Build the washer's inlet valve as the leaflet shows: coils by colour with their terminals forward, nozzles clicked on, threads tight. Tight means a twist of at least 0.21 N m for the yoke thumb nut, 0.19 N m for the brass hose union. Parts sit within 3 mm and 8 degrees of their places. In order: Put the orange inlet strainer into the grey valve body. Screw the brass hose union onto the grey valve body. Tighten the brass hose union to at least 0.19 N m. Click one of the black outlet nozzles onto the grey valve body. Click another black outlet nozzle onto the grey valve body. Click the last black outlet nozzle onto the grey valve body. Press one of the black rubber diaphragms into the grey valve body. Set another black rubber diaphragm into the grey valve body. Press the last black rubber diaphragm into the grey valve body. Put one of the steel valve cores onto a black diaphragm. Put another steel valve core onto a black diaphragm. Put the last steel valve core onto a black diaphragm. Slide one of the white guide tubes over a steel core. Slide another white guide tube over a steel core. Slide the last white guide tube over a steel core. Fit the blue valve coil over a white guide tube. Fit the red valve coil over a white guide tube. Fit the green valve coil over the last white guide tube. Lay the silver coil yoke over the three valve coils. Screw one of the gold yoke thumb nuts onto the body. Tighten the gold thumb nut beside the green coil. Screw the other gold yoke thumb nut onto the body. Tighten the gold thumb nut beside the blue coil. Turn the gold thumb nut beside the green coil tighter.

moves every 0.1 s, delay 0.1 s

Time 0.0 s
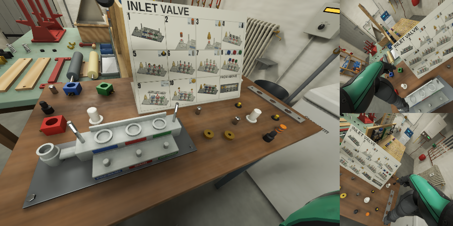C545 R589484321500600500467500594096t515488623i521606624m504606625r487607622l472604602e617496244 L481502298500600499532499405096t515512623i521394624m504394625r487393622l472396602e416480240 E480527

hold
R500498499 L500498499
R500493498e502497502 L500493498e500500505
R501487497501500500500e504492502 L501487498501500500500e500497508
R501481497e505485500 L501481498e501491506
R501478497e504479498 L501478497e502487504
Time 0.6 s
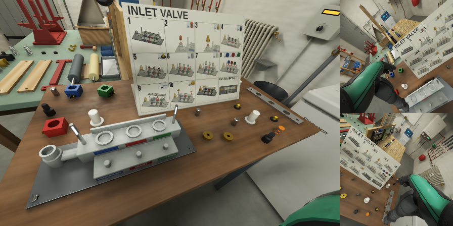C544 R589484322500600501467499594096t515488623i521606624m504606625r487607622l472604602e617497246 L481501299500600500533500405096t515512623i521394624m504394625r487393622l472396602e416482242 E480527

R501474498e502474498 L500474498e504484503
R500472499e501472497 L500473499e505483502
R500476500e502473496 L500476500e504483500
R500477500e502474496 L500477500e503482499
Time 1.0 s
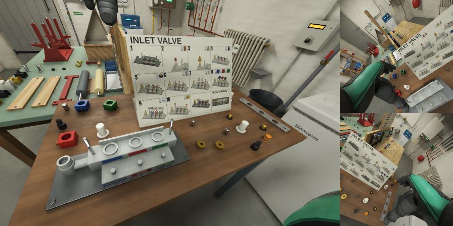C541 R587485327500600501467499594096t515488623i521606624m504606625r487607622l472604602e616498251 L479503304500600500533500406096t515512623i521394624m504394625r487393622l472396602e415488249 E480527

R500480500e503476496 L500480500e502482498
R500479500e503476496 L500480500e502482498
R499479500e503475496 L500479500e503481498
R499476501e501473496 L500476500e504480498
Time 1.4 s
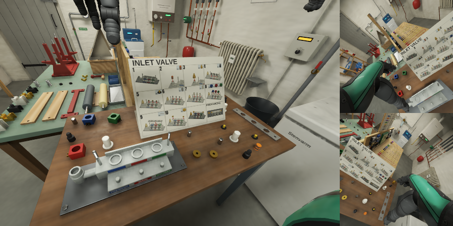C538 R585489333500600501466499594096t515488623i521606624m504606625r487607622l472604602e615500256 L477506309500600500533500406096t515512623i521394624m504394625r487393622l472396602e414493253 E480527

R500477501e501474496 L500477500e503481498
R500478500e501475496 L499478501e503482498
R500480500e502477496 L499480501e502483498
R500479501e501476496 L499480500e503483498
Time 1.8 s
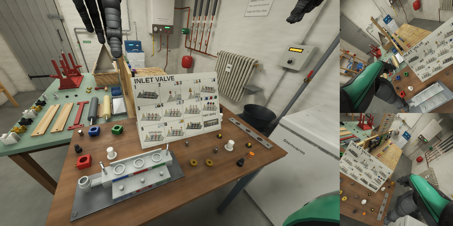C535 R583491338500600501466499594096t515488623i521606624m504606625r487607622l472604602e614501260 L475508314500600500534500406096t515512623i521394624m504394625r487393622l472396602e414497257 E480527

R500479501e501476497 L500479500e503483499
R499478500e501476497 L500479500e504483499
R499479500e501477497 L500480501e503483499
R500479501e500476497 L499480501e504484499
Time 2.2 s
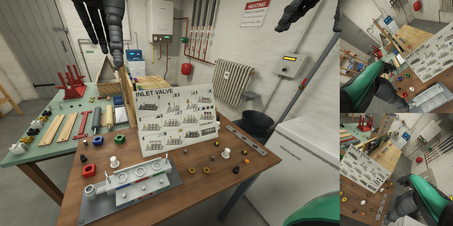C533 R581493343500600501466499594096t515488623i521606624m504606625r487607622l472604602e612501263 L473510319500600500534500406096t515512623i521394624m504394625r487393622l472396602e414500260 E480527

R500481501e501478498 L499480501e503485500
R500480501e501478498 L500480501e504485501
R499480501e501477499 L500480501e504485501
R499480501e500477499 L500481500499500500500e504486502
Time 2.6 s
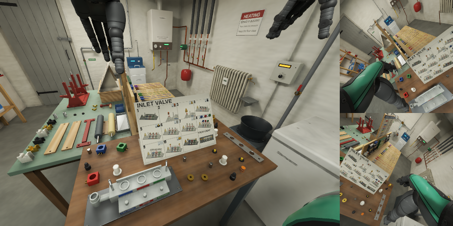C531 R579494347500600501466499594096t515488623i521606624m504606625r487607622l472604602e611501266 L472512323500600500534500406096t515512623i521394624m504394625r487393622l472396602e414504264 E480527

R499483501e502480500 L499483500e503488502
R500488501e503484500 L499488501e502492503
R500493501499500500500e502491501 L500493501e502499504
R500498501 L500499501e502505505
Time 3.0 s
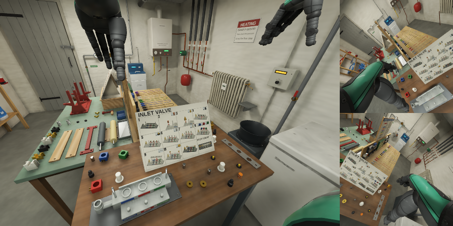C530 R578497351500600501466499594096t515488623i521606624m504606625r487607622l472604602e611502268 L470515326500600499534499406096t515512623i521394624m504394625r487393622l472396602e414509268 E480527

hold
hold
hold
hold
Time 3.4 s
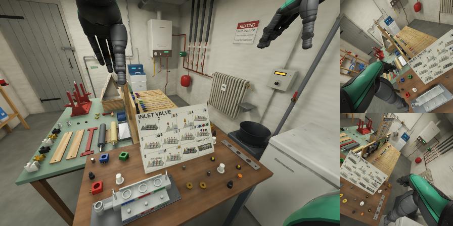C530 R578498351500600500466500594096t515488623i521606624m504606625r487607622l472604602e611503269 L470516326500600499534499406096t515512623i521394624m504394625r487393622l472396602e414511269 E480527

B500498500
B499492502
B498482504
B497472506
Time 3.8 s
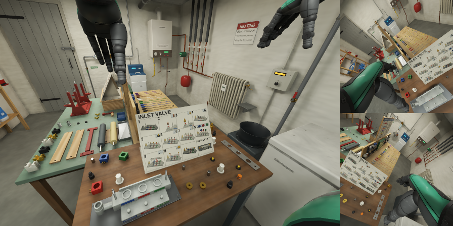C529 R578497351500600500466500594096t515488623i521606624m504606625r487607622l472604602e611503269 L470516326500600499534499406096t515512623i521394624m504394625r487393622l472396602e415511269 E480527

B497464507
B497458508
B496455509
B496456509
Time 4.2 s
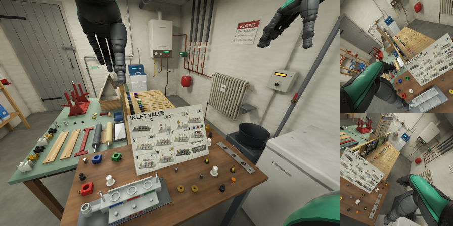C529 R578498351500600500466500594096t515488623i521606624m504606625r487607622l472604602e611503269 L470516326500600499534499406096t515512623i521394624m504394625r487393622l472396602e414511269 E480527

R498499499 B497460509
B497466507
B497474505
B499485503
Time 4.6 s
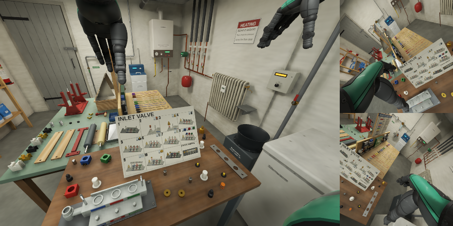C530 R578498351500600500466500594096t515488623i521606624m504606625r487607622l472604602e610503269 L470516326500600499534499406096t515512623i521394624m504394625r487393622l472396602e413511269 E480527

hold
hold
hold
hold
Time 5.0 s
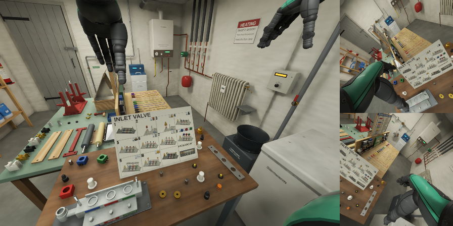C530 R578498351500600500466500594096t515488623i521606624m504606625r487607622l472604602e610503269 L470516326500600499534499406096t515512623i521394624m504394625r487393622l472396602e414511269 E480527

hold
hold
hold
hold
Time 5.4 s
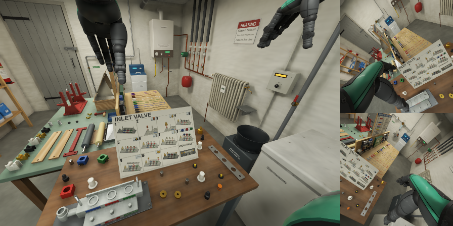C529 R578498351500600500466500594096t515488623i521606624m504606625r487607622l472604602e610503269 L470515326500600499534499406096t515512623i521394624m504394625r487393622l472396602e414511269 E480527

hold
E507507
E529528
E559557
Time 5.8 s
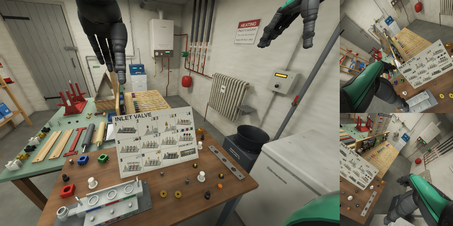C530 R578498351500600500466500594096t515488623i521606624m504606625r487607622l472604602e611503268 L471515326500600499533499406096t515512623i521394624m504394625r487393622l472396602e415511269 E480527

E585581
E593589
E578574
hold
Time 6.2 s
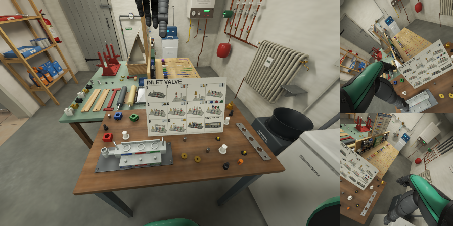C546 R609492326500600500494500600096t515488623i521606624m504606625r487607622l472604602e617497238 L499510333500600499506499400096t515512623i521394624m504394625r487393622l472396602e429505294 E497543

hold
hold
hold
hold
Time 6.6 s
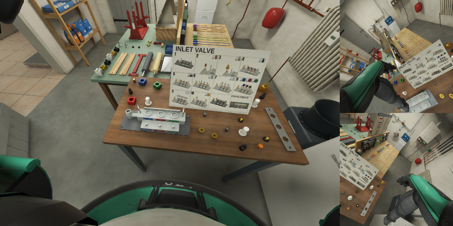C555 R624489309500600500510500599096t515488623i521606624m504606625r487607622l472604602e617494220 L516507333500600499489499401096t515512623i521394624m504394625r487393622l472396602e440502307 E506552

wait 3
Ri501500500r500495501
Rm501500500r500472499l501485506
Ri502500500m502500500r501440477l505454502
Rr502440452l507436478
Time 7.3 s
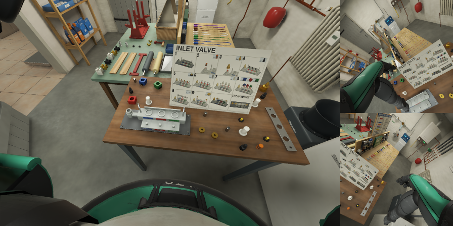C555 R624489308500600500511500599096t515488623i522605624m504606625r487599623l472602604e617494220 L516507333500600499489499401096t515512623i521394624m504394625r487393622l472396602e441502307 E506552

Rr504464447l506451454
Rl504479458
Rr500500487l501499476
hold
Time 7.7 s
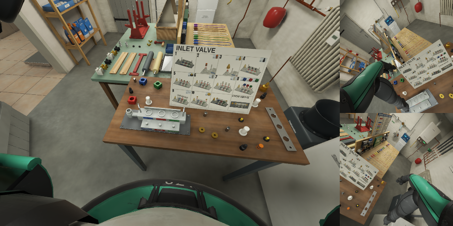C555 R624489308500600500511500599096t515488623i523606624m506606625r490540570l478537568e617494220 L516507333500600499489499401096t515512623i521394624m504394625r487393622l472396602e441502307 E506552

R499504501500499500500t500504501i501493501m500496500r500500499l501501497
R497515504500497500500t500510501i501487501m500490500
R495528507500493500500t500511501i500486501m500488500
R492542510500488500500t500512500i500488500m500488500l500500499
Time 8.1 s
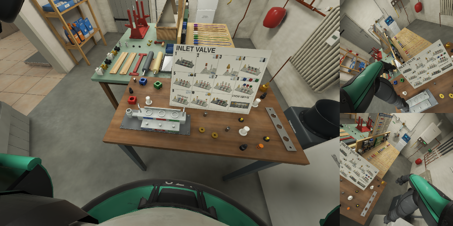C555 R623492309500600500509500600094t515492624i524598625m506602625r490540566l479539560e618496220 L516507333500600499489499401096t515512623i521394624m504394625r487393622l472396602e441502307 E506552

R491552512500483500500t500512500i500488500m500488500
R490557514500479500500t500513500i500489500m500488500
R489559515500476501500t500514500i500489500m501488500
R488560514500475501500t500512500i500488500m501488500
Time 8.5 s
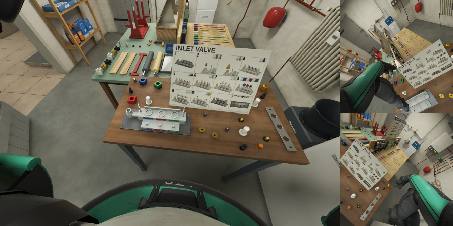C555 R620512314501600500486500599063t515507624i524583626m506587625r490540566l479539560e624511222 L516507333500600499489499401096t515512623i521394624m504394625r487393622l472396602e441502307 E506552

R488561512500473500500t500510500i500495500m500488500
R488561509500472500500t500508500i500494500m500495500
R487561505500471500500t500502500m500495500
R487562501500471501500t500503500
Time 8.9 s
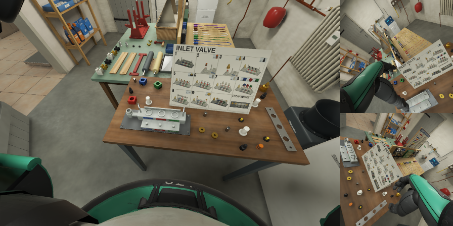C555 R615537319500600500450500587038t515520624i524573626m506573625r490540566l479539560e627528226 L516507333500600499489499401096t515512623i521394624m504394625r487393622l472396602e441502307 E506552

R487561496500470501500t500504499i500497499m500496499r500500499e499526505
R486561492500470500500t499500500i500499500m500499500r500500499e497526502
R486559487500470500500t500504499i500498499m500498499e496527501
R485557483500471500500t500500501i500501500m500500501r500500501e495527499
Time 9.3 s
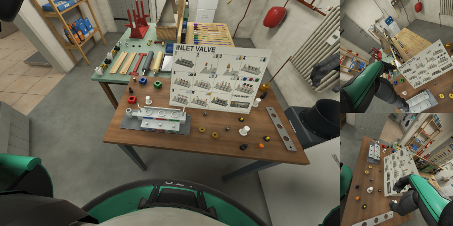C555 R609563318500600500419500558031t515524624i524569625m506570625r490540566l479539559e627541228 L516507333500600499489499401096t515512623i521394624m504394625r487393622l472396602e441502307 E506552

R485559479500472500500i500501500e495525497
R485557478500472500500
R486556477500474500500t500499500
R486556477500476500500
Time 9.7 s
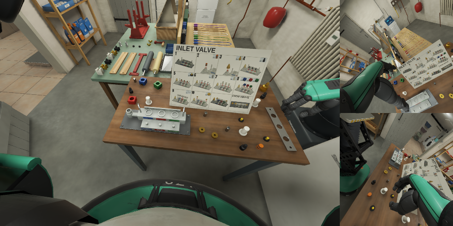C555 R603587310500600500402500520031t515524625i524570625m507570626r490540566l479539559e625551227 L516507333500600499489499401096t515512623i521394624m504394625r487393622l472396602e441502307 E506552

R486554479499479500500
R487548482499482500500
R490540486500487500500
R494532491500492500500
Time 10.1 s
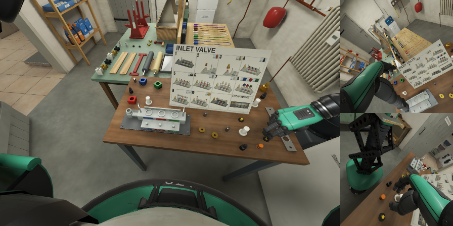C555 R598610302500600500401500489032t515523625i524570625m507570626r490540567l479539559e622559226 L516507333500600499489499401096t515512623i521394624m504394625r487393622l472396602e441502307 E506552

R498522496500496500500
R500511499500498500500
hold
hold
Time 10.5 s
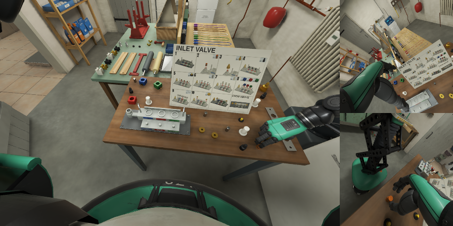C555 R596620299500600500402500481032t515523625i524570625m507570626r490540567l479539559e620563226 L516507333500600499489499401096t515512623i521394624m504394625r487393622l472396602e441502307 E506552

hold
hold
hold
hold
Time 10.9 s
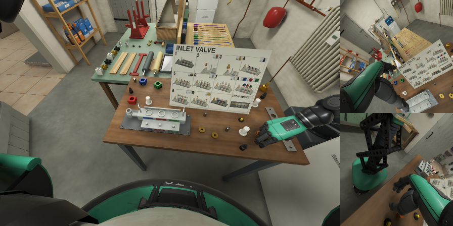C555 R596620299500600500402500481032t515523625i524570625m507570626r490540567l479539559e620563226 L516507333500600499489499401096t515512623i521394624m504394625r487393622l472396602e441502307 E506552

hold
R508496507500505500500
R517491515500511500500
R526487522500520500500
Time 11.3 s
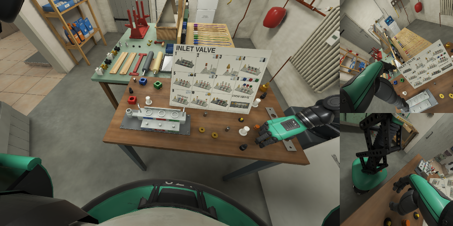C555 R597619300500600500401500484032t515523625i524570625m507570626r490540567l479539559e620563226 L516507333500600499489499401096t515512623i521394624m504394625r487393622l472396602e441502307 E506552

R531485526500527500500
R533485527500531500500e503493501
R531485527501533499500
R530485526501534499500
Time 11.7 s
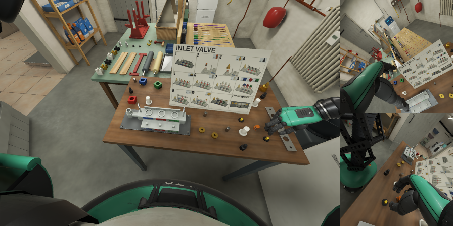C555 R609614310499600499402499519032t515523625i524570625m507570626r490540567l479539559e621562229 L516507333500600499489499401096t515512623i521394624m504394625r487393622l472396602e441502307 E506552

R530485526501533499500
R531485526500531499500
R530485525500529499500 L500500500
R526488521501522499500
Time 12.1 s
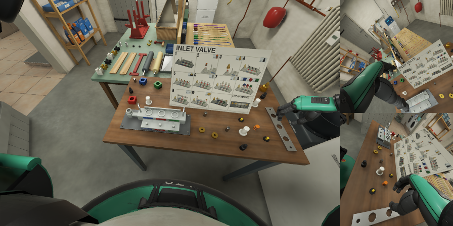C555 R622607321499600500421500561032t515523625i524570625m507570626r490540567l479539559e622560230 L516507333500600499489499401096t515512623i521394624m504394625r487393622l472396602e441502307 E506552

R519491516501515500500
R510495509501508500500
hold
hold
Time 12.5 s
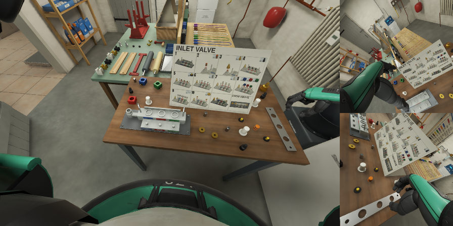C555 R630604328499600500437499578032t515523625i524570625m507570626r490540567l479539559e622559232 L516507333500600499489499401096t515512623i521394624m504394625r487393622l472396602e441502307 E506552

R500499500
hold
hold
hold
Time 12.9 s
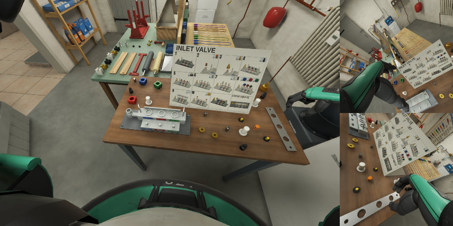C555 R630603328499600501438499578032t515523625i524570625m507570626r490540567l479539559e622559232 L516507333500600499489499401096t515512623i521394624m504394625r487393622l472396602e441502307 E506552

B500508500
B500522500
B501537501
B501547501
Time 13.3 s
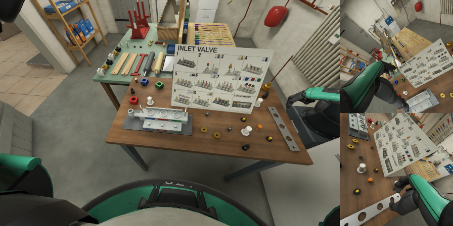C555 R629605328499600501438499578032t515523625i524570625m507570626r490540567l479539559e621559232 L516507333499600499489499401096t515512623i521394624m504394625r487393622l472396602e440502307 E506552

B501552501
B501549501
B501539501
B501525500
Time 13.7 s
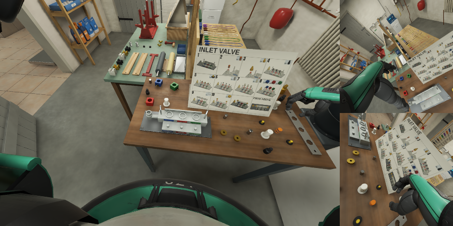C555 R631603328500600501438500578032t515523625i524570625m507570626r490540567l479539559e626559232 L516507334500600499489499401096t515512623i521394624m504394625r487393622l472396602e445502306 E506552

hold
hold
hold
hold
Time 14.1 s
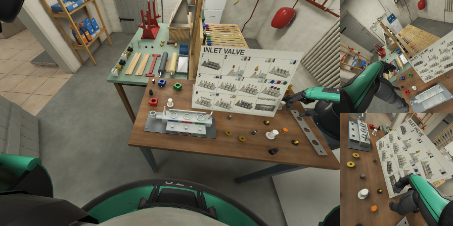C555 R630604328500600501438499578032t515523625i524570625m507570626r490540567l479539559e621559232 L516507333500600499489499401096t515512623i521394624m504394625r487393622l472396602e440502307 E506552

hold
hold
hold
hold
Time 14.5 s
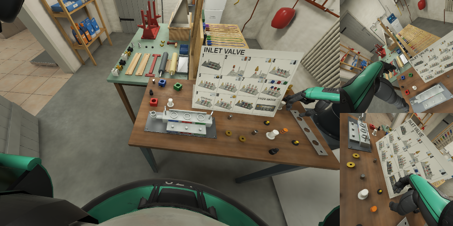C555 R630603328500600501438499578032t515523625i524570625m507570626r490540567l479539559e623559232 L516507333500600499489499401096t515512623i521394624m504394625r487393622l472396602e441502307 E506552

hold
E488499
E462495
E432490
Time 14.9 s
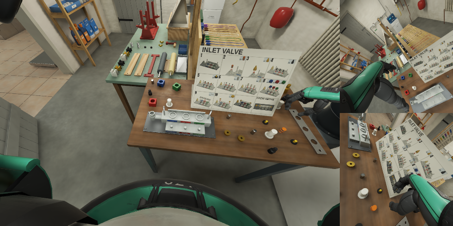C555 R628604331499600501436499577032t515523625i524570625m507570626r490540567l479539559e622559235 L514507334500600499491499400096t515512623i521394624m504394625r487393622l472396602e439502306 E505552

E414487
E419488
E444492
hold
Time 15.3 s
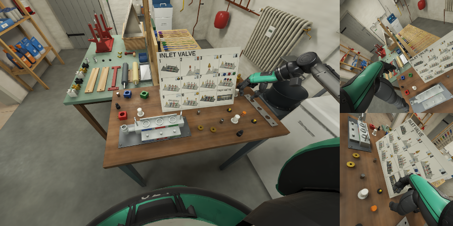C552 R590604366499600500415499553032t515523625i524570625m507570626r490540567l479539559e615560273 L482508333500600499523499403096t515512623i521394624m504394625r487393622l472396602e419503282 E487549

hold
hold
hold
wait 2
R504508494500497500500
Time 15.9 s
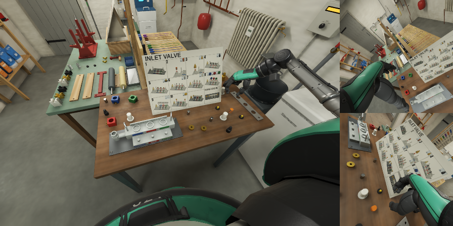C551 R581605372499600500412499547032t515523625i524570625m507570626r490540567l479539559e612560280 L475508331500600499529499404096t515512623i521394624m504394625r487393622l472396602e416503277 E483549

R509518487500493500500
R512527482500488500500
R512529482500486500500
R509528487500489499500
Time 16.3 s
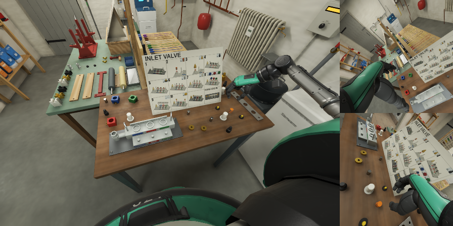C551 R584611367499600500408499538032t515523625i524570625m507570626r490540567l479539559e612562278 L475508331500600499529499404096t515512623i521394624m504394625r487393622l472396602e416503277 E483549

R505523493499493500500
R502513497
R500504499500499500500
hold
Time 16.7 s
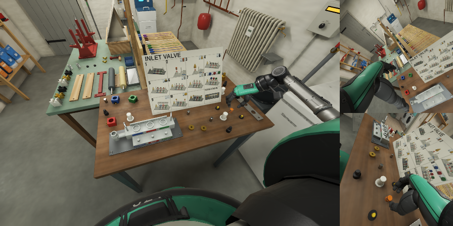C551 R587620364499600500404499528032t515523625i524570625m507570626r490540567l479539559e611565278 L475508331500600499529499404096t515512623i521394624m504394625r487393622l472396602e416503277 E483549

hold
hold
hold
hold
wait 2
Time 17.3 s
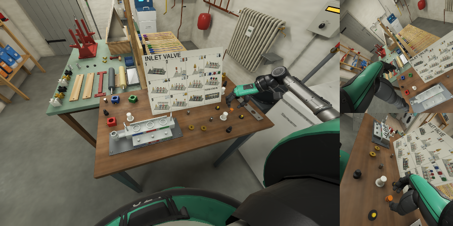C551 R587620364499600500404499528032t515523625i524570625m507570626r490540567l479539559e611565278 L475508331500600499529499404096t515512623i521394624m504394625r487393622l472396602e416503277 E483549

R499499500
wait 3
R501508500t500506500i500496500m500494499
R502516499
R501519499i500496500m500494500
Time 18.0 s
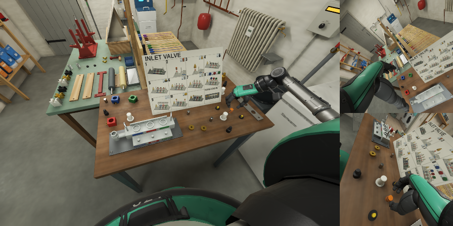C551 R587623364499600500404499528028t515525625i524568625m507567625r490540567l479539559e610565278 L475508331500600499529499404096t515512623i521394624m504394625r487393622l472396602e416503277 E483549

R501515500500500499500t500505500i500495500m500495500
R500509500t500504500m500495500
R500504500t500504500i500495500m500495500
Rt500505500i500495500m500495500
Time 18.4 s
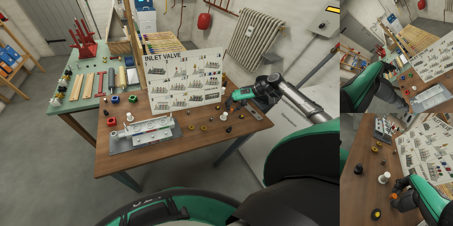C551 R587628363500600500404500528016t515531625i524563625m507561625r490540567l479539559e609568278 L475508331500600499529499404096t515512623i521394624m504394625r487393622l472396602e416503277 E483549

Rt500501500i500495500m500499500
Ri500495500
Rt500504499i500499500m500497499r500500499
Rt501510497i499498499m500495498r500500498l500500499
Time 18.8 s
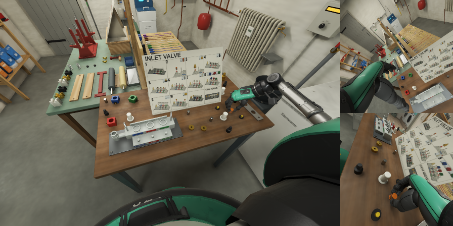C551 R587628363500600500404500528013t515531625i524559626m507560626r490540567l479539559e609568278 L475508331500600499529499404096t515512623i521394624m504394625r487393622l472396602e416503277 E483549

Rt501512497m499494498r500500497l501500497
R500499500i499497498r500500497
R500494500t501509498i499496499r500500497
R498487500r500500497l501500498
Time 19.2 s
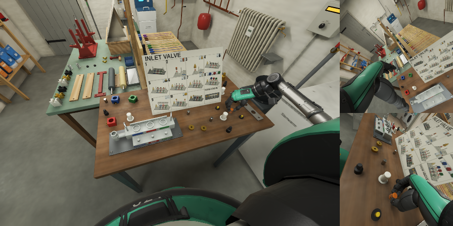C551 R587628363500600500404500528010t515534624i524560625m506558626r490540563l479539557e609568278 L475508331500600499529499404096t515512623i521394624m504394625r487393622l472396602e416503277 E483549

R489475499500501500500i499494498r500500497l500500498
R477467498
R459470496500502500500t500509497i499495498r500500497l500500498e507490496
R444479495500503501500
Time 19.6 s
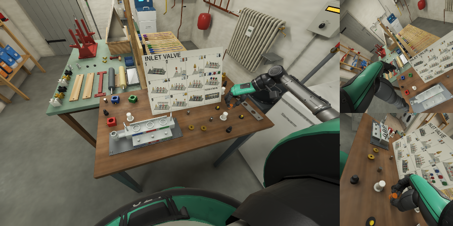C551 R581617363500600500404500529010t516534625i524559625m506558625r490540560l479539555e611565277 L475508331500600499529499404096t515512623i521394624m504394625r487393622l472396602e416503277 E483549

R435488494500503501500t500510497r500501497l501501498
R433493494500504501500t500509498l500501498
R433496494500504501500t500510497
R433497494500504501500t500511497i499494499r500501499l500501499
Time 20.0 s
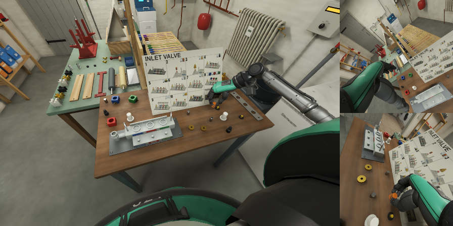C551 R554613361500600500406500533010t515534625i524560625m506558625r490540558l479540552e610566278 L475508331500600499529499404096t515512623i521394624m504394625r487393622l472396602e416503277 E483549

R433497494501504501500t500512496i499494498m500495498r500501499l500501499
R433497494501504501500
R433497494500504501500r499501499l500501499
R434497495500505501500r499502499
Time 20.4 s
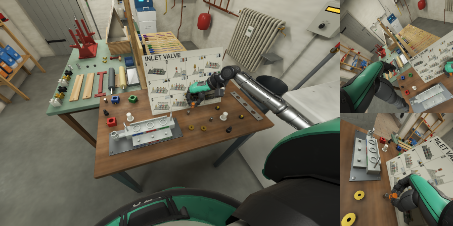C551 R526612358500600500408500539010t515534624i524559625m506558626r490541557l478541551e602573284 L475508331500600499529499404096t515512623i521394624m504394625r487393622l472396602e416503277 E483549

R434497494501505501500
R434497494501505501500
R433498494501504501500
R434498494501504501500
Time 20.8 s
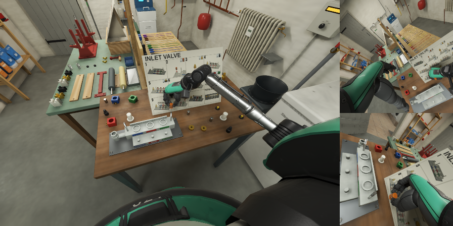C551 R499611356499600500411499545010t515534624i524559625m506558626r490543556l478542551e586580292 L475508331500600499529499404096t515512623i521394624m504394625r487393622l472396602e416503277 E483549

R434498494501504501500
R434498494501505500500
R434498491500505500500
R435498488500504501500
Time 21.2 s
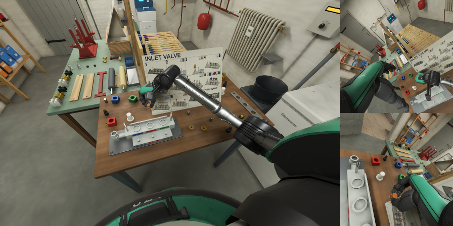C551 R471610353499600501414499550010t515534624i524559625m506558626r490543556l478542551e565584299 L475508331500600499529499404096t515512623i521394624m504394625r487393622l472396602e416503277 E483549

R438498481501504501500
R442498471501504501500e461496504
R454499457501504500500e474498500
R468500448500503500500
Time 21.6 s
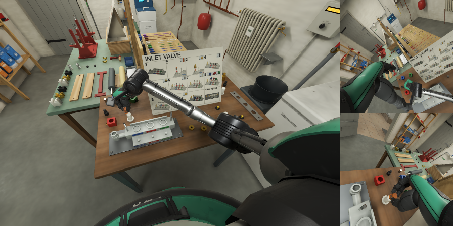C551 R446609343498600501417498555010t515534624i524559625m506558626r490543556l478542551e546584301 L475508331500600499529499404096t515512623i521394624m504394625r487393622l472396602e416503277 E483549

R480500446500502501500
R487502451500502501500
R493509465
R496515480
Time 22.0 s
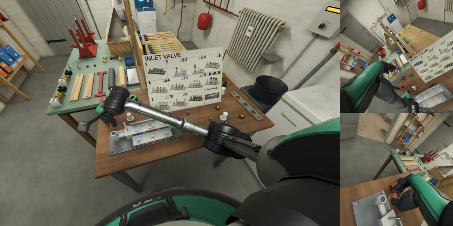C551 R438610323498600502419497558010t515534624i524559625m506558626r490543556l478542551e540587297 L475508331500600499529499404096t515512623i521394624m504394625r487393622l472396602e416503277 E483549

R499512493
hold
hold
hold
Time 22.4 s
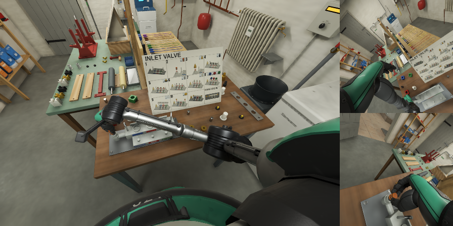C551 R437614319498600501419497558010t515534624i524559625m506558626r490543556l478542551e540589294 L475508331500600499529499404096t515512623i521394624m504394625r487393622l472396602e416503277 E483549

hold
R500501500
R501502502500501499500
R502504503501501498500
R501504502
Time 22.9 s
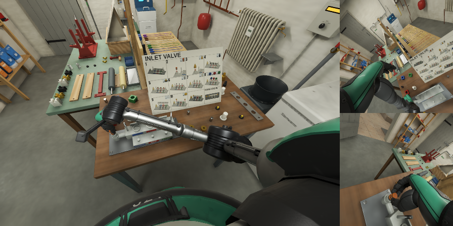C551 R438614320499600501419498559010t515534624i524559625m506558626r490543556l478542551e540589294 L475508331500600499529499404096t515512623i521394624m504394625r487393622l472396602e416503277 E483549

R500505500
R500506500
R500506500
R501506500
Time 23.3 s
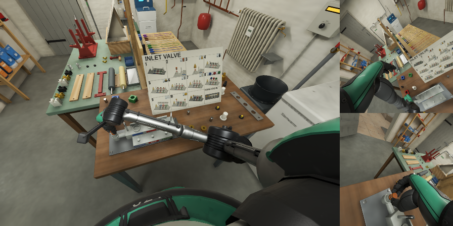C551 R438616320499600502419498559010t515534624i524559625m506558625r490543556l478542551e540589294 L475508331500600499529499404096t515512623i521394624m504394625r487393622l472396602e416503277 E483549

R500499500
hold
hold
hold
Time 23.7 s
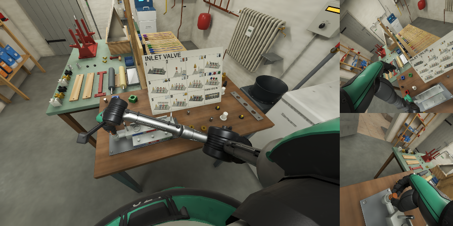C551 R438616320499600502419498559010t515534624i524559625m506558626r490543556l478542551e540589293 L475508331500600499529499404096t515512623i521394624m504394625r487393622l472396602e416503277 E483549

hold
hold
R500499500t500510497m501495498
R500496500
R500495500
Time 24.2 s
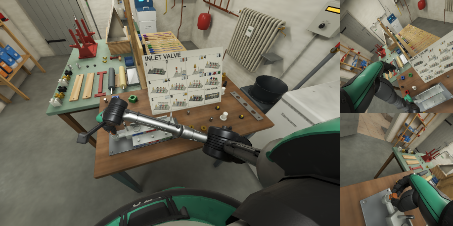C551 R438616320499600502419498559010t515534624i524559625m506558626r490543556l478542551e540589294 L475508331500600499529499404096t515512623i521394624m504394625r487393622l472396602e416503277 E483549

R500496500
R500499500500500499500
R500502500
R500505500
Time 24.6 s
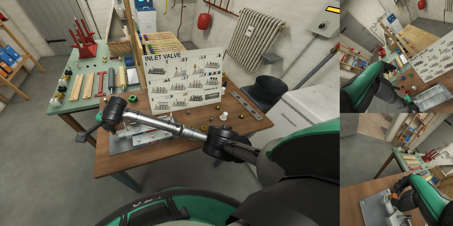C551 R438615320500600502419499559010t515534624i524559625m507558626r490543556l478542551e539589294 L475508331500600499529499404096t515512623i521394624m504394625r487393622l472396602e416503277 E483549

R501506500t500511497i498493498
R501506500
R500505500m499494497
R500506500t501512497
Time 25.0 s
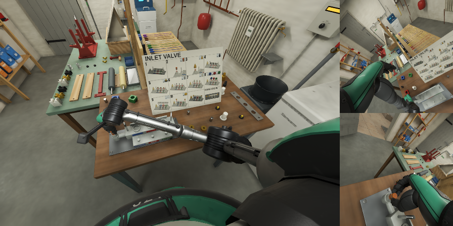C551 R438617320500600502419499559010t514533624i524559625m507558626r490543556l478542551e540590293 L475508331500600499529499404096t515512623i521394624m504394625r487393622l472396602e416503277 E483549

R500506500
R501505500
hold
R501502500
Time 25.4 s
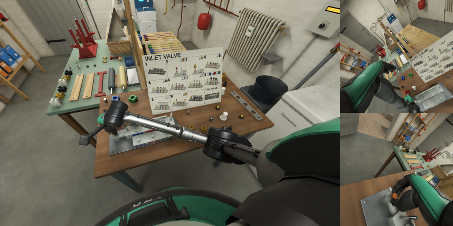C551 R438619320500600502419499559010t514534625i523559625m506558625r490543556l478542551e540590293 L475508331500600499529499404096t515512623i521394624m504394625r487393622l472396602e416503277 E483549

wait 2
Rt501508498i499496499m500496499
R501501500t500502500i500499500m500499500
Rt500499500i500501500m500501500
R500500500t500498500i500501500m500501500
Rt500498500i500502500m500502500
R500498500t500498500i500502500m500503500
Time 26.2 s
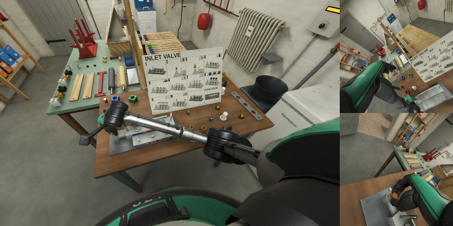C551 R438619320500600502419499559013t514532625i524561626m506559625r490543556l478542551e540590293 L475508331500600499529499404096t515512623i521394624m504394625r487393622l472396602e416503277 E483549

R500493500t500494500i500507500m500509500r500499502l500499501
R501485500i500506500r501497503l501497503
R506471503500502500500t501496500i500504500m500505500r500498506l500499504
R515460507500505500500r500499504l501498504
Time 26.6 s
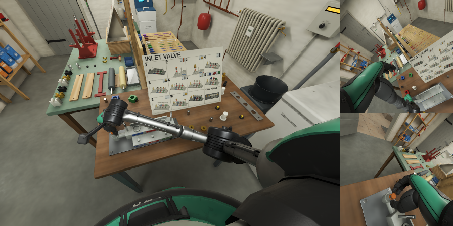C551 R438616320500600502419499559024t514527625i524566626m506566626r490542557l478541552e540590293 L475508331500600499529499404096t515512623i521394624m504394625r487393622l472396602e416503277 E483549

R528459514500508500500r500500503l501499506
R539467518499510500500r500500502
R547476522499512500500r500500502
R550483524499512499500r500500502
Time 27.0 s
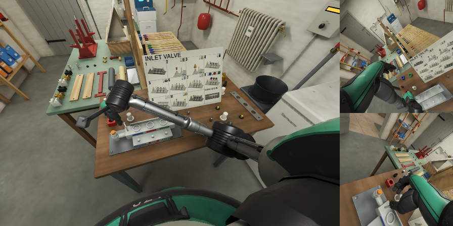C551 R448601325500600502426499567027t515526625i524567626m506567626r490540562l479539558e544587297 L475508331500600499529499404096t515512623i521394624m504394625r487393622l472396602e416503277 E483549

R552488525499512499500r500500502e535497504
R552491526499512499500r500500502
R550492525499511500500r500500502
R545493522499509500500
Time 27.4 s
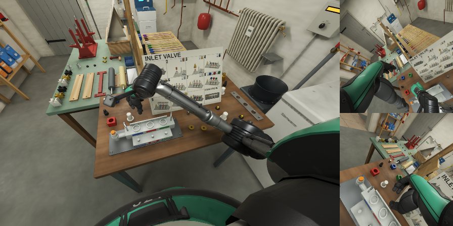C551 R469595335500600501438499579027t515526625i524567626m506567626r490540565l479539559e558587298 L475508331500600499529499404096t515512623i521394624m504394625r487393622l472396602e416503277 E483549

R537494517499506499500
R527496513500504499500
R515498507
R505499502500501500500
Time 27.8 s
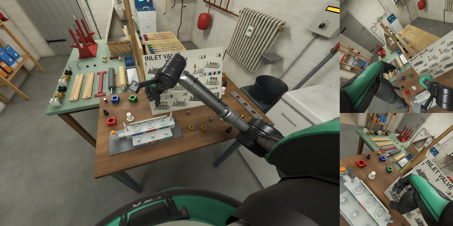C551 R485593343500600500446500584027t515526625i524567626m506567626r490540566l479539559e568585297 L475508331500600499529499404096t515512623i521394624m504394625r487393622l472396602e416503277 E483549

hold
hold
B501496500
B503486500
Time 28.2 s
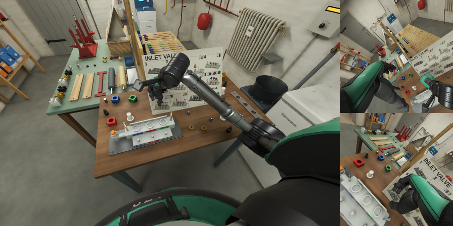C551 R486592344500600500447500585027t515526625i524567626m506567626r490540566l479539559e569585297 L475508331500600499529499404096t515512623i521394624m504394625r487393622l472396602e416503277 E483549

B506472500
B509458500
B512448501
B513444501
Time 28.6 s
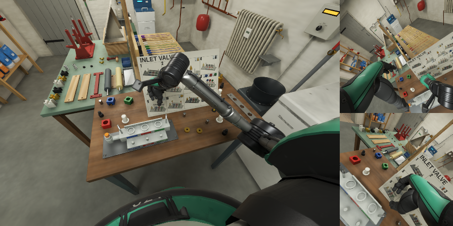C551 R487592344501600500447500585027t515526625i524567626m506567626r490540566l479539559e571585298 L475508331501600500529499404096t515512623i521394624m504394625r487393622l472396602e418503278 E483549

B512445500
B511450500
B509460501
B506474500
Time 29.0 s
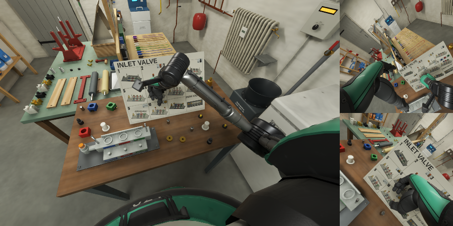C551 R486593343500600500447500585027t515526625i524567626m506567626r490540566l479539559e568585296 L475508331500600499529499404096t515512623i521394624m504394625r487393622l472396602e415503276 E483549

R497499499500500499500 B502488500
hold
hold
hold
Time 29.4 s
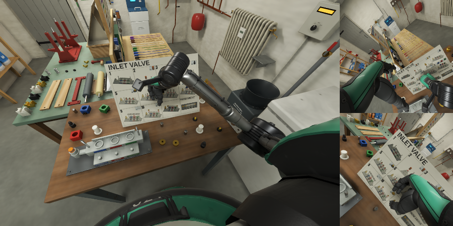C551 R486593344500600499447500585027t515526625i524567626m506567626r490540566l479539559e569585296 L475508331500600499529499404096t515512623i521394624m504394625r487393622l472396602e415503276 E483549

hold
hold
R501500500
hold
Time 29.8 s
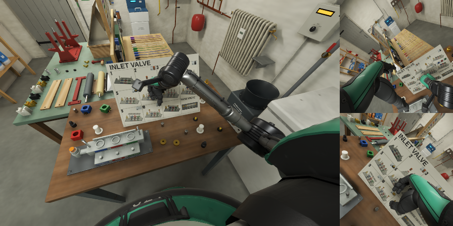C551 R486592344500600500447500585027t515526625i524567626m506567626r490540566l479539559e569585297 L475508331500600499529499404096t515512623i521394624m504394625r487393622l472396602e416503276 E483549

hold
hold
hold
E510501
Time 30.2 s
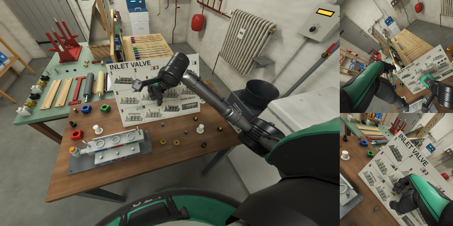C551 R486592344500600500447500585027t515526625i524567626m506567626r490540566l479539559e569585297 L475508331500600499529499404096t515512623i521394624m504394625r487393622l472396602e416503277 E483549

E535504
E567508
E591511
E597512
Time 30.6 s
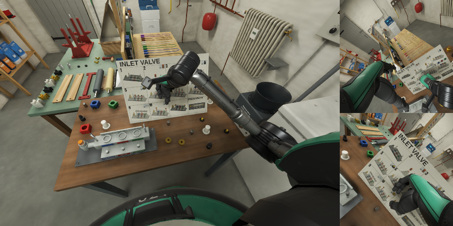C552 R498592345500600500457500590027t515526625i524567626m506567626r490540566l479539559e576585289 L486508333500600499519499402096t515512623i521394624m504394625r487393622l472396602e421503286 E489549

E579510
E549506
hold
hold
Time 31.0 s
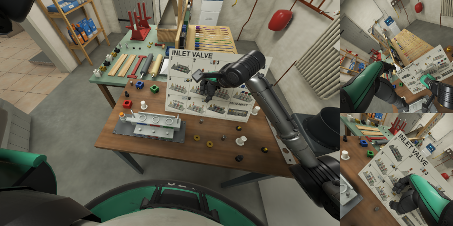C555 R537591339500600500490500600027t515526625i524567626m506567626r490540566l479539559e591584260 L522507332500600499484499401096t515512623i521394624m504394625r487393622l472396602e445502310 E509552

hold
hold
hold
hold
R512499498500501500500t500497500i500503500m500503500
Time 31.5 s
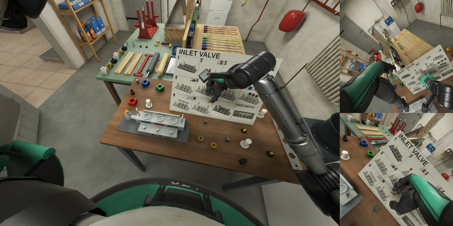C555 R540591337500600500493500600027t515526625i524567626m506567626r490540566l479539559e592584257 L524507332500600499481499402096t515512623i521394624m504394625r487393622l472396602e447502311 E511552

R526499496500503500500t500492500i500509500m500509500
R540499494500506500500t500488500i500513500m500513500
R549499493500508500500
R554498492500510500500
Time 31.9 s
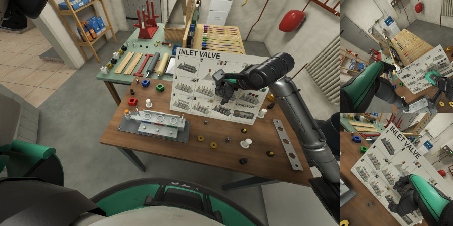C555 R552591336500600500499500600045t515517625i524577626m506577626r490540566l479539559e596583252 L524507332500600499481499402096t515512623i521394624m504394625r487393622l472396602e447502311 E511552

R555498492500511500500
R555498493500512500500
R555498493500513499500
R555498492500513499500
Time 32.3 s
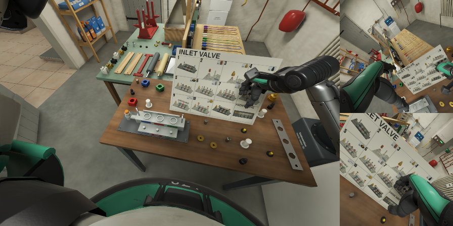C555 R575590333499600500515500599052t515514625i524581626m506581626r490540566l479539559e605580241 L524507332500600499481499402096t515512623i521394624m504394625r487393622l472396602e447502311 E511552

R556499492499514500500
R556499495499514500500
R555498499500514499500
R555498505500515499500
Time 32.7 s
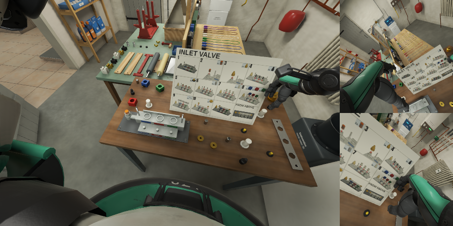C555 R598590330499600500534501594052t515513625i524581626m506581626r490540566l479539559e611576233 L524507332500600499481499402096t515512623i521394624m504394625r487393622l472396602e447502311 E511552

R554498512500515499500
R550498521500515499500
R545499529500514499500
R539499538501514499500
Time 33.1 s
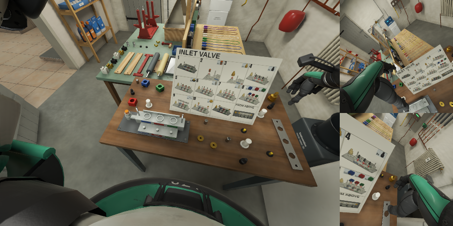C555 R620589336499600499553501585052t515513625i524581626m506581626r490540566l479539559e612573235 L524507332500600499481499402096t515512623i521394624m504394625r487393622l472396602e447502311 E511552

R534500544501514499500
R528504548501513499500
R525508548501513499500
R522518545501512499500
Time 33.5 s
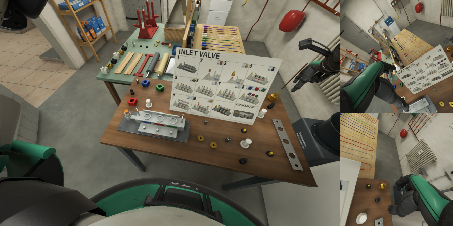C555 R634591354499600499568501573052t515513625i524581626m506581626r490540566l479539559e608570253 L524507332500600499481499402096t515512623i521394624m504394625r487393622l472396602e447502311 E511552

R519528540501511499500
R513538529501509498500
R507540518501508498500
R502536509501506498500
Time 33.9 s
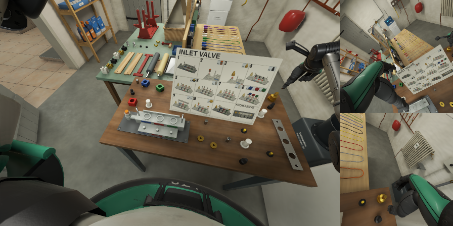C555 R641603368499600499579501562052t515513625i524581626m506581626r490540566l479539559e599564270 L524507332500600499481499402096t515512623i521394624m504394625r487393622l472396602e447502311 E511552

R500527504501503499500
R499515501
hold
hold
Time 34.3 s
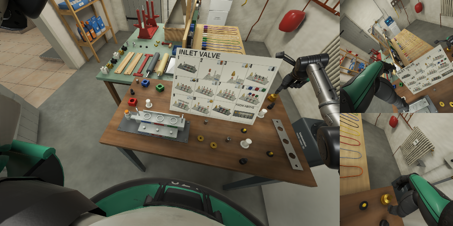C555 R641613370499600500581501558052t515513625i524581626m506581626r490540566l479539559e595564274 L524507332500600499481499402096t515512623i521394624m504394625r487393622l472396602e447502311 E511552

hold
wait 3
R501500500
hold
hold
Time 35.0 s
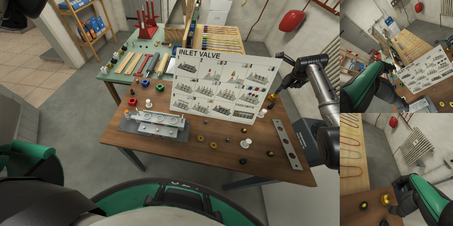C555 R642613370500600500581500558052t515513625i524581626m506581626r490540566l479539559e595564274 L524507332500600499481499402096t515512623i521394624m504394625r487393622l472396602e447502311 E511552

hold
R500512500t500508500i500495500m500495500
R501525499
R501530499500500499500i500495500m500495500
R500525500t500506500i500494500m500495500
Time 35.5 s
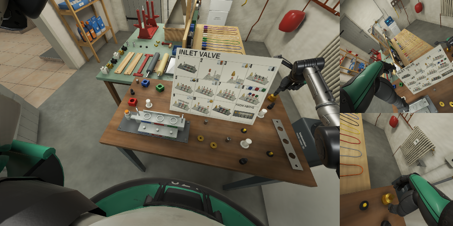C555 R642618370500600500581500559044t515519625i524577626m506577626r490540566l479539559e594565274 L524507332500600499481499402096t515512623i521394624m504394625r487393622l472396602e447502311 E511552

R500516500t500505500i500494500m500495500
R500507500t500506500i500494500m500494500
Rt500506500i500494500m500494500
Rt500502500i500494500m500494500
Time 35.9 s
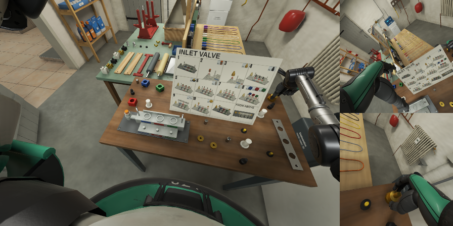C555 R642625370500600500581500559031t515524625i524570626m506571626r490540566l479539559e592565276 L524507332500600499481499402096t515512623i521394624m504394625r487393622l472396602e447502311 E511552

Rt500500499i500496500m500494500
Rt500506498i500497499m500498499
Rt501514496i499495498m500497498r500500498l500501499
Rt502521494i499493497m500495497r500500497l500500497
R500498500t502521494i499491497m500493497
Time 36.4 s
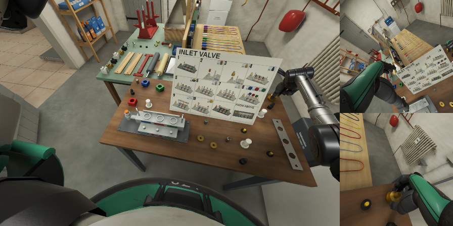C555 R642625370500600500581499559026t515526625i524567626m506567625r490540566l479539559e592565276 L524507332500600499481499402096t515512623i521394624m504394625r487393622l472396602e447502311 E511552

R500493500t502519495m500492497r500500497l501500497
R500486500r500500497
R500472500t501517495i498490498l501501498
R499457499r500500497l500500498
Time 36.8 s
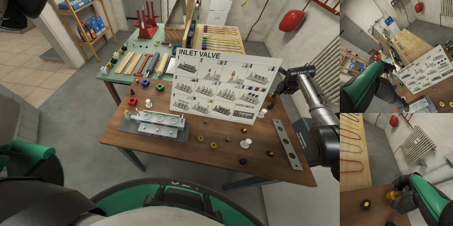C555 R642623370501600500581499559024t515528624i525568625m506568625r490540562l479539556e593565275 L524507332500600499481499402096t515512623i521394624m504394625r487393622l472396602e447502311 E511552

R498445497
R496440492r500501497l500500498e516493490
R491440482
R485447471
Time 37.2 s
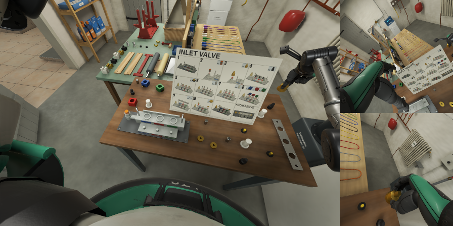C555 R641603369501600501581499558024t515528624i524568626m506568625r490540559l479539553e598564271 L524507332500600499481499402096t515512623i521394624m504394625r487393622l472396602e447502311 E511552

R478462459t502517495r499501498l500501499
R473474450
R468488446499498501500
R464496447499495501500
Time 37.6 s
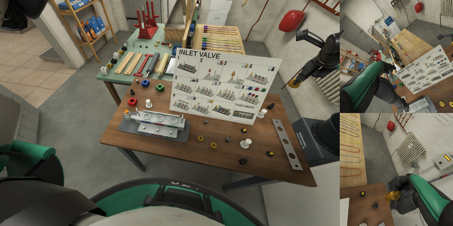C555 R633586353501600501581498558024t515528624i524568626m506568625r490542557l479540552e606569258 L524507332500600499481499402096t515512623i521394624m504394625r487393622l472396602e447502311 E511552

R456501453498488501500r500502499l500501499
R449502461498481501500e508508460
R442504473498475501500e505506469
R438505483499472501500
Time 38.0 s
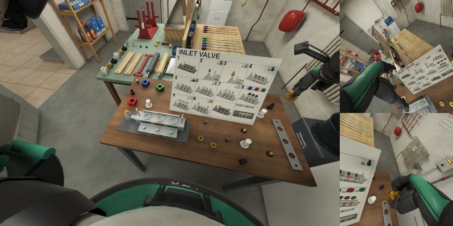C555 R616585334501600501571498570024t515528624i524568626m506568625r490543556l478541551e610575240 L524507332500600499481499402096t515512623i521394624m504394625r487393622l472396602e447502311 E511552

R436506494499470501500
R435506501499469501500
R435506506499469501500
R436506507499471501500
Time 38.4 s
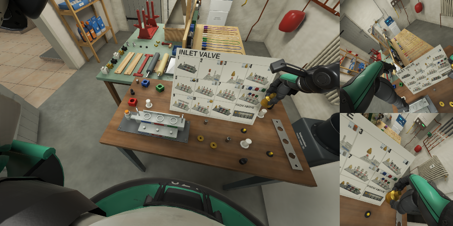C555 R590588330501600501537499593024t515528624i524568626m506568625r490543556l478542551e609578236 L524507332500600499481499402096t515512623i521394624m504394625r487393622l472396602e447502311 E511552

R442505507500476501500
R450504506500481501500
R461503505500486501500
R471502504500491501500
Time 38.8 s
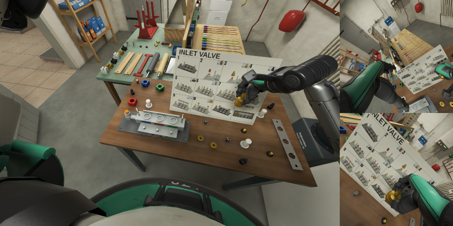C555 R567590333501600500502500600024t515528624i524568626m506568625r490543556l478542551e604581243 L524507332500600499481499402096t515512623i521394624m504394625r487393622l472396602e447502311 E511552

R484501502501495501500
hold
hold
hold
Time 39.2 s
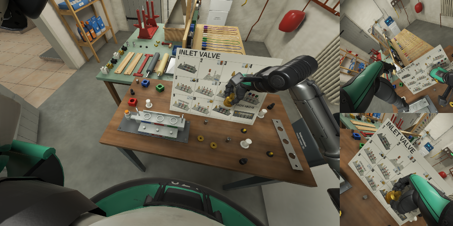C555 R559591334500600500493500600024t515528624i524568626m506568625r490543556l478542551e602582246 L524507332500600499481499402096t515512623i521394624m504394625r487393622l472396602e447502311 E511552

B500503503
B499511510
B497523521
B494534532
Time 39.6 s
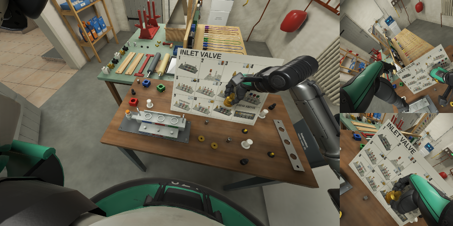C555 R558591334500600501493499600024t515528624i524568626m506568625r490543556l478542551e600582246 L524507332499600499481499402096t515512623i521394624m504394625r487393622l472396602e445502311 E511552

B493543540
Rt503517496i498489497 B492549545
B491551547
B491549546
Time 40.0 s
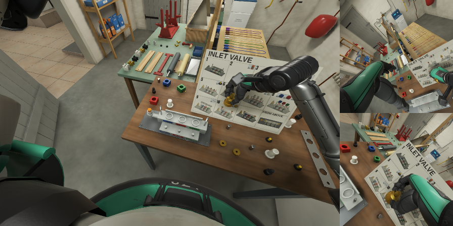C555 R559591334500600501493499600024t515528624i524568626m506567625r490543556l478542551e602582246 L524507332500600499481499402096t515512623i521394624m504394625r487393622l472396602e447502311 E511552

B493544542
B494537535
B496526525
B498514513
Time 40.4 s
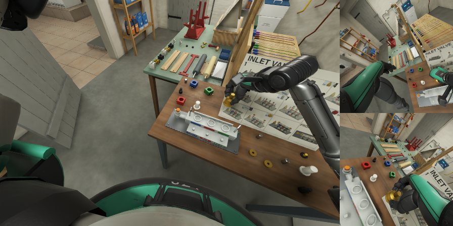C555 R559591334500600500493500600024t516528625i524568626m506567625r490543556l478542551e603582246 L524507332500600499481499402096t515512623i521394624m504394625r487393622l472396602e448502311 E511552

hold
Rt500517495
hold
hold
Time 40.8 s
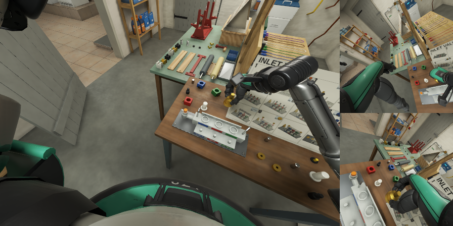C555 R559591334500600501493499600024t516528625i524568626m506567625r490543556l478542551e602582246 L524507332500600499481499402096t515512623i521394624m504394625r487393622l472396602e447502311 E511552

hold
hold
hold
hold
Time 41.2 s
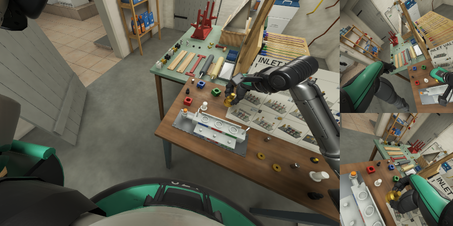C555 R559591334500600501493499600024t515528625i524568626m506567625r490543556l478542551e602582246 L524507332500600499481499402096t515512623i521394624m504394625r487393622l472396602e447502311 E511552

hold
hold
E496500
E477498
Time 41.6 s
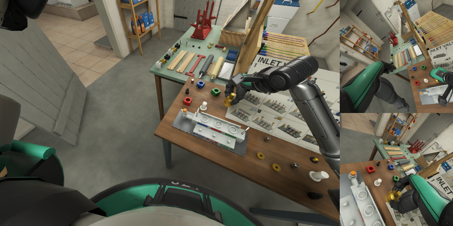C555 R559591334500600501493499600024t515528625i524568626m506567625r490543556l478542551e602582246 L524507332500600499481499402096t515512623i521394624m504394625r487393622l472396602e447502311 E511552

E446495
E411491
E384488
E374487
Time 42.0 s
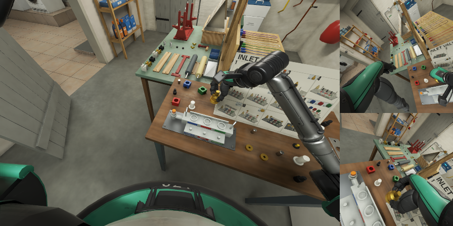C554 R541591342500600501477499597024t515528625i524568626m506567625r490543556l478542551e598582263 L507507334500600499498499400096t515512623i521394624m504394625r487393622l472396602e434503301 E501551

E381488
E406491
E442495
hold
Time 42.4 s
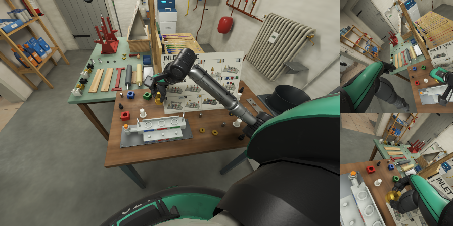C551 R483592348500600500433499574024t515528625i524568626m506567625r490543556l478542551e572583306 L458508325500600499546499411096t515512623i521394624m504394625r487393622l472396602e409504261 E473548

hold
hold
hold
hold
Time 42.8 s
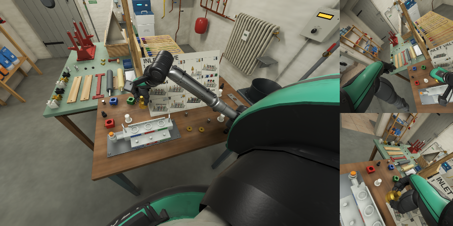C550 R472592346500600500426499567024t515528625i524568626m506567625r490543556l478542551e564583312 L449508321500600499554499416096t515512623i521394624m504394625r487393622l472396602e407504252 E467548

hold
R489500492500497500500
R477501484500493500500
R467502477500487500500
R463503474500483501500
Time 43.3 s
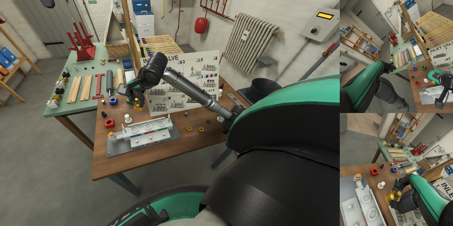C550 R466593342500600500422500562024t515528625i524568626m506567625r490543556l478542551e560584313 L449508321500600499554499416096t515512623i521394624m504394625r487393622l472396602e407504252 E467548

R462504473501481501500
R464505474501480501500
R466508475500480501500
R467512476500480501500
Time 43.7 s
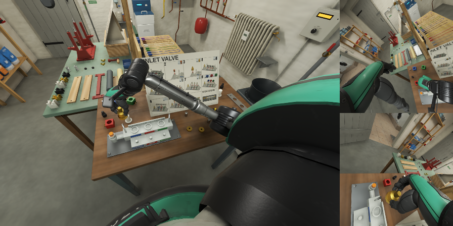C550 R451595331499600501408499538024t515528625i524568626m506567625r490543556l478542551e550585314 L449508321500600499554499416096t515512623i521394624m504394625r487393622l472396602e407504252 E467548

R468519477500481501500
R472526480500483501500
R482528487499488501500
R492526494500493501500
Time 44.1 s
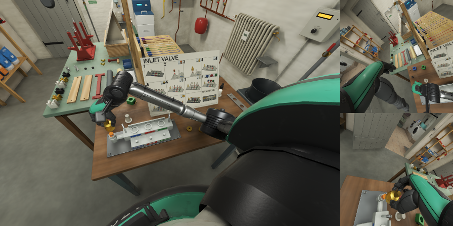C550 R438604322499600501401499513024t515528625i524568626m506567625r490543556l478542551e542586313 L449508321500600499554499416096t515512623i521394624m504394625r487393622l472396602e407504252 E467548

R499516499500497501500
R501506500
hold
hold
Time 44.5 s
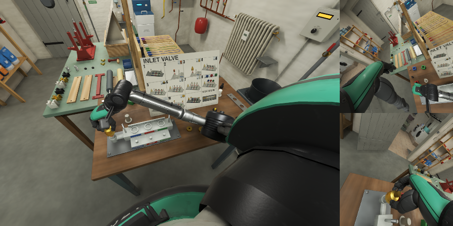C550 R437610321498600501400498509024t515528625i524568626m506567625r490543556l478542551e542588311 L449508321500600499554499416096t515512623i521394624m504394625r487393622l472396602e407504252 E467548

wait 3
R500499499
R500500499
R499502499
R500504499
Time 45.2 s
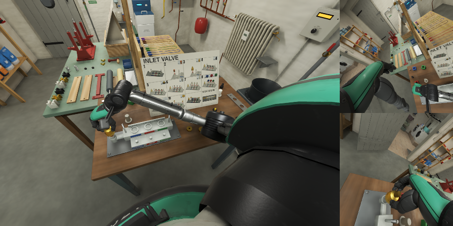C550 R437610321498600501400498509024t515528625i524568626m506567625r490543556l478542551e542588311 L449508321500600499554499416096t515512623i521394624m504394625r487393622l472396602e407504252 E467548

R500505499
R500505500
R500505500
R500505500
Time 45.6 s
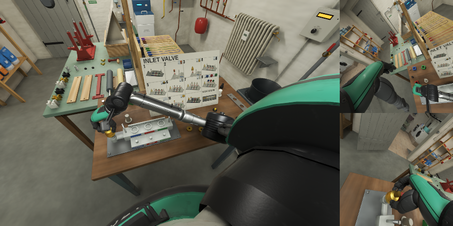C550 R437612321498600500400498510024t515528625i524568626m506567625r490543556l478542551e542589310 L449508321500600499554499416096t515512623i521394624m504394625r487393622l472396602e407504252 E467548

R501505500
R501505500
R500505500
R500505499
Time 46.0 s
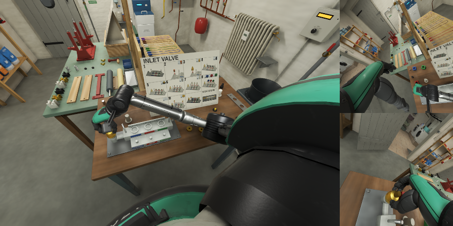C550 R437614321498600501400498509024t515528625i524568626m506567625r490543556l478542551e543589310 L449508321500600499554499416096t515512623i521394624m504394625r487393622l472396602e407504252 E467548

R500505499
R500505500
R500505500
R500499500
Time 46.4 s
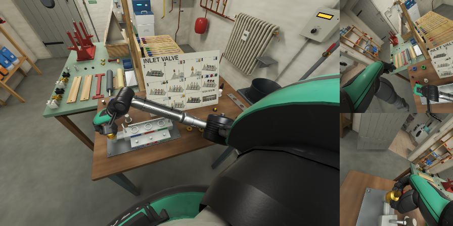C550 R437616321498600501400498509024t515528625i524567626m506567625r490543556l478542551e543590309 L449508321500600499554499416096t515512623i521394624m504394625r487393622l472396602e407504252 E467548

hold
hold
hold
Rt502518495i498489497m500494499
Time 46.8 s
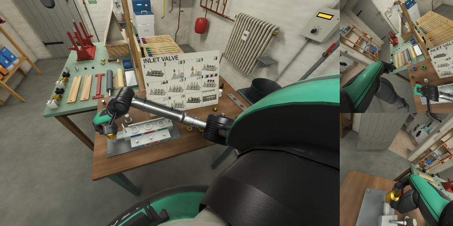C550 R437616321498600500400498509024t515528625i524567625m506567625r490543556l478542551e543590309 L449508321500600499554499416096t515512623i521394624m504394625r487393622l472396602e407504252 E467548

hold
R500499499500502500500t502520494i498488496m500492498
R500500499499519499500t502521493i498487496m500492497
R499501499499540497500
R499501499499552497500
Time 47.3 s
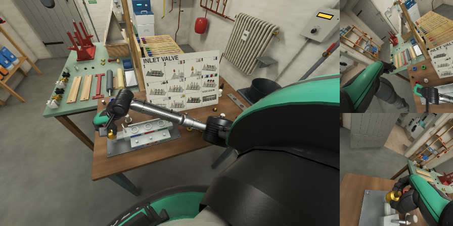C550 R437616321499600500404499527024t515528625i524567625m506567625r490543556l478542551e543591308 L449508321500600499554499416096t515512623i521394624m504394625r487393622l472396602e407504252 E467548

R499501499500555499500t503522493m500492497
R500500499501556499500t504524492i498487496m500491497e469506482
R500500499501556499500t505525492
R499500500500556499500i497486496m500490497e456498480
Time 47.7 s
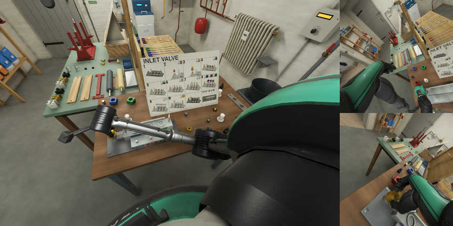C550 R437617321500600500450500587024t514528625i524566625m506567625r490543556l478542551e533596298 L449508321500600499554499416096t515512623i521394624m504394625r487393622l472396602e407504252 E467548

R499500500500553499500m500491497e455494481
R499500500501535499500
R499500499501515499500
R500500500t505523492i498487496m500492497
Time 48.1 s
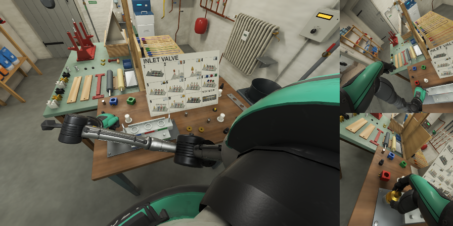C550 R437617321500600501508499600023t514528625i524566625m506566625r490543556l478542551e517594292 L449508321500600499554499416096t515512623i521394624m504394625r487393622l472396602e407504252 E467548

hold
R500500500499498500500t504518495i498490497m500494498
R500500500499480500500t501507498i499496499m500498499e517502512
R500500500499459500500t499500500i500501500m500501500
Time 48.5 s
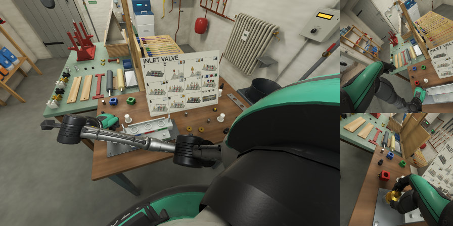C550 R437617321500600500506500600024t515528625i524566625m506566625r490543556l478542551e516594291 L449508321500600499554499416096t515512623i521394624m504394625r487393622l472396602e407504252 E467548

R501500500500447500500t499499500i500501500m500501500
R501500500500445500500t499498500i500502500m500501500e545495527
R501500500499444500500t499498500i500502500m500502500
R501500500499444500500t499498500i500503500m500503500
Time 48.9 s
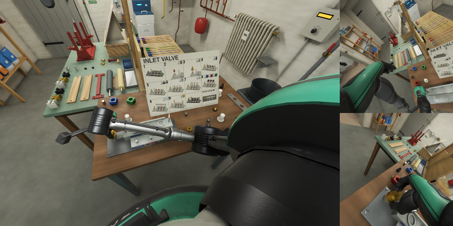C550 R437617321501600501437500578028t515525625i524569625m506568625r490543556l478542551e532594301 L449508321500600499554499416096t515512623i521394624m504394625r487393622l472396602e407504252 E467548

R501500501499445501500
R501499501499445501500i500501500
R501499502499445501500t500499500i500499500m501499500r500499502l500499501
R500499502499444501500r500498506l501498505
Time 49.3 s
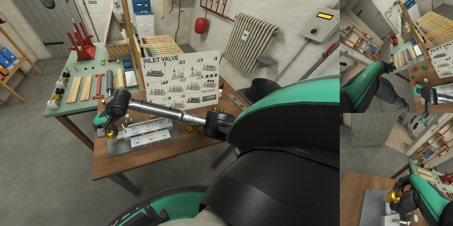C550 R437617321501600501400501509032t514524625i524571625m506571625r490543556l478542551e543587312 L449509321500600499554499416096t515512623i521394624m504394625r487393622l472396602e407504252 E467548

R500499502498444500500t501500499r500498504
R499499502498445500500
R499499501499445501500t501500500r500500502l500500502
R499499500499444501500l500500502
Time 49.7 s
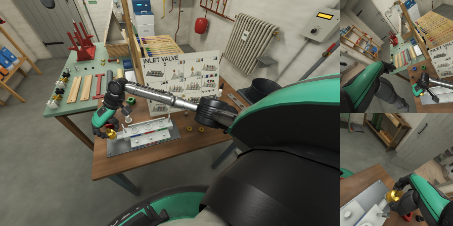C550 R437617322501600501423501436031t515524624i524570625m507570625r490541560l479539555e535579319 L449509321500600499554499416096t515512623i521394624m504394625r487393622l472396602e407504252 E467548

R500499500499444500500r500500502
R500499500500444499500r500500502l500500502
R499499500500444499500r500500502e444465490
R499499500500447500500
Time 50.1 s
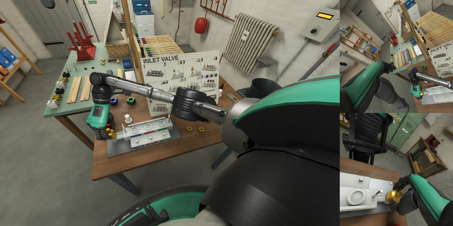C550 R437617321500600500493500400032t515523625i524570625m507570625r490541563l478539558e515569319 L449509321500600499554499416096t515512623i521394624m504394625r487393622l472396602e407504252 E467548

R500498501500465500500r500499501l501500501
Rr500499501
R501499501501497499500
hold
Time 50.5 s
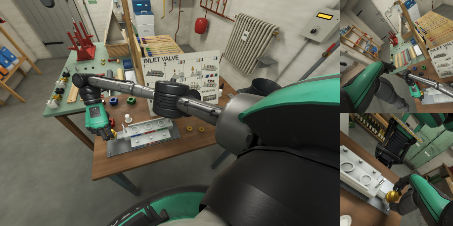C550 R437616322500600499533500406032t515523625i524570625m507570625r490541564l479539559e501560315 L449508321500600499554499416096t515512623i521394624m504394625r487393622l472396602e407504252 E467548

R500500500
hold
hold
R500501500m499499500
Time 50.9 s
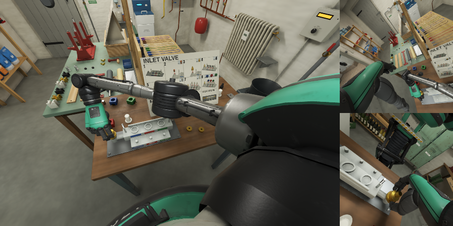C550 R437616322500600500534500406032t515523625i524570625m507570625r490540565l479539559e500559314 L449508321500600499554499416096t515512623i521394624m504394625r487393622l472396602e407504252 E467548

R500501500
hold
hold
R500500499500522500500t500506500i500496500m501495500r500500501l500500501
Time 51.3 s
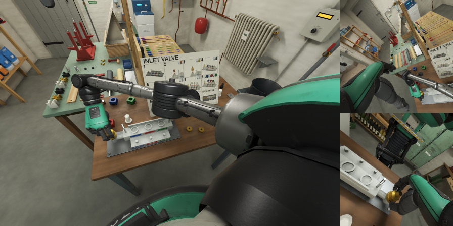C550 R436617322500600500534500406032t515523625i524570625m506570625r490540565l479539559e500560314 L449508321500600499554499416096t515512623i521394624m504394625r487393622l472396602e407504252 E467548

R500501498500544500500e544522519
R502501500500555500500t500506500i500501500m501495500r500500501
R502500500500556501500t501509497i499496499m500497498l500500499
R502499500499557501500t503523492i499490497m499491496r500500497l500500497
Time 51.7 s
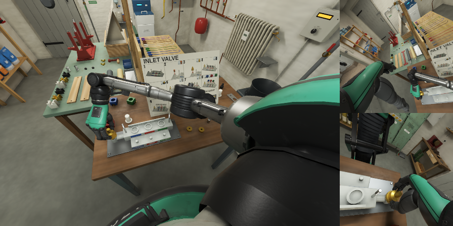C550 R436617321501600501476501403026t514527625i524568625m507566626r490540566l479539560e514567320 L449509321500600499554499416096t515512623i521394624m504394625r487393622l472396602e407504252 E467548

R501499499499556501500t506532486i498484495m499486493l501500497
R501499498500556501500t506532486i498484495m499484493
R501498497500556501500t507532486i498483495r500500497l501501498
R501498497500556501500t507534485i498482494m499483493l501500498
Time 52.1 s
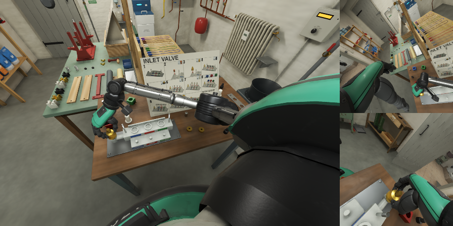C550 R437618322501600501414501450021t513530623i524567625m506566624r490540563l479539557e535576321 L449509321500600499554499416096t515512623i521394624m504394625r487393622l472396602e407504252 E467548

R500498497500556501500t507532486r500500497l500500498
R499498497500556500500t507530488i497484495m499485494r500500497l500500498
R499498497500556500500t507527490i497485496m500487495l500500498
R499498497501556501500t506524491i497487496m500488495r500501497l500501498
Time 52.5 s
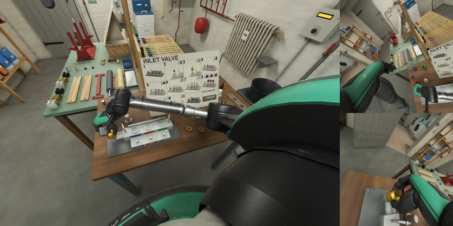C550 R437618321501600499404501526021t514530624i524567625m505565625r490540559l479540554e544582317 L449509321500600499554499416096t515512623i521394624m504394625r487393622l472396602e407504252 E467548

R498498497501556501500t505522492i498488496m500490496l500501498
R498498498501556500500t505520494i498489497m500491497e462515477
R498498498500556499500t505519494i499489497r500501499l500501499
R497498499501556499500t505521493l500501499
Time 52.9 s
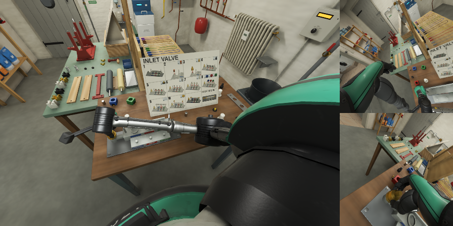C550 R437618321500600499451500587022t514529624i523567625m506565625r490541557l478541552e535590307 L449508321500600499554499416096t515512623i521394624m504394625r487393622l472396602e407504252 E467548

R497498499501553500500r499501499
R498498499501534500500r499501499
R498498499501514500500
hold
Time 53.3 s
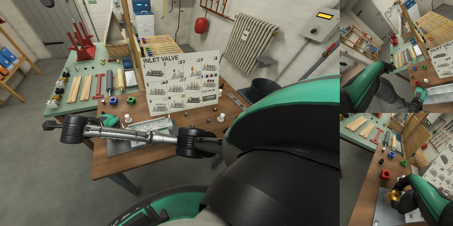C550 R437618321500600500508500600022t514529624i524567625m506565625r490542556l478542551e518592298 L449508321500600499554499416096t515512623i521394624m504394625r487393622l472396602e407504252 E467548

hold
R500500500
hold
hold
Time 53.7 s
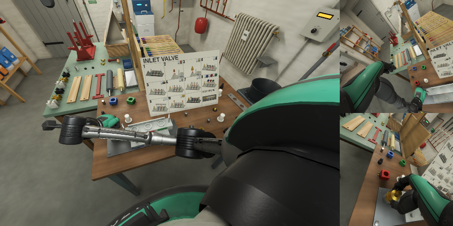C550 R437618321500600500509500600022t514529624i524567625m506565625r490542556l478542551e518592297 L449508321500600499554499416096t515512623i521394624m504394625r487393622l472396602e407504252 E467548

hold
R500500500
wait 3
R500500500500497500500t505520494m500492497r500501500
R499499500500478500500t502510498i499495499m500496499
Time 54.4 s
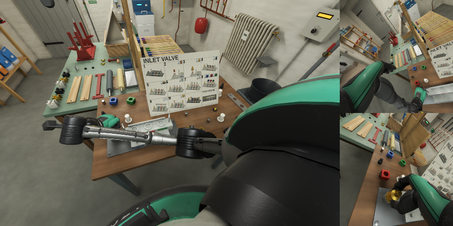C550 R437618321500600500509500600022t515529624i524567625m506565625r490542556l478542551e518592297 L449508321500600499554499416096t515512623i521394624m504394625r487393622l472396602e407504252 E467548

R498498500500458499500t499500500i500501500m500501500r500499500
R498498500500446500500t499499500r500499500
R499499500499444500500t500499500i500501500m500502500e544490529
R500499500499444500500t500498500i500502500m500501500
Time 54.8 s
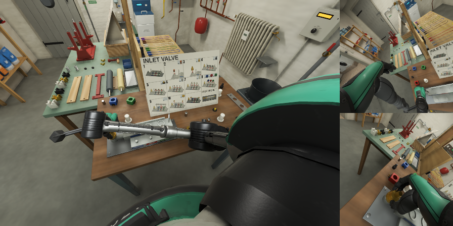C550 R437617321501600500452500588026t515527624i524569625m506567625r490542556l478542551e529591304 L449508321500600499554499416096t515512623i521394624m504394625r487393622l472396602e407504252 E467548

R500499499499445501500i500502500m500502500
R501499500499445501500
R502499501499445501500t499499499i500499499
R501499502499444501500t500499499i500499499m500500499
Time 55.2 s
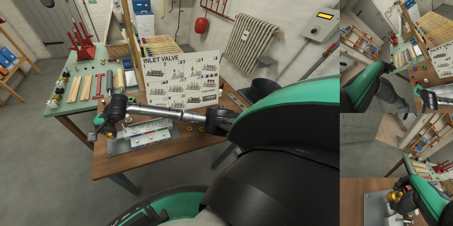C550 R437617321501600501404501527030t515525624i524571625m506570626r490542556l478542551e543585314 L449508321500600499554499416096t515512623i521394624m504394625r487393622l472396602e407504252 E467548

R500500502499445501500i500499500
R499500502498445500500
R499499501498444500500t500499501r500498502l500499501
R499499501499444500500m500501501r500499506l501498505
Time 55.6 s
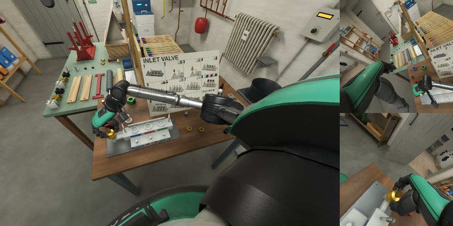C550 R437617321501600501413501450030t515524623i524569625m506569625r490542556l478542551e540576321 L449508321500600499554499416096t515512623i521394624m504394625r487393622l472396602e407504252 E467548

R500499500499444500500r500499506l500499504
R500499500499444500500l500499503
R499499500499444500500i500501500r500500502l501498503
R499499500500445499500r500500502l501499503
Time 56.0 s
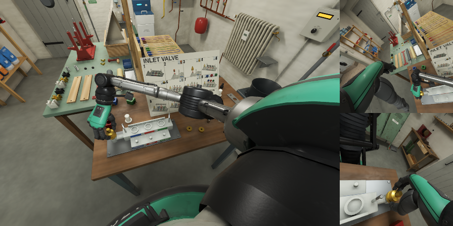C550 R436617321499600500475500403032t515523624i524569625m506570626r490540562l478540555e521569321 L449508321500600499554499416096t515512623i521394624m504394625r487393622l472396602e407504252 E467548

R500499499500448499500r500500502l501499503
R501498499500466499500r500500502e465478486
Rr500500502
R501499501501498499500l500501501
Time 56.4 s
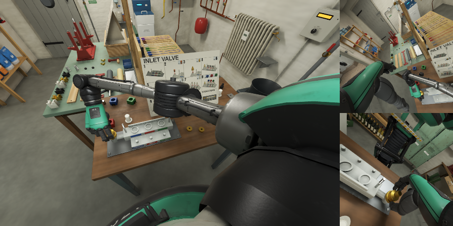C550 R436617321499600499533500406032t515523625i524570625m506570626r490540565l479538559e501559315 L449508321500600499554499416096t515512623i521394624m504394625r487393622l472396602e407504252 E467548

R501500500
R501500500500504499500t500504500i500498500m501497500
R501500500500522499500t500506500i500496500m501495500
R501500501501542500500i500496500m500494500
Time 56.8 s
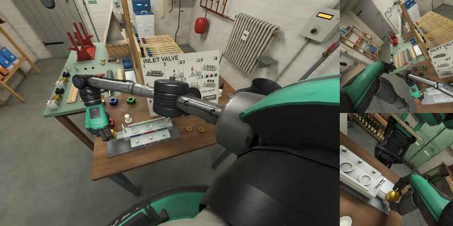C550 R436617321500600500529500404029t515525625i524569625m506569626r490540566l479539559e501559315 L449509321500600499554499416096t515512623i521394624m504394625r487393622l472396602e407504252 E467548

R502500501500553500500t501500500i500496500
R503499501500556500500t502508498i499497499m499495498e559525516
R502500500500556500500t503521493i498491497m500489495r500500498l500500498
R501500500500556501500t504533487i498486495m499483492r500500497
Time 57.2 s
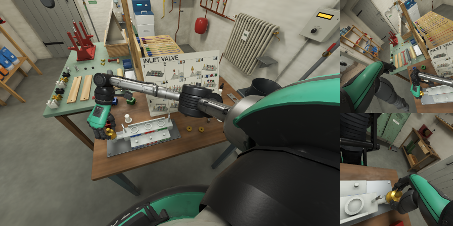C550 R437617321501600501457501410025t515527624i524567625m506568626r490540566l479539559e520568322 L449508321500600499554499416096t515512623i521394624m504394625r487393622l472396602e407504252 E467548

R501500500500557501500i498485496m499482492l501500497
R501499500500557501500t503532486i498485495m499481491r500500497
R500499500500556501500t503532486i497484495r500500497l501501498
R500499499500555501500t502531487i497485495m500481492l501501498
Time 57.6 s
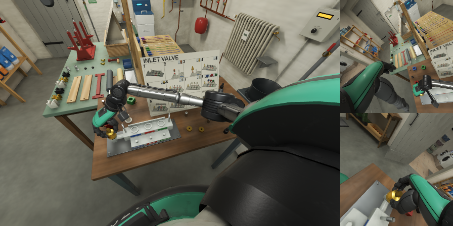C550 R437617321501600500405501468022t516530624i524566625m505567625r490540562l479539556e540574323 L449508321500600499554499416096t515512623i521394624m504394625r487393622l472396602e407504252 E467548

R500499499500555500500t502529489i498486496m500483493r500500497l500500498
R500499500500556500500t501527490i498487496l500500498
R500499500501556500500t501525491i499488497m500484494r500501497l500500498
R500499500501556499500t501523492i498489497m500485494l500501498
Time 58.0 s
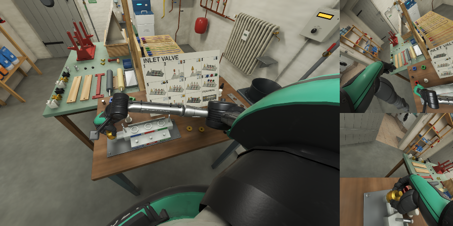C550 R437617321500600499411500545022t516530624i524566625m506567625r490540559l479540554e544581318 L449508321500600499554499416096t515512623i521394624m504394625r487393622l472396602e407504252 E467548

R499499501501556499500t500521492i498490497m500486494r500501498l500501498e461516478
R499499501500556499500t500520493i498491497m500487494r500501498
R500499501500556499500t500520494m500488495l500501499
R500499500500553499500t501522493m500488495r500501499
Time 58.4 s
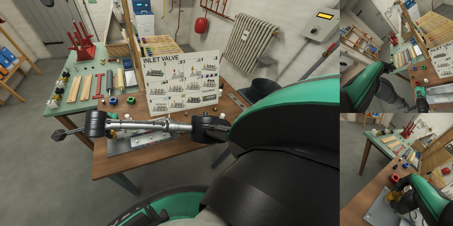C550 R437617321499600499469500595023t515528624i524566625m506567625r490542557l478541552e531588309 L449508321500600499554499416096t515512623i521394624m504394625r487393622l472396602e407504252 E467548

R501498500501534498500t501525491i498491497m500487494r499502499
R501498500501513499500t501519494i499494498m500490496
Rm499489496
R502498500500500500500t501522493i499492498m499487495
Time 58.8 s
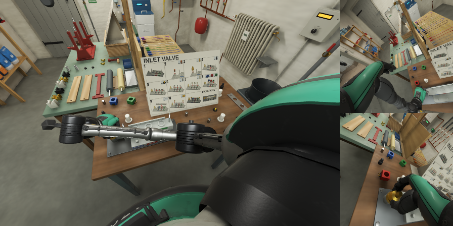C550 R437617321500600500510500600023t514528624i524566625m507567625r490543556l478542551e518589301 L449508321500600499554499416096t515512623i521394624m504394625r487393622l472396602e408504252 E467548

R501498500500496499500t501519494i499493498m499490496e503497505
R501499500500478499500t500506499i499498500m500496499e519497515
R501499501500457500500t500499500i499500500m501500500
R502499501499446500500t499499500i500502500m501502500
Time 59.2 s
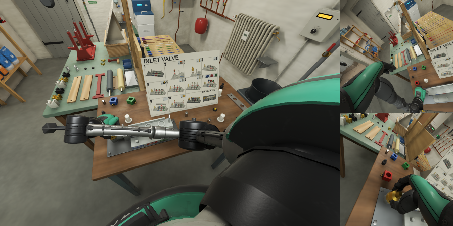C550 R437618321501600500490500600024t515528624i524566625m506567625r490543556l478542551e521589303 L449508321501600499554499416096t515512623i521394624m504394625r487393622l472396602e407504252 E467548

R502499500499443500500t499499500i500502500m500503500
R502500500499443500500t498499500i500502500m500503500e543484527
R501500499499443501500i500502500
R500500499499443501500
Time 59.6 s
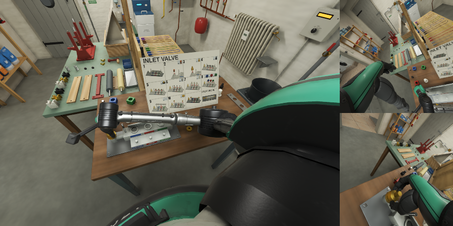C550 R437617321502600500423501564029t515525625i524569625m507570625r490543556l478542551e537585313 L449508321500600499554499416096t515512623i521394624m504394625r487393622l472396602e407504252 E467548

R500499499499443501500
R501499500499443501500t500499500r500498502l500499502
R501499500498443501500i500499500r500499504
R500499500498444501500r500499503l500499502
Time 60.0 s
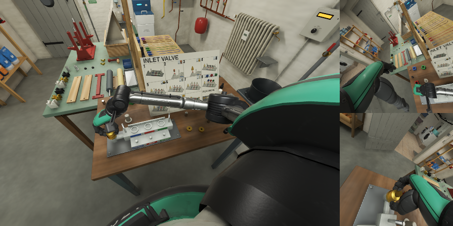C550 R437618321502600501401502489031t514524625i524570625m507571625r490542557l478541552e544576322 L449508321500600499554499416096t515512623i521394624m504394625r487393622l472396602e407504252 E467548

R499498500498444502500m499499500l500500502
R499498500498443502500r500500502
R499498500499443501500
R499499500499444500500l501500501
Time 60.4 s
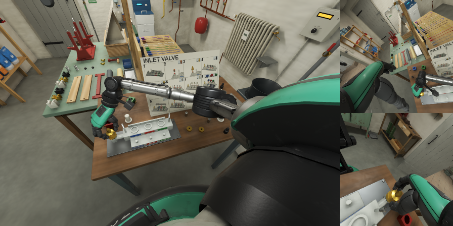C550 R437617322501600500439501421031t514524625i524570625m506570625r490542560l478541554e532571324 L449508321500600499554499416096t515512623i521394624m504394625r487393622l472396602e407504252 E467548

R499499500499444500500r500499502l501500501
R499499500499444500500
R499498500500448500500l500499501
R500498500500467500500i500499500m501500500
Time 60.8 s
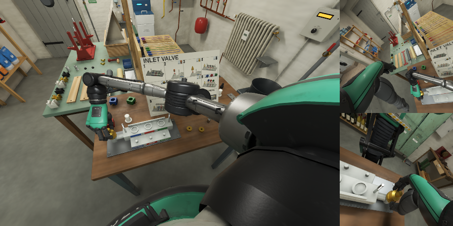C550 R437617322500600499514499401031t514524625i524569625m506570625r490541562l478541555e509562319 L449508321500600499554499416096t515512623i521394624m504394625r487393622l472396602e407504252 E467548

R500499500501487500500
Rl501499501
hold
hold
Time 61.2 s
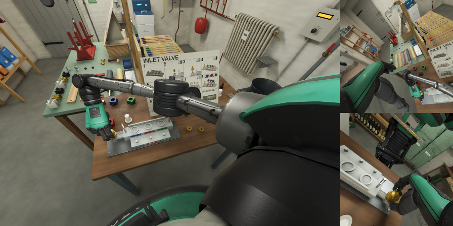C550 R436617322500600500533500406031t514524625i524569625m507570625r490541562l478540556e500558315 L449508321500600499554499416096t515512623i521394624m504394625r487393622l472396602e407504252 E467548

hold
R500500499500522500500t501506500i500496500m499494500r500499504l500500503
R501500500500544500500e544518521
R503500501500555500500t501503500i500501500m499497500
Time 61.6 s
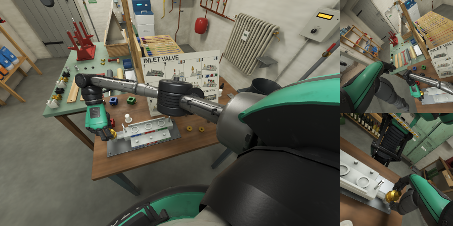C550 R437617322500600501514501401027t515526625i524568625m507568626r490540564l478539558e504560317 L449508321501600499554499416096t515512623i521394624m504394625r487393622l472396602e408504252 E467548

R502500501500556500500t501509498i499496499m500496498r500501500l501500500
R501500500499556501500t502522493i498489497m500489495r500500497l501500497
R500500500500556501500t504530487i498484495m500484492e555516507
R501500499500556501500t505529488i498484495r500500497
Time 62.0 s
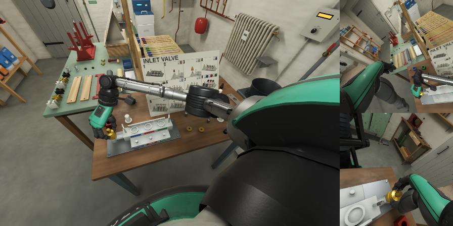C550 R437618322501600500440501420023t514529624i524567625m506567625r490540564l479539558e526569323 L449509321500600499554499416096t515512623i521394624m504394625r487393622l472396602e407504252 E467548

R501499499500556501500t505530488i497483495m499483493r500500497l501500498
R501499499500555501500t505531487i497482494m499483493l501501498
R500499499500554501500t505530488i497483495r500500497l501501498
R500499499500554500500t505529489m499484494r500500497l500500498
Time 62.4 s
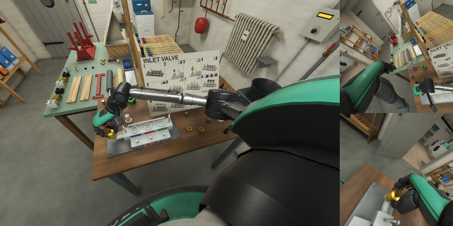C550 R437618321501600500401501486022t514530624i524567625m506567625r490540561l479540555e543573324 L449508321500600499554499416096t515512623i521394624m504394625r487393622l472396602e407504252 E467548

R500499499500555500500t505527490i497485496m499485495l500500498
R499499499501556500500t505525491m499486495r500501497l500500498
R499499500501556500500t504523492i498487496m500488495l500501498
R499499500501557500500t503521493i498489497m500490496
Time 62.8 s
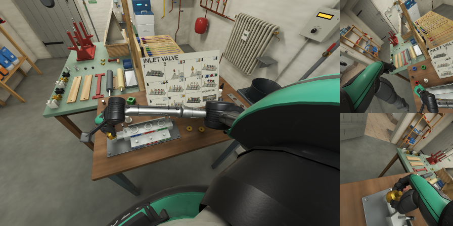C550 R437618321500600499420500560022t514529624i524567625m506566625r490540558l479540553e543580318 L449508321500600499554499416096t515512623i521394624m504394625r487393622l472396602e407504252 E467548

R499499500501557499500t503519494m500491497r500501499l500501499
R499499500501556499500t503518495i498490498m500492497r500501499l500501499e451509474
R499499500501554499500t503518495i499491498
R500499500501536499500t503517495r499501499
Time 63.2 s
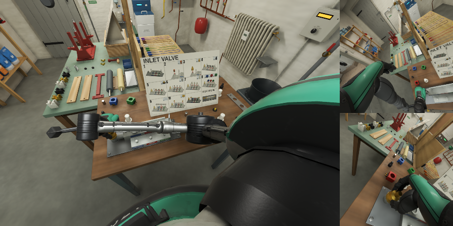C550 R437618321499600500487500599023t514528624i523566626m506566625r490541557l478541551e526587308 L449508321500600499554499416096t515512623i521394624m504394625r487393622l472396602e407504252 E467548

R500499500500515498500i499493497m499493497r499501499
R500499500500503499500t504516496i499493498r500502499
Rt503510497i499495498m500496498
Rt503513496i499494498m500495498r500501500
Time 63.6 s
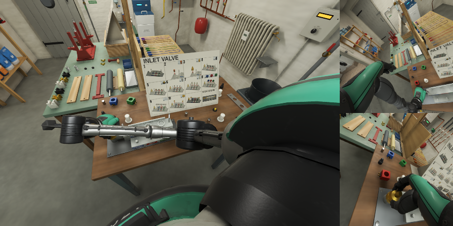C550 R437618321500600500509500600023t514528624i524566625m506566625r490543556l478542551e518588303 L449508321500600499554499416096t515512623i521394624m504394625r487393622l472396602e407504252 E467548

R500499500500498499500t503511497
R500499501500480499500t501505500i500498500m500498500
R501499501500459500500t499500500i500500501m499500500e536496523
R501499500500447501500t499499500i500501500m500502500
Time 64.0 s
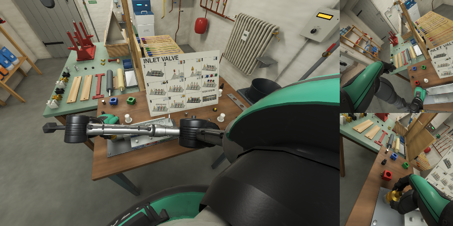C550 R437618321501600500491500600025t515527625i524567625m506566625r490543556l478542551e520588305 L449508321500600499554499416096t515512623i521394624m504394625r487393622l472396602e407504252 E467548

R501500500499444500500t499499500i500502500m500502500
R501500500499444500500t500499500i500502500m500503500
R501500500499444501500t500498500i500503500m500502500e537480524
R501500500499444501500i500501500
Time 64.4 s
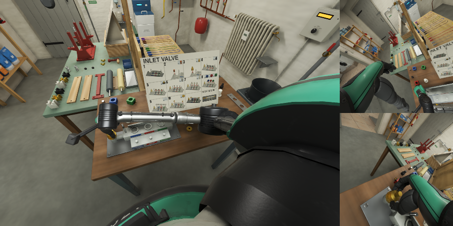C550 R437618321501600500423501564029t514525625i524569626m505569625r490543556l478542551e538584315 L449508321500600499554499416096t515512623i521394624m504394625r487393622l472396602e407504252 E467548

R501499500499444501500r500498503l500499503
R501499501499445501500r500499504
R500499502499446501500l500499503
R500499502499446501500t501500500m501500500r500500504l500500503
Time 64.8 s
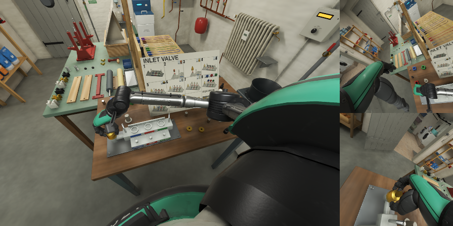C550 R437618321501600501400501490031t514524625i524570625m505570625r490542559l478541553e545574323 L449508321500600499554499416096t515512623i521394624m504394625r487393622l472396602e407504252 E467548

R499499500498445501500
R499499500498445500500i499499500
R499499500499444500500r500500502l501500501
R499499500499444500500l501500501
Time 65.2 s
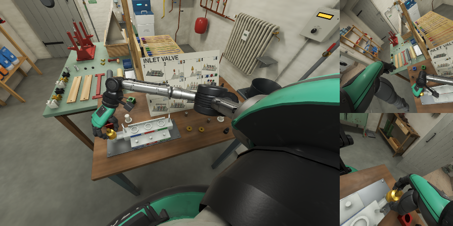C550 R437617322501600501436501423031t515524625i524570626m506570625r490542562l478541556e533569325 L449508321500600499554499416096t515512623i521394624m504394625r487393622l472396602e407504252 E467548

R499499499499444500500
R500499499500444500500r500499501l500499501
R500499499500446500500
R500498500500462499500r500499501l500499501
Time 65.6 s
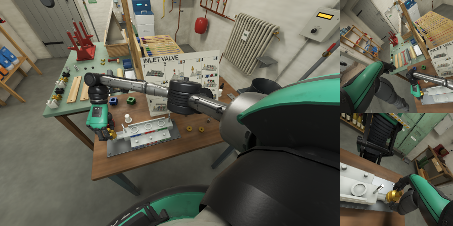C550 R437617322499600500510500401031t515524625i523570626m506570625r490541564l478540557e511562320 L449508321500600499554499416096t515512623i521394624m504394625r487393622l472396602e407504252 E467548

Rr500499501l500500501
hold
Rr500500501l501500501
Rr500500501
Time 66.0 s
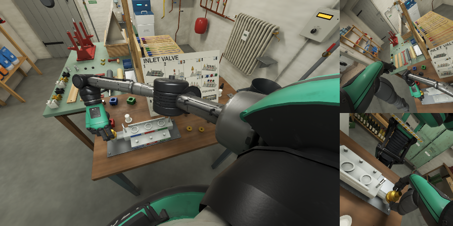C550 R437617322500600500533500406032t515524625i523570626m506570626r490540565l478540558e501558315 L449508321500600499554499416096t515512623i521394624m504394625r487393622l472396602e407504252 E467548

hold
R500500500500508500500t500505500i500495500l500499501
R500501500500528500500t501508498i500496499m500496499e528511516
R501501500500546500500t502520495i499490498m499490497r500500498l500500498
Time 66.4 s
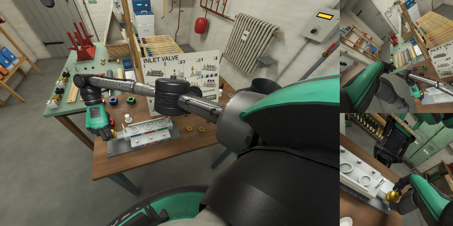C550 R437617322500600500525500403029t515526625i524569626m506570626r490540566l479539559e502558316 L449508321500600499554499416096t515512623i521394624m504394625r487393622l472396602e407504252 E467548

R502500500500554500500t503530488i498485495m499485494r500500497
R502499500500556500500t505534485i498482493m499484493l501501497
R501499499500556501500i498482494r500500497l501501497e558517510
R501499499500556501500t506533485i497480493m500483493r500500497
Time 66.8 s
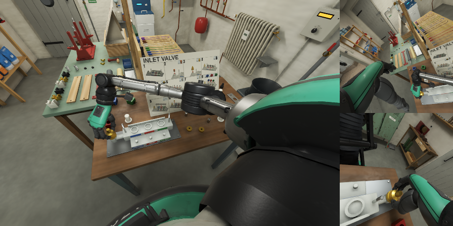C550 R437617321501600501452501412022t514530623i524567625m506567624r490540563l479540557e522567323 L449508321500600499554499416096t515512623i521394624m504394625r487393622l472396602e407504252 E467548

R501499498500556501500l500500498
R500499498500556501500t506531487i497481494m500484494r500500497l500500498
R500499498500555501500e527515492
R500499498500554501500t505528489i498483495m499486495r500501497l500501498
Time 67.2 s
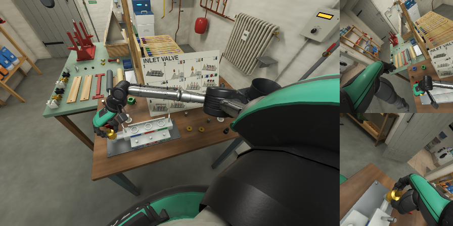C550 R437618322501600500404501473022t514530624i524567625m506567624r490540560l479540554e541571325 L449508321500600499554499416096t515512623i521394624m504394625r487393622l472396602e407504252 E467548

R499499498500554500500t505526490i498484495m499487495l500501498e503523483
R499499499501555500500t505524491i497485496m499488496
R499499499501556500500t505523492i497486496m500489496r500501499
R499499499501557500500t504522492m500490496l500501499
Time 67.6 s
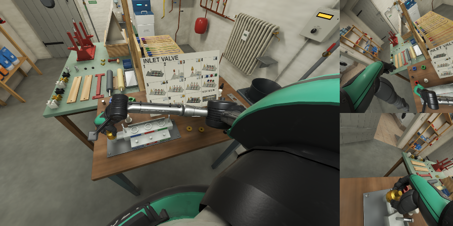C550 R437618321501600500412501548022t515530624i524567625m505566625r490541557l478541552e544580319 L449508321500600499554499416096t515512623i521394624m504394625r487393622l472396602e407504252 E467548

R498499500501557500500t503521493i498486496r499501499e460516478
R498499500501557499500r499501499e454508481
R498499501501556499500t503523492m500491497
R499499500501550499500i498488496r500501499
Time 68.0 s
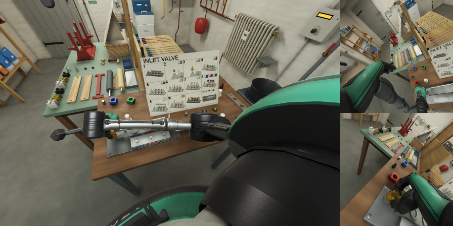C550 R437618321500600499473501596022t515529624i523567625m506566624r490542556l478542551e530587310 L449508321500600499554499416096t515512623i521394624m504394625r487393622l472396602e407504252 E467548

R499498500501530499500t504523492m500492497
hold
hold
Rt505524491i499487496m500491496
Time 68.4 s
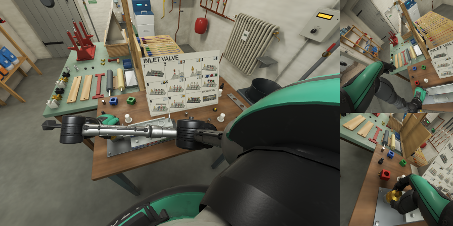C550 R437618321500600500509500600023t514529624i523567625m506566625r490543556l478542551e518588303 L449508321500600499554499416096t515512623i521394624m504394625r487393622l472396602e407504252 E467548

R500499501500494500500t503516495i499492498m500494498
R500499501500474500500t500504499i500498499m500499499e523497516
R500499501500454500500t499499500i499501500m500501500
R501499501500445501500t499499500i500501500m500502500
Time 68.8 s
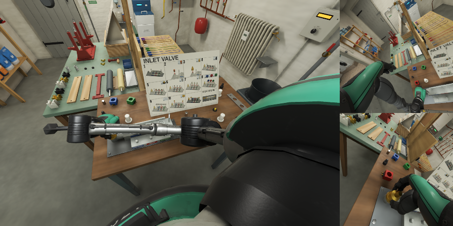C550 R437618321501600500486500599024t515528624i523567625m505566625r490543556l478542551e522587306 L449508321500600499554499416096t515512623i521394624m504394625r487393622l472396602e407504252 E467548

R501499500500444501500t499499500i500502500m500502500e546487527
R500499500500444500500t499499500i500502500m500503500
R500499500499443500500
R500499500499443501500m500501500
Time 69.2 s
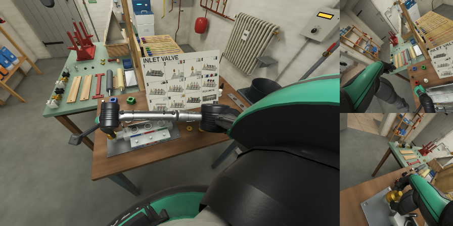C550 R437618321502600501420501559029t514525624i523570625m505569625r490543556l478542551e539582316 L449508321500600499554499416096t515512623i521394624m504394625r487393622l472396602e407504252 E467548

R501499500499444501500t500498500i500499500r500499502l500499501
R501499501499446501500t501498500
R500498502498447501500m501500500
R499499501498446501500r500500502l500500501
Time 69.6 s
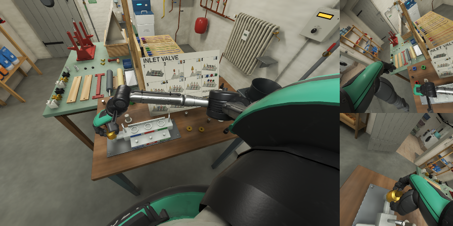C550 R437618321502600501401502485031t514524624i523570625m505570625r490542557l478541552e544574324 L449508321500600499554499416096t515512623i521394624m504394625r487393622l472396602e407504252 E467548

R499499501499444501500l500500501
R499498500499444501500l501500501
R499498500499444501500r500500502l501500501
R499499500499444500500l501500502
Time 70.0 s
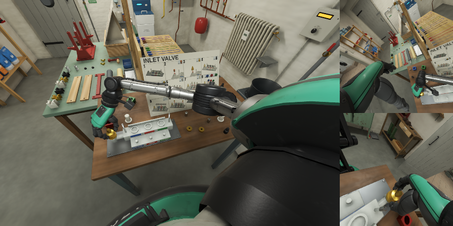C550 R437617322500600501441501420031t515523624i523570625m506570625r490542559l478541553e532569325 L449508321500600499554499416096t515512623i521394624m504394625r487393622l472396602e407504252 E467548

R499499500500444500500r500499501
R500499500500444499500r500499501l500499501
R500498500500449499500l500499501
R500498500500469499500
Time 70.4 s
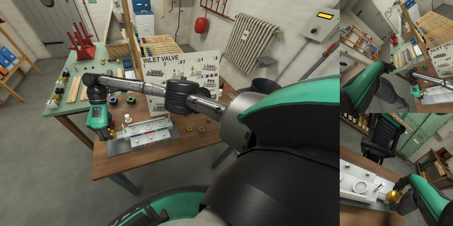C550 R437617321500600500516500401031t515523624i523569625m506570625r490541561l478541555e509562319 L449508321500600499554499416096t515512623i521394624m504394625r487393622l472396602e407504252 E467548

R500499500
R501500500501498499500
hold
hold
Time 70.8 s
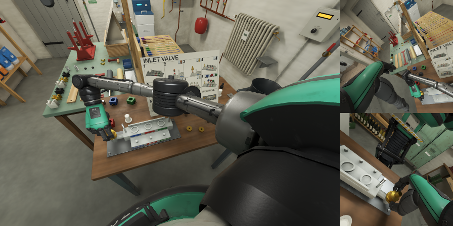C550 R437617321500600500534500406031t515523624i523569625m506570625r490541561l478540555e500558315 L449508321500600499554499416096t515512623i521394624m504394625r487393622l472396602e407504252 E467548

R500500500500522500500t500503500i501497500m500501500r500499505l501499505e523507513
R500500500500544500500t500505500i501496500
R502500501500555500500i500501500r500500504
R502500500500556501500t500502500i500499500l500500501
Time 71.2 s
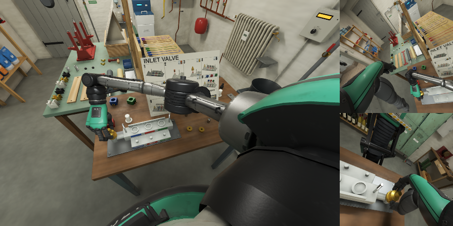C550 R437618322501600500496500400028t514526624i524568626m506571625r490540565l479539559e509561320 L449508321501600499554499416096t515512623i521394624m504394625r487393622l472396602e407504252 E467548

R502500500500557501500t502512496i499493498m500494498r500501499l500500499e560519513
R501500499500557501500t503525491i498485496m499487496r500500497l500500497
R500500499500556501500t504534485i497480494m499483494l501500497
R500499499500556501500t505532486i497480494r500500497
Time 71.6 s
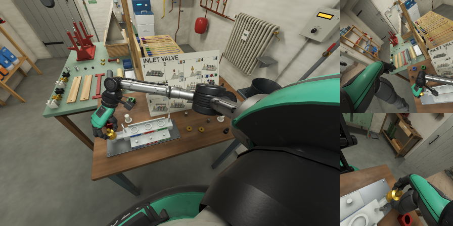C550 R437618322501600501425502434023t514530623i524568625m506568624r490540564l479539558e532569325 L449508321500600499554499416096t515512623i521394624m504394625r487393622l472396602e407504252 E467548

R500499498500554501500t505533486i497480494m500485495r500500497l501501497e530514493
R499499499500554501500t505533485
R499499499500554501500t506533486r500500497e507521485
R499499499500555500500t506530487i497483494m500488495r500500497l500500498
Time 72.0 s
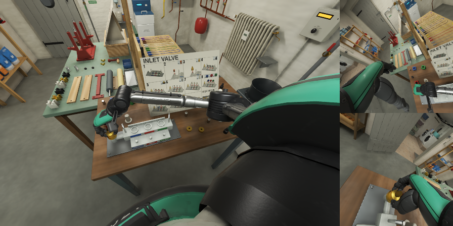C550 R437618321501600500400501505022t513530623i525567625m506567624r490540561l479540555e545574323 L449508321500600499554499416096t515512623i521394624m504394625r487393622l472396602e407504252 E467548

R499499500500556500500t505527490i497484495m500489496l500500498
R499499500501556499500t505524491i497486495m500491496r500501497l500500498
R499499500501556499500t505522492i497487496m499492497l500501498
R499499501501557499500t505521493i497488496e455510480
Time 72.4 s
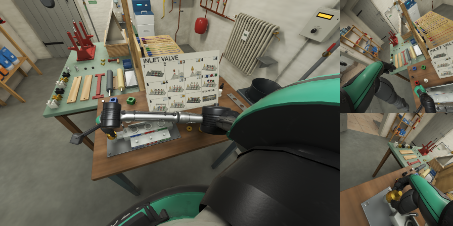C550 R437618321500600499433500574022t514530624i525567625m507567624r490541558l479540553e540584315 L449508321500600499554499416096t515512623i521394624m504394625r487393622l472396602e407504252 E467548

R499499501501557499500t504520493m500493497r499501499
R499499501501554499500t504521493l500501499e451502477
R499499501500536499500
R500498501500515499500t505525491i498487496m500492497r500502499
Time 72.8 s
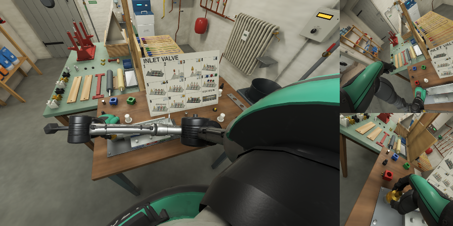C550 R437618321499600500503500600023t514529624i524566625m506567624r490542556l478541551e522587306 L449508321500600499554499416096t515512623i521394624m504394625r487393622l472396602e407504252 E467548

Rt506527490m500491497
Rt506528490i497486496
R500500500500500500500
hold
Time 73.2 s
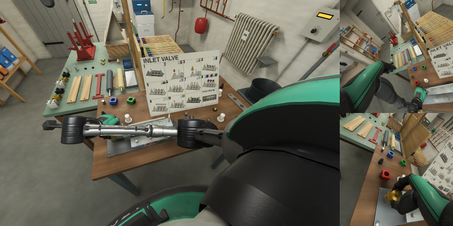C550 R437618321499600500509500600022t514529624i524566625m506566624r490543556l478542551e518587304 L449508321500600499554499416096t515512623i521394624m504394625r487393622l472396602e407504252 E467548

hold
hold
R500499501500478498500t505525491i498487496
R500499502500456498500t502511497i499494499m500496499
R501499502500445499500t499500500i501500500m501500500e546490529
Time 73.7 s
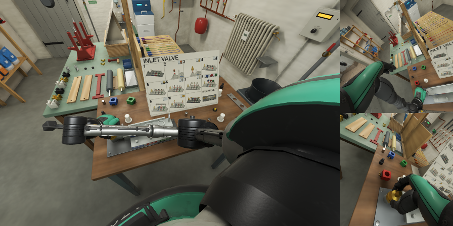C550 R437618321499600500499500600022t514529624i523567625m506566625r490543556l478542551e521587305 L449508321500600499554499416096t515512623i521394624m504394625r487393622l472396602e407504252 E467548

R501499501500443500500t499499500i500501500m500502500
R500499500500443499500t499499500i500502500m500502500
R500500500499443499500t499499500i499502500m500503500
R501500500499443500500i500502500
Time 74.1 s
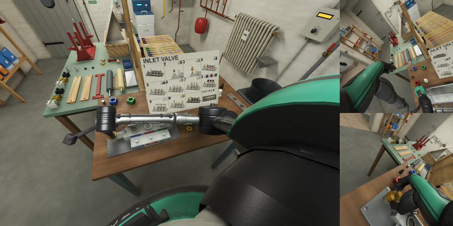C550 R437618321500600501429500570027t514526624i524568626m506568625r490543556l478542551e538583316 L449508321500600499554499416096t515512623i521394624m504394625r487393622l472396602e407504252 E467548

R502500501499444501500t500499499
R501499501499445501500t500500499m500499500
R500499502499446500500t500499500r500499502l500499501
R500499501499446500500
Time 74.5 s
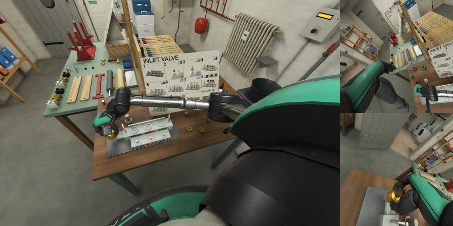C550 R437618321501600501400501499030t514525624i524570626m507570625r490543556l478542551e545574323 L449508321500600499554499416096t515512623i521394624m504394625r487393622l472396602e407504252 E467548

R499499501498444500500
R499499500498443500500l500500501
R499498500498444500500
R500498499499444500500
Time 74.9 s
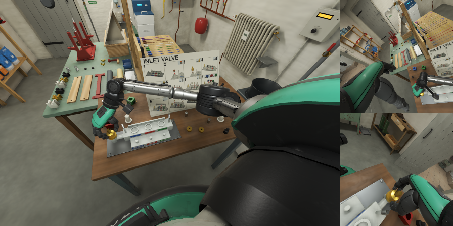C550 R437618322501600501430501428031t514524624i524571626m506569625r490542558l478541552e532569325 L449508321500600499554499416096t515512623i521394624m504394625r487393622l472396602e407504252 E467548

R499498500499444500500
R499499500500444500500
R499499499500447500500
R500499500500465499500
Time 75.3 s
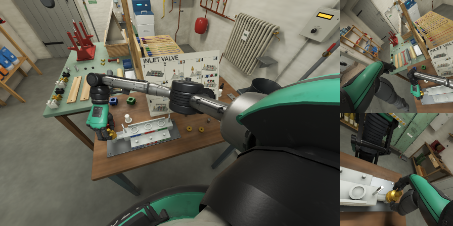C550 R436618322500600500503500400031t514524624i524571626m506570625r490542558l478541552e509562320 L449508321500600499554499416096t515512623i521394624m504394625r487393622l472396602e407504252 E467548

R501499500500485499500
Rr500500502l501500502
hold
hold
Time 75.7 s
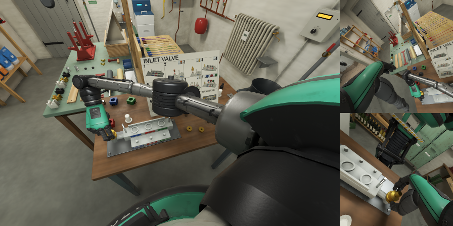C550 R437618322500600499534499406031t514524624i524571626m506569625r490542558l478541553e500558315 L449508321500600499554499416096t515512623i521394624m504394625r487393622l472396602e407504252 E467548

Rr500499501l500499501
Rt501505500i500493499m500501500r500498506l500498506
Rr500498506
Ri500494500l501499504
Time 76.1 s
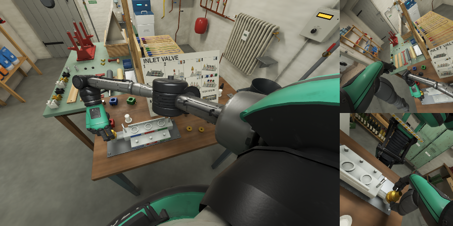C550 R437618322500600500534499406030t514525624i524570626m506570625r490541561l478540555e500558315 L449508321500600499554499416096t515512623i521394624m504394625r487393622l472396602e407504252 E467548

Rt501504499i499497499m500498499
Rt502519494i498491497m499491497r500500498l501501498
Rt504531487i497484494m499484494r500500497l501500497
Rt505535485i497481494m499483494
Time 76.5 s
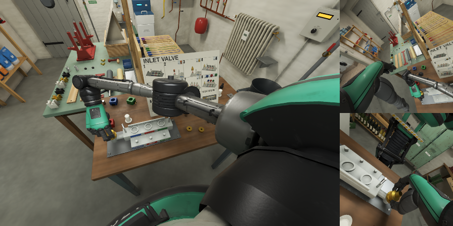C550 R437618322500600500534500406024t514528624i524567625m506568624r490540565l479539559e500558315 L449508321500600499554499416096t515512623i521394624m504394625r487393622l472396602e407504252 E467548

Rt504532487m500485495r500500497l501500497
R500499499500510500500t503524492i499486496m500489497r500500497
R500499499501531500500l500500498e532511519
R500500500501548500500t503526490i498485495m500488495r500500497l500500498
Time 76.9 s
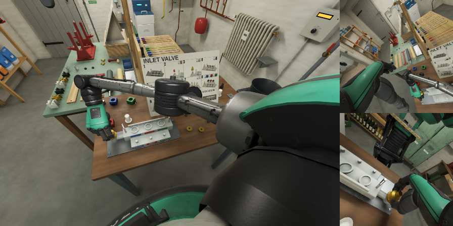C550 R437618322501600500524500403023t515529624i524566625m506567625r490540561l479539555e501559316 L449508321500600499554499416096t515512623i521394624m504394625r487393622l472396602e407504252 E467548

R501500500500554501500t503528489i497485495l500500498
R501500500499556501500t504531487i497483494m499486494r500501497l500501498
R500500500500556501500t504534485i497481494m499484494l500501498
R500500500500556500500m499484493e552511507
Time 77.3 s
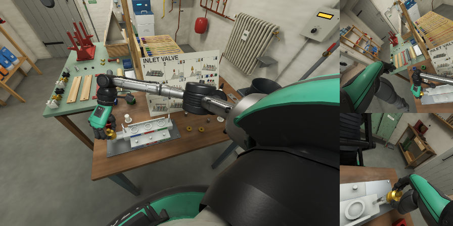C550 R437618321501600500449501414022t514530624i525565625m506568625r491540558l479540553e523567324 L449508321500600499554499416096t515512623i521394624m504394625r487393622l472396602e407504252 E467548

R499500500500556500500r499501499l500501499
R499500500500555500500t505534485l500501499
R499500500500554501500e525517490
R499500500500554501500i496483494r500501499l500501499
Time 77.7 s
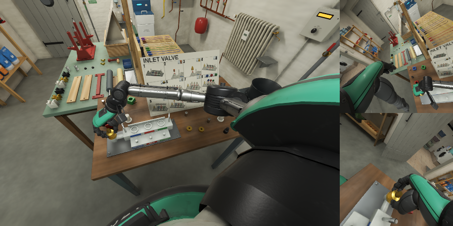C550 R437618321501600500403501475022t514529624i525565625m506567624r490541557l478541551e542570326 L449508321500600499554499416096t515512623i521394624m504394625r487393622l472396602e407504252 E467548

R499500500500555500500
R499500501501555499500
R499500501501556499500
R499500502501557500500
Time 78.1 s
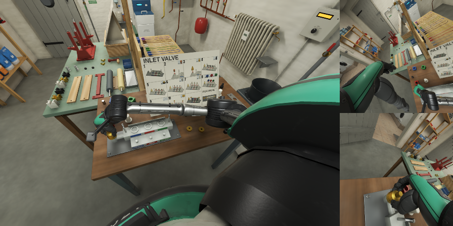C550 R437618321500600499413501550022t513529624i524565625m506567624r490542556l478542551e544579320 L449508321500600499554499416096t515512623i521394624m504394625r487393622l472396602e407504252 E467548

R500500502501556499500e460516478
R500500502501556499500e454508479
R500499502501556498500t506533485m500485494r500501500
R501499502501548499500
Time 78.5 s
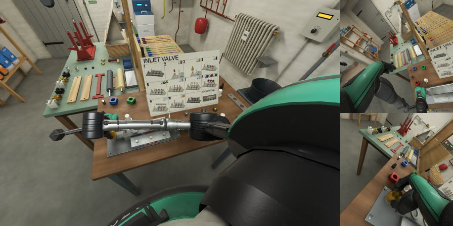C550 R436618321499600500475500597022t513529624i524565625m506567624r490542556l478542551e529586311 L449508321500600499554499416096t515512623i521394624m504394625r487393622l472396602e407504252 E467548

R501499501500528499500
hold
hold
hold
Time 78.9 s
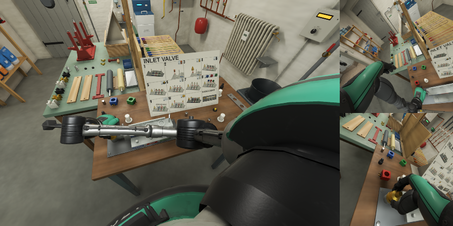C550 R437618321499600500510500600022t514529624i524565625m507567624r490543556l478542551e518587304 L449508321500600499554499416096t515512623i521394624m504394625r487393622l472396602e407504252 E467548

R501500500500500500500
hold
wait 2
R501500500500500500500
hold
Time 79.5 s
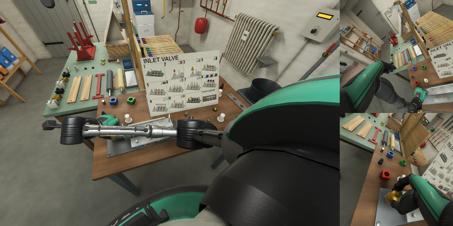C550 R436618321499600500510500599022t514529624i524565625m507567624r490543556l478542551e518587303 L449508321500600499554499416096t515512623i521394624m504394625r487393622l472396602e407504252 E467548

hold
Rt507534486
Rt505527489i497486495m499488495
R501499501t502511497i499495498m500495498
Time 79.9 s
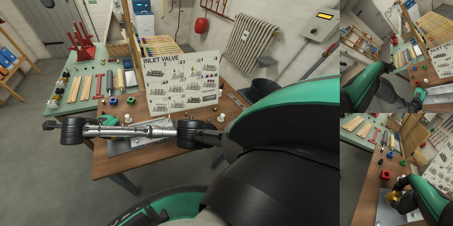C550 R436618321498600501511500599022t514529624i524565625m507567624r490543556l478542551e518588303 L449508321500600499554499416096t515512623i521394624m504394625r487393622l472396602e407504252 E467548

R501499501499499498500t499500500i500501500m500501500
Rt500499500i500501500
R501499500500497499500t500499500i500502500m500502500
R501500500500480500500t500499499i500502500m500502500
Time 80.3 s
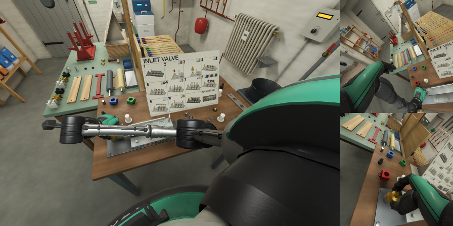C550 R437618321500600500510500599027t514526624i524567625m507568625r490543556l478542551e518587304 L449508321500600499554499416096t515512623i521394624m504394625r487393622l472396602e407504252 E467548

R501500500500459500500t500499499i500503500m500503500
R502500500500447500500e546492528
R502500500500444500500t499500500i500501500m500500499
R501500500499443500500m500498500
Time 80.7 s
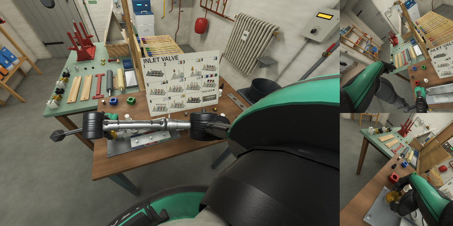C550 R437618321500600501455500589031t514524623i524569625m507571625r490543556l478542551e529586311 L449508321500600499554499416096t515512623i521394624m504394625r487393622l472396602e407504252 E467548

R500500499499443500500
R500500499499443501500t501499500r500499502l500499501
R500499500499444501500r500498504l501497503
R501499501498445501500i499500500r500499503l501498505
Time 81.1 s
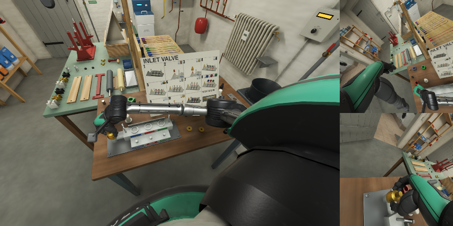C550 R437619321501600501404501529030t514524624i524569625m507570625r490542557l478541551e543579320 L449508321500600499554499416096t515512623i521394624m504394625r487393622l472396602e407504252 E467548

R500499501498446501500
R500499501499446501500t500500501r500500502l500500503
R499499500499445501500
R499498500498444501500r500500502l500500502
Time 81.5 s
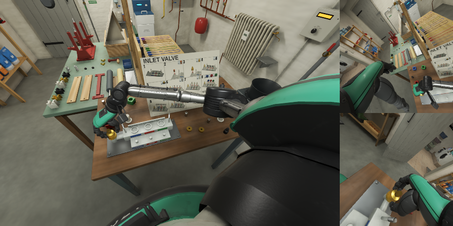C550 R437618322501600501411502454032t514523624i524570626m507570625r490541560l478539556e541571325 L449508321500600499554499416096t515512623i521394624m504394625r487393622l472396602e407504252 E467548

R499498500498444500500m499500500r500500502
R499498500499444500500
R499499500500444500500
R499499500500444500500r500499501
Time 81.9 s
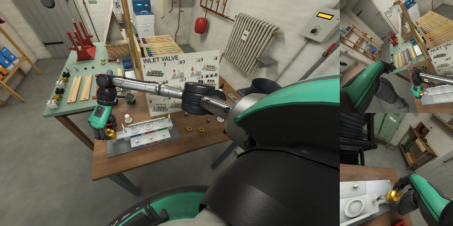C550 R437618322500600500471500404032t514523625i523570625m506570625r490541563l478539557e522567324 L449508321500600499554499416096t515512623i521394624m504394625r487393622l472396602e407504252 E467548

R499499500500446500500m501499500
R500498499500462499500
hold
hold
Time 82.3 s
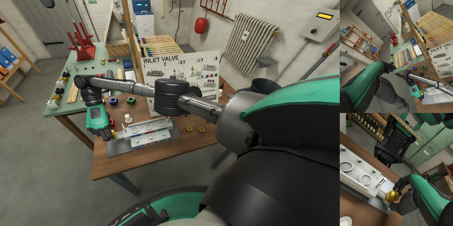C550 R437618322500600499533499406031t514523625i523570625m507570625r490540563l478539558e502558316 L449508321500600499554499416096t515512623i521394624m504394625r487393622l472396602e407504252 E467548

hold
R500500501500500500500
hold
Rt501505500i500496500m499500500r500500503l501500502
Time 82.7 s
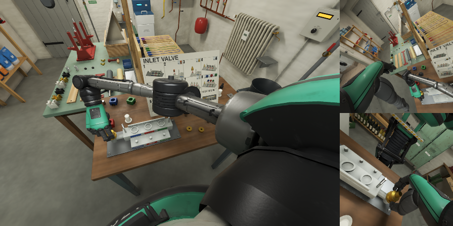C550 R436618322500600500533499406032t514523625i523570625m507570625r490540563l478539558e500558315 L449508321500600499554499416096t515512623i521394624m504394625r487393622l472396602e407504252 E467548

Rt501506500i500499500
R500500500
Ri500497499m500499499
Rt502517495i499489497m500492497r500500498l500500499
Rt503530488i498482495m500485494r500500497l500500497
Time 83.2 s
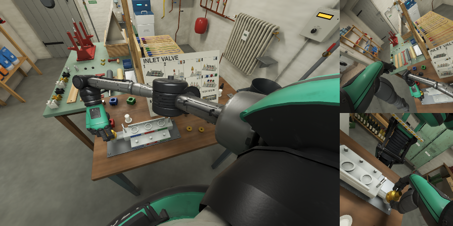C550 R436618322500600500533500406027t515527625i524569625m506570625r490540566l479539559e500558315 L449508321500600499554499416096t515512623i521394624m504394625r487393622l472396602e407504252 E467548

Rt504536483i497480493m499482493
Rt504535484r500500497
R500499500501508500500i497480493r500500497l501501498
R500499499501528500500i497480494l501501498e530510517
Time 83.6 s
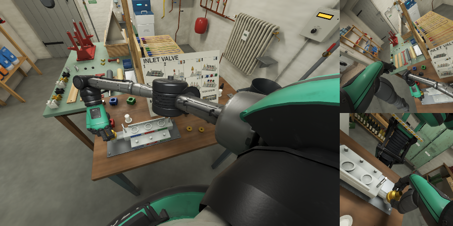C550 R437618322501600500533499405022t515530624i524567625m505568624r490540563l479539557e500558315 L449508321500600499554499416096t515512623i521394624m504394625r487393622l472396602e407504252 E467548

R500499499501546500500m501484494r500500497l501501498
R500499499500554501500i497481494r500500497l500500498
R500499499500551501500
R500499499500537501500t510534485r500501497l500500498e540512509
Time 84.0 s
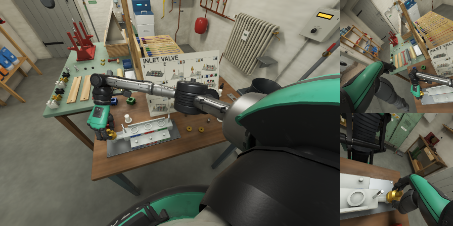C550 R437618321501600500471501404021t509531623i525566625m506568624r491540559l479540554e516564322 L449508321500600499554499416096t515512623i521394624m504394625r487393622l472396602e407504252 E467548

R499500499500493500500
Rt516533485m499483493l500501498
hold
Rt512535484m499485494r499501499
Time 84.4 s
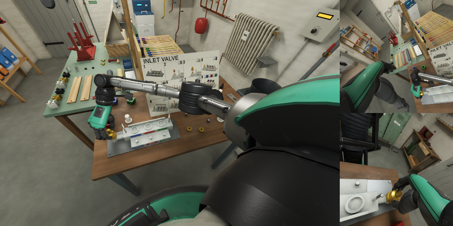C550 R437618322501600500469500405021t511530624i525566625m507567624r491541557l479541552e520566323 L449509321500600499554499416096t515512623i521394624m504394625r487393622l472396602e407504252 E467548

hold
Rt512533485m499486494r499501499
R501499499500505500500t512532486i496483494r500501499
R501499499500510500500t513531486m500487495
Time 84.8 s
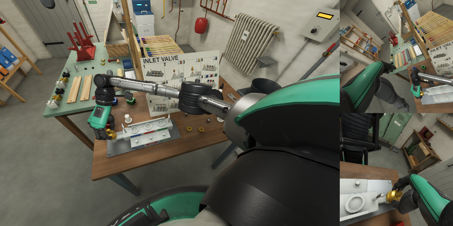C550 R437618322501600500468500405021t511530624i525566625m506567624r490542556l478541551e519566323 L449509321500600499554499416096t515512623i521394624m504394625r487393622l472396602e407504252 E467548

R502499499500512501500t513531487
R501499500501512501500t514531487
R500499500500496500500t515531487
hold
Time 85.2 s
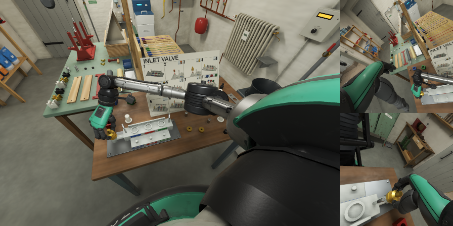C550 R437618321500600501455501411021t510530623i524566625m507567625r490543556l478541551e525567324 L449509321500600499554499416096t515512623i521394624m504394625r487393622l472396602e407504252 E467548

hold
R501499499
hold
Rt509518494i498490497m499493497
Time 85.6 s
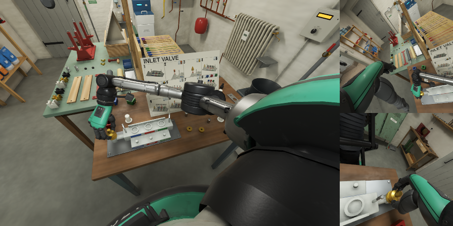C550 R437618321500600500463500407022t512530624i524566625m506567625r490543556l478541551e522567323 L449509321500600499554499416096t515512623i521394624m504394625r487393622l472396602e407504252 E467548

Rt501502500i500499500m500499500
R501498499t500499500i500501500m500501500
Rt500499500i500502500m501502500
R501498500t501499500i500502500m500502500
R501498500t501499500i500503500m500502500
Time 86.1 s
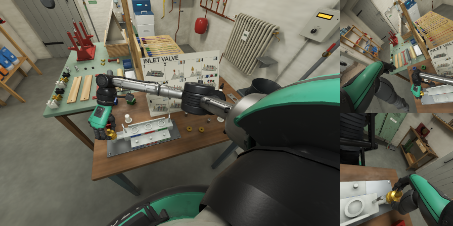C550 R437618321500600500463500407027t511527624i524568625m506569625r490543556l478541551e522567324 L449509321500600499554499416096t515512623i521394624m504394625r487393622l472396602e407504252 E467548

R500490500t502491500i500507500m500508500r500498502l500499502
R500474501t504489500i500507500m500510500r500498506l500498505
R495467507500506500500t503491500i500504500m500508500r500499505l500499504
R487477520500517499500t502497500m500501500r500499503
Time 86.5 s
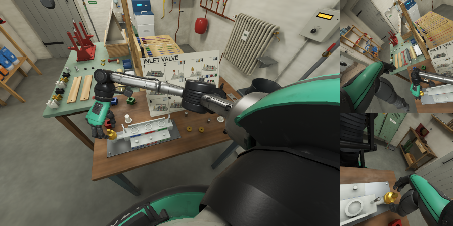C550 R437611322500600500462500408043t514518624i524575625m506578625r490540559l478540554e522565324 L449509321500600499554499416096t515512623i521394624m504394625r487393622l472396602e407504252 E467548

R481492529500527500500t501501500m500497500r500500502l500500502
R480501531500531500500r500500502
R481506529500533500500m500498500r500500502e504499502
R482506526501534500500r500500502l501500502e505499502
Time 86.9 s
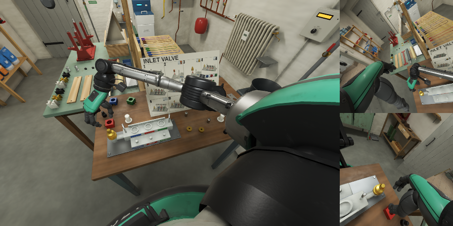C550 R429608333501600499430500428043t515518624i524575625m506576625r490540562l478540557e522563325 L449509321500600499554499416096t515512623i521394624m504394625r487393622l472396602e407504252 E467548

R484506525501534501500r500500502e506501501
R484506524501533501500r500500502e504501500
R484507525501533501500r500500502l500500501
R483507525501533500500
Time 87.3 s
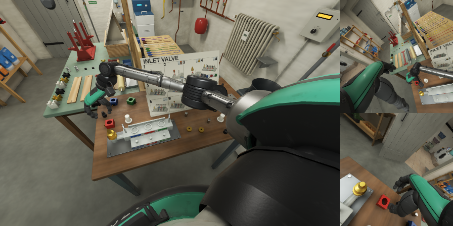C550 R422611344501600499405501468042t515518624i524575625m506576625r490540565l479540558e523562326 L449509321500600499554499416096t515512623i521394624m504394625r487393622l472396602e407504252 E467548

R482507527501533500500l500499501
R480509528501533500500
R483512525501528501500
R489516516502519501500
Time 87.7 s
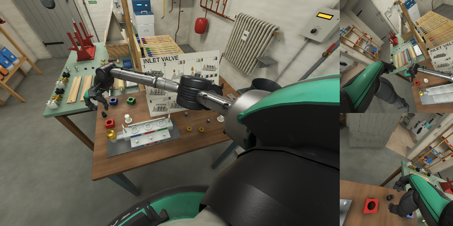C550 R415614355501600499401501514042t515518624i524575625m506576625r490540566l479539560e518562325 L449509321500600499554499416096t515512623i521394624m504394625r487393622l472396602e407504252 E467548

R495516508502510500500
R498510502501504500500
hold
hold
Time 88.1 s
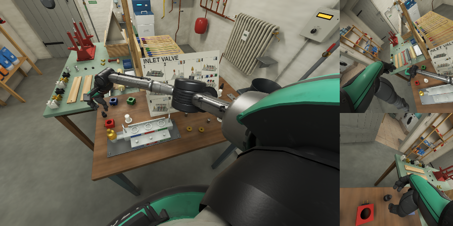C550 R413619358501600500404501527042t515518624i524575625m506576625r490540566l479539560e514562322 L449509321500600499554499416096t515512623i521394624m504394625r487393622l472396602e407504252 E467548

hold
hold
R499512500t500505500i499495500m500495500
R498524499
R498528499i500495500m500495500
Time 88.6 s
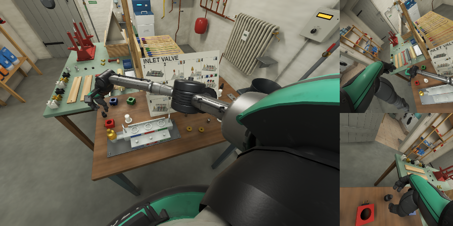C550 R412622358501600500404500527038t515520624i524573625m506573625r490540566l479539560e514563322 L449509321500600499554499416096t515512623i521394624m504394625r487393622l472396602e407504252 E467548

R499523500t500504500i500495500m500495500
R500514500t500504500i500495500m500495500
R500506500t500504500i500495500m500495500
Rt500504500i500495500m500495500
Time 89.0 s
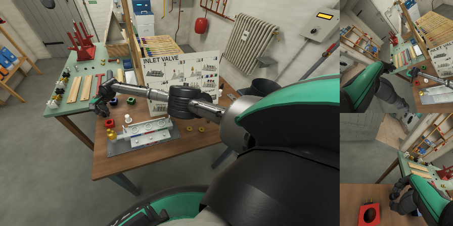C550 R412630358501600500404500527027t515525624i524567625m506567625r490540566l479539560e511566318 L449509321500600499554499416096t515512623i521394624m504394625r487393622l472396602e407504252 E467548

Rt500504500i500495500m500495500
Rt500504500i500495500m500495500
Rt500504500i500494500m500495500
Rt499500500i500494500m500495500
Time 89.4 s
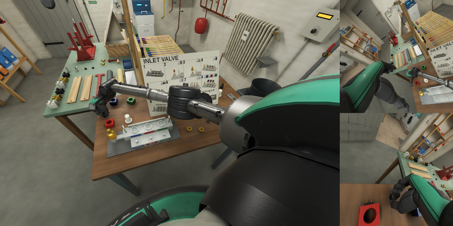C550 R412630358500600500404500527018t515529625i524561626m506562625r490540566l479539560e511566318 L449509321500600499554499416096t515512623i521394624m504394625r487393622l472396602e407504252 E467548

Rt500505499i499497499m500498499
Rt501516495i499494497m500495497r500500498l500501498
Rt503526491i498491496m499492495r500500497l501500497
R500497500t503527490i498489495m499490495l501501497
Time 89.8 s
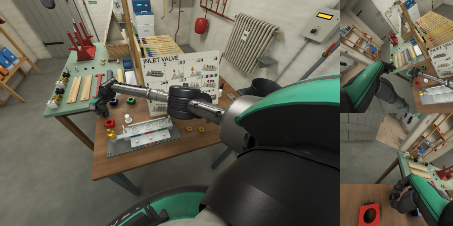C550 R412630358500600500404500527015t515530624i524559625m507560625r490540565l478539559e511566318 L449509321500600499554499416096t515512623i521394624m504394625r487393622l472396602e407504252 E467548

R500491499i498487495m499488495r500500497l501501497
R502479499t503524491r500500497
R506466498500498500500i497487495l500500498e516490514
R515459496500496500500r500500497l500500498e527489519
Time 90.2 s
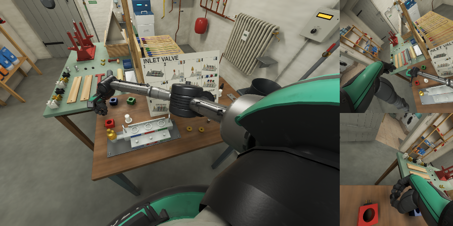C550 R413625358500600500404500527012t515532624i525559625m506560625r490540561l479540555e512565320 L449509321500600499554499416096t515512623i521394624m504394625r487393622l472396602e407504252 E467548

R528460491500495500500e540492520
R540468487499494500500r500501497l500501498e550497518
R548477485499493500500e555499513
R552488483499493500500e556501508
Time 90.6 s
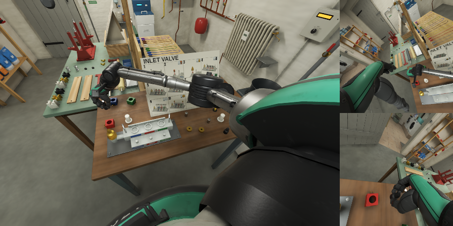C550 R425610354499600501402499520013t515532624i524559625m506560625r490541558l479541553e528562328 L449509321500600499554499416096t515512623i521394624m504394625r487393622l472396602e407504252 E467548

R553494482499493500500r499501498l500501498e556500503
R553499481499492500500e555499499
R553501481499492500500e554496496
R552503478499492500500r500502499
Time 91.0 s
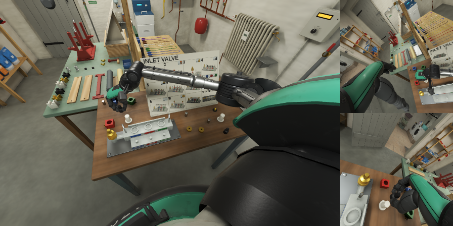C550 R446607347498600502400498510013t516532624i524559625m506560625r490542556l478542551e551562330 L449509321500600499554499416096t515512623i521394624m504394625r487393622l472396602e407504252 E467548

R550504473499492500500
R541506465499493500500
R528510456499493499500
R513513452499494499500
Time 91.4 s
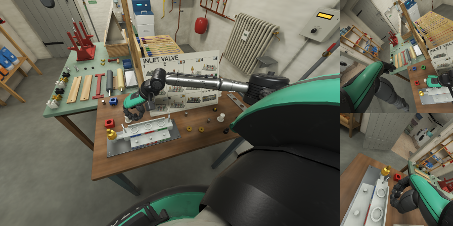C550 R465609334497600501400497500013t516532624i524559625m506560625r490543556l478542551e572559325 L449508321500600499554499416096t515512623i521394624m504394625r487393622l472396602e407504252 E467548

R500515453498495500500
R494517463499496500500
R495520478499497500500
R498517489
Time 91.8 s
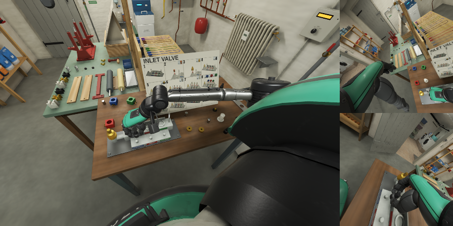C550 R465616318498600501400498493013t516532624i524559625m506560625r490543556l478542551e575562323 L449508321500600499554499416096t515512623i521394624m504394625r487393622l472396602e407504252 E467548

hold
R500502499
Rt501523491m500488494
hold
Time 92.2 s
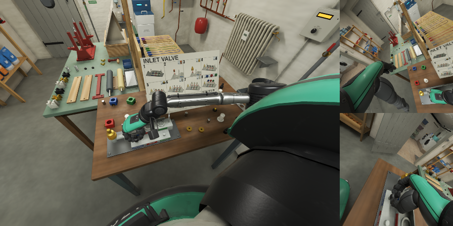C550 R465619316498600500400498492013t516532624i524559625m506560625r490543556l478542551e574564322 L449508321500600499554499416096t515512623i521394624m504394625r487393622l472396602e407504252 E467548

hold
hold
hold
R501499501
hold
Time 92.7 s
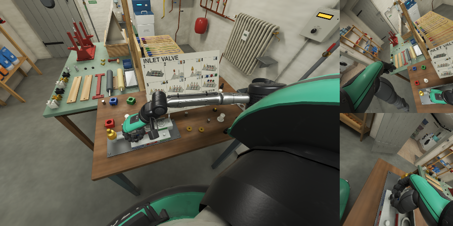C550 R465619316498600500400498492013t515532624i524559625m506560625r490543556l478542551e574564322 L449508321500600499554499416096t515512623i521394624m504394625r487393622l472396602e407504252 E467548

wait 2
R499501500
R499503500500500499500
R499505499
R500505499
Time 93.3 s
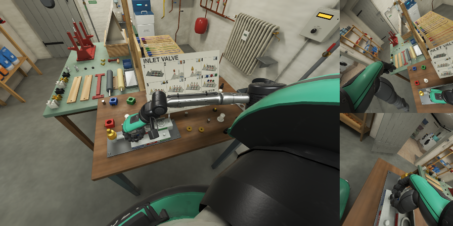C550 R465620316498600500400498492013t515532624i524559625m506560625r490543556l478542551e574564322 L449508321500600499554499416096t515512623i521394624m504394625r487393622l472396602e407504252 E467548

R500506499
R500506500
R500506500
R500506500
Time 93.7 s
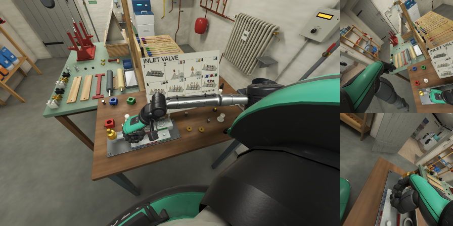C550 R465622316498600500400498492013t515532624i524559625m506560625r490543556l478542551e573565322 L449508321500600499554499416096t515512623i521394624m504394625r487393622l472396602e407504252 E467548

R501508500
R501509501
R501508501
R501510500
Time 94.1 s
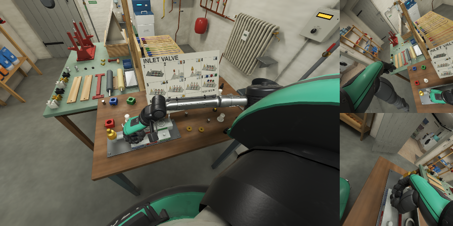C550 R464624316498600500400498492012t515532623i524559625m506559625r490543556l478542551e573566322 L449508321500600499554499416096t515512623i521394624m504394625r487393622l472396602e407504252 E467548

R501511500
R502513500
R502512500
R502513500t503524491i498489496m500490496
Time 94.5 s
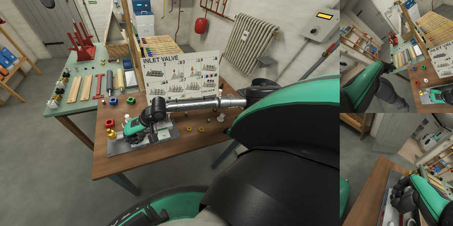C550 R464625316498600500400498492012t515531623i523558625m506559624r490543556l478542551e573567322 L449508321500600499554499416096t515512623i521394624m504394625r487393622l472396602e407504252 E467548

R502513501
R500500501500500500500
R501500501500500499500
hold
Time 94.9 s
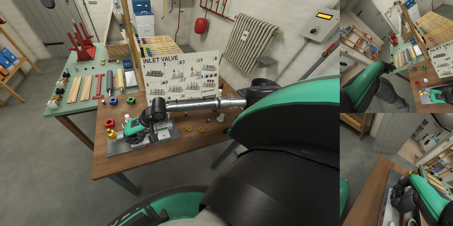C550 R464625316497600500400497492012t514532623i524558625m506559624r490543556l478542551e573567322 L449508321500600499554499416096t515512623i521394624m504394625r487393622l472396602e407504253 E467548

hold
hold
hold
R501501500499500499500
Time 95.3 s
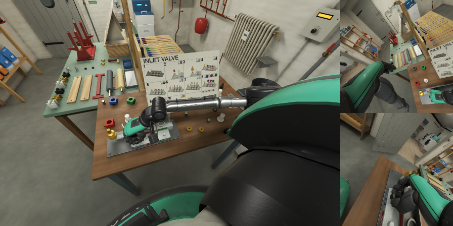C550 R464625316498600500400498492012t514531623i524558625m506559624r490543556l478542551e573567321 L449508321500600499554499416096t515512623i521394624m504394625r487393622l472396602e407504252 E467548

R502500500
hold
hold
hold
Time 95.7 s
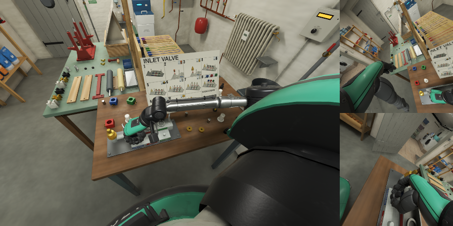C550 R465625316498600500400498492012t515532623i524559625m506559625r490543556l478542551e573566321 L449508321500600499554499416096t515512623i521394624m504394625r487393622l472396602e407504252 E467548

R501500500t501512497i499494498m500494498
Rt500499500i500499500m500499500
R501499500i500501500m500501500
Rt500498500i500502500m500502500
R501498500t500498500i499502500m500502500
R501496500t500497500i499502500m500502500
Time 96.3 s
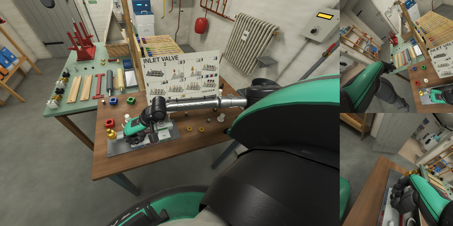C550 R465625316498600499400498492017t514530624i525561625m506562625r490543556l478542551e573566321 L449508321500600499554499416096t515512623i521394624m504394625r487393622l472396602e407504252 E467548

R500483500t500495500i500508500m500508500r500498504l500499503
R502469501500501500500i500509499m500508499
R510461507500504500500i500507500r500498507l501498506
R518460514501508499500t501499501i499502500m500502500r500500504l500499504
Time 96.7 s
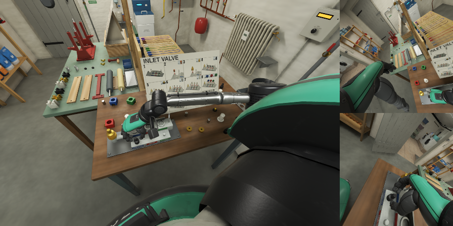C550 R466616316498600500400498493029t514525624i524569625m506569625r490541559l478541553e574564322 L449508321500600499554499416096t515512623i521394624m504394625r487393622l472396602e407504252 E467548

R525462519500512499500m500499501r500500504l500500503
R528465521500514499500r500500502l500500502
R528469521500514498500i500499500m500499500r500500502
R525472518500512498500r500500502
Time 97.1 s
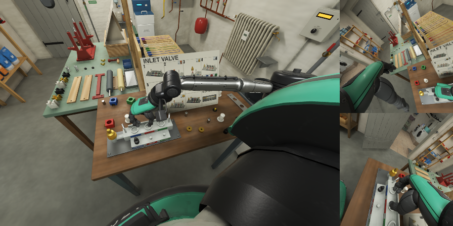C550 R476601324499600501401499511030t515524625i523570625m506570626r490541564l478540557e584554321 L449508321500600499554499416096t515512623i521394624m504394625r487393622l472396602e407504252 E467548

R520478515500509499500l500500501
R514484512500506500500r500499501
R507491506r500499501
hold
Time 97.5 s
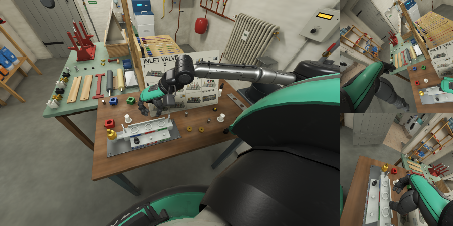C550 R484593330500600501403500522030t515525625i523569625m506569625r490541565l478540559e591546318 L449508321500600499554499416096t515512623i521394624m504394625r487393622l472396602e407504252 E467548

Rl501499501
R500500500
hold
B499495495
B498485486
B496474477
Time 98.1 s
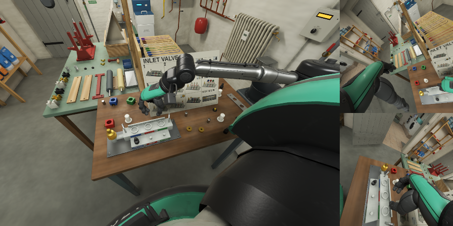C550 R484592330500600501402500522030t515525625i523569625m506569625r490540566l479539560e593545318 L449508321501600499554499416096t515512623i521394624m504394625r487393622l472396602e408504252 E467548

B495466469
B493459463
B492455458
B491454457
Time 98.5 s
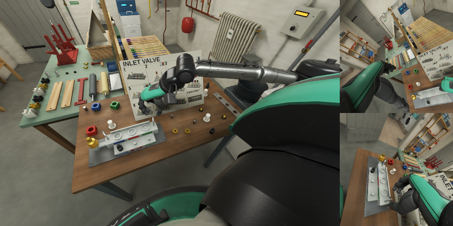C550 R484592330500600501402500522030t515525625i523569625m506569625r490540566l479539560e592545317 L449508321501600499554499416096t515512623i521394624m504394625r487393622l472396602e407504252 E467548

B492455458
B493459462
B494465467
B496474475
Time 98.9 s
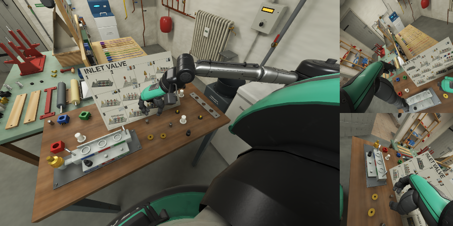C550 R484592330500600501402500522030t515525625i523569625m506569625r490540566l479539560e591545317 L449508321500600499554499416096t515512623i521394624m504394625r487393622l472396602e406504252 E467548

R498499499500500499500 B498484485
hold
R495499498
hold
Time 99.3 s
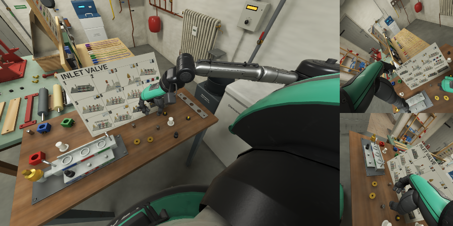C550 R484592330500600500403500522030t515525625i523569625m506569625r490540566l479539560e591545317 L449508321500600499554499416096t515512623i521394624m504394625r487393622l472396602e406504251 E467548

hold
hold
E501500
E514500
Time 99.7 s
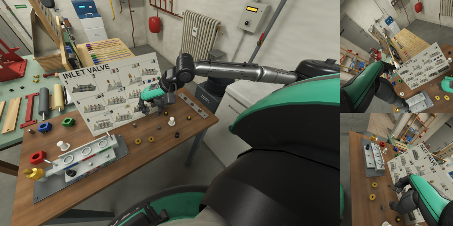C550 R484592331501600500403501522030t515525625i523569625m506569625r490540566l479539560e592545318 L449508321500600499554499416096t515512623i521394624m504394625r487393622l472396602e407504252 E467548

E540500
E575501
E606502
E625503
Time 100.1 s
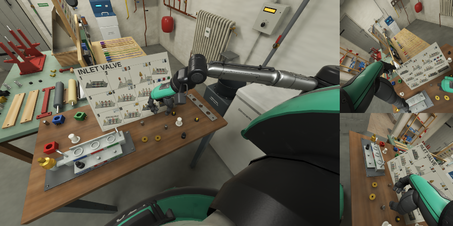C550 R497592332501600500406501534030t515525625i523569625m506569625r490540566l479539560e602545305 L460508326500600499543499410096t515512623i521394624m504394625r487393622l472396602e410504264 E474548

E626503
E610502
E579501
hold
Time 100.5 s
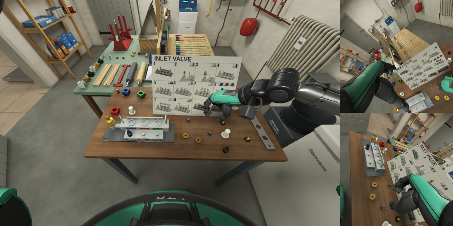C551 R546592320501600500435500576030t515525625i523569625m506569625r490540566l479539560e625545246 L511508333500600499494499400096t515512623i521394624m504394625r487393622l472396602e437503303 E504548

hold
hold
hold
hold
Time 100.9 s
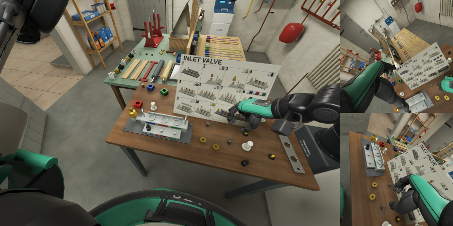C551 R559592312501600500447501585030t515525625i523569625m506569625r490540566l479539560e625545227 L527508330500600499479499402096t515512623i521394624m504394625r487393622l472396602e449503312 E512548

hold
hold
R505507493500496500500t500495500i500505500m500504500
R512515486500491500500
R518523478500482500500m500504500
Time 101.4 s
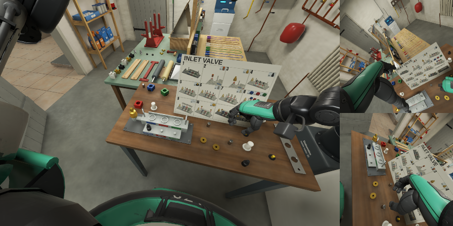C551 R560594310501600500444501583034t515523625i523571625m506571625r490540566l479539560e626544225 L527508330500600499479499402096t515512623i521394624m504394625r487393622l472396602e449503311 E512548

R521526474500474501500
R522528472500470501500
R522529473500469501500
R520529475500471500500
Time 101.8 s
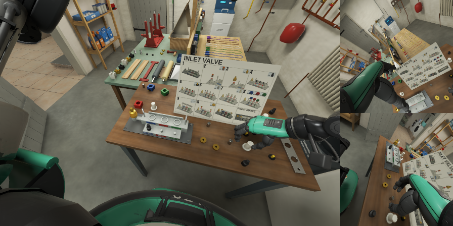C551 R569605300500600500418500557039t515520625i523574625m506574625r490540566l479539560e626538216 L527508330500600499479499402096t515512623i521394624m504394625r487393622l472396602e449503312 E512548

R518528478500475500500
R512526484499482500500
R506522491499490500500
R502513497500496500500
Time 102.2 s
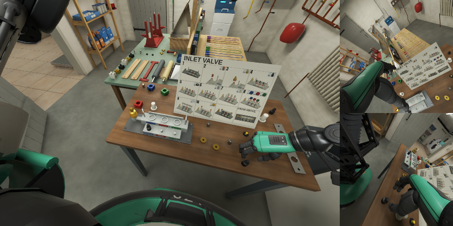C551 R575616292500600500404500529039t515520625i523574625m506574625r490540566l479539560e626538215 L527508330500600499479499402096t515512623i521394624m504394625r487393622l472396602e449503312 E512548

hold
hold
hold
hold
R501512500t500507500i500496500m500495500
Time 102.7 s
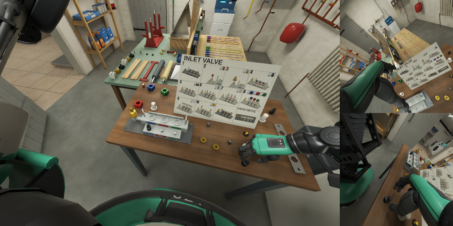C551 R575618292500600500404500528039t515520625i523574625m506574625r490540566l479539560e626540215 L527508330500600499479499402096t515512623i521394624m504394625r487393622l472396602e449503312 E512548

R502523499499500499500
R502527499t500507500i500496500m500495500
R501522500t500506500i500496500m500495500
R500514500t500505500i500496500m500495500
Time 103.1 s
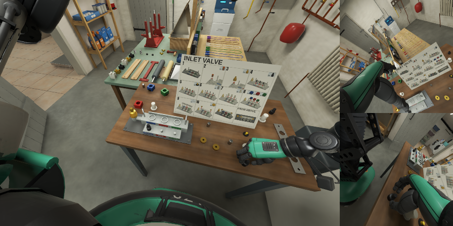C551 R576627292501600499404501528028t515527625i523570625m506569625r490540566l479539560e626543217 L527508330500600499479499402096t515512623i521394624m504394625r487393622l472396602e449503312 E512548

R499506500t500505500i500496500m500495500
Rt500505500i500496500m500495500
Rt500505500i500496500m500495500
Rt500500499i500496500m500499500
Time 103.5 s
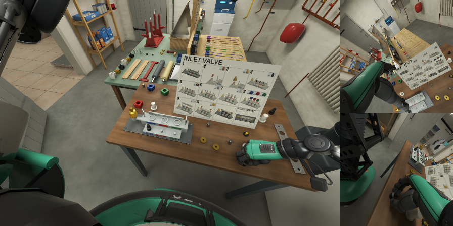C551 R576630292501600499404501528018t515532625i523565625m506564626r490540566l479539560e625545218 L527508330500600499479499402096t515512623i521394624m504394625r487393622l472396602e449503312 E512548

Ri500495500m500501499
Rt500511497i500497499m500495498r500500499l500500499
Rt502522493i499494497m500490496r500500497l500500497
R500499499t502518495i499496498m500492498l501500497
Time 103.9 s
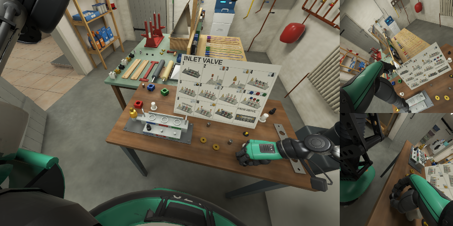C551 R576630292501600499404501528016t515532624i524563625m506563625r490540566l479539559e625545218 L527508330500600499479499402096t515512623i521394624m504394625r487393622l472396602e449503312 E512548

R500494500i499494498r500500497
R499487501t501516495i498492498m499491497r500500497l501501497
R492476504t501517494i498491497m499490495
R483469507500501500500r500500497
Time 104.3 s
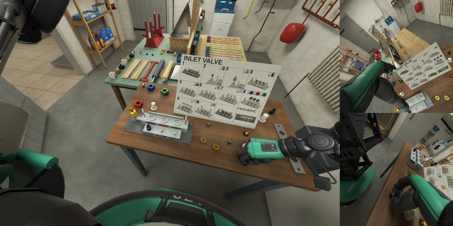C551 R575626292501600499404501528014t515534624i524564625m506563626r490540562l479539555e626544217 L527508330500600499479499402096t515512623i521394624m504394625r487393622l472396602e449503312 E512548

R470470513500502500500m500490496r500500497l500500498
R459476518500503501500l500500498
R453483521500503501500
R452488521500503501500m500491496r500501498l500501498e493523532
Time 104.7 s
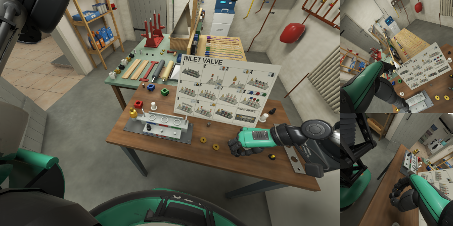C551 R562615298500600499405500531014t515534624i523564625m506562625r490540559l479540553e625546221 L527508330500600499479499402096t515512623i521394624m504394625r487393622l472396602e449503312 E512548

R451492522501503501500
R451493522501504501500t502519494m500490496
R450494521501504501500t502521492i499490497m499489495r499501499l500501499
R451493521501504500500t502524491i499488497m499488495
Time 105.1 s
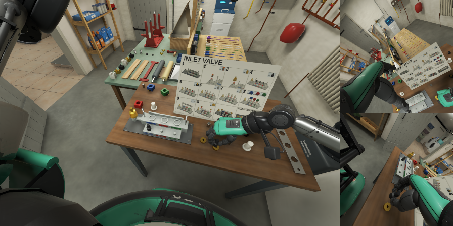C551 R542612307499600499406499535014t516534624i523564625m506562625r491541557l479541551e621557236 L527508330500600499479499402096t515512623i521394624m504394625r487393622l472396602e449503312 E512548

R451493521501504500500t502525490i498488496m499487494r499501499
R451494521501503501500r500502499
R450497521501503501500
R452501521501503501500e468513536
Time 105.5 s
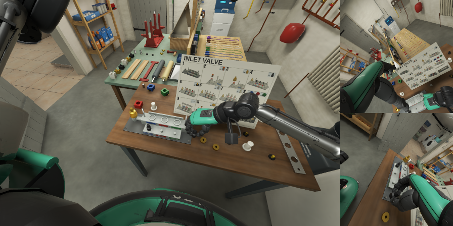C551 R521610315499600500408499540013t516535624i523564625m505561625r490542556l478542551e611566252 L527508330500600499479499402096t515512623i521394624m504394625r487393622l472396602e449503312 E512548

R457509519501503500500e469511530
R465516515501502500500
R478521509
R491522503501501501500
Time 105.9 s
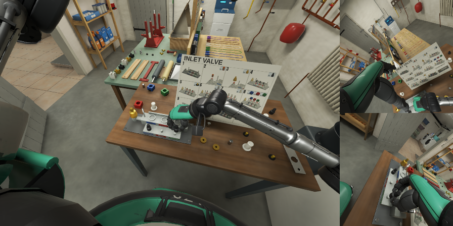C551 R504614323499600500410499543013t516535624i523564625m505561625r490543556l478542551e597571265 L527508330500600499479499402096t515512623i521394624m504394625r487393622l472396602e449503312 E512548

R499515500
Rt500517494i499491497m501491496
hold
R500500500
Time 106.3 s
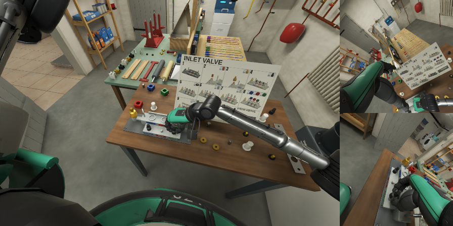C551 R503619323498600501410498544013t516534624i524564625m506561625r490543556l478542551e595574265 L527508330500600499479499402096t515512623i521394624m504394625r487393622l472396602e449503312 E512548

Rm500491496
hold
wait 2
R502501501
R504502501
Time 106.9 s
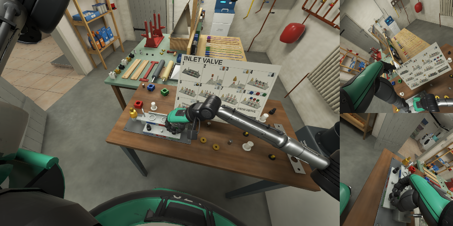C551 R503619323498600501410498544014t516534624i524564625m506562625r490543556l478542551e595574265 L527508330500600499479499402096t515512623i521394624m504394625r487393622l472396602e449503312 E512548

R503504501
R501505500
R500506500
R500505500
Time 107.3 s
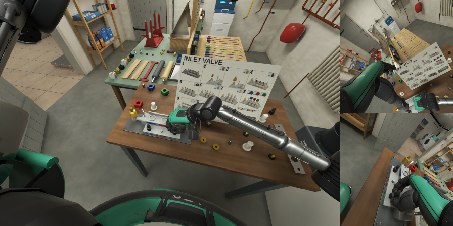C551 R504620324498600501410498544014t516534624i524564625m506562625r490543556l478542551e595574264 L527508330500600499479499402096t515512623i521394624m504394625r487393622l472396602e449503312 E512548

R500506500
R500507500t501520493i498490497m499489495
R500508500t501523492i498489497m499488495
R500508500t502525490i498488496m499487494
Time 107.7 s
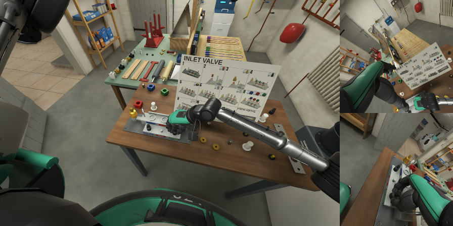C551 R504622324498600501410498544013t515534624i524563625m506561625r490543556l478542551e595575264 L527508330500600499479499402096t515512623i521394624m504394625r487393622l472396602e449503312 E512548

R500509499
R500510500m500489495
R500511500
R500512500
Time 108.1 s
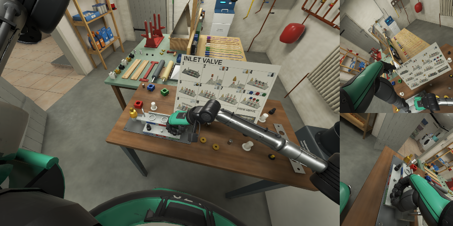C551 R504624324498600502410497544012t515534624i524562624m505560624r490543556l478542551e595575264 L527508330500600499479499402096t515512623i521394624m504394625r487393622l472396602e449504312 E512548

R500513500
R501512500
hold
R500500501
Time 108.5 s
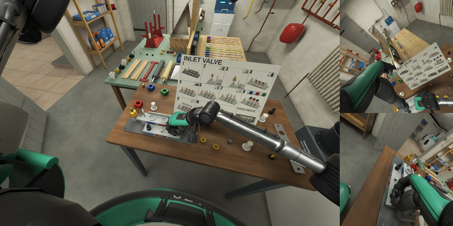C551 R504625324497600502410497544011t515534624i524562624m505559624r490543556l478542551e594576264 L527508330500600499479499402096t515512623i521394624m504394625r487393622l472396602e449504312 E512548

hold
hold
hold
hold
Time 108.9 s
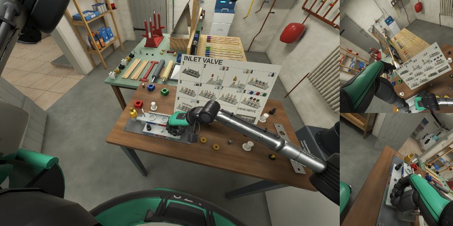C551 R504625324498600501410498543012t516534624i524562624m506560624r490543556l478542551e595576263 L527508330500600499479499402096t515512623i521394624m504394625r487393622l472396602e449503312 E512548

hold
R500501500
R500500500
hold
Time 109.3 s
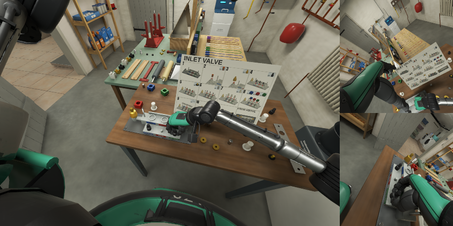C551 R504625324498600501410498544012t515534624i524562624m506560624r490543556l478542551e595576264 L527508330500600499479499402096t515512623i521394624m504394625r487393622l472396602e449503312 E512548

hold
R500499500t502519493i499492498m500492497
Rt500507498i500497499m500497499
Rt500499500i500501500m500501500
R500498500t500499500
Rt500498500i499502500m500502500
R500495500t500498500i500502500m500502500
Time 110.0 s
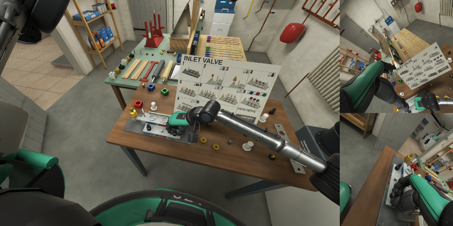C551 R504624324498600501410498544016t516532624i524564625m505562625r490543556l478542551e595575263 L527508330500600499479499402096t515512623i521394624m504394625r487393622l472396602e449503312 E512548

R500483500t500493500i500506500m500506500r500499501l500499501
R502469500500501500500t500487500i500512500m500513500r500499502
R510457500500504500500t500490500i500510501m501510501r500498506l500499504
R521451501500507500500i500505501r500499504l500499504
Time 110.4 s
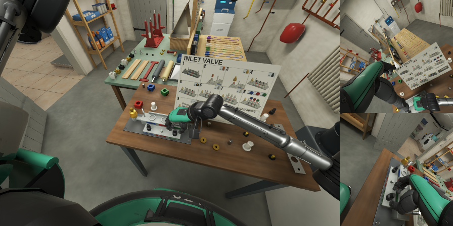C551 R505616324498600501411498545033t515523625i524573625m505571625r490542557l478541551e596574264 L527508330500600499479499402096t515512623i521394624m504394625r487393622l472396602e449503312 E512548

R538458502499509499500i500499500r500497504l501499506
R552471503499511499500r500498503
R561485504499513500500r500499503l501499504
R564493505499514500500r500500502l500500502
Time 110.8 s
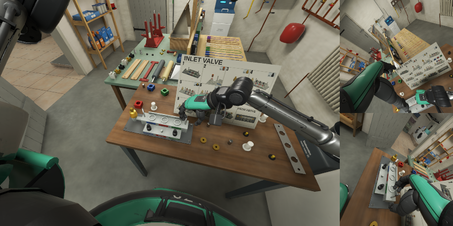C551 R522600325499600502418498557039t515520624i524574625m506574626r490539563l479539558e606566260 L527508330500600499479499402096t515512623i521394624m504394625r487393622l472396602e449503312 E512548

R565498505499514499500r500500502e528480465
R565499505499515499500r500501502l500500501
R565499505500516500500
R564500505500516500500
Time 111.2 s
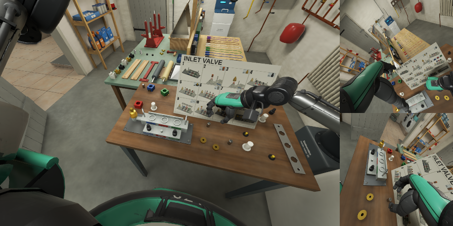C551 R549599327499600501432498573039t515520624i524574625m506574626r490540565l479539559e617559245 L527508330500600499479499402096t515512623i521394624m504394625r487393622l472396602e449504312 E512548

R564500505499517499500
R565500505499517499500
R565500505500517499500
R564500504500517499500
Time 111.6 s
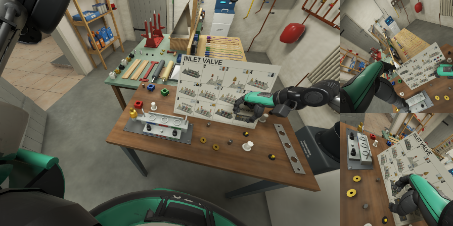C551 R576599329499600501451499587039t515520624i524574625m506574626r490540566l479539560e623551233 L527508330500600499479499402096t515512623i521394624m504394625r487393622l472396602e449504312 E512548

R564500505499517500500
R564500506499517500500
R564502509500516499500
R563505514500516499500
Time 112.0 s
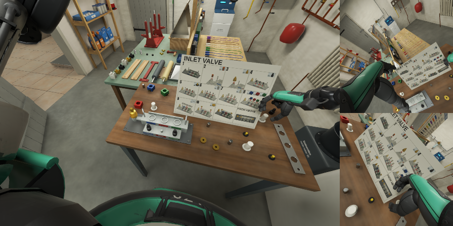C551 R603599332499600500474500597039t515520624i524574625m506574626r490540566l479539560e625546226 L527508330500600499479499402096t515512623i521394624m504394625r487393622l472396602e449504312 E512548

R559509521500515499500
R554513529500514499500e494513527
R544519538500513499500
R535523545500512499500
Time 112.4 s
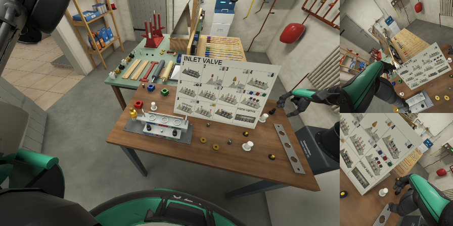C551 R627604341499600500495500600039t515520624i524574625m506574626r490540566l479539560e624549232 L527508330500600499479499402096t515512623i521394624m504394625r487393622l472396602e449504312 E512548

R525525545500511499500
R519523539500509499500
R511522526501506498500
R505520514501503498500
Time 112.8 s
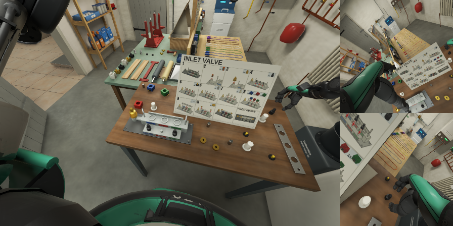C551 R637614357498600499509501600039t515520624i524574625m506574626r490540566l479539560e615557251 L527508330500600499479499402096t515512623i521394624m504394625r487393622l472396602e449503311 E512548

R501513505
hold
hold
hold
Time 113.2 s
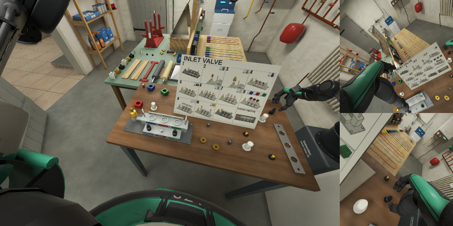C551 R638618360500600500511500599039t515520624i524574625m506574626r490540566l479539560e612559256 L527508330500600499479499402096t515512623i521394624m504394625r487393622l472396602e449504312 E512548

hold
R501512500t500505500i500496501m500494500
R501524500
R500528500t500505500i500495500m500494500
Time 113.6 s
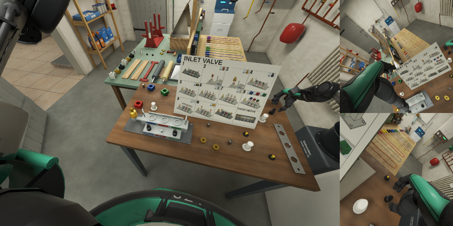C551 R638621360500600500511500599035t515522624i524573626m506571626r490540566l479539560e612559257 L527508330500600499479499402096t515512623i521394624m504394625r487393622l472396602e449504312 E512548

R500523500t500504500i500493500m500494500
R500514500t500504500i500493500m500494500
R500506500t499504500i500494500m500494500
Rt499505500i500493500m500494500
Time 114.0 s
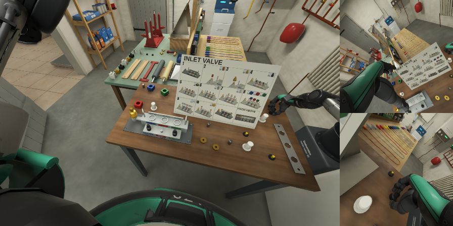C551 R638630360500600500511500599022t516527625i524565626m506564626r490540566l479539560e608563259 L527508330500600499479499402096t515512623i521394624m504394625r487393622l472396602e449504312 E512548

Rt500505500i500493500m500494500
Rt500500499i500493500m500499500
Rt500505498i499496498m500496498
Rt501516495i498493497m499493496r500500498l500500498
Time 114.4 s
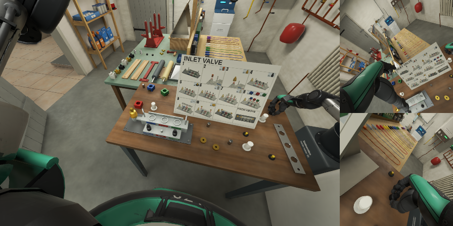C551 R638630360500600500511500599017t515528625i525559626m506560626r490540566l479539560e608563260 L527508330500600499479499402096t515512623i521394624m504394625r487393622l472396602e449504312 E512548

Rt502522494i498493497m499491496r500500497l501500497
Ri498492497
R500494500r500500497l501501497
R499487498t502518495i498491497m500491496r500500497
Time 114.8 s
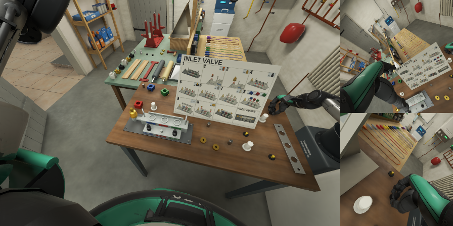C551 R638630360500600500511500599014t515531624i524559626m506560626r490540563l479539557e608563260 L527508330500600499479499402096t515512623i521394624m504394625r487393622l472396602e449504312 E512548

R493478488500498500500l500500498
R486473474500495500500r500500497l500500498e528488459
R478471459500492500500t502519493i498490496m500490495l500500498
R469474450500490501500t502522492i498488496m500489495r500501497l500501498
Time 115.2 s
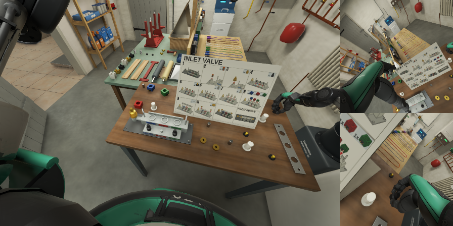C551 R635620353501600500506500600014t515531624i524560626m506560626r490540560l479540554e615560250 L527508330500600499479499402096t515512623i521394624m504394625r487393622l472396602e449503311 E512548

R458476453500488501500t503524491i498487495m499488494l500501498
R449479462499487501500t503526490l500501498
R440483473499486501500r499501499
R436487482499486501500i497487495r499501499l500501499
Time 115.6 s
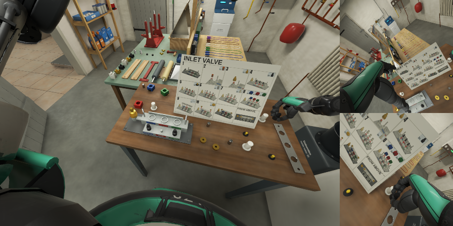C551 R617611336502600501490499599013t515531624i524559626m505559625r491541557l478541552e624551230 L527508330500600499479499402096t515512623i521394624m504394625r487393622l472396602e449503312 E512548

R433490489499485501500
R432492493499485502500
R431493496500484501500t502525491r500501499
R432494497500484501500e495511519
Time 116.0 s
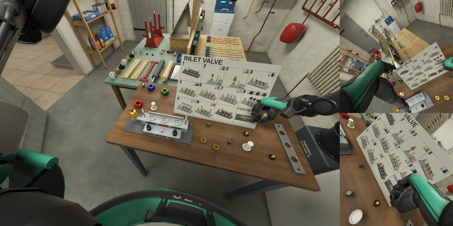C551 R590607331501600501469499595013t515531624i524559626m505559625r490542557l478542551e624550228 L527508330500600499479499402096t515512623i521394624m504394625r487393622l472396602e449503312 E512548

R432493498500484501500
R433493498500484501500
R432493497500484501500
R433493497500484501500
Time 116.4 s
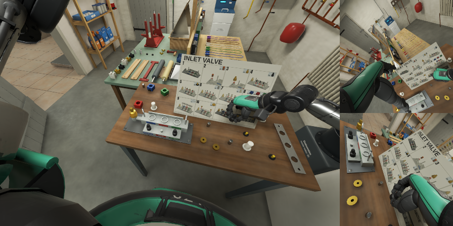C551 R562604330500600501448499586013t514531624i524559626m505559625r490542556l478542551e621556237 L527508330500600499479499402096t515512623i521394624m504394625r487393622l472396602e449503312 E512548

R433493497500484501500
R433493497500485500500
R433493497500485500500
R433493498501486501500e469510539
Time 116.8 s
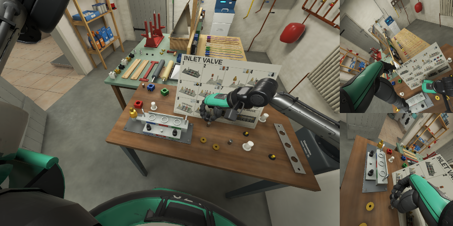C551 R534602329500600501431499572013t514531624i524559626m505559625r490542556l478542551e612563251 L527508330500600499479499402096t515512623i521394624m504394625r487393622l472396602e449503312 E512548

R433495497501486501500
R433498497500487501500
R435506497500488501500
R439516498501489501500
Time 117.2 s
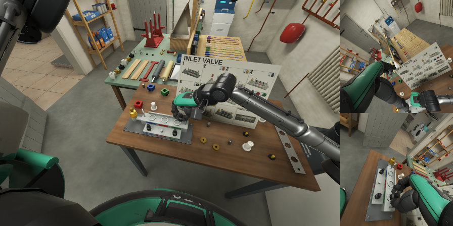C551 R506601328499600500418499557013t514531624i524559626m505559625r490542556l478542551e598568267 L527508330500600499479499402096t515512623i521394624m504394625r487393622l472396602e449503312 E512548

R454530498501490500500
R470538498501492500500
R486537499501495501500
R496530500
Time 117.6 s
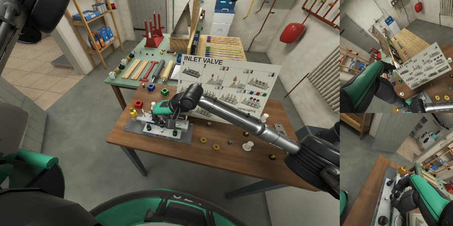C551 R488613327499600501411499545013t514531624i524559626m505559625r490542556l478542551e584573274 L527508330500600499479499402096t515512623i521394624m504394625r487393622l472396602e449503312 E512548

R501517501500499501500
hold
hold
hold
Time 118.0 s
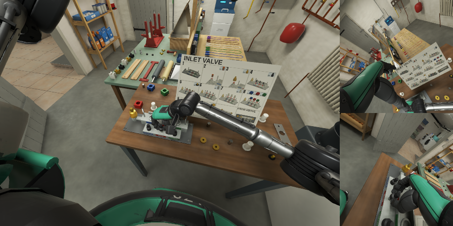C551 R488619327498600501410498544013t514531624i524559626m505559625r490542556l478542551e582576273 L527508330500600499479499402096t515512623i521394624m504394625r487393622l472396602e449503312 E512548

hold
hold
R500501500499500499500
R500502500497500499500
R500503500497500499500
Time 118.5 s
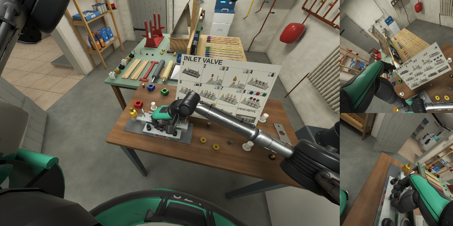C551 R488619327499600500410499544013t514531624i524559626m505559625r490542556l478542551e582576273 L527508330500600499479499402096t515512623i521394624m504394625r487393622l472396602e449503312 E512548

R501505500
R500506500
R500506500
R500506500i497486494m500489495r500501500
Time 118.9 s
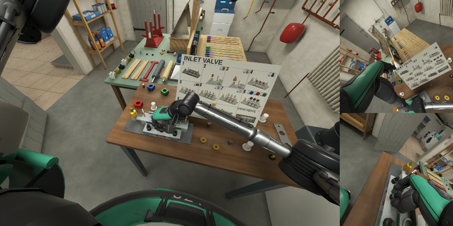C551 R488621327499600498410500544013t514531624i524559626m505559625r490542556l478542551e581576273 L527508330500600499479499402096t515512623i521394624m504394625r487393622l472396602e449503312 E512548

R500507499
R500508500
R500508500
R501509499
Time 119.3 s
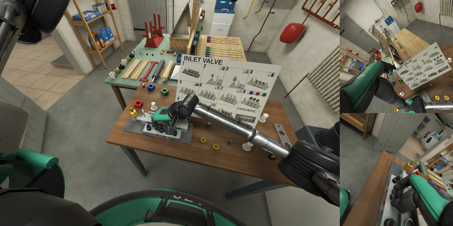C551 R488623327499600498410500544013t514531624i524559625m505559625r490543556l478542551e581577273 L527508330500600499479499402096t515512623i521394624m504394625r487393622l472396602e449503312 E512548

R501510499
R501512499
R501514499
R501513499
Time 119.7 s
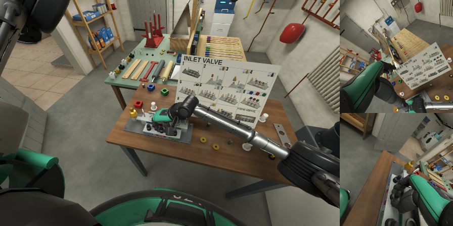C551 R488625328499600498410500544012t513531624i524559625m505559625r490543556l478542551e580577273 L527508330500600499479499402096t515512623i521394624m504394625r487393622l472396602e449503312 E512548

R501514499t504525490i498487495m500491497
Ri498488496m500489496
R500500501500500500500
R501500500499500500500
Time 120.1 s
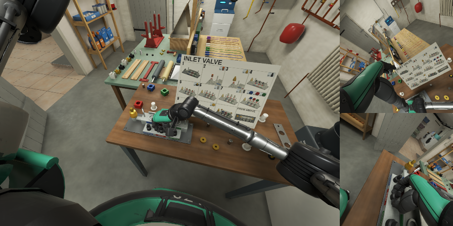C551 R487625328499600499410499544012t512531624i524558625m506558624r490543556l478542551e580578273 L527508330500600499479499402096t515512623i521394624m504394625r487393622l472396602e449504312 E512548

hold
hold
hold
hold
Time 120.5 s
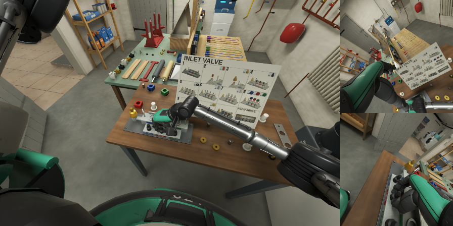C551 R488625328498600498410499544012t512531624i524558625m506558625r490543556l478542551e581578272 L527508330500600499479499402096t515512623i521394624m504394625r487393622l472396602e449503312 E512548

R501501498500500499500
R501500498
R501500498499500499500
hold
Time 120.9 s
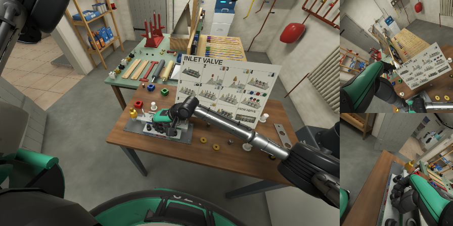C551 R488625327499600498410500544012t512532624i524559625m506558625r490543556l478542551e581578272 L527508330500600499479499402096t515512623i521394624m504394625r487393622l472396602e449503311 E512548

hold
Rt503518494i498490497m500491496
R501499498t501506499i499497499m500497499
Rt500499500i500501500m500501500
R501499499t500499500
R500498499t500498500i500501500m500501500
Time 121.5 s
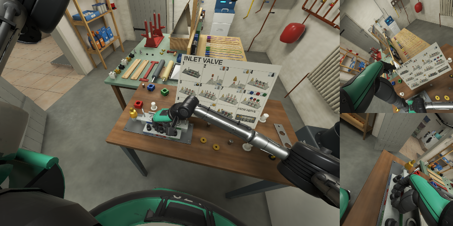C551 R488625327499600498410500544015t512530624i524561626m506560626r490543556l478542551e581578272 L527508330500600499479499402096t515512623i521394624m504394625r487393622l472396602e449503312 E512548

R500496499t500498500i500502500m500502500
R500483499t501494500i500506500m500507500r500499501l500499501
R503470499t502494500i500509499m500509499r500500503l500500503
R516465496t502496500i499507499m500508499r500498506l500499504
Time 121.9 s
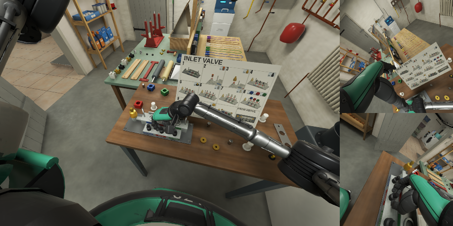C551 R488620327499600498410500544023t513527624i524565626m506565626r490543557l478541552e581577273 L527508330500600499479499402096t515512623i521394624m504394625r487393622l472396602e449503312 E512548

R531469494i499503500m500503500r500499504l501497504
R544481491r500497504l501498505
R552491490t501500500r500498503
R555497490r500499504
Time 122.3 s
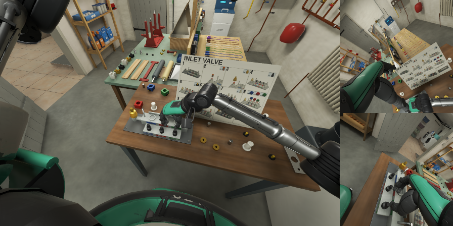C551 R502610324499600498410500544031t514524624i524570625m506570625r490540562l479539557e591572270 L527508330500600499479499402096t515512623i521394624m504394625r487393622l472396602e449503312 E512548

R555499490r500500502l500500502
R554500490r500500502
R554501489r500501501e533483466
R554501490500503500500
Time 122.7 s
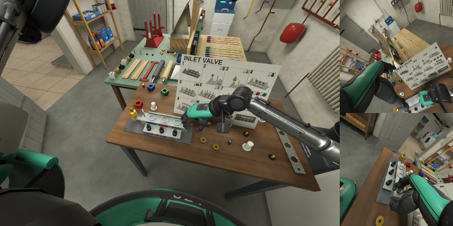C551 R524609320499600498410500544031t515524624i523569626m506570625r490540565l478539560e606569257 L527508330500600499479499402096t515512623i521394624m504394625r487393622l472396602e449503312 E512548

R555501491500507500500
R554502494500512499500
R553502496499516499500
R550503499499518499500
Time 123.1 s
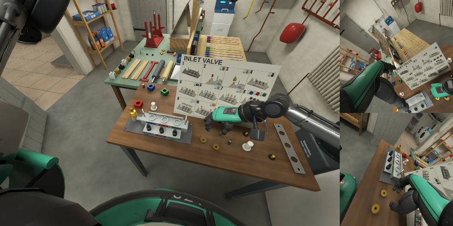C551 R547610317499600499416500555031t515524624i523569626m506570625r490540566l478539560e618561241 L527508330500600499479499402096t515512623i521394624m504394625r487393622l472396602e449503312 E512548

R547503501500518499500
R545505504501518499500
R545505507501518499500
R545507511500518499500
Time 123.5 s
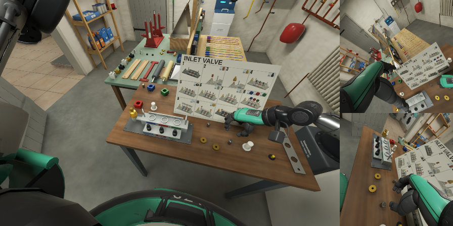C551 R567611318499600499433500575031t515524624i523569626m506570625r490540566l478539560e623553229 L527508330500600499479499402096t515512623i521394624m504394625r487393622l472396602e449503312 E512548

R545508514500518499500
R544510515500516499500
R540511513500513499500
R528514509500509499500
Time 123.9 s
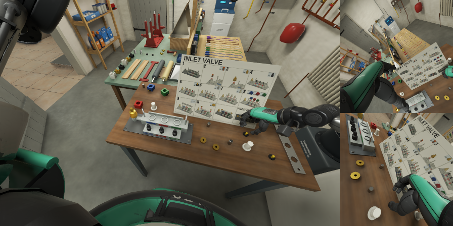C551 R585615324500600499453501588031t515524624i523569626m506570625r490540566l478539560e624550225 L527508330500600499479499402096t515512623i521394624m504394625r487393622l472396602e449503312 E512548

R514516505501505499500
R504512501
R501505500500501500500
hold
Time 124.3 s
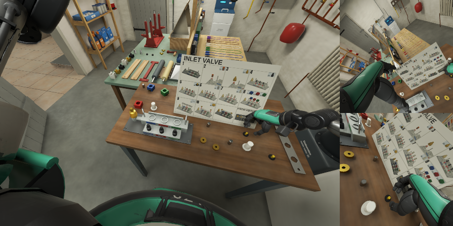C551 R591620326500600500459500591031t515524624i523569626m506570625r490540566l478539560e624552226 L527508330500600499479499402096t515512623i521394624m504394625r487393622l472396602e449503312 E512548

R500499500
hold
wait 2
R500510500t500504501i500495500m500495500
R500520501501500500500
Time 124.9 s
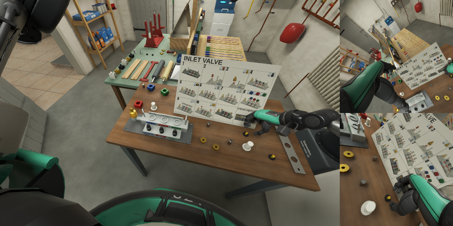C551 R591620326500600499460501591031t515524624i523569626m506570625r490540566l478539560e624552226 L527508330500600499479499402096t515512623i521394624m504394625r487393622l472396602e449503312 E512548

R500523501t500504500i500494500m500495500
R500519501t500506500i500494500m500495500
R500512500i500494500m500495500
R500506499t500504500i500494500m500495500
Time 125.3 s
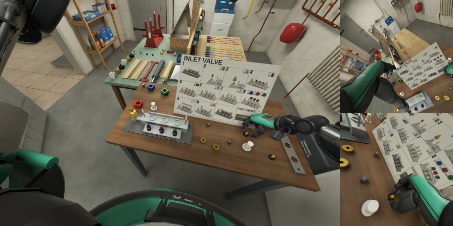C551 R591628326500600500460500591020t515529624i524563626m506564626r490540566l478539560e623555227 L527508330500600499479499402096t515512623i521394624m504394625r487393622l472396602e449503312 E512548

Rt500505500i500494500m500494500
Rt500505500i500494500m500495500
Rt500505500i500494500m500494500
Rt500505500i500495500m500494500
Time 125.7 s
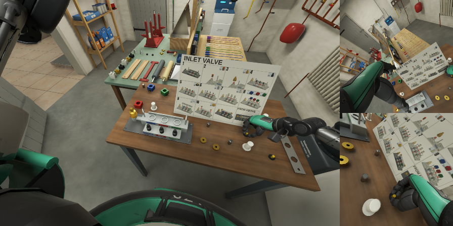C551 R591630326500600500460500591007t515534625i524556626m506557626r490540566l478539560e623556227 L527508330500600499479499402096t515512623i521394624m504394625r487393622l472396602e449503312 E512548

Rt500502499i500498499m500499499
Rt500506498i499497498m500498498r500500499l500500499
R499499500t501510496i498495497m500497497r500500497l501500497
R500494500t501512496i499498498m500496498
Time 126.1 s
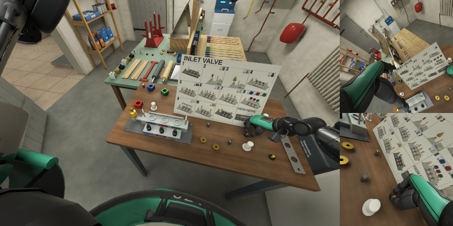C551 R591630326500600500460500591002t515536625i523551626m506555625r490540566l478539560e623556227 L527508330500600499479499402096t515512623i521394624m504394625r487393622l472396602e449503312 E512548

R498488502500499500500t502509497i500500499r500500497
R488481507500495500500i500501499r500500497l501500497e501496507
R475477515501489500500i500501499
R462477523501482500500i500501499r500500497
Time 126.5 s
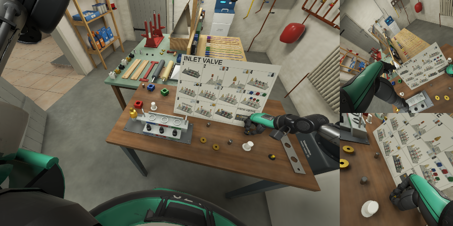C551 R589625327500600500457500590001t515536624i523550625m506555625r490540562l479539556e623555228 L527508330500600499479499402096t515512623i521394624m504394625r487393622l472396602e449503312 E512548

R453479528501477501500i500500499r500500497l500500498
R449481530501473501500
R448481529501471501500t502510497i500500499r500501498l500501498
R446482526501470502500t502511497i500499499m499495498
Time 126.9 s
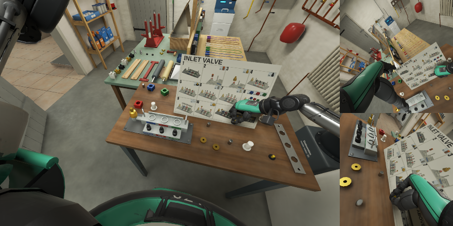C551 R571616338499600502432498573001t515537624i523550625m506554625r491540559l479539553e618561242 L527508330500600499479499402096t515512623i521394624m504394625r487393622l472396602e449503312 E512548

R444484522501471502500t502512496i500499498r499501498
R442486516501474501500r499501498l500501499e468502545
R440488511501479501500t502513496i499497498m500493497e468499539
R439491505501487501500t501510497i499495498r500501499l500501499e471501530
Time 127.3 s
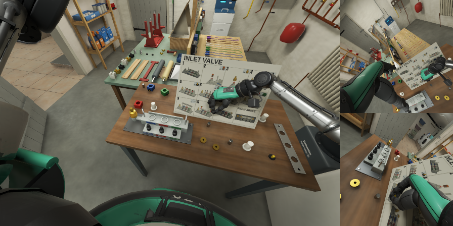C551 R548610347496600502408496539000t516539624i524551625m506555625r490541557l479540552e605564262 L527508330500600499479499402096t515512623i521394624m504394625r487393622l472396602e449503312 E512548

R438494499e475503522
R438497493500499500500
R439497489
R440499487
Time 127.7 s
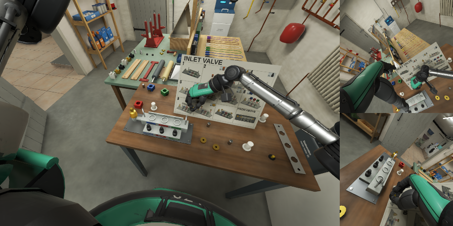C551 R522608347496600501404496528000t517539624i524551625m506555625r490542556l478541551e594565273 L527508330500600499479499402096t515512623i521394624m504394625r487393622l472396602e449504312 E512548

R441501486t499510497r500501499
R448507488
R458512490
R475517494
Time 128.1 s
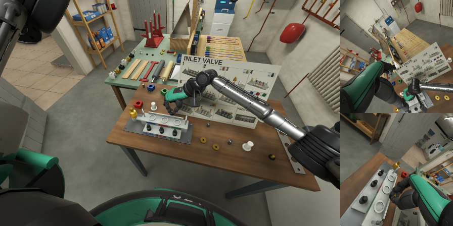C551 R498609342496600501404496528000t516539624i524551625m506555625r490543556l478541551e583568278 L527508330500600499479499402096t515512623i521394624m504394625r487393622l472396602e449503312 E512548

R488519497
R497514499
hold
hold
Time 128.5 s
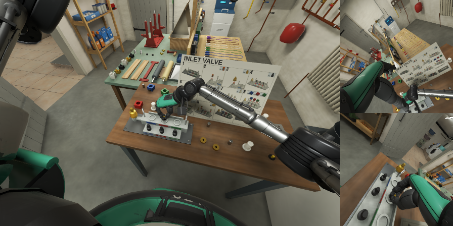C551 R491615340496600501404496528000t516539624i524551625m506555625r490543556l478541551e578571278 L527508330500600499479499402096t515512623i521394624m504394625r487393622l472396602e449503312 E512548

hold
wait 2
R501501500
R501503499
R501504499t498510496m499492496
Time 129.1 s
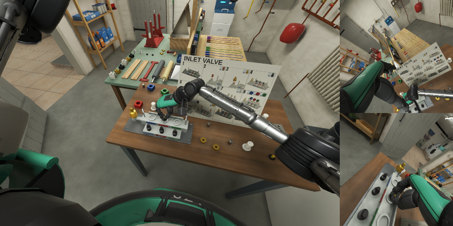C551 R491616340496600501404495528000t516539624i524551625m506555625r490543556l478541551e578571278 L527508330500600499479499402096t515512623i521394624m504394625r487393622l472396602e449504312 E512548

R500505500e501499501
R500505500
R500505500
R500505500
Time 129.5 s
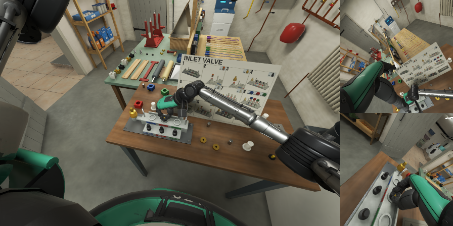C551 R491618340496600501404496528000t516540624i524550625m505555625r490543556l478541551e579571278 L527508330500600499479499402096t515512623i521394624m504394625r487393622l472396602e449503312 E512548

R500504500
Rt498509497i499497499
hold
hold
Rt499505498i499499499m500496498
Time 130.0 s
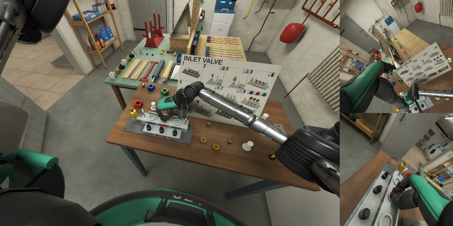C551 R491619340496600502404495528000t516540624i524550625m505554625r490543556l478541551e578571278 L527508330500600499479499402096t515512623i521394624m504394625r487393622l472396602e449503312 E512548

Rt500501500i500500499m500500501
Rt500499500i500501500m500501500
Rt500498500i500502500m500502500
Rt500497500i500502500m500503500
Rt500496500i500503500m500503500
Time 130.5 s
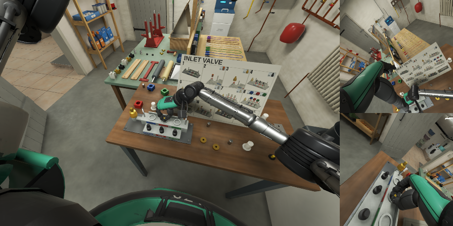C551 R491619340496600502404495528000t516539624i524551625m505556625r490543556l478541551e578571278 L527508330500600499479499402096t515512623i521394624m504394625r487393622l472396602e449503312 E512548

Rt499491501i501510500m500506500r500500503l500500502
Rt499489501i501512501m501507500r500499503l500499503
Rt499488502i499511501m501506500r500498507l501498506
Rt499487502i499503501m501502500r500499504
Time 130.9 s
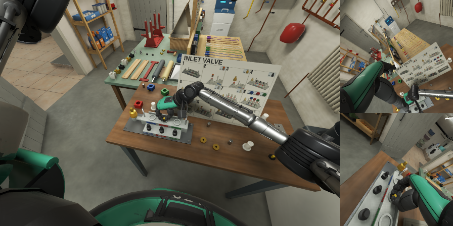C551 R491619340495600502404495528008t516537623i525559625m505561625r490542558l478541553e578571278 L527508330500600499479499402096t515512623i521394624m504394625r487393622l472396602e449503312 E512548

Rt499487502i499499500m500499500l500500503
Rt499487502r500500502l500500502
Rt499495501l500500502
Rt500503500m501500500r500499504l500499502
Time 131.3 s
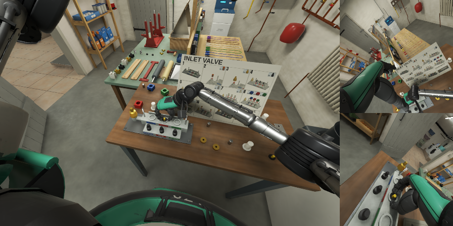C551 R491619340496600502404495528023t515525624i524564626m506563625r490541562l478540557e578571278 L527508330500600499479499402096t515512623i521394624m504394625r487393622l472396602e449503312 E512548

Rt501510498i499496499m500498499r500499502
Rt501514497i499494498m500497498r500500498l500500498
R501497500t501510498i499495499m500497499r500500498l501500498
R501490500t500502500i500498499m500501500r500500499l501500499
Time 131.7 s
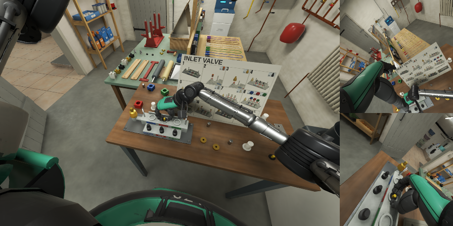C551 R491619340496600501404495528016t515531623i524564626m506561624r490540565l478539559e579572278 L527508330500600499479499402096t515512623i521394624m504394625r487393622l472396602e449503312 E512548

R502477499t500497501i500500499m500504502r500500502l500500502
R505465496t500494502m500505502l500500502
R515460491500501500500t500495501i500503501r500500502
R528464485
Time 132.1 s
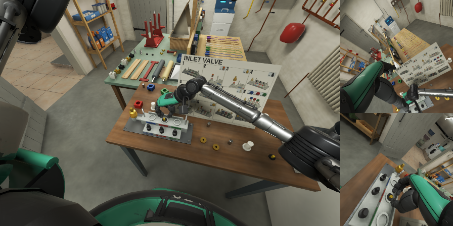C551 R493611339496600502404495528017t515531624i524563625m506563625r490540565l479539559e581569278 L527508330500600499479499402096t515512623i521394624m504394625r487393622l472396602e449503312 E512548

R539474480499502500500
R546486476499502499500
R549495476499502499500e541493469
R550500476
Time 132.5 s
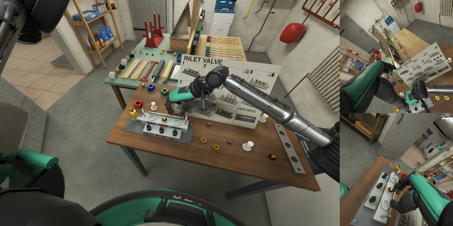C551 R507600332496600502405496531020t515529624i524564626m506565625r490540566l479539559e595566271 L527508330500600499479499402096t515512623i521394624m504394625r487393622l472396602e449503312 E512548

R550504478499502499500
R551506479499502499500
R551507480499502499500
R552508481499502500500
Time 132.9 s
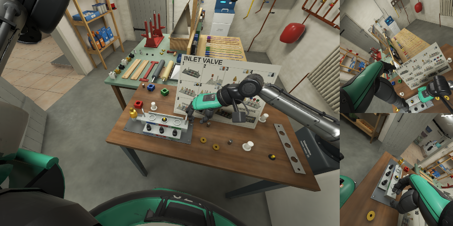C551 R528601323497600502406497533020t515529624i524564626m506565625r490540566l479539559e610563256 L527508330500600499479499402096t515512623i521394624m504394625r487393622l472396602e449503312 E512548

R552509483498502499500
R552509484499502499500
R551510484499503499500
R551511484
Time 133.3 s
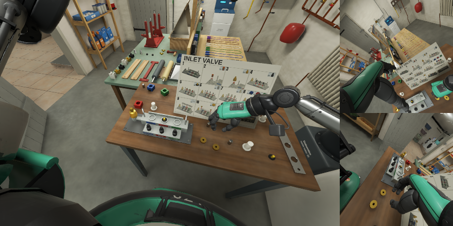C551 R550604316498600501407498536020t515529624i524564626m506565625r490540566l479539559e620557239 L527508330500600499479499402096t515512623i521394624m504394625r487393622l472396602e449503312 E512548

R551510485499502499500
R552510485499502499500
R552510485499503499500
R552510485
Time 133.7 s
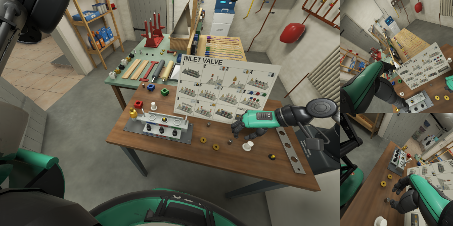C551 R571608309499600501408499539020t515529624i524564626m506565625r490540566l479539559e625549225 L527508330500600499479499402096t515512623i521394624m504394625r487393622l472396602e449503312 E512548

R552510485500502499500
R552511485
R549511485499502499500
R546511486
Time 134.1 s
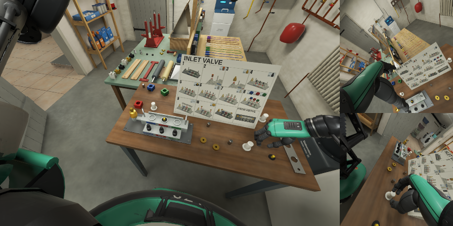C551 R593613303500600501409499542020t515529624i524564626m506565625r490540566l479539559e626541217 L527508330500600499479499402096t515512623i521394624m504394625r487393622l472396602e449503312 E512548

R536513489
R521517493
R509515497
R503508499
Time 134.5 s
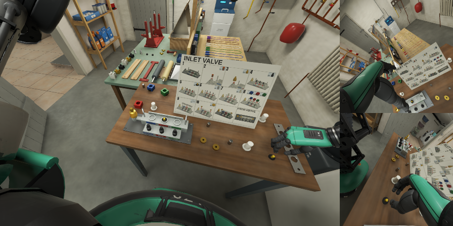C551 R608618299500600500410500543021t515529624i524564626m506565625r490540566l479539559e626539215 L527508330500600499479499402096t515512623i521394624m504394625r487393622l472396602e449503312 E512548

R500502499500501499500
hold
hold
R500499500
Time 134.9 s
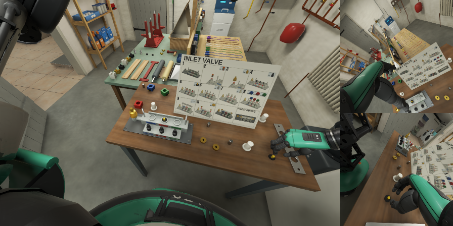C551 R608620298501600500410501544021t515529624i524564626m506565625r490540566l479539559e626539215 L527508330500600499479499402096t515512623i521394624m504394625r487393622l472396602e449503312 E512548

hold
hold
R500509500500500501500t500505500i500494500m500495500
R500519500
R500523500i500494500m500494500
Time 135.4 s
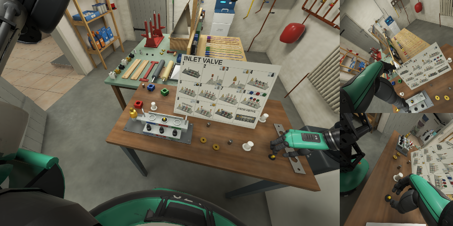C551 R609623298500600500410500544016t515531624i524562626m506562626r490540566l479539559e626540215 L527508330500600499479499402096t515512623i521394624m504394625r487393622l472396602e449503312 E512548

R501518500t500504500i500494500m500494500
R500511500t500504500i500494500m500494500
R500505500i500494499m500494499
Rt500504500i500495499m500494499
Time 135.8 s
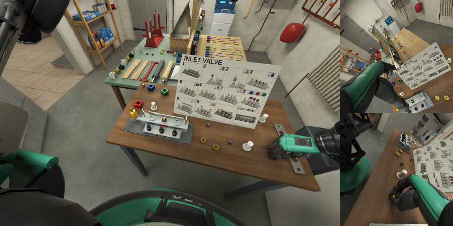C551 R609629298500600500410500544004t515536624i524555626m506555626r490540566l479539559e625544217 L527508330500600499479499402096t515512623i521394624m504394625r487393622l472396602e449503312 E512548

Rt500502499i499498499m500499499
Rt500507498i499497499m500498499r500500499l500500499
Rt501510496i499496498m499497497r500500497l501500497
Rm499496498
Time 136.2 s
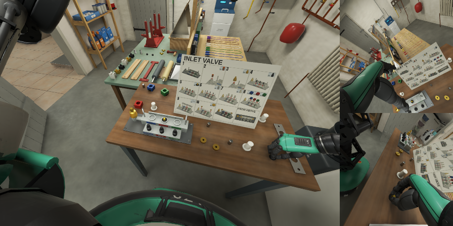C551 R609629298500600500410500544002t515537624i524553625m506554625r490540565l479539559e626544217 L527508330500600499479499402096t515512623i521394624m504394625r487393622l472396602e449503312 E512548

Ri499495498m500495498r500500497
R499499500i498495498m500495498r500500497l501500498
R499494500t501508497l500500498
R498487501t500506499i499496499m500497499r500500497l500500498
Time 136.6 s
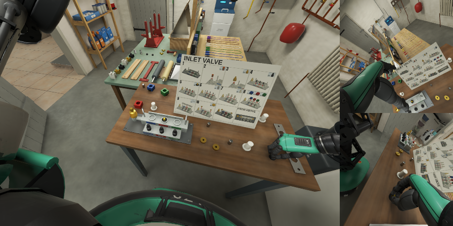C551 R609629298500600500410500544000t516538623i524552625m506553625r491540561l479539556e626544217 L527508330500600499479499402096t515512623i521394624m504394625r487393622l472396602e449503312 E512548

R488478505t500505499l500501498
R476472509500501500500r499501499
R464470513t500507498m500496498
R456471515500502501500
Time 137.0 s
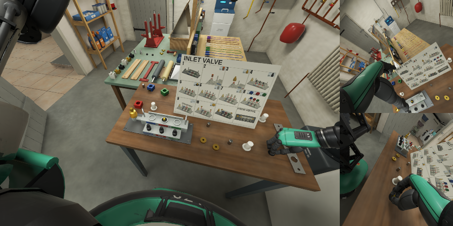C551 R602620301500600500410500545000t515538624i524552625m506553625r490540559l479540553e626541216 L527508330500600499479499402096t515512623i521394624m504394625r487393622l472396602e449503312 E512548

R451474516500502501500e500504510
R451475517500502501500e500506513
R451478518501502501500
R451480518501503501500
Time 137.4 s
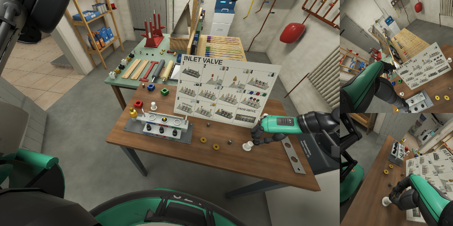C551 R582609308499600500412499547000t515538624i524552625m507553625r490541559l479540553e626543219 L527508330500600499479499402096t515512623i521394624m504394625r487393622l472396602e449503312 E512548

R449482518501503501500
R449483519501503501500
R449484519500503501500
R449485520500503501500
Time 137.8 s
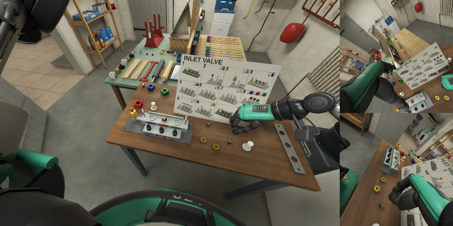C551 R561602315498600501414498550000t515538624i524552625m507553625r490541559l479540553e624550230 L527508330500600499479499402096t515512623i521394624m504394625r487393622l472396602e449503312 E512548

R448487520501502501500
R448487520501502501500
R449487520501503501500e479511541
R449488519501503501500
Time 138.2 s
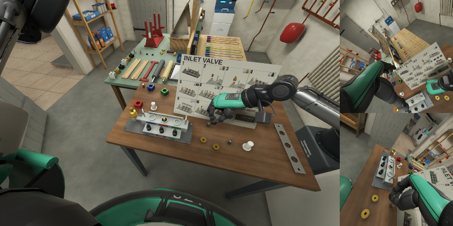C551 R540596324497600501415497553000t515538624i524552625m507553625r490541559l479540553e617558246 L527508330500600499479499402096t515512623i521394624m504394625r487393622l472396602e449503312 E512548

R448491519501503501500
R448498520
R452512519501502500500
R458525516501502500500
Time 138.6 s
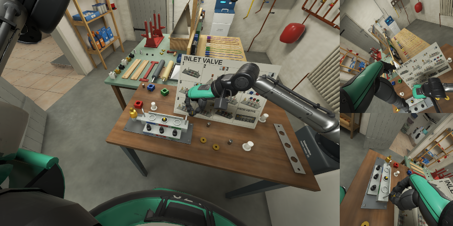C551 R518594332496600501417496556000t515538624i524552625m507553625r490541559l479540553e605562263 L527508330500600499479499402096t515512623i521394624m504394625r487393622l472396602e449503312 E512548

R470537511501502501500
R482542506502502501500
R493539502
R499529500
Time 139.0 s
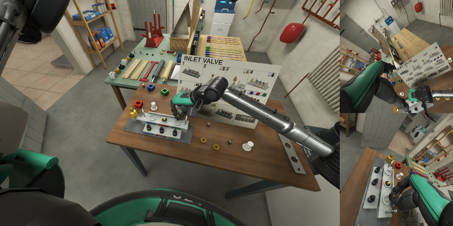C551 R507609336496600502419496559000t515538624i524552625m507553625r490541559l479540553e595569269 L527508330500600499479499402096t515512623i521394624m504394625r487393622l472396602e449503312 E512548

R501517500
hold
hold
hold
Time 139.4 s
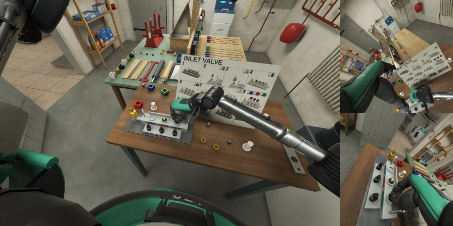C551 R507615336496600503419495559000t515538624i524552625m507553625r490541559l479540553e594572268 L527508330500600499479499402096t515512623i521394624m504394625r487393622l472396602e449503312 E512548

hold
Rt501507498m499496498r500501500
R501501501
R501502502
R500503501
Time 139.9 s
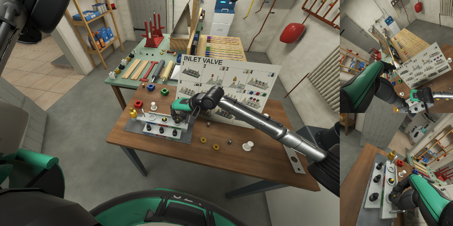C551 R507616337496600503419495559000t515538624i524552625m506553625r490541559l479540553e594572268 L527508330500600499479499402096t515512623i521394624m504394625r487393622l472396602e449503312 E512548

R500504500
R500505500
R500505500
R500506500
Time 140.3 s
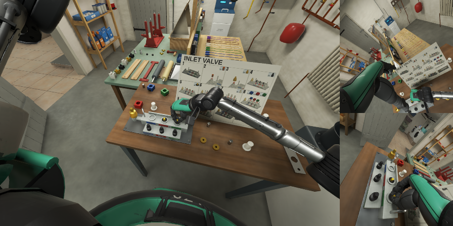C551 R507617337496600503419495559000t516538624i524552625m506552625r490541559l479540553e593573268 L527508330500600499479499402096t515512623i521394624m504394625r487393622l472396602e449503312 E512548

R500499500
hold
R500499501t500508497i498495498r500501499l500501500
Rt500506498i499496499m500497499
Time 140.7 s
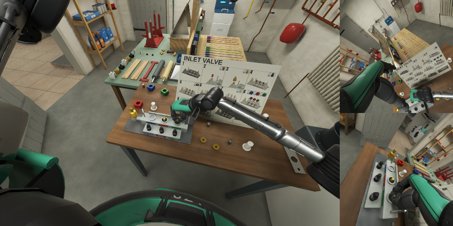C551 R507617337496600503419495559000t516538624i524552625m506552625r490541559l479540553e593573268 L527508330500600499479499402096t515512623i521394624m504394625r487393622l472396602e449503312 E512548

hold
hold
hold
R500498500r500499501l500499501
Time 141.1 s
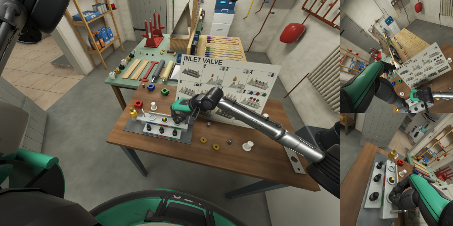C551 R507617337496600503419495559000t516538624i525552626m506552625r490542559l479541553e593573268 L527508330500600499479499402096t515512623i521394624m504394625r487393622l472396602e449503312 E512548

R500495500
hold
hold
R500501500
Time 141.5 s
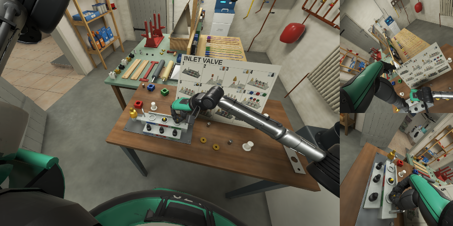C551 R507616337496600503419495559000t516538624i525552626m506552625r490541560l478540554e593572268 L527508330500600499479499402096t515512623i521394624m504394625r487393622l472396602e449503312 E512548

R500503500
R500505500
R500505500
R500505500
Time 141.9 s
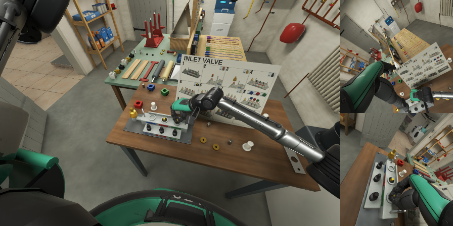C551 R507617337496600503419495559000t516538624i525552626m506552625r490541560l478540554e593573268 L527508330500600499479499402096t515512623i521394624m504394625r487393622l472396602e449503312 E512548

R500500500
hold
hold
hold
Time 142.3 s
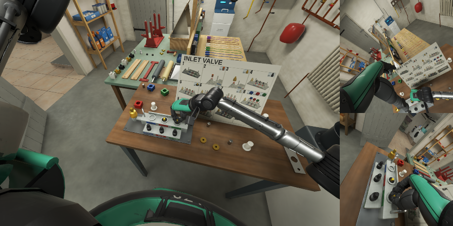C551 R507617337496600503419495559000t516538624i524551626m506552625r490541560l478540554e593573268 L527508330500600499479499402096t515512623i521394624m504394625r487393622l472396602e449503312 E512548

hold
hold
hold
Rt500505499i499498499m500499499r500500501
Rt499500500i499503500m500504500r500500502l501500502
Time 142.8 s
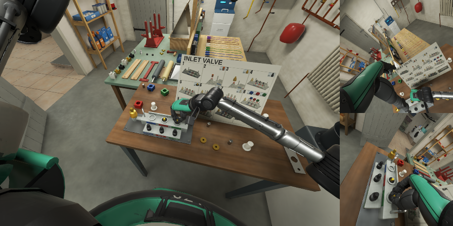C551 R507617337496600503419495559000t516538624i524551626m506552625r490541560l478540554e593573268 L527508330500600499479499402096t515512623i521394624m504394625r487393622l472396602e449503312 E512548

Rt499495500i500508500m500508500r500498504l500500502
Rt499494500i500509500m500509501l501498503
Rt500494500i500510500m501509501r500499503l500498503
Rt500497500i500505500m501504500r500500502l501499503
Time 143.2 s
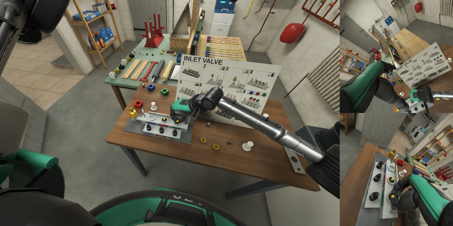C551 R507617337496600503419495559011t515533624i524559625m506560625r490539563l479539557e593573268 L527508330500600499479499402096t515512623i521394624m504394625r487393622l472396602e449503312 E512548

hold
R500499500i500499500r500501501l500501501
Rr500501501
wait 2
R499498500498500498500t500497500i500503500m499502500
R499496500496500496500
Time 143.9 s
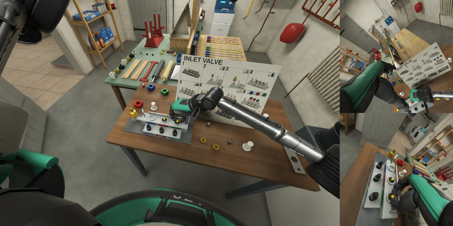C551 R507617337496600503419495559016t515531624i524562625m507562625r490540566l479539559e593573268 L527508330500600499479499402096t515512623i521394624m504394625r487393622l472396602e449503312 E512548

R500496498497500496500
R501498496
hold
hold
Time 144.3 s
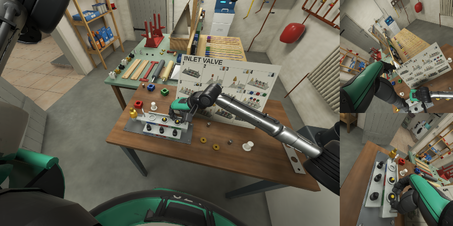C551 R507616336500600500419501559021t515529624i524565625m506564625r490540566l479539559e592571269 L527508330500600499479499402096t515512623i521394624m504394625r487393622l472396602e449503312 E512548

hold
hold
R500503500t500503500i500497500m500498500
R500505500t500505500i500495500m500496500
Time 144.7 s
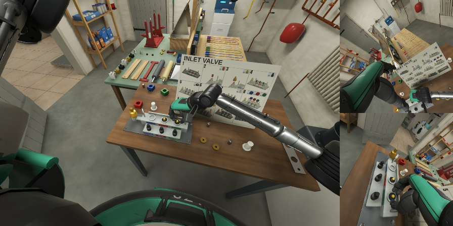C551 R507616336500600500419501559021t515529624i524565625m506564625r490540566l479539559e592571269 L527508330500600499479499402096t515512623i521394624m504394625r487393622l472396602e449503312 E512548

R500505500i500495500
R500504500t500504500i500494500m500496500
Rt500504500i500494500m500496500
R500501500i500494500m500496500
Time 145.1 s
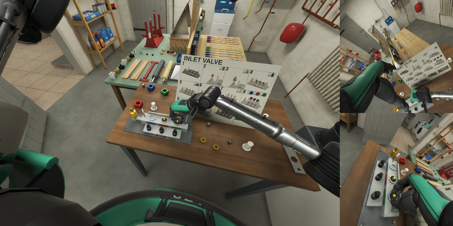C551 R507618336501600499419501559010t515534624i524558626m506560625r490540566l479539559e592572269 L527508330500600499479499402096t515512623i521394624m504394625r487393622l472396602e449503312 E512548

Rt500504500i499494500m500496500
Rt500504500i499495499m500496500
Rt500504500m500501500
Rt500501500i500498499m501500500
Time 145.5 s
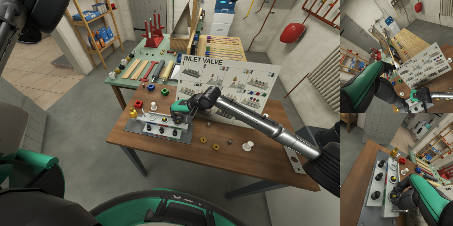C551 R507618336500600500419501559002t515537624i524553626m506556625r490540566l479539559e592572269 L527508330500600499479499402096t515512623i521394624m504394625r487393622l472396602e449503312 E512548

Rt500504499i499497499m500498499
Rt501508497i499494498m500495498r500500497l500500498
Rt501510496i498493498m499494497l501500497
Rt501510496
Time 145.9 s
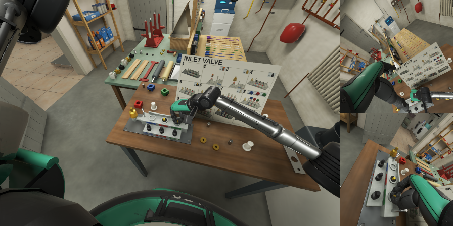C551 R507618336500600500419501559000t515539624i524552625m506556625r490540564l478539558e592572269 L527508330500600499479499402096t515512623i521394624m504394625r487393622l472396602e449503312 E512548

Rm500494497r500500497l501501497
R500500499
R500500498r500500497l500500498
Rr500500497l500500498
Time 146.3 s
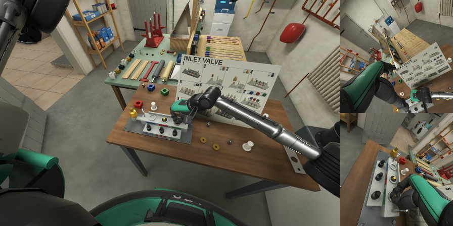C551 R507618336500600500419501559000t515540623i523550625m506556625r490540561l479540555e592572269 L527508330500600499479499402096t515512623i521394624m504394625r487393622l472396602e449503312 E512548

R500500498t501508498m500495498l500500498
R500500499t501509497m500494497r500501497l500501498
Rl500501498
Rm500493497
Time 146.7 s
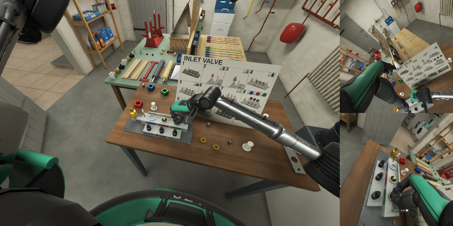C551 R507618336500600500419501559000t515540624i523551625m506556625r491541558l479540553e592572269 L527508330500600499479499402096t515512623i521394624m504394625r487393622l472396602e449503312 E512548

Rr499501499l500501499
hold
hold
R500500498t501505498i499497499m500496498
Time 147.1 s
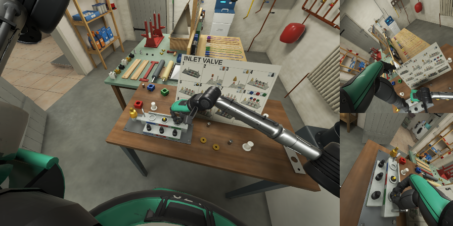C551 R507618336500600500419501559000t515540624i524551625m506556625r490542557l478541551e592572269 L527508330500600499479499402096t515512623i521394624m504394625r487393622l472396602e449503312 E512548

Rt500501500i500499500m500499500
Rt500499500i500501500m500501500r501500500
Rt500498500i500501500m500502500
R500500499t500498500i500503500m500502500
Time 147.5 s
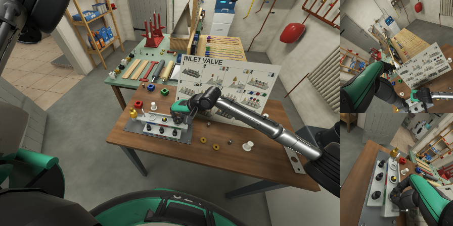C551 R507618336500600500419501559001t515539624i524552626m506558626r490542557l478541551e592572269 L527508330500600499479499402096t515512623i521394624m504394625r487393622l472396602e449503312 E512548

Rt500497500i500503500m500503500
Rt500495501i500512501m500506500r499499502l500499502
Ri500513500l500498503
Rt500496501i500509499m500504500r499499506l500498506
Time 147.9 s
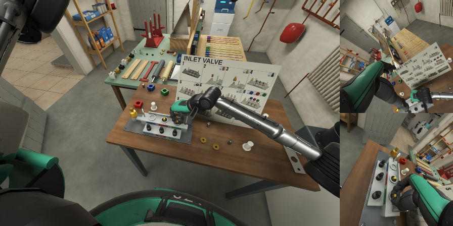C551 R507618335500600499419501559010t515535624i524559626m506562625r490541558l478541552e592572269 L527508330500600499479499402096t515512623i521394624m504394625r487393622l472396602e449503312 E512548

Ri500501499m500499500r500499504l500500504
Rt500498500l501500502
Ri500497500r500500502l501500502
Rm500499500r500500502l500500502
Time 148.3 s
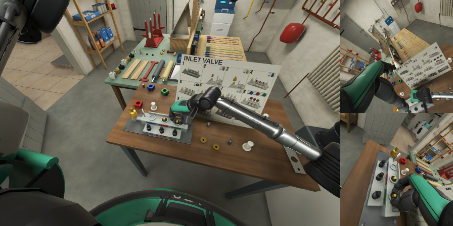C551 R507618335500600500419501559016t515532625i524563625m506563625r490540562l479540557e592572269 L527508330500600499479499402096t515512623i521394624m504394625r487393622l472396602e449503312 E512548

Ri500499500r500500502l500500502
Rr500500502
R500497499r500500502
R500491499l501499501
R501481499500501501500
R504469497500503500500
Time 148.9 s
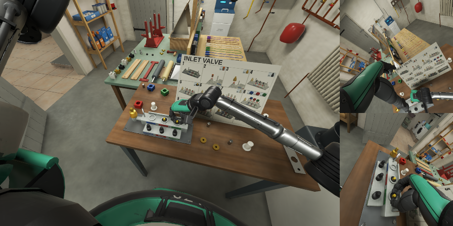C551 R507617335500600500419501559015t515532625i524562625m506562625r490540566l479539559e592572269 L527508330500600499479499402096t515512623i521394624m504394625r487393622l472396602e449503312 E512548

R511462493500505500500
R522464486500507500500
R533473480500508500500
R541486476500509500500
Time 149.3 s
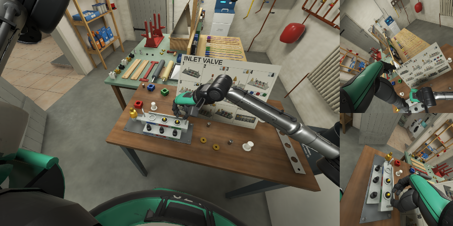C551 R512603332500600500423500564015t515532625i524562625m506562625r490540566l479539560e598568267 L527508330500600499479499402096t515512623i521394624m504394625r487393622l472396602e449503312 E512548

R545497475499510500500
R547503476499510500500
R547506478499510500500
R548507479499510500500
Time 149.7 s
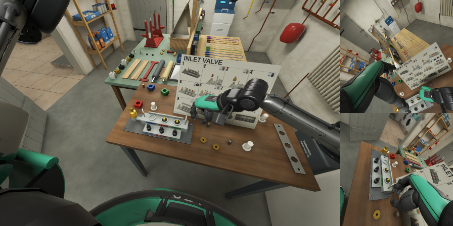C551 R530600323499600501433499574015t515532625i524562625m506562625r490540566l479539560e612564252 L527508330500600499479499402096t515512623i521394624m504394625r487393622l472396602e449503312 E512548

R546508480500509500500
R543508482500508499500
R537507485499506499500
R529505489499504500500
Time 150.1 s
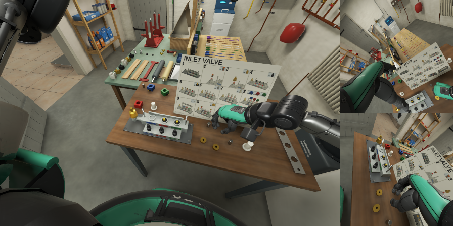C551 R549603315500600501443499582015t515532625i524562625m506562625r490540566l479539560e622555233 L527508330500600499479499402096t515512623i521394624m504394625r487393622l472396602e449503312 E512548

R520504493500502500500
R510502497
hold
hold
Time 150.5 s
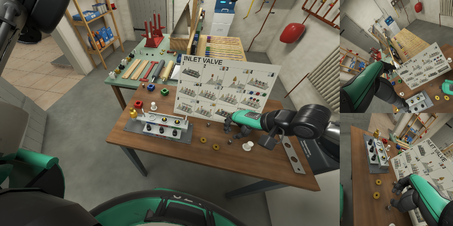C551 R558605311500600501446499584015t515532625i524562625m506562625r490540566l479539560e625549225 L527508330500600499479499402096t515512623i521394624m504394625r487393622l472396602e449503312 E512548

R500500500
B504498508
B511493524
B519487542
B525484554
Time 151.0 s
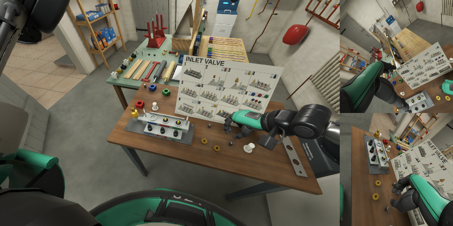C551 R558604312500600501446499584015t515532625i524562625m506562625r490540566l479539560e625549227 L527508330500600500479500402096t515512623i521394624m504394625r487393622l472396602e450504313 E512548

B529482561
B528483560
B524485551
B516490536
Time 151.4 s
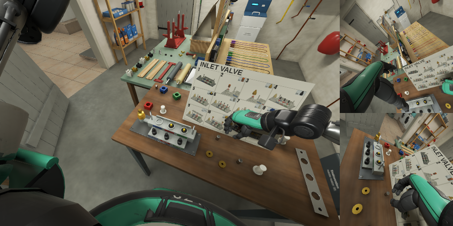C551 R558605311500600500446499584015t515532625i524562625m506562625r490540566l479539560e624549225 L527508330499600499479499402096t515512623i521394624m504394625r487393622l472396602e448503311 E512548

B508495518
hold
hold
R500499499500501500500
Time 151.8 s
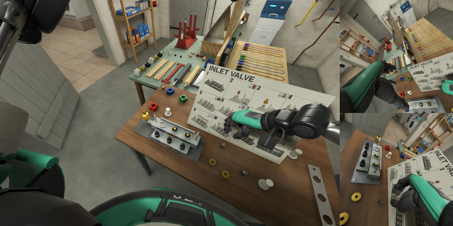C551 R558605311500600500446500584015t515532625i524562625m506562625r490540566l479539560e624549225 L527508330500600499479499402096t515512623i521394624m504394625r487393622l472396602e449503311 E512548

hold
hold
hold
hold
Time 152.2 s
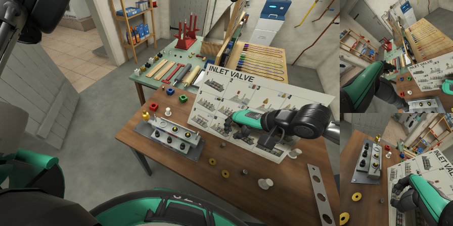C551 R558605311500600500447500585015t515532625i524562625m506562625r490540566l479539560e624549225 L527508330500600499479499402096t515512623i521394624m504394625r487393622l472396602e449503312 E512548

hold
R512499495t500497500i500503500m500503500
R526500490500501500500
R541500484500502500500m500502500
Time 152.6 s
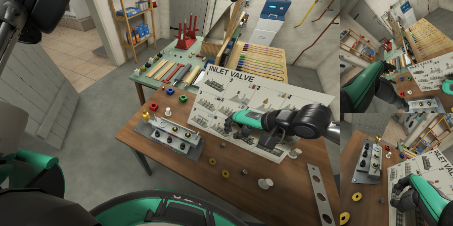C551 R560604311500600500447500585016t515531625i524562625m506563625r490540566l479539560e625548224 L527508330500600499479499402096t515512623i521394624m504394625r487393622l472396602e449503312 E512548

R549500481500502500500
R554499479500502500500
R554500479500503500500
R554500479500503500500
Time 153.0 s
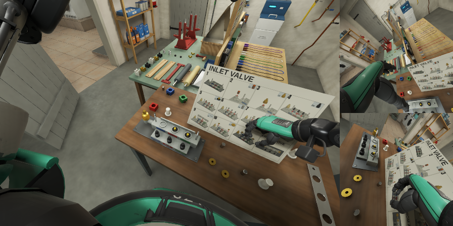C551 R579605303500600501449499586021t515529625i524565625m506565625r490540566l479539560e626532210 L527508330500600499479499402096t515512623i521394624m504394625r487393622l472396602e449503312 E512548

R555500479499503500500
R555499479499503500500
R555499479500503500500
R555500479500504500500
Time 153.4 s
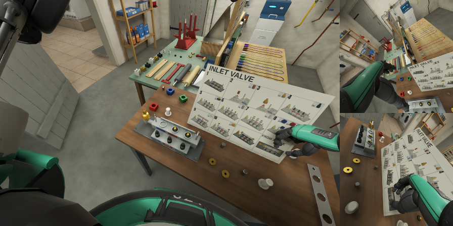C551 R601604295500600500453500588021t515529625i524565625m506565625r490540566l479539560e622518200 L527508330500600499479499402096t515512623i521394624m504394625r487393622l472396602e449503312 E512548

R555501481500504500500
R555502487499503500500
R556504496499503500500
R551507512499503500500
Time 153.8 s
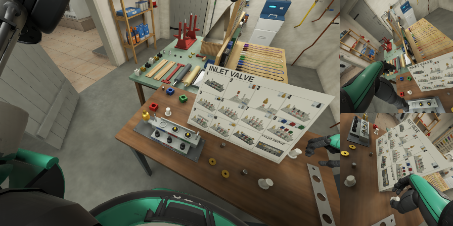C551 R625605287500600501458499591021t515529625i524565625m506565625r490540566l479539560e620517195 L527508330500600499479499402096t515512623i521394624m504394625r487393622l472396602e449503312 E512548

R544510529500503499500
R532511543500503499500
R521512551500503499500
R512513555500503499500
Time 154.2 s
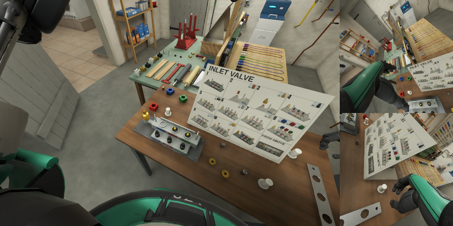C551 R643608297499600500462499593021t515529625i524565625m506565625r490540566l479539560e625528205 L527508330500600499479499402096t515512623i521394624m504394625r487393622l472396602e449503312 E512548

R508513556500503499500
R506512554500503499500
R505512549
R504515535e492517537
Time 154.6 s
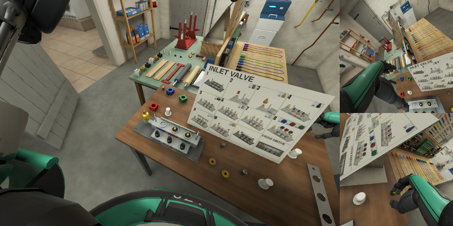C551 R648614319499600500466500594021t515529625i524565625m506565625r490540566l479539560e626544225 L527508330500600499479499402096t515512623i521394624m504394625r487393622l472396602e449503312 E512548

R502518519501501498500
R501512508
hold
hold
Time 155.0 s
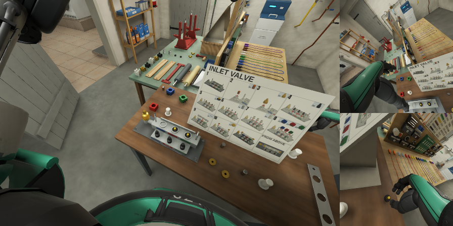C551 R649620329500600500467500594021t515529625i524565625m506565625r490540566l479539560e623550235 L527508330500600499479499402096t515512623i521394624m504394625r487393622l472396602e449503311 E512548

hold
R499500500
hold
hold
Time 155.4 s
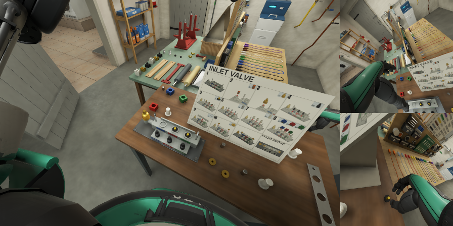C551 R649620329500600500467500594021t515529625i524565625m506565625r490540566l479539560e623550235 L527508330500600499479499402096t515512623i521394624m504394625r487393622l472396602e449503312 E512548

hold
R500510500499500501500t500506500i500495500m500495500
R500520500
R500523500t500506500i500495500m500495500
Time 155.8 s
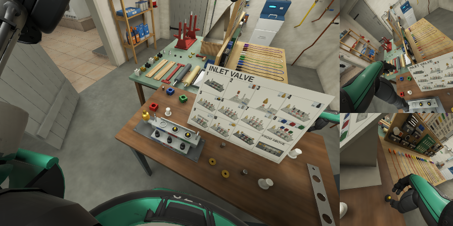C551 R649623329499600500467500594016t515531625i524563625m506563625r490540566l479539560e623550236 L527508330500600499479499402096t515512623i521394624m504394625r487393622l472396602e449503312 E512548

R500519500t500505500i500495500m500495500
R500511500t500505500i500495500m500495500
R499505499t500505500i500495500m500495500
R500501499i500495500m500494500
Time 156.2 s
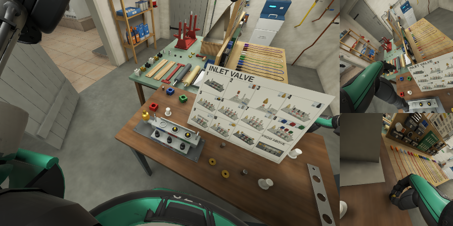C551 R649629329499600500467500594004t515537625i524556625m506557626r490540566l479539560e621554239 L527508330500600499479499402096t515512623i521394624m504394625r487393622l472396602e449503312 E512548

Rt500500499i500494500m500499500
R500501500t501505498i499498499m500497498
Rt501510496i498498498m499496497r500500498l500500498
Rt501512496m499495497r500500497
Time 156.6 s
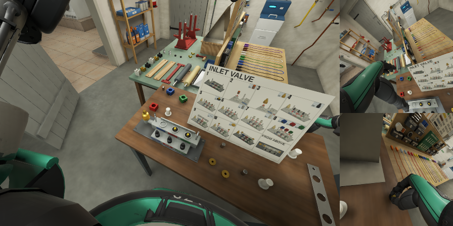C551 R649630329499600500467500594001t515538624i524553626m506555626r490540566l479539560e621554239 L527508330500600499479499402096t515512623i521394624m504394625r487393622l472396602e449503312 E512548

Rt501509497m500496498l501500497
R500499500t501508498r500500497
R500494500i500496499r500500497l501501497
R500486500
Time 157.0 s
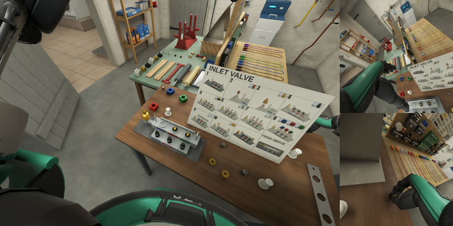C551 R649629329499600499467500594001t515539624i523555625m506555625r490540563l479539557e621554239 L527508330500600499479499402096t515512623i521394624m504394625r487393622l472396602e449503312 E512548

R500471500r500500497l500500498
R498457498r500500497l500500498
R496446490
R492443480
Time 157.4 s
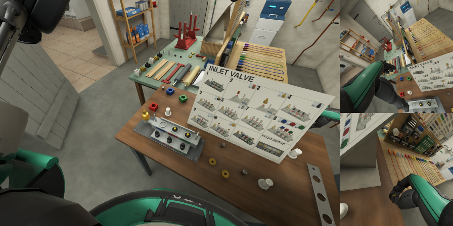C551 R648616328500600500467500594001t516539624i524554625m507556625r490540559l479539554e623550235 L527508330500600499479499402096t515512623i521394624m504394625r487393622l472396602e449503312 E512548

R486450466t500509497m499495498r500501498l500501498
R480463453t501511496i498495498
R476479445m499494497
R471490443r499501499l500501499e491462445
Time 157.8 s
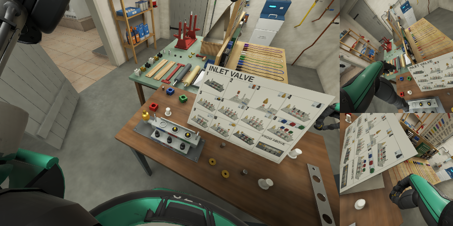C551 R642598313501600500467500594000t516540624i524554625m506555625r490540557l479540552e626536217 L527508330500600499479499402096t515512623i521394624m504394625r487393622l472396602e449503312 E512548

R462498448r499502499
R452500458
R442501475
R436500491
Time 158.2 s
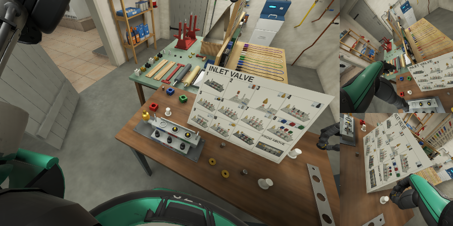C551 R626597294501600500467500595000t516540624i524555625m506555625r490542556l478541551e621522196 L527508330500600499479499402096t515512623i521394624m504394625r487393622l472396602e449504312 E512548

R435500506
R436501515
R436500520500501501500
R436500521500503501500
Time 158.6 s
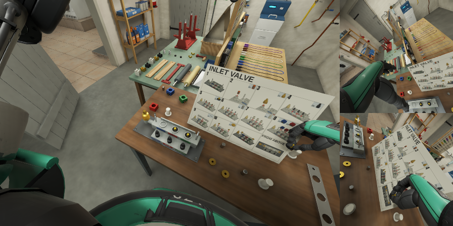C551 R599597297500600499467501594000t516540624i524555625m506555625r490542556l478541551e621518196 L527508330500600499479499402096t515512623i521394624m504394625r487393622l472396602e449504312 E512548

R436500521500505501500t500509497m500495498r500501500
R437499521501507501500t500511497m500494498
R438499522502509500500
R438499522502509500500e499556557
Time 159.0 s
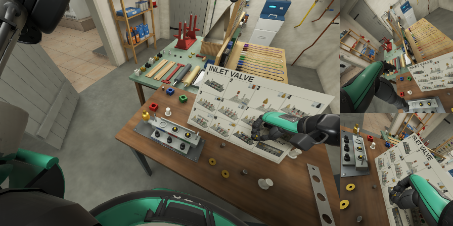C551 R573597305499600500474500597000t516540624i523555625m506555625r490543556l478541551e626531210 L527508330500600499479499402096t515512623i521394624m504394625r487393622l472396602e449504312 E512548

R437499522501510500500t501511496e489558566
R437499522501510500500e477556571
R436500522502510500500e466551571
R436501521502510500500e456543569
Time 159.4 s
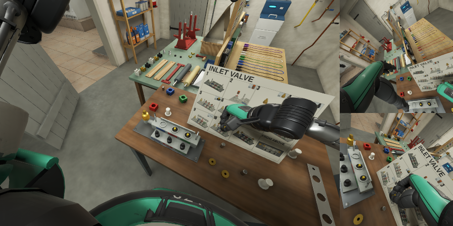C551 R547597314499600501488499599000t516541624i524555625m506555626r490543556l478541551e622554236 L527508330500600499479499402096t515512623i521394624m504394625r487393622l472396602e449503312 E512548

R436500521501510499500e447534566
R437500521501510499500e441525561
R436500521501509499500e438517553
R436503521501509500500e436512545
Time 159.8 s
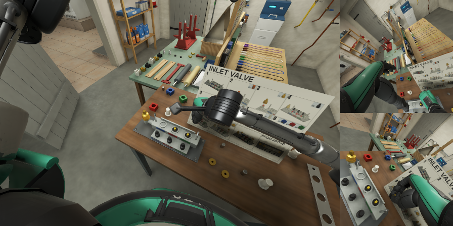C551 R521597323500600503503497600000t516541624i524555625m506555626r490543556l478541551e601569263 L527508330500600499479499402096t515512623i521394624m504394625r487393622l472396602e449503312 E512548

R438508521502508500500e436508535
R442517519502508500500e440507524
R454527515501506500500e452507513
R468534510501505500500e467509503
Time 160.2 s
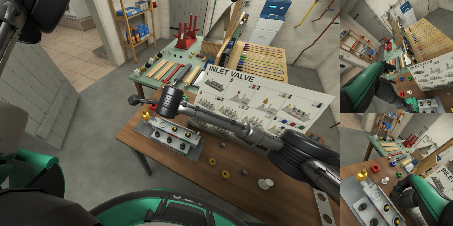C551 R496602332501600504515496599000t516541624i524555625m506555626r490543556l478541551e574573278 L527508330500600499479499402096t515512623i521394624m504394625r487393622l472396602e449503312 E512548

R483534505e483510497
R494528502501502501500e494509495
R499518500
Rt500508496i499495498m500495497
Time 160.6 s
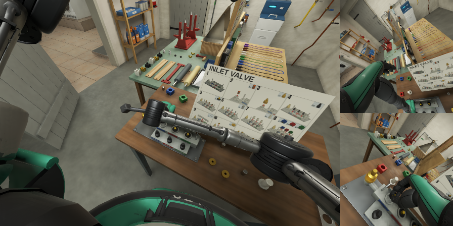C551 R489614334501600505520495598000t516541624i524555625m506555626r490543556l478541551e565576279 L527508330500600499479499402096t515512623i521394624m504394625r487393622l472396602e449503312 E512548

Rt500507498i499496499m500496498
hold
hold
hold
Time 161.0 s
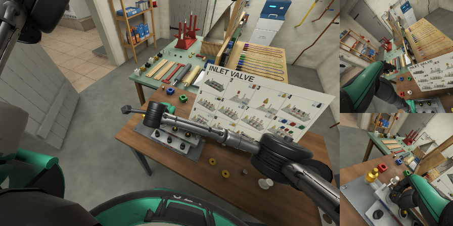C551 R489615334501600505520495598000t516540625i524555626m506555625r490543556l478541551e565577278 L527508330500600499479499402096t515512623i521394624m504394625r487393622l472396602e449503312 E512548

hold
R501501499
R501503498
R501504497
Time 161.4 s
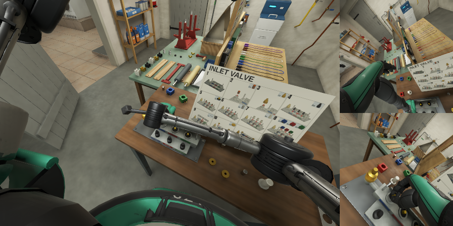C551 R489615334501600505520495598000t516540625i524555626m506555625r490543556l478541551e565577278 L527508330500600499479499402096t515512623i521394624m504394625r487393622l472396602e449503312 E512548

R500505498
R500505499
R500505500
R500505500
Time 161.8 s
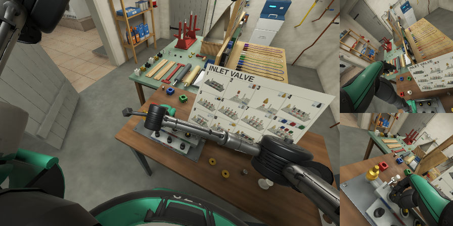C551 R489617333501600505519495598000t516540625i524555626m506555625r490543556l478541551e565578277 L527508330500600499479499402096t515512623i521394624m504394625r487393622l472396602e449503312 E512548

R500500500t500509496i499495498m500496498
Rt500510496m500496498
hold
Rt500510497i499494498m500495498
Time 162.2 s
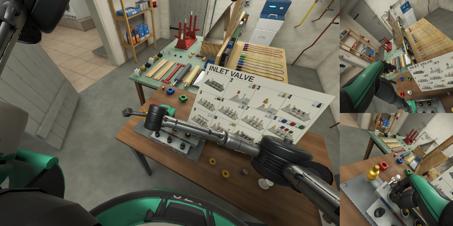C551 R489617333501600505519495598000t516540624i524555626m506554625r490543556l478541551e565578277 L527508330500600499479499402096t515512623i521394624m504394625r487393622l472396602e449503312 E512548

hold
hold
R501499500t500509497i499495498
R501498500t499508497i499496498m500496498
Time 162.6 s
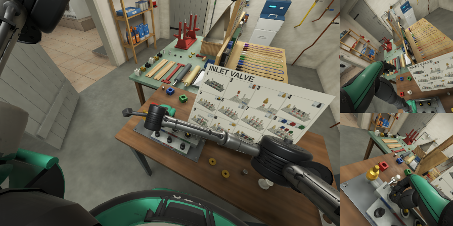C551 R489617333501600505519495598000t516540624i524554626m506554625r490543556l478541551e565578277 L527508330500600499479499402096t515512623i521394624m504394625r487393622l472396602e449503312 E512548

R501496500
R500495500
R500497500
R500500499
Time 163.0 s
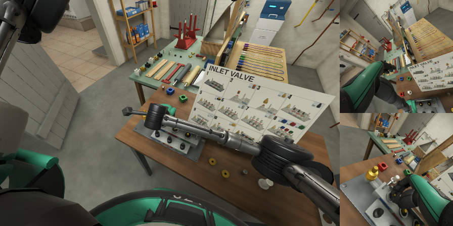C551 R490616333501600505520495598000t516540624i524554625m506554625r490543556l478541551e565578277 L527508330500600499479499402096t515512623i521394624m504394625r487393622l472396602e449503312 E512548

R500503499
R500504500
R500505500
R500505500
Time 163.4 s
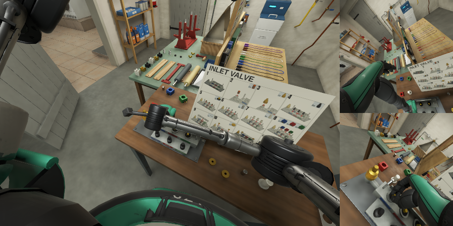C551 R490617333501600505520495598000t516540624i524554625m506554625r490543556l478541551e565578277 L527508330500600499479499402096t515512623i521394624m504394625r487393622l472396602e449503312 E512548

R501506500
R501506500t500510497i498495499
R501499500t500512496i498494498m500495498
hold
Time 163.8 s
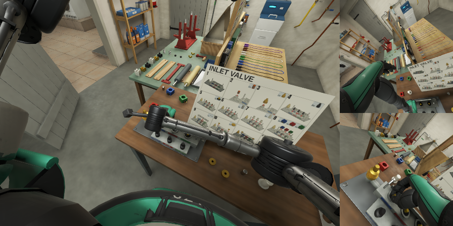C551 R489618333501600506519494598000t516540624i524554625m505553624r490543556l478541551e565578277 L527508330500600499479499402096t515512623i521394624m504394625r487393622l472396602e449503312 E512548

hold
hold
hold
hold
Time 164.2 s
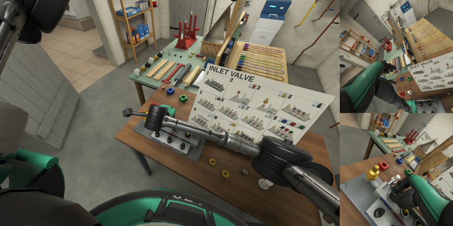C551 R490617333501600505519495598000t517541624i524555625m506553625r490543556l478541551e565578277 L527508330500600499479499402096t515512623i521394624m504394625r487393622l472396602e449503312 E512548

Rt500509496i498495498m500497498
Rt499502498i499499499m501501499r500499502l501499502
Rt499494500i500504500m501507501r500498507l501498506
Rt498491501i500506500m501509501r500498508l500498505
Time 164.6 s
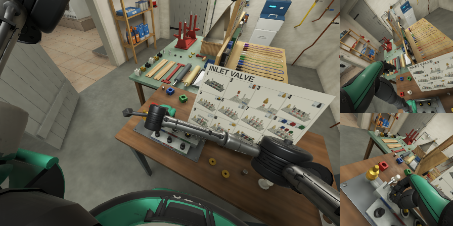C551 R490617333501600505519495598000t517541624i524556625m506554624r490542557l479541552e565578277 L527508330500600499479499402096t515512623i521394624m504394625r487393622l472396602e449503312 E512548

Rt498490501i500506500m500509502l500499503
Rt499494501i499505500m500508502r500499504l500500502
Rt500498500i499503500m500506501r500500502
Ri499501500
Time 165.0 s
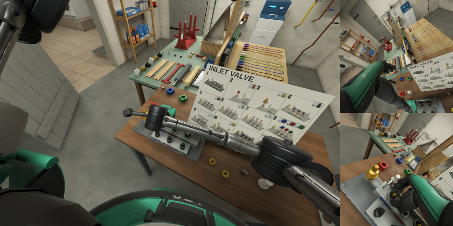C551 R490617333501600505520495598016t515531625i524563625m506562625r490540565l478539557e565578277 L527508330500600499479499402096t515512623i521394624m504394625r487393622l472396602e449503312 E512548

Ri500499500l500500502
hold
hold
hold
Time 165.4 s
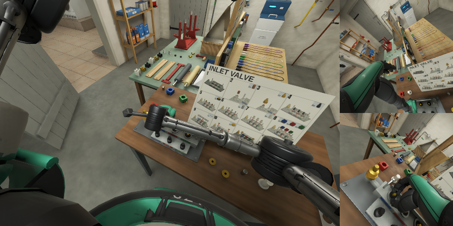C551 R490617333501600505520495598016t515532624i524562625m506562625r490541566l478539559e565578277 L527508330500600499479499402096t515512623i521394624m504394625r487393622l472396602e449503312 E512548

Rm501503502
R500498501499500500500t500497500i500503500m501506502
R501495501496500500500m501507502
R501494503495500500500i500502500
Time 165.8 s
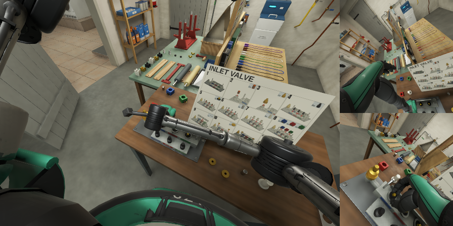C551 R490617333501600504520496598018t515530624i524563625m507563625r490541566l478539559e565578277 L527508330500600499479499402096t515512623i521394624m504394625r487393622l472396602e449503312 E512548

R502495505m500506501
R501498505
Rm499498499
R500500500m499496499
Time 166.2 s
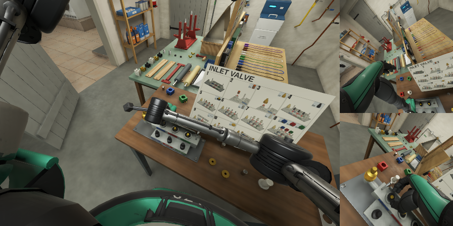C551 R490616334501600500520500598023t515529624i524565625m507570627r490541566l478539559e564577278 L527508330500600499479499402096t515512623i521394624m504394625r487393622l472396602e449503312 E512548

Rm500495499
hold
hold
R500502500500500501500t500502500i500498500m500497500
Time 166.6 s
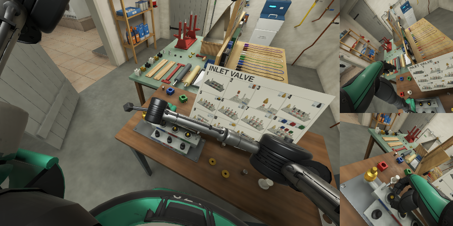C551 R490616334501600500520500598021t515529624i524565625m507565625r490541566l478539559e564577278 L527508330500600499479499402096t515512623i521394624m504394625r487393622l472396602e449503312 E512548

R500504499t500505500i500495500m500495500
R500505499i500495500m500495500
R500505499t500505500i500495500m500495500
R500504500t500504500i500495500m500496501
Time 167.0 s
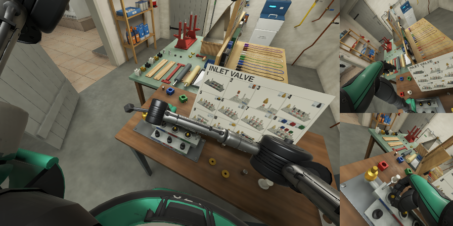C551 R490617334500600500520500598011t515533624i524560625m506558624r490541566l478539559e565578278 L527508330500600499479499402096t515512623i521394624m504394625r487393622l472396602e449503312 E512548

Rt500504500i500495500m500497501
Rt500499500i500499500m500496501
Rm500496500
Rt501505498i499496498m500499499l501500500
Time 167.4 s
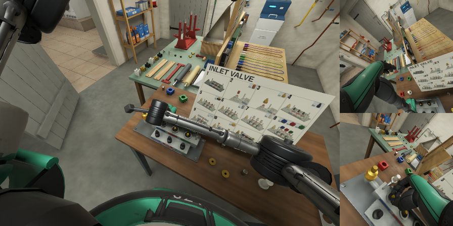C551 R490617334500600500520500598007t515534625i524558626m506554625r490541566l478539559e565578277 L527508330500600499479499402096t515512623i521394624m504394625r487393622l472396602e449503312 E512548

Rt501511497i499494498m500500499r500500498l501500498
Rt501514496i499492498m499498498r500500497
Rt501512497i499492498l501500497
Rt501509497i498491497r500500497
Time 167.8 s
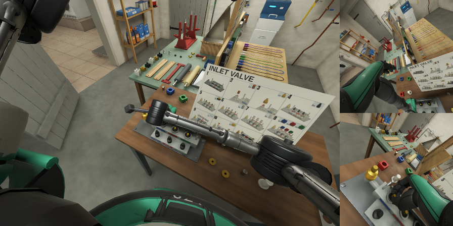C551 R490618334500600500520500598002t514538624i524558626m506552624r490540564l479539557e565578277 L527508330500600499479499402096t515512623i521394624m504394625r487393622l472396602e449503312 E512548

Rt502509497i498492497r500500497l501501498
Rl500500498
R500497500r500500497l500500498
R500493500
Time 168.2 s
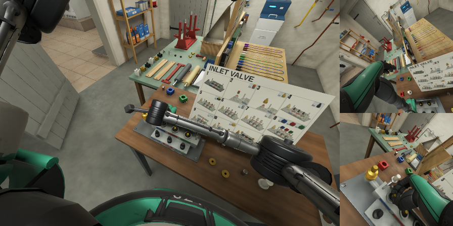C551 R490618334500600500520500598001t514539623i524558626m505551623r490540561l479540555e565578277 L527508330500600499479499402096t515512623i521394624m504394625r487393622l472396602e449503312 E512548

R498492499r500501497l500501498
R497494497
R498497497
Rr500501498l500501498
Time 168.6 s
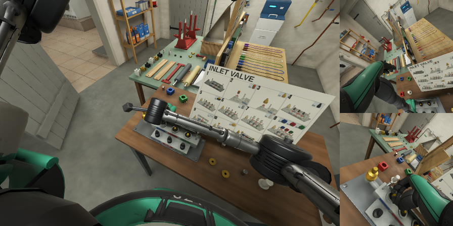C551 R490615333500600500519500598000t514539623i524559626m505550623r490541558l479540553e564578278 L527508330500600499479499402096t515512623i521394624m504394625r487393622l472396602e449503312 E512548

hold
hold
Rr499501499
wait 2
R500500500498500501500
R499502500496500501500
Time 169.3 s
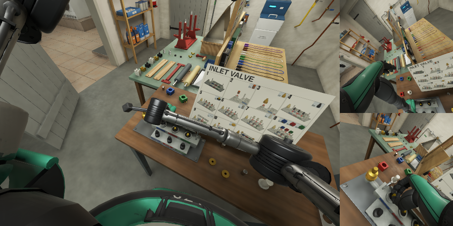C551 R490615333500600500520500598000t514539623i524559626m505550623r490542556l478541551e564578278 L527508330500600499479499402096t515512623i521394624m504394625r487393622l472396602e449503312 E512548

R499504500496500501500
R500505500
R501505500499500500500
R501505500
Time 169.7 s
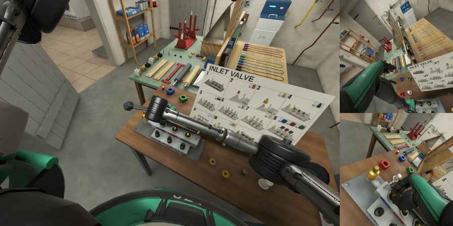C551 R489617333499600496519505598000t514539623i524559626m505550623r490542556l478541551e564578277 L527508330500600499479499402096t515512623i521394624m504394625r487393622l472396602e449503312 E512548

R500505499
R499505499
R499504500
R500503500
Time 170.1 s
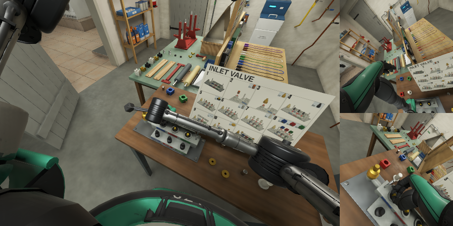C551 R489618333499600495520505598000t514540623i524557626m505550623r490542556l478541551e564579277 L527508330500600499479499402096t515512623i521394624m504394625r487393622l472396602e449503312 E512548

R500499499
hold
hold
R500500500
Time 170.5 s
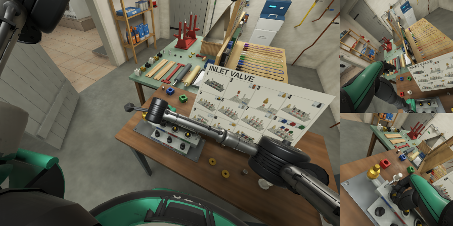C551 R489618333499600495520505598000t514541623i524557626m505550623r490542556l478541551e564579277 L527508330500600499479499402096t515512623i521394624m504394625r487393622l472396602e449503312 E512548

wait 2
Rt501504499i499497499
Rt500499500i500499500
Ri500501500m500501500
Rt500498500i500502500m500502500
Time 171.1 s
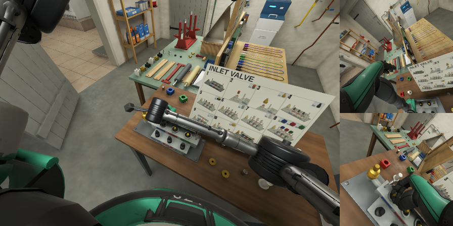C551 R489618333499600495519505598000t514539623i524557626m505550623r490542556l478541551e564579277 L527508330500600499479499402096t515512623i521394624m504394625r487393622l472396602e449503312 E512548

Rt500498500i500503500m500503500
Rt500497500i500503500m500504500
Ri500504500m500505501
Rt500499500m500505501
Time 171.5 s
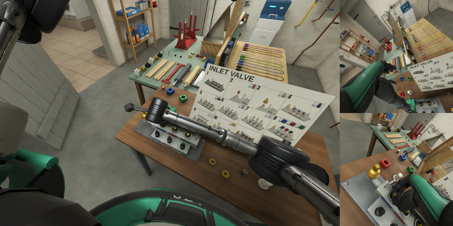C551 R489618333499600495519505598005t514537623i524560626m505553623r490542556l478541551e564579277 L527508330500600499479499402096t515512623i521394624m504394625r487393622l472396602e449503312 E512548

Ri500503500
Rm500503501
Rm500503501
Ri500499500
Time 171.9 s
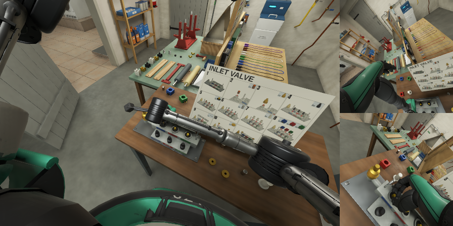C551 R489618333499600495519505598008t514536623i524563626m505555623r490542556l478541551e564579277 L527508330500600499479499402096t515512623i521394624m504394625r487393622l472396602e449503312 E512548

hold
hold
R500493500t501493501i500504500m500512502r500500503l500500502
R502486501500499500500t501490501i500507500m500518502r500499504l500499503
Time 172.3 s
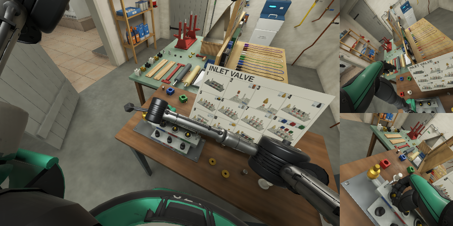C551 R489618333499600495520505598008t514536623i524562626m505556623r490542556l478541551e564579277 L527508330500600499479499402096t515512623i521394624m504394625r487393622l472396602e449503312 E512548

R515479503500495500500t501490501m501514502r500498507l501498506
R531477507500491500500t500493501m501504501l500499504
R546483510501487500500r500500504l500500502
R554492510501484500500t500498500r500500502l500500502
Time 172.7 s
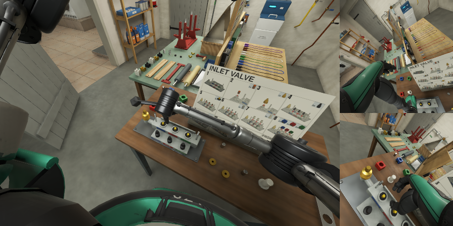C551 R498610335499600496511504599030t515525624i524569626m506571626r490540563l478540556e570576277 L527508330500600499479499402096t515512623i521394624m504394625r487393622l472396602e449503312 E512548

R557499507501482500500r500500502e556488478
R555501503501481500500e554486473
R553502495501481500500r500500502l501500502e551486468
R550504487500481500500e548486463
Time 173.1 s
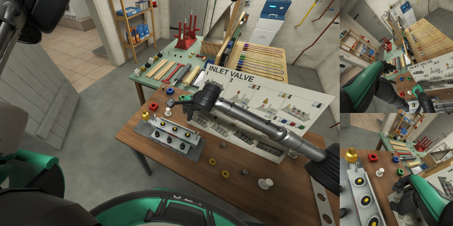C551 R521609338501600497485503599030t515524624i524569626m506570626r490541565l478540558e592572269 L527508330500600499479499402096t515512623i521394624m504394625r487393622l472396602e449503312 E512548

R547506479500481501500e544484458
R545507473501481501500e541480454
R543507466501481501500l500499500
R541509460500482500500
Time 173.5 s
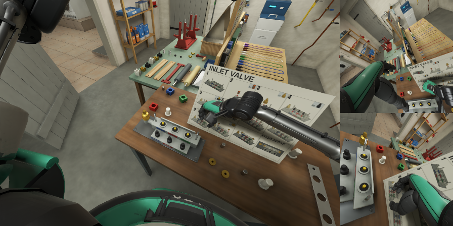C551 R540612329501600499458501591030t515524624i524569626m506570626r490541566l479540559e611565252 L527508330500600499479499402096t515512623i521394624m504394625r487393622l472396602e449503312 E512548

R539509460500484500500
R535511464500486501500
R524515475500490501500
R513519486499494500500
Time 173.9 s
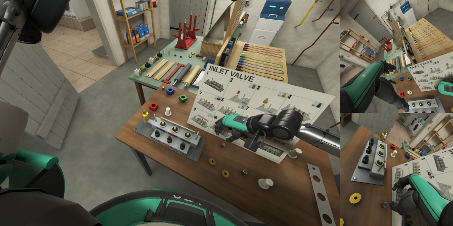C551 R556616313501600501439500579030t515524624i524569626m506570626r490541566l478539559e623554232 L527508330500600499479499402096t515512623i521394624m504394625r487393622l472396602e449503312 E512548

R505514494
hold
hold
hold
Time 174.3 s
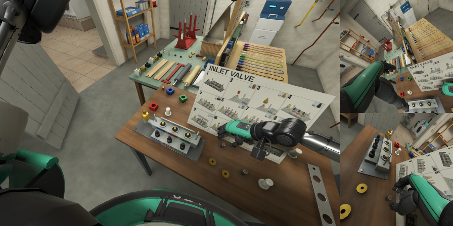C551 R558620311501600500437501577030t515524624i524569626m506570626r490541566l478539559e624552228 L527508330500600499479499402096t515512623i521394624m504394625r487393622l472396602e449503312 E512548

hold
R500509499500500501500t500505500i499494500m500494500
R500518499
R499520499i500493500m500494500
R500517500t500504500i500493499m500494499
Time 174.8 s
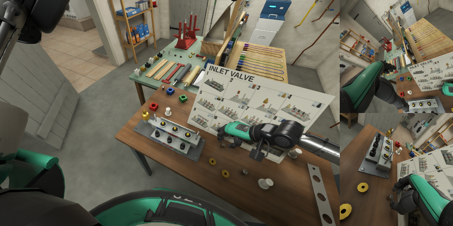C551 R558624311500600500436500577023t515527624i524565626m506566626r490541566l478539559e623553228 L527508330500600499479499402096t515512623i521394624m504394625r487393622l472396602e449503312 E512548

R500510500t500504500i500494500m500494500
R500505500i500494500m500494500
Rt500504500i500495500m500495500
Rt500504500i500494500
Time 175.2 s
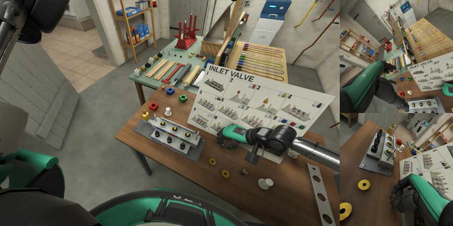C551 R558629311500600500437500577012t515532624i524558626m506559626r490541566l478539559e622555229 L527508330500600499479499402096t515512623i521394624m504394625r487393622l472396602e449503312 E512548

Rt500503499i499498499m500498499
Rt501507498i499497498m500497498r500500498l501501499
Rt501512496i498496497m499495497r500500497l501500497
Ri499495498
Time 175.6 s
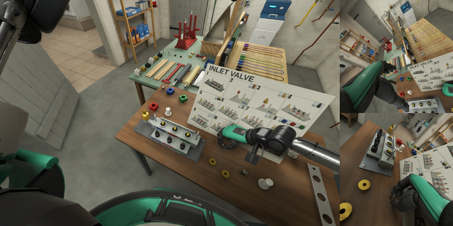C551 R558629311500600500437500577009t515532624i524556626m506557625r490541566l479539559e622556229 L527508330500600499479499402096t515512623i521394624m504394625r487393622l472396602e449503312 E512548

R500498500i499494499m500494498r500500497l501500497
R500494500i499494498r500500497l501501497
R498487502i499493498
R491479511500497500500r500500497l500500498
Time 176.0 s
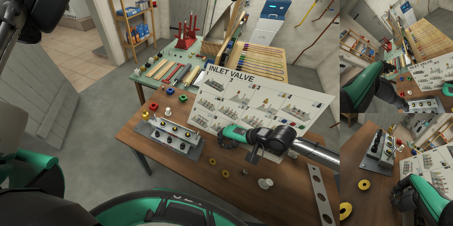C551 R558628311500600500437500577008t515534624i524556626m506557625r490540562l479539555e623555228 L527508330500600499479499402096t515512623i521394624m504394625r487393622l472396602e449503312 E512548

R482473522500494500500i499494498l500500498
R474473532501491500500
R469475538501489500500m499494497r500501497l500501498
R464477538500487501500e480510548
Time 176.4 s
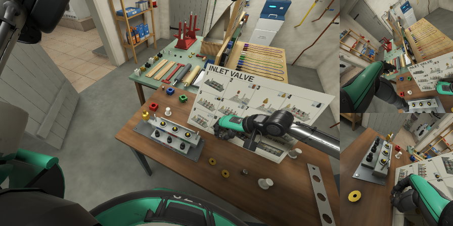C551 R551618319500600500431500572008t515533624i524555626m507557626r490540559l479540553e620558237 L527508330500600499479499402096t515512623i521394624m504394625r487393622l472396602e449503312 E512548

R460478534500486501500
R455480524501486500500
R450484513501486500500t502511497r500501499l500501499
R447490500501487501500
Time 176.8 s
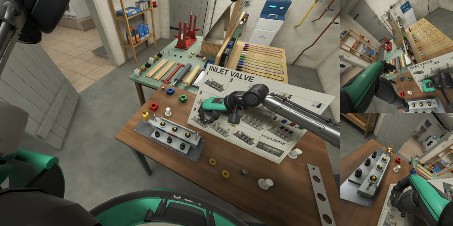C551 R535610332499600500418499557007t515533624i524555626m506556625r490541557l479541552e611562256 L527508330500600499479499402096t515512623i521394624m504394625r487393622l472396602e449503312 E512548

R446495490501487501500
R449499484501489501500m500495498r500501499
R456501484501491501500
R469508488500494501500
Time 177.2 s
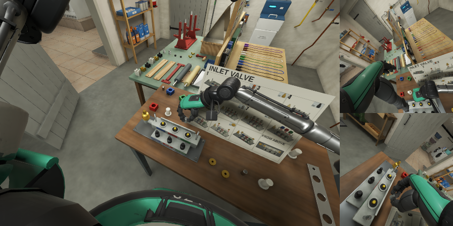C551 R513607330498600501409498542007t515534624i524555626m506556625r490542556l478542551e600565267 L527508330500600499479499402096t515512623i521394624m504394625r487393622l472396602e449503312 E512548

R483514493500496500500e492505505
R493512497
hold
hold
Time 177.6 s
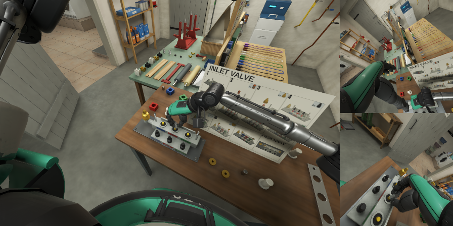C551 R504611326498600501407498535007t515534624i524555626m506557625r490543556l478542551e596567270 L527508330500600499479499402096t515512623i521394624m504394625r487393622l472396602e449503312 E512548

hold
hold
R500500500
R499502500501500501500
R499504501
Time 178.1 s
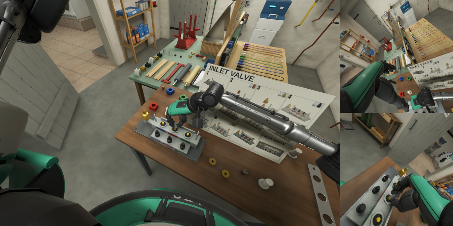C551 R504611326498600501407498536007t515534624i524555626m506557625r490543556l478542551e596567270 L527508330500600499479499402096t515512623i521394624m504394625r487393622l472396602e449503312 E512548

R500506500
R500505500
R500505500
R500505500
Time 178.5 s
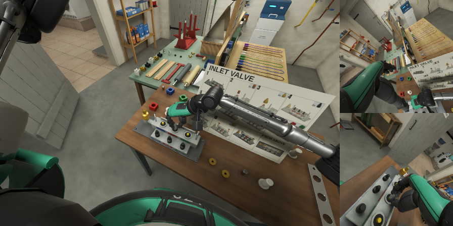C551 R504614327497600502407497536007t515534624i524555626m506557625r490543556l478542551e596568269 L527508330500600499479499402096t515512623i521394624m504394625r487393622l472396602e449503312 E512548

R500505500
R500505500
R500505500
R500504500
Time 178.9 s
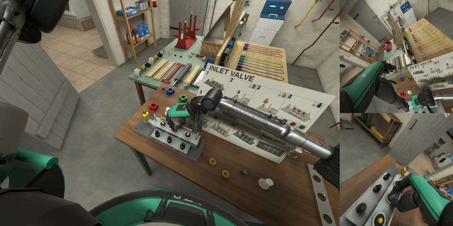C551 R504616327497600502407497536007t515534624i525555626m506557625r490543556l478542551e595569269 L527508330500600499479499402096t515512623i521394624m504394625r487393622l472396602e449503312 E512548

R500502500
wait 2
Rt501506499i499497499m500498499
R500500500t500499500i500499500m500499500
R500499500i500501500m500501500
Rt500498500i500502500m500502500
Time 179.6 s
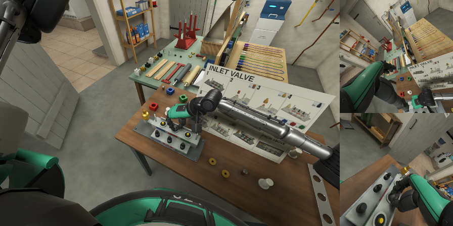C551 R504617327497600502407497536008t515533624i525556626m506557625r490543556l478542551e595569269 L527508330500600499479499402096t515512623i521394624m504394625r487393622l472396602e449503312 E512548

R500499500t500498500i500503500m500503500
R500497499t500498500i500503500m500503500
R500489499t500492500i500511500m500510500r500500503l500499503
R501480499i499511500m500510500r500499504
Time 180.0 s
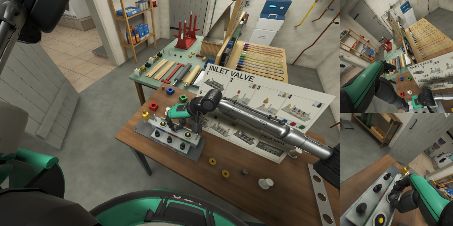C551 R504616327497600502407497536014t515530624i525559626m506560626r490543556l478542551e595569269 L527508330500600499479499402096t515512623i521394624m504394625r487393622l472396602e449503312 E512548

R504468495500499500500t500495500r500498507l501498506
R510461488500497500500t500499500l500499503
R521467476500495499500r500500504
R530480466499494499500r500500502l500500502
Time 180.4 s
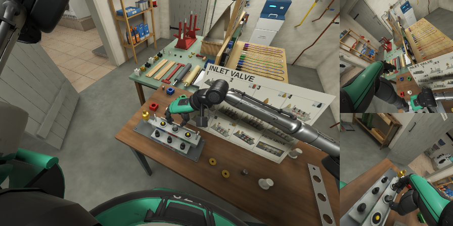C551 R506604324497600502406497534030t515524624i524569626m506569626r490541562l479540556e599565269 L527508330500600499479499402096t515512623i521394624m504394625r487393622l472396602e449503311 E512548

R538494462499494499500r500500502
R541503463499494500500e534487459
R544509466499493499500r500500502l500500502
R545512469499492499500
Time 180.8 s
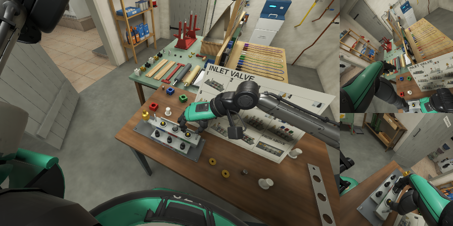C551 R520600310498600502404497526030t515524624i524570626m506570626r490541565l478539558e612560256 L527508330500600499479499402096t515512623i521394624m504394625r487393622l472396602e449503312 E512548

R546514471499492499500
R547515474499493499500l501500501
R548515475499493499500r500499500
R549516476499493499500
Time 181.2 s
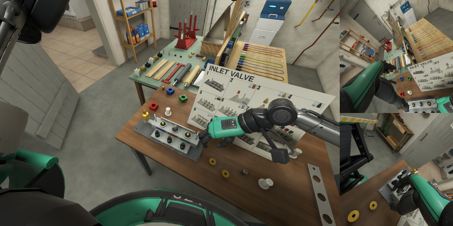C551 R539605298499600502401499516030t515524624i524570626m506570626r490541566l478539559e622553237 L527508330500600499479499402096t515512623i521394624m504394625r487393622l472396602e449503312 E512548

R549516476499493499500
R548517476499494499500
R544516478499495499500
R539516480499495499500
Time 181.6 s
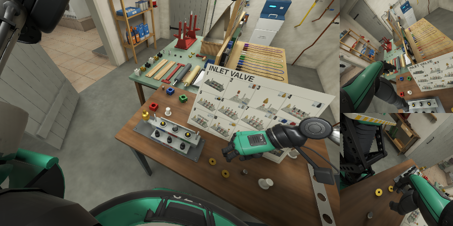C551 R559612288500600501400500506030t515524624i524570626m506570626r490540566l479539560e626544221 L527508330500600499479499402096t515512623i521394624m504394625r487393622l472396602e449503312 E512548

R527518487
R514519493499498500500
R505513497
hold
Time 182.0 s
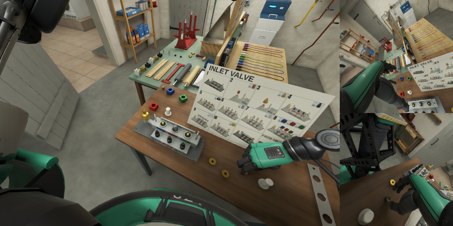C551 R571619283500600500400500501030t515524624i524570626m506570626r490540566l479539560e626539215 L527508330500600499479499402096t515512623i521394624m504394625r487393622l472396602e449503312 E512548

hold
hold
hold
R500509501t500505500i500493500m500494500
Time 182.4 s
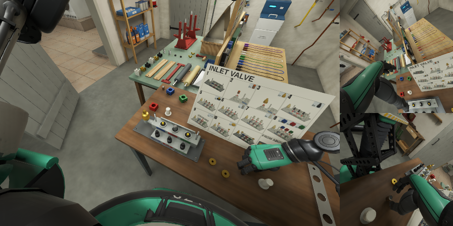C551 R571620282500600500400500501030t515524624i524570626m506570626r490540566l479539560e626540215 L527508330500600499479499402096t515512623i521394624m504394625r487393622l472396602e449503312 E512548

R500517501
R499520501t500505500i500493500m500494500
R499516500t500505500i500493500m500494500
R500510500t500504500i500493500m500494500
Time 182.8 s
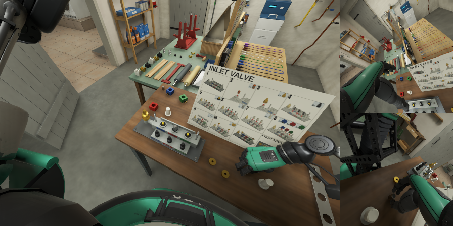C551 R571627283500600500400500501019t515529624i524563626m506563626r490540566l479539560e626543217 L527508330500600499479499402096t515512623i521394624m504394625r487393622l472396602e449503312 E512548

R500504500t500504500i500493499m500494500
R500501500t500505500i500492499m500494499
Rt500500499i500498500m500494500
Rt500504499i499497499m500498499
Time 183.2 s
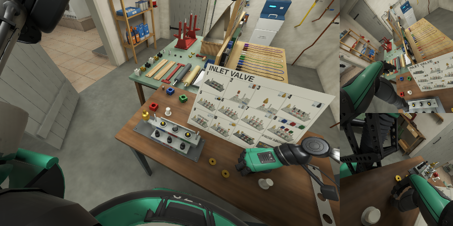C551 R571629283500600500400500501009t515532625i525556626m506557626r490540566l479539560e626544218 L527508330500600499479499402096t515512623i521394624m504394625r487393622l472396602e449503312 E512548

Rt501509497i498497498m500497498r500501498l500500498
Rt501513496i499496498r500500497
Rt501510497l500500497
R500499500m499496498r500500497
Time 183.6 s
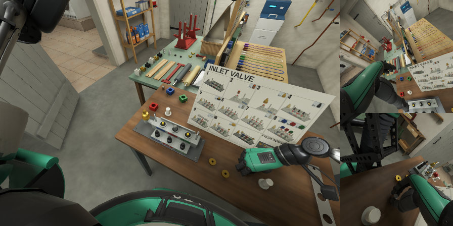C551 R571629283500600500400500501008t515533624i524556626m507557626r490540564l479539558e626544217 L527508330500600499479499402096t515512623i521394624m504394625r487393622l472396602e449503312 E512548

R500494500r500500497l501500498
R498487501l501501498
R489478508m500495498r500500497l501501498
R478471516l500500498
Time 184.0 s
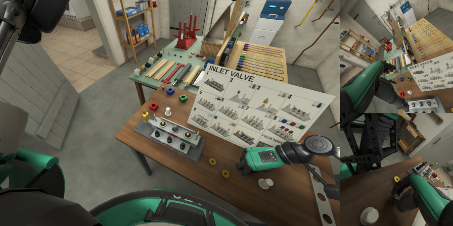C551 R571625283500600500400500501008t515534624i524555625m506557625r491540561l479540555e626543217 L527508330500600499479499402096t515512623i521394624m504394625r487393622l472396602e449503312 E512548

R467469522r499500497l500500498
R461470526t500509498l500500498e496516530
R459472528i498495498r500501498l500501498e494517536
R459472529500500501500
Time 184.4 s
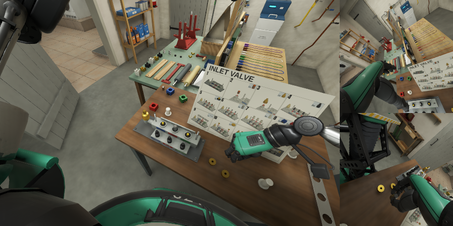C551 R557613292500600500400500501008t515534624i524555625m506557626r490540558l479540553e625548225 L527508330500600499479499402096t515512623i521394624m504394625r487393622l472396602e449504312 E512548

R459472529m500494497l500501499
R459472529t501510497r499501499l500501499
R458473528
R457476529501500501500r499501499
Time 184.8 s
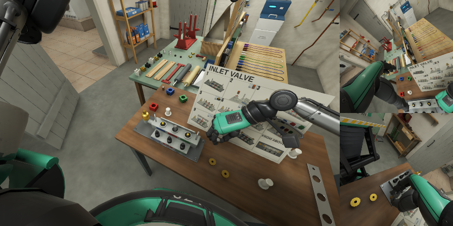C551 R540602304500600500400500501008t515533624i523555625m506557625r490541557l478542551e620555242 L527508330500600499479499402096t515512623i521394624m504394625r487393622l472396602e449503312 E512548

R456486530r500502499e474507546
R457499529e472507541
R467519522
R479533514
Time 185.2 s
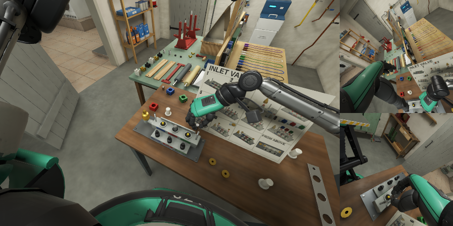C551 R522598316499600500400499501008t515534624i523555625m506557625r490543556l478542551e609558261 L527508330500600499479499402096t515512623i521394624m504394625r487393622l472396602e449503312 E512548

R491537506500501501500
R498529502
R501517500
hold
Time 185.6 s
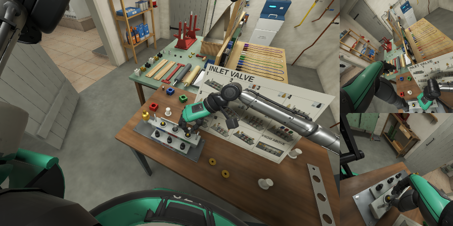C551 R518611319499600499400499502008t515534624i523555625m506557625r490543556l478542551e603564264 L527508330500600499479499402096t515512623i521394624m504394625r487393622l472396602e449503312 E512548

R500501500
hold
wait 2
R500500499
R498502499
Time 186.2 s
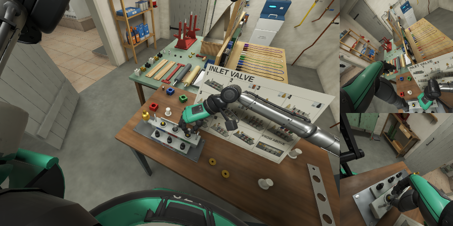C551 R518612319498600500400498502008t515534624i523555625m506557625r490543556l478542551e603565264 L527508330500600499479499402096t515512623i521394624m504394625r487393622l472396602e449503312 E512548

R498504500
R499505500
R500505500
R500506499
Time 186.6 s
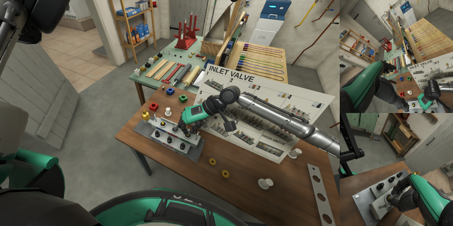C551 R518613319498600500400498502008t515534624i523555625m506557625r490543556l478542551e603565264 L527508330500600499479499402096t515512623i521394624m504394625r487393622l472396602e449503312 E512548

R500506499
R500506500
R499505500
R499505500
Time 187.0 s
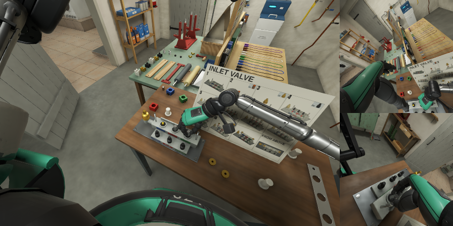C551 R518616319498600500400498502008t515534624i523555625m506557625r490543556l478542551e602566263 L527508330500600499479499402096t515512623i521394624m504394625r487393622l472396602e449503312 E512548

R500504500
R500500500
hold
hold
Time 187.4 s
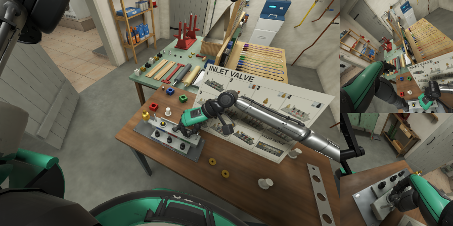C551 R517617319498600500400498502008t515533624i523555625m506557625r490543556l478542551e602567264 L527508330500600499479499402096t515512623i521394624m504394625r487393622l472396602e449503312 E512548

hold
Rt501511497
hold
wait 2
L500501502
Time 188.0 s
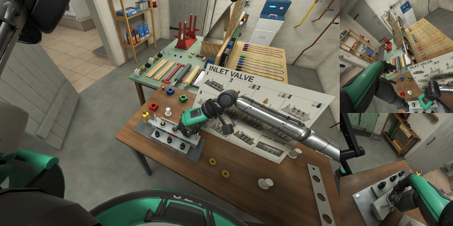C551 R517617319498600500400498502008t515533624i523555625m506557625r490543556l478542551e602567264 L527508330500600499479499402096t515512623i521394624m504394625r487393622l472396602e449503312 E512548

L499505510499501499500
L496514524497502497500
R500500500 L492525539496504495500
L487538554495505494500
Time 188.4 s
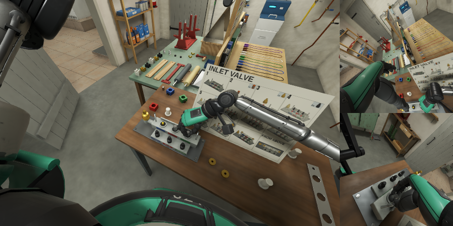C551 R517617319498600500400498502008t515534624i523555625m506557625r490543556l478542551e602567264 L526512337502600497477497403096t515512623i521394624m504394625r487393622l472396602e447506313 E512548

L480550565496505494500
L472564571498504494500
L462576572500503495500
L451586569502503498500e461554495
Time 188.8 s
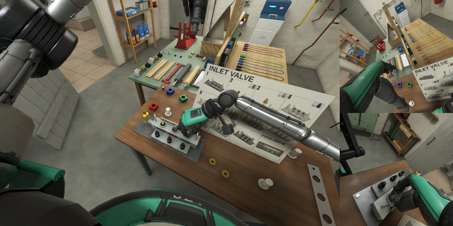C551 R517617319498600500400498502008t515534624i523555625m506557625r490543556l478542551e602567263 L517534363510599491470494405096t515512623i521394624m504394625r487393622l472396602e436522316 E512548

L441591562503502500500e463553490
L436592550505502503500
Ri500496499 L436586537505502505500
L440575525505502506500
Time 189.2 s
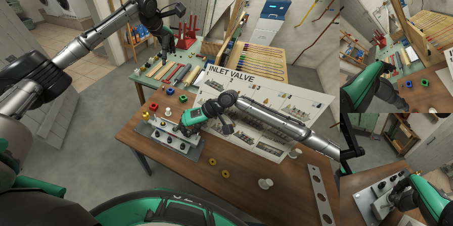C551 R518617319498600500400498502008t515533624i523555625m506557625r490543556l478542551e602567263 L494571387508600495466498406096t515512623i521394624m504394625r487393622l472396602e421543313 E512548

L449560516505502506500
L463541509504501505500
L480522504502500503500
L493508501501500502500
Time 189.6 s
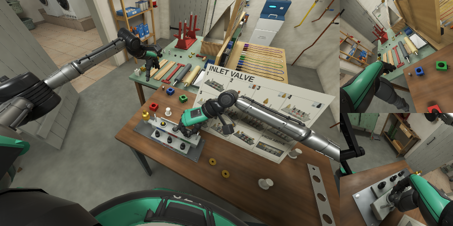C551 R518617319498600500400498502007t515534624i524555625m506557625r490543556l478542551e602567263 L475593393501600500464500407096t515512623i521394624m504394625r487393622l472396602e411552306 E512548

hold
hold
hold
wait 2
L500499499
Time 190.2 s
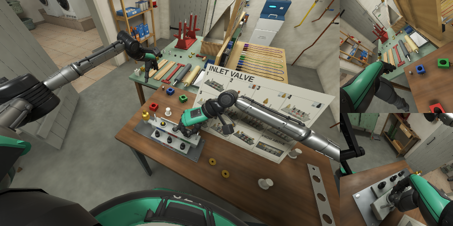C551 R517617319498600500400498502007t515534624i525555625m506557625r490543556l478542551e602567263 L474595393500600500464500407096t515512623i521394624m504394625r487393622l472396602e410552306 E512548

hold
L500499500
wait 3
Lr500504501
Li501500500m501500500r500524499l501512505
Li502500500m502500500r501558481l504543504
Lr502561455l507563481
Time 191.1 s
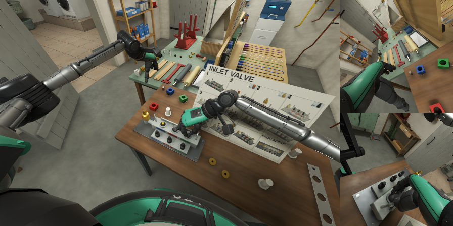C551 R517617319498600500400498502007t515534624i525555625m506557625r490543556l478542551e602567263 L474594393500600500464500407096t515512623i521394624m504394625r488400622l472398603e410552306 E512548

Li502500500r503540449l506551455
Ll503524457
Ll500502476
Ll500500494
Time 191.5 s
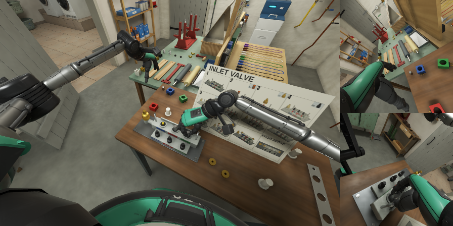C551 R517617319498600500400498502007t515534624i525555625m506557625r490543556l478542551e602567263 L474594393500600500464500407096t515512623i524395624m506394625r490460572l479462568e410552306 E512548

Rt500507498i499497499m500496499 L502502502t500497501i500507501m500504500r500500496l501500496
R500499500t500502500i500499500m500499500 L507511508t500491501i500512501m500510500
Rt500499500i500501500m500501500 L513521516t500489501i500514501m500512500
R501499500t500499500i500502500m500501500 L518532524t500489500i500512500m500512500
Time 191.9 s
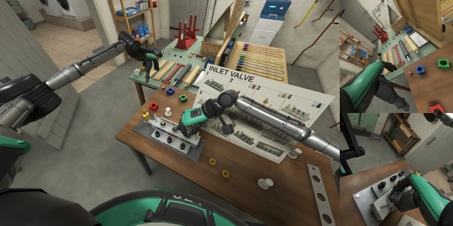C551 R518617319498600500400498502008t515533624i525555626m507558626r490543556l478542551e602567264 L475596395500600500464500407095t515509624i524401625m506398625r490460567l479461561e412553307 E512548

R501498500t500498500i500502500m500502500 L522538529t500489500i500511500m500512500
Rt500498500i500503500m500503500 L523539529t500487500i500511500m500512500
R500496500t500493500i500509500m500507500r500499502l500499501 L520536525501500499500t500486500i500511500m500512500
R500489500t500495500i499509500r500497503l500500503 L512531516t500488500i500512500m500512500
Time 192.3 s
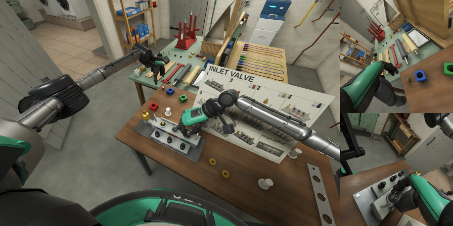C551 R518616319498600500400498502013t515531625i525558626m507560626r490543556l478542551e602567263 L483611405500600499464499407065t515495624i524416626m506413625r490460566l479461560e429557311 E512548

R501479499501502500500t500498500r500499505l500499503 L505524507501500500500t500489500i500511500m500512500
R506468498501507500500r500499503l501498506 L501512502t500490500i500506500m500510500
R512463497500513499500r500501505 Li500504500m500505500
R519466496499517499500r500499505l500500503 L500500500t500497500m500503500
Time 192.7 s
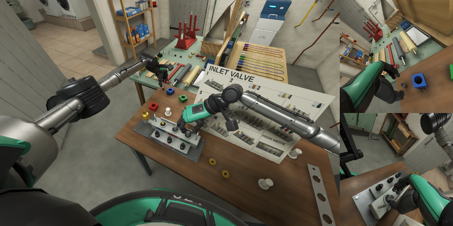C551 R519608319498600501400498506024t515527625i524566626m507566626r490541560l478540555e605564263 L487621409501600499464499407037t515480624i524429626m506428625r490460566l479461560e440558313 E512548

R524473495499519499500r500499505l500500502 Lt500501500
R529479495500520499500 Lt500493499i499505499m500505499r500499499l500499499
R530482495500518499500 Lt500499500i500499500m501500500r500499500
R528485495500514500500l501500501 L500499500t500499500i500499500
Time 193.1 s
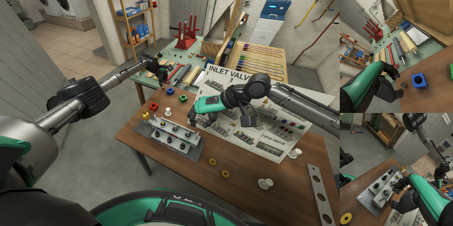C551 R528596317500600501405500532024t515527625i524567626m507566626r490540566l478540559e613558255 L487621410501600500464500407031t515477624i524432625m506431625r490460566l479461560e440559313 E512548

R522489496499510500500 Ll500500501
R512495498 Lm500499500
R504499499
R500500500500500499500
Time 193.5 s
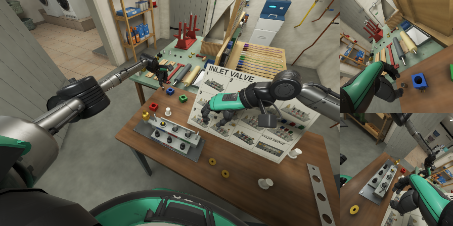C551 R537592316500600500411500546024t515527625i524567626m507566626r490540566l479539559e618554247 L487621410501600500464500407030t515476624i524431625m507430625r490459566l479460560e440559313 E512548

hold
R499500500500500500500
hold
hold
L500509500t500499500i500501500m500501500
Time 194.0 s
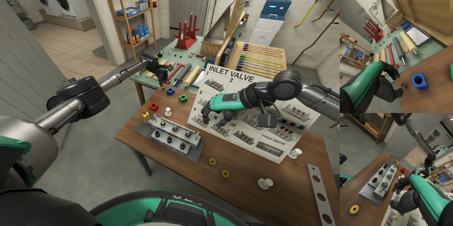C551 R537592315500600500411500546024t515527625i524567626m507566626r490540566l479539559e618554247 L487621410501600500464500407030t515476624i524431625m507430625r490459566l479461560e440559313 E512548

L501519499t500495500i500505500m500505500
L501523499
L500518500i500505500m500505500
L500511500t500496500i500505500m500505500
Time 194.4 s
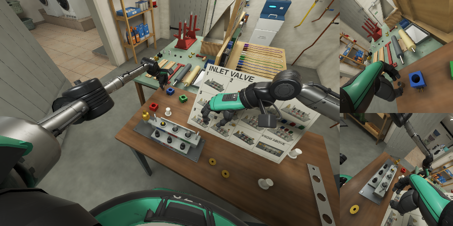C551 R537592315500600500411500546024t515527625i524567626m507566626r490540566l479539559e618554247 L487627410501600500464500407023t515472624i524435626m506434625r490459566l479461560e444560312 E512548

R500499499 L500505500t500496500i500505500m500505500
L500501500i500506500m500505500
Lt500496500i500506500m500505500
Lt500496500i500506500m500505500
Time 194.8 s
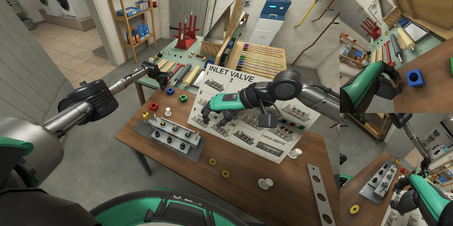C551 R537592315500600500411500546024t515527625i524567626m507566626r490540566l479539559e618554247 L487630410501600500464500407013t515468624i524440626m506440625r490459566l479461560e446561312 E512548

Lt500501500i500506500m500501500
Lt500496499i500502499m500502499l500500499
Lt500491497i499503498m499503498r500500498l500500498
Lt501488497m499504498r500500497l500500497
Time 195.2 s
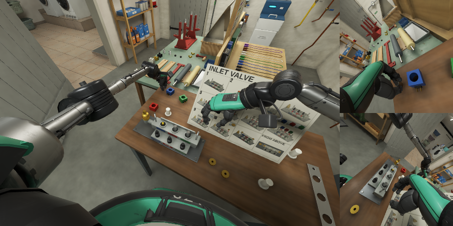C551 R537592315500600500411500546024t515527625i524567626m507566626r490540566l479539559e618554247 L487630410501600500464500407010t515469625i524445626m507442626r490459566l479461560e446561312 E512548

Lt501491497
L500497500t501492498i499504499m500505498r500500497l501500497
L500491500r500500497
L500483493500502500500l501499498
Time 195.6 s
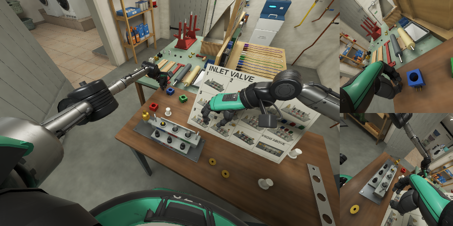C551 R537592315500600500411500546024t515527625i524567626m507566626r490540566l479539559e618554247 L487630410501600500464500407008t516466624i524444625m506442625r490459563l479460557e446561312 E512548

L500477481500507500500r500500497l500500498
L500476465500513500500
L500476451500519499500t500490497i499505498m500505498r499500497l500500498e442503486
L501478442499523499500t500489497m500506498l500499498e444498482
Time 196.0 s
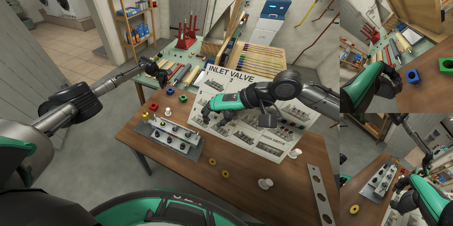C551 R537592315500600500411500546024t515527625i524567626m507566626r490540566l479539559e618554247 L487621402500600501455501410008t516466624i524444626m506442625r491460560l479460554e431562310 E512548

L502479439499527499500i499506498r500499498
L503479439499529500500m500506497l500499498
L502478440499531500500r500499499
L502479440499531499500r499499499l500499499
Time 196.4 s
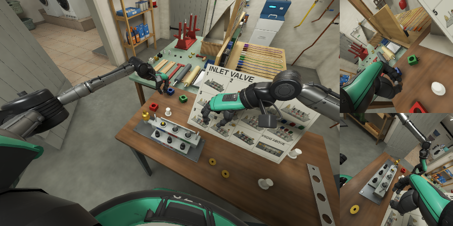C551 R537592315500600500411500546024t515527625i524567626m507566626r490540566l479539559e619554247 L488613379501600501427502432007t515466624i524445625m506442626r490459557l478459552e410561302 E512548

L502479439499531499500
L502481439499530499500
L502485439499528499500r500499499
L502496443498525500500e484494488
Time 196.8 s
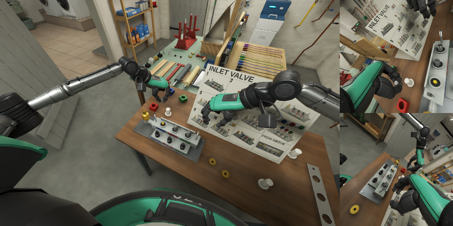C551 R537592315500600500411500546024t515527625i524567626m507566626r490540566l479539559e619554247 L489604354502600501405502469007t515466624i524445625m506442625r490458556l478458551e399558295 E512548

L502510453498520500500e490498491
L501521468498515499500
L501524483499509499500
L500520494499505500500
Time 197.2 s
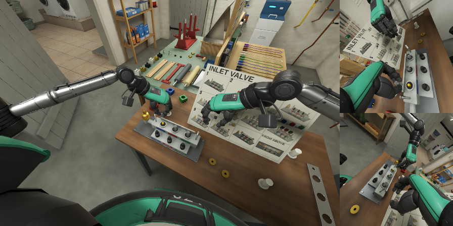C551 R537592315500600500411500546024t515527625i524567626m507566626r490540566l479539559e618554247 L489607334503600500400503497007t515466624i524445625m506442625r490457556l478458551e394557291 E512548

L500510499
L500503500
hold
hold
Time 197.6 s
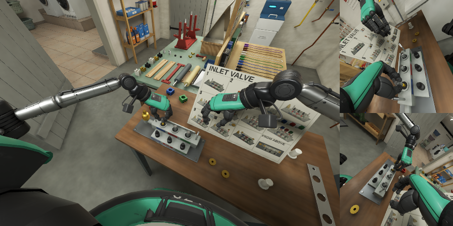C551 R537592315500600500411500546024t515527625i524567626m507566626r490540566l479539559e618554247 L489612333503600499400503502007t515466624i524445625m506442625r490457556l478458551e395559290 E512548

hold
L500500500
L501502499t501488496
L501505499
L501506499
L500505500
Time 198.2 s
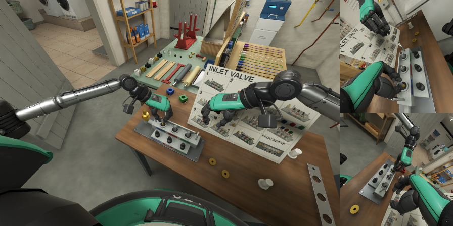C551 R537592315500600500411500546024t515527625i524567626m507566626r490540566l479539559e618554247 L490613332503600499400503502007t515466624i524445625m506442625r490457556l478458551e395559290 E512548

L500505500
L500505500
L500506499t501491497i498504498
L500505500
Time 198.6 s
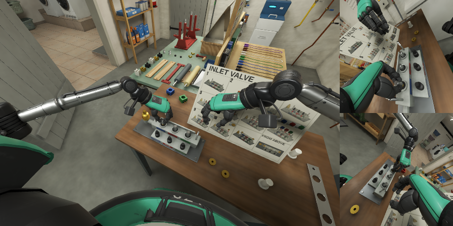C551 R537592315500600500411500546024t515527625i524567626m507566626r490540566l479539559e619554247 L490615332503600499400503502007t515466624i524445625m506442625r490457556l478458551e395560290 E512548

L500505500
L500504500t501492498i499504499m500505498
hold
hold
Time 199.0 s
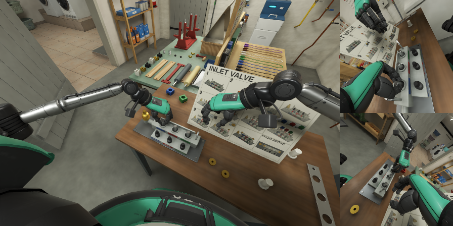C551 R537592315500600500411500546024t515527625i524567626m507566626r490540566l479539559e619554247 L490617332503600499400503502008t516466624i523445625m506442625r490457556l478458551e395561290 E512548

Lt500495499i500502499m500503499
Lt500499500i500500499m500501500
L500500500t500501500i500499500m500499500
L500499500t500501500i499498500m500498500
Lt500502499i499497500m500498499
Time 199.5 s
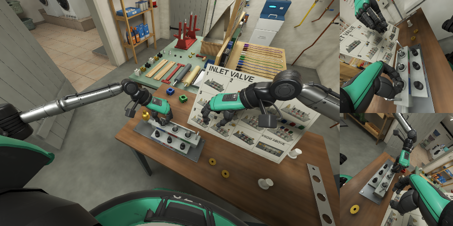C551 R537592315500600500411500546024t515527625i524567626m507566626r490540566l479539559e618554247 L490617332503600499400503502010t516467625i524444625m507442626r490457556l478458551e395561290 E512548

L500497500t500502500i500497500m500497500
L500489500t500508500i500489500m500492500r500502502l500501501
L500480500t500512500i500485500m500487500r500502506l500500503
L501467500500497500500t500509500r500500505l500501504
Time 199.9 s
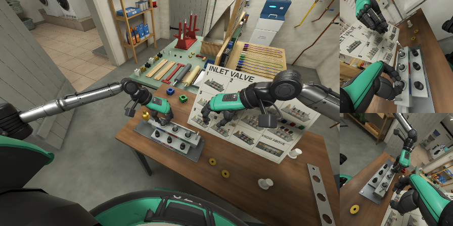C551 R537592315500600500411500546024t515527625i524567626m507566626r490540566l479539559e619554247 L490616332503600499400503502017t516470624i524439625m507438625r490458556l478458551e395560290 E512548

L502460502500493500500i500493500r500501504l501502506
L507472513500489501500r500500502
L512493527500487501500r500500502
L512512539500486501500r500500502l500500502e520507516
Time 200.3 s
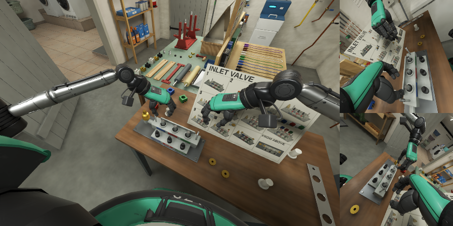C551 R537592315500600500411500546024t515527625i524567626m507566626r490540566l479539559e619554247 L491603335502600500400502493038t515479624i523427625m507427625r490460562l478461557e395557292 E512548

L508521545500486501500r500500502
L504524543500488501500r500500502
L503524536501490501500r500500502l501500501
L501523524501493501500
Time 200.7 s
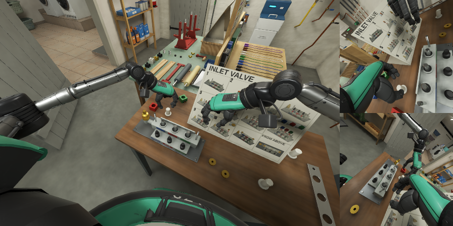C551 R537592315500600500411500546024t515527625i524567626m507566626r490540566l479539559e618553247 L494610351501600498403500474038t516479624i523427625m507427625r490459564l478461559e403560297 E512548

L501521512
L500513504501499500500
L500505501
hold
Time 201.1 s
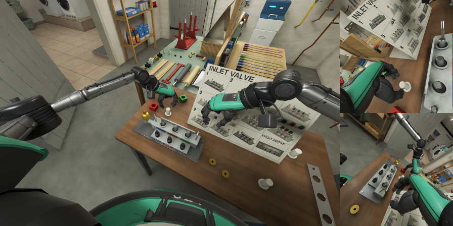C551 R537592315500600500411500546024t515527625i524567626m507566626r490540566l479539559e618554247 L495618358500600499405500468038t516479624i523427625m507427625r490459566l479461560e408564299 E512548

hold
hold
L500509500t499495500i500505500m500504500
L500518500
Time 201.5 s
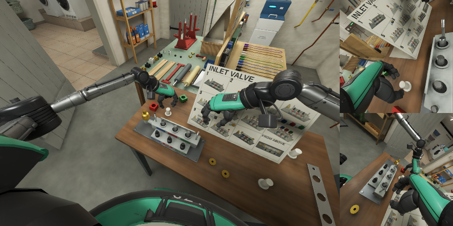C551 R537592315500600500411500546024t515527625i524567626m507566626r490540566l479539559e618554247 L495618358500600500405500468038t516479624i523427625m507427625r490459566l479461560e408564299 E512548

L500521500m500504500
L500517501t500496500i500505500m500504500
L500511500t500496500i500505500m500504500
Lt500496500m500504500
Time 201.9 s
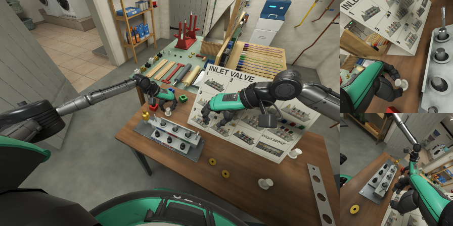C551 R537592315500600500411500546024t515527625i524567626m507566626r490540566l479539559e619554247 L495626358500600499405500468026t515474624i523433625m507432625r490459566l479461560e409566298 E512548

L500501500t500496500i500505500m500504500
Lt500496500i500505500m500504500
Lt500499500i500503500m500504500
Lt500501500i500499500m500504501
Lt500499499i500501499m499500500
Lt501493498i500504499m500501499
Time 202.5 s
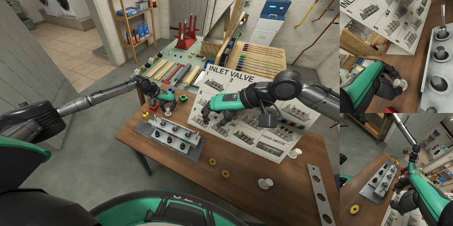C551 R537592315500600500411500546024t515527625i524567626m507566626r490540566l479539559e618554247 L495626358500600499405500468019t515471625i524438626m507438625r490459566l479461560e409567298 E512548

Lt501489497i499506498m500502498r500500497l500500497
Lt501490498i499506499
L500496500m500503499r500500497
L500491500r500500497l501500498
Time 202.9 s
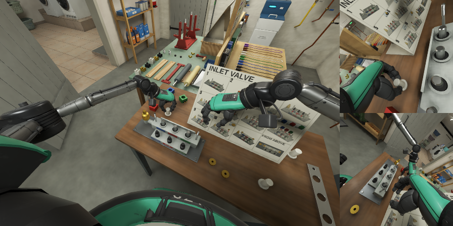C551 R537592315500600500411500546024t515527625i524567626m507566626r490540566l479539559e619554247 L495627358500600499405500468017t515470624i524438625m507438625r490459563l479461558e409567298 E512548

L499479496i499506498l501499498
L497465490500500499500r500500497l501499498
L495458478t501491498m499504499r500500497l500500498e478481494
L492460465500500499500t501490497i499507498m499504498l500500498
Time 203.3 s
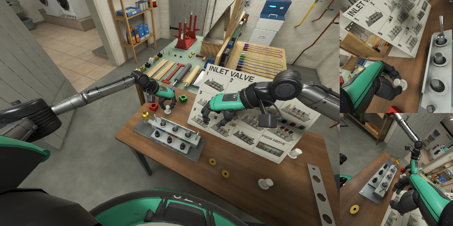C551 R537592315500600500411500546024t515527625i524567626m507566626r490540566l479539559e618553247 L494618357501600500405501468017t515469624i524438626m507438625r490459561l479460555e406564298 E512548

L490466455500499499500t502488497r500499497l500500498
L490474452m500504498l500499498
L492485459500500499500
L494500472t501489497r500499499l500499499
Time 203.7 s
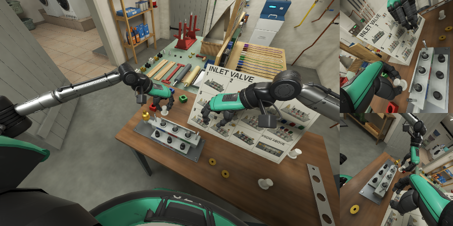C551 R537592315500600500411500546024t515527625i524567626m507566626r490540566l479539559e619554247 L491604340502600501406502467016t515469624i524438626m506439625r490459557l479460553e394557291 E512548

L497508485
L499506494
Li499508498r499499499l500499499
L500500500499500500500
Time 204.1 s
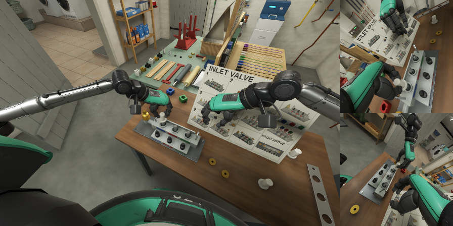C551 R537592315500600500411500546024t515527625i524567626m507566626r490540566l479539559e619554247 L489605332503600501406503467016t515469624i524438626m506439625r490458557l478459552e390555287 E512548

hold
hold
L500500500
L500502501498500500500
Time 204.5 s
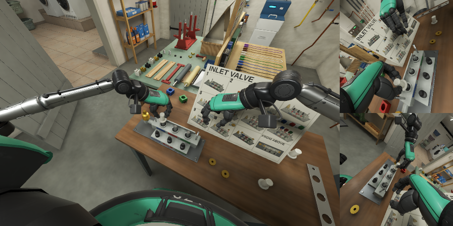C551 R537592315500600500411500546024t515527625i524567626m507566626r490540566l479539559e618554247 L489605332503600500406503467016t514469624i525438626m506439625r490457556l478458551e390555287 E512548

L500504501496500500500
L500505501
L500506500
L500506499
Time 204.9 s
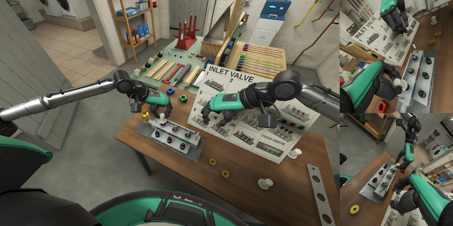C551 R537592315500600500411500546024t515527625i524567626m507566626r490540566l479539559e618554247 L489607333503600496406501467016t514469624i525438626m506439625r490457556l478458551e391556288 E512548

L500505499
L500505500
L500506500
L500506500t502489497i498508497
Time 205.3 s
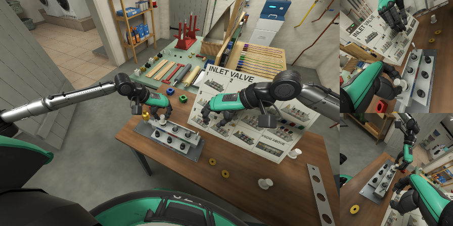C551 R537592315500600500411500546024t515527625i524567626m507566626r490540566l479539559e618554247 L489609333503600497406501467016t514469624i525438626m506439625r490457556l478458551e391557288 E512548

L499505500
L499505500
L500505500
L500505500
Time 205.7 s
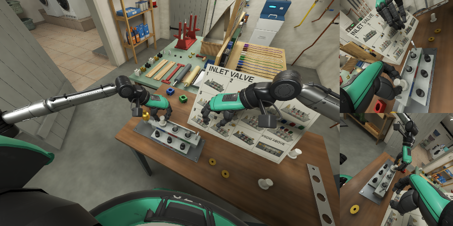C551 R537592315500600500411500546024t515527625i524567626m507566626r490540566l479539559e618554247 L489612333503600496406501467016t515469624i524438626m506439625r490457556l478458551e391557287 E512548

L500505500
L500506500
L500505500
L500503500
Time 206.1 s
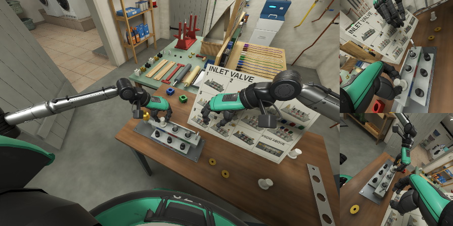C551 R537592315500600500411500546024t515527625i524567626m507566626r490540566l479539559e618554247 L489614333503600497406501467016t515469624i524438626m506439625r490457556l478458551e392558287 E512548

hold
hold
R504499500500501500500 Lt501495499i499504499m500501500
R509497498500502500500 L500500499t501500500i500500501m500501500
R513496497500503500500 Lt500501500i500499500m500499500
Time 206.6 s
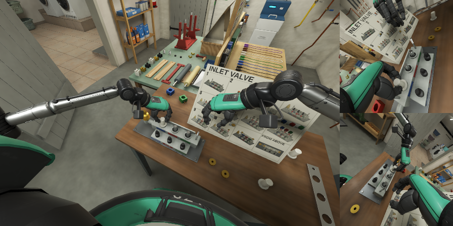C551 R538592315500600500412500547024t515527625i524567626m507566626r490540566l479539559e619553247 L489614333503600497406502467016t515469624i524438626m506438625r490457556l478458551e392558287 E512548

R516496496500505500500 L499498499t500502500i500498500m500498500
R518495496500507500500 L499489500t500502500i500498499m500497500
R521494495500508500500 L502478498t500503500i500497500m500497500
R524492494500510500500 L512470491500501500500t500508500i500491500m500491500r500500503l501502502
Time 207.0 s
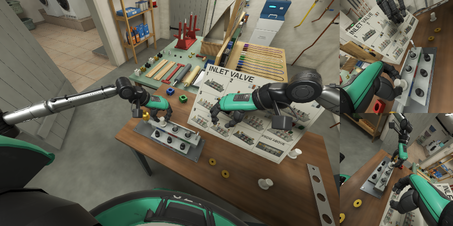C551 R545590314500600500416500554024t515528625i524567626m507566626r490540566l479539559e622551241 L489611332503600496406501467021t515472624i524436626m506436625r490457556l478458551e391558287 E512548

R526492493500512500500 L524469481500503500500r500501504l500501503
R528492493500513500500 L536477472501504500500r500502507l501502506e517504517
R529493494500514500500 L544487467501504500500l500501503
R529493494500515500500 L547495465500504500500r500500504l501502504
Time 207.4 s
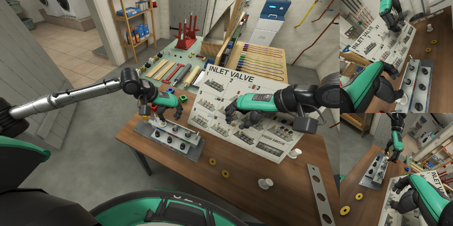C551 R556587311500600501426500568024t515528625i524567626m507566626r490540566l479539559e625544230 L500601324502600497404502471037t514479624i524427626m506428625r490459561l478460555e395557291 E512548

R528492494500516500500 L547498465500505500500m500499500r500500502l501501503
R528492494500516500500 L546500465500506500500r500500502
R528492494499516500500 L547501465500506500500r500500502
R528492493499516500500 L548502467501505500500r500500502l500500501
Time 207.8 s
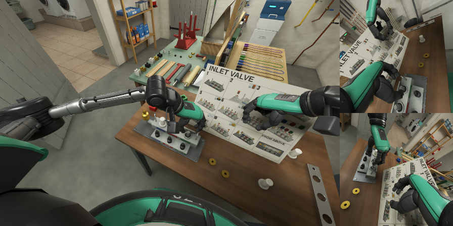C551 R568583309500600501444499583024t515528625i524567626m507566626r490540566l479539559e627537218 L519600309502600497402501478038t514480624i524427626m506427625r490459565l479461559e409564300 E512548

R528492493500516500500 L548504468501505500500e550512514
R528492494500516499500 L548505468501506500500r500501501
R528492494500516499500 L548507469501506500500
R527492493500515500500 L549508471501506500500
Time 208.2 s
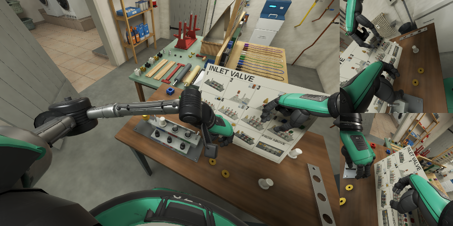C551 R580580306500600500464500593024t515528625i524567626m507566626r490540566l479539559e625529208 L539602296501600498401501486038t514480624i524427626m506427625r490460566l479461559e430570306 E512548

R527492493500514500500 L549509472500506500500
R525493494500512500500e495493483 L550510473500505499500
R523493495500510500500e495495487 L550512473501505499500
R520494496500508500500 L550513474501505499500e550500489
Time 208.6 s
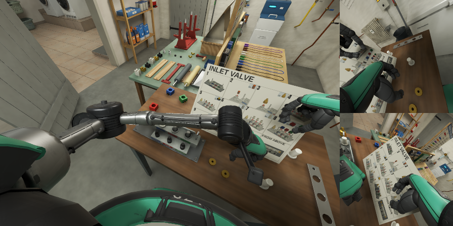C551 R591577303500600501483499599024t515528625i524567626m507566626r490540566l479539559e623524200 L560606285500600498400500494038t514480624i524427626m506427625r490460566l479461559e452574305 E512548

R518496496499507500500 L549513474501505500500e549490492
R515495497500506500500 L547512477501504499500e545488490
R514495497500505500500 L542513479500503499500e539494484
R511497497500504500500 L528517485500502499500e525502484
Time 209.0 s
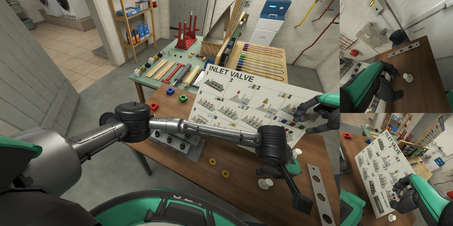C551 R598575302500600500493500600024t515528625i524567626m507566626r490540566l479539559e621521196 L580611274500600500400500500038t514480624i524427626m506427625r490460566l479461559e473570301 E512548

R509497497500503499500 L515518492
L505513498
hold
hold
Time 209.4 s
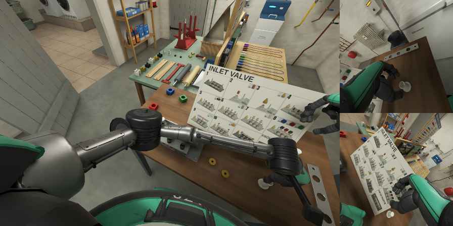C551 R601574301501600500496500600024t515528625i524567626m507566626r490540566l479539559e620520194 L586617271500600500400500502038t514480624i524427626m506427625r490460566l479461559e480571296 E512548

L499500501
hold
hold
hold
L500509501t501495500i499507499m500504500
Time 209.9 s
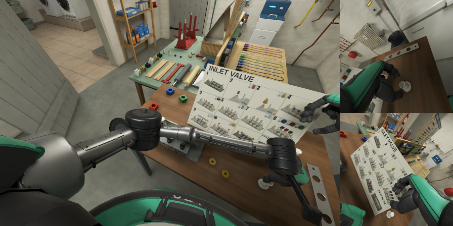C551 R601574301501600500496500600024t515528625i524567626m507566626r490540566l479539559e620520194 L586617271500600500400500502038t514480624i524427626m506427625r490460566l479461559e480572296 E512548

L500518501
L500521501499500500500t500495500i500506500m500504500
L500517500t500496500i500504500m500504500
L500511500t500496500i500504500m500504500
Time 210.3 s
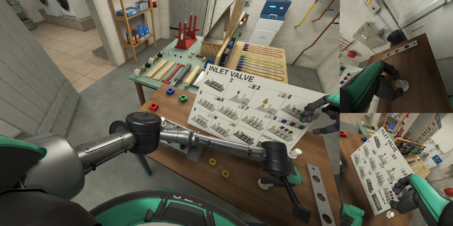C551 R601574301501600500496500600024t515528625i524567626m507566626r490540566l479539559e620520194 L586624272500600499400500502028t515475624i524434625m506431625r490460566l479461559e480574294 E512548

L500505500t500496500i500505500m500504500
Lt500496500i500504500m500504500
Lt500496500i500504500m500504500
L500500500t500501500i499500500m500504500
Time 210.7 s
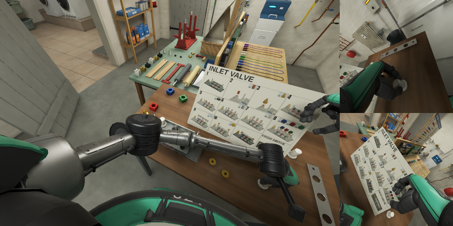C551 R601574301501600500496500600024t515528625i524567626m507566626r490540566l479539559e620520194 L586626271500600499400500502019t515471625i524438626m506436625r490460566l479461559e480575294 E512548

Lm500504500
Lt500496499i500502499m501500500
Lt501490498i500505499m500501499r500500498l500500499
Lr500500497l501500497
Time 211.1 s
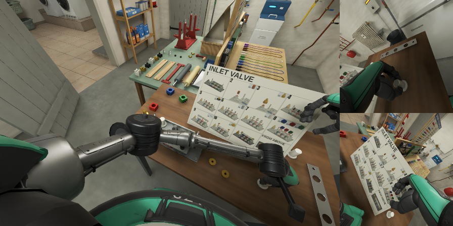C551 R601574301501600500496500600024t515528625i524567626m507566626r490540566l479539559e620520194 L586626271500600499400500502019t515472625i524439625m506438625r490460566l479461559e480575294 E512548

Lt501491498m500503499
L499500500t501491498i499505499m500503499r500500497
Li499506498r500500497l501499497
hold
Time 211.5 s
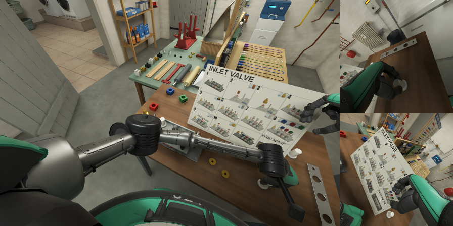C551 R601574301501600500496500600024t515528625i524567626m507566626r490540566l479539559e620520194 L586626272500600499400500502017t515470624i524439626m506437625r490460563l479461556e479575294 E512548

Lr500500497
Lt501490497r500499497l500500498
Lm500504498l500500498
L500497500r500499497
L500492500l500499498
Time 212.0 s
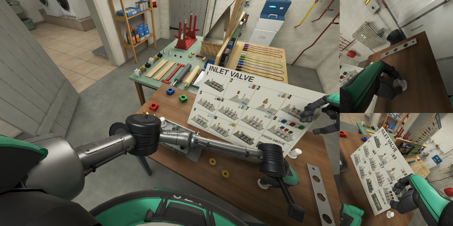C551 R601574301501600500496500600024t515528625i524567626m507566626r490540566l479539559e620520194 L586626271500600499400500502016t515469624i524439626m506437625r490460559l479460553e479575294 E512548

L494483505i499506498r500499498
L482475513500498500500
L469473521500496500500t502489497r500499499l500499499
L460474526500495500500t502488497i498507498r499499499e462493524
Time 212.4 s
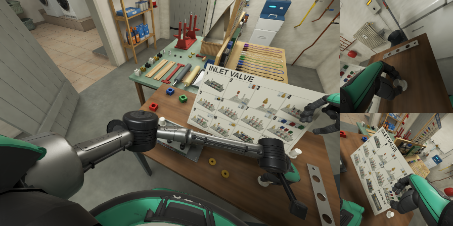C551 R601574301500600500496500600024t515528625i524567626m507566626r490540566l479539559e620520194 L583620274500600499400500501016t515470624i524439625m507438625r490459557l479459551e476573297 E512548

L456476529500495500500e457492523
L455477531500494500500r500499499e455491519
L454477530500493500500
L454477530499493501500
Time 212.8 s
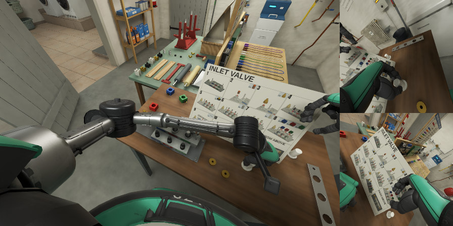C551 R601574301501600500496500600024t515528625i524567626m507566626r490540566l479539559e620520194 L566610285502600499400502493016t515469624i523439626m507438625r490458556l478458551e459571305 E512548

L454477530499493501500
L455477531500493500500
L455477531500493500500
L454478531500493501500
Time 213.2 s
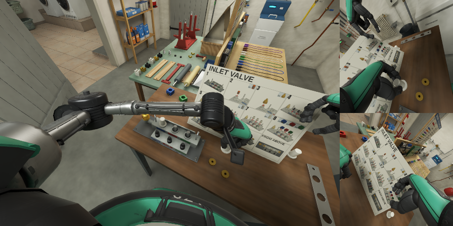C551 R601574301500600500496500600024t515528625i524567626m507566626r490540566l479539559e620520194 L547600298502600500402502483016t515469624i523439626m507438625r490457556l478458550e439567309 E512548

L453481531500493501500
L452487531500494500500e452484492
L456500529500494500500
L464518525500495500500
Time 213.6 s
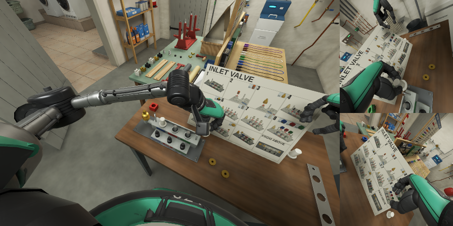C551 R601574301500600500496500600024t515528625i524567626m507566626r490540566l479539559e620520194 L528593310503600500404503474016t515469624i523439626m507438625r490457556l478458550e420561307 E512548

L476529516499496501500
L488531508
R501500500 L497522503
L500511501
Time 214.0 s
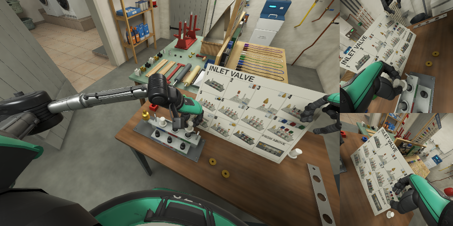C551 R601574301501600500496500600024t515528625i524567626m507566626r490540566l479539559e621520194 L517602317502600500405502468016t515469624i523439626m507438625r490457556l478458550e409562301 E512548

hold
hold
hold
hold
L501500499
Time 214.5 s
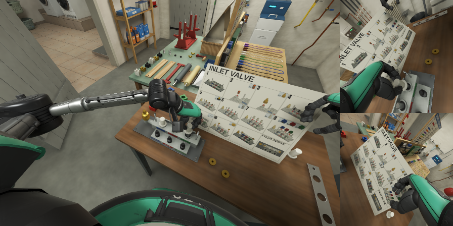C551 R601574301501600500496500600024t515528625i524567626m507566626r490540566l479539559e620520194 L517605318502600500405502468016t515469624i523439626m507438625r490457556l478458550e409563301 E512548

L501502499499500500500
L501504499
L500505499
L500505500
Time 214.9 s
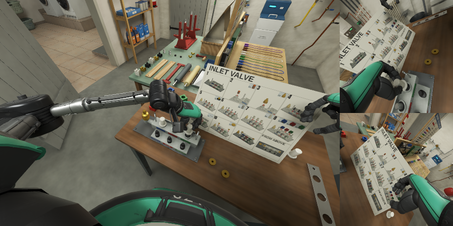C551 R601574301501600500496500600024t515528625i524567626m507566626r490540566l479539559e620520194 L518606317502600499405501468016t515469624i523439626m507438625r490457556l478458550e409563301 E512548

L500505500
L500505500
L500505500
L500505500
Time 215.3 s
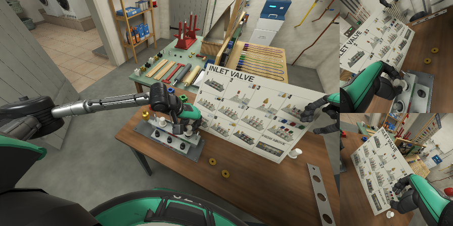C551 R601574301501600500496500600024t515528625i524567626m507566626r490540566l479539559e620520194 L518608317502600499405502468016t515469624i523439626m507438625r490457556l478458550e409564300 E512548

L500505500
L500506500
L500506500
L500505500
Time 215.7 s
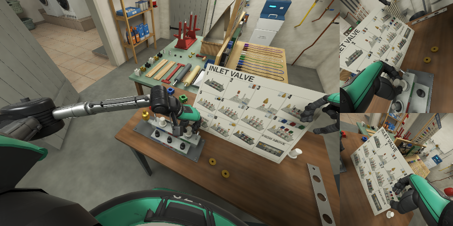C551 R601574301501600500496500600024t515528625i524567626m507566626r490540566l479539559e620520194 L518611317502600499405502468016t515469624i523439626m507438625r490457556l478458550e409565300 E512548

L499505500
L499505500
L500506500
L500504499
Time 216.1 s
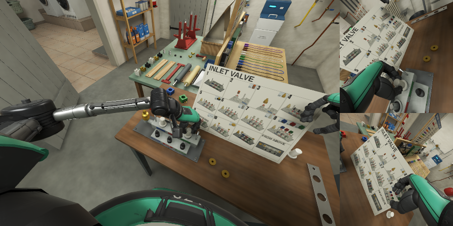C551 R601574301501600500496500600024t515528625i524567626m507566626r490540566l479539559e620520194 L517613317502600499405502468016t515469624i523439626m507438625r490457556l478458550e409566299 E512548

L500502499
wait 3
Lt501494499i500504499m500502500
L500500500t499500500i500501500m500501500
L500499500t500501500i500499500m500499500
L500497500t500502500i499498500m500498500
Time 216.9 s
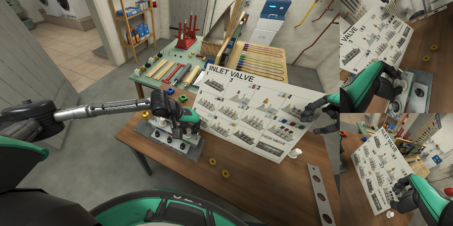C551 R601574301501600500496500600024t515528625i524567626m507566626r490540566l479539559e620520194 L518613317502600499405502468017t515470625i524438626m507437625r490457556l478458550e409566299 E512548

L500489500t500502500i500497500m500497500
L497480501500499500500t500502500i500497500m500497500
L482479503500496500500t500504500i500493500m500495500r500500503l501502502
L465483506500493500500r500501503l500502505
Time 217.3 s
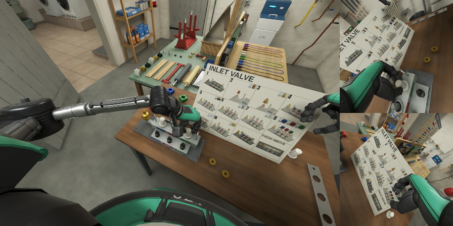C551 R601574301501600500496500600024t515528625i524567626m507566626r490540566l479539559e620520194 L517609317502600499405501467023t515472625i523435626m507434625r490457556l478458550e409565299 E512548

L452491507500489500500i500496500r500502507l500501504e458478477
L448496509500487500500r500501505l500501506
L447500510500485501500
L447501512499484501500r500500502l501501504
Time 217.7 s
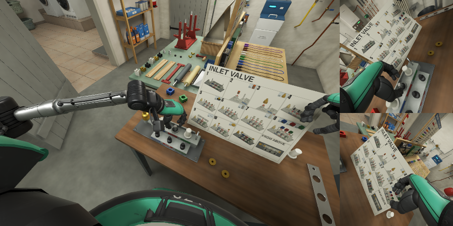C551 R601574301501600500496500600024t515528625i524567626m507566626r490540566l479539559e621520194 L500605320502600500411502454030t515476625i523430626m507431625r490459562l478460555e394556291 E512548

L448500513499483501500r500500502
L448500514500483501500
L448500514500483501500r500500502
L447500515500483501500
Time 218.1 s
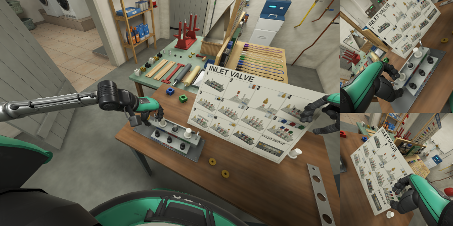C551 R601574301500600500496500600024t515528625i524567626m507566626r490540566l479539559e620520194 L478605325502600499425501434031t515476625i523430626m507430625r490459564l479461559e381545277 E512548

L447500515499483501500
L448500515499485501500r500501501
L452500513500487501500
L456500512500489501500
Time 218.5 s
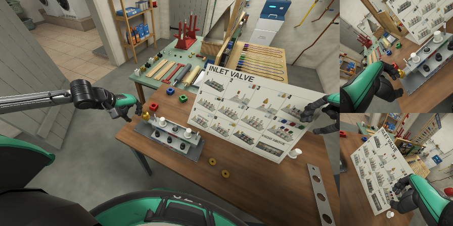C551 R601574301501600500496500600024t515528625i524567626m507566626r490540566l479539559e621520194 L456605332501600499442500418031t515476625i523430626m507430625r490459566l479461559e375533265 E512548

L465500510500492500500
L474500507500495500500
L486500504500497500500
L495500502
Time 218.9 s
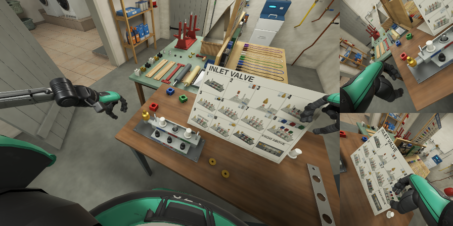C551 R601574301501600500496500600024t515528625i524567626m507566626r490540566l479539559e621520194 L441605336501600499452500412031t515476625i523430626m507430625r490460566l479461559e374526258 E512548

hold
hold
hold
B499505497
B498513491
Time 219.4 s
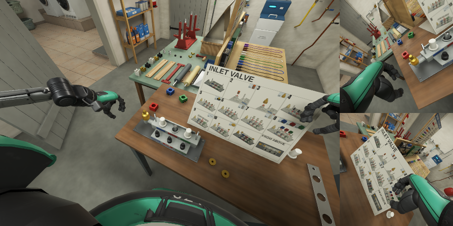C551 R601574301501600500496500600024t515528625i524567626m507566626r490540566l479539559e620520194 L440605336501600499454500411031t515476625i523430626m507430625r490460566l479461559e373526258 E512548

B496522483
L496501500 B494530477
B493538472
L497500499500500500500 B492544469
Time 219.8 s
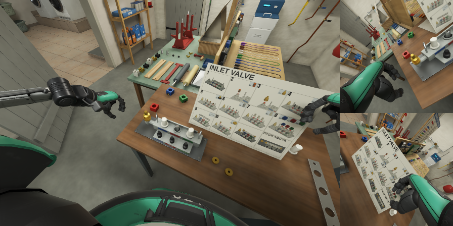C551 R601575301500600500496500600024t515528625i524567626m507566626r490540566l479539559e620520194 L440605336500600499453499411031t515476625i523430626m507430625r490460566l479461559e372526258 E512548

B492548466
B492550464
B492549463
B492547465
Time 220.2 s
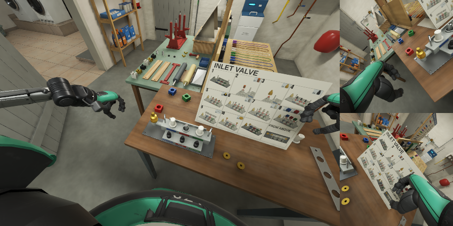C551 R601574301501600500496500600024t515528625i524567626m507566626r490540566l479539559e620520194 L440605336500600499453500411031t515476625i523430626m507430625r490460566l479461559e373526258 E512548

L501500500 B493543469
B493538473
B494530478
B496521484
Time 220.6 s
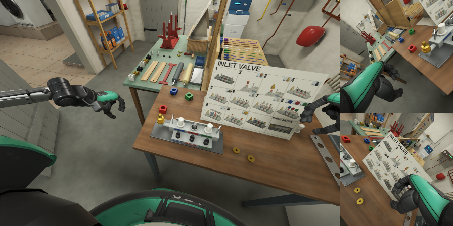C551 R601574301501600500496500600024t515528625i524567626m507566626r490540566l479539559e621520194 L440605336501600499453500411031t515476625i523430626m507430625r490460566l479461559e374526258 E512548

B498512491
hold
hold
hold
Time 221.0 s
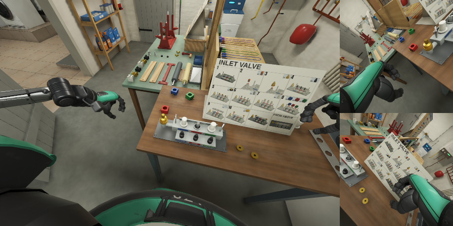C551 R601574301501600500496500600024t515528625i524567626m507566626r490540566l479539559e621520194 L440605336501600499453500411031t515476625i523430626m507430625r490460566l479461559e374526258 E512548

hold
hold
E498500
E481501
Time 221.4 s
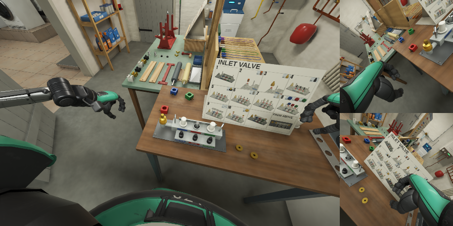C551 R601574301501600500496500600024t515528625i524567626m507566626r490540566l479539559e620520194 L440605336500600499453499411031t515476625i523430626m507430625r490460566l479461559e373526258 E512548

E453502
E424503
E409503
E416503
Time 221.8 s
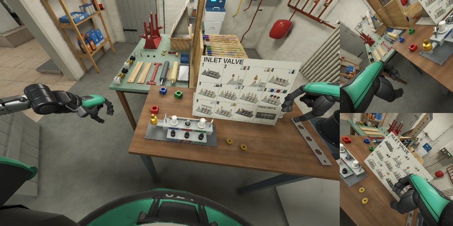C552 R590574315501600500482500598024t515528625i524567626m507566626r490540566l479539559e624520212 L425605326501600499467499406031t515476625i523430626m507430625r490460566l479461559e371526240 E504549

E443502
hold
hold
hold
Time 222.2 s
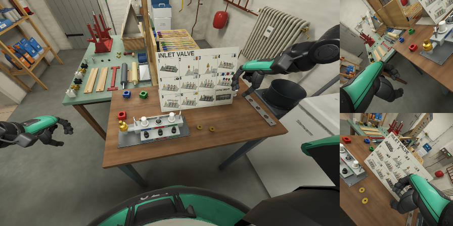C552 R563574338500600501454500589024t515528625i524567626m507566626r490540566l479539559e625520249 L402605302501600499495499400031t515476625i523430626m507430625r490460566l479461559e374526203 E488549

hold
hold
hold
R506500510500501500500t500498500i500501500m500502500
R514500522t500493500i500507500m500507500
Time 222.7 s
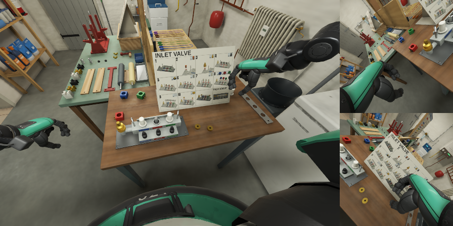C552 R561574339500600501453500588024t515527625i524567626m507566626r490540566l479539559e625520250 L401605301501600499496499400031t515476625i523430626m507430625r490460566l479461559e374526202 E487549

R521501534500502500500
R525501542500504500500
R528500546500505500500
R529500547500505500500
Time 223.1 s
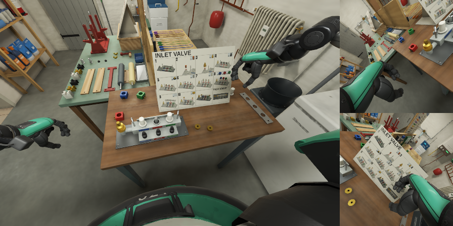C552 R570574353500600500457500590037t515521625i524573626m507573626r490540566l479539559e625524258 L401605301501600499496499400031t515476625i523430626m507430625r490460566l479461559e374526201 E487549

R529501547501506500500
R529501548501506499500
R529503548501506499500
R528505547501506499500
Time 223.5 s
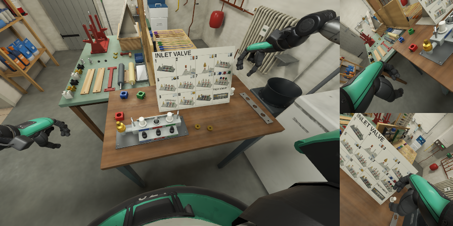C552 R582575373500600499464501593038t515521625i524573626m507573626r490540566l479539559e622532270 L401605301501600499496500400031t515476625i523430626m507430625r490460566l479461559e374526202 E487549

R528513545501507499500
R526521542501507500500
R522532535501506500500
R517541528501506499500
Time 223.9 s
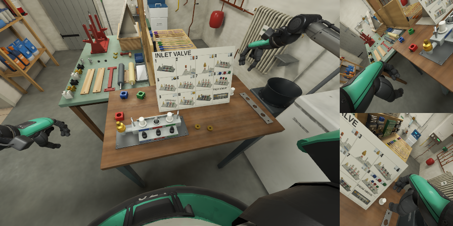C552 R593582391499600499473501596038t515521625i524574626m507573626r490540566l479539559e615540284 L401605301501600499496499400031t515476625i523430626m507430625r490460566l479461559e374526201 E487549

R512549519501506499500
R507552511501505499500e491513507
R504551504501504499500
R502546501501504499500
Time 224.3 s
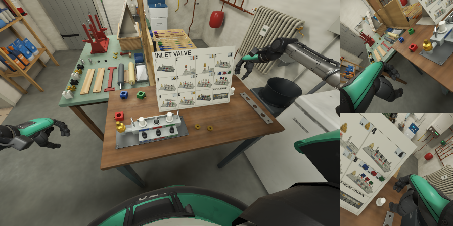C552 R597602398499600499480501598038t515521625i524574626m507573626r490540566l479539559e608547291 L401605301501600499496499400031t515476625i523430626m507430625r490460566l479461559e374525201 E487549

R501538499
R500527499501502500500
R500515500
R500505500
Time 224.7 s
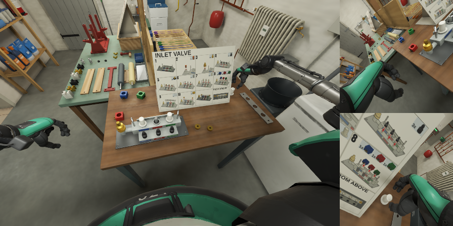C552 R597616398500600500483500599038t515521625i524574626m507573626r490540566l479539559e606552292 L401605301501600499496499400031t515476625i523430626m507430625r490460566l479461559e374525201 E487549

hold
hold
hold
R500508500t500507500i500494500m500494500
R499517499
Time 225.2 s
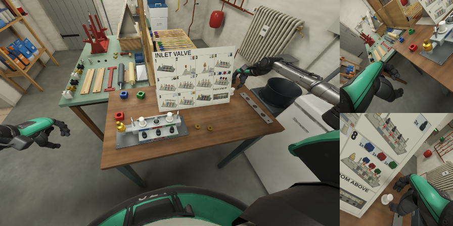C552 R597617398500600500483500599038t515521625i524573626m507573626r490540566l479539559e606552292 L401605301501600499496499400031t515476625i523430626m507430625r490460566l479461559e374525201 E487549

R499521499t500507500i500494500m500494500
R500517500t500506500i500493500m500494500
R500510500t500505500i500494500m500494500
R499505500t500505500i500493500m500494500
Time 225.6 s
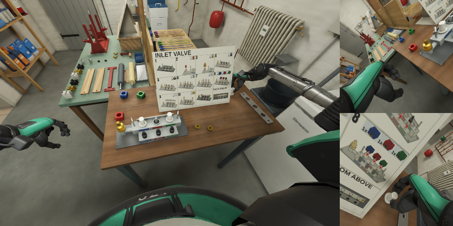C552 R597624398500600500483500599021t515529625i524565626m507565626r490540566l479539559e604555292 L401605301501600499496499400031t515476625i523430626m507430625r490460566l479461559e374525201 E487549

R500501500t500500499m500493499
Rt501505499i499497499m500497499
Rt501510497i499496498m499497498r500500498l500500498
Rt501516496i499496498m499497498r500500497
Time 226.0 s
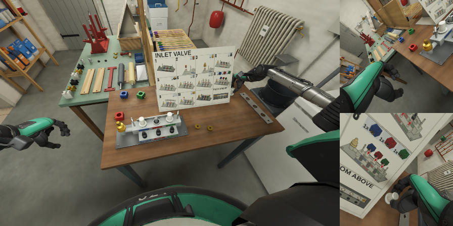C552 R597625398500600500483500599017t515529625i524561626m507561626r490540566l479539559e604556293 L401605301501600499496499400031t515476625i523430626m507430625r490460566l479461559e374525202 E487549

Rt501514496i499495498l500500497
Ri499493498m500495497r500500497
R500499500m500494498r500500497l501500498
R500494500r500500497l501501498
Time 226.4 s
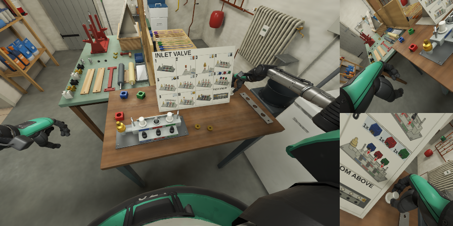C552 R597625398500600500483500599016t515532624i524562626m506562625r490540563l479540556e604556293 L401605301501600499496499400031t515476625i523430626m507430625r490460566l479461559e374525201 E487549

R501486499
R506474493500498500500r500500497l500500498
R511464484500495500500
R511457473500492500500r500501497l500500498
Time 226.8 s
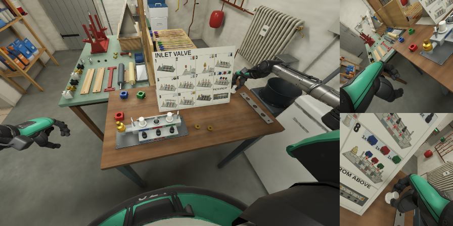C552 R599618396500600500482500598016t515532624i524562626m506562626r490540560l479540554e606553291 L401605301501600499496499400031t515476625i523430626m507430625r490460566l479461559e374525201 E487549

R503456465500491500500
R482463462499489500500
R460473464499488501500r499501499l500501498
R444483468499487501500
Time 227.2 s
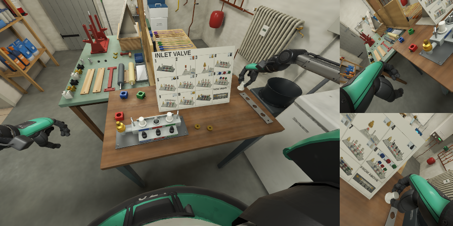C552 R596602382501600501468500595016t515531624i524562626m506562626r490541558l479540552e617543279 L401605301501600499496500400031t515476625i523430626m507430625r490460566l479461559e374526202 E487549

R439488472499486501500
R438491473499486501500r500501499
R438491474500486501500
R438492474500485501500
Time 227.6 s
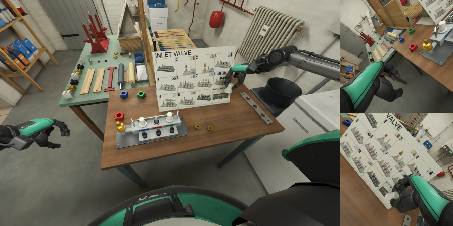C552 R572597370500600501451499587016t515531624i524562626m506562626r490542556l478541551e620538274 L401605301501600499496499400031t515476625i523430626m507430625r490460566l479461559e374526201 E487549

R438492474499485501500
R438491475499485501500e493506514
R439491475500485501500e491509516
R439491475500485501500e488513519
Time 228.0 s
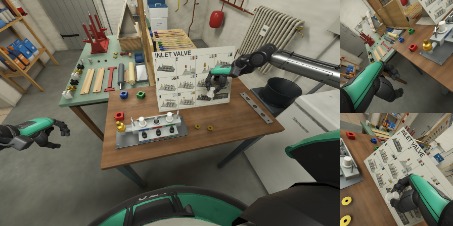C552 R546593360500600501434499575016t515531624i524562626m506562626r490542556l478541551e618540277 L401605301501600499496499400031t515476625i523430626m507430625r490460566l479461559e374526202 E487549

R439493474500485500500
R439490475500485500500
R439491474500486501500
R439492475500487501500
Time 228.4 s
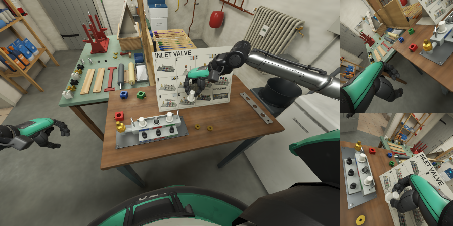C552 R521590349500600501419499559016t515531624i524562626m506562626r490542556l478541551e612547286 L401605301501600499496499400031t515476625i523430626m507430625r490460566l479461559e374526202 E487549

R440495475500488501500
R440502475500488501500e464517528
R443511476500489501500e463516525
R456524481500491501500
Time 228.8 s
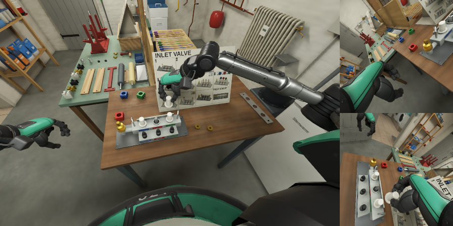C552 R496589339499600501410498544016t515531624i524562626m506562626r490542556l478541551e599555298 L401605301501600499496499400031t515476625i523430626m507430625r490460566l479461559e374526202 E487549

R470533487500493501500
R485534493500495501500
R495528498
R500516500500499500500
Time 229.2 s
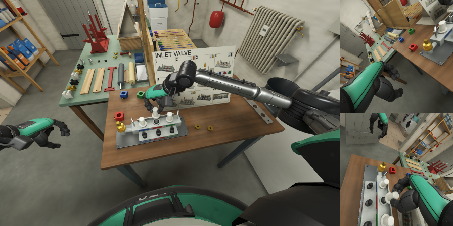C552 R485602334498600501406498535016t515532624i524562626m506562626r490542556l478541551e589561302 L401605301501600499496499400031t515476625i523430626m507430625r490460566l479461559e375525201 E487549

hold
R500500500
hold
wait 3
R500501500
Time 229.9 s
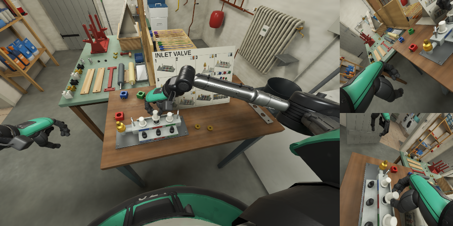C552 R484604334498600501406498535016t515532624i524562626m506562626r490542556l478541551e589563302 L401605301501600499496499400031t515476625i523430626m507430625r490460566l479461559e374525201 E487549

R499502500
R499504500t500511497r500501499
R500505500
R501505500
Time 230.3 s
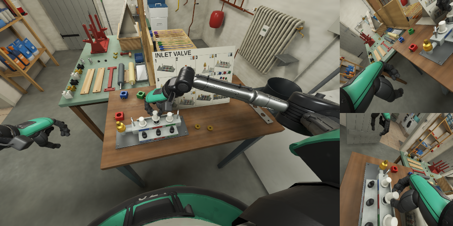C552 R484606334498600501406498535016t515531624i524562626m506562626r490542556l478541551e589563302 L401605301501600499496499400031t515476625i523430626m507430625r490460566l479461559e374525201 E487549

R501505500
R500506500
R500506500
R500505500
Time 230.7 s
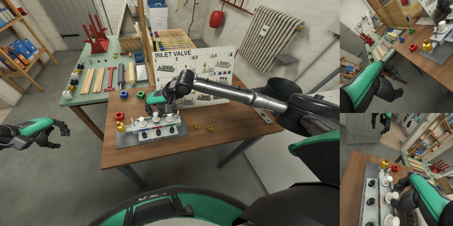C552 R484608334498600501406498535016t514531624i524562626m506562626r490543556l478541551e589564301 L401605301501600499496499400031t515476625i523430626m507430625r490460566l479461559e374525201 E487549

R500505500
R500506500
R500506500
R500505500
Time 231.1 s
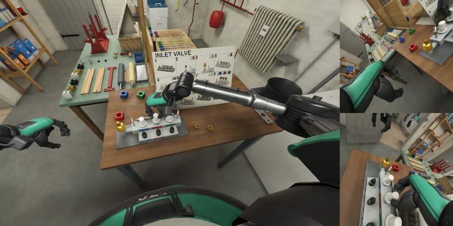C552 R484610334498600501406498535016t514531624i524562626m506562626r490543556l478541551e589565301 L401605301501600499496499400031t515476625i523430626m507430625r490460566l479461559e374525201 E487549

R500505500
R500505500
R500504500
hold
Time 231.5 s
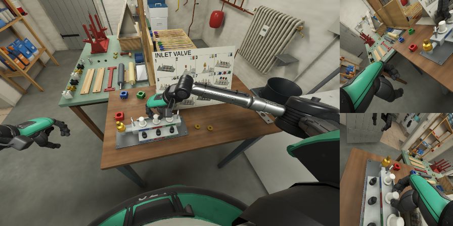C552 R484612334498600501406498535015t514531624i524562626m506562626r490543556l478541551e588566300 L401605301501600499496499400031t515476625i523430626m507430625r490460566l479461559e374525201 E487549

hold
Rt501506499i499496499m500497499 L505502513t500505500i500496500m500495501
R501500500t501500500i500499500m500499500 L510503527t500511500i500490500m500489501
R500500500t500499500i500501500m500501500 L514505541500499500500t500511500i500489500m500489500
R500498500t500499500i500502500m500502500 L516506550
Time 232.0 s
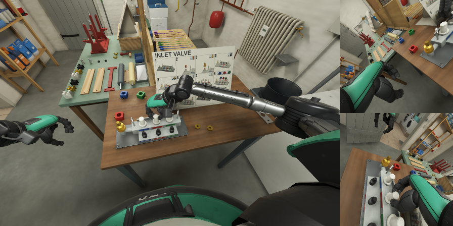C552 R484612335498600501406498535017t514531625i524562626m506562626r490543556l478541551e588566300 L403606306501600499496499400039t515480625i524426626m507426626r490460566l479461559e373530206 E487549

R500489500t500498500i500503500m500503500 L519506555500498500500
R503479501500501500500t500498500i500503500m500503500 L520506556
R516475505500505500500t500494500i500506500m500507500r500499504l500500503 L520506555501498501500
R530477510500510500500t500495500r500499503l500499503 L520506555501498501500e518528553
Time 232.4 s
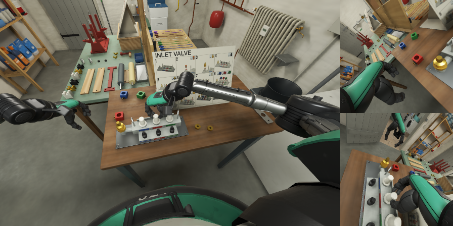C552 R485608334498600501406498535022t514528625i524565626m506565626r490543556l478541551e589564301 L410609327502600498498498400054t515487625i524419626m507419625r490460566l479461559e374548226 E487549

R539481514500514500500m500504500r500498507l501498506 L520506556501498501500
R541487515500516499500r500499504l500499504 L520506556501498501500
R540491515499517499500t501500500l500500503 L520507555501498501500
R538491514499518499500r500500502l500500503 L519507555
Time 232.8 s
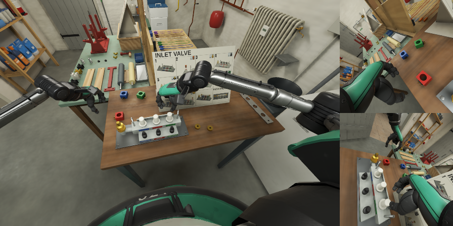C552 R499600340499600501414498552032t514524625i524570626m506570626r490541562l479539556e599558296 L418611350501600498501498400054t515487625i524419626m507419625r490460566l479461559e383559248 E487549

R537490514500518499500r500500502l500500502 L519507556501498500500
R537491513500517499500 L519506555
R537491513500517500500r500500502l501500501e518481485 L518506552502498501500
R538491514500517500500 L516507547
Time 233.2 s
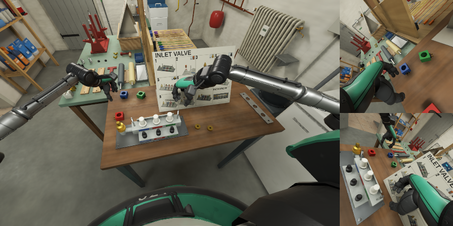C552 R515597345500600501430499572032t515524625i524570626m506570626r490541564l478540559e608552289 L426615373502600498503498400054t515487625i524419626m507419625r490460566l479461559e399562269 E487549

R539490514500516499500 L511512533
R537491513499514499500 L506516519
R531492511499511499500 L501512507
R522494508500507500500 L500505502
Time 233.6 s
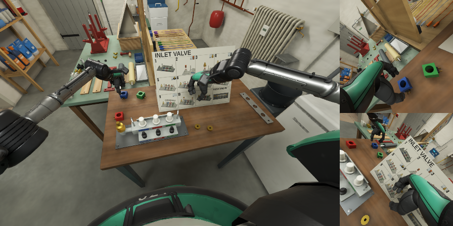C552 R530593351500600501448499586032t515524625i524570626m506570626r490541565l479540559e614545283 L431619387501600499504499400054t515487625i524419626m507419625r490460566l479461559e415560281 E487549

R512497504500504500500
hold
R501500500
hold
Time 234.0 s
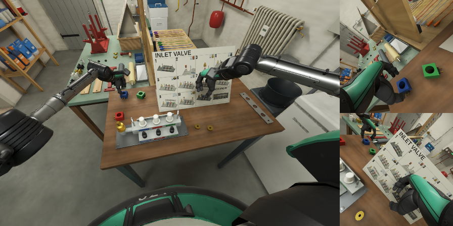C552 R537592354500600500455500589032t515524625i524570626m506570626r490541565l479540559e616543280 L431621388501600500504500400054t515487625i524419626m507419625r490460566l479461559e416561281 E487549

R500499500
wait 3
L499507500t500494500i500505500m500505500
L498515500
L499517500m500505500
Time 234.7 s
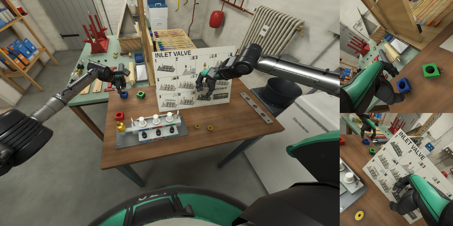C552 R537591354500600500455500589032t515524625i524570626m506570626r490541565l479540559e616543280 L431622388501600500504500400052t515487625i524419626m507419625r490460566l479461559e416561281 E487549

L500514500t500495500i500506500m500505500
L500509500t500496500i500506500m500505500
Lt500496500i500506500m500505500
Lt500495500i500507500m500505500
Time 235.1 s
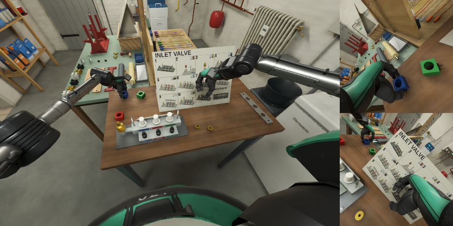C552 R537591354500600500455500589032t515524625i524570626m506570626r490541565l479540559e616543280 L431628388501600500504500400038t515480625i524427626m507427625r490460566l479461559e419563282 E487549

L500500500t500499500i500502500m499500500
Lt501492498i500505499m499503499r500500499
Lt502484496i499507498m499506498r500500497l500499498
Lt502478494i499510497m500509497l501500497
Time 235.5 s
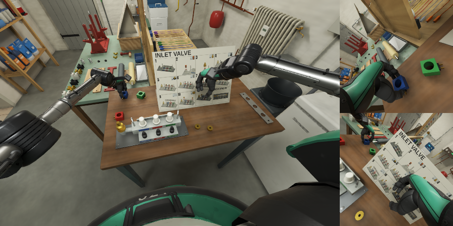C552 R537591354500600500455500589032t515524625i524570626m506570626r490541565l479540559e616543280 L431628388501600500504500400035t515479625i524430626m506429625r490460566l479461559e419563282 E487549

Lt502480495r500500497
Lt501480495i499512497m500510497r500500497l501500497
hold
L500499500r500500497l500500498
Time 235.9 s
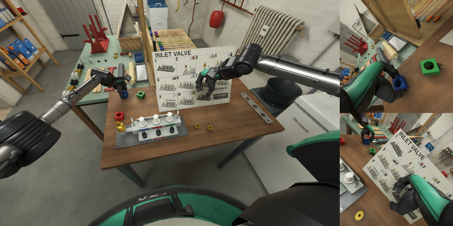C552 R537591354500600500455500589032t515524625i524570626m506570626r490541565l479540559e616543280 L431628388501600500504500400033t515477624i524430626m506429625r491460562l480461556e419563282 E487549

L500494499r499500497l500500498
L501487498
L506480489500499500500r500499497l500499498e479496492
L515476478500498500500
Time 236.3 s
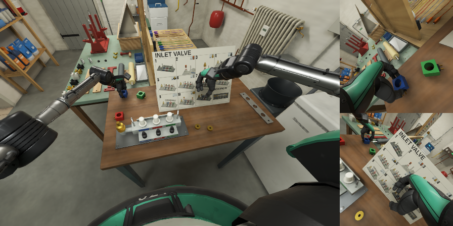C552 R537591354500600500455500589032t515524625i524570626m506570626r490541565l479540559e616543280 L431625387501600500505500400033t515477624i524430626m506429625r490460559l479461553e418562281 E487549

L521477467499498500500
L526480460499497500500t502479495r499499499l500499499
L528481458499496500500
L529482457499496499500
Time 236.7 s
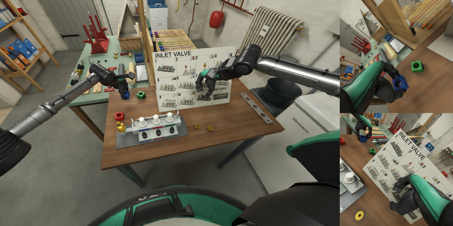C552 R537592354500600500455500589032t515524625i524570626m506570626r490541565l479540559e616543281 L440616374500600500509500400033t515478624i524430625m506429625r490459557l479460552e406563274 E487549

L529482458499496499500r500498499l500499499
L529483458499496500500e489500490
L529482458499496500500
L528482457499497500500
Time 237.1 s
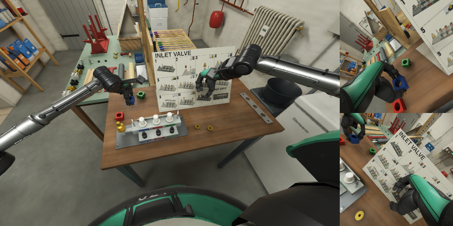C552 R537592354500600500455500589032t515524625i524570626m506570626r490541565l479540559e616543280 L452609356500600500515500401033t515477624i524430625m506429625r490457556l478458551e399565267 E487549

L528482457499497500500
L528482458499497500500
L527484461498497500500e504501503
L524488465498497500500e505501505
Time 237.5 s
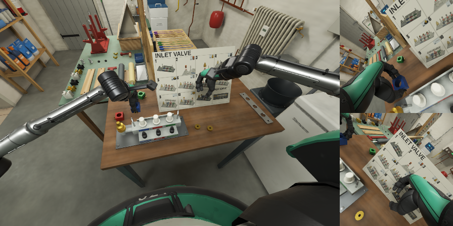C552 R537592354500600500455500589032t515524625i524570626m506570626r490541565l479540559e616543280 L463601339500600500519500402033t515477624i524430625m506429625r490457556l478458551e398566265 E487549

L517498476
L510508486
L504508494
hold
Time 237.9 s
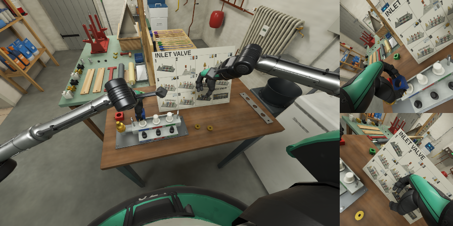C552 R537591354500600500455500589032t515524625i524570626m506570626r490541565l479540559e616543280 L469601330500600499521499402033t515477624i524430625m506429625r490457556l478458551e399567266 E487549

L500500500
hold
R500500500
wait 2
L500501499500499500500
L500503499500498500500
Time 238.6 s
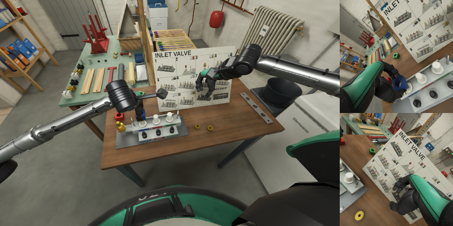C552 R537592354500600500455500589032t515524625i524570626m506570626r490541565l479540559e616543280 L469602330500600499521499402033t515477624i524430625m506429625r490457556l478458551e400568265 E487549

L499505499500498500500
L499505500
L499505500
L500505500
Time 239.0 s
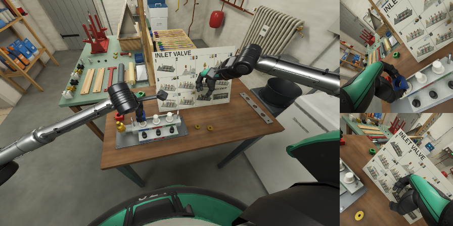C552 R537592354500600500455500589032t515524625i524570626m506570626r490541565l479540559e616543280 L469604330500600498524498403033t515477624i524430625m506429625r490457556l478458551e400568265 E487549

L500505500t503479495i498512497
L500505500
L500505500
L500505499
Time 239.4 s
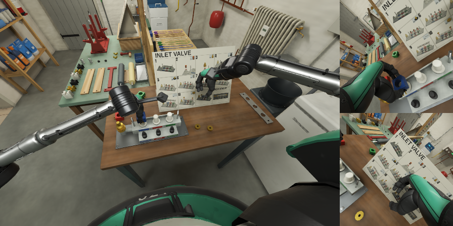C552 R537592354500600500455500589032t515524625i524570626m506570626r490541565l479540559e616543280 L469606330500600499524499403033t515478624i524430625m506430625r490457556l478458551e400569264 E487549

L500505499
L500505500
L500505500
L500505500
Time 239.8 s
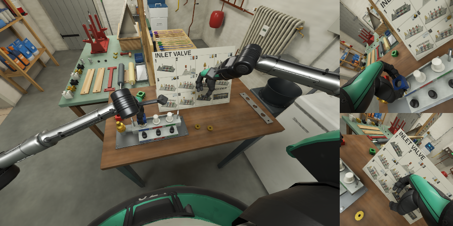C552 R537592354500600500455500589032t515524625i524570626m506570626r490541565l479540559e616543281 L469609330500600498524498403033t515478624i524430625m506430625r490457556l478458551e400570264 E487549

L500505500
L500505500
L500505500
L500505500
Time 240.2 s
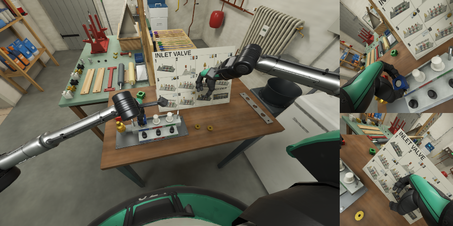C552 R537592354500600500455500589032t515524625i524570626m506570626r490541565l479540559e616543280 L469611330500600498524498403033t515478624i524430625m506430625r490457556l478458551e400571263 E487549

L500505500
L500505500
L500505500
L500505500
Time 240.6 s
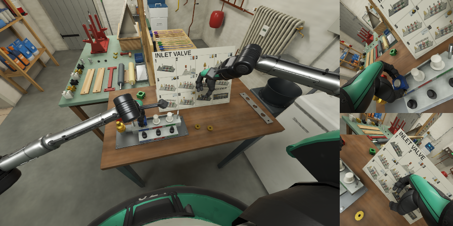C552 R537592354500600500455500589032t515524625i524570626m506570626r490541565l479540559e616543280 L469613330500600498524498403033t515478624i524430625m506430625r490457556l478458551e400572263 E487549

L500504499
L500502499
hold
Lt501479495m500509497
hold
Lt501485497i499508498m500506498
R503500498 Lt500496500i500502500m500502500
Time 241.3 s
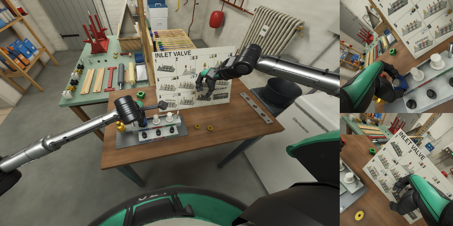C552 R537592354500600500455500589032t515524625i524570626m506570626r490541565l479540559e616543281 L469614330500600499524499403033t515478624i524430625m506430625r490457556l478458551e400572262 E487549

R506500496 L500501500t500501500i500499500m500499500
R509499495 L500500500t500501500i500498500m500498500
R510499494 L500497499t500501500i500498500m500498500
R512499493 L500488500t500502500i500498500m500498500
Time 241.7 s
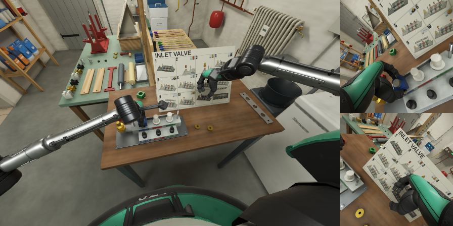C552 R539592352500600500455500589032t515524625i524570626m506570626r490541565l479540559e618541278 L469614330500600499524499403036t515480625i524429626m506428625r490457556l478458551e400572262 E487549

R514500492 L499476501500502500500t500506500i500494500m500494500r500501502l500501501e495489505
R516500491 L494465504501513500500t500508500i500491500m500492500r500500504l500501504
R517500490 L487462507500525500500m500493500r500501504l501502506
R518499490 L477475510500533500500r500502506
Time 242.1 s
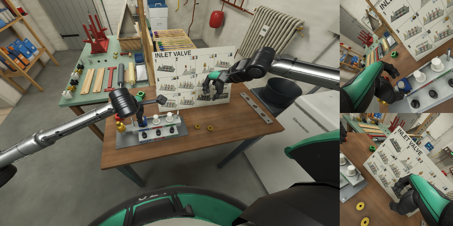C552 R545592349500600500454500589032t515524625i524570626m506570626r490541565l479540559e621536272 L468606330500600499517499401047t515485625i524423626m507423625r490458558l478459552e398568263 E487549

R518499490 L470492514500535499500t500501500r500502505l500500502
R517499490 L468506515500536499500r500501504l500500502
R517500491 L470512515500536499500l500501502
R516500491500499500500 L472516514500536499500r500500502l501501503
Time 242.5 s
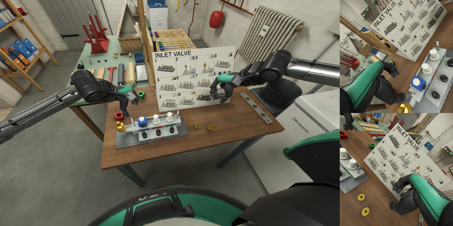C552 R552591345500600501455500589032t515524625i524570626m506570626r490541565l479540559e623528265 L458601335500600498469499405054t515488625i524419626m507419625r490460564l478460557e387560256 E487549

R515500492 L472518514500536499500
R513500493 L472520514501536499500
R511500494 L471521514501536500500
R510500494 L470523514501535500500
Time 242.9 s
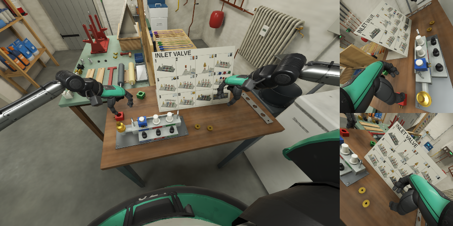C552 R558591342500600501454499589032t515524625i524570626m506570626r490541565l479540559e624522258 L446608341500600499426499433054t515488625i524419626m507419625r490460566l479461559e386558254 E487549

R509499495 L472524514500532499500
R508500496 L481524510500524499500
R506500497 L490521505501515500500
L496513501
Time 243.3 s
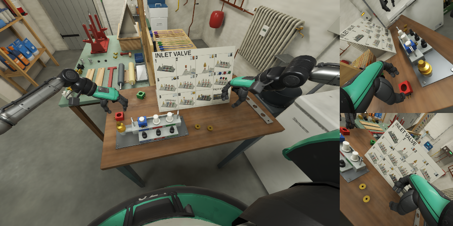C552 R562591340500600501454499589032t515524625i524570626m506570626r490541565l479540559e624519254 L436618346502600499404501471054t515488625i524419626m507419625r490460566l479461559e393562262 E487549

R501499498 L499505500
R500499499 L500500500500500501500
hold
hold
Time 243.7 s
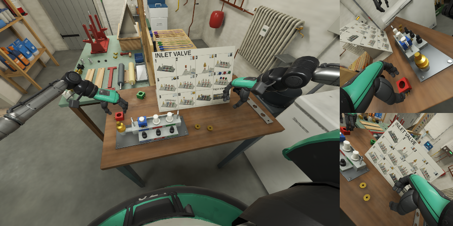C552 R563591339500600501454500589032t515524625i524570626m506570626r490541565l479540559e624518254 L435621347501600499403501477054t515488625i524419626m507419625r490460566l479461559e395563264 E487549

L500501500i500501500
L500507500t500495500i500505500m500505500
L500514500
L500516500i500505500m500505500
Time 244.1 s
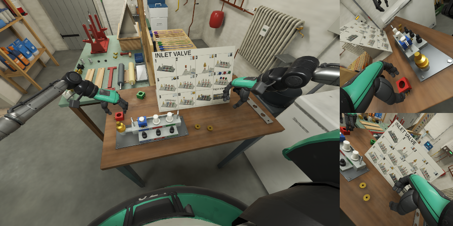C552 R563591339500600501454500589032t515524625i524570626m506570626r490541565l479540559e624518254 L434622347500600499403500477053t515487625i524420626m506420625r490460566l479461559e395563264 E487549

L500514500t500496500i500506500m500505500
L501509500t500495500i500506500m500505500
L500504500i500506500m500505500
Lt500495500i500506500m500505500
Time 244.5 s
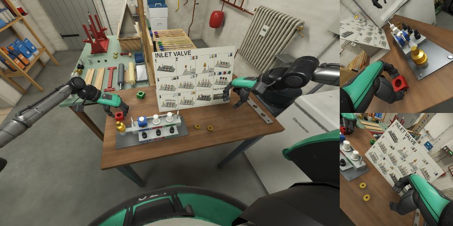C552 R563591339500600501454500589032t515524625i524570626m506570626r490541565l479540559e624518254 L435628347501600499403500477040t515482625i524427626m506427625r490460566l479461559e397565264 E487549

Lt500498500i500501500m500505500
Lt500496499i500503499m500501499
Lt501488497i499506498m500504498r500500498l500500499
Lt502480495i499510497m499507497r500500497l500500497
Lt502478494i499510497m499509497l501500497
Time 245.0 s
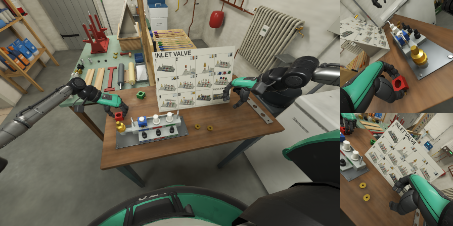C552 R563591339500600501454500589032t515524625i524570626m506570626r490541565l479540559e624518254 L435628347500600499403500477035t515480625i524430625m507430625r490460566l479461559e397565264 E487549

Lt502479495i499511497r500500497
Lr500500497l501499497
L500498500m500509497
L500494500r500500497
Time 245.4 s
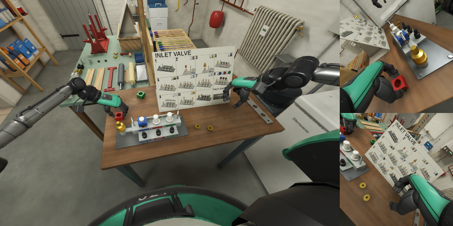C552 R563591339500600501454500589032t515524625i524570626m506570626r490541565l479540559e624518254 L435628347500600499403500477033t515478624i524430625m506430625r490460562l479461556e397565264 E487549

L500487500500499500500r500500497l500500498
L501473499500493500500e487488493
L503460499500485500500e480484487
L509452497500476500500r500499498l500499498e477482482
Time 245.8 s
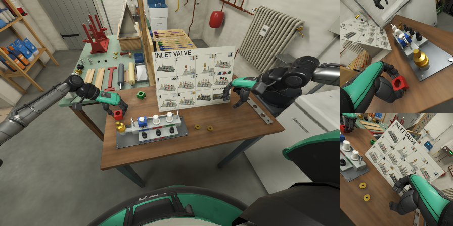C552 R563591339500600500454500589032t515524625i524570626m506570626r490541565l479540559e624518254 L435623347500600499404500473033t515478624i524430625m506430625r490460559l479460553e394563263 E487549

L517452494500470500500e478483481
L525458492500467499500
L532468491500466499500r499499499l500499499
L537477490500466499500
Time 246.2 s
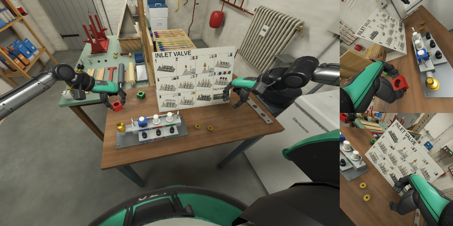C552 R563591339500600500454500589032t515524625i524570626m506570626r490541565l479540559e624518254 L441604345500600499422500438033t515478624i524431625m506430625r491459557l479459551e386556256 E487549

L541485489499467499500
L543492489499467499500r500498499
L545497489500466500500
L547500488500466500500
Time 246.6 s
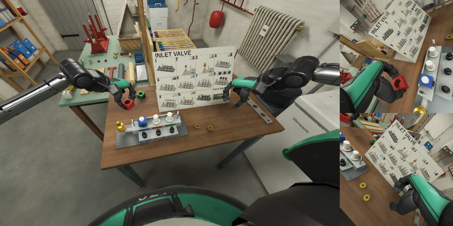C552 R563591339500600501454500589032t515524625i524570626m506570626r490541565l479540559e624518254 L457597340501600499459499409033t515478624i524431625m506430625r490458556l478458551e387555258 E487549

L548501487500466500500
L546502488500470500500
L542504489500475501500e544511530
L529510492500483501500e533508520
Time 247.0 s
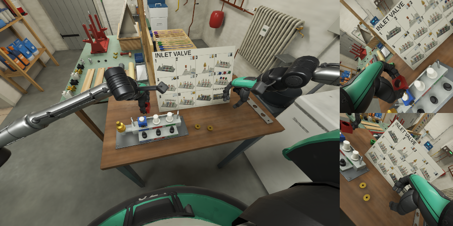C552 R563591339500600501454500589032t515524625i524570626m506570626r490541565l479540559e624518254 L476597335501600500504500400033t515478624i524431625m506430625r490457556l478458550e401562271 E487549

L516514495500490501500e519507509
L505512497
hold
hold
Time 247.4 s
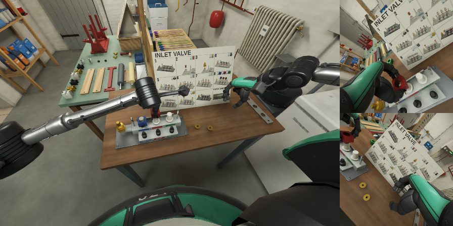C552 R563591339500600500454500589032t515524625i524570626m506570626r490541565l479540559e624518254 L484602333500600500521500402033t515478624i524431625m506430625r490457556l478458550e410565276 E487549

hold
hold
L500501500
L500503500500499500500
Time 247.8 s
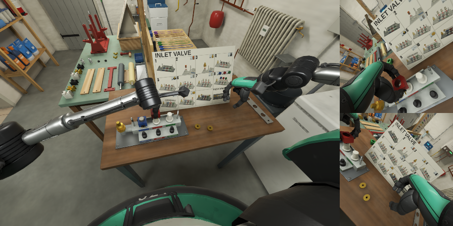C552 R563591339500600501454500589032t515524625i524570626m506570626r490541565l479540559e624518254 L484602333500600500521500402033t515478624i524431625m506430625r490457556l478458550e411565276 E487549

L500505500500498500500
L500505500
L500505500
L500505500
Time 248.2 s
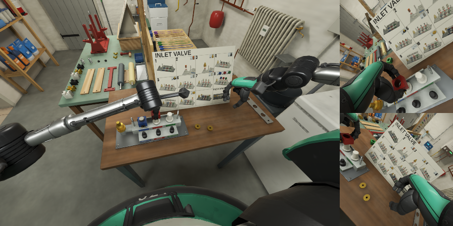C552 R563591339500600501454500589032t515524625i524570626m506570626r490541565l479540559e624518254 L484604333500600500523500403033t515478624i524431625m506430625r490457556l478458550e411566276 E487549

L500505500
L500505500
L500505500
L500505499
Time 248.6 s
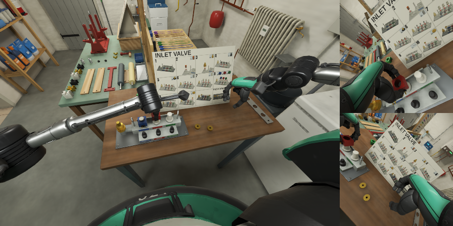C552 R563591339500600501454500589032t515524625i524570626m506570626r490541565l479540559e624518254 L484606333500600500523500403033t515478624i524431625m506430625r490457556l478458550e411567275 E487549

L500505499
L500505500
L500505500
L500505500
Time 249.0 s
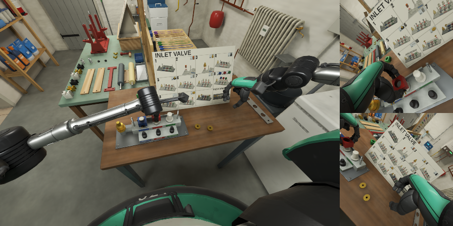C552 R563591339500600501454500589032t515524625i524570626m506570626r490541565l479540559e624518254 L484609333500600500523500403033t515478624i524431625m506430625r490457556l478458550e411568275 E487549

L500505500
L500505500
L500505499
L500505499
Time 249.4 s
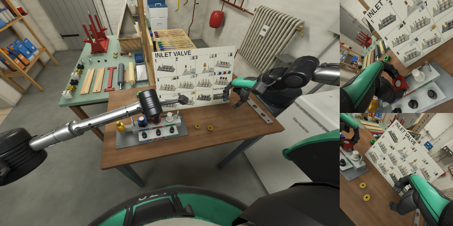C552 R563591339500600501454500589032t515524625i524570626m506570626r490541565l479540559e624518254 L484611333500600500523500403033t515478624i524431625m506430625r490457556l478458550e411569274 E487549

L500505500
L500505500
L500505500
L499505500
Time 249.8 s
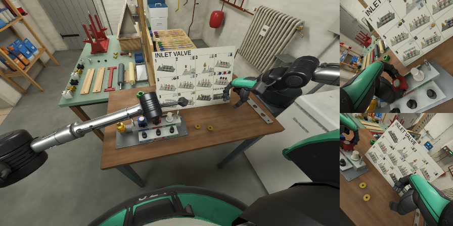C552 R563591339500600501454500589032t515524625i524570626m506570626r490541565l479540559e624518254 L484613333500600500523499403033t515478624i524431625m506430625r490457556l478458550e411569274 E487549

L499504500
hold
hold
Rt500497500i500503500m500503500 Lt501488498i499507499m500506499
R498500500t500491500i500509500m500509500 Lt500498500i500501500m500501500
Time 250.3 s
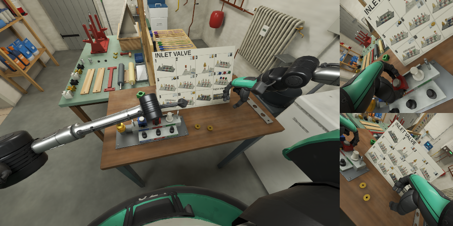C552 R563591339500600501454500589032t515524625i524570626m506570626r490541565l479540559e624518254 L484614333500600500523500403033t515478624i524431625m506430625r490457556l478458550e411570273 E487549

R488500501500499499500t500489500i500511500m500511500 L500500500t500501500i500499500m500499500
R476500502500498499500m500508499 L500498500t500501500i500498500m500498500
R461500503501496498500 L500489500t500502500i500498500m500498500
R452500503501494498500 L497479500t500502500i500498500m500498500e496490504
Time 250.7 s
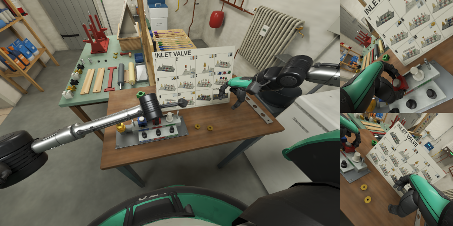C552 R558591340501600501453500588051t515514625i524580626m506580626r490541565l479540559e624521257 L484614333500600500523499403037t515480624i524429625m507428625r490457556l478458550e411570273 E487549

R446499502502493497500 L482475499500502500500t500505500i500495500m500495500r500502502l500501502
R445499503502493497500 L465476497500503499500t500504500i500495500r500501504l500502505
R443500503502492497500 L452482495499505499500t500502500r500503505l500501504
R443500503502491497500e471540545 L446486494499506500500m500498500r500501506l500500504
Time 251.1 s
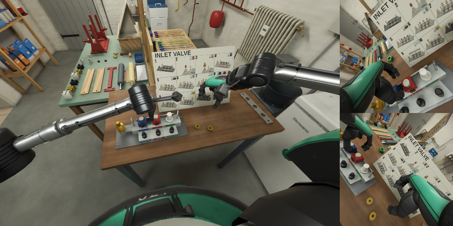C552 R537592341505600503445500583054t515513625i524582626m506581625r490541565l479540559e620537273 L477605332500600500521500402045t515484624i524424625m507424625r490458557l478460552e404566271 E487549

R444500503503491497500 L445489494500507500500l501501504
R445500506504491497500 L445489494500507500500r500500504l501501504
R446503509503490497500 L445490494499507500500e464477459
R447504513503490497500 L445489494499507500500r500500502l500500502
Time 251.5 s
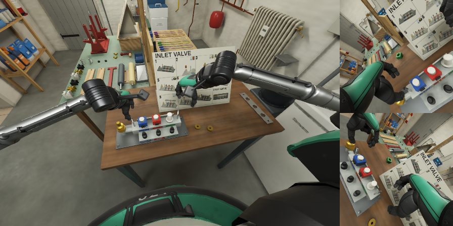C552 R514592343509599507435500576054t515513625i524582626m506581625r490541565l479540559e606553292 L455601330501600500511500401047t515484624i524423625m507422625r490460564l479461558e387559256 E487549

R449507518504490497500 L445489494500507500500
R451508522504490497500 L446489494500507500500r500500501
R454510527504489498500 L448490494500506500500
R458511532504490498500e459502519 L453491495500505500500
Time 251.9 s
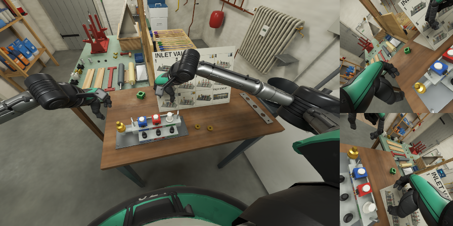C552 R493594350512598512424501566054t515513625i524582626m506581625r490541565l479540559e586561304 L433596328501600499501499400047t515484624i524423625m507422625r490460565l478461560e376549239 E487549

R462514536504490498500 L463493496
R464514538504490498500 L472494498500502500500
R465516540504491499500 L485497499
R466517541504492500500
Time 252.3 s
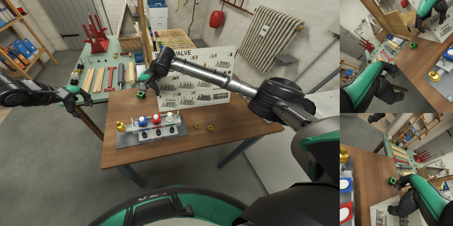C552 R476599364514597518416502554054t515513625i524582626m506581625r490541565l479540559e568561311 L416593326501600499496499400047t515484624i524423625m507422625r490460566l478461560e373543228 E487549

R468519540504492500500
R470522539505492500500
R474527533504493500500 L500499500
R480530527504495500500
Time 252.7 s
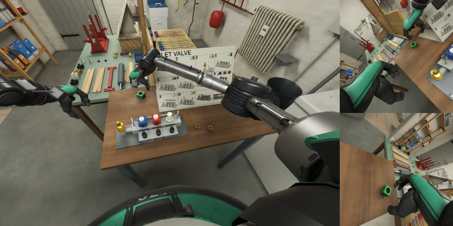C552 R462607380513596524410502543054t515513625i524582626m506581625r490541565l479540559e548560313 L415593326501600499495499400047t515484624i524423625m507422625r490460566l478461560e373542227 E487549

R489529517503497500500
R497525509
R501516504501499501500
R502506501
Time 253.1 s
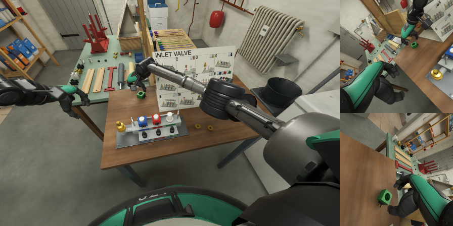C552 R456619388513595527408502538054t515513625i524582626m506581625r490541565l479540559e534560311 L415593326501600499495499400047t515484624i524423625m507422625r490460566l478461560e373542227 E487549

hold
hold
hold
hold
R501507501t500504500i500497500m500498501
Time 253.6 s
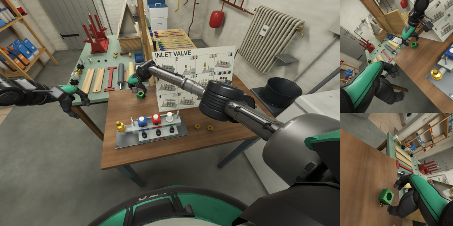C552 R456620388512595528407501538054t515513625i524582626m506581625r490541565l479540559e534561310 L415592326501600499495499400047t515484624i524423625m507422625r490460566l478461560e373542227 E487549

R500514501501501500500t500506500i500495500m500495501
R500517500m500495500
R500514499t500505500i500494500m500494500
R500509500t500504500i500494500m500494500
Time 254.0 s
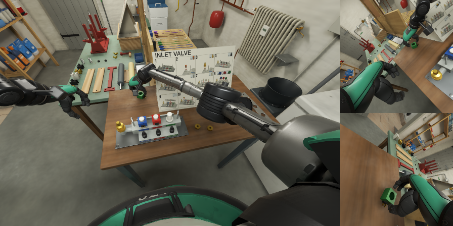C552 R456625388512595529408501538045t515517625i524578626m506577626r490541565l479540559e532562309 L415592326501600499495499400047t515484624i524423625m507422625r490460566l478461560e373542227 E487549

Rt500504500i500494500m500495500
R500500500t500504500i500493500m500494500
Rt500505500i500493500m500494500
Rt500504499i499497499m500498499
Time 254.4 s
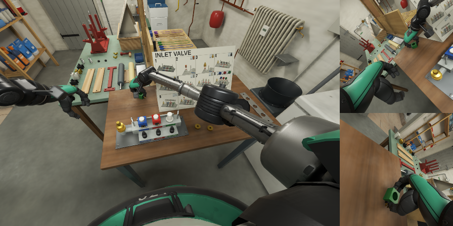C552 R456627388512595529408500538036t515521625i524571626m506572626r490541565l479540559e531563309 L415592326501600499495499400047t515484624i524423625m507422625r490460566l478461560e373542227 E487549

Rt501512497i499495498m500496498r500500499l500500499
R500500500t502520495i498492498m500493497r500500497l500500497
Rt502522494i499490497m500491496
Rt501521495i499488498m500490497r500500497
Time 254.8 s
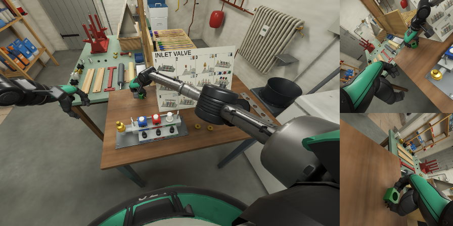C552 R456627388513595529408500538033t515522624i524570626m506570625r490541564l479540558e531563309 L415592326501600499495499400047t515484624i524423625m507422625r490460566l478461560e373542227 E487549

Ri499488497r500500497l501500498
R500498500l501501498
R500494500r500500497l501501498
R501488498l500500498
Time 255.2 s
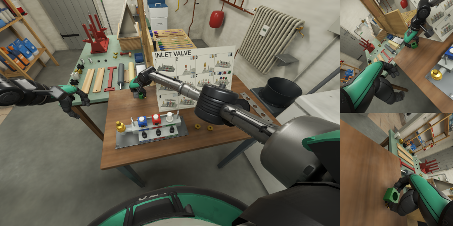C552 R456627388512595529408500538033t515522624i524570626m507570625r490541561l479540555e531563309 L415592326501600499495499400047t515484624i524423625m507422625r490460566l478461560e373542227 E487549

R506480489500504500500r500501497l500500498e528499508
R512475478500508500500
R518474467500513500500t502521495l500501498
R521477461499516500500r499501498
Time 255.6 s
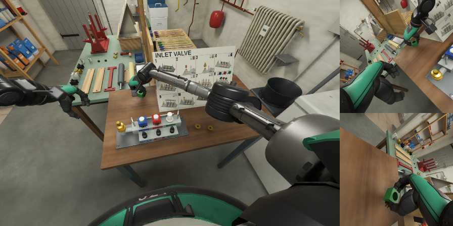C552 R458620384514595529410500543033t515522624i524569626m507570625r491541558l479540553e541563311 L415593326501600499495499400047t515484624i524423625m507422625r490460566l478461560e373542227 E487549

R522479460499518500500
R520481462499518500500
R519481465499519499500
R518482466499519499500
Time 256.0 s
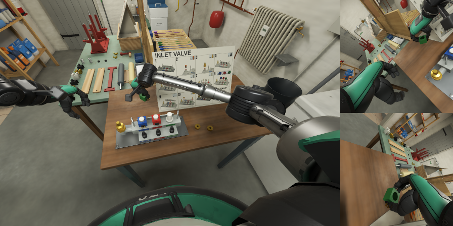C552 R467611368519595525423499563033t515522624i524569626m507570625r490542556l479541551e556566311 L415593326501600499495499400047t515484624i524423625m507422625r490460566l478461560e373543227 E487549

R519482467499519499500e510500499
R520483466499518499500
R522483467499518499500
R524484468499519499500
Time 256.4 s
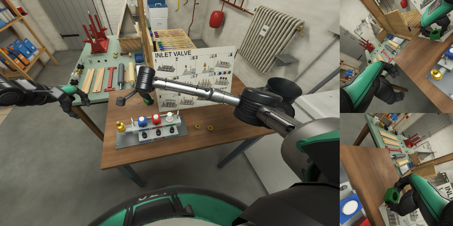C552 R475604354525595519442499581033t515522624i524569626m507570625r490542556l479541551e561566310 L415593326501600499495499400047t515484624i524423625m507422625r490460566l478461560e373542227 E487549

R529485470499519499500
R535487472499518499500
R540493480499516499500
R539499488500514499500
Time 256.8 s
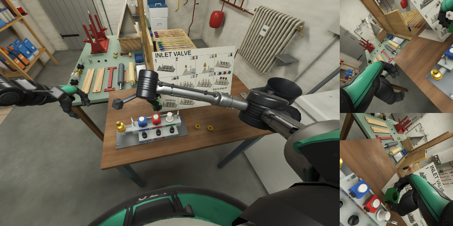C552 R487598341528595511464499593033t515522624i524569626m507570625r490542556l479541551e566568308 L415593326501600499495499400047t515484624i524423625m507422625r490460566l478461560e373542227 E487549

R528509494499509499500e518501493
R515514497499505499500
R506511499
R502505499500501499500
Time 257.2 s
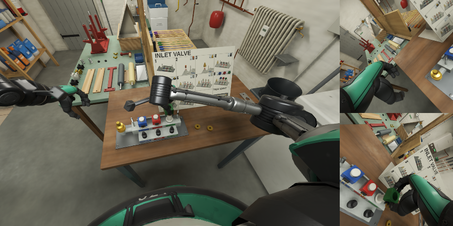C552 R498600338530595507478500597033t515522624i524569626m507570625r490542556l479541551e574569305 L415593326501600499495499400047t515484624i524423625m507422625r490460566l478461560e373543227 E487549

Rt503521495r500501500l500501499
hold
R500499500
hold
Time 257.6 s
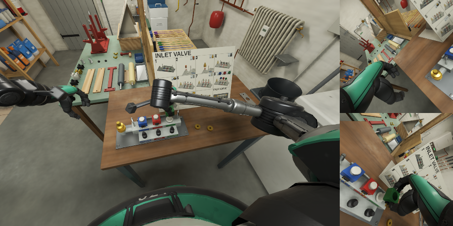C552 R499602338530595507478500598033t516522624i524569626m507570625r490543556l478542551e575570305 L415593326501600499495499400047t515484624i524423625m507422625r490460566l478461560e373543227 E487549

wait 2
R500501500
R501503500
R501504500
R501505500
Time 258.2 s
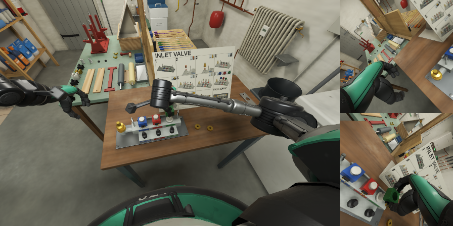C552 R499602338531595507478500598033t516522624i524569626m507570625r490543556l478542551e575570305 L415593326501600499495499400047t515484624i524423625m507422625r490460566l478461560e373543227 E487549

R500505500
R500505500
R500505500
R500505500
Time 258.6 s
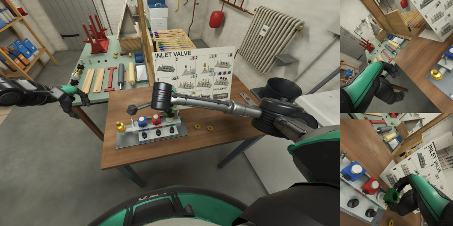C552 R499605338530595507478500598033t516522624i524569626m507570625r490543556l478542551e575571304 L415593326501600499495499400047t515484624i524423625m507422625r490460566l478461560e373543227 E487549

R500505500
R500505500
R500505500
R500505500
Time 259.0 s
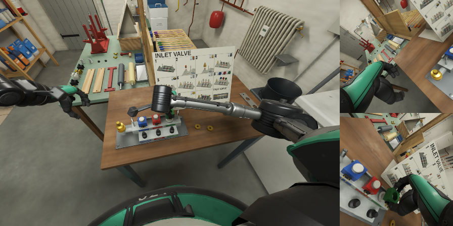C552 R499607338531595507478500598033t516522624i524569626m507570625r490543556l478542551e575571303 L415593326501600499495499400047t515484624i524423625m507422625r490460566l478461560e373543227 E487549

R500505500
R500505499
R501505499
R501505500
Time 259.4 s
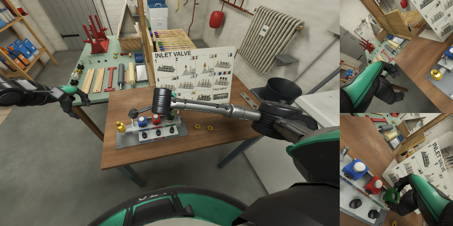C552 R499609338531595507478500598033t516522624i524569626m507570625r490543556l478542551e575572303 L415593326501600499495499400047t515484624i524423625m507422625r490460566l478461560e373543227 E487549

R500505500
R500505500
R500505500
R500505500
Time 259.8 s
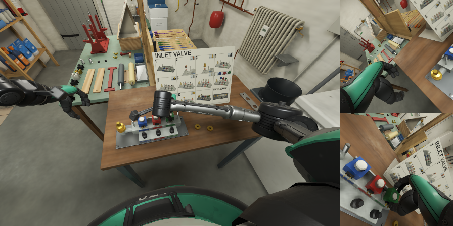C552 R499612338531595507478500598033t516522624i524569626m507570625r490543556l478542551e575573302 L415593326501600499495499400047t515484624i524423625m507422625r490460566l478461560e373543227 E487549

R500505500
R500505500
R500504499
hold
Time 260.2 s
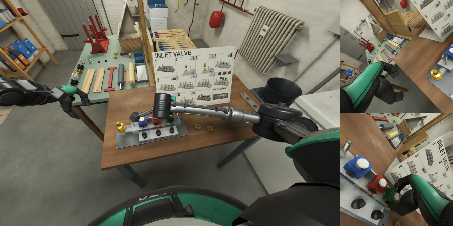C552 R500614338531595507479500598033t516522624i524569626m507570625r490543556l478542551e576574302 L415593326501600499495499400047t515484624i524423625m507422625r490460566l478461560e373543227 E487549

hold
R500500500t501511498i499495499m499495499
Rt501500500i500499500m500499500 L500500500
R500499500t500499500i500501500m500501500
R500497500t500499500i500502500m500502500
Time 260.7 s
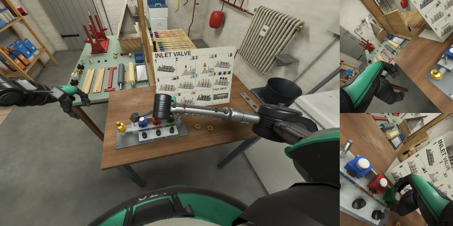C552 R499614338531595507478500598035t516520625i524570626m506570626r490543556l478542551e576574302 L415593326501600499495499400047t515484624i524423625m507422625r490460566l478461560e373543227 E487549

R500489500t500499500i500502500m500503500
R501482501t500498500i500503500m500503500
R501493501t500494500i500506500m500506500r500499502l500498503e500496503
R500509500t500496500r500498506e501500500
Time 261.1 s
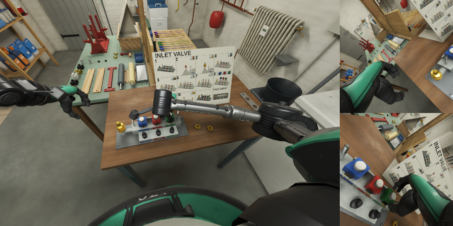C552 R500610338530595507478500598040t516519625i524573626m506574626r490543556l478542551e575573302 L415593326501600499495499400047t515484624i524423625m507422625r490460566l478461560e373543227 E487549

R500512500r500499505l501498506
Rt499500500r500499503l500500504
Rr500500502l501500502
Rr500500502l500500502
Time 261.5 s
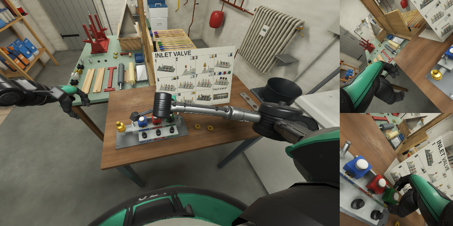C552 R500613338531595507478500598048t515515625i524578626m506578626r490541561l478540556e576573302 L415593326501600499495499400047t515484624i524423625m507422625r490460566l478461560e373543227 E487549

Rr500500502
Rt500497500i499504500m500495498r500500502
Rt500489501i496513501m499479487r500500502l500500501
Rt500479500i493522500m499471471r500500502
Rt500476499i494520499m500472457l501500501
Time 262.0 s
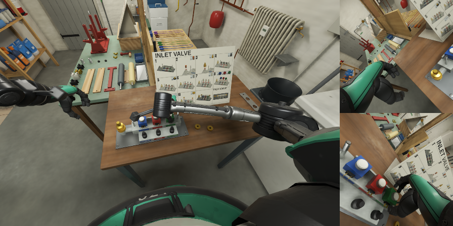C552 R500613338530595507478500598051t515509625i522586627m506565619r490541564l478540558e576573302 L415593326501600499495499400047t515484624i524423625m507422625r490460566l478461560e373543227 E487549

Rt500482498i494515497m501484465r500499501
Rm501495478
Rl500499501
Rm500500496
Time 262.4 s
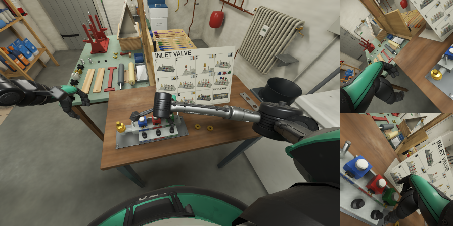C552 R500613338531595507478500598070t515488623i515603624m506543577r490540566l479540559e576573302 L415593326501600499495499400047t515484624i524423625m507422625r490460566l478461560e373543227 E487549

Ri500502499m500500498
hold
hold
R507489501500503501500t500509502i500497501 L498500497
R516479504500506501500t500515502i500492501 L496500495
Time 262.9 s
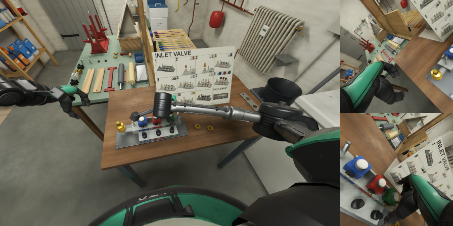C552 R500613338531595507478500598070t515488623i515602625m506544574r490540566l478539560e576573302 L415593326501600499495499400047t515484624i524423625m507422625r490460566l478461560e373543227 E487549

R534480509500510502500t500516499i500489500 L495499493
R551488513499514503500t500512494i500491498 L495499492
R562497515499518504500t500510488i500492492e544485483 L494499490
R566503516500521504500t501511484i500490484 L493499488
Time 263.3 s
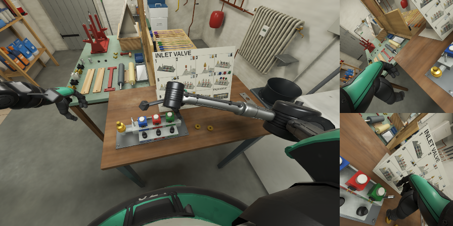C552 R513606341528596503492500600047t515505623i515590625m506544574r490540566l478539560e585570300 L413593323501600499495499400047t515484624i524423625m507422625r490460566l478461560e373541224 E487549

R567506517501523504500t501509493i500492492 L491500487
R566507517501524504500t500506500i501493496m500500498r500500499l500501499 L490500486
R566508517501525505500t500501497i500499496m500500499r500500501l501500500 L489500485
R566508516502526505500t499500498i500499499r500501500 L488499485
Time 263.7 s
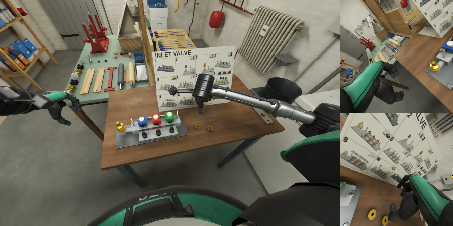C552 R539608348521598495523500597031t516516611i515580614m506544574r490540566l478539560e602563290 L410593318501600499495499400047t515484624i524423625m507422625r490460566l478461560e372537217 E487549

R567508516502527504500t500505497i500496499m500500498r500501498l500500498e523479482 L489499485
R567508516503527504500t500499499i500500498m500500501r500501500l500501500 L489500485
R566508517504526504500t500502500i501496497m501500500r500500499l500500499 L490500485
R566508516504525504500t500497498i500503497m500500502r500499502l500500501 L490500486
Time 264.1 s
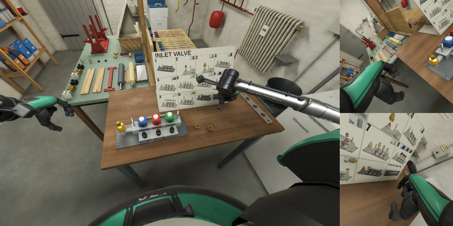C552 R567612355511599492558500581026t516519609i516576612m506544572r490541565l479539558e612555283 L405592312501600500495500400047t515484624i524423625m507422625r490460566l478461560e372532209 E487549

R566508516504525503500t500500499i500501500r500499501 L491500487
R566508515504524502500t500505498i500497499m500500498r500500498l500500499 L491500488
R565508516504523502500t500501500i500500499m500500501r500501500l500500501 L492500489
R565507515504521502500t500498500i500501498m500500501r500500501 L493499491
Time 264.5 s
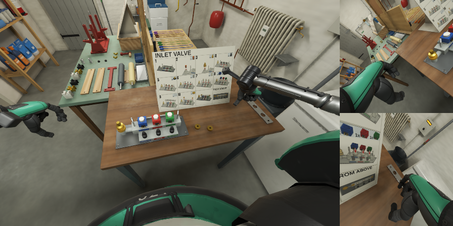C552 R594615362503600495583500556027t516518607i516577610m506544574r490540566l478539559e616550278 L401593306501600499495499400047t515484624i524423625m507422625r490460566l478461560e374528203 E487549

R559507514504517501500 L494499492
R551508512503513500500 L495500493
R534513508502509500500 L495500494
R518517504501505500500e496504504 L496500495
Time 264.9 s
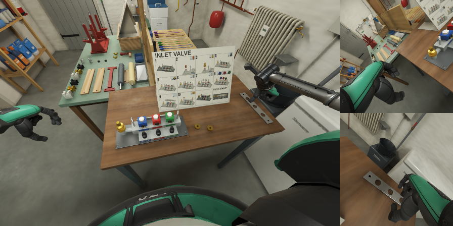C552 R619619368500600499595501533029t516516607i516578608m506544575r490540567l478539560e615551279 L398592303501600499495499400047t515484624i524423625m507422625r490460566l478461560e375525199 E487549

R506513501501502499500e497503503
L499500499
hold
hold
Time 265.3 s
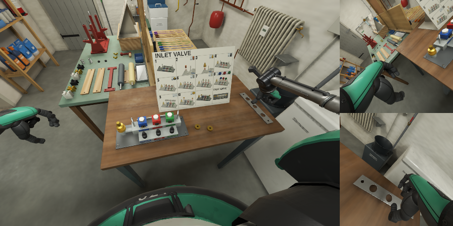C552 R624624369500600500596500528030t516516607i516578608m506544575r490540567l478539560e614553280 L397593302501600499495499400047t515484624i524423625m507422625r490460566l478461560e376524198 E487549

hold
hold
L511501504t500504500i500496500m500497500
L524502508500499500500
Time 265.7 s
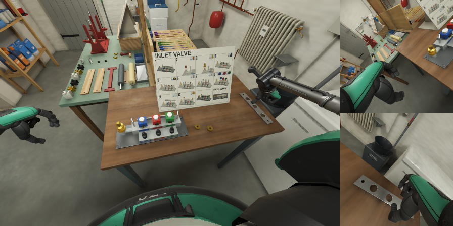C552 R623624369500600500596500528030t516516607i516578608m506544575r490540567l478539560e614553280 L398593302501600499495499400047t515484624i524423625m507422625r490460566l478461560e376524198 E487549

L538504512500498500500
L546504515500497500500
L551505517500497500500
L552505518500496500500
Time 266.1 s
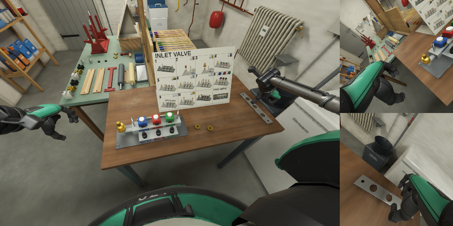C552 R623624369500600500596500528030t516516607i516578608m506544575r490540567l478539560e614553280 L414594307501600499498499400054t515488624i524419625m507419625r490460566l478461560e373531207 E487549

L553505518500496500500e501533553
L552505518500496500500e507533556
L552505518500496500500
L553505518500496500500
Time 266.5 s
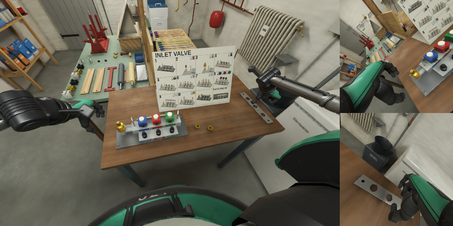C552 R623623369500600500596500528030t516516607i516578608m506544575r490540567l478539560e614552280 L435596314501600499504499400054t515488624i524419625m507419625r490460566l478461560e373544228 E487549

L553505517500496500500
L553505517500495500500
L552505517500495500500e537521552
L552505517501496501500e540516548
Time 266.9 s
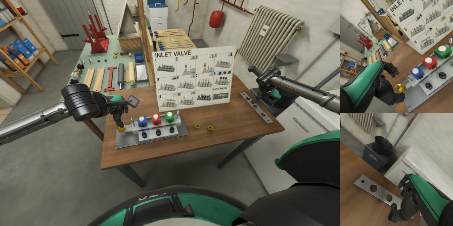C552 R623623369500600500596500528030t516516607i516578608m506544575r490540567l478539560e614552280 L457599322501600498511498401054t515488624i524419625m507419625r490460566l478461560e384557251 E487549

L552505517501496501500e544513544
L553505517500496500500e547512539
L553504518500496500500e548509535
L552505517501497500500e549506530
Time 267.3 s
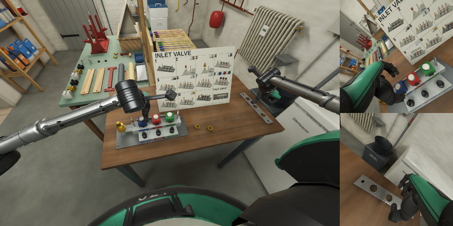C552 R623624369500600500596500528030t516516607i516578608m506544575r490540567l478539560e614553280 L479601329500600498517498401054t515488624i524419625m507419625r490460566l478461560e402564270 E487549

L548506516501497500500e546504524
L542507514
L529511509501498499500
L515515504
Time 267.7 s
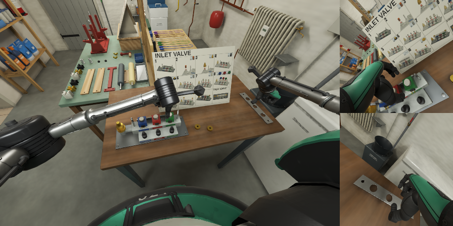C552 R623624369500600500596500528030t516516607i516578608m506544575r490540567l478539560e614553280 L497604336500600499521499402054t515488624i524419625m507419625r490460566l478461560e421565281 E487549

L505512501
L500505500500500500500
hold
hold
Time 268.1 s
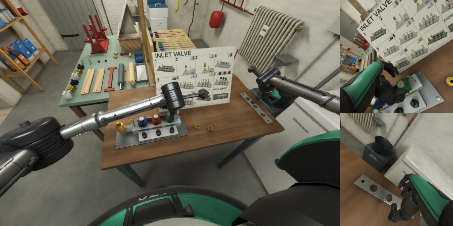C552 R623624369500600500596500528030t516516607i516578608m506544575r490540567l478539560e614553280 L500608336500600499522499402054t515488624i524419625m507419625r490460566l478461560e425567281 E487549

hold
L499506500t500498500i499501500
L498513500500501500500t501492500i499503500m500503500r500500499l500500499
L498517500t500497500i500502500m500502500r500500501l501500500
L499514500t500495500i500503500m500503500r499500500
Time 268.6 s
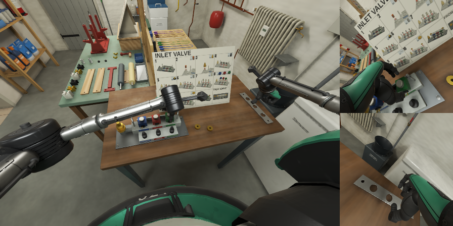C552 R623624369500600500596500528030t516516607i516578608m506544575r490540567l478539560e614553280 L500611336500600499521499402049t515484624i523421625m507420625r490460565l478461559e425568281 E487549

L500509499t500501500i500501500r500500501
Li500501500
hold
hold
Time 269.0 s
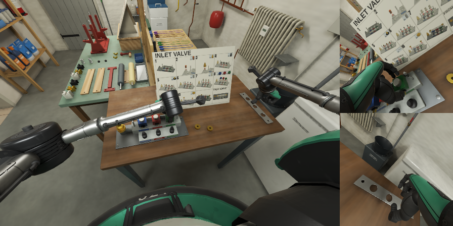C552 R623624369500600500596500528030t516516607i516578608m506544575r490540567l478539560e614553280 L500614336500600499521499402047t515484624i524422625m507422625r490460566l479461560e425570280 E487549

Lt500495500i500505500m500505500
hold
Li500505500m500505500
Lt500496500i500505500m500505500
Lt500499500i500505500m499500500
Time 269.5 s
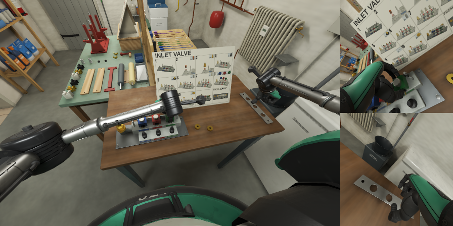C552 R623624369500600500596500528030t516516607i516578608m506544575r490540567l478539560e614553280 L500614336500600499521499402038t515480625i524427625m507427625r490460566l479461560e425570280 E487549

Lt500501500i500505500
Lt500496499i500501499m500502499
Lt501488498i499504499m500506499r500500498l500500498
Lt501480495i499507498m500510497r500500497l500500497
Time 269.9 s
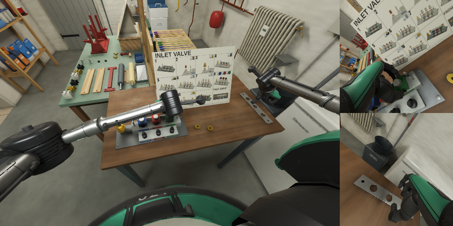C552 R623624369500600500596500528030t516516607i516578608m506544575r490540567l478539560e614553280 L499614336500600499521499402036t515480624i524430625m506428625r490460566l479461560e425570280 E487549

Lt502479495i499509498m500510497
Li499510498m500510497r500500497l501500497
Lr500500497
Ll501499498
Lt501480495r500500497l500500498
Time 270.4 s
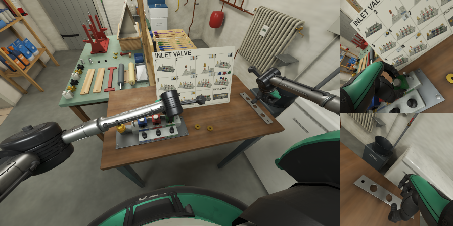C552 R623624369500600500596500528030t516516607i516578608m506544575r490540567l478539560e614553280 L500614336500600499521499402033t516477624i524430625m506429625r490460562l479461556e425570280 E487549

hold
L500499500500497500500r500500497l500500498
L500499500500493500500
L500499500500492500500
Lr499499498l500499499
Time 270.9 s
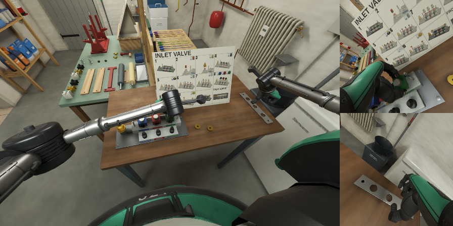C552 R623624369500600500596500528030t516516607i516578608m506544575r490540567l478539560e614553280 L500614336501600499525499403033t516478624i524430625m506429625r491460558l479460553e426570280 E487549

hold
hold
Lt500490498i500505499m500505499
L500499500t501500500i500501500m500501500r501501501l500501501
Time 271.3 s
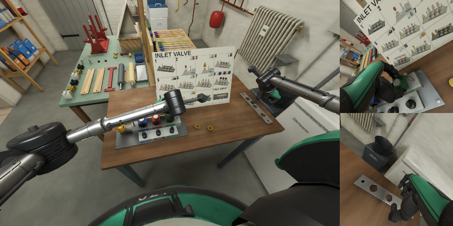C552 R623624369500600500596500528030t515516607i516578608m506544575r490540567l478539560e614553280 L499614336500600499529499404033t516478624i524430625m506429625r490459557l479459552e427570280 E487549

L500498500t500501500i500499500m500499500
L500496500t500501500i500498500m500498500
L500488500t500501500i500497500m500497500e499493504
L497479499t500502500i500497500m500497500e496490505
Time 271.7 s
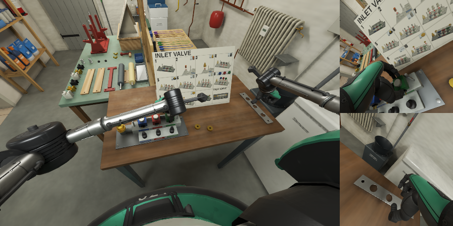C552 R623624369500600500596500528030t516516607i516578608m506544575r490540567l478539560e614553280 L499613336500600499529499404037t516480624i524428626m507427625r491460558l478460553e427570280 E487549

L483474495500502500500t500508500i500491500m500492500r499500503l501500502e481490500
L467474489500504500500t499507500r499500504l501500503e464492492
L454478485500506500500r500501504e452492483
L448483482500507500500r500499504e447491475
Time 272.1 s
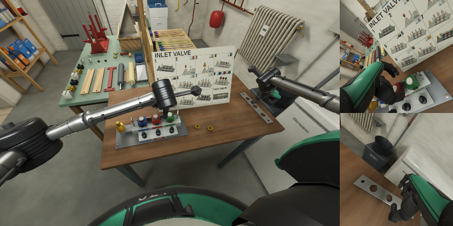C552 R623624369500600500596500528030t516516607i516578608m506544575r490540567l478539560e614552280 L491603333500600500526499403052t515486624i524420626m507419625r490460561l479460555e419566280 E487549

L446485482500508500500t500501500r500499504l500500502e446489469
L447486482499509500500e447487464
L447486482499509500500r500500502e450484458
L447485482500509500500l500500502e453480453
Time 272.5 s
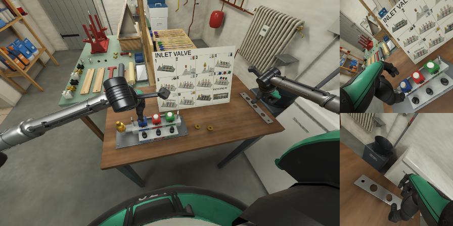C552 R623624369500600500596500528030t516516607i516578608m506544575r490540567l478539560e614552280 L469596326501600500514500401054t515488624i524419625m507419625r490460565l479460557e398562268 E487549

L447485482500509500500r500500501
L448486482499509500500
L450486483499508500500l500500501
L455487485500506500500
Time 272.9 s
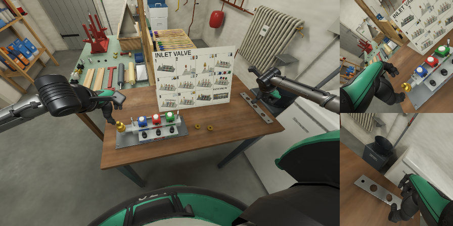C552 R623623369500600500596500528030t516516607i516578608m506544575r490540567l478539560e614552280 L447590319501600500501500400054t515488624i524419625m507418625r490460566l479461559e380553246 E487549

L464489488500504500500
L473492491500503500500
L485496496
hold
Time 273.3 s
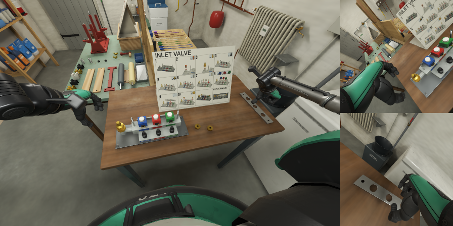C552 R623623369500600500596500528030t516516607i516578608m506544575r490540567l478539560e614552280 L433586314501600500495500400054t515488624i524419625m507418625r490460566l478461559e373543229 E487549

L499500500
hold
R500499500 L499500499500501500500
R499494501 L493503495500506500500
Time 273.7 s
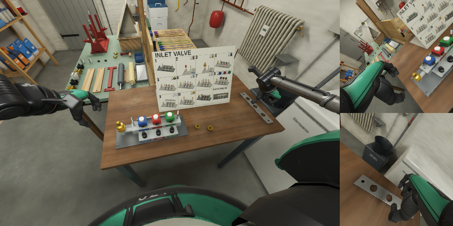C552 R623623369500600500596500528030t516516607i516578608m506544575r490540567l478539560e614552280 L433586314501600500495500400054t515488624i524419625m507418625r490460566l478461559e373542227 E487549

R499491502 L485506491500512500500
R499497501 L482507490500516500500
R500505500 L483506491500518500500
R500507500 L484506492500520500500
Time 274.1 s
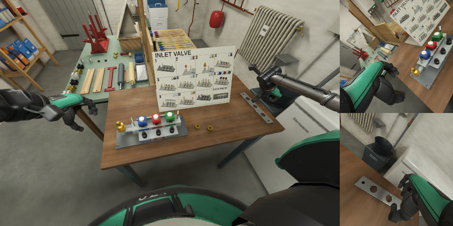C552 R623622369500600500596500528030t515516607i516578608m506544575r490540567l478539560e614552280 L428589311501600500477500403054t515488624i524419625m507418625r490460566l478461559e372538219 E487549

L485506492499520500500
L484507491499519500500
L484506491500517500500
L489504494500510500500
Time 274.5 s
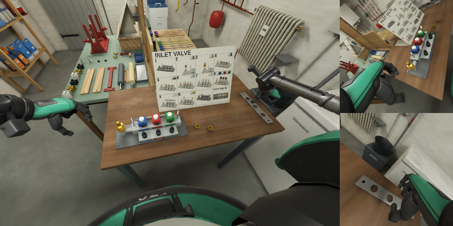C552 R623623369500600500596500528030t516516607i516578608m506544575r490540567l478539560e614553280 L421591307501600499451499413054t515488624i524419625m507418625r490460566l478461559e372534212 E487549

L496501497500504500500
hold
hold
hold
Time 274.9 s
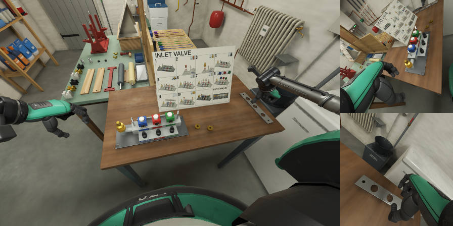C552 R623623369500600500596500528030t515516607i516578608m506544575r490540567l478539560e614553280 L419592306501600499446500416054t515488624i524419625m507418625r490460566l478461559e372533210 E487549

L500500500
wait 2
R500513500
R500526501
R500529500
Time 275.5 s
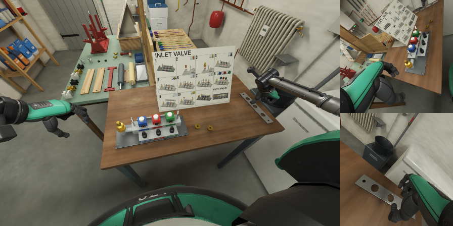C552 R623627369500600500596500528030t515516607i516578608m506544575r490540567l478539560e614554280 L419592306501600499446500416054t515488624i524419625m507418625r490460566l478461559e372533210 E487549

R500523500
R500515500500500500500
R500508500
R500503500
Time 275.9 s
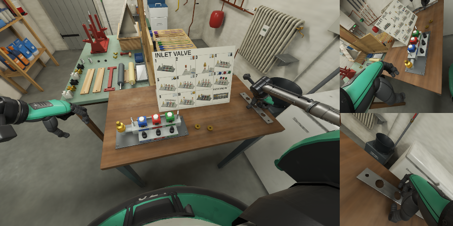C552 R623635369500600500596500528030t515516607i516578608m506544575r490540567l478539560e611559282 L419592306501600499446499416054t515488624i524419625m507418625r490460566l478461559e372533210 E487549

hold
hold
Rt501504499i500497500
Rt501507499i500495500
hold
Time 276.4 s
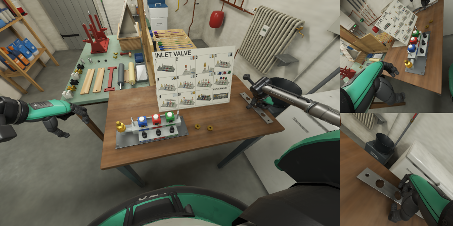C552 R623636370500600500596500528028t516518607i516577607m506544575r490540567l478539560e611559282 L419592306501600499446500416054t515488624i524419625m507418625r490460566l478461559e372533210 E487549

Ri501495500
Rt500497500i501495500
Ri500500501
Rt500504499i501494498m500500498r500500498l501500499
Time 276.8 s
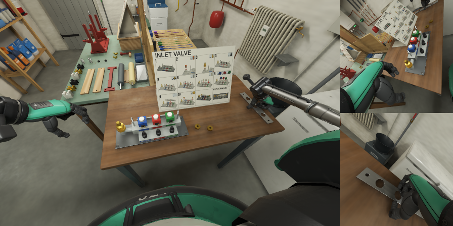C552 R623636370500600500596500528022t516521606i517572607m506544575r490540567l478539560e611559282 L419592306501600499446500416054t515488624i524419625m507418625r490460566l478461559e372533210 E487549

R500501500t501514496i502487495m500500497r500500497l501500497
Rt502521493i503481491m500500497
Rt502519494i503483492m500500497r500500497
Rt503521493i504480492m500500497r500500497l501500497
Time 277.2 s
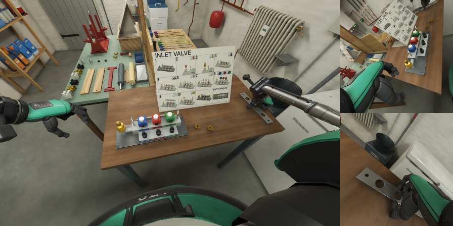C552 R623636370500600500596500528020t516522606i517571607m506544572r490540564l479539557e611559282 L419592306501600499446500416054t515488624i524419625m507418625r490460566l478461559e372533210 E487549

Rm500500497
Ri503480491m500500497r500500497
Rt501520492m500500497r500500497l500500498
hold
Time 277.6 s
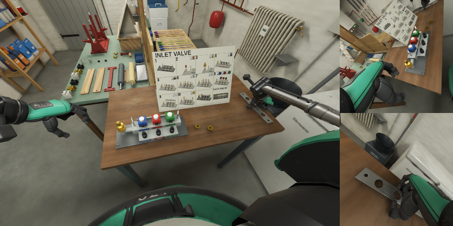C552 R623636370500600500596500528020t517522607i517570607m506544568r490540561l479539555e611559282 L419592306501600499446500416054t515488624i524419625m507418625r490460566l478461559e372533210 E487549

R500499500t502519493i504482492m500500497r500501497l500500498
R500495500
R500488499500499500500i503483492m500500497l500501498
R501472495500497500500t501518493m500501498r499501499
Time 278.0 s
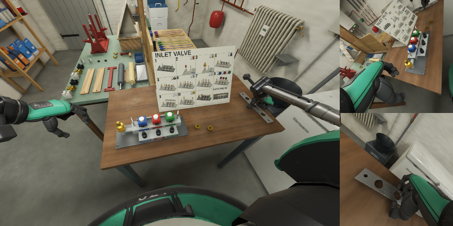C552 R623635369500600500596500528020t517522607i519570608m506544565r491541558l479539553e611559282 L419592306501600499446499416054t515488624i524419625m507418625r490460566l478461559e372533210 E487549

R500458490500494500500t501517493i501484492
R489451483500490500500i503484493m500501499r499501499l500501499
R474454479500486500500r500501499
R456465479499484501500t501516494i503485493r500502499
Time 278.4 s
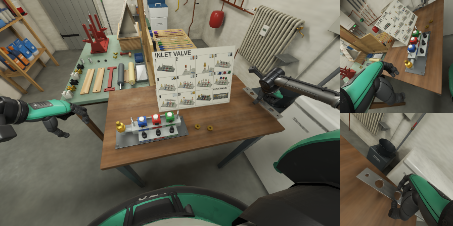C552 R620618365500600500592499538020t517522607i518570608m506545563r490541557l478541551e617548276 L419592306501600499446499416054t515488624i524419625m507418625r490460566l478461559e372533210 E487549

R443477482499483501500l500501500
R436487484499482501500
R434490486499481500500
R434491487499480501500t501515495
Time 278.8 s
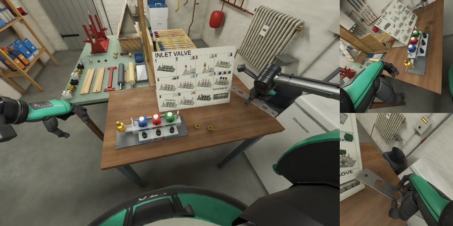C552 R597610357500600500580500560020t517522607i518570608m506545563r490543556l478542551e621539271 L419592306501600499446499416054t515488624i524419625m507418625r490460566l478461559e372533210 E487549

R434491487500480501500i502486494
R434492487500479501500i501486494
R434492487500479500500
R435491487500479500500e488521516
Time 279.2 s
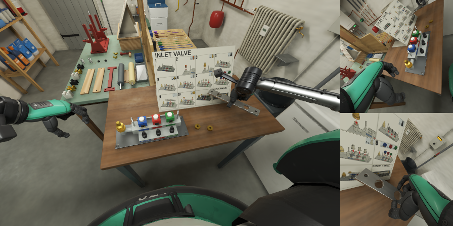C552 R570607352500600500559500581020t517522607i518570608m506545563r490543556l478542551e619544274 L419592306500600499446499416054t515488624i524419625m507418625r490460566l478461559e372533210 E487549

R435491487500478501500e485523517
R435492487500478501500e481526519
R435493486499479501500e475529522
R435491486500480500500t500514494i502487494e471528524
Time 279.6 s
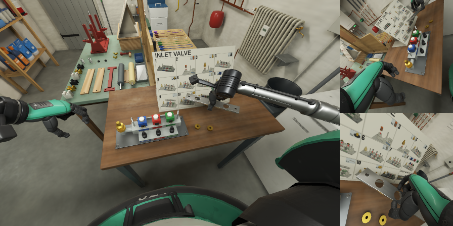C552 R543603346500600500532500595020t517522607i517570608m506545563r490543556l478542551e613555281 L419592306500600499446499416054t515488624i524419625m507418625r490460566l478461559e372533210 E487549

R435491487500480500500e466526526
R435492487500481501500e462524526
R435492487500482501500e459521525
R436491487500483501500e455517524
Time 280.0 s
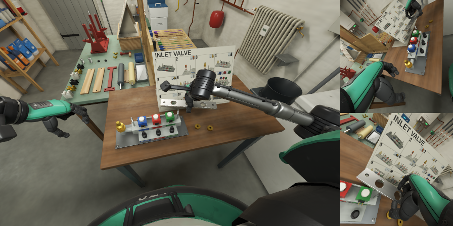C552 R516600340500600500505500600020t517522607i517570608m506545563r490543556l478542551e599566292 L419592306500600499446499416054t515488624i524419625m507418625r490460566l478461559e372533210 E487549

R437491487500484500500e453512523
R442493488500487500500e455509520
R451496490500490501500e460506515
R467505493500493501500
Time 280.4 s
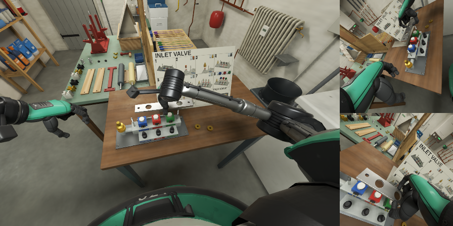C552 R491597336501600500484500599020t517522607i517570608m506545563r490543556l478542551e579572301 L419592306500600499446499416054t515488624i524419625m507418625r490460566l478461559e372533210 E487549

R481512496500496501500
R493509498
hold
hold
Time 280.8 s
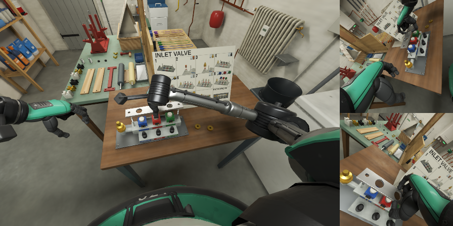C552 R484600334500600500479500598020t517522607i517570608m506545563r490543556l478542551e572574303 L419592306501600499446499416054t515488624i524419625m507418625r490460566l478461559e372533210 E487549

hold
R500500500
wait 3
R500502500500499500500
R500506500500499501500
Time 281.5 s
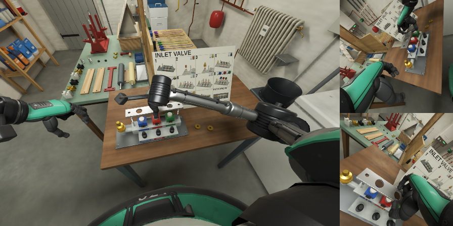C552 R484601334500600500479500598020t517522607i517570608m506545563r490543556l478542551e572574303 L419592306501600499446500416054t515488624i524419625m507418625r490460566l478461559e372533210 E487549

R500513501500499502500
R500518501
R500513500i503486494
hold
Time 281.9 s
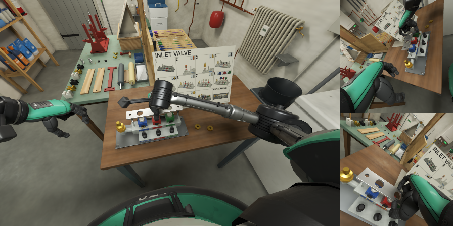C552 R483606334498600500477500597020t517522607i517570608m506545563r490543556l478542551e574575301 L419592306501600499446500416054t515488624i524419625m507418625r490460566l478461559e372533210 E487549

hold
R500499500
hold
hold
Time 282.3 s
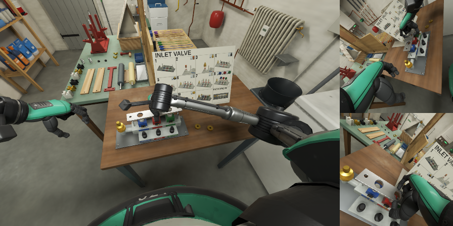C552 R483607334498600500477500597020t516522607i518570608m506545563r490543556l478542551e574576301 L419592306501600499446500416054t515488624i524419625m507418625r490460566l478461559e372533210 E487549

R501499500501501501500
hold
R501499500501502500500
hold
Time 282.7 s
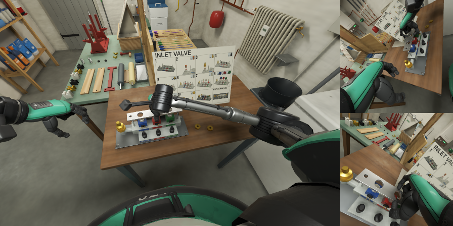C552 R484607334497600501478499598020t516522607i518570608m506545563r490543556l478542551e574576300 L419592306501600499446500416054t515488624i524419625m507418625r490460566l478461559e372533210 E487549

hold
hold
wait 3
R500499499500501500500
R500499499500502499500
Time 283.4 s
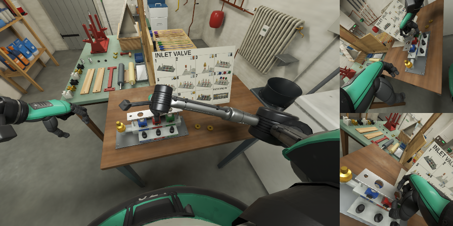C552 R484607334498600501480498598020t516522607i518570608m506545563r490543556l478542551e574576300 L419592306501600499446500416054t515488624i524419625m507418625r490460566l478461559e372533210 E487549

R500501499
R500503500
R500505500
R500505500
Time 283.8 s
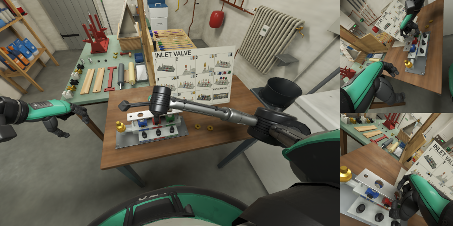C552 R484608334499600501481499598020t516522607i518570608m506545563r490543556l478542551e573577300 L419592306501600499446500416054t515488624i524419625m507418625r490460566l478461559e372533210 E487549

R500505500
R500505499
R500505499
R501505500
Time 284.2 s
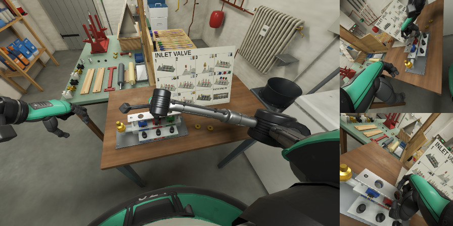C552 R484610334499600501481499598020t516522607i518570608m506545563r490543556l478542551e573577300 L419592306501600499446500416054t515488624i524419625m507418625r490460566l478461559e372533210 E487549

R501505500
R500505500
R500504500
R500504499
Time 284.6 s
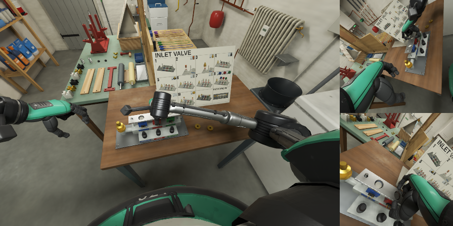C552 R484613334499600501481499598020t516522607i518570608m506545563r490543556l478542551e574578299 L419592306501600499446500416054t515488624i524419625m507418625r490460566l478461559e372533210 E487549

R500505499
R500505500
R500504500
hold
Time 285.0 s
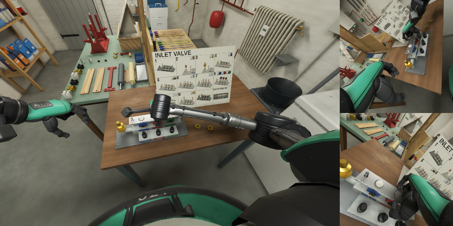C552 R484615334499600501481499598020t516522607i518570608m506545563r490543556l478542551e574579298 L419592306501600499446500416054t515488624i524419625m507418625r490460566l478461559e372533210 E487549

R500499500t502514495i501486494
hold
hold
hold
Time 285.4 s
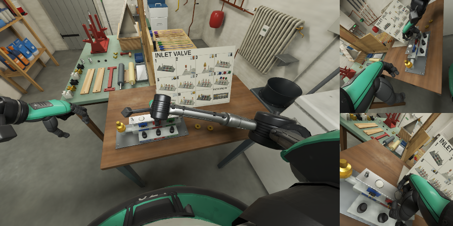C552 R484615334499600501481499598020t516522607i517570608m506545563r490543556l478542551e574579298 L419592306501600499446499416054t515488624i524419625m507418625r490460566l478461559e372533210 E487549

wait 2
R501499499500501500500t502513496i502488495
Rt501505498i501495498
R500498499t500499500i500501500
hold
R500498500t500497500i500502500
R500497500t500497500i500502500
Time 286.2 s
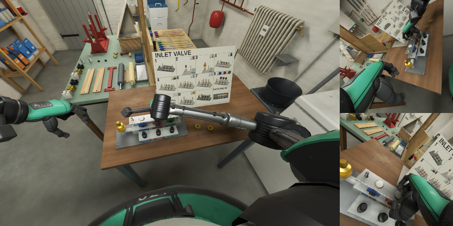C552 R484614334499600501482499598022t516521607i517572608m506545563r490543556l478542551e574579298 L419592306501600499446500416054t515488624i524419625m507418625r490460566l478461559e372533210 E487549

R500493500t499495500i499505500m500500501
R502487499i499505499m500499505r500499502l500500503
R513479499500498500500t500497500m500498507r500498506l500499504
R526474500500496500500i500502500m500498508r500498504l501498506
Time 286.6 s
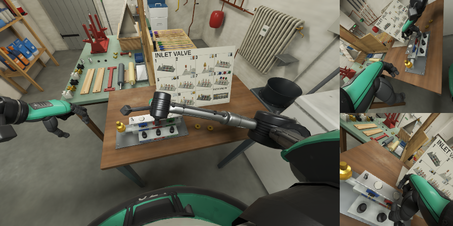C552 R484612334499600501482499598029t515517607i516576608m506545564r490543556l478542551e574578299 L419592306501600499446500416054t515488624i524419625m507418625r490460566l478461559e372533210 E487549

R540479500500494499500m500500506r500497504l501498503
R550489499499492499500m500501504r500499505l500499502
R554496499499491499500m500501503l500500502
R555499499499491500500e559463471
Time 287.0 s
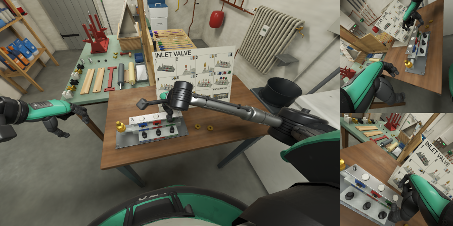C552 R499604334499600501474499597030t516516607i516578608m506543572r490539562l478540556e590572295 L419592306501600499446500416054t515488624i524419625m507418625r490460566l478461559e372533210 E487549

R554500498499491500500e555455467
R553500499499492499500r500500501l501500501e549450465
R550500499500493499500
R546501499500494500500
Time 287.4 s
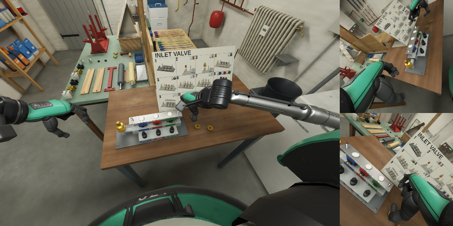C552 R521604334500600500462500592030t516516607i516578608m506544574r490540565l478540558e612554282 L419592306501600499446500416054t515488624i524419625m507418625r490460566l478461559e372533210 E487549

R537500499500495500500l500499501
R527500500
R514500500499499500500
R505500500
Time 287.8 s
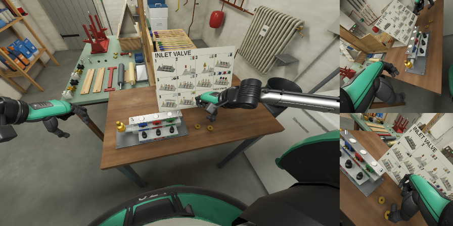C552 R537604333500600501455499589030t516516607i516578608m506544574r490540566l479539559e621537271 L419592306501600499446500416054t515488624i524419625m507418625r490460566l478461559e372533210 E487549

hold
hold
Rt500500501i500501502m500500501
Rt501496508i500506510m499501512
Rt503487515i502517516m498514535
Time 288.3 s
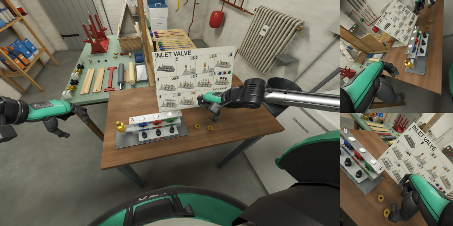C552 R538604333500600500455500589030t516516607i516579608m506544574r490540566l478539560e622536270 L419592306501600499446500416054t515488624i524419625m507418625r490460566l478461559e372533210 E487549

Rt499478515i504523514m499537547
Rt500477509i506519507m501557538
Rt499485502i506509500m502545517
Rt499494499i504503499m502527502
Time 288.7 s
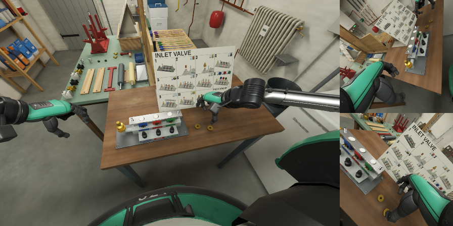C552 R538604333500600500455500589079t516495624i519603625m505576623r490540566l478539560e622536270 L419592306501600499446500416054t515488624i524419625m507418625r490460566l478461559e372533210 E487549

Rt498497499m500512499
Ri501501500
hold
hold
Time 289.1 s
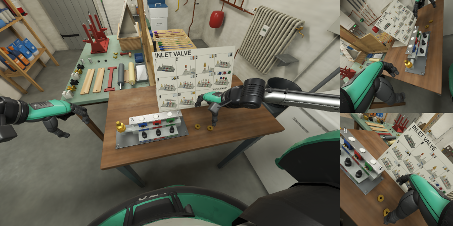C552 R538604333500600500455500589096t515488623i523606624m506605625r490540566l478539560e622536270 L419592306501600499446500416054t515488624i524419625m507418625r490460566l478461559e372533210 E487549

R498509500500495500500t500505501i500496501m500498500
R496517501500489500500t500512502i500489501m500493500
R496520501500485500500t500517501i500485501m500488500
R496518501501483500500t500514500i500487500m500488500
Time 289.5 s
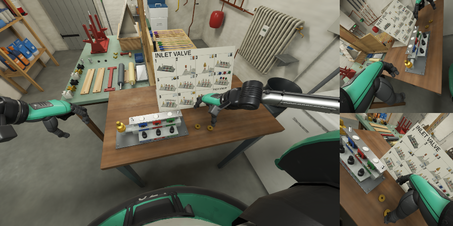C552 R538607333500600500449500586095t515492624i524601625m506603625r490540566l478539560e621537271 L419592306501600499446500416054t515488624i524419625m507418625r490460566l478461559e372533210 E487549

R496517500501483500500t500511500i500488500m500488500
R496518500500483500500t500512500i500488500m500488500
R497519500500486500500t500509500i500488500m500488500
R499519500500491500500i500495500m500488500
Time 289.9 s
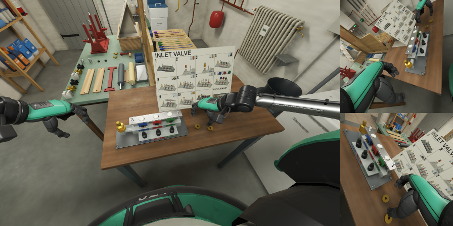C552 R536615334501600500430500571062t515509624i524584625m506588625r490540566l478539560e621541272 L419592306501600499446500416054t515488624i524419625m507418625r490460566l478461559e372533210 E487549

R500512500500495500500t500504500i500496500m500495500
R500504500m500496500
Rt501508499i500494499m500497499r500500499l500500499
Rt500501500i500499500m500498500r500501500l501500500
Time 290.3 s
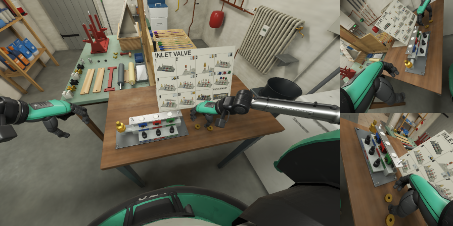C552 R536620334501600500423500564047t515516624i524577625m506578625r490540566l478539560e620544273 L419592306501600499446499416054t515488624i524419625m507418625r490460566l478461559e372533210 E487549

Rt501507499i500496499m500496499r500500499
Rt500498501i500502501m501501501r500500501
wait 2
R500510500t500503500i500497500m500497500
R500521500500500501500t500506500i500494500m500494500
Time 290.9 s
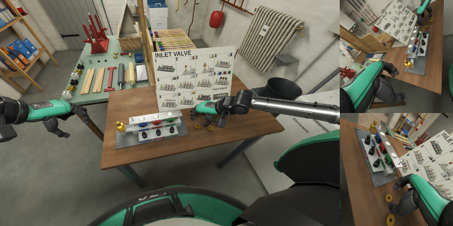C552 R535620334501600500423500564043t515518625i524576626m507576626r490540566l479539559e620544273 L419592306501600499446500416054t515488624i524419625m507418625r490460566l478461559e372533210 E487549

R500524500i500494500
R500520500t500505500i500494500m500495500
R500512500t500504500i500494500m500494500
R500506499t500505500i500494500
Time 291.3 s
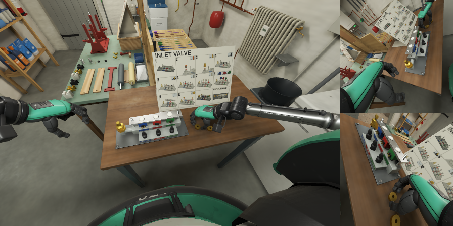C552 R535629334500600500423500564031t515524625i524570626m507570626r490540566l479539559e618548274 L419592306501600499446500416054t515488624i524419625m507418625r490460566l478461559e372533210 E487549

Rt500505500i500494500m500494500
R500500500t500505500i500498500m500494500
Rt500502499i500497499m500499499
Rt500507498i499495498m499498498r500500498l500500499
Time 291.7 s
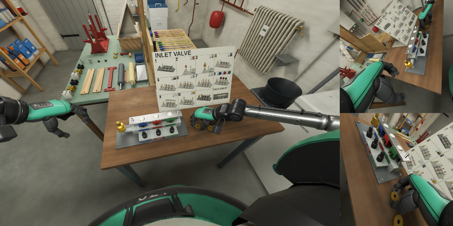C552 R535630334500600500423500564023t515527625i524565626m507565626r490540566l479539559e618549274 L419592306501600499446500416054t515488624i524419625m507418625r490460566l478461559e372533210 E487549

Rt501511497i499494498m499496498r500500497l500500497
Rt501510498i499495499m500497499
R500498500m500497499r500500497
R500494500i499494499r500500497l501501497
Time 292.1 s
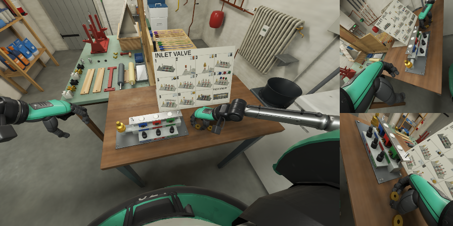C552 R535630334500600500423500564021t515528624i524564626m506564625r490540564l479539557e618549274 L419592306501600499446500416054t515488624i524419625m507418625r490460566l478461559e372533210 E487549

R500486500i499494498
R498473501500497500500r500500497
R495461502500494500500t501510497r500500497l500500498
R489453503500490500500i499494498m500496499l500500498
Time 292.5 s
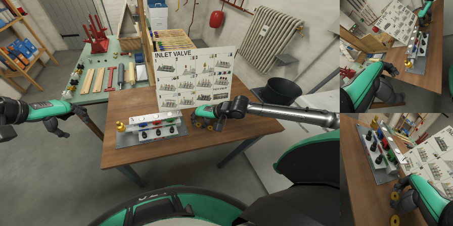C552 R535625334500600500422500563021t515528625i524564626m506564625r490540561l479540554e619546273 L419592306501600499446499416054t515488624i524419625m507418625r490460566l478461559e372533210 E487549

R480452504500487501500t501511497r500501497l500500498
R469458507500486501500t502512497i499493498l500501498
R461466510500486501500
R457474511500487501500r499501499
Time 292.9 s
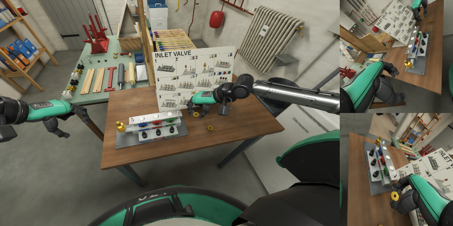C552 R527606336499600501413499550021t515528624i524564625m506564625r490540558l479540552e618546277 L419592306500600499446500416054t515488624i524419625m507418625r490460566l478461559e372533210 E487549

R460482511500490501500l500501499
R471496507500494501500
R483507504501497500500r500502499
R493508501501498500500
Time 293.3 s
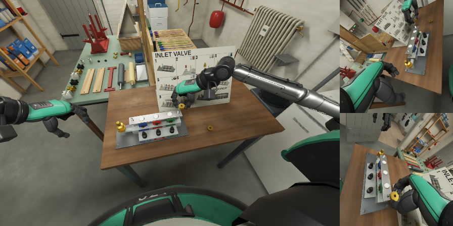C552 R512599339498600500407498536021t515528624i524564625m506564625r490541557l478542551e607556288 L419592306501600499446499416054t515488624i524419625m507418625r490460566l478461559e373533210 E487549

hold
hold
hold
hold
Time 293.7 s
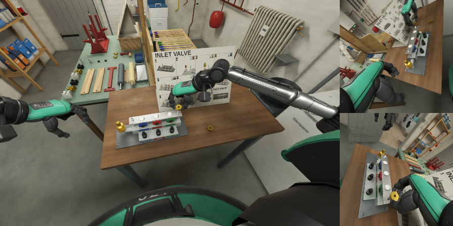C552 R510601340498600501406498534021t515528624i524564625m506564625r490543556l478542551e606558289 L419592306501600499446500416054t515488624i524419625m507418625r490460566l478461559e372533210 E487549

Re502491503
Re504483505
Re503479506
Re503479505
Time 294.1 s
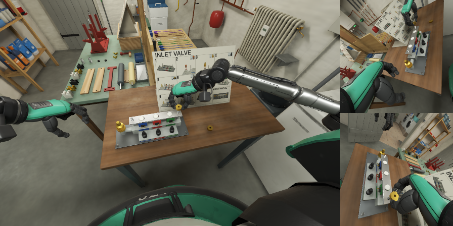C552 R510601340498600501406498534021t515528624i524564625m506564625r490543556l478542551e607554290 L419592306501600499446500416054t515488624i524419625m507418625r490460566l478461559e372533210 E487549

Re502479505
R500500500e501481505
Re500482505
Re501481504
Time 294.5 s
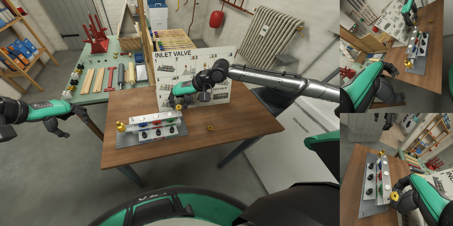C552 R510601340498600501406498534021t515528624i524564625m506564625r490543556l478542551e607546293 L419592306501600499446500416054t515488624i524419625m507418625r490460566l478461559e372533210 E487549

Re500481504
Re499481504
Re497481505
Re498481504
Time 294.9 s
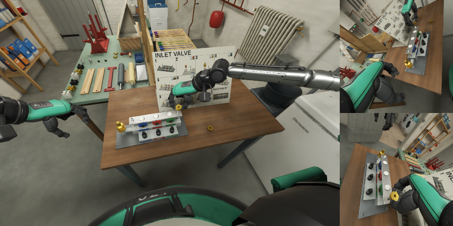C552 R510601340498600501406498534021t515528624i524564625m506564625r490543556l478542551e607538294 L419592306501600499446500416054t515488624i524419625m507418625r490460566l478461559e372533210 E487549

Re497482504
Re496482504
Re496479504
hold
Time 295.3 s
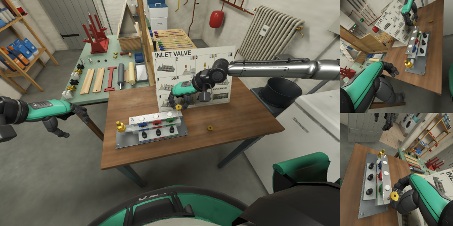C552 R510601340498600501406498534021t515528624i524564625m506564625r490543556l478542551e606531296 L419592306501600499446500416054t515488624i524419625m507418625r490460566l478461559e372533210 E487549

hold
hold
hold
R500501499
R500502499
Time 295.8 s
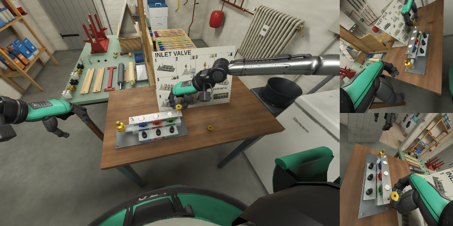C552 R510600340498600501406498534021t515528624i524564625m506564625r490543556l478542551e605527296 L419592306501600499446500416054t515488624i524419625m507418625r490460566l478461559e372533210 E487549

R499504500
R499504500
R500505500
R500504500
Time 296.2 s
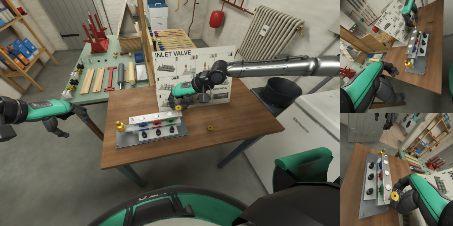C552 R509602340498600501406498534021t515528624i524564625m506564625r490543556l478542551e605527297 L419592306501600499446500416054t515488624i524419625m507418625r490460566l478461559e372533210 E487549

R500505500
R500505500
R500505500
R500504500
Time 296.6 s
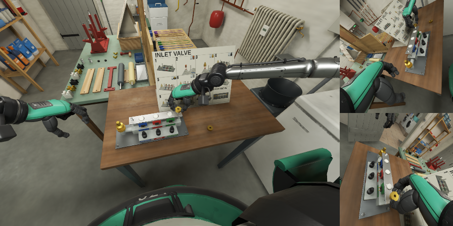C552 R509604340498600501406498534021t515528624i524564625m506564625r490543556l478542551e605528297 L419592306501600499446500416054t515488624i524419625m507418625r490460566l478461559e372533210 E487549

R500504500
R500504500
R500505499
R500499500
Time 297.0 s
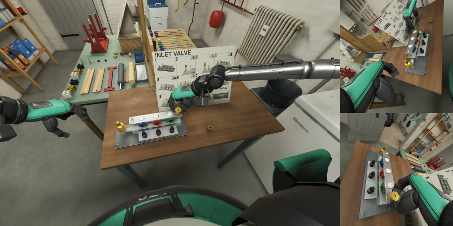C552 R509606340498600501406498534021t515528624i524564625m506564625r490543556l478542551e604529298 L419592306501600499446500416054t515488624i524419625m507418625r490460566l478461559e372533210 E487549

hold
R500500500
hold
hold
hold
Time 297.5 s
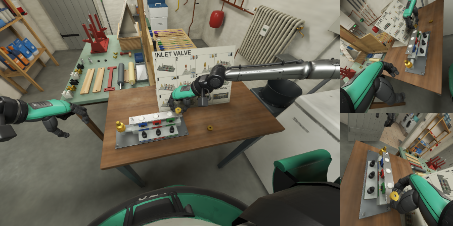C552 R509606340498600501406498534021t515528624i524565625m506564625r490543556l478542551e604529298 L419592306501600499446500416054t515488624i524419625m507418625r490460566l478461559e372533210 E487549

R500500499499514499500e503508497
R500500499498527499500t502518495i498489497m500492497l500500501
R500500499499534499500t503526491i498485496m500488495
R499500499499537498500i498485495
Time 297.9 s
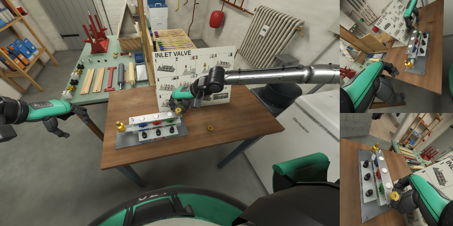C552 R510606340499600500417499556020t514529624i524564625m506564625r490543556l478542551e605531297 L419592306501600499446499416054t515488624i524419625m507418625r490460566l478461559e372533210 E487549

R499500499500544499500t504525491
R499500499500550499500t505523492i497486495
R499500499501555500500t506521493i497488496m499490495
R499500500500559499500t506519494i497489497m499490496e458509531
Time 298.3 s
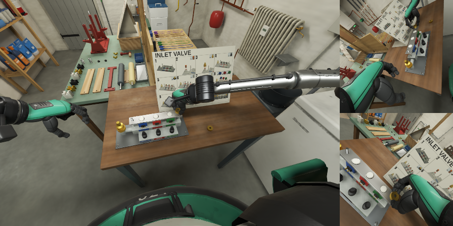C552 R509606340500600499467500594019t513529624i524563625m507564625r490543556l478542551e601535301 L419592306500600499446499416054t515488624i524419625m507418625r490460566l478461559e372533210 E487549

R499500500500561499500t506518495m499491497
R499500500500562499500i498489497m500492497e446512528
R499500500500562499500
R499500499500557498500t504517495i499490497m500493497e452503517
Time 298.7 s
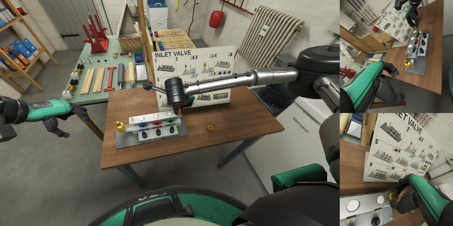C552 R509606340499600500550500586020t515528624i523564626m506564625r490543556l478542551e583539312 L419592306500600499446499416054t515488624i524419625m507418625r490460566l478461559e372533210 E487549

R499499499499537498500
Rt503516495m499494497e485493505
R500500499500503500500t503515496
hold
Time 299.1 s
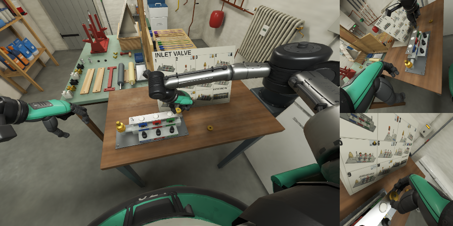C552 R509606340500600500582500557020t515529624i524564626m506564625r490543556l478542551e570540316 L419592306501600499446499416054t515488624i524419625m507418625r490460566l478461559e372533210 E487549

Rt504517495i498489497m500492498
R499500500499496499500t503514496i498491497m500494498
R499500500500477500500t501505499i499497499m500498499
R499500500500456500500t500499500i500501500m500501500
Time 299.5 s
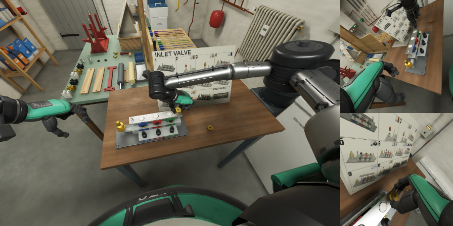C552 R509606340500600500579500561020t515529624i524565626m506564625r490543556l478542551e570539316 L419592306501600499446500416054t515488624i524419625m507418625r490460566l478461559e372533210 E487549

R500500500500444501500t500498500m500501500e543483485
R500500500500441501500t500498500i500501500m500502500
R500499499500441501500t500498500i500502500m500502500e549486474
R500500499500441500500t500498500i500503500m500502499
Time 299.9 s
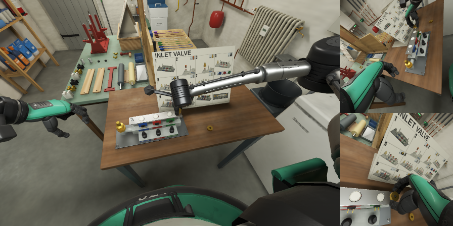C552 R509606340500600500513500599025t515526624i524566626m506567625r490543556l478542551e585534311 L419592306501600499446500416054t515488624i524419625m507418625r490460566l478461559e372533210 E487549

R501499499500443501500
R502499500500446501500e530490475
R502500500500453501500
R500499501500461502500e508486492
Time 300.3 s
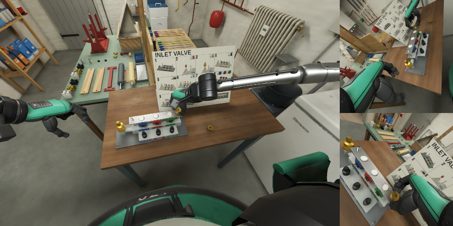C552 R509606339501600500438501578029t515525624i524569626m506568624r490543556l478542551e601530300 L419592306501600499446500416054t515488624i524419625m507418625r490460566l478461559e372533210 E487549

R500500501499465501500i500501500m500499501r500499502l500499501
R500499502499467501500
R501500501499468501500r500500503l500500503
R501499501500468501500r500500503
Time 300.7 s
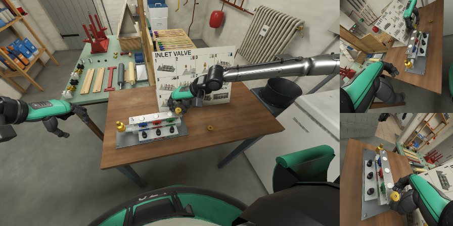C552 R509606340501600500408501538029t515525624i524570626m506568625r490542558l478541552e603525299 L419592306501600499446500416054t515488624i524419625m507418625r490460566l478461559e372533210 E487549

R501500501500467500500i500499500m500501500r500500503l500500503
R500500501500462500500e487511512
R499500500500456501500r500500502l501498503
R499499500500450501500r500500502l501498503
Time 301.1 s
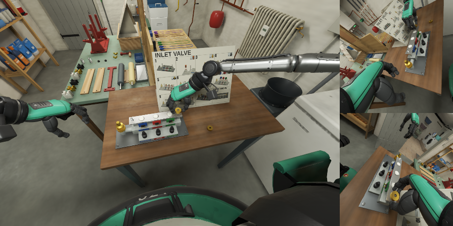C552 R509606340501600500401501488029t515525624i524569626m506568625r490542561l478541555e599529302 L419592306500600499446500416054t515488624i524419625m507418625r490460566l478461559e372533210 E487549

R500500500500445500500i500500499l501499503e463510525
R499500500500442500500r500500502
R499499500500441500500l500500502e450504525
R499500500500441500500
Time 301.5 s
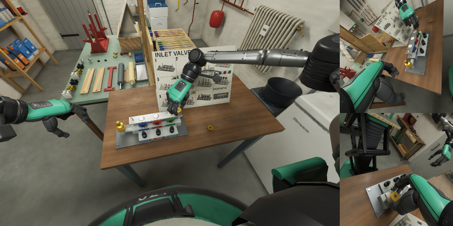C552 R509606340499600500438500422029t515525624i524569625m506569625r490542563l478539559e586533311 L419592306500600499446499416054t515488624i524419625m507418625r490460566l478461559e372533210 E487549

R500500501500441499500r500499501e450500516
R500500500501441499500
R500499501501441499500r500499501l501500500e459494508
R500500500501440499500r500499501
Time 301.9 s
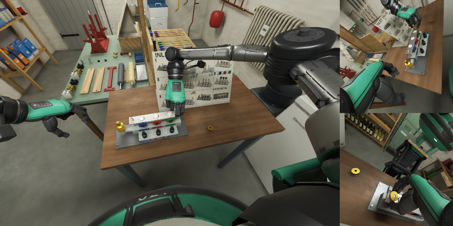C552 R509606340498600500517500401029t515525624i524569625m506569625r490541565l478539560e567534317 L419592306500600499446499416054t515488624i524419625m507418625r490460566l478461559e372533210 E487549

R501499501502440498500e473488503
R501500500502449498500r500499501
R501499501501471499500
hold
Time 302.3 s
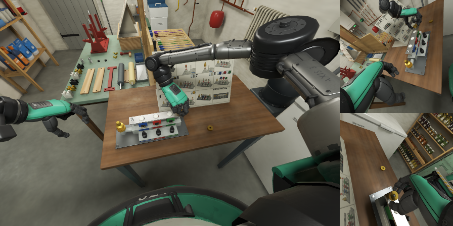C552 R509606339499600499580500440029t515525624i524569625m506569625r490540566l479539560e557530319 L419592306501600499446500416054t515488624i524419625m507418625r490460566l478461559e373533210 E487549

R501499501501499499500
hold
R500500501501509500500t500505500i500497500m500495500
R500500501500530500500i500496500
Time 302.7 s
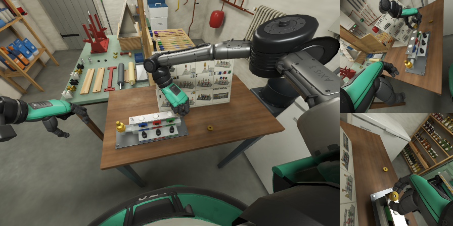C552 R509606340500600500581500442029t515525624i524569625m506569625r490540566l479539560e556530319 L419592306501600499446499416054t515488624i524419625m507418625r490460566l478461559e372533210 E487549

R501500501500549500500t500505500m500495500e514509499
R502501501500558500500t500500499m500499500
R502500501500559500500t501512497i499496499m500494497r500500499l500500499e532505495
R501500500500559500500t503525491i498489496m500487494r500500497l500500497
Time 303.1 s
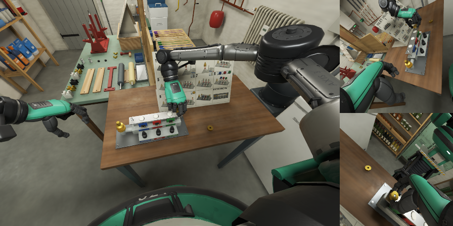C552 R509606340500600500526500403023t515528624i524566625m506566626r490540566l479539560e561533318 L419592306501600499446500416054t515488624i524419625m507418625r490460566l478461559e372533210 E487549

R501500500500559500500t505537484i497483494m499482491e544500489
R501499499500560501500r500500497
R501499499500560501500i497483494m499482492r500500497l501501497e551496480
R500499499500559501500t506534485m500483493
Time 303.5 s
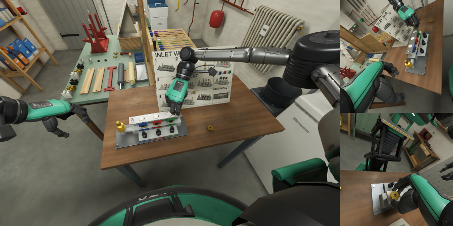C552 R509606340501600500445501416018t514531624i524565625m505563624r490540563l479539557e578534314 L419592306501600499446500416054t515488624i524419625m507418625r490460566l478461559e372533210 E487549

R500499499500558501500t506532486i498484495m501484493r500500497e545492474
R500499499500557501500t505530488i498485496m500486494r500500497l500500498
R500499499500553501500t504527489i499487496m500487494l500500498e530484477
R500499498501544500500t503525491i498488496m499488495r500501497l500500498
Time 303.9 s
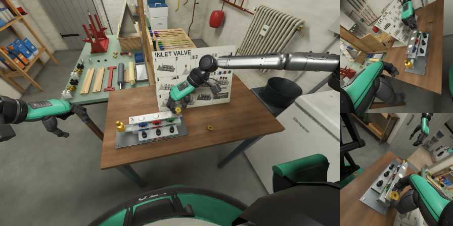C552 R510606340501600499401501483019t515530624i524565625m506563625r490540559l479540554e596531305 L419592306501600499446500416054t515488624i524419625m507418625r490460566l478461559e372533210 E487549

R499500499501536500500t503522493i498489497m500490496l500501498
R499500499500533500500t503520493i498491497m500491496e506488493
R499499498500532500500t503518494i499492498m500492497r499501499e508501493 Le500500499
R499500498500533500500l500501499e510517492
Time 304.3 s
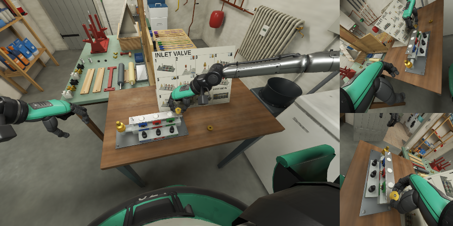C552 R510606340501600499406501535019t515530624i523565625m505563625r491541557l479541552e601525300 L419592306501600499446500416054t515488624i524419625m507418625r490460566l478461559e372533210 E487549

R499500499501534500500t503520493i499491497m500491496r499502499
R499500499501536500500t504523492i498490497m500489496
R499500499501542500500t504524491i498488496m500489495
R498499499500550500500t504526490i498487496m500488495e480507518
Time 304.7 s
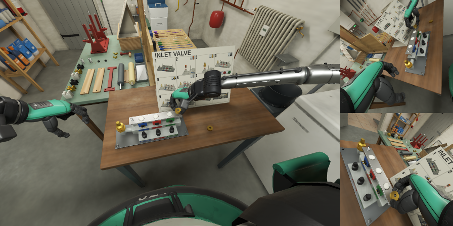C552 R509607340500600500435500576019t514530624i523565625m505564625r490542556l478542551e604531298 L419592306500600499446499416054t515488624i524419625m507418625r490460566l478461559e372533210 E487549

R498499500500555499500t504527490
R498499500500557499500m500487495
R498499500501559499500m500488495e452510530
R498499500500560499500t504526490i498488496
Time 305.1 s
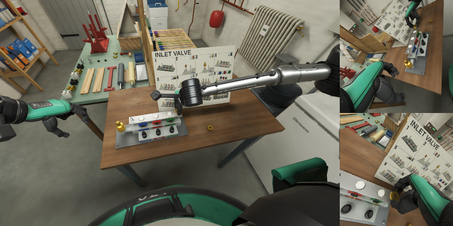C552 R509606340499600500507500600019t514530624i524565625m506563625r490543556l478542551e593534307 L419592306500600499446499416054t515488624i524419625m507418625r490460566l478461559e372533210 E487549

R498499501500559498500t504524491i499489496m500489495e448512522
R499499501499557498500t505523492i499490497m500490496e451507517
R499499500500540498500
R499499500500518499500t505522492i498491497e484499504
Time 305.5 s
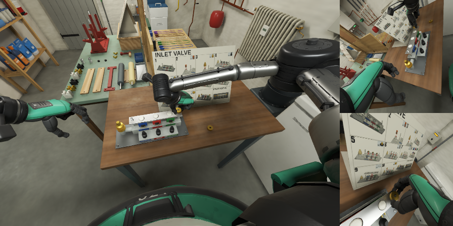C552 R509606340499600500578500563019t514530624i524564625m506563625r490543556l478542551e573538316 L419592306501600499446500416054t515488624i524419625m507418625r490460566l478461559e372533210 E487549

Rt505522493
Rt505521493m500490496
R499499501499498500500t504518495i499492498m500492497
R499499501499481500500t501508498i500496499m500496499
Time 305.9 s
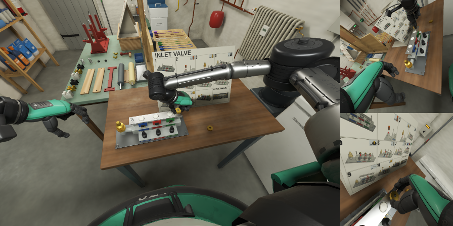C552 R509607340500600501582500557019t515530624i524565625m506564625r490543556l478542551e569538317 L419592306500600499446500416054t515488624i524419625m507418625r490460566l478461559e372533210 E487549

R500499501500459500500t499500500i501500500m500501500
R500499501500445500500t499499500i500501500m500501500e541484487
R500499500500441500500t500499500i500502500m500502500
R501500499500441500500t500499500i499503500m500502500e548485476
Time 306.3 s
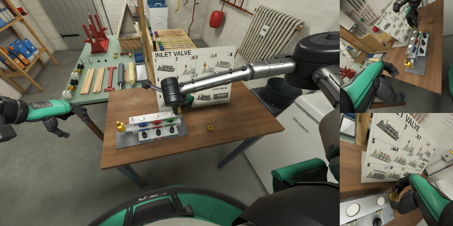C552 R509606340500600500538500593024t514527624i524566625m506566626r490543556l478542551e579534314 L419592306501600499446500416054t515488624i524419625m507418625r490460566l478461559e372533210 E487549

R501500499500441500500t500499499i500502500m500502499
R501500499500442500500i500499500
R501499499500444501500i500499500m500501500e534492473
R501500499500450501500t500499500m500501500r500499502l500499501
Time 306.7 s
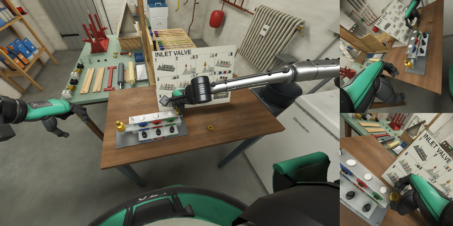C552 R509606340501600500457500590027t514526624i524567625m506568625r490543556l478542551e597530304 L419591306501600499446500416054t515488624i524419625m507418625r490460566l478461559e372533210 E487549

R501499500500459501500i500501500r500500503l500498504e509485491
R501500500499466501500r500499503l500499503
R500499501499468501500r501497504l501498503
R500500502500469501500t501500500i500501500r500498506l501499504e499501501
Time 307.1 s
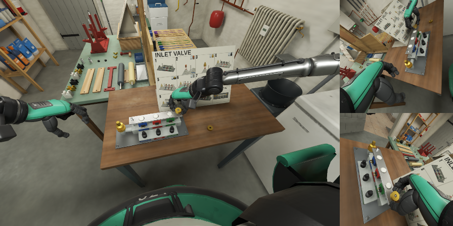C552 R510606340501600500415501552028t514525624i524568625m506568625r490542559l478540554e602525299 L419592306501600499446500416054t515488624i524419625m507418625r490460566l478461559e372533210 E487549

R500500502500469501500l501499504
R501500500500469500500l500500504
R500499500500467500500r500500502
R500500500500460500500r500500502
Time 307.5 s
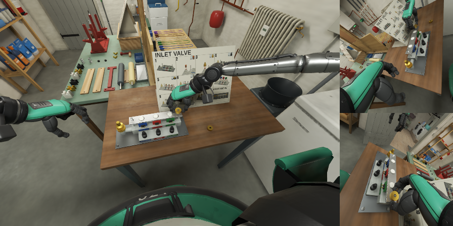C552 R510606340501600501401501511028t515525624i524568625m506568625r490540564l478539558e601527300 L419592306500600499446500416054t515488624i524419625m507418625r490460566l478461559e372533210 E487549

R499500500499453501500l501500501
R499500500499447501500e468512523
R499500500500443500500
R500500500500441500500e453506525
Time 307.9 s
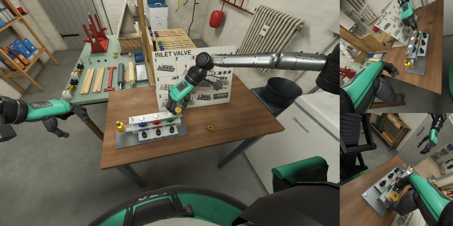C552 R509606340500600500416500445028t515525624i524568625m506568625r490540566l479539560e593533307 L419592306500600499446499416054t515488624i524419625m507418625r490460566l478461559e372533210 E487549

R500499500500440500500
R500499501500440500500e450501518
R500501500500441499500
R500500500501441498500e456496510
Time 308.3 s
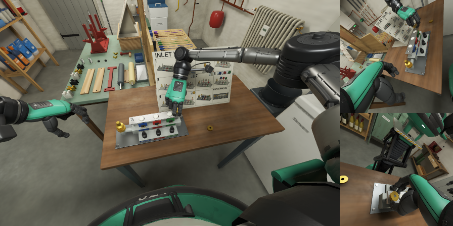C552 R509606340498600500486499401028t515525624i524568625m506568625r490540566l479539560e574535316 L419592306500600499446499416054t515488624i524419625m507418625r490460566l478461559e372533210 E487549

R500500500501441499500
R500500501502440499500e470489504
R501500501502442499500
R501499501501460498500
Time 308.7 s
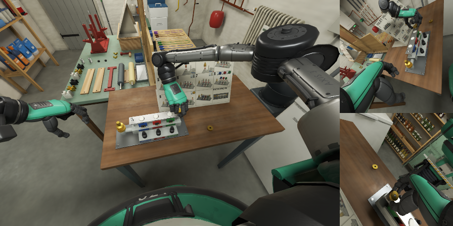C552 R509606340498600499564501423028t515525624i524568625m506568625r490540566l479539560e559533319 L419592306501600499446499416054t515488624i524419625m507418625r490460566l478461559e372533210 E487549

R501499501501482499500
hold
hold
hold
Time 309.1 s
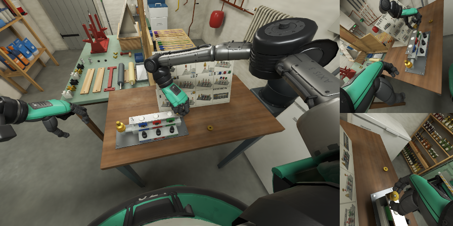C552 R509606340499600500582500442028t515525624i524568625m506568625r490540566l479539560e557531319 L419592306501600499446500416054t515488624i524419625m507418625r490460566l478461559e372533210 E487549

hold
R500500500500523499500t500503500i500497500m501496500e502504500
R500500500500547499500i500496500
R501500501500558500500m500496500e520509498
R502500501500559500500t500498500i500499500m500501500
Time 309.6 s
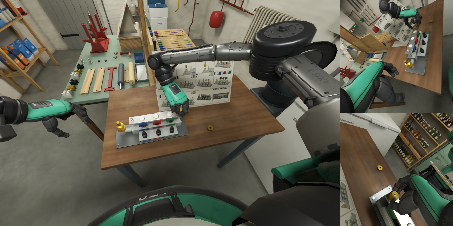C552 R509606340500600500560500420025t515527624i524566625m507566625r490540566l479539560e558533319 L419592306501600499446500416054t515488624i524419625m507418625r490460566l478461559e373533210 E487549

R501500500500560500500t501511498i499495499m499493498r500500499l500500499e537503493
R500500500500560500500t503525491i498488496m499487494r500500497l500500497
R500499500500559501500t504536485i497483494m499482492e548499486
R500499500500559501500r500500497
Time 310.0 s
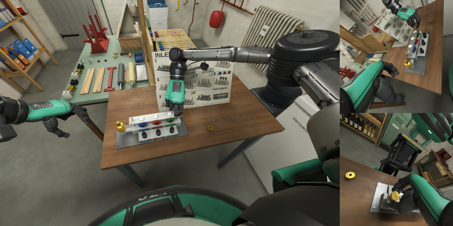C552 R509607340501600500480500402021t515529624i524564625m506565625r490540565l479539559e572535316 L419592306501600499446500416054t515488624i524419625m507418625r490460566l478461559e372533210 E487549

R500499500500559501500i497483494m500482492r500500497l501501497e550495477
R500498500501559501500i498483494
R499499500501557500500t503532486r500500497
R499499500500554500500t502530488i498484495m499483493r500501497l500500498e533486476
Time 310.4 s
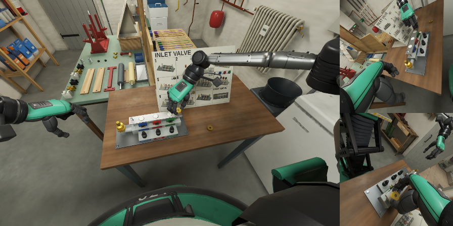C552 R509607340501600500414501450019t516530623i523564625m507565625r490540561l479540555e591533308 L419592306501600499446500416054t515488624i524419625m507418625r490460566l478461559e372533210 E487549

R500499500500547501500t502528488i497487495m498484493l500500498
R500499500500539501500t502526490i497489496m498485494r500501497l500500498
R500499501500534500500t503523492i498490497m498486495l500501498
R499499500500533500500t503521493i499490497m500487495r500501498e506498493
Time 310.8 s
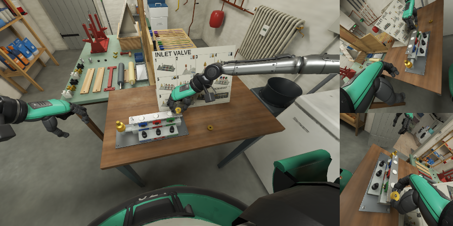C552 R510606340500600500401500515019t514530623i524563625m506565625r490541558l479540553e602528300 L419592306501600499446500416054t515488624i524419625m507418625r490460566l478461559e372533210 E487549

R499499500500534500500t502521493e508512493
R500499500500535500500t502521493i498491497m500488495r500501499l500501499e507521494
R500500500500537500500t502520493i498492497m499489495r499502499
R500499501500543499500
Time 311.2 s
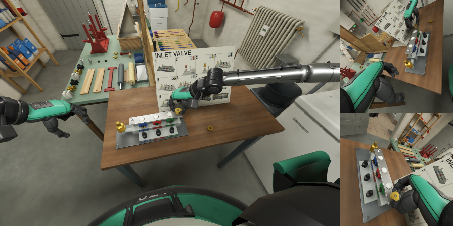C552 R509607340500600499419500559019t514529624i524563625m507565625r490541556l478541551e604531297 L419592306501600499446499416054t515488624i524419625m507418625r490460566l478461559e372533210 E487549

R500499501501548499500t503522493i498491497m499487495
R500499501501553499500t503524492i498489497
R500499501500557500500t503526490i498488496m500486494e463510528
R500499501500559500500
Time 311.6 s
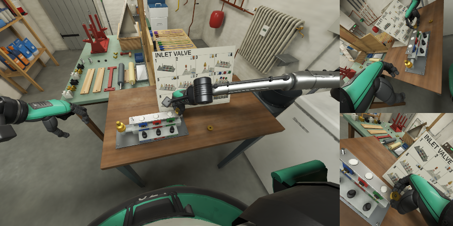C552 R509607340500600500473500596019t515530624i523564625m505565625r490543556l478542551e599537303 L419592306501600499446500416054t515488624i524419625m507418625r490460566l478461559e373533210 E487549

R500499501500559499500t502525490e450512527
R500499500500559498500t502524491i498490497
R500499500499559498500e451502519
R500499499499544499500e462489514
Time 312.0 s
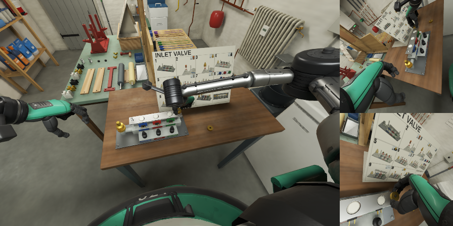C552 R509607340499600501553500585019t515529624i524563625m506565625r489543556l478542551e580542313 L419592306500600499446499416054t515488624i524419625m507418625r490460566l478461559e373533210 E487549

R501499499500522499500
R501499499t502523492m499487495
hold
Rt501522493i499491497m499488495
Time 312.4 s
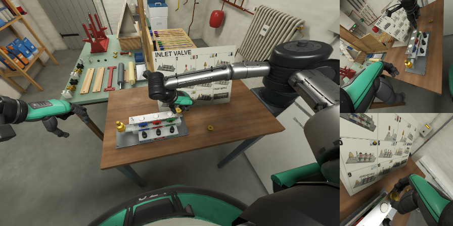C552 R509606340500600501583500557019t515530624i523563625m506565625r489543556l478542551e570539316 L419592306501600499446499416054t515488624i524419625m507418625r490460566l478461559e373533210 E487549

R501499499499485500500t500511497i500495499m500494498
R501499499499463500500t500500499i499500500m501500500e524486494
R501499499500447500500t500499500i500501500m501501500
R501499499500441501500t500499500i500502500m500502500
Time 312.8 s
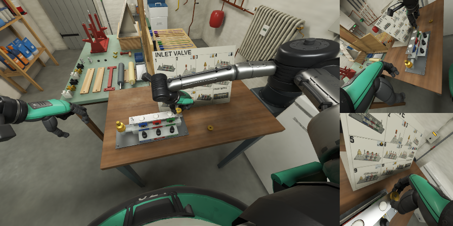C552 R509606340500600500567500574021t515528624i524564625m506565625r489543556l478542551e574537315 L419592306501600499446500416054t515488624i524419625m507418625r490460566l478461559e373533210 E487549

R501499499500440501500t499499500i500502500m500502500e552487475
R501500499500440501500t499499500i500502500m500502500
R501500499500441500500
R501500499500443501500e535493472
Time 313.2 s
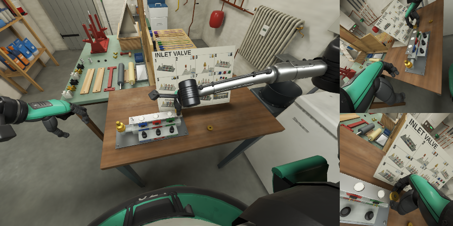C552 R509607340500600500491500600026t515526624i523567625m506567626r489543556l478542551e593532307 L419592306501600499446500416054t515488624i524419625m507418625r490460566l478461559e372533210 E487549

R500499500500449501500r500499501l500499501e522487481
R500499500500457502500r500499502
R500500500500464502500e504486496
R500499501500467501500r500500502l501500501
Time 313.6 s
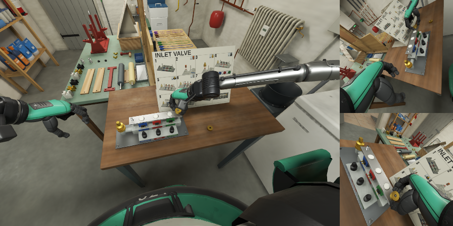C552 R509607340501600500427501568027t515526624i523568625m506568626r490542557l478541551e603528299 L419592306501600499446499416054t515488624i524419625m507418625r490460566l478461559e372533210 E487549

R500499502500467501500l501500501e496496503
R500498502500468501500r500498503l500500503e499509502
R501499501500468501500i500501500r500497504l500499503
R501500500500466501500l500499503
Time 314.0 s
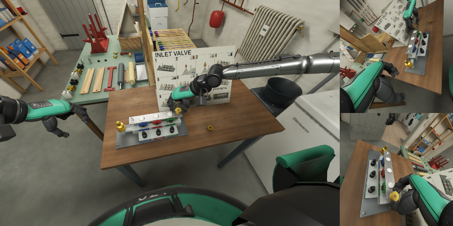C552 R509606340501600500404501528027t515525624i523568625m506568626r490542559l478541553e602526300 L419592306501600499446500416054t515488624i524419625m507418625r490460566l478461559e372533210 E487549

R500500500500460501500r500500502l500500503
R499500500500454501500r500500502l501500502
R499500500500449500500e468510523
R499500500500444500500r500500502l501500501
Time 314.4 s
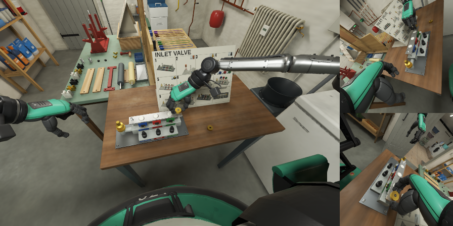C552 R510606340500600500404500473028t515525624i523569625m506568626r490540563l478540557e597532304 L419592306500600499446500416054t515488624i524419625m507418625r490460566l478461559e372533210 E487549

R499499501500441500500l500500501e452505526
R500500500500441500500r500501502l500500501
R500500501500441499500e449500519
R500501500500441499500l500499501
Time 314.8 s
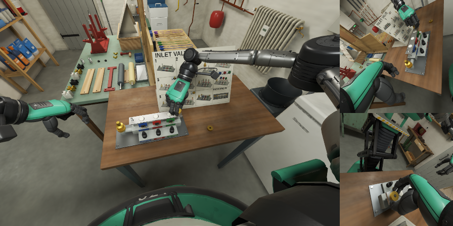C552 R509607340499600500454500411028t515525624i523569625m506568626r490540565l478540558e579535314 L419592306500600499446499416054t515488624i524419625m507418625r490460566l478461559e372533210 E487549

R500500501501441499500
R500500500501441499500e463494507
R500500501501440499500l501500501
R500500501502441499500l501500501e476488503
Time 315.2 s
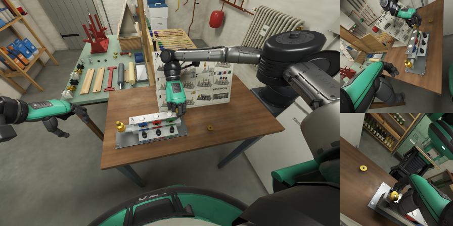C552 R509607340498600499535500406028t515525624i523569625m506568626r490540566l478539559e562535318 L419592306501600499446499416054t515488624i524419625m507418625r490460566l478461559e372533210 E487549

R501499501502458499500
R501499501501480499500
hold
hold
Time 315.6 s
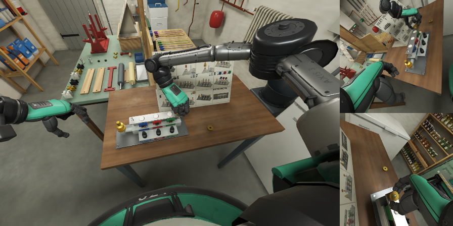C552 R509606340499600499581500442028t515525624i523569625m506568626r490540566l479539560e557531319 L419592306501600499446500416054t515488624i524419625m507418625r490460566l478461559e373533210 E487549

R500500500501500499500
hold
R500499500500507500500t500503500i500496500m500495500
R501500500500528500500t500504500i500495500m500494500
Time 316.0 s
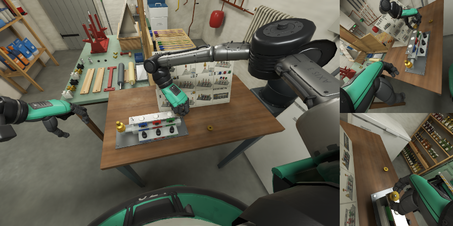C552 R509607340500600500582500442028t515525624i523569625m506568626r490540566l479539560e556531319 L419592306501600499446499416054t515488624i524419625m507418625r490460566l478461559e372533210 E487549

R501500500500548500500t500504500i500495500e514509499
R501500501500557500500t500501500i500499500m500498499
R501500501500559500500t502516495i499492497m499492496r500500498l500500498e531505495
R501500501500559500500t505528489i498486495m499486493r500500497
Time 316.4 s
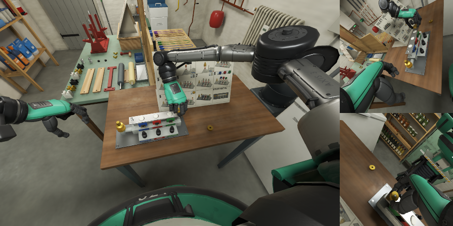C552 R509606340500600500538500408023t514527624i524565626m507565626r490540566l479539560e561534318 L419592306501600499446500416054t515488624i524419625m507418625r490460566l478461559e372533210 E487549

R501499500500559500500t505533486i498484494m499483492l501500497e544501489
R501499499500559501500t506533486i497483494m499483492r500500497
R501499499501559501500r500500497l501501498e551496480
R501499499501559500500t506531487i497484494m500485493l500500498
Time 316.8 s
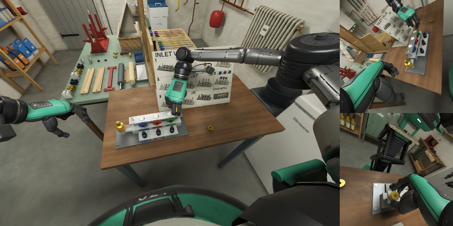C552 R509607340501600500456500410019t514530624i524564625m506564625r490540563l479539557e578535314 L419592306501600499446500416054t515488624i524419625m507418625r490460566l478461559e373533210 E487549

R500499499500559500500t505528488m501486494r500500497l500500498e547491473
R500499499500557501500t504526490i498485495m501487495l500500498
R500499499501553501500t504524491i498487496m499489495r500501497l500501498e531486477
R500499499501545501500t503523492m499489496l500501498
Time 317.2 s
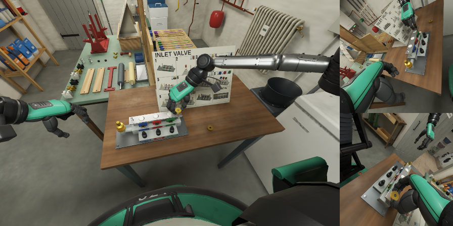C552 R509607340501600499404501472019t515530624i523564625m507564625r490540560l479540554e596533305 L419592306501600499446500416054t515488624i524419625m507418625r490460566l478461559e372533210 E487549

R500499499501538501500t503522492i499488496m499490496r500501498l500501498
R500499499500534500500i499488496r500501498l500501498
R500499499500533500500t503520493i499489496
R499499498500533500500r500501499
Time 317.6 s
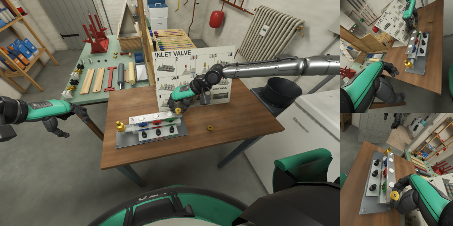C552 R510607340501600500404501529019t515530624i524565625m506564625r490541557l478541552e602527300 L419592306501600499446500416054t515488624i524419625m507418625r490460566l478461559e372533210 E487549

R499499498500533500500t503522493i498488497r500502499
R499499499500535500500t503524491i498487496m500489495
R499499499500541499500t504525491m500488495
R499499499501549499500t504524492m500489496
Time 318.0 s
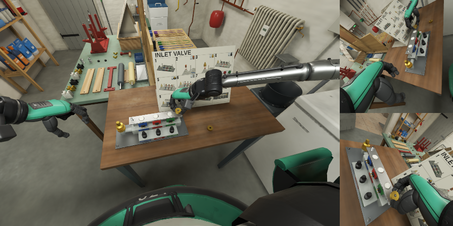C552 R510607340500600499429500570020t514530624i524564625m506564625r490543556l478542551e603528299 L419592306501600499446499416054t515488624i524419625m507418625r490460566l478461559e372533210 E487549

R499499500501554499500t504523492i497488496e471509524
R499499500500558500500
R499499500500559499500t504522493m499490496e452508530
R499499500500559498500i498489496
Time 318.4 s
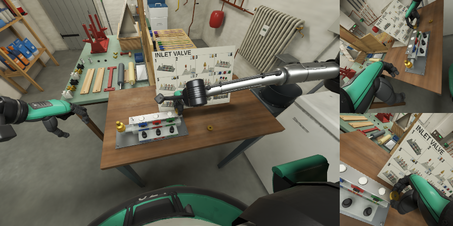C552 R509607340499600500495500600020t514529624i524564625m506563625r490543556l478542551e593532307 L419592306500600499446499416054t515488624i524419625m507418625r490460566l478461559e372533210 E487549

R499499500500559498500m500491496e449513522
R499499500500559499500e453513516
R499499500499543499500t504523492
R499498500499520499500
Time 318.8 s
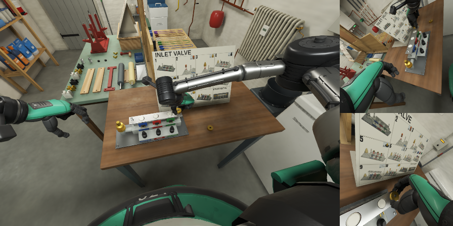C552 R509607340499600501571500571020t514529624i523564625m506563625r490543556l478542551e574537316 L419592306501600499446499416054t515488624i524419625m507418625r490460566l478461559e372533210 E487549

Rt505524492m499490496
Rt505525491i499488497m499489496
Rt504523492i499489497m499490496
R500499500500484499500t502510497i499495498m500496498e508491499
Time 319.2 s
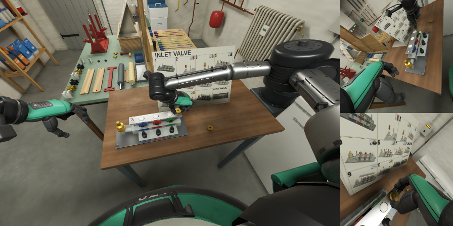C552 R509607340499600501582500557020t514529624i523564625m506564625r490543556l478542551e570539317 L419592306500600499446499416054t515488624i524419625m507418625r490460566l478461559e372533210 E487549

R500499500500461499500t500499500i499500500m501500500
R500499500499445500500i500501500m501501500e538481488
R501499500499441500500t500498500i500502500m501502500
R501499499500441500500t500498500i500502500m500502500
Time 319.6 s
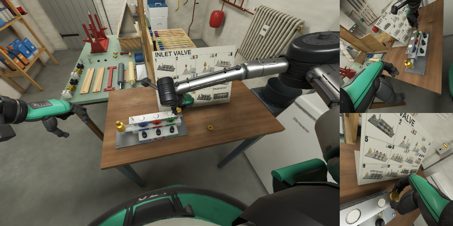C552 R509607340500600500549500587023t514527624i523566625m506565626r490543556l478542551e579534314 L419592306501600499446500416054t515488624i524419625m507418625r490460566l478461559e372533210 E487549

R500500499500441500500m500502500e548490472
R501500499500442501500
R501500499500445501500i500499500
R501500499500451501500m500501500r500499502l500499501e521488482
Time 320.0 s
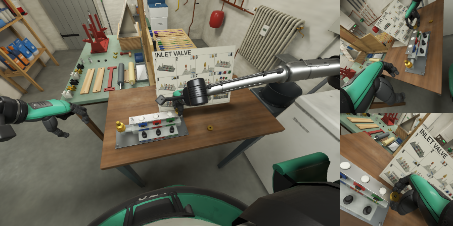C552 R509607340501600500467500594027t514525624i523567625m506567626r490543556l478542551e597530304 L419592306501600499446500416054t515488624i524419625m507418625r490460566l478461559e372533210 E487549

R501500500499460501500i500499500
R501499501499467501500
R501499501499469501500i500501500r500499502l500500502
R501499502500470501500
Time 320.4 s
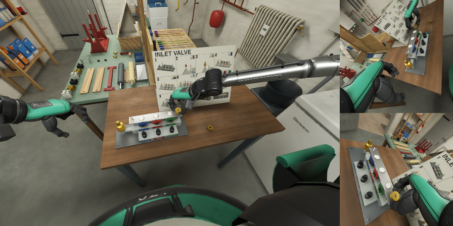C552 R509607339501600500419501558027t514525624i523567625m506568626r490542558l478541552e602525299 L419591306501600499446500416054t515488624i524419625m507418625r490460566l478461559e372533210 E487549

R501500502500470500500e498508502
R500501501500470500500r500500501l501500501
R500500500500469500500
R500500500500463500500
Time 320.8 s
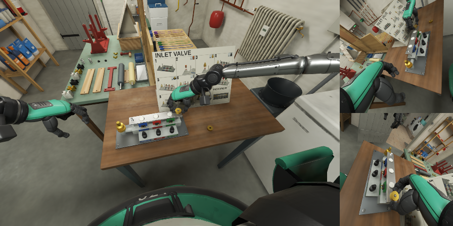C552 R510607340501600500402501519028t514525624i523568625m506568626r490541559l478541554e601527300 L419592306500600499446500416054t515488624i524419625m507418625r490460566l478461559e372533210 E487549

R500500500499455500500
R500500500499448501500r500500501l500499501e469512523
R499500500500444501500r500500502
R499499501500441500500l500500502e455506525
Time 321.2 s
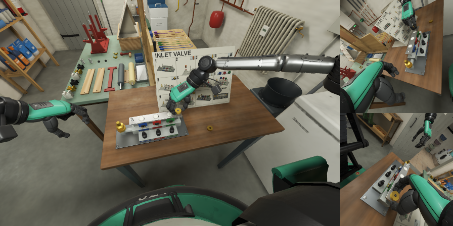C552 R510607340500600500409500459028t514525624i523568625m506568626r490541560l478540554e594533306 L419592306500600499446500416054t515488624i524419625m507418625r490460566l478461559e372533210 E487549

R500500500500441500500r500499502l500500502
R500499501500441500500r500500502e449501520
R500500500500441499500t501500500i501500500r500499503l501499503
R500500500501440499500i501501500e455496511
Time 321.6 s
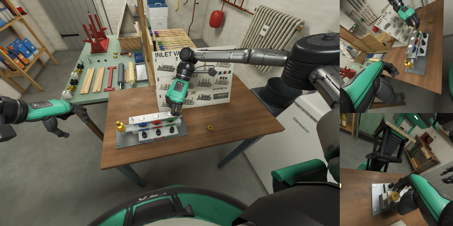C552 R509607340498600500469499405028t514525624i523568625m506568626r491541562l478540557e575535315 L419592306500600499446499416054t515488624i524419625m507418625r490460566l478461559e372533210 E487549

R500500500501440499500
R500499501502441499500r500500501l500500501e468492505
R500500501502441499500
R501500501501453498500r500500501e484489501
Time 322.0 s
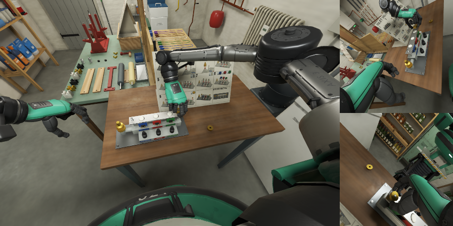C552 R509607340498600499550500414029t515525624i524569625m506568626r491540565l479539559e560533319 L419592306501600499446499416054t515488624i524419625m507418625r490460566l478461559e372533210 E487549

R501500501501475498500
hold
hold
hold
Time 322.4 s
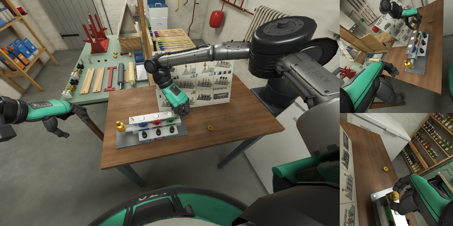C552 R509607340500600499582500442029t515525624i524569625m506568626r491540566l479539559e556531319 L419592306501600499446500416054t515488624i524419625m507418625r490460566l478461559e372533210 E487549

hold
R500499500501524500500t500504500i500495500m500494500
R500499500501547500500e513509499
R501500500500558500500t500504500i500495500
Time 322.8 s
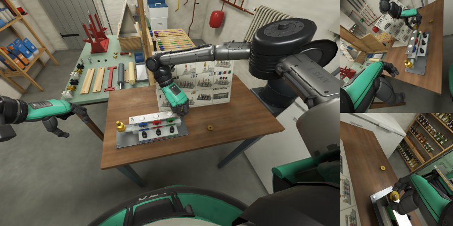C552 R509607340500600501568500426025t515527624i524567625m506566626r491540566l479539559e557531319 L419592306501600499446500416054t515488624i524419625m507418625r490460566l478461559e373533210 E487549

R501500501500559500500t500501500i499500500m500498499e527506497
R501500501499560500500t501513496i498493498m499491496r499500499l500500499
R500500501500560501500t503527491i498488496m499485493r500500497l500500497e542502491
R501500500500560501500t505533487i498483494m499482492l501500497
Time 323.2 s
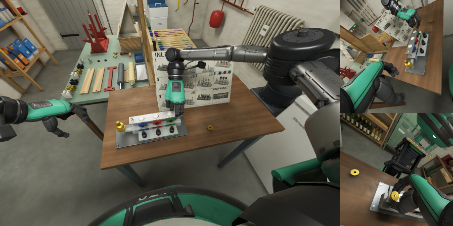C552 R509607340501600500491500400021t514529624i524565625m506565626r490540565l479539559e567534318 L419592306501600499446500416054t515488624i524419625m507418625r490460566l478461559e372533210 E487549

R501499500500559501500t505531487i498483494r500500497e551497481
R501499499500559500500i497482494r500500497l501501498
R501499499500559500500t505528489i497483495m500485494l500500498e546492475
R501499499500558501500t504526490i497484495m500486494r500500497l500500498
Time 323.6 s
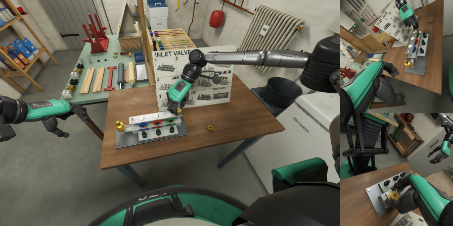C552 R509607340501600500420501440018t514531624i525565625m506563625r490540561l479540556e586534311 L419592306501600499446500416054t515488624i524419625m507418625r490460566l478461559e372533210 E487549

R500499499501556501500t504521493i497488496m500488496r500500497l500500498
R500499499501548501500t504517494i497490496m499490496l500501498e522484482
R500499499500539501500t503513496i498492497m500492497r500501498l500501498
R500500499500533500500t503512497i499492498m500493498l500501498
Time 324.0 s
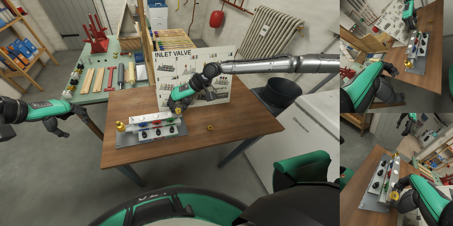C552 R509607340501600500400501509019t515530624i524565625m506563625r491540558l479540553e600529302 L419592306501600499446500416054t515488624i524419625m507418625r490460566l478461559e372533210 E487549

R500499499500532500500t502515496i499490498m500492497r499501498e507497493 Le500499500
R500499498500532500500t503520494i498488497m499490496r499501499l500501499e509514492
R500500498500534500500t503521493
R500500499501535500500t504518495i498490497m500492497r500502499
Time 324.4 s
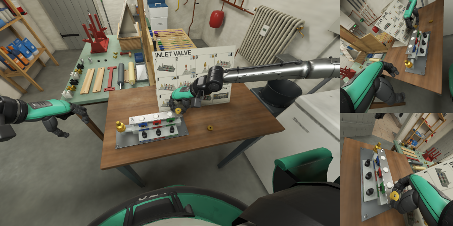C552 R510607340500600499415501553019t514529624i524564626m506563626r490541557l478541551e603528298 L419592306501600499446500416054t515488624i524419625m507418625r490460566l478461559e372533210 E487549

R500500499501541500500t504516495i498491497
R499500499500548499500t504515495m500493497
R499499499500554499500t503514496
R499499500500557499500t503515496e462508529
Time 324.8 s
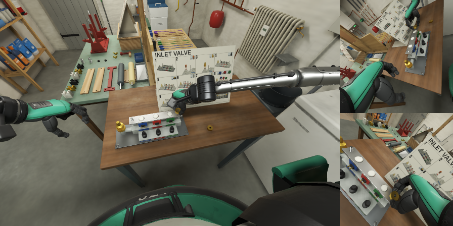C552 R509607340500600499461501592020t515529624i524565625m506563626r490543556l478542551e601533301 L419592306500600499446499416054t515488624i524419625m507418625r490460566l478461559e372533210 E487549

R499499500501558499500t503517495i498490497m500492497
R499499500501559499500t503519494e448510528
R499499500500560499500t503520494
R499499500499559499500i499490497e452513517
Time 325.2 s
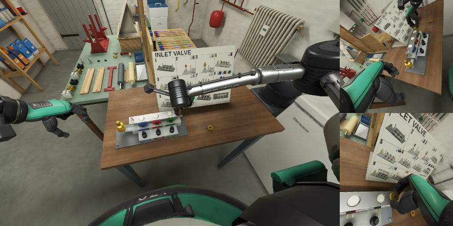C552 R509607340499600501542500591020t514529624i523564625m506563625r490543556l478542551e584537312 L419592306500600499446499416054t515488624i524419625m507418625r490460566l478461559e372533210 E487549

R499499500499546498500e462504512
R499499500500524498500
Rt505518494
hold
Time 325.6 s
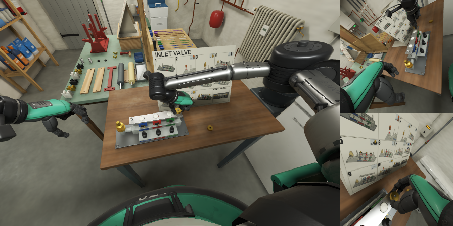C552 R509607340500600501582499557020t513529624i524564625m506563626r490543556l478542551e570539316 L419592306501600499446499416054t515488624i524419625m507418625r490460566l478461559e373533210 E487549

R500499500499500500500
hold
hold
R500499500500477500500t502509498i499495499m500496499
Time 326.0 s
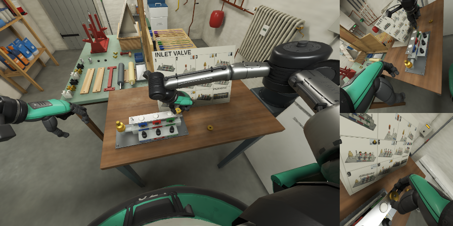C552 R509607340500600500582500557020t514529624i524564625m506563626r490543556l478542551e570540317 L419592306501600499446500416054t515488624i524419625m507418625r490460566l478461559e372533210 E487549

R500499500500454500500t500500501i500499500m500499500e531483492
R500499500500442501500t500499500i500501500m500501500
R500499500500441501500t500499500i500502500m500502500e546483480
R500500499500441500500t500499499m500503499
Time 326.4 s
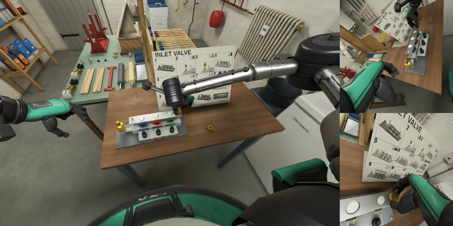C552 R509607340500600500533500594023t515527625i524565626m506564626r490543556l478542551e580535314 L419592306501600499446500416054t515488624i524419625m507418625r490460566l478461559e372533210 E487549

R500500499500441500500t500498500i500503500m500503500
R501500499500443501500m500502500e541493470
R502500499500446501500t500499500
R502500500500453501500m500502500r500498502l500499501e518485484
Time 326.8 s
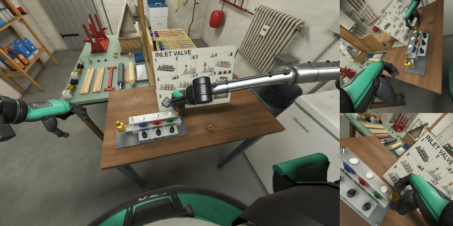C552 R509607340501600500453500588028t515525624i524568626m506567626r490543556l478542551e598531303 L419592306501600499446500416054t515488624i524419625m507418625r490460566l478461559e372533210 E487549

R501500501499462501500r500497503
R500499501499467501500r500498503
R500500501499469501500t500501500m501500500r500499505l501499505
R500500501500469501500r500500505l501499505e498503502
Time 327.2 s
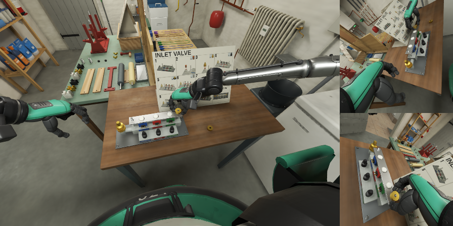C552 R510607340501600500414501550029t515525624i524569626m506569626r490540559l478540552e603526299 L419592306501600499446500416054t515488624i524419625m507418625r490460566l478461559e372533210 E487549

R501500501500469501500l501499503
R501500500499469500500r500500502l500500502
R500499500500466500500r500500502l500500502
R499500500500459500500r500500502
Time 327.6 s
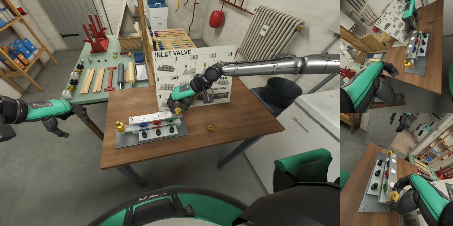C552 R510607340501600500400501509028t515525624i524569626m506569626r490540564l479539557e601528300 L419592306501600499446500416054t515488624i524419625m507418625r490460566l478461559e372533210 E487549

R499500500500453501500r500500502l500500502
R500500500499448501500e467511523
R500500501500443500500
R499500501500441500500e452505525
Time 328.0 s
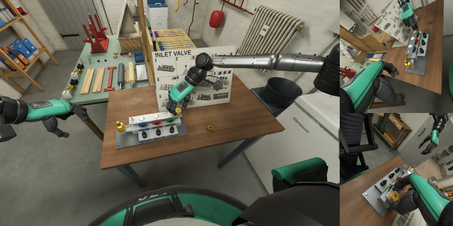C552 R510607340500600500418500443028t515525624i524569626m507569626r490540566l478539559e593534307 L419592306500600499446499416054t515488624i524419625m507418625r490460566l478461559e372533210 E487549

R499500500500441499500
R500500500500441499500e450500518
R500500500501441499500
R500500501501441499500e456495510
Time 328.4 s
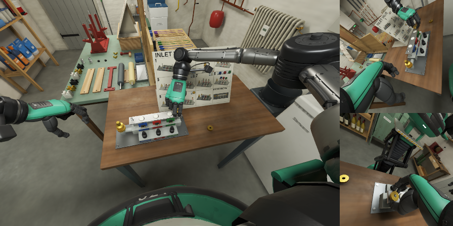C552 R509607340499600500487499401028t515525624i524569626m507569626r490540566l478539559e573535316 L419592306501600499446499416054t515488624i524419625m507418625r490460566l478461559e372533210 E487549

R500500500501440499500
R501499501501440499500e471491504
R501500500501443499500
R501499501501462498500
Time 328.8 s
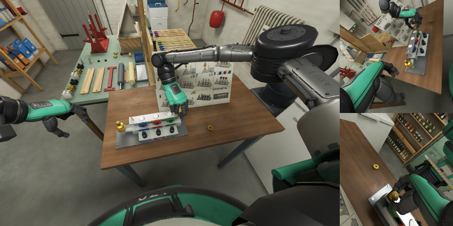C552 R509607340499600499566500425028t515525624i524569626m507569626r490540566l478539559e559533319 L419592306501600499446499416054t515488624i524419625m507418625r490460566l478461559e372533210 E487549

R501500501502484498500
hold
R500500501501500500500
R500499501500503500500t500502500i500497500m500497500
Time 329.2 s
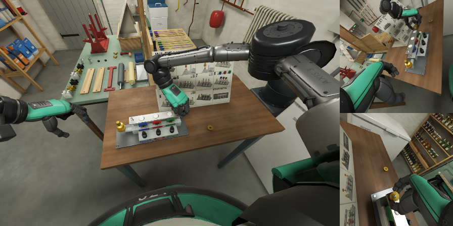C552 R509607340500600500582500442028t515525624i524569626m507569626r490540566l478539559e556532319 L419592306501600499446500416054t515488624i524419625m507418625r490460566l478461559e372533210 E487549

R500499500500521500500t500505500i500494500m500494500e503502500
R501500500500543500500
R501500501500556500500t500501500i499499500m500499500e519508498
R501500501500559500500t502512497i498494498m499493497r500500499l501500499
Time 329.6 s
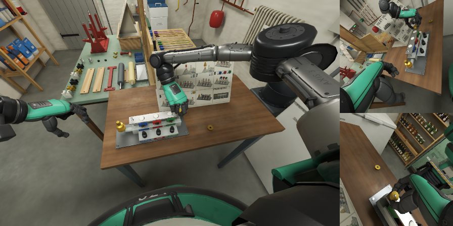C552 R509607340500600500553500415023t514528625i524565626m507566627r490540566l478539559e558533319 L419592306501600499446500416054t515488624i524419625m507418625r490460566l478461559e373533210 E487549

R501500500500559500500t503524492i498489496m499487494r500500497l501500497e535504494
R501501500500559500500t503528489i498485495m499484493
R500500500500559500500r500500497e547500486
R500500500500559501500i498485495m499484493r500500497l500500498
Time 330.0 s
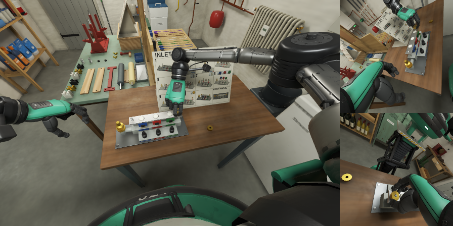C552 R509607340501600500471500404019t515531624i524564625m506566626r490540563l479539557e571536316 L419592306501600499446500416054t515488624i524419625m507418625r490460566l478461559e372533210 E487549

R500499500501559501500t502526490l501500498e551495477
R500499500501558500500t501522492i498488496m500486494r500500497l501501498
R500500500500557500500t501523492i497487496r500500497l500501498e541489474
R500500500500555501500t501520493i497489497m500487495l500500498
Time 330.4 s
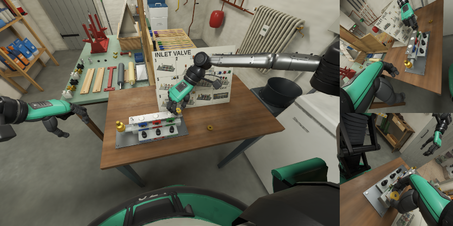C552 R509607340501600500410501457019t515530624i525563625m506566625r490540560l479540554e591534308 L419592306501600499446500416054t515488624i524419625m507418625r490460566l478461559e372533210 E487549

R500500501501548501500t501519494i498490497m499488496r500501497l500500498
R500500501501539500500t500518494m499489496l500501498e512485489
R500500501500534500500t500517495i499491497
R500500500499533500500t500516495m500490496r499501499e508499492
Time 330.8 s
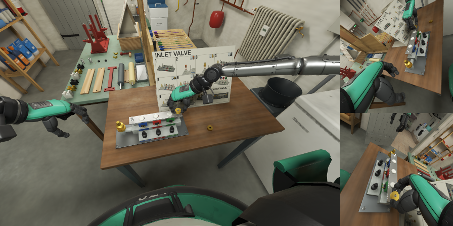C552 R510607340501600500402501520019t515530624i524563625m506566626r490541557l479541552e601528301 L419592306501600499446500416054t515488624i524419625m507418625r490460566l478461559e372533211 E487549

R500500500500534500500l500501499e509514492
R500500501500535500500t500513496i498494498m500492497r499502499
R501500501500537500500
R500500501500542499500t501515495i498493498m499490497
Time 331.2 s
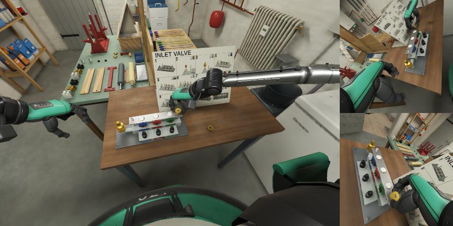C552 R509607340500600499423500564020t514529624i524563625m507566626r490542556l478542551e604531298 L419592306501600499446499416054t515488624i524419625m507418625r490460566l478461559e372533210 E487549

R500500501501549499500t502519494i498490497m499488496
R500500501501554500500t502522492i498489496m499487495
R501500501501557500500e462510528
R501500501500559499500i498489497
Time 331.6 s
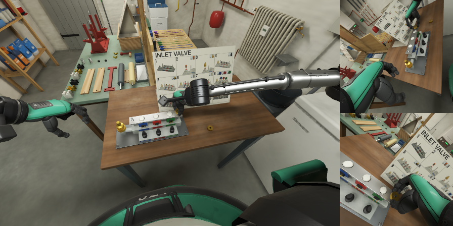C552 R509607340499600500482500598019t515530624i524563625m507565626r490543556l478542551e598536303 L419592306501600499446500416054t515488624i524419625m507418625r490460566l478461559e372533210 E487549

R501499501500560499500e449512527
R501499501500559499500
R501500500499559499500e453507517
R501500499499544499500t502521493i499491497m499489496e464497512
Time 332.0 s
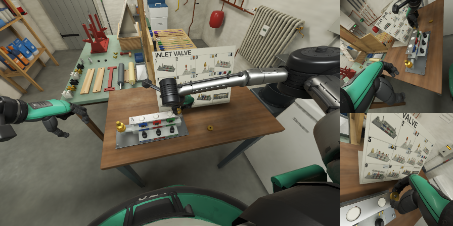C552 R509607340499600500562500579019t514529624i523562625m507565626r490543556l478542551e580541313 L419592306501600499446500416054t515488624i524419625m507418625r490460566l478461559e373533210 E487549

R501499499500522498500t501520494i499492497m499490496
Rt501518494
Rt500512497i499496499m500493498
Rt501513496i499495498
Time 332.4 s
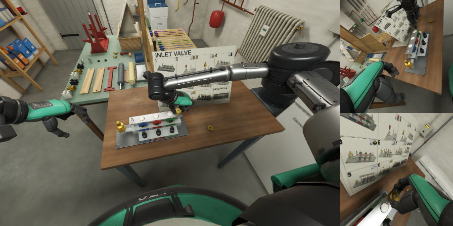C552 R509607340500600500583499556020t514529624i524563625m506565626r490543556l478542551e570540316 L419592306501600499446499416054t515488624i524419625m507418625r490460566l478461559e373533210 E487549

R501499499500486501500t500506499i499497500m500496499
R501500499500466501500t500501500i500499500m499500500e522485495
R501499499500451500500t499499500i500501500m500501500
R501500499500446500500t499499500m500502500
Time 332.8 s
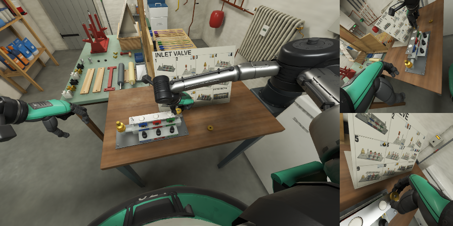C552 R509607340500600501562500578022t515528624i524564626m506565626r490543556l478542551e574538316 L419592306501600499446500416054t515488624i524419625m507418625r490460566l478461559e373533210 E487549

R501500499499445500500t499499499i500502499m500503499
R501500500500444501500t499498500i500502500m500503500e548489474
R500499500500444501500t500498500i500502500
R500499499500444501500
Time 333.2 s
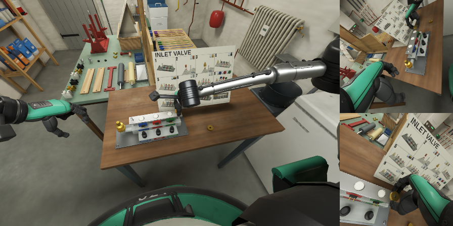C552 R509607340501600500490500600027t514525624i524566625m506569626r490543556l478542551e591533308 L419592306501600499446500416054t515488624i524419625m507418625r490460566l478461559e372533210 E487549

R500499499500448501500e528492477
R501499499500453502500r500499502l500499501e518485484
R500498500500457502500i500501500
R500498501500462502500m500499499
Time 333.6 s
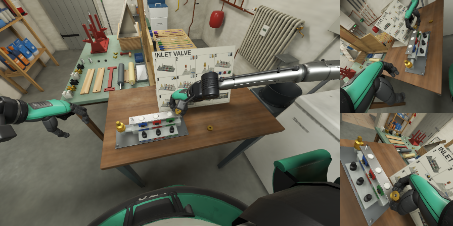C552 R510608340502600499428502569029t514525624i524568625m506570626r490542557l478542551e602528300 L419592306501600499446500416054t515488624i524419625m507418625r490460566l478461559e372533210 E487549

R500498501501466502500t500501500r500500502l500500501
R500499501501469501500l501497503e498505502
R500499501500475501500r500499506l501498505
R500499500500486501500l501499503
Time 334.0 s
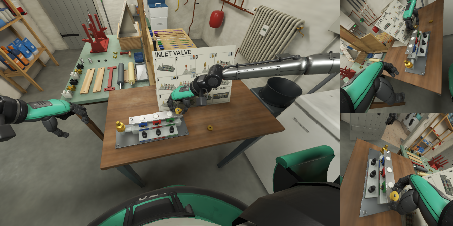C552 R510607340501600500404501529028t514525624i524568625m506569625r490542559l478540553e602525300 L419592306501600499446500416054t515488624i524419625m507418625r490460566l478461559e372533210 E487549

R500499500500495501500r500500504l501500502
Rr500500502l501500502
Rr500500502
Rl500500502
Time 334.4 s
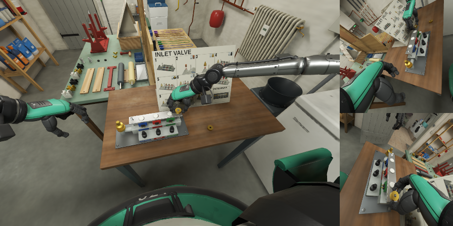C552 R510607340500600500402500521028t515525624i524568625m506569625r490541564l479539557e602527300 L419591306501600499446500416054t515488624i524419625m507418625r490460566l478461559e372533210 E487549

R500499500500506500500t500505500i500495500m500495500r500499502l500500502
R500500500500518500500e504500496
R500500499500529500500i500495500m500495500
R500500498500533500500t501508498i499497499m500498499r500500499
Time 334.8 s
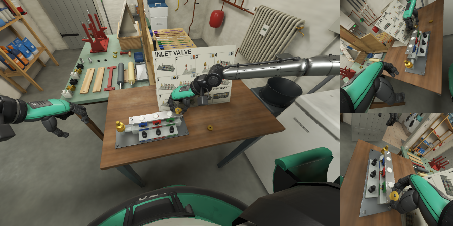C552 R510607340500600500407500537023t514528625i524565626m506565626r490540566l479539559e603527299 L419591306501600499446499416054t515488624i524419625m507418625r490460566l478461559e372533210 E487549

R500500499500536499500t504521493i498491497m500491496r500500497l500501498
R500500499500539499500t506532487i497485495m500486493l501500497
R499499500501543500500t505528489i498485495r500500497
R498499500501549500500t505529489i497483495m499485494r500500497l501501498
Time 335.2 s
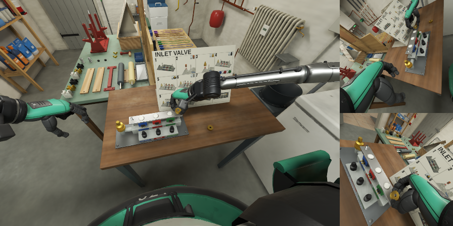C552 R510607340500600499438501579019t514531624i524565625m506565625r490540564l479539557e603529299 L419591306501600499446499416054t515488624i524419625m507418625r490460566l478461559e372533210 E487549

R498498500501555499500r500500497l501501498e466507527
R498499501500558499500t505528489i497485495m499486494r500500497l500500498
R499499501500559499500t505525491i498486495m500488495r500500497l500500498e451508529
R499499501500559499500t505522492i499489496m500491496l500500498
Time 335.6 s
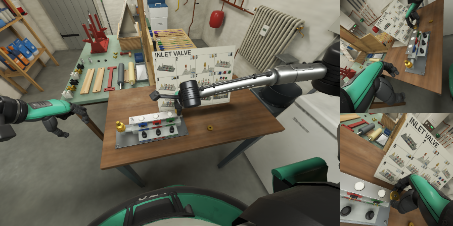C552 R509607340499600500511501599019t514530624i523564626m506564625r490540561l479540555e592534308 L419592306500600499446499416054t515488624i524419625m507418625r490460566l478461559e372533210 E487549

R499498501500553498500t504518494i499491497m500493497r500501497l500501498
R499498500500533498500t504517495i499492498m500494498l500501498
Rt504516496i499493498
Rt504516495r500501499l500501499
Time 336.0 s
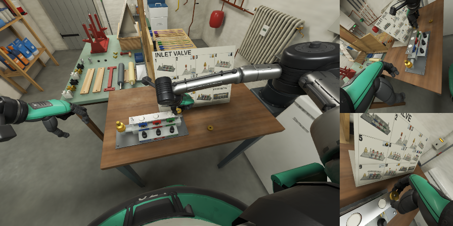C552 R509607339500600500566500575020t514529624i524564625m506564625r490541557l478541552e576539315 L419592306501600499446499416054t515488624i524419625m507418625r490460566l478461559e373533210 E487549

Ri498492497m500493497l500501499
Rt503512497i499494498m500495498 L503500500t500497500i500503500m500504500
Rt500503500i500498500m500499500 L513502503500501500500i500501500m500502500
R500497501t500499500i500501500m500501500r500499500l500499501 L527504505500502500500t500490499i499505499m500505499r500500498l501500499
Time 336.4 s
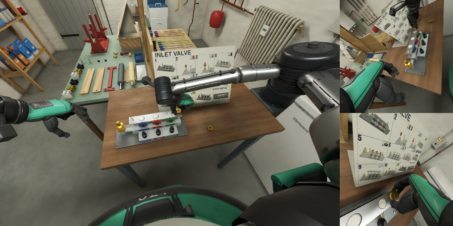C552 R509607340500600500566500575021t514529624i524565625m506564625r490541557l478542551e575539315 L420592306501600499446500416052t515487624i524420626m507420625r490460566l478461559e372533210 E487549

Rt500499500i500501500m500501500 L541505507500503500500t500499500i500501500m500501500r499500500l501500500
R500497500t500498500i500502500m500502500 L551506509500504500500t500493499i500505499m500505499r500500499l500500499
R500493500t500498500i500503500m500503500e499493501 L555507510500505500500t500502500i500501500m500501500r500500501l500500501
R502488500t501494500i500506500m500506500r500500502l501500501 L557507510500505500500t500494500i500503500m500503500r500500499l500501500
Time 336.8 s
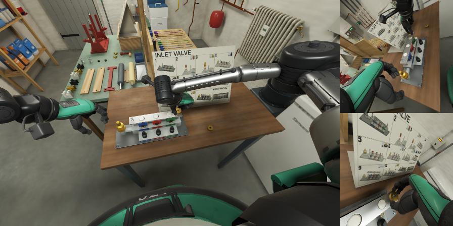C552 R509606340500600500566500575025t513526625i524566626m506567626r490540557l478541552e575539315 L438594309501600499442499419042t515481624i524424625m507424625r490460565l479461559e372541221 E487549

R507483501500496500500t501496500m500504500l501498503 L557506510501505500500t500503501i500499501m500499501r500500501l500500501
R514480504500492500500i500503500r500501505l501499506 L557506510501506500500e519525548
R522480508500487500500r500500504 L557507510500506500500i500499500m500499500
R528481510500483500500t501500500i499500500l500500503 L557506510500507500500
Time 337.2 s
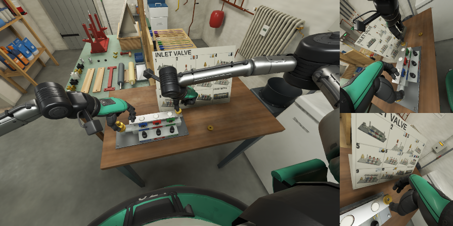C552 R513599341500600501560499580034t514522625i524572626m506571626r490541561l479539556e580535314 L461597314500600499435499424043t515482625i524424626m507424626r490460566l478461560e378553240 E487549

R530483511499480500500r500500502l500500502 L557507509501507500500
R529484511500479500500r500500502 L556507510501507500500
R528484510500479500500 L555507510501507500500
R527484510500478500500r500500502 L556507509501507499500
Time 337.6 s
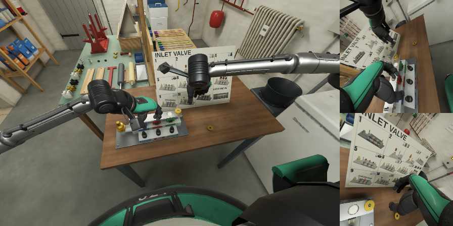C552 R525592346500600500535500594034t515522625i523572626m506571626r490541564l479539559e596530304 L484601318500600499428499430044t515483625i524424625m507424625r490460566l478461560e391562259 E487549

R527485510500478501500r500500502l500500501 L556507509501506499500e541508533
R527485510500479501500 L556507510500506500500
R527485509500479500500 L556506510500507500500
R527485510500478500500 L556507510501507499500
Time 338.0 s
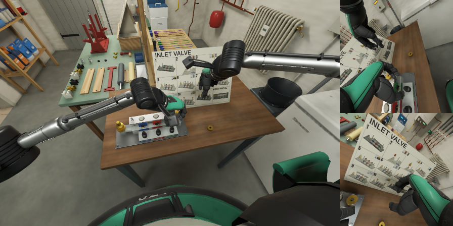C552 R536586350500600500505500600034t515522625i523572626m506571626r490540566l478539560e611530290 L508603322500600498422499438044t515483625i524424625m507424625r490460566l478461560e409566274 E487549

R527484511500478500500 L555507510501506499500
R528484511500479500500 L555508510501505500500
R527485510501481500500 L555509510501505499500
R526486509501484500500 L553512510501505499500e548490512
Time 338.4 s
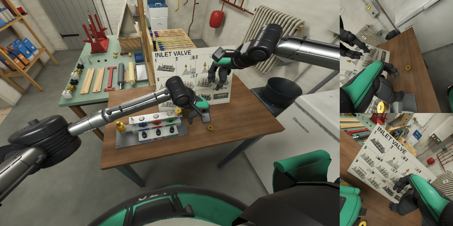C552 R547579354500600500474500597034t515522625i523572626m506571626r490540566l478539560e619531277 L531607326500600499417499445044t515483625i524424625m507424625r490460566l478461560e430567283 E487549

R522488508500487500500 L547519509500505499500e541480513
R518489508500489500500 L537524508501504499500e535484508
R514492506500492500500 L521527505e523498500
R511493504500495500500 L508523502501501499500
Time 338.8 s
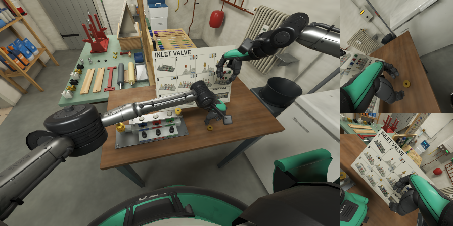C552 R556575358500600500457500590034t515522625i523572626m506571626r490540566l478539560e621531271 L549615329499600499413499450044t515483625i524424625m507424625r490460566l478461560e448562287 E487549

L500514501
R501498500500499500500 L499505500
hold
hold
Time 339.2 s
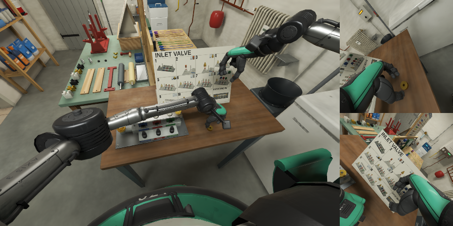C552 R558574358500600500454500589034t515522625i523572626m506571626r490540566l478539560e622531270 L551620330500600499413500451044t515483625i524424625m507424625r490460566l478461560e451563286 E487549

hold
L500501500t500498499
L500510501t500494499i500505500m500505500
L500520501t500494500
R500500500 L500524500m500505500
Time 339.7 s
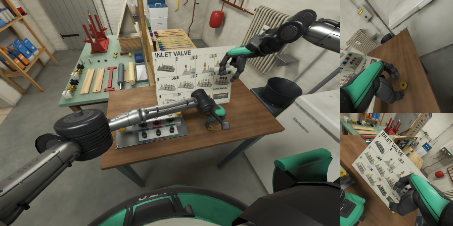C552 R558574358500600500454500589034t515522625i523572626m506571626r490540566l478539560e622531270 L551623330500600499413500451039t515480624i524426625m507426625r490460566l478461560e452564286 E487549

L500521500t500497500i500505500m500505500
L499513500t500496500m500505500
L500505500t500496500i500504500m500505500
Lt500496500i500505500m500505500
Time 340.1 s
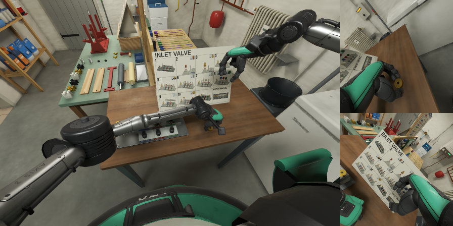C552 R558574358500600500454500589034t515522625i523572626m506571626r490540566l478539560e622531270 L550630330500600499413500451028t515475624i524432625m507432625r490460566l478461560e453568284 E487549

L500500500t500496500m500505500
Lt500495500i500505500m500505500
Lt500498500i500501500m500501500
Lt500494498i499502499m500502498r500500499l501500499
Lt501489497i499504499m499504498r500500497l501500497
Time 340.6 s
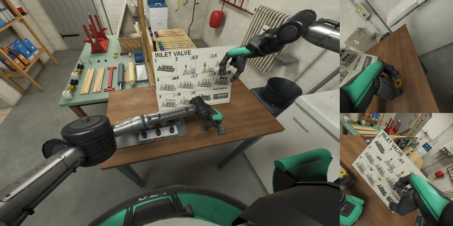C552 R558574359500600500454500589034t515522625i523572626m506571626r490540566l478539560e622531270 L551630330500600499413500451023t515473625i524435626m507436626r490460566l478461560e453568284 E487549

L500499499t501488496i499505498
L500494500i499506498m500506498r500500497
L499486501i499507498m500506498r500500497l500500498
L493474501500499500500t500490498l501500498
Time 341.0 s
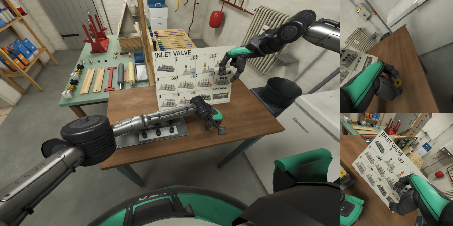C552 R558574358500600500454500589034t515522625i523572626m506571626r490540566l478539560e622531270 L550629330500600499413500451021t516471624i523435625m506436625r490460563l479461557e453567284 E487549

L484464500500497500500r500500497l501500498
L471462499500496500500r500500497l500499498e464486508
L461464499500496499500e456486506
L454469499499495499500t501488497r500499497l500500498
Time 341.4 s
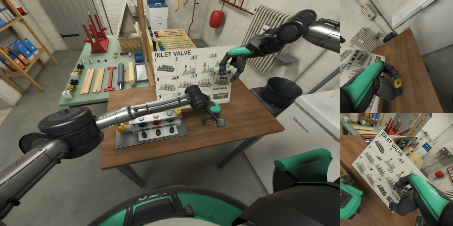C552 R558574358500600500454500589034t515522625i523572626m506571626r490540566l478539560e622531270 L542615330501600500415501447021t515472624i523435625m506437625r490460560l479460554e444563286 E487549

L450472498499494500500l500499498
L448476498499494500500
L448479498500494500500
L447483498499494500500r499499499l500499499
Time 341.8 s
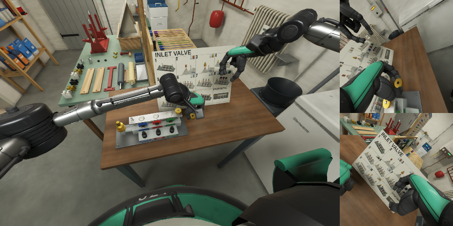C552 R558573358500600500454500589034t515522625i523572626m506571626r490540566l478539560e622531270 L522604329502600500420502440021t515472624i523435625m506437625r490459557l478459552e424559285 E487549

L446485498499494501500e456489482
L444487498499494500500e456489478
L444489498500493500500r500499499e458490474
L444494497500493500500e460492471
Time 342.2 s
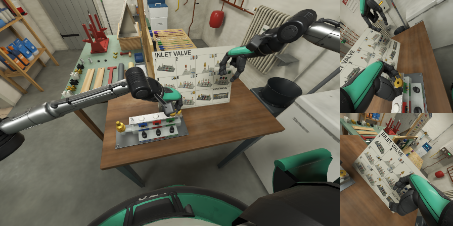C552 R558574358500600500454500589034t515522625i523572626m506571626r490540566l478539560e622531270 L499598328502600501425502433021t515472624i523435625m506437625r490458557l478458551e406556277 E487549

L444496498500494500500
L443498498499495500500
L444499498499495500500
L447501498499495500500
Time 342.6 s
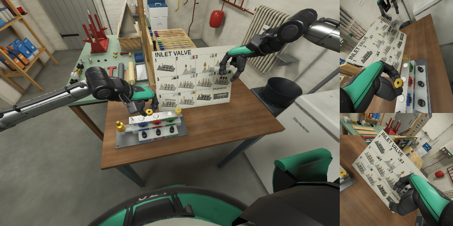C552 R558573358500600500454500589034t515522625i523572626m506571626r490540566l478539560e622531270 L476596327502600501431502427021t515472624i523435625m506437625r490458556l478458551e390553264 E487549

L453503498500496501500
L468508499
L483514499500499500500
L493512500499499500500
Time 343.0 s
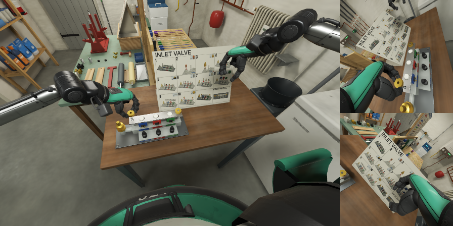C552 R558573358500600500454500589034t515522625i523572626m506571626r490540566l478539560e622531270 L460599327502600501435502424021t515472624i523435625m506437625r490458556l478458551e381550251 E487549

hold
hold
hold
hold
Le499492502
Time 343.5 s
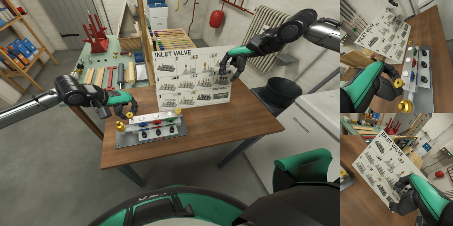C552 R558573358500600500454500589034t515522625i523572626m506571626r490540566l478539560e622531270 L459601327502600501435502424021t515472624i523435625m506437625r490458556l478458551e381551250 E487549

Le498483504
L500499501e497477505
Le498475506
Le499475506
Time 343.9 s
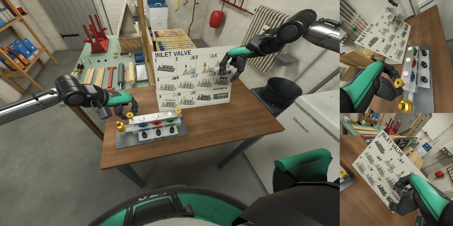C552 R558574358500600500454500589034t515522625i523572626m506571626r490540566l478539560e622531270 L459601327502600501435502424021t515472624i523435625m506437625r490458556l478458551e380546251 E487549

Le499474505
Le501475506
Le502475506
Le503474506
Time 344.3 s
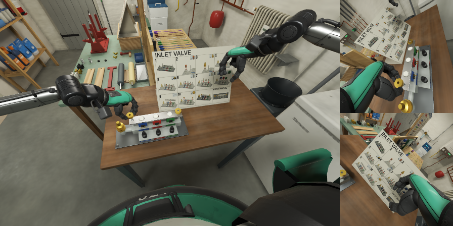C552 R558574358500600500454500589034t515522625i523572626m506571626r490540566l478539560e622531270 L459601327502600501436502424021t515472624i523435625m506437625r490458556l478458551e380535254 E487549

Le504474506
Le505476506
hold
hold
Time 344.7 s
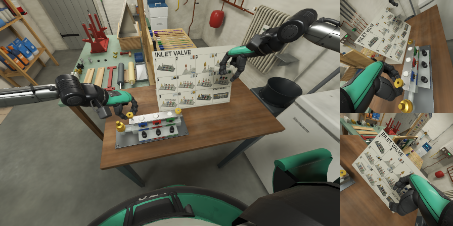C552 R558573358500600500454500589034t515522625i523572626m506571626r490540566l478539560e622531270 L459601327502600501436502424021t515472624i523435625m506437625r490458556l478458551e381525256 E487549

hold
L500500500
L500502501
L501503502
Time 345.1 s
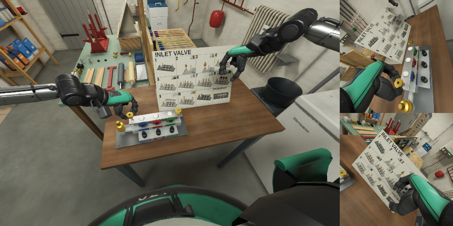C552 R558573358500600500454500589034t515522625i523572626m506571626r490540566l478539560e622531270 L459601327502600500436502424021t515472624i523435625m506437625r490458556l478458551e382524256 E487549

L501504501
L500504500
L500505500
L500505500
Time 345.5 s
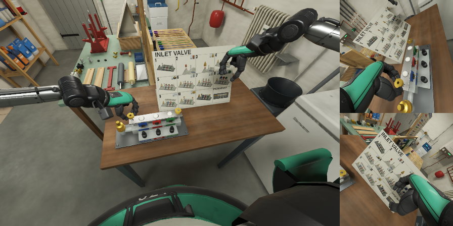C552 R558573358500600500454500589034t515522625i523572626m506571626r490540566l478539560e622531270 L459603327502600500436502424021t515472624i523435625m506437625r490458556l478458551e382524257 E487549

L500505500t500488497m500504499r500499500
L500505500
L500505499
L500504499
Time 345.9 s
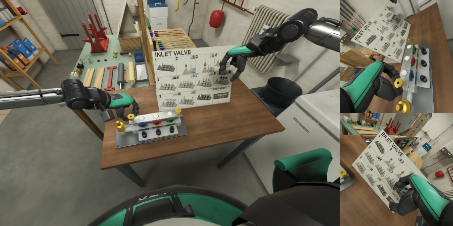C552 R558573358500600500454500589034t515522625i523572626m506571626r490540566l478539560e622531270 L459605327502600500436502424021t515472624i523435625m506437625r490457556l478458551e382525258 E487549

L500504500
L500504500
L500499500
L500499500
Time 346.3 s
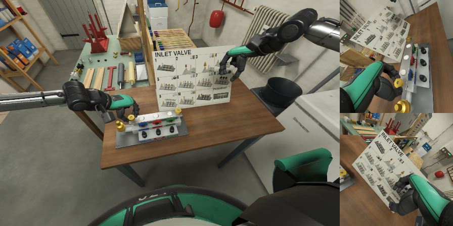C552 R558573358500600500454500589034t515522625i523572626m506571626r490540566l478539560e622531270 L459607327502600501436502424021t514472624i523435625m506437625r490457556l478458551e382526258 E487549

hold
hold
hold
hold
L500500500500513501500
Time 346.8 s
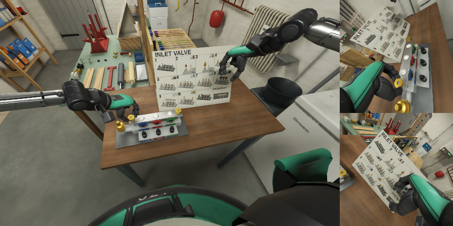C552 R558573358500600500454500589034t515522625i523572626m506571626r490540566l478539560e622531270 L459606327502600501436502424021t514472624i523435625m506437626r490457556l478458551e382526258 E487549

L500500501500525501500t502482495i499509498m500508497e503502505
L500500501499530501500t503477492i499512496m500511495
L500500501499532501500t502476492
L500500500500539501500i498512496
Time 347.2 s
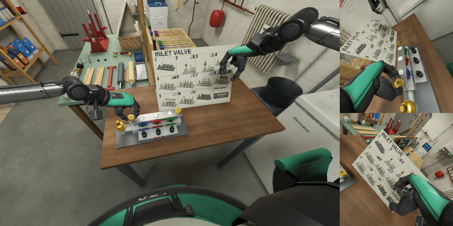C552 R558573358500600500454500589034t515522625i523572626m506571626r490540566l478539560e622531270 L459606327500600499414500449019t515471624i524436625m506438625r490457556l478458551e383527259 E487549

L501500500500544500500t501477493
L500500500500550500500t501478493i498512497m499510496
L500500500500556500500e529513532
L500500500500560500500t501480493i499512497m499509496
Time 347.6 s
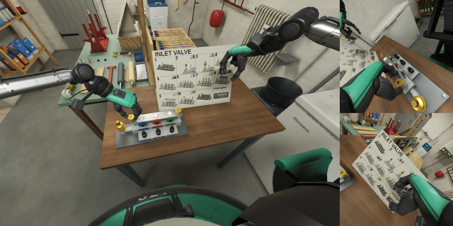C552 R558573358500600500454500589034t515522625i523572626m506571626r490540566l478539560e622531270 L459606327500600500401500512019t515470624i524435625m506437625r490457556l478458551e388536266 E487549

L501500500500561501500t501482495i499511497m500509497e544504538
L501501500500561501500t501484495i499509497m500508497
L500500500500561501500t501485495m500507497e546498530
L500500500500561501500t500487496i498508498m500506498
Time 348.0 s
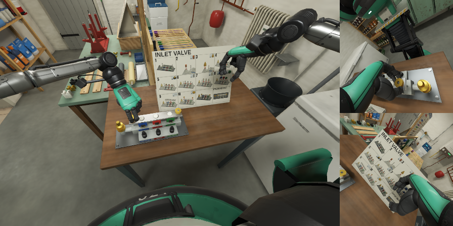C552 R558573358500600500454500589034t515522625i523572626m506571626r490540566l478539560e622531270 L459606327502600500445501583020t516471624i524435626m506438625r490457556l478458551e404539281 E487549

L500500500501561502500e538493519
L499500500501561502500t500484495i498509497m500507497
L499500501501561502500i499510497e523487509
L499500501501549501500
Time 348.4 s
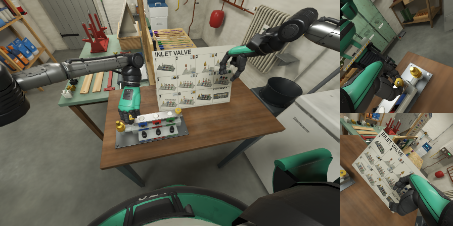C552 R558573358500600500454500589034t515522625i523572626m506571626r490540566l478539560e622531270 L460606327502600499528501596020t516471624i524435625m506437625r490457556l478458551e419537289 E487549

L499500501501526501500t500483495m499508497
Lt501482495i498511497
hold
hold
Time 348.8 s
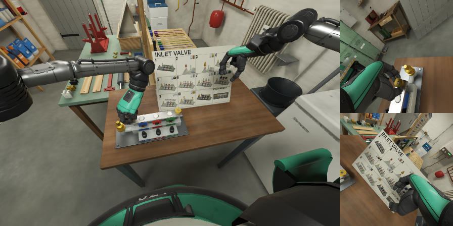C552 R558573358500600500454500589034t515522625i523572626m506571626r490540566l478539560e622531270 L459606327501600499558500581020t515471624i524435625m506437625r490457556l478458551e423534290 E487549

L499500501501477500500t501491497i499506498m500505498
L499500500501453500500t500500499i501500500m501500500e489509496
L498501500500442500500t500501500i500499500m500499500
L498500501500441500500t501501500i500498500m500498500e474507489
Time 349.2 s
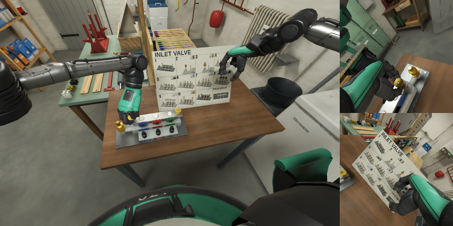C552 R558573358500600500454500589034t515522625i523572626m506571626r490540566l478539560e622531270 L459607327500600500520500598022t514472624i525435625m506436626r490457556l478458551e420536289 E487549

L499501501500440500500t501501500i500497500m500498500
L499500500501440499500t501502500i500497500m500498500e459503479
L499499500501440499500t500502500i500497500m500498499
L499499500500440499500i500499500m500497500r500501502l500501501e455498468
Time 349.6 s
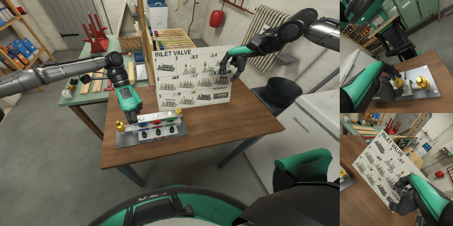C552 R558573358500600500454500589034t515522625i523572626m506571626r490540566l478539560e622531270 L459607327500600500441500581027t515474624i524431626m506433626r490457556l478458551e408538283 E487549

L499500500500440499500r500500504l501502505
L499499500501440499500i499501500m500499500r500501504l500501503e459492461
L499499499501442499500r500502507l501501505
L500499499501445498500r500502505l500501504e474482469
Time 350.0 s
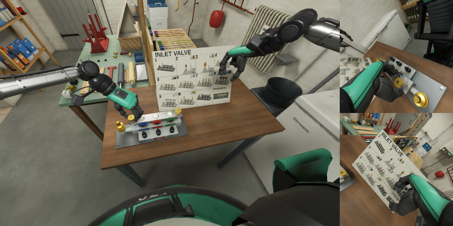C552 R558573358500600500454500589034t515522625i523572626m506571626r490540566l478539560e622531270 L459607328499600499400499509029t515475624i524431626m506431625r490458560l478460555e391537270 E487549

L501499499501454498500r500501504e484476479
L501498499501463499500r500500502l500501502
L501499499501468499500e497475493
L500500499500470499500e502474499
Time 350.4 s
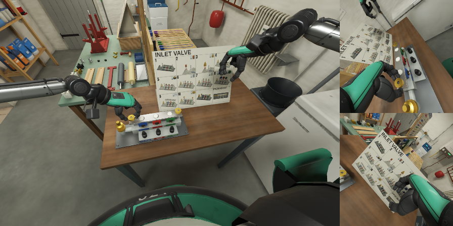C552 R558573358500600500454500589034t515522625i523572626m506571626r490540566l478539560e622531270 L459607327500600499414499449029t515475624i523431626m506431625r490460565l478461559e384528261 E487549

L501499499500471499500r500500501
L501499499500471500500l501500501
L501500499500471500500
L500500500500470500500
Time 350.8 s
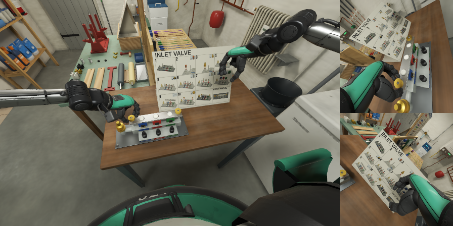C552 R558574358500600500454500589034t515522625i523572626m506571626r490540566l478539560e622531270 L459607327500600499442499419029t515475624i523431626m506431625r490460566l479461559e385521260 E487549

L500500501500461500500e503513508
L500499501501451500500
L501499500501444500500e522513529
L501498501500442500500
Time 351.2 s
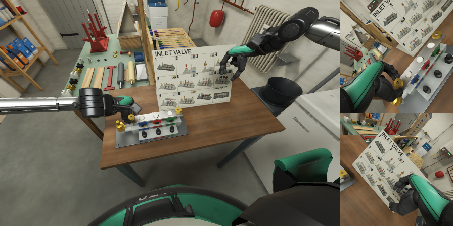C552 R558572358500600500454500589034t515522625i523572626m506571626r490540566l478539560e622531270 L459606327501600499498499400029t515475624i523431626m506431625r490460566l479461560e386526263 E487549

L501500500500441500500e537510538
L501501499500441501500
L501500500499441501500e542516532
L501500500499441500500e539515526
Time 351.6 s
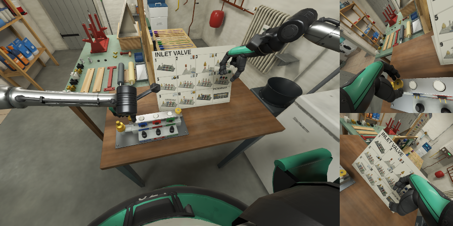C552 R558573358500600500454500589034t515522625i523572626m506571626r490540566l478539560e622531270 L459606327501600501573500431029t515476624i523431626m506431625r490460566l479461560e399532277 E487549

L501500499499457501500
L501501498499480501500
hold
L500500499499500500500
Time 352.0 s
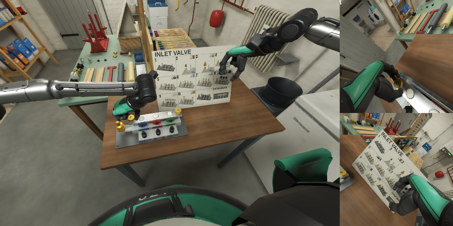C552 R558573358500600500454500589034t515522625i523572626m506571626r490540566l478539560e622531270 L459606327500600501597500474029t515475624i523431626m506431625r490460566l479461560e410537284 E487549

hold
L500500500t500499500i500502500m500501500
L499500500500517500500t500495500i500506500m500505500e490489495
L498501499500540500500
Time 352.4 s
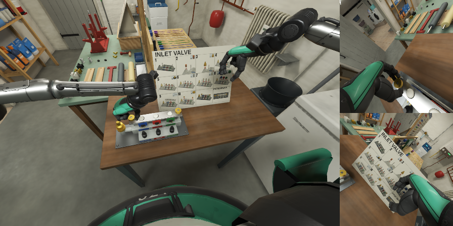C552 R558573358500600500454500589034t515522625i523572626m506571626r490540566l478539560e622531270 L459606327500600500596500472028t515475624i523432626m506432625r490460566l479461560e410537285 E487549

L498500498500554500500t500495500m500505500
L499499498500558500500t501491498i500504499m500503499r500500499l500500499e463484472
L499499499500559500500t501477492i499510496m500509496r500500497l500500498
L499499500500560500500t502468487i498516494m500513493l500500497e462486462
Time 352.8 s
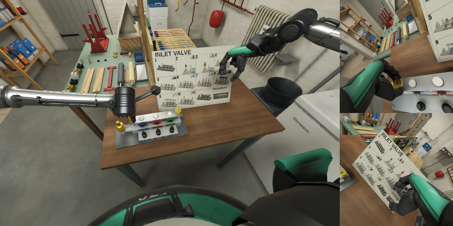C552 R558573358500600500454500589034t515522625i523572626m506571626r490540566l478539560e622531270 L459607327500600499551499414022t516472625i524436626m506435626r490460566l479461559e399530277 E487549

L499499500500560500500t501472489i498514495m500512494r500500497l501500497
L499499500500559500500t500472489i497515495m499513494r500500497e475485468
L499499501501549499500t500474490m499513495r500500497l501499497e487482481
L499498501501536499500t500475491i497514495m499513495r500500497
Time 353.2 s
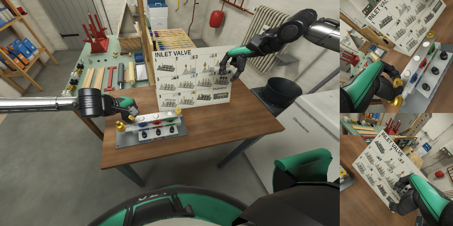C552 R558573358500600500454500589034t515522625i523572626m506571626r490540566l478539560e622531270 L459607327499600499470498405019t517470624i524437625m506436625r490460562l479461556e386524263 E487549

L499498501500528499500t500477492i498513496m500512496r500500497l500500498e504479499
L499499501500526499500t499478492m500511496r500500497l500500498
L499498502500525500500t499480493i498511496m500510496e505489503
L499499502501525500500t499482494i498510497m500509496r500499498l500499498e497510499
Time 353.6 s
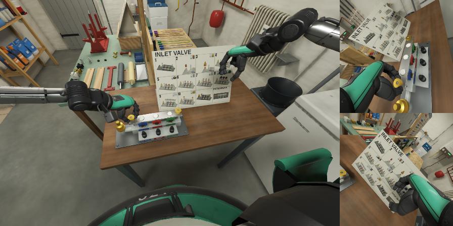C552 R558573358500600500454500589034t515522625i523572626m506571626r490540566l478539560e622531270 L459607327500600499434499425019t516470624i524437625m506436625r491460559l479461553e387516262 E487549

Re500500500 L499499503500525500500t499483495m500509497e491529496
L499499502500526499500t499483495i499509498m500508497l500499499e491538496
L499499502500526499500t499482494i499510497r499499499l500499499e494538497
L499499502500533500500e502537505
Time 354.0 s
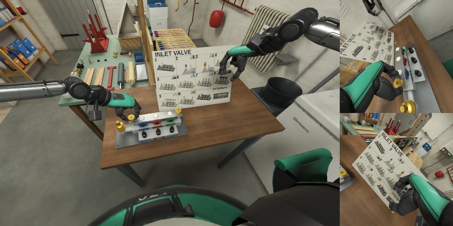C552 R558573358500600500454500589034t515522625i523572626m506571626r490540566l478539560e622531270 L459607327500600499411500454020t516471624i524437626m506436625r491459557l479459552e385525261 E487549

L499499502500544500500
L499499502500553500500t498484495i498509497r500499499l500499500
L500499502499557500500e532513535
L500499502499559500500t499482495i498510497r500499499
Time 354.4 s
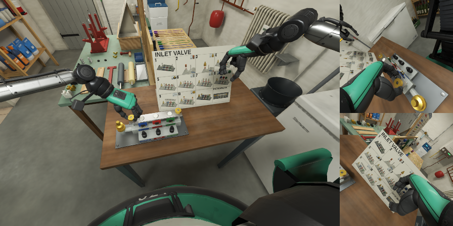C552 R558573358500600500454500589034t515522625i523572626m506571626r490540566l478539560e622531270 L459607327500600500401500516020t516471624i524437625m506435625r490458556l478458551e388537266 E487549

L501499502499560500500e543504536
L501499501500560500500e545499534
L501499501500559500500e545493530
L501499501500559501500
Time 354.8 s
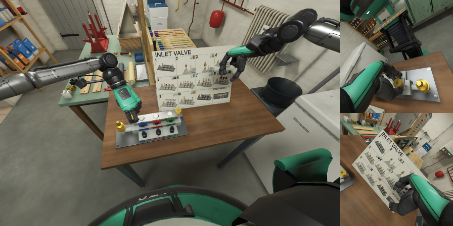C552 R558573358500600500454500589034t515522625i523572626m506571626r490540566l478539560e622531270 L459607327501600500446500584020t515471624i524437625m506435625r490457556l478458551e404540281 E487549

L501499500500559501500t499483495i498509497e538493520
L501499500500560501500
L502499500500560502500t499485495e524489510
L502499499499549502500i499508498m500508497
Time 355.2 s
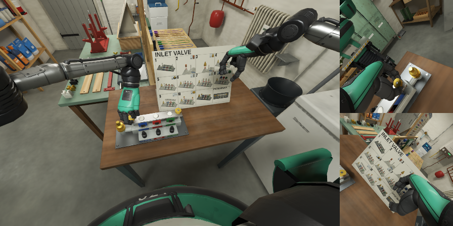C552 R558573358500600500454500589034t515522625i523572626m506571626r490540566l478539560e622531270 L459607327501600500527499596020t515471624i524437625m506435625r490457556l478458551e418536288 E487549

L501499499499527501500
Lt500483495
Lt500482494i498509497
Lm499508497
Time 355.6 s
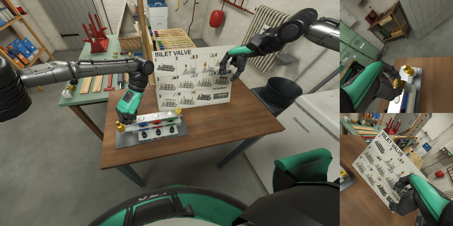C552 R558573358500600500454500589034t515522625i523572626m506571626r490540566l478539560e622531270 L459607327501600499558500581020t515471624i524437625m507435625r490457556l478458551e422534290 E487549

L501499499500489500500t500490498i499505499m500505499
L501499499500468500500t500499500i500501500m500501500e495505498
L501499499500450499500t500501500i500499500m500499500
L501499500500442499500t500501500i500498500m500499500
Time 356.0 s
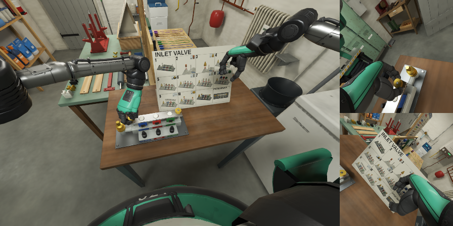C552 R558573358500600500454500589034t515522625i523572626m506571626r490540566l478539560e622531270 L459607327500600500532500595022t514472625i524437626m507434626r490457556l478458551e421535289 E487549

L500500500500441499500t500502500i500498500m500498500e471507487
L500500500500441500500t500503500i500498500m500498500
L499499500500441500500e459501477
L499500500500441499500
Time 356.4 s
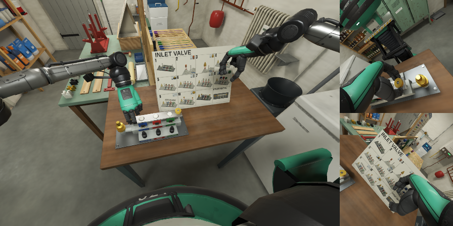C552 R558573358500600500454500589034t515522625i523572626m506571626r490540566l478539560e622531270 L459607327500600500450500587027t514475625i525433626m507432626r490457556l478458551e411539284 E487549

L498500500501441499500t501500500i500498500r500501502l500502502e456497468
L498500500501442499500
L499499500501442499500r500502506l500501503e463490463
L500499499501444499500i499500500l501501503
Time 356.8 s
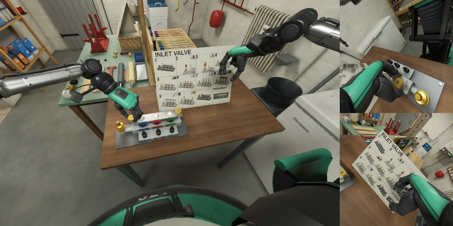C552 R558573358500600500454500589034t515522625i523572626m506571626r490540566l478539560e622531270 L459607328500600499402500521029t515476625i525431626m507432626r490458558l478460553e393537272 E487549

L500498499501449499500e479479474
L500499499501459499500r500500502
L500500499501467499500r500500502l500500502e494475490
L501500499501471500500r500500502
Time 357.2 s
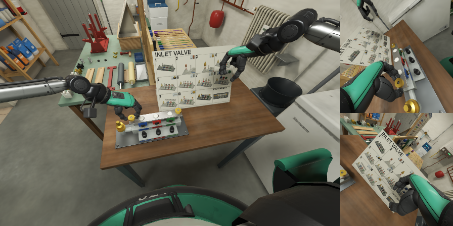C552 R558573358500600500454500589034t515522625i523572626m506571626r490540566l478539560e622531270 L459607328500600499411500455029t515475625i524432626m507432626r490460562l479461555e384530261 E487549

L501499499500472500500r500500502e503474501
L501499499500471500500r500500502l500500502
L500500499500471500500r500500502
L500501499500471500500
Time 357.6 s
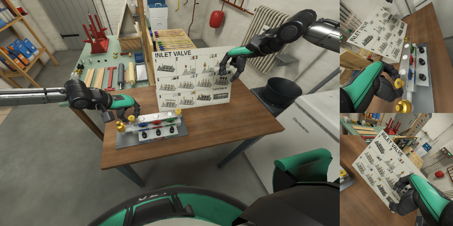C552 R558574359500600500454500589034t515522625i523572626m506571626r490540566l478539560e622531270 L459607327500600499436500423029t515475625i524432626m507432626r490460565l478461558e385522260 E487549

L500500500500468500500l501500501e500511503
L500500500500458500500
L500500500500449500500e514514521
L501498500501443500500l500500501
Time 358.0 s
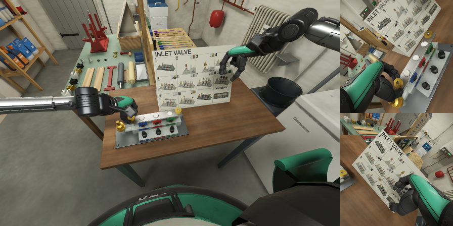C552 R558573358500600500454500589034t515522625i523572626m506571626r490540566l478539560e622531270 L459607327500600499483499401029t515475625i524432626m507432626r490460566l479461559e385525262 E487549

L501499500501441500500e531510536
L500500499500440500500
L500500500499441501500e541515535
L501501499499441501500
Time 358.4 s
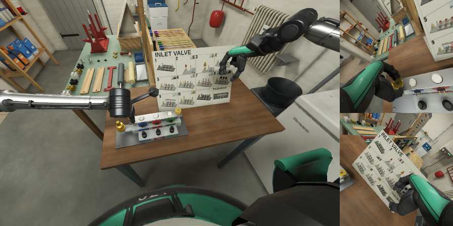C552 R558573358500600500454500589034t515522625i523572626m506571626r490540566l478539560e622531270 L459607327502600500562499421029t515475625i524432626m507432626r490460566l479461560e396531275 E487549

L501500499499445501500e537514524
L501500498499464501500
L501499499499485501500
hold
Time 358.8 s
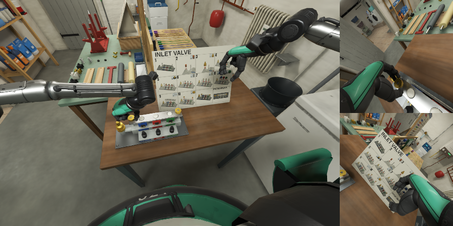C552 R558573358500600500454500589034t515522625i523572626m506571626r490540566l478539560e622531270 L459607327500600500596500473029t515475625i524432626m507432626r490460566l479461560e409537284 E487549

L499500499
hold
hold
L500500500500524500500t500494500i500506500m500506500e487488493
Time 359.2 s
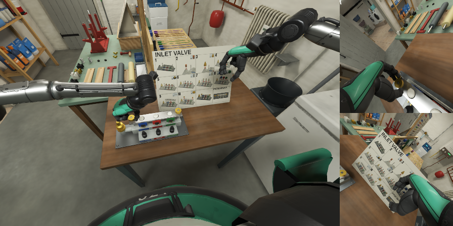C552 R558573358500600500454500589034t515522625i523572626m506571626r490540566l478539560e622531270 L459607327500600500596500474029t515475625i524432626m507432626r490460566l479461560e410537284 E487549

L499500500500547500500
L499499499500558500500e464479476
L499500499500559500500t500492498i499504498m500503498r500500499l500500499
L500500500500560500500t501483495i499509497m499506497r500500497l500500497e461485465
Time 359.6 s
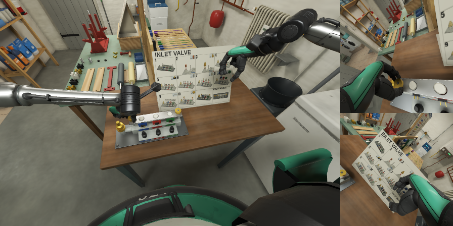C552 R558573358500600500454500589034t515522625i523572626m506571626r490540566l478539560e622531270 L459607327500600500563500422023t515473625i524435626m506436626r490460566l479461560e401531279 E487549

L500499500500560500500t501482494i499510496m499506496l501500497
L500499500500560500500i499510497r500500497e469487463
L500499500500557500500t502482494i498511496m500507497r500500497l501499498
L501498500501546499500t502479493i498513496m500508497l501500498e491482485
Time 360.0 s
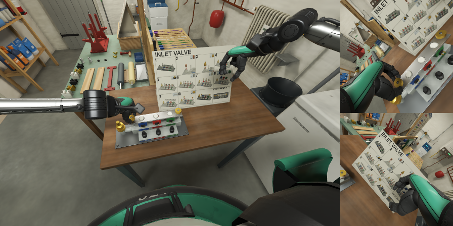C552 R558573358500600500454500589034t515522625i523572626m506571626r490540566l478539560e622532270 L459607327499600499483499401020t515470624i524435626m506437624r490460563l479461557e387526265 E487549

L501498501501534499500t503476491i497515495m500510496r500500497l500500498
L501498500500527499500t503475490i498516495r500500497l500500498e504478500
L501498500500525499500t503474490i497517495m500511496l500500498
L500498501500525500500t503475491r500499497l500499498e503494502
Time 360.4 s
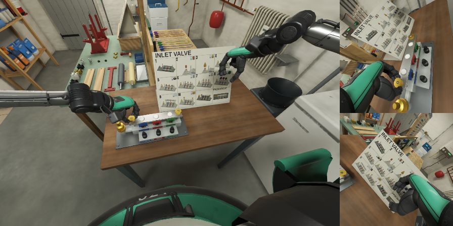C552 R558574359500600500454500589034t515522625i523572626m506571626r490540566l478539560e622532270 L459608327500600499439499421019t515470624i524435625m506437624r490460559l479460554e386519261 E487549

L500498501500525500500t503476491i498516495m500510496l500499498e495517498
L500499500500526500500t502478493i498513496m500508497e491534496
L500498500500526500500t502481494i499511497m500505498r499499499l500499499e492538496
L500498500500527499500t501484495i498509497m500504498l500499499e497537500
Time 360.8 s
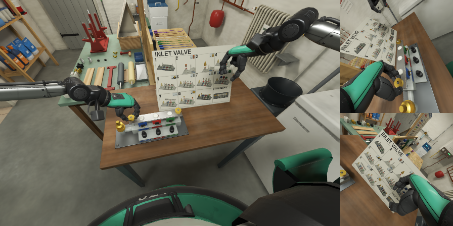C552 R558573358500600500454500589034t515522625i523572626m506571626r490540566l478539560e622531270 L459607327500600499415500448019t515471624i524436626m506438625r490459557l478459552e385522261 E487549

L500499500500536500500t501487496i499509497m500503499r500499499e505533508
L500500500500548500500t501489497i499508498m500503499r500499499
L500499500500555500500t501488497i498510497m500504499r500498499
L501499500500558500500t501484495i498512496m500506497e533511535
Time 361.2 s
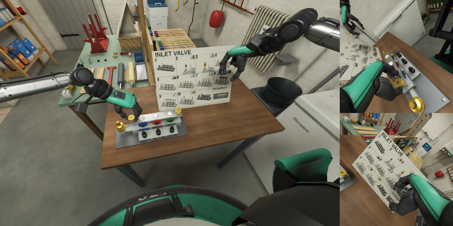C552 R558573358500600500454500589034t515522625i523572626m506571626r490540566l478539560e622531270 L459607327501600499400501502020t515471624i524435626m506437625r490458556l478458551e387536264 E487549

L500500499501559501500
L500499499501560501500e543501536
L500499499500560501500t502482494i498512496m500506498e545496532
L500499499500559501500t503480494i498513496m500508498e544492528
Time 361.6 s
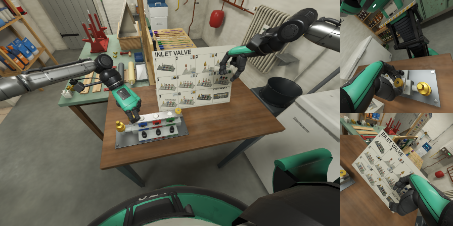C552 R558573358500600500454500589034t515522625i523572626m506571626r490540566l478539560e622531270 L459607327502600500435501576020t514471624i524435625m506437625r490457556l478458551e401540278 E487549

L500499499500559502500t503479493
L500499499501559502500e535491517
L499499500501559502500t503480494m500506497
L499499500501559502500t502482495i498512497m500505498e519487508
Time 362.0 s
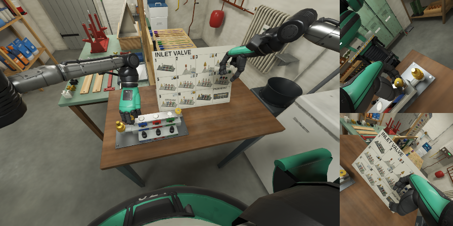C552 R558573358500600500454500589034t515522625i523572626m506571626r490540566l478539560e622531270 L459607327502600499513500599019t515471624i524436625m506438625r490457556l478458551e417538288 E487549

L499499500501543502500t502483495
L499499500500520501500t502484495i498512496m500505498
Lt501485496i498510497m500504499
Lt501487496i498509497m500503499
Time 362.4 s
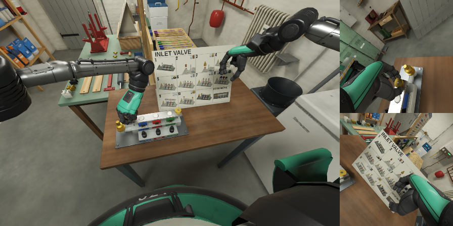C552 R558573358500600500454500589034t515522625i523572626m506571626r490540566l478539560e622531270 L459607327501600499558500581020t515471624i525436626m506437625r490457556l478458551e422534290 E487549

L499499501501499501500t501488497i498508498
L499499501501483501500t501495499i499504499m500502499
L499499501501461500500t501500500i501500500m500501500e492507497
L499500501500446499500t501501500i500499500m500499500
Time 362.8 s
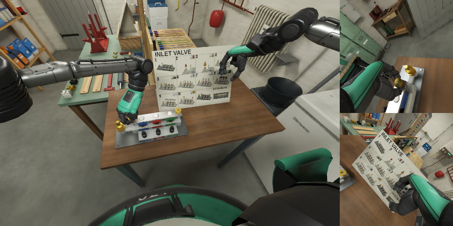C552 R558573358500600500454500589034t515522625i523572626m506571626r490540566l478539560e622531270 L459607327500600500545500590021t514472624i524435626m507436625r490457556l478458551e422534290 E487549

L499500501500441499500t501502500i500498500e476508490
L499500500500440499500t501502500i500498500m500499499
L499499500500441499500t501503500i500497500m500498499e461504480
L499499500500441499500t501502500
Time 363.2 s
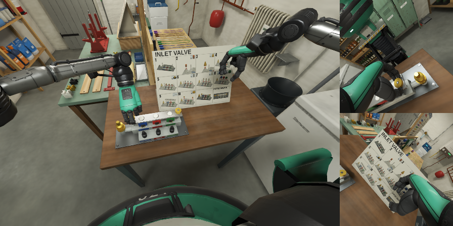C552 R558573358500600500454500589034t515522625i523572626m506571626r490540566l478539560e622531270 L459607327500600500465500594026t515474624i525433626m507434626r490457556l478458551e413538286 E487549

L499500500500440499500e455499469
L500500499500440499500i500499500m500499500
L500499499500440499500r500501502l500501501e459493463
L500499499500442498500
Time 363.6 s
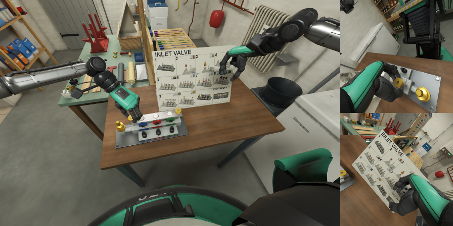C552 R558573358500600500454500589034t515522625i523572626m506571626r490540566l478539560e622531270 L459607327499600500407499536029t515475624i525431626m507432625r490457556l478458551e396538274 E487549

L500499499501444498500i499501499r500502506l501502505e471484466
L500499499501451499500r500501504l501501504e480477474
L501498499501460499500
L501500499501468499500t500499500r500502503l500500502e497476494
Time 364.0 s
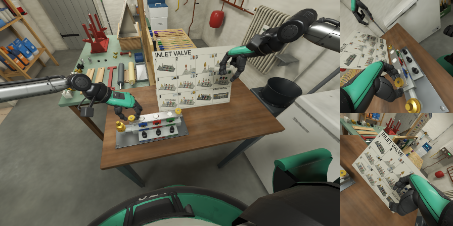C552 R558573358500600500454500589034t515522625i523572626m506571626r490540566l478539560e622531270 L459607328499600499407499463029t515476624i524431625m507432625r490459561l479460555e385532262 E487549

Re500501500 L501500499500471499500r500502504
L500500499500472499500l500500502
L501497500500472499500l500500502
L501501498500471500500r500499501
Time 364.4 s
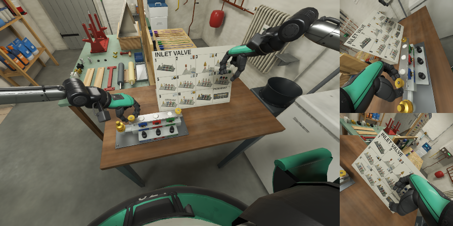C552 R558573358500600500454500589034t515522625i523572626m506571626r490540566l478539560e622531270 L459607327500600500430500428028t515475624i524432625m507432625r490461565l478460557e385522260 E487549

L501499499500471500500r500499501
L500500500500467500500l501500501
L500500500500457500500e508515513
L500500500500447500500
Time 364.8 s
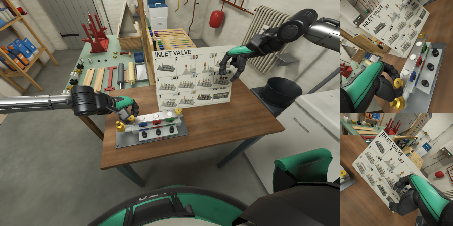C552 R558573358500600500454500589034t515522625i523572626m506571626r490540566l478539560e622531270 L459607327500600499469499405028t515475624i524432625m507432625r490460566l479460559e384525260 E487549

L501499500501442500500l500501501e526511533
L501500499500441500500
L500500499500441501500e538513537
L500501499499441501500
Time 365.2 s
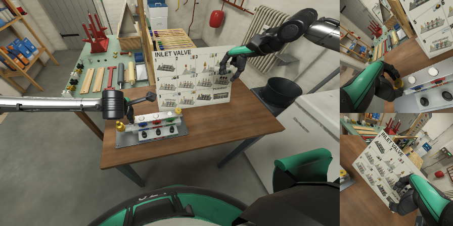C552 R558573358500600500454500589034t515522625i523572626m506571626r490540566l478539560e622531270 L459607327502600500548499412028t515475624i524432625m507432625r490460566l479461560e393530272 E487549

L501500500499441501500e540518529
L501500499499448500500e535512522
L501500498499469501500
L501500499499489501500
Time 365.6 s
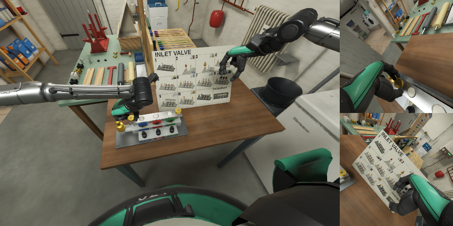C552 R558573358500600500454500589034t515522625i523572626m506571626r490540566l478539560e622531270 L459607327501600501595499470028t515475625i524432625m507432625r490460566l479461560e408537283 E487549

L500501499499498500500
hold
L499500500499507500500t500496500i500503500m500504500
L500500500500528500500t500495500i500504500m500505500e485487492
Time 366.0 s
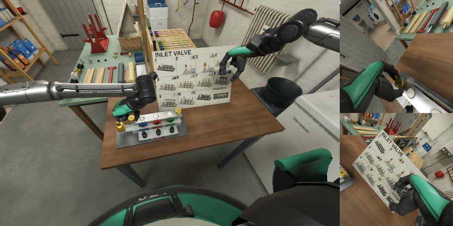C552 R558573358500600500454500589034t515522625i523572626m506571626r490540566l478539560e622531270 L459607327501600500596499473028t515475625i524432625m507432625r490460566l479461560e410537284 E487549

L500500500500548500500t500495500
L499499499500557500500t500498499m500501500e464481475
L499499499500559500500t501484495i499506498m499507497r500500499l500500498
L499499500500559500500t502471489i498512496m499514494r500500497l501500497e461485464
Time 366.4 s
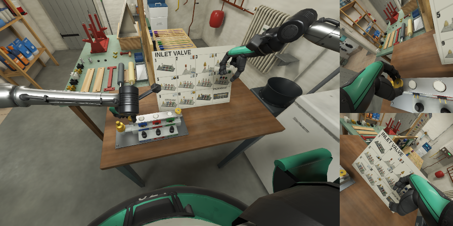C552 R558573358500600500454500589034t515522625i523572626m506571626r490540566l478539560e622531270 L459607327500600499559499419023t516473625i524435625m507435626r490460566l479461560e400531278 E487549

L499499500500559500500t502463484i498516494m499517492
L499499501501559500500r500500497l501499497e471485465
L499499501501555499500i498517494m499517492r500500497
L499499501501543499500t501467485i497515495l501500498e492482487
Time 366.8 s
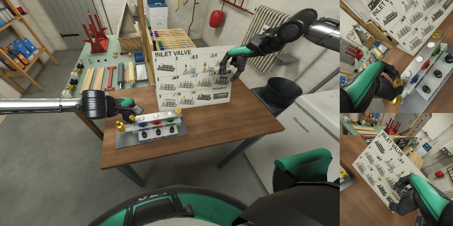C552 R558573358500600500454500589034t515522625i523572626m506571626r490540566l478539560e622531270 L459607327499600499479499402019t517470624i524436624m506436625r490460563l479461556e387525264 E487549

L500499501500532499500t500469487m500516493r500500497l500500498
L500499502500526499500t499472489i498513496m500515494l500500498
L499499502500525499500t499474490i499513496m500514494r500499497l500500498
L499499502500524500500t499476491i499511497m500512495r500499497l500499498e502498502
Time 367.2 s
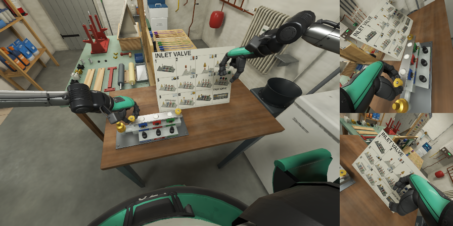C552 R558574359500600500454500589034t515522625i523572626m506571626r490540566l478539560e622531271 L459608327500600499437500422019t517470624i523436625m506436625r490460559l479460554e386519262 E487549

L500499503500524500500t499479492i499510497e494520498
L500499502500525500500t498480493i498508498m500510496r499499498e492534497
L500499502500526500500t498481494i499507498l500499499e493537497
L500499502500527499500t499479493i498508498r499499499e498536501
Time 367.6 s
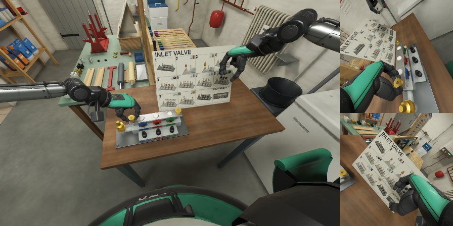C552 R558573358500600500454500589034t515522625i523572626m506571626r490540566l478539560e622531270 L459607327500600500414499449020t516471624i524436625m506436625r490459557l479459552e385523261 E487549

L499499502500536499500t499478492i499509497m500511495r500498499l500499499
L499499502500548500500t499476491
L500499502499556500500t499475491i498511497m500513495
L501499501499558500500t499474490i498512496m500514494
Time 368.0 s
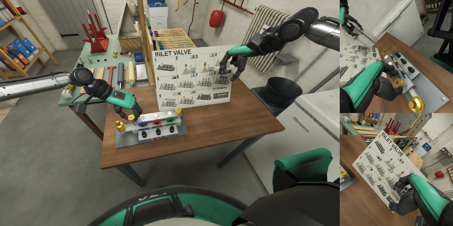C552 R558573358500600500454500589034t515522625i523572626m506571626r490540566l478539560e622531270 L459607327500600500400500504020t516470624i524436625m506435625r490457556l478458551e387535265 E487549

L501499501499559500500t499473490e540508536
L501499501500559500500
L502499500500559501500t500474490e546496533
L502499500499559501500e546492529
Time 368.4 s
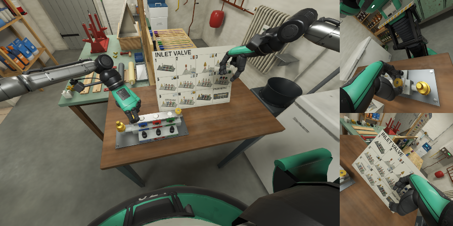C552 R558573358500600500454500589034t515522625i523572626m506571626r490540566l478539560e622531270 L459607327502600501436501577020t515470624i524436625m507435625r490457556l478458551e402540279 E487549

L502499500499560502500t501476491i498510497
L502499499500560502500e534493516
L501499499500559502500
L501499499500558501500t501477492m499513495e518489507
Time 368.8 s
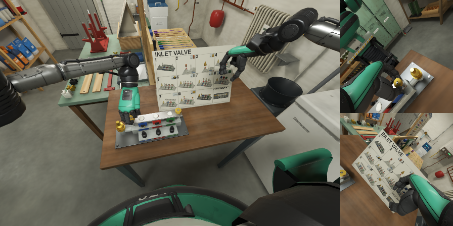C552 R558573358500600500454500589034t515522625i523572626m506571626r490540566l478539560e622531270 L459607327501600500515499599020t515470624i524436625m507435625r490457556l478458551e417537288 E487549

L501499499499540501500
L501499499499518501500
L501499499500504501500
hold
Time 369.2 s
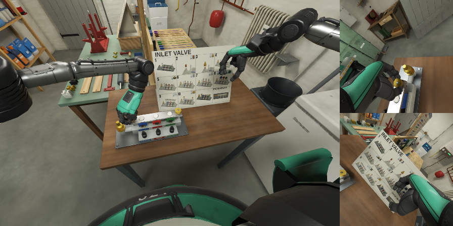C552 R558573358500600500454500589034t515522625i523572626m506571626r490540566l478539560e622531270 L459607327501600499558500581020t515470624i524436625m507435625r490457556l478458551e422534290 E487549

hold
L500499499500477500500t500480494i499508498m499511496e497503499
L500499499500453500500t500492498i499503499m499505498
L500499499500442500500t501500500i500499500m500499500
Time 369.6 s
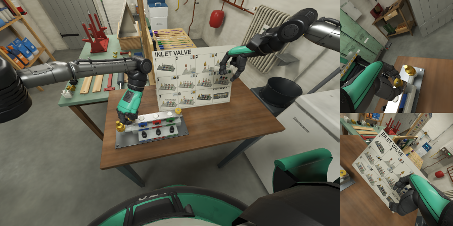C552 R558573358500600500454500589034t515522625i523572626m506571626r490540566l478539560e622531270 L459607327501600500540500592020t514471624i524436625m507435625r490457556l478458551e422535290 E487549

L500499499500441499500t501501500e474508490
L500500500500441499500t500501500i500498500m500498500
L500499500500441499500t500502500i500498500m500498500e461502479
L499499500500442499500i500498500
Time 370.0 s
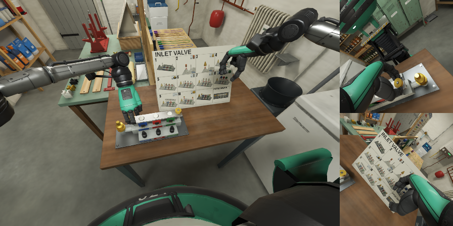C552 R558573358500600500454500589034t515522625i523572626m506571626r490540566l478539560e622531270 L459607327500600500458500591025t515473624i524434625m507433625r490457556l478458551e412538285 E487549

L499499500500441499500i500499500e456498469
L498500500500441499500i500501500
L498500500501441499500t500501500i500501500r500501502l500501501e461492464
L499500499501443499500i499500500r500502504l500502504
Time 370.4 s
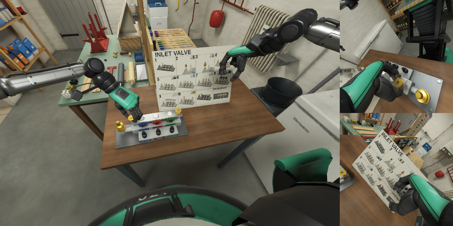C552 R558573358500600500454500589034t515522625i523572626m506571626r490540566l478539560e622531270 L459607328500600499404500529027t515474624i524433625m507432625r490457556l478458551e395538273 E487549

L500499499501446499500
L500499499501455499500l501501503e485476480
L500499499501465499500r500500501
L500499500501470500500r500500502l501500502
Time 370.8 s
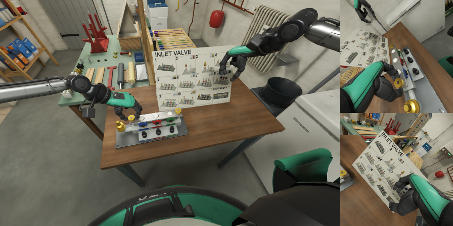C552 R558573358500600500454500589034t515522625i523572626m506571626r490540566l478539560e622531270 L459607327500600499409500459028t515475624i523432625m507432625r490459560l478460555e385531262 E487549

L501500499500471500500l501501502e502473500
L501499499500472500500i500499500m499500500r500500502l501501503
L500499498500472500500r500500502
L500500499500471500500r500500502l500500502
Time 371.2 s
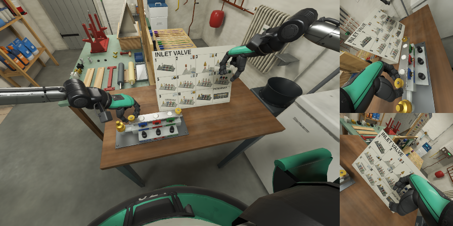C552 R558573358500600500454500589034t515522625i523572626m506571626r490540566l478539560e622531270 L459607327500600499432500426028t515475624i523432625m507432625r490459562l479461557e385521260 E487549

L500500500500470500500r500500502
L500500500500464500500r500500502l500500501
L500500500500454500500l500500501e509514515
L500500500501446500500r500501501
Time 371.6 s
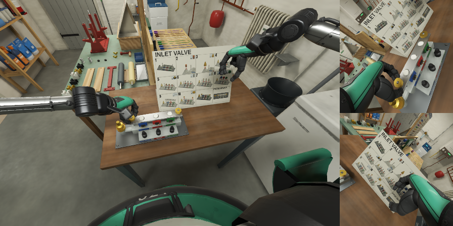C552 R558573358500600500454500589034t515522625i523572626m506571626r490540566l478539560e622531270 L459607327500600499474499403029t515475624i523431625m506432625r490459565l479461559e384526261 E487549

L501499500501442500500r500501501e529510535
L501500500500441500500
L500500500499440500500e540514537
L500501499499440501500
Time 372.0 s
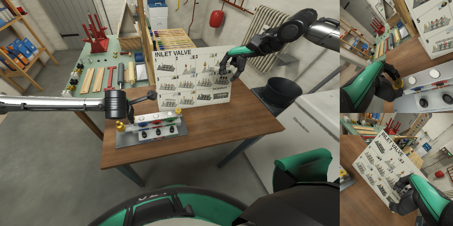C552 R558573358500600500454500589034t515522625i523572626m506571626r490540566l478539560e622531270 L459607327502600500553499415029t515475624i523431625m506432625r490460566l479461559e394531273 E487549

L501500499499441501500e541517528
L502500498499454501500e531510519
L501500499499476501500
L500500499
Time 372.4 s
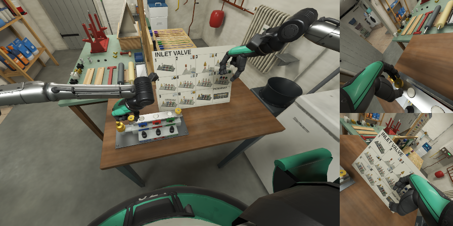C552 R558573358500600500454500589034t515522625i523572626m506571626r490540566l478539560e622531270 L459607327501600501596500471029t515475625i523431625m506432625r490460566l479461559e408537283 E487549

L500500499499499500500
hold
hold
L499500500500524500500t500494500i500504500m500505500
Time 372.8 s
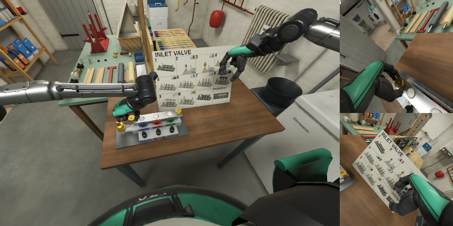C552 R558573358500600500454500589034t515522625i523572626m506571626r490540566l478539560e622531270 L459607327500600500596500474029t515475625i523431625m506432625r490460566l479461559e410537284 E487549

L499500500500547500500e473483484
L499499499500558500500i500504500m500505500
L499499499500559500500t500498499i501500500m500501499e461479470
L499499500500560500500t501485495i499506498m500507497r500500499l500499499
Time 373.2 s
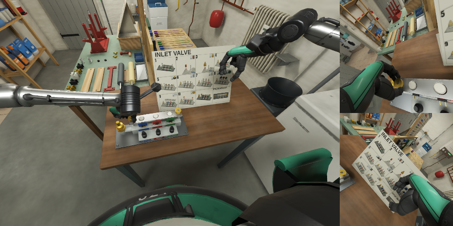C552 R558573358500600500454500589034t515522625i523572626m506571626r490540566l478539560e622531270 L459607327500600499563499422023t515473625i524434626m506435626r490460566l479461559e401532279 E487549

L500499500500560500500t502472490i498513496m500512494r500500497l501500497e465487463
L501499501500560500500t503465485i498517494m499516492
L500499501501558499500t503465484i498517494m499517492r500500497l501499497e480484472
L500498501501546499500t503465484i498517494r500500497l501499497
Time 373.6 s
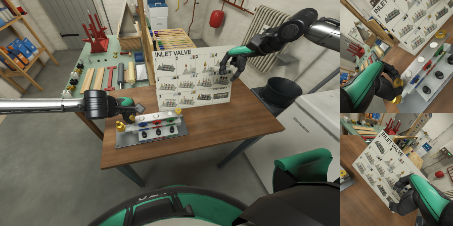C552 R558573358500600500454500589034t515522625i523572626m506571626r490540566l478539560e622531270 L459608327499600498483498401019t515470624i524435625m505436624r490460563l479461557e387526265 E487549

Re500500499 L501498501501533499500t503467485e500479495
L501498501500527499500t503469486m501514494r500500497l500500498
L501498501500525499500t503471488i497515495m501513495r500500497l500500498
L501498501501524500500t503476491i497513496m501511496l500500498e503494502
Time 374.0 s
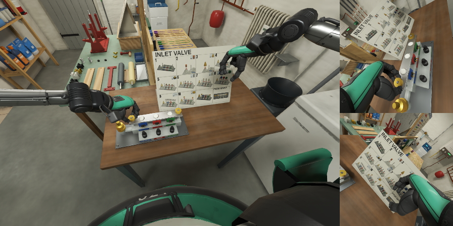C552 R558573358500600500454500589034t515522625i523572626m506571626r490540566l478539560e622531270 L459608327500600499439499421018t515469624i525435625m505437624r490460560l479460554e386518261 E487549

L501498501501525500500t502478493i497511497m501510497r500499498l500499498e495516498
L501498501500526500500t502480494i497509498m500508497e491534496
L501499500500526500500t501482494m500507497r499499499e491538495
L501499500500526499500t501484495i498507498m500505498r499499499l500499499e497536500
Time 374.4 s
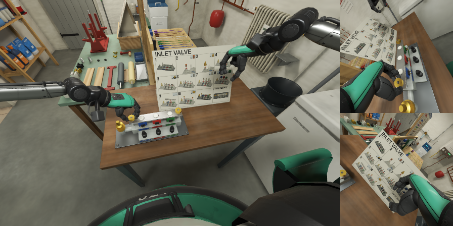C552 R558573358500600500454500589034t515522625i523572626m506571626r490540566l478539560e622532270 L459607327500600499415500447020t515471624i524435625m506437625r490459557l479459552e385522261 E487549

L500499500500534500500t500487496i498506498m501504498e504535507
L500499500500546500500i498507498r500499499
L501499500499555500500t501483495i498509497m501507497r500499499
L501500499499558500500t501479493i498513496m500510496e533511536
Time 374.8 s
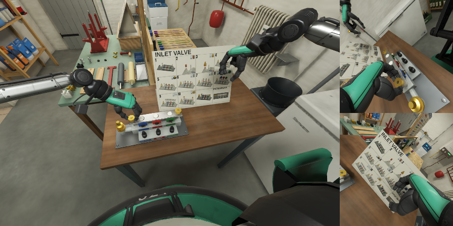C552 R558573358500600500454500589034t515522625i523572626m506571626r490540566l478539560e622531270 L459607327500600500400500499021t515470624i524434626m506436625r490458556l478458551e386536264 E487549

L501499499500559501500t501476492i498514496m500511496r500499499
L501499499500560501500t502475491i498514496
L501499498500560501500m500512495e545498533
L500499498500559501500t502477491m500511495e544491528
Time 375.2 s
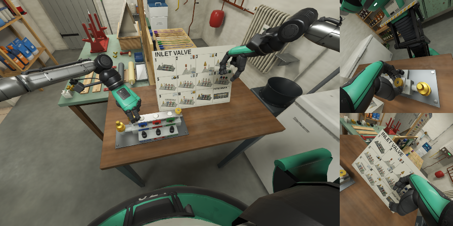C552 R558573358500600500454500589034t515522625i523572626m506571626r490540566l478539560e622531270 L459607327501600500433501574019t515470624i524435625m506437625r490457556l478458551e401540278 E487549

L500499498500559502500t502478492i497512496m500510496
L500499498500559502500t502480493i497511496m500509496e535492517
L499499499500559501500t502480494i498510497m500508497
L499499499501559501500t501480494m500507497e519487508
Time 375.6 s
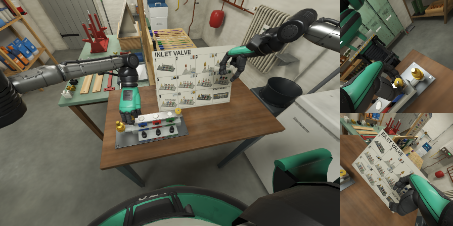C552 R558573358500600500454500589034t515522625i523572626m506571626r490540566l478539560e622531270 L459607327501600499511500599020t515471624i524435625m506437625r490457556l478458551e417537288 E487549

L499499499501545501500t501479493i498510497
L499499499500522501500
Lt501480494
L499499500500500501500
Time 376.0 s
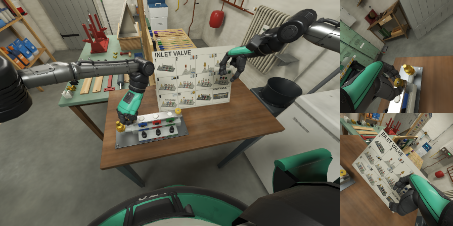C552 R558573358500600500454500589034t515522625i523572626m506571626r490540566l478539560e622531270 L459608327501600499558500581020t515471624i524435625m506437625r490457556l478458551e422534290 E487549

Lt501482494i498510497
L499499500501485500500t501491498i499505499m500503499
L499499500500463500500t501500500i500499500m500501500
L499499500500447499500t501501500m500499500e485509495
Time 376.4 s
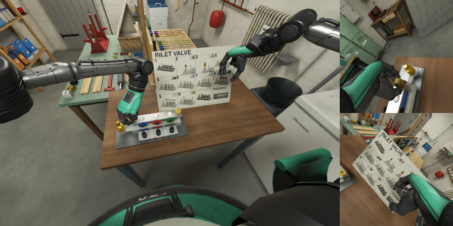C552 R558573358500600500454500589034t515522625i523572626m506571626r490540566l478539560e621531270 L459608327500600500546500589021t514471624i524435625m505436625r490457556l478458551e422535290 E487549

L499500500500442499500t501501500i500498500m500498500
L499500500500440499500t501502500i500498500m500498500e469506487
L499500500500440499500t501502500i500497500m500497500
L499499500500440499500t501502500i500499500e458502476
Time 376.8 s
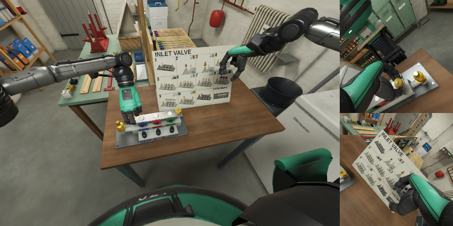C552 R558573358500600500454500589034t515522625i523572626m506571626r490540566l478539560e622531270 L459607327500600500467500594026t515474625i524432625m505434626r490457556l478458551e414538286 E487549

L499499499500441499500
L499499500500441499500r500501502l500501501e456497466
L500499500500440499500r500502506l501502505
L500499500500441498500m501500500r500501505l500501504e463490462
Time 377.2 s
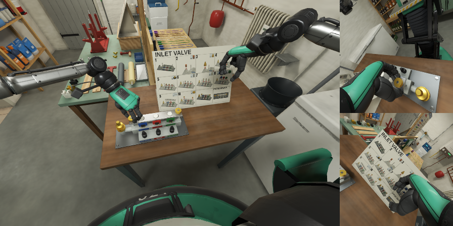C552 R558573358500600500454500589034t515522625i523572626m506571626r490540566l478539560e622531270 L459607327499600499408499538029t515475625i524431625m505432625r490458557l478459551e397538275 E487549

L500499499501444498500r500500504l500501503
L501499499501450499500r500500503l500500502e481477476
L501498499501460499500
L501498500501467499500r500500502e495474491
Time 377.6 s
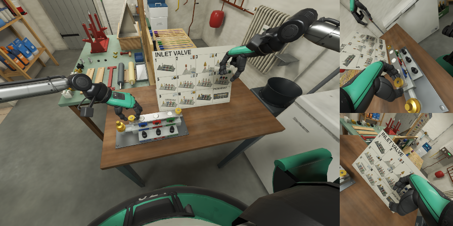C552 R558573358500600500454500589034t515522625i523572626m506571626r490540566l478539560e622531270 L459607328500600499407499464029t515475625i524431625m506432625r490459562l478460556e385532262 E487549

L501500499501471499500r500501502l500500502e501472498
L501499499500472499500
L500500498500472500500
L501499499500471500500r500500501l501500501
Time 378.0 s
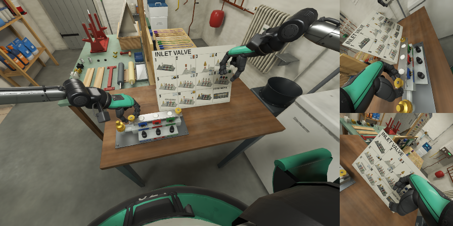C552 R558573358500600500454500589034t515522625i523572626m506571626r490540566l478539560e622531270 L459607327500600499429500429029t515475625i524431625m506432625r490460565l478460558e385521260 E487549

L501500500500471500500m500499500r500500501
L500500500500467500500r500500501
L499500500500458500500l500501501e505515510
L500499500501448500500
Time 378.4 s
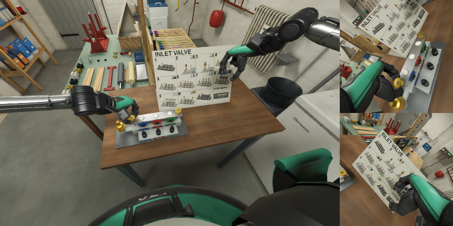C552 R558573358500600500454500589034t515522625i523572626m506571626r490540566l478539560e622531270 L459607327500600499467499405029t515475625i524431625m506431625r490460566l479460559e384525261 E487549

L501499500501443500500e524513531
L501500500500441500500e533511537
L501500500500441500500
L501501499499441500500e540516534
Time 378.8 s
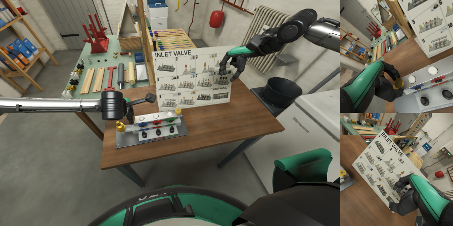C552 R558573358500600500454500589034t515522625i523572626m506571626r490540566l478539560e622531270 L459608327501600500546499411029t515475625i524431625m506431625r490460566l479461559e392530271 E487549

L500501499499440500500
L500500499499446501500e536513523
L501500498499467501500t500499500
L501499499499487501500
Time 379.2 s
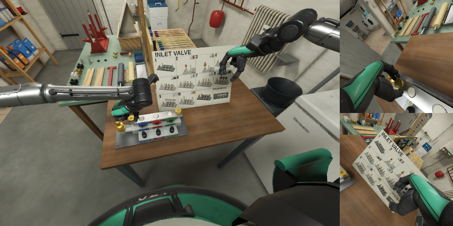C552 R558573358500600500454500589034t515522625i523572626m506571626r490540566l478539560e622531270 L459607327501600501595500469030t515476625i524432625m506431625r490460566l479461559e407537283 E487549

hold
L500500499499500500500
Lt500496500i500504500m500504500
Lt500494500i500505500m500505500
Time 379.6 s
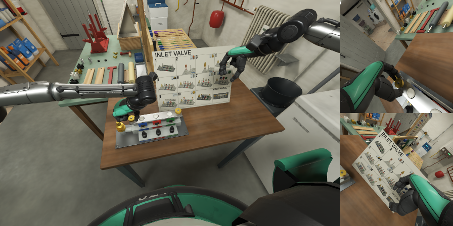C552 R558573358500600500454500589034t515522625i523572626m506571626r490540566l478539560e622531270 L459608327500600500596500474029t515475625i524432625m506431625r490460566l479461559e410538284 E487549

Lt500494500i500505500m500505500
Lt500498500i499501500
Lt501484495i498508497m500506497r500500499l500500499
Lt503471489i497515495m499512494r500500497l501500497
Lt503473489
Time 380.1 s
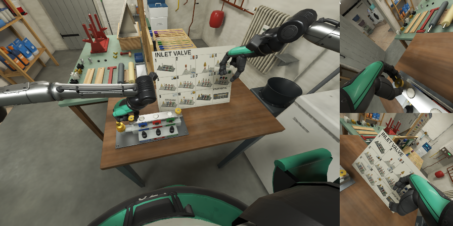C552 R558573358500600500454500589034t515522625i523572626m506571626r490540566l478539560e622531270 L459608327500600500596500473021t515471625i524434625m506436625r490460565l478461559e410538284 E487549

Lt502475490m499510496r500500497l501499497
L499499500500505500500t503473489i498516495m500510496r500500497l501499497
L499499500500526500500t502475490i499515495m500509496e484488492
L499499500500546500500r500500497l500500498
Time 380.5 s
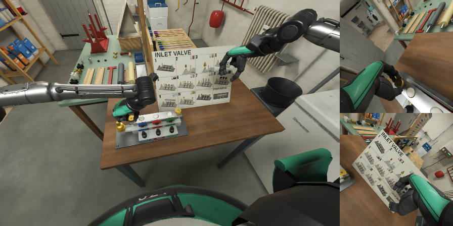C552 R558573358500600500454500589034t515522625i523572626m506571626r490540566l478539560e622531270 L459608327500600499595500467019t515470624i523434625m506438624r490460561l479460555e409537284 E487549

L499499500500557500500t503471488i498516494m500510495r500500497l500500498e465481476
L499499500500559500500t504467486i497518494m500512495l500500498
L500499501500559500500t505464484i496519493m500514494r500499498l500499498e463484466
L500499501500559500500
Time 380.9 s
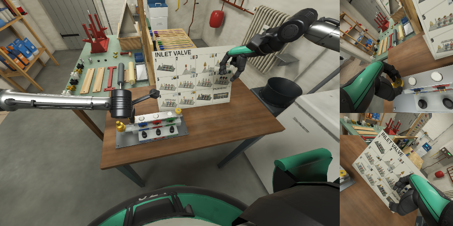C552 R558573358500600500454500589034t515522625i523572626m506571626r490540566l478539560e622531270 L459608327500600499543499410019t515470624i525435625m506438624r491460558l479460552e397530275 E487549

L500499500500560499500r499499499e472487465
L501499500500557499500t505465484m499513494r499499499l500499499
L501499500501545499500e492480486
L501499500501533499500t505467485r500499499
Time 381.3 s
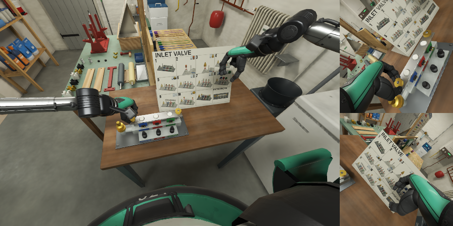C552 R558574358500600500454500589034t515522625i523572626m506571626r490540566l478539560e622531270 L459608327499600499464499407019t514470624i523435625m506438624r490459557l478459551e386525262 E487549

L501499500500526499500
L501499500500524499500t505468486m500512495r500498499
L500499501500524500500t505470488i498517494m501511496e503493502
L500499501500525501500t504477492i499513496m501507497e496515499
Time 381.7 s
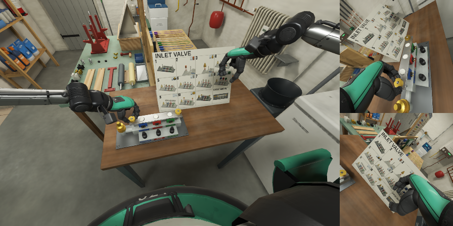C552 R558574359500600500454500589034t515522625i523572626m506571626r490540566l478539560e622531270 L459609327501600499432500427019t514470624i523435625m505438624r490458556l478458551e387518262 E487549

L501499501500526500500t504476491i498514495e491533496
L501499500500526500500t503473489i498515495m500509496e491538495
L501499499500527499500t503475491i498514496m500508497e497537500
L500499499500536500500t504471488i498516495m499510496e505534508
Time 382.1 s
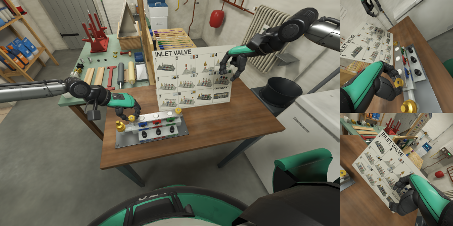C552 R558573358500600500454500589034t515522625i523572626m506571626r490540566l478539560e622531270 L459607327500600500410500456019t515470624i524435625m506437624r490457556l478458551e385527261 E487549

L500500499500547500500t504472489m499510496
L501500499500555500500t505469487i497518494m499512495
L501500499500558500500t505468486i497519493m500513494e533511535
L501500499500559501500
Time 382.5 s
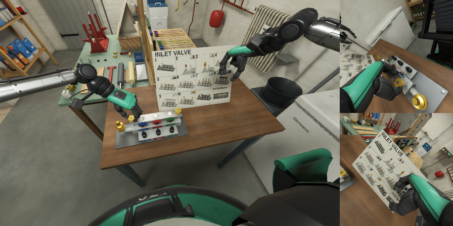C552 R558573358500600500454500589034t515522625i523572626m506571626r490540566l478539560e622531270 L459607327501600500402501522019t515470624i524435625m505438624r490457556l478458551e389538267 E487549

L500500499500560501500m500512495e543501535
L500500498500560501500e545496532
L500500498501559501500
L500500499501559502500e540492522
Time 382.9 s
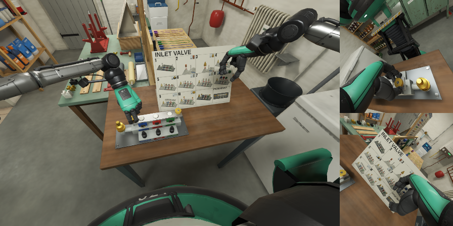C552 R558573358500600500454500589034t515522625i523572626m506571626r490540566l478539560e622531270 L459608327502600500452501588018t515470624i525435625m505438624r490457556l478458551e406540282 E487549

L499500499501559502500t505469487i496517494m500510496
L499500499501559502500e527489512
L499499499501559502500t504470488i497517494m500509496
L499499499501543502500
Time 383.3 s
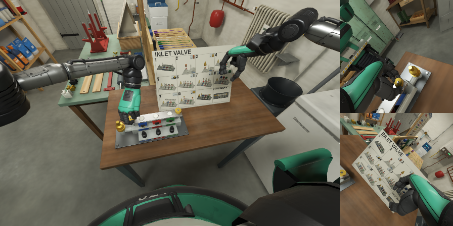C552 R558573358500600500454500589034t515522625i523572626m506571626r490540566l478539560e622531270 L459608327502600499533500594019t515470624i523435625m505438624r490457556l478458551e420537289 E487549

L498500500501520502500
L498500500
Lt503475490i497515495m500506497
Lt503480493i498512496m500504498
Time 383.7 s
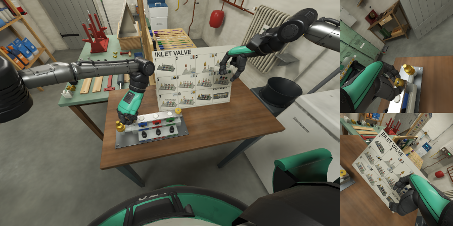C552 R558573358500600500454500589034t515522625i523572626m506571626r490540566l478539560e622531270 L459608327501600499558500582019t515470624i524435625m505438624r490457556l478458551e422535290 E487549

Lt501491498i499506499m500502500
Lt501500500i501500500m500501500
Lt500501500i500499500m500499500
Lt500501500i500498500m500498500
L499500501500484500500t500501500i500498500m500497500
L499500501500462500500t501502500i500496500m500496500e494506498
L499500500500448499500i500498500
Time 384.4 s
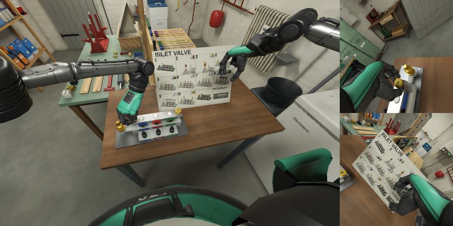C552 R558573358500600500454500589034t515522625i523572626m506571626r490540566l478539560e622531270 L459608327500600500551500586024t514473625i524433626m505436625r490457556l478458551e422535290 E487549

L500499500500444499500t501502499i500500499m500499500e478507491
L499499500500443499500i500501500r500501502l500501501
L499499500500443499500t500501500m501499500r500502504l500501503e465504483
L500500500500443499500i499500500r500503505l500501503
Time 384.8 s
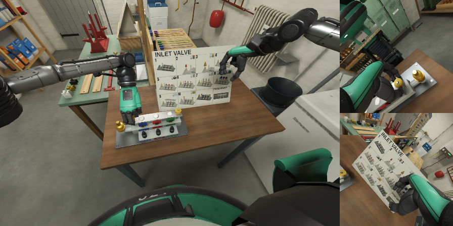C552 R558573358500600500454500589034t515522625i523572626m506571626r490540566l478539560e622531270 L459608327500600500477500597028t515475624i525432625m505433625r490457556l478459551e414538286 E487549

L500499500500443499500t500499501r500501506l501501506e458500473
L500499500500443498500t500499500m500499501l501501505
L499499500501443499500r500499503e458494463
L500499499501443499500r500500502
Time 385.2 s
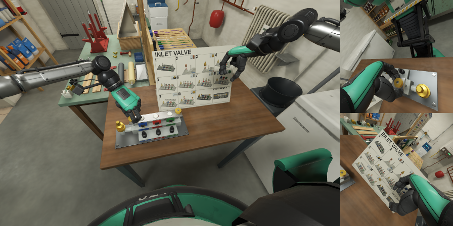C552 R558573358500600500454500589034t515522625i523572626m506571626r490540566l478539560e622531270 L459608327500600499414500551029t515475625i524431625m506432625r490459563l479460557e398538276 E487549

L500499499501444499500l500500501e470485467
L501499499501450498500
L501498500501459498500e487476482
L501498500501465499500
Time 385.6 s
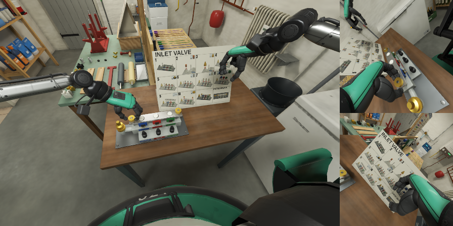C552 R558573358500600500454500589034t515522625i523572626m506571626r490540566l478539560e622531270 L459608327499600499403499475029t515475624i524431625m506431626r490459565l479461559e385533263 E487549

L501499499501467500500r500500501l500500501
L501501497500468499500e497491494
L501499498500470499500e494510492
L500500499500469500500e494523493
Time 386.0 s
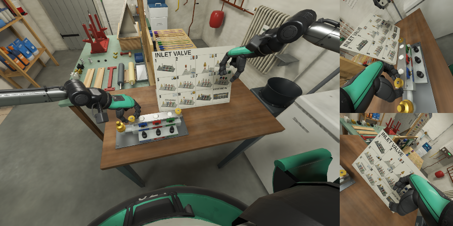C552 R558574358500600500454500589034t515522625i523572626m506571626r490540566l478539560e622531270 L459608327500600500426500433029t515475624i524431625m506431626r490459565l478461559e384525260 E487549

L500500500500464500500
L500499501500457500500
L500499501500451500500
L501499500501447500500
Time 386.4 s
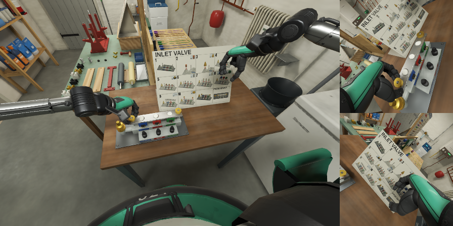C552 R558573358500600500454500589034t515522625i523572626m506571626r490540566l478539560e622531270 L459608327501600499468499405029t515475624i524431625m506431626r490459566l478461560e383533259 E487549

L501500499501444500500e527515533
L500500499500443501500
L500500500499452501500
L501500499499472501500
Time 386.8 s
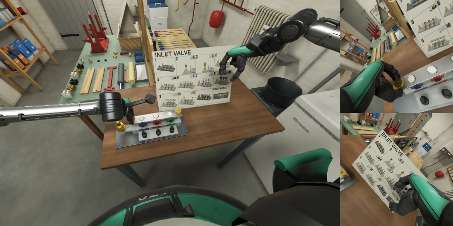C552 R558573358500600500454500589034t515522625i523572626m506571626r490540566l478539560e622531270 L459608327502600500544500410029t515475624i524431625m506431626r490459566l478461560e392540270 E487549

hold
hold
hold
hold
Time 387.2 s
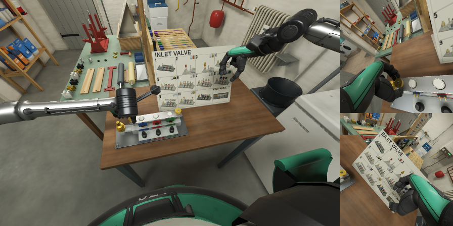C552 R558573358500600500454500589034t515522625i523572626m506571626r490540566l478539560e622531270 L459608327501600500565499424029t515475624i524431625m506431626r490459566l478461560e397543275 E487549

Lt500499500m500502499
L500500501t500496500i500504500m500506499
Lm500505500
L499499500500504500500t500496500m500504500e498495499
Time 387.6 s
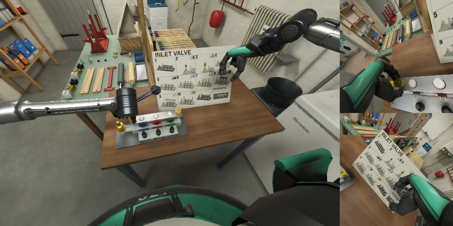C552 R558573358500600500454500589034t515522625i523572626m506571626r490540566l478539560e622531270 L459608327501600500564499423027t515474624i524432625m506433625r490459566l478461560e397543275 E487549

L499499500500522500500t500501500m500499500e485490488
L499500500500543500500t501486496i499505498m500506497r500500499l501500499
L499500499500554500500t502472490i498512496m500512494r500500497l501500497e467486465
L499499499500557500500t503462484i498517494m499517492
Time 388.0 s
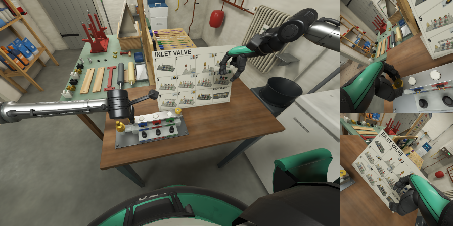C552 R558573358500600500454500589034t515522625i523572626m506571626r490540566l478539560e621531270 L459608327500600499539499408023t516473624i524435625m506436625r490459566l479461559e391539270 E487549

L500499500501555500500t503465485r500500497
L501499500501552499500t502467485i498519493m499516493r500500497l500500498e486481480
L501499500500545499500l500500498
L501499501500539499500r500500497l501499498
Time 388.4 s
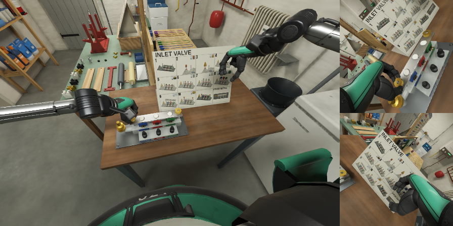C552 R558573358500600500454500589034t515522625i523572626m506571626r490540566l478539560e622531270 L459608327500600499463499407018t516469624i524435625m505437624r490459562l479461556e383533259 E487549

L501499500500535499500r500500497l501499498
L500499500501534500500
L500499500501534500500t502472489i497516495m500513495r500499497l500500498e505503508
L501499500500535500500t501477492i497514496m500510496l500500498
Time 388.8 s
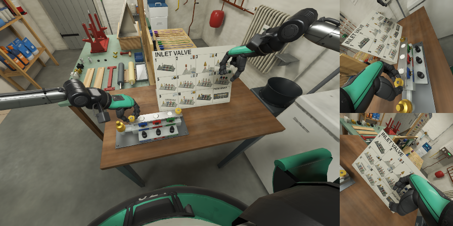C552 R558573358500600500454500589034t515522625i523572626m506571626r490540566l478539560e622531270 L459608327500600499422500438018t516469624i524435625m506438624r490459559l479460554e383529259 E487549

L501499500500537500500t501475490m500511495
L501499500500545500500t500477492m500510496r499499499l500499499
L500499499500553500500e523516528
L501499499500557500500r499499499
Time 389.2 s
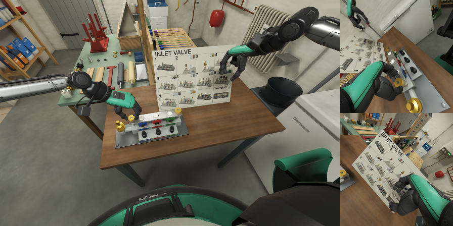C552 R558573358500600500454500589034t515522625i523572626m506571626r490540566l478539560e622531270 L459607327500600500401500488019t516470624i523434625m506438624r490458557l479459552e386534264 E487549

L501499499500557500500e537507536
L500499498500557501500t499475490i499516495m500511495r500499499l500499499
L500499498500554501500t499471488i499517494m500512495e540500530
L499499498500541501500t499468486i498519493m500513494
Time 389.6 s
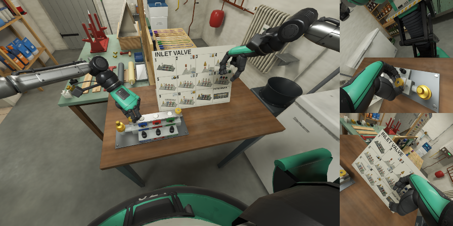C552 R558573358500600500454500589034t515522625i523572626m506571626r490540566l478539560e622531270 L459607327501600500422501563019t518470624i523434625m506438625r490458556l478458551e400538277 E487549

L498499498500527501500t499466485i497520493m500513494
L498499498500521501500
L499499499500493500500
hold
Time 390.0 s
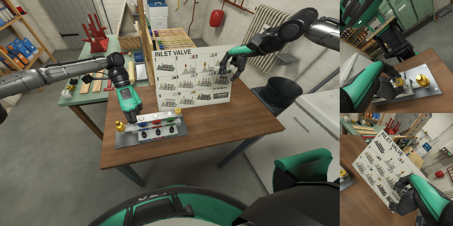C552 R558573358500600500454500589034t515522625i523572626m506571626r490540566l478539560e622531270 L460607327502600500459501591018t518470624i522434625m506440624r490457556l478458551e410539284 E487549

hold
hold
hold
L498499498500508501500t499469486i499518493m499512494e505495504
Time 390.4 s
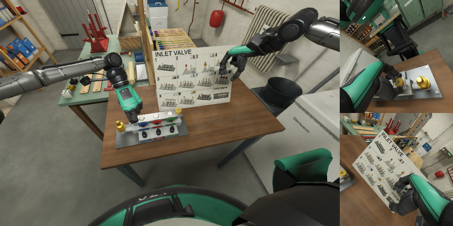C552 R558573358500600500454500589034t515522625i523572626m506571626r490540566l478539560e622531270 L460607327502600500447501585018t516470624i522435625m506439625r490457556l478458551e408539283 E487549

L497499497500516502500t499470487i499517494m499511495
L497499497500520502500t499471488i499516494m500510495
L498499498500520501500t498472488
L499499499500498500500t498472489m500509496
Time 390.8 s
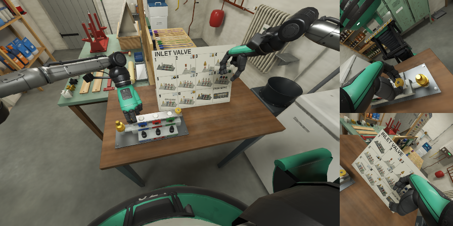C552 R558573358500600500454500589034t515522625i523572626m506571626r490540566l478539560e621531270 L459607327501600500463501593018t516470624i523435625m505440624r490457556l478458551e411538284 E487549

hold
hold
hold
hold
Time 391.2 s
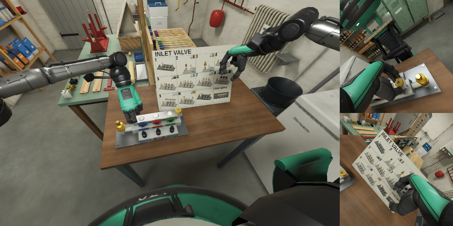C552 R558573358500600500454500589034t515522625i523572626m506571626r490540566l478539560e622531270 L460607327501600500461501592018t514470624i524435625m505439625r490457556l478458551e411539284 E487549

R491504496500498500500t500499500i500501500m500501500 Lt500476491i498514496m500508496
R480508491500496500500t500495500i500505500m500505500 L499498498t499490497i499506498m500503498
R468513487500492500500 Lt500501500i500499500m500499500
R462517485500489500500i500503500 L499497499t500501500
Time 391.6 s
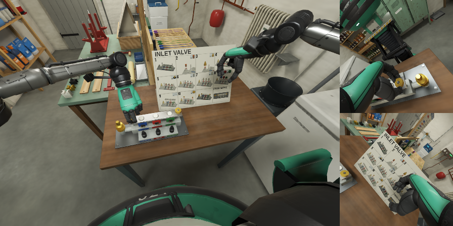C552 R555575357500600500452500587037t515521625i523573626m506572626r490540566l478539560e621531271 L460607327501600500461501592019t514471624i524435625m505439624r490457556l478458551e411539284 E487549

R458520483500486500500 Lt500501500i500498500m500498500
R457520482500485500500 L499497500t500501500i500498500m500498500
R456520483500484500500 L499494500t500504500i500495500m500495500
R456520483500483501500 L497489499500499500500t500506499i500494500m501491500r500501502l500501501
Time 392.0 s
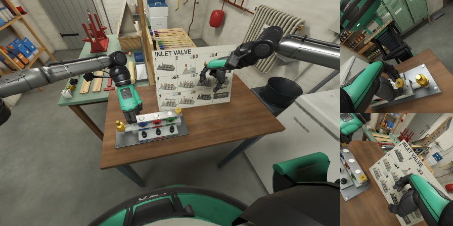C552 R538582350501600500436500577044t515517625i523576626m506576626r490540566l478539560e619531278 L460606327501600500461501592024t514474624i524433625m505437625r490457556l478458551e411538285 E487549

R456520483500483501500 L485484494500492500500t500504500i500497500r500502506l501502505e480489489
R457520483501485501500e483500525 L471482488500483500500m501496500r500501505l501502507e464487478
R460519484501487500500 L460485483500474500500i500501500r500501507l501502506e453490466
R466518486500489500500 L456489481500469499500l500500503e451494457
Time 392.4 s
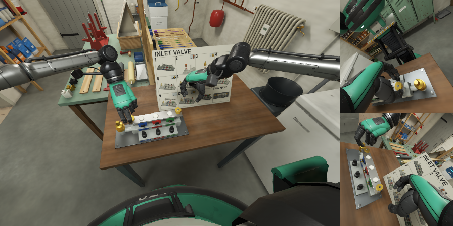C552 R520591343500600500420500560044t515517625i523576626m506576626r490540566l478539560e612532288 L454601325500600500451500587035t514478624i524428625m506428625r490459560l479460555e402535280 E487549

R478519490500493500500 L456493482500467500500t501499500r500501504l500500502e455496453
R489518496500497501500 L459493483500466500500r500500502e461496451
R497512499500499501500 L462494483499466500500e467497450
L463493484500467499500r500500501l500501501
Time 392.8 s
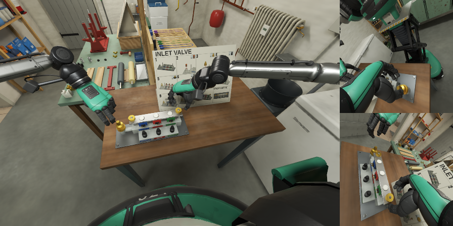C552 R510599339501600500414500551044t515517625i523576626m506576626r490540566l478539560e607533295 L436597317500600500417500556034t515478624i524429625m506429625r490460565l478460559e385532261 E487549

L462494484500467500500
L461494484500467500500
L460493484500467500500l501500500
L459493483500467499500
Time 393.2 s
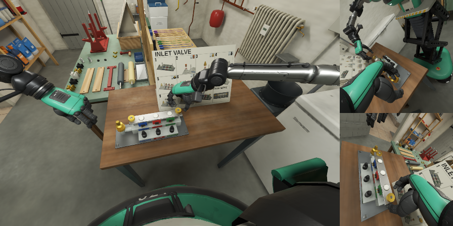C552 R510600339500600500414500551044t515517625i523576626m506576626r490540566l478539560e607534295 L420594311500600500401500511034t515478624i524429625m506429625r490460566l478461560e374532239 E487549

L459494483500469500500
L461494483499473500500
L467495486500480500500
L475496490500486500500
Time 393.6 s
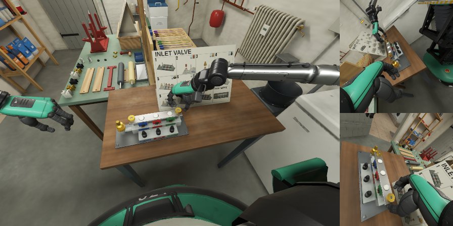C552 R510600340500600500414500551044t515517625i523576626m506576626r490540566l478539560e607534295 L404592304500600500406500467034t515478624i524429625m506429625r490460566l479461559e372533218 E487549

L487498495
hold
L500500500500500500500
hold
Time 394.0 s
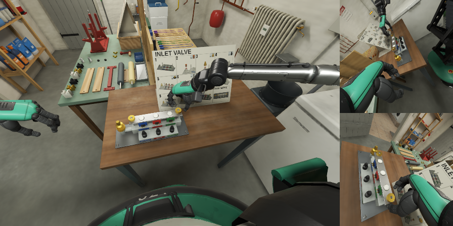C552 R510600340500600500414500551044t515517625i523576626m506576626r490540566l478539560e607534295 L397591301500600500411500455034t515478624i524429625m506429625r490460566l479461559e372533211 E487549

hold
R500506500t500505500i500497500m500496500
R500513500t500507500i500495500m500494500
R500516500i500495500
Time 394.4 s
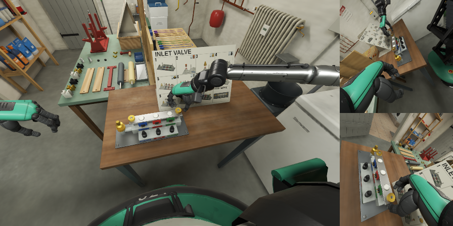C552 R510602340500600500414500551040t515519625i523575626m506574626r490540566l478539560e607534295 L397591301500600500411500455034t515478624i524429625m506429625r490460566l479461559e372533211 E487549

R501514500t500501500i500498500m500499500
R501508500501500500500t501509498i500495499m500495498r500500499l501500499
Rt500502500i500497500m500498500r499500500l501500500
Rt500508498i500496499m500495498r500500499l500500499
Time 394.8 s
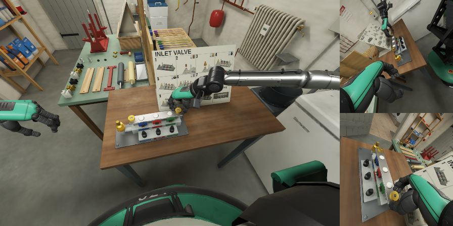C552 R510606340500600501414500551028t515526624i523569625m506569625r490540565l479539559e606536296 L397591301500600500411500455034t515478624i524429625m506429625r490460566l479461559e372533211 E487549

Rt501514497i499493499m500493498r500500497l500500497
Rt500501500i500498500m500498500r500500501l500499500
R499499501t500502500i500499500m500499500r500500501l500500501
R499499501499500500500t501516495i499492498m500493498r499500500l501500500
Rt503530487i498485495m499486494r500500497l501500497
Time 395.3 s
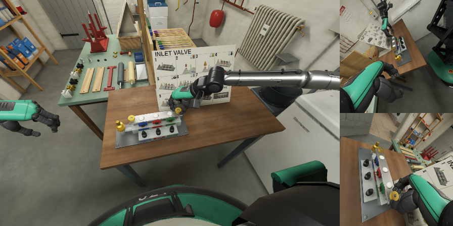C552 R510606340500600501414500551023t515528624i523567625m506566625r490540565l479539559e606536296 L397591301500600500411500455034t515478624i524429625m506429625r490460566l479461559e372533211 E487549

R499499500500503500500t504534485i498484495m499485494l501500497
R499499500500516499500t504535484i498483494m499484493r500500497l501500497
R499499500500532499500t505534485m500485494r500500497l501500498
R499499500500542500500i498483494l500500498 L499500500
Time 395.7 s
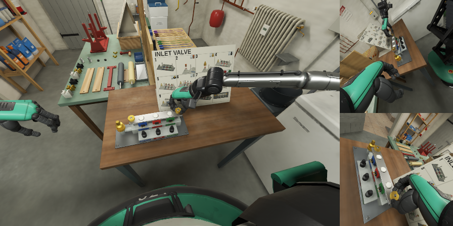C552 R510606340501600499422501563019t513531623i524565625m505564624r490540562l479539556e606536296 L397591301500600500411500455034t515478624i524429625m506429625r490460566l479461559e372533211 E487549

R499499500501551500500r500500497l500500498
R499499501501558500500
R499499501501561499500t509533485m500484493r500501497l500501498e458515531
R499499502501562499500
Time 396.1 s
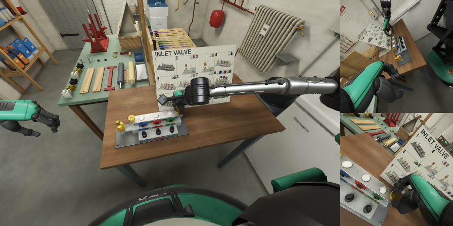C552 R509606339500600500485500599018t511531623i524564625m506565625r490540559l479539553e599541302 L397591301500600500411500455034t515478624i524429625m506429625r490460566l479461559e372533211 E487549

R499499502501562499500e445516528
R499499501500557499500t511534484r500501499l500501499e451513521
R500499501500535499500
R500499501500514499500
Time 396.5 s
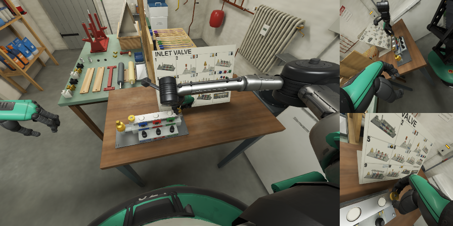C552 R509606339500600500561500579018t509531623i524563624m507565625r490541557l478541552e580547312 L397591301500600500411500455034t515478624i524429625m506429625r490460566l479461559e372533211 E487549

Rt515534484m498483492r499501499l500501499
hold
Rt511525491i498490497m499487495
Rt503508498i499497499m501497499r501500500
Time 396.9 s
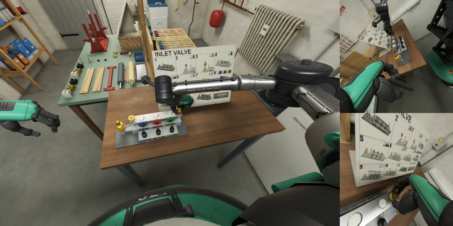C552 R509606340500600500564500577018t510531623i524563624m505565624r490542556l478542551e577548313 L397591301500600500411500455034t515478624i524429625m506429625r490460566l479461559e372533211 E487549

R500498501500500500500t499500500i500501500m502501500r501499501l500499501
Rt499499500i500501500m501502500
R500499500500495500500t500499500i500502500m501502500
R500500500500476500500t500499499i500502500m500502500e519489495
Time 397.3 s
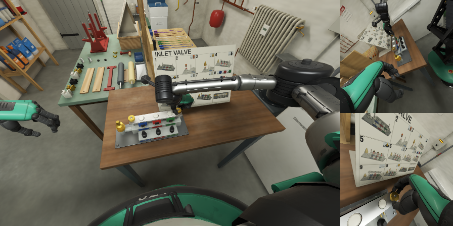C552 R509606340500600500564500577023t508528624i525565625m507567625r491541557l478541552e577548313 L397591301500600500411500455034t515478624i524429625m506429625r490460566l479461559e372533211 E487549

R501500500500456500500t501498499i500502500m500502500
R502500499499445500500
R502500498499443500500i500499500m500499500e548484474
R502500499500443501500
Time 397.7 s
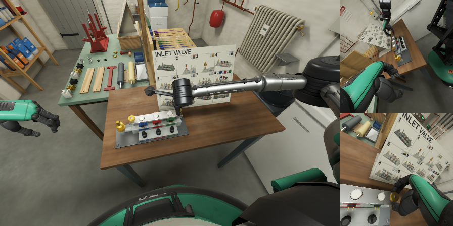C552 R509606340501600499508500600027t509526623i525567625m507569625r491541557l478541552e589543309 L397591301500600500411500455034t515478624i524429625m506429625r490460566l479461559e372533211 E487549

R501499499500448501500t500501500
R500499500500467501500t502499501i500501500r499500503l501500502
Rt503499501i499501500m500501500r500499504
Ri499501500
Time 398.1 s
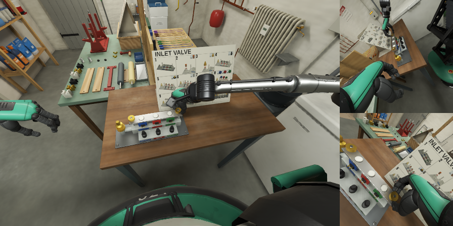C552 R509606340501600500451500587026t510526623i525566625m507568625r490541558l478541553e602539299 L397591301500600500411500455034t515478624i524429625m506429625r490460566l479461559e372533211 E487549

R500500499500500501500t503500501r500500504l500500502
Rt503500501i500501501r499501503
Rr499501503l501498503
Rm499500500r500500502l501498503
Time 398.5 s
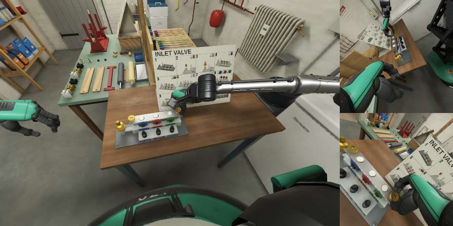C552 R509606340500600500451500587028t514525624i524568625m507569625r490541563l478541555e603539299 L397591301500600500411500455034t515478624i524429625m506429625r490460566l479461559e372533211 E487549

Rt501501500i500499500r500499503l500499504
Rt501506500i500494500m499496501l500500503
hold
Ri500494500m500495500
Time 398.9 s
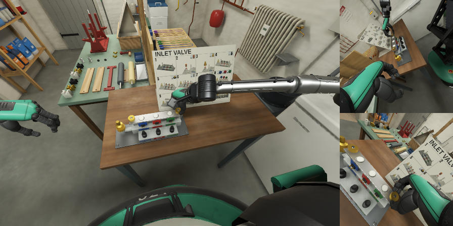C552 R509606340500600500451500587024t515527625i524565626m506567626r490540566l479539559e603539299 L397591301500600500411500455034t515478624i524429625m506429625r490460566l479461559e372533211 E487549

Rt500502499i499497499m500499499
Rt502517495i498491497m500492497r500500498l500500499
Rt503530488i497485494m500487494r500500497l500500497
Rt505537484i497481493m499483492l501500497
Rt505537483m499483492r500500497
Ri497481492r500500497l501501498
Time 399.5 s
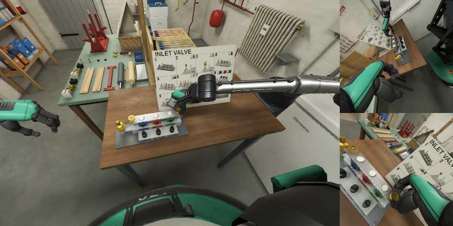C552 R509606340500600500451500587019t515530624i524563625m506564625r490540564l479539557e603539299 L397591301500600500411500455034t515478624i524429625m506429625r490460566l479461559e372533211 E487549

Rl501500498
Rt505535484r500500497l500500498
Rt505534485i497482493m501484493r500500497l500500498
R500499501500505500500t505533486i497483494m501485494l500500498
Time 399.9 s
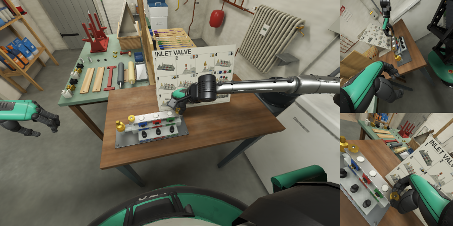C552 R509606339500600500451500587018t514530624i525563625m505564625r490540560l479539555e603539299 L397591301500600500411500455034t515478624i524429625m506429625r490460566l479461559e372533211 E487549

R500499501500511500500t504531487i496484494m501486494r500501497l500501498
R500499500500516500500t504530488i496485495l500501498e491500508
R500500500500518500500t505528489i496486495m499487494
R500500501500518499500t506526490r500501499l500501499
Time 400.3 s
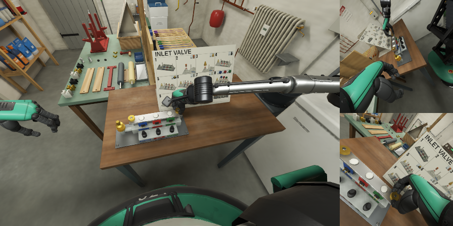C552 R509606339500600500465500594019t512530624i525562625m507565625r490540557l478541552e601539300 L397591301500600500411500455034t515478624i524429625m506429625r490460566l479461559e372533211 E487549

R501500501500518499500t508525491i497487496m499487495
R501500501500518500500t510525491i497488496r500502499l500501499
R501500501500519500500t512525491m500488495
R500500500500518499500t512524492
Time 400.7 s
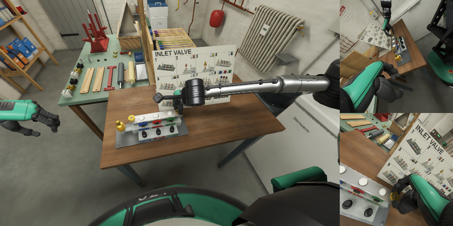C552 R509606340500600500490500599018t509530624i525562625m506565625r490542556l478542551e596541304 L397591301500600500411500455034t515478624i524429625m506429625r490460566l479461559e372533211 E487549

R500500500500518499500t513524492
R500500500500515500500
R500499500500511500500
R499499500500508500500t515524492m499489496r499501500e492500505
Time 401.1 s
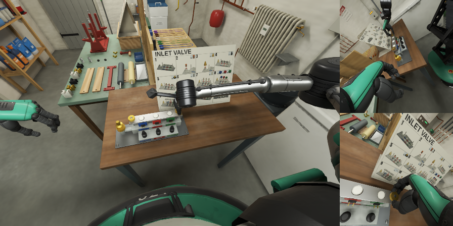C552 R509606340500600501512499599018t509530624i525562625m507564625r490542556l478542551e591543307 L397591301500600500411500455034t515478624i524429625m506429625r490460566l479461559e372533211 E487549

R499500500500507499500
R499500500500506500500t516525491i497487495
R499500500500506500500
R499499500500505500500t517525491
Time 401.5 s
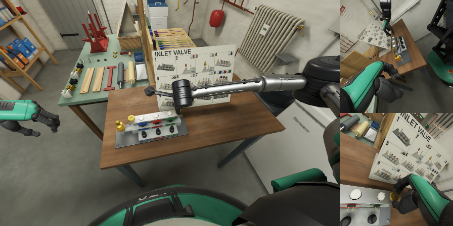C552 R509606340500600501521499598018t509530624i525562625m506565625r490543556l478542551e588543309 L397591301500600500411500455034t515478624i524429625m506429625r490460566l479461559e372533211 E487549

Rt518526490i496486495m499488495
R500500500500500500500
hold
hold
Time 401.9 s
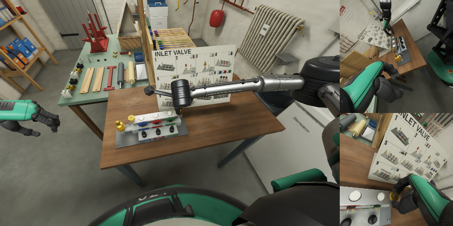C552 R509606340500600501523499597019t510530624i524563625m506564625r490543556l478542551e588544309 L397591301500600500411500455034t515478624i524429625m506429625r490460566l479461559e372533211 E487549

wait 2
R499499500t513524492i498487496m500491496
Rt507510498i499495499m500496499
R499498500t500499500i500501500m500501500
hold
R499498500t501498500i499502500m500502500
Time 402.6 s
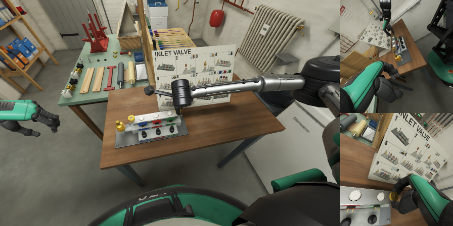C552 R509606340500600501523499597022t510528624i524564626m506565625r490543556l478542551e588543309 L397591301500600500411500455034t515478624i524429625m506429625r490460566l479461559e372533211 E487549

R500497500t501498500i500502500m500502500
R500493500t501496500i500505500m500504500
R502487499500498500500t503490500i500509500m500509500r500500503l500499501
R510475498500490500500t504487500i500514500m500514500r500498506l501498505
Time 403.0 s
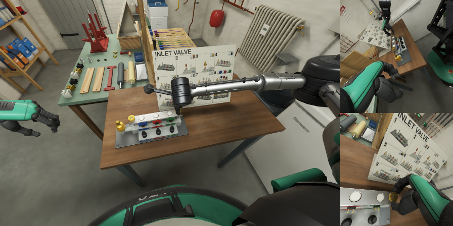C552 R509604340500600501523499597028t510525624i524568626m506569625r490543556l478542551e588543309 L397591301500600500411500455034t515478624i524429625m506429625r490460566l479461559e372533211 E487549

R520464497500480500500t503486500i500515500m500515500r501496505l500498504
R527459496500471500500t502491500m500509500r500498505l501499506
R530460495499466500500r500501503
R531462495499465500500r500501503l501500504
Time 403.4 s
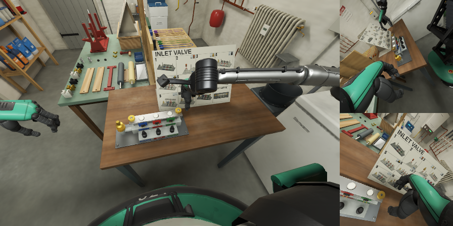C552 R517590338500600501492499600058t514510624i524584626m506584625r490540563l478539556e601537300 L397591301500600500411500455034t515478624i524429625m506429625r490460566l479461559e372533211 E487549

R529464496499467500500r500500502l500500502
R524469496500474501500
R518476498500482501500r500499501
R511487499500491501500
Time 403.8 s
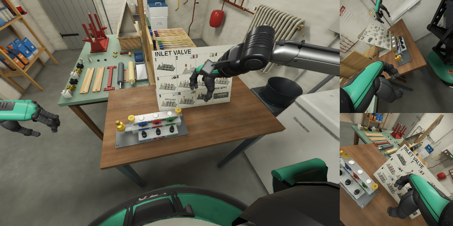C552 R528576336500600501452499588060t515509624i524584626m506584625r490541565l478539559e617532280 L397591301500600500411500455034t515478624i524429625m506429625r490460566l479461559e372533211 E487549

hold
hold
hold
hold
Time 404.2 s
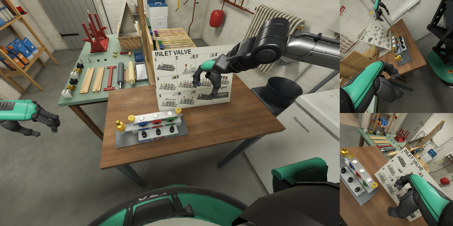C552 R530574336500600501447499585060t515509624i524584626m506584625r490540566l478539559e619531276 L397591301500600500411500455034t515478624i524429625m506429625r490460566l479461559e372533211 E487549

hold
hold
R500501499
hold
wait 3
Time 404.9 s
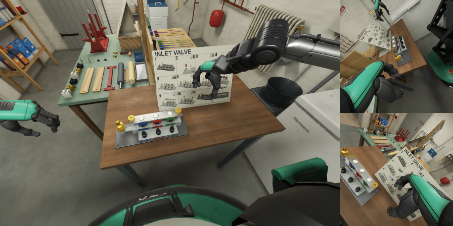C552 R530574336500600501447499585060t515509624i524584626m506584625r490540566l478539559e619531276 L397591301500600500411500455034t515478624i524429625m506429625r490460566l479461559e372533211 E487549

hold
hold
hold
hold
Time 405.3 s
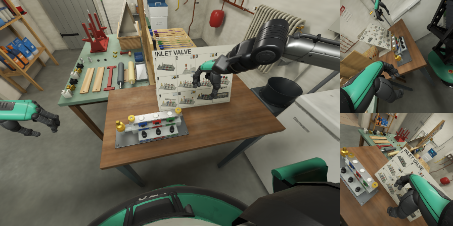C552 R530574336500600501448499585060t515509624i524584626m506584625r490540566l478539559e619531276 L397591301500600500411500455034t515478624i524429625m506429625r490460566l479461559e372533211 E487549

hold
hold
hold
hold
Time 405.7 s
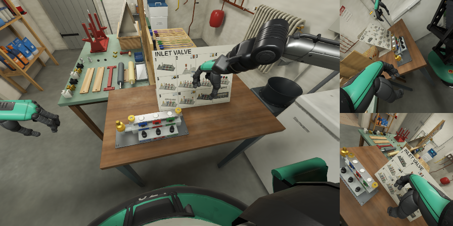C552 R530574336500600501448499585060t515509624i524584626m506584625r490540566l478539559e620531276 L397591301500600500411500455034t515478624i524429625m506429625r490460566l479461559e372533211 E487549

done
